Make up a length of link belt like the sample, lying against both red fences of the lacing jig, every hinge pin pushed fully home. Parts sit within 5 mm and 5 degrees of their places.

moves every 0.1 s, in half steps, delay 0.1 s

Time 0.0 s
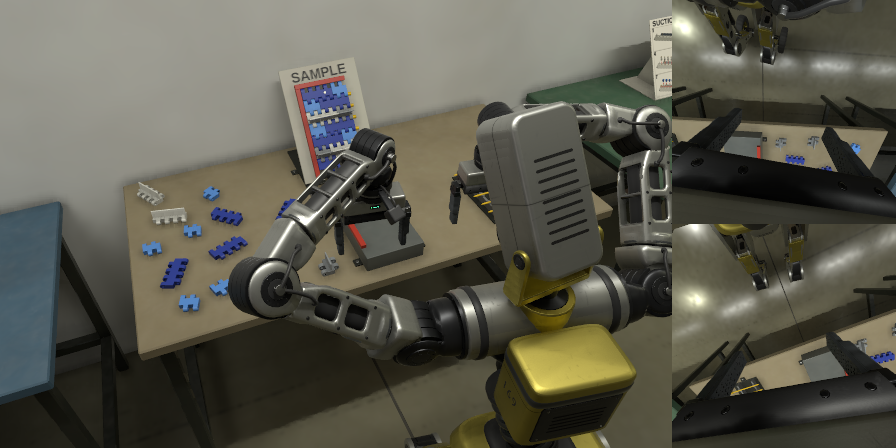C541 R567676455500600500402500482110e638634464 L509673432500600500402500482110e467638377

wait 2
L498500501500496500500
L494500500501490497500
L488500503503484497500
L484500504504476494500
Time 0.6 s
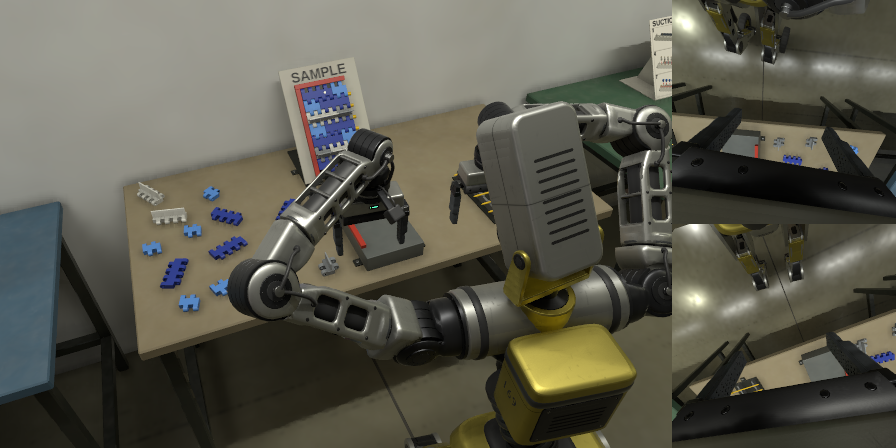C541 R567676455500600500402500482110e638634464 L508673432501600501403501477110e467639376

L480500504503470492500e493514483
L476502506505466491500e493516479
L474502504504460490500e490524480
L470504506504454488500e488528481
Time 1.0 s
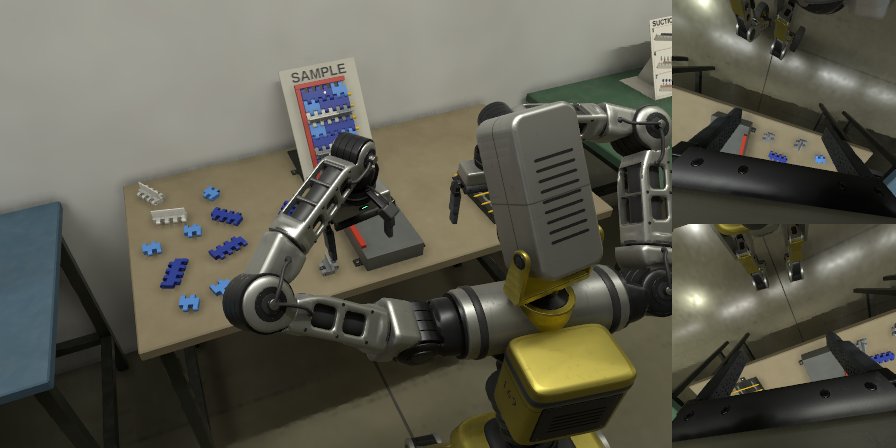C541 R567676455500600500402500482110e638634464 L504673433507600505411508455110e465642373

L466506508503448486500e485532480
L464510508501444482500e483536481
L464514508500442480500e484540483
L465516510498440479500e483544485
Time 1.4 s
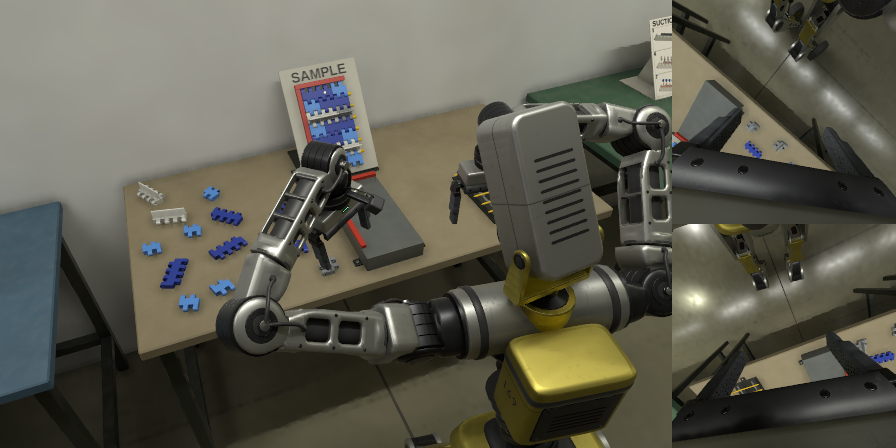C541 R567676455500600500402500482110e638634464 L496675435516598511439519423110e462650369

L466520512494438476500e483546490
L466524516492438475500e482548494
L468528518489438474500e482550499
L474532520487436473500e483552505
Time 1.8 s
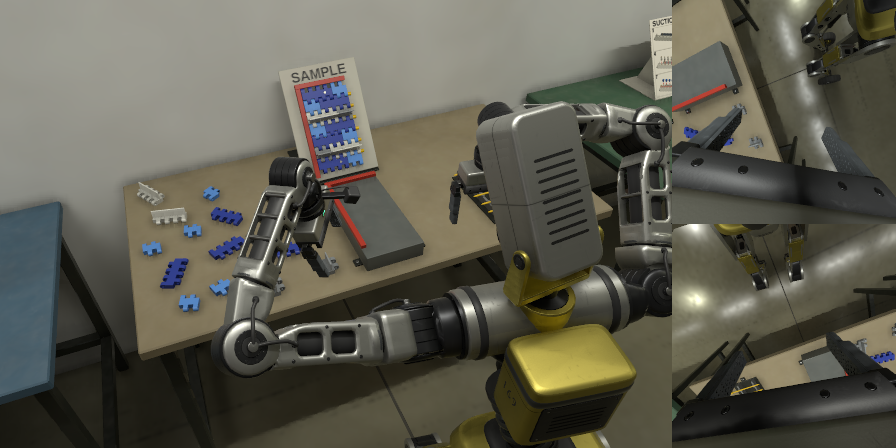C541 R567676455500600500402500482110e638634464 L489680438528594517484522404110e458660366

L478536524484436472500e483554511
L484538528480438472500e484550520
L490540532476442473500e485546526
L498542536472444475500e484546535
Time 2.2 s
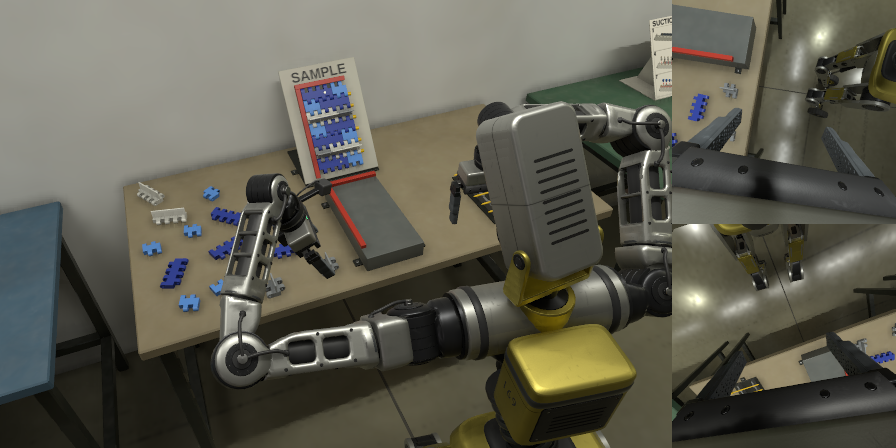C541 R567676455500600500402500482110e638634464 L484688443539590521535506406110e454672369

L504542540469444478500e485542541
L509540542468446481500e490532543
L513540542467448483500e493526546
Re500500500 L518538542464450487500e495522550
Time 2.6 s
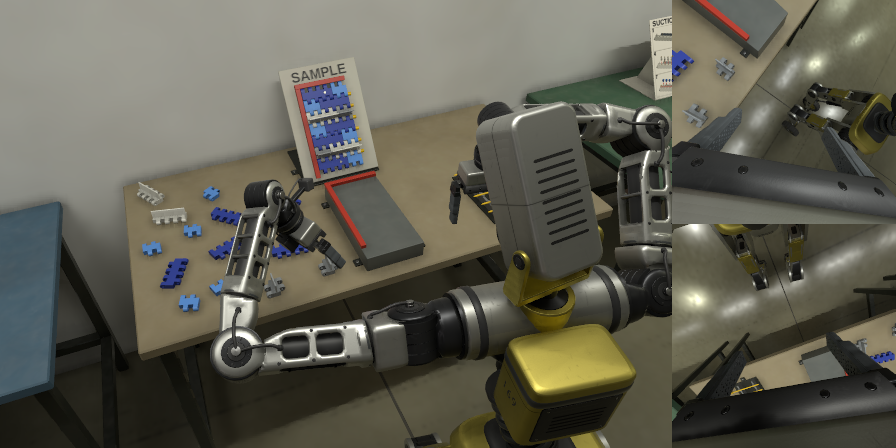C541 R567676455500600500402500482110e638634464 L485697452546587517568478430110e451681377

L520536544465452493500e497514555
Re500498500 L526534546462448496500e499504559
Re499498498 L524534542465450499500e501496554
Re501500497 L519528535467454505500e503492549
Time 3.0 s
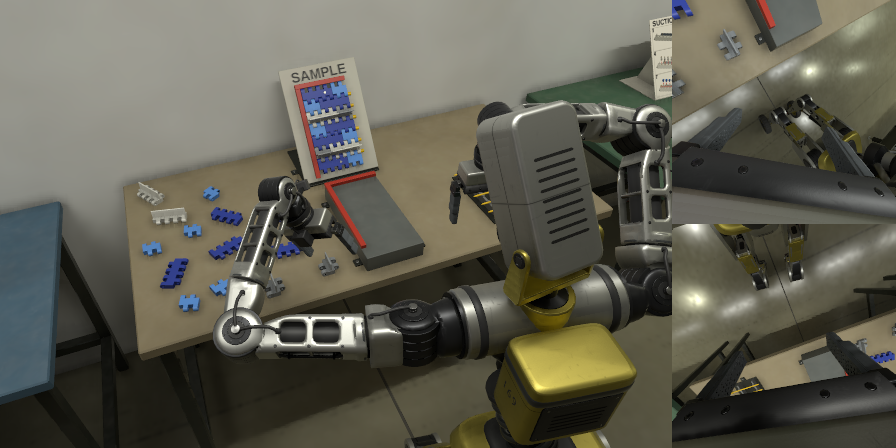C541 R567676455500600500402500482110e638634464 L490705462546588511586460468110e450684389

L518524534470454510500e506486550
L516522532473454513500e508480546
L510520530476456514500e508476540
L504516526479458517500e509476537
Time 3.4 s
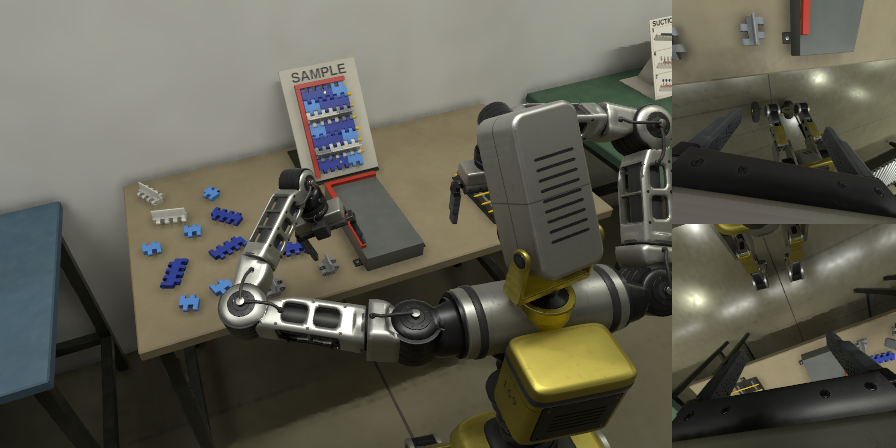C541 R567676455500600500402500482110e638633464 L493710469536593504593464508110e451681400

L501514523484458518500e511468532
L498512520486460519500e510466524
L492508518489462520500e511470526
L492506516491464519500e511470521
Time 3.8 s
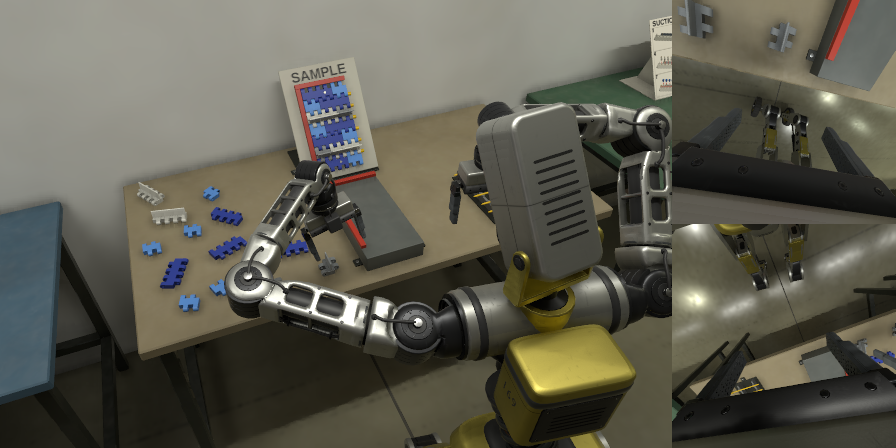C541 R567676455500600500402500482110e638634463 L493713474521598501589480541110e453674408

L489504515494466518500e511470517
L488500512496470517500e510474513
L487500510497474514500e509478511
L488500507498478512500e508482510
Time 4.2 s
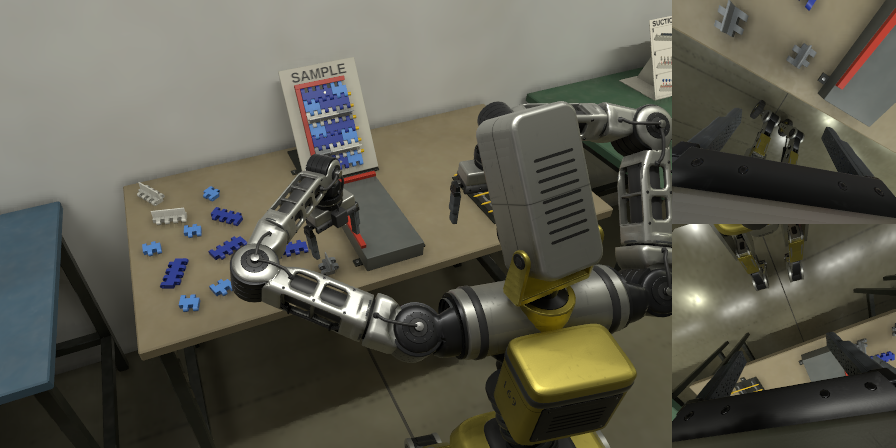C541 R567676455500600500402500482110e638633463 L491713477508600500578494563110e456668412

L490498506498482512500e507484506
L491498504499486509500e506486504
L493498503500490506500e503490501
hold
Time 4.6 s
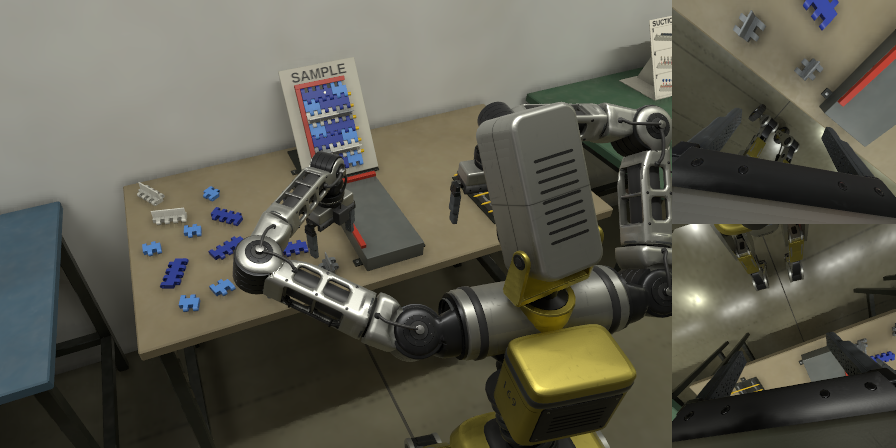C541 R567676455500600500402500482110e638634463 L488713478501600500569499572110e457664413

hold
L500502500500500500500
L500500500
hold
B501500501
B503500506
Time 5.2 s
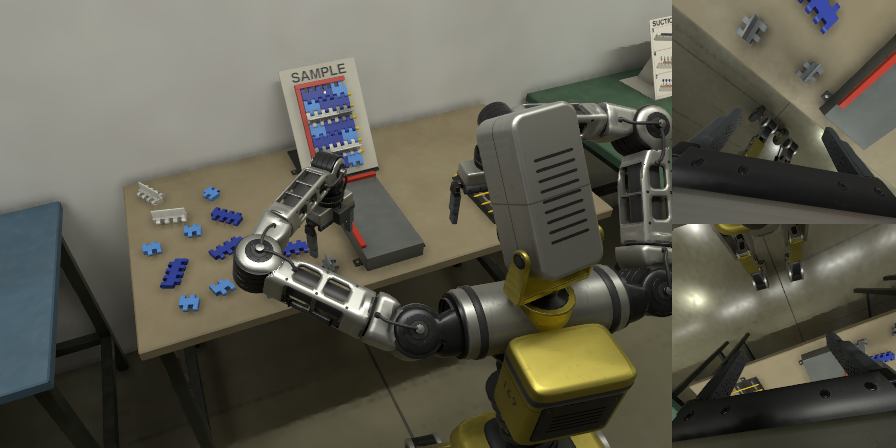C541 R567676455500600500402500482110e638633463 L488713479500600500568500573110e457664413

B507500516
B513500526
B518501535
L498502501 B522501544
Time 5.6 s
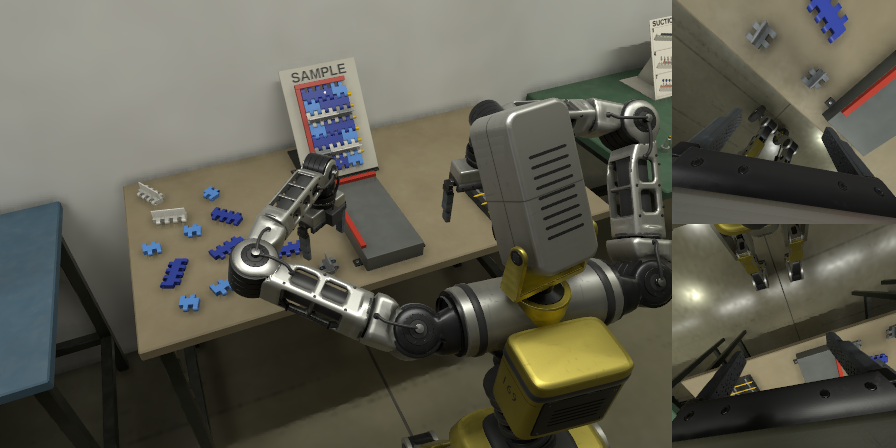C541 R562676458500600500403500476110e634633469 L482713477500600500564500577110e456664411

B525501552
R497500499 B529501559
B532502565
L497500499 B534503571
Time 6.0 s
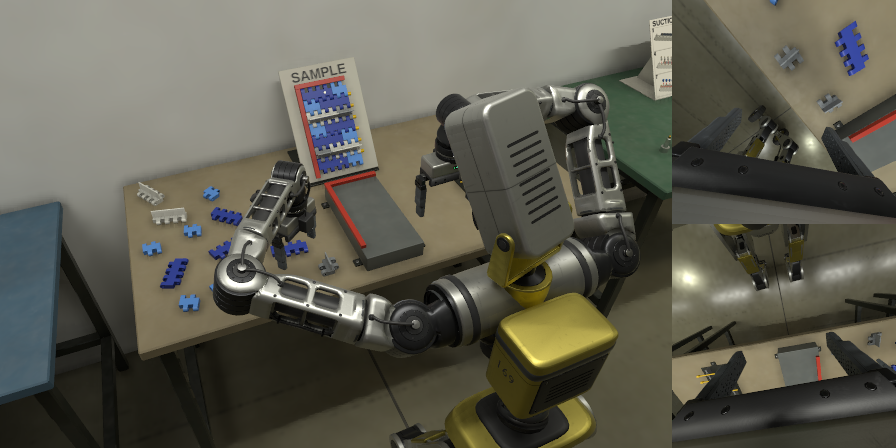C541 R547676465500600500408500460110e617633487 L465713470500600500550500587110e451664401

B536503575
L499500498 B538502577
B538502579
B538503579
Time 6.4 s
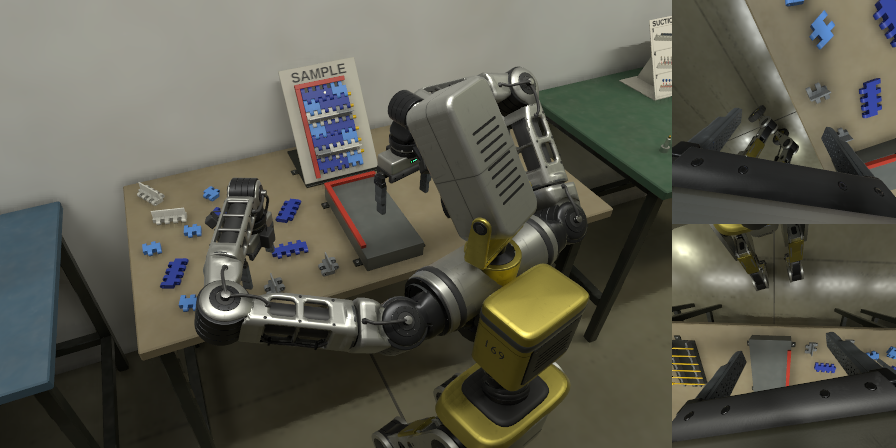C541 R525676471500600500420500440110e589633507 L444713457500600500529500596110e446664386

B538503578
B537503576
B535503573
B533502568
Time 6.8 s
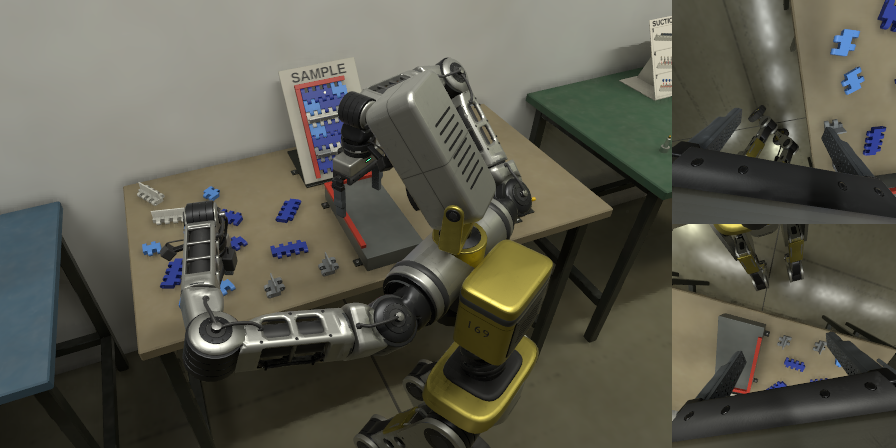C541 R499676470500600500439500421110e546633524 L425713435500600500502500600110e445664366

B530501562
B527501555
B523501547
L500500500 B519501539
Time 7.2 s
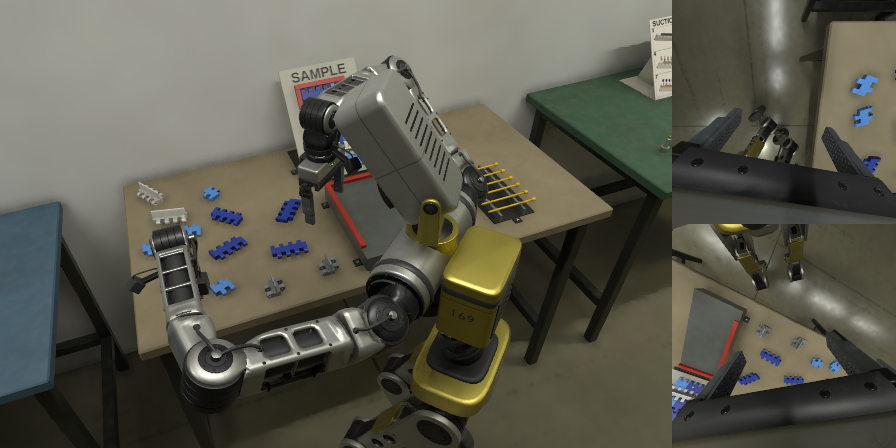C541 R484676467500600500452500412110e525633527 L416713421500600500487500599110e447664357

B515501530
L501500502 B510500521
R501500502 B505500511
L501498502 B502500501
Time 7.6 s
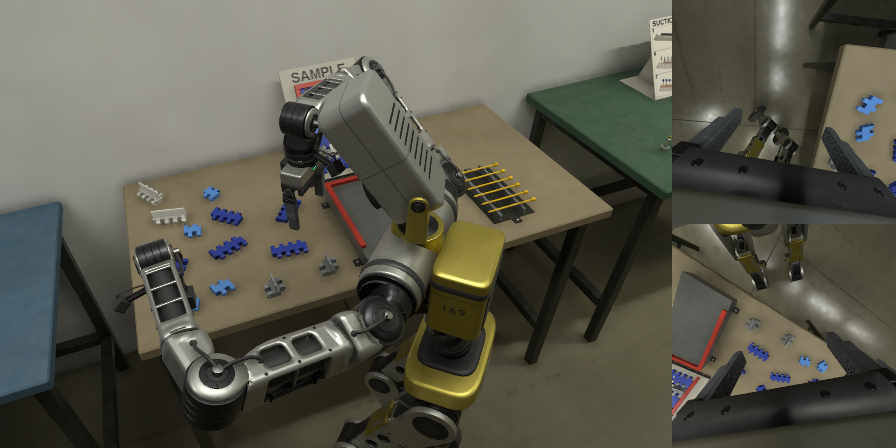C541 R476676464500600500459500409110e510633527 L412713413500600500479500598110e449664351

L501498502 B500500491
B500500482
B500500472
R501500502 L501500502 B500500463
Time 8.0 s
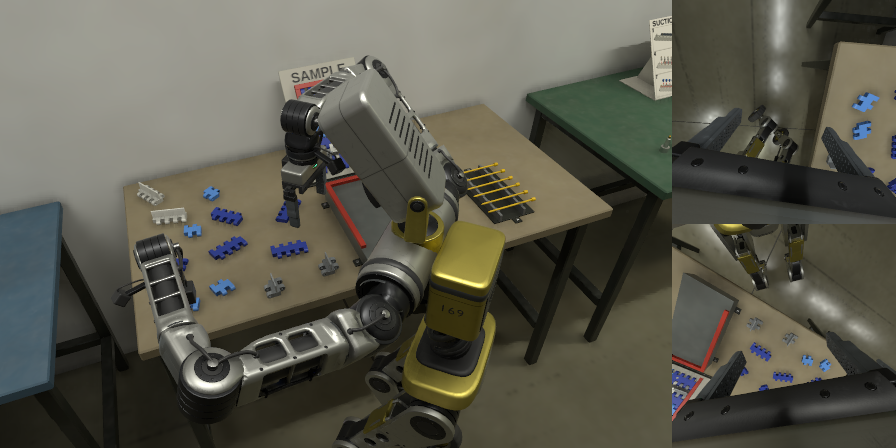C541 R478676467500600500456500410110e512633528 L412713418500600500482500598110e446664353

B500500455
L501500502 B500500448
B500500441
B500500434
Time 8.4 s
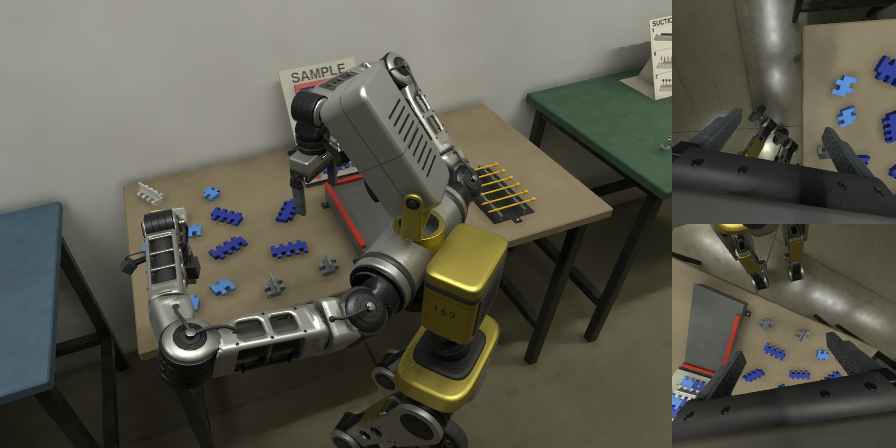C541 R483676476500600500443500418110e525633532 L410713437500600500497500600110e436664367

L501500502 B500500429
B500500426
B500500423
B500500421
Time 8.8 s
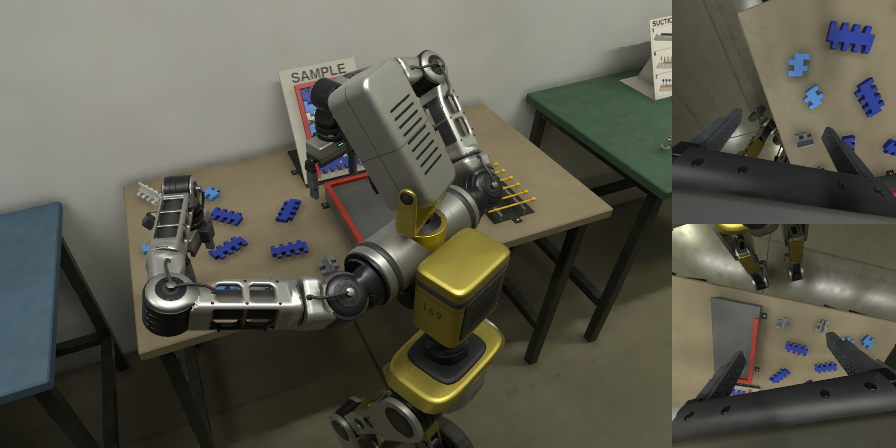C541 R492676488500600500426500432110e545633533 L413713466500600500519500598110e423664391

B500500421
B500500422
R502500499 B500500423
B500500426
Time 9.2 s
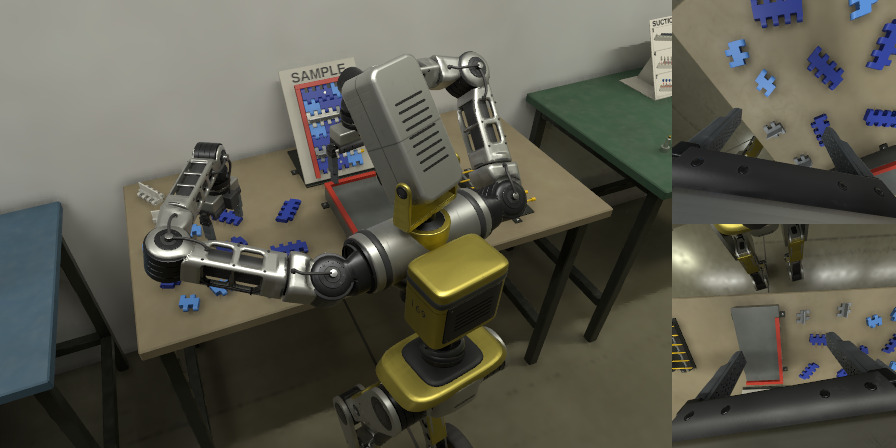C541 R506676498500600500412500452110e568633529 L424713496500600500542500591110e415664421

B500500430
B500500435
B500500441
B500500449
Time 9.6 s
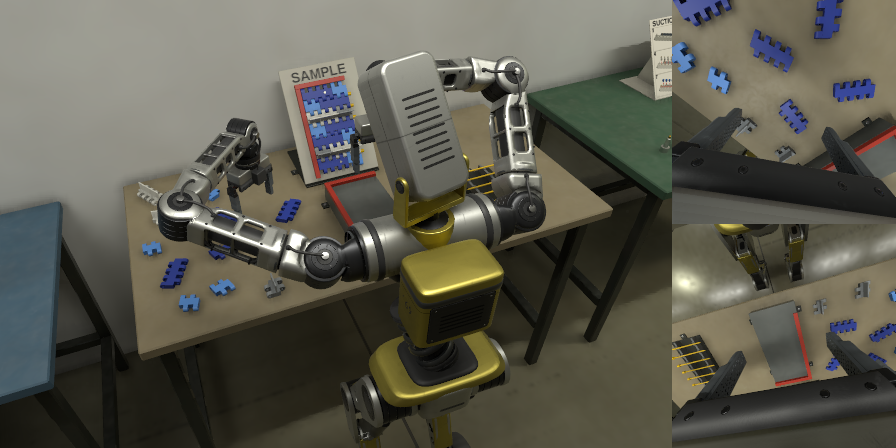C541 R520676504500600500404500472110e587633521 L439713520500600500560500580110e415664449

B500500457
R498500501 L497500499 B500500465
B500500473
B500500482
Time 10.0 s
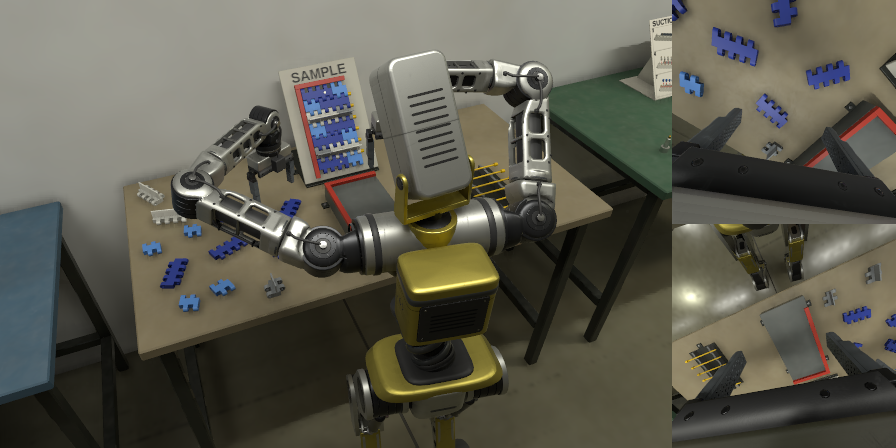C541 R528676507500600500401500484110e598633514 L450713532500600500570500572110e417664466

R497500499 L499500498
hold
hold
hold
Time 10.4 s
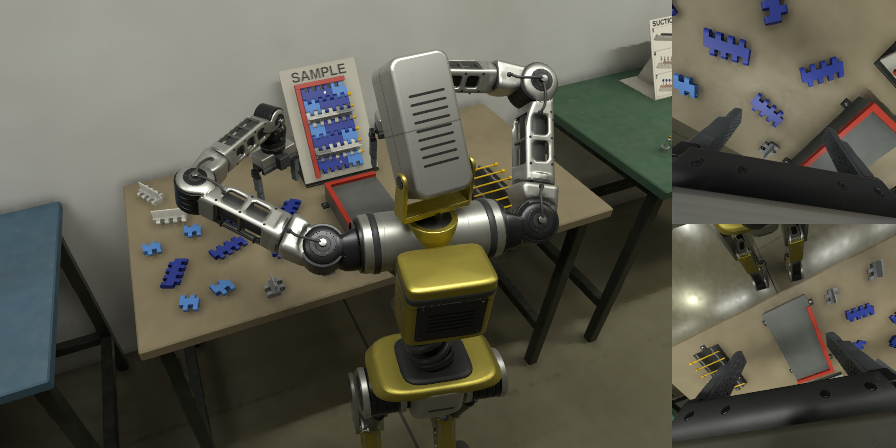C541 R529676507500600500401500486110e600633512 L452713533500600500571500570110e418664470

hold
R519510505491512499500 L486514493500500500491
R538522508482524499500 L468528485
R546526511478528500500 L455540480500502500500
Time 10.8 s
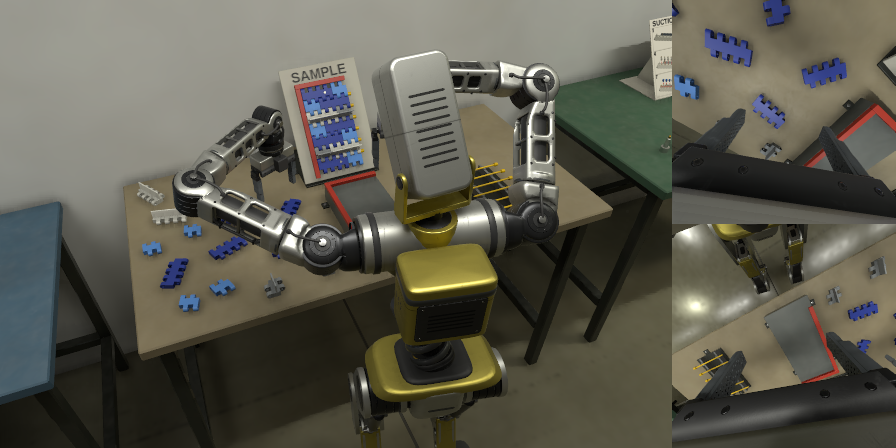C541 R532678507500600496400500492110e602634513 L450715532500600500571500570101e418664469

R546524511478530500500 L445550477
R545524509478530500500 L436556472500502500500
R543524510479528502500e557528502 L431560470
R544524512478528505500e559530497 L430562468500502500500
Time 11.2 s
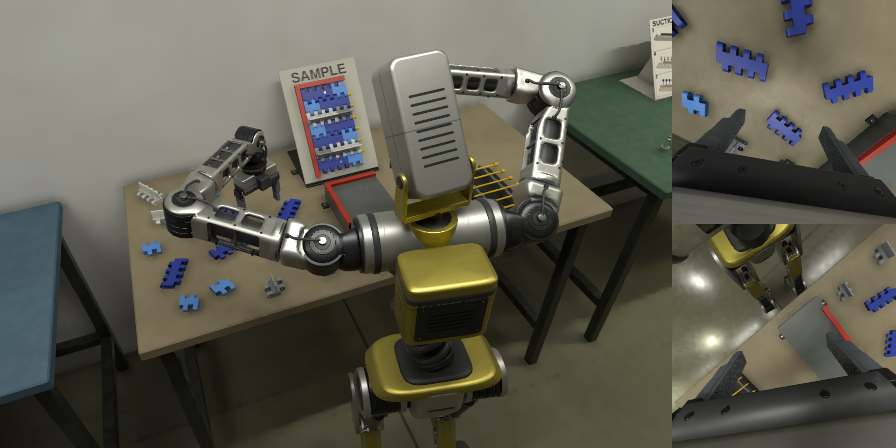C541 R542683510497598480401500515110e614641516 L437726527500600500572500569101e413671460

R544524512478530505500 L431560470
R544524512478530505500 L436556472500502500500
R542524513479528507500 L444550476
R542524513480528508500 L457538481
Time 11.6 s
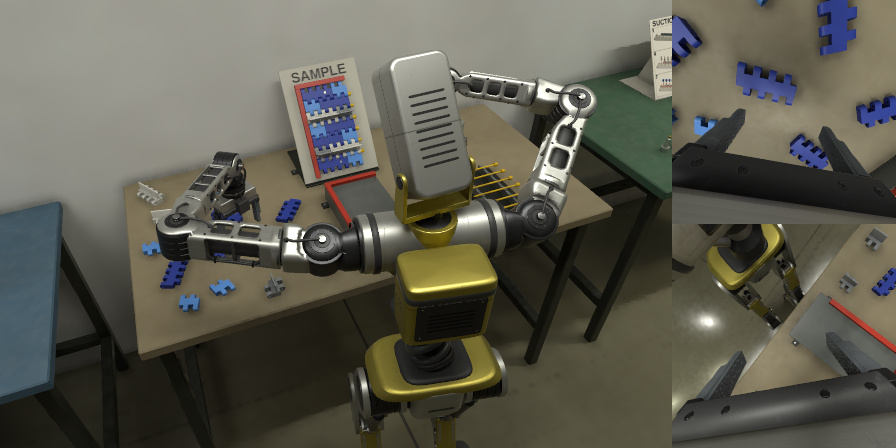C541 R552689513486593466407500537110e627649515 L423739520501600500573499568101e411679450

R542524513482530510500 L470526486
R540522514483530511500 L484514494499502503500
R540522514481528512500 L495504498
R541524515481528512500e554538464 L500500500500500500500
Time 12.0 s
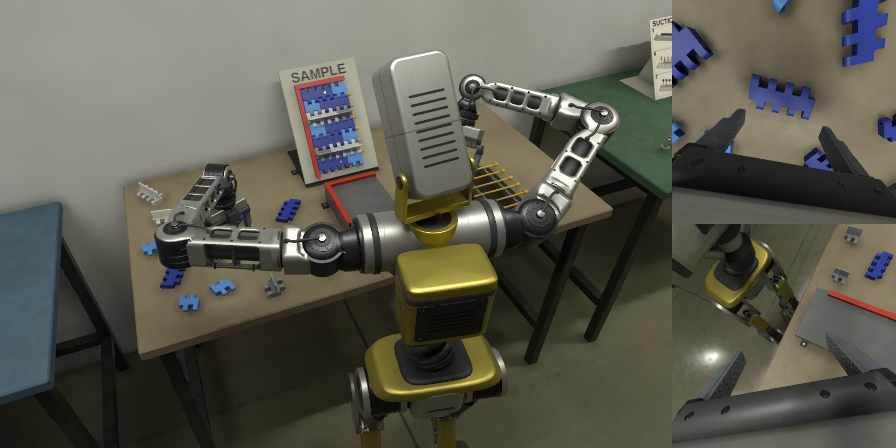C541 R561694515470585458418499557110e641658510 L417744518500600500574500567101e410681447

R541522515484530513500
R539522516486530514500
R540522518485528515500
R541522520485528517500
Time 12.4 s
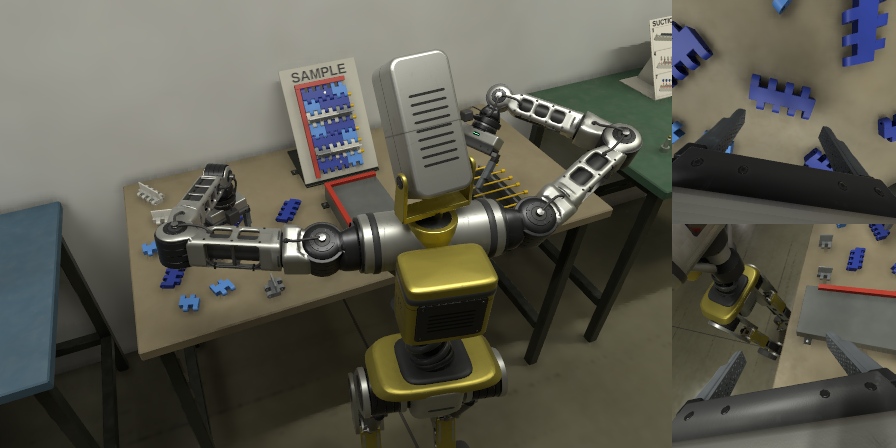C541 R570699519452576456433500574110e653667502 L417744518500600500574500568101e410681446

R541522520487530516500
R540522518488530518500 L500498500
R540522518490528517500
R541522520491528519500
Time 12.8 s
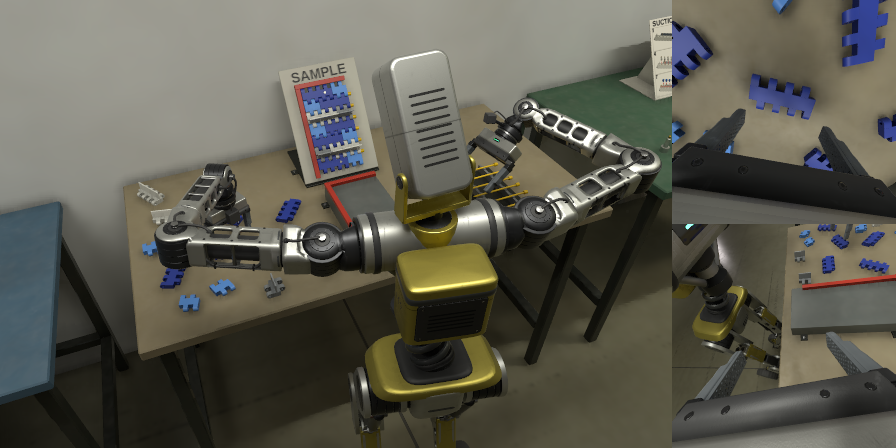C541 R579704523433563462451500587110e661676491 L417744518500600500574500568101e410681446

R542520522491530519500
R542520522493530520500
R542522522495528519500
R541520520495528519500
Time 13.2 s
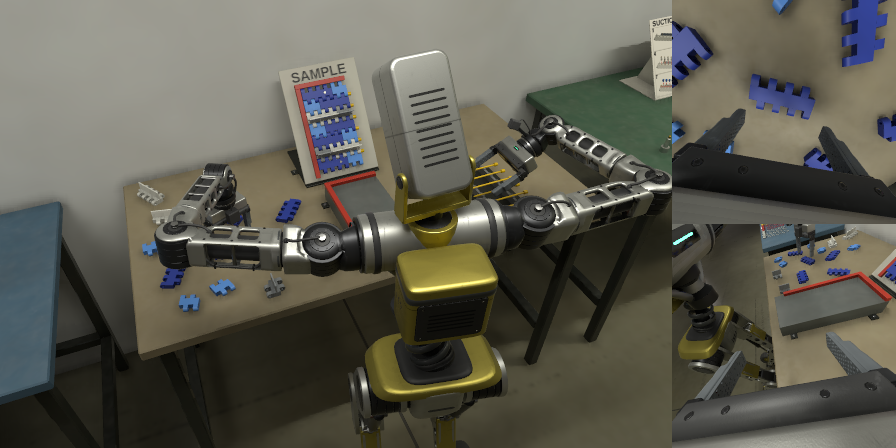C541 R588709528417550476472500596110e666682478 L417744518500600500574500568101e410681446

R536516520496524517500
R522510510498514510500
R506504504
hold
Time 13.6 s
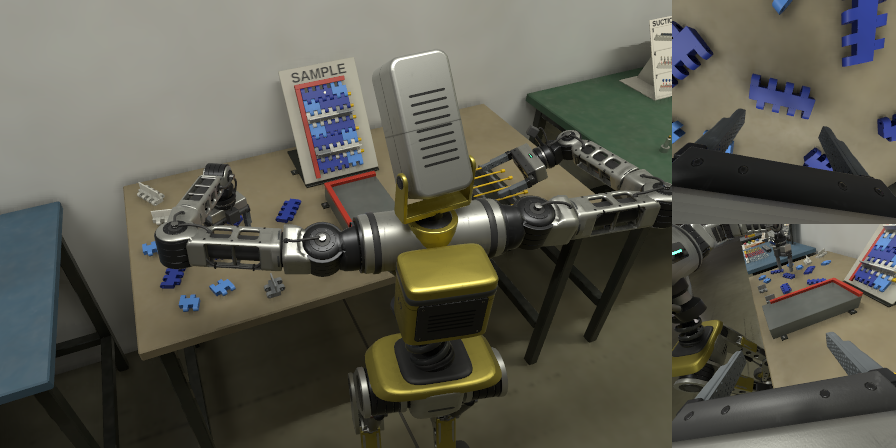C541 R594712531410541487486500599110e668685470 L417744518500600500574500568101e410681446

hold
L500524500
L497548499
L497550499
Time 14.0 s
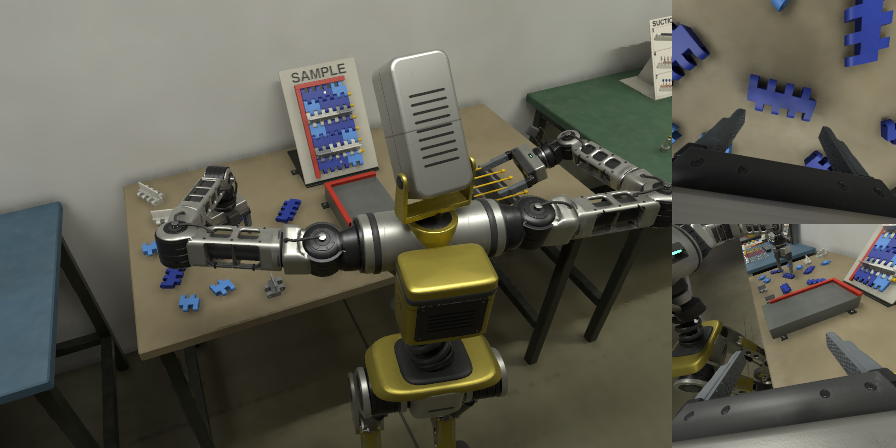C541 R594712531410541487486500599110e668685471 L417748518500600500574500568101e410681447

L500540500
L500528500
L500518500
L500508500
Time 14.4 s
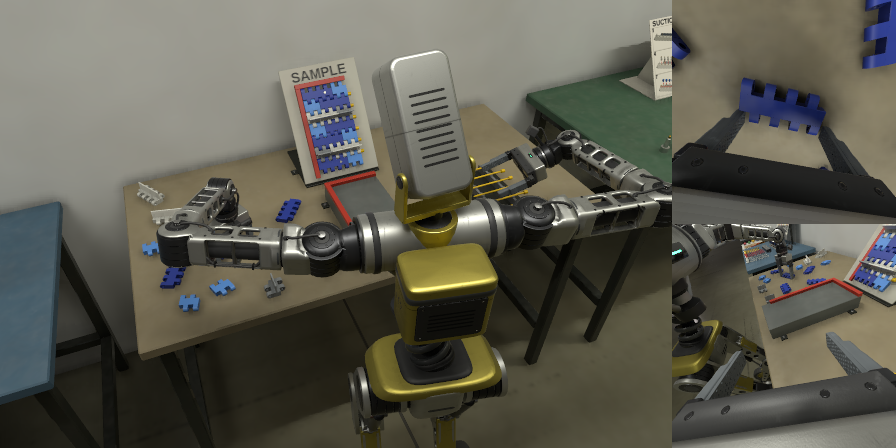C541 R594711531410541487485500599110e668685471 L417756518500600500574500568101e410682448

hold
hold
L500500500500502500460
L500500500500502500460
L500500500500500500460
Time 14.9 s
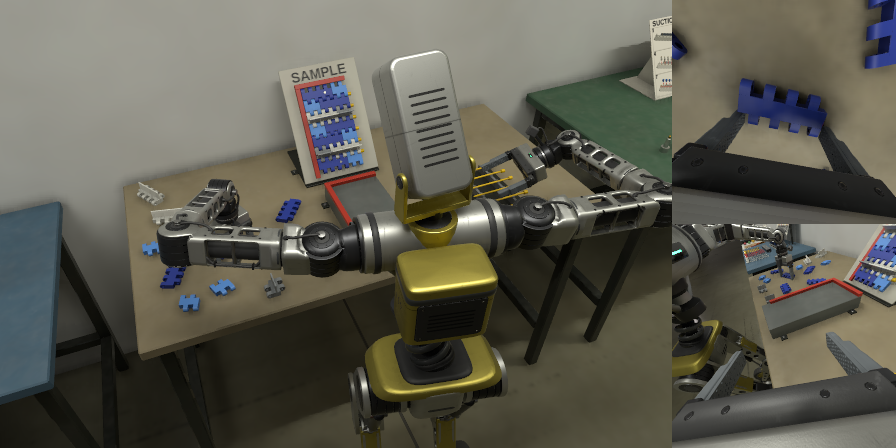C541 R594711531410541487485500599110e668685471 L417756518500600500574500567097e410682448

L500500500500500500490
L503496501500500500490
L509480505500500500490
L522464510
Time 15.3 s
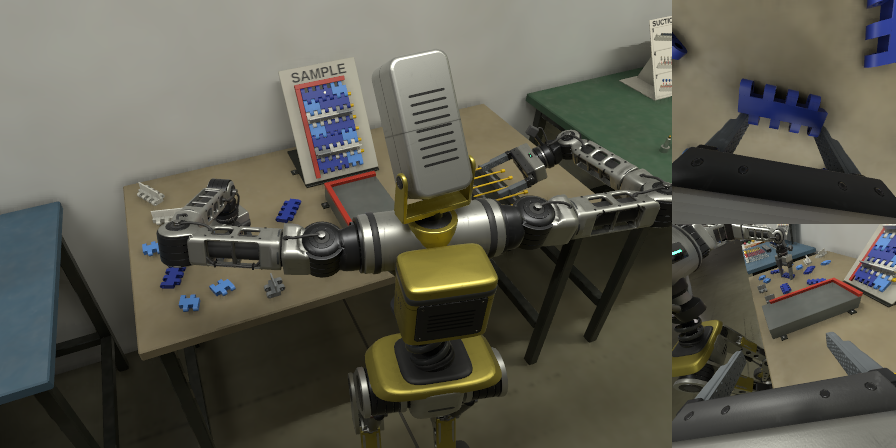C541 R594711531410541487485500599110e668685471 L417756518500600500574500567087e410682448

L548464521500504500500e504482520
L571470531500510500500e507476543
R500500500 L583474539500512500500
L588478539500512500500
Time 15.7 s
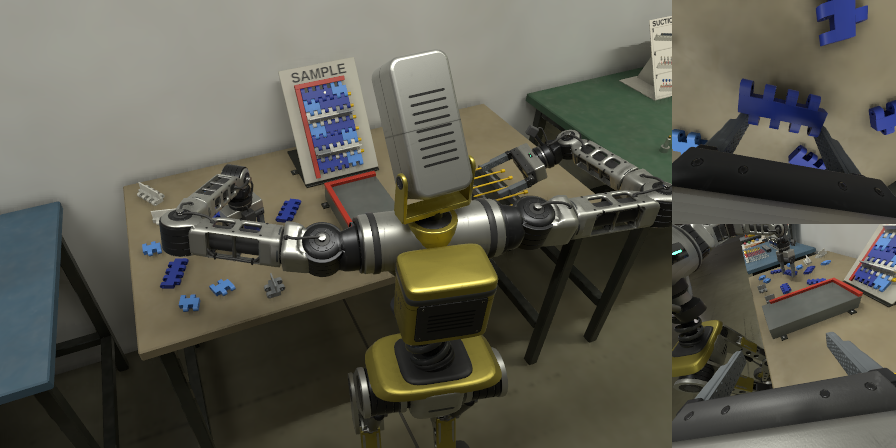C541 R594711531410541487485500599110e668685471 L429748523500600500577500564087e411679453

L590480538500510500500
L590478540500510500500
L590476540502512499500e531474569
L589476541502512499500e534474566
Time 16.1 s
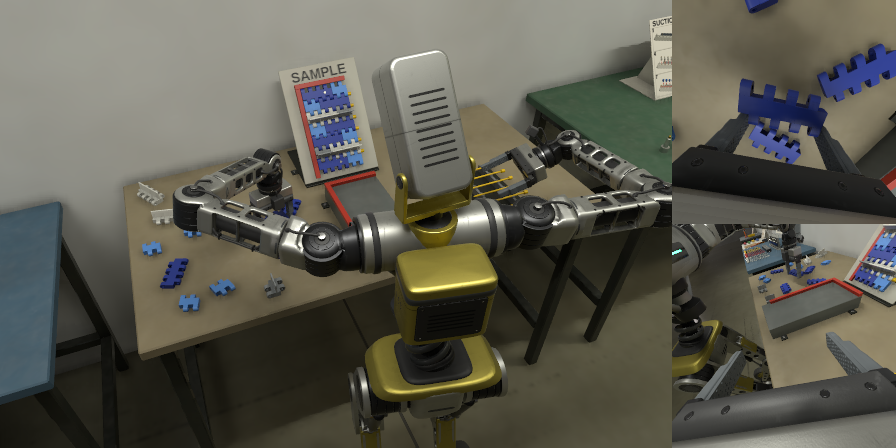C541 R594712531410541487485500599110e668685471 L449744532499600500582501557087e415674468

L589478541499512498500e543476571
L590478540499512498500
L589478541502510499500
L588480539500510500500
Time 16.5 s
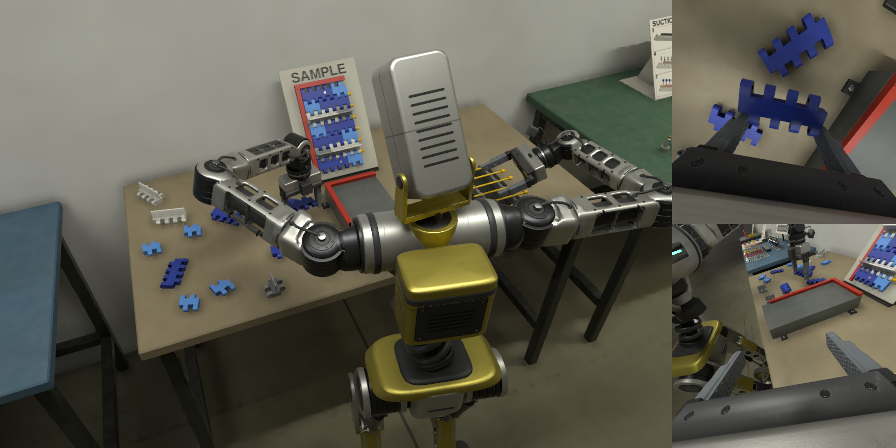C541 R594712531410541487485500599110e668685471 L469739541500600500587500549088e424669484

L590484540500512500500
L590488540502512499500
L590488540502512499500
L590488540500510500500
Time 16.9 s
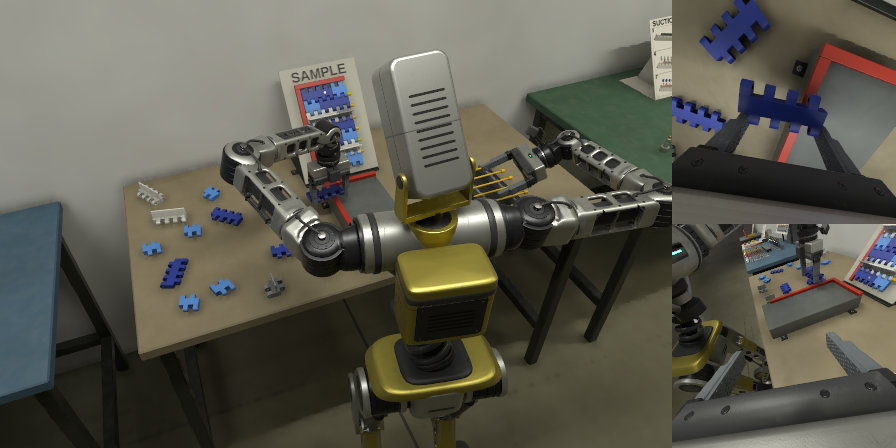C541 R594712531410541487485500599110e668685471 L488735550500600500591500542087e438667498

L585490538500510500500
L572494533502510499500e567496535
L551504524502506499500
L532514515
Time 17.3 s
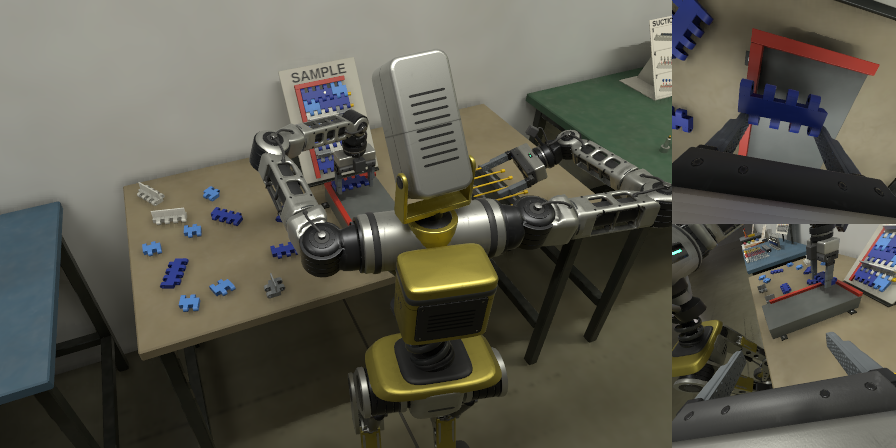C541 R594711531410541487485500599110e668685471 L506734558500600500594500534087e454667508

L516512506
hold
hold
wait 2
L496514506
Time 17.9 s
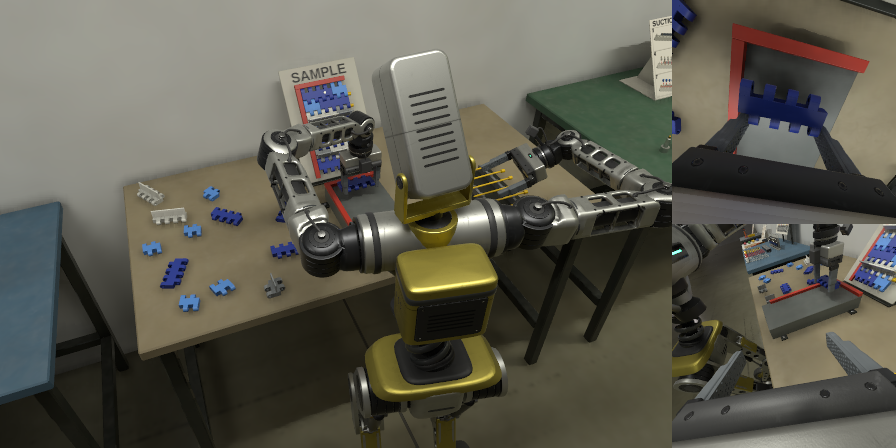C541 R594711531410541487485500599110e668685471 L509736560500600500594500534087e458668510

L495528509
L497532508500502500500
L496528506
L486520508
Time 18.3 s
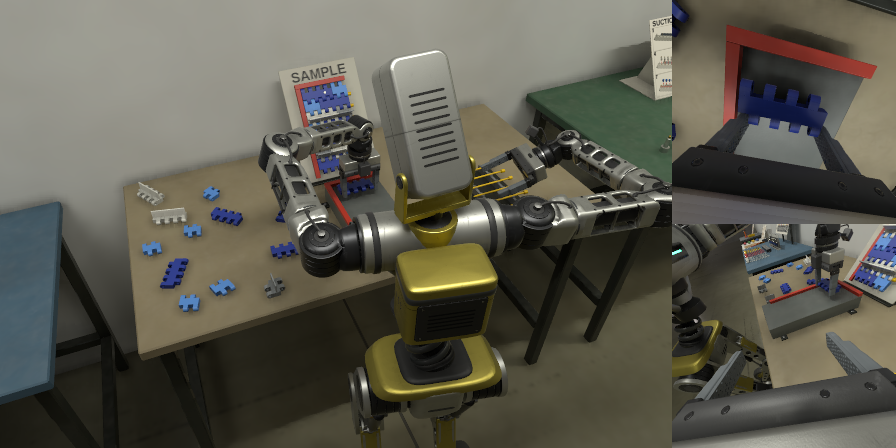C541 R594712531410541487485500599110e668685471 L508740561500600500594500534087e458671511

L478512514
L483506511
L493502503
hold
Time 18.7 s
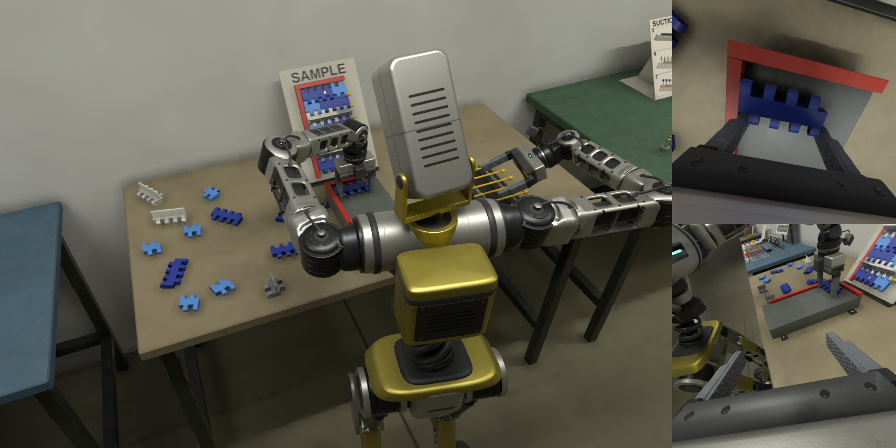C541 R594711531410541487485500599110e668685471 L505744563500600500594500534087e457673511

L500498500
hold
hold
L497500508
L495500515500498500500
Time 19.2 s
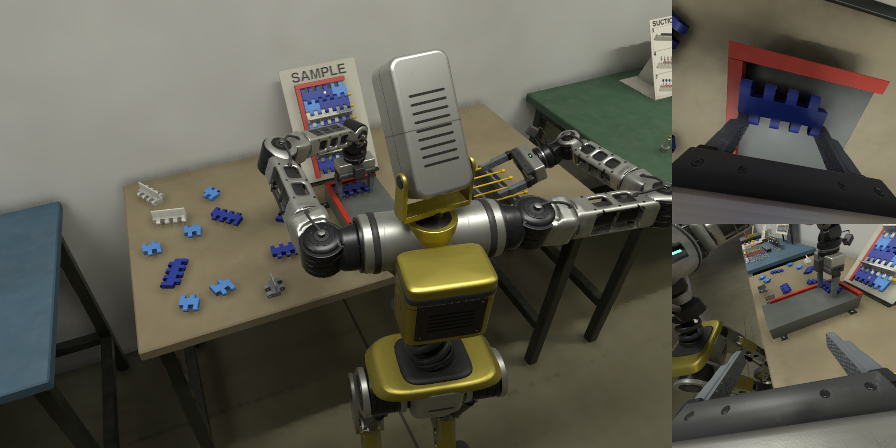C541 R594711531410541487485500599110e668685471 L504743563500600500594500534087e457673511

L494502516
L495502513
L496502510
hold
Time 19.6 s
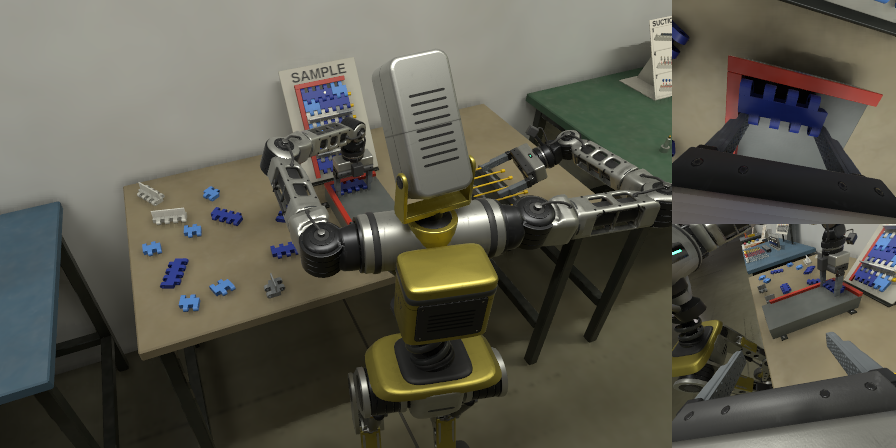C541 R594711531410541487485500599110e668685471 L503744567500600500594500534087e459674512

L499500503
hold
hold
L498500501500500500510
L500500500500500500504
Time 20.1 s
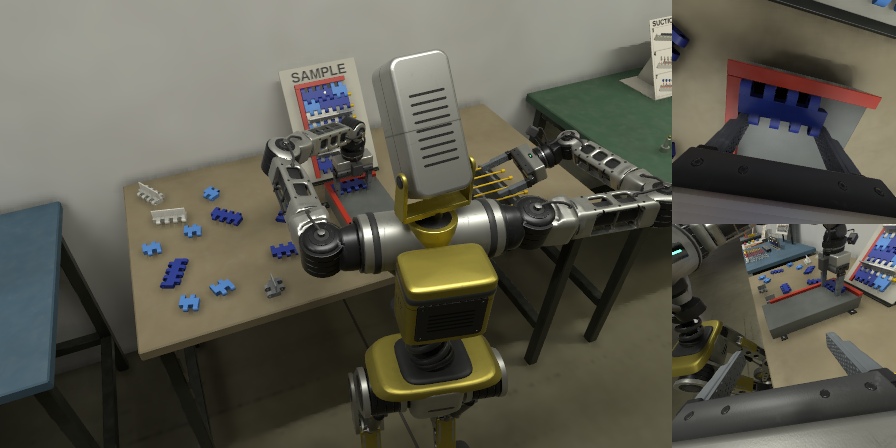C541 R594711531410541487485500599110e668685471 L503744567500600500594500534087e459674512

hold
L499492498
L501484497
L502472495
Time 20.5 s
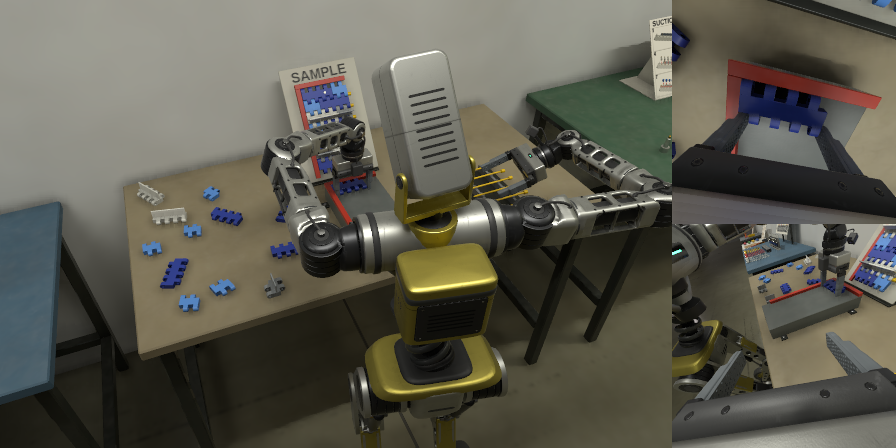C541 R594711531410541487485500599110e668685471 L503743567500600500594500534091e459674512

L497466493
L470472486503500501500
L439484478
L412492472504500500500
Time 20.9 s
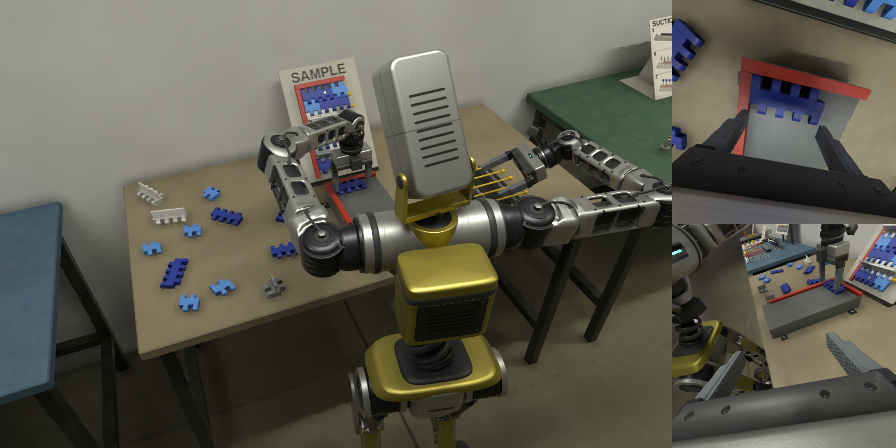C541 R594712531410541487485500599110e668685471 L501737565500600501594500534091e456670510

L403498469505500502500
L400500468505500502500
L402502467503500501500
L402504467503500501500e435498438
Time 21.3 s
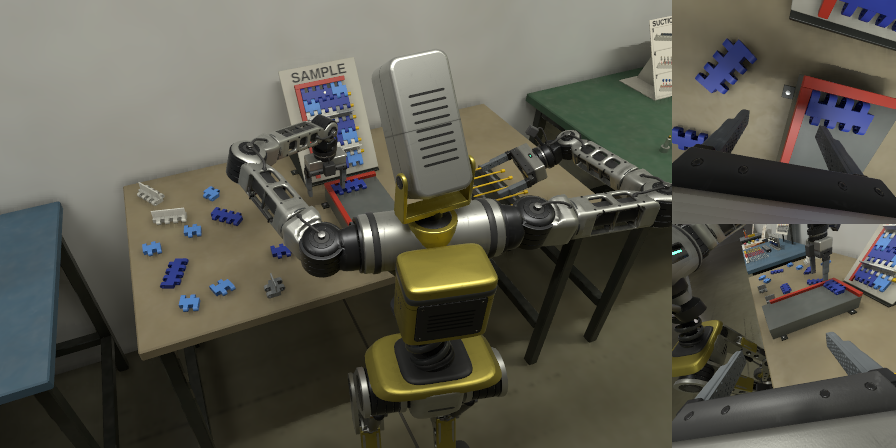C541 R594711531410541487485500599110e668685471 L480736558499600505594500534091e438669499

L400506468503500503500
L400508468505500502500
L400508468505500502500
L402508467503500503500
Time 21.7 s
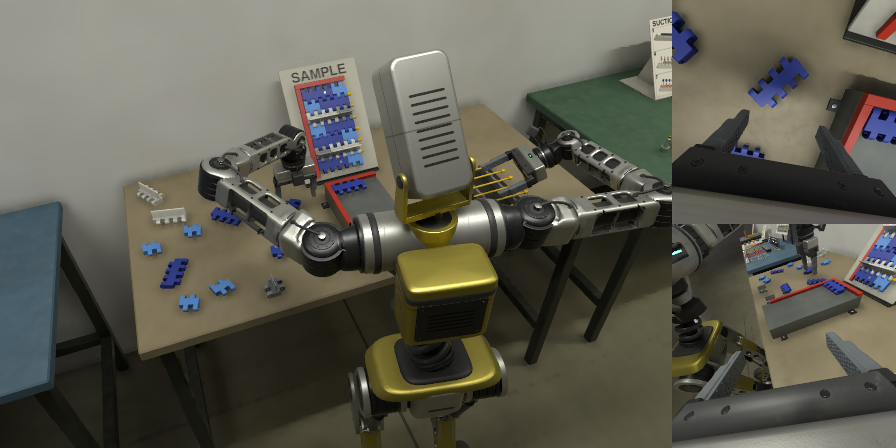C541 R594712531410541487485500599110e668685471 L458737551498600508594499534091e425670485

L402508467503500503500
L399508466505500502500
L399506466505500502500e472510432
L402506467503500503500
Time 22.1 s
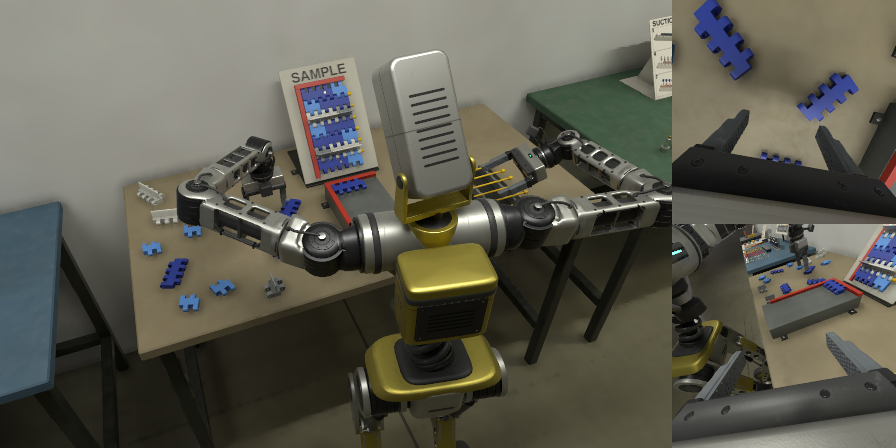C541 R594711531410541487485500599110e668685471 L436739544496599512594499534091e416674469

L403506469503498503500
L400508468505498502500
L400508468505500502500
L400508468505500502500
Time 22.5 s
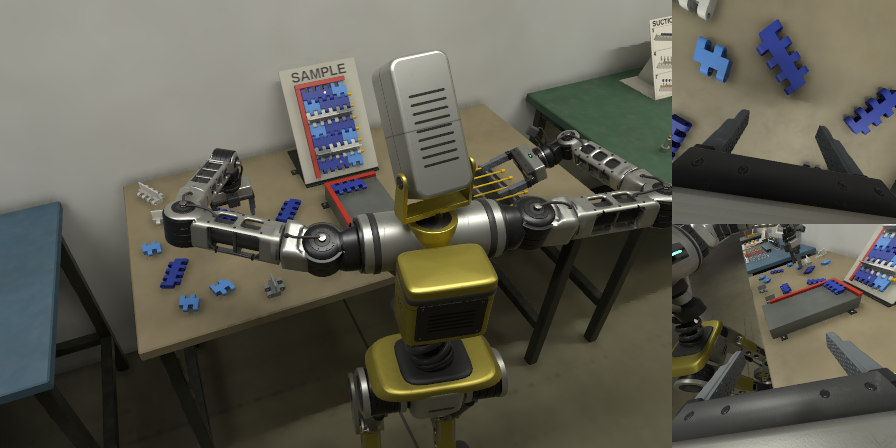C541 R594711531410541487485500599110e668685471 L414741536495599515594500535091e412677456

L402508467505500502500
L402508467503500503500
L400508468503500503500
L400506468505498502500
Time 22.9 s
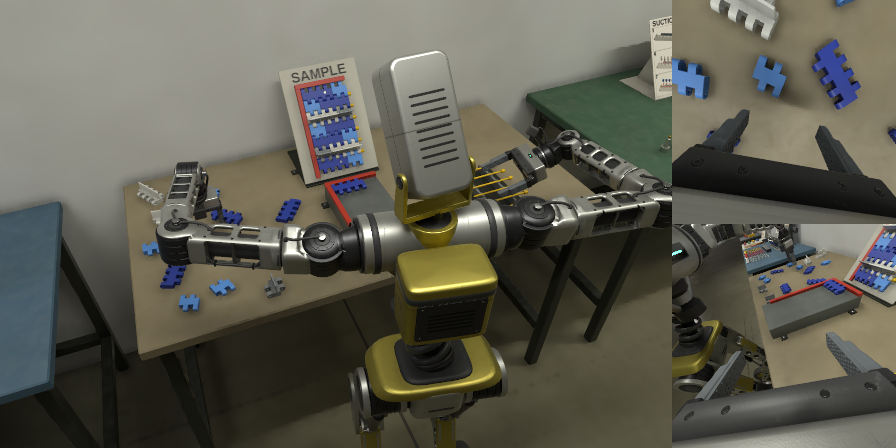C541 R594711531410541487485500599110e668685471 L392742529493598519594500534091e410681448

L403508469505498502500
L410506471505500502500
L419506473503500503500
L435504479503500503500
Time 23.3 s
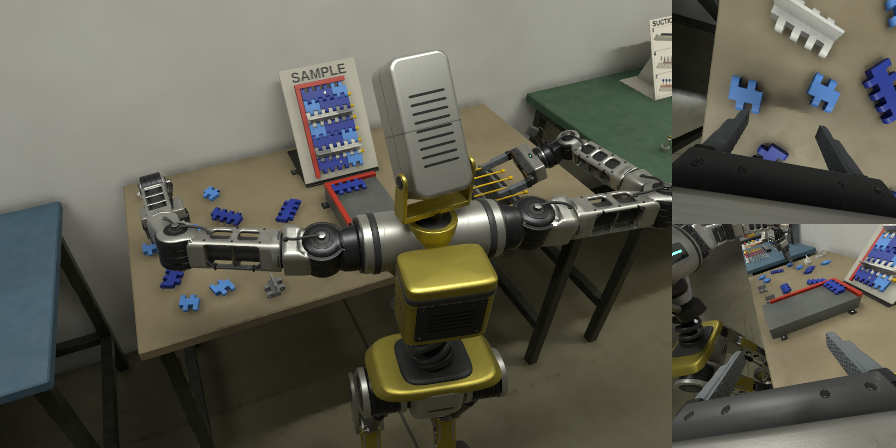C541 R594711531410541487485500599110e668685471 L371744522493597523594499535091e410682447

L455504486
L477502492501500502500
L493500499
hold
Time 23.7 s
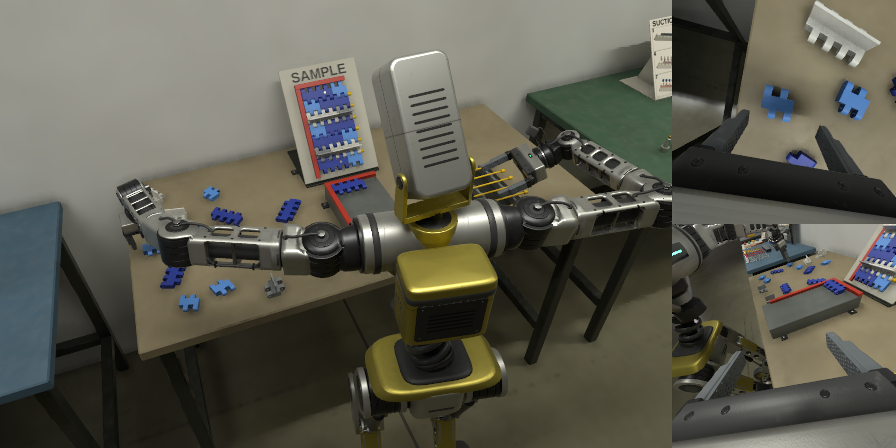C541 R594711531410541487485500599110e668685471 L361745518491597524594500535091e410683449

hold
L496520500500502500460e502498506
L490538498501502502460e503502512
L493544499500502500460e503506512
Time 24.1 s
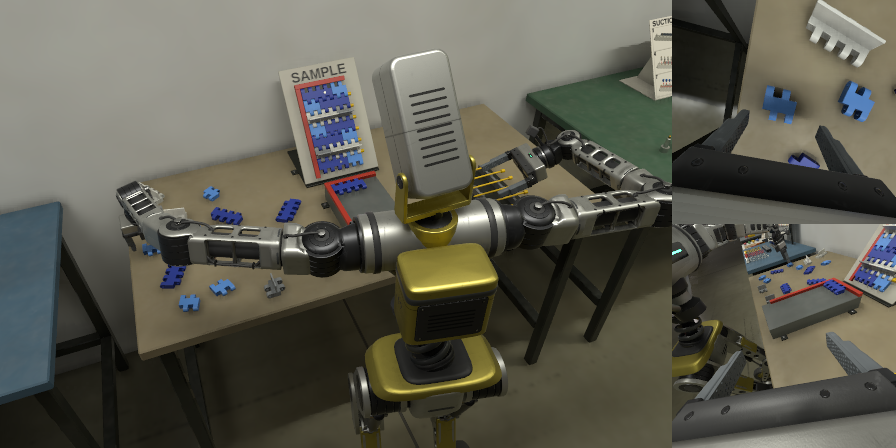C541 R594711531410541487485500599110e668685471 L360747518491597524594500534078e410682450

L498538501500502500488e502508510
L500528500500500500500e501506508
L499518498e500504504
L501516497e502504504
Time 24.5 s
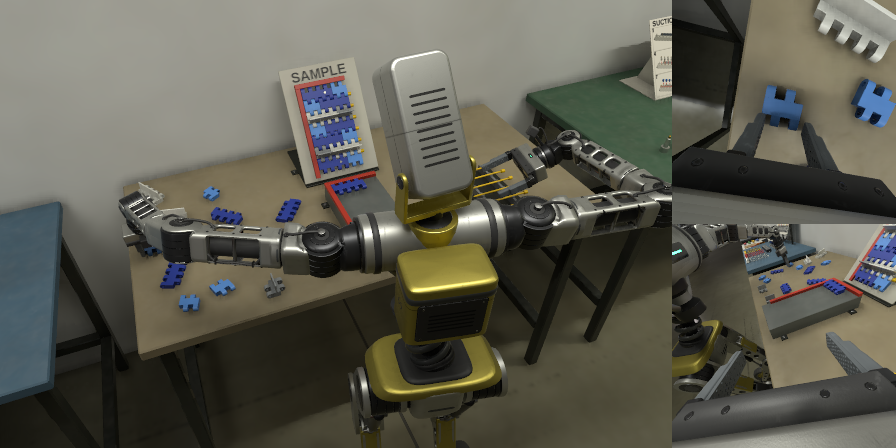C541 R594711531410541487485500599110e668685471 L359754518491596525594500534051e411684452

L501516497e501502502
hold
hold
L501494497
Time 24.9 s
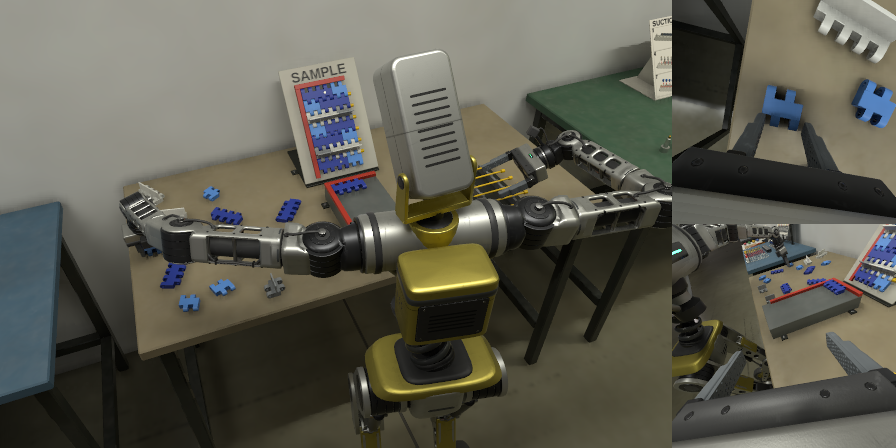C541 R595712531410541487485500599110e668685471 L359754518490596526594501534051e411684452

L501472497
L500452500
L502450499
L502470499
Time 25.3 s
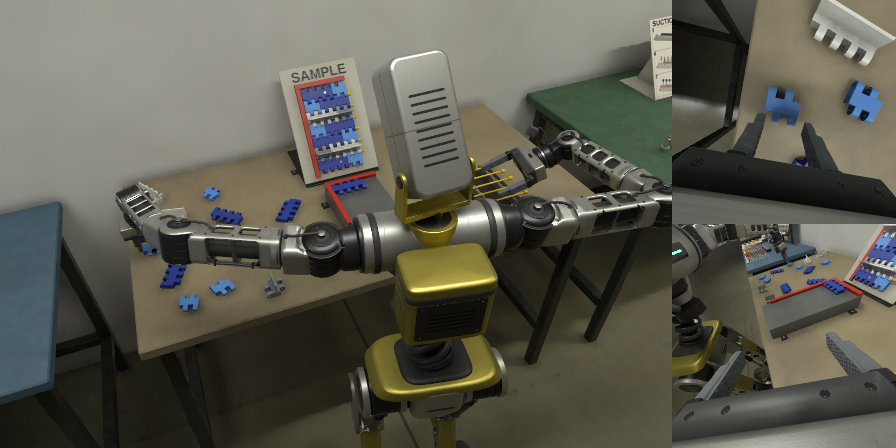C541 R594711531410541487485500599110e668685471 L359747518491596525594500534051e410683450

L500490500
hold
hold
L501522502
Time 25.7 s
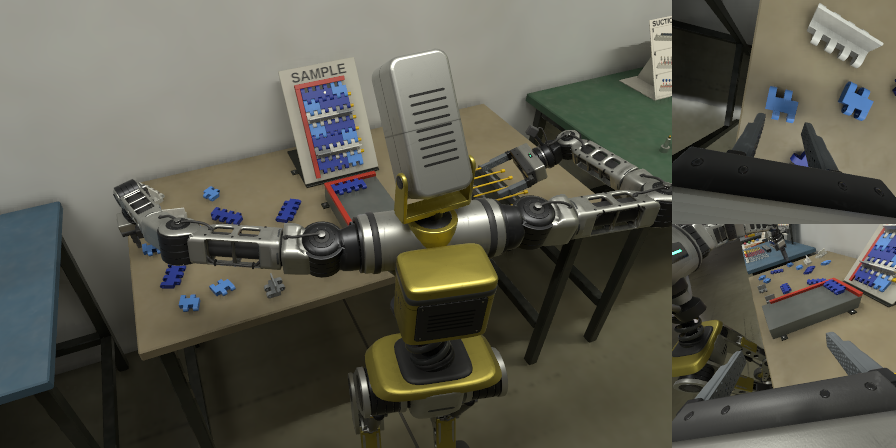C541 R594711531410541487485500599110e668685471 L359744518491597525594500534051e410682450

L501542502
L500546500
L500538500
L500528500
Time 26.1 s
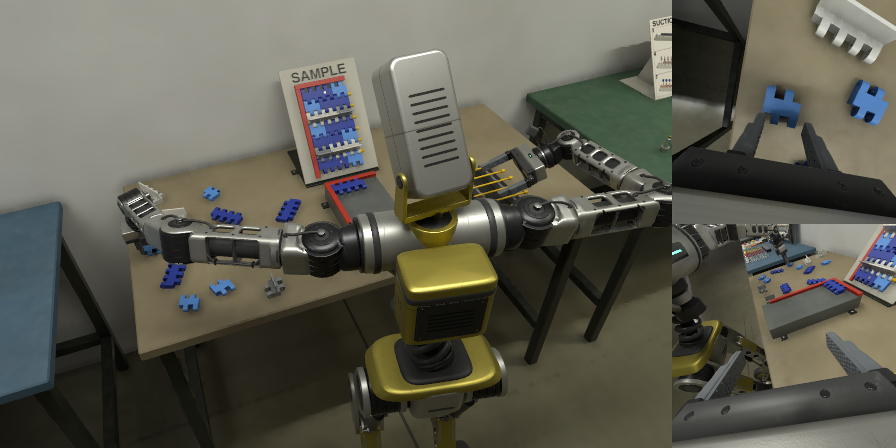C541 R594711531410541487485500599110e668685471 L359752518491597524594500534051e411683451

L500518500
L500512500
hold
L500500500
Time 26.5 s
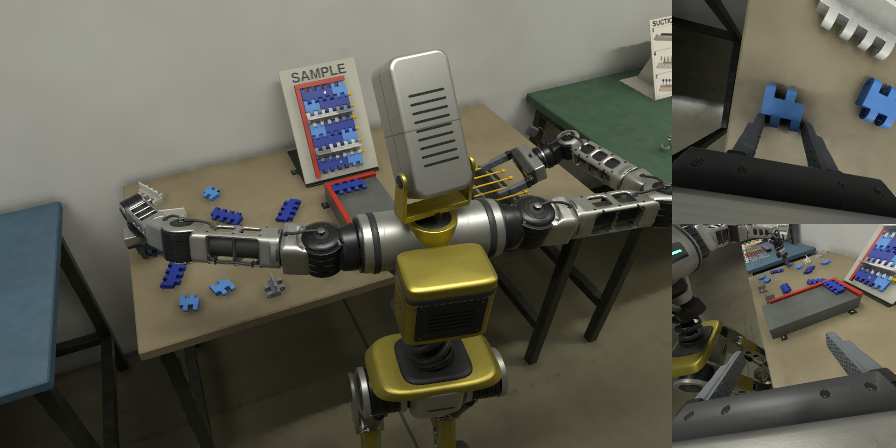C541 R594711531410541487485500599110e668685471 L360756518491597525594500534051e411684452

hold
L500500500500500500460
L500500500500500500460
L500500500500500500463
hold
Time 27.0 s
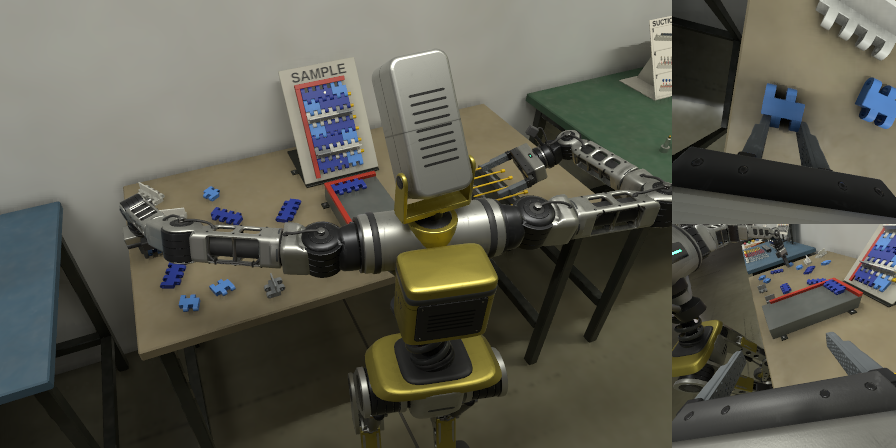C541 R594711531410541487485500599110e668685471 L359756518491597525594500534037e411684452

L503496501
L512478504
L526462506
L554466514
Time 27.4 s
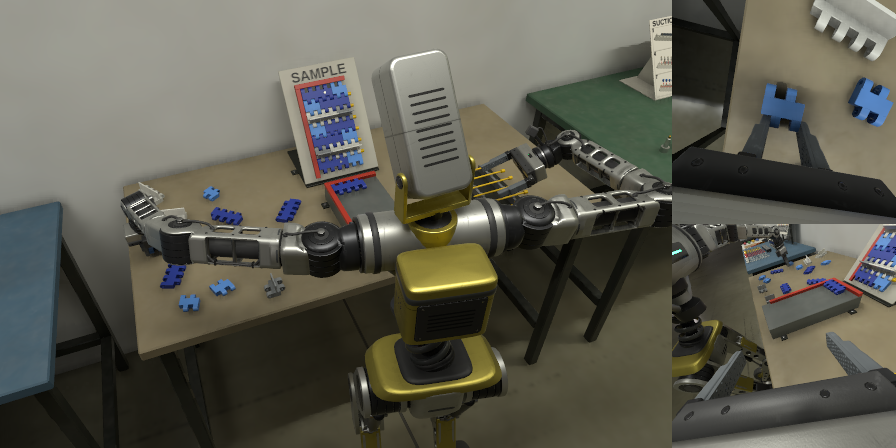C541 R594711531410541487485500599110e668685471 L361753519491597525594500534037e411684451

L580476525
L594482528
L598486528
L601488529
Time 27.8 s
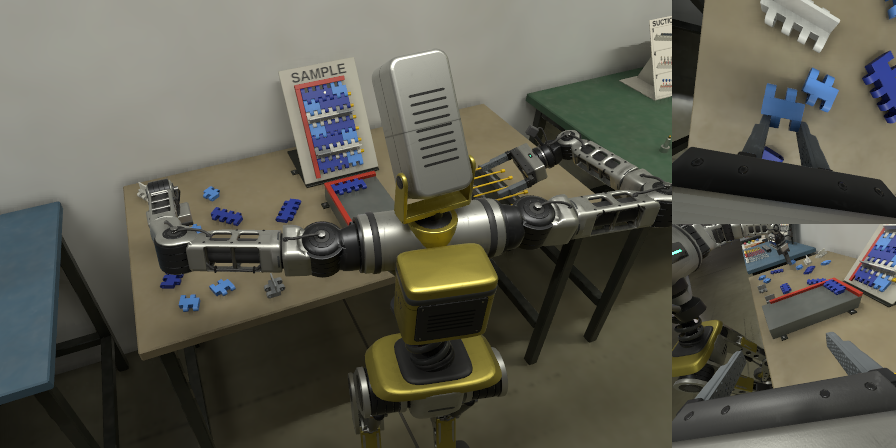C541 R594711531410541487485500599110e668685471 L379748524491597524594501534037e410683444

L601488529
Re500502500 L601488529e502488514
L599490530
L599488530
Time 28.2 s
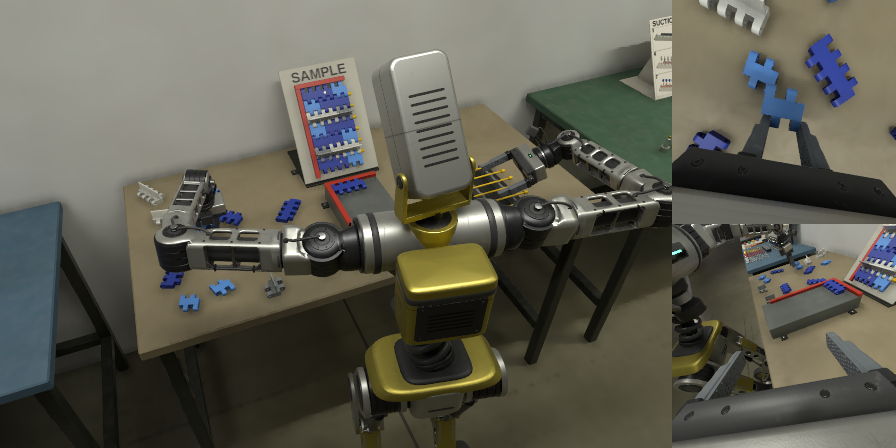C541 R594711531410541487485500599110e668685471 L401745531491596525594500534037e410682445

L600492527
L601490529
L601488529
L601488529e514478559
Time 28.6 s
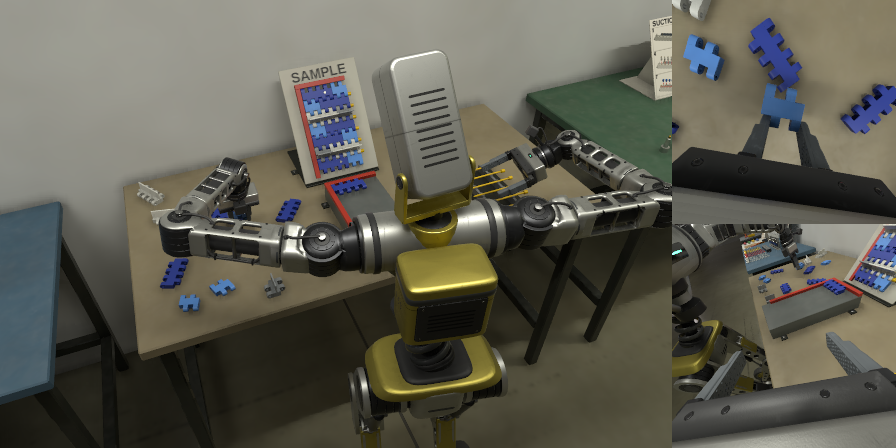C541 R594711531410541487485500599110e668685471 L423743537491597524594500534037e411679453

L601490529e521472565
L601490529
L599488530
L599488530
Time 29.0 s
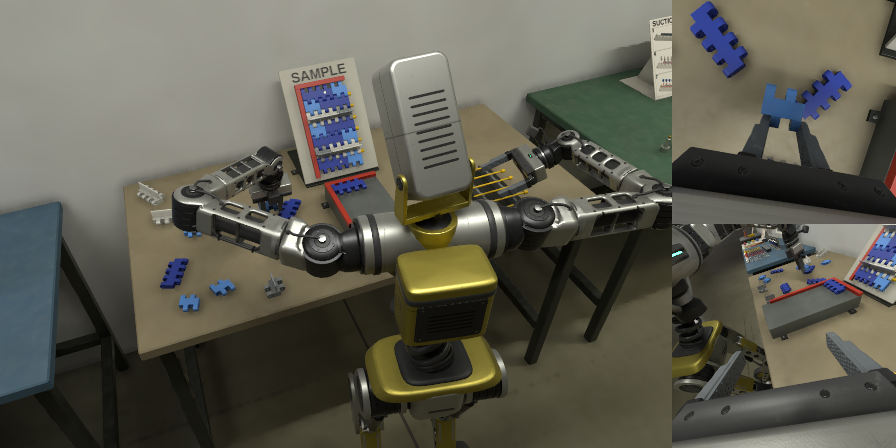C541 R594712531410541487485500599110e668686471 L446740544491597524594500534037e415674467

L601490529
L600490527
L599488530e553480571
L599488530e559480569
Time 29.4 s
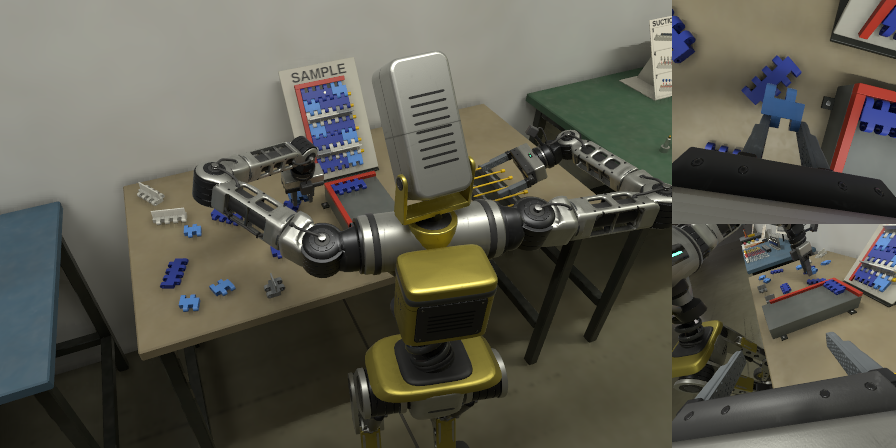C541 R594711531410541487485500599110e668686471 L468738550491597524594500534037e424670483

L601488529e564486566
L600492527e569490562
L601494529
L601496529
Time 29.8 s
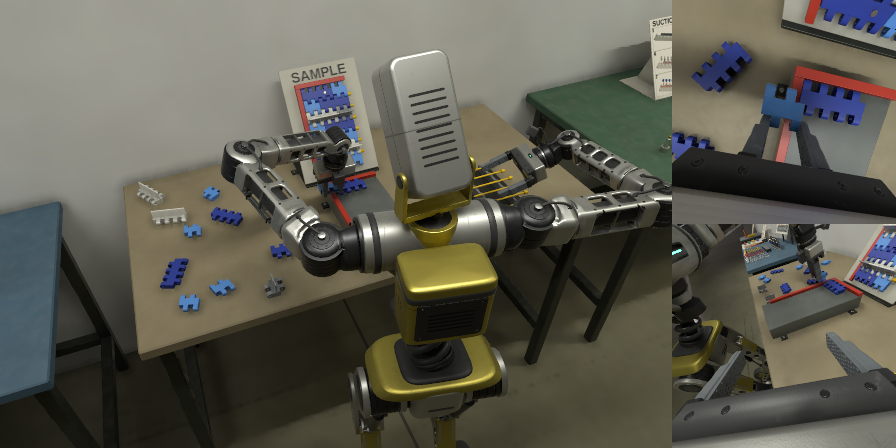C541 R594711531410541487485500599110e668685471 L490736557491597524594501534037e438667498

L601498529
L599500530
L598502528
L589508526
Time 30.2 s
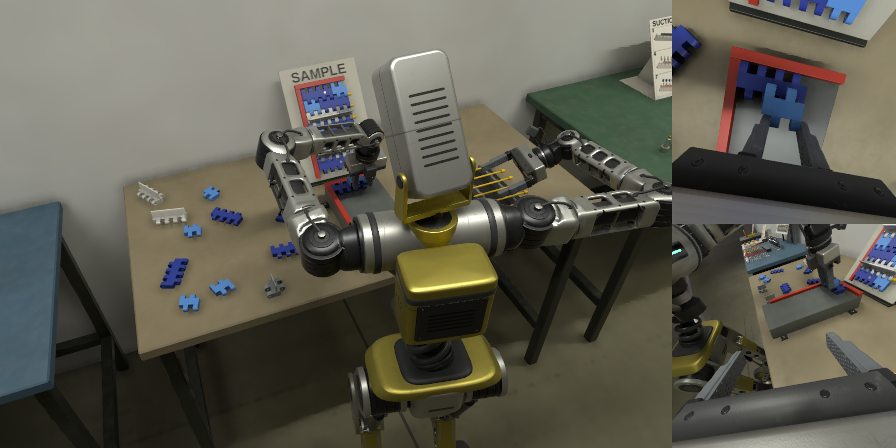C541 R594712531410541487485500599110e668685471 L512735564491597524594500534037e457667510

L575514523502498499500
L545528514
L514536507
L489528509
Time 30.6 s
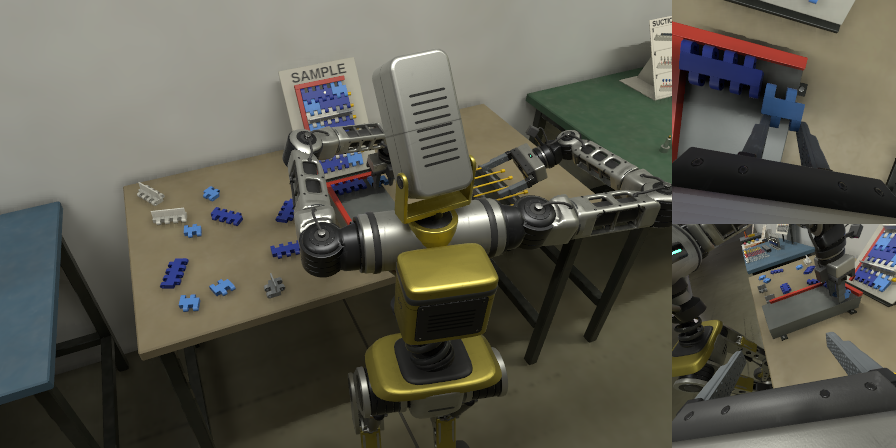C541 R594712531410541487485500599110e668685471 L526740568491597524594500535037e472671515

L478514514
L480506510
hold
hold
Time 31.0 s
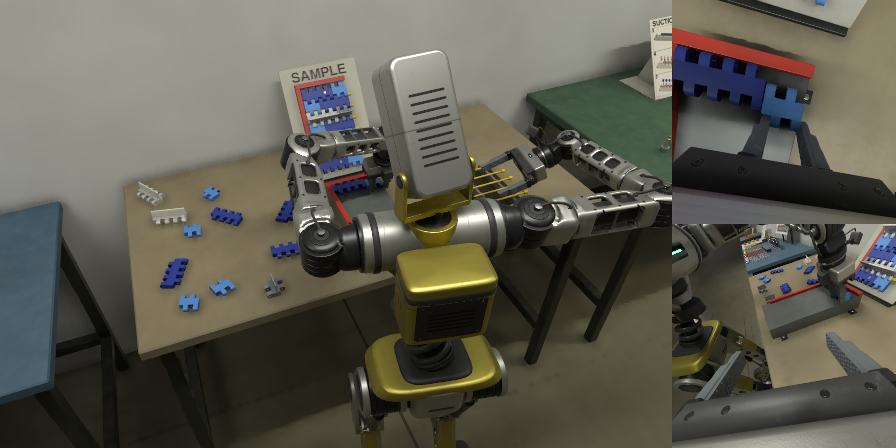C541 R594711531410541487485500599110e668685471 L523743570491597524594500534037e471674515

hold
L497498508500502500500
L495498513
L495500515
L495502515
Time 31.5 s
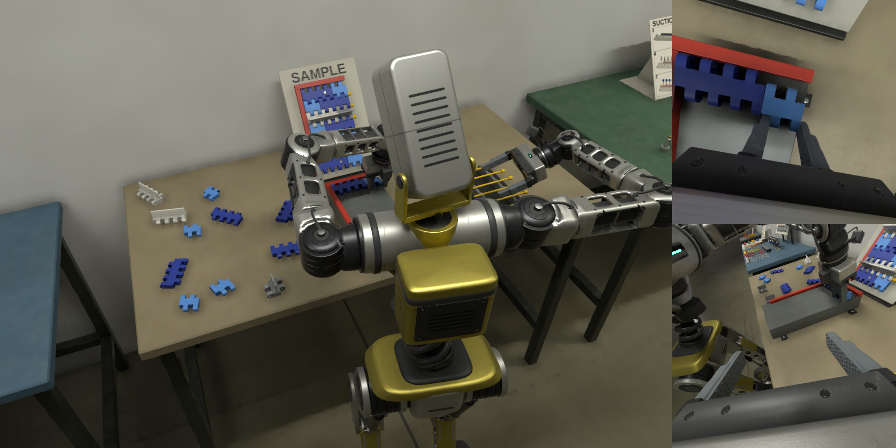C541 R594711531410541487485500599110e668685471 L522743571491597524594500534037e471674515

L498502510
L498502505
L499500503
hold
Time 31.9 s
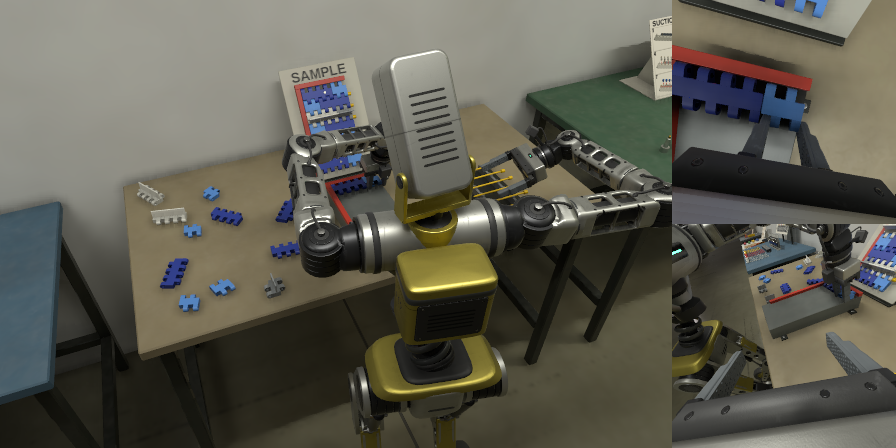C541 R594711531410541487485500599110e668685471 L521743574491597524594500534037e471675515

hold
L500500500500500500510
L500500500500500500504
L502498499
L502492499
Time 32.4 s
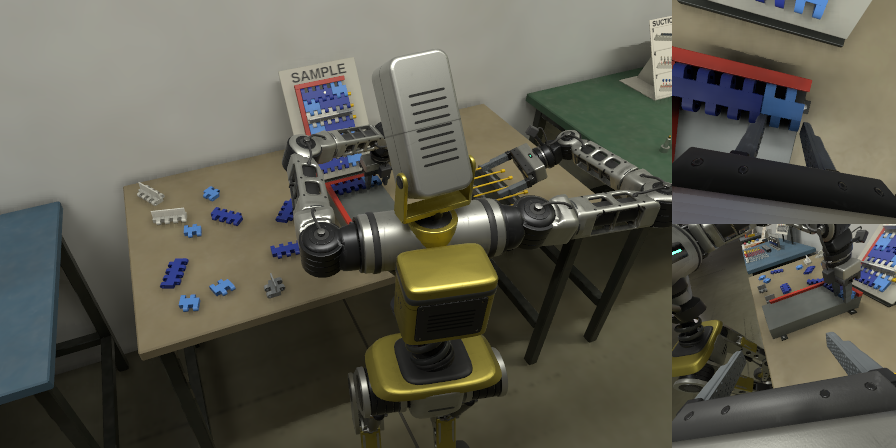C541 R594711531410541487485500599110e668685471 L521743574491597525594500534043e472675515

L503484497
L502472495
L496466491
L474476474498502501500e464474487
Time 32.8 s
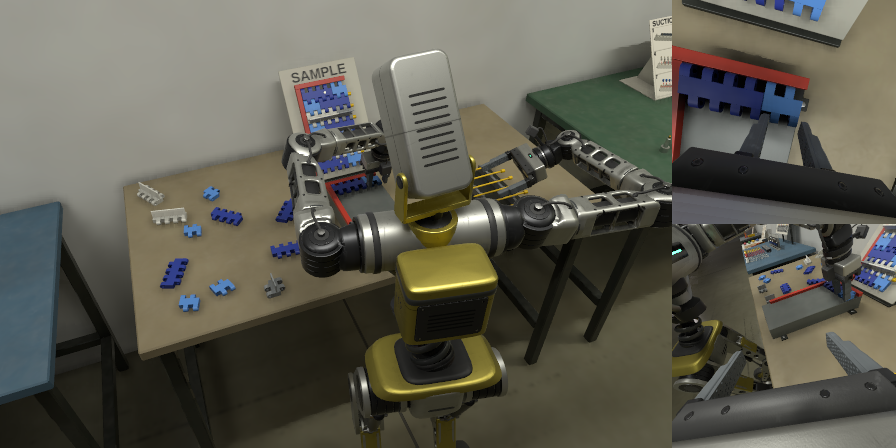C541 R594711531410541487485500599110e668685471 L522740573491597525594500534041e471673515

L448492454497504499500e435476479
L430500440495504498500
L420500434495504498500
L420500432496506500500
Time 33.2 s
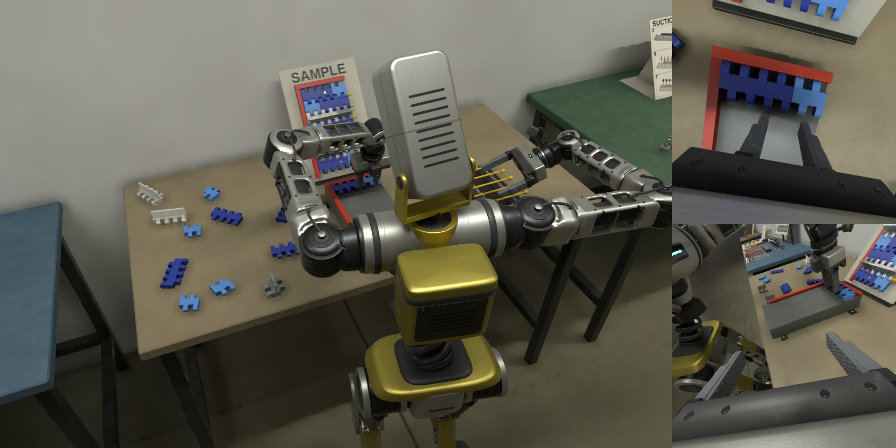C541 R594711531410541487485500599110e668685471 L512737564493597523595500531041e458668510

L419500430494506500500
L419502430493504499500
L417502431493504499500
L417504431494506500500e424502428
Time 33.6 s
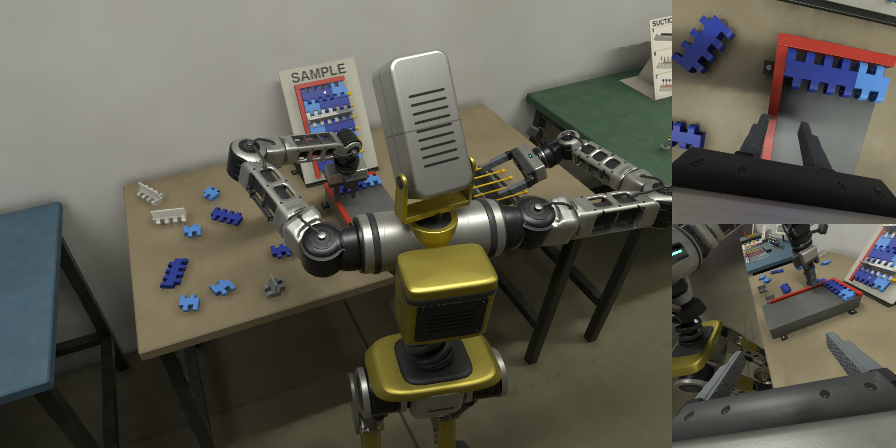C541 R594711531410541487485500599110e668685471 L494736549495598520596500528041e439667499

L419504430496506500500e430504421
L420506432495506498500e434512415
L418508432493506499500
L419510430494504500500
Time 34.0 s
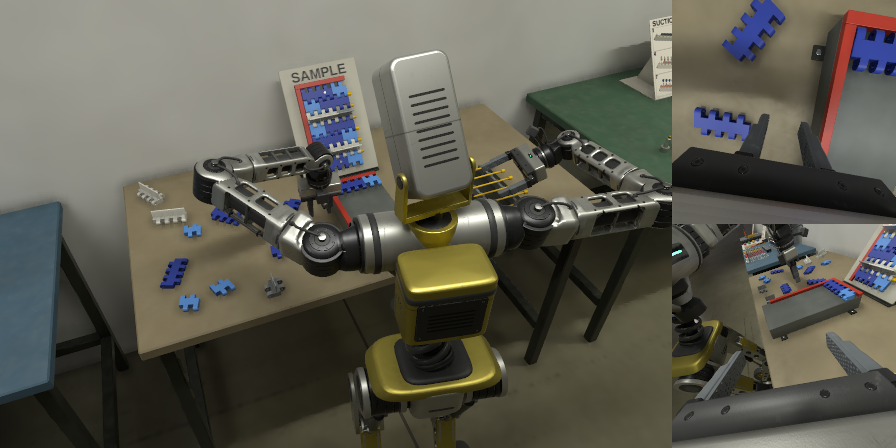C541 R594711531410541487485500599110e668685471 L476737533497598517597499523041e422669481

L420510432494504500500
L420510432494506500500
L419508430494506500500
L420508432496504500500
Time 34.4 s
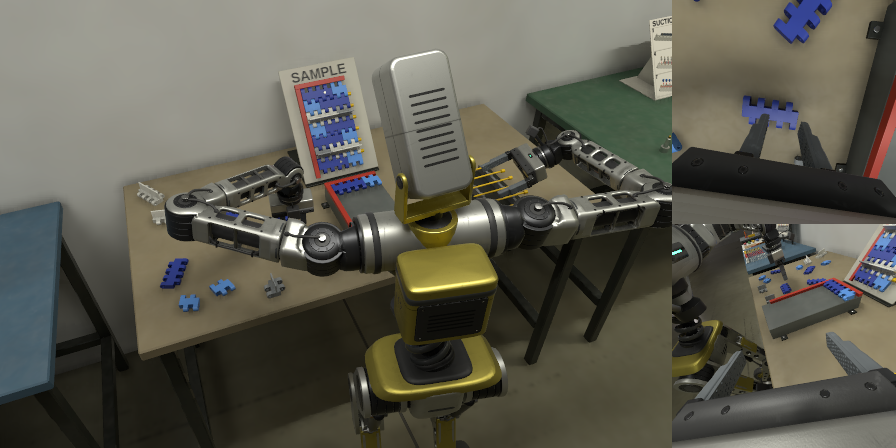C541 R594711531410541487485500599110e668685471 L459739518498599513598500519041e412676458

L420508432496504500500
L420508432494506500500
L420508432494506500500e516550398
L418508432494504500500e523550406
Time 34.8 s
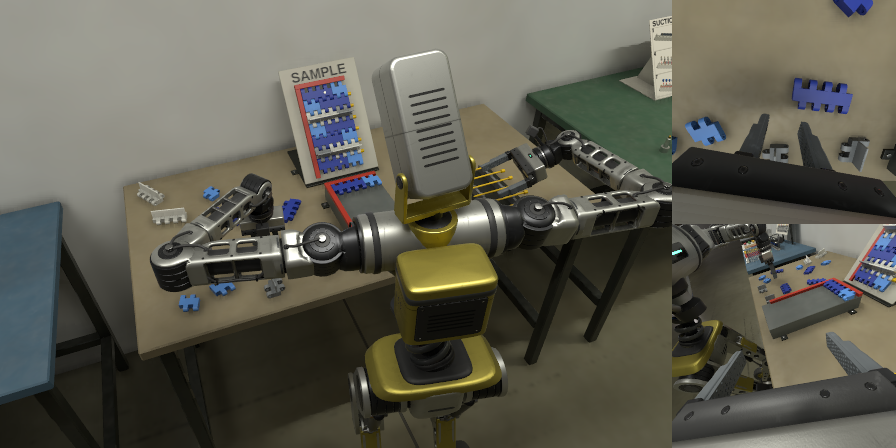C541 R594711531410541487485500599110e668685471 L441741503499600510599500515041e411686432

L418508432494504500500e529546414
L420510432494506500500
L420508432494506500500
L417508431494504500500
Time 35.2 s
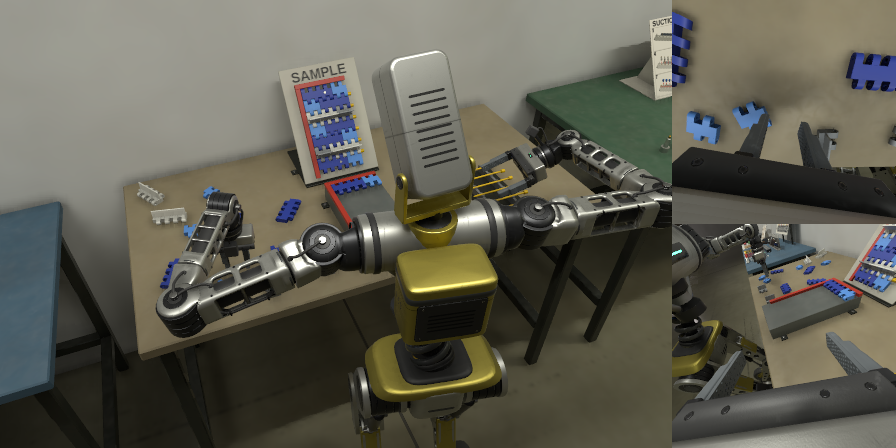C541 R594711531410541487485500599110e668685471 L423743487500600506599500511041e417696413

L420508432494504500500e529514451
L426508436494506500500e525512461
L433506443e520508474
L447504455496504502500e514504481
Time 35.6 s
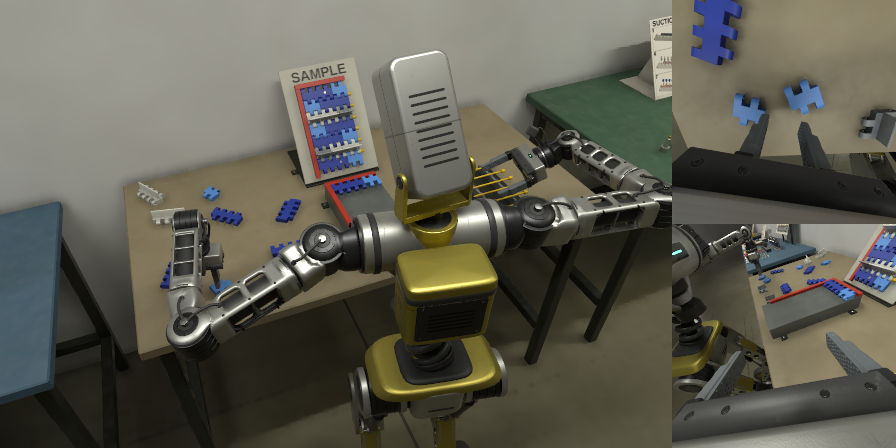C541 R594711531410541487485500599110e668685471 L406745472500600502600499507041e424699402

L462504470e507502491
L480502484
L494500496
hold
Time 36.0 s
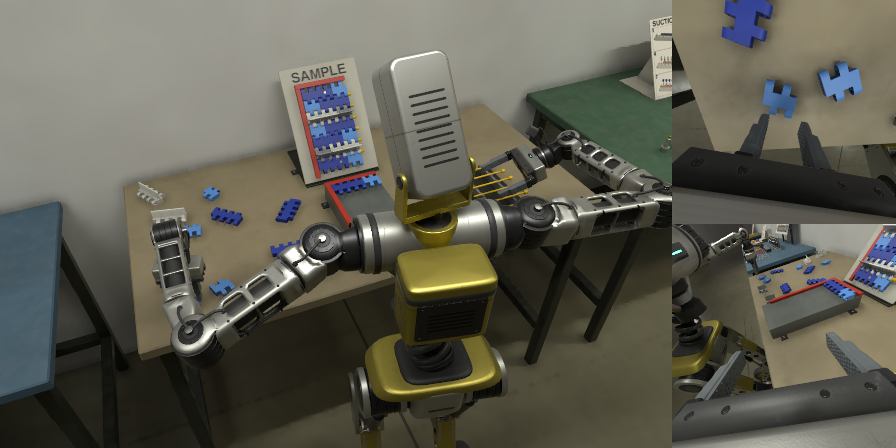C541 R594712531410541487485500599110e668685471 L397746465500600501600500506041e426700399

hold
hold
L496520500499502498510
L493538499497504499500
L495542498
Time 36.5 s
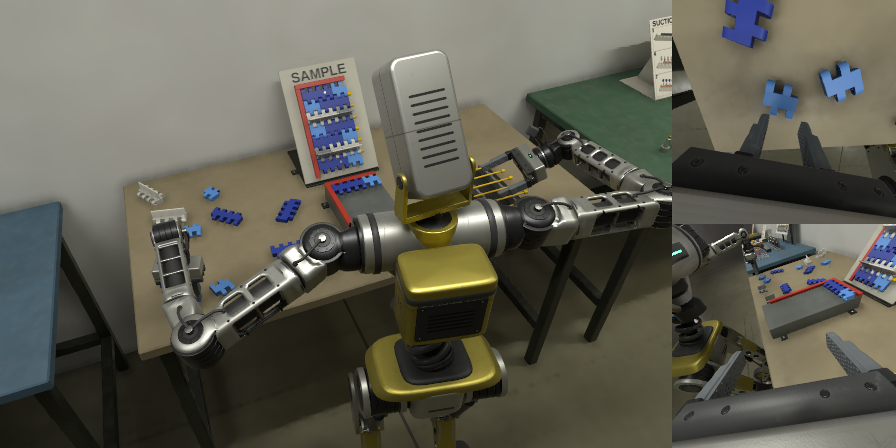C541 R594711531410541487485500599110e668685471 L397747465500600500600500505048e426700399

L497538499
L499528498e504508498
L500518500
hold
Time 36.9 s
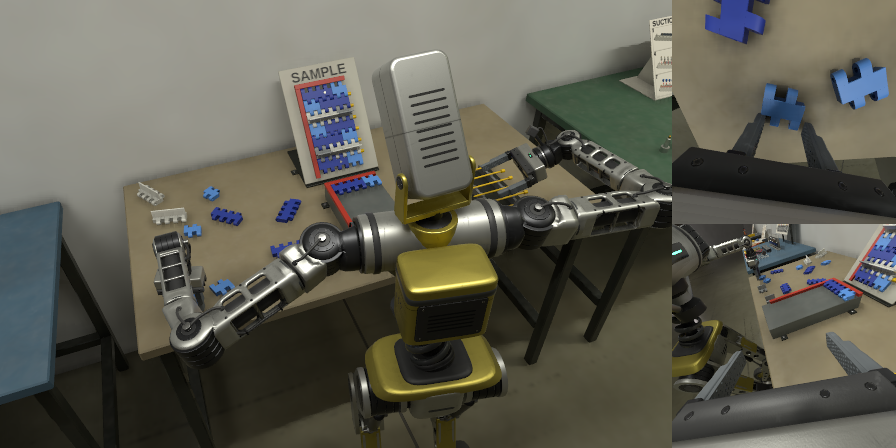C541 R594711531410541487485500599110e668685471 L396755465500600499600500504051e426700399

L500502500
hold
hold
L500500500500500500460
L500500500500500500460
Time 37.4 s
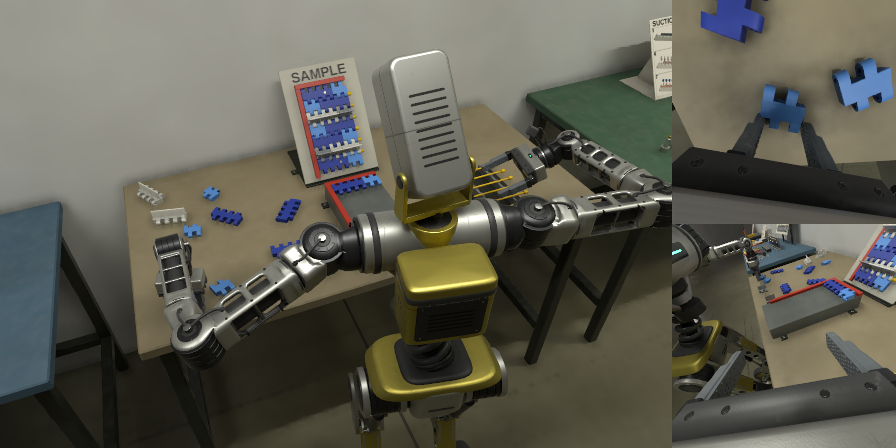C541 R594712531410541487485500599110e668685471 L396756465500600499600500504051e426700399

L500500500500500500460
L500500500500500500490
L503488503500500500490
L510466509500500500490
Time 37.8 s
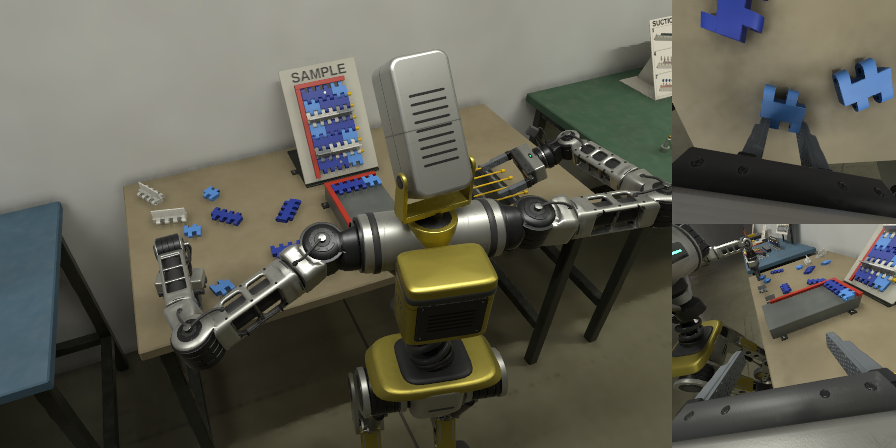C541 R594711531410541487485500599110e668685471 L396756465500600499600500504037e426700399

L529458523500498500500
L554464540500496500500e486498519
L571476555500494500500e480500530
L580484562500494500500e473492539
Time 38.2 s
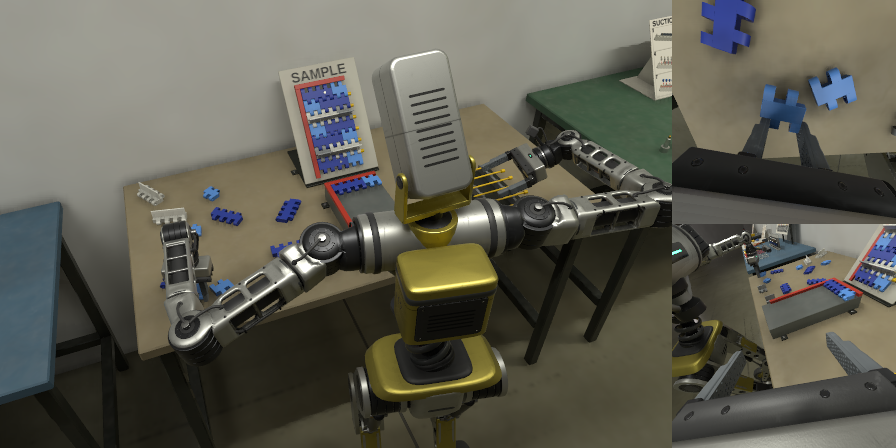C541 R594712531410541487485500599110e668685471 L403749470500600500600500506037e424699401

L583488563502494499500e470482547
L583490563501492497500e467480557
L583488563501492497500e466472570
L582488566500494500500e466466579
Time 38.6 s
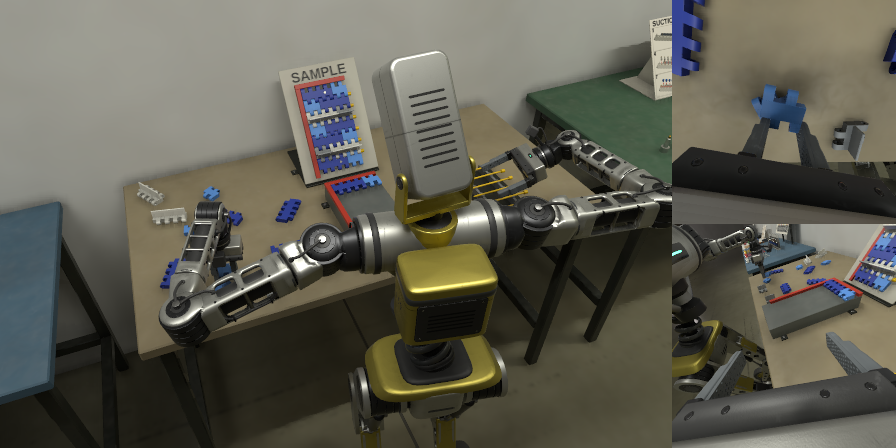C541 R594711531410541487485500599110e668685471 L421746484500600500599500511037e418696412

L583490565500494500500
L583488563502492499500
L583488563501492497500
L582488566501494497500
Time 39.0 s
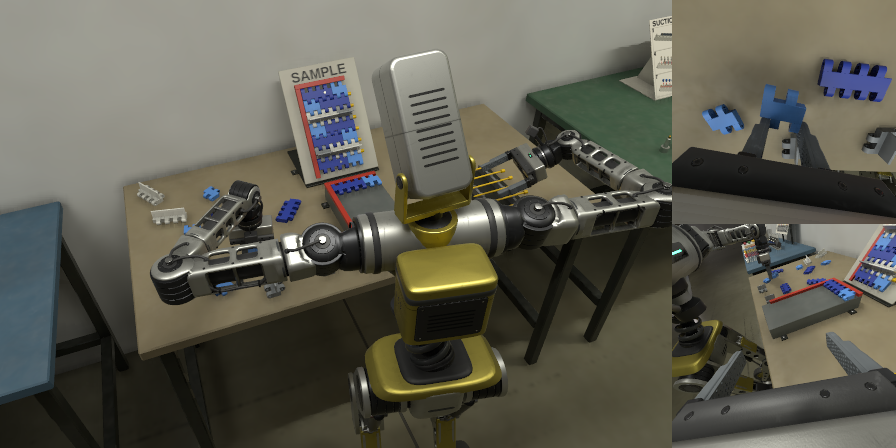C541 R594711531410541487485500599110e668685471 L439743498499600500599501516037e411687432

L582490566502494499500
L583490565502492499500
L583488565500492500500e531456615
L583488565500494500500e542454610
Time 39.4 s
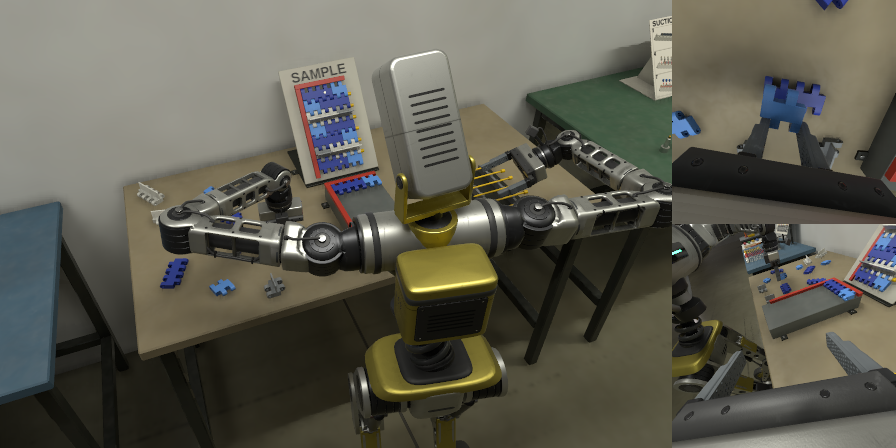C541 R594711531410541487485500599110e668685471 L457741512500600500598500521037e412676457

L581488564502494499500
L581488564502492499500
L583488565501492497500
L583488565501494497500
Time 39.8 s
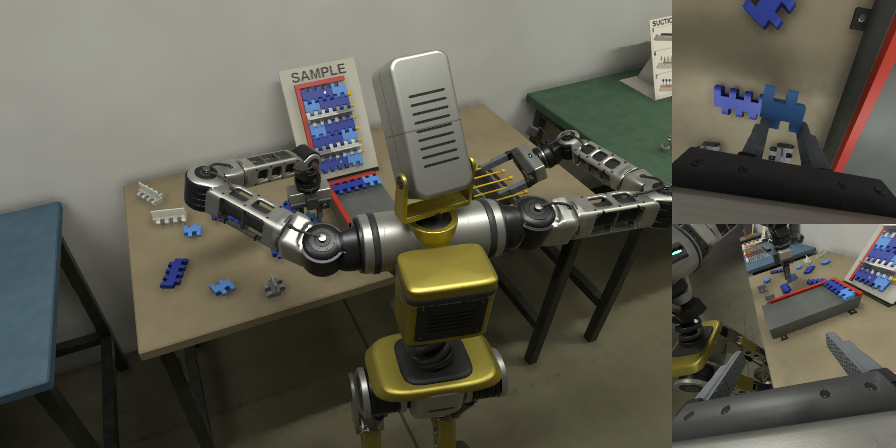C541 R594711531410541487485500599110e668685471 L475739526499600500596501527037e422668480

L583490563502494499500
L581494564500494500500
L577500561500494500500e578496563
L571508555502494499500e574498552
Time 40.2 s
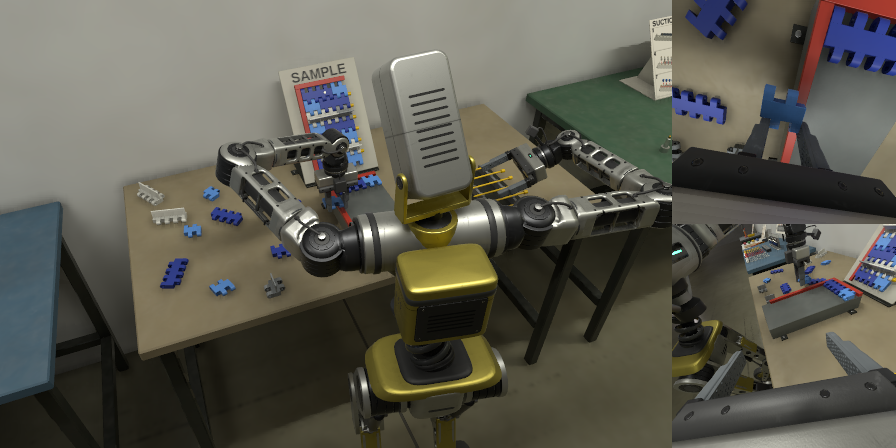C541 R594711531410541487485500599110e668685471 L493736541500600499595500531037e438666498

L552520541e555510538
L529532523
L504530514
L482520514
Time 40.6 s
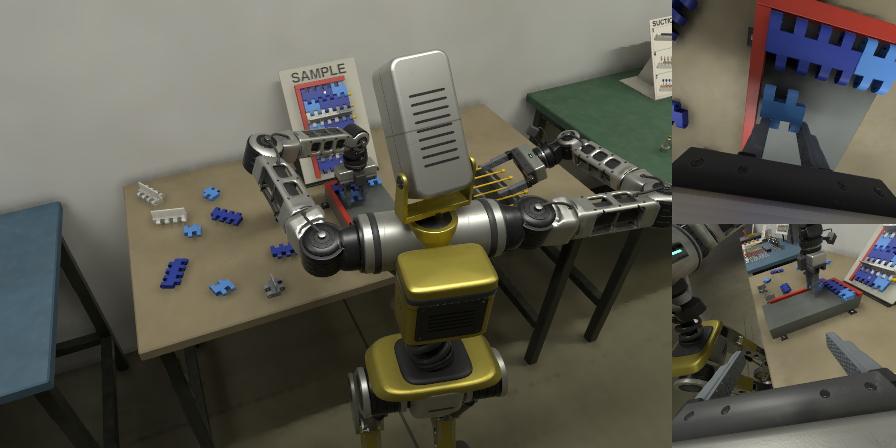C541 R594711531410541487485500599110e668685471 L505741550500600500594500534037e450668506

L478510514
L485504506
L496500502
hold
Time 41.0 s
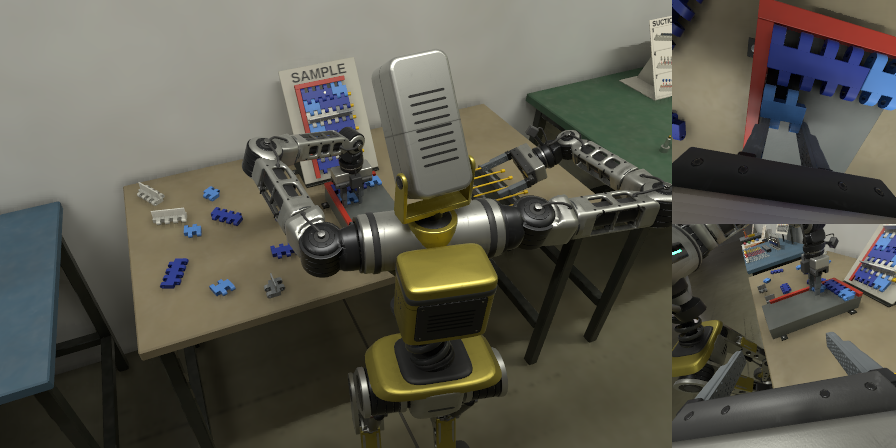C541 R594711531410541487485500599110e668685471 L502744552501600500594499534037e449670506

hold
L496500506
L494502511
L495502513499498503500
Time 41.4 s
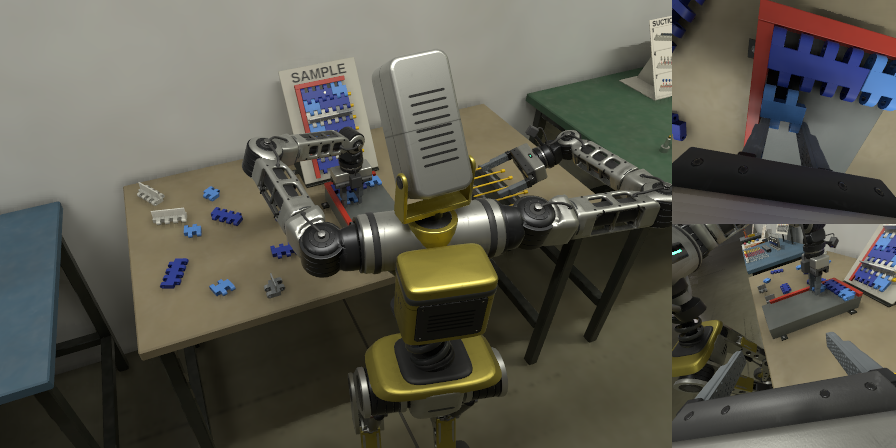C541 R594711531410541487485500599110e668685471 L502743553500600500594500534037e449670506

L495500515
L496500510500500500500
L498502505
L499502503
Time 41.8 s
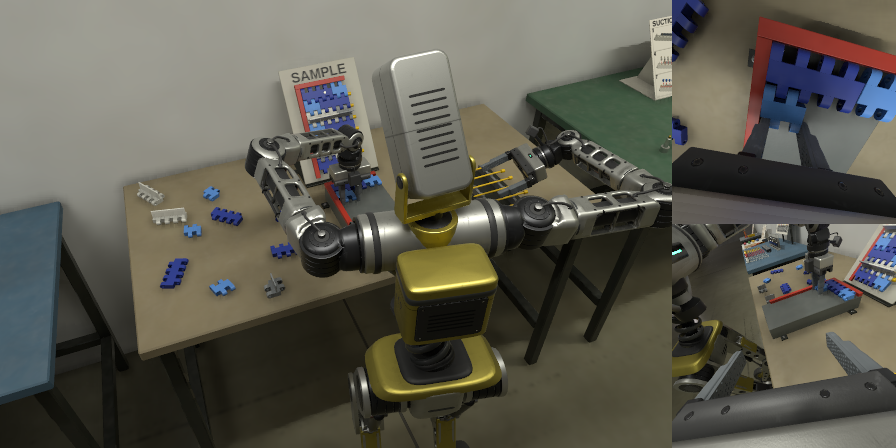C541 R594712531410541487485500599110e668685471 L501744556499600499594501534037e450671507

L499500503
hold
hold
L500500500500500500510
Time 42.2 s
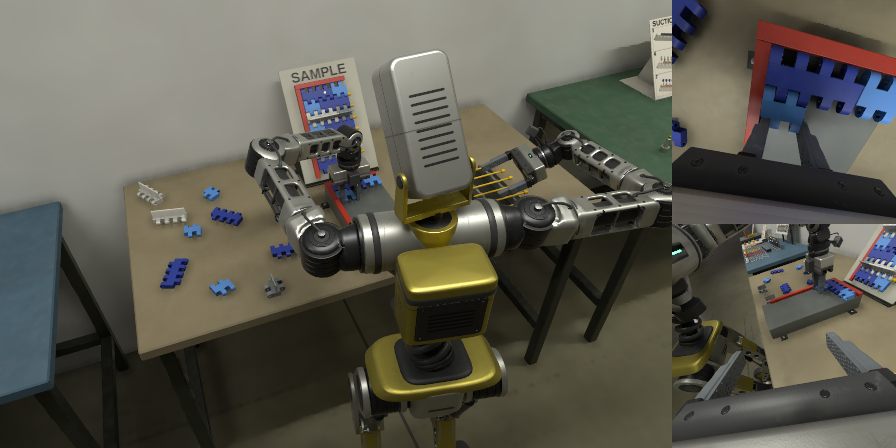C541 R594711531410541487485500599110e668685471 L500744556500600500594500534037e450671507

L500500500500500500504
L502498499
L502492499
L503484497
L502472495
L498466494500498500500
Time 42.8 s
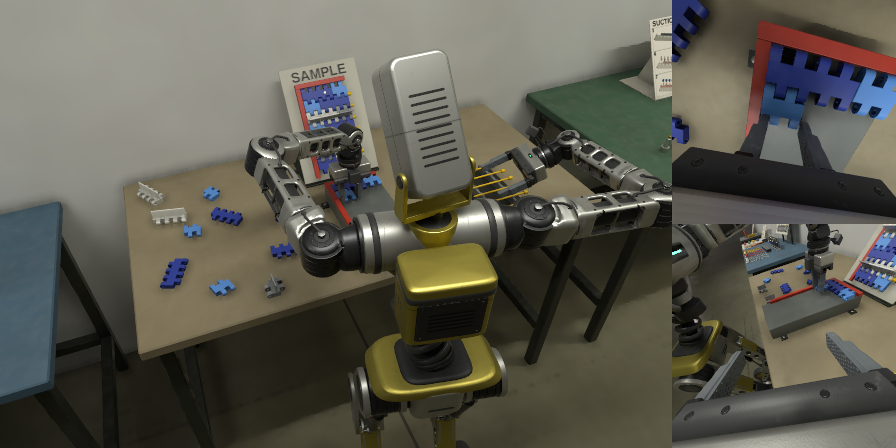C541 R594711531410541487485500599110e668685471 L501741555500600500594500534041e450670507

L480472500500486500500
L460484504500474500500
L448494506500468500500
L449500508500466500500
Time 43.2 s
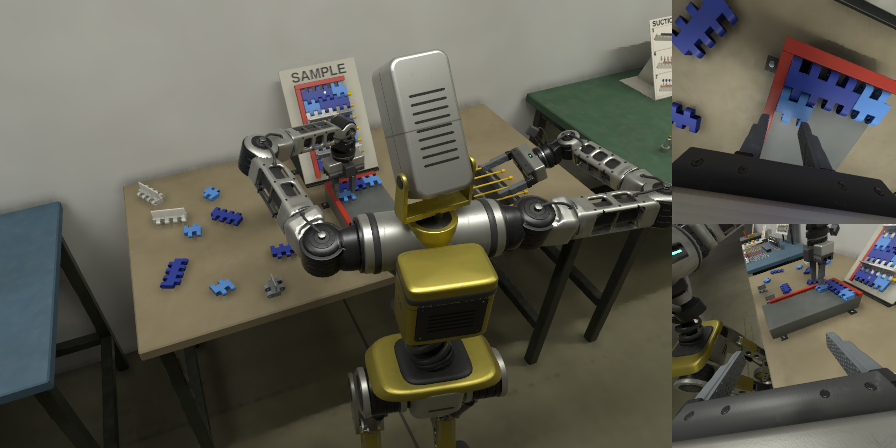C541 R594711531410541487485500599110e668685471 L495736556500600500589500546041e447667505

L449500508500466500500
L447500509500468500500
L447500509500468500500
L449502508500468500500
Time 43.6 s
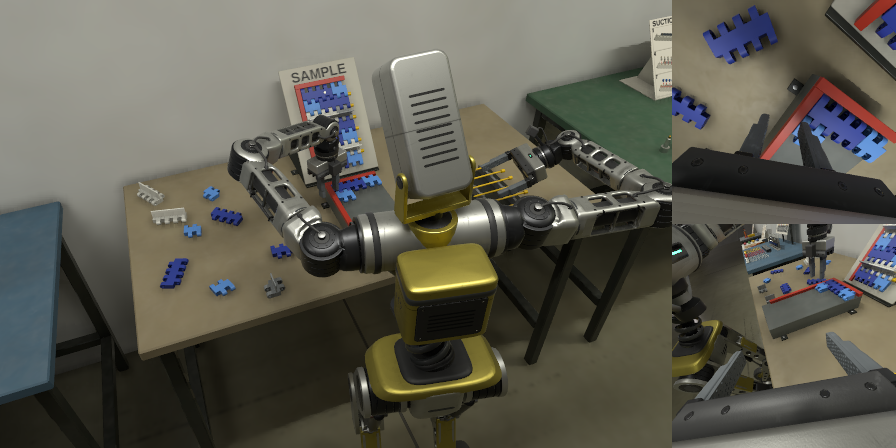C541 R594711531410541487485500599110e668685471 L484736557500600500574500567041e442668501

L449508508500468500500
L451514507500468500500
L453518507500468500500
L453522507501468502500
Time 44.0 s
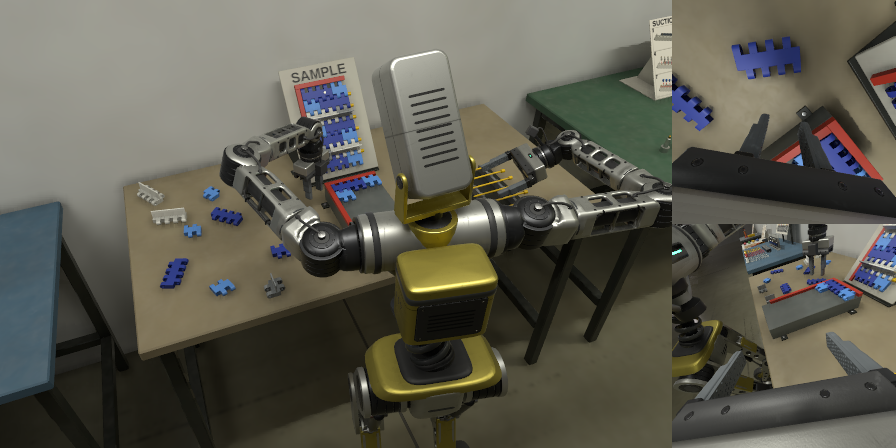C541 R594711531410541487485500599110e668685471 L473738559501600500555500584041e437669498

L453524507501468502500
L456524508500468500500
L459522506500470500500e494504496
L467518505500476500500
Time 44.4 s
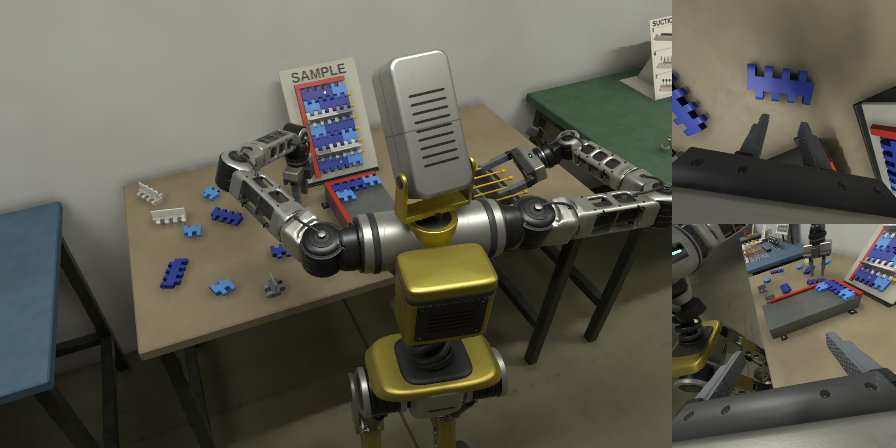C541 R594711531410541487485500599110e668685471 L462744561500600500533500594041e434672496

L482508503500488500500
hold
hold
L500500500500500500500
L500500500500500500540
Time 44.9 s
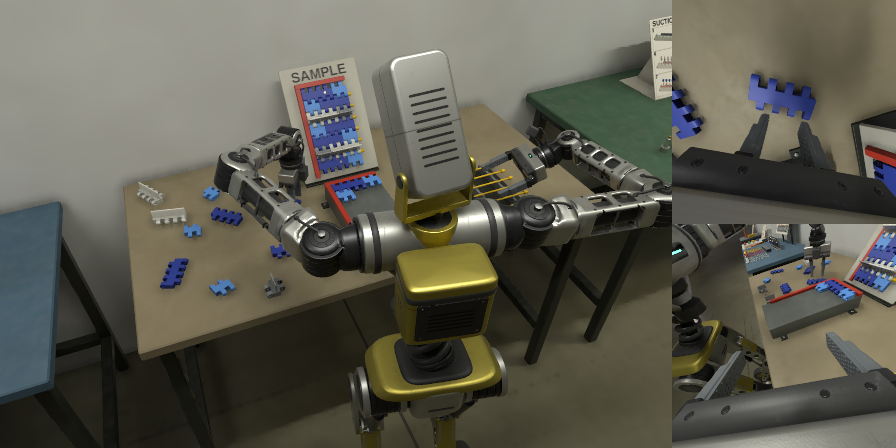C541 R594711531410541487485500599110e668685471 L459745561500600500525500597041e434672496

L500506500500500500540
L499512498500500500540
L499514498500500500532
L499516498
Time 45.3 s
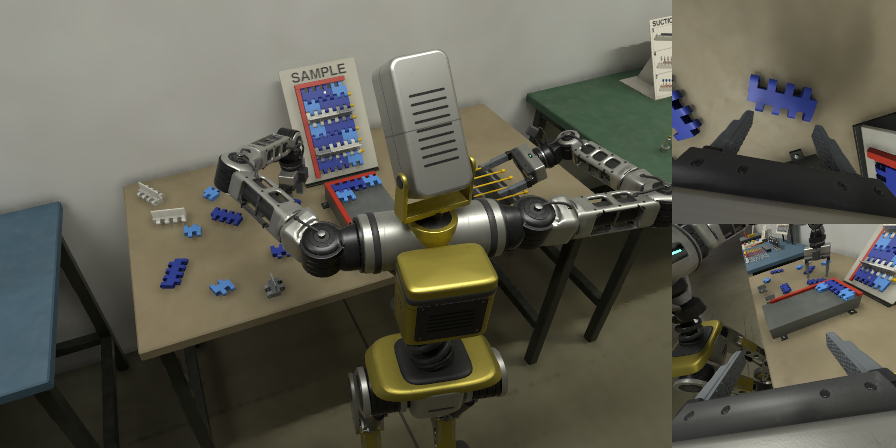C541 R594712531410541487485500599110e668685471 L459747561500600500525500597081e434673496

L499520498
L500524500
L500526500
L500528500
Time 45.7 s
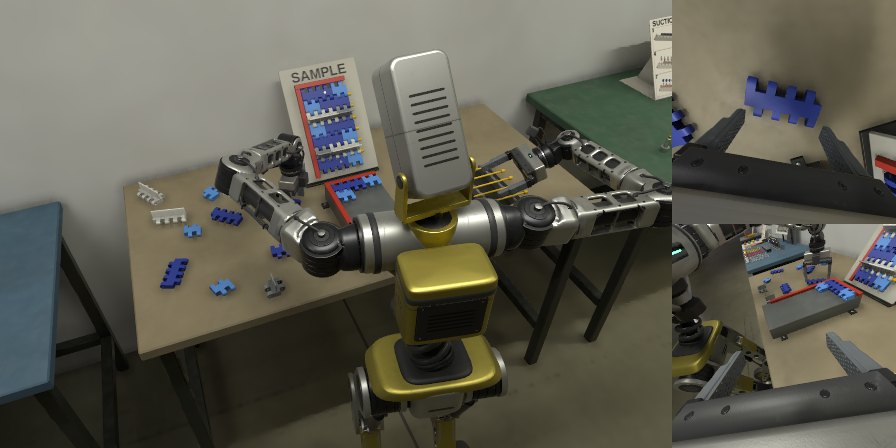C541 R594711531410541487485500599110e668685471 L459752561500600500525500597102e434675496

L501524502
L500518500
L500510500
hold
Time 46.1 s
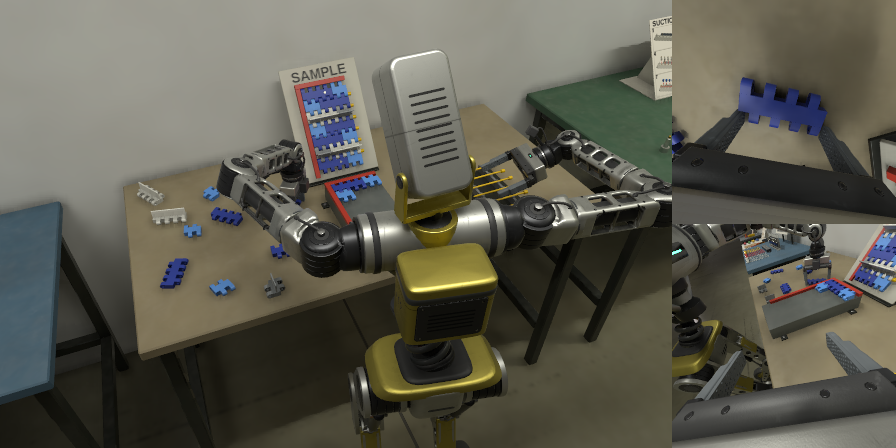C541 R594711531410541487485500599110e668685471 L459756561500600500525500597102e434677497

hold
hold
L500500500500500500460
L500500500500500500460
L500500500500500500460
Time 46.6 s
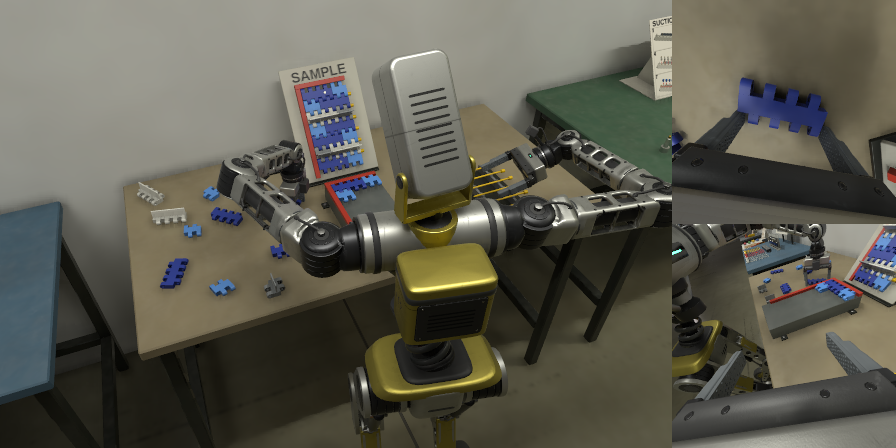C541 R594711531410541487485500599110e668685471 L459757561500600500525500597088e434677497

L500498500500500500490
L504486498500500500490
L510462498500504500490
L523442499500512500500
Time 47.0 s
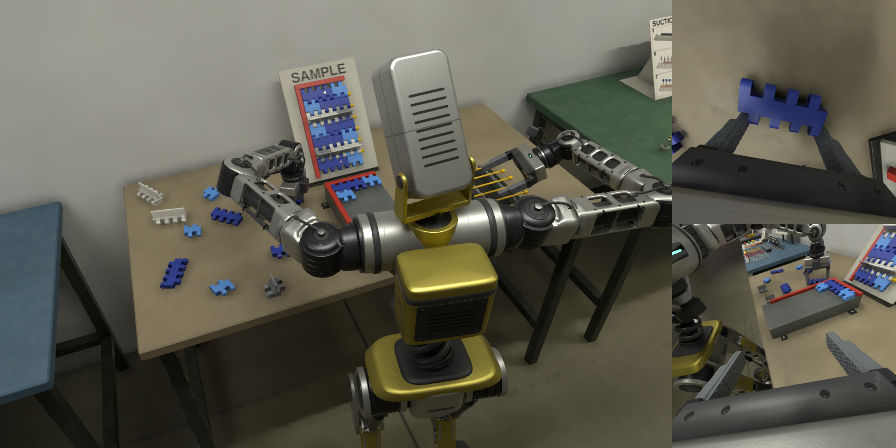C541 R594712531410541487485500599110e668685471 L459755561500600500525500597087e434677497

L542434498500526500500
L559436497500534500500
L568440496500536500500
L573456493500536500500
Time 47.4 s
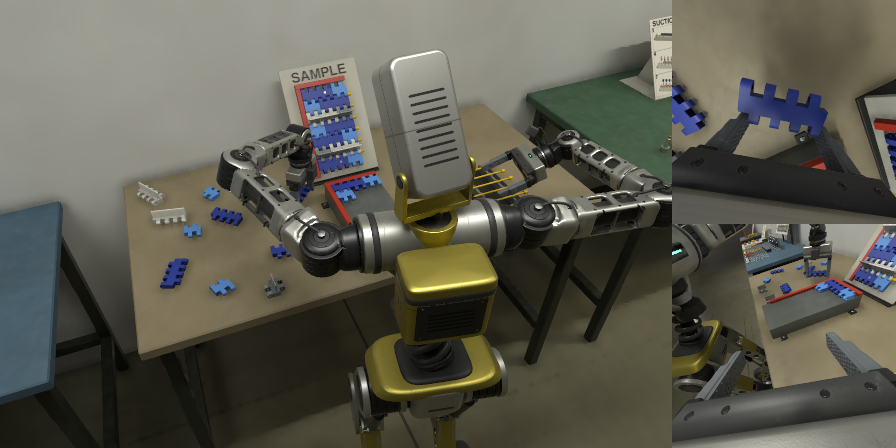C541 R594711531410541487485500599110e668685471 L468742560500600500541500591087e436671497

L584478493500536500500
L590494493500536500500
L591500495500536500500e547494530
L591500495500536500500e551494529
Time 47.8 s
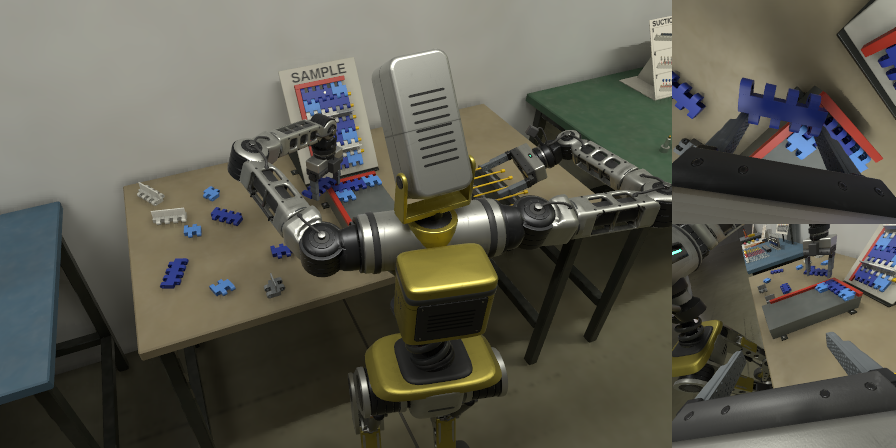C541 R594711531410541487485500599110e668685471 L486736559500600500565500576087e443668502

L590500493500536500500e553496528
L590500493499536498500
L590500493499536498500
L588504494500534500500
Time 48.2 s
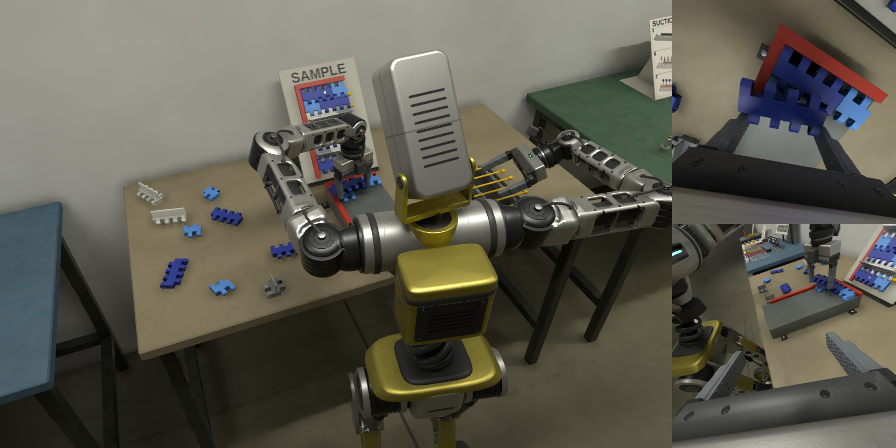C541 R594711531410541487485500599110e668685471 L506736557500600500583500555087e455667508

L580510495500532500500
L559520495500522500500
L527534497502510499500
L500536504
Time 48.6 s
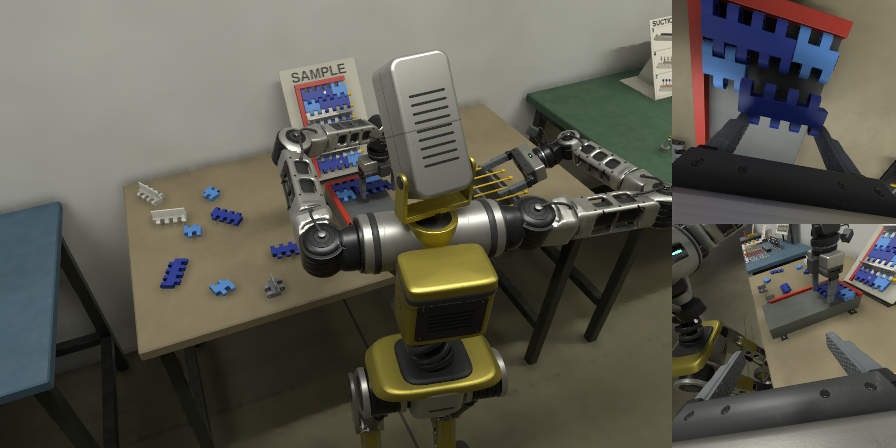C541 R594712531410541487485500599110e668685471 L523738556500600499594501535087e467669513

L479522513
L478508514
L488502507
hold
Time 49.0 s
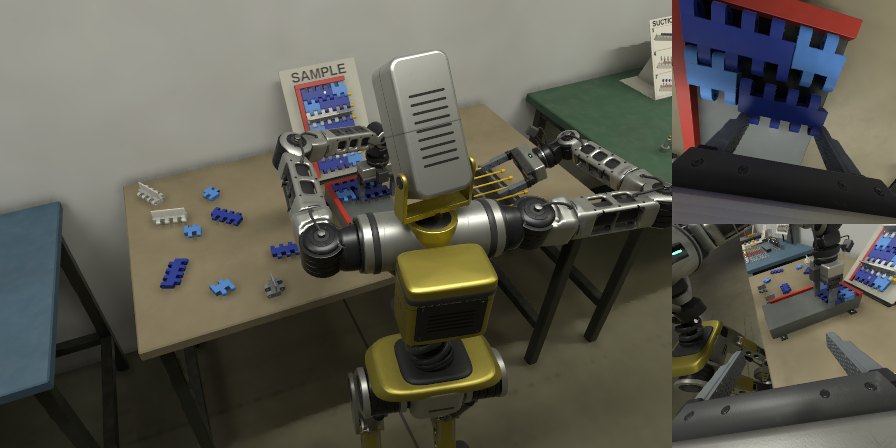C541 R594711531410541487485500599110e668685471 L520744558500600500594500534087e466672514

hold
L498500501
L497500503
L495500509
L496500510498500501500
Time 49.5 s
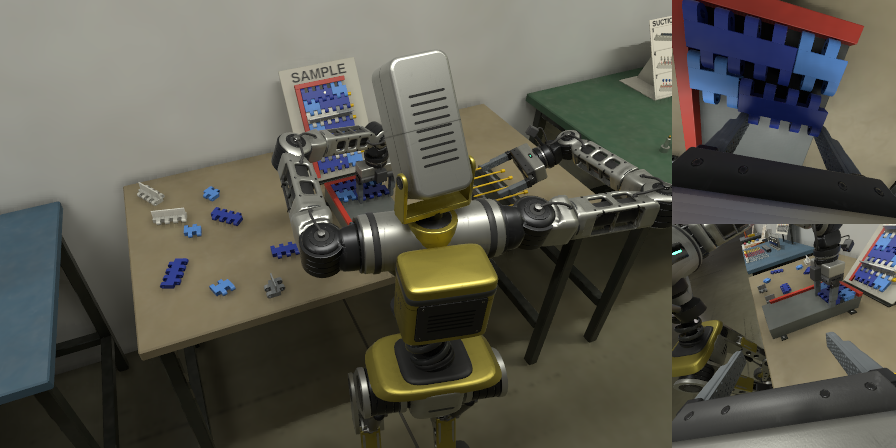C541 R594711531410541487485500599110e668685471 L520744559500600500594500534087e466672514

L496500512
L496500512
L496500510
L499502507
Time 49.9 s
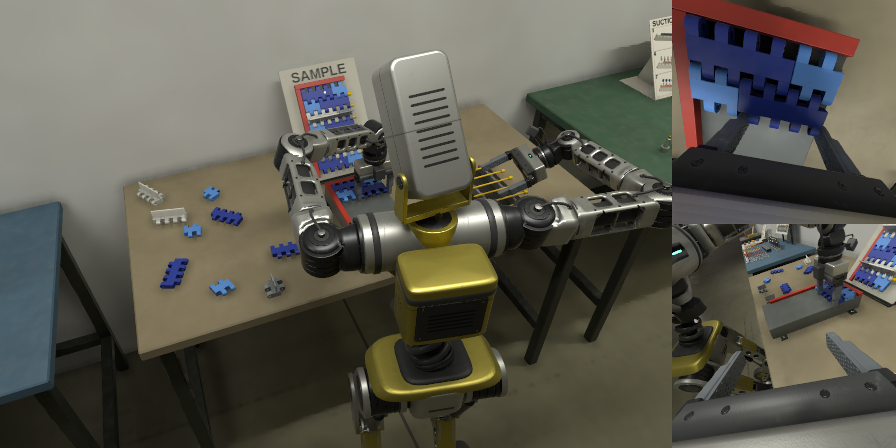C541 R594711531410541487485500599110e668685471 L519744561500600499594500534087e467673514

hold
hold
hold
L500500500500500500510
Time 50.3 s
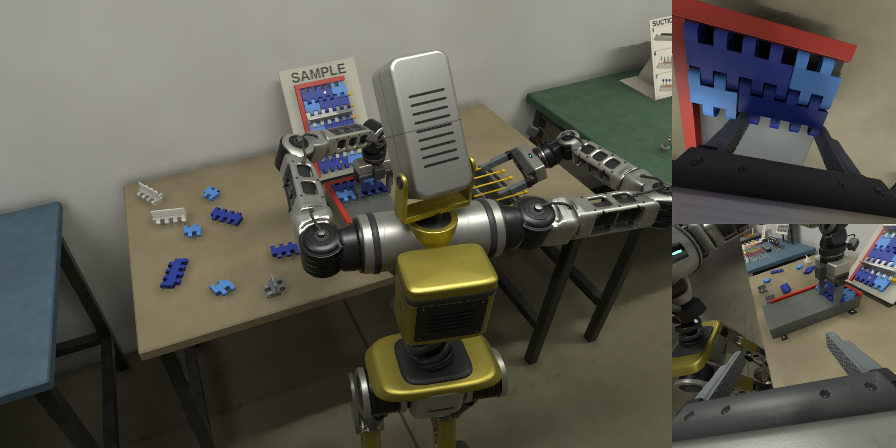C541 R594711531410541487485500599110e668685471 L518744562500600500594500534087e467674514

L500498500500500500504
L502492499
L501484497
L502472495
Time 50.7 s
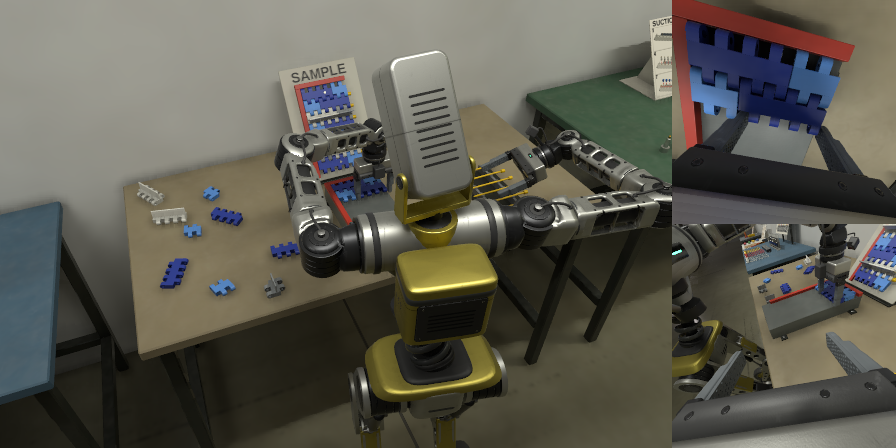C541 R594711531410541487485500599110e668685471 L519743562500600500594500534091e467673514

L495466493
L465472495503500501500
L431484496507502501500
L407492495510504502500
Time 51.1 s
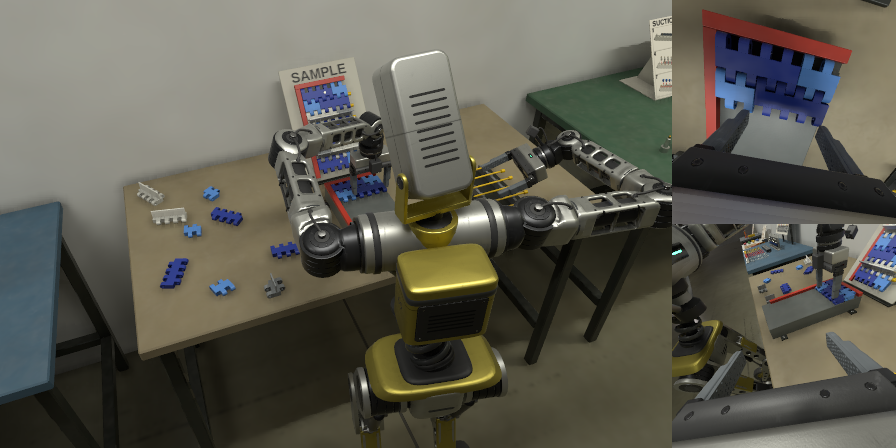C541 R594712531410541487485500599110e668685471 L514737561499600501594500534091e464670512

L396496494508506503500
L392498495509506505500
L392500495510504504500e425490451
L391502493510504502500
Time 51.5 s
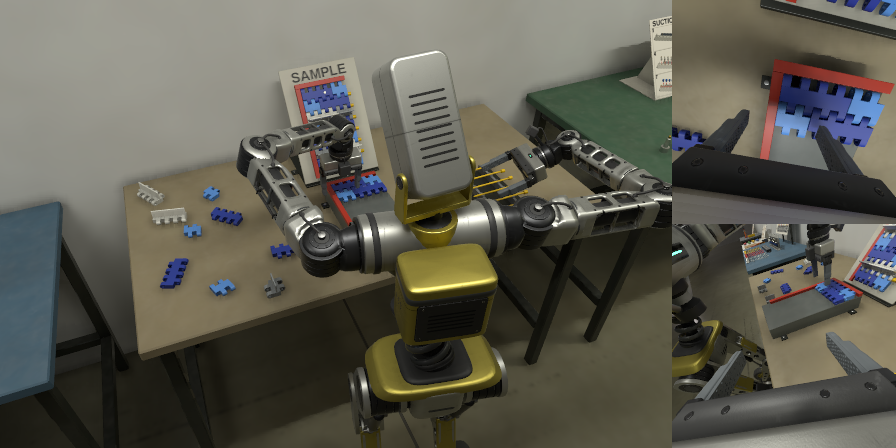C541 R594711531410541487485500599110e668685471 L491736560497600509595500530091e446668504

L393500493510504502500
L394504495510504502500
L392506495510504504500
L392508495510504504500
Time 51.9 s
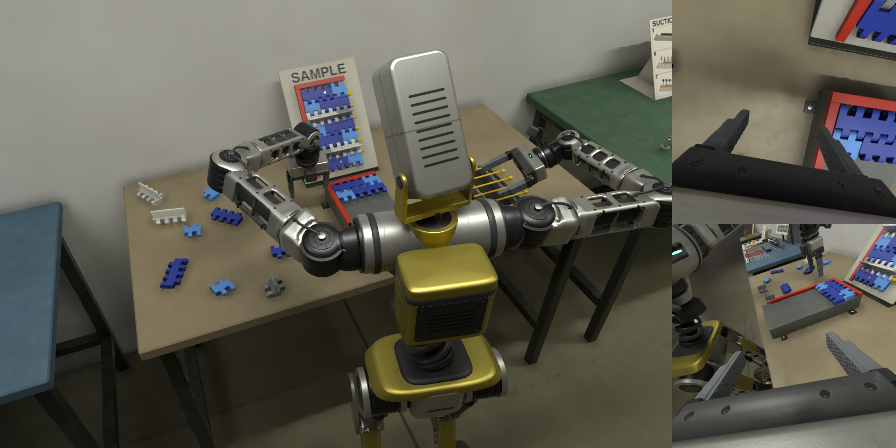C541 R594711531410541487485500599110e668685471 L467737558496598517596500527091e431668492

L394508495510504502500
L394510495510504502500e462512444
L392508495510504502500e467510447
L394506495510504502500
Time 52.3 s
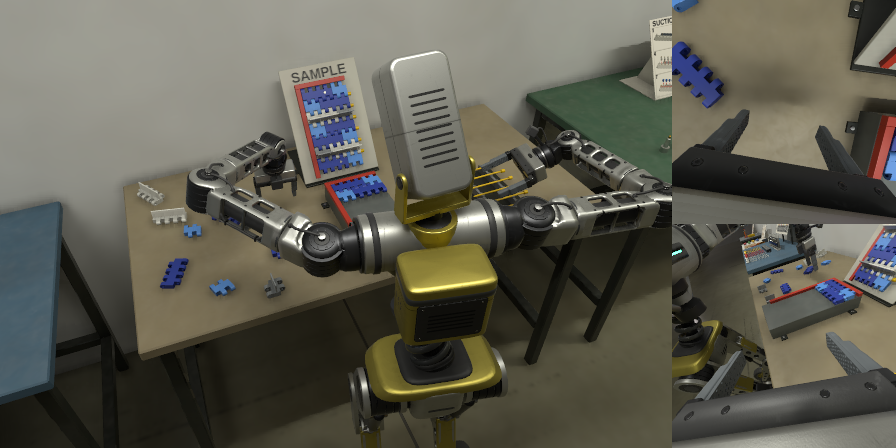C541 R594712531410541487485500599110e668685471 L443739557494597525597500523091e421671479

L394508495510504502500
L392510495510506504500
L394508495510506504500
L394508495510504502500
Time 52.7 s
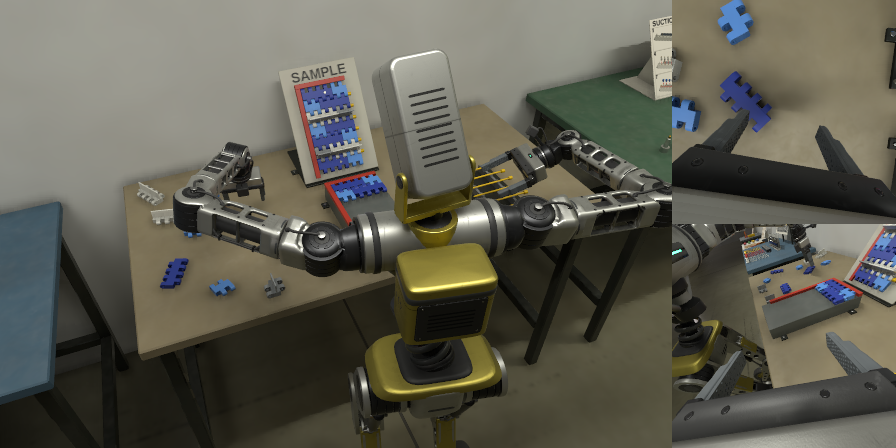C541 R594712531410541487485500599110e668685471 L419740555493594532598500519091e415675468

L394508495512504502500
L394508495512504502500
L394506495510504502500
L394508495510504502500
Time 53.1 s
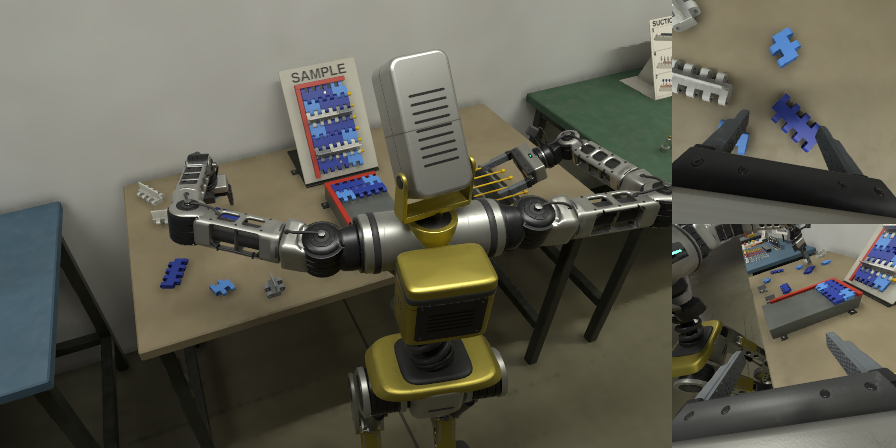C541 R594711531410541487485500599110e668685471 L396742554494592540599500516091e413679462

L394508495512504502500
L401506496510504502500
L412506496510504502500
L429504497507504501500
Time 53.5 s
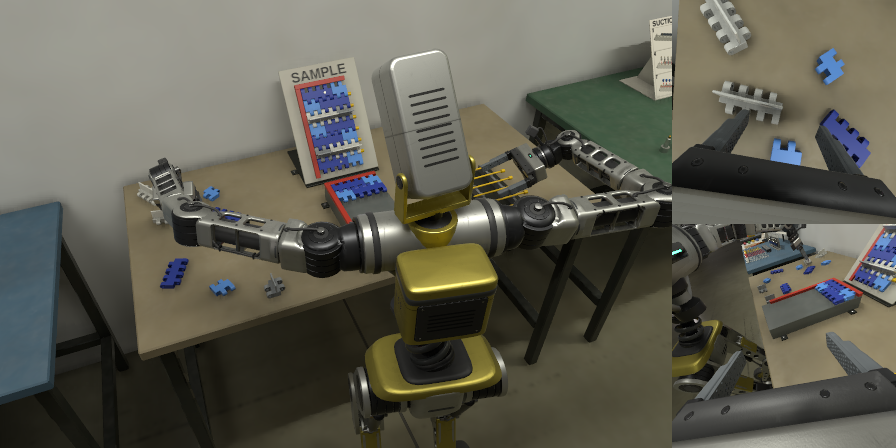C541 R594711531410541487485500599110e668685471 L373743553494588547599499513091e414683465

L449504497505502502500
L476502499
hold
L498500501
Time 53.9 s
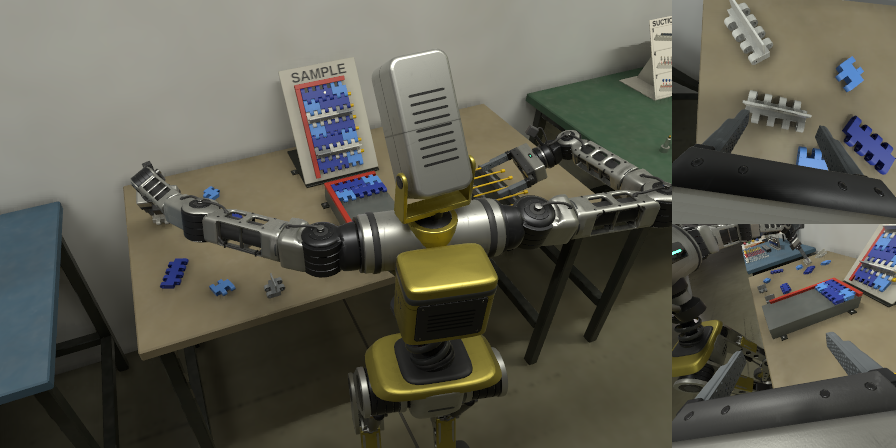C541 R594711531410541487485500599110e668685471 L365744552494586550599500512091e416687472

L498500501
hold
L500502500500500500510
L496520500
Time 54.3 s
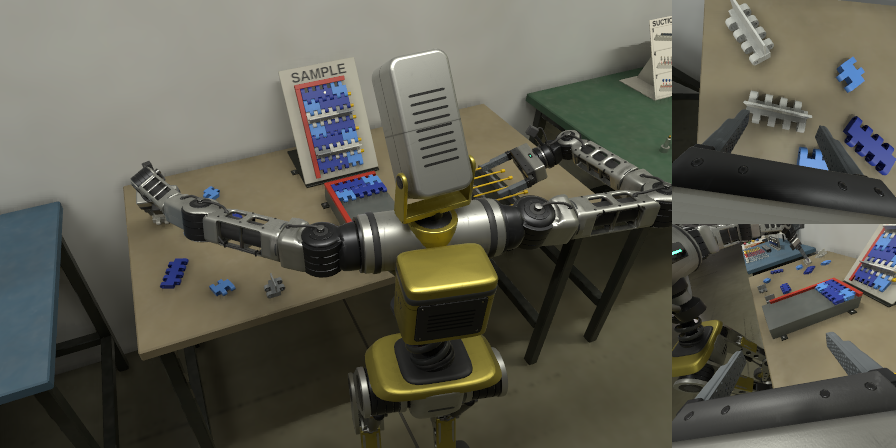C541 R594711531410541487485500599110e668685471 L364744552494587550599500512091e416687472

L493538499
L496542500
L498538501
L500528500
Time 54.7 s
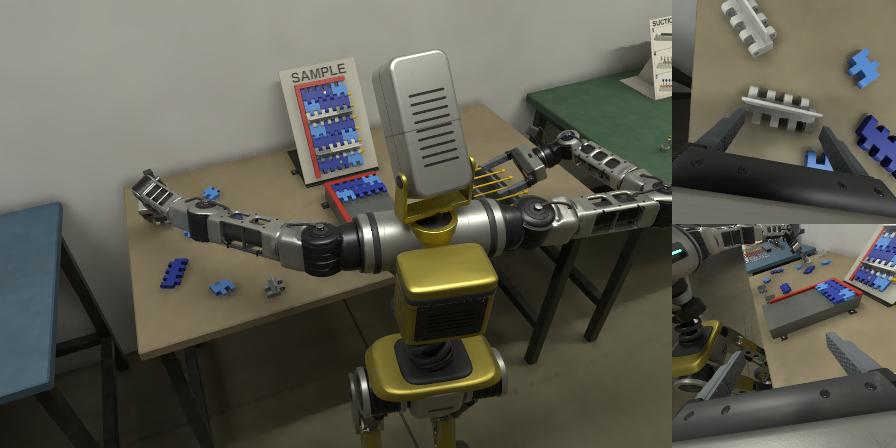C541 R594711531410541487485500599110e668685471 L363752552494586550599500512101e418691476

L500518500
L500510500
hold
hold
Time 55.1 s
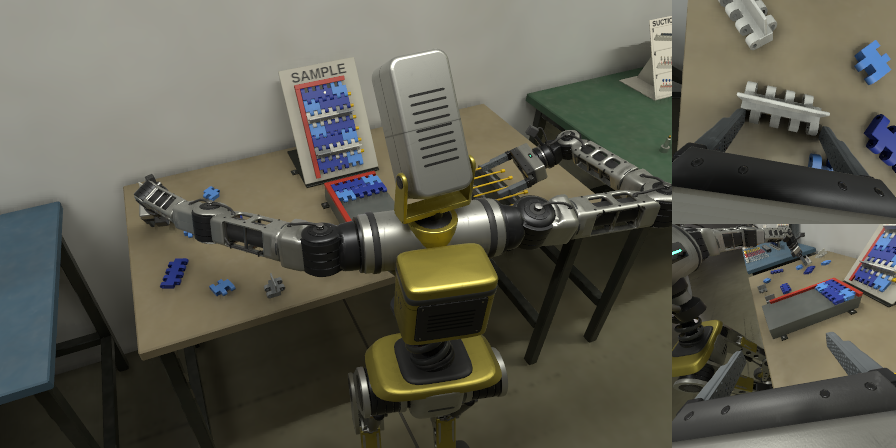C541 R594711531410541487485500599110e668685471 L363755552494586550599500512101e420694478

hold
L500500500500500500460
L500498500500500500460
L500500500500500500460
L500500500500500500490
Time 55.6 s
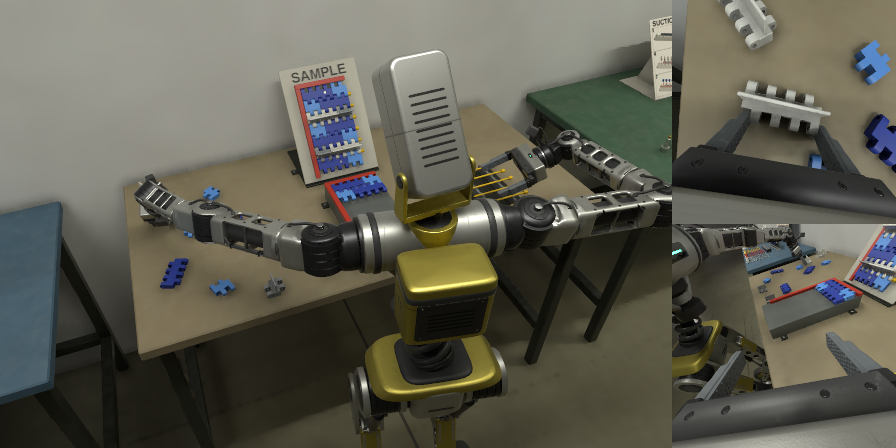C541 R594711531410541487485500599110e668685471 L363755552494586550599500512087e420694478

L504488500500500500490
L517468499500500500490
L535462496e466452438
L557474496500498500500
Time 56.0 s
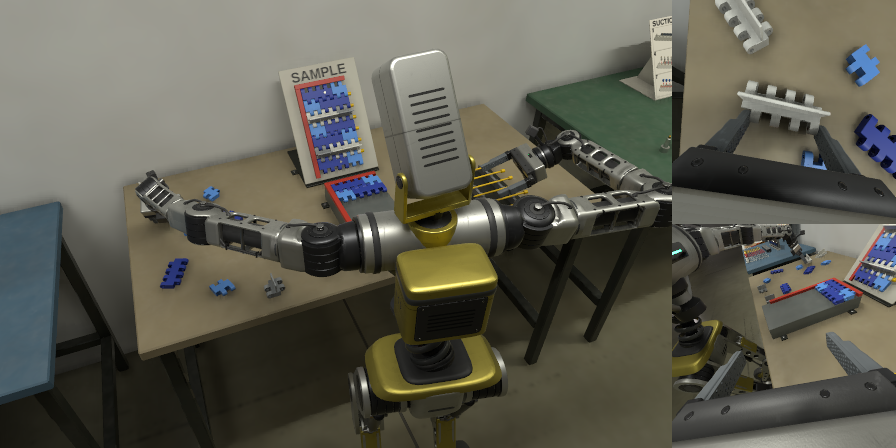C541 R594712531410541487485500599110e668685471 L366751552494587550599500512088e417691473

L571486494
L585488495499498498500
L599486493499496498500
L606486495500496500500
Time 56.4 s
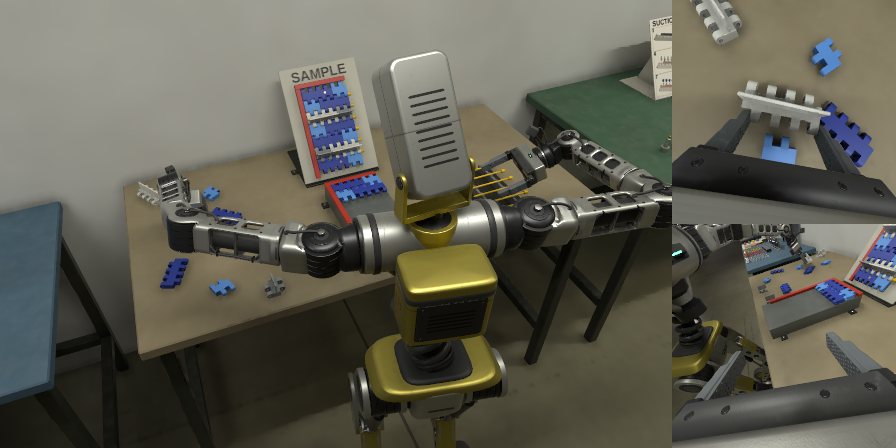C541 R594711531410541487485500599110e668685471 L382748551493587549599500514088e412683460

L606486495500496500500
L606488495499496498500
L605488493501494497500
L605486493
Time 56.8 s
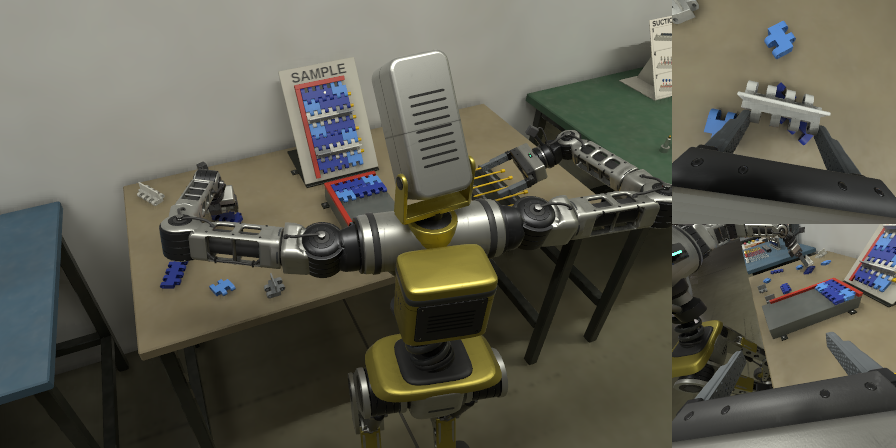C541 R594711531410541487485500599110e668685471 L406745550491587549598501518088e411682452

L606486495499496498500
L606488495499494498500e504484520
L605488493
L604488494500496500500
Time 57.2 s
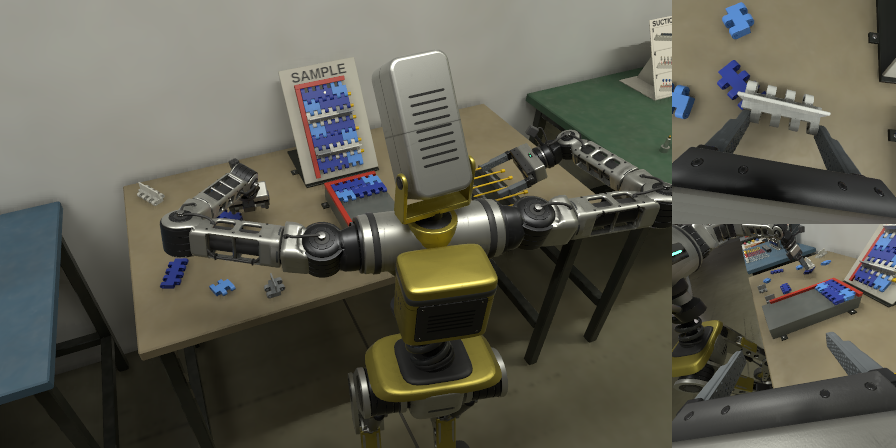C541 R594711531410541487485500599110e668685471 L429741548489586549598500521088e411680454

L604490494500494500500
L604488494499494498500
L605486493499496498500
L605488493500496500500e529474570
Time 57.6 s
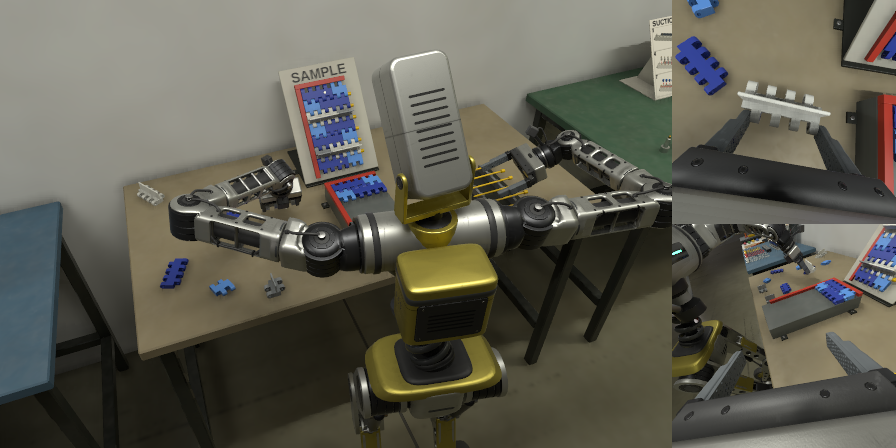C541 R594712531410541487485500599110e668685471 L452739547488587549597500525088e413677464

L604488494500496500500
L604486494500496500500
L605488493499496498500
L605492493499496498500e567484583
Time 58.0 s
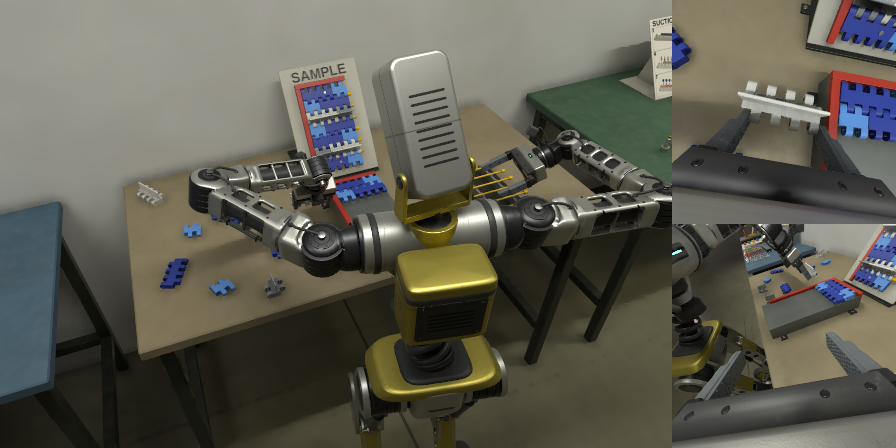C541 R594711531410541487485500599110e668685471 L475736546486586548596500528088e421673480

L604494494500496500500e577480581
L604496495500494500500
L604500494
L597506494500496500500
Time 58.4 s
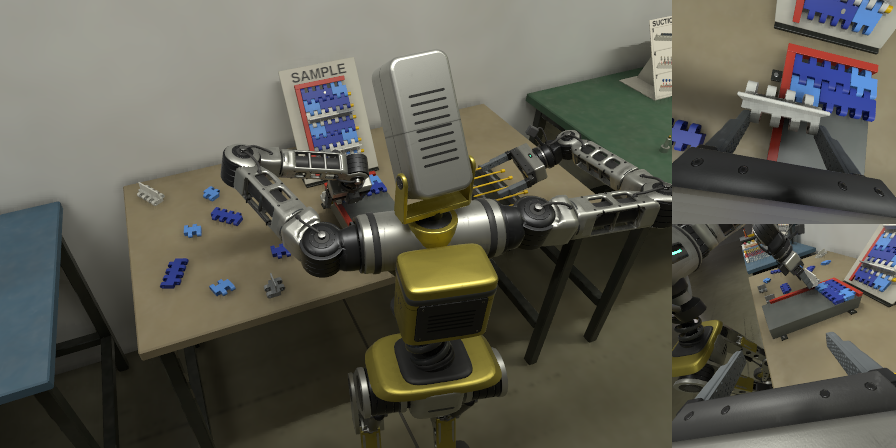C541 R594712531410541487485500599110e668685471 L499735545484587547595500532088e437669498

L586514494
L557526496
L523534499
L494530507e501510502
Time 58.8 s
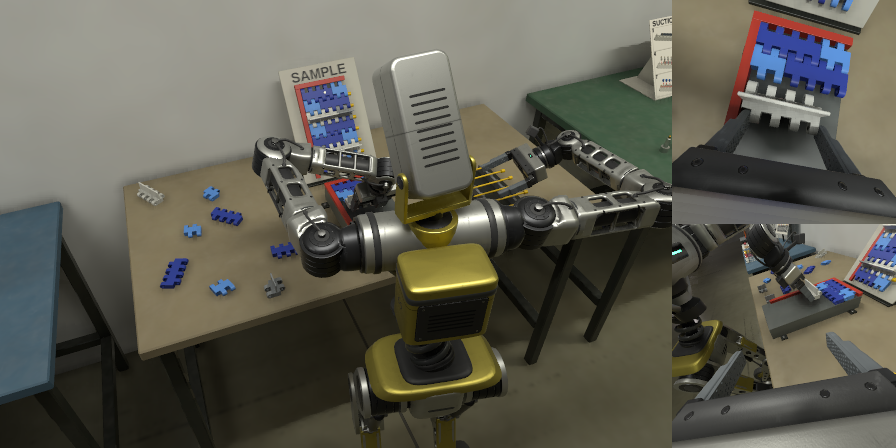C541 R594712531410541487485500599110e668685471 L514739543483586547594500534088e454672509

L478518516
L481506512
hold
L498500501500498500500
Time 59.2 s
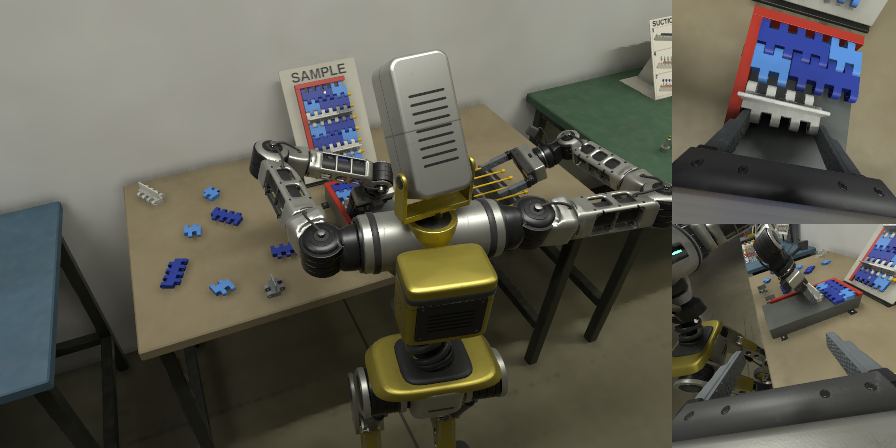C541 R594711531410541487485500599110e668685471 L511743546483587547594500533088e452673509

hold
hold
hold
L498498501502498499500
L496500506
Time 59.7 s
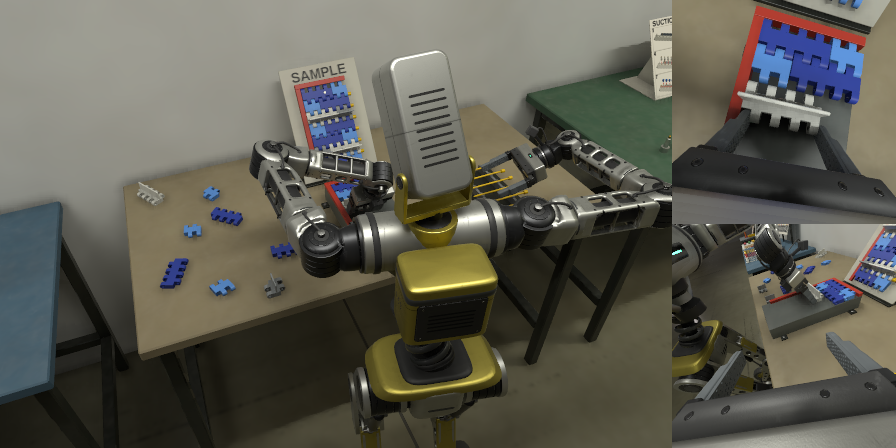C541 R594711531410541487485500599110e668685471 L511743546483587547594500534088e452673509

L494500511
L493500514501500502500
L495500513
L496502510
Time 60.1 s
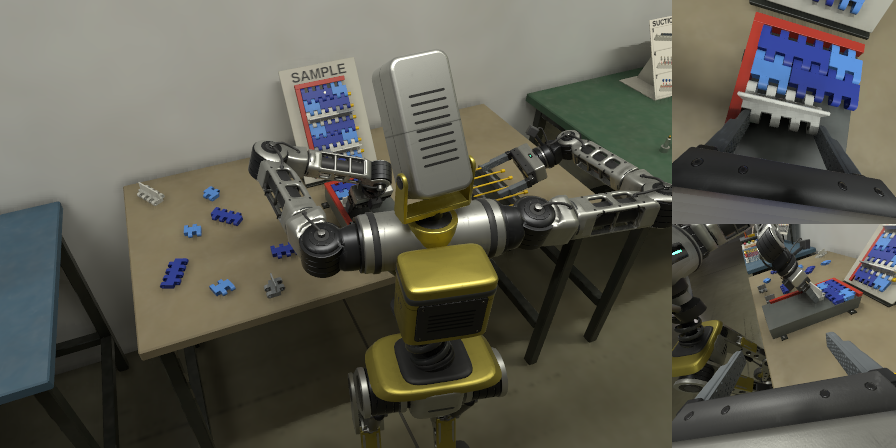C541 R594712531410541487485500599110e668685471 L510743548483586548594500535088e452674508

L497502508
hold
L498500501
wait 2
L500500500500500500510
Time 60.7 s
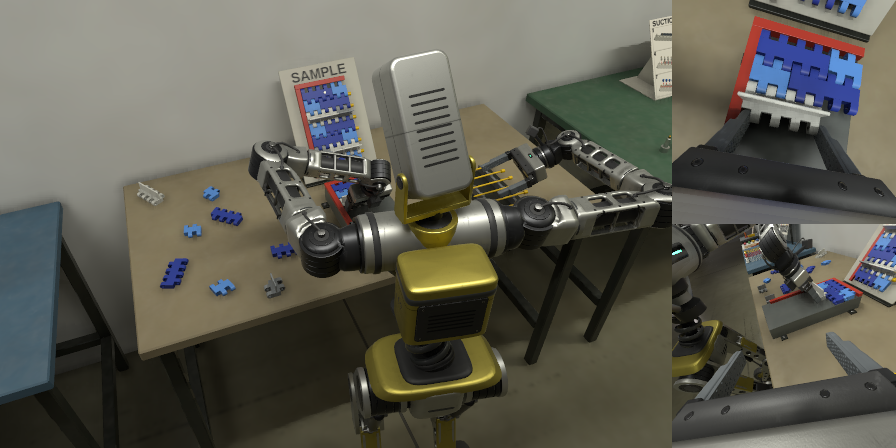C541 R594712531410541487485500599110e668685471 L509743549482586548594500535088e452674509

L500500500500500500504
L499494498
L500484496
L502472495
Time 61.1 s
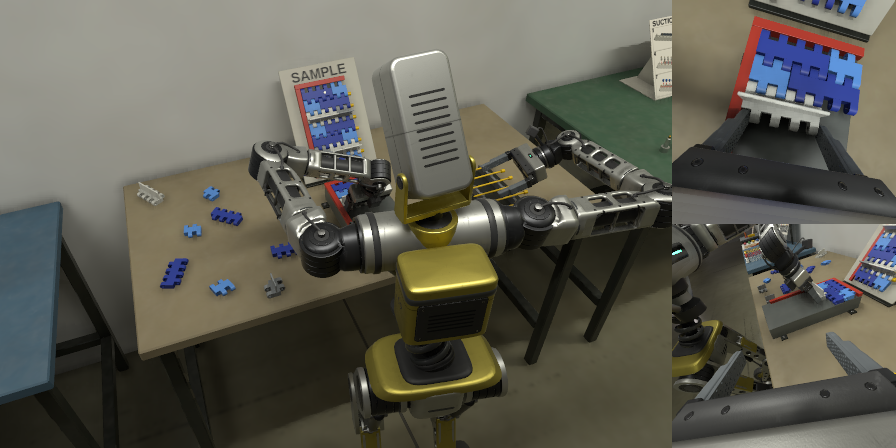C541 R594711531410541487485500599110e668685471 L509742549482586548594500535092e452674508

L499466492500502500500
L476474484500514500500
L450488473500526500500
L438496465500534500500e413490437
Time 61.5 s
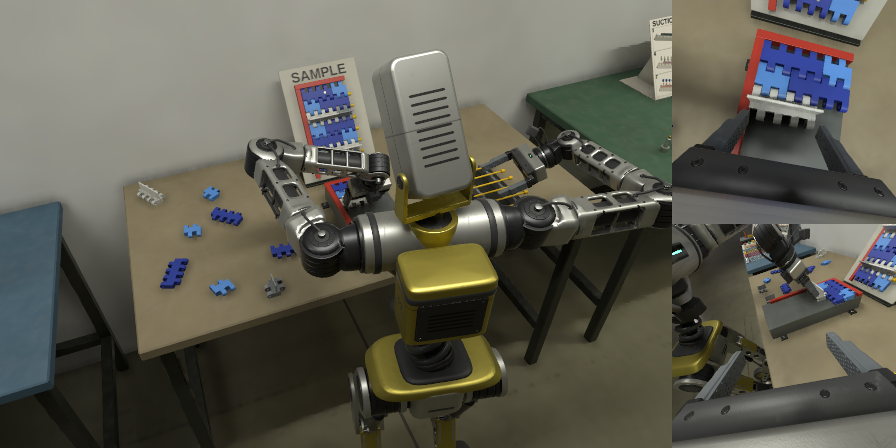C541 R594712531410541487485500599110e668685471 L508736547484586549595500531092e448670506

L436500460500536500500
L437500459498536501500
L437500457498536501500
L437500457500534500500
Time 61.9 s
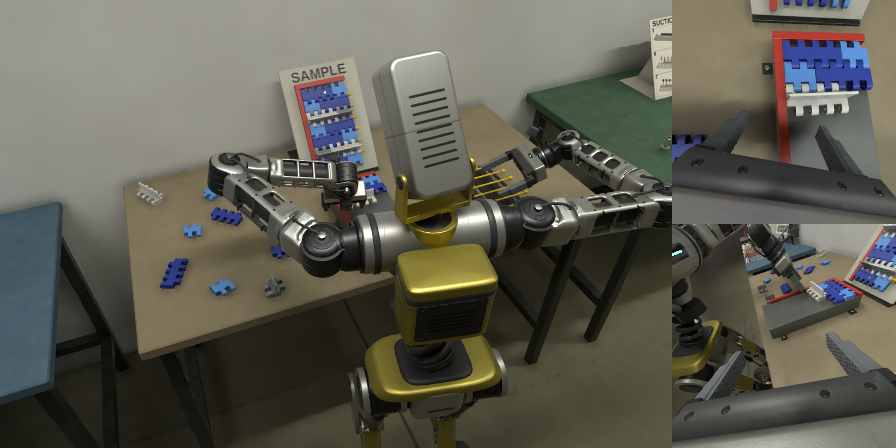C541 R594711531410541487485500599110e668685471 L494736539498586551600500504092e428670489

L438504454500534500500
L440504454498536501500
L441506451498536501500
L442508448500536500500
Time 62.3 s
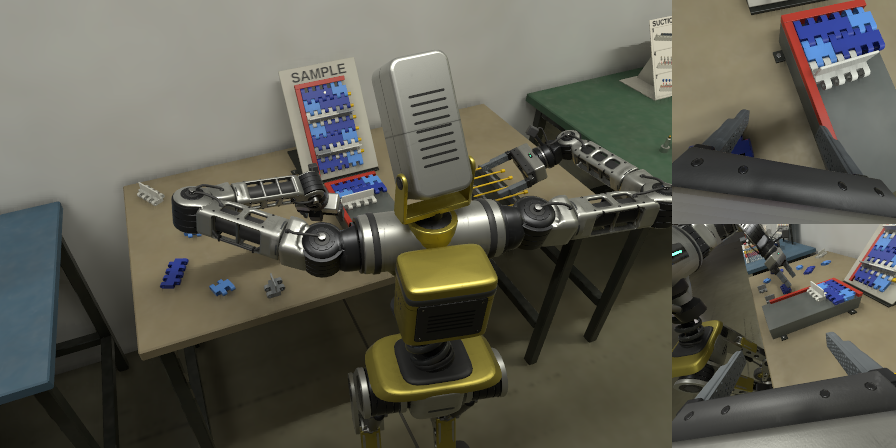C541 R594711531410541487485500599110e668685471 L480736529512586549597500477092e414676464

L444508448500536500500
L445506445499536503500
L446506442499536503500
L449508441500536500500
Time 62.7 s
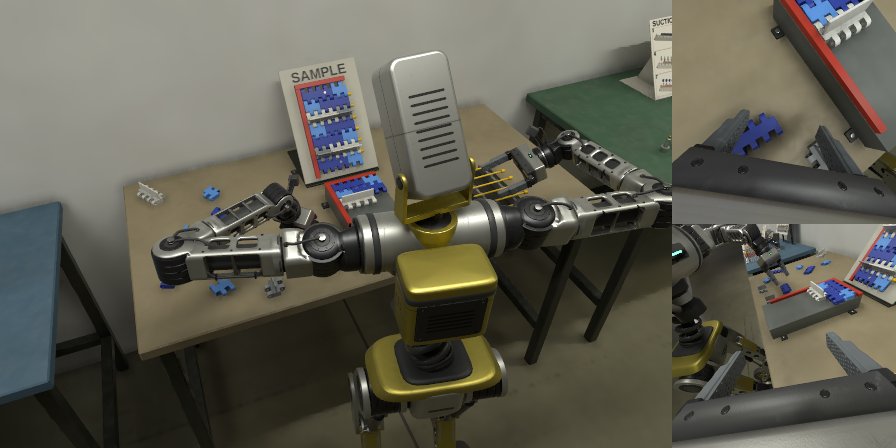C541 R594711531410541487485500599110e668685471 L468738517524586544588500452092e410685435

L450510438500536500500e529544408
L452508436499538503500
L453508435499538503500
L456508432498536501500
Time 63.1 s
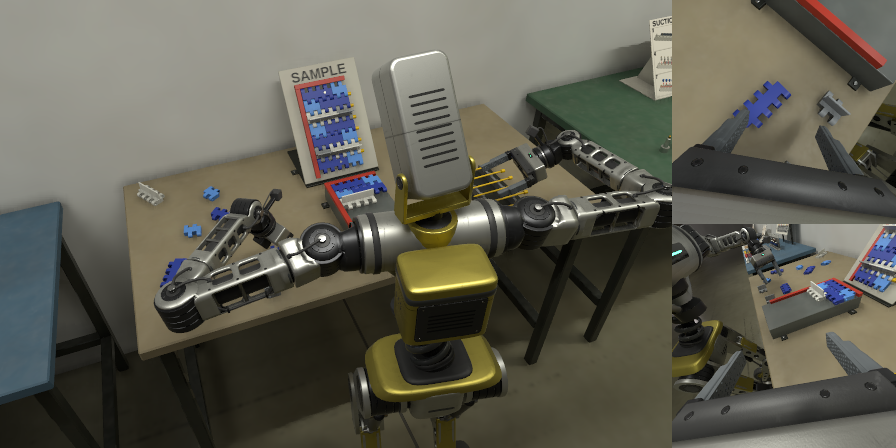C541 R594711531410541487485500599110e668685471 L457739503535586536572500430092e416694414

L460510430500536500500
L464512428499536503500e532518456
L467514431499536503500e528518464
L474516444498530501500
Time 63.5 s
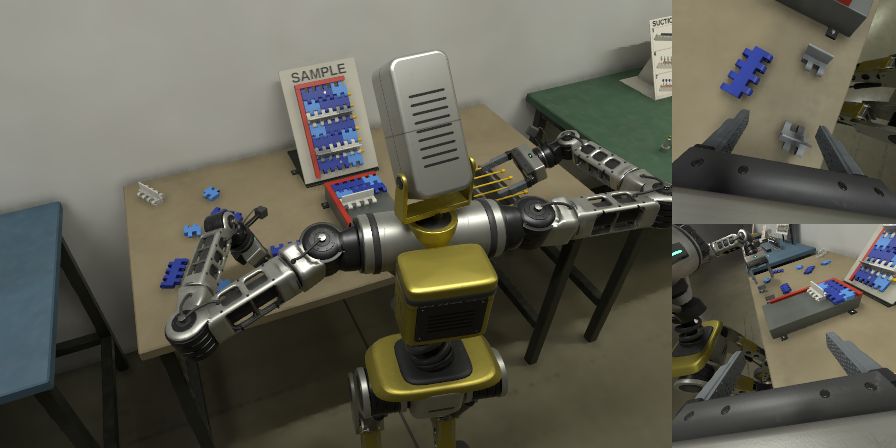C541 R594711531410541487485500599110e668685471 L448741487544586526550500414092e424699401

L482516458498522501500
L491510478
L497504493
hold
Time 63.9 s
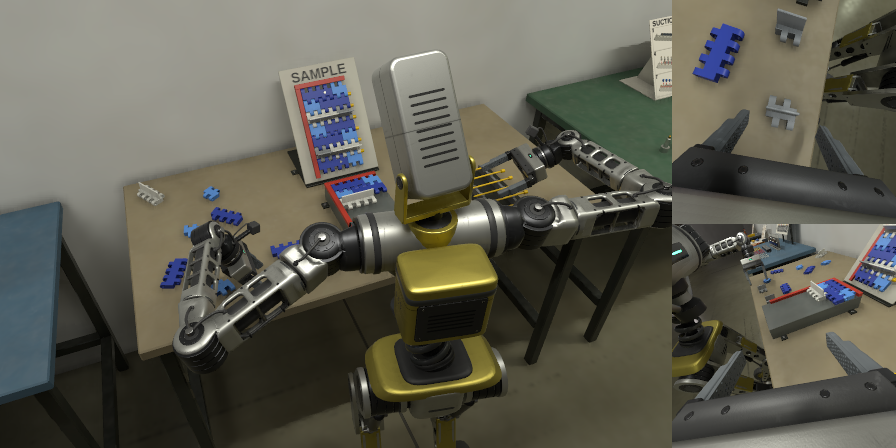C541 R594711531410541487485500599110e668685471 L444744478547586518535500406092e428700397

hold
L500520500500502500460
L502540499498502501460
L502544499498500501476
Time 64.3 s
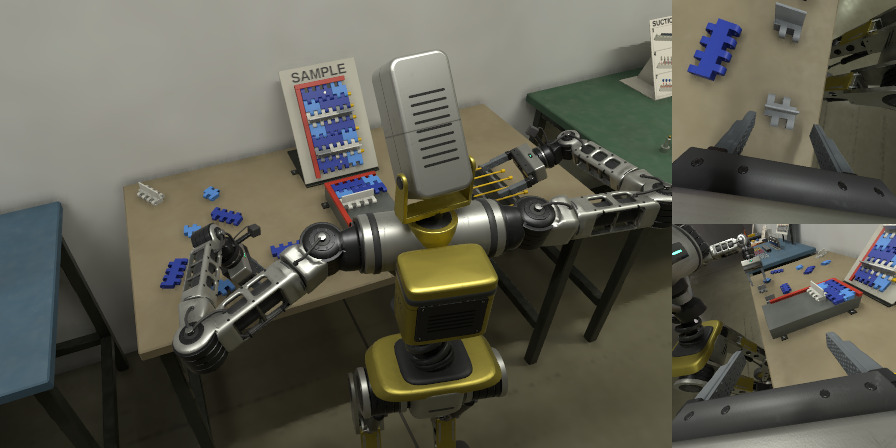C541 R594711531410541487485500599110e668685471 L444747478547586517535500406060e428700397

L500538500e502508499
L498528501e503510497
L500518500e501502497
L500510500
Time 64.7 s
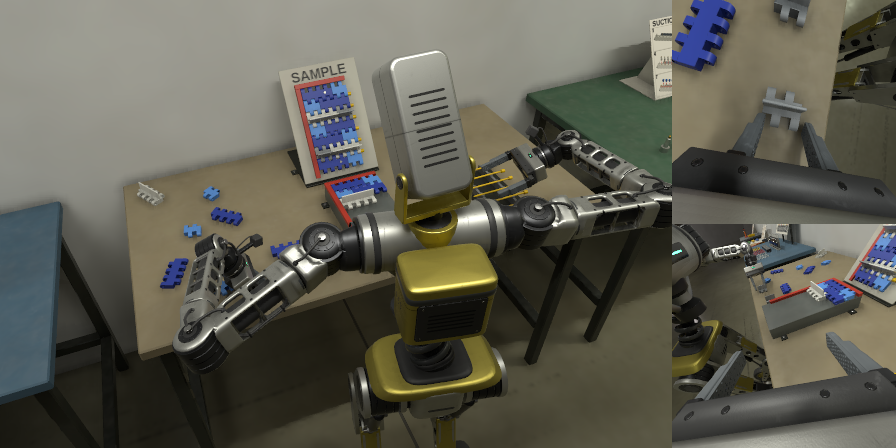C541 R594711531410541487485500599110e668685471 L444755478547587517535499406051e427700397

hold
hold
L500500500501500502460
L500500500501500502460
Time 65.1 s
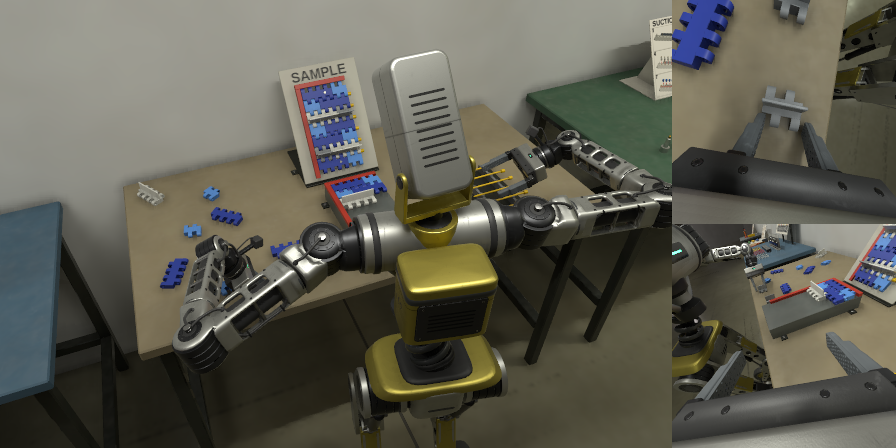C541 R594711531410541487485500599110e668685471 L444755478547587517535500406049e427700397

L500500500500500500464
L500500500
L501496502
L506478510500496500500
L513458527500492500500
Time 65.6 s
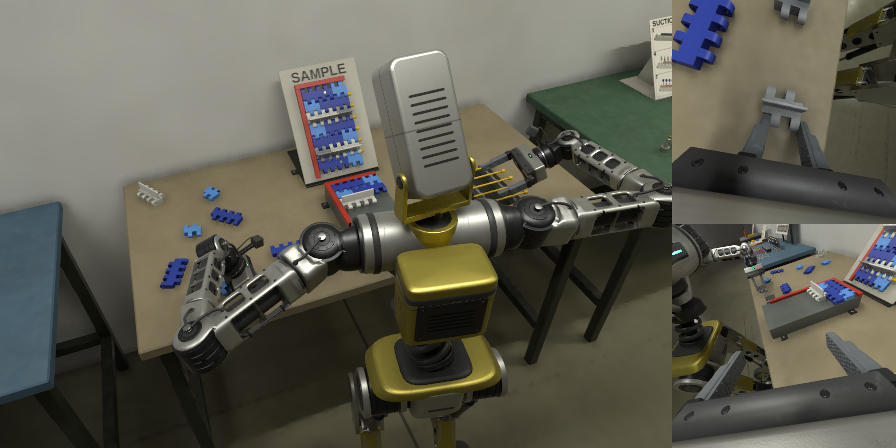C541 R594711531410541487485500599110e668685471 L444755478546587517535500406037e427700397

L524456553500482500500
L536464576502470499500e467492551
L546468585502464499500e464492558
L551468585502462499500e461482568
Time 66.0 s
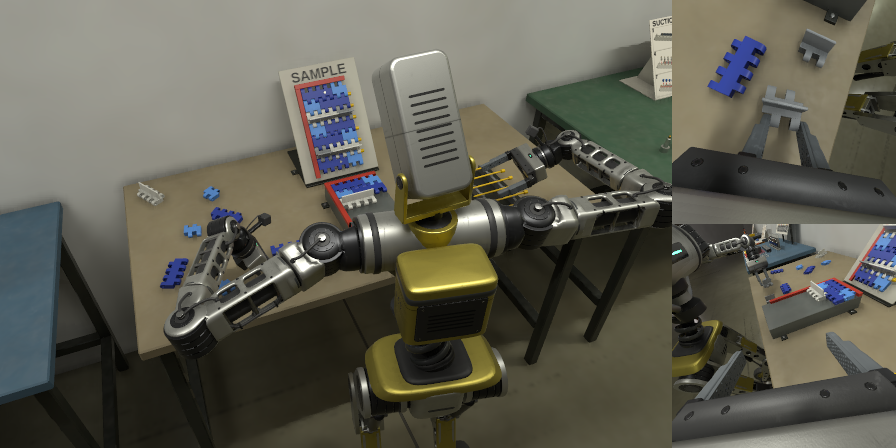C541 R594712531410541487485500599110e668685471 L451746491542587525551500414037e422698404

L558470582502462499500e460470582
L566472576502462499500
L569472573502462499500
L570472570502462499500
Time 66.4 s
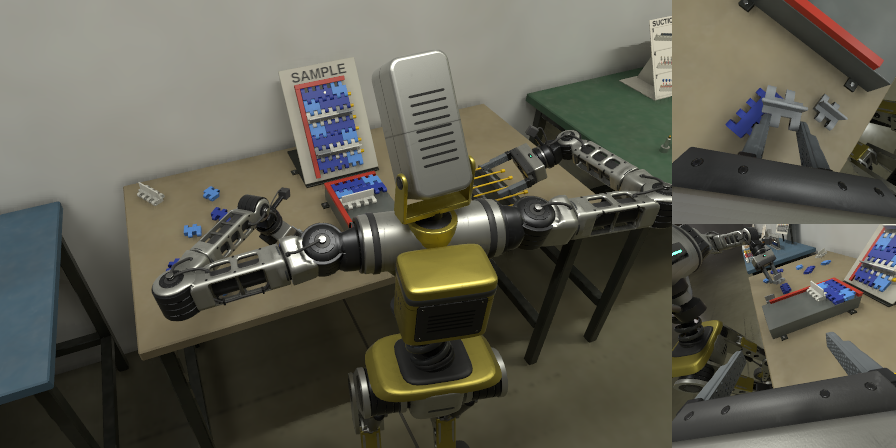C541 R594711531410541487485500599110e668685471 L464739509534587536573500432037e413692422

L573474565502462499500
L577476561502462499500
L580478558499464498500e527428649
L581478555499462498500
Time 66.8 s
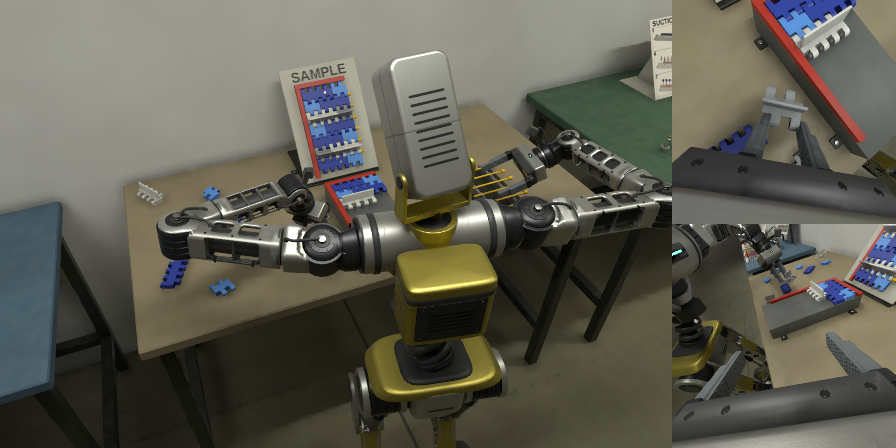C541 R594711531410541487485500599110e668685471 L480734523522587544589500455037e411679451

L581478553502462499500
L582480552502462499500
L584484550502462499500e596458620
L586490546502462499500e607466607
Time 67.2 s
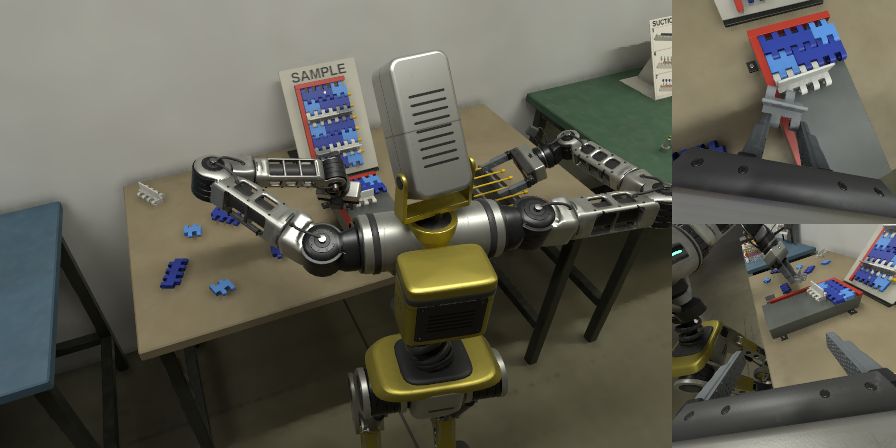C541 R594711531410541487485500599110e668685471 L498730535509587549598500482037e424666482

L589494543502462499500e613480594
L590498540499464498500e617490579
L590500538500464500500
L586506536500464500500
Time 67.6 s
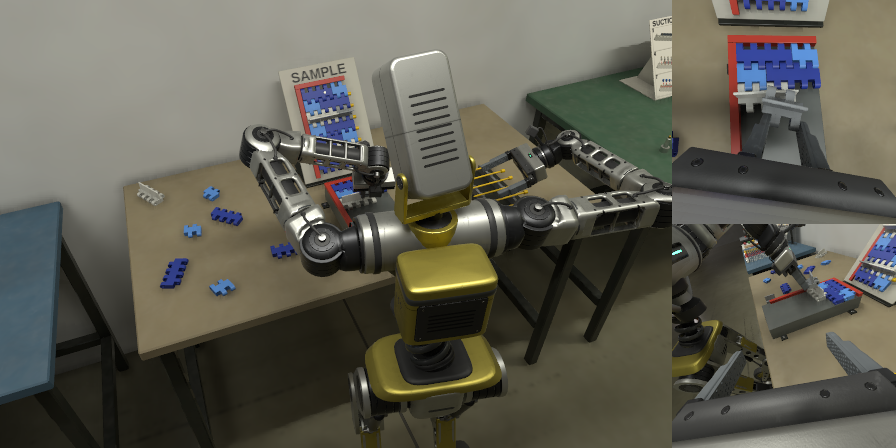C541 R594711531410541487485500599110e668685471 L518729544495587549599500510037e449660503

L572530526502466499500
L551556518502472499500
L525560509502484499500
L507548506
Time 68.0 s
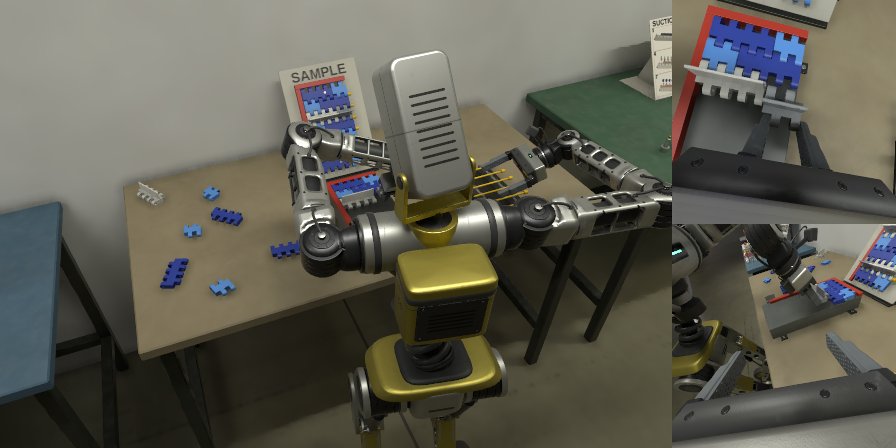C541 R594712531410541487485500599110e668685471 L532737550483587547594500534037e472665513

L489530509
L478514514
L482506510
L493502503
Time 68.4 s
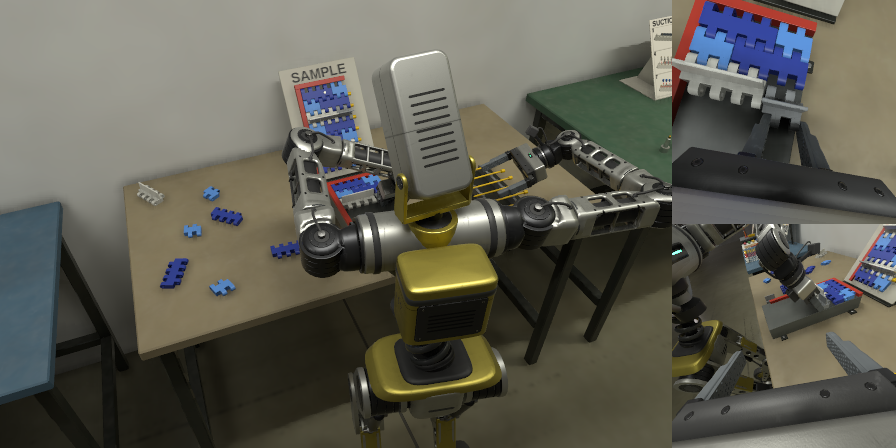C541 R594711531410541487485500599110e668685471 L529743552483586547594500534037e472670514

hold
hold
L501498502
L502498504
L499498507
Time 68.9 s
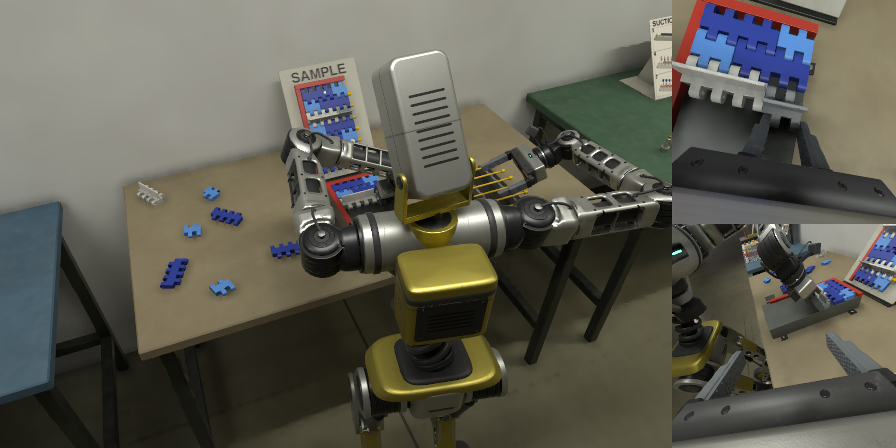C541 R594711531410541487485500599110e668685471 L529743552483586547594500534037e472670514

L496500512
L495502513
L495502513
L496500510
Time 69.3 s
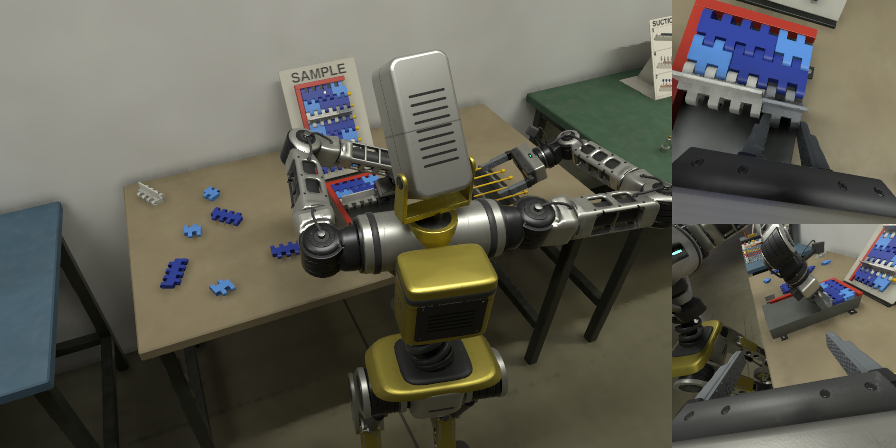C541 R594711531410541487485500599110e668685471 L528743555483586547594500534037e471670514

L497500508
hold
hold
hold
L500500500500500500510
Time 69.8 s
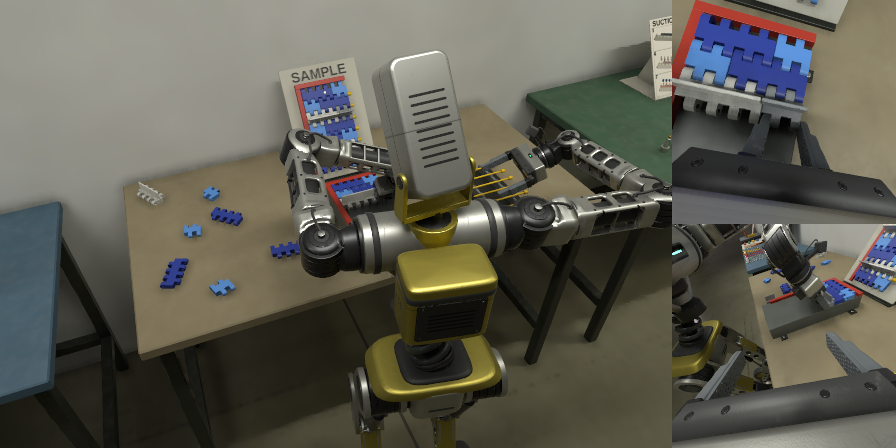C541 R594711531410541487485500599110e668685471 L527743556483586547594500534037e471670514

L500500500500500500504
L502496499
L501488497e506484498
L502478495e503480497
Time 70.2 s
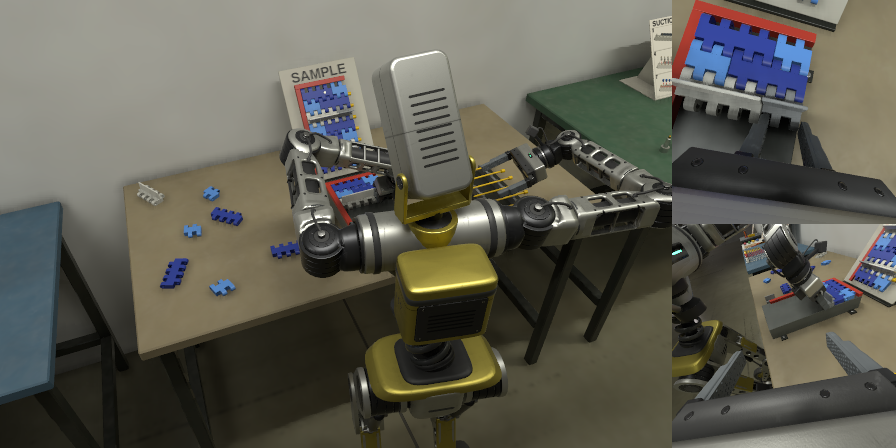C541 R594711531410541487485500599110e668685471 L528743556483586547594500534041e471670514

L503468492
L485470485497498499500
L455484469493496499500
L430496451490494498500
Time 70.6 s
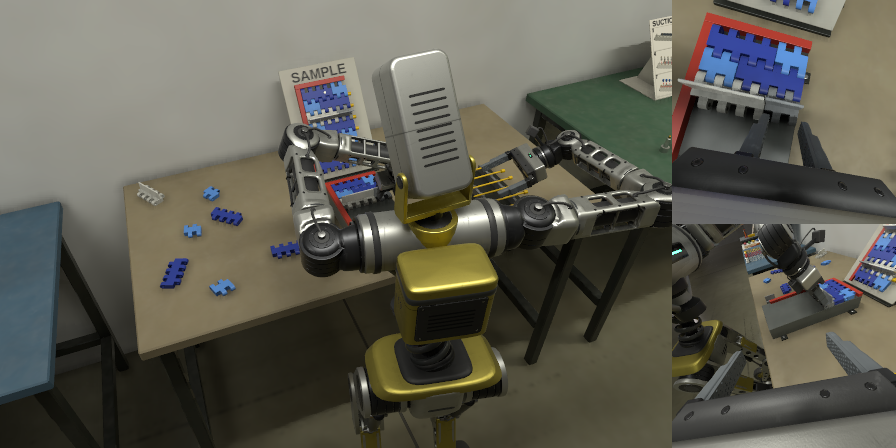C541 R594712531410541487485500599110e668685471 L527737554483587547594500534041e469666513

L416498444490492496500
L410500440490490496500
L409500438488490496500e410492451
L409502438487492495500e413494441
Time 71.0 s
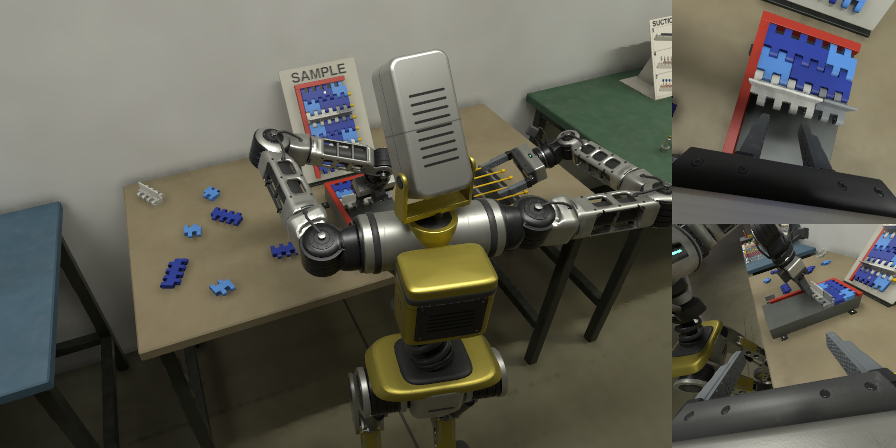C541 R594711531410541487485500599110e668685471 L509736542483590540592500540041e451664506

L409502438487492495500
L409504438488490496500
L409506438488490496500
L409508438487490495500
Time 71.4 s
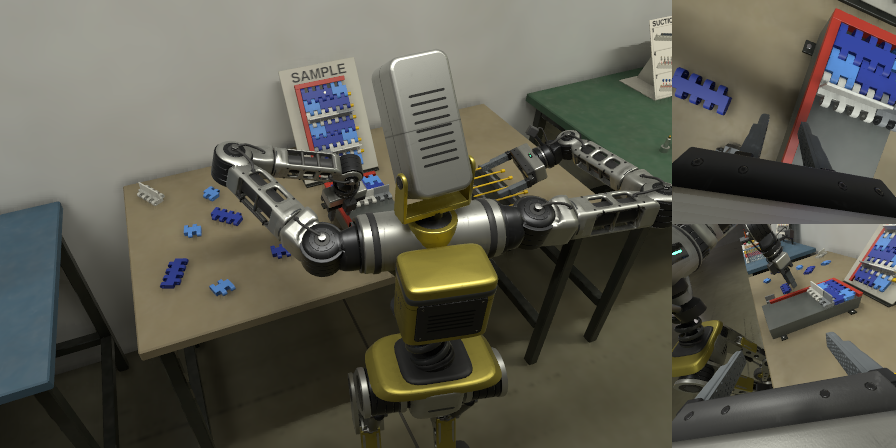C541 R594711531410541487485500599110e668685471 L490736528485594530589500546041e432665491

L409512438489490494500
L410514440490492496500e436532384
L410512440490492496500e451540377
L412510439489490494500e463548370
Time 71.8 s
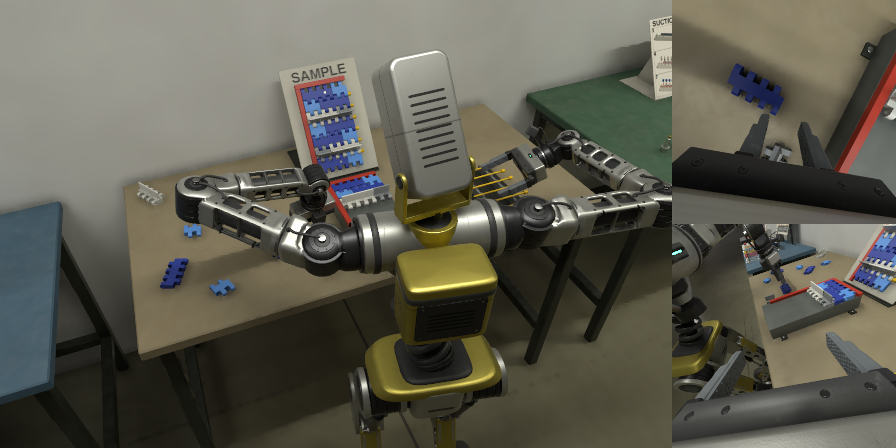C541 R594711531410541487485500599110e668685471 L470739515488597521586500552041e415671467

L410512440489490494500
L410512440489492494500
L411512437489492494500
L412512439489490494500
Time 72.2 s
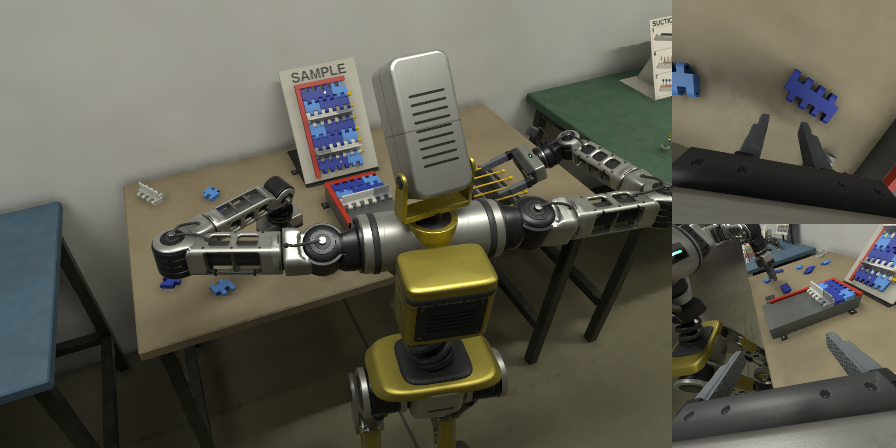C541 R594711531410541487485500599110e668685471 L450741501492599513582499557041e410684437

L410512440489490494500
L411510442490490496500e532544420
L417510446491492495500e530536438
L431508455491494495500e523522456
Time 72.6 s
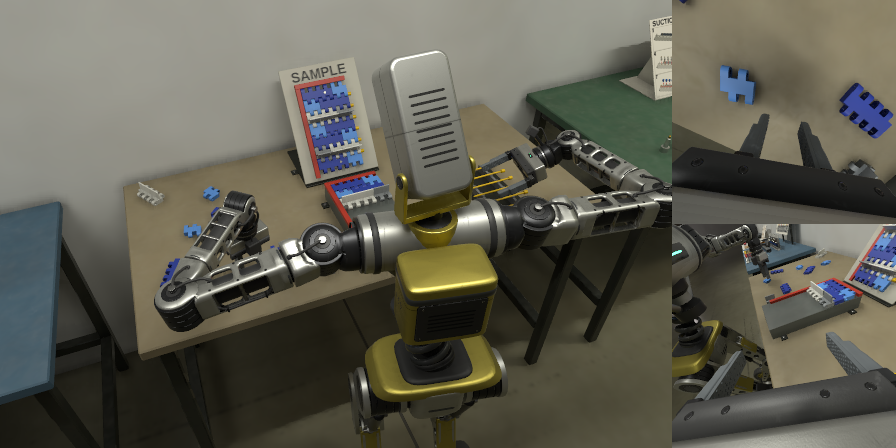C541 R594711531410541487485500599110e668685471 L431744488497600505578499563041e416695415

L449506465492494497500
L468504481
L485502491
hold
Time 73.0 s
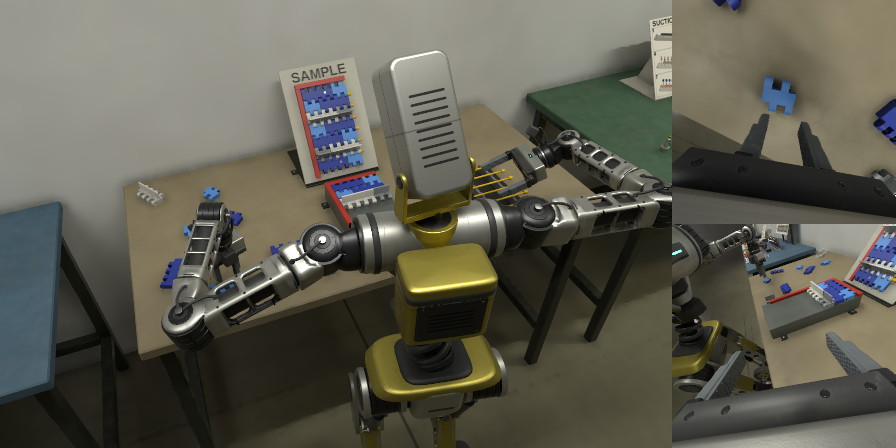C541 R594711531410541487485500599110e668685471 L420745480500600500576500566041e420699408

hold
hold
L498520501500500500510
L494542500
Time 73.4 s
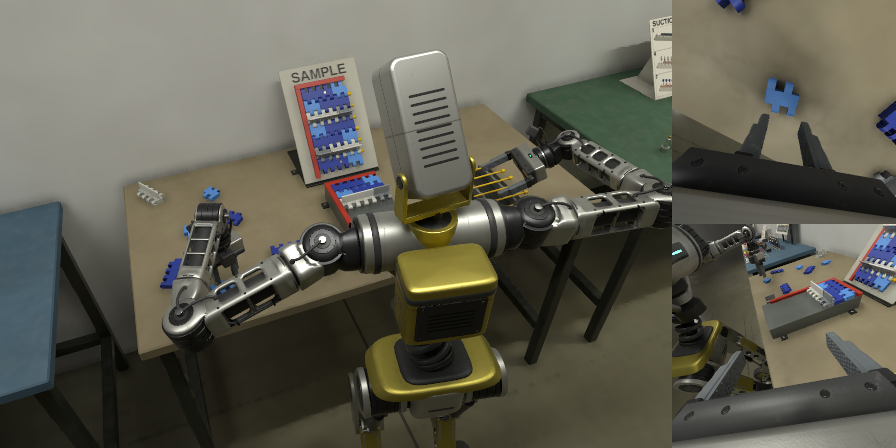C541 R594711531410541487485500599110e668685471 L419745480500600500575500566041e420699408

L496546500
L498538501500502500500e501504502
L500528500
L500518500500500500500
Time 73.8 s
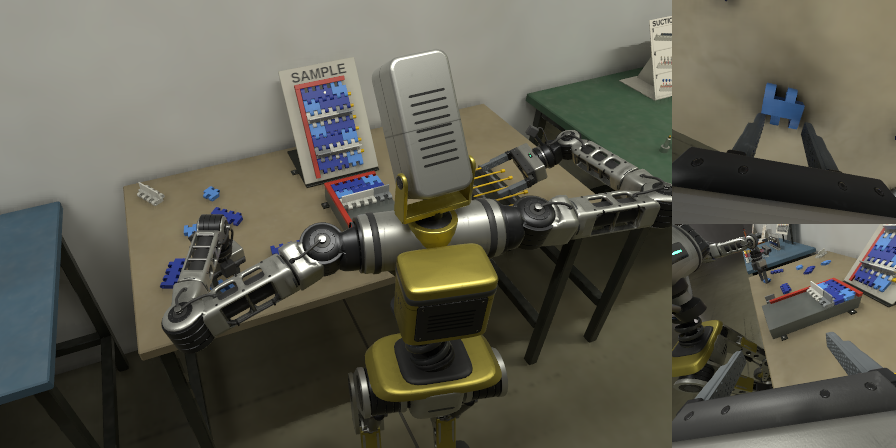C541 R594711531410541487485500599110e668685471 L418755480500600500576500565051e420698407

L500510500
hold
L500500500
hold
L500498500500500500460
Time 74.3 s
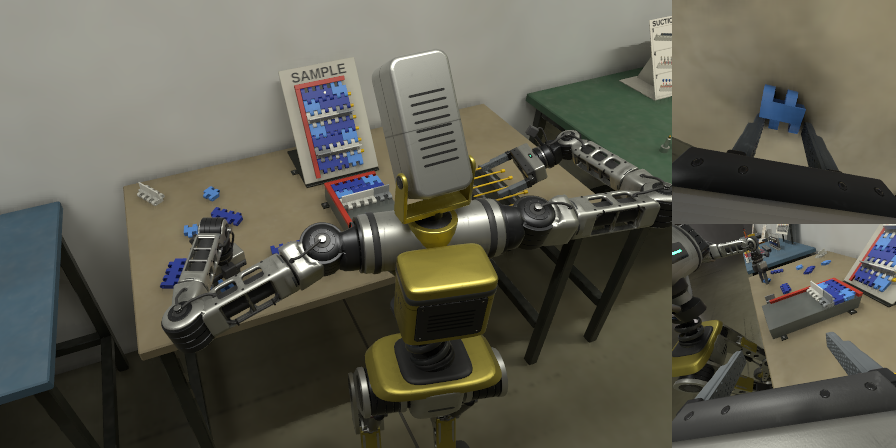C541 R594711531410541487485500599110e668685471 L418757480500600500576500565051e420698408

L500500500500500500460
L500500500500500500460
L500500500500500500490
L503496501500500500490
L511480506500500500490
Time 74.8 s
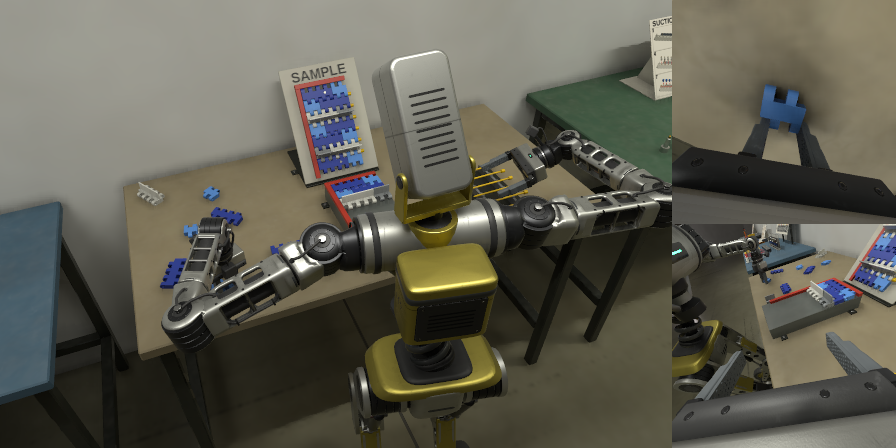C541 R594711531410541487485500599110e668685471 L418756480500600500576500565037e420698408

L525464513500502500500
L551464529500506500500
L576474542499508498500e472480557
L588480550499510498500e467476572
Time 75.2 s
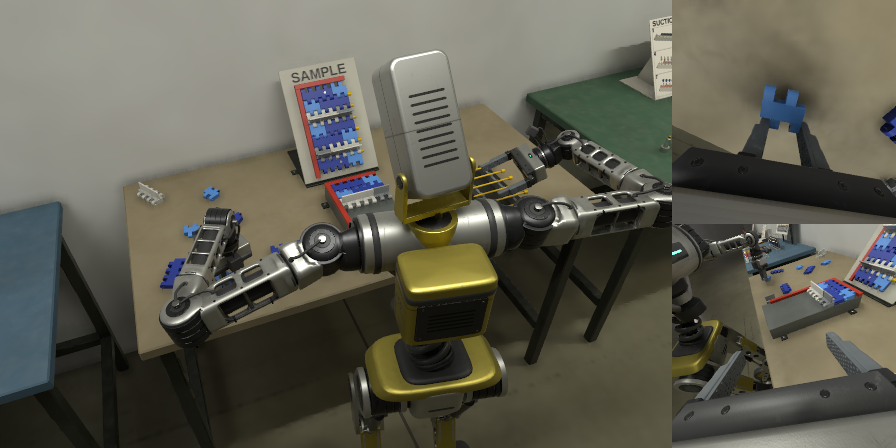C541 R594711531410541487485500599110e668685471 L425750483500600500577500564037e418696411

L591482551500510500500
L592482550500510500500
L592482550502512499500
L593482552501512497500
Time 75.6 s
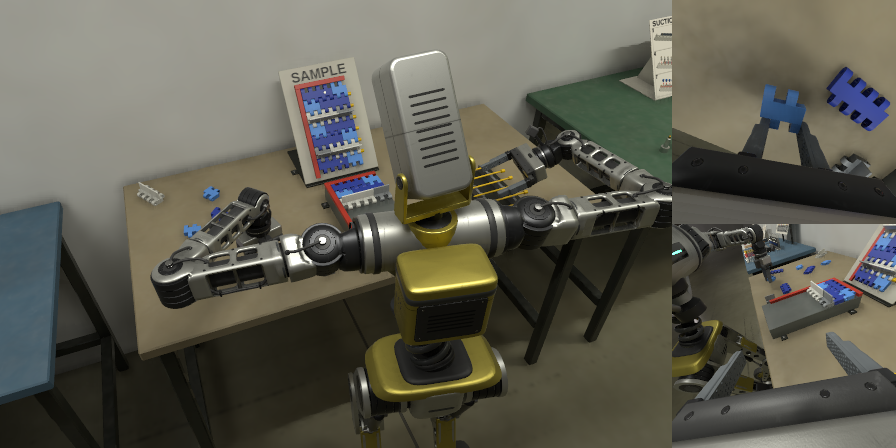C541 R594711531410541487485500599110e668685471 L444746494499600499582501558037e411688431

L593482552499510498500
L593482552499510498500e522440625
L593482552501510497500e537440619
L593480552502512499500e548450614
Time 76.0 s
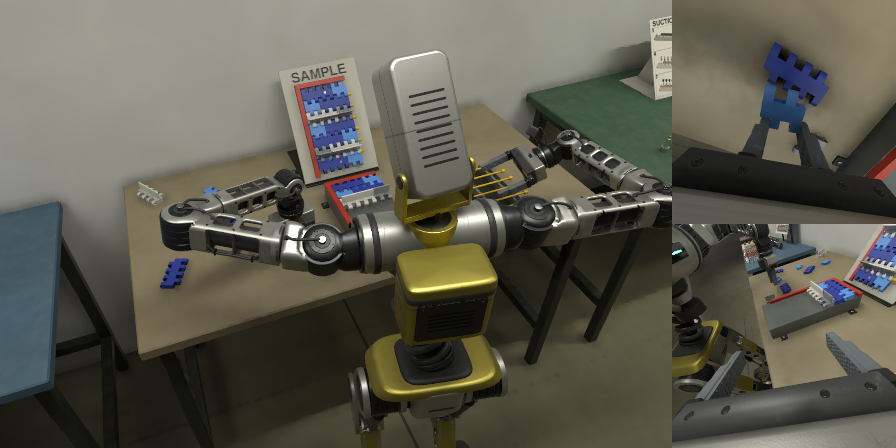C541 R594711531410541487485500599110e668685471 L465742505499600499586501551037e412674458

L594480554502512499500e558460608
L594482554501510497500
L594484554501510497500
L593488552502510499500
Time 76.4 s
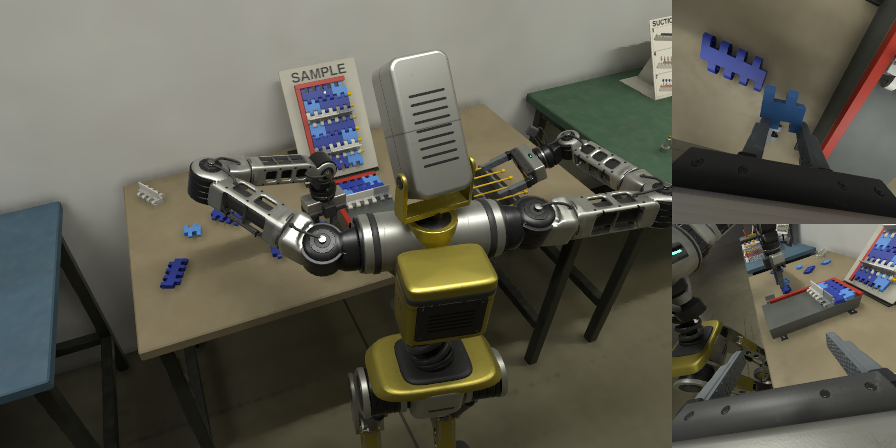C541 R594712531410541487485500599110e668685471 L485738517499600499590501543037e425665483

L591496553502510499500
L585504549501510497500
L574512543499508498500e572500552
L548524528502506499500e550510536
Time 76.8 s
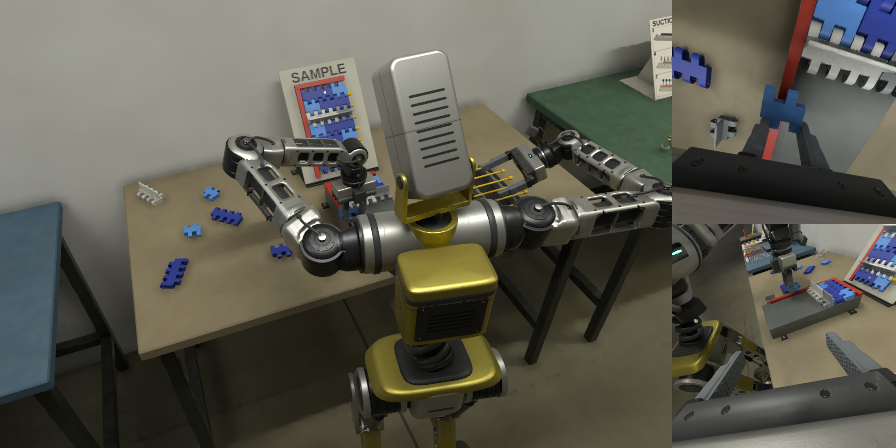C541 R594712531410541487485500599110e668685471 L505737528500600500593500536037e442663500

L519534514502502499500e520516518
L492528512e500516504
L476514514
L480504510
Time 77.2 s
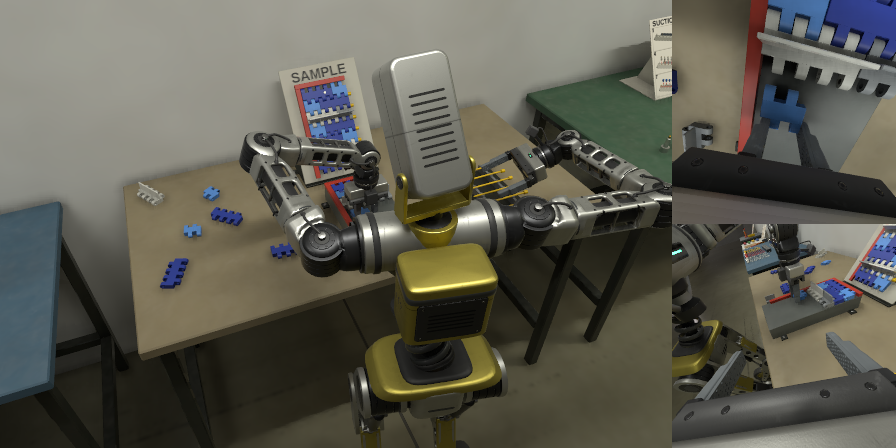C541 R594711531410541487485500599110e668685471 L511743533500600500594500534037e448666505

hold
hold
L500500500
L501500502
L499500507
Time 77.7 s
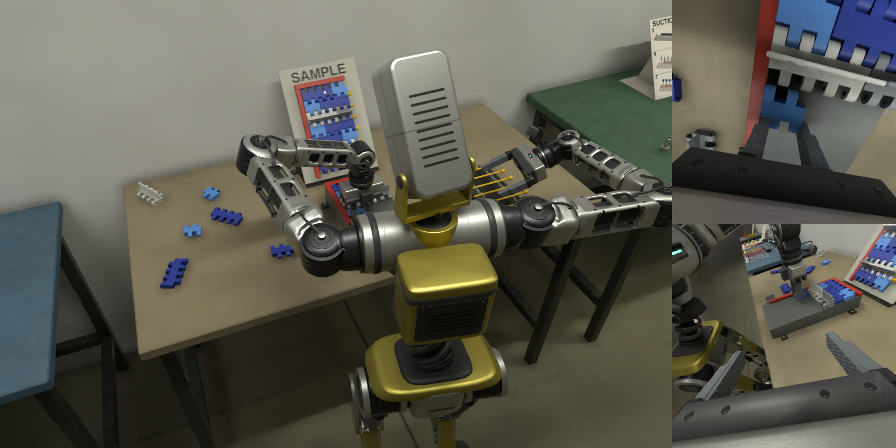C541 R594712531410541487485500599110e668685471 L508744534500600500594500534037e446666504

L495500513501500502500
L494502516
L495502515
L496500510
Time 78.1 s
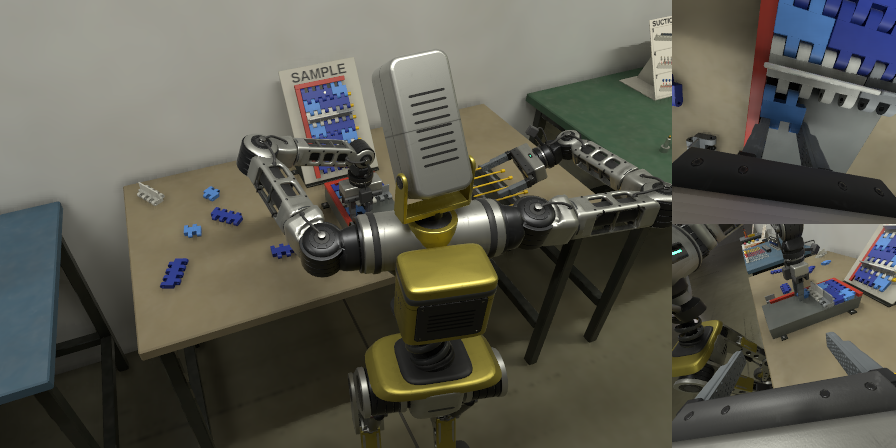C541 R594711531410541487485500599110e668685471 L507744537499600500594500534037e447667504

L498500505
L499500503
hold
hold
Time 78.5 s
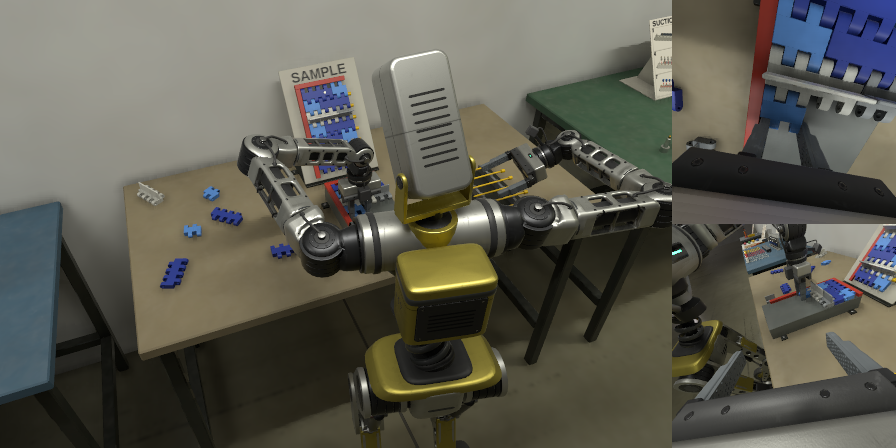C541 R594711531410541487485500599110e668685471 L507744538499600500594500534037e447667505

L500500500500500500510
L500500500500500500504
hold
L499492498
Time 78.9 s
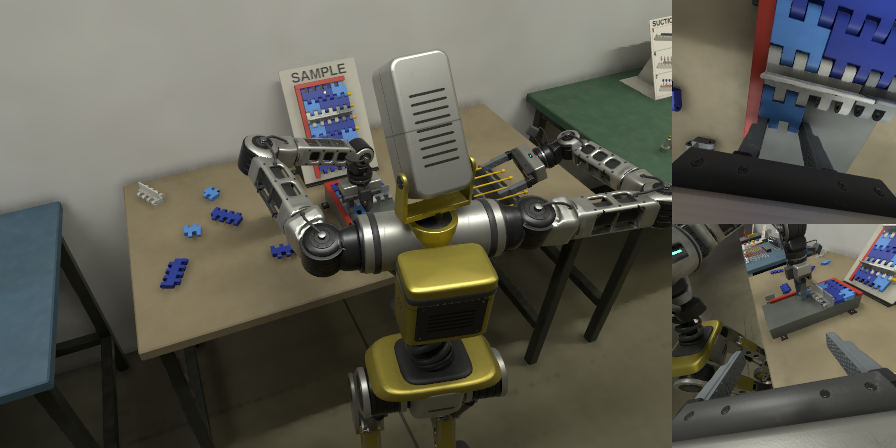C541 R594712531410541487485500599110e668685471 L507744538500600500594500534041e447667505

L501484497
L502472495
L497466493500498500500
L468472485500490500500
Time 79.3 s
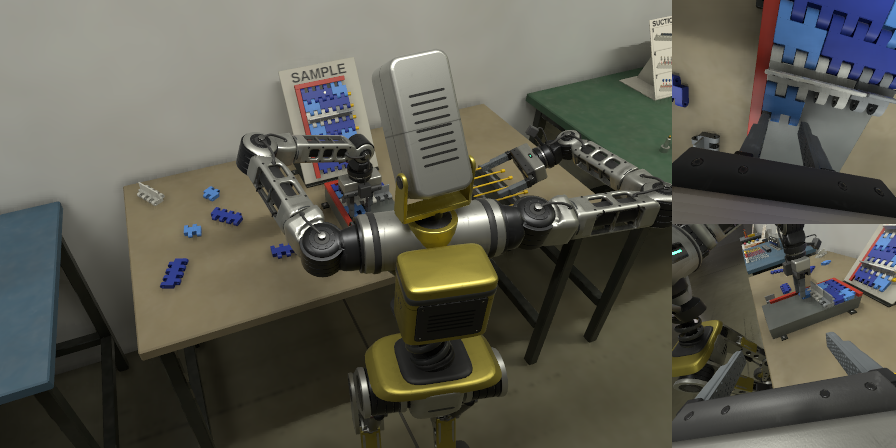C541 R594711531410541487485500599110e668685471 L507739537500600500594500534041e447666504

L437484479500482500500
L413494473499476498500
L403500471500474500500
L401506470498472501500e431506429
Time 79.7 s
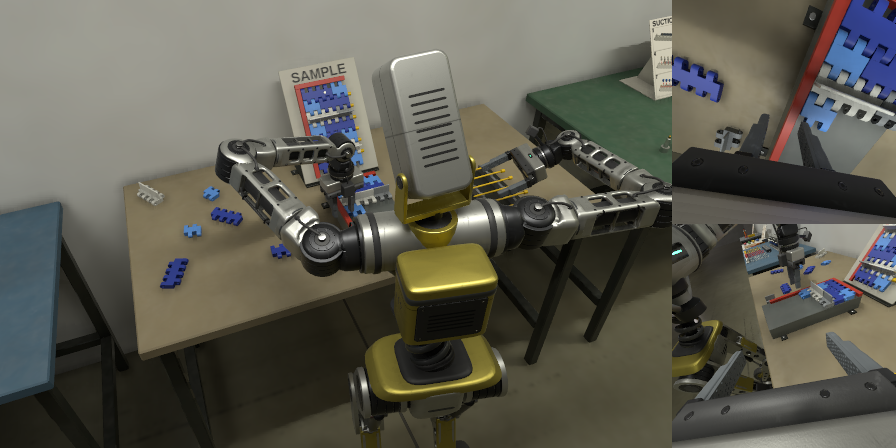C541 R594711531410541487485500599110e668685471 L492736532500600501588500548041e436664495

L400508468498472501500e439510426
L400508468500472500500e443514420
L399508471500474500500e445524415
L401508470498474501500e455528419
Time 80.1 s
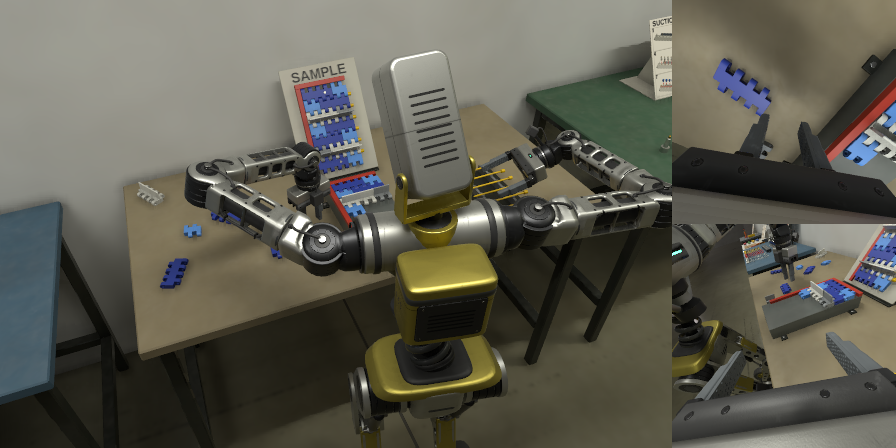C541 R594711531410541487485500599110e668685471 L470738525500600501576499565041e421666478

L401510470499472503500e461528417
L401508470501472502500
L398508469500472500500
L399510471498472501500
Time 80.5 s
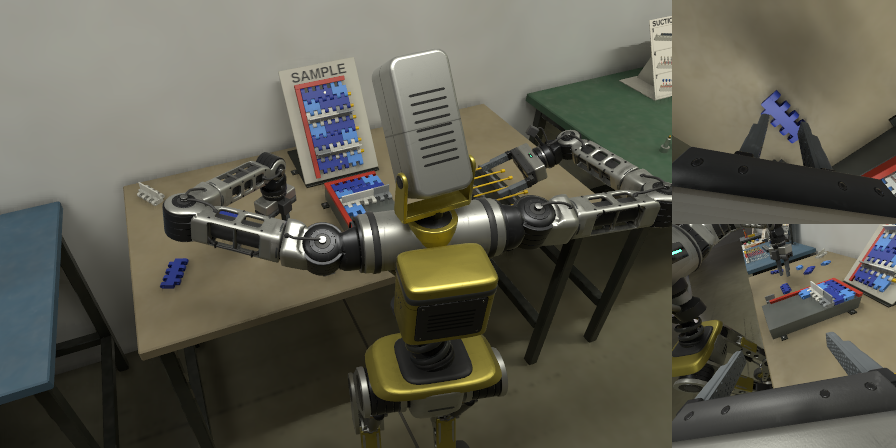C541 R594711531410541487485500599110e668685471 L448740518500600501561499580041e413673459

L399510471498472501500
L399508471501472502500
L400508468501472502500
L401508470498474501500
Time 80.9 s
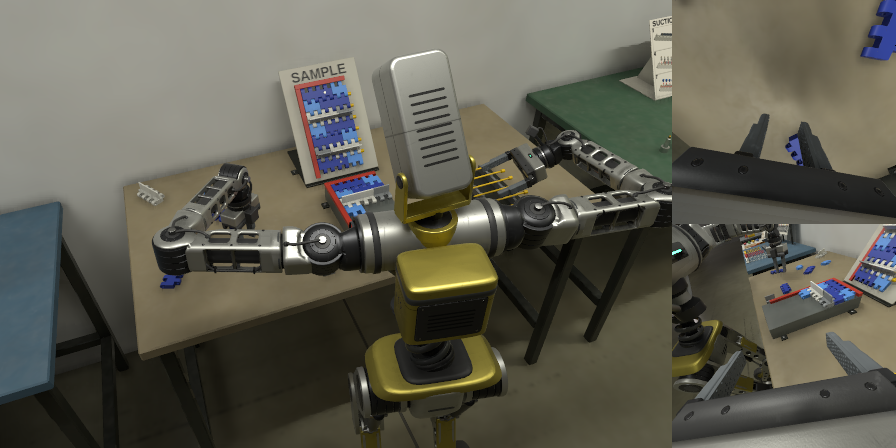C541 R594711531410541487485500599110e668685471 L426742512500600501542499591041e410681443

L401508470498474501500
L399508471501472502500
L401510470501472502500
L408508471500474500500e505512485
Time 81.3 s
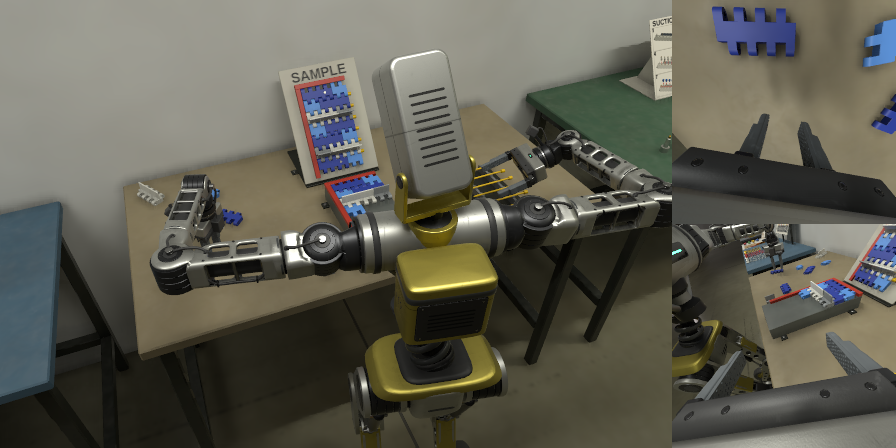C541 R594711531410541487485500599110e668685471 L404744505500600500522500598041e411686433

L416506476500478500500e503510492
L434506482501482502500e500504500
L455504486499486503500
L477502492
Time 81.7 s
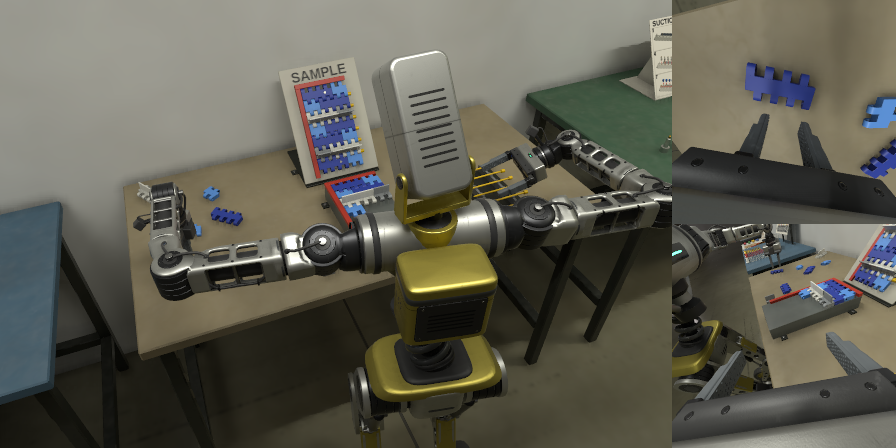C541 R594711531410541487485500599110e668685471 L387745499500600500506500600041e411687431

L493500499
hold
hold
L498506501500500500540
L496512500500500500540
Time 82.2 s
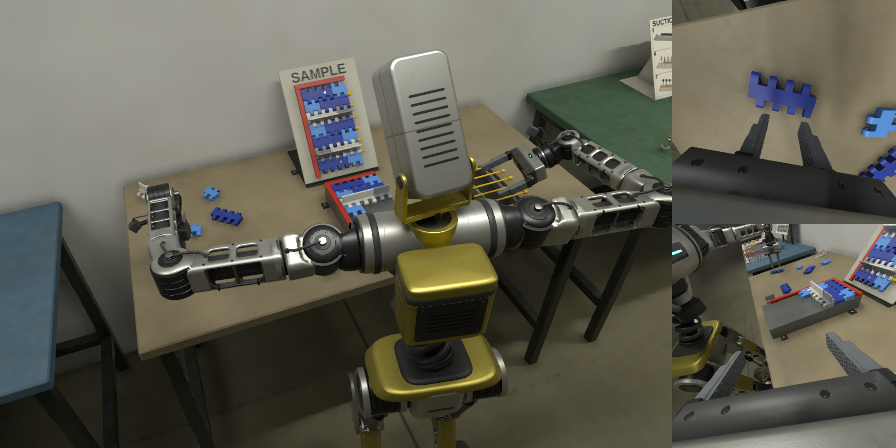C541 R594711531410541487485500599110e668685471 L385745499500600500505500600041e411687431

L495516498500500500540
L495516498502500499520
L497518499
L500524500500498500500
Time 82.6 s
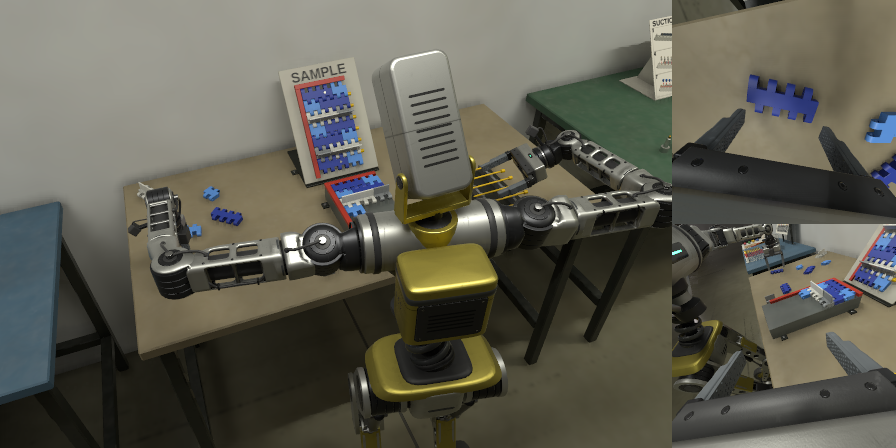C541 R594711531410541487485500599110e668685471 L384748499500600500505500600101e411687432

L500528500
L500528500
L500524500
L500518500
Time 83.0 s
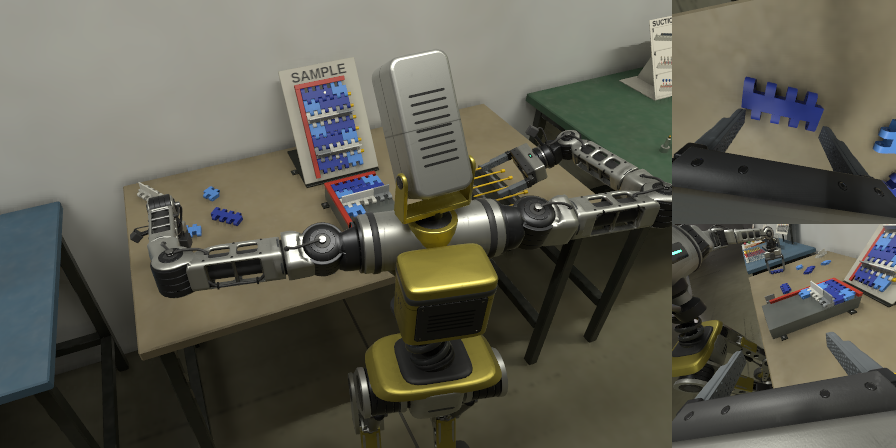C541 R594711531410541487485500599110e668685471 L384754499500600500504500600101e411687432

hold
L500502500
hold
hold
L500500500500500500460
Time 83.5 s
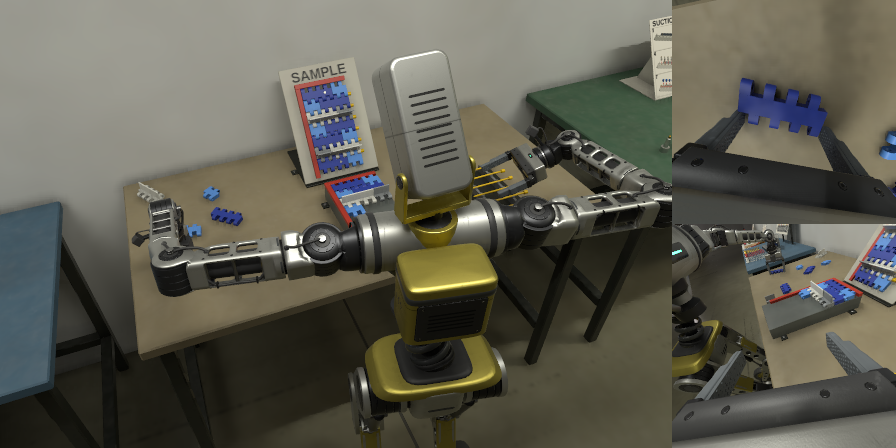C541 R594711531410541487485500599110e668685471 L384756499500600500504500600101e411687433

L500500500500500500460
L500500500500500500460
L501500502500500500490
L508490503500502500490
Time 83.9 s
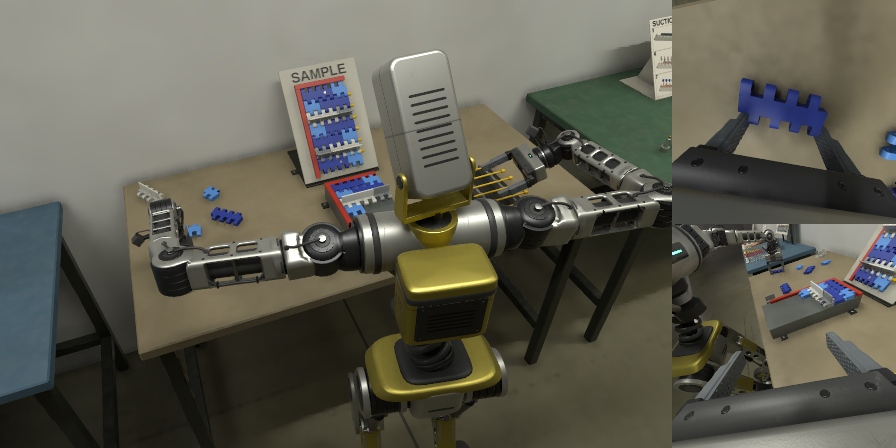C541 R594711531410541487485500599110e668685471 L384756499500600500504500600087e411687433

L518470506500502500490
L541462511500506500500
L570472518500516500500
L590482523500522500500
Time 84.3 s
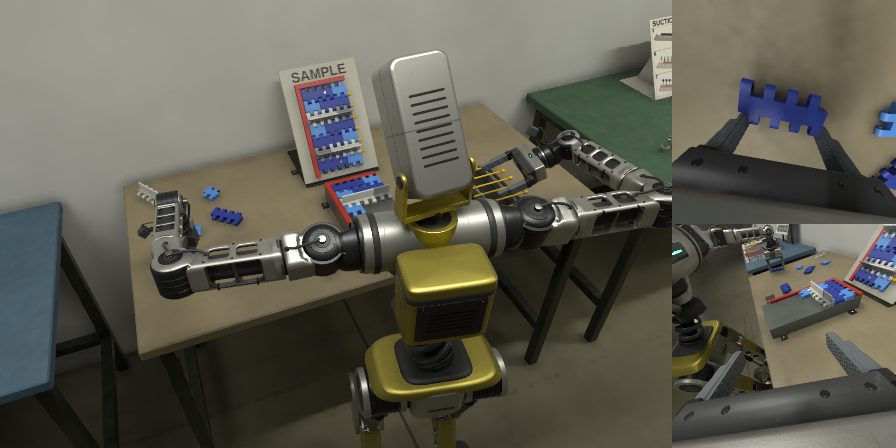C541 R594711531410541487485500599110e668685471 L391751501500600500508500600087e411687432

L597484525500524500500
L600484527499524498500
L602486527499524498500
L602486527500524500500
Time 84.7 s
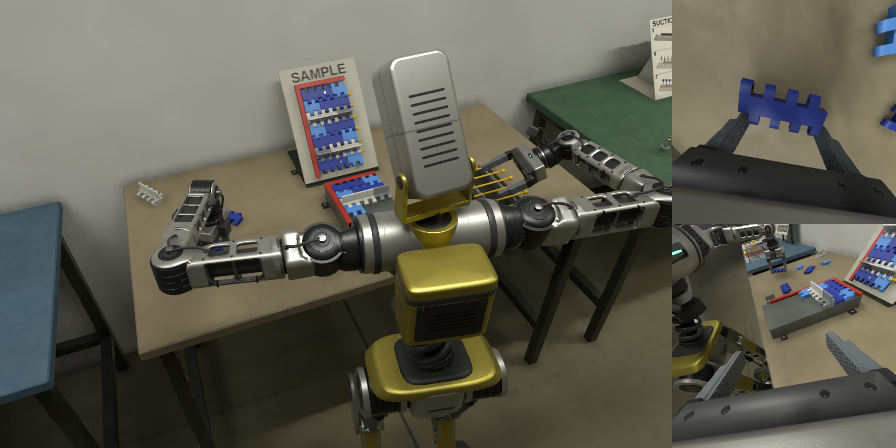C541 R594711531410541487485500599110e668685471 L412747506500600500526500597087e410686434

L602484527500524500500
L602484527499524498500
L600484527499524498500
L600486527499524498500e507470569
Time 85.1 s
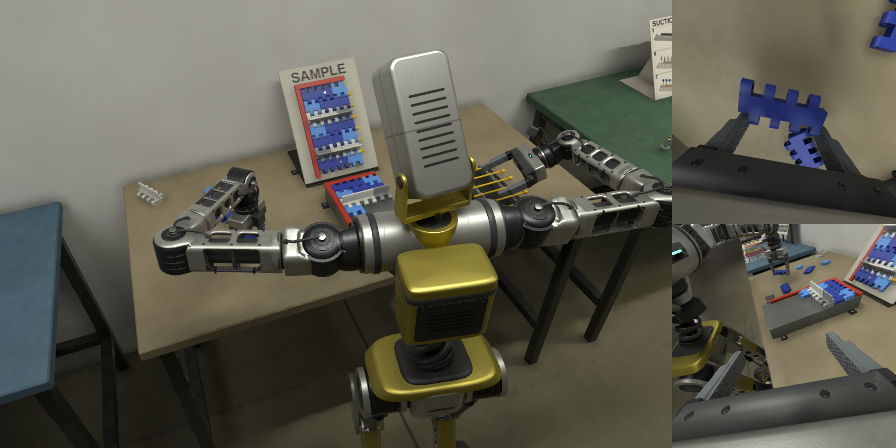C541 R594711531410541487485500599110e668685471 L435744512500600500543500590087e410682443

L600486527502524499500e514464576
L600484527502524499500
L601484525499524498500
L601484525499524498500
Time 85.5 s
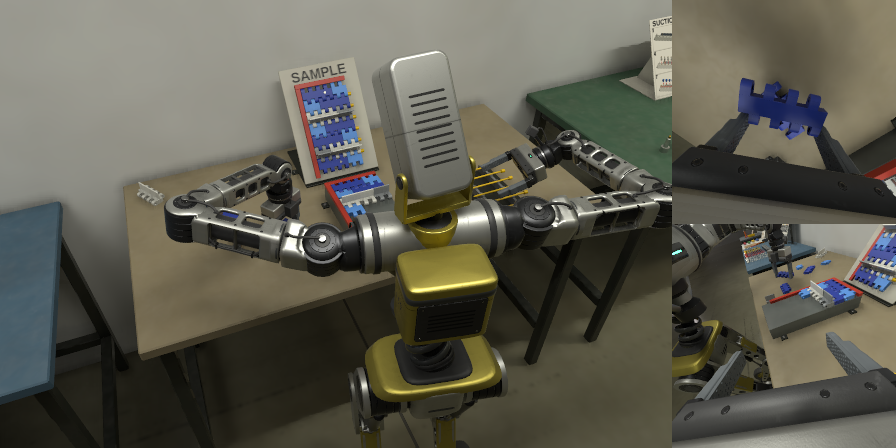C541 R594712531410541487485500599110e668685471 L457741519500600500559500580087e413675460

L602486527500524500500
L600486527500524500500e551468587
L600484527501524497500
L600486527501524497500
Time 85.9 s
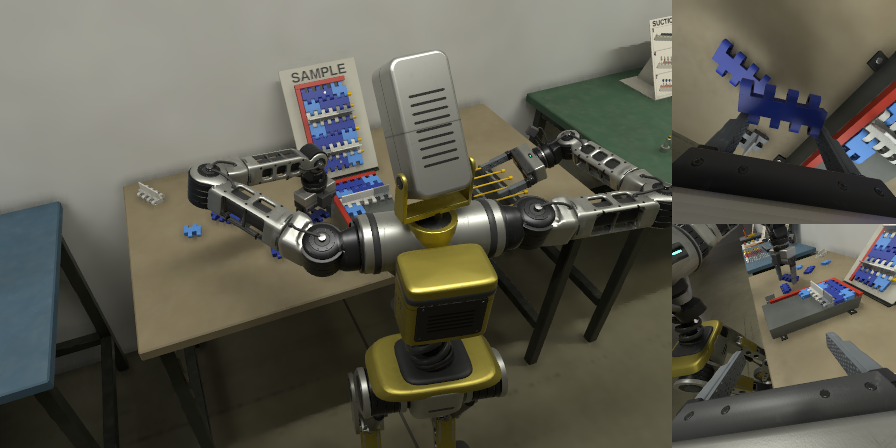C541 R594711531410541487485500599110e668685471 L480737525499600500573501568087e422669480

L602492527500524500500
L602498527500524500500
L600500527502524499500
L600500527502524499500
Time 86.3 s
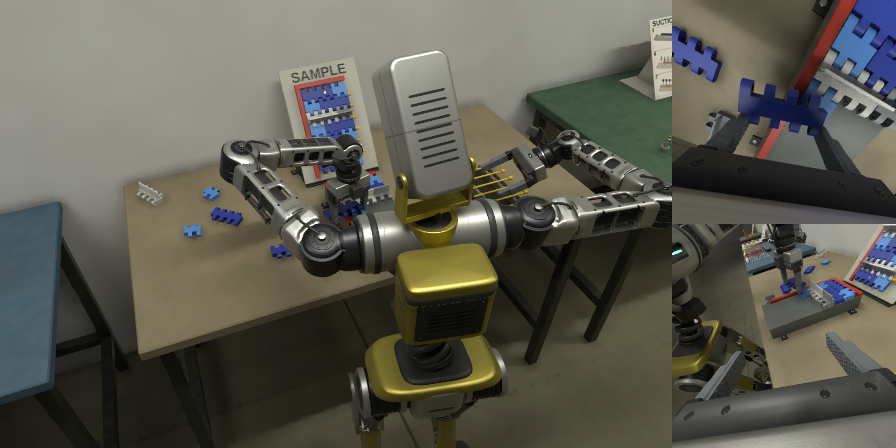C541 R594712531410541487485500599110e668685471 L502736531500600500585501553087e437666497

L602498527500524500500e589496552
L597502525499522498500
L585510523502518499500
L561522516502514499500
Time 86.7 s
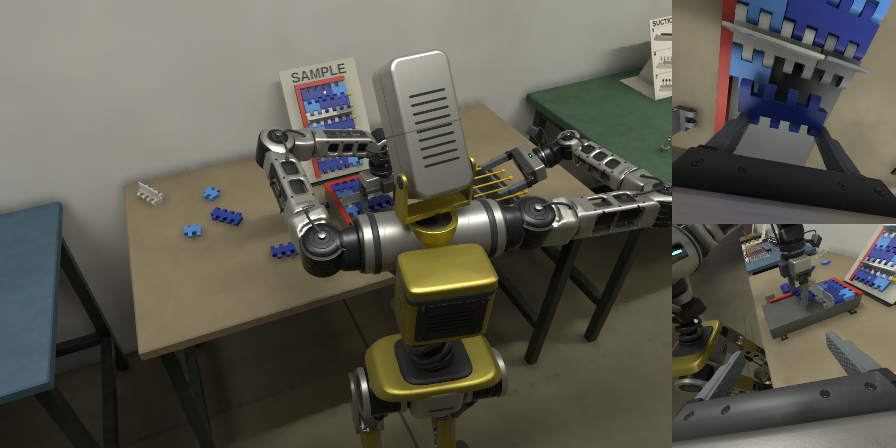C541 R594712531410541487485500599110e668685471 L524737536500600499593501538087e457666509

L529534507
L499534507
L479522513
L476508514
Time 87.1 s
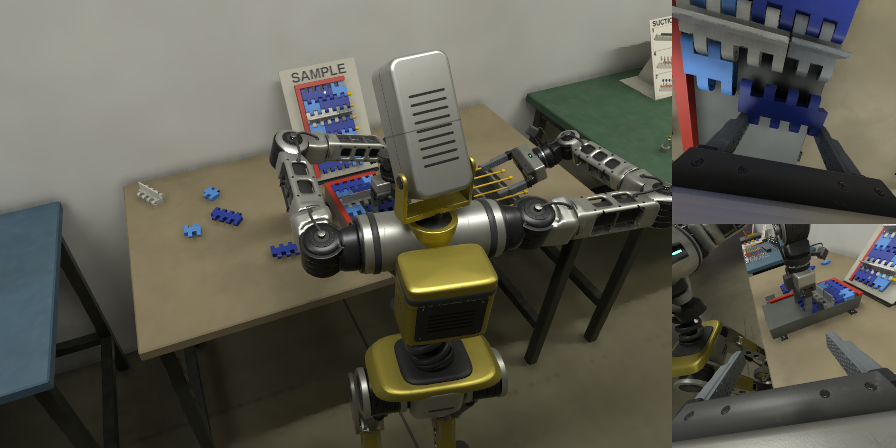C541 R594711531410541487485500599110e668685471 L529743539500600500594500533087e464670513

hold
hold
L500500500
hold
L498500505
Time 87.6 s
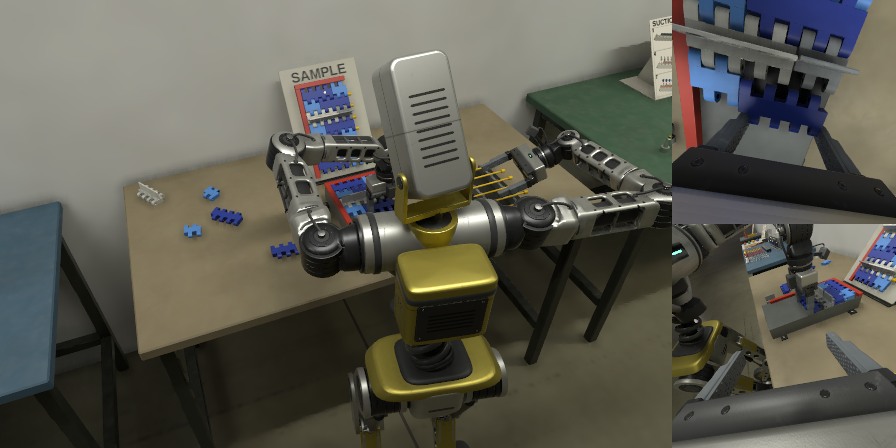C541 R594711531410541487485500599110e668685471 L526743540500600500594500534087e462671512

L496500512
L494502516
L494502516
L495500513
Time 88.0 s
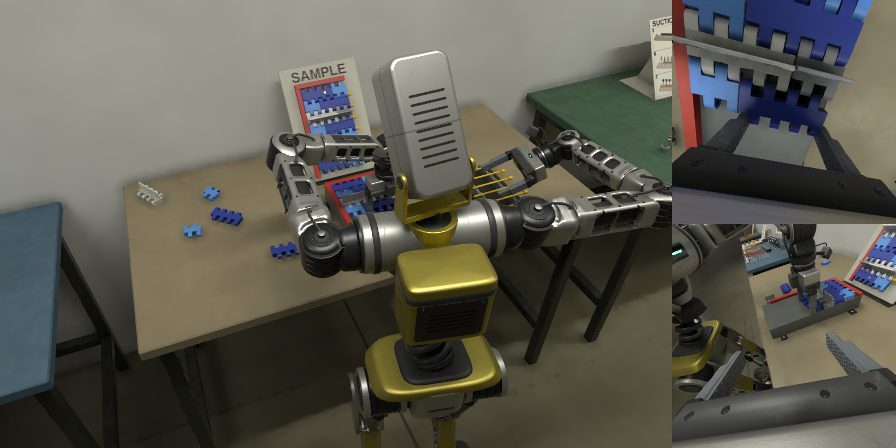C541 R594711531410541487485500599110e668685471 L525744543500600500594500534087e462672512

L497500508
L500500504
hold
L500500500
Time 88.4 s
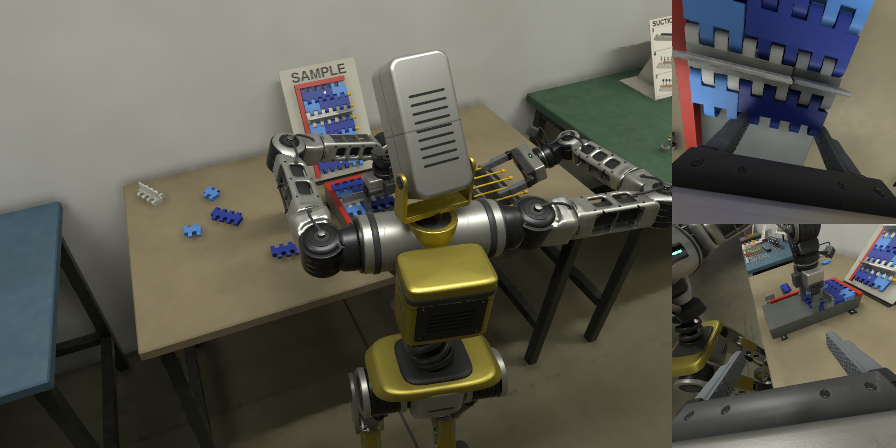C541 R594711531410541487485500599110e668685471 L525744545500600500594500534087e462672512

hold
hold
L500500500500498500510
L500500500500498500504
L502496499500500500500
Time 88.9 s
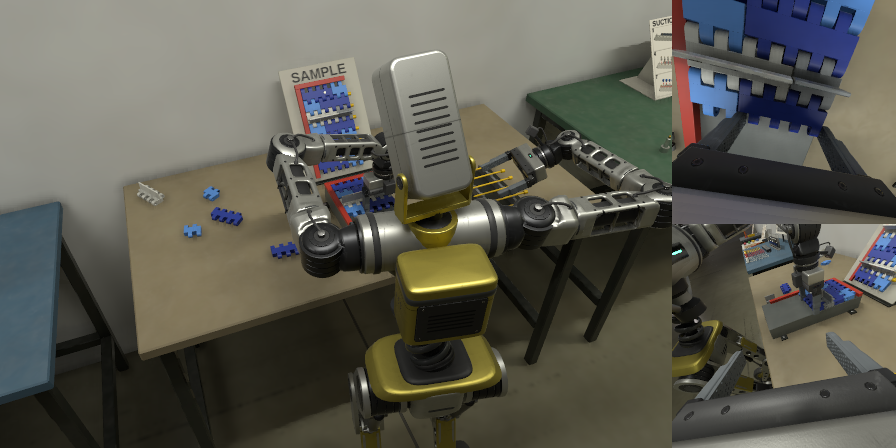C541 R594711531410541487485500599110e668685471 L525744544500600500594500534097e462672512

L501490497
L502478495
L502466495
L486468488
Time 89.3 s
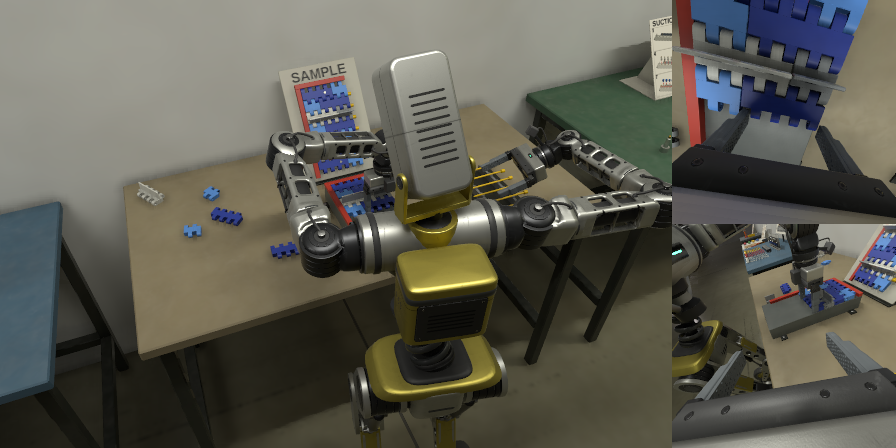C541 R594711531410541487485500599110e668685471 L525740544500600500594500534091e462671512

L459478480500502500500
L436490470
L420496464500502500500
L414500460
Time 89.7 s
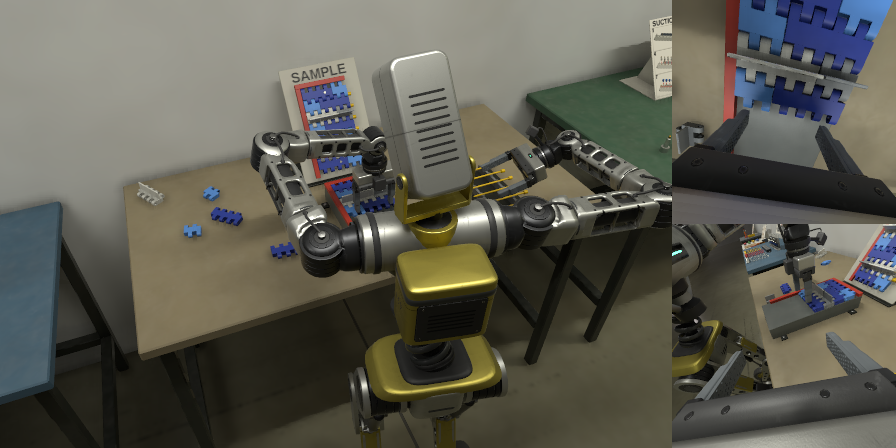C541 R594711531410541487485500599110e668685471 L515736539500600500594500533091e454667508

L411500459498504501500e421494446
L411500459e426498442
L411500459e427502435
L411506459500502500500
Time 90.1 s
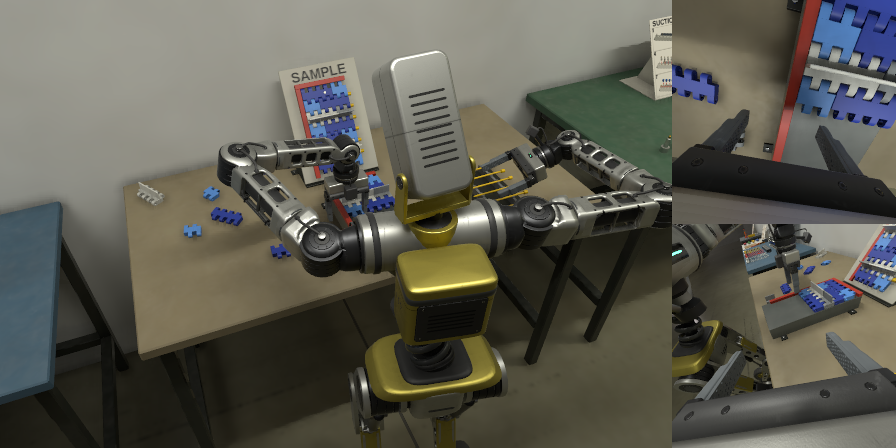C541 R594711531410541487485500599110e668685471 L496736529500600500595500531091e436667496

L414514460500504500500
L415520462
L417524461498502501500
L421526461498504501500
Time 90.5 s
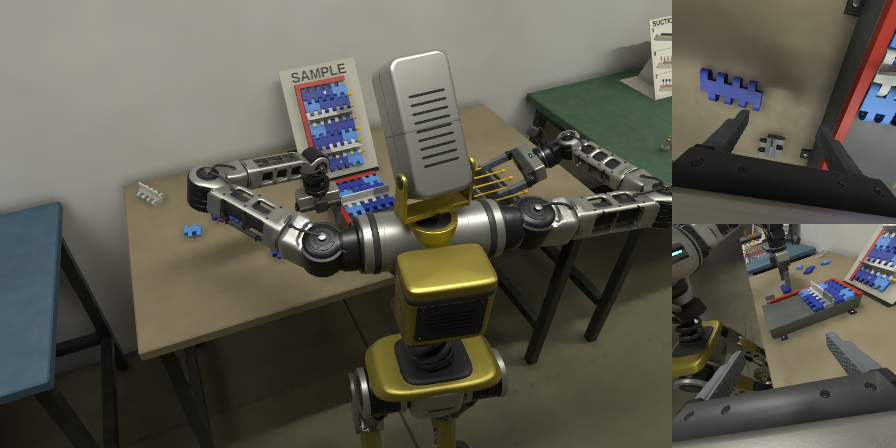C541 R594711531410541487485500599110e668685471 L476739521501600501596499530091e421671479

L428524467
L441520473
L455516480
L471510488501502502500
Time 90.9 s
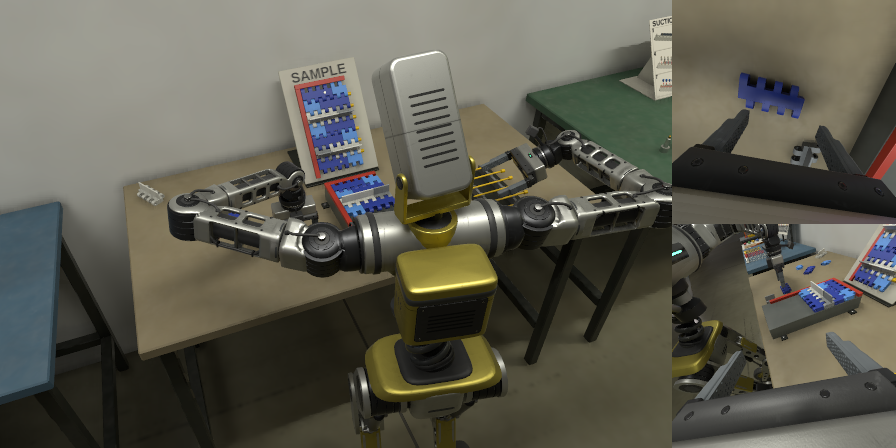C541 R594711531410541487485500599110e668685471 L462744513501600500596499528091e413677463

hold
hold
hold
L500500500
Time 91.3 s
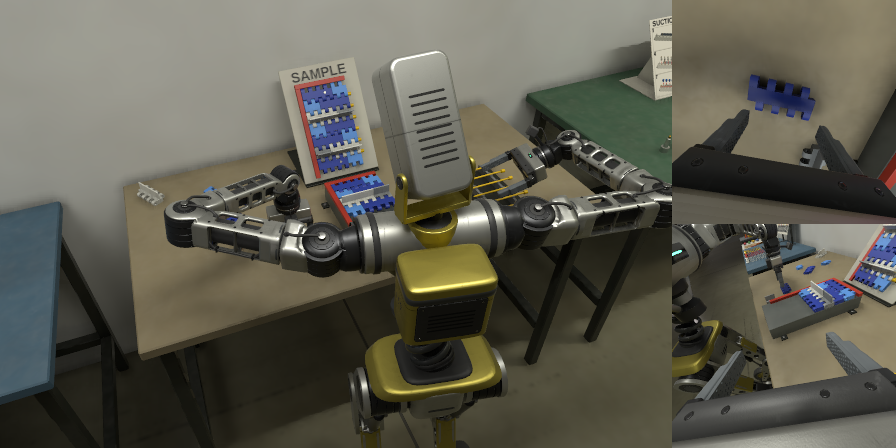C541 R594711531410541487485500599110e668685471 L460745512500600500596500527091e412678459

L500502500500500500510
L497520499e501498502
L496538500
L497542499
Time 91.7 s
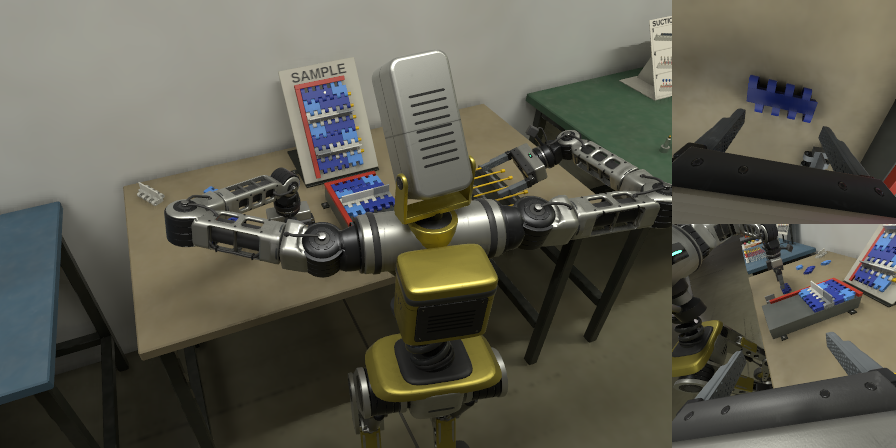C541 R594711531410541487485500599110e668685471 L459748512500600500596500527102e412678459

L499538498
L500528500500498500500
L500518500
L500508500500500500500
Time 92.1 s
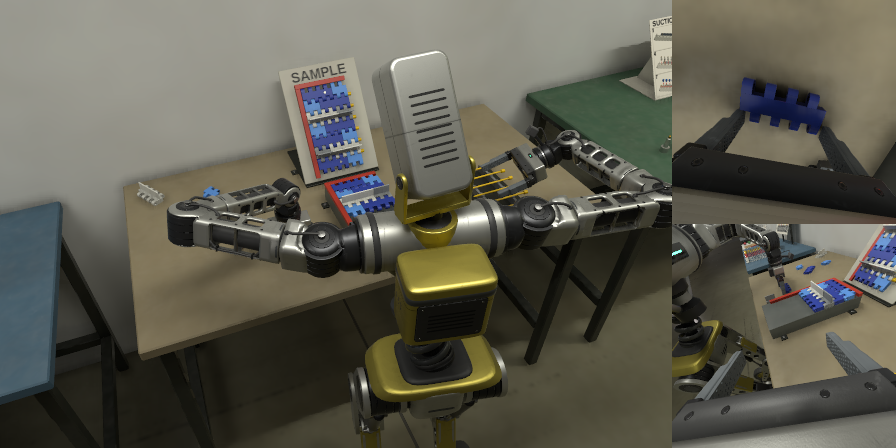C541 R594711531410541487485500599110e668685471 L459756512500600500596500528101e413680461

L500502500
hold
hold
L500500500500500500460
L500500500500500500460
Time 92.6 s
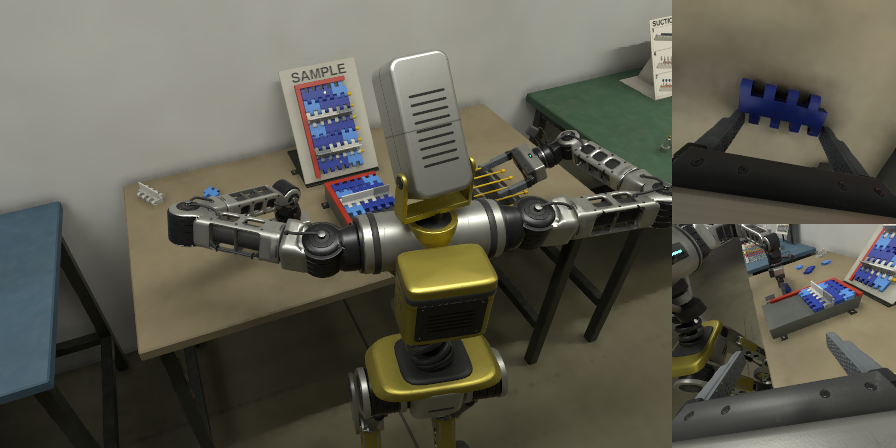C541 R594711531410541487485500599110e668685471 L459756512500600500596500527100e413680461

L500500500500500500460
L500500500500500500490
L504488500500500500490
L512468502500500500490
L531454507
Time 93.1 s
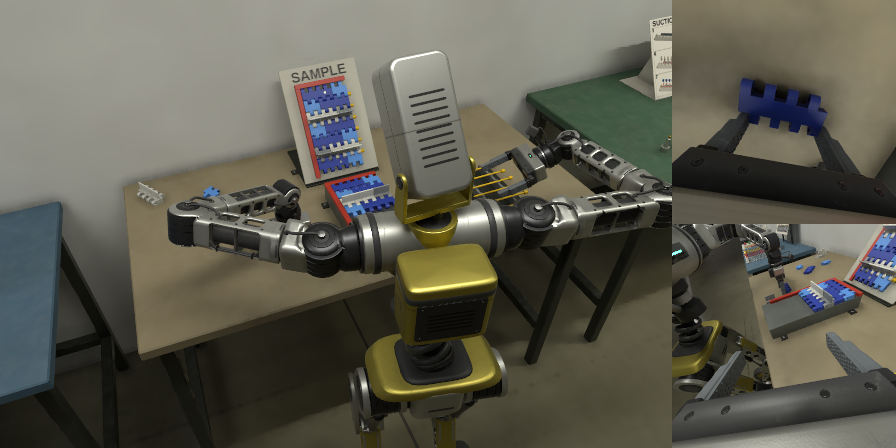C541 R594711531410541487485500599110e668685471 L459755512500600500596500527087e413680461

L557450511500498500500
L576448516500496500500e526462563
L583448517
L588454518500498500500
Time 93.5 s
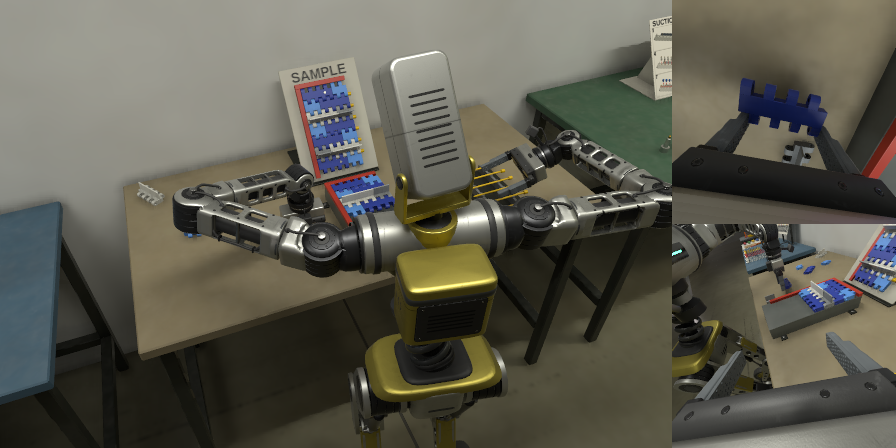C541 R594711531410541487485500599110e668685471 L470745515500600500596500529087e416674470

L592462518499496498500
L595474519499496498500
L597486520
L599496519500498500500e579480575
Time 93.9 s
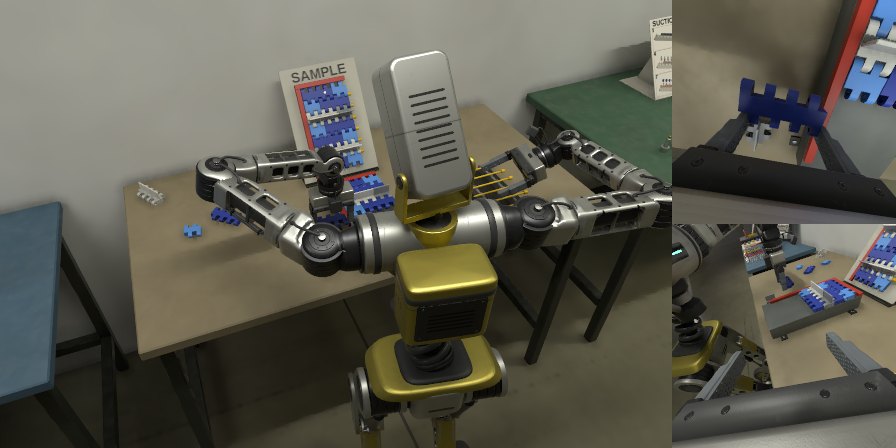C541 R594711531410541487485500599110e668685471 L491736519500600500595500531087e427668487

L601500519500496500500
L595506519
L583514517501498497500
L562522513
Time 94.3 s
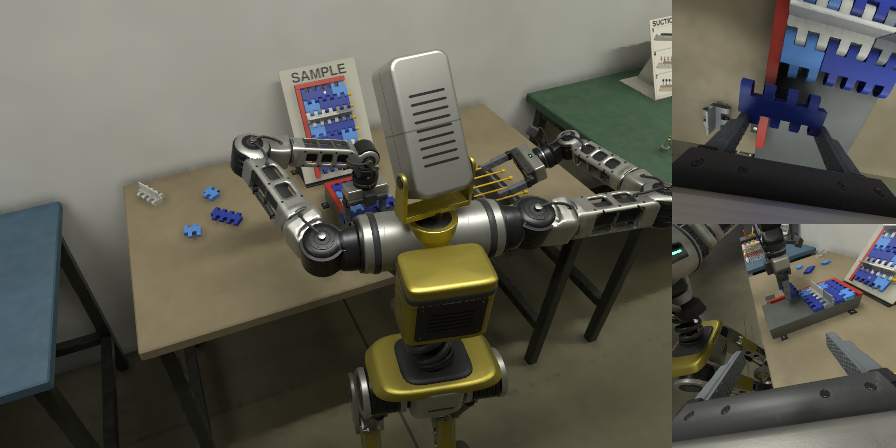C541 R594712531410541487485500599110e668685471 L512736523499600499594501533087e445665503

L533532506
L503530507
L481520512
L478508514
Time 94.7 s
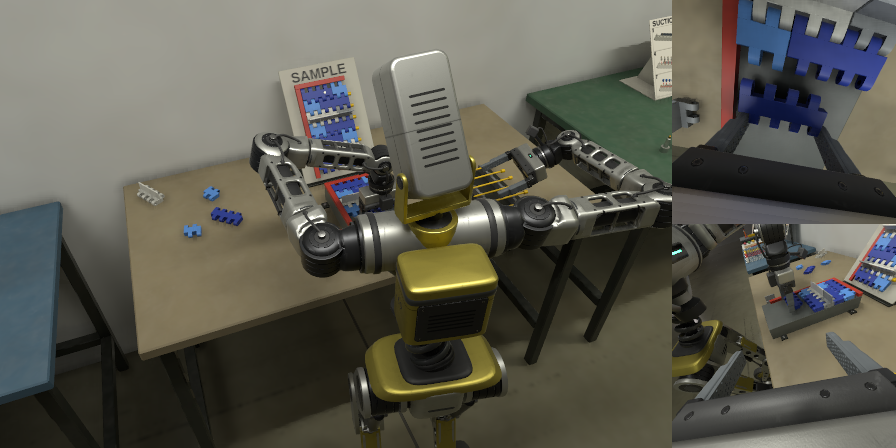C541 R594712531410541487485500599110e668685471 L521742525500600500594500534087e453668508

L488502507
hold
hold
L499500503501498502500
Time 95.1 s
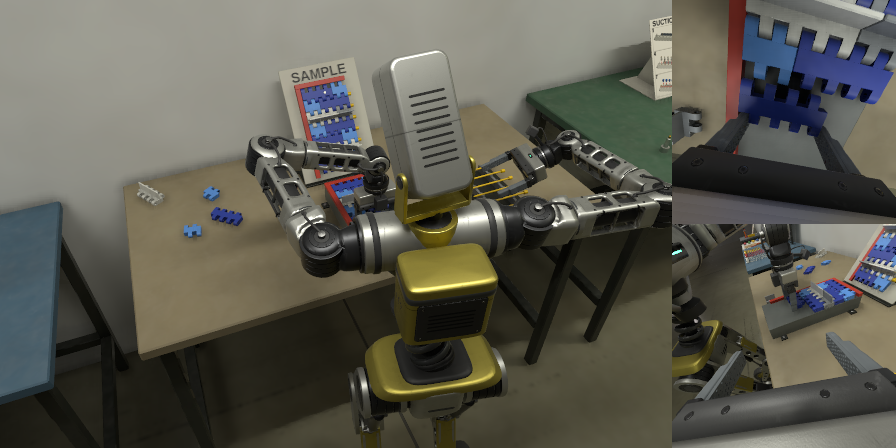C541 R594711531410541487485500599110e668685471 L518743527500600500594500534087e451669507

L497502503
L495502509
L495500513
L495500513
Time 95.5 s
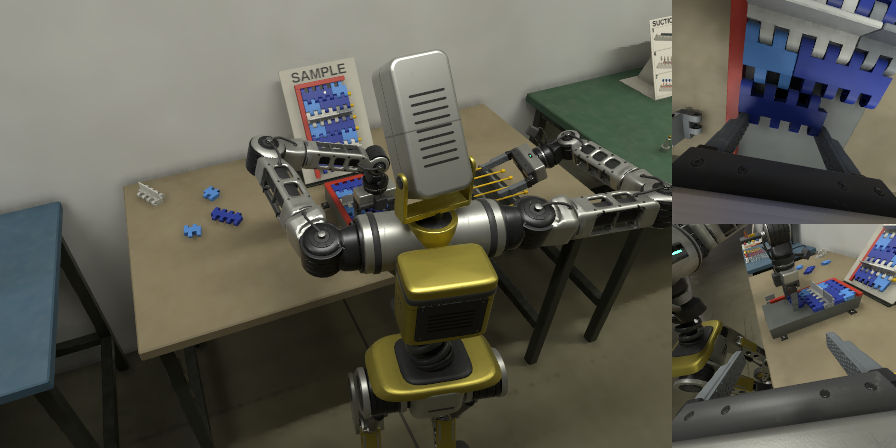C541 R594711531410541487485500599110e668685471 L517744529500600500594500534087e451669507

L495502513
L496502510
L496502506
hold
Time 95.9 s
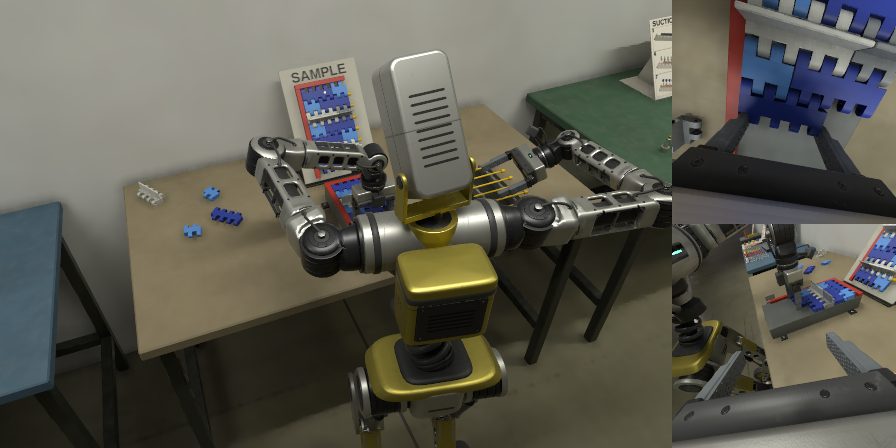C541 R594711531410541487485500599110e668685471 L516744531500600500594500534087e451670507

L498500501
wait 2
L498500501501500502510
L500500500501500502504
L500496500
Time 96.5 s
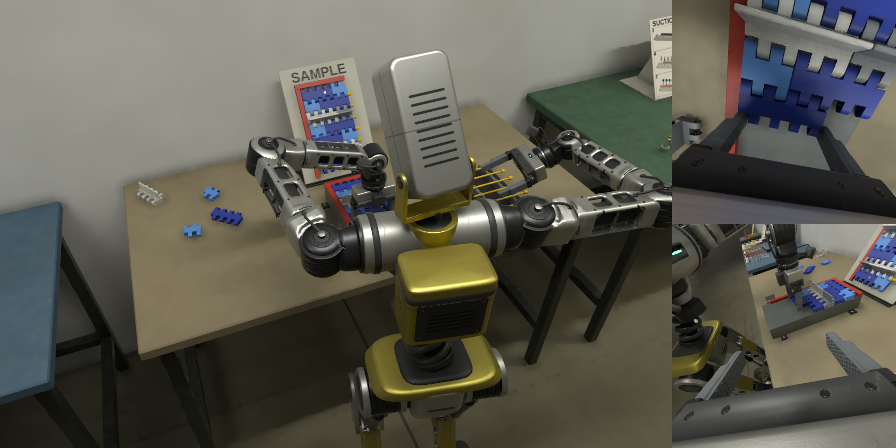C541 R594712531410541487485500599110e668685471 L516744531500600501594500534096e451670507

L498488496
L502478495
L504468494
L489468489500498500500
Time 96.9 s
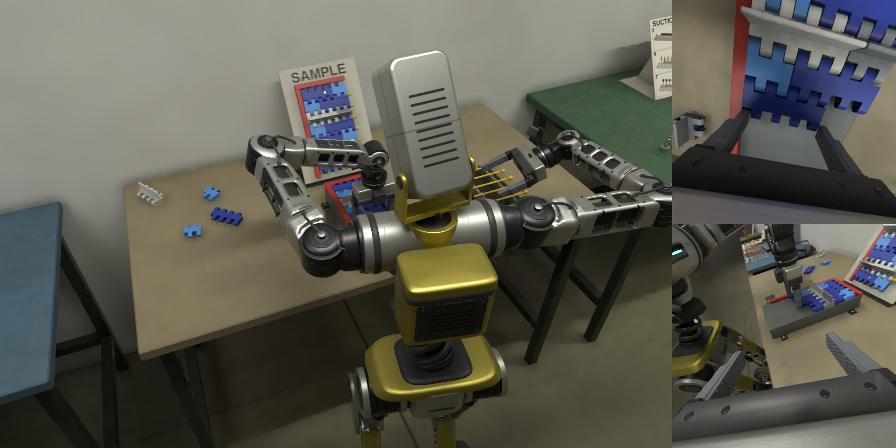C541 R594711531410541487485500599110e668685471 L516740530499600500594501534091e451668507

L468478481500494500500
L445486471500492500500e448486463
L426490462500490500500e431488449
L414492456497488499500e421496435
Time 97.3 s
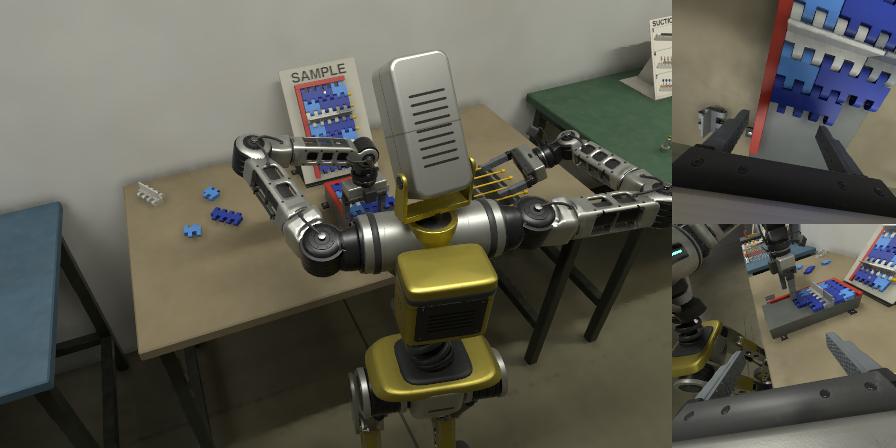C541 R594712531410541487485500599110e668685471 L507736525499600501592500539091e444665502

L409494453498488501500
L406494452500486500500
L406492452500486500500
L406492452498488501500
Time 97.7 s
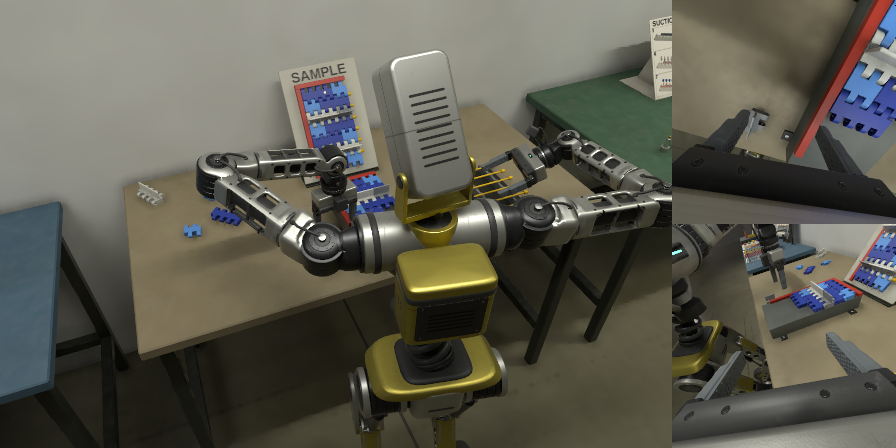C541 R594712531410541487485500599110e668685471 L487734515500600501588499548091e426666485

L406494452498488501500
L407494454499486503500
L406492452499486503500
L406492452498488501500
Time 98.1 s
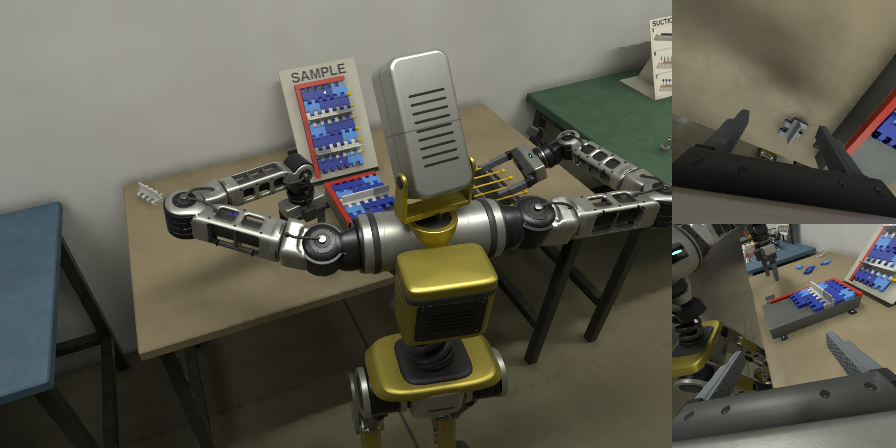C541 R594711531410541487485500599110e668685471 L467733504500600500582500557091e413673461

L406492452498488501500
L405492453499486503500
L405492453501486502500
L405492453500486500500e521558409
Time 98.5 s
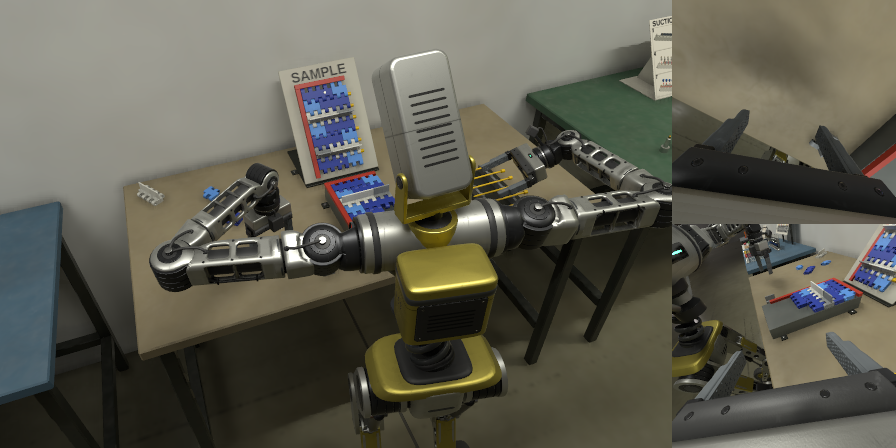C541 R594711531410541487485500599110e668685471 L447731493500600500576500565091e410684434

L405494453498486501500
L407494454498488501500e524530434
L406492452499488503500e525508440
L404492451499486503500e524488442
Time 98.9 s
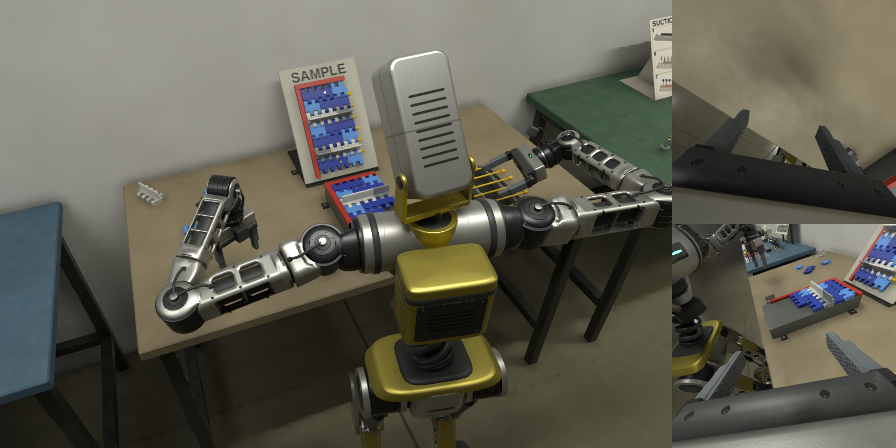C541 R594712531410541487485500599110e668685471 L427729483501600501570499572091e416695416

L402492452498486501500e520472450
L407492454498488501500e517464458
L416492459499488503500e514460470
L430492466499490503500e510462478
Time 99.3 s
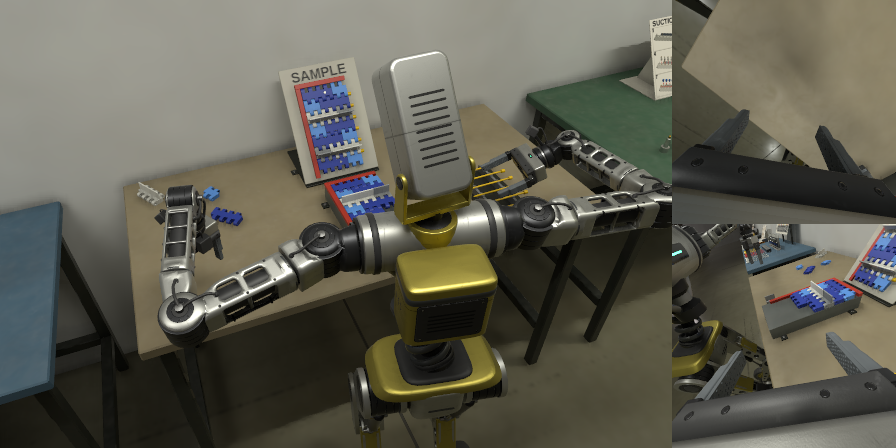C541 R594712531410541487485500599110e668685471 L407728472501600500562500578091e421690405

L446494475501492502500e506472489
L467498483e503486492
hold
hold
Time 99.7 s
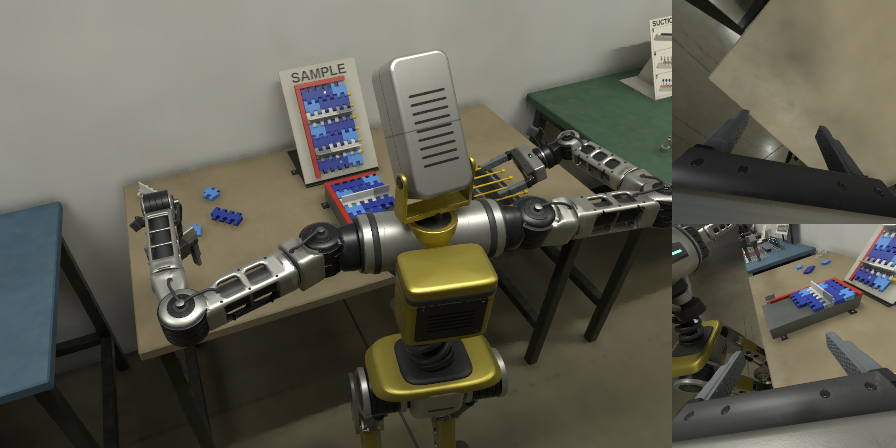C541 R594712531410541487485500599110e668685471 L397727467500600500558500581091e422685401

hold
L498500501
hold
hold
B500500499
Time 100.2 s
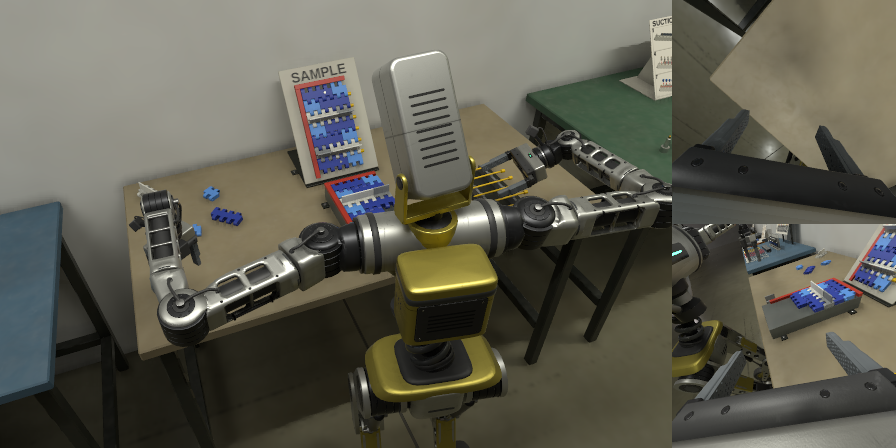C541 R594711531410541487485500599110e668685471 L397727467500600500558500581091e422684401

B500500493
B500500486
B500500478
R502500499 L501500502 B500500471
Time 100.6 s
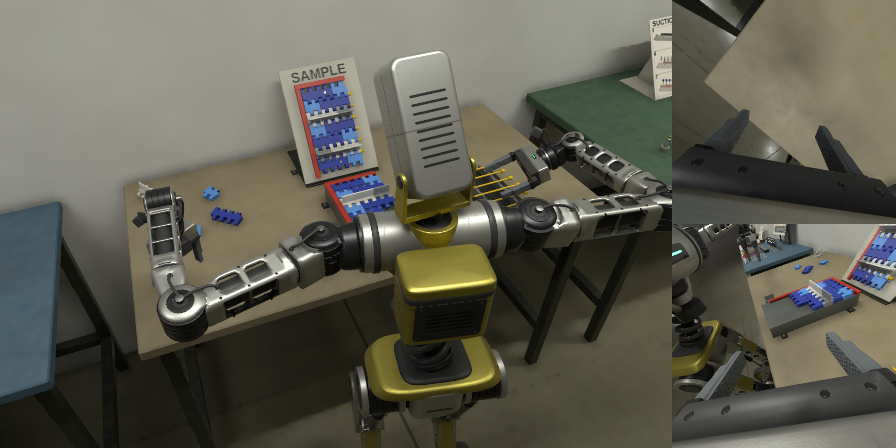C541 R597711530409541489488500599110e669685468 L397727472500600500561500580091e422684404

B500500463
B500500457
B500500451
R500500500500502500500 B500500445
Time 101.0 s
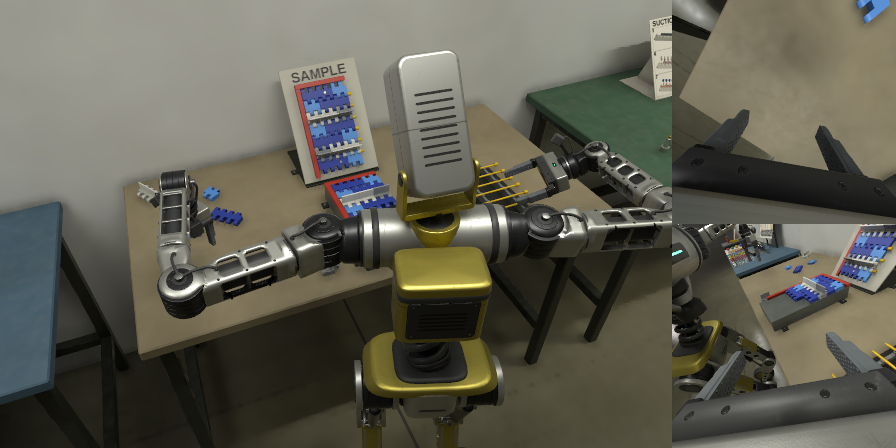C541 R608711522409541500500500600110e671685454 L403727489500600500570500572091e419684417

L501500502 B500500439
B500500434
B500500430
B500500427
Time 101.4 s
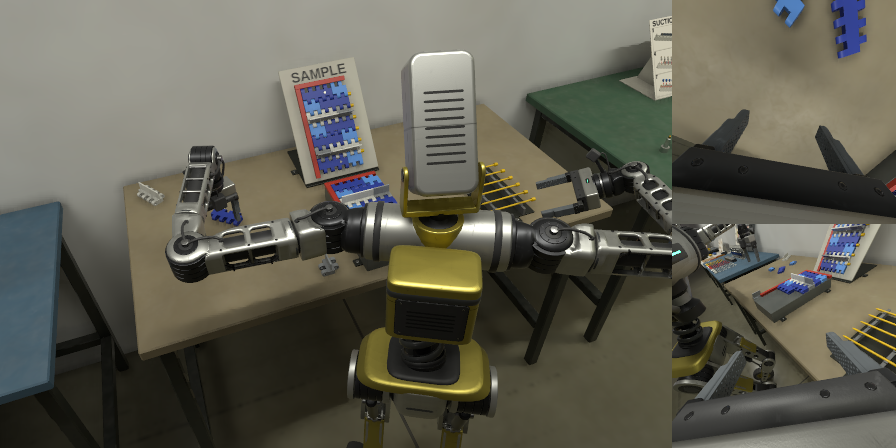C541 R623711508411541519520500598110e672685429 L415727515500600500582500557091e417684440

R501500497 B500500424
B500500421
R500500500 B500500419
B500500418
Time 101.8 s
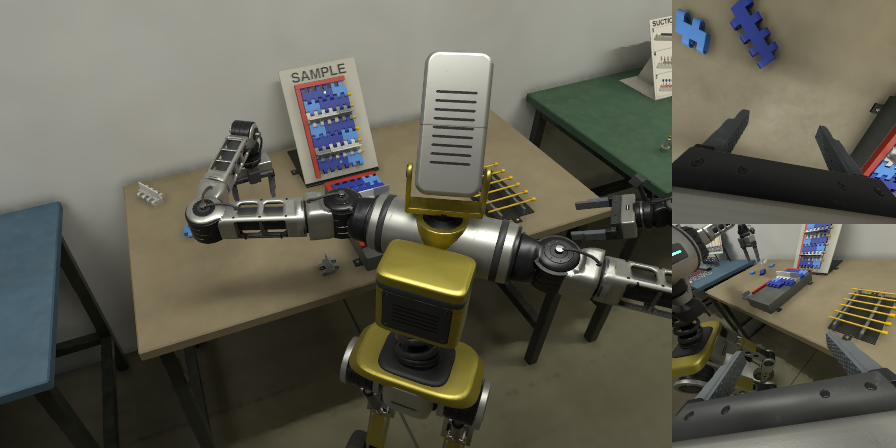C541 R637711486418541539543500590110e666686399 L437727542500600500593500536091e421684469

B500500418
L502500499 B500500418
B500500419
L500500500 B500500421
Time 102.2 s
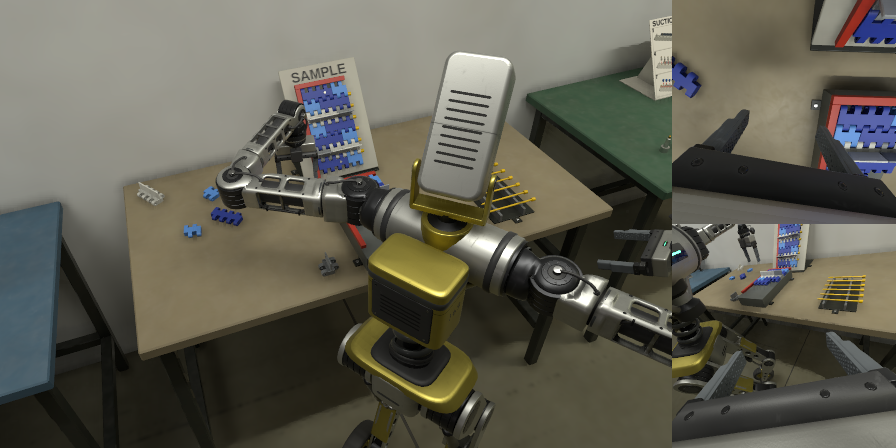C541 R646711461430541559564500577110e652685369 L467727565500600500599500511091e433684499

B500500424
B500500427
B500500430
B500500435
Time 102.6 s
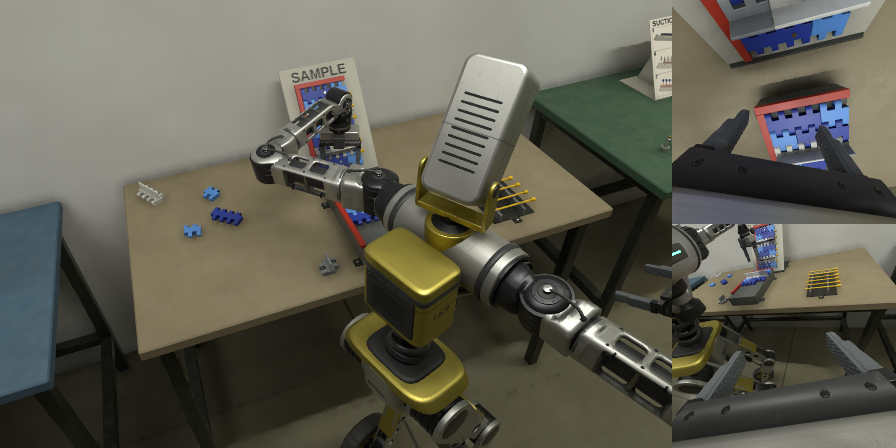C541 R649711436446541573580500560110e633685344 L498727579500600500599500488091e450684522

B500500440
B500500445
B500500451
L498500501 B500500457
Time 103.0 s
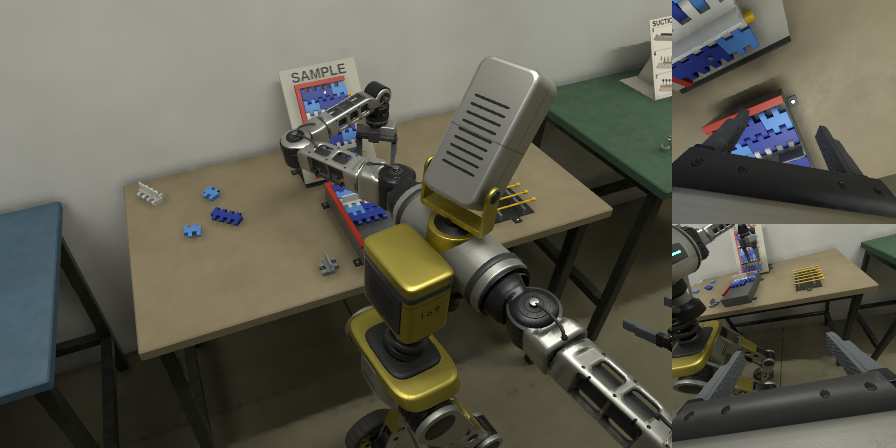C541 R647711417460541582590500544110e614685329 L524727584500600500596500470091e467684538

R501500502 B500500464
B500500471
B500500478
L497500499 B500500486
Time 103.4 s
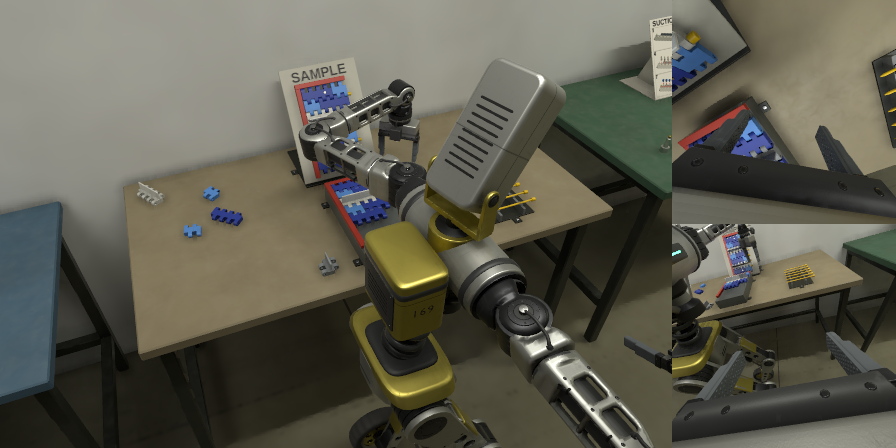C541 R644711406468541586594500535110e601685321 L540727586500600500592500461091e479684546

R501500502500498500500 B500500493
B496500498
B487500500
B475500501
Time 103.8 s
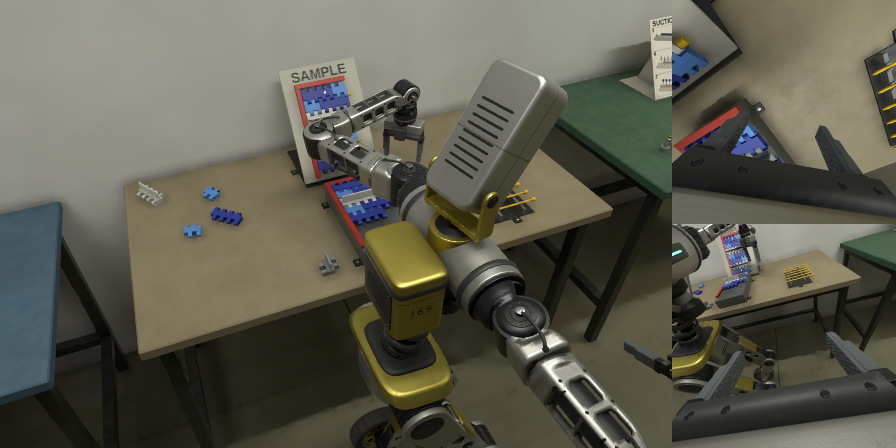C541 R643712404469541586594500534110e598685320 L541727585500600500591500459091e482684547

B464500500
B455500500
B447500499
B441500499
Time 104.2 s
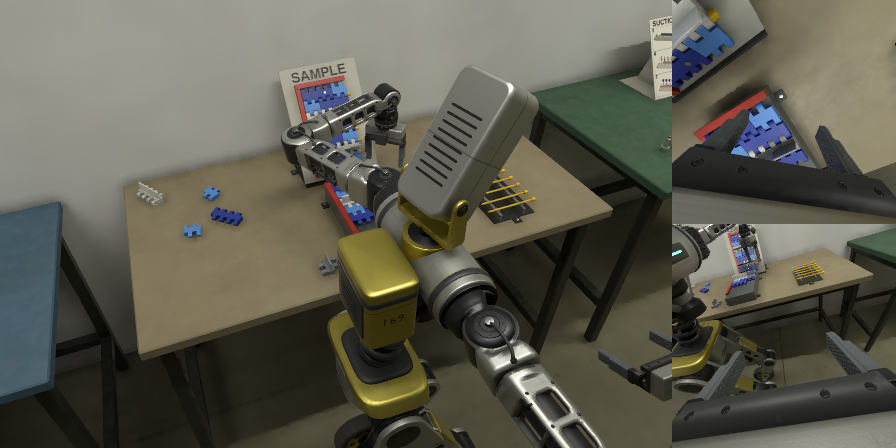C541 R627712398469541586594500534110e584685315 L525727579500600500591500459091e468684542

B437500500
B435500500
B436500500
B439500500
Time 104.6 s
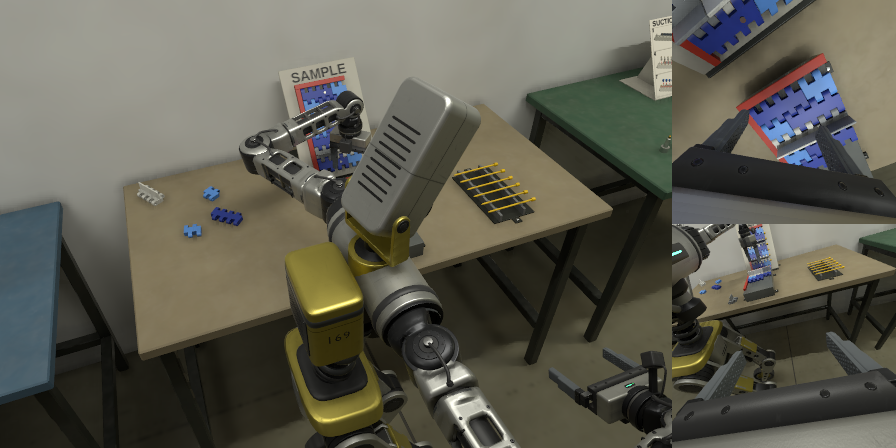C541 R600711389469541586594500534110e558685306 L499727570500600500591500459091e442684533

B444500500
B451500499
B460500500
B470500500
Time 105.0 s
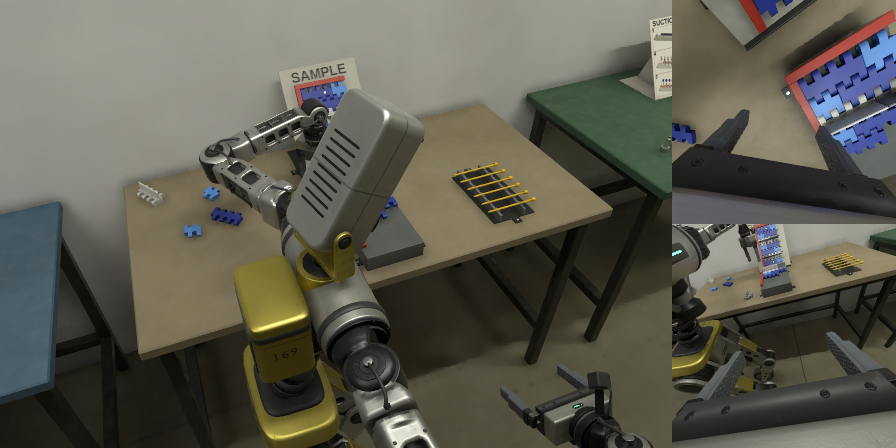C541 R577711381470541586594500533110e534685297 L476727562500600500591500459091e418684525

B480500500
hold
B499500506
R503502501 B501500517
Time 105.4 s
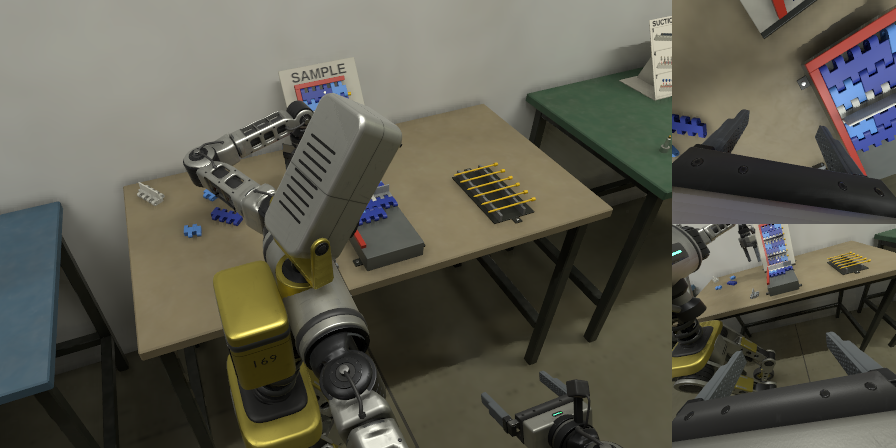C541 R570711378470541586594500534110e525685294 L469727560500600500591500459091e409684522

B500500531
L496500500 B499500543
R501500502 B499500554
L498500501 B500500562
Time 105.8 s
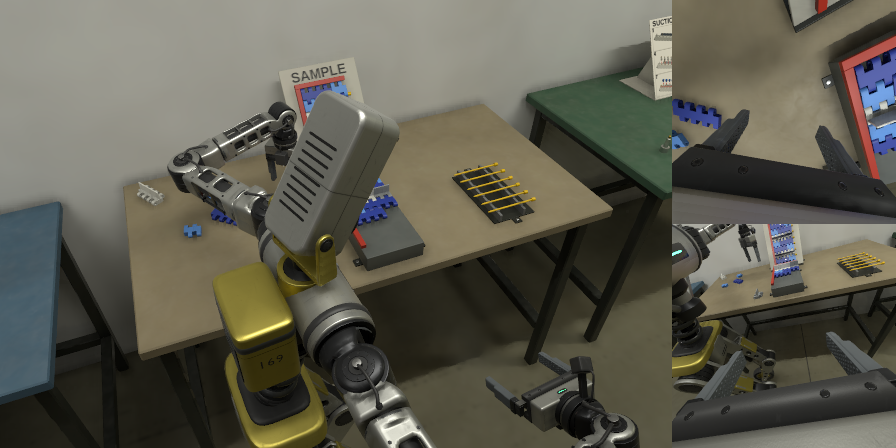C541 R574712390460541582590500543110e535685300 L454727559500600500595500469091e400684516

L498500501 B500500568
B500500572
R498500501 B500500574
B500500573
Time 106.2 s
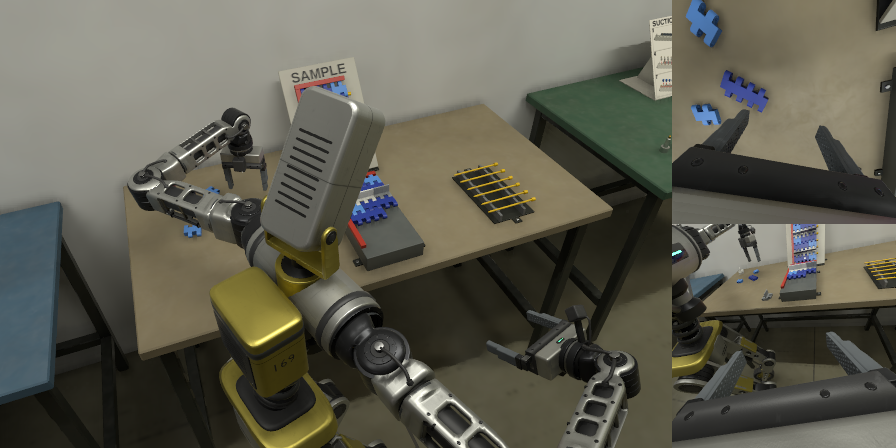C541 R576712413444541572579500562110e557685316 L422727553500600500599500490091e380684500

B500500569
B500500563
B500500555
B500500545
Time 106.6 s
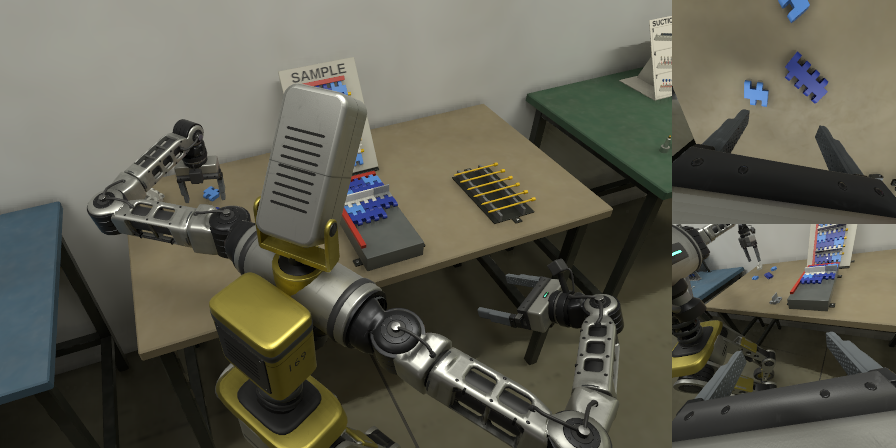C541 R574712435430541559564500576110e576685337 L395727540500600500599500510091e364684479

B500500533
R502500499 L503500501 B500500520
R501500497
R501500497 L503500501
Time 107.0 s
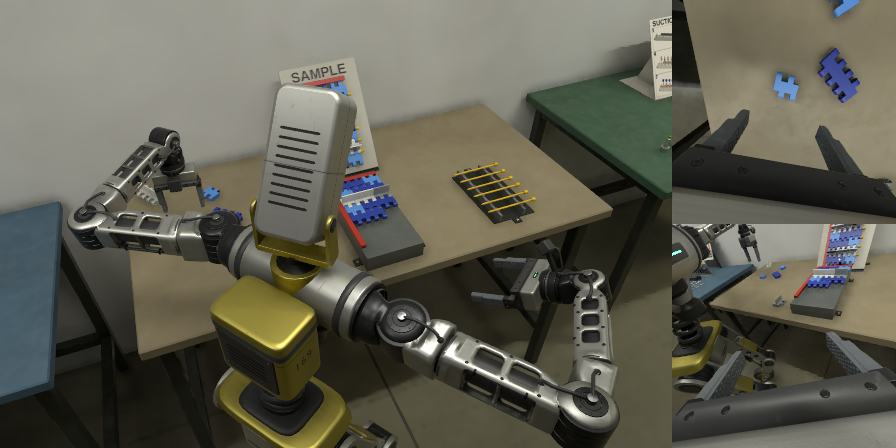C541 R571712444425541552557500582110e583685349 L384727533500600500598500519091e357684467

hold
hold
L500504500500500500460
L501522502500500500460
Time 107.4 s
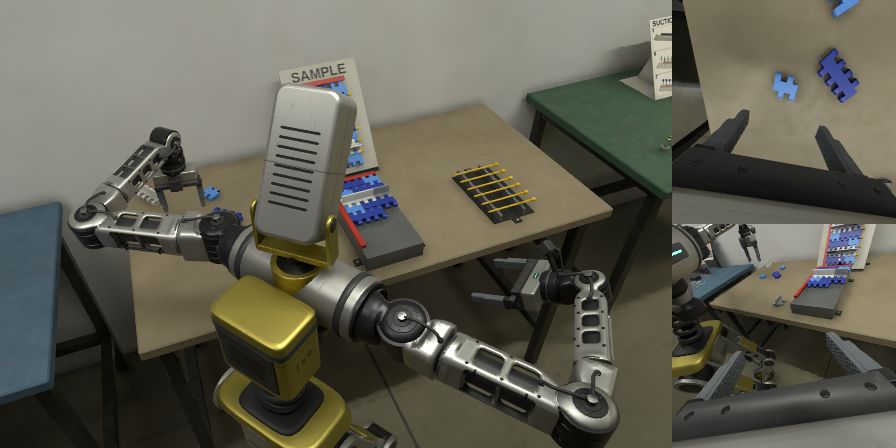C541 R571712443425541553558500582110e583685349 L384727534500600500598500519091e357684468

L502544504500500500460
L502562506
L502572506
L502562504500502500469e500506504
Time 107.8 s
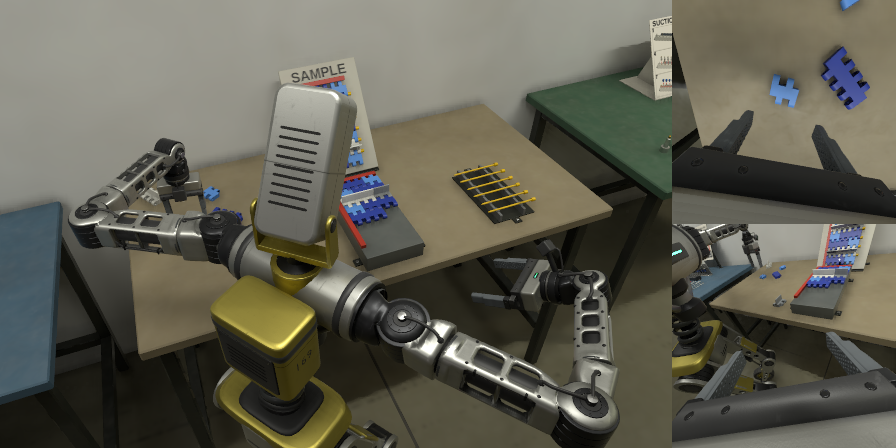C541 R571712443425541553558500582110e583685349 L385738534500600500598500519066e357684468

L503544503
L502524504
hold
hold
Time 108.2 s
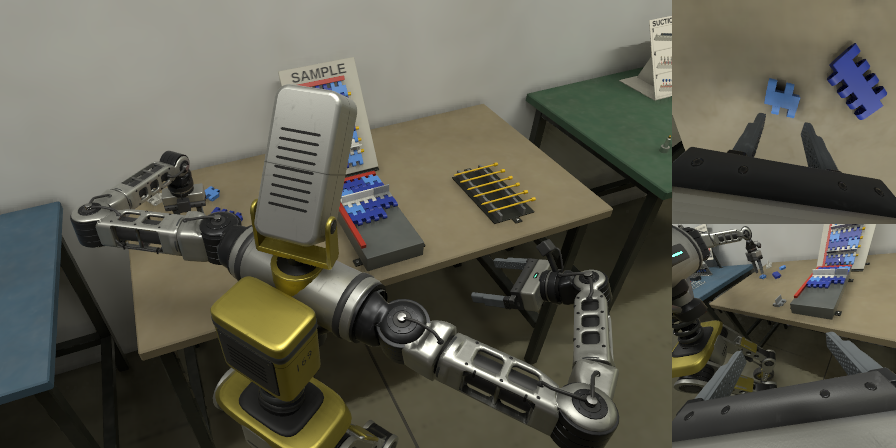C541 R572711443425541553558500582110e583686349 L385746535500600500598500518050e357685469

hold
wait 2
L499516498
L497534499
L498540501500502500500
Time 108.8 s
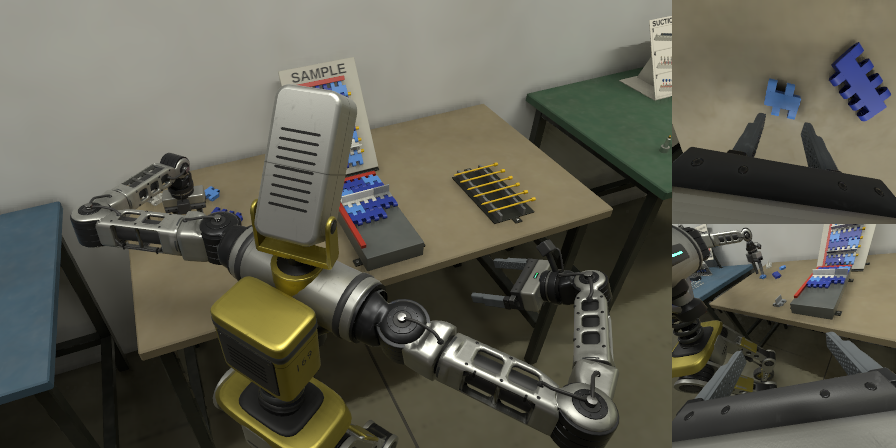C541 R572712443425541553558500582110e583686349 L385750535500600500598500518050e358684469

L500538500
L500528500
L500518500
L500508500
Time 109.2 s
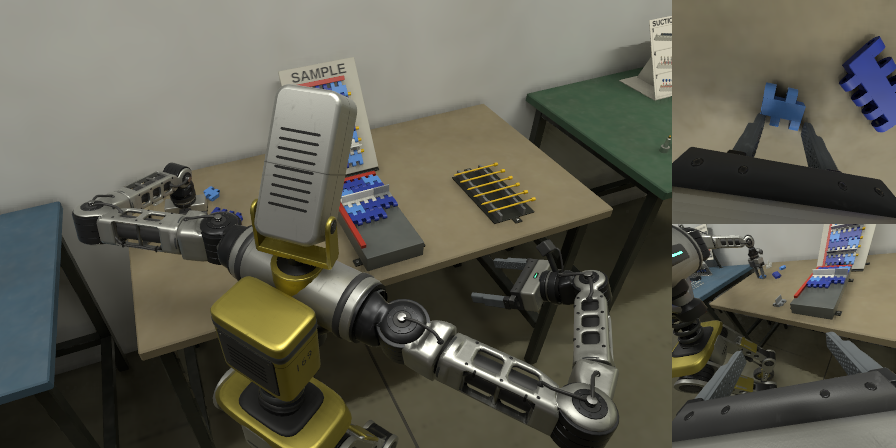C541 R571712443425541553558500582110e583686349 L385756535500600500599500517050e358684470

hold
L500500500
hold
L500500500500500500460
L500500500500500500460
L500500500500500500460
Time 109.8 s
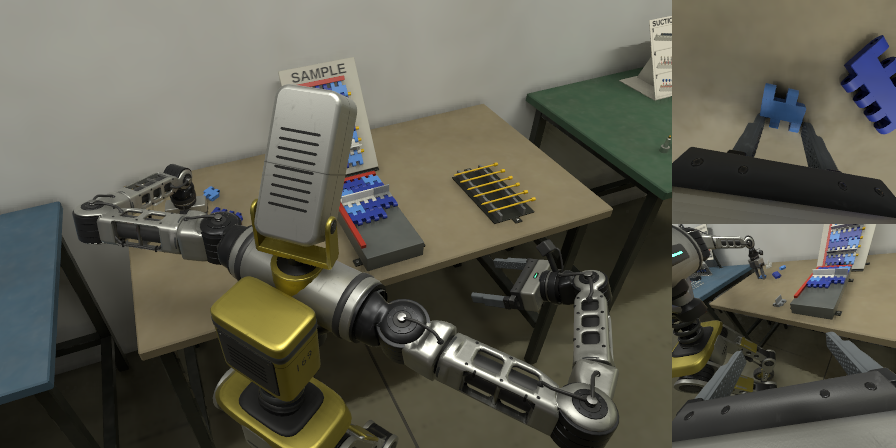C541 R571712443425541553558500582110e583686349 L385756535500600500599500517046e358684470

L500500500500500500490
L502496499500500500490
L513480499500500500490e497504499
L528464499e501506502
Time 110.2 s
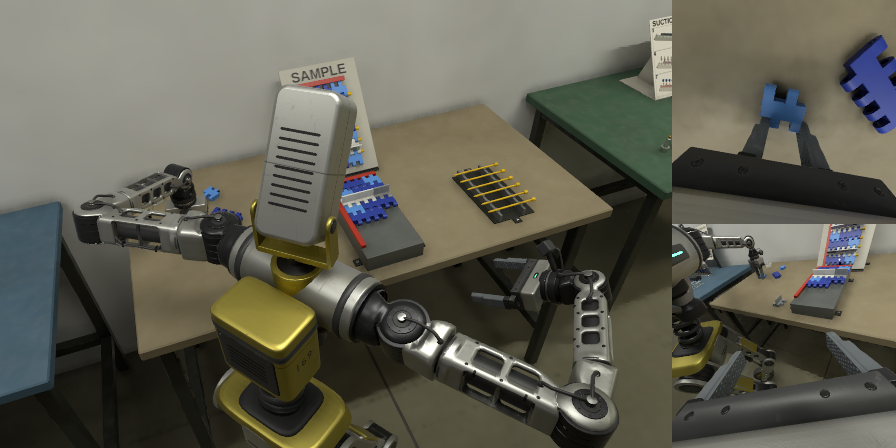C541 R571712443425541553558500582110e583686349 L385756535500600500599500517037e358684470

L558466500500498500500e503502518
L585476497500496500500e508500536
L600482495500496500500e513500547
L604484495500496500500e520502559
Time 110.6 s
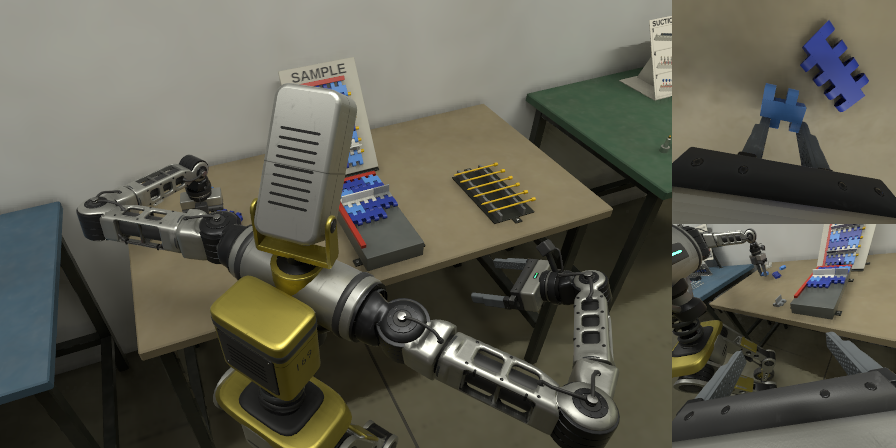C541 R571712443425541553558500582110e583685349 L400749534500600500598500519037e359685474

L605486497
L605486497499496498500
L604486495499496498500
L604486495
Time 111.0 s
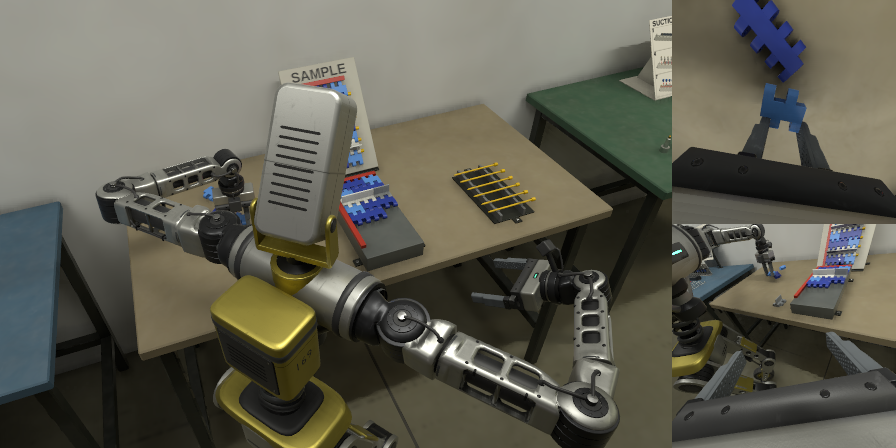C541 R571712443425541553558500582110e583685349 L423746534500600500598500522037e364685489

L604486495500496500500
L604484495
L604484495499496498500
L605486497499496498500
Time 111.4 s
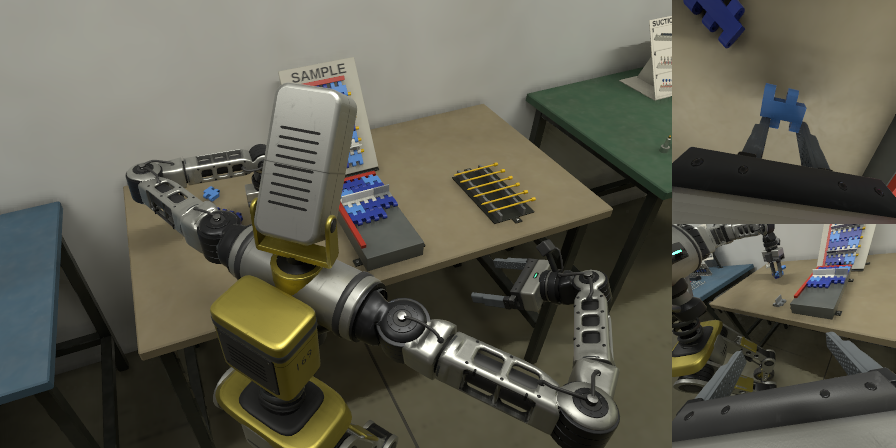C541 R571712443425541553558500582110e583685349 L446742533500600500597500524037e377685506

Re502500499 L605486497500496500500e585488564
L604486495
L604484495502496499500
L604484495
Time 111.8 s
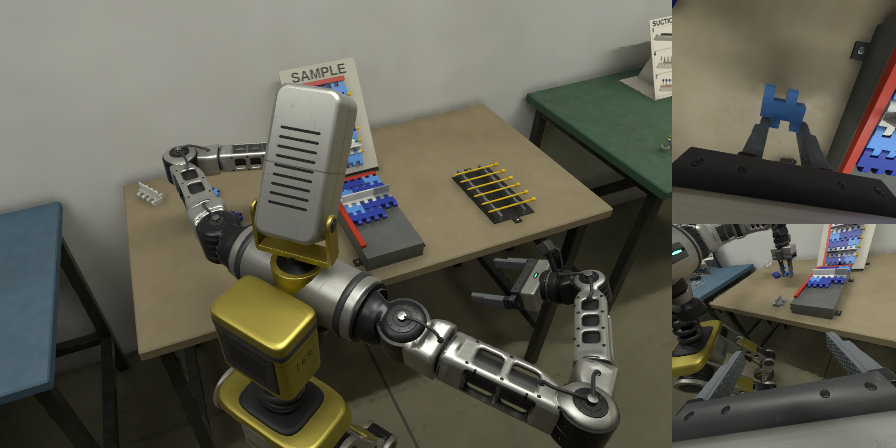C541 R571712443425541553558500582110e583685349 L469739532499600500596501527037e396683520

L605486497499496498500
L605486497
L604488495502498499500
L604488495502496499500
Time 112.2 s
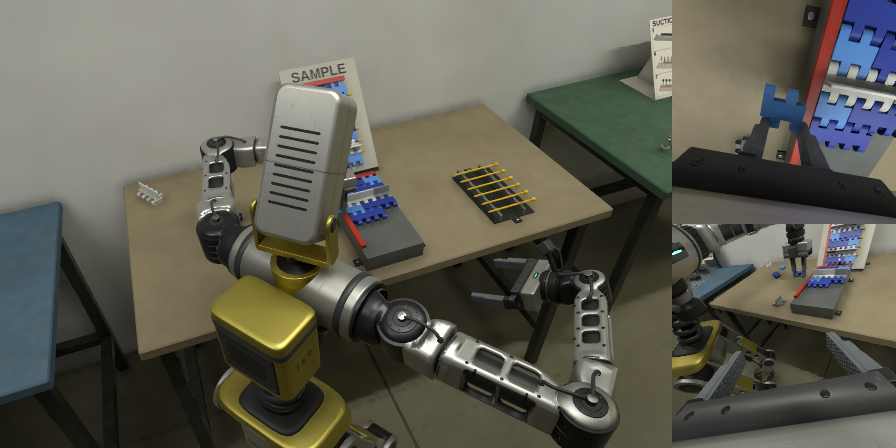C541 R571712443426541553558500582110e583685349 L493736532500600499596501529037e418682528

L607490497e601486499
L607492497499496498500
L604492495
L602492496502496499500
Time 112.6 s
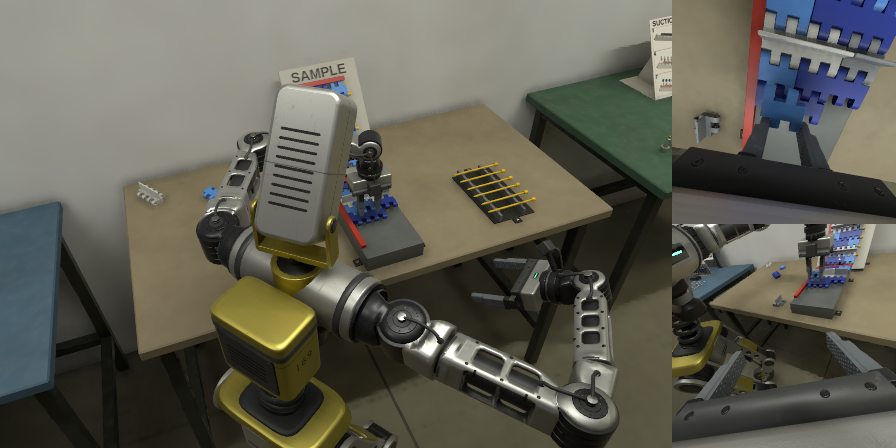C541 R572712443426541553558500582110e583686349 L516734531499600499595501532037e441679528

L599494498
L588496498501498497500
L563508500501498497500
L538516502
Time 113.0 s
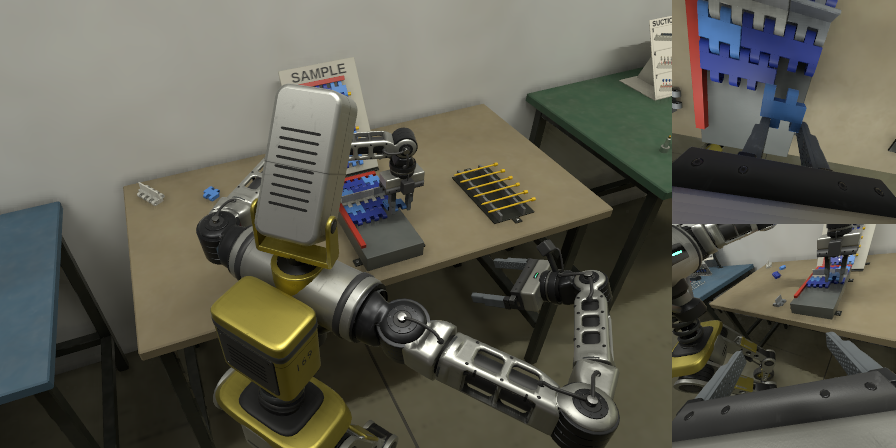C541 R572712443425541553558500582110e583686349 L537733530500600499594500534037e463679521

L516514502
L504506500
hold
hold
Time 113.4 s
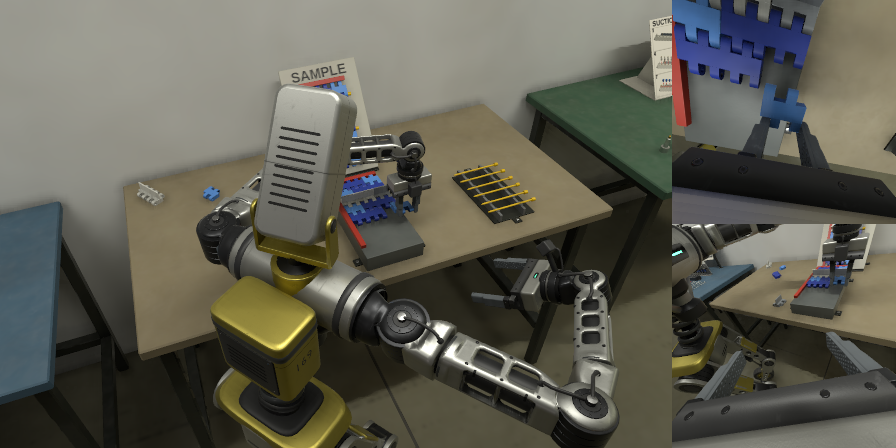C541 R571712443425541553558500582110e583686349 L540735530500600500594500534037e468681519

L496514506
L493528509500502500500
L495532509
L495530504
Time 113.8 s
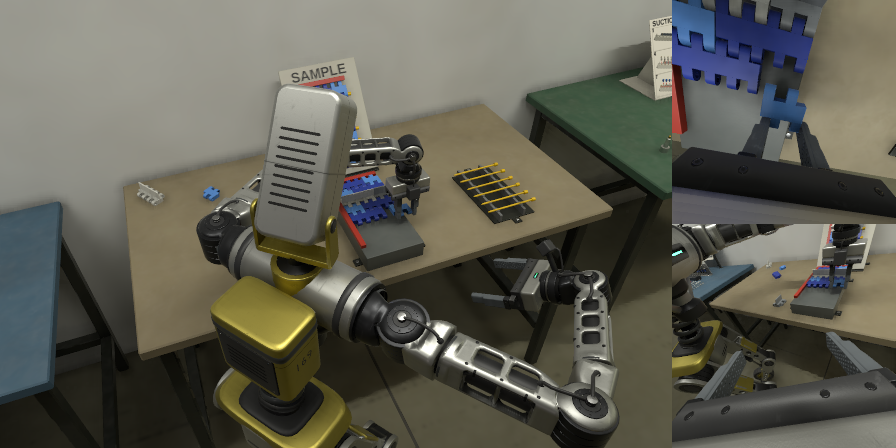C541 R571712443425541553558500582110e583686349 L539739531500600500594500534037e468682519

L487522510
L478512514
L481504512
L493502503
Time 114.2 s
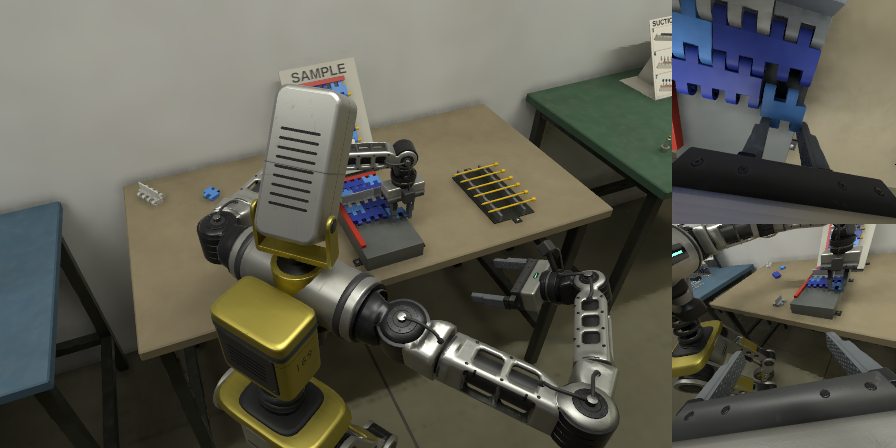C541 R571712443425541553558500582110e583686349 L536743533501600500594499534037e465684521

hold
hold
L499500507
L495500515499500503500
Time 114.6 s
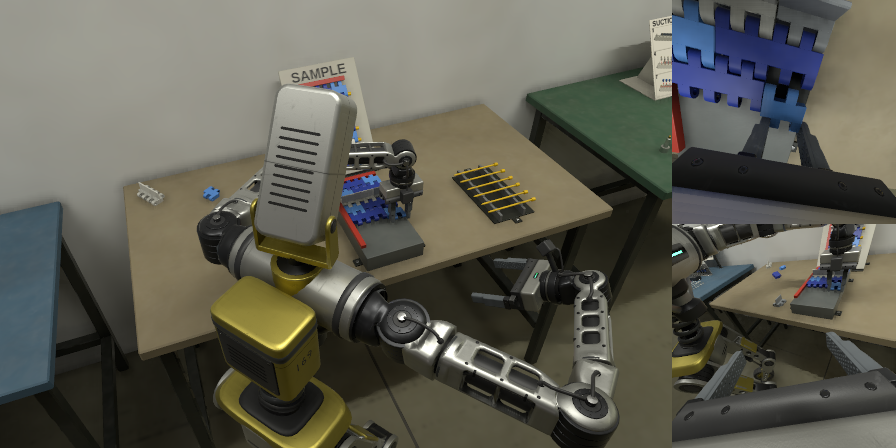C541 R571712443425541553558500582110e583686349 L535743534500600500594500534037e464685521

L494502516
L495502513
L496500512
L499500507
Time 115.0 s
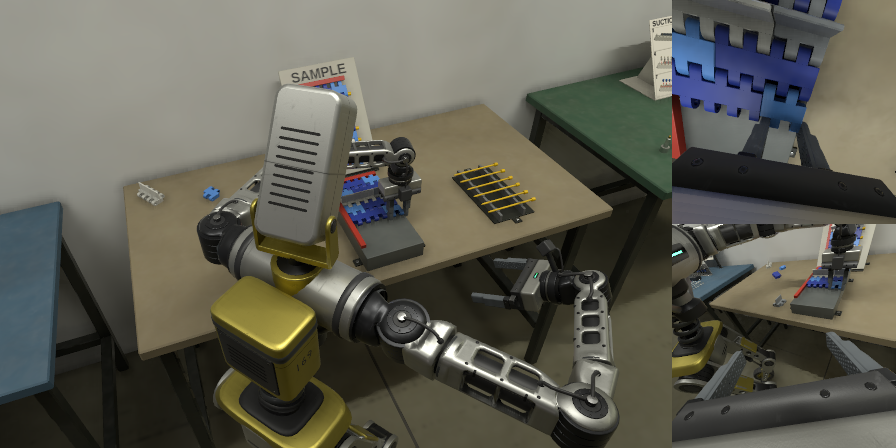C541 R571712443425541553558500582110e583686349 L534744537499600500594501534037e464685521

hold
hold
L500500500502500499510
L501500502500500500504
L500496500
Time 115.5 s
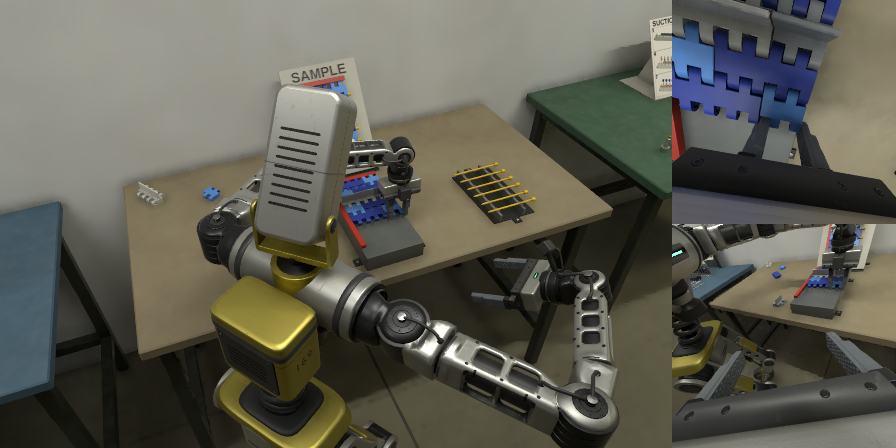C541 R571712443425541553558500582110e583686349 L534744537499600500594501533044e464685521

L501488497500500500500
L502478495
L501468493
L500468494500508500500
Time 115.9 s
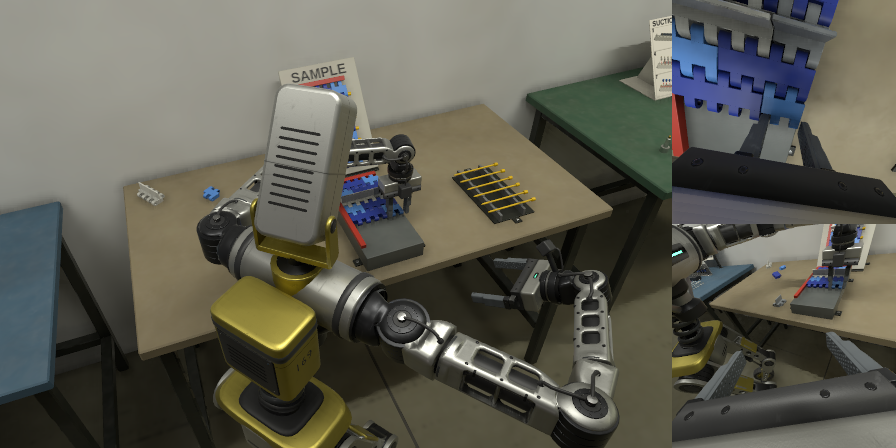C541 R571712443425541553558500582110e583686349 L534741537499600500594501534041e464684521

L493480494500522500500
L488492492500532500500
L487496490500536500500
L488496492500536500500
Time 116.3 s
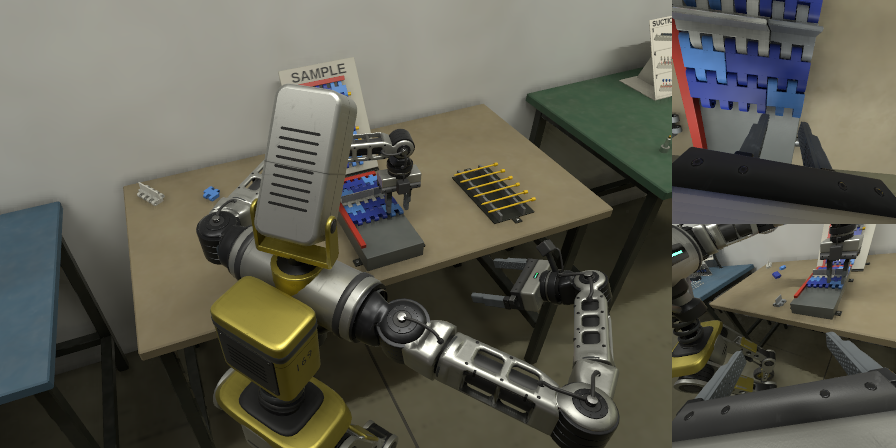C541 R571712443425541553558500582110e583686349 L533737535499600500598500520041e462681522

L488498492500536500500
L487500490500536500500
L487500490500536500500
L487500490500536500500
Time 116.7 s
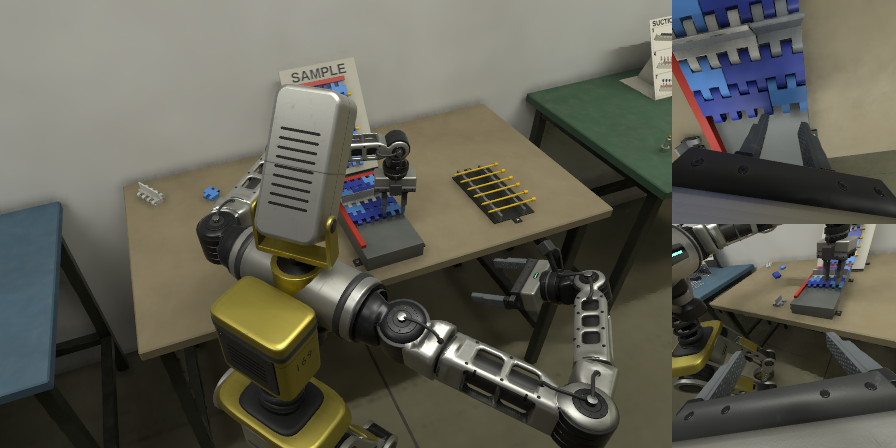C541 R571712443425541553558500582110e583686349 L530736533500600501600500492041e459681524

L485500491498536501500
L487500490498536501500
L488502492500536500500
L487502490500536500500
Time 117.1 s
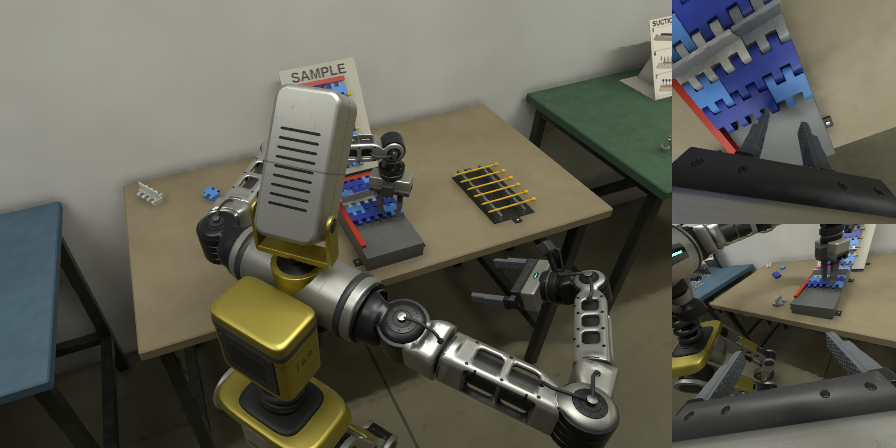C541 R571712443425541553558500582110e583686349 L528736531500600500594500465041e456681525

L487500490500536500500
L487500490500536500500
L487500490500536500500
L487500490500536500500
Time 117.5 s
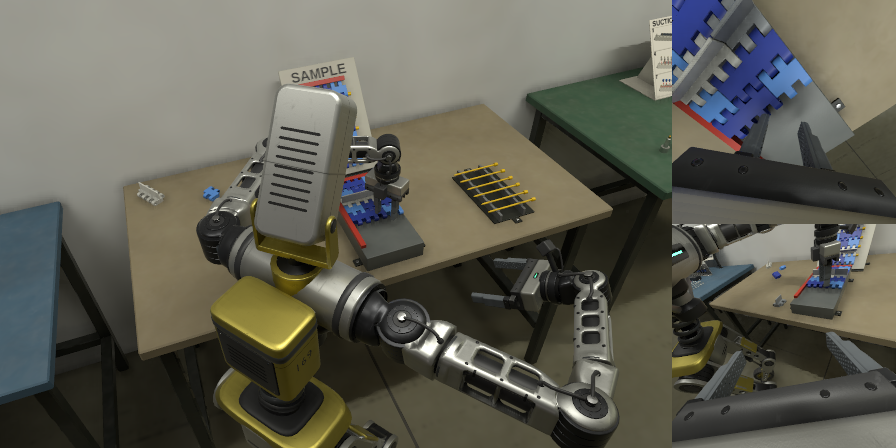C541 R571712443425541553558500582110e583686349 L525736529500600501580500440041e453681526

L486500493500536500500
L488500492500536500500
L487500490498536501500
L487500490498536501500
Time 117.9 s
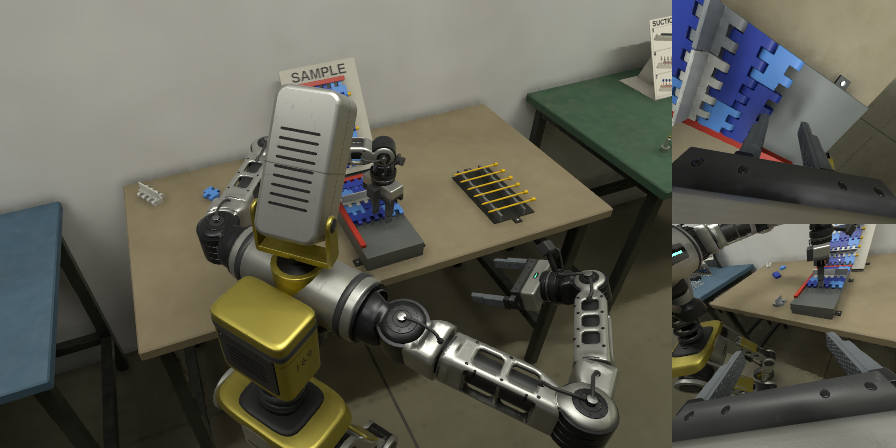C541 R571712443425541553558500582110e583686349 L522736527500600501560500420041e450681527

L487500490500536500500
L487500490500534500500
L487500490500534500500
L487500490500536500500
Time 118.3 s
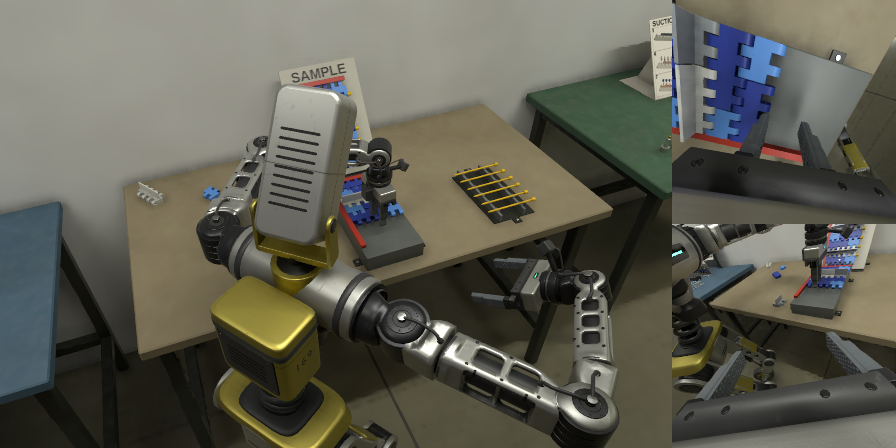C541 R571712443425541553558500582110e583686349 L519736525500600500536500407041e447682527

L487500490500536500500
L485500491500536500500
L485500491500536500500
L487500490501536502500
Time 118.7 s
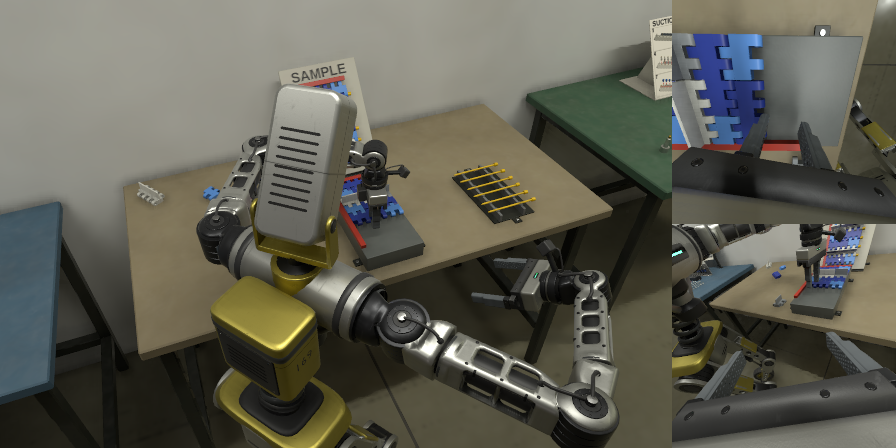C541 R572712443425541553558500582110e583686349 L516736523501600500509500400041e444682528

L488500492501536502500
L488500492500536500500
L487500490498536501500
L487500490498536501500
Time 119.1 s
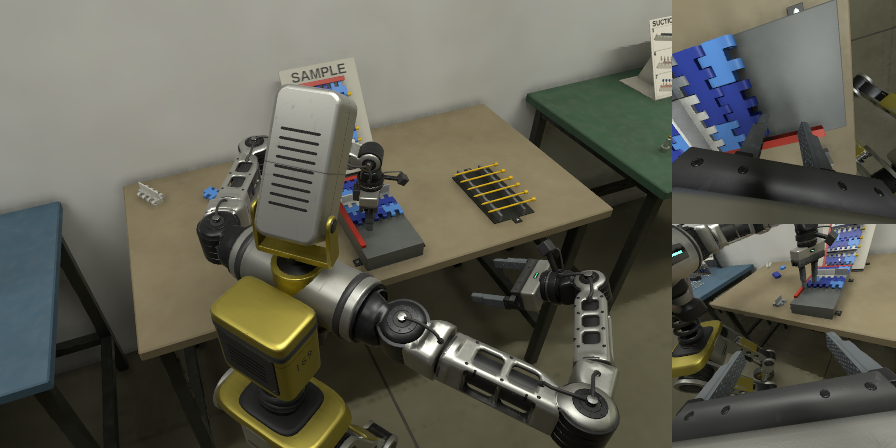C541 R572712443425541553558500582110e583686349 L513736521500600501481501402041e441682528

L487500490500534500500e486492502
L487502490500534500500
L487500490500536500500
L487500490500536500500
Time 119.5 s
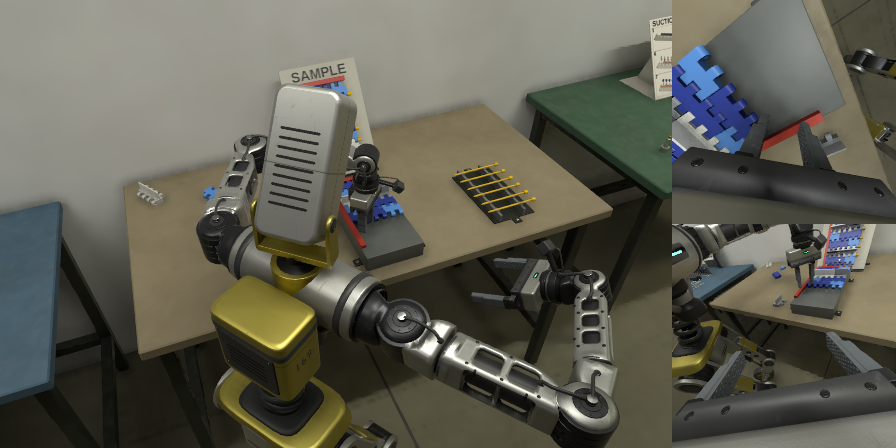C541 R571711443425541553558500582110e583685349 L510736518500600500455500410041e439681529

L487500490500536500500
L487500490500536500500
L487500490500536500500
L487500490498536501500
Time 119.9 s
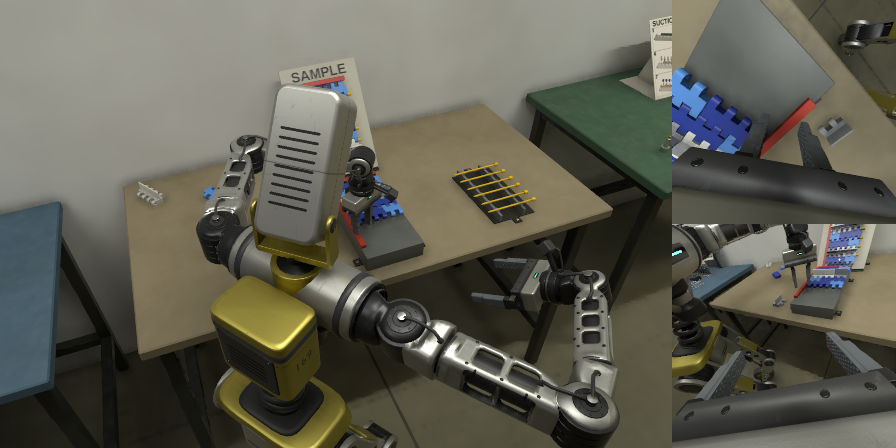C541 R571712443425541553558500582110e583685349 L508736516501600500432501426041e436682529

L486500493498536501500
L485500491500536500500
L487502490500536500500
L487502490500536500500
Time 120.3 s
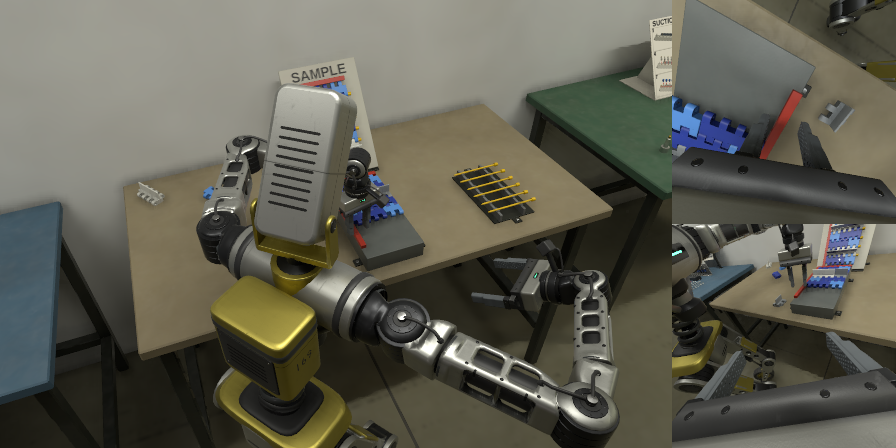C541 R571712443425541553558500582110e583685349 L505736514501600500414500448041e434682529

L487500490500534500500
L487500490501534502500
L487502490501536502500
L488502492500536500500
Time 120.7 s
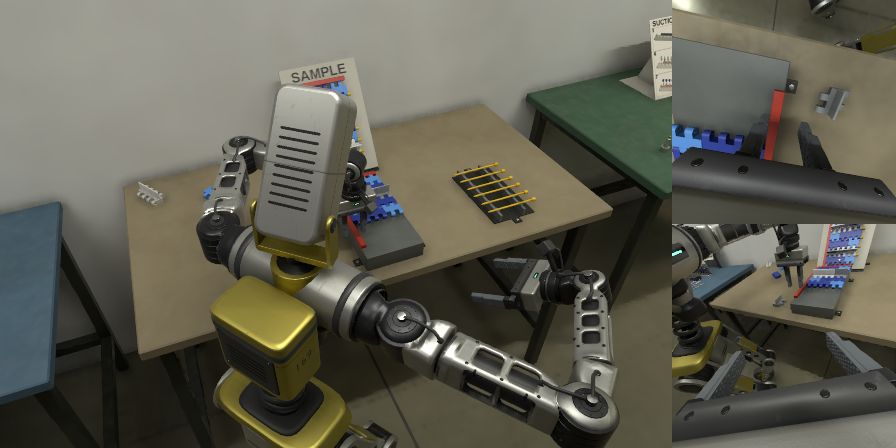C541 R571712443425541553558500582110e583685349 L502736512500600500404500473041e432682529

L488500492500536500500
L487500490500536500500
L487502490500536500500
L487502490500536500500
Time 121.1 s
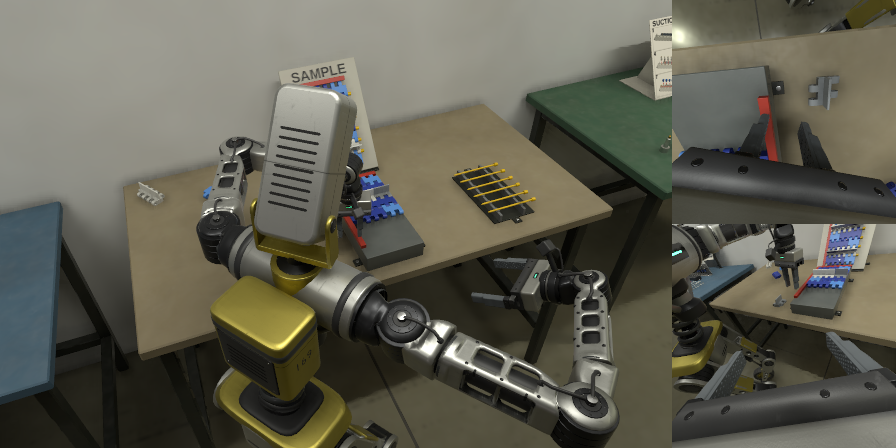C541 R571712443425541553558500582110e583685349 L499737510500600500400500501041e429683529

L488502492500536500500
L488504492500536500500e491498499
L488506492498534501500e491496499
L487506490500534500500
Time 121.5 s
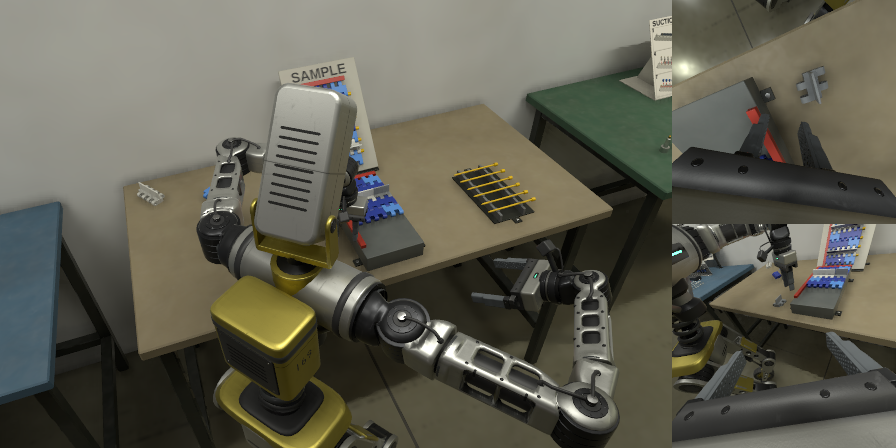C541 R571711443425541553558500582110e583685349 L496737508500600500404500529041e427683529

L488506492500536500500
L488508492500536500500
L490510491500536500500
L490510491500536500500
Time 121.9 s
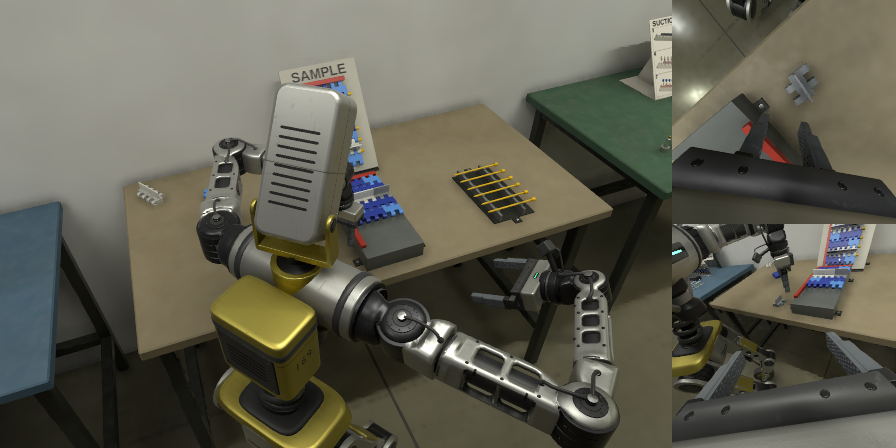C541 R571712443425541553558500582110e583685349 L494739506501600500416500554041e425683529

L491510493500536500500
L491512495500536500500
L491512495501536502500
L491512493501536502500
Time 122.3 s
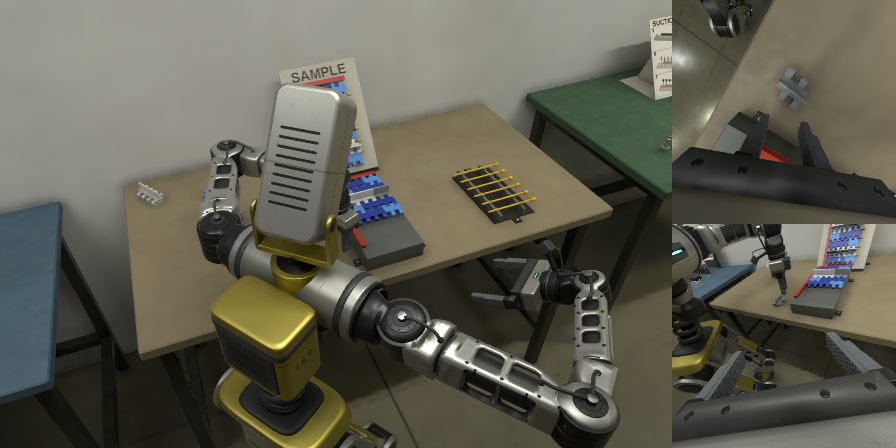C541 R571712443425541553558500582110e583685349 L492741504501600500434500575041e423685529

L491512493500536500500
L493510494500526500500
L497504497500512500500
hold
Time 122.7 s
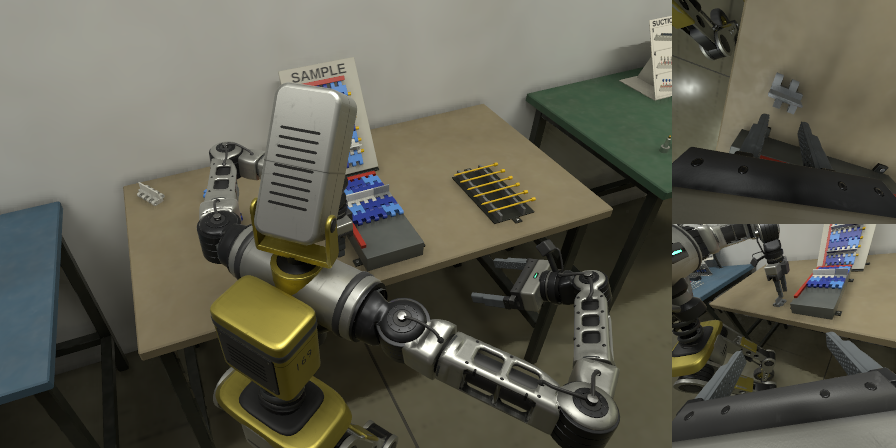C541 R571712443425541553558500582110e583685349 L490744503500600500454500589041e422686529

hold
L497504497500514500500
L494510496500528500500
L495508498500520500500
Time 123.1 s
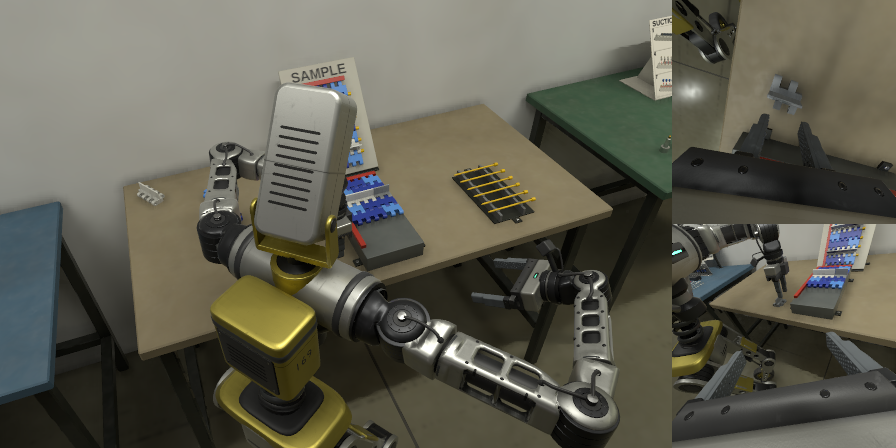C541 R571712443425541553558500582110e583685349 L489744503500600500460500592041e422686529

hold
L500500500500502500500
hold
hold
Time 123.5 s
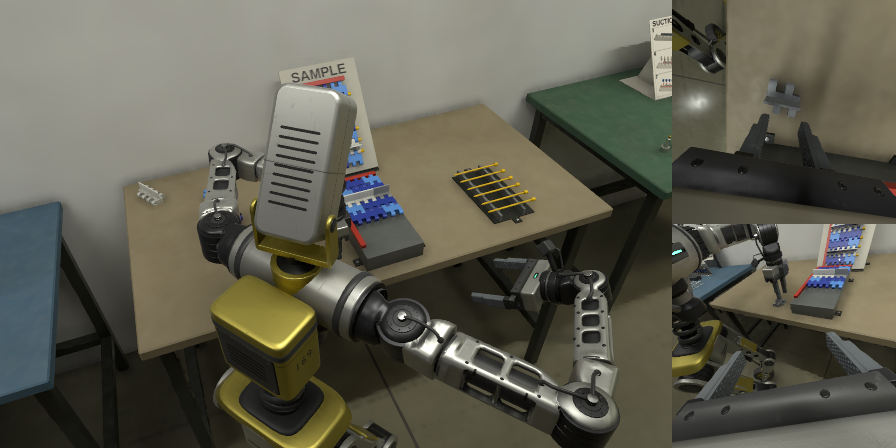C541 R571712443425541553558500582110e583685349 L489745502500600500469500595041e421687529

L502520499500498500510
L502540499
L501546497e506514500
L500540500
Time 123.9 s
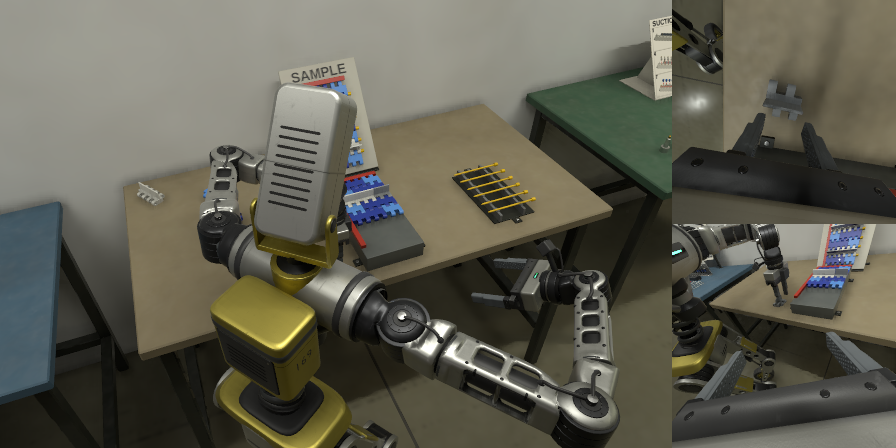C541 R572712443425541553558500582110e583685349 L489749502500600500468500595051e422689528

L500528500
L500518500
L500508500
hold
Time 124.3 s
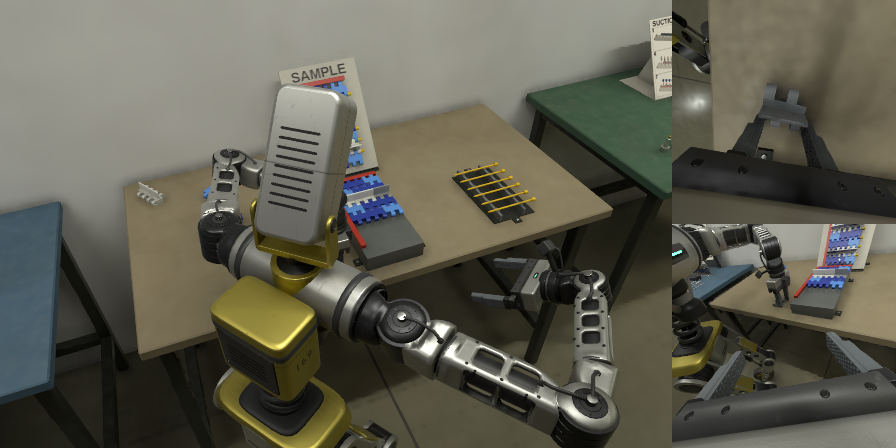C541 R571712443425541553558500582110e583685349 L489756502500600500468500595051e422691528

hold
L500500500500500500460
L500500500500500500460
L500500500500500500460
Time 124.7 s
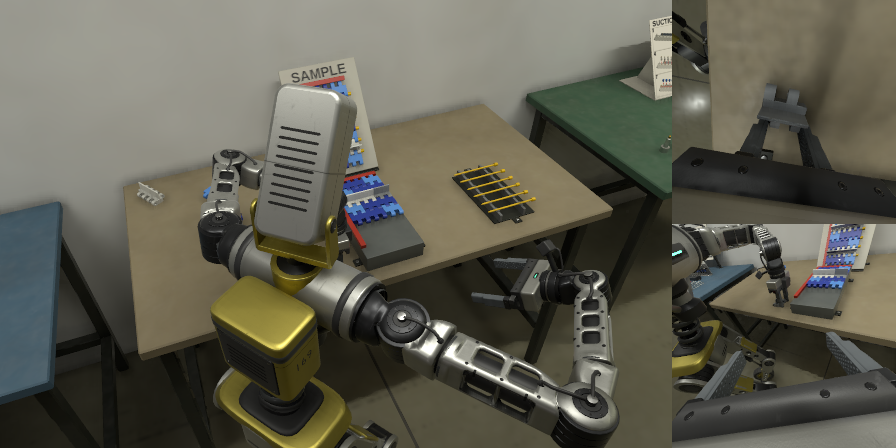C541 R571712443425541553558500582110e583685349 L489756502500600500468500595036e422691528

hold
L500490500500498500500
L503470501500494500500
L505464502500486500500
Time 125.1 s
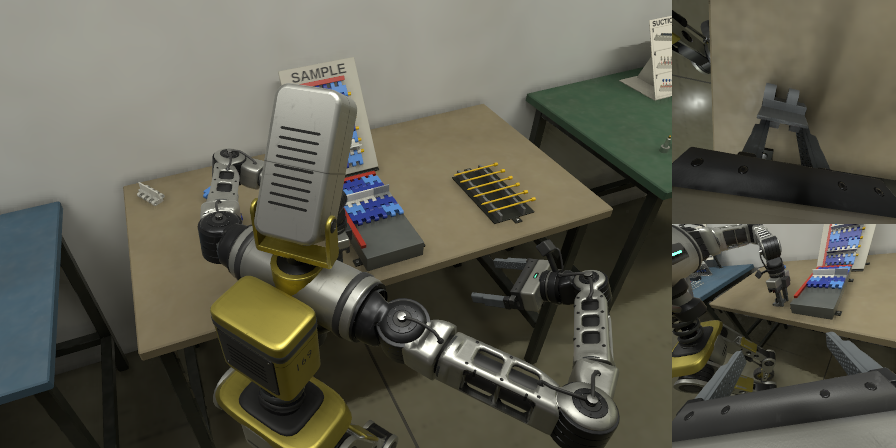C541 R571712443425541553558500582110e583686349 L489755502500600500467500594037e422691528

L505476502498474501500
L503486501498464501500
L503490501500462500500
L503490501502464499500
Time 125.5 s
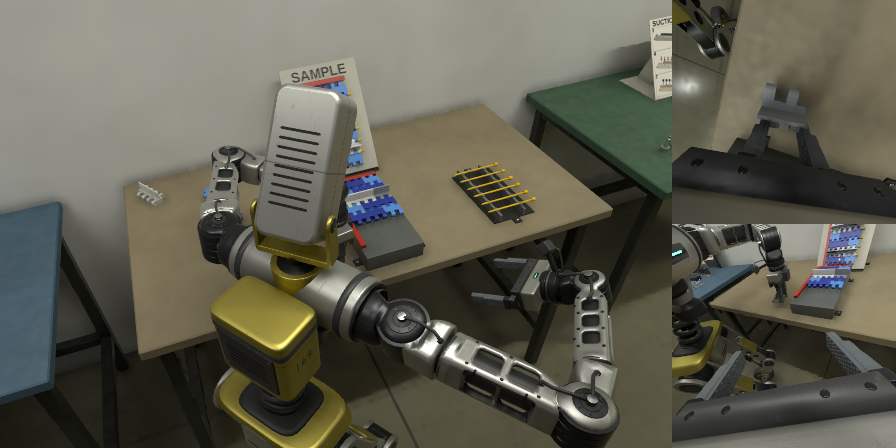C541 R571712443425541553558500582110e583686349 L490750503500600499447500585037e423689529

L503490501500464500500
L503488501500464500500
L505490502500462500500
L505490502500462500500
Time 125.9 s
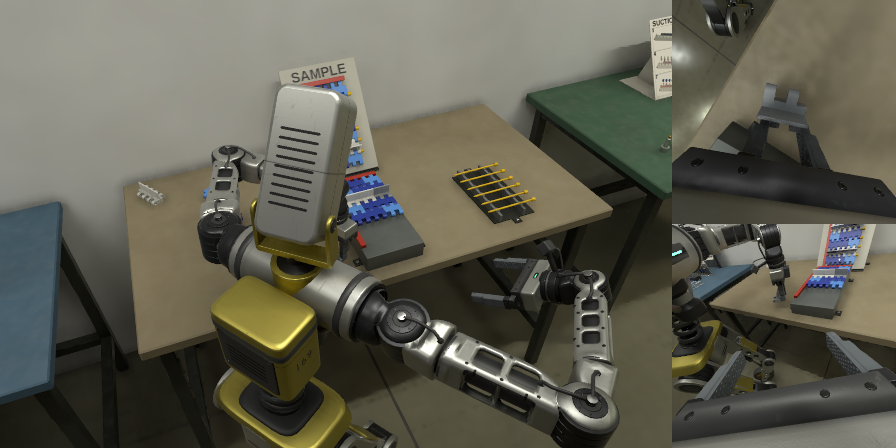C541 R571712443425541553558500582110e583685349 L491747503500600500426500567037e423688529

L504490500500464500500
L503490501500464500500
L503490503500464500500
L505490502500462500500
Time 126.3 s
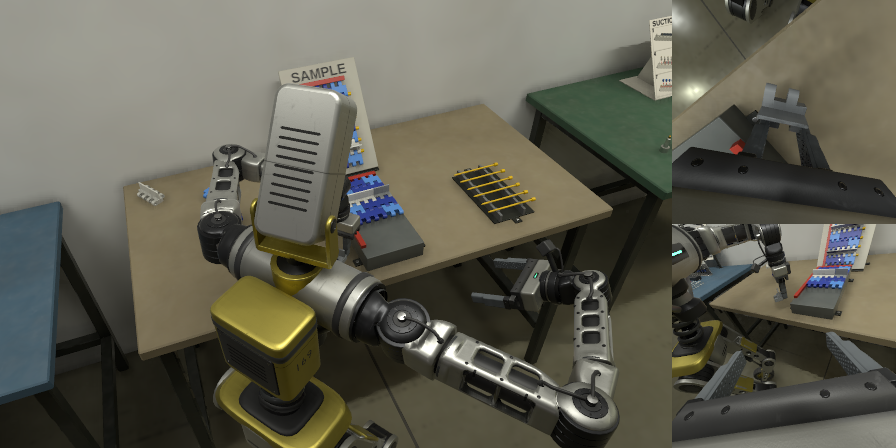C541 R571712443425541553558500582110e583685349 L491745503500600500410500543037e424688529

L505490502500462500500e503492501
L503490501500464500500e506488500
L503490501500464500500
L505490502500464500500
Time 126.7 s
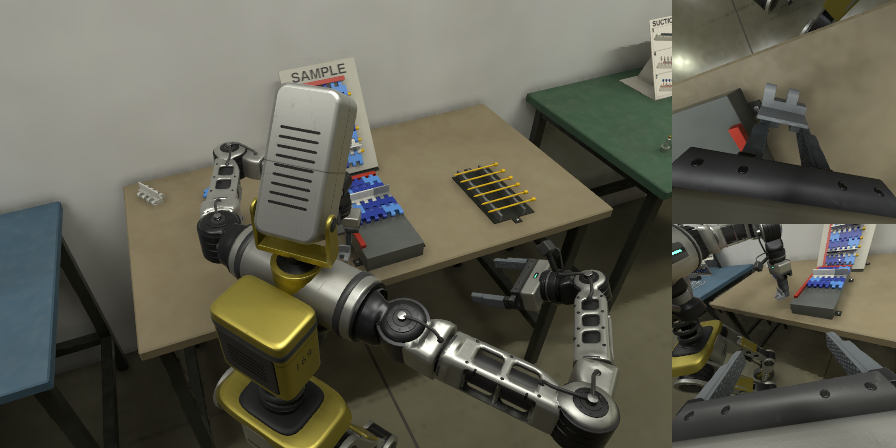C541 R571712443425541553558500582110e583685349 L492743504500600500401500516037e425686529

L505490502500464500500
L504490500500464500500
L504490500500462500500
L505490502500462500500
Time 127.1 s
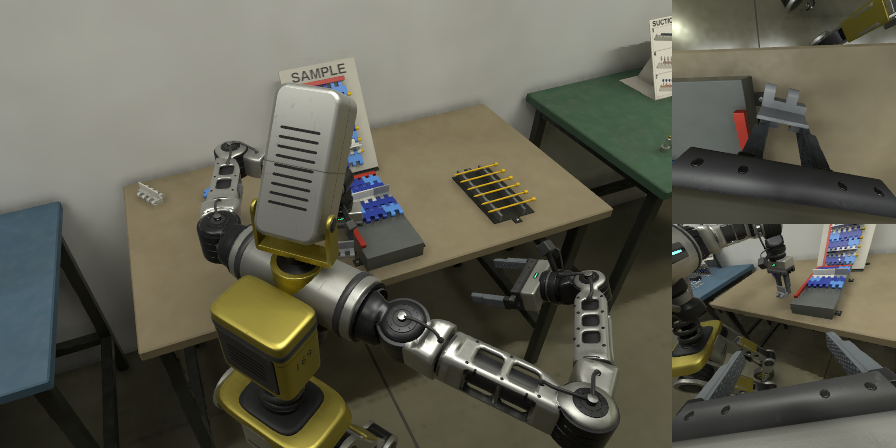C541 R571712443425541553558500582110e583685349 L493741504500600500401500488037e426686529

L503490503500464500500
L503490503500464500500
L505490502500464500500
L507490501500464500500
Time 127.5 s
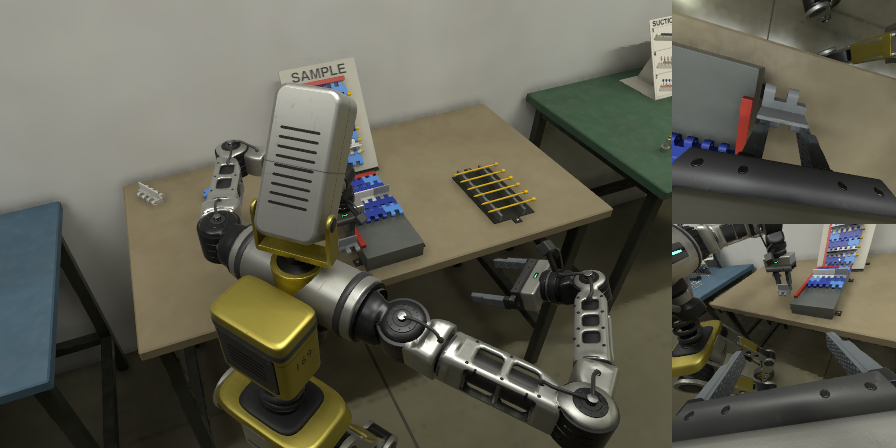C541 R571712443425541553558500582110e583685349 L494739504500600500408500460037e426685529

L505490502500462500500
L505492502500462500500
L508496503500464500500
L510498504500464500500e508494499
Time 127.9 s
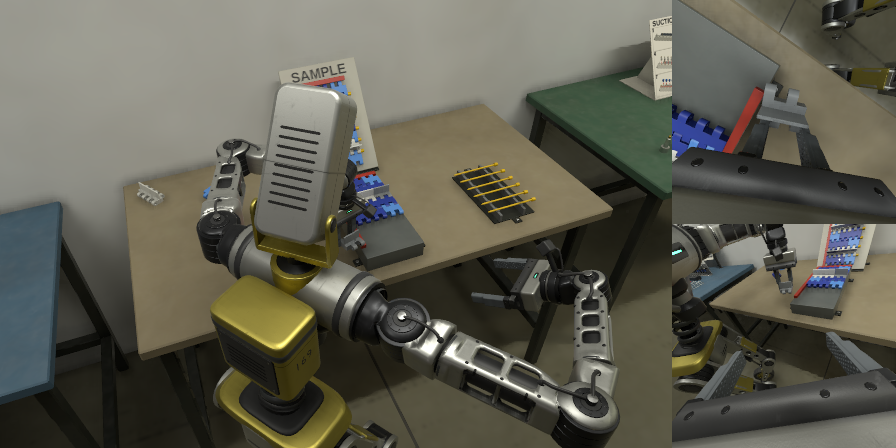C541 R571712443425541553558500582110e583685349 L496737505500600500423500436037e428684529

L512498504499464498500e511494500
L510498504500464500500e504498500
L509500505500462500500e511500500
L510500502500462500500e511500500
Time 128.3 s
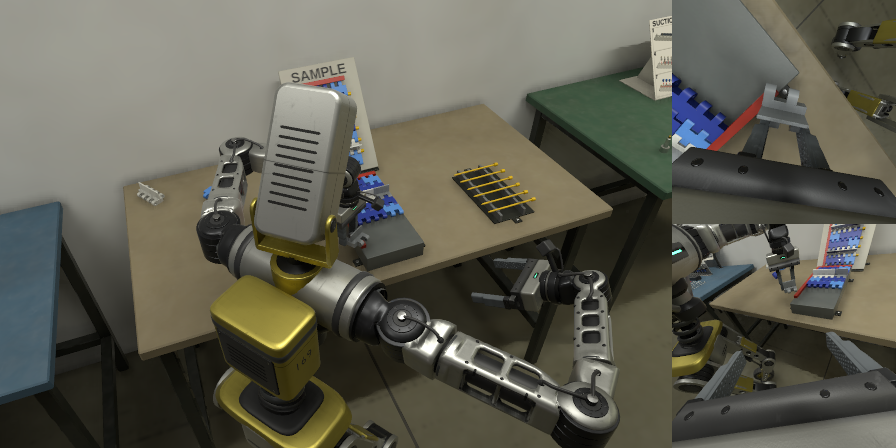C541 R571712443425541553558500582110e583685349 L498736506500600500444500417037e430683529

L510500502500464500500e508496499
L510502504500464500500
L510498504500464500500
L510496504502464499500
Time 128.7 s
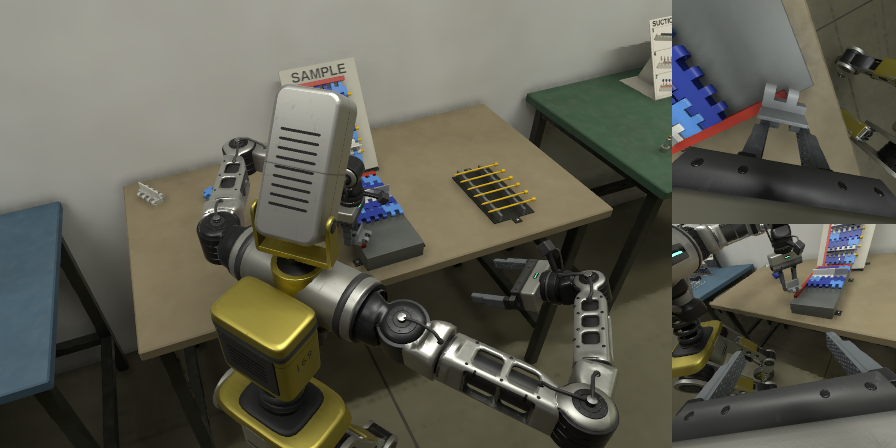C541 R572712443425541553558500582110e583686349 L500736507500600500470500405037e431683529

L510500504502464499500
L510500504500464500500
L510500502500462500500
L510500502499462498500
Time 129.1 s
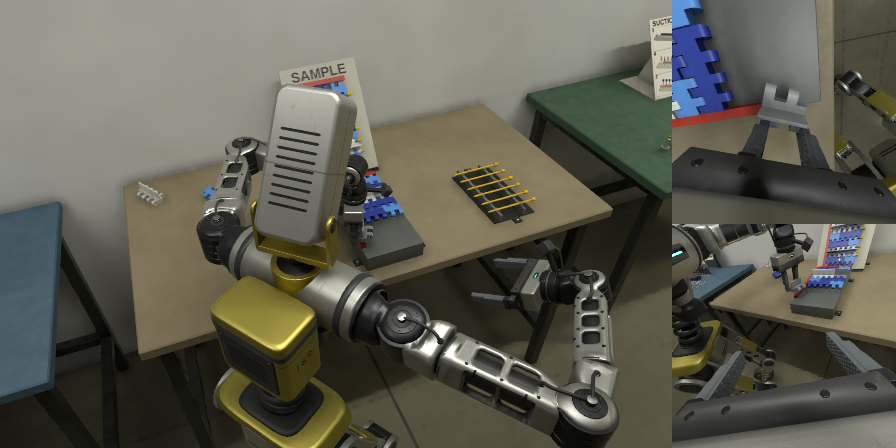C541 R572712443425541553558500582110e583686349 L503736508500600500498500400037e434683529

L510500504499464498500
L510498504500464500500
L510498504500464500500
L510500504500464500500
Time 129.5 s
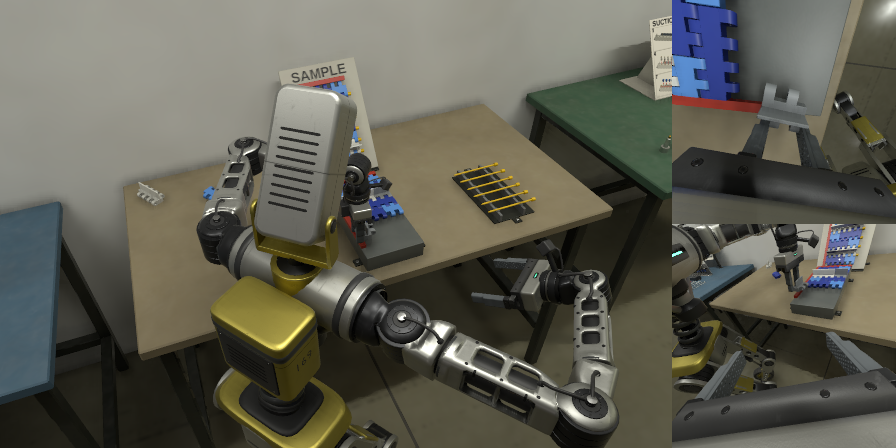C541 R571712443425541553558500582110e583686349 L505736508500600500527500404037e435683529

L510500504500462500500
L510500504500462500500
L510498504500464500500
L510500502500464500500
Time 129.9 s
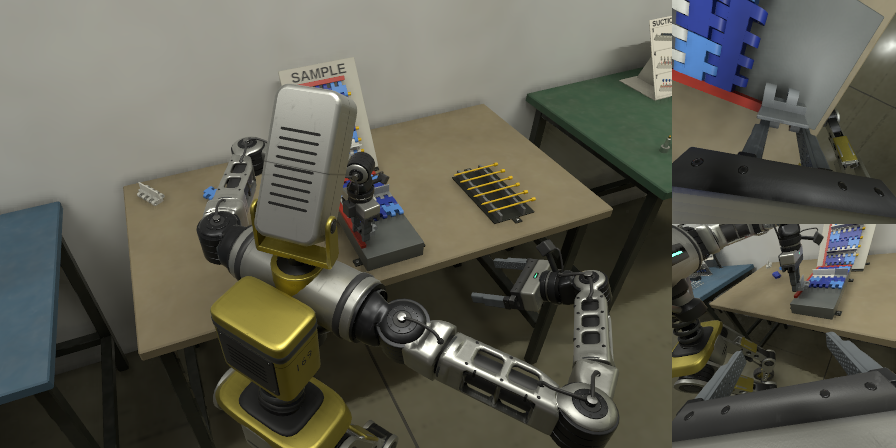C541 R571712443425541553558500582110e583686349 L507736509500600500553500415037e437683529

L510500502500464500500
L510500504500464500500
L510498504500464500500
L510498504500462500500e508490499
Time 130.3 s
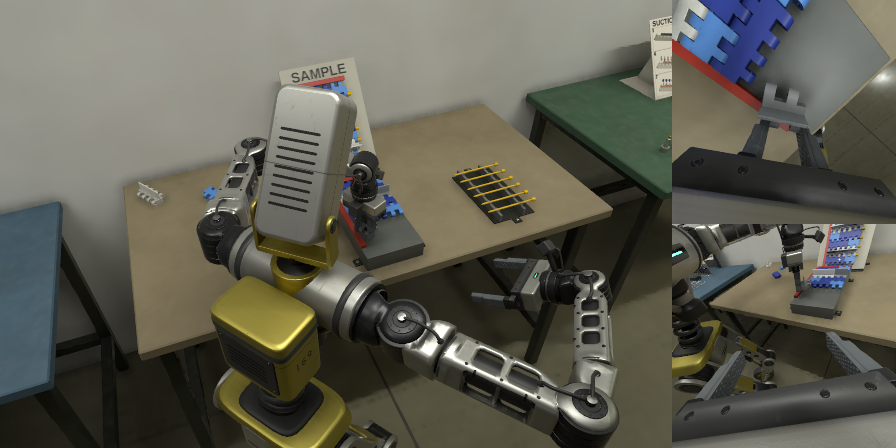C541 R571712443425541553558500582110e583686349 L509736510500600500574500433037e439683529

L510500504500462500500
L510500502500464500500
L510500502500464500500
L510500504500464500500
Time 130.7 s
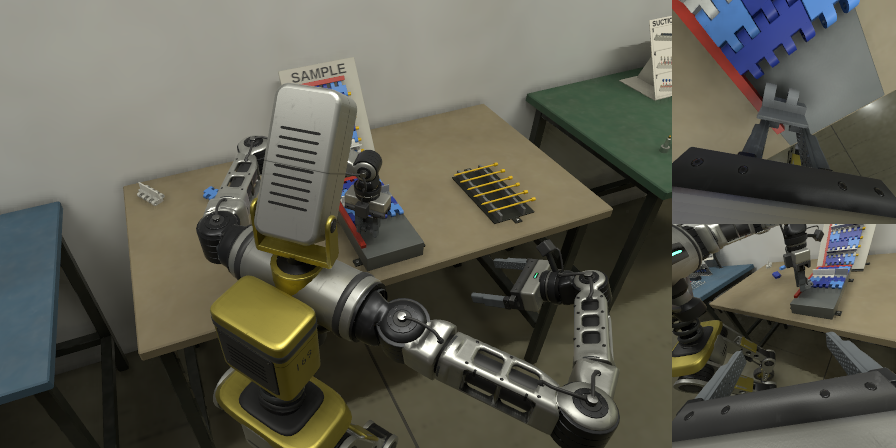C541 R571712443425541553558500582110e583685349 L512736511500600500590500457037e441682528

L510500504500464500500
L510500504500462500500
L510498504500462500500
L510498504500464500500
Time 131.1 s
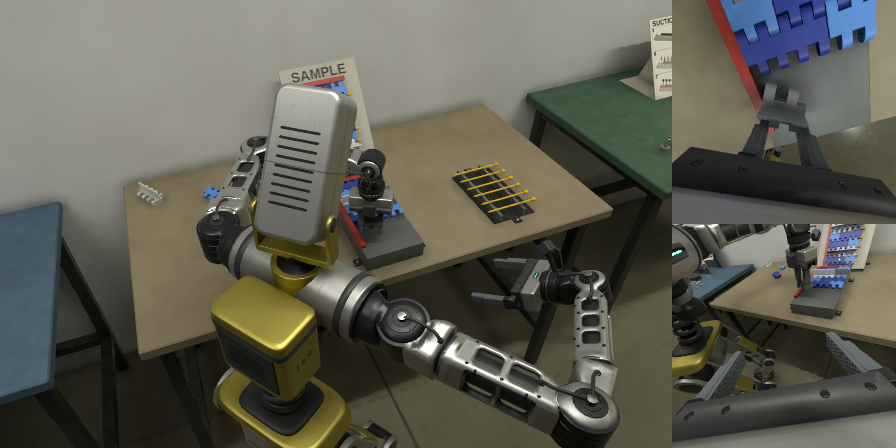C541 R571712443425541553558500582110e583685349 L514736512500600500599500485037e443682528

L510500504500464500500
L510500502500464500500
L510500502500464500500
L510504504500464500500
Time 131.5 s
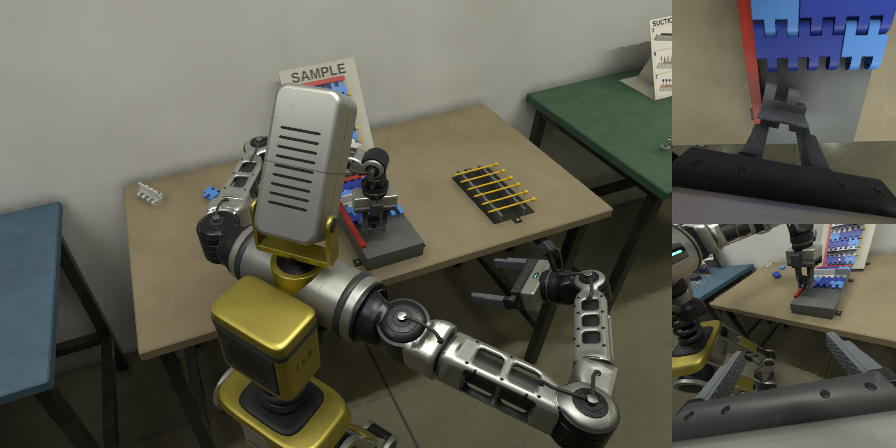C541 R571712443425541553558500582110e583685349 L516736513500600500599500513037e445682528

L510510504500466500500
L508520503502476499500
L505534502502490499500
L503532501500498500500
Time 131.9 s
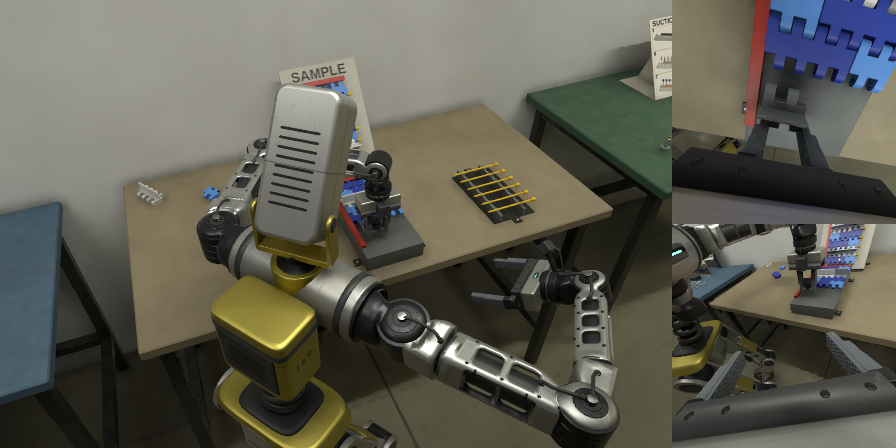C541 R571712443425541553558500582110e583685349 L518739514500600500594500533037e447683527

L500516500
hold
hold
hold
L489504509
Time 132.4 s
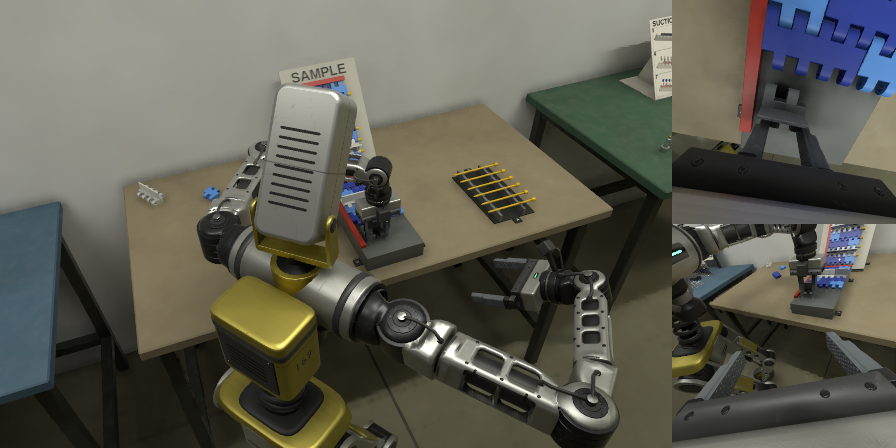C541 R571712443425541553558500582110e583685349 L518742514500600500594500534037e447685527

L476506514
L480506510
hold
hold
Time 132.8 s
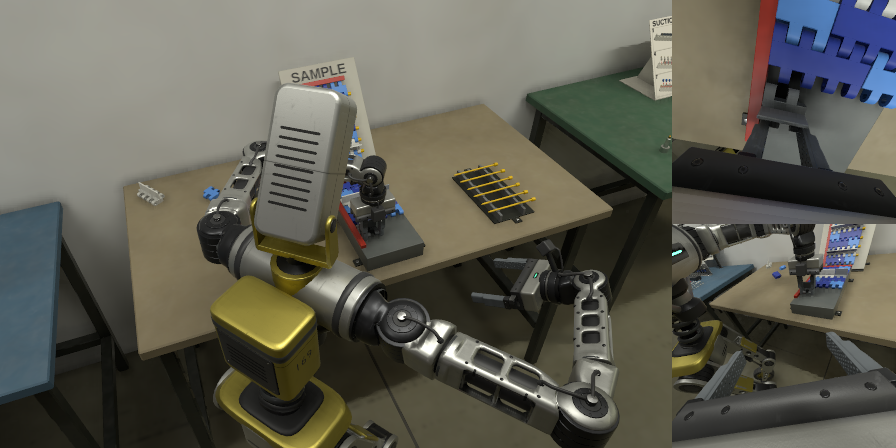C541 R571711443425541553558500582110e583685349 L515743516501600500594500534037e444686528

hold
L497500508
L494502516
L494502518
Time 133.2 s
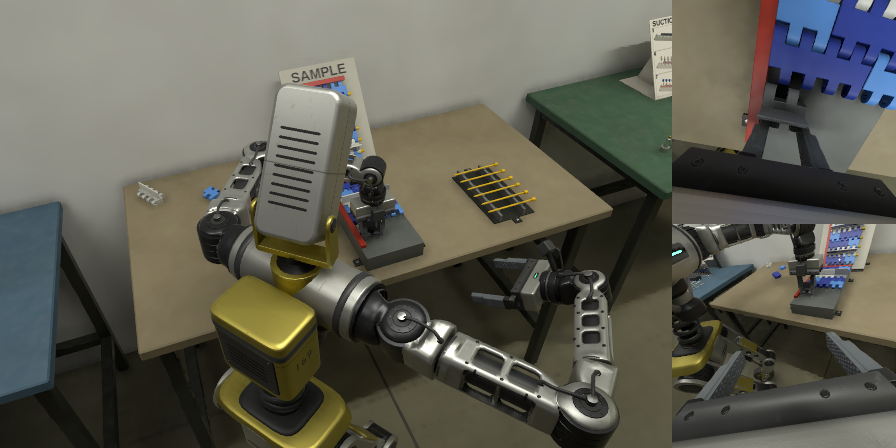C541 R571712443425541553558500582110e583685349 L515743516500600500594500534037e443686528

L495502515
L496502510
L496502506
hold
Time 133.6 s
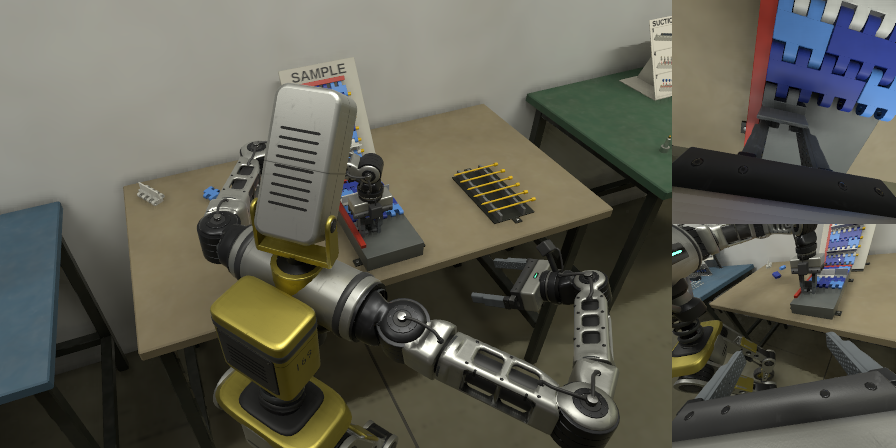C541 R571712443425541553558500582110e583685349 L513744519500600500594500534037e442686528

hold
L500500500500500500510
L500500500500500500504
hold
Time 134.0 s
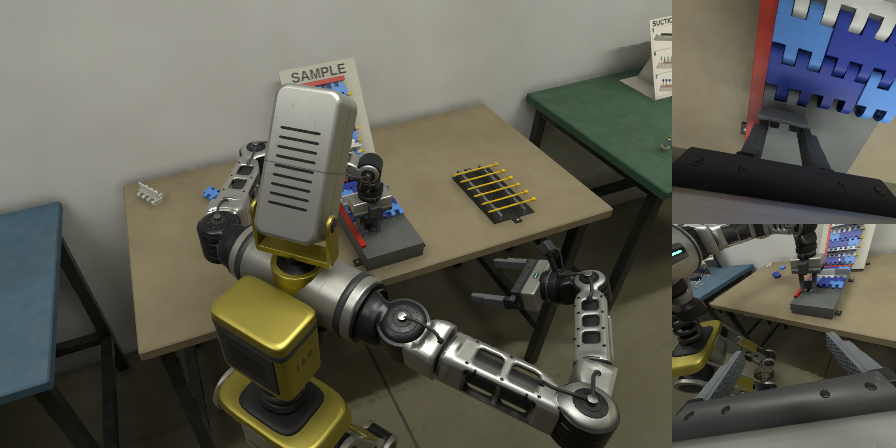C541 R572712443425541553558500582110e583685349 L514744520501600500594499534045e442686528

L499492498
L503484497
L504472494
L498462496501498502500
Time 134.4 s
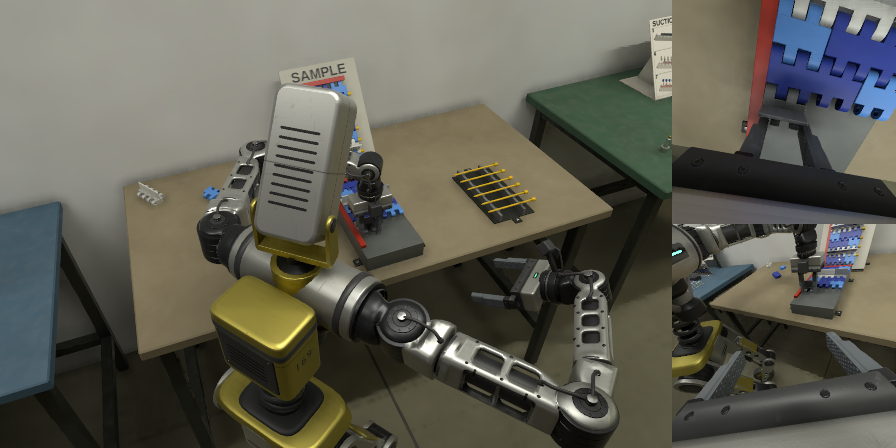C541 R571712443425541553558500582110e583685349 L514742520500600500594500534041e442685528

L481450506503496501500
L457446516505494502500
L428460530508492503500
L410484538509492505500
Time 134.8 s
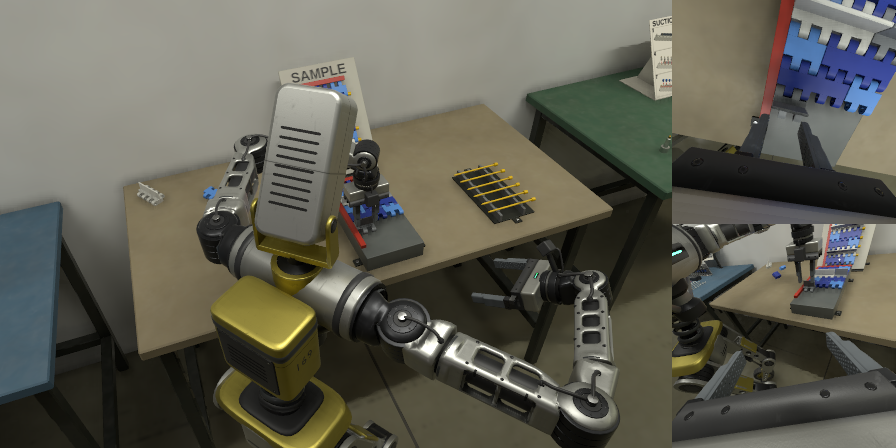C541 R572712443425541553558500582110e583685349 L509732521499600502593500536041e438680529

L402500541509492505500e410490497
L400506542509492505500
L400508540509490505500
L400510540509490505500
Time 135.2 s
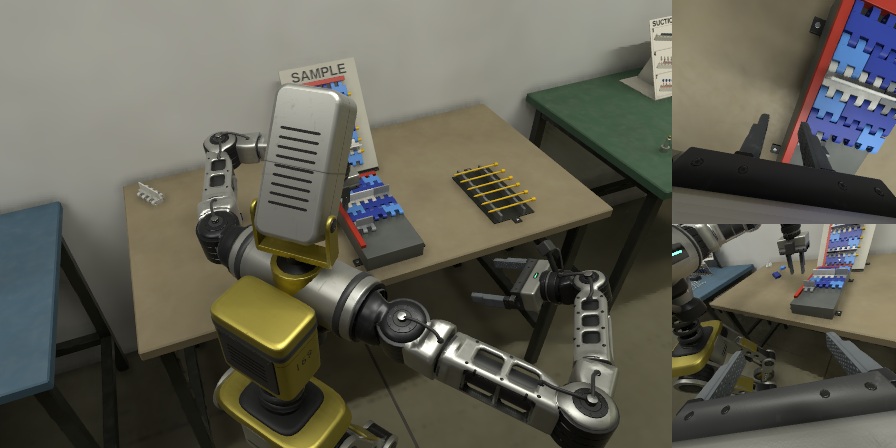C541 R572712443425541553558500582110e583685349 L488731529496600509591500542041e418679528

L400510542509490505500
L400510540509492505500
L400510540509492505500
L400510540509490507500
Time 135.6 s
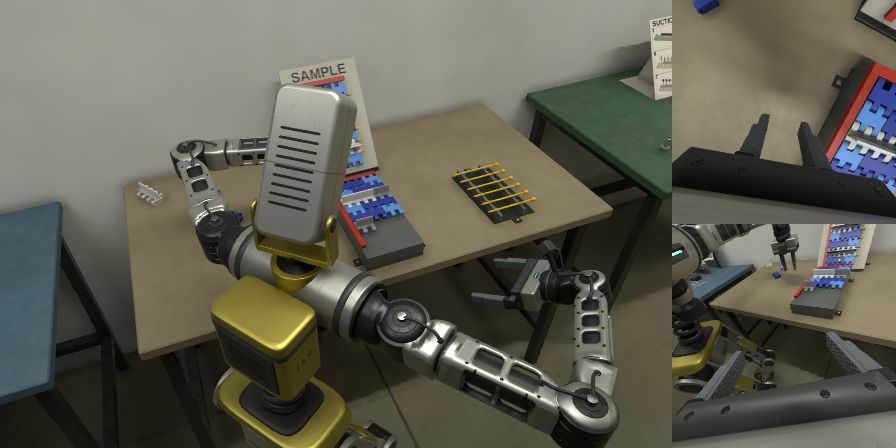C541 R572712443425541553558500582110e583685349 L466733538492599515587500548041e398681522

L400510542509490507500
L400510542509490505500
L400508540509492505500
L400508540509492507500
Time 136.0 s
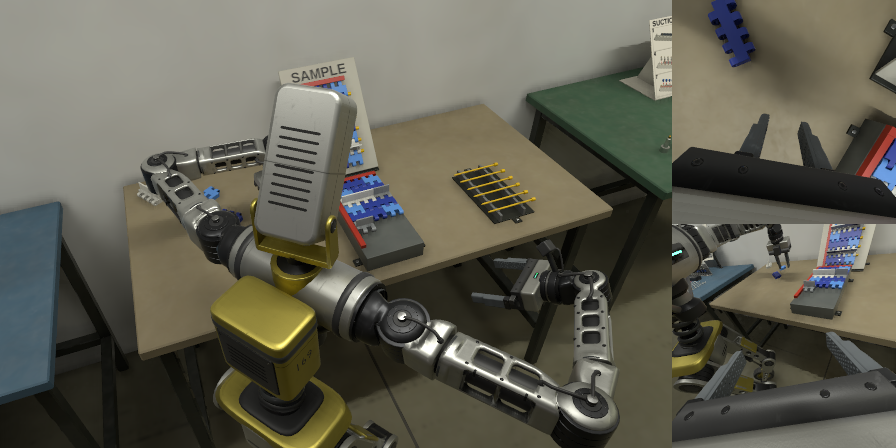C541 R572712443425541553558500582110e583685349 L444735547487597521584500555041e383683512

L401508539508490508500
L401508539507490506500
L400508540509490505500
L400508540509490507500
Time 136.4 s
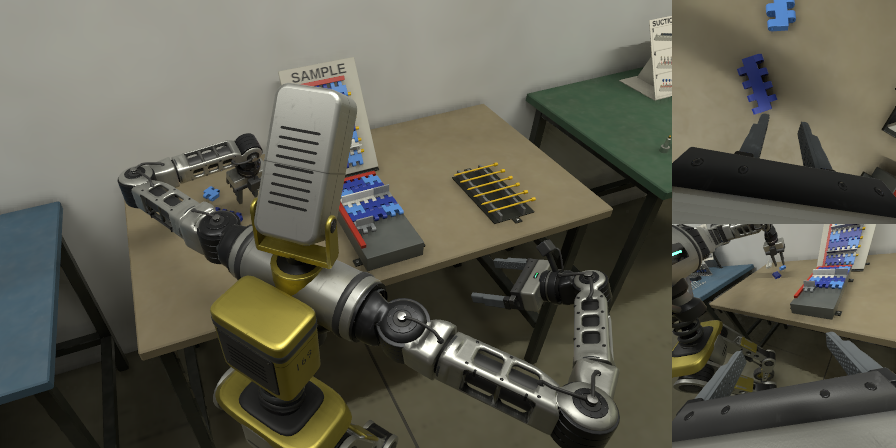C541 R572712443425541553558500582110e583685349 L421737555481595525580500560041e372684501

L400510540508492508500
Re500498500 L400510540508492508500e481508469
L400508540509490507500
L401508539509490507500
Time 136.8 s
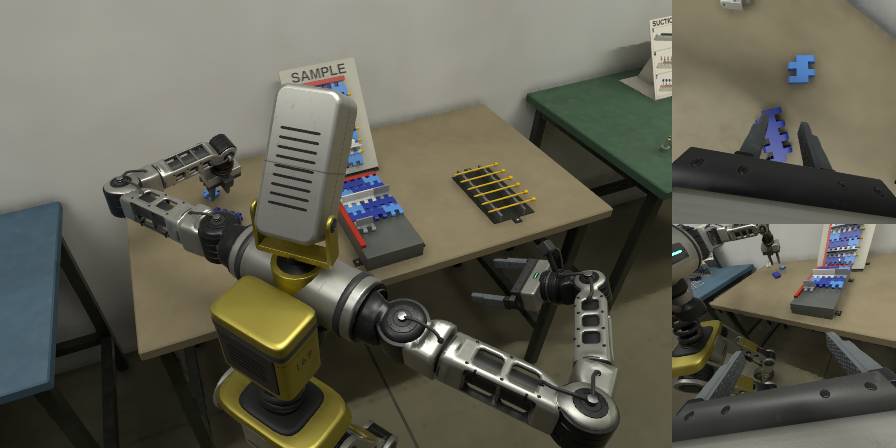C541 R572712443425541553558500582110e583685349 L399739564474592529575501566041e367685493

L400508540508492508500
L400508540508492508500
L401508539508490508500
L400508540508490508500
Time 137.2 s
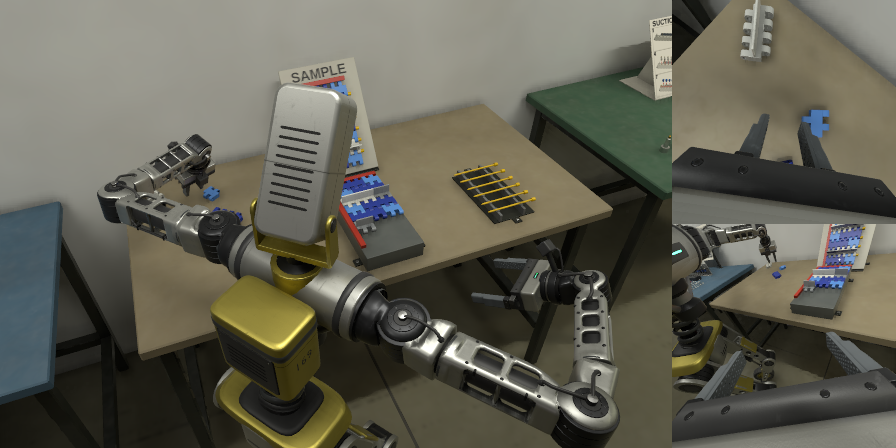C541 R571712443425541553558500582110e583685349 L376741573467589532571500571041e365685489

L400508540508492508500
L403508538508492508500
L409508536508492508500
L416508533507492506500
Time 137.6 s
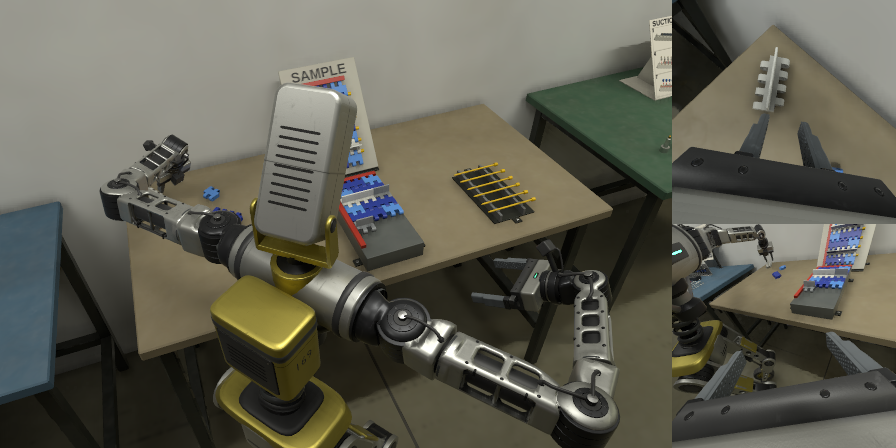C541 R571712443425541553558500582110e583685349 L354743581460585534566500576041e366685492

L437504526506494504500
L458502520504496505500
L479502511
hold
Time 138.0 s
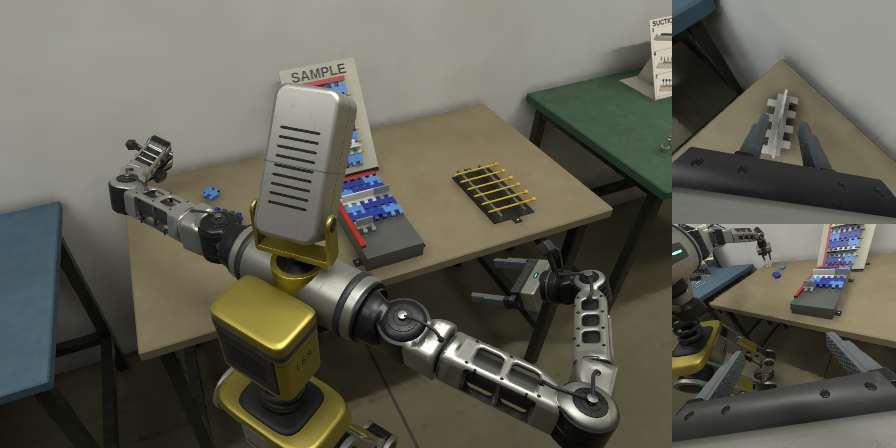C541 R571712443425541553558500582110e583685349 L339744587455582535562500579041e369685496

hold
hold
hold
hold
L496520500500500500526
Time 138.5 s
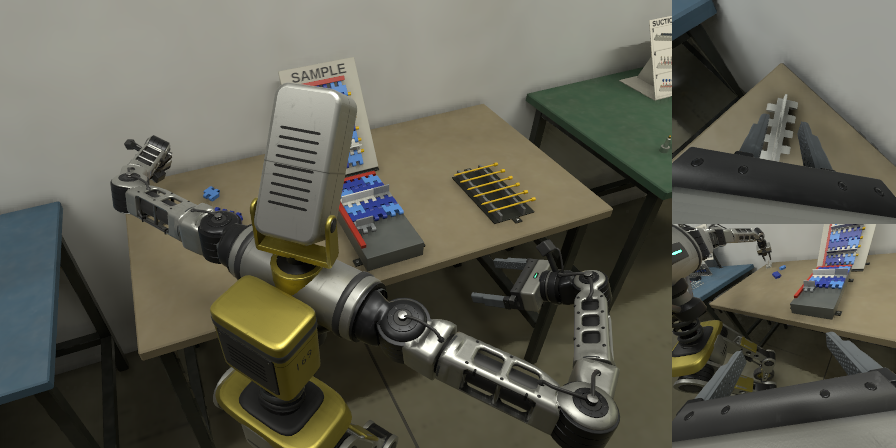C541 R571712443425541553558500582110e583685349 L338744587455582535562500579041e369685497

L493540499
L495544498
L499538498
L502528499
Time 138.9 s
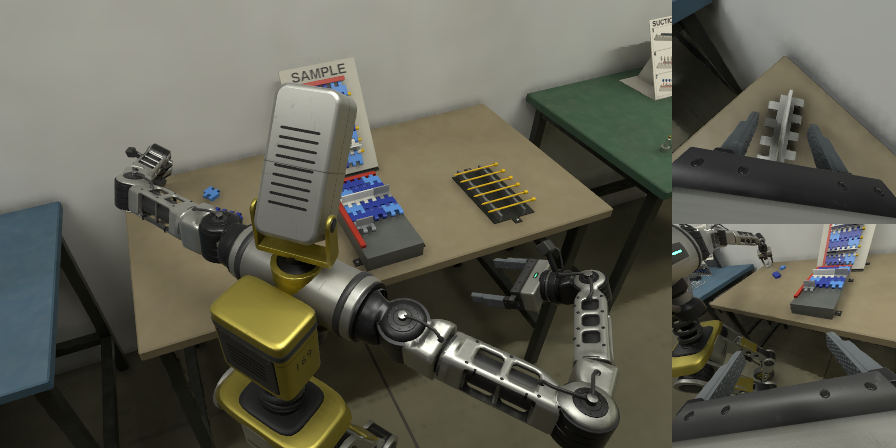C541 R571712443425541553558500582110e583685349 L337752587455582535562500579067e370685499

L500518500
L500510500
hold
hold
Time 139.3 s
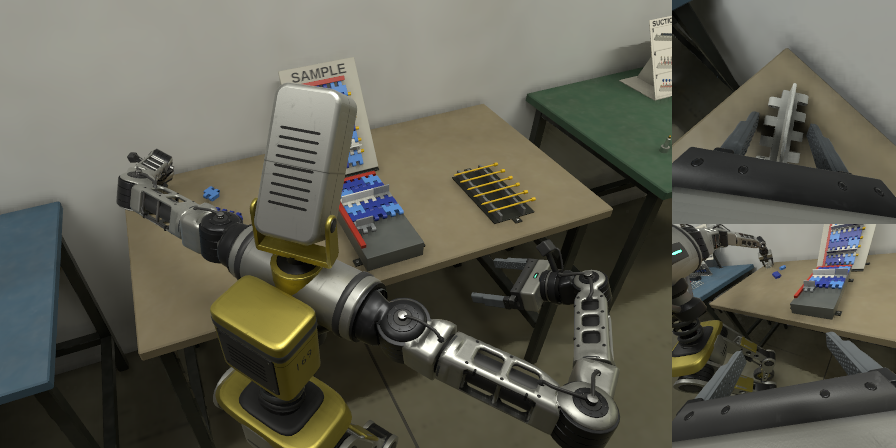C541 R571712443425541553558500582110e583685349 L337755587455582535562500579067e371686500

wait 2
L500500500500500500460
L500500500500500500460
L500500500500500500460
L500500500500500500490
L508490499500500500490
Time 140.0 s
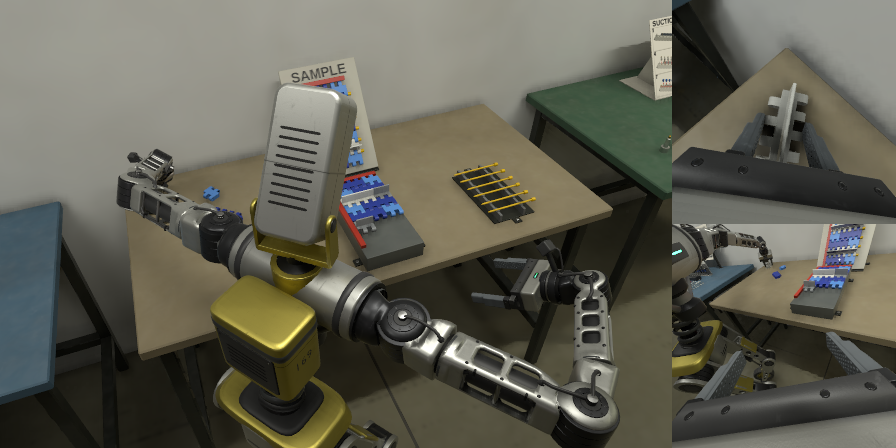C541 R571712443425541553558500582110e583685349 L337755587455582535562500579052e371686500

L519470494500502500490
L542462487500510500500e475496467
Re500502500 L573470478500522500500e469502452
L595480473500528500500
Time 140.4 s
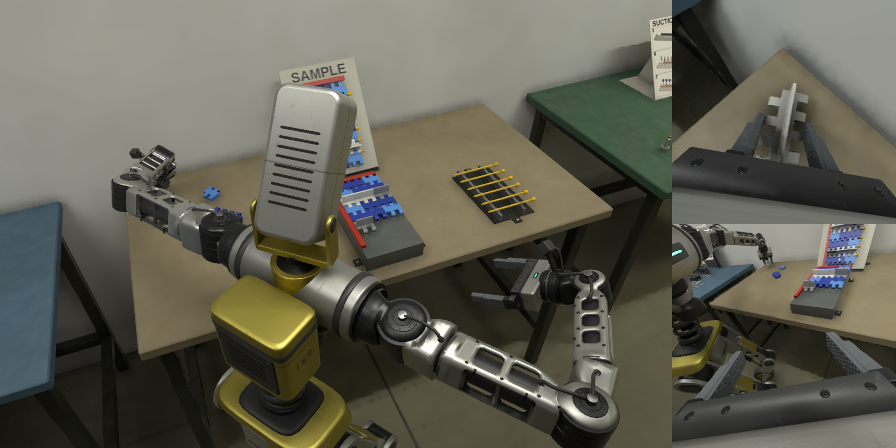C541 R571712443425541553558500582110e583685349 L342750585456582537564500577052e368685496

L602484470499530498500
L604486468499532498500
L605486467500534500500
L608486468500534500500e492502480
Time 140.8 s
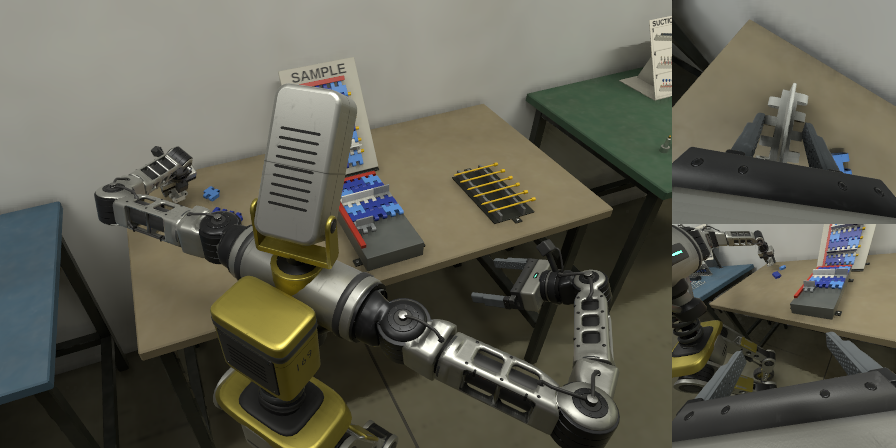C541 R571712443425541553558500582110e583685349 L364746579466582546580500560052e363685486

L608486468497532499500e496504486
L608486468497532499500e500502494
L608486468499534498500
L607488466500534500500
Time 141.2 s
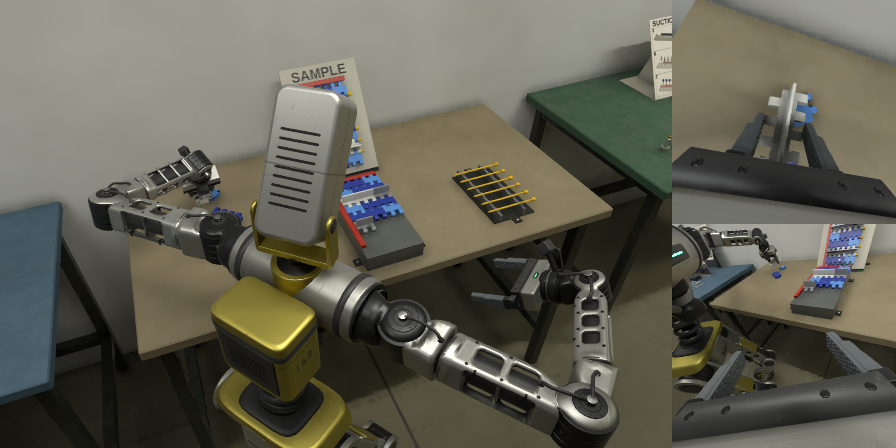C541 R571711443425541553558500582110e583685349 L388742572478582553592500538052e362685483

L607486466500532500500
L608486468499532498500
L608486468497534499500
L605484467500534500500
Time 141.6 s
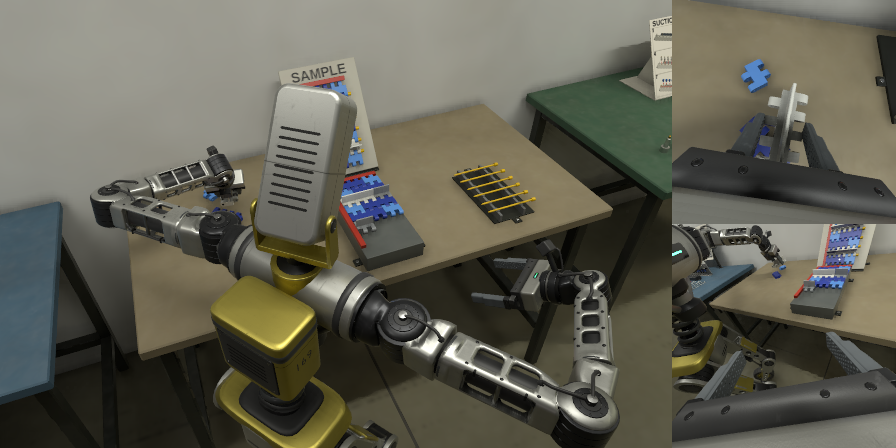C541 R571712443425541553558500582110e583685349 L411739565492582557599500514052e363684485

L606484464500532500500
L606486464500532500500
L607486466500532500500
L605484467499532498500
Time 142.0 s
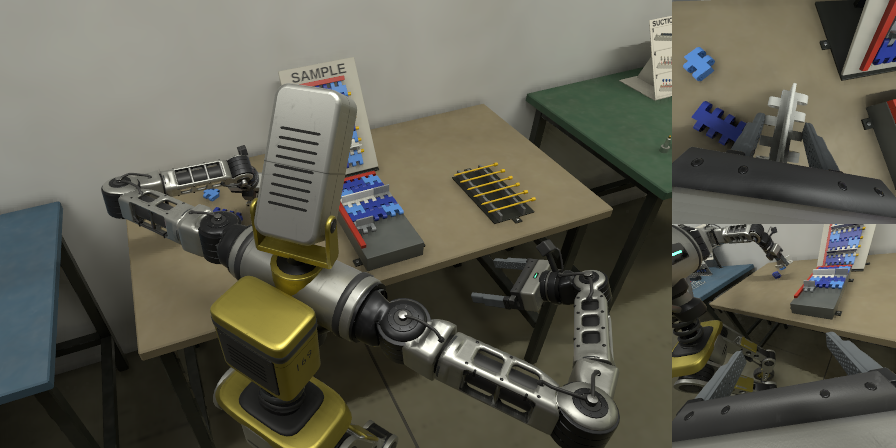C541 R571712443425541553558500582110e583685349 L435736557506582557599500489052e367684494

L606484464499532498500
L606484464500534500500
Re498500501 L606486464500534500500e557492559
L606484464500532500500
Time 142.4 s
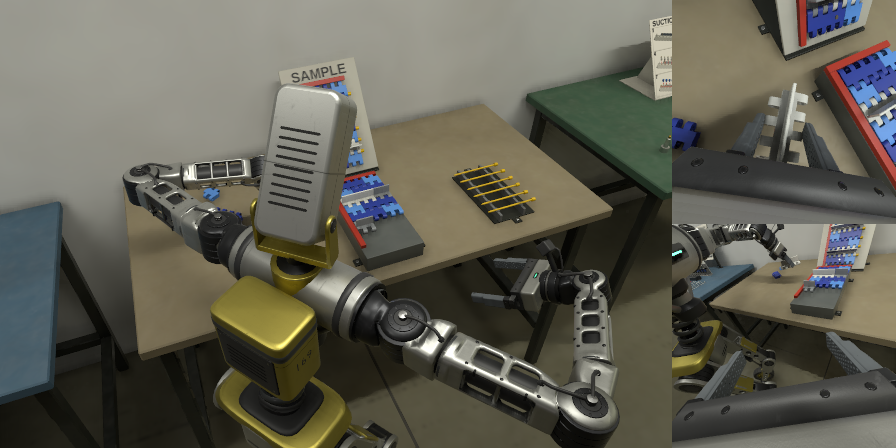C541 R571712443425541553558500582110e583685349 L459732550520582554594500465052e377685506

L605482465500532500500
L606488462499532498500
L606488462499532498500
L606492462500532500500e584488541
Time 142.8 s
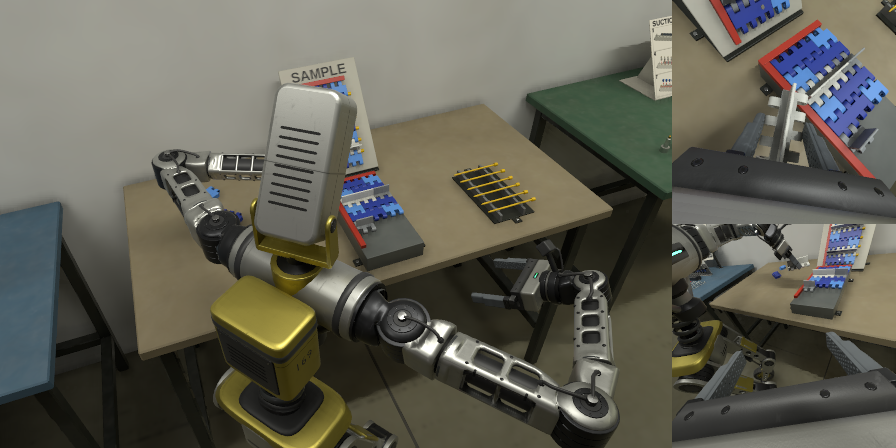C541 R571712443425541553558500582110e583685349 L482729542533582547582500443052e392683518

L606496462500534500500e584486534
L606498462501534497500
L605498461499532498500
L605500461500532500500
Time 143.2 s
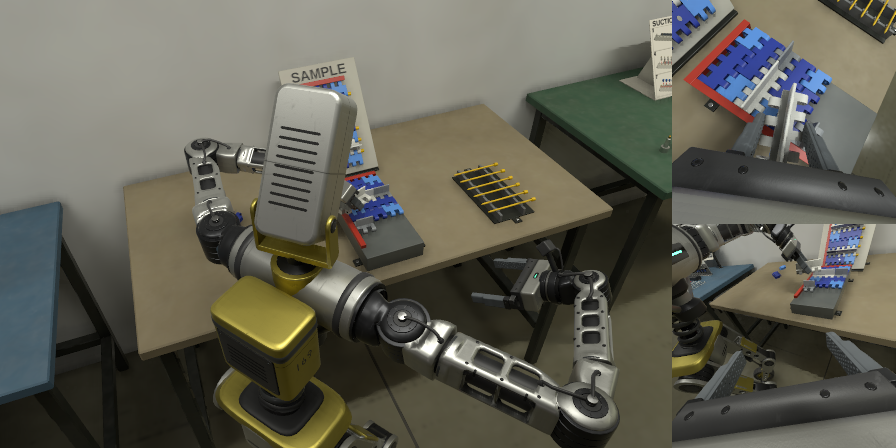C541 R571712443425541553558500582110e583685349 L509728533545582536563500422052e416681528

L605500461500532500500
L596512464499532498500e578504504
L579536471501530497500e561512501
L554550480501524497500
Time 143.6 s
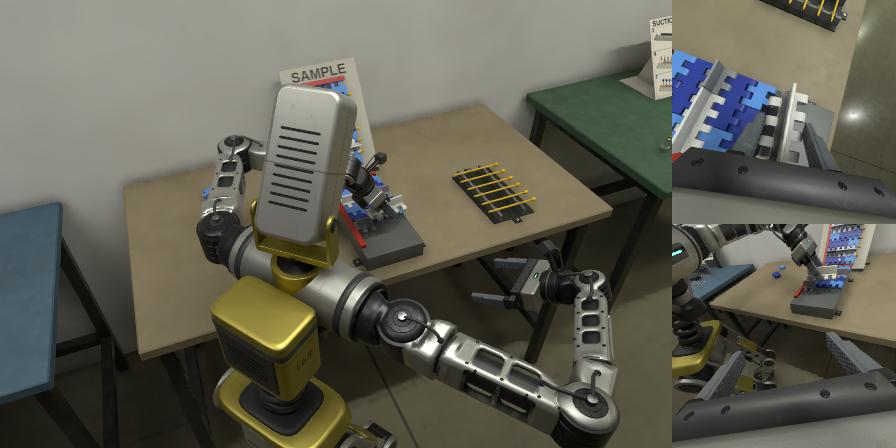C541 R572712443425541553558500582110e583685349 L528729525551582525545500411052e430682529

L530552488500514500500
L511542495500506500500
L502532499
L498520501
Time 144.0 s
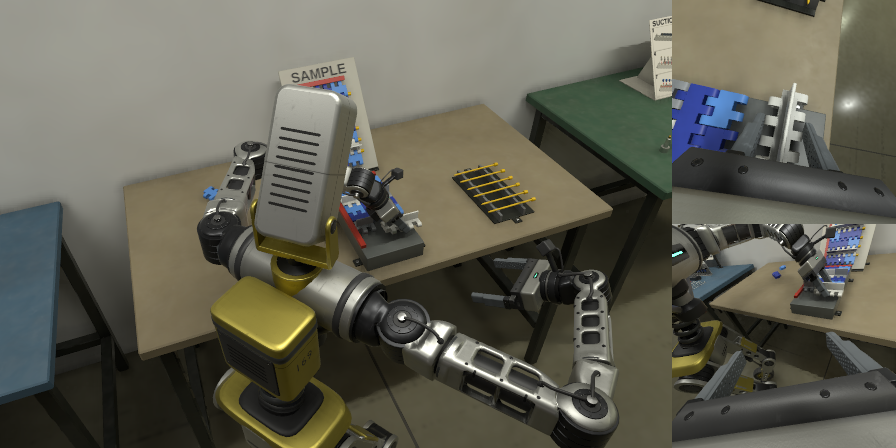C541 R571712443425541553558500582110e583686349 L537741522554582519533500406052e437688529

hold
hold
hold
L500500500500500500511
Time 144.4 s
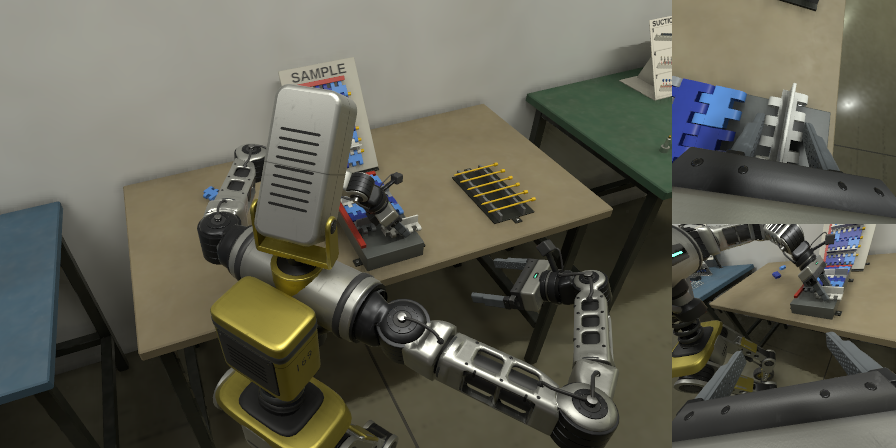C541 R571712443425541553558500582110e583686349 L537742522554582519534500406052e437688529

hold
hold
hold
L500496500
L500480500
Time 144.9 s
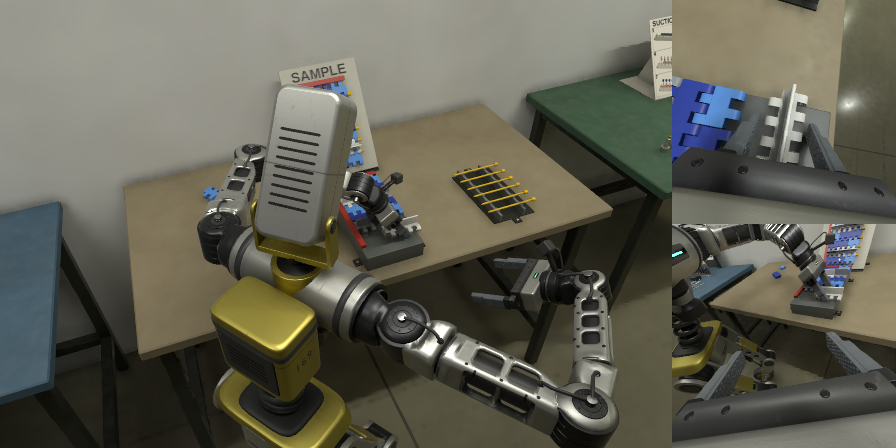C541 R571712443425541553558500582110e583686349 L537742522554582519534500406063e437688529

L500462500
L502454499499496503500
L504454498497490503500
L502468499498480505500
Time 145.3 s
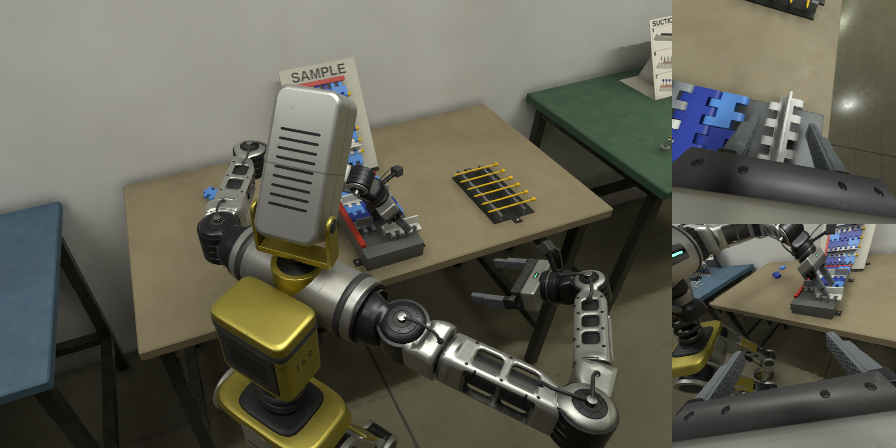C541 R571712443425541553558500582110e583686349 L537736522553582520535500406063e437685529

L498486501496470510500
L498494501495466513500
L498494501494466511500
L500494500493468509500e537484491
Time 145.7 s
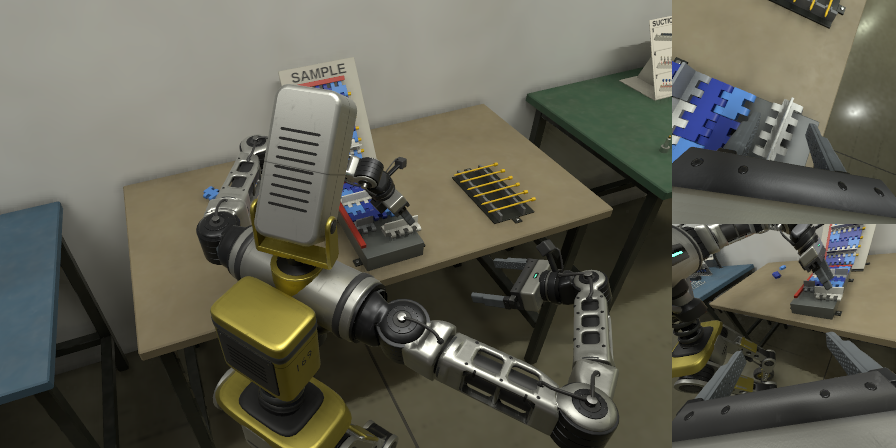C541 R571712443425541553558500582110e583686349 L537731522543586526553500415063e444681528

L500496500491468510500
L499496498491466510500
L499496498491466510500
L501494497490468508500
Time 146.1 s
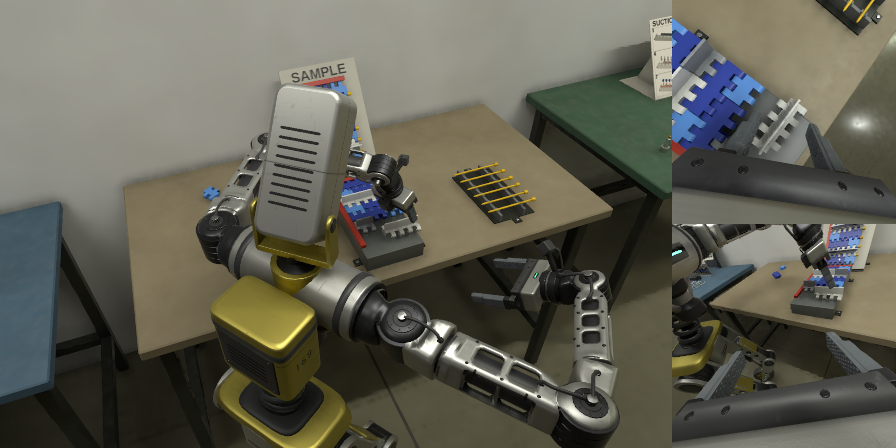C541 R571712443425541553558500582110e583685349 L536730522529591530573500431063e451678526

L500496496490468506500
L502498495490468506500
L502500495488466507500
L504502494488466507500
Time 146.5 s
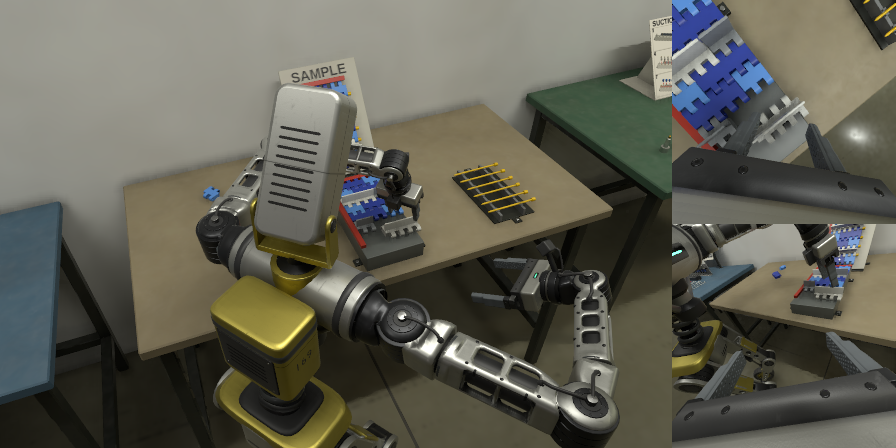C541 R571712443425541553558500582110e583685349 L537729521516594529587499451063e458678524

L504502494489468505500
L503500492488468503500
L503500492486468504500
L504502494486468504500
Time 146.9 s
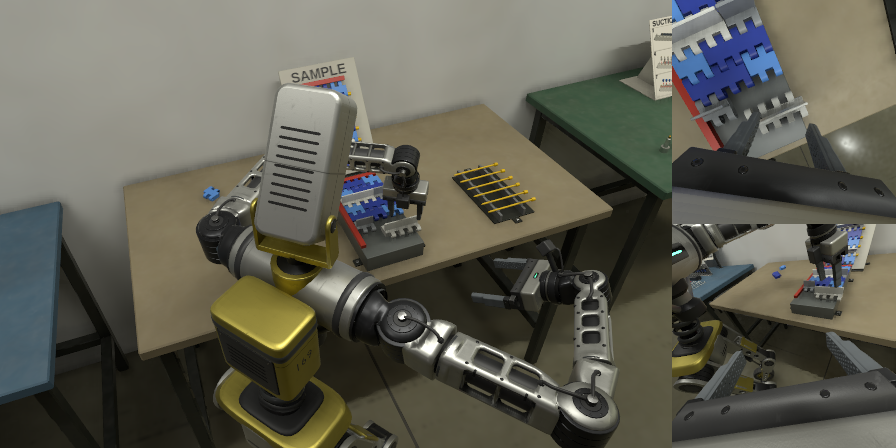C541 R571712443425541553558500582110e583685349 L538729520506597522597500475063e463678521

L504504494487468501500
L502506495487466501500
L502508495487466501500
L502510495488468498500
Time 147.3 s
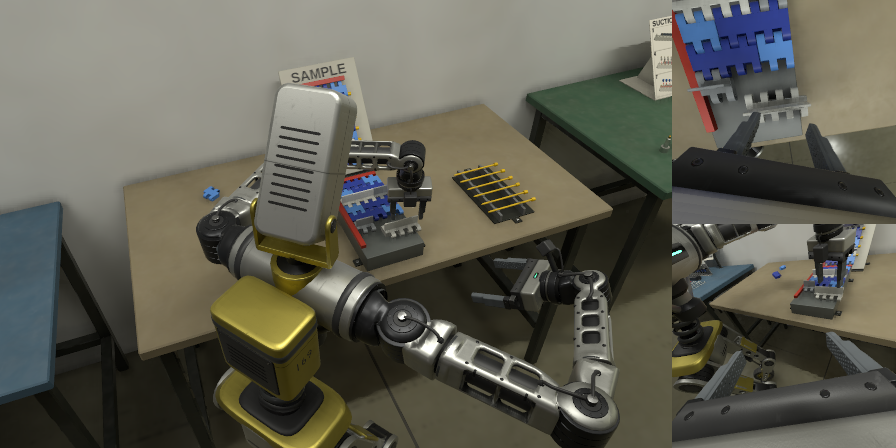C541 R571712443425541553558500582110e583685349 L538730518500599513600500501063e467680520

L500508496488468498500
L501508497488466496500
L501508497488470496500
L499504498493482499500
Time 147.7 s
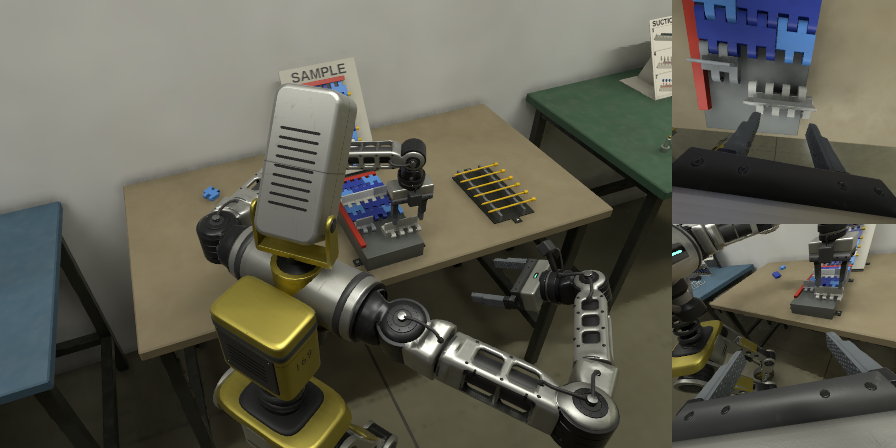C541 R571712443425541553558500582110e583685349 L539732517499600503597500526063e467682520

L500500500497494499500
hold
hold
L500508500501500502538
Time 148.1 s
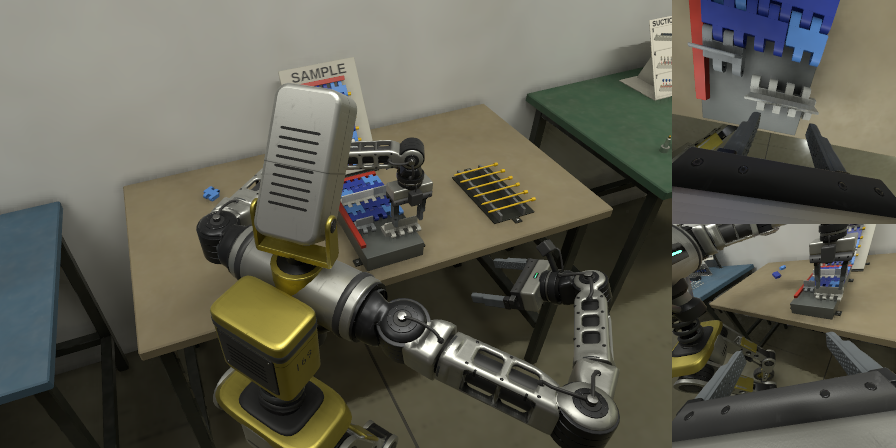C541 R571712443425541553558500582110e583685349 L539732517500600500594500534063e466683520

L500516500
L499518498503502501500
L499518498
L500520500
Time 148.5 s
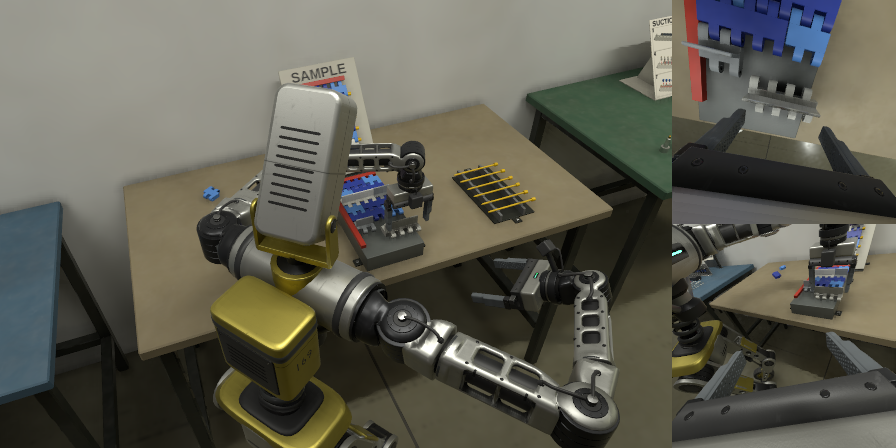C541 R572712443425541553558500582110e583685349 L539735517499600501594500533101e467684520

L500524500
L500528500
L500530500
L498524501
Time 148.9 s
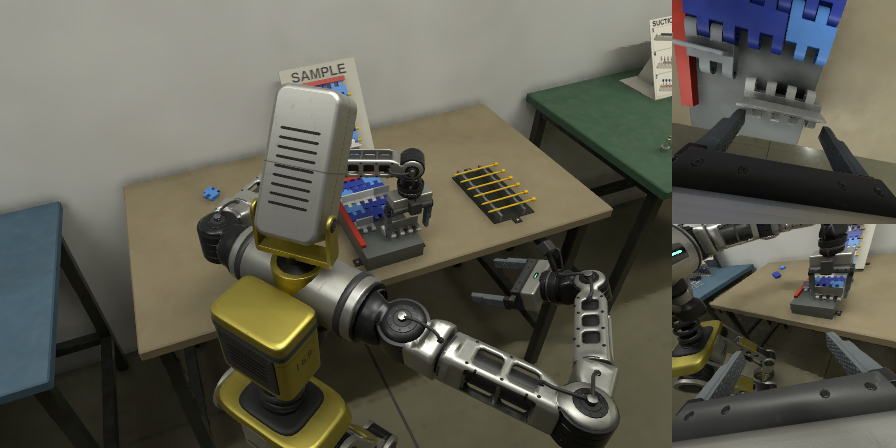C541 R571712443425541553558500582110e583685349 L539740517499600501594500533101e467686520

L500516500
L500510500
L500504500
hold
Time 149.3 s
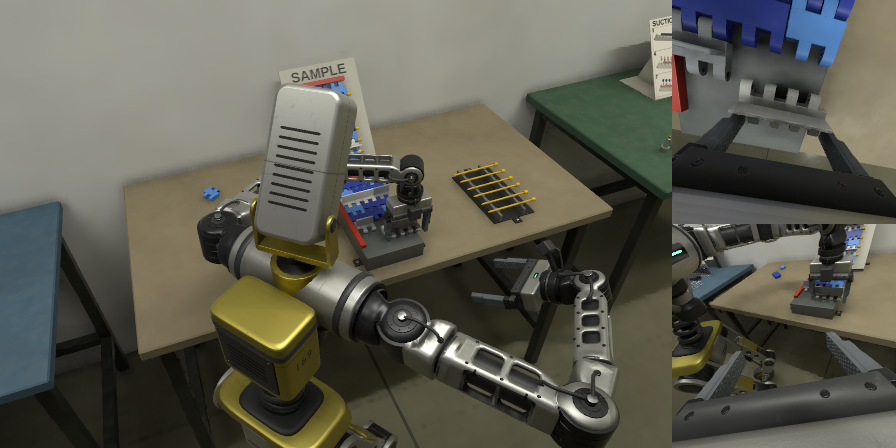C541 R571712443425541553558500582110e583685349 L539744517499600501594500533101e467688520

hold
L500500500500500500460
L500500500500500500460
L500500500500500500460
L500500500500500500490
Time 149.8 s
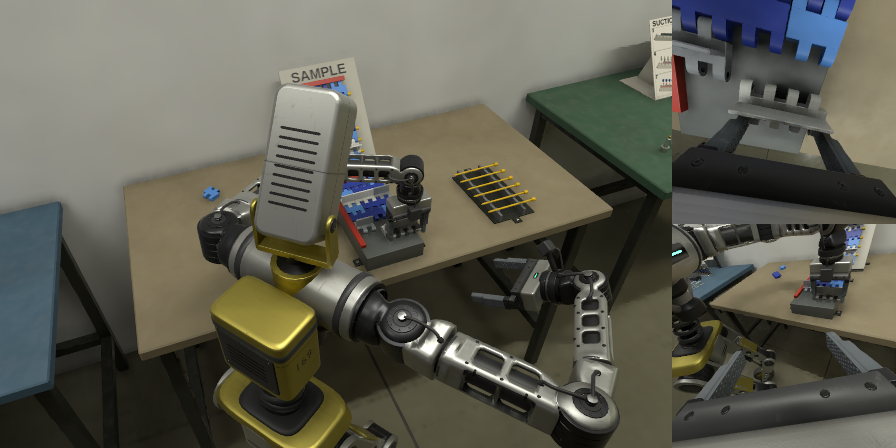C541 R571712443425541553558500582110e583685349 L538744517499600501594500533087e467688520

L500498500500500500490
L500496500500500500490
L494494507
L484496518499500498500
L477498523497498499500
L474502522
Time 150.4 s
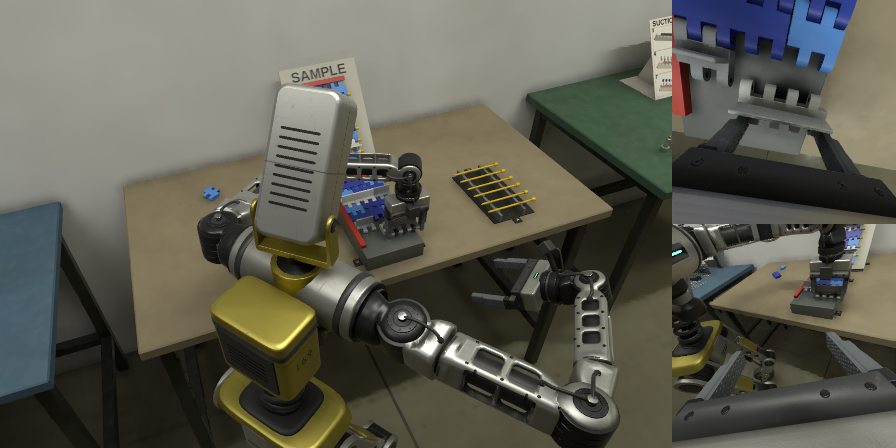C541 R572712443425541553558500582110e583685349 L537743519500600501594500533088e465688521

L481502517500500500500
hold
hold
L500500500
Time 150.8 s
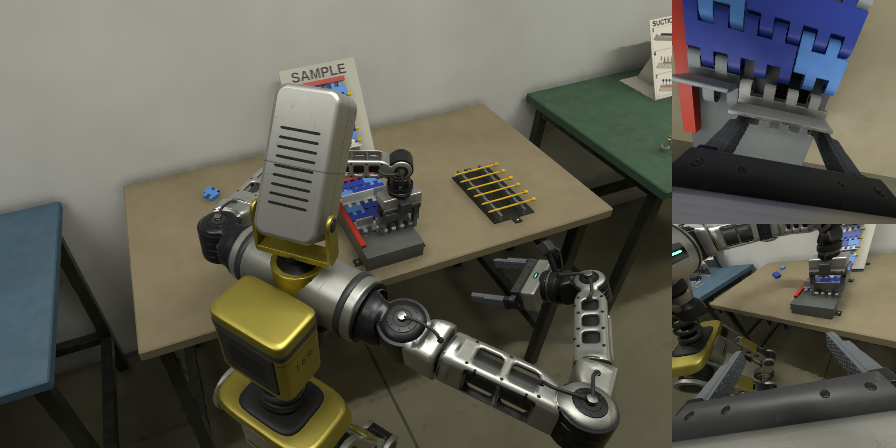C541 R571712443425541553558500582110e583685349 L533744522500600500594500534088e461688523

hold
L498500505
L495500513
L492502516
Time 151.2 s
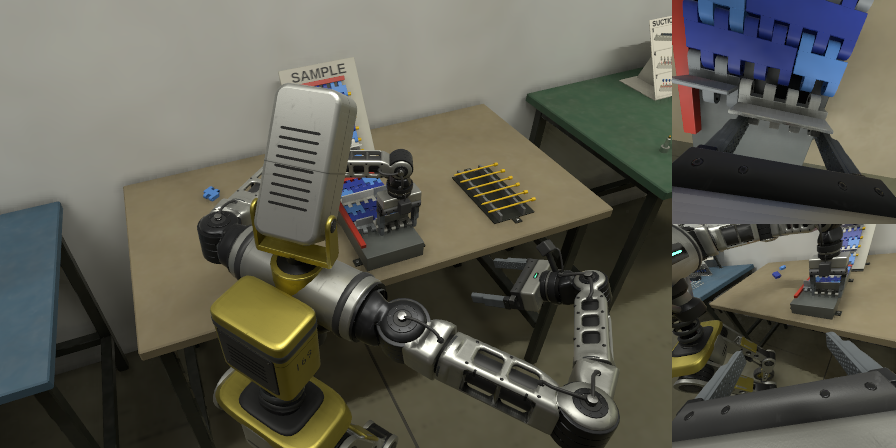C541 R572712443425541553558500582110e583685349 L533744523500600500594500534088e461688523

L494502516
L496500512
L497500508
L498500505
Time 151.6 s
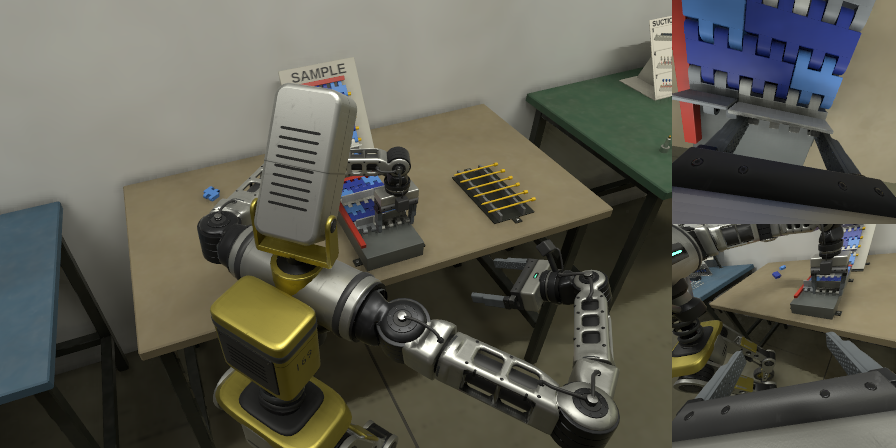C541 R572712443425541553558500582110e583685349 L531744526500600500594500534088e459688523

hold
hold
hold
L502500499500500500510
L502500499500500500504
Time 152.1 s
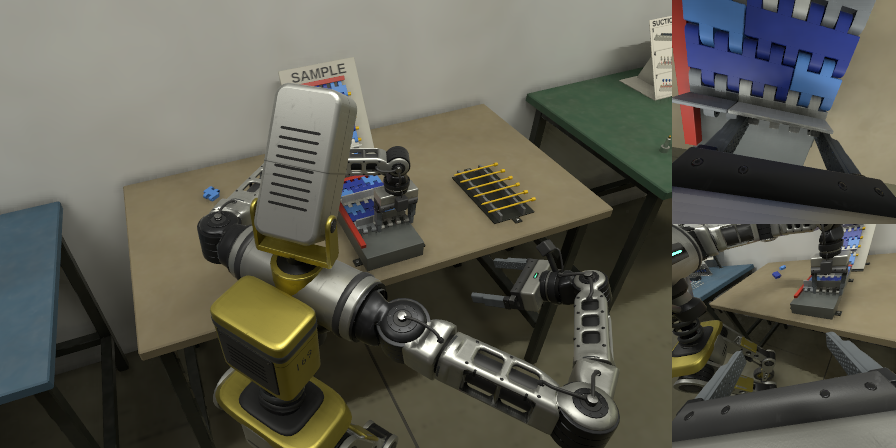C541 R571712443425541553558500582110e583685349 L531744527500600500594500534088e459688523

L499496498
L499490498
L500478496
L502466495
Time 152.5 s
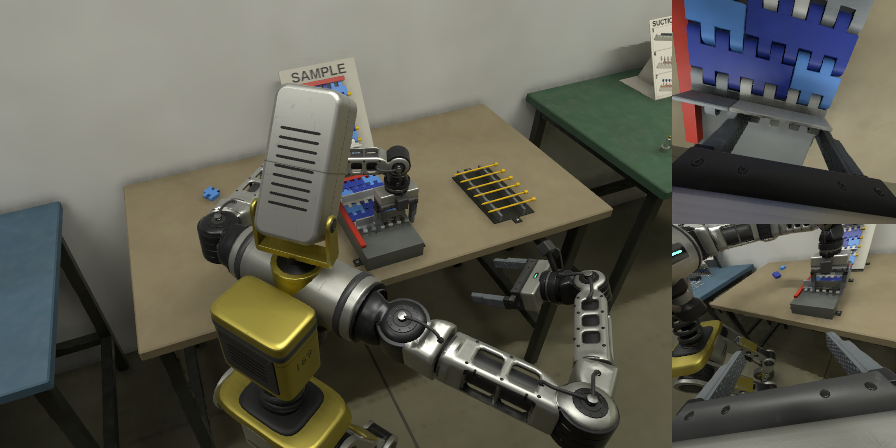C541 R571712443425541553558500582110e583685349 L531743526500600500594500534092e459688523

L492454497500504500500
L473440503500510500500
L444448512500512500500
L414474518500516500500
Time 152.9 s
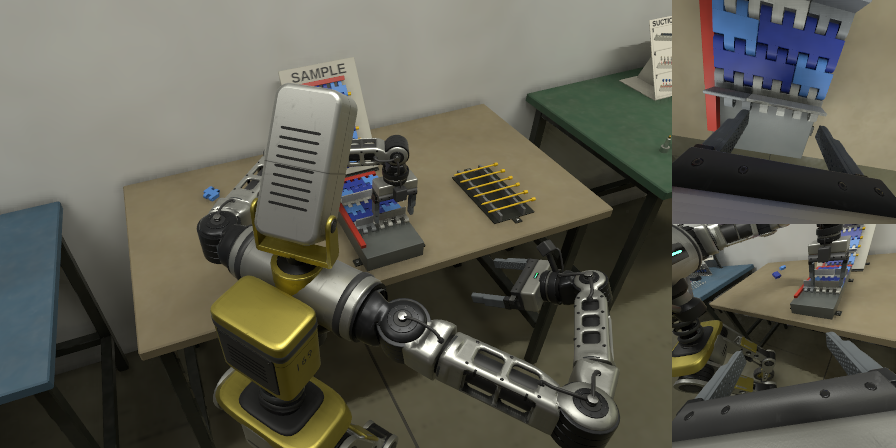C541 R572712443425541553558500582110e583685349 L529733526500600500595500530092e457683524

L398496521498518501500
L393502523498518501500e394496516
L393506523500516500500e395496507
L392512521501516502500e393506499
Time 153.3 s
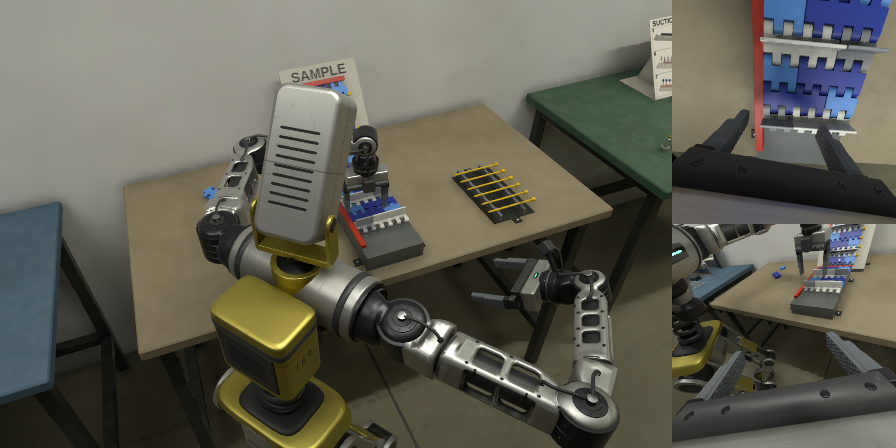C541 R571711443425541553558500582110e583685349 L508730530500600500598500518092e436682529

L394516521499518503500
L394516522498518501500
L393516523500516500500
L394516522500516500500
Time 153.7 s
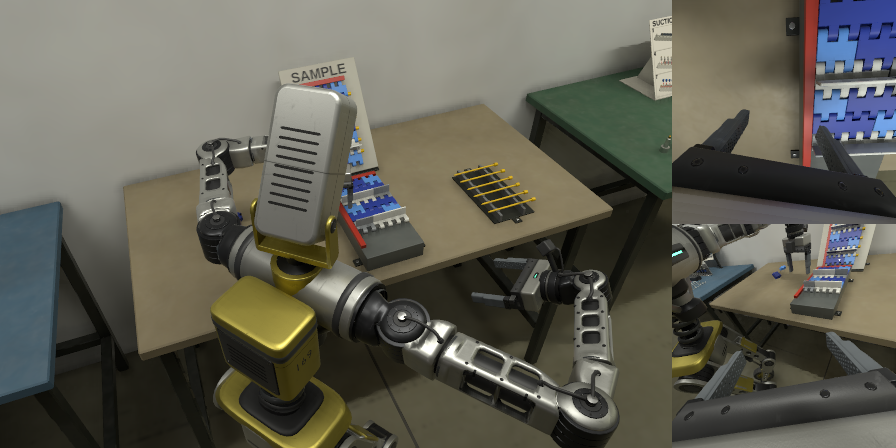C541 R572711443425541553558500582110e583685349 L484733535500600500600500505092e413684527

L394518522499518503500
L394518522499518503500
L394516521500516500500
L394516521500516500500
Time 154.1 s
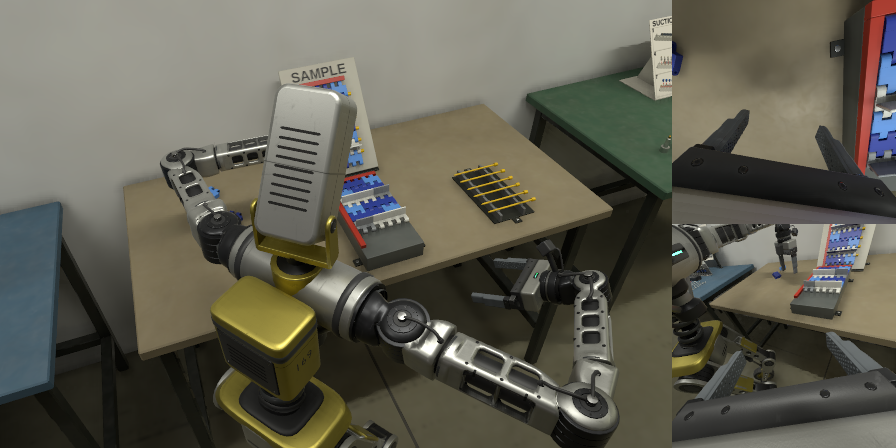C541 R572712443425541553558500582110e583686349 L461737540500600500600500492092e392685518

L394516522501518502500
L394516522501518502500
L393516523500516500500
L393516523500516500500
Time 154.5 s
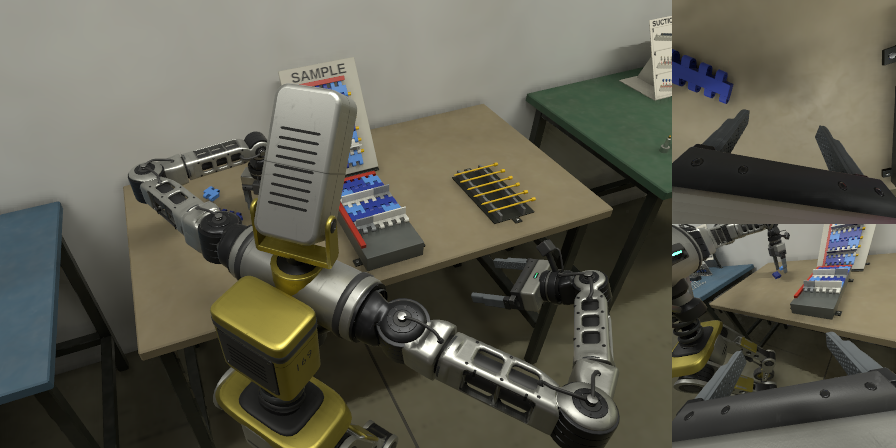C541 R572712443425541553558500582110e583686349 L437740544500600500598500479092e376685505

L398516521500518500500
L404516519500516500500
L418512517501514502500
L440508512501510502500
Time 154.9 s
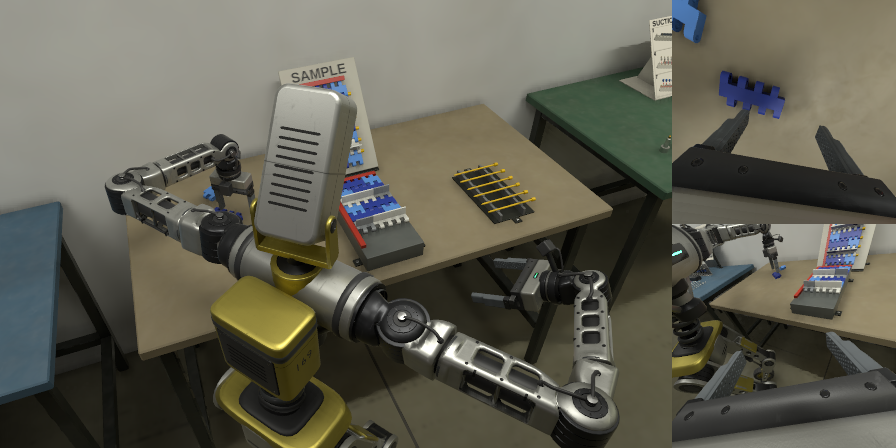C541 R571712443425541553558500582110e583686349 L414744549501600500594499467092e367683494

L464506506500506500500
hold
L498500501
hold
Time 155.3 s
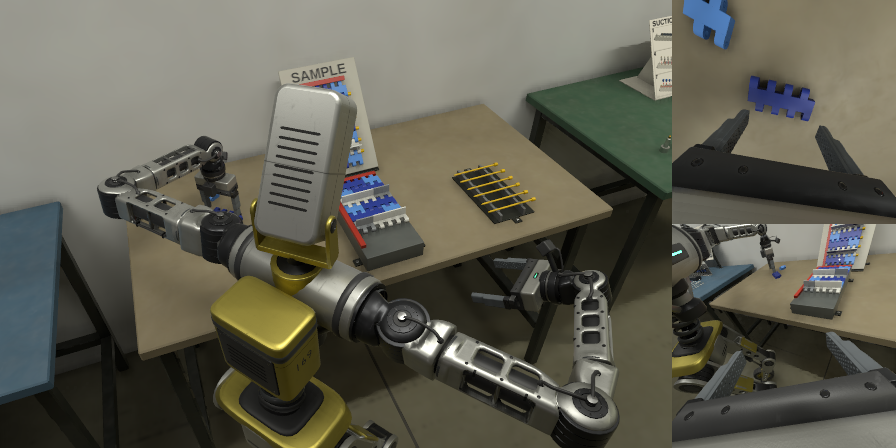C541 R571712443425541553558500582110e583686349 L405745550501600500592499462092e365682490

hold
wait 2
L503500501
hold
hold
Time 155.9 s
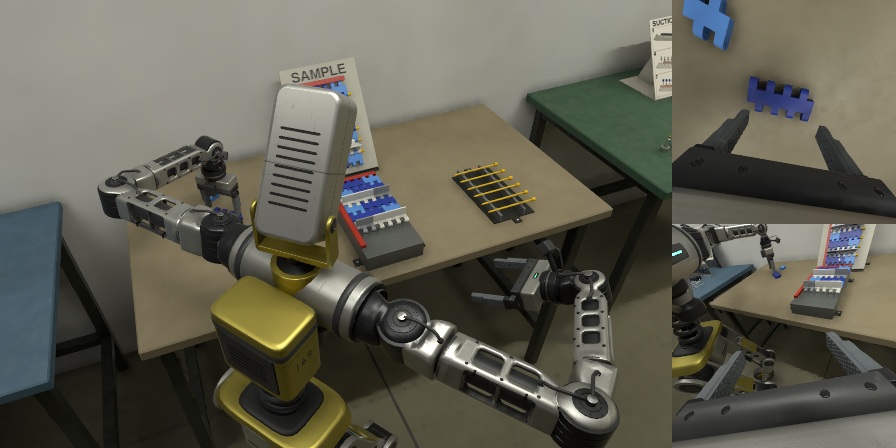C541 R571712443425541553558500582110e583685349 L406745550500600500592500462092e365683491

hold
L495522498501500502510
L492542497e499506503
L495546498498498501500e499506503
L497538499e502504506
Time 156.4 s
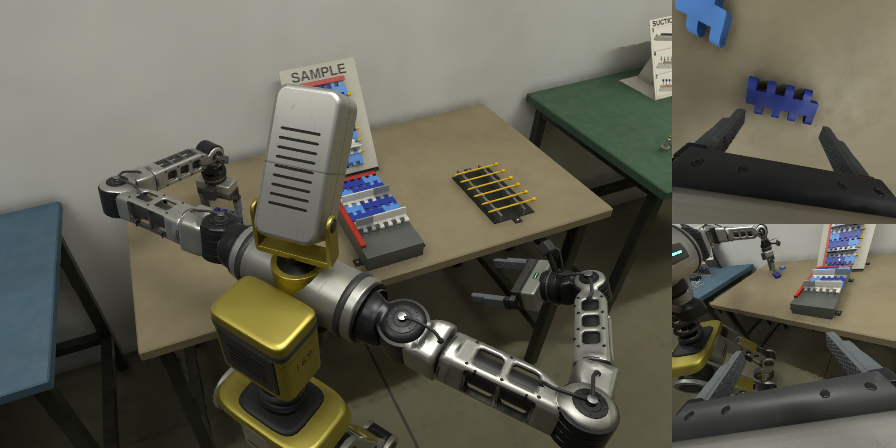C541 R572712443425541553558500582110e583686349 L405750550500600500592501462102e365683491

L498528501500500500500
L500518500
L500510500
hold
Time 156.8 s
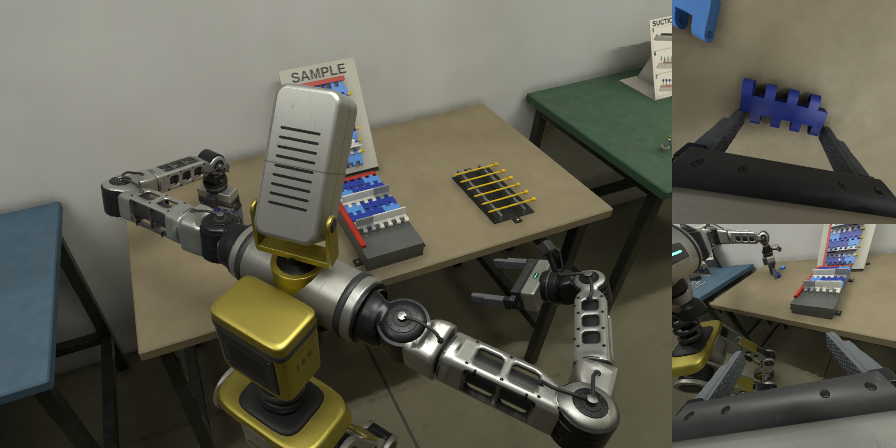C541 R571712443425541553558500582110e583685349 L404756550500600500593500462102e366684492

hold
L500500500500500500460
L500500500500500500460
L500500500500500500460
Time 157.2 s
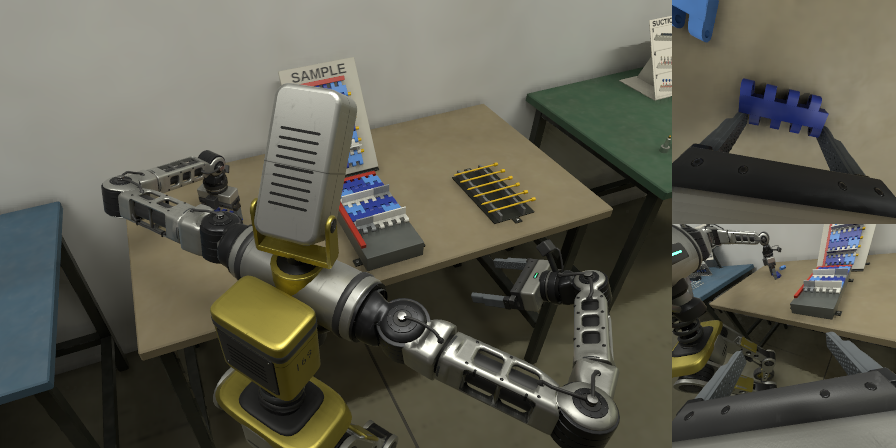C541 R571712443425541553558500582110e583685349 L405757550500600500593500462087e366684492

L500500500500500500490
L502496499500500500490
L513478495500498500490
L528460490
L556460479500492500500
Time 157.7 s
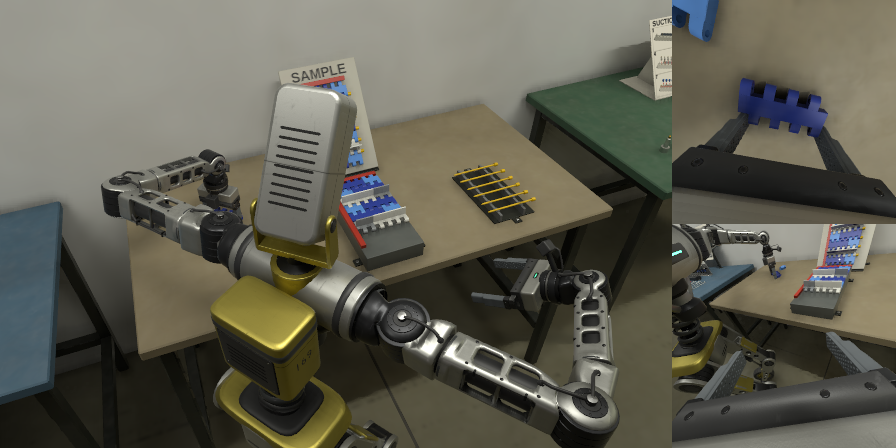C541 R571712443425541553558500582110e583685349 L406755550500600500593500463087e366683492

L583468470500486500500
L595472467500484500500
L598474465500482500500
L600474465500482500500
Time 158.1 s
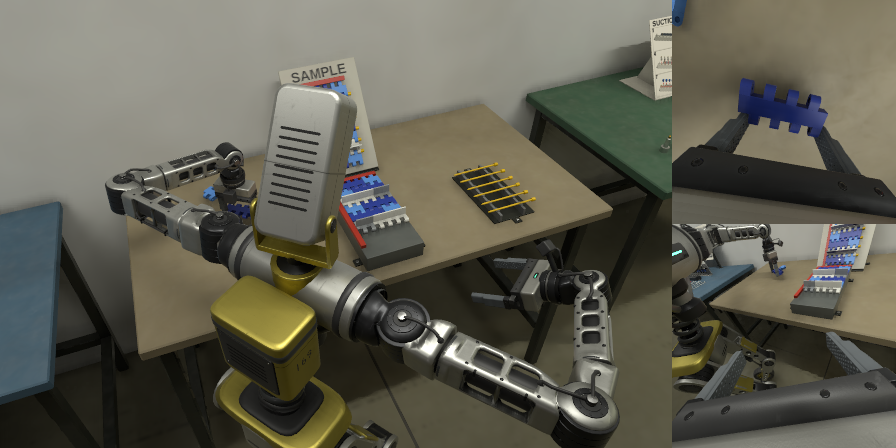C541 R571712443425541553558500582110e583685349 L422747544500600500596501471087e369684496

L602474464499482498500
L602474464499482498500
L600474465498482501500e560500560
L600474465500482500500e568494560
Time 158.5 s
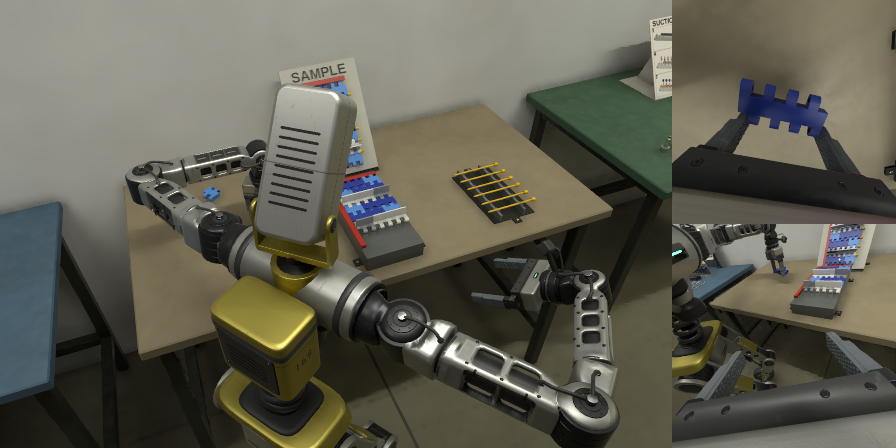C541 R571712443425541553558500582110e583685349 L444741536500600500599500485087e378686507

L600474465499484498500e573494556
L600474465499484498500e582496552
L600474465500482500500e591494547
L600474465500482500500e598492542
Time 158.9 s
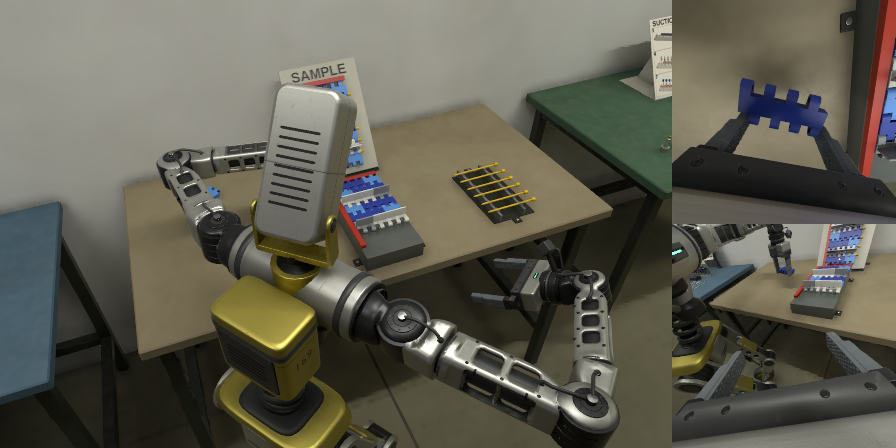C541 R571712443425541553558500582110e583685349 L466735528500600500600500497087e395684520

L602474464499482498500e603486533
L602482464499482498500
L602488464500482500500
L602494464500482500500
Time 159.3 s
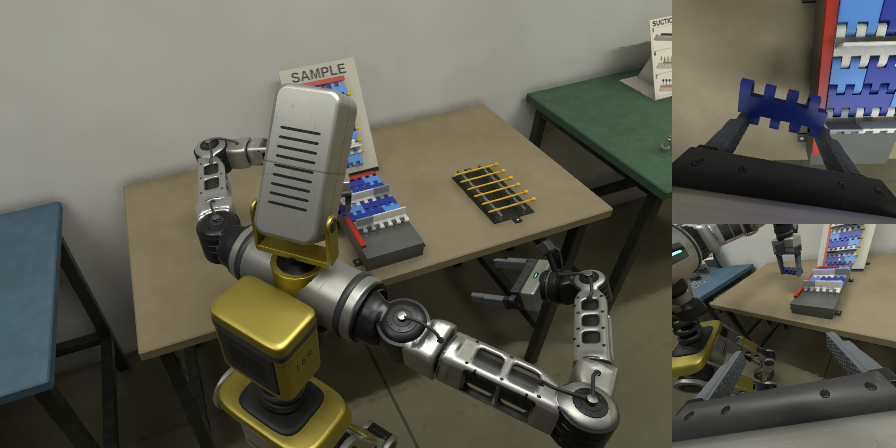C541 R571712443425541553558500582110e583685349 L489730521500600500599500511087e418682528

L604500463501482497500
L601508462501484497500
L598518464500484500500
L587534470500484500500
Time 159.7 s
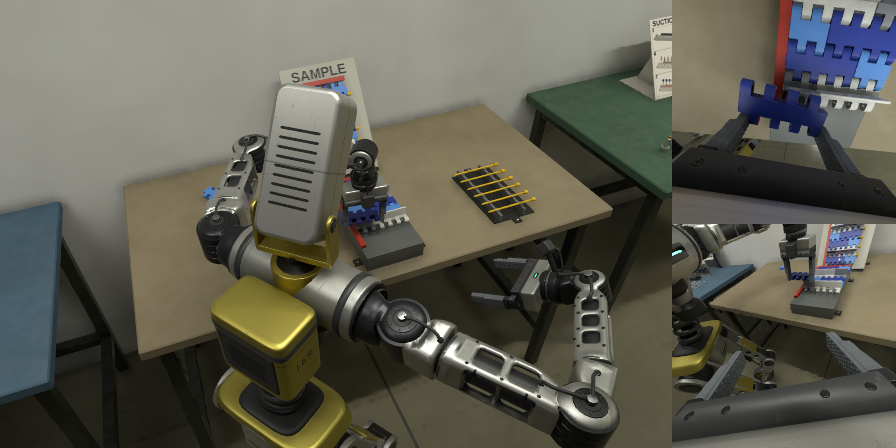C541 R571712443425541553558500582110e583685349 L512730513500600500597500525087e442681528

L571548477501486497500
L543550484
L516544496
L490530508
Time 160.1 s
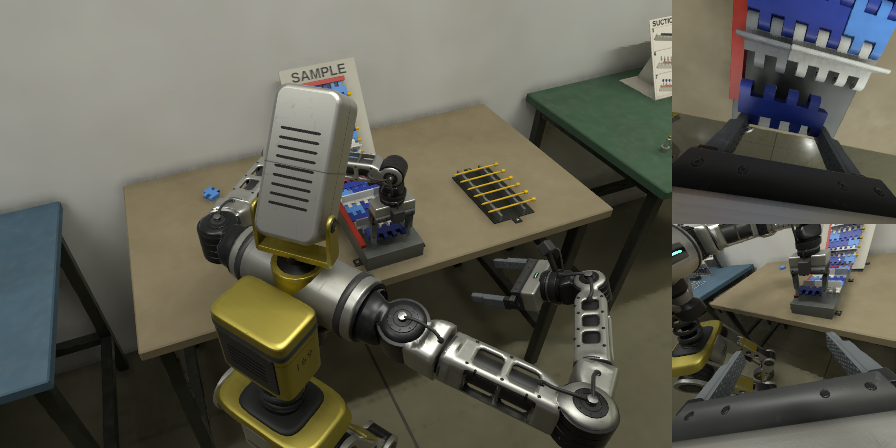C541 R572712443425541553558500582110e583685349 L527739507500600500594500534087e457686524

L478516516
L481504512
hold
L500500500
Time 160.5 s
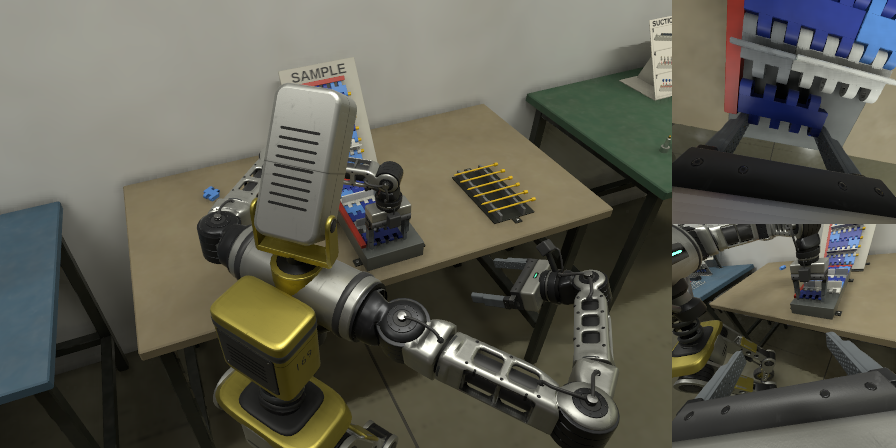C541 R571712443425541553558500582110e583685349 L524743509501600500594500534087e454688525

hold
hold
L497502503
L495502504501500502500
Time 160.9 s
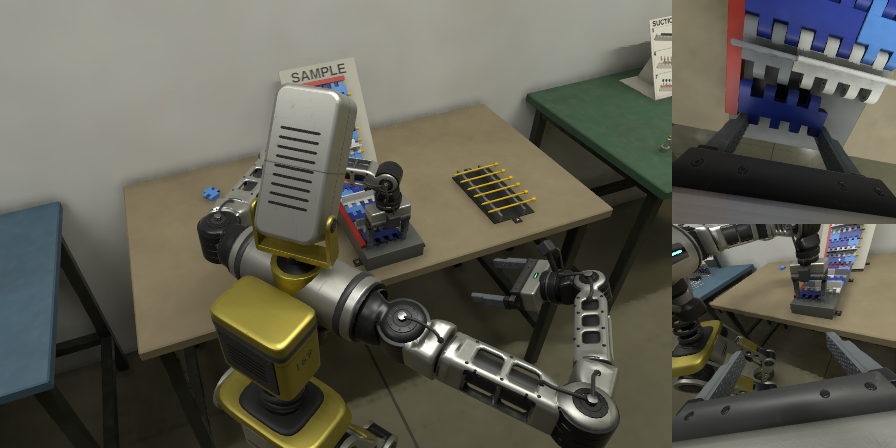C541 R571712443425541553558500582110e583685349 L524743509500600500594500534087e454688525

L495502509
L496500512
L495500515
L495500513
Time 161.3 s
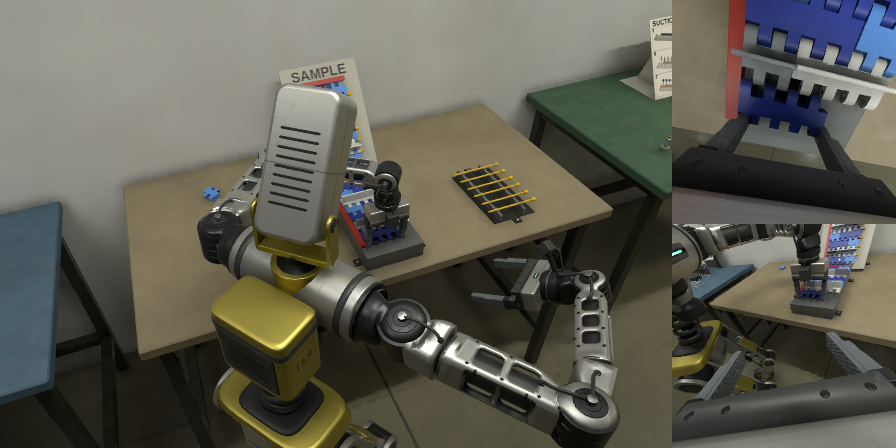C541 R572712443425541553558500582110e583685349 L523744511500600500594500534087e453688526

L496502510
hold
L499500503
hold
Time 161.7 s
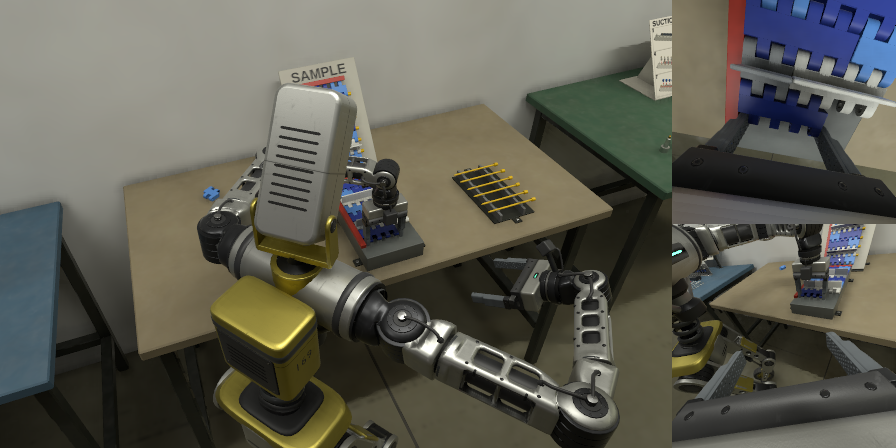C541 R571712443425541553558500582110e583685349 L523744513500600500594500534087e452688526

hold
L500500500
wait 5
L500502500500500500510
L500500500500500500504
L499494498
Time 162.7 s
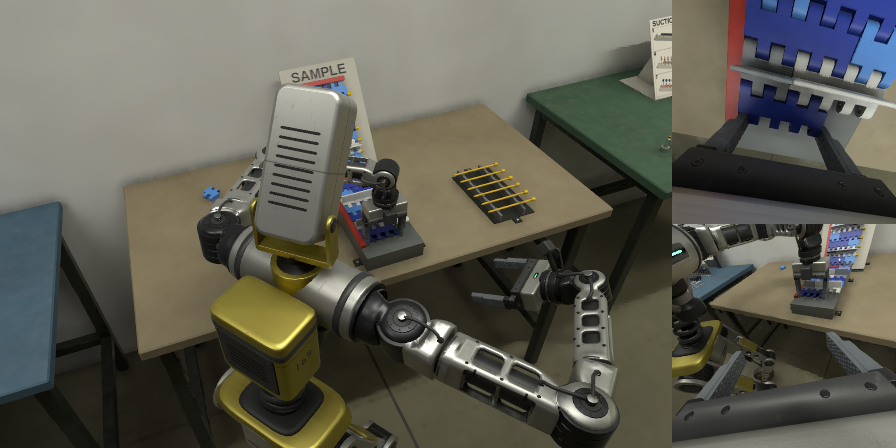C541 R571712443425541553558500582110e583685349 L523744513500600501594500534096e452688526

L500484496
L502472495
L498464496
L472462512500506500500
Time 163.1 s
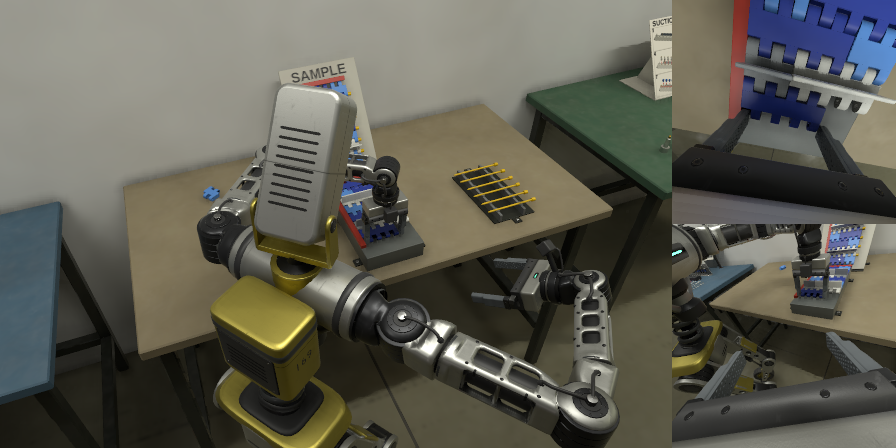C541 R571712443425541553558500582110e583685349 L523741513500600500594500534091e452686526

L442466528500512500500
L423466539500516500500
L414466542498518501500
L409478547498520501500
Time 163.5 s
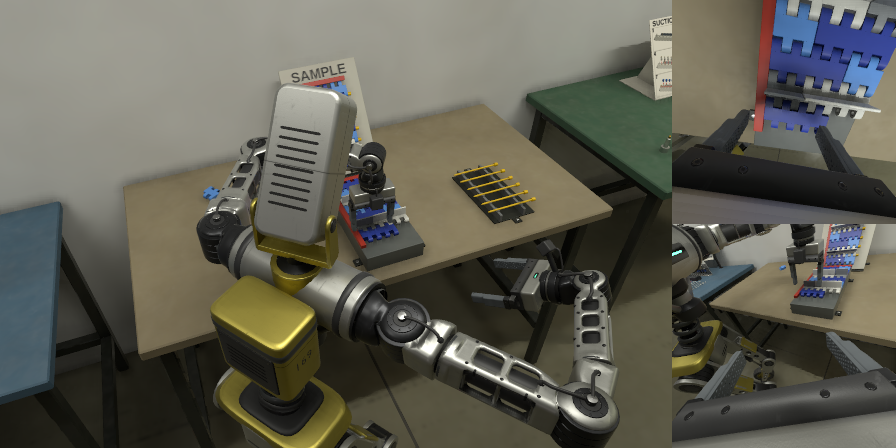C541 R571712443425541553558500582110e583685349 L512733518500600501596500526091e441683528

L405492548500520500500
L403504549500518500500e406496492
L405510548501518502500
L407512547501520502500
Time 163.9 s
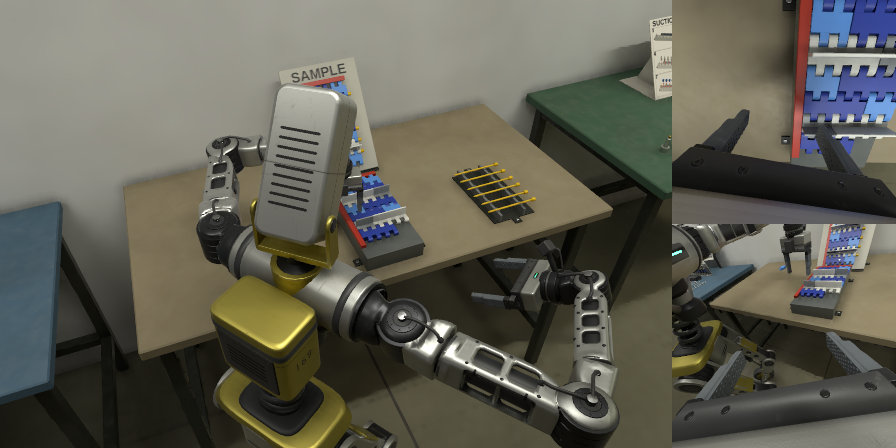C541 R571712443425541553558500582110e583685349 L491730528500600500599500512091e419682528

L405514548500520500500
L405514548498518501500
L405514548500518500500
L407514547501520502500
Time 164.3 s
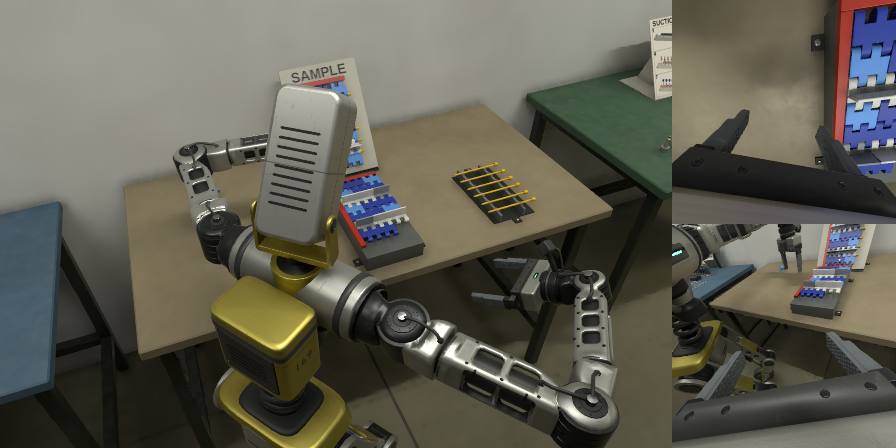C541 R571712443425541553558500582110e583685349 L468733540500600500600500495091e396684520

L405514548501520502500
L405514548500520500500
L405514548500520500500
L407512547501518502500
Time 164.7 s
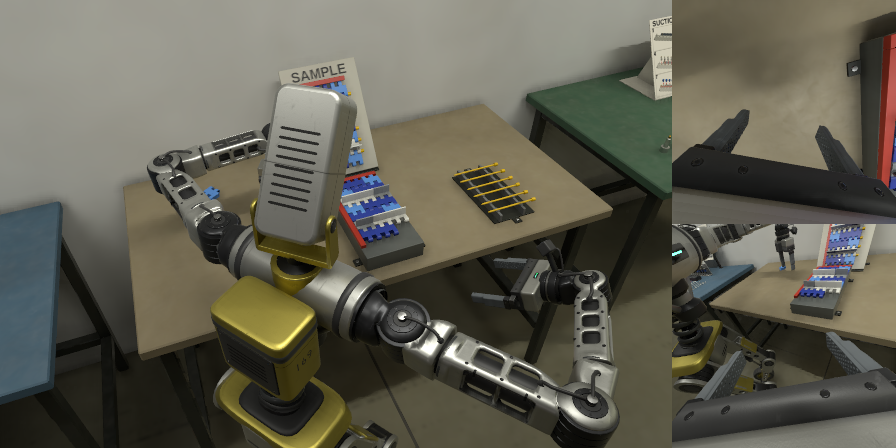C541 R572712443425541553558500582110e583685349 L449736549500600500598500482091e386685514

L407512547501518502500
L405514548500520500500
L405514548500520500500
L405514548500520500500
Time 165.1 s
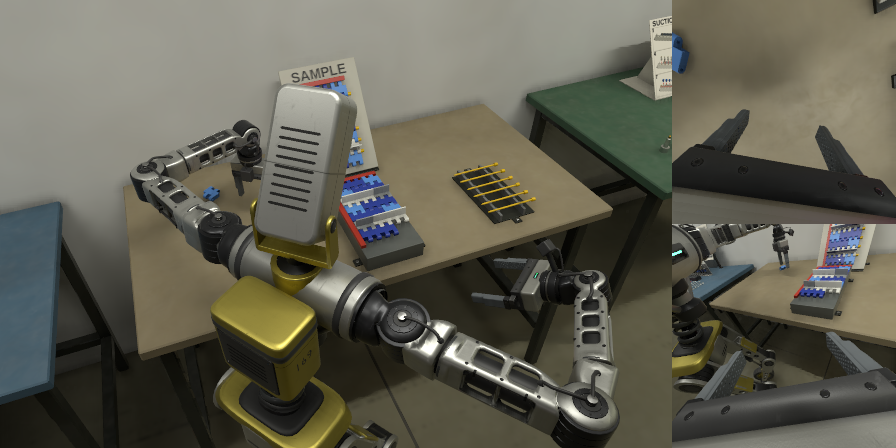C541 R571712443425541553558500582110e583685349 L426740561500600500594500466091e377685506

L405514548500520500500
L405514548503520501500
L409514547503518501500
L414512544500518500500
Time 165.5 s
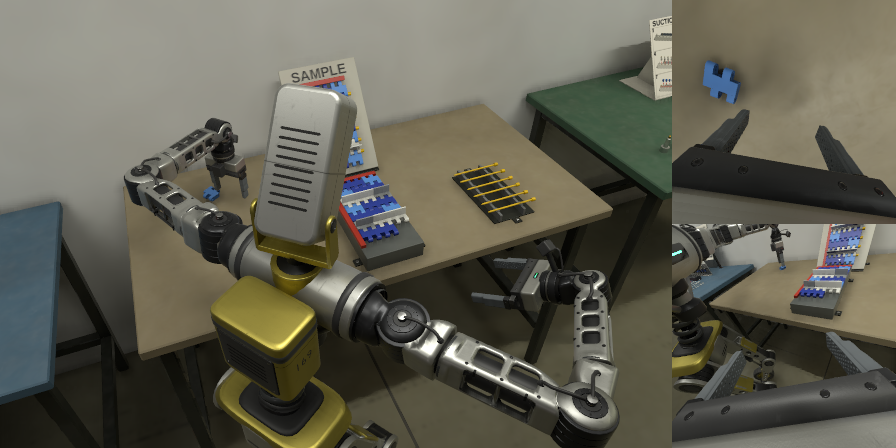C541 R571712443425541553558500582110e583685349 L407742570500600500589500454091e376685505

L422510541500518500500
L440508532501514502500
L457506522501508502500
L479504513
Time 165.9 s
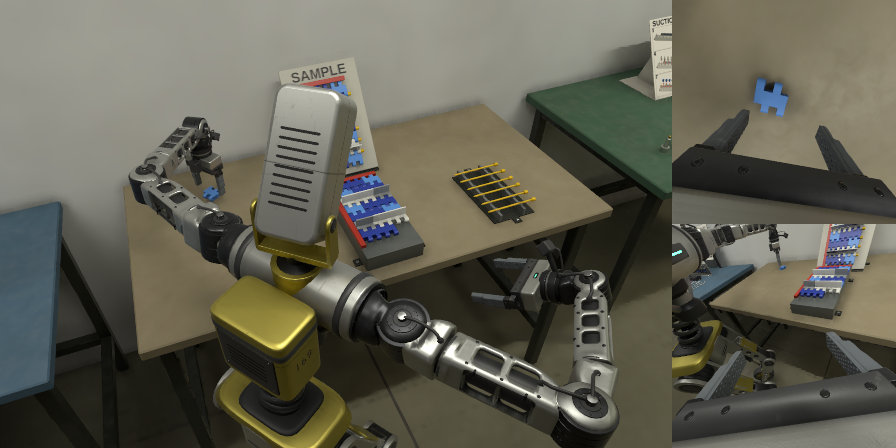C541 R571712443425541553558500582110e583685349 L390745578500600499583499444091e378686507

hold
hold
hold
L497520499500502500460
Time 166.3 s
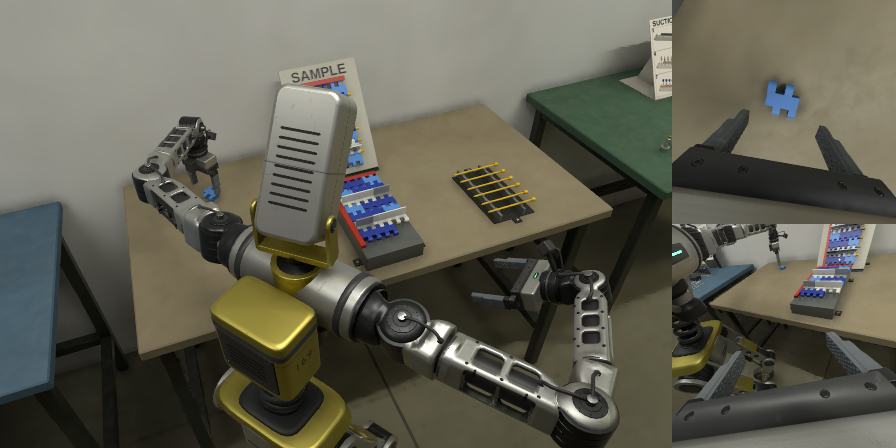C541 R571712443425541553558500582110e583685349 L387745580500600500582500443091e379686508

L497540497502502499460
L497544499501502502469
L500538500
L502528499500500500500
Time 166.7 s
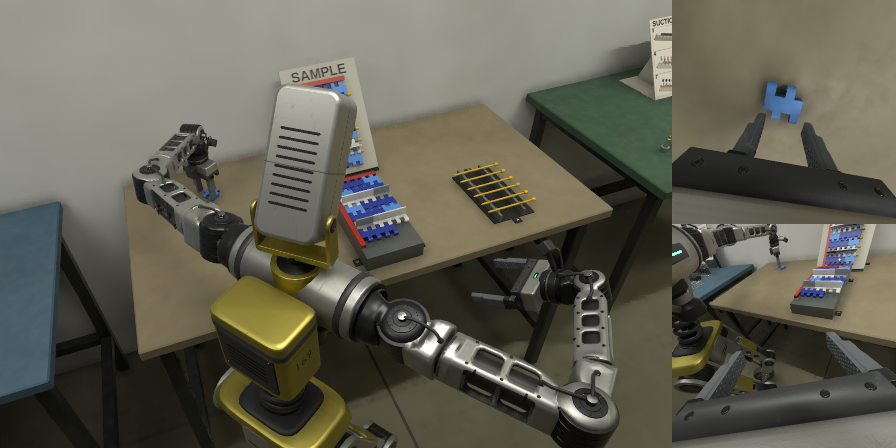C541 R571712443425541553558500582110e583685349 L386752580500600500581500442050e379687508

L500518500
L498510501
hold
hold
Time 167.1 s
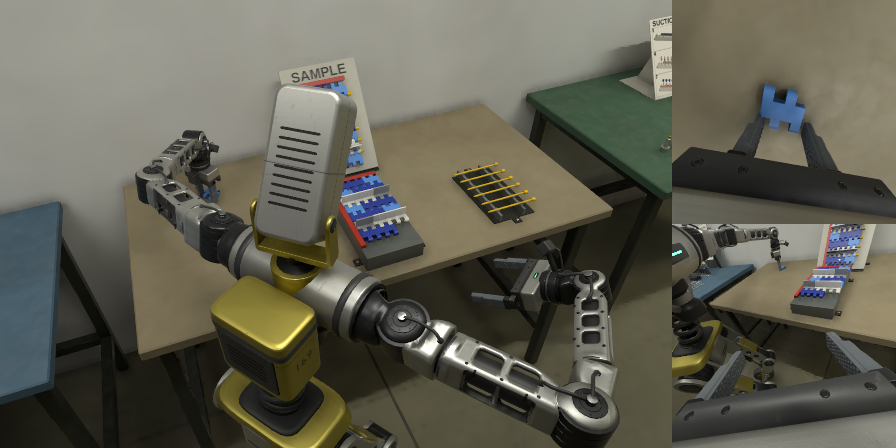C541 R571712443425541553558500582110e583685349 L387756580500600500581500442050e380688509

hold
L500498500500500500460
L500498500500500500460
L500500500500500500464
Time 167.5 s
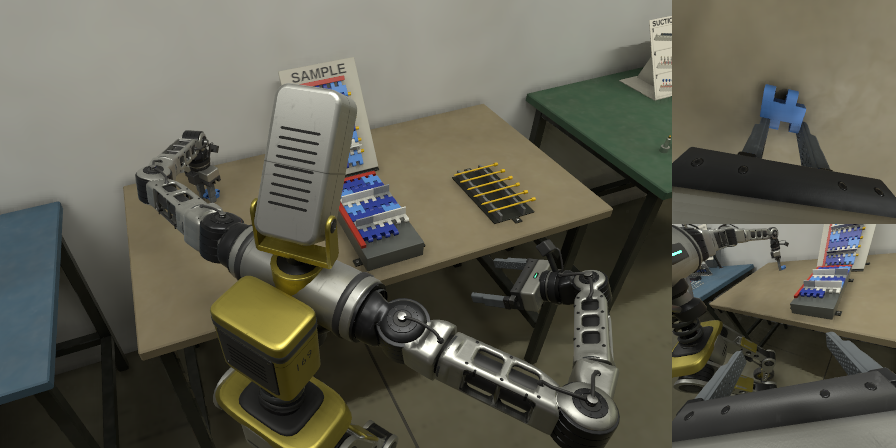C541 R571712443425541553558500582110e583685349 L387756580500600500581500442037e380688509

hold
L506490498
L517470493500498500500
L539460484500494500500
L566468472500490500500
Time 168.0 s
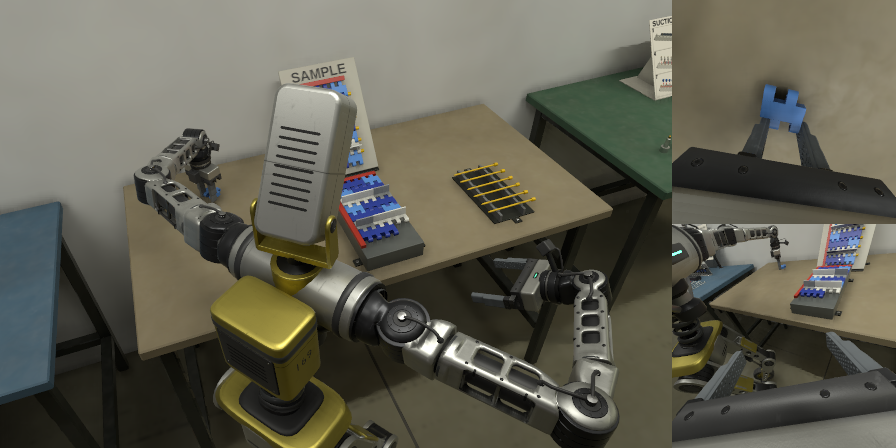C541 R571712443425541553558500582110e583685349 L388753579500600500581500442037e379688508

L585476465500486500500
L592480460499484498500
L595480458499482498500
L596480460499482498500
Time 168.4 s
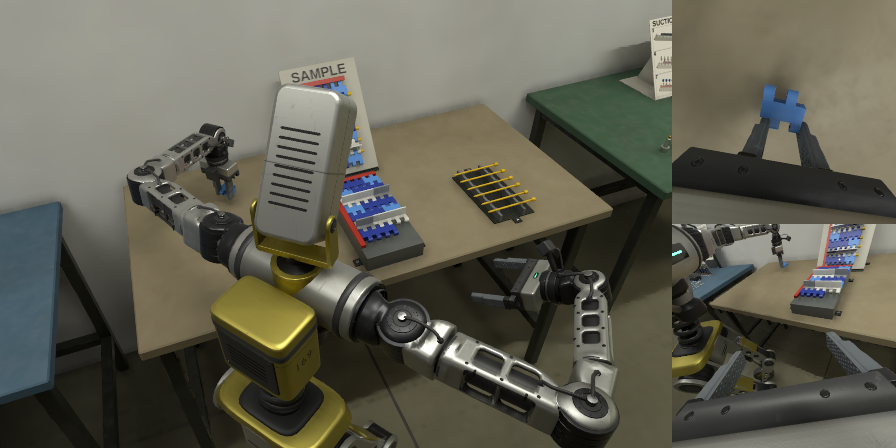C541 R571712443425541553558500582110e583685349 L405747572500600501587501450037e376686506

L596480460500482500500
L596480460498482501500
L596480460497484499500
L596480460499484498500
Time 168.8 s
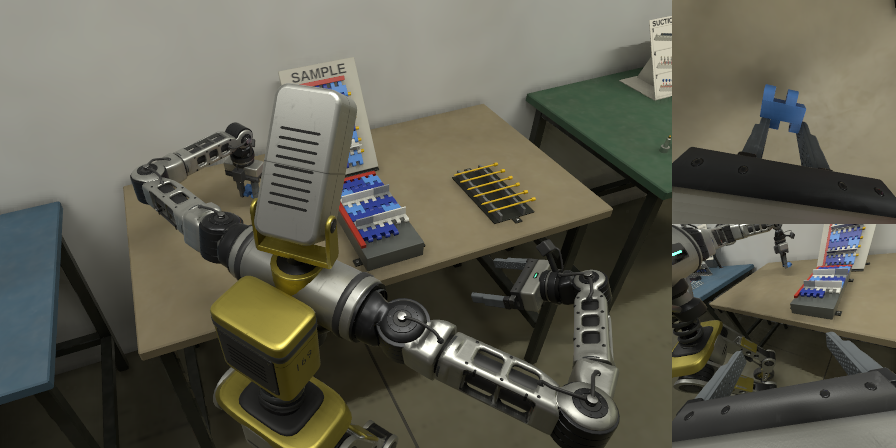C541 R571712443425541553558500582110e583685349 L427743563499600501593501463037e379687509

L596480460500482500500e536498530
L596482460500482500500e545496535
L596482460499484498500
L596480460499484498500
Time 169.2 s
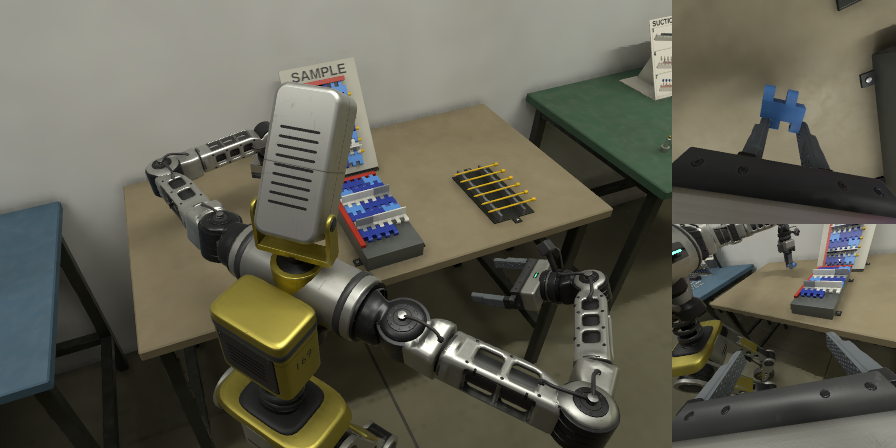C541 R571712443425541553558500582110e583685349 L448739554499600500597501475037e387687515

L596478460500482500500
L596480460500482500500
L595480458500482500500
L595480458499482498500
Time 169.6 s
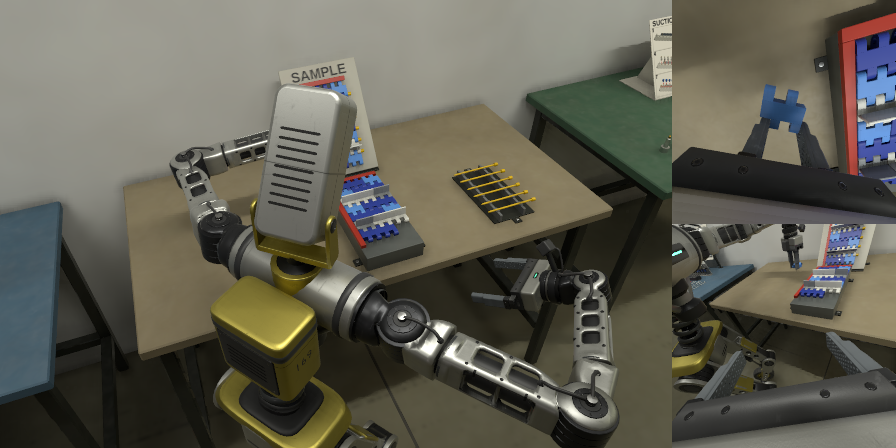C541 R571712443425541553558500582110e583686349 L469734545500600500599501488037e401687523

L596482460499484498500e581492523
L596486460500484500500e586486518
L596492460500482500500e590490512
L596496460499482498500e589496506
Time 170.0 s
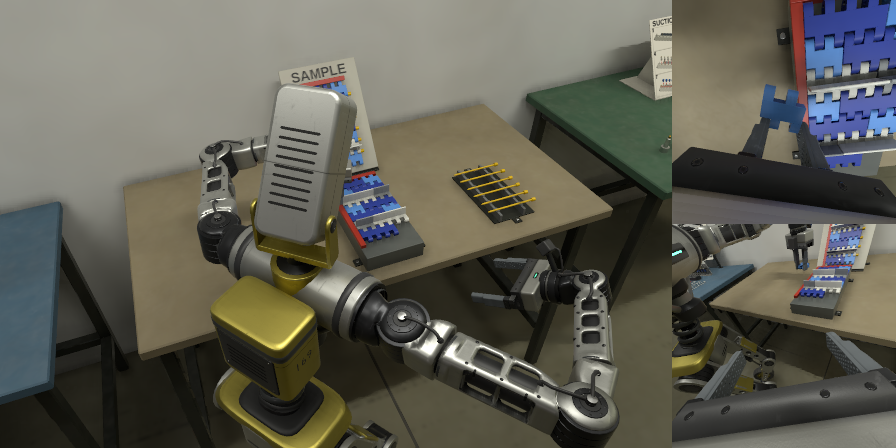C541 R571712443425541553558500582110e583686349 L490730536499600500600501501037e420685528

L596500460499484498500e595498499
L598500459500484500500e596500492
L598500459500482500500
L598500459502482499500
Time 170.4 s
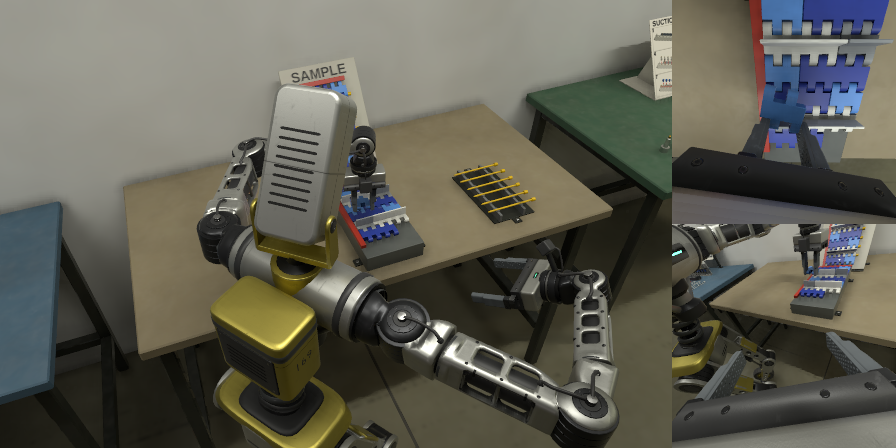C541 R571711443426541553558500582110e583685349 L512730528499600500599501514037e441685528

L596504460501484497500
L593512459501484497500
L586528462499484498500
L574542469500486500500
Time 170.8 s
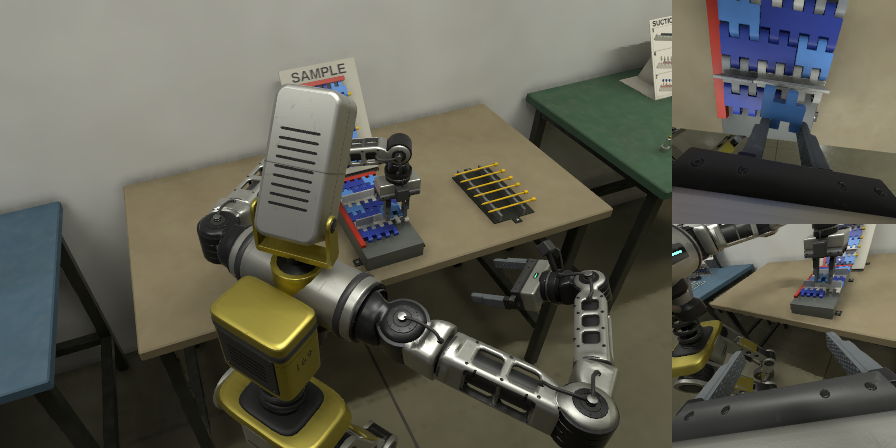C541 R571712443425541553558500582110e583685349 L533731519500600500596500527037e462685522

L552548480502492499500
L526546489
L501536502
L481522512
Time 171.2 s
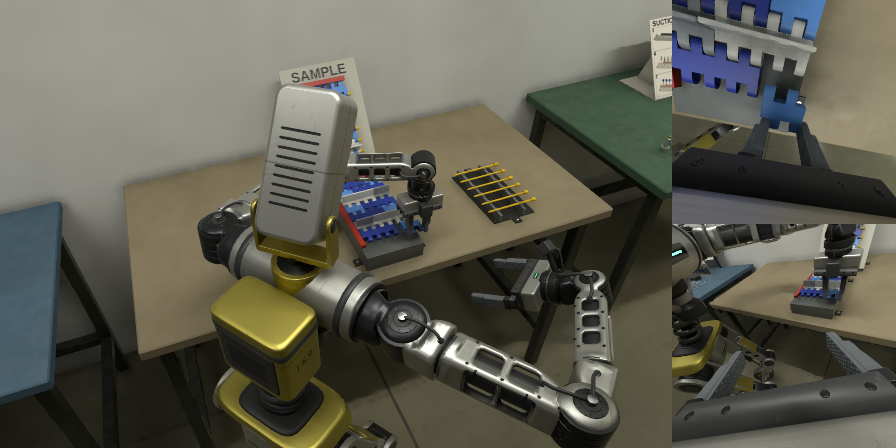C541 R572712443425541553558500582110e583685349 L545740514500600500594500533037e473689516

L478510516
hold
hold
hold
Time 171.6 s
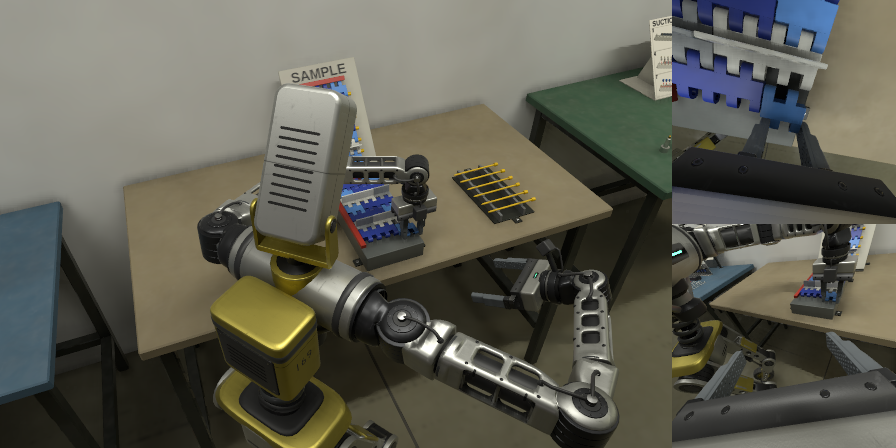C541 R571712443425541553558500582110e583685349 L542744516500600500594500533037e470690518

L498500501498498501500
L497500503
L495500509
L495500513
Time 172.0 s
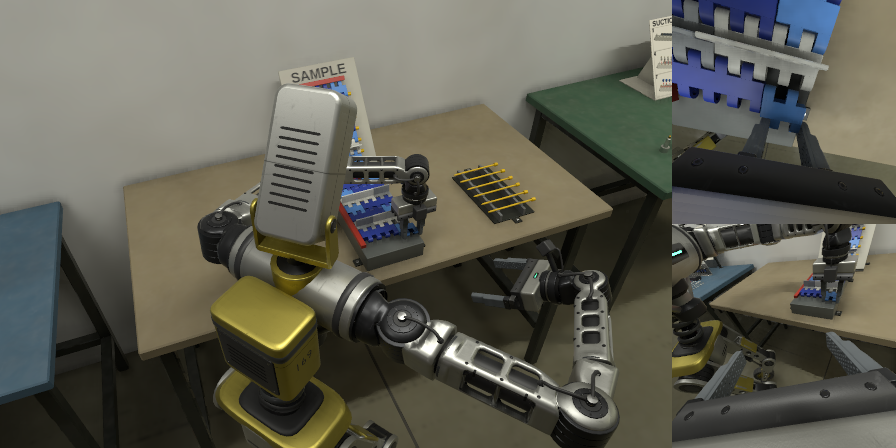C541 R571712443425541553558500582110e583685349 L542744516500600500594500534037e470690518

L495500515
L495500513
L496502510
L499502507
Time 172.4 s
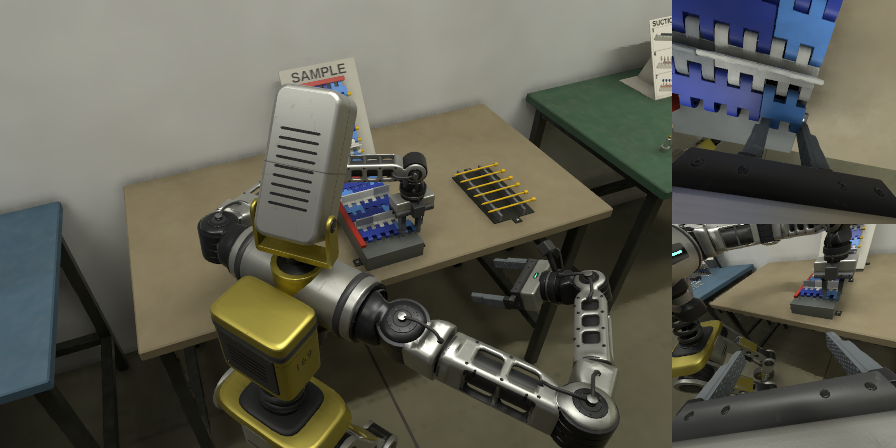C541 R572712443425541553558500582110e583685349 L541744519500600499594500534037e469690519

hold
hold
L500500500500500500510
L502500499500500500504
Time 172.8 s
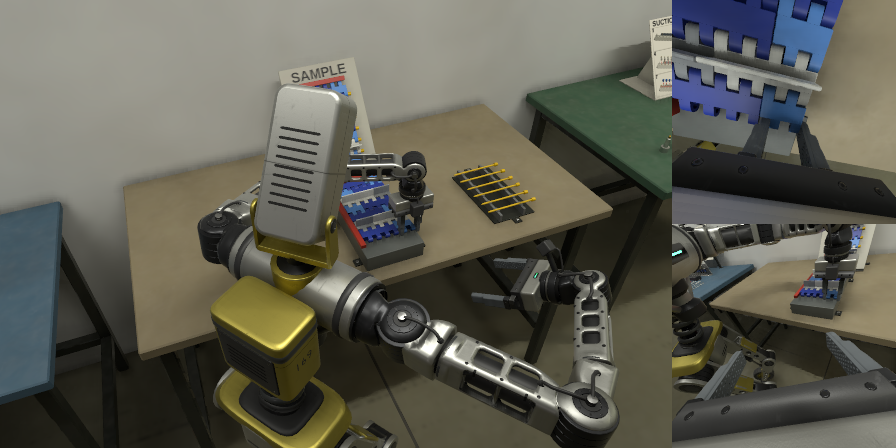C541 R571712443425541553558500582110e583685349 L540744520500600500594500534037e468690519

L502492499
L501484497
L502472495
L502460495
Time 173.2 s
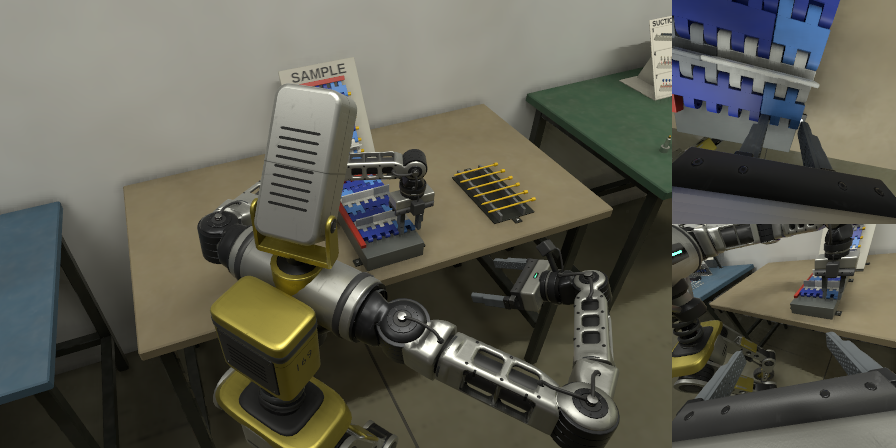C541 R571712443425541553558500582110e583685349 L541742519500600500594501534041e469690519

L497444497
L483434501
L455436506
L428450508
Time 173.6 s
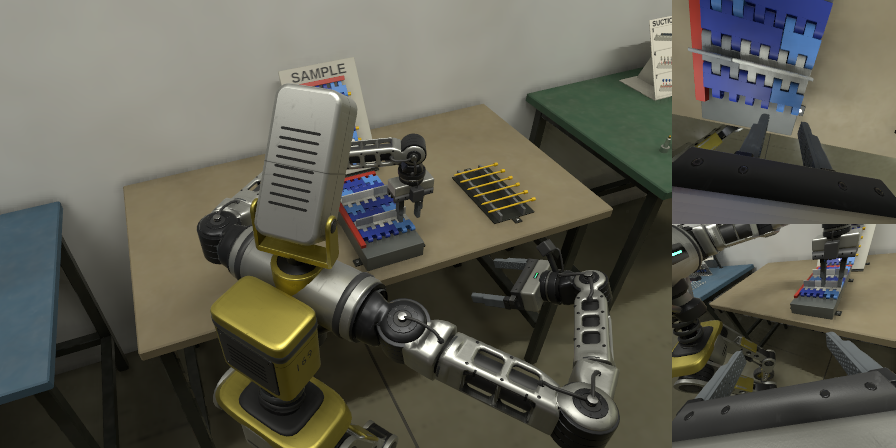C541 R572712443425541553558500582110e583685349 L538729519500600500594500534041e468684519

L411468511
L403484512
L399490512
L399492512
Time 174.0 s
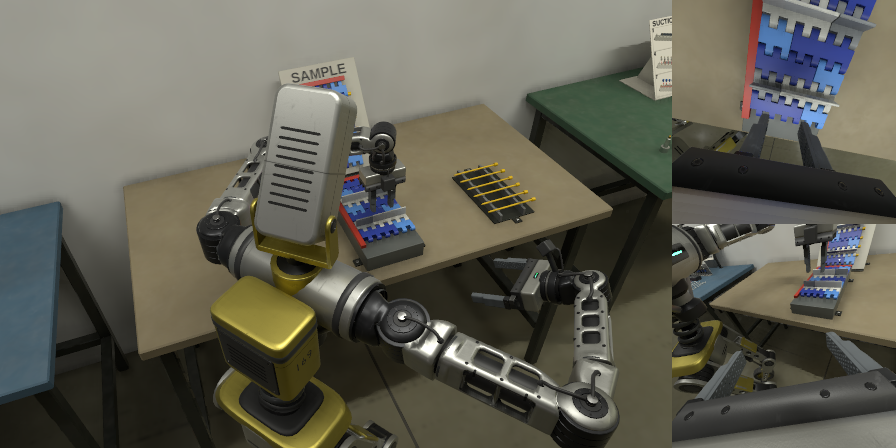C541 R572712443425541553558500582110e583685349 L518722521500600500594500534041e450682526

L399492512
L399492512
L399490512
L401492511
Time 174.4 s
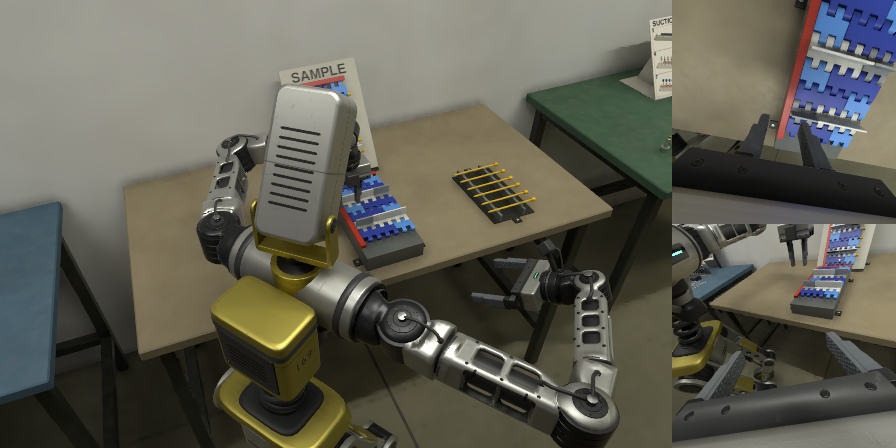C541 R572712443425541553558500582110e583685349 L496720524500600500594500534041e429682529

L401492513
L399492512
L399490512
L401490511
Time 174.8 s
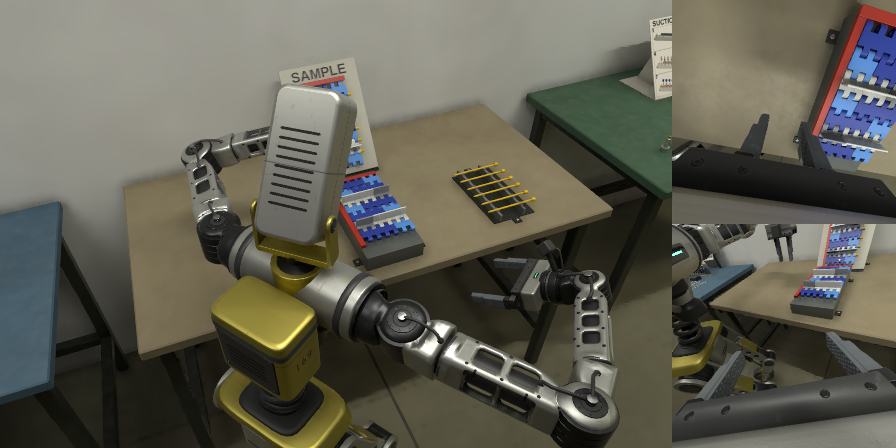C541 R572712443425541553558500582110e583685349 L474718526500600500594500534041e407683525

L403490512
L408490513
L423492508
L442494507
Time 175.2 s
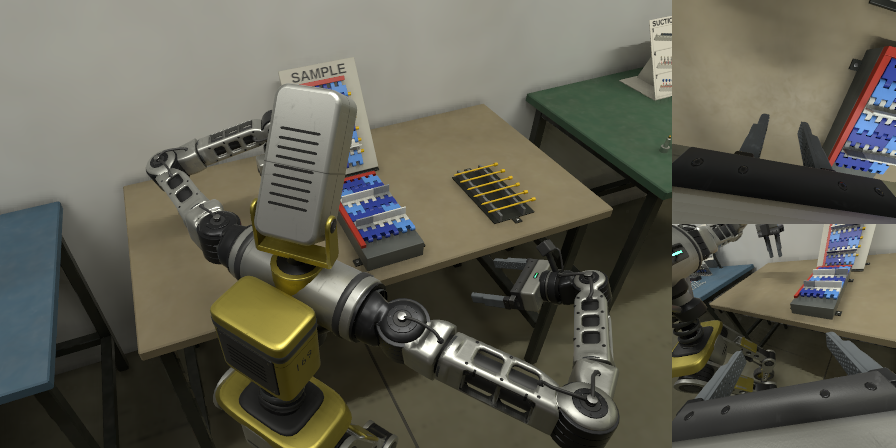C541 R571712443425541553558500582110e583685349 L453716529500600500594500534041e388683516

L469498504
hold
L500500500
hold
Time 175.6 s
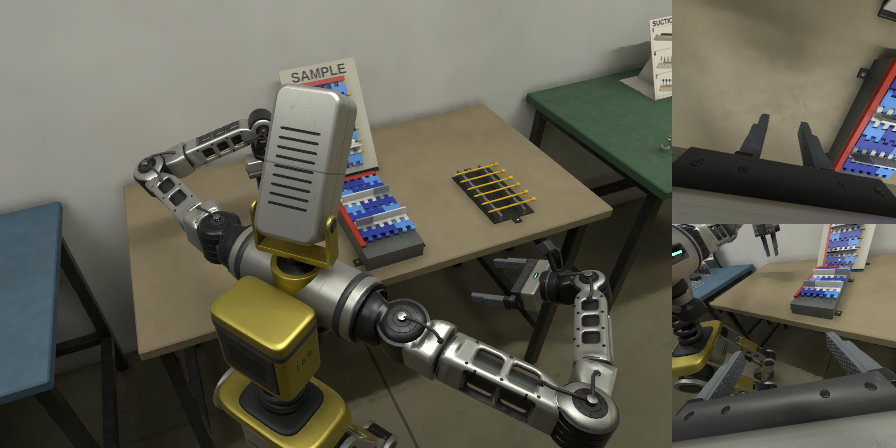C541 R572712443425541553558500582110e583685349 L448716529500600499594500534041e382683511

B500500499
B500500493
B500500481
L502500499 B500500467
R501500497 B500500455
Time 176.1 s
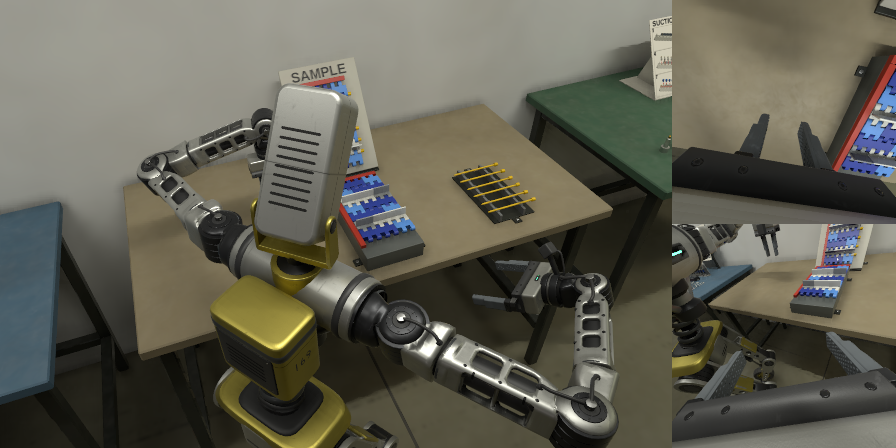C541 R572712441427541555560500580110e581685346 L451716530500600499595500532041e384683513

L503500501 B500500445
B500500437
L502500499 B500500431
B500500427
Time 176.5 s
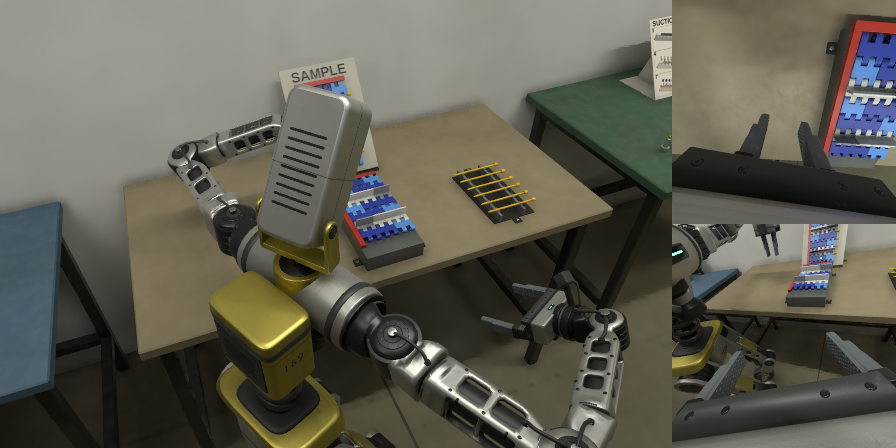C541 R576712423437541566572500569110e569686328 L470716531500600500599500516041e402683526

B500500426
B500500429
B500500433
B500500440
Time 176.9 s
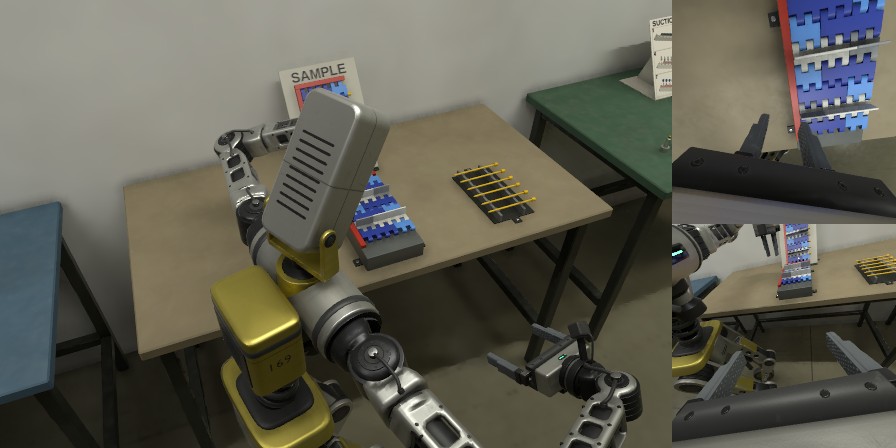C541 R575712399453541578586500551110e548686308 L497716528499600500600501493041e429683538

B500500449
B500500461
L498500501 B500500473
B500500486
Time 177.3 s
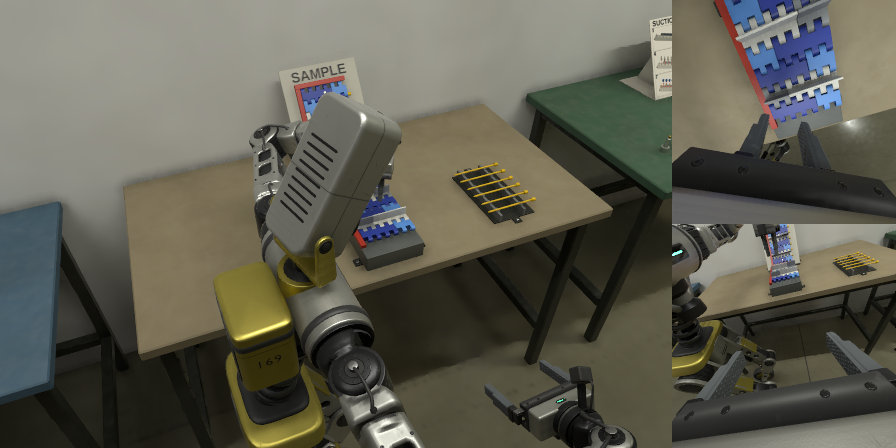C541 R572712382466541585593500537110e530686297 L515715522499600500597501478041e450683542

R501500502 L498500501 B502500496
B507500501
L501500502 B515500501
B523500500
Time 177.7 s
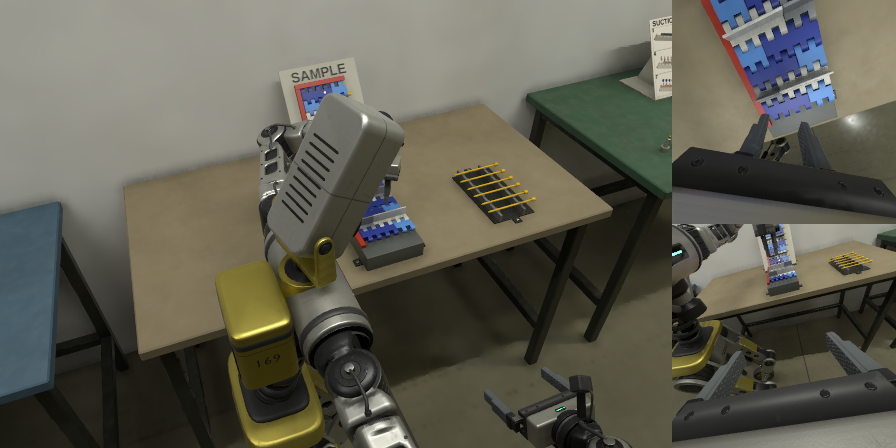C541 R572711380468541586594500535110e528686296 L518715521500600500597500475041e454683543

B530500500
B537500500
B543500500
B549500500
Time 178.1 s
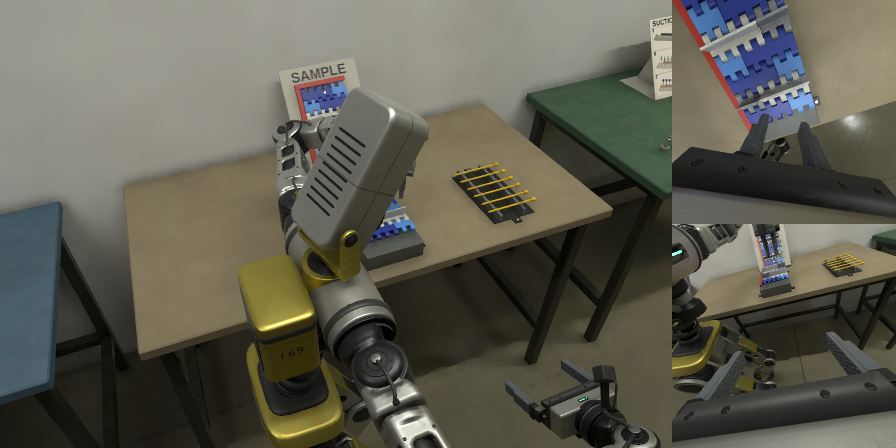C541 R584711385468541585594500535110e540685300 L530715526500600500597500475041e465683547

B554500500
B559500500
B562500500
B565500500
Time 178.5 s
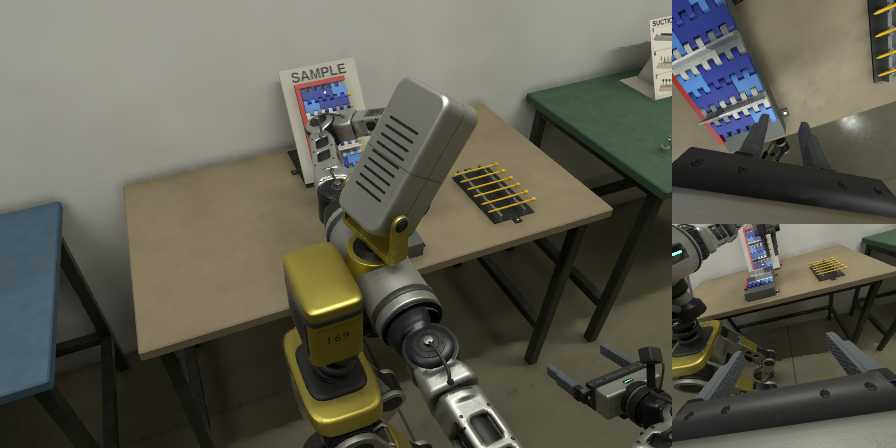C541 R606711393468541585594500535110e563685308 L552715534500600500597500475041e488683556

B568500500
B570500500
B570500500
B570500500
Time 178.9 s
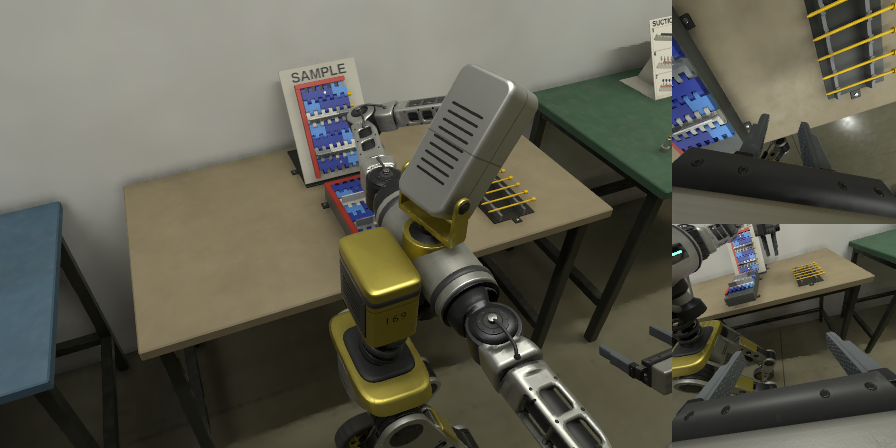C541 R635712403468541585594500535110e591685319 L581715544500600500597500475041e516683566

B570500500
B568500500
B566500500
B562500500
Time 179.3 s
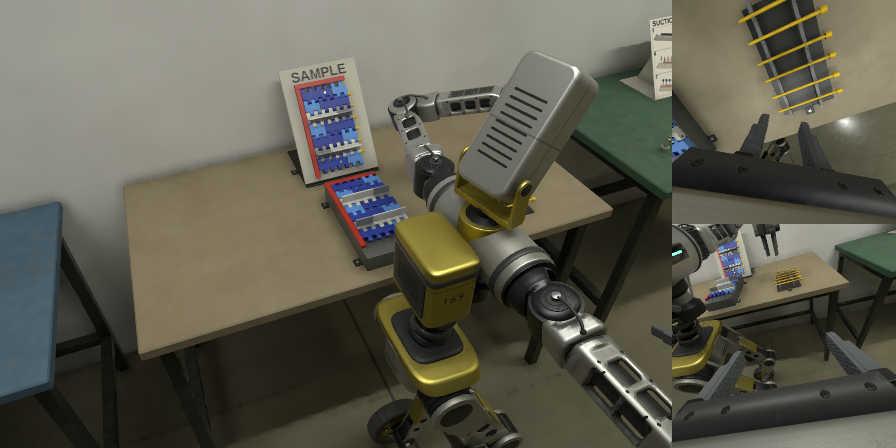C541 R664712414468541585594500535110e620685329 L610715555499600500597500475041e545683577

B558500500
B554500500
B549500500
B543500500
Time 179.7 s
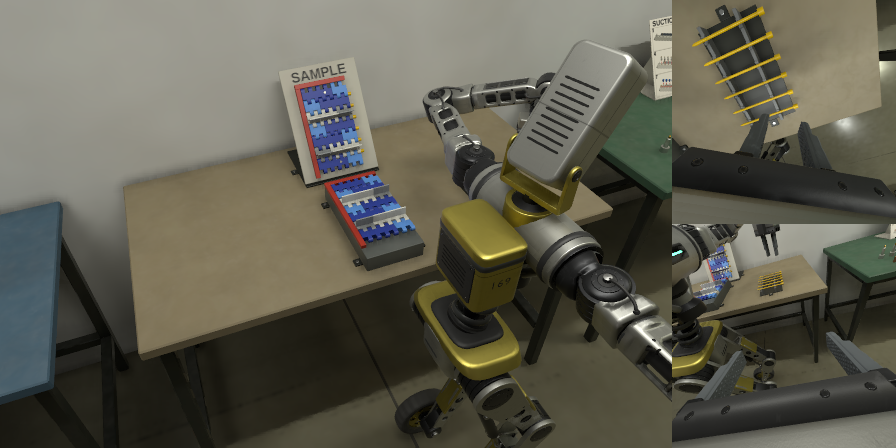C541 R688712423468541585594500535110e644685338 L634715564499600500597500475041e569683586

B537500500
B530500500
B523500500
B516500500
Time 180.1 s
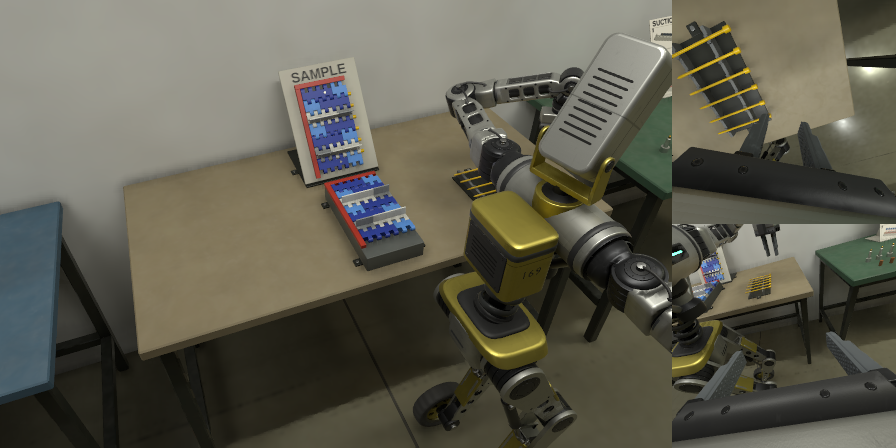C541 R704712429468541585594500535110e660685344 L650716570499600500597501475041e585683592

B508500500
B502500501
B499500506
B500500513
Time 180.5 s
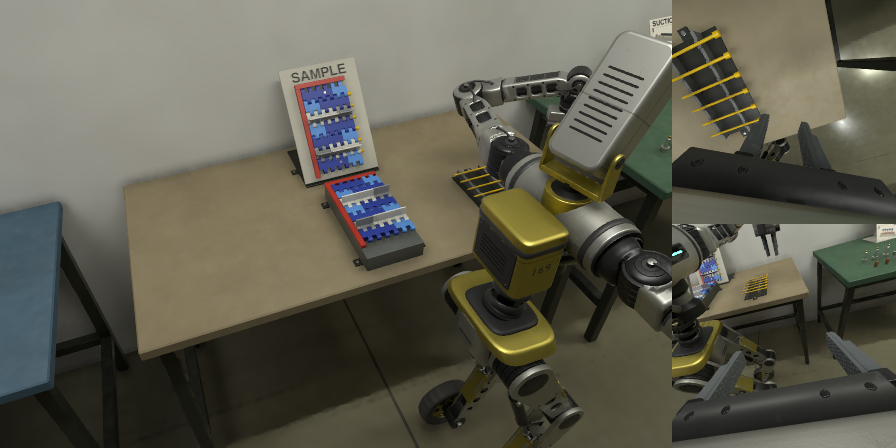C541 R708712431468541585594500535110e664685346 L654715571499600500597501475041e589683593

B500500520
B501500526
R499500503 L498500501 B500500533
L498500501 B500500539
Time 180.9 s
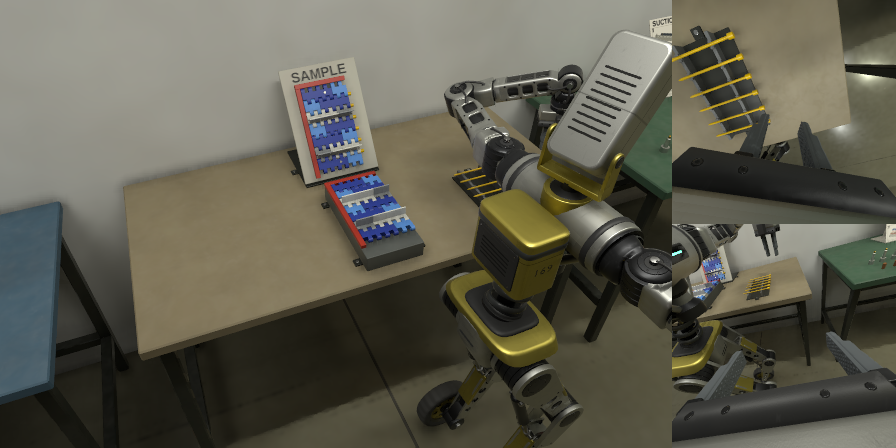C541 R710712437463541583591500540110e671685349 L648715574500600500598500481041e582683592

B500500545
B500500550
B500500556
L498500501 B500500561
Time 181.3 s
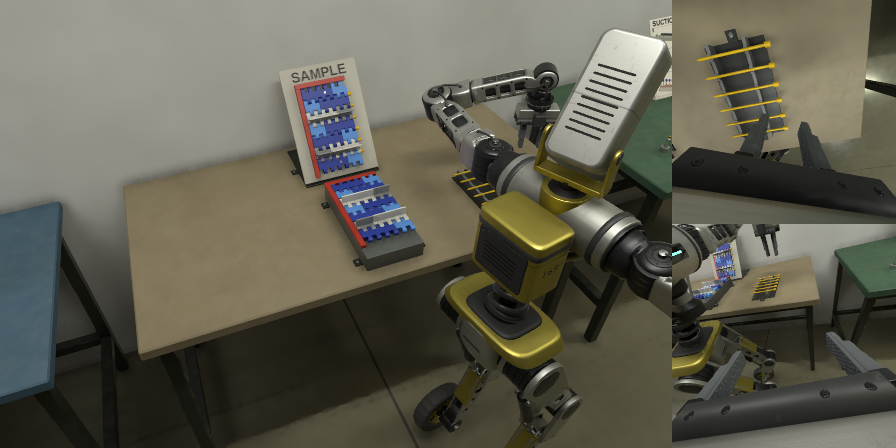C541 R712712451452541578585500553110e686685359 L632715579500600500600500494041e564683587

B500500565
B500500569
B500500573
R501500502 B500500576
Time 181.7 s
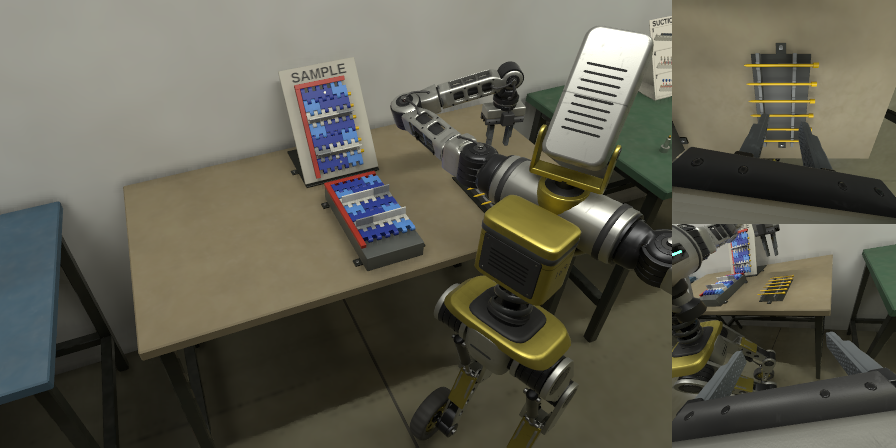C541 R712712476436541565571500570110e709685383 L605715582500600500599500517041e533683573

B500500578
B500500580
B500500582
B500500583
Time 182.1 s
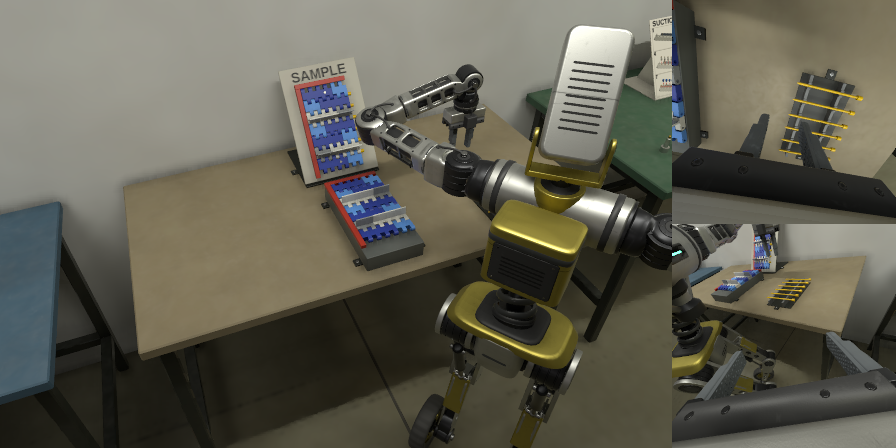C541 R707712498423541550555500584110e722685404 L580715579500600500593500538041e514683558

B500499583
B500499583
L499500498 B500500582
B500501581
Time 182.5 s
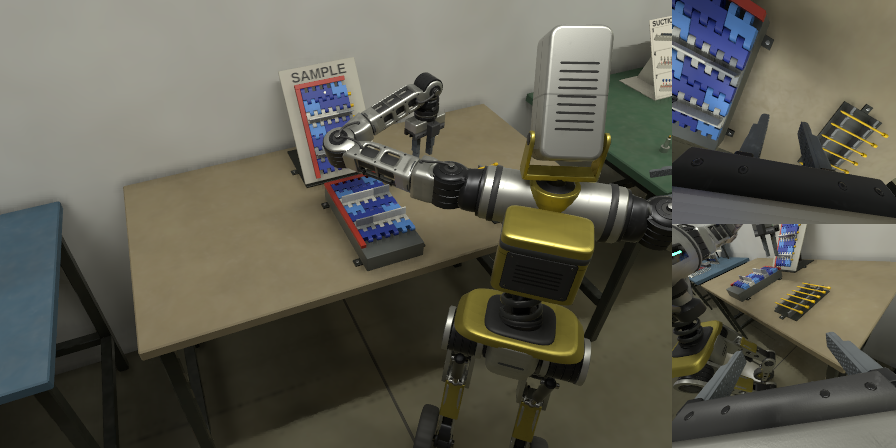C541 R695712523413541529531500595110e734685435 L551715568500600500580500560041e493683531

B500500579
B500500576
B500500573
L501500502 B500500570
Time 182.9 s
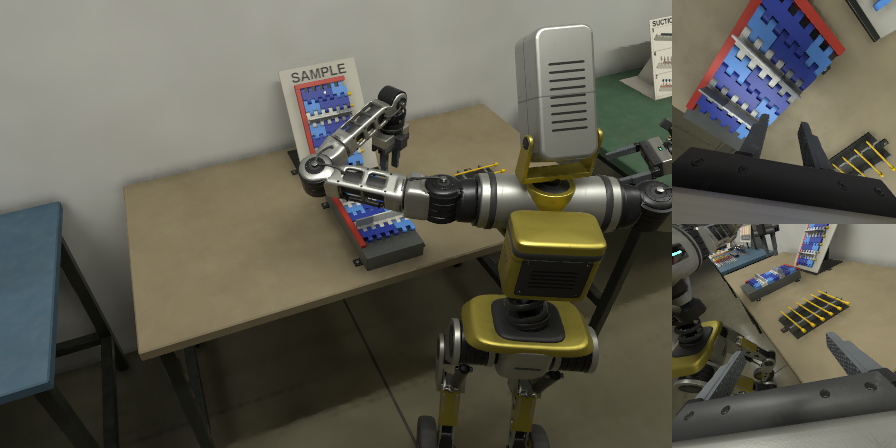C541 R677712543409541507507500600110e736685467 L527715552500600500563500578041e480683502

B500500567
B500500562
B500500557
B500500552
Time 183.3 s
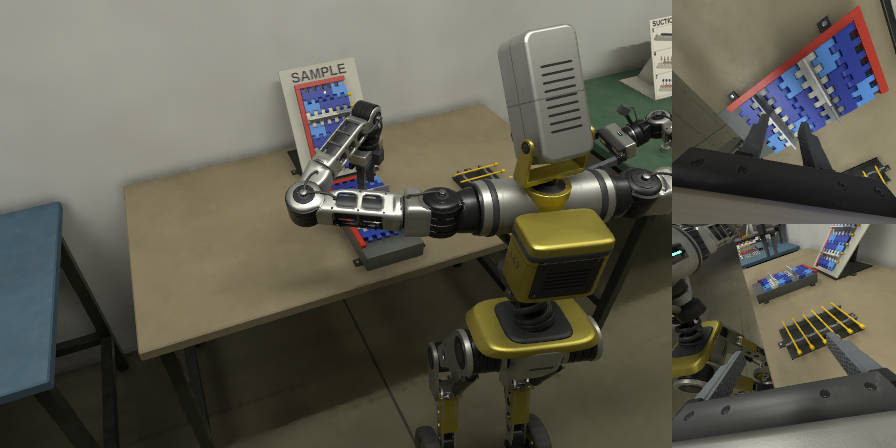C541 R659712556410541488487500599110e732685494 L510715534500600500546500589041e474683475

R502500499 B500500547
B500500541
B500500534
L501500502 B500500528
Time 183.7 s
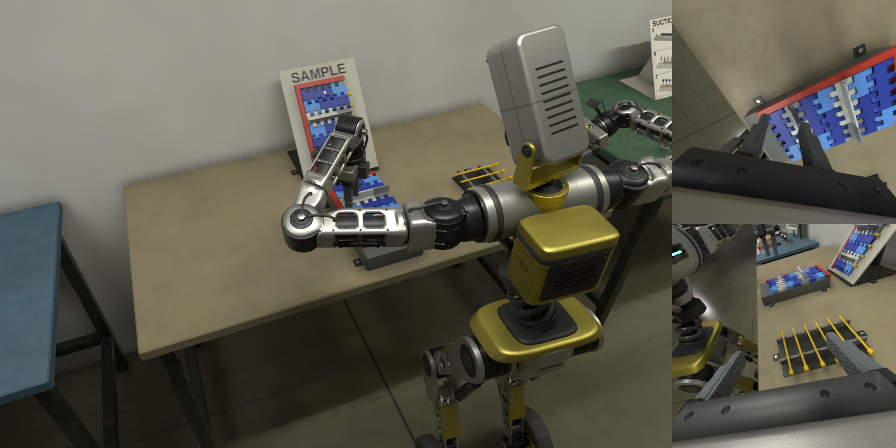C541 R645712562412541475472500596110e726685512 L501715519500600500532500595041e474683456

B500500521
R502500499 B500500515
B500500508
hold
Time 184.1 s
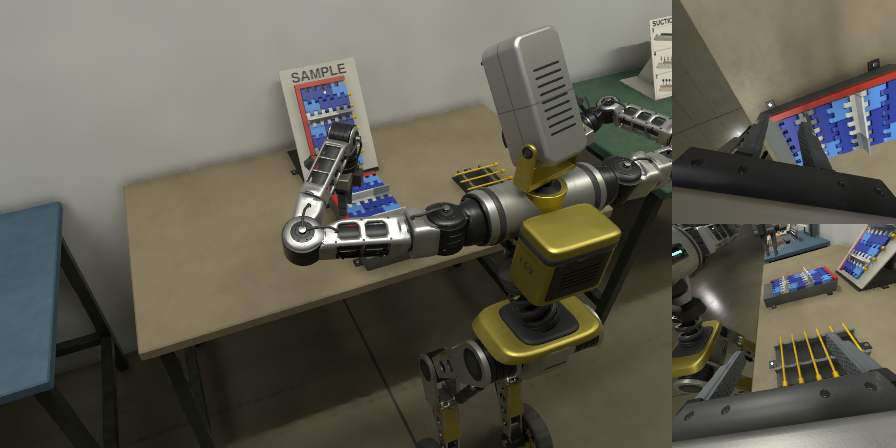C541 R638712565414541469466500594110e723685520 L497715512500600500526500597041e475683447

hold
R497514523500500500460
R490528550500500500460
R486540571500500500460
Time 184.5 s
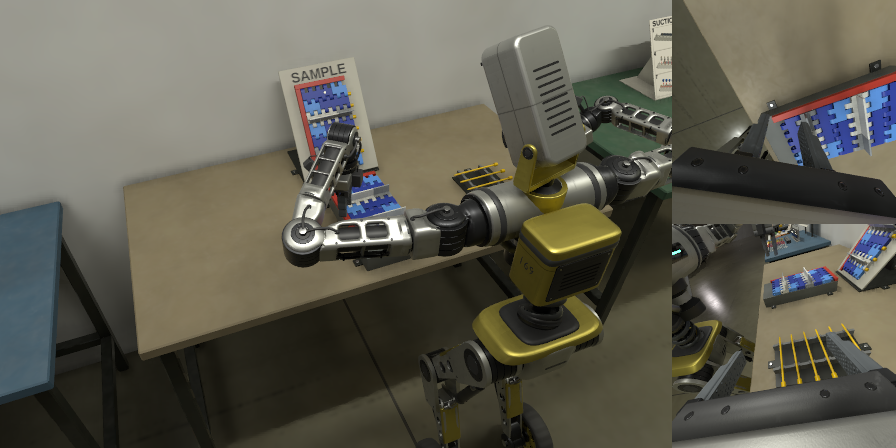C541 R638713567414541469465500594109e722685522 L497715512500600500525500597041e475683447

R485548584500500500460
R484552591500500500460
R483554594500502500487
R483556594
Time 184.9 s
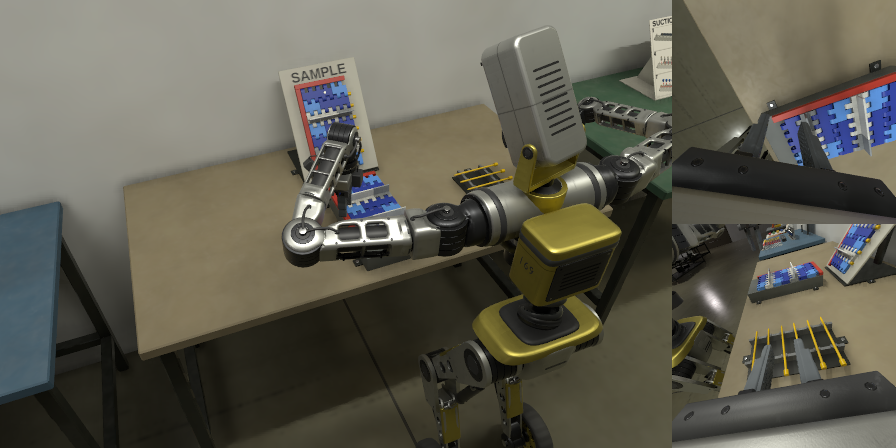C541 R634723584414541468465500594029e712684539 L497715512500600500525500597041e475683447

R483558589e418520578
R482564570
R481568547
R484560524
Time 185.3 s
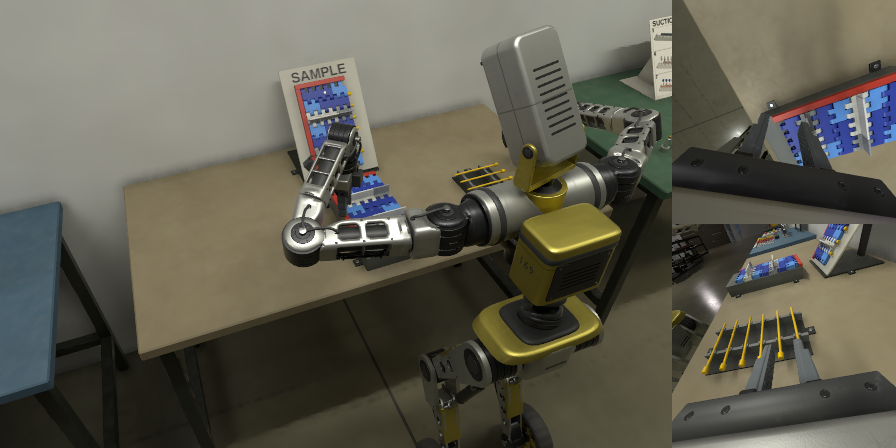C541 R630735603414540468465500594027e695689555 L497715512500600500525500597041e475683447

R489544509
R494522502
hold
hold
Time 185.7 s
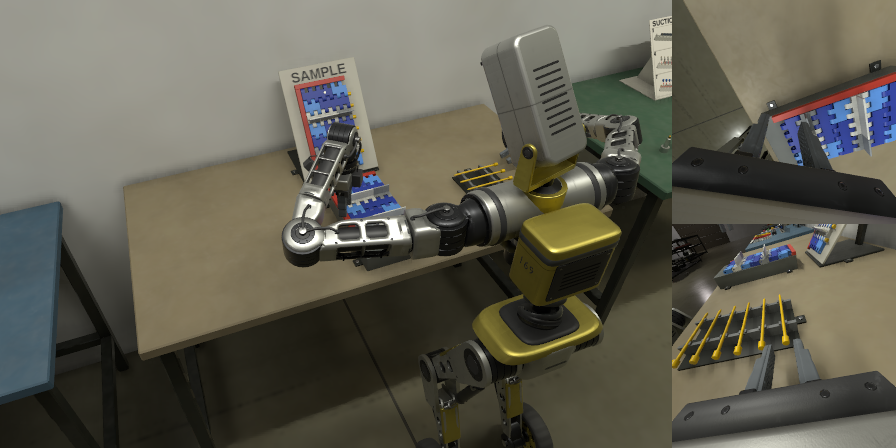C541 R628745606414540468466500594027e688695558 L497715512500600500525500597041e475683447

hold
R488510496
R475518493
R472520490
R477518492
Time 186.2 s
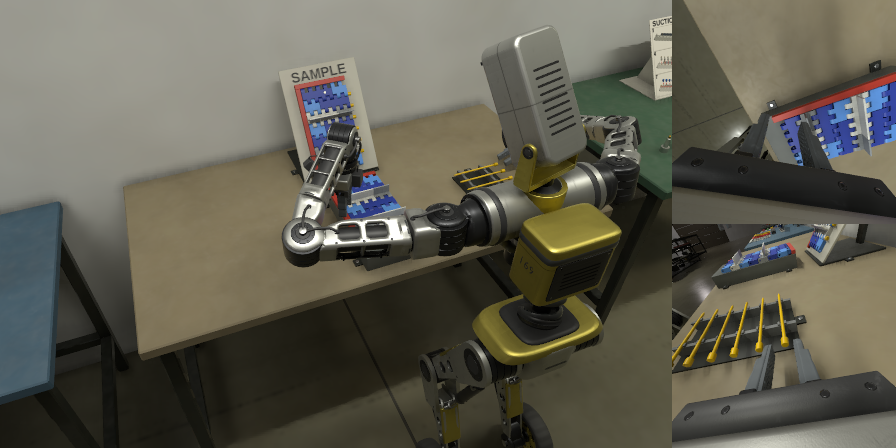C541 R625747605414541469466500594027e688695558 L497715512500600499525500597041e475683447

R482514494
R488508496
R495504498
hold
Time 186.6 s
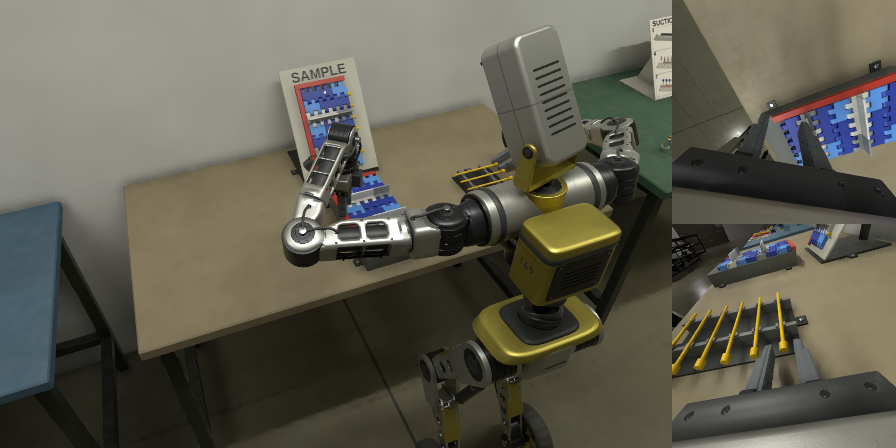C541 R621750604414541469466500594027e687697559 L497715512500600499525500597041e475683447

hold
R500500500502500499481
hold
hold
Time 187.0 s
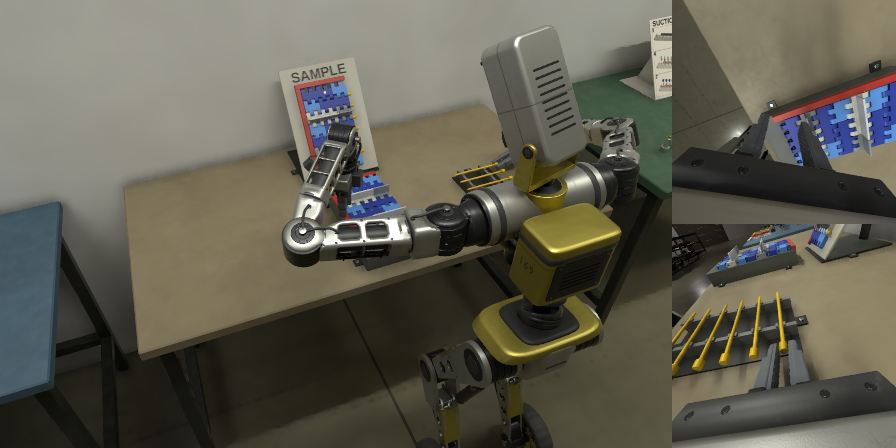C541 R621750604414541469466500594011e687697559 L497715512500600500525500597041e475683447

hold
R500498500
R498482501
R493468499
R476462495
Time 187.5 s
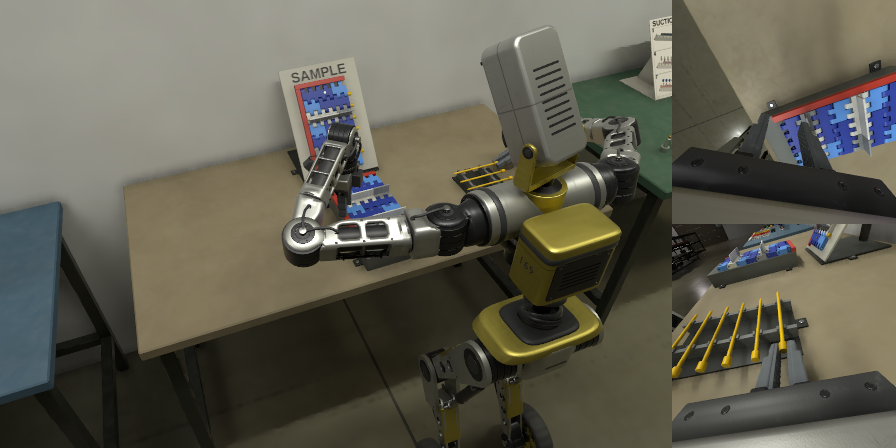C541 R620748604414541469466500594011e688696558 L497715512500600499525500597041e475683447

R455466491e500478504
R429480486498500501500e485484511
R412496482e472496516
R405502481e466500516
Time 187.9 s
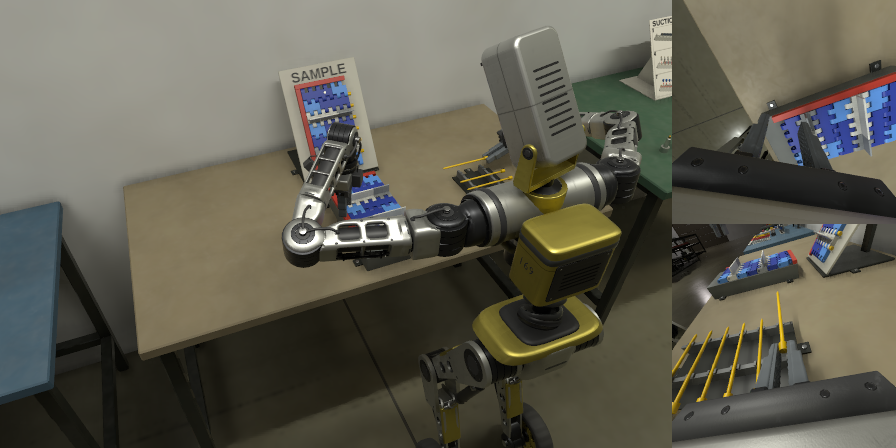C541 R608742601414541469466500594011e687692559 L497716512500600500525500597041e475683447

R403502480
R403502480
R404502482
R405502479
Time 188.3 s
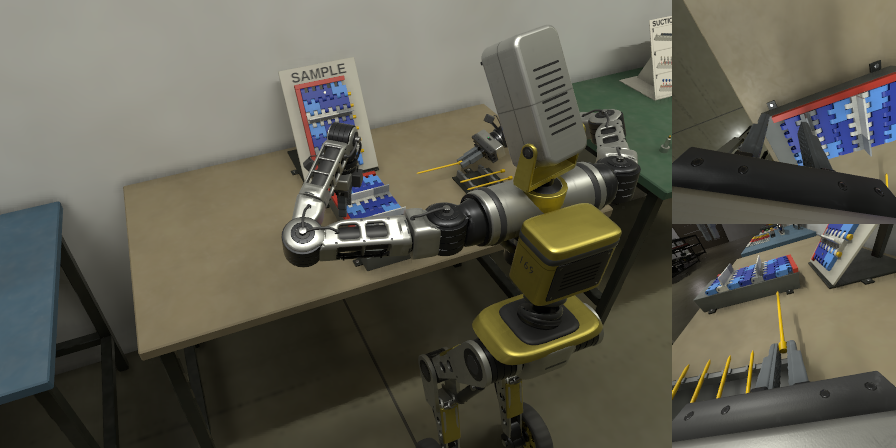C541 R587743597414541469466500594011e679692563 L497715512500600499525500597041e475683447

R411504479e446504516
R427504481e453500513
R446504484
R462502488
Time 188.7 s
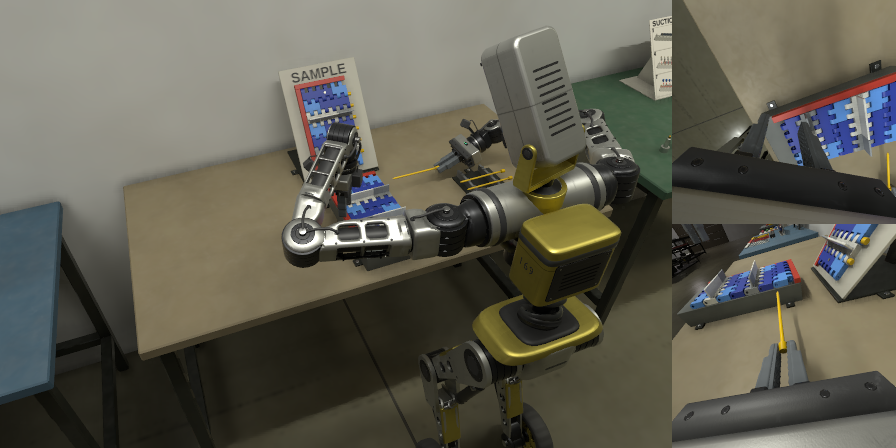C541 R569744592414541468466500594011e668693566 L497716512500600500525500597041e475683447

R475500491
R488500496
hold
hold
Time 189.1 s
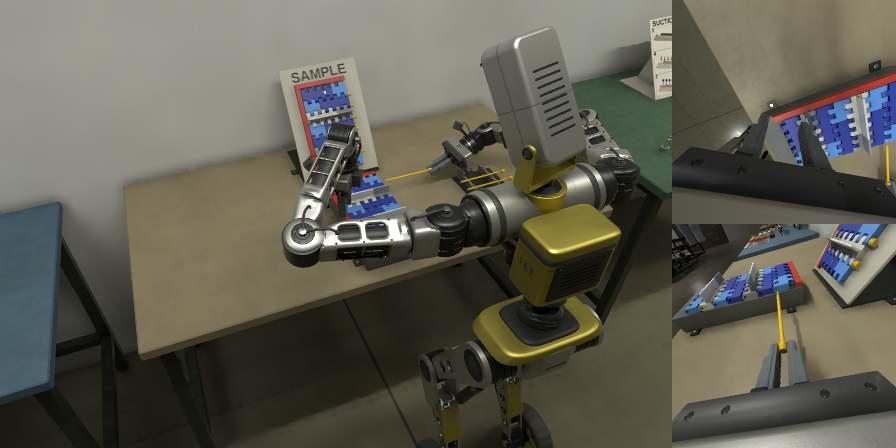C541 R564744590414541469466500594011e664694567 L497715512500600500525500597041e475683447

R500500500
hold
R492498497
R484496494501498497500
R482498492
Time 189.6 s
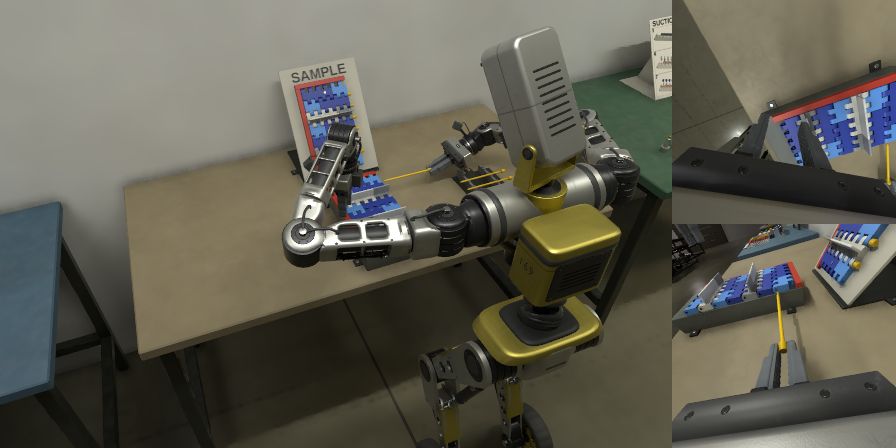C541 R563744590414541469466500594011e664694567 L497715512500600499525500597041e475683447

R482500492
R476500490
R469498487
R460498486
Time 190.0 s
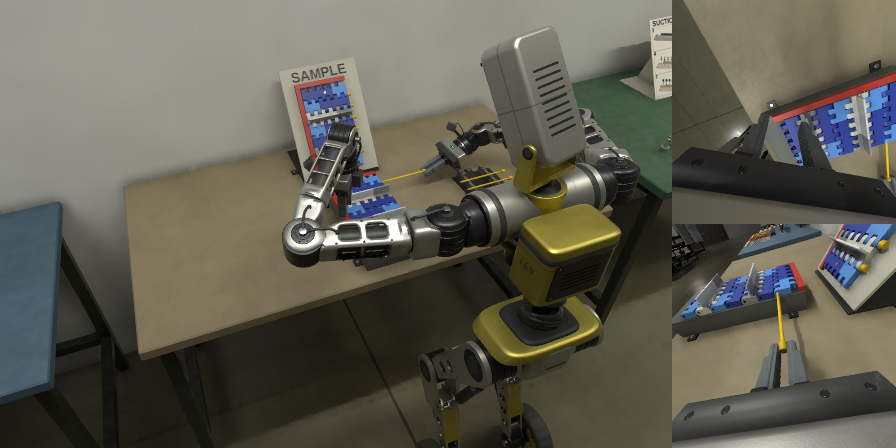C541 R558743588415542468465500594011e660693567 L497715512500600499525500597041e475683447

R454498484
R452500483
R451500481
R449500482
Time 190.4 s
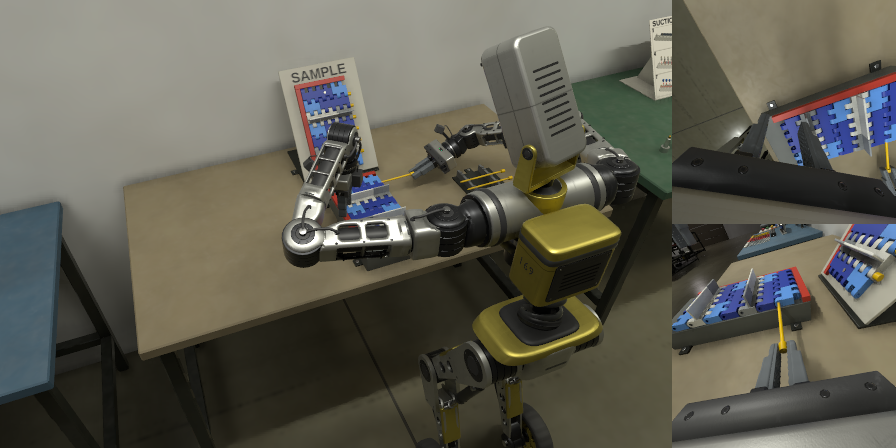C541 R548743584415542468465500594011e654694567 L497715512500600499525500597041e475683447

R447500481e457496496
R447500481
R449500482
R452500483
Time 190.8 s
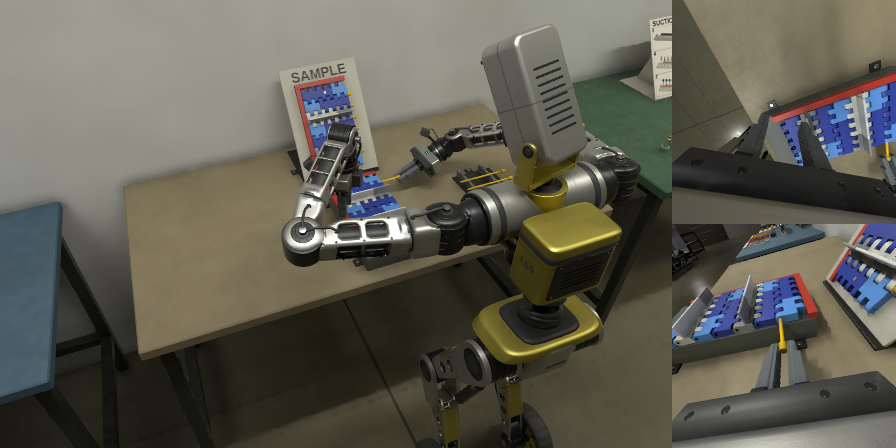C541 R536743580415542468465500594011e644694567 L497715512500600499525500597041e475682447

R456500484
R464500487
R472500490
R482500494
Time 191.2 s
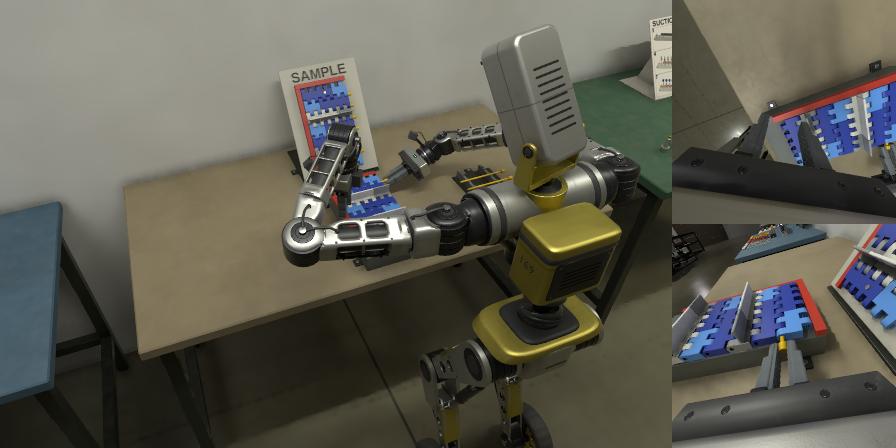C541 R528743577415542468465500594011e636695565 L497716512500600499525500597041e475682447

R488500496
hold
hold
hold
R497500497500500500516
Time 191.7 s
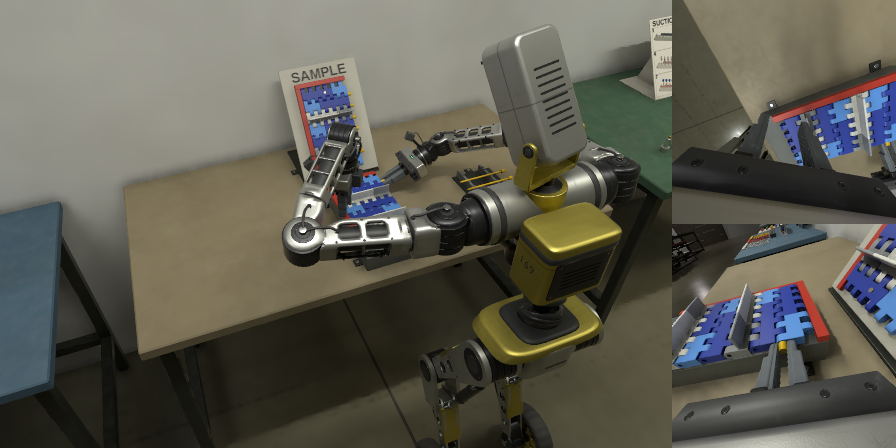C541 R526743576415542468465500594011e634696564 L497715512500600500525500597041e475682447

hold
hold
hold
R507498501
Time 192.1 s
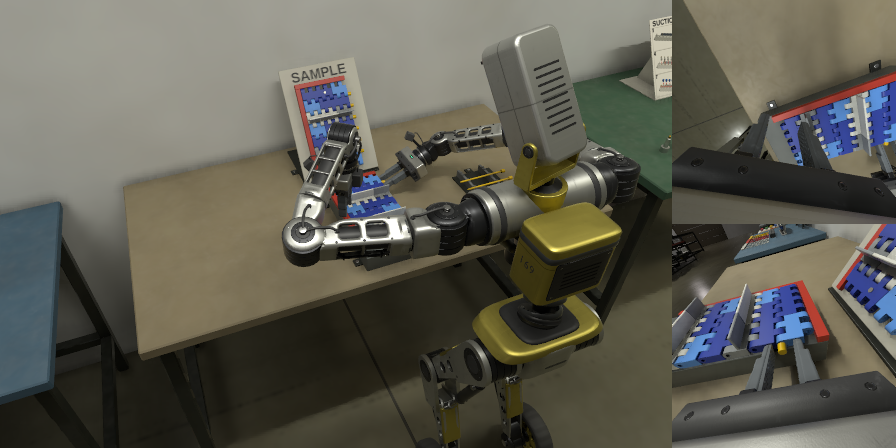C541 R526743576415542468465500594027e634696564 L497715512500600499525500597041e475682447

R527494508
R554492521
R574488526
R585484527e574482512
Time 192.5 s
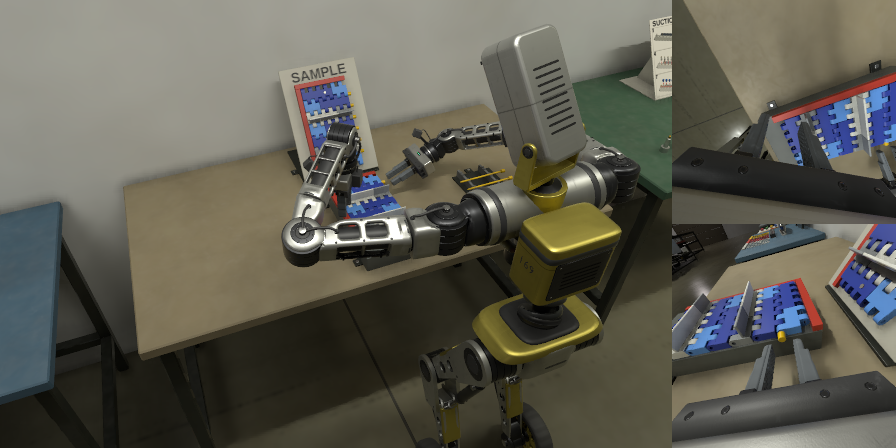C541 R534742579415542469465500594027e639695566 L497715512500600500525500597041e475682447

R591480531e577478507
R597484529e579482502
R598488522e582486494
R601496514498500501500e579492493
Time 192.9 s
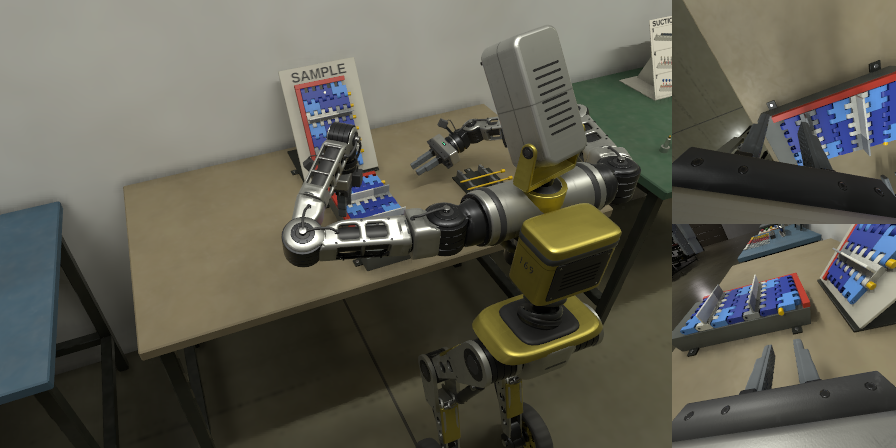C541 R554738586415542469465500594027e657690568 L497715512500600500525500597041e475683447

R602500511e579490487
R602502510
R602498510
R603504507
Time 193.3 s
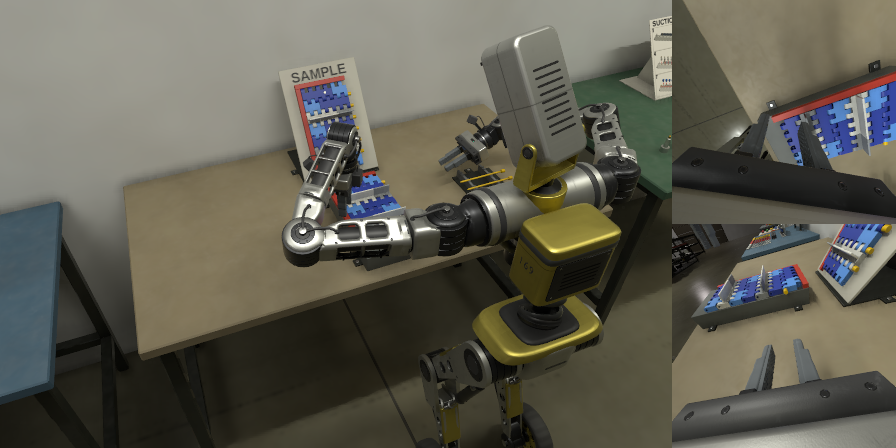C541 R577738588414541469466500594027e675688565 L497715512500600500525500597041e475683447

R601502508
R601502508
R602502510e554496469
R602504510e545494473
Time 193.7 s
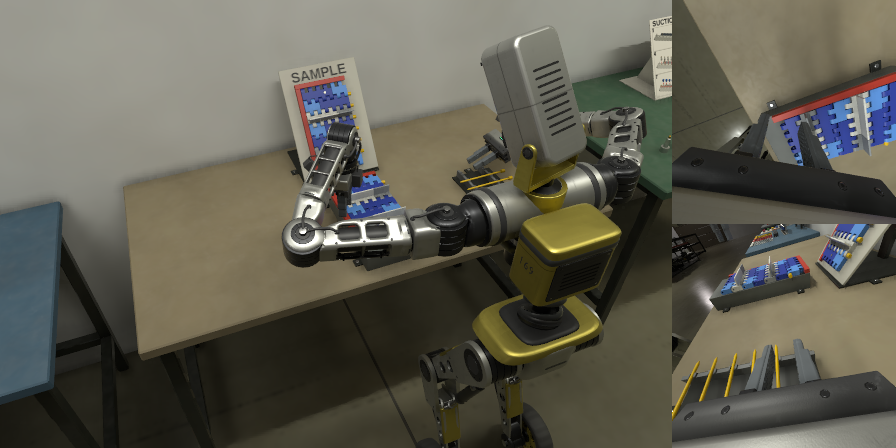C541 R600738590414541469466500594027e689689558 L497716512500600500525500597041e475683447

R602504510501500502500e539496475
R596512512
R585522517
R566528518
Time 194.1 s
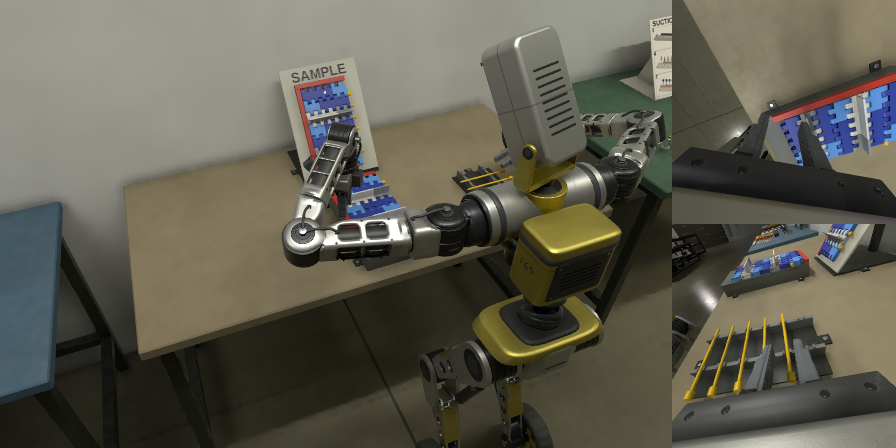C541 R621740593414541469466499594027e699688552 L497715512500600500525500597041e475683447

R548524517
R528516510
R510508504
hold
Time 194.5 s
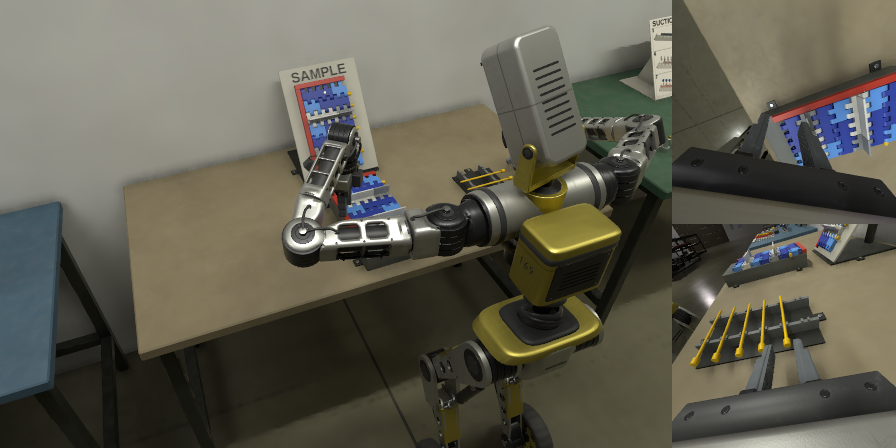C541 R631745596414541469466500594027e699691552 L497715512500600500525500597041e475683447

hold
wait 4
R498500501
hold
hold
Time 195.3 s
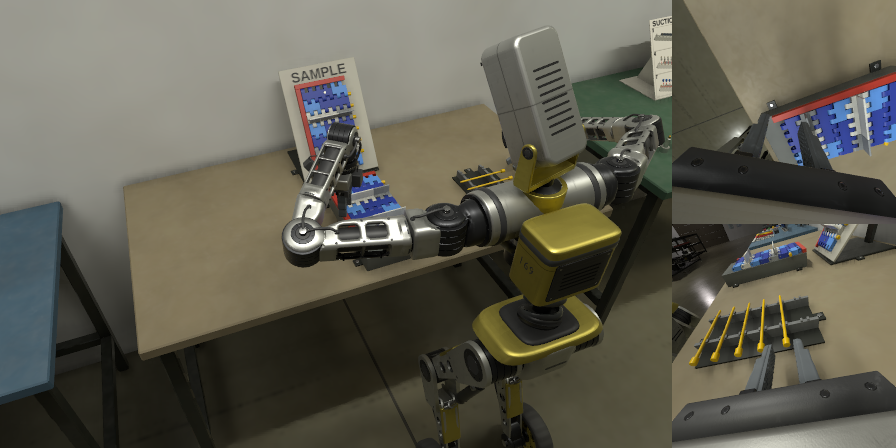C541 R630745596414541469466500594027e699691552 L497715512500600500525500597041e475683447

hold
R491508499
R483516496
R478518494
R480518493
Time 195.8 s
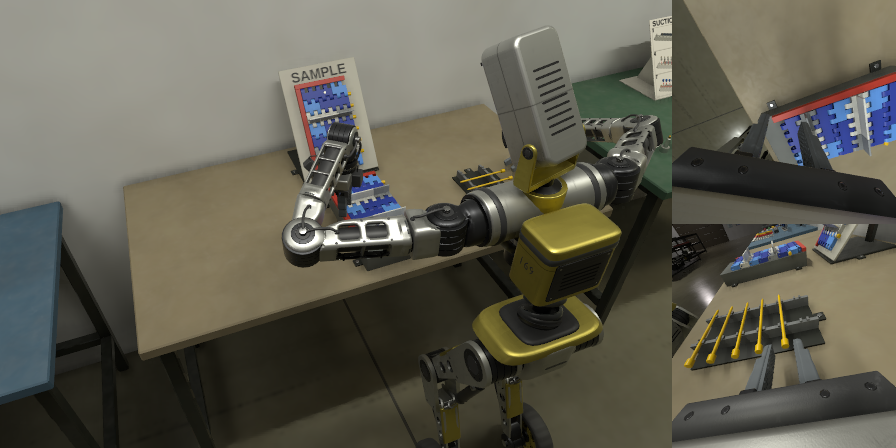C541 R628747596414541469466500594027e698692553 L497715512500600500525500597041e475683447

R484514494
R490508496
hold
hold
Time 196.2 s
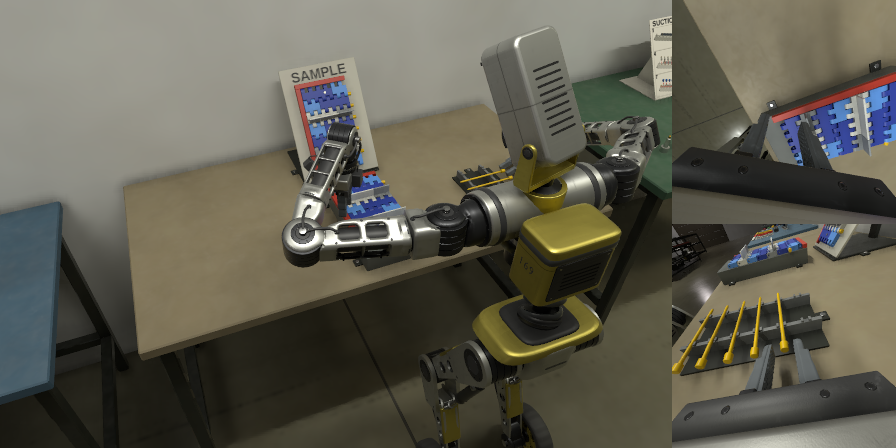C541 R625750595414541469466500594027e697693553 L497715512500600500525500597041e475683447

R500500500
hold
R500500500500500500481
hold
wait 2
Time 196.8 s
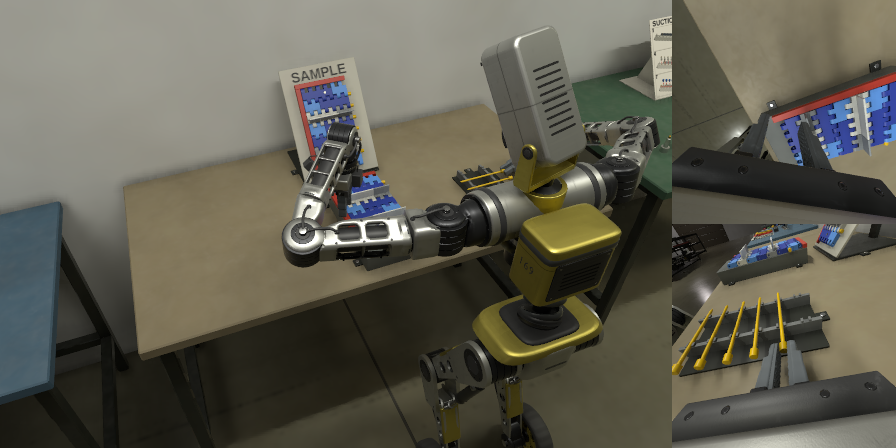C541 R625750595414541469466500594011e697693553 L497715512500600500525500597041e475683447

R500498500
R497482499
R493466499
R474462494
R452468490e497480503
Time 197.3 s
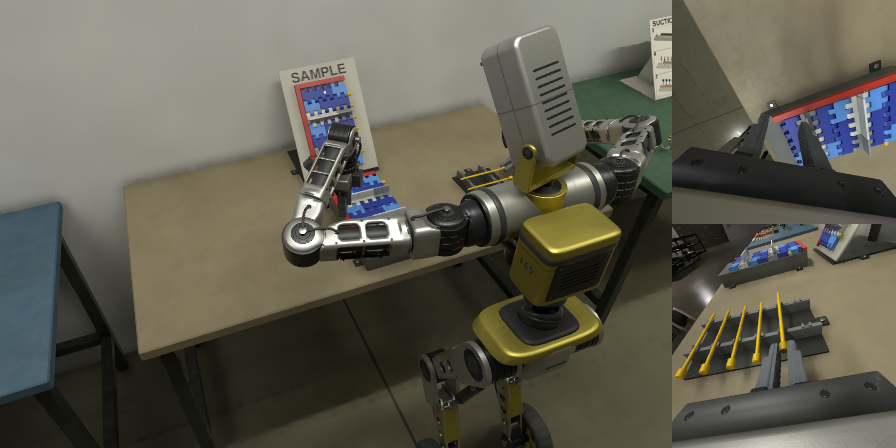C541 R624746594414541469466500594011e698691553 L497715512500600500525500597041e475683447

R427482485e481486517
R411496483
R403502480
R401500481
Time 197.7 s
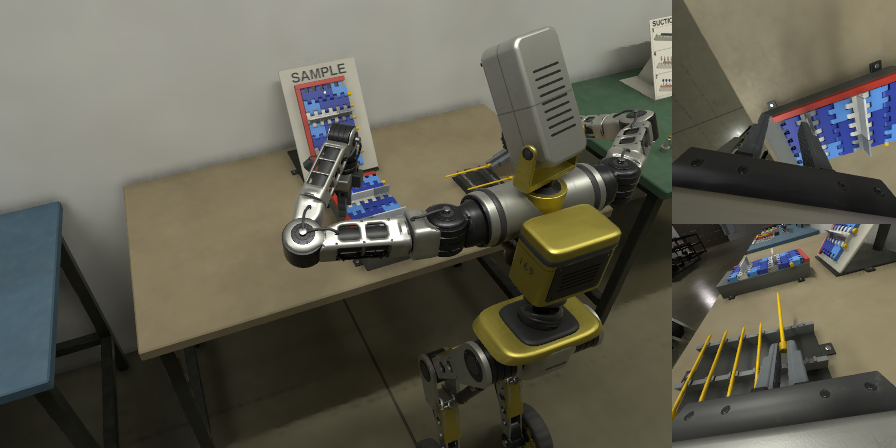C541 R609742591414541469466500594011e695689555 L497716512500600499525500597041e475683447

R401502481
R402504478e448500526
R404504477
R409502479
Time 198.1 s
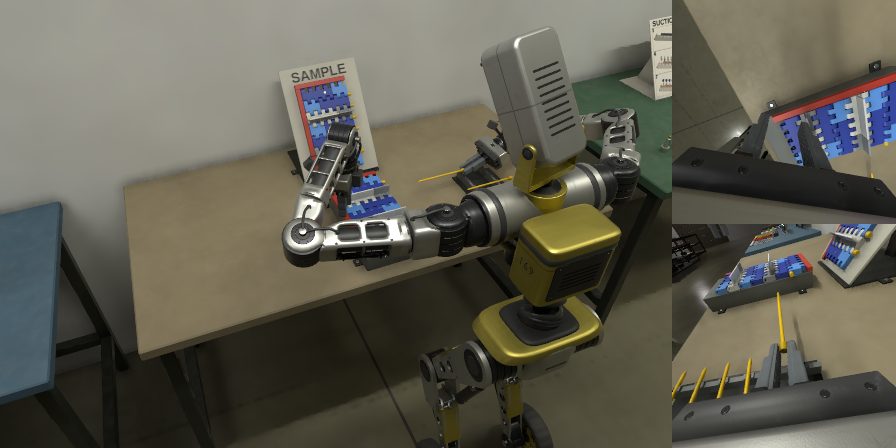C541 R587742587414541469466500594011e684690561 L497715512500600499525500597041e475683447

R425504481
R443502483
R462502486
R475502491
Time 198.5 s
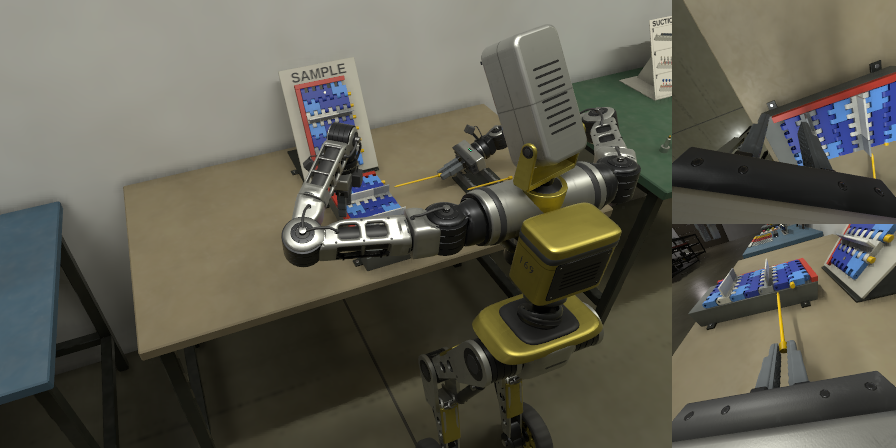C541 R570743582414541469466500594011e674691565 L497716512500600499525501597041e475682447

R487500495
R495500498
hold
hold
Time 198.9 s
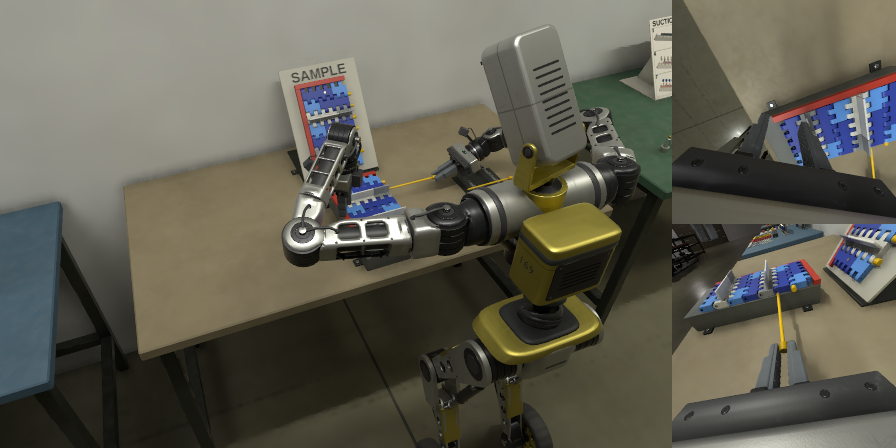C541 R566743581414541469466500594011e671692565 L497715512500600500525500597041e475682447

R497500499
R492500497
R487500495
R484500494
R477500492
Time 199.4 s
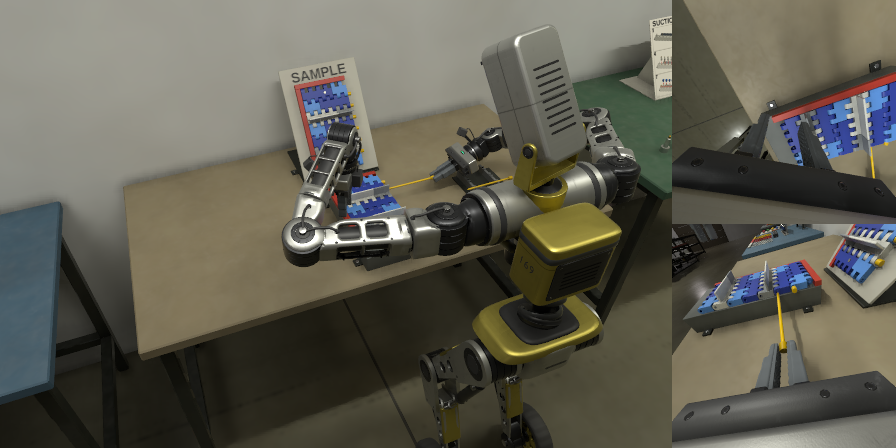C541 R565743580414541469466500594011e670692565 L497715512500600500525500597041e475682447

R468500490
R460500486
R456498484e466496508
R452498483e464494506
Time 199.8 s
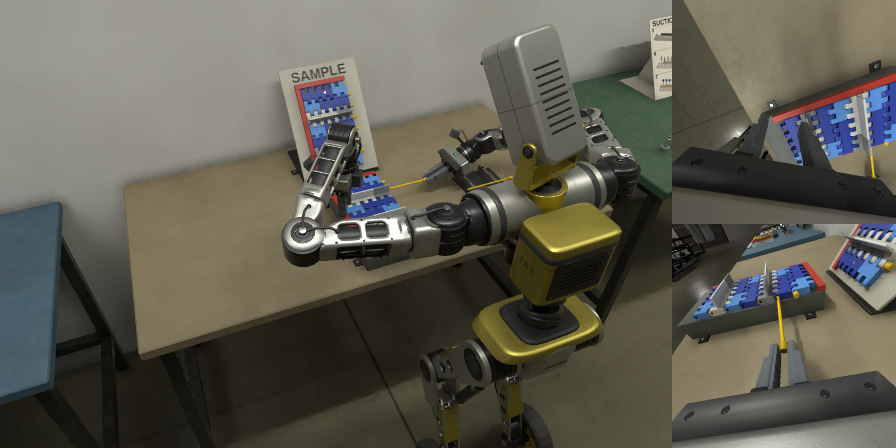C541 R558743578414541469466500594011e666693566 L497715512500600499525500597041e475682447

R449498482e457500505
R449498482
R448500480
R447504481
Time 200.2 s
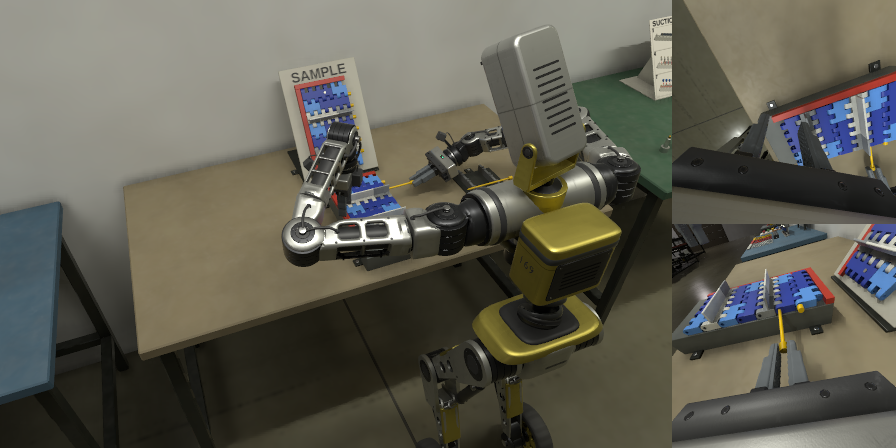C541 R547742574414540469466499594011e657692567 L497715512500600500525500597041e475682447

R447500483
R452500483
R457500485
R465500489
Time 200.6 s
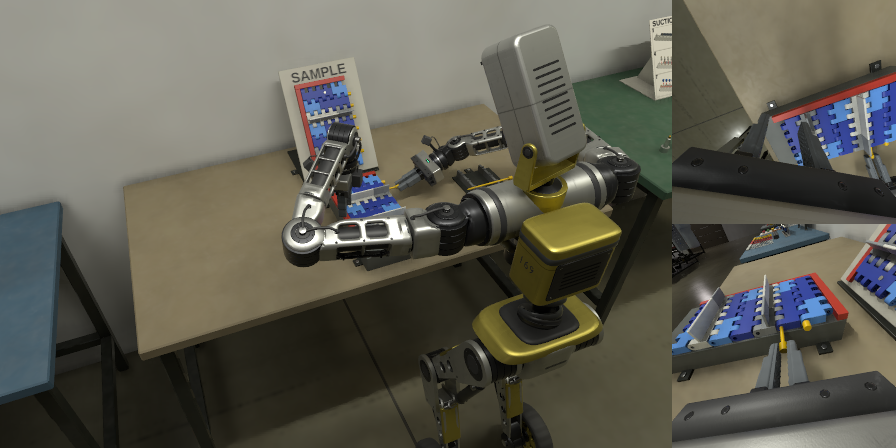C541 R536743569414541469466500594011e647694567 L497715512500600499525500597041e475682447

R472500490
R482500492
R488500496
R493500499
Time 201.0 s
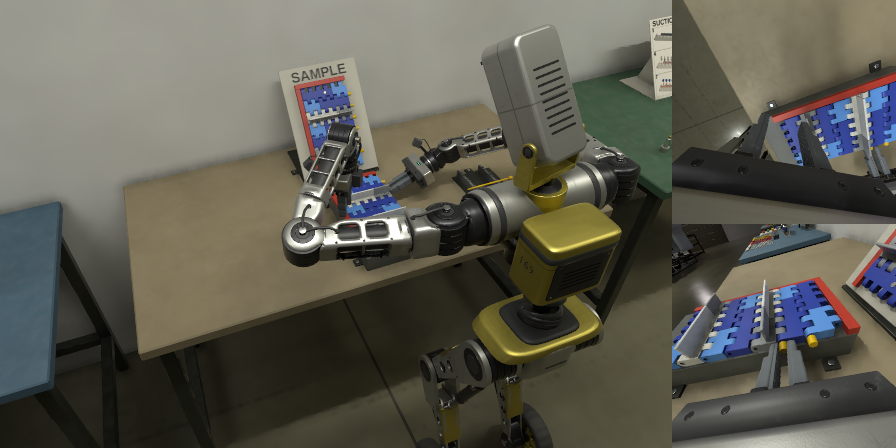C541 R529743567414541469466500594011e641694566 L497715512500600500525500597041e475682447

hold
hold
R494500496500498500516
hold
hold
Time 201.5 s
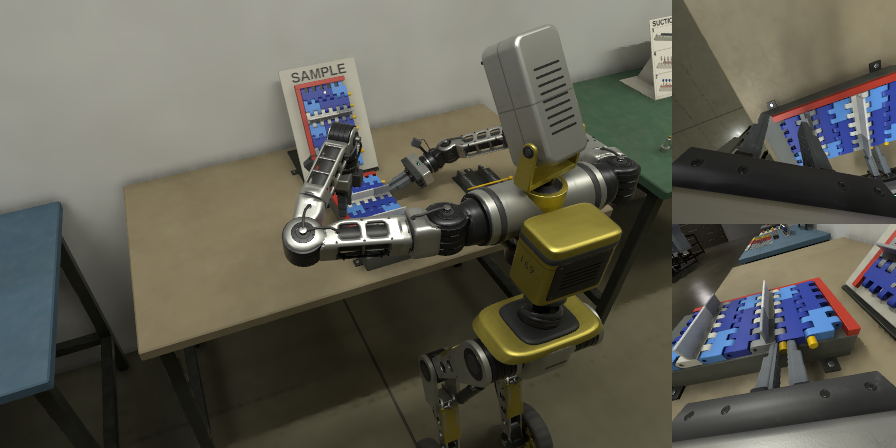C541 R529743567414541469465500594012e641694566 L497715512500600500525500597041e475682447

R497500497
R509498501
R529494507
R553490519e551486507
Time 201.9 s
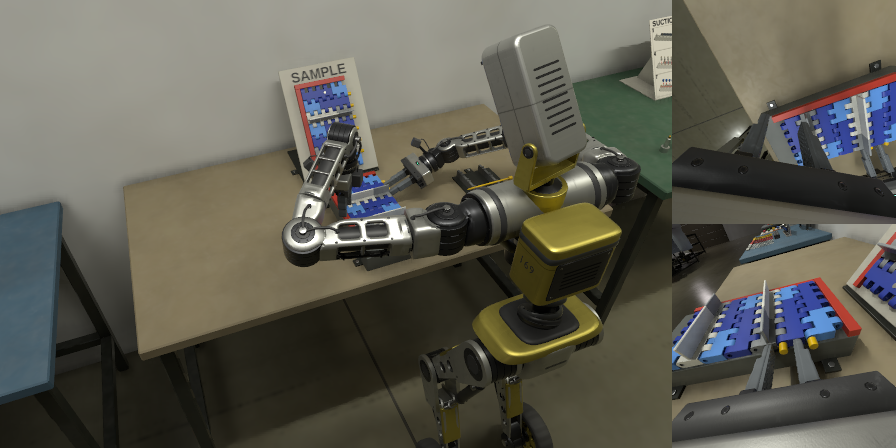C541 R529743567414541468465500594027e641694566 L497715512500600500525500597041e475682447

R572486526e561480507
R584484530e575482503
R591484531500502500500e580482499
R596486527e584484493
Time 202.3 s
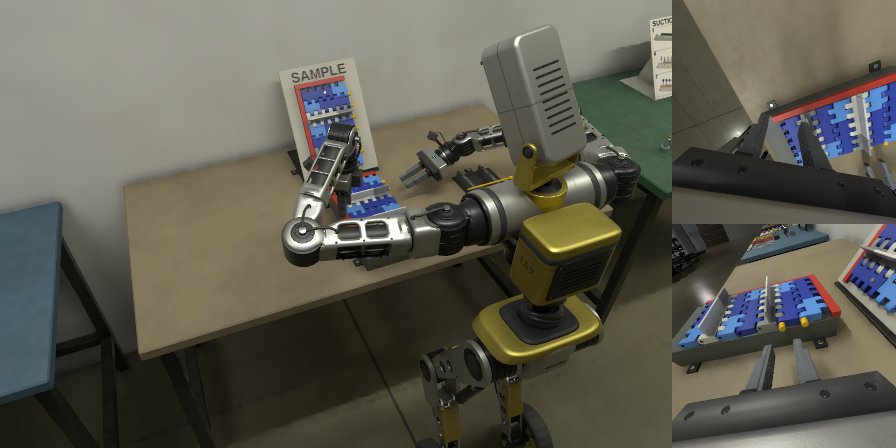C541 R544740573414541469465499594027e655691568 L497716512500600500525500597041e475683447

R600488521e583486487
R602496516e582490483
R602500511e580494478 Le498504501
R601502508e577496472
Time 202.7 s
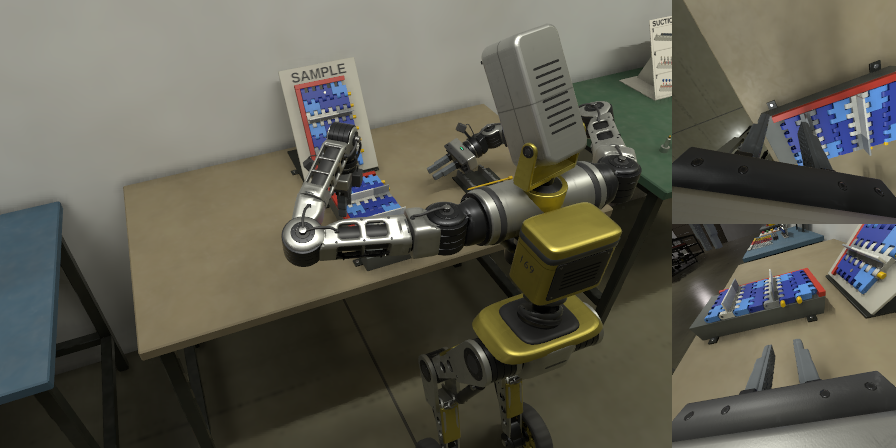C541 R566738578414541470467499594027e673687565 L497716512500600500525500597041e475683447

R603498507e575496467
R603504507e572496464
R601504508e564496462
R601502508498500501500e561500459
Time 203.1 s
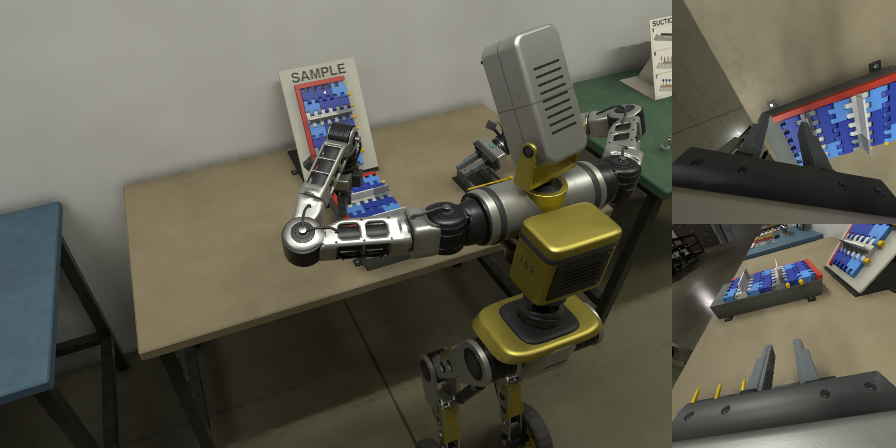C541 R589738580414541470467499594027e690687558 L497715512500600500525500597041e475683447

R603500507e555496460
R603504507
R602506510
R595514515499500498500
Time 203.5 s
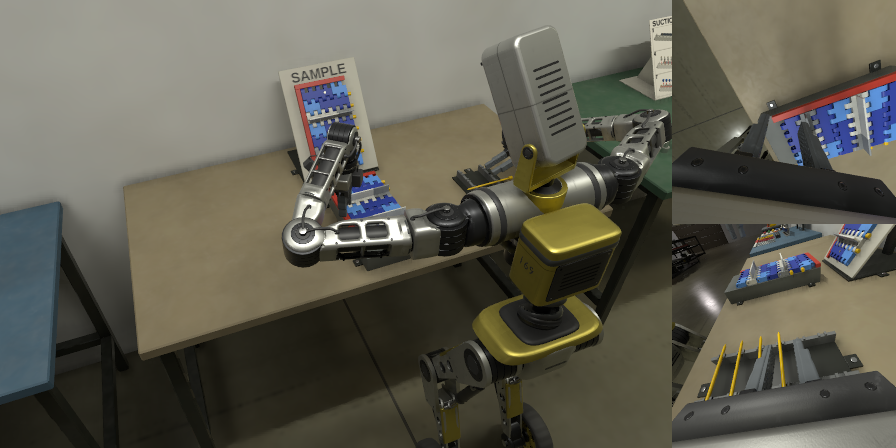C541 R612738582414540470467500594027e703686549 L497715512500600500525500597041e475683447

R585522517
R568526517
R548524517500500500500
R526516511
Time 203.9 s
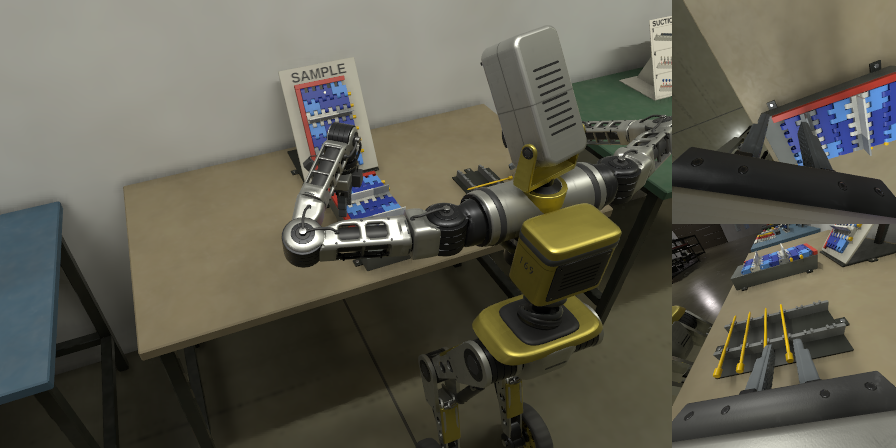C541 R631743585414541470467500594027e708688544 L497715512500600500525500597041e475683447

R510508504
hold
hold
R488508498
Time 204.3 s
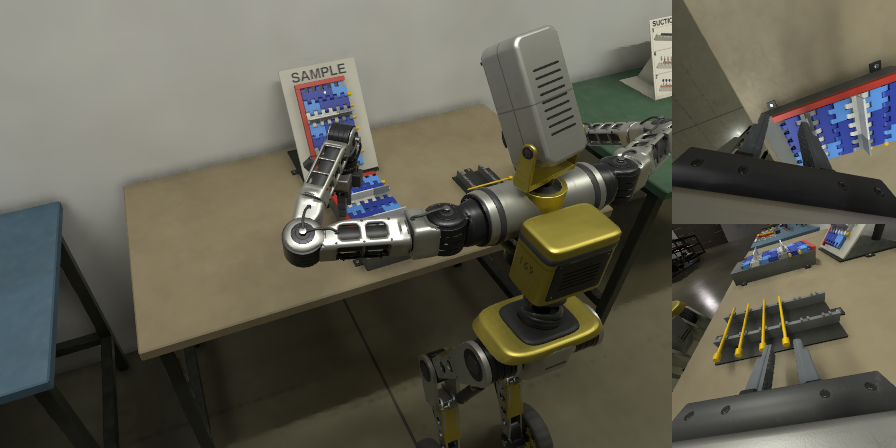C541 R634745587414541470467500594027e707689544 L497715512500600500525500597041e475683447

R479518496500498500500e486500514
R476520495
R479516496
R484514494
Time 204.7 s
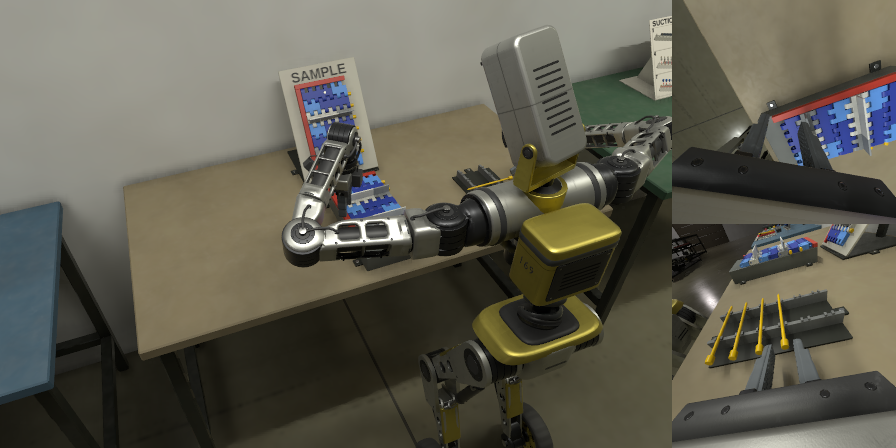C541 R631748586414541469466500594027e705689547 L497715512500600500525500597041e475683447

R490508496
R495504498
hold
hold
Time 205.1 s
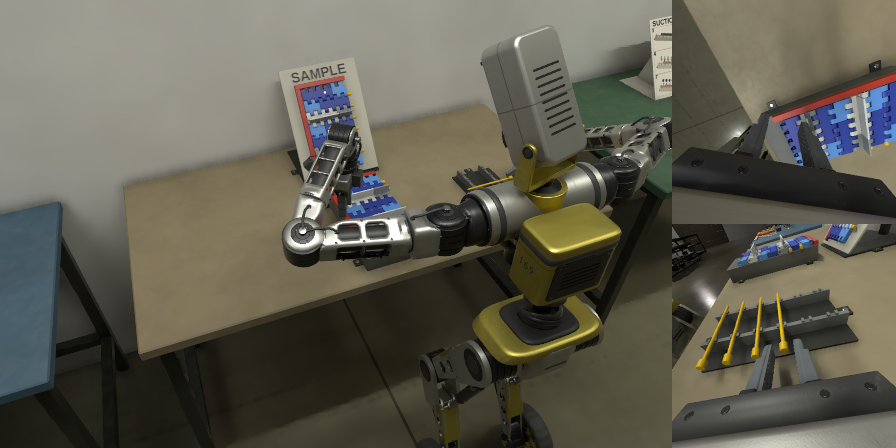C541 R628750585414541469466500594027e704690547 L497715512500600500525500597041e475683447

hold
R500500500500500500481
hold
hold
hold
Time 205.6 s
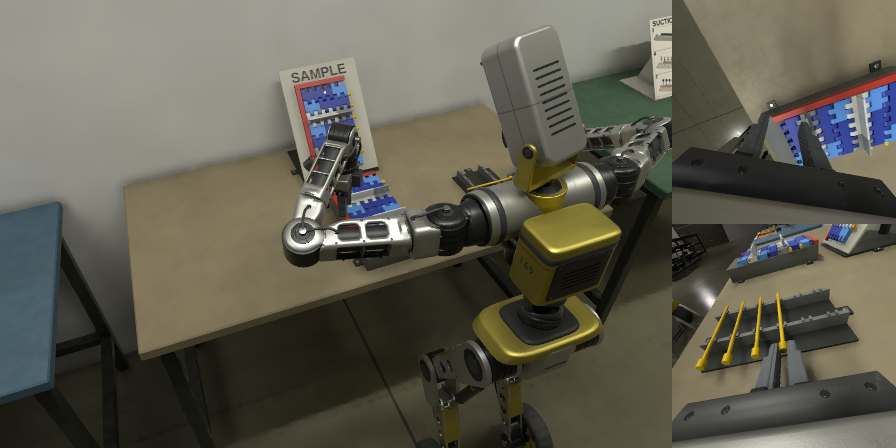C541 R628750585414541469466500594011e704690547 L497715512500600500525500597041e475683447

R498490501
R496472500
R483462496
R464466491
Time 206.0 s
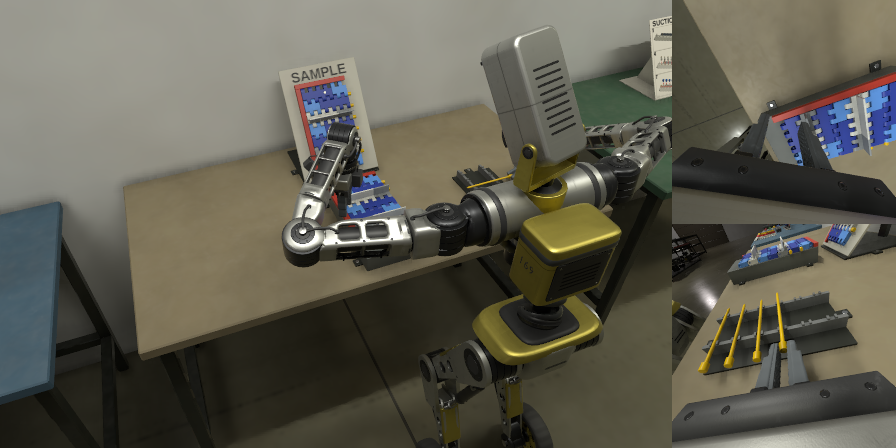C541 R628747585414541469466500594011e705689547 L497715512500600499525500597041e475683447

R439476489
R418490484
R406498483e466494532
R402502483
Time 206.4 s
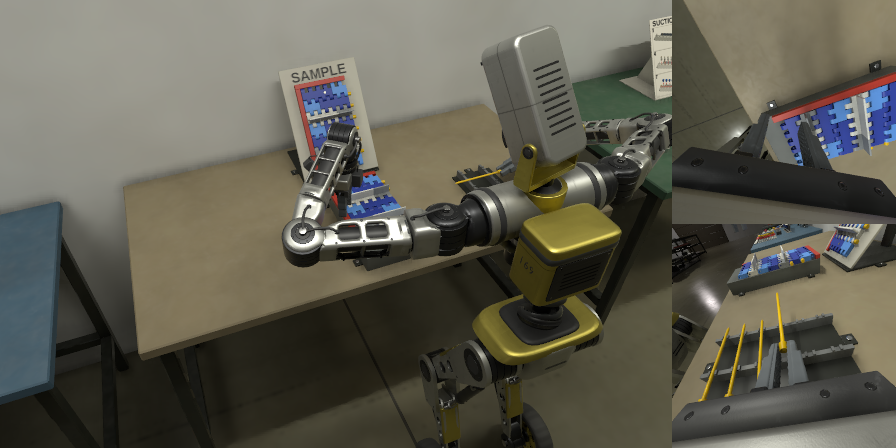C541 R615742582414541469466500594011e703688549 L497715512500600499525500597041e475683447

R402502483
R401502481
R403502480
R405504479500500500500
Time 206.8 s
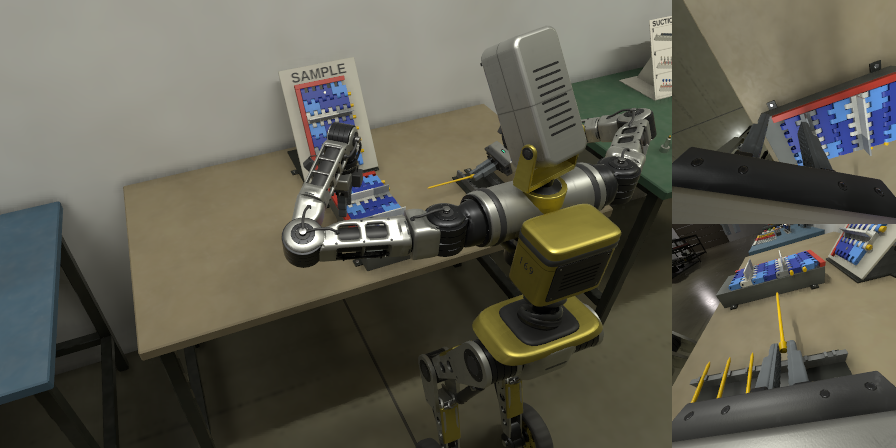C541 R593742578414541469466500594011e693688557 L497715512500600500525500597041e475683447

R417504478e444502528
R434504482
R453502485
R469502489
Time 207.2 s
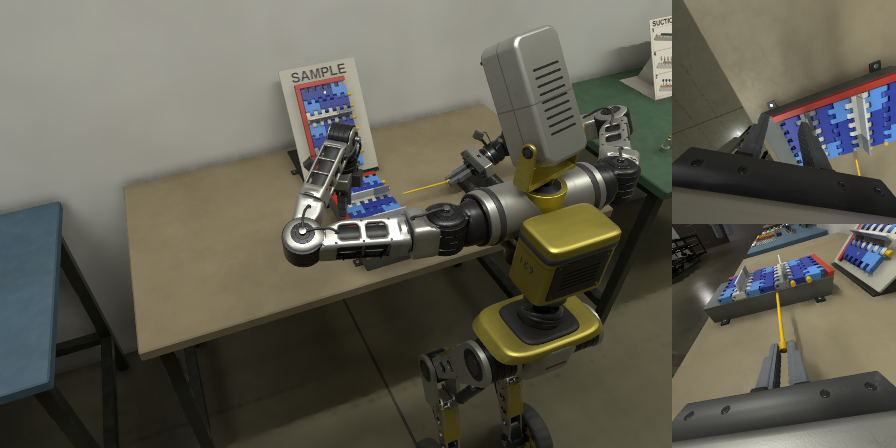C541 R575743573414541469466500594011e681689562 L497715512500600500525500597041e475683447

R482502492
hold
R498500501
hold
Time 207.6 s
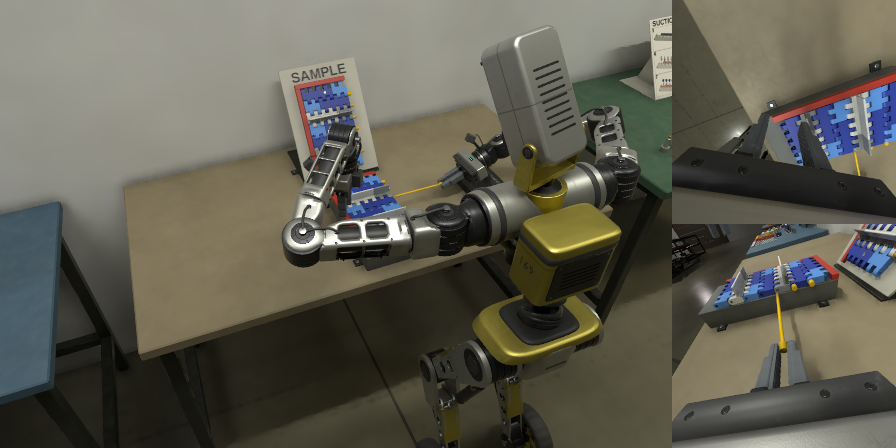C541 R570743571414541469466500594011e677690564 L497716512500600499525500597041e475683447

hold
R496500500
R488500498500502500500
R483500496
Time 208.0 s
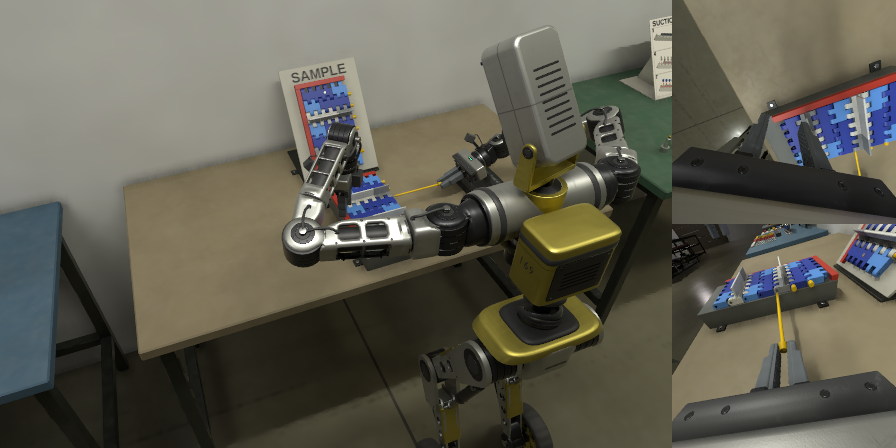C541 R569743572414541469466500594011e677690564 L497715512500600500525500597041e475683447

R482500492
R475500491
R468500490
R462498486
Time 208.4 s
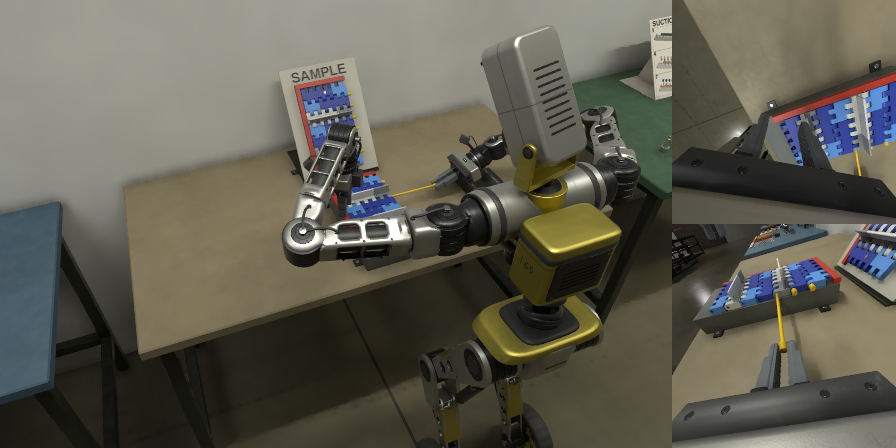C541 R564743570414540469467500594011e674691565 L497715512500600500525500597041e475683447

R456498484
R452498483
R449500482
R449500482
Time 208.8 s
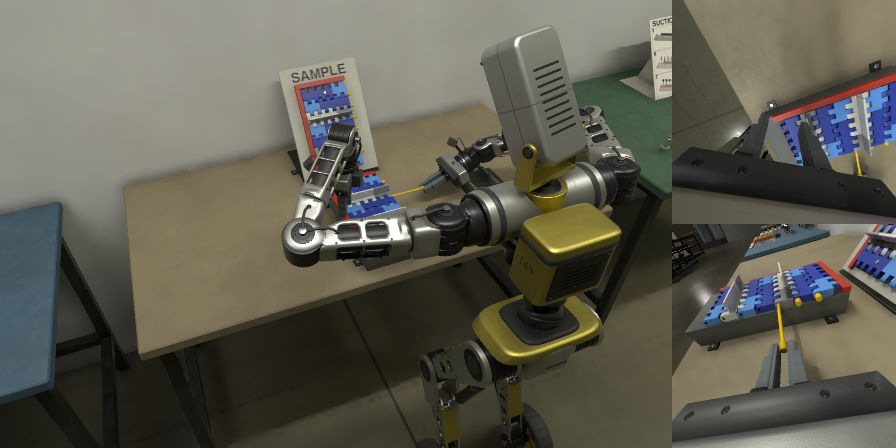C541 R554743566414540469467500594011e667691566 L497715512500600499525500597041e475683447

R449500482e455496506
R447500481
R447500483
R452500483
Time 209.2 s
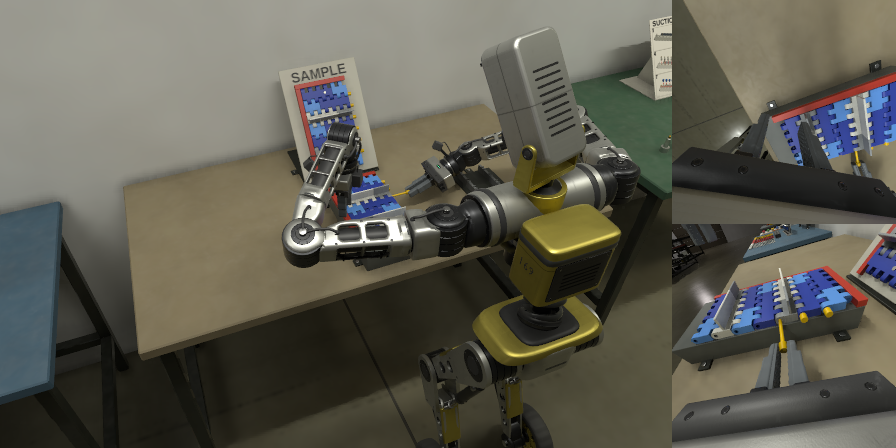C541 R542743562414540469467500594011e656691568 L497716512500600499525500597041e475683447

R457500485
R465500489
R473500492
R482500492
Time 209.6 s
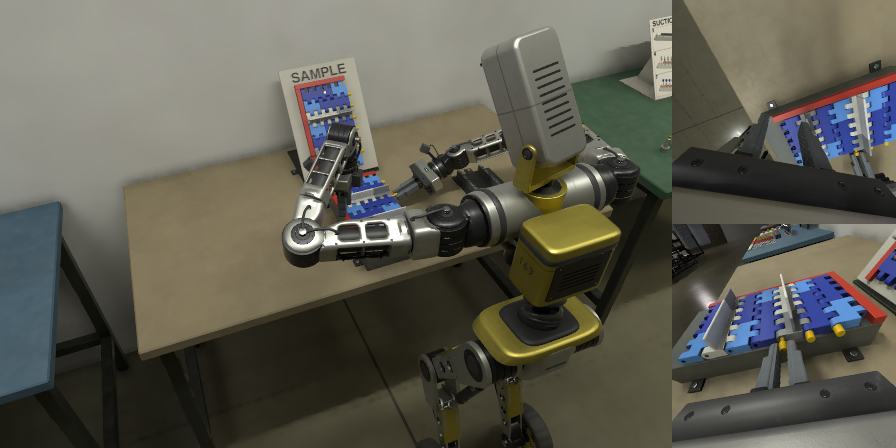C541 R534743559414540469467500594011e648692567 L497715512500600500525500597041e475683447

R488500496
R493500499
R492500497
hold
hold
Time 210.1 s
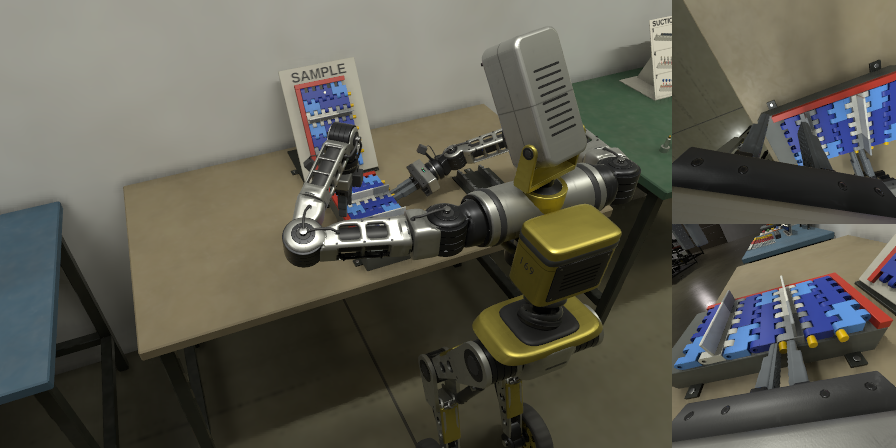C541 R532743559414541470467500594011e645692567 L497715512500600500525500597041e475683447

R494500496500500500516
hold
hold
R494500496
R506498500
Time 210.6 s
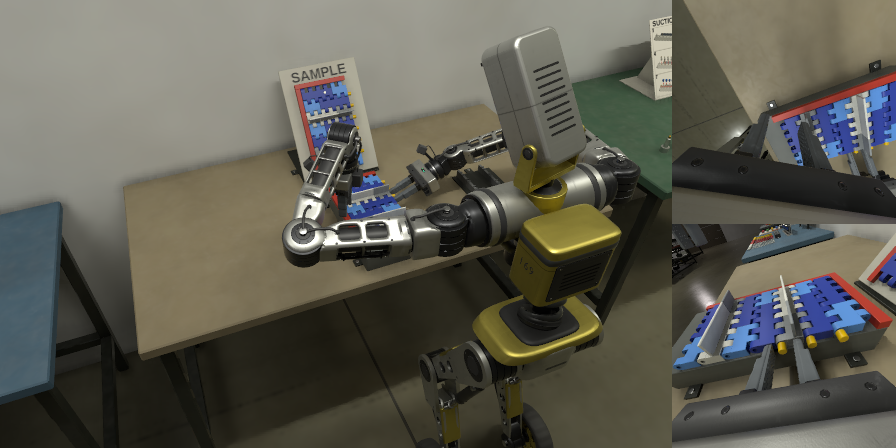C541 R532743559414541470467500594027e645692567 L497715512500600499525500597041e475683447

R526494506
R552492520
R572488526
R586484529
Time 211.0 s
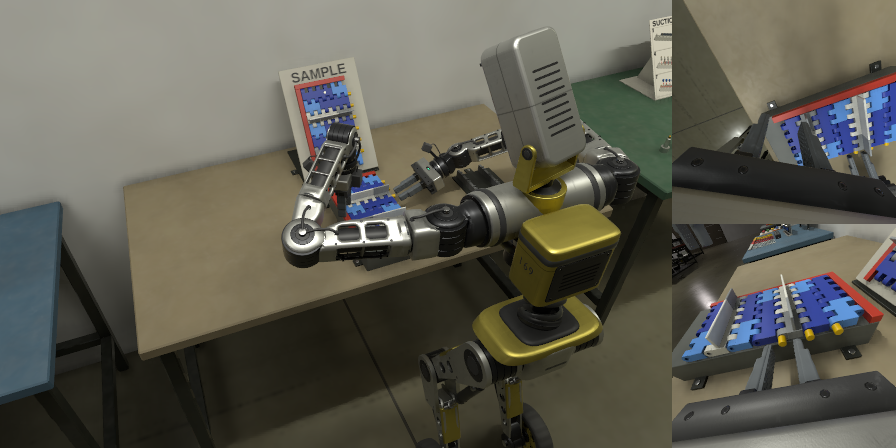C541 R538742560414541470467500594027e651691568 L497716512500600500525500597041e475683447

R593482531e584478493
R597484529e582478488 Le499498498
R598488522e581486481
R601494514500498500500e583488476
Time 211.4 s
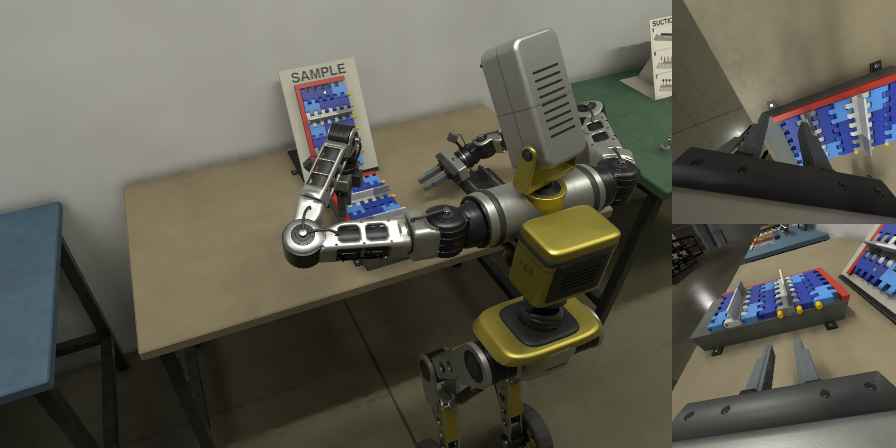C541 R558739567414541470467500594027e669687566 L497715512500600499525500597041e475684447

R603502509
R602500510
R603500509
R604502506
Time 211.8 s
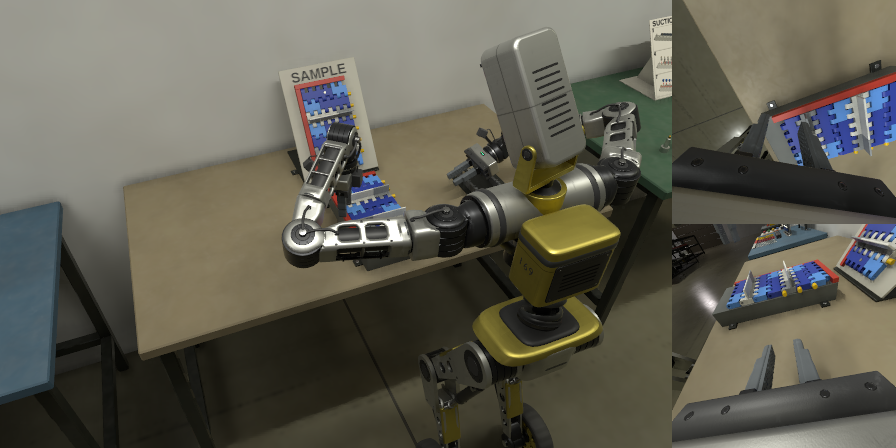C541 R580738570414541470467500594027e688686559 L497715512500600499525500597041e475684447

R603502507e562494457
R601502508e557492455
R603502509e554498452
R603502509500498500500e547502452
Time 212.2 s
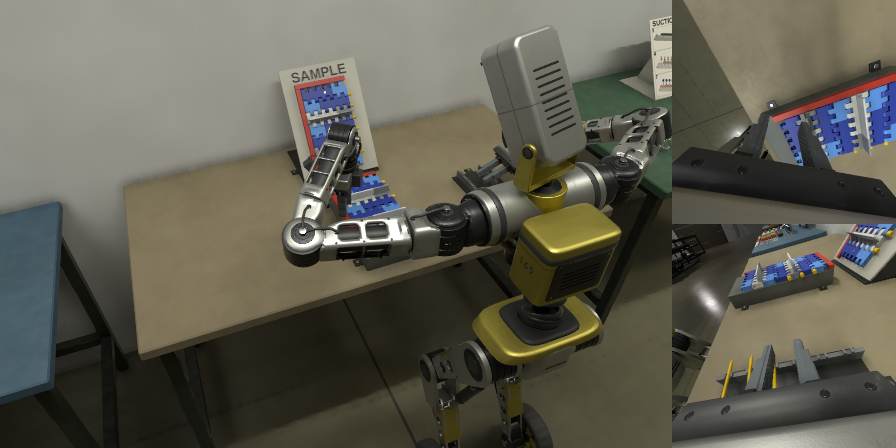C541 R603738572414541470467500594027e703685549 L497715512500600500525500597041e475683447

R602504510e540504455
R596512512e529504466
R587522516
R569526519
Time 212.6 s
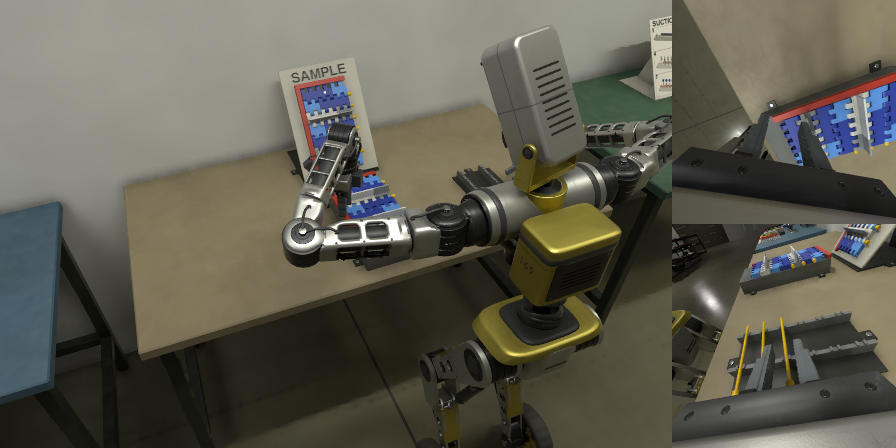C541 R626740574414541469466500594027e712685539 L497716512500600500525500597041e475683447

R548524517
R529516512
hold
hold
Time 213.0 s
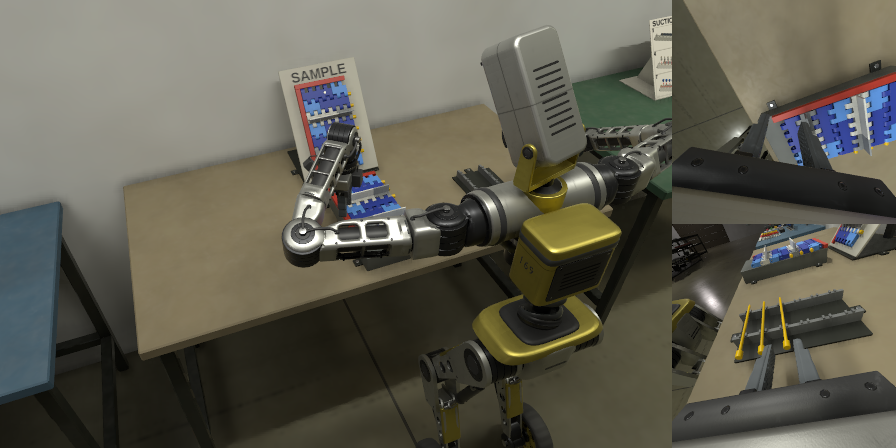C541 R637744578414541469466500594027e713687538 L497715512500600500525500597041e475683447

hold
R500500500
R496506500
R486514497
R481520495
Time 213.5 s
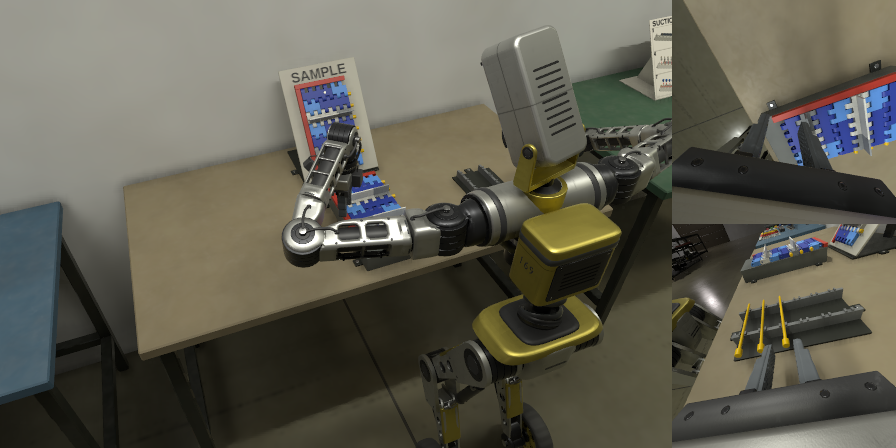C541 R637745578414541469466500594027e712687539 L497715512500600500525500597041e475683447

R478520494
R481516495
R487510495
R492506497
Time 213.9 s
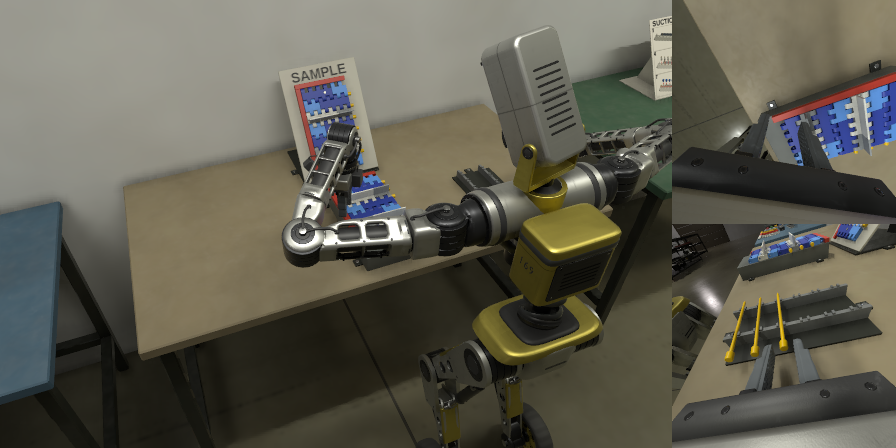C541 R633749576414541469466500594027e711688541 L497715512500600500525500597041e475683447

hold
hold
hold
R502500499500500500481
hold
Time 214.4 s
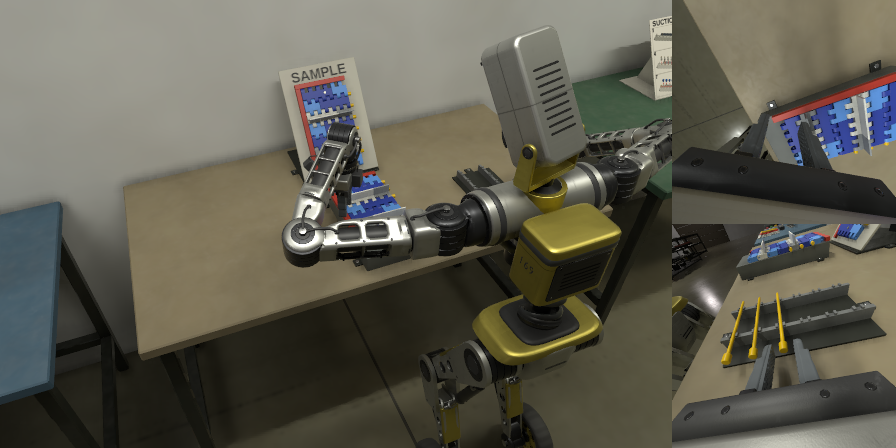C541 R632750576414541469466500594027e710688541 L497715512500600500525500597041e475683447

R500500500
hold
R498490501
R497474499
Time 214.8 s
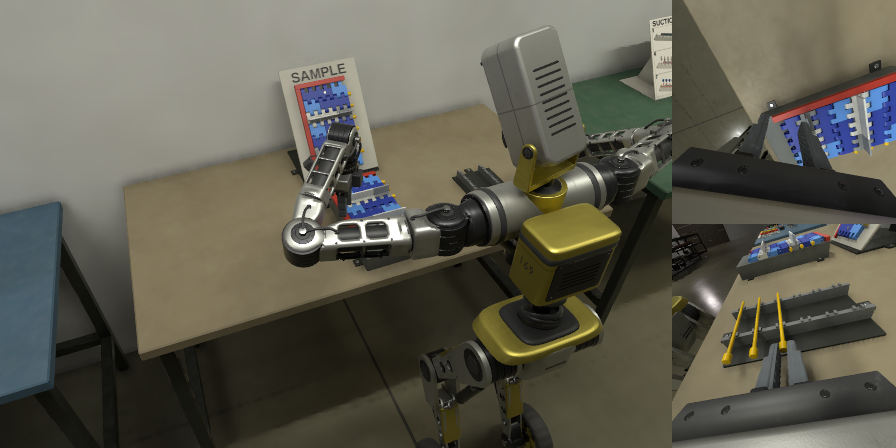C541 R632750576414541469466500594011e710688541 L497715512500600500525500597041e475683447

R483464496
R462462492
R439474489e489488515
R416490485e476492530
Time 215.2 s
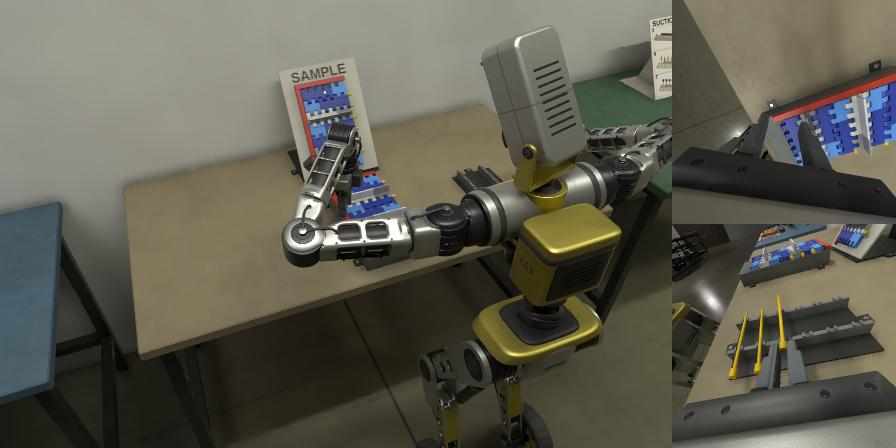C541 R627743575414541469466500594011e711687540 L497715512500600500525500597041e475683447

R404500484e466498538
R402502483e460502540
R400502483e453504543
R399504481e444504547
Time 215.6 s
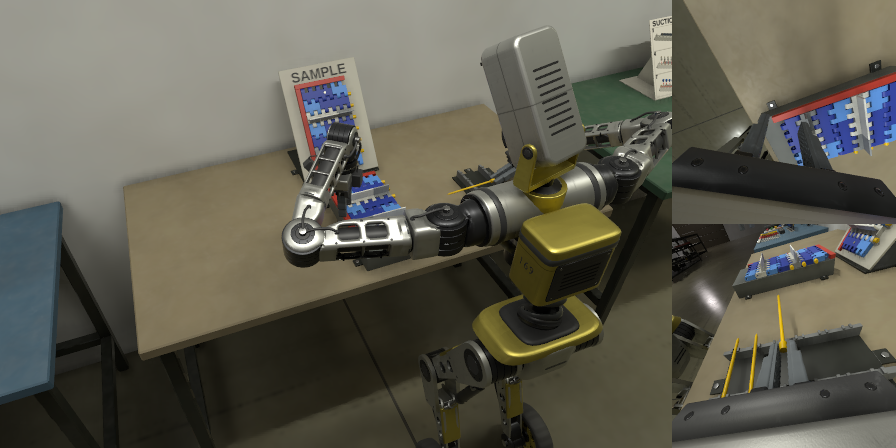C541 R608742571414541469466500594011e704686548 L497715512500600499525500597041e475683447

R401502481
R405502479
R415504479
R434504482
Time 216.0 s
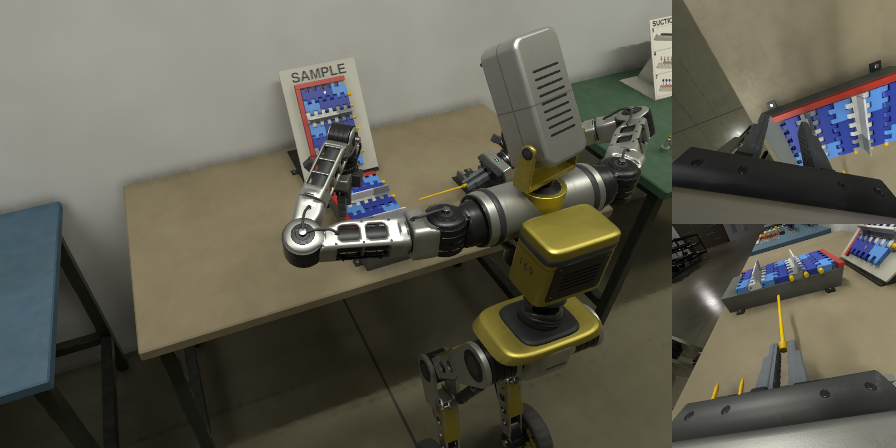C541 R586743567414541468465500594011e691687557 L497715512500600499525500597041e475683447

R453502485
R466502490
R480502493
R492502497
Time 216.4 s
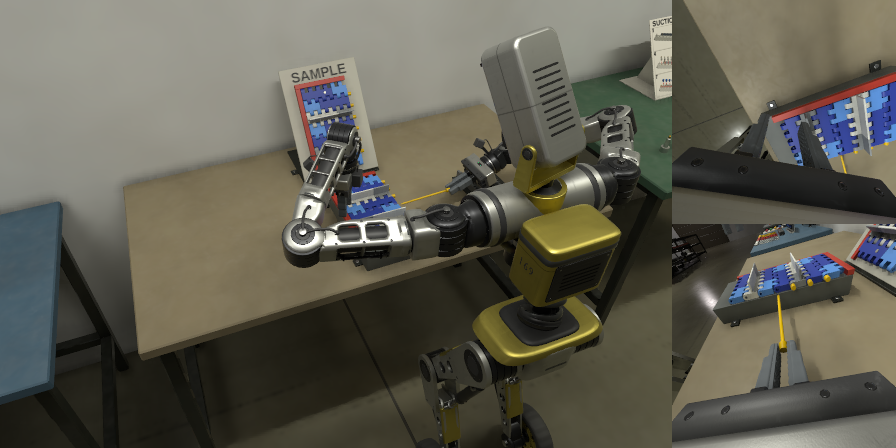C541 R574743563414541469466500594011e683689561 L497715512500600500525500597041e475683447

hold
hold
hold
R500498500499500503500
R498498501497500508500
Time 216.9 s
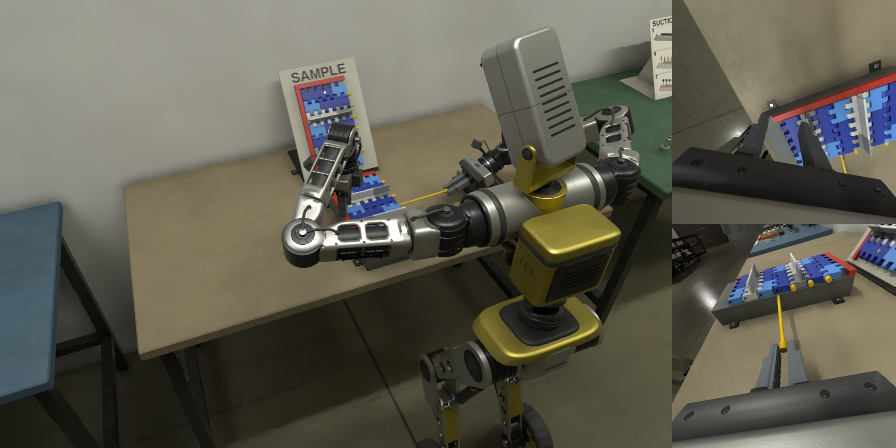C541 R573743563414541469466500594011e682689562 L497715512500600500525500597041e475683447

hold
hold
hold
hold
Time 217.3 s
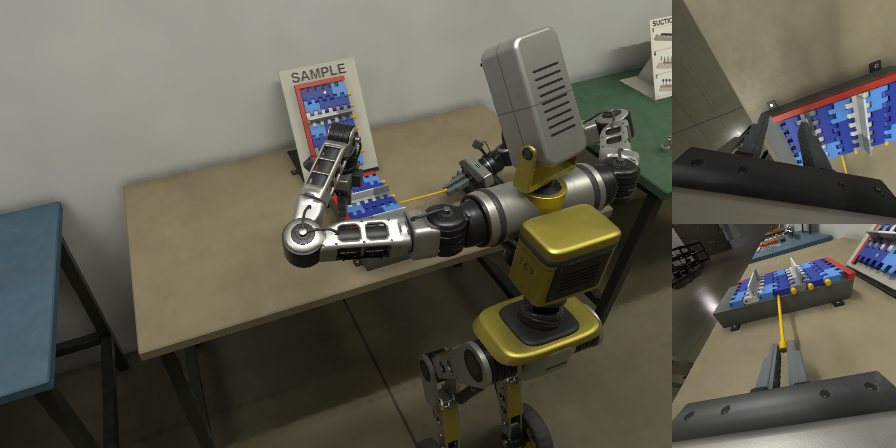C541 R573743563413537468466500594011e683691561 L497715512500600500525500597041e475683447

R497500497
R493502494
R488502492499500503500
R484500494
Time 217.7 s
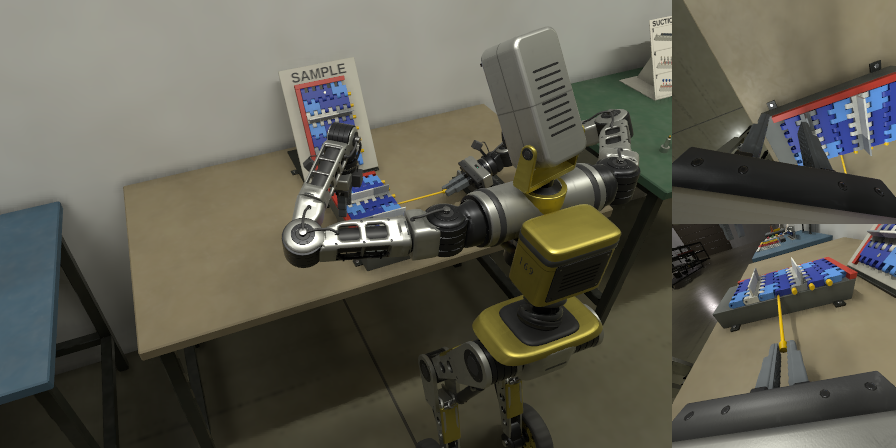C541 R572743562413537468466500594011e683692562 L497715512500600500525500597041e475683447

R477500492500500500500
R468500490
R460498486e464496513
R456498484
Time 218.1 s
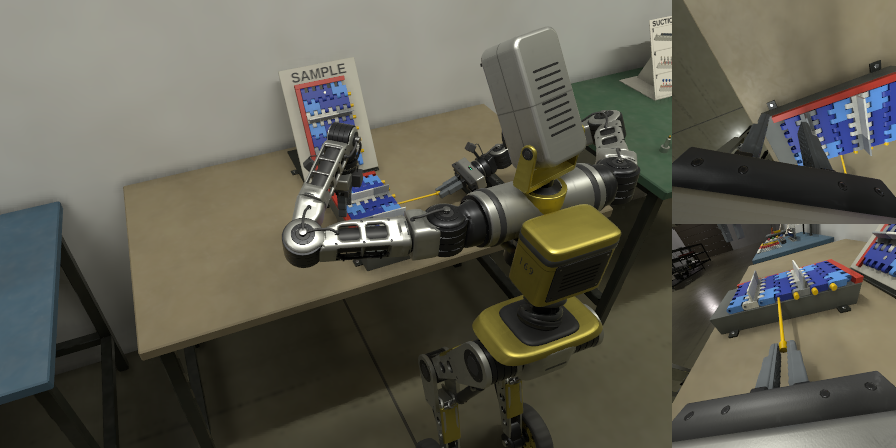C541 R566743560412536468466500594011e679693563 L497715512500600500525500597041e475683447

R452498483
R449500482
R449500482
R449500482
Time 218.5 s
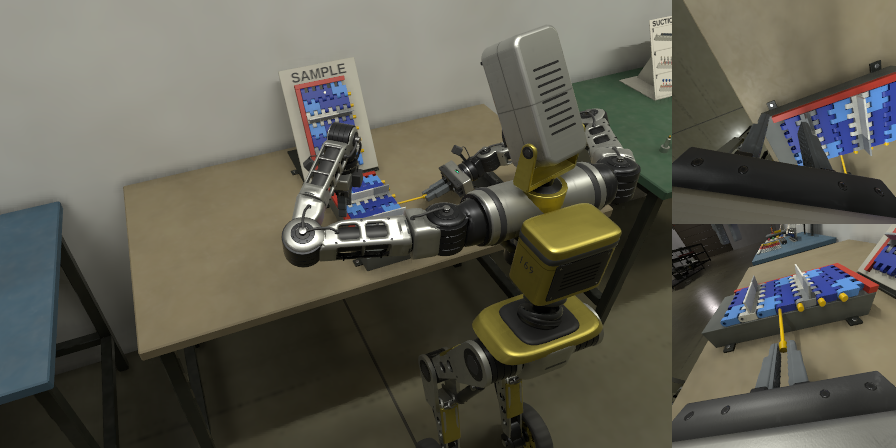C541 R555743556413536468466500594011e670693566 L497716512500600499525500597041e475683447

R447500481
R447500481
R452500483
R457500485
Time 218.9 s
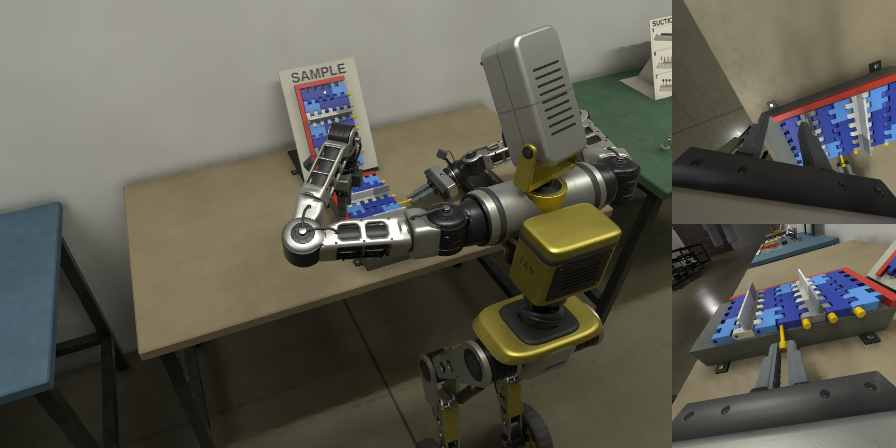C541 R543743552413536468466500594011e659694567 L497715512500600499525500597041e475683447

R465500489
R473500492
R482500492
R488502496
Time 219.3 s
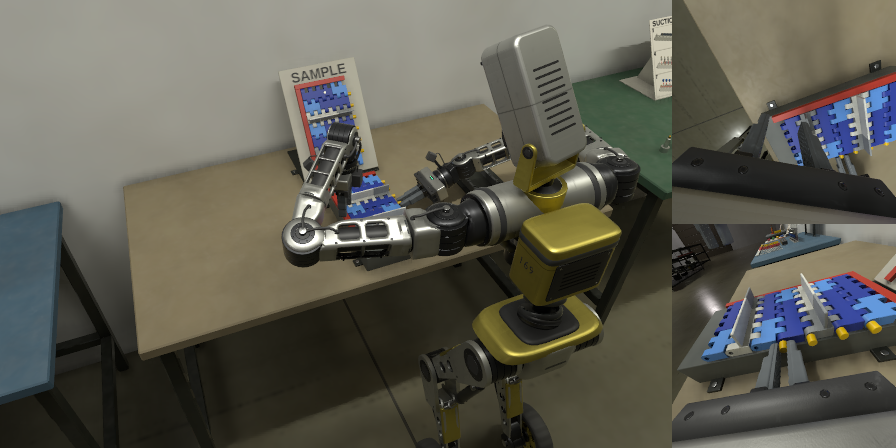C541 R536743549413536468466500594011e651695567 L497715512500600500525500597041e475683447

hold
R495500498
hold
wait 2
R495500498500500500516
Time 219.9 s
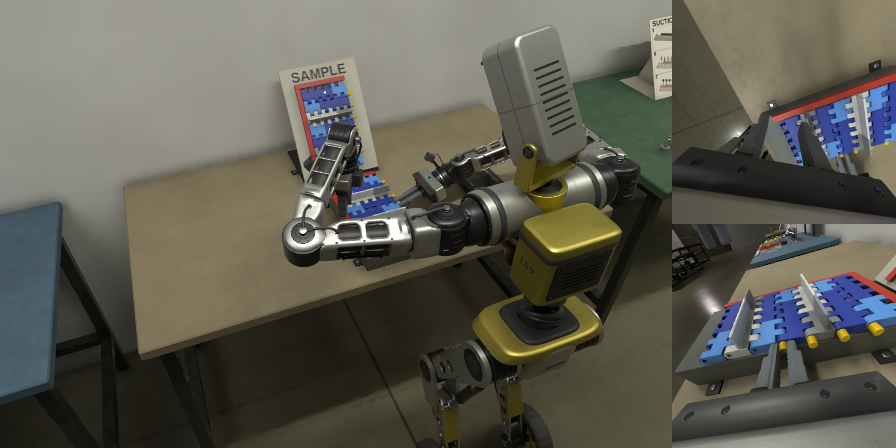C541 R535743549412536468466500594011e650695567 L497715512500600500525500597041e475683447

R497500497
R497500497
hold
R507498501
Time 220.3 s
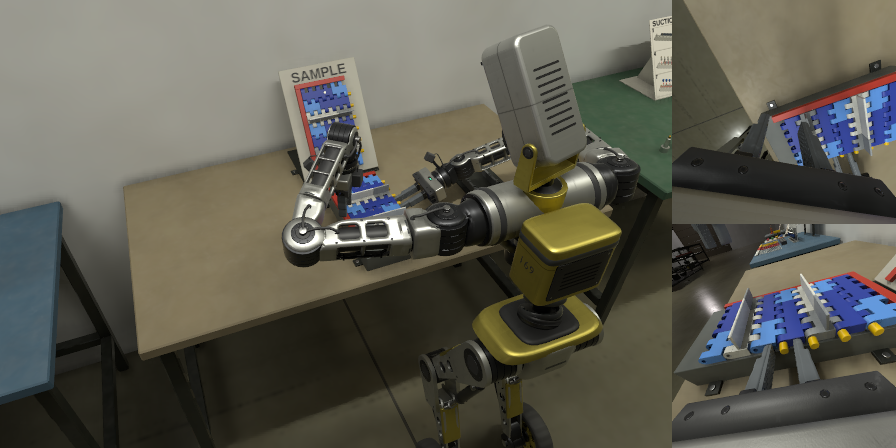C541 R535743549412536468466500594027e650695567 L497715512500600499525500597041e475683447

R527494508
R553490519
R574488526e569474499
R586484529501500497500e574470495
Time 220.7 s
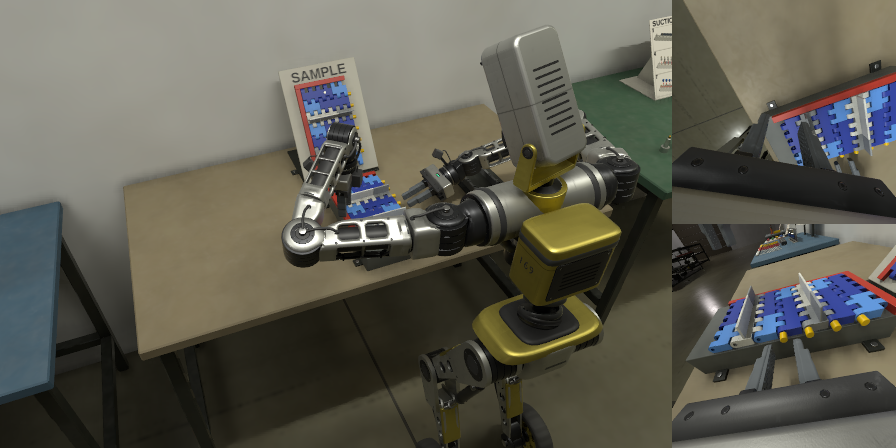C541 R543742552412536468466500594027e656694567 L497716512500600500525500597041e475683447

R591480531e586470488
R596484527e589478480
R600490521e589480474
R601496514
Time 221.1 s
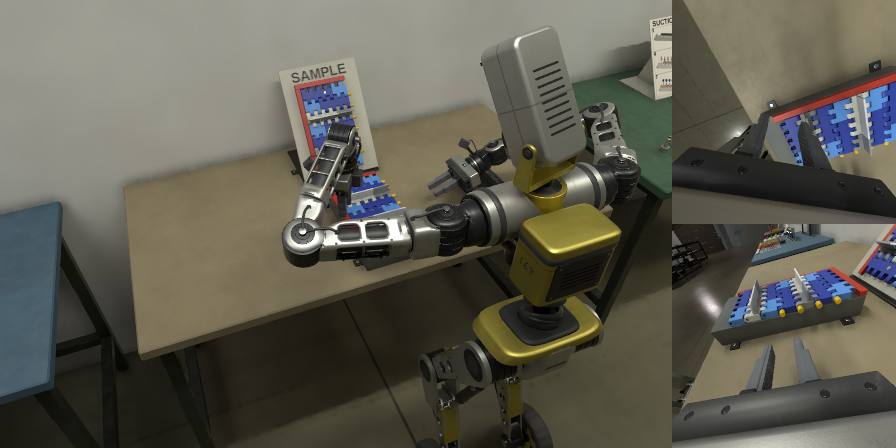C541 R564738559413538469466500594027e674688565 L497715512500600500525500597041e475683447

R602498510499500498500
R603500507
R604502506
R604502506
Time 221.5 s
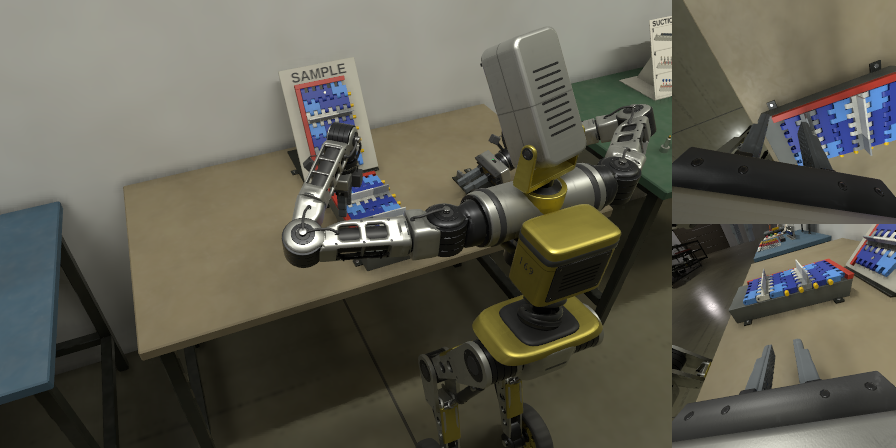C541 R587738561413538469467500594027e693685556 L497715512500600500525500597041e475683447

R604502506501500497500e566494444
R603502507e559494443
R603502507e553500441
R605506508e548504439
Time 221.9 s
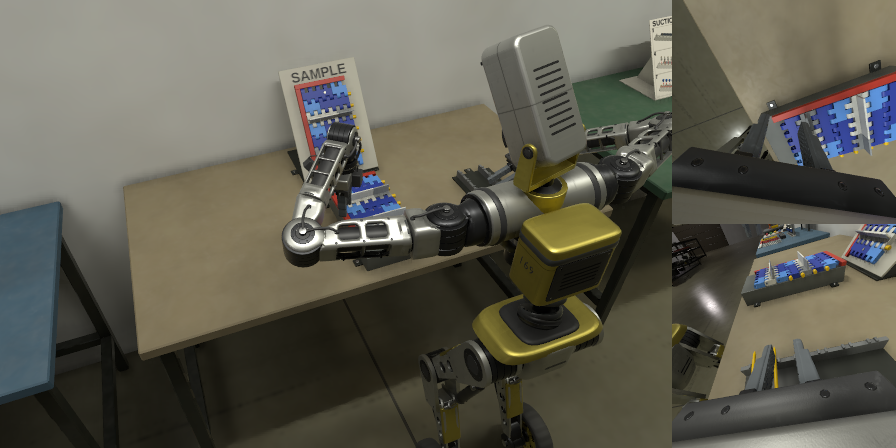C541 R609738563413539470467500595027e709684543 L497715512500600500525500597041e475683447

R603506509e538508441
R598512511501498497500
R587524516
R569528519
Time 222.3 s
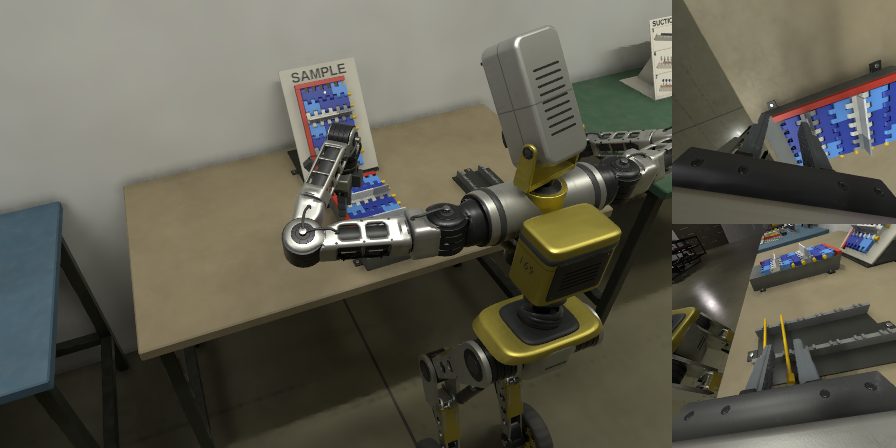C541 R631740565414540470467500594027e718686531 L497715512500600500525500597041e475683447

R550524516
R531516511
R513508505
hold
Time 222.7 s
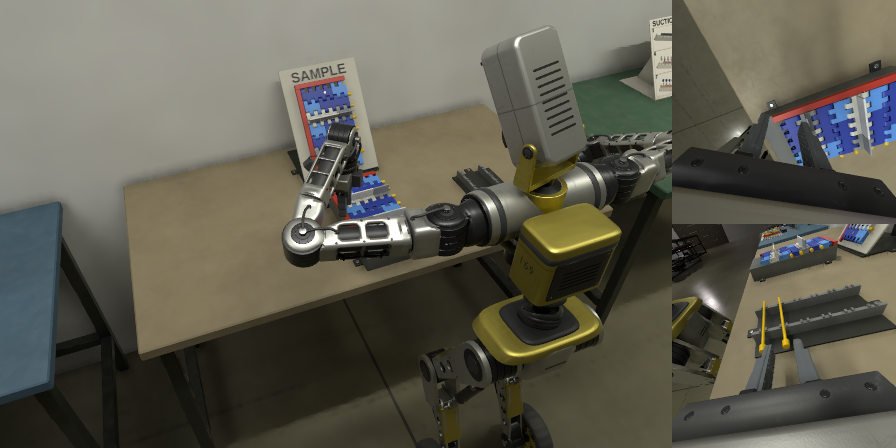C541 R641745568414540470467500594027e718687529 L497715512500600500525500597041e475683447

hold
R490510498
R481518497
R478520494499500498500
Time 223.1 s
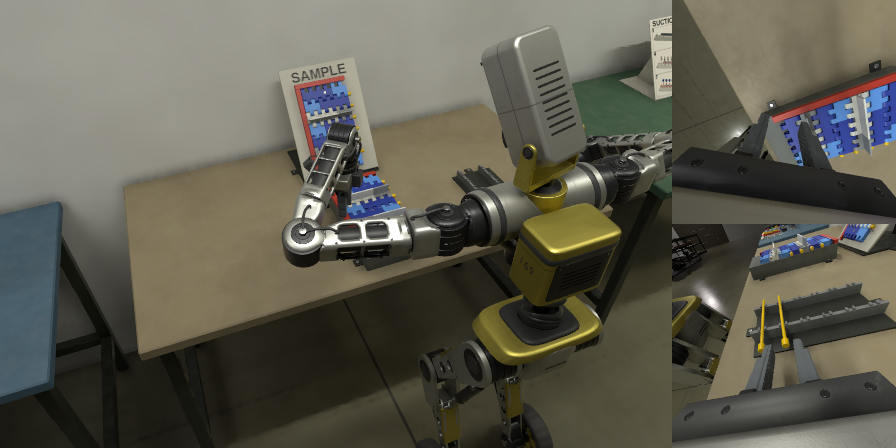C541 R640746568414541469466500594027e718687530 L497715512500600500525500597041e475683447

R478518494
R482512494
R490508496
hold
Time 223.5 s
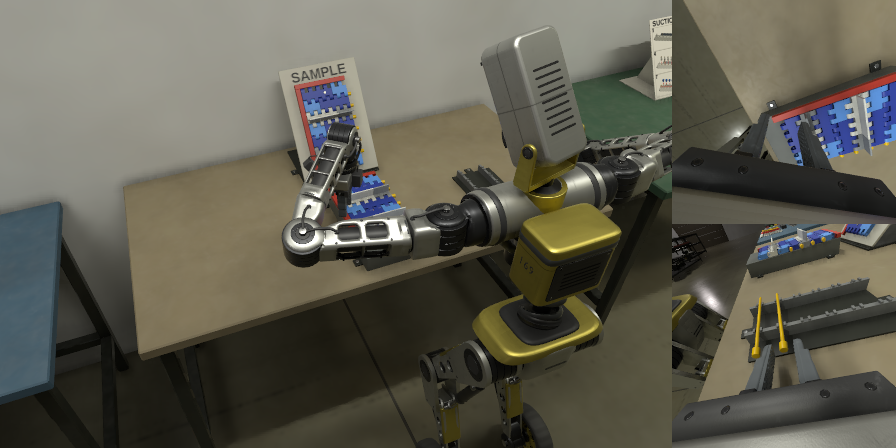C541 R635749566414541469466501594027e716687533 L497715512500600500525500597041e475683447

hold
hold
R500500500500500500481
hold
hold
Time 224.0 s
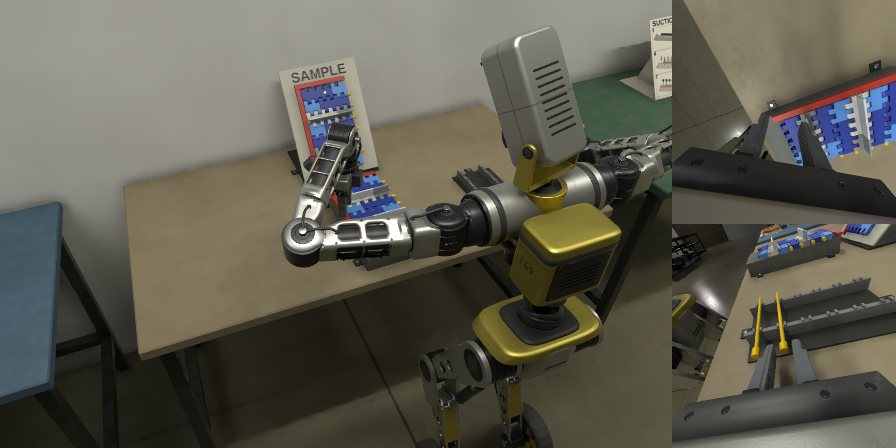C541 R635750566414541469467500594011e716688533 L497715512500600500525500597041e475683447

hold
R498490501
R496474500
R483464496
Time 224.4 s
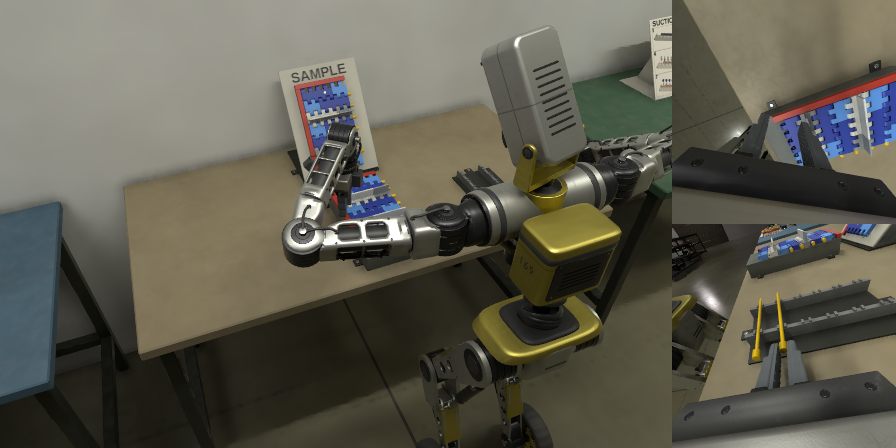C541 R635748566414541469466500594011e716687533 L497715512500600499525500597041e475683447

R462464492
R439474489
R417488487
R405500485e467496551
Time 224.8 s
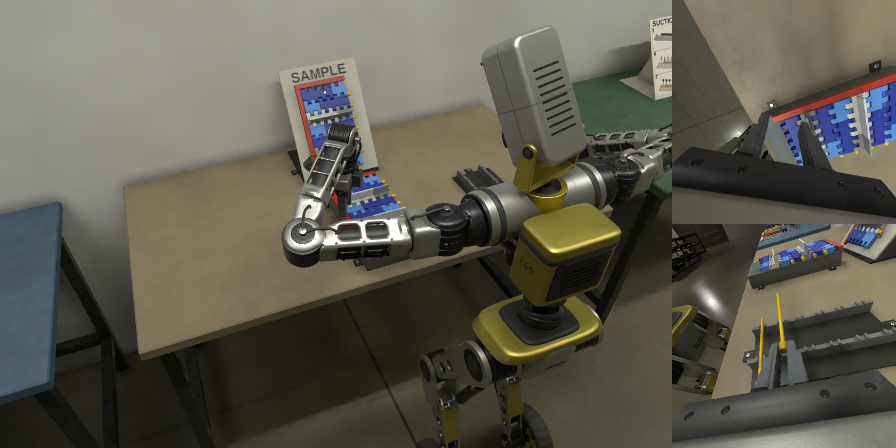C541 R625742564414541469467500594011e716687533 L497715512500600500525500597041e475683447

R402502483e458498554
R400502483e452498557
R400504483
R401504481
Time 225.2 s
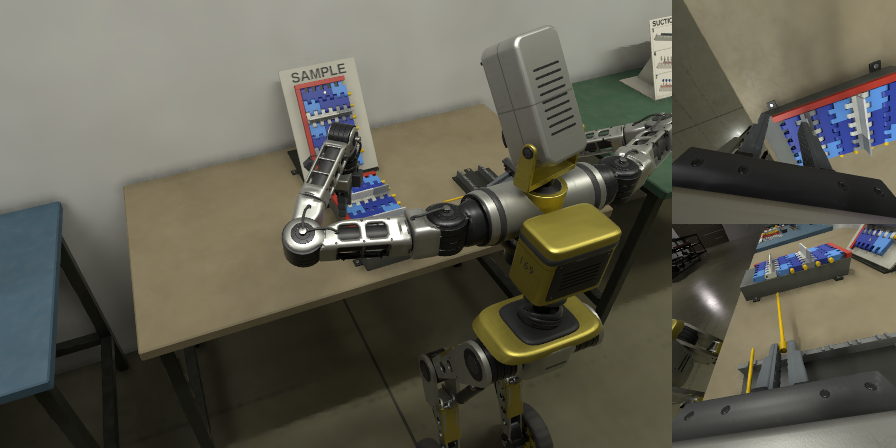C541 R602742560414541469466500594011e707686545 L497715512500600500525500597041e475683447

R403502480
R414502482
R434504482500502500500
R453504485
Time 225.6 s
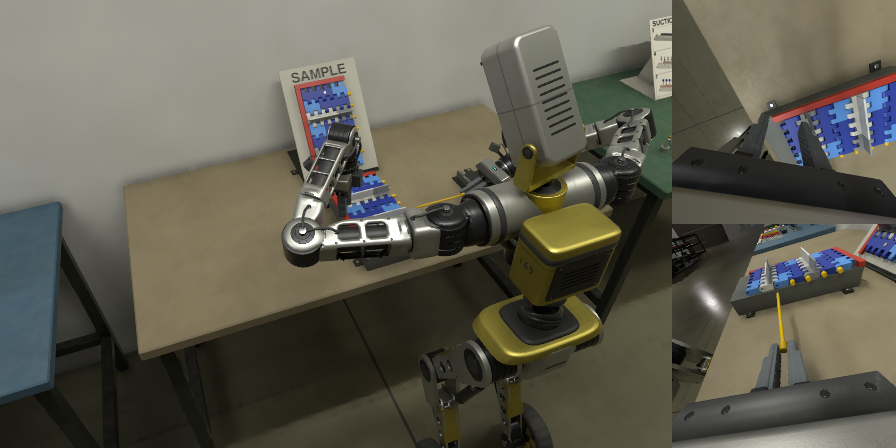C541 R583743556414541469466500594011e694688556 L497716512500600499525500597041e475683447

R467502488
R480502493
hold
R498500501
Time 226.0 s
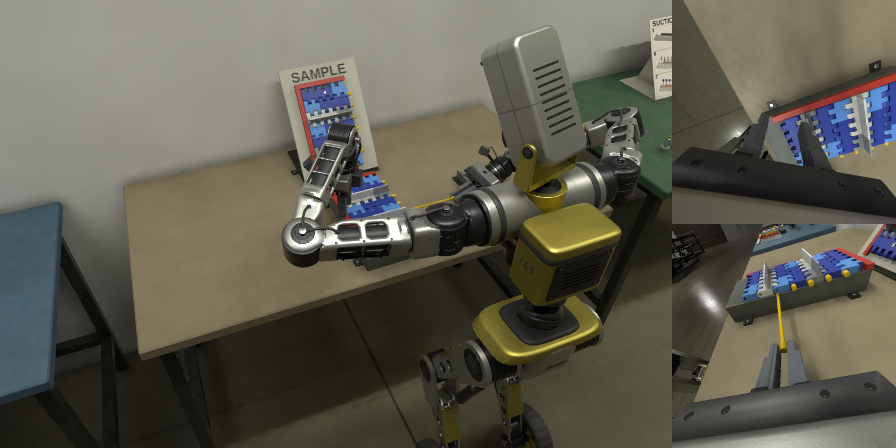C541 R576743554414541470467501594011e688689559 L497715512500600499525500597041e475683447

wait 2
R496500500
R490500498499498503500
R488500496
R484502494
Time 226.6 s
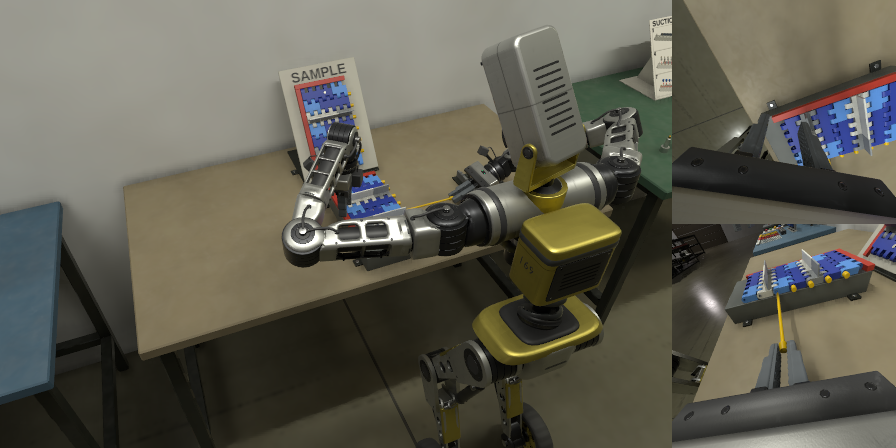C541 R575743554414540469466500594011e687690560 L497715512500600500525500597041e475683447

R475500493
R468498490
R462498486
R456498484
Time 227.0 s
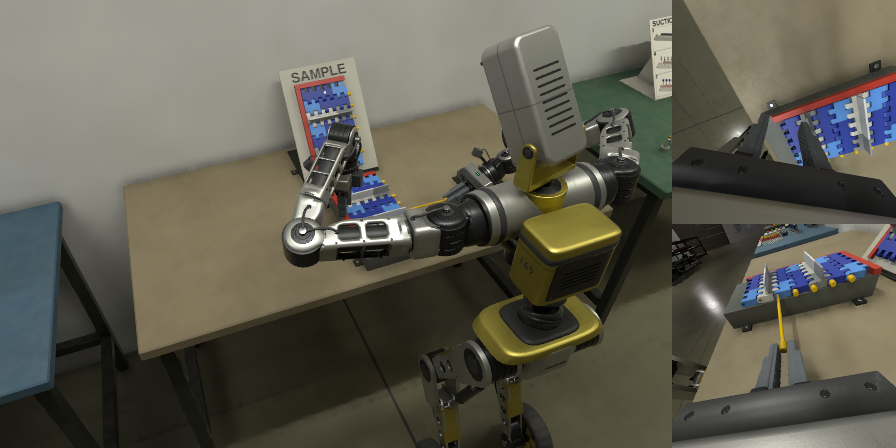C541 R570743552414540469466501594011e682691562 L497715512500600500525500597041e475683447

R452500483
R449500482
R448500480
R448500480
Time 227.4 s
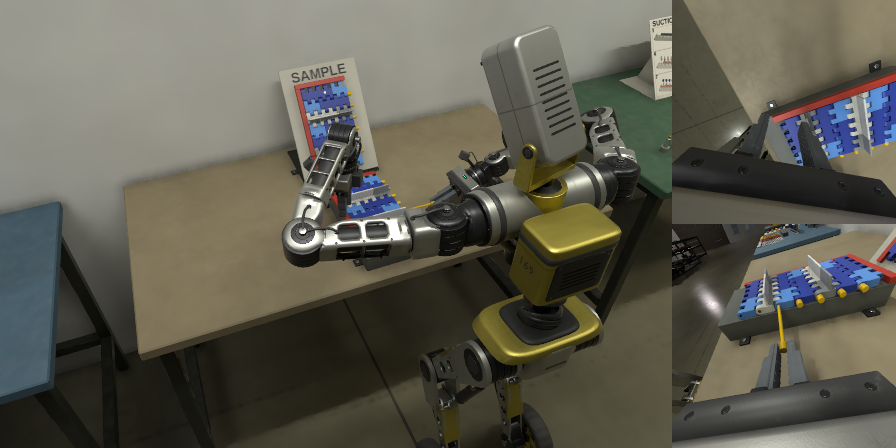C541 R559743548414540469466501594011e673691565 L497715512500600499525500597041e475683447

R449500482
R449500482
R452500483
R457500485
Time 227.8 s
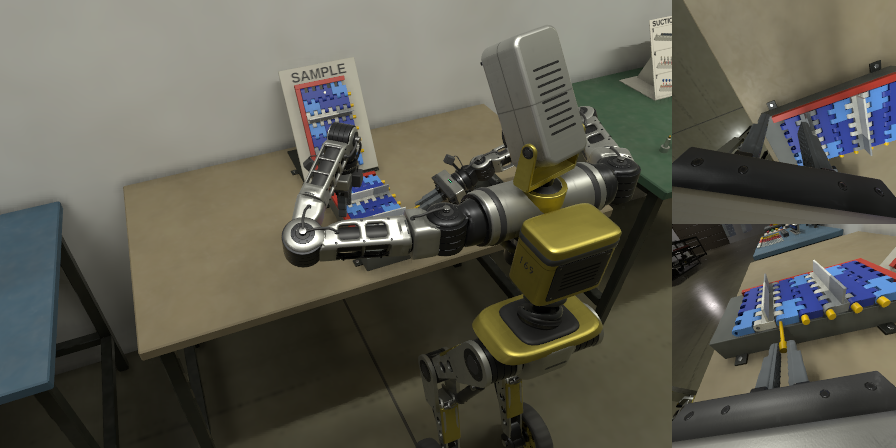C541 R548743544414540469466501594011e661692567 L497715512500600499525500597041e475683447

R465500489
R473500492
R481500495
R487500495
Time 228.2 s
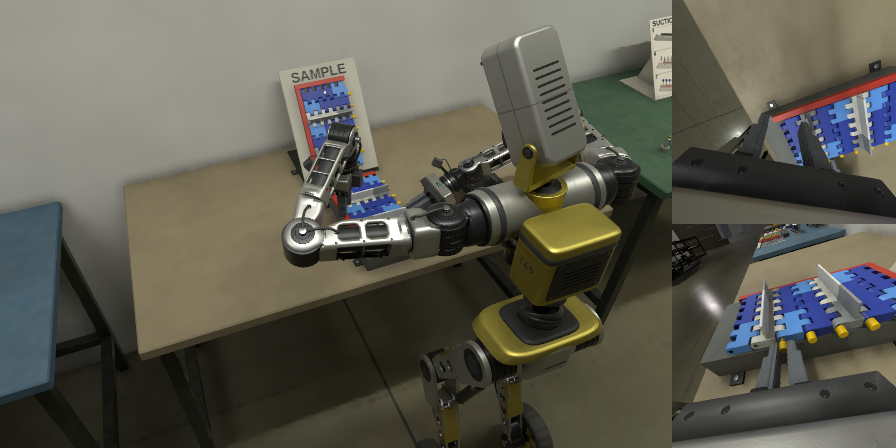C541 R540743541414540469466501594011e653692567 L497715512500600500525500597041e475683447

hold
R495500498
hold
hold
R495500498500500500516
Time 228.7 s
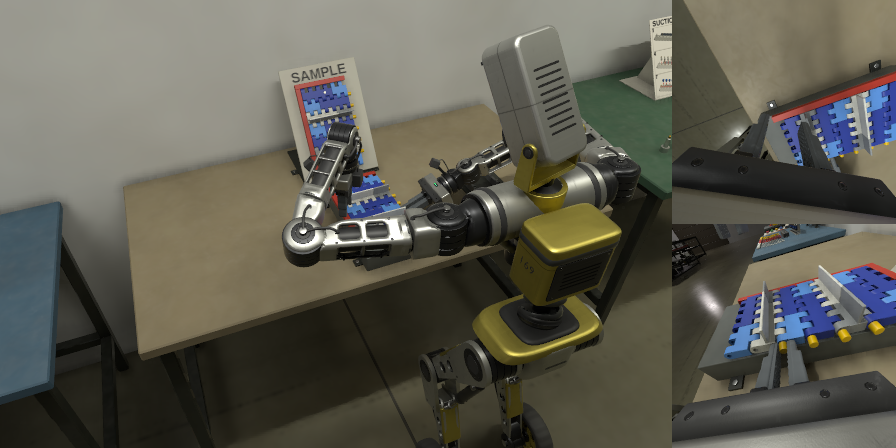C541 R539743540414540469466501594011e651692567 L497715512500600500525500597041e475683447

hold
hold
R497500497
R500500500
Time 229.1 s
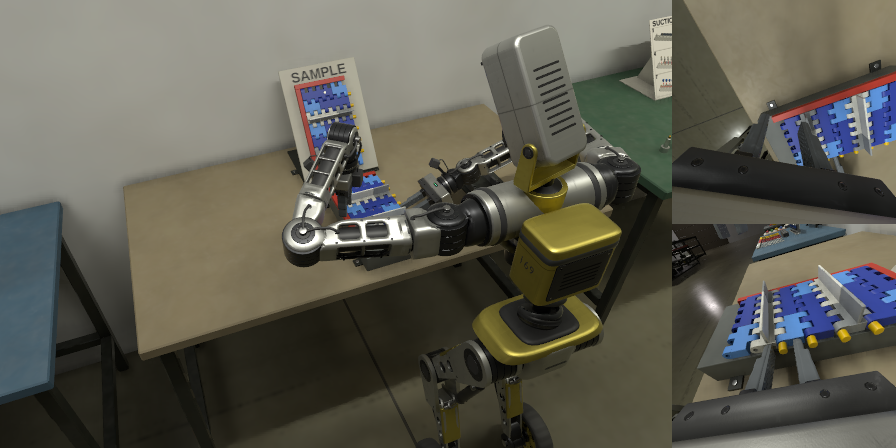C541 R539743540414540469466501594027e651692567 L497715512500600499525500597041e475683447

R518496506
R540492514
R564488523
R579486528e578476494
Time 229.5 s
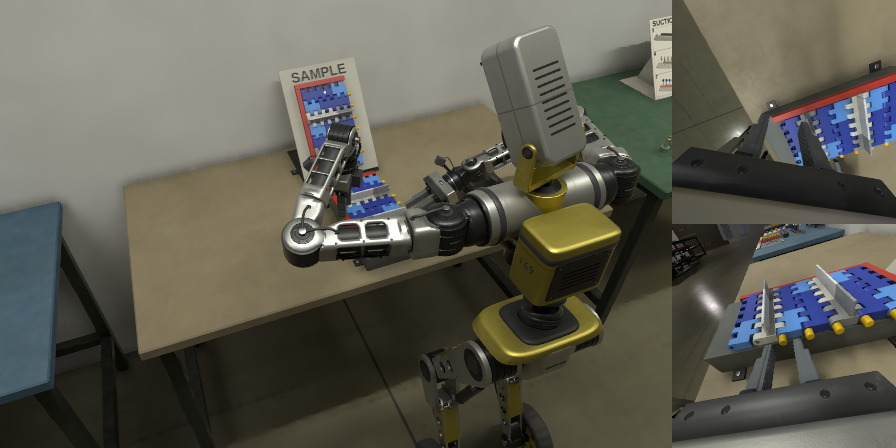C541 R544742542414540469466501594027e656691567 L497715512500600500525500597041e475683447

R588484530e588472487
R593482531e591476479
R599486524e592484470
R600492517e597490462
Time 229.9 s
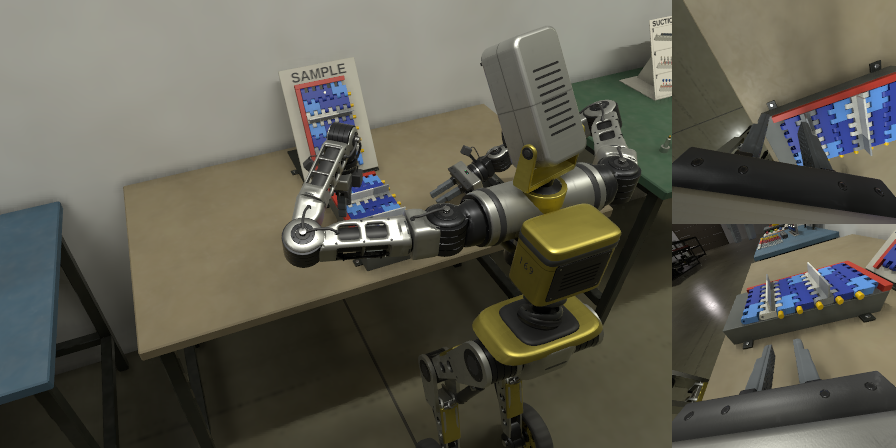C541 R564738549414540469467500594027e675686565 L497715512500600500525500597041e475683447

R602498511
R603502509
R604502506
R604502504
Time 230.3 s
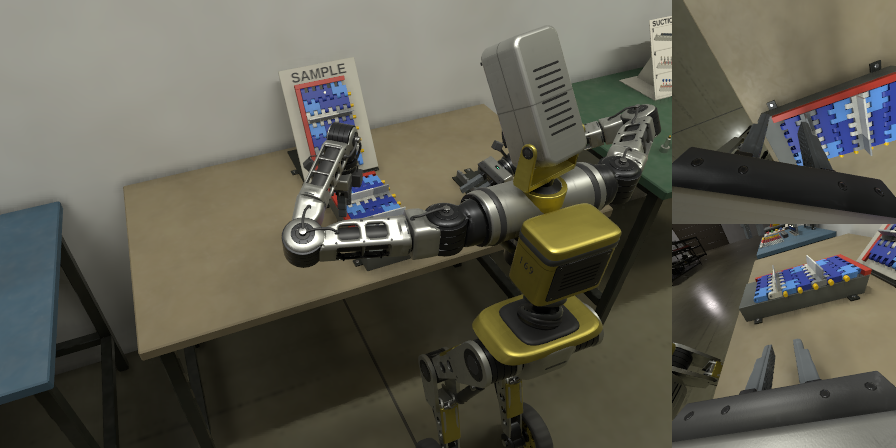C541 R587738552414540469467500594027e695685555 L497715512500600500525500597041e475683447

R602502505502500499500e571494431
R602504505e565502427
R604502506
R605504508
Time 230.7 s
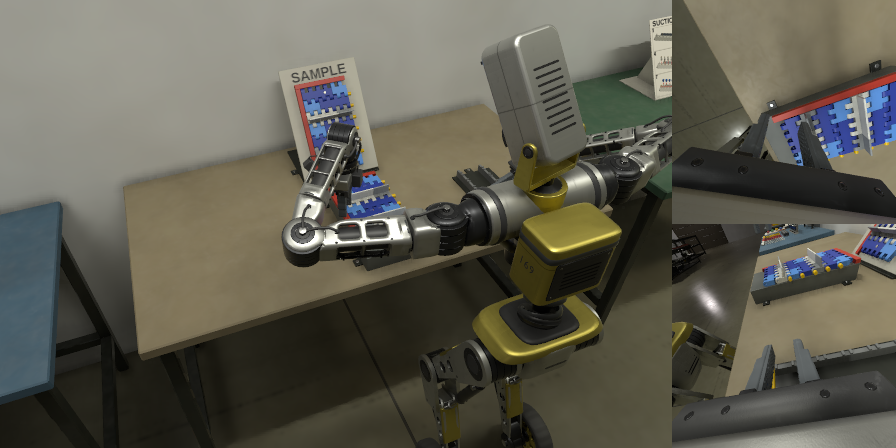C541 R610738553414540470467500594027e712685539 L497716512500600499525500597041e475683447

R603504509
R602510510
R594520513
R581526518
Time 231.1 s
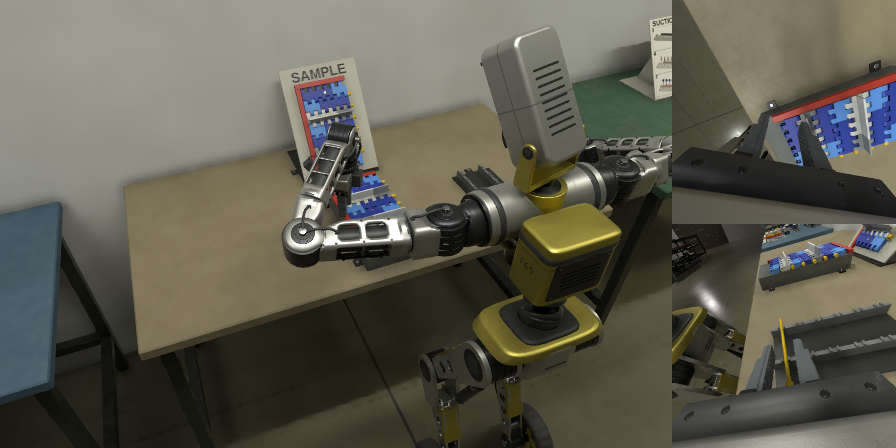C541 R632740556414540470467500594027e721687523 L497715512500600500525500597041e475683447

R560526518
R540522514
R520512507
hold
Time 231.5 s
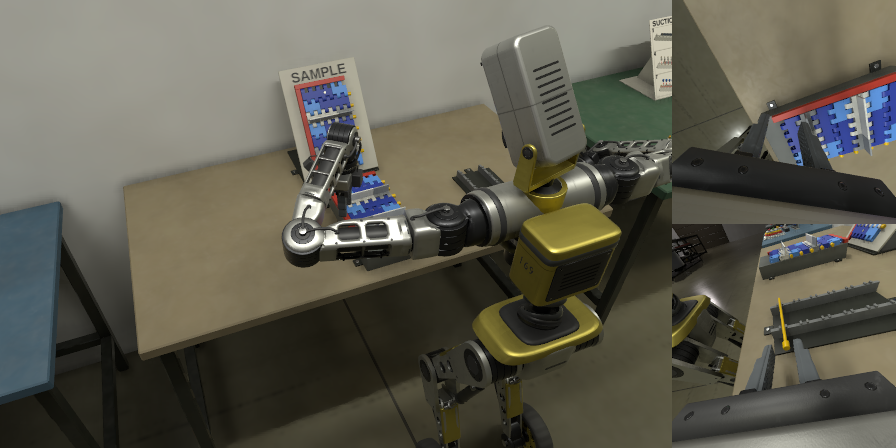C541 R644744559414540470467500594027e723687521 L497715512500600500525500597041e475683447

R500502500
hold
R500502500
R493510499
R484518498
R479520496499498498500
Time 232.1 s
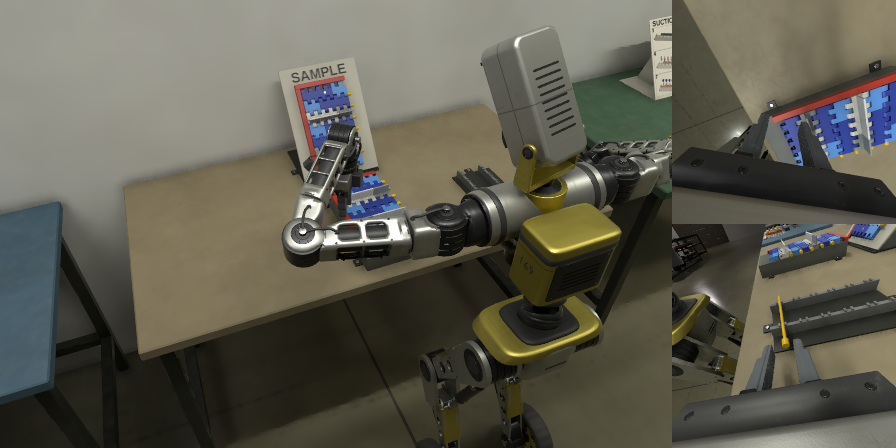C541 R643746559414541470467500594027e722687521 L497715512500600500525500597041e475683447

R480518493
R484514494
R490508496
hold
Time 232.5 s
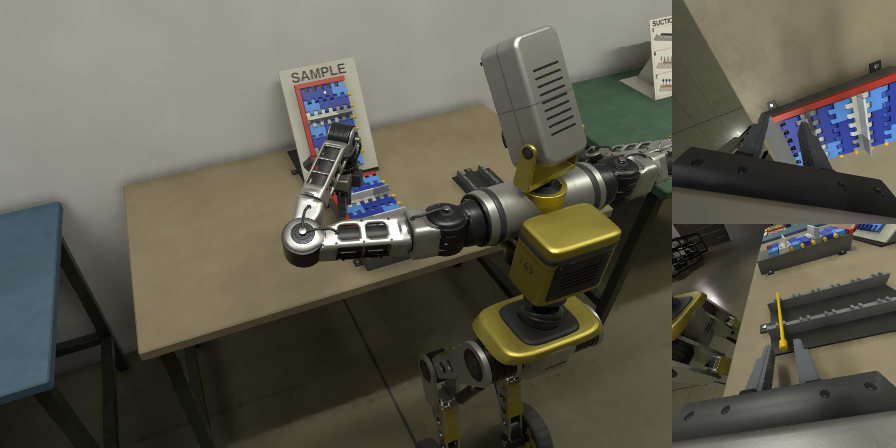C541 R639749558414541469466501594027e721687525 L497715512500600500525500597041e475683447

hold
R500500500
hold
R500500500500500500481
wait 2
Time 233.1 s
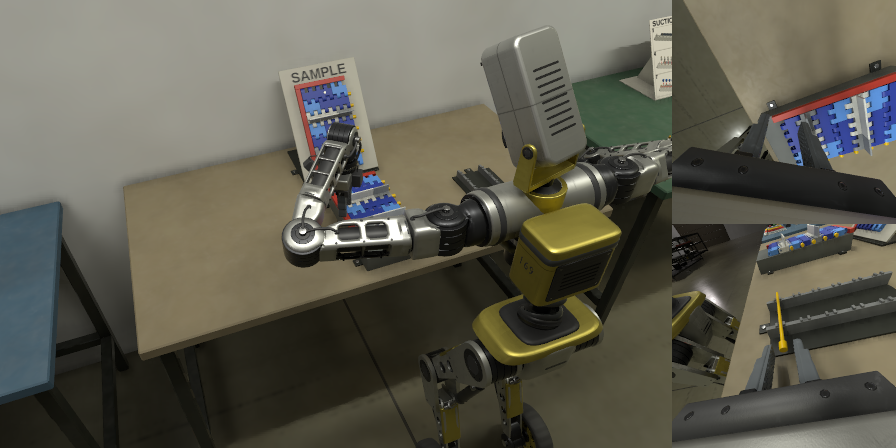C541 R639750557414541469466501594016e721687525 L497715512500600500525500597041e475683447

hold
R500496500
R497482499
R493466499
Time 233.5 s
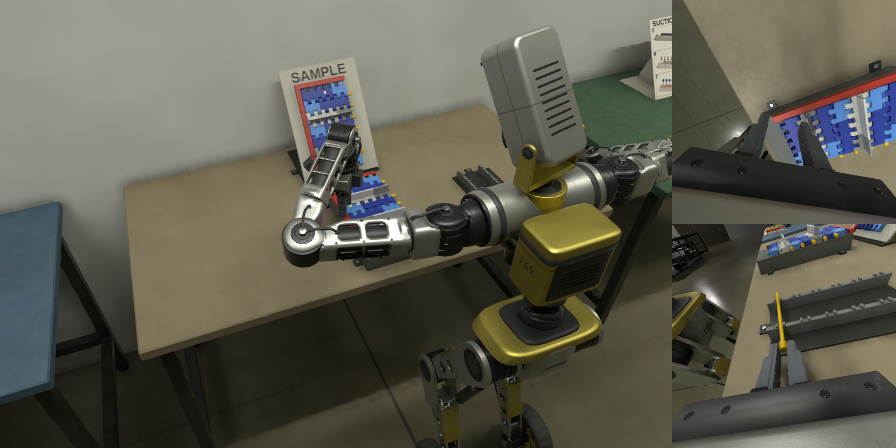C541 R639749557414541469466501594011e721687525 L497715512500600499525500597041e475683447

R472464494
R449470491
R426482488
R410494486
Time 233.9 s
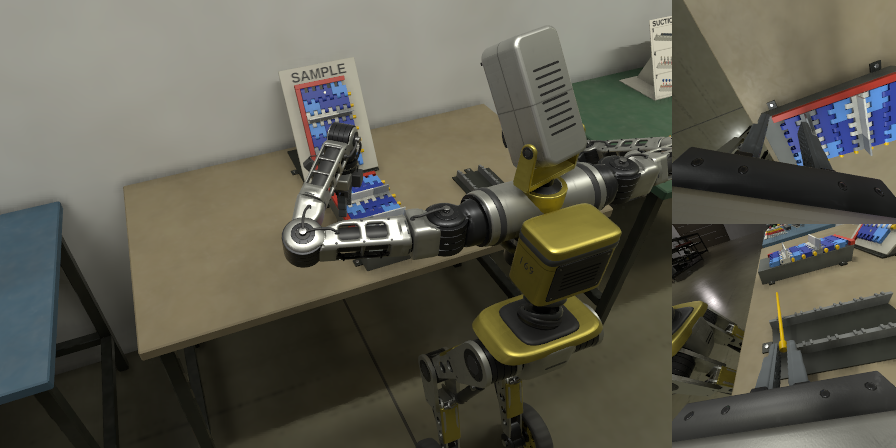C541 R630742556414541469466501594011e721687524 L497715512500600500525500597041e475683447

R402502484
R402504483
R400502483
R400502483500502500500e442502570
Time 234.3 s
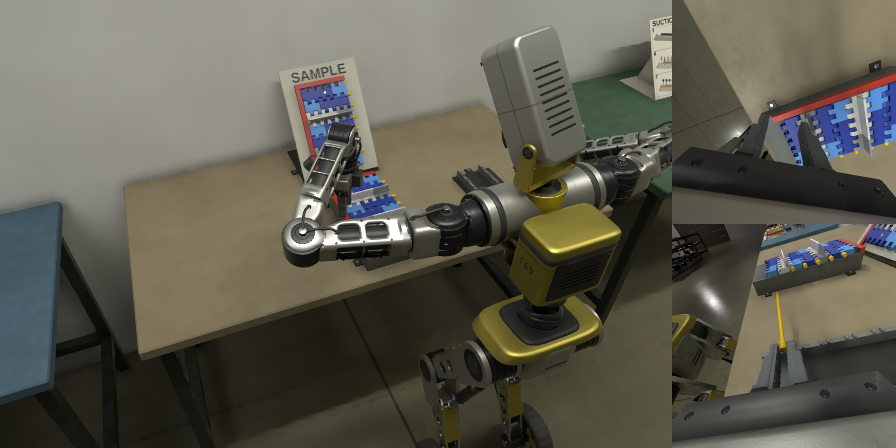C541 R609742552415541468465501594011e714687537 L497715512500600499525500597041e475683447

R402504483e435502568
R407504480e435502562
R424504480e440504549
R444504484e456504534
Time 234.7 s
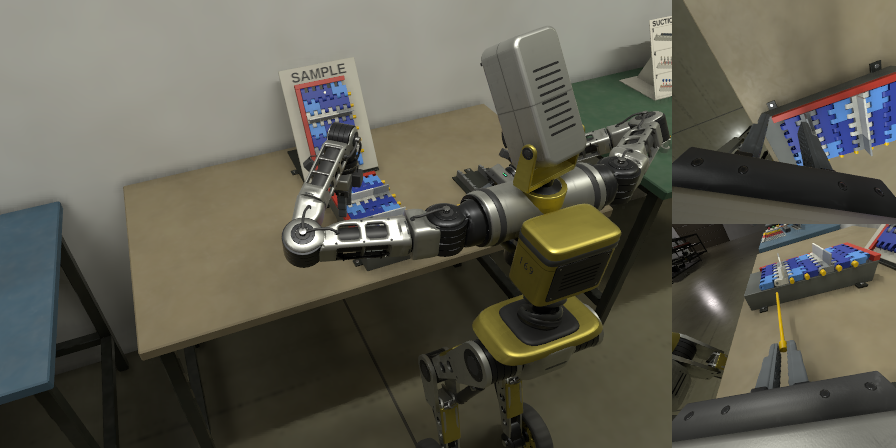C541 R588743548414541469466501594011e700688551 L497716512500600499525500597041e475683447

R460504488e466506523
R473504492e476508514
R485502495
hold
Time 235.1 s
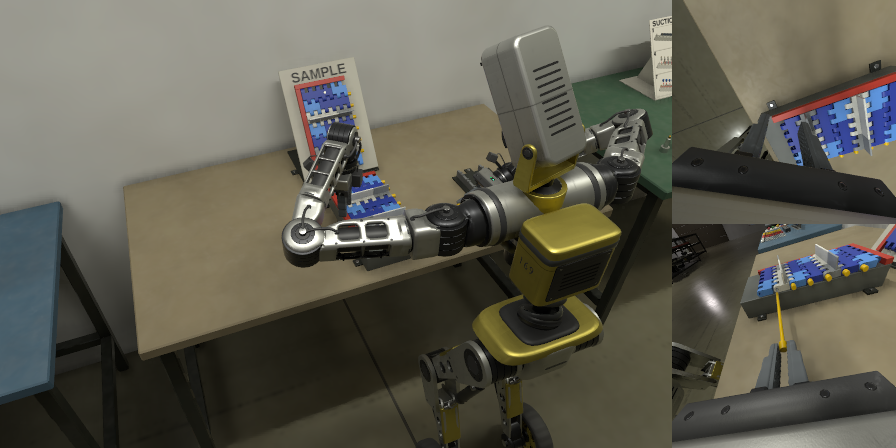C541 R580743545414541469466501594011e692689557 L497715512500600500525500597041e475683447

hold
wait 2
R495500498
R491500495
R487500495498502501500
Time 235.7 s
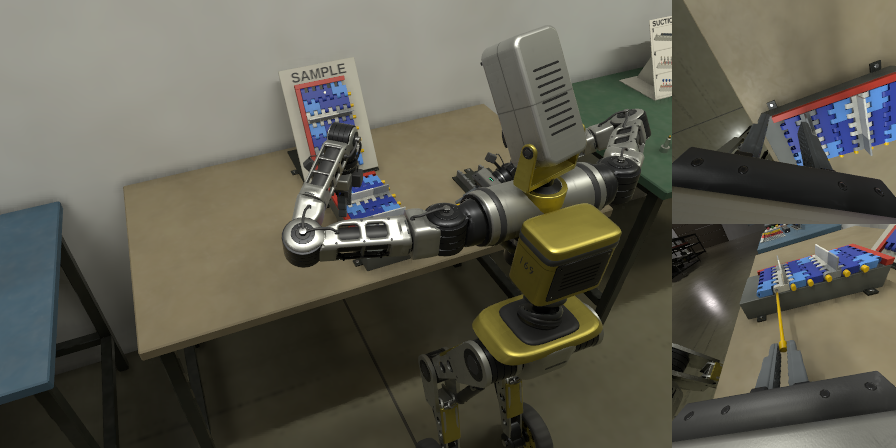C541 R579743545414541469466500594011e691689557 L497715512500600500525500597041e475683447

R484500494
R476500490500500500500
R469500487
R460500486
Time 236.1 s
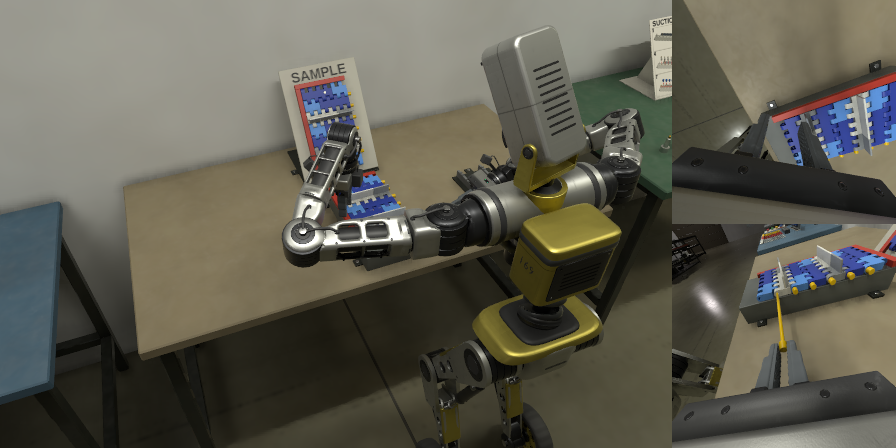C541 R574744543414541469467501594011e688690559 L497715512500600500525500597041e475683447

R454498484
R452498483
R450498484
R449500482
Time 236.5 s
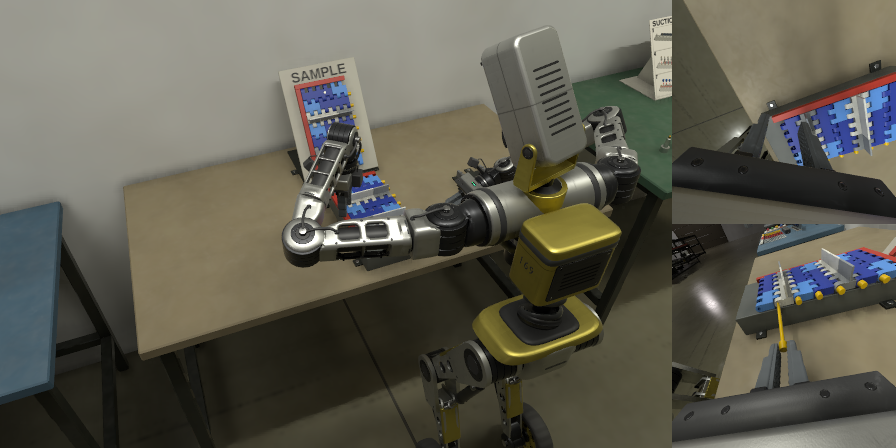C541 R564743539414541469467501594011e678690563 L497715512500600500525500597041e475683447

R447500483
R447500483
R447500483
R452500483
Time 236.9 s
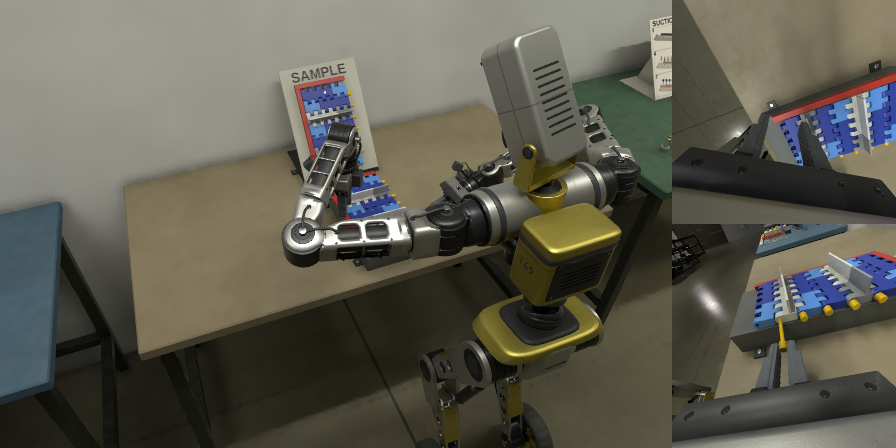C541 R553743535414541469467501594011e665691567 L497715512500600499525500597041e475683447

R457500485
R465500489
R473500492
R482500492
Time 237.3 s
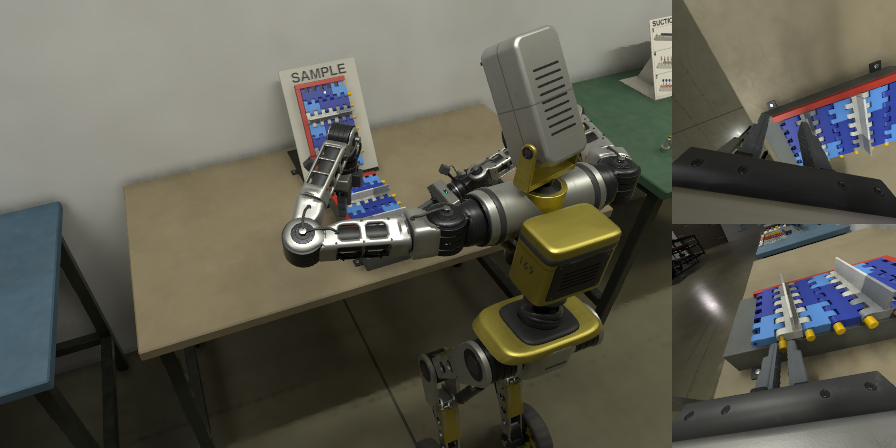C541 R544743532414541469467501594011e655691568 L497715512500600500525500597041e475683447

R488502496
hold
R496500500
R495500498
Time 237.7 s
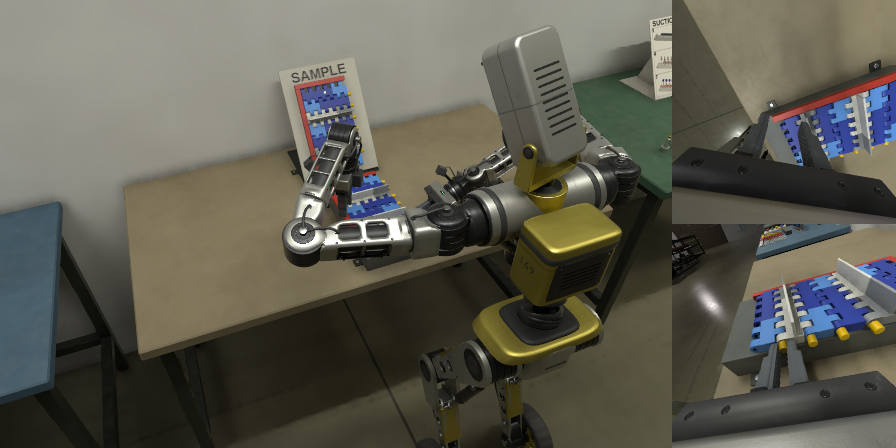C541 R542743531414541469467501594011e652691568 L497715512500600500525500597041e475683447

hold
R495500498500500500516
hold
R497500499
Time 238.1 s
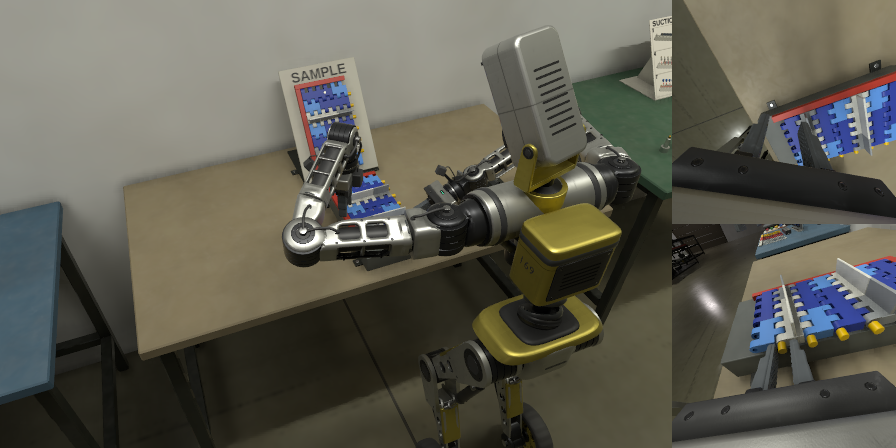C541 R542743532414541470467501594027e652690568 L497715512500600499525500597041e475683447

hold
R500500500
R518496506
R540490518
R556480535
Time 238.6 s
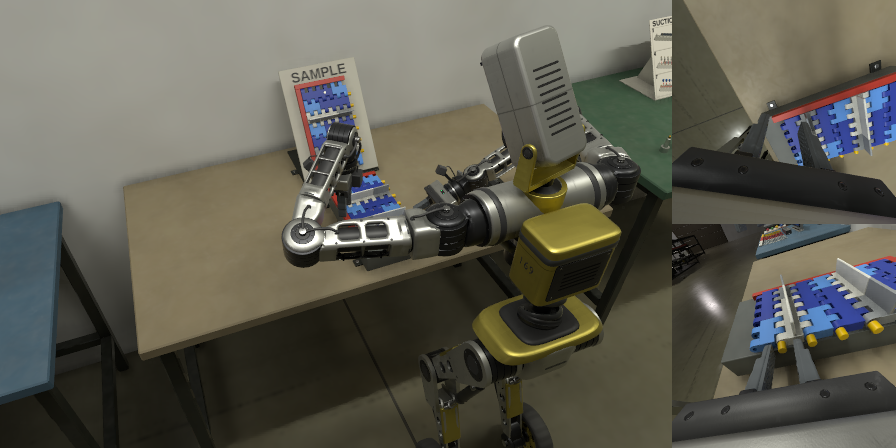C541 R544743533414541469467501594027e656690568 L497716512500600500525500597041e475683447

R561468548501498502500
R555454559
R544446564
R532452556
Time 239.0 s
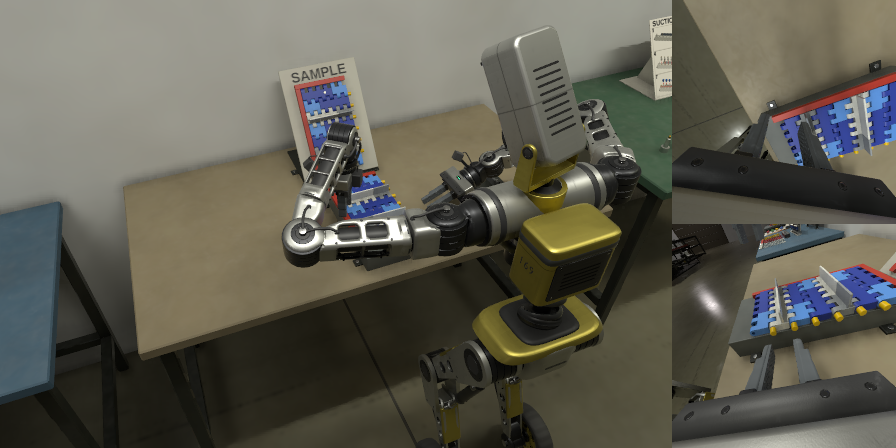C541 R556736542414540469466500594027e669685566 L497715512500600500525500597041e475683447

R522462543e525464492
R513478525e511478495
R503494507502500499500
hold
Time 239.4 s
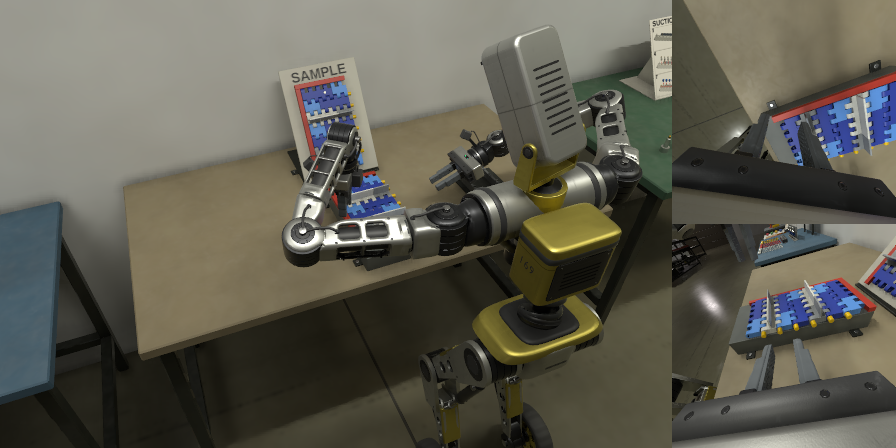C541 R561728552414540469466500594027e675679564 L497715512500600500525500597041e475683447

hold
hold
R500500500
R492506506
R478514514
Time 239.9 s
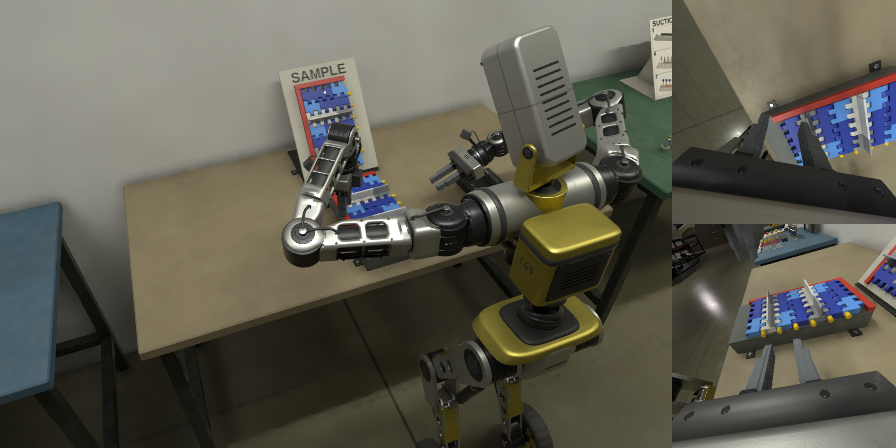C541 R561728552414541469466500594027e675679564 L497715512500600500525500597041e475683447

R461524521
R449532528
R444536532500498500500
R446536531
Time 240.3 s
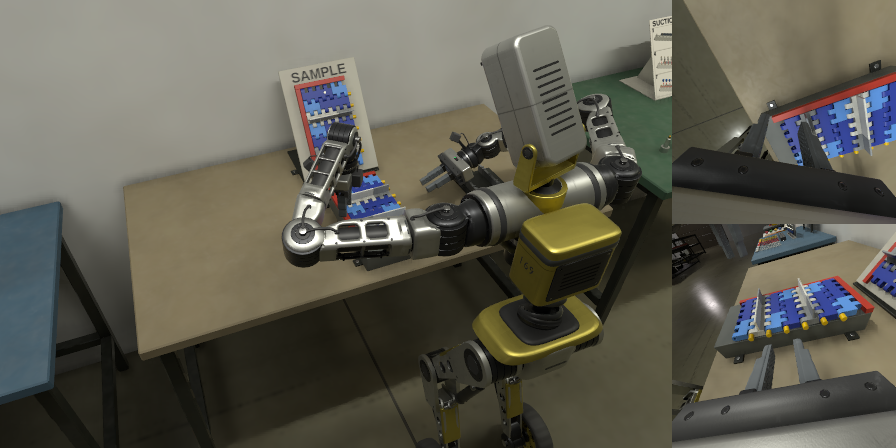C541 R553733556414541469466500594027e667683567 L497715512500600500525500597041e475683447

R454528526
R466522518
R479514511
R492506506
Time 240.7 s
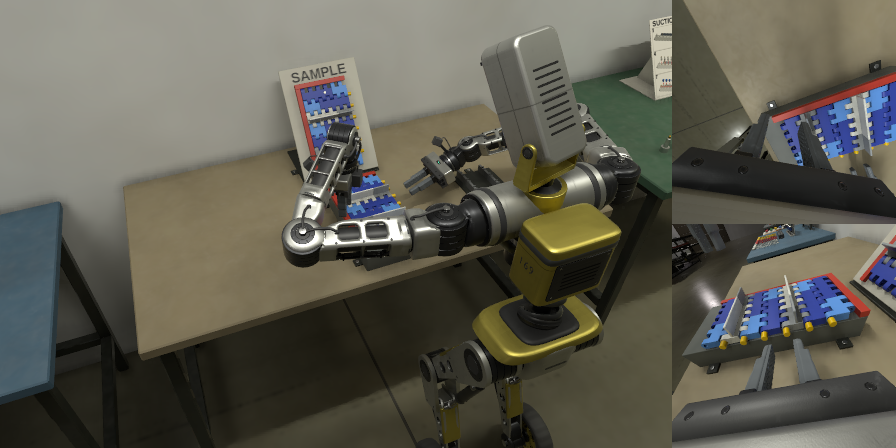C541 R543739562415541468465500594027e656690568 L497715512500600500525500597041e475683447

hold
hold
hold
R479508491
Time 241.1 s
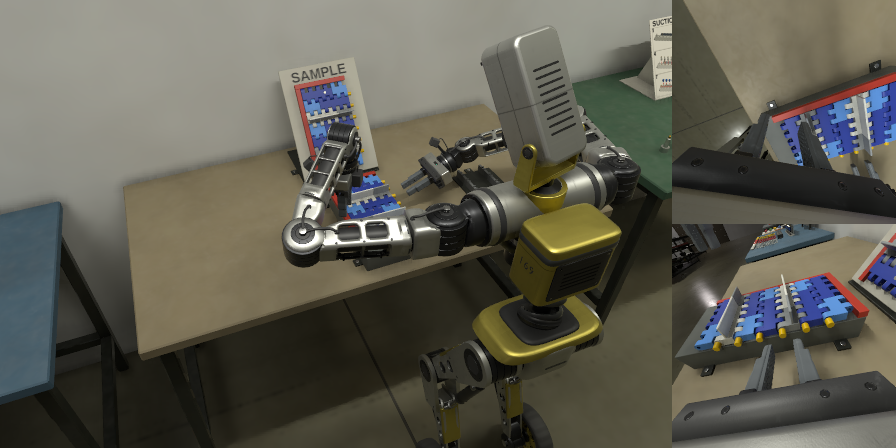C541 R542740562414541468465500594027e655691568 L497715512500600500525500597041e475683447

R458516483
R461514484
R475508491
R485506495
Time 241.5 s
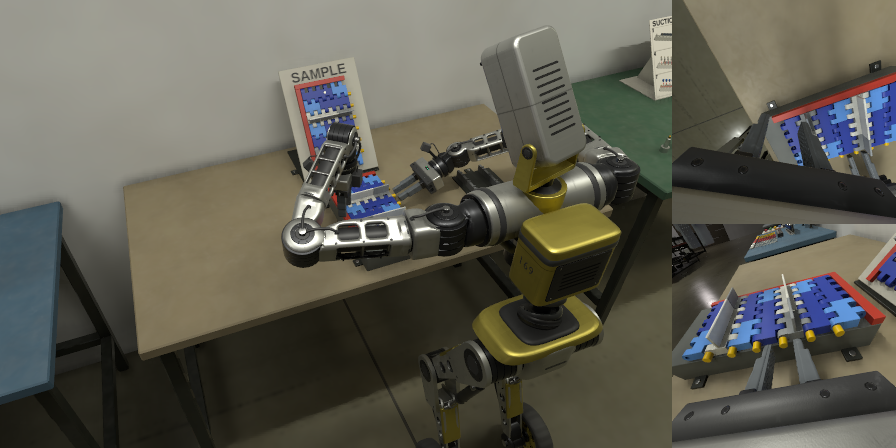C541 R535743559415541468465500594027e649693567 L497716512500600499525500597041e475683447

R490504496
R495500498
hold
hold
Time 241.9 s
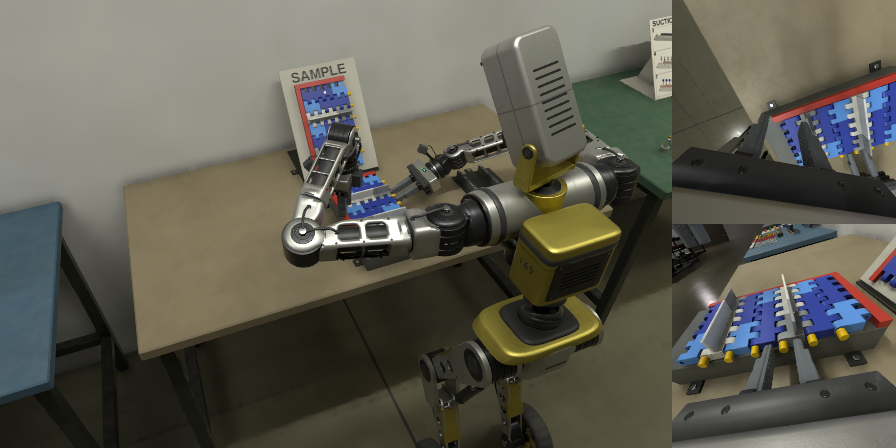C541 R533743559414541468465500594027e646694567 L497715512500600500525500597041e475683447

hold
hold
hold
hold
hold
R500500500500500500481
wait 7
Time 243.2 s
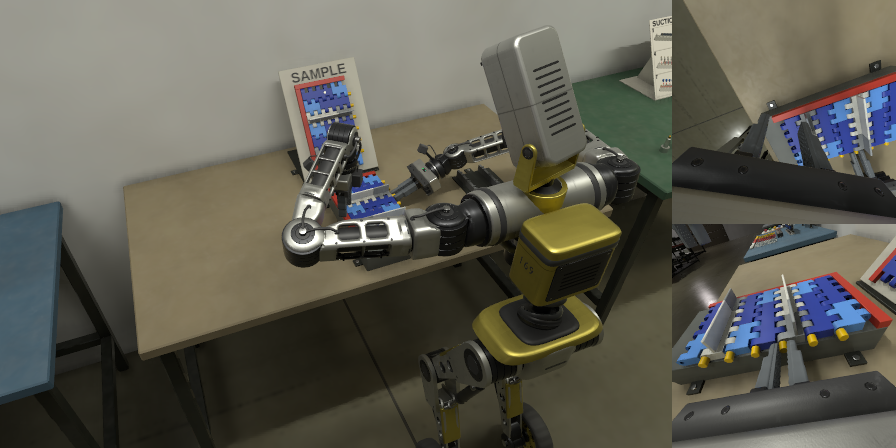C541 R533743559414541468465500594011e646694567 L497715512500600500525500597041e475683447

hold
R501500502
R498500501
R495500498
R492500497
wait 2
R495500498
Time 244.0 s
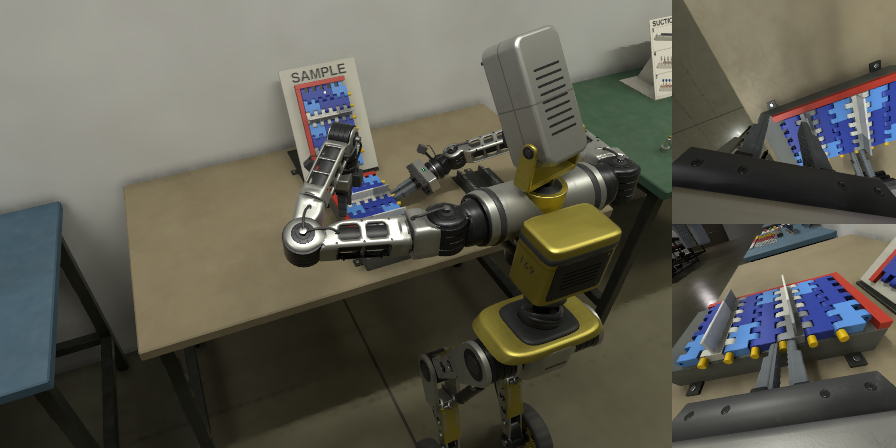C541 R532743559414541468465500594011e646694567 L497715512500600500525500597041e475683447

hold
R495500498500500500516
hold
hold
hold
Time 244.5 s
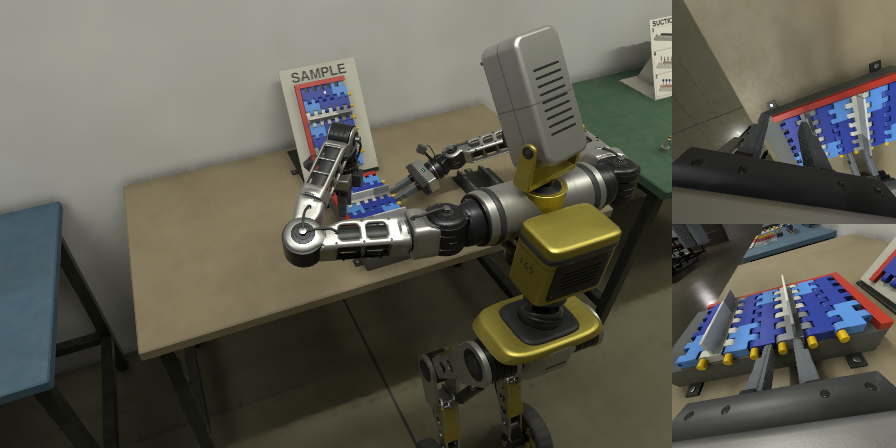C541 R532743559414541468465500594027e646694567 L497715512500600499525500597041e475683447

R512498502
R533494506
R558484508
R577472503
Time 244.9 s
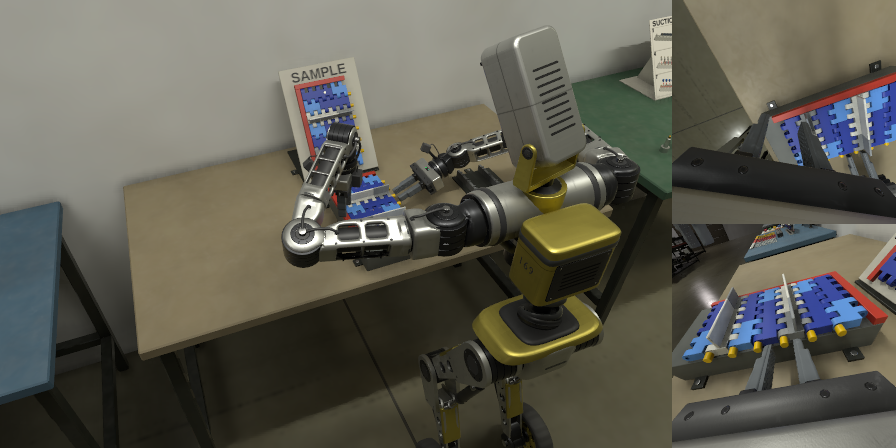C541 R537742559414541468465500594027e649693567 L497716512500600500525500597041e475683447

R583460487
R583450470e583448491 Le500502500
R572450464e574448486
R557458470e558460484
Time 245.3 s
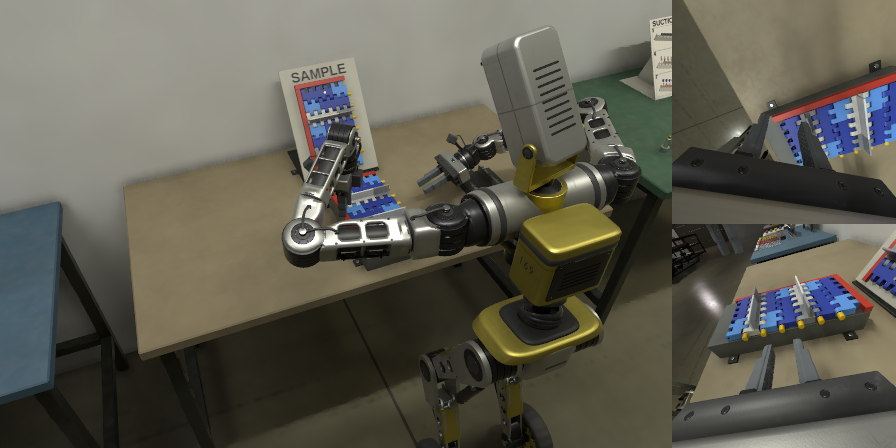C541 R555733556414541469466500594027e667685567 L497716512500600499525500597041e475683447

R536472478e540474488
R515488489e513488495
hold
hold
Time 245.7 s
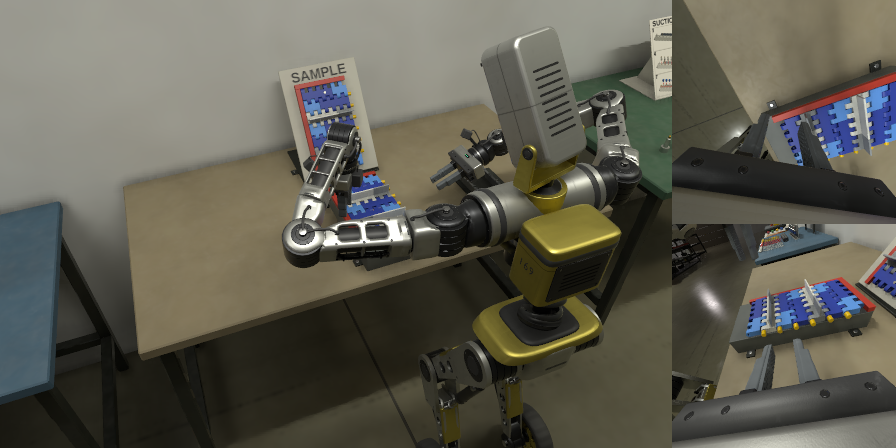C541 R561728552414541469466500594027e676679564 L497715512500600500525500597041e475684447

hold
hold
hold
hold
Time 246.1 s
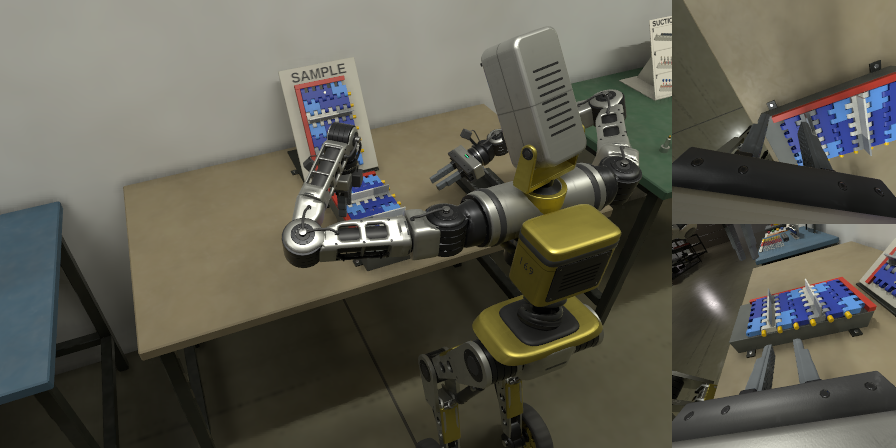C541 R561728552414541468465500594027e675679564 L497715512500600500525500597041e475684447

hold
hold
hold
hold
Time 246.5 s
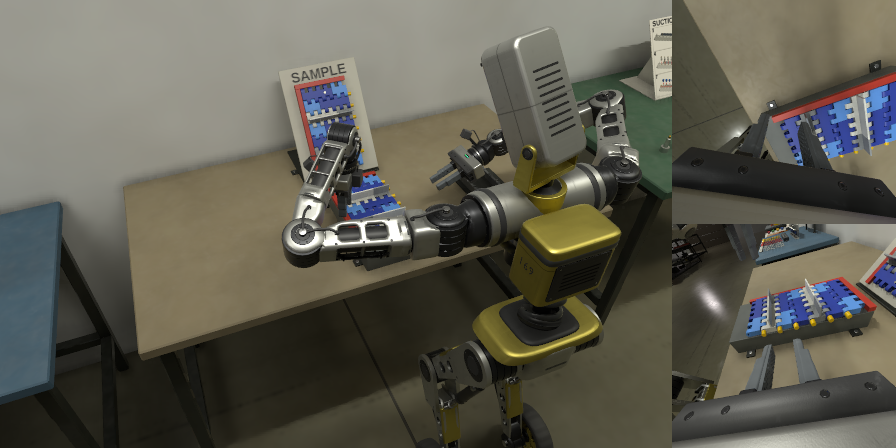C541 R561728552414541468465500594027e675679564 L497715512500600500525500597041e475684447

done
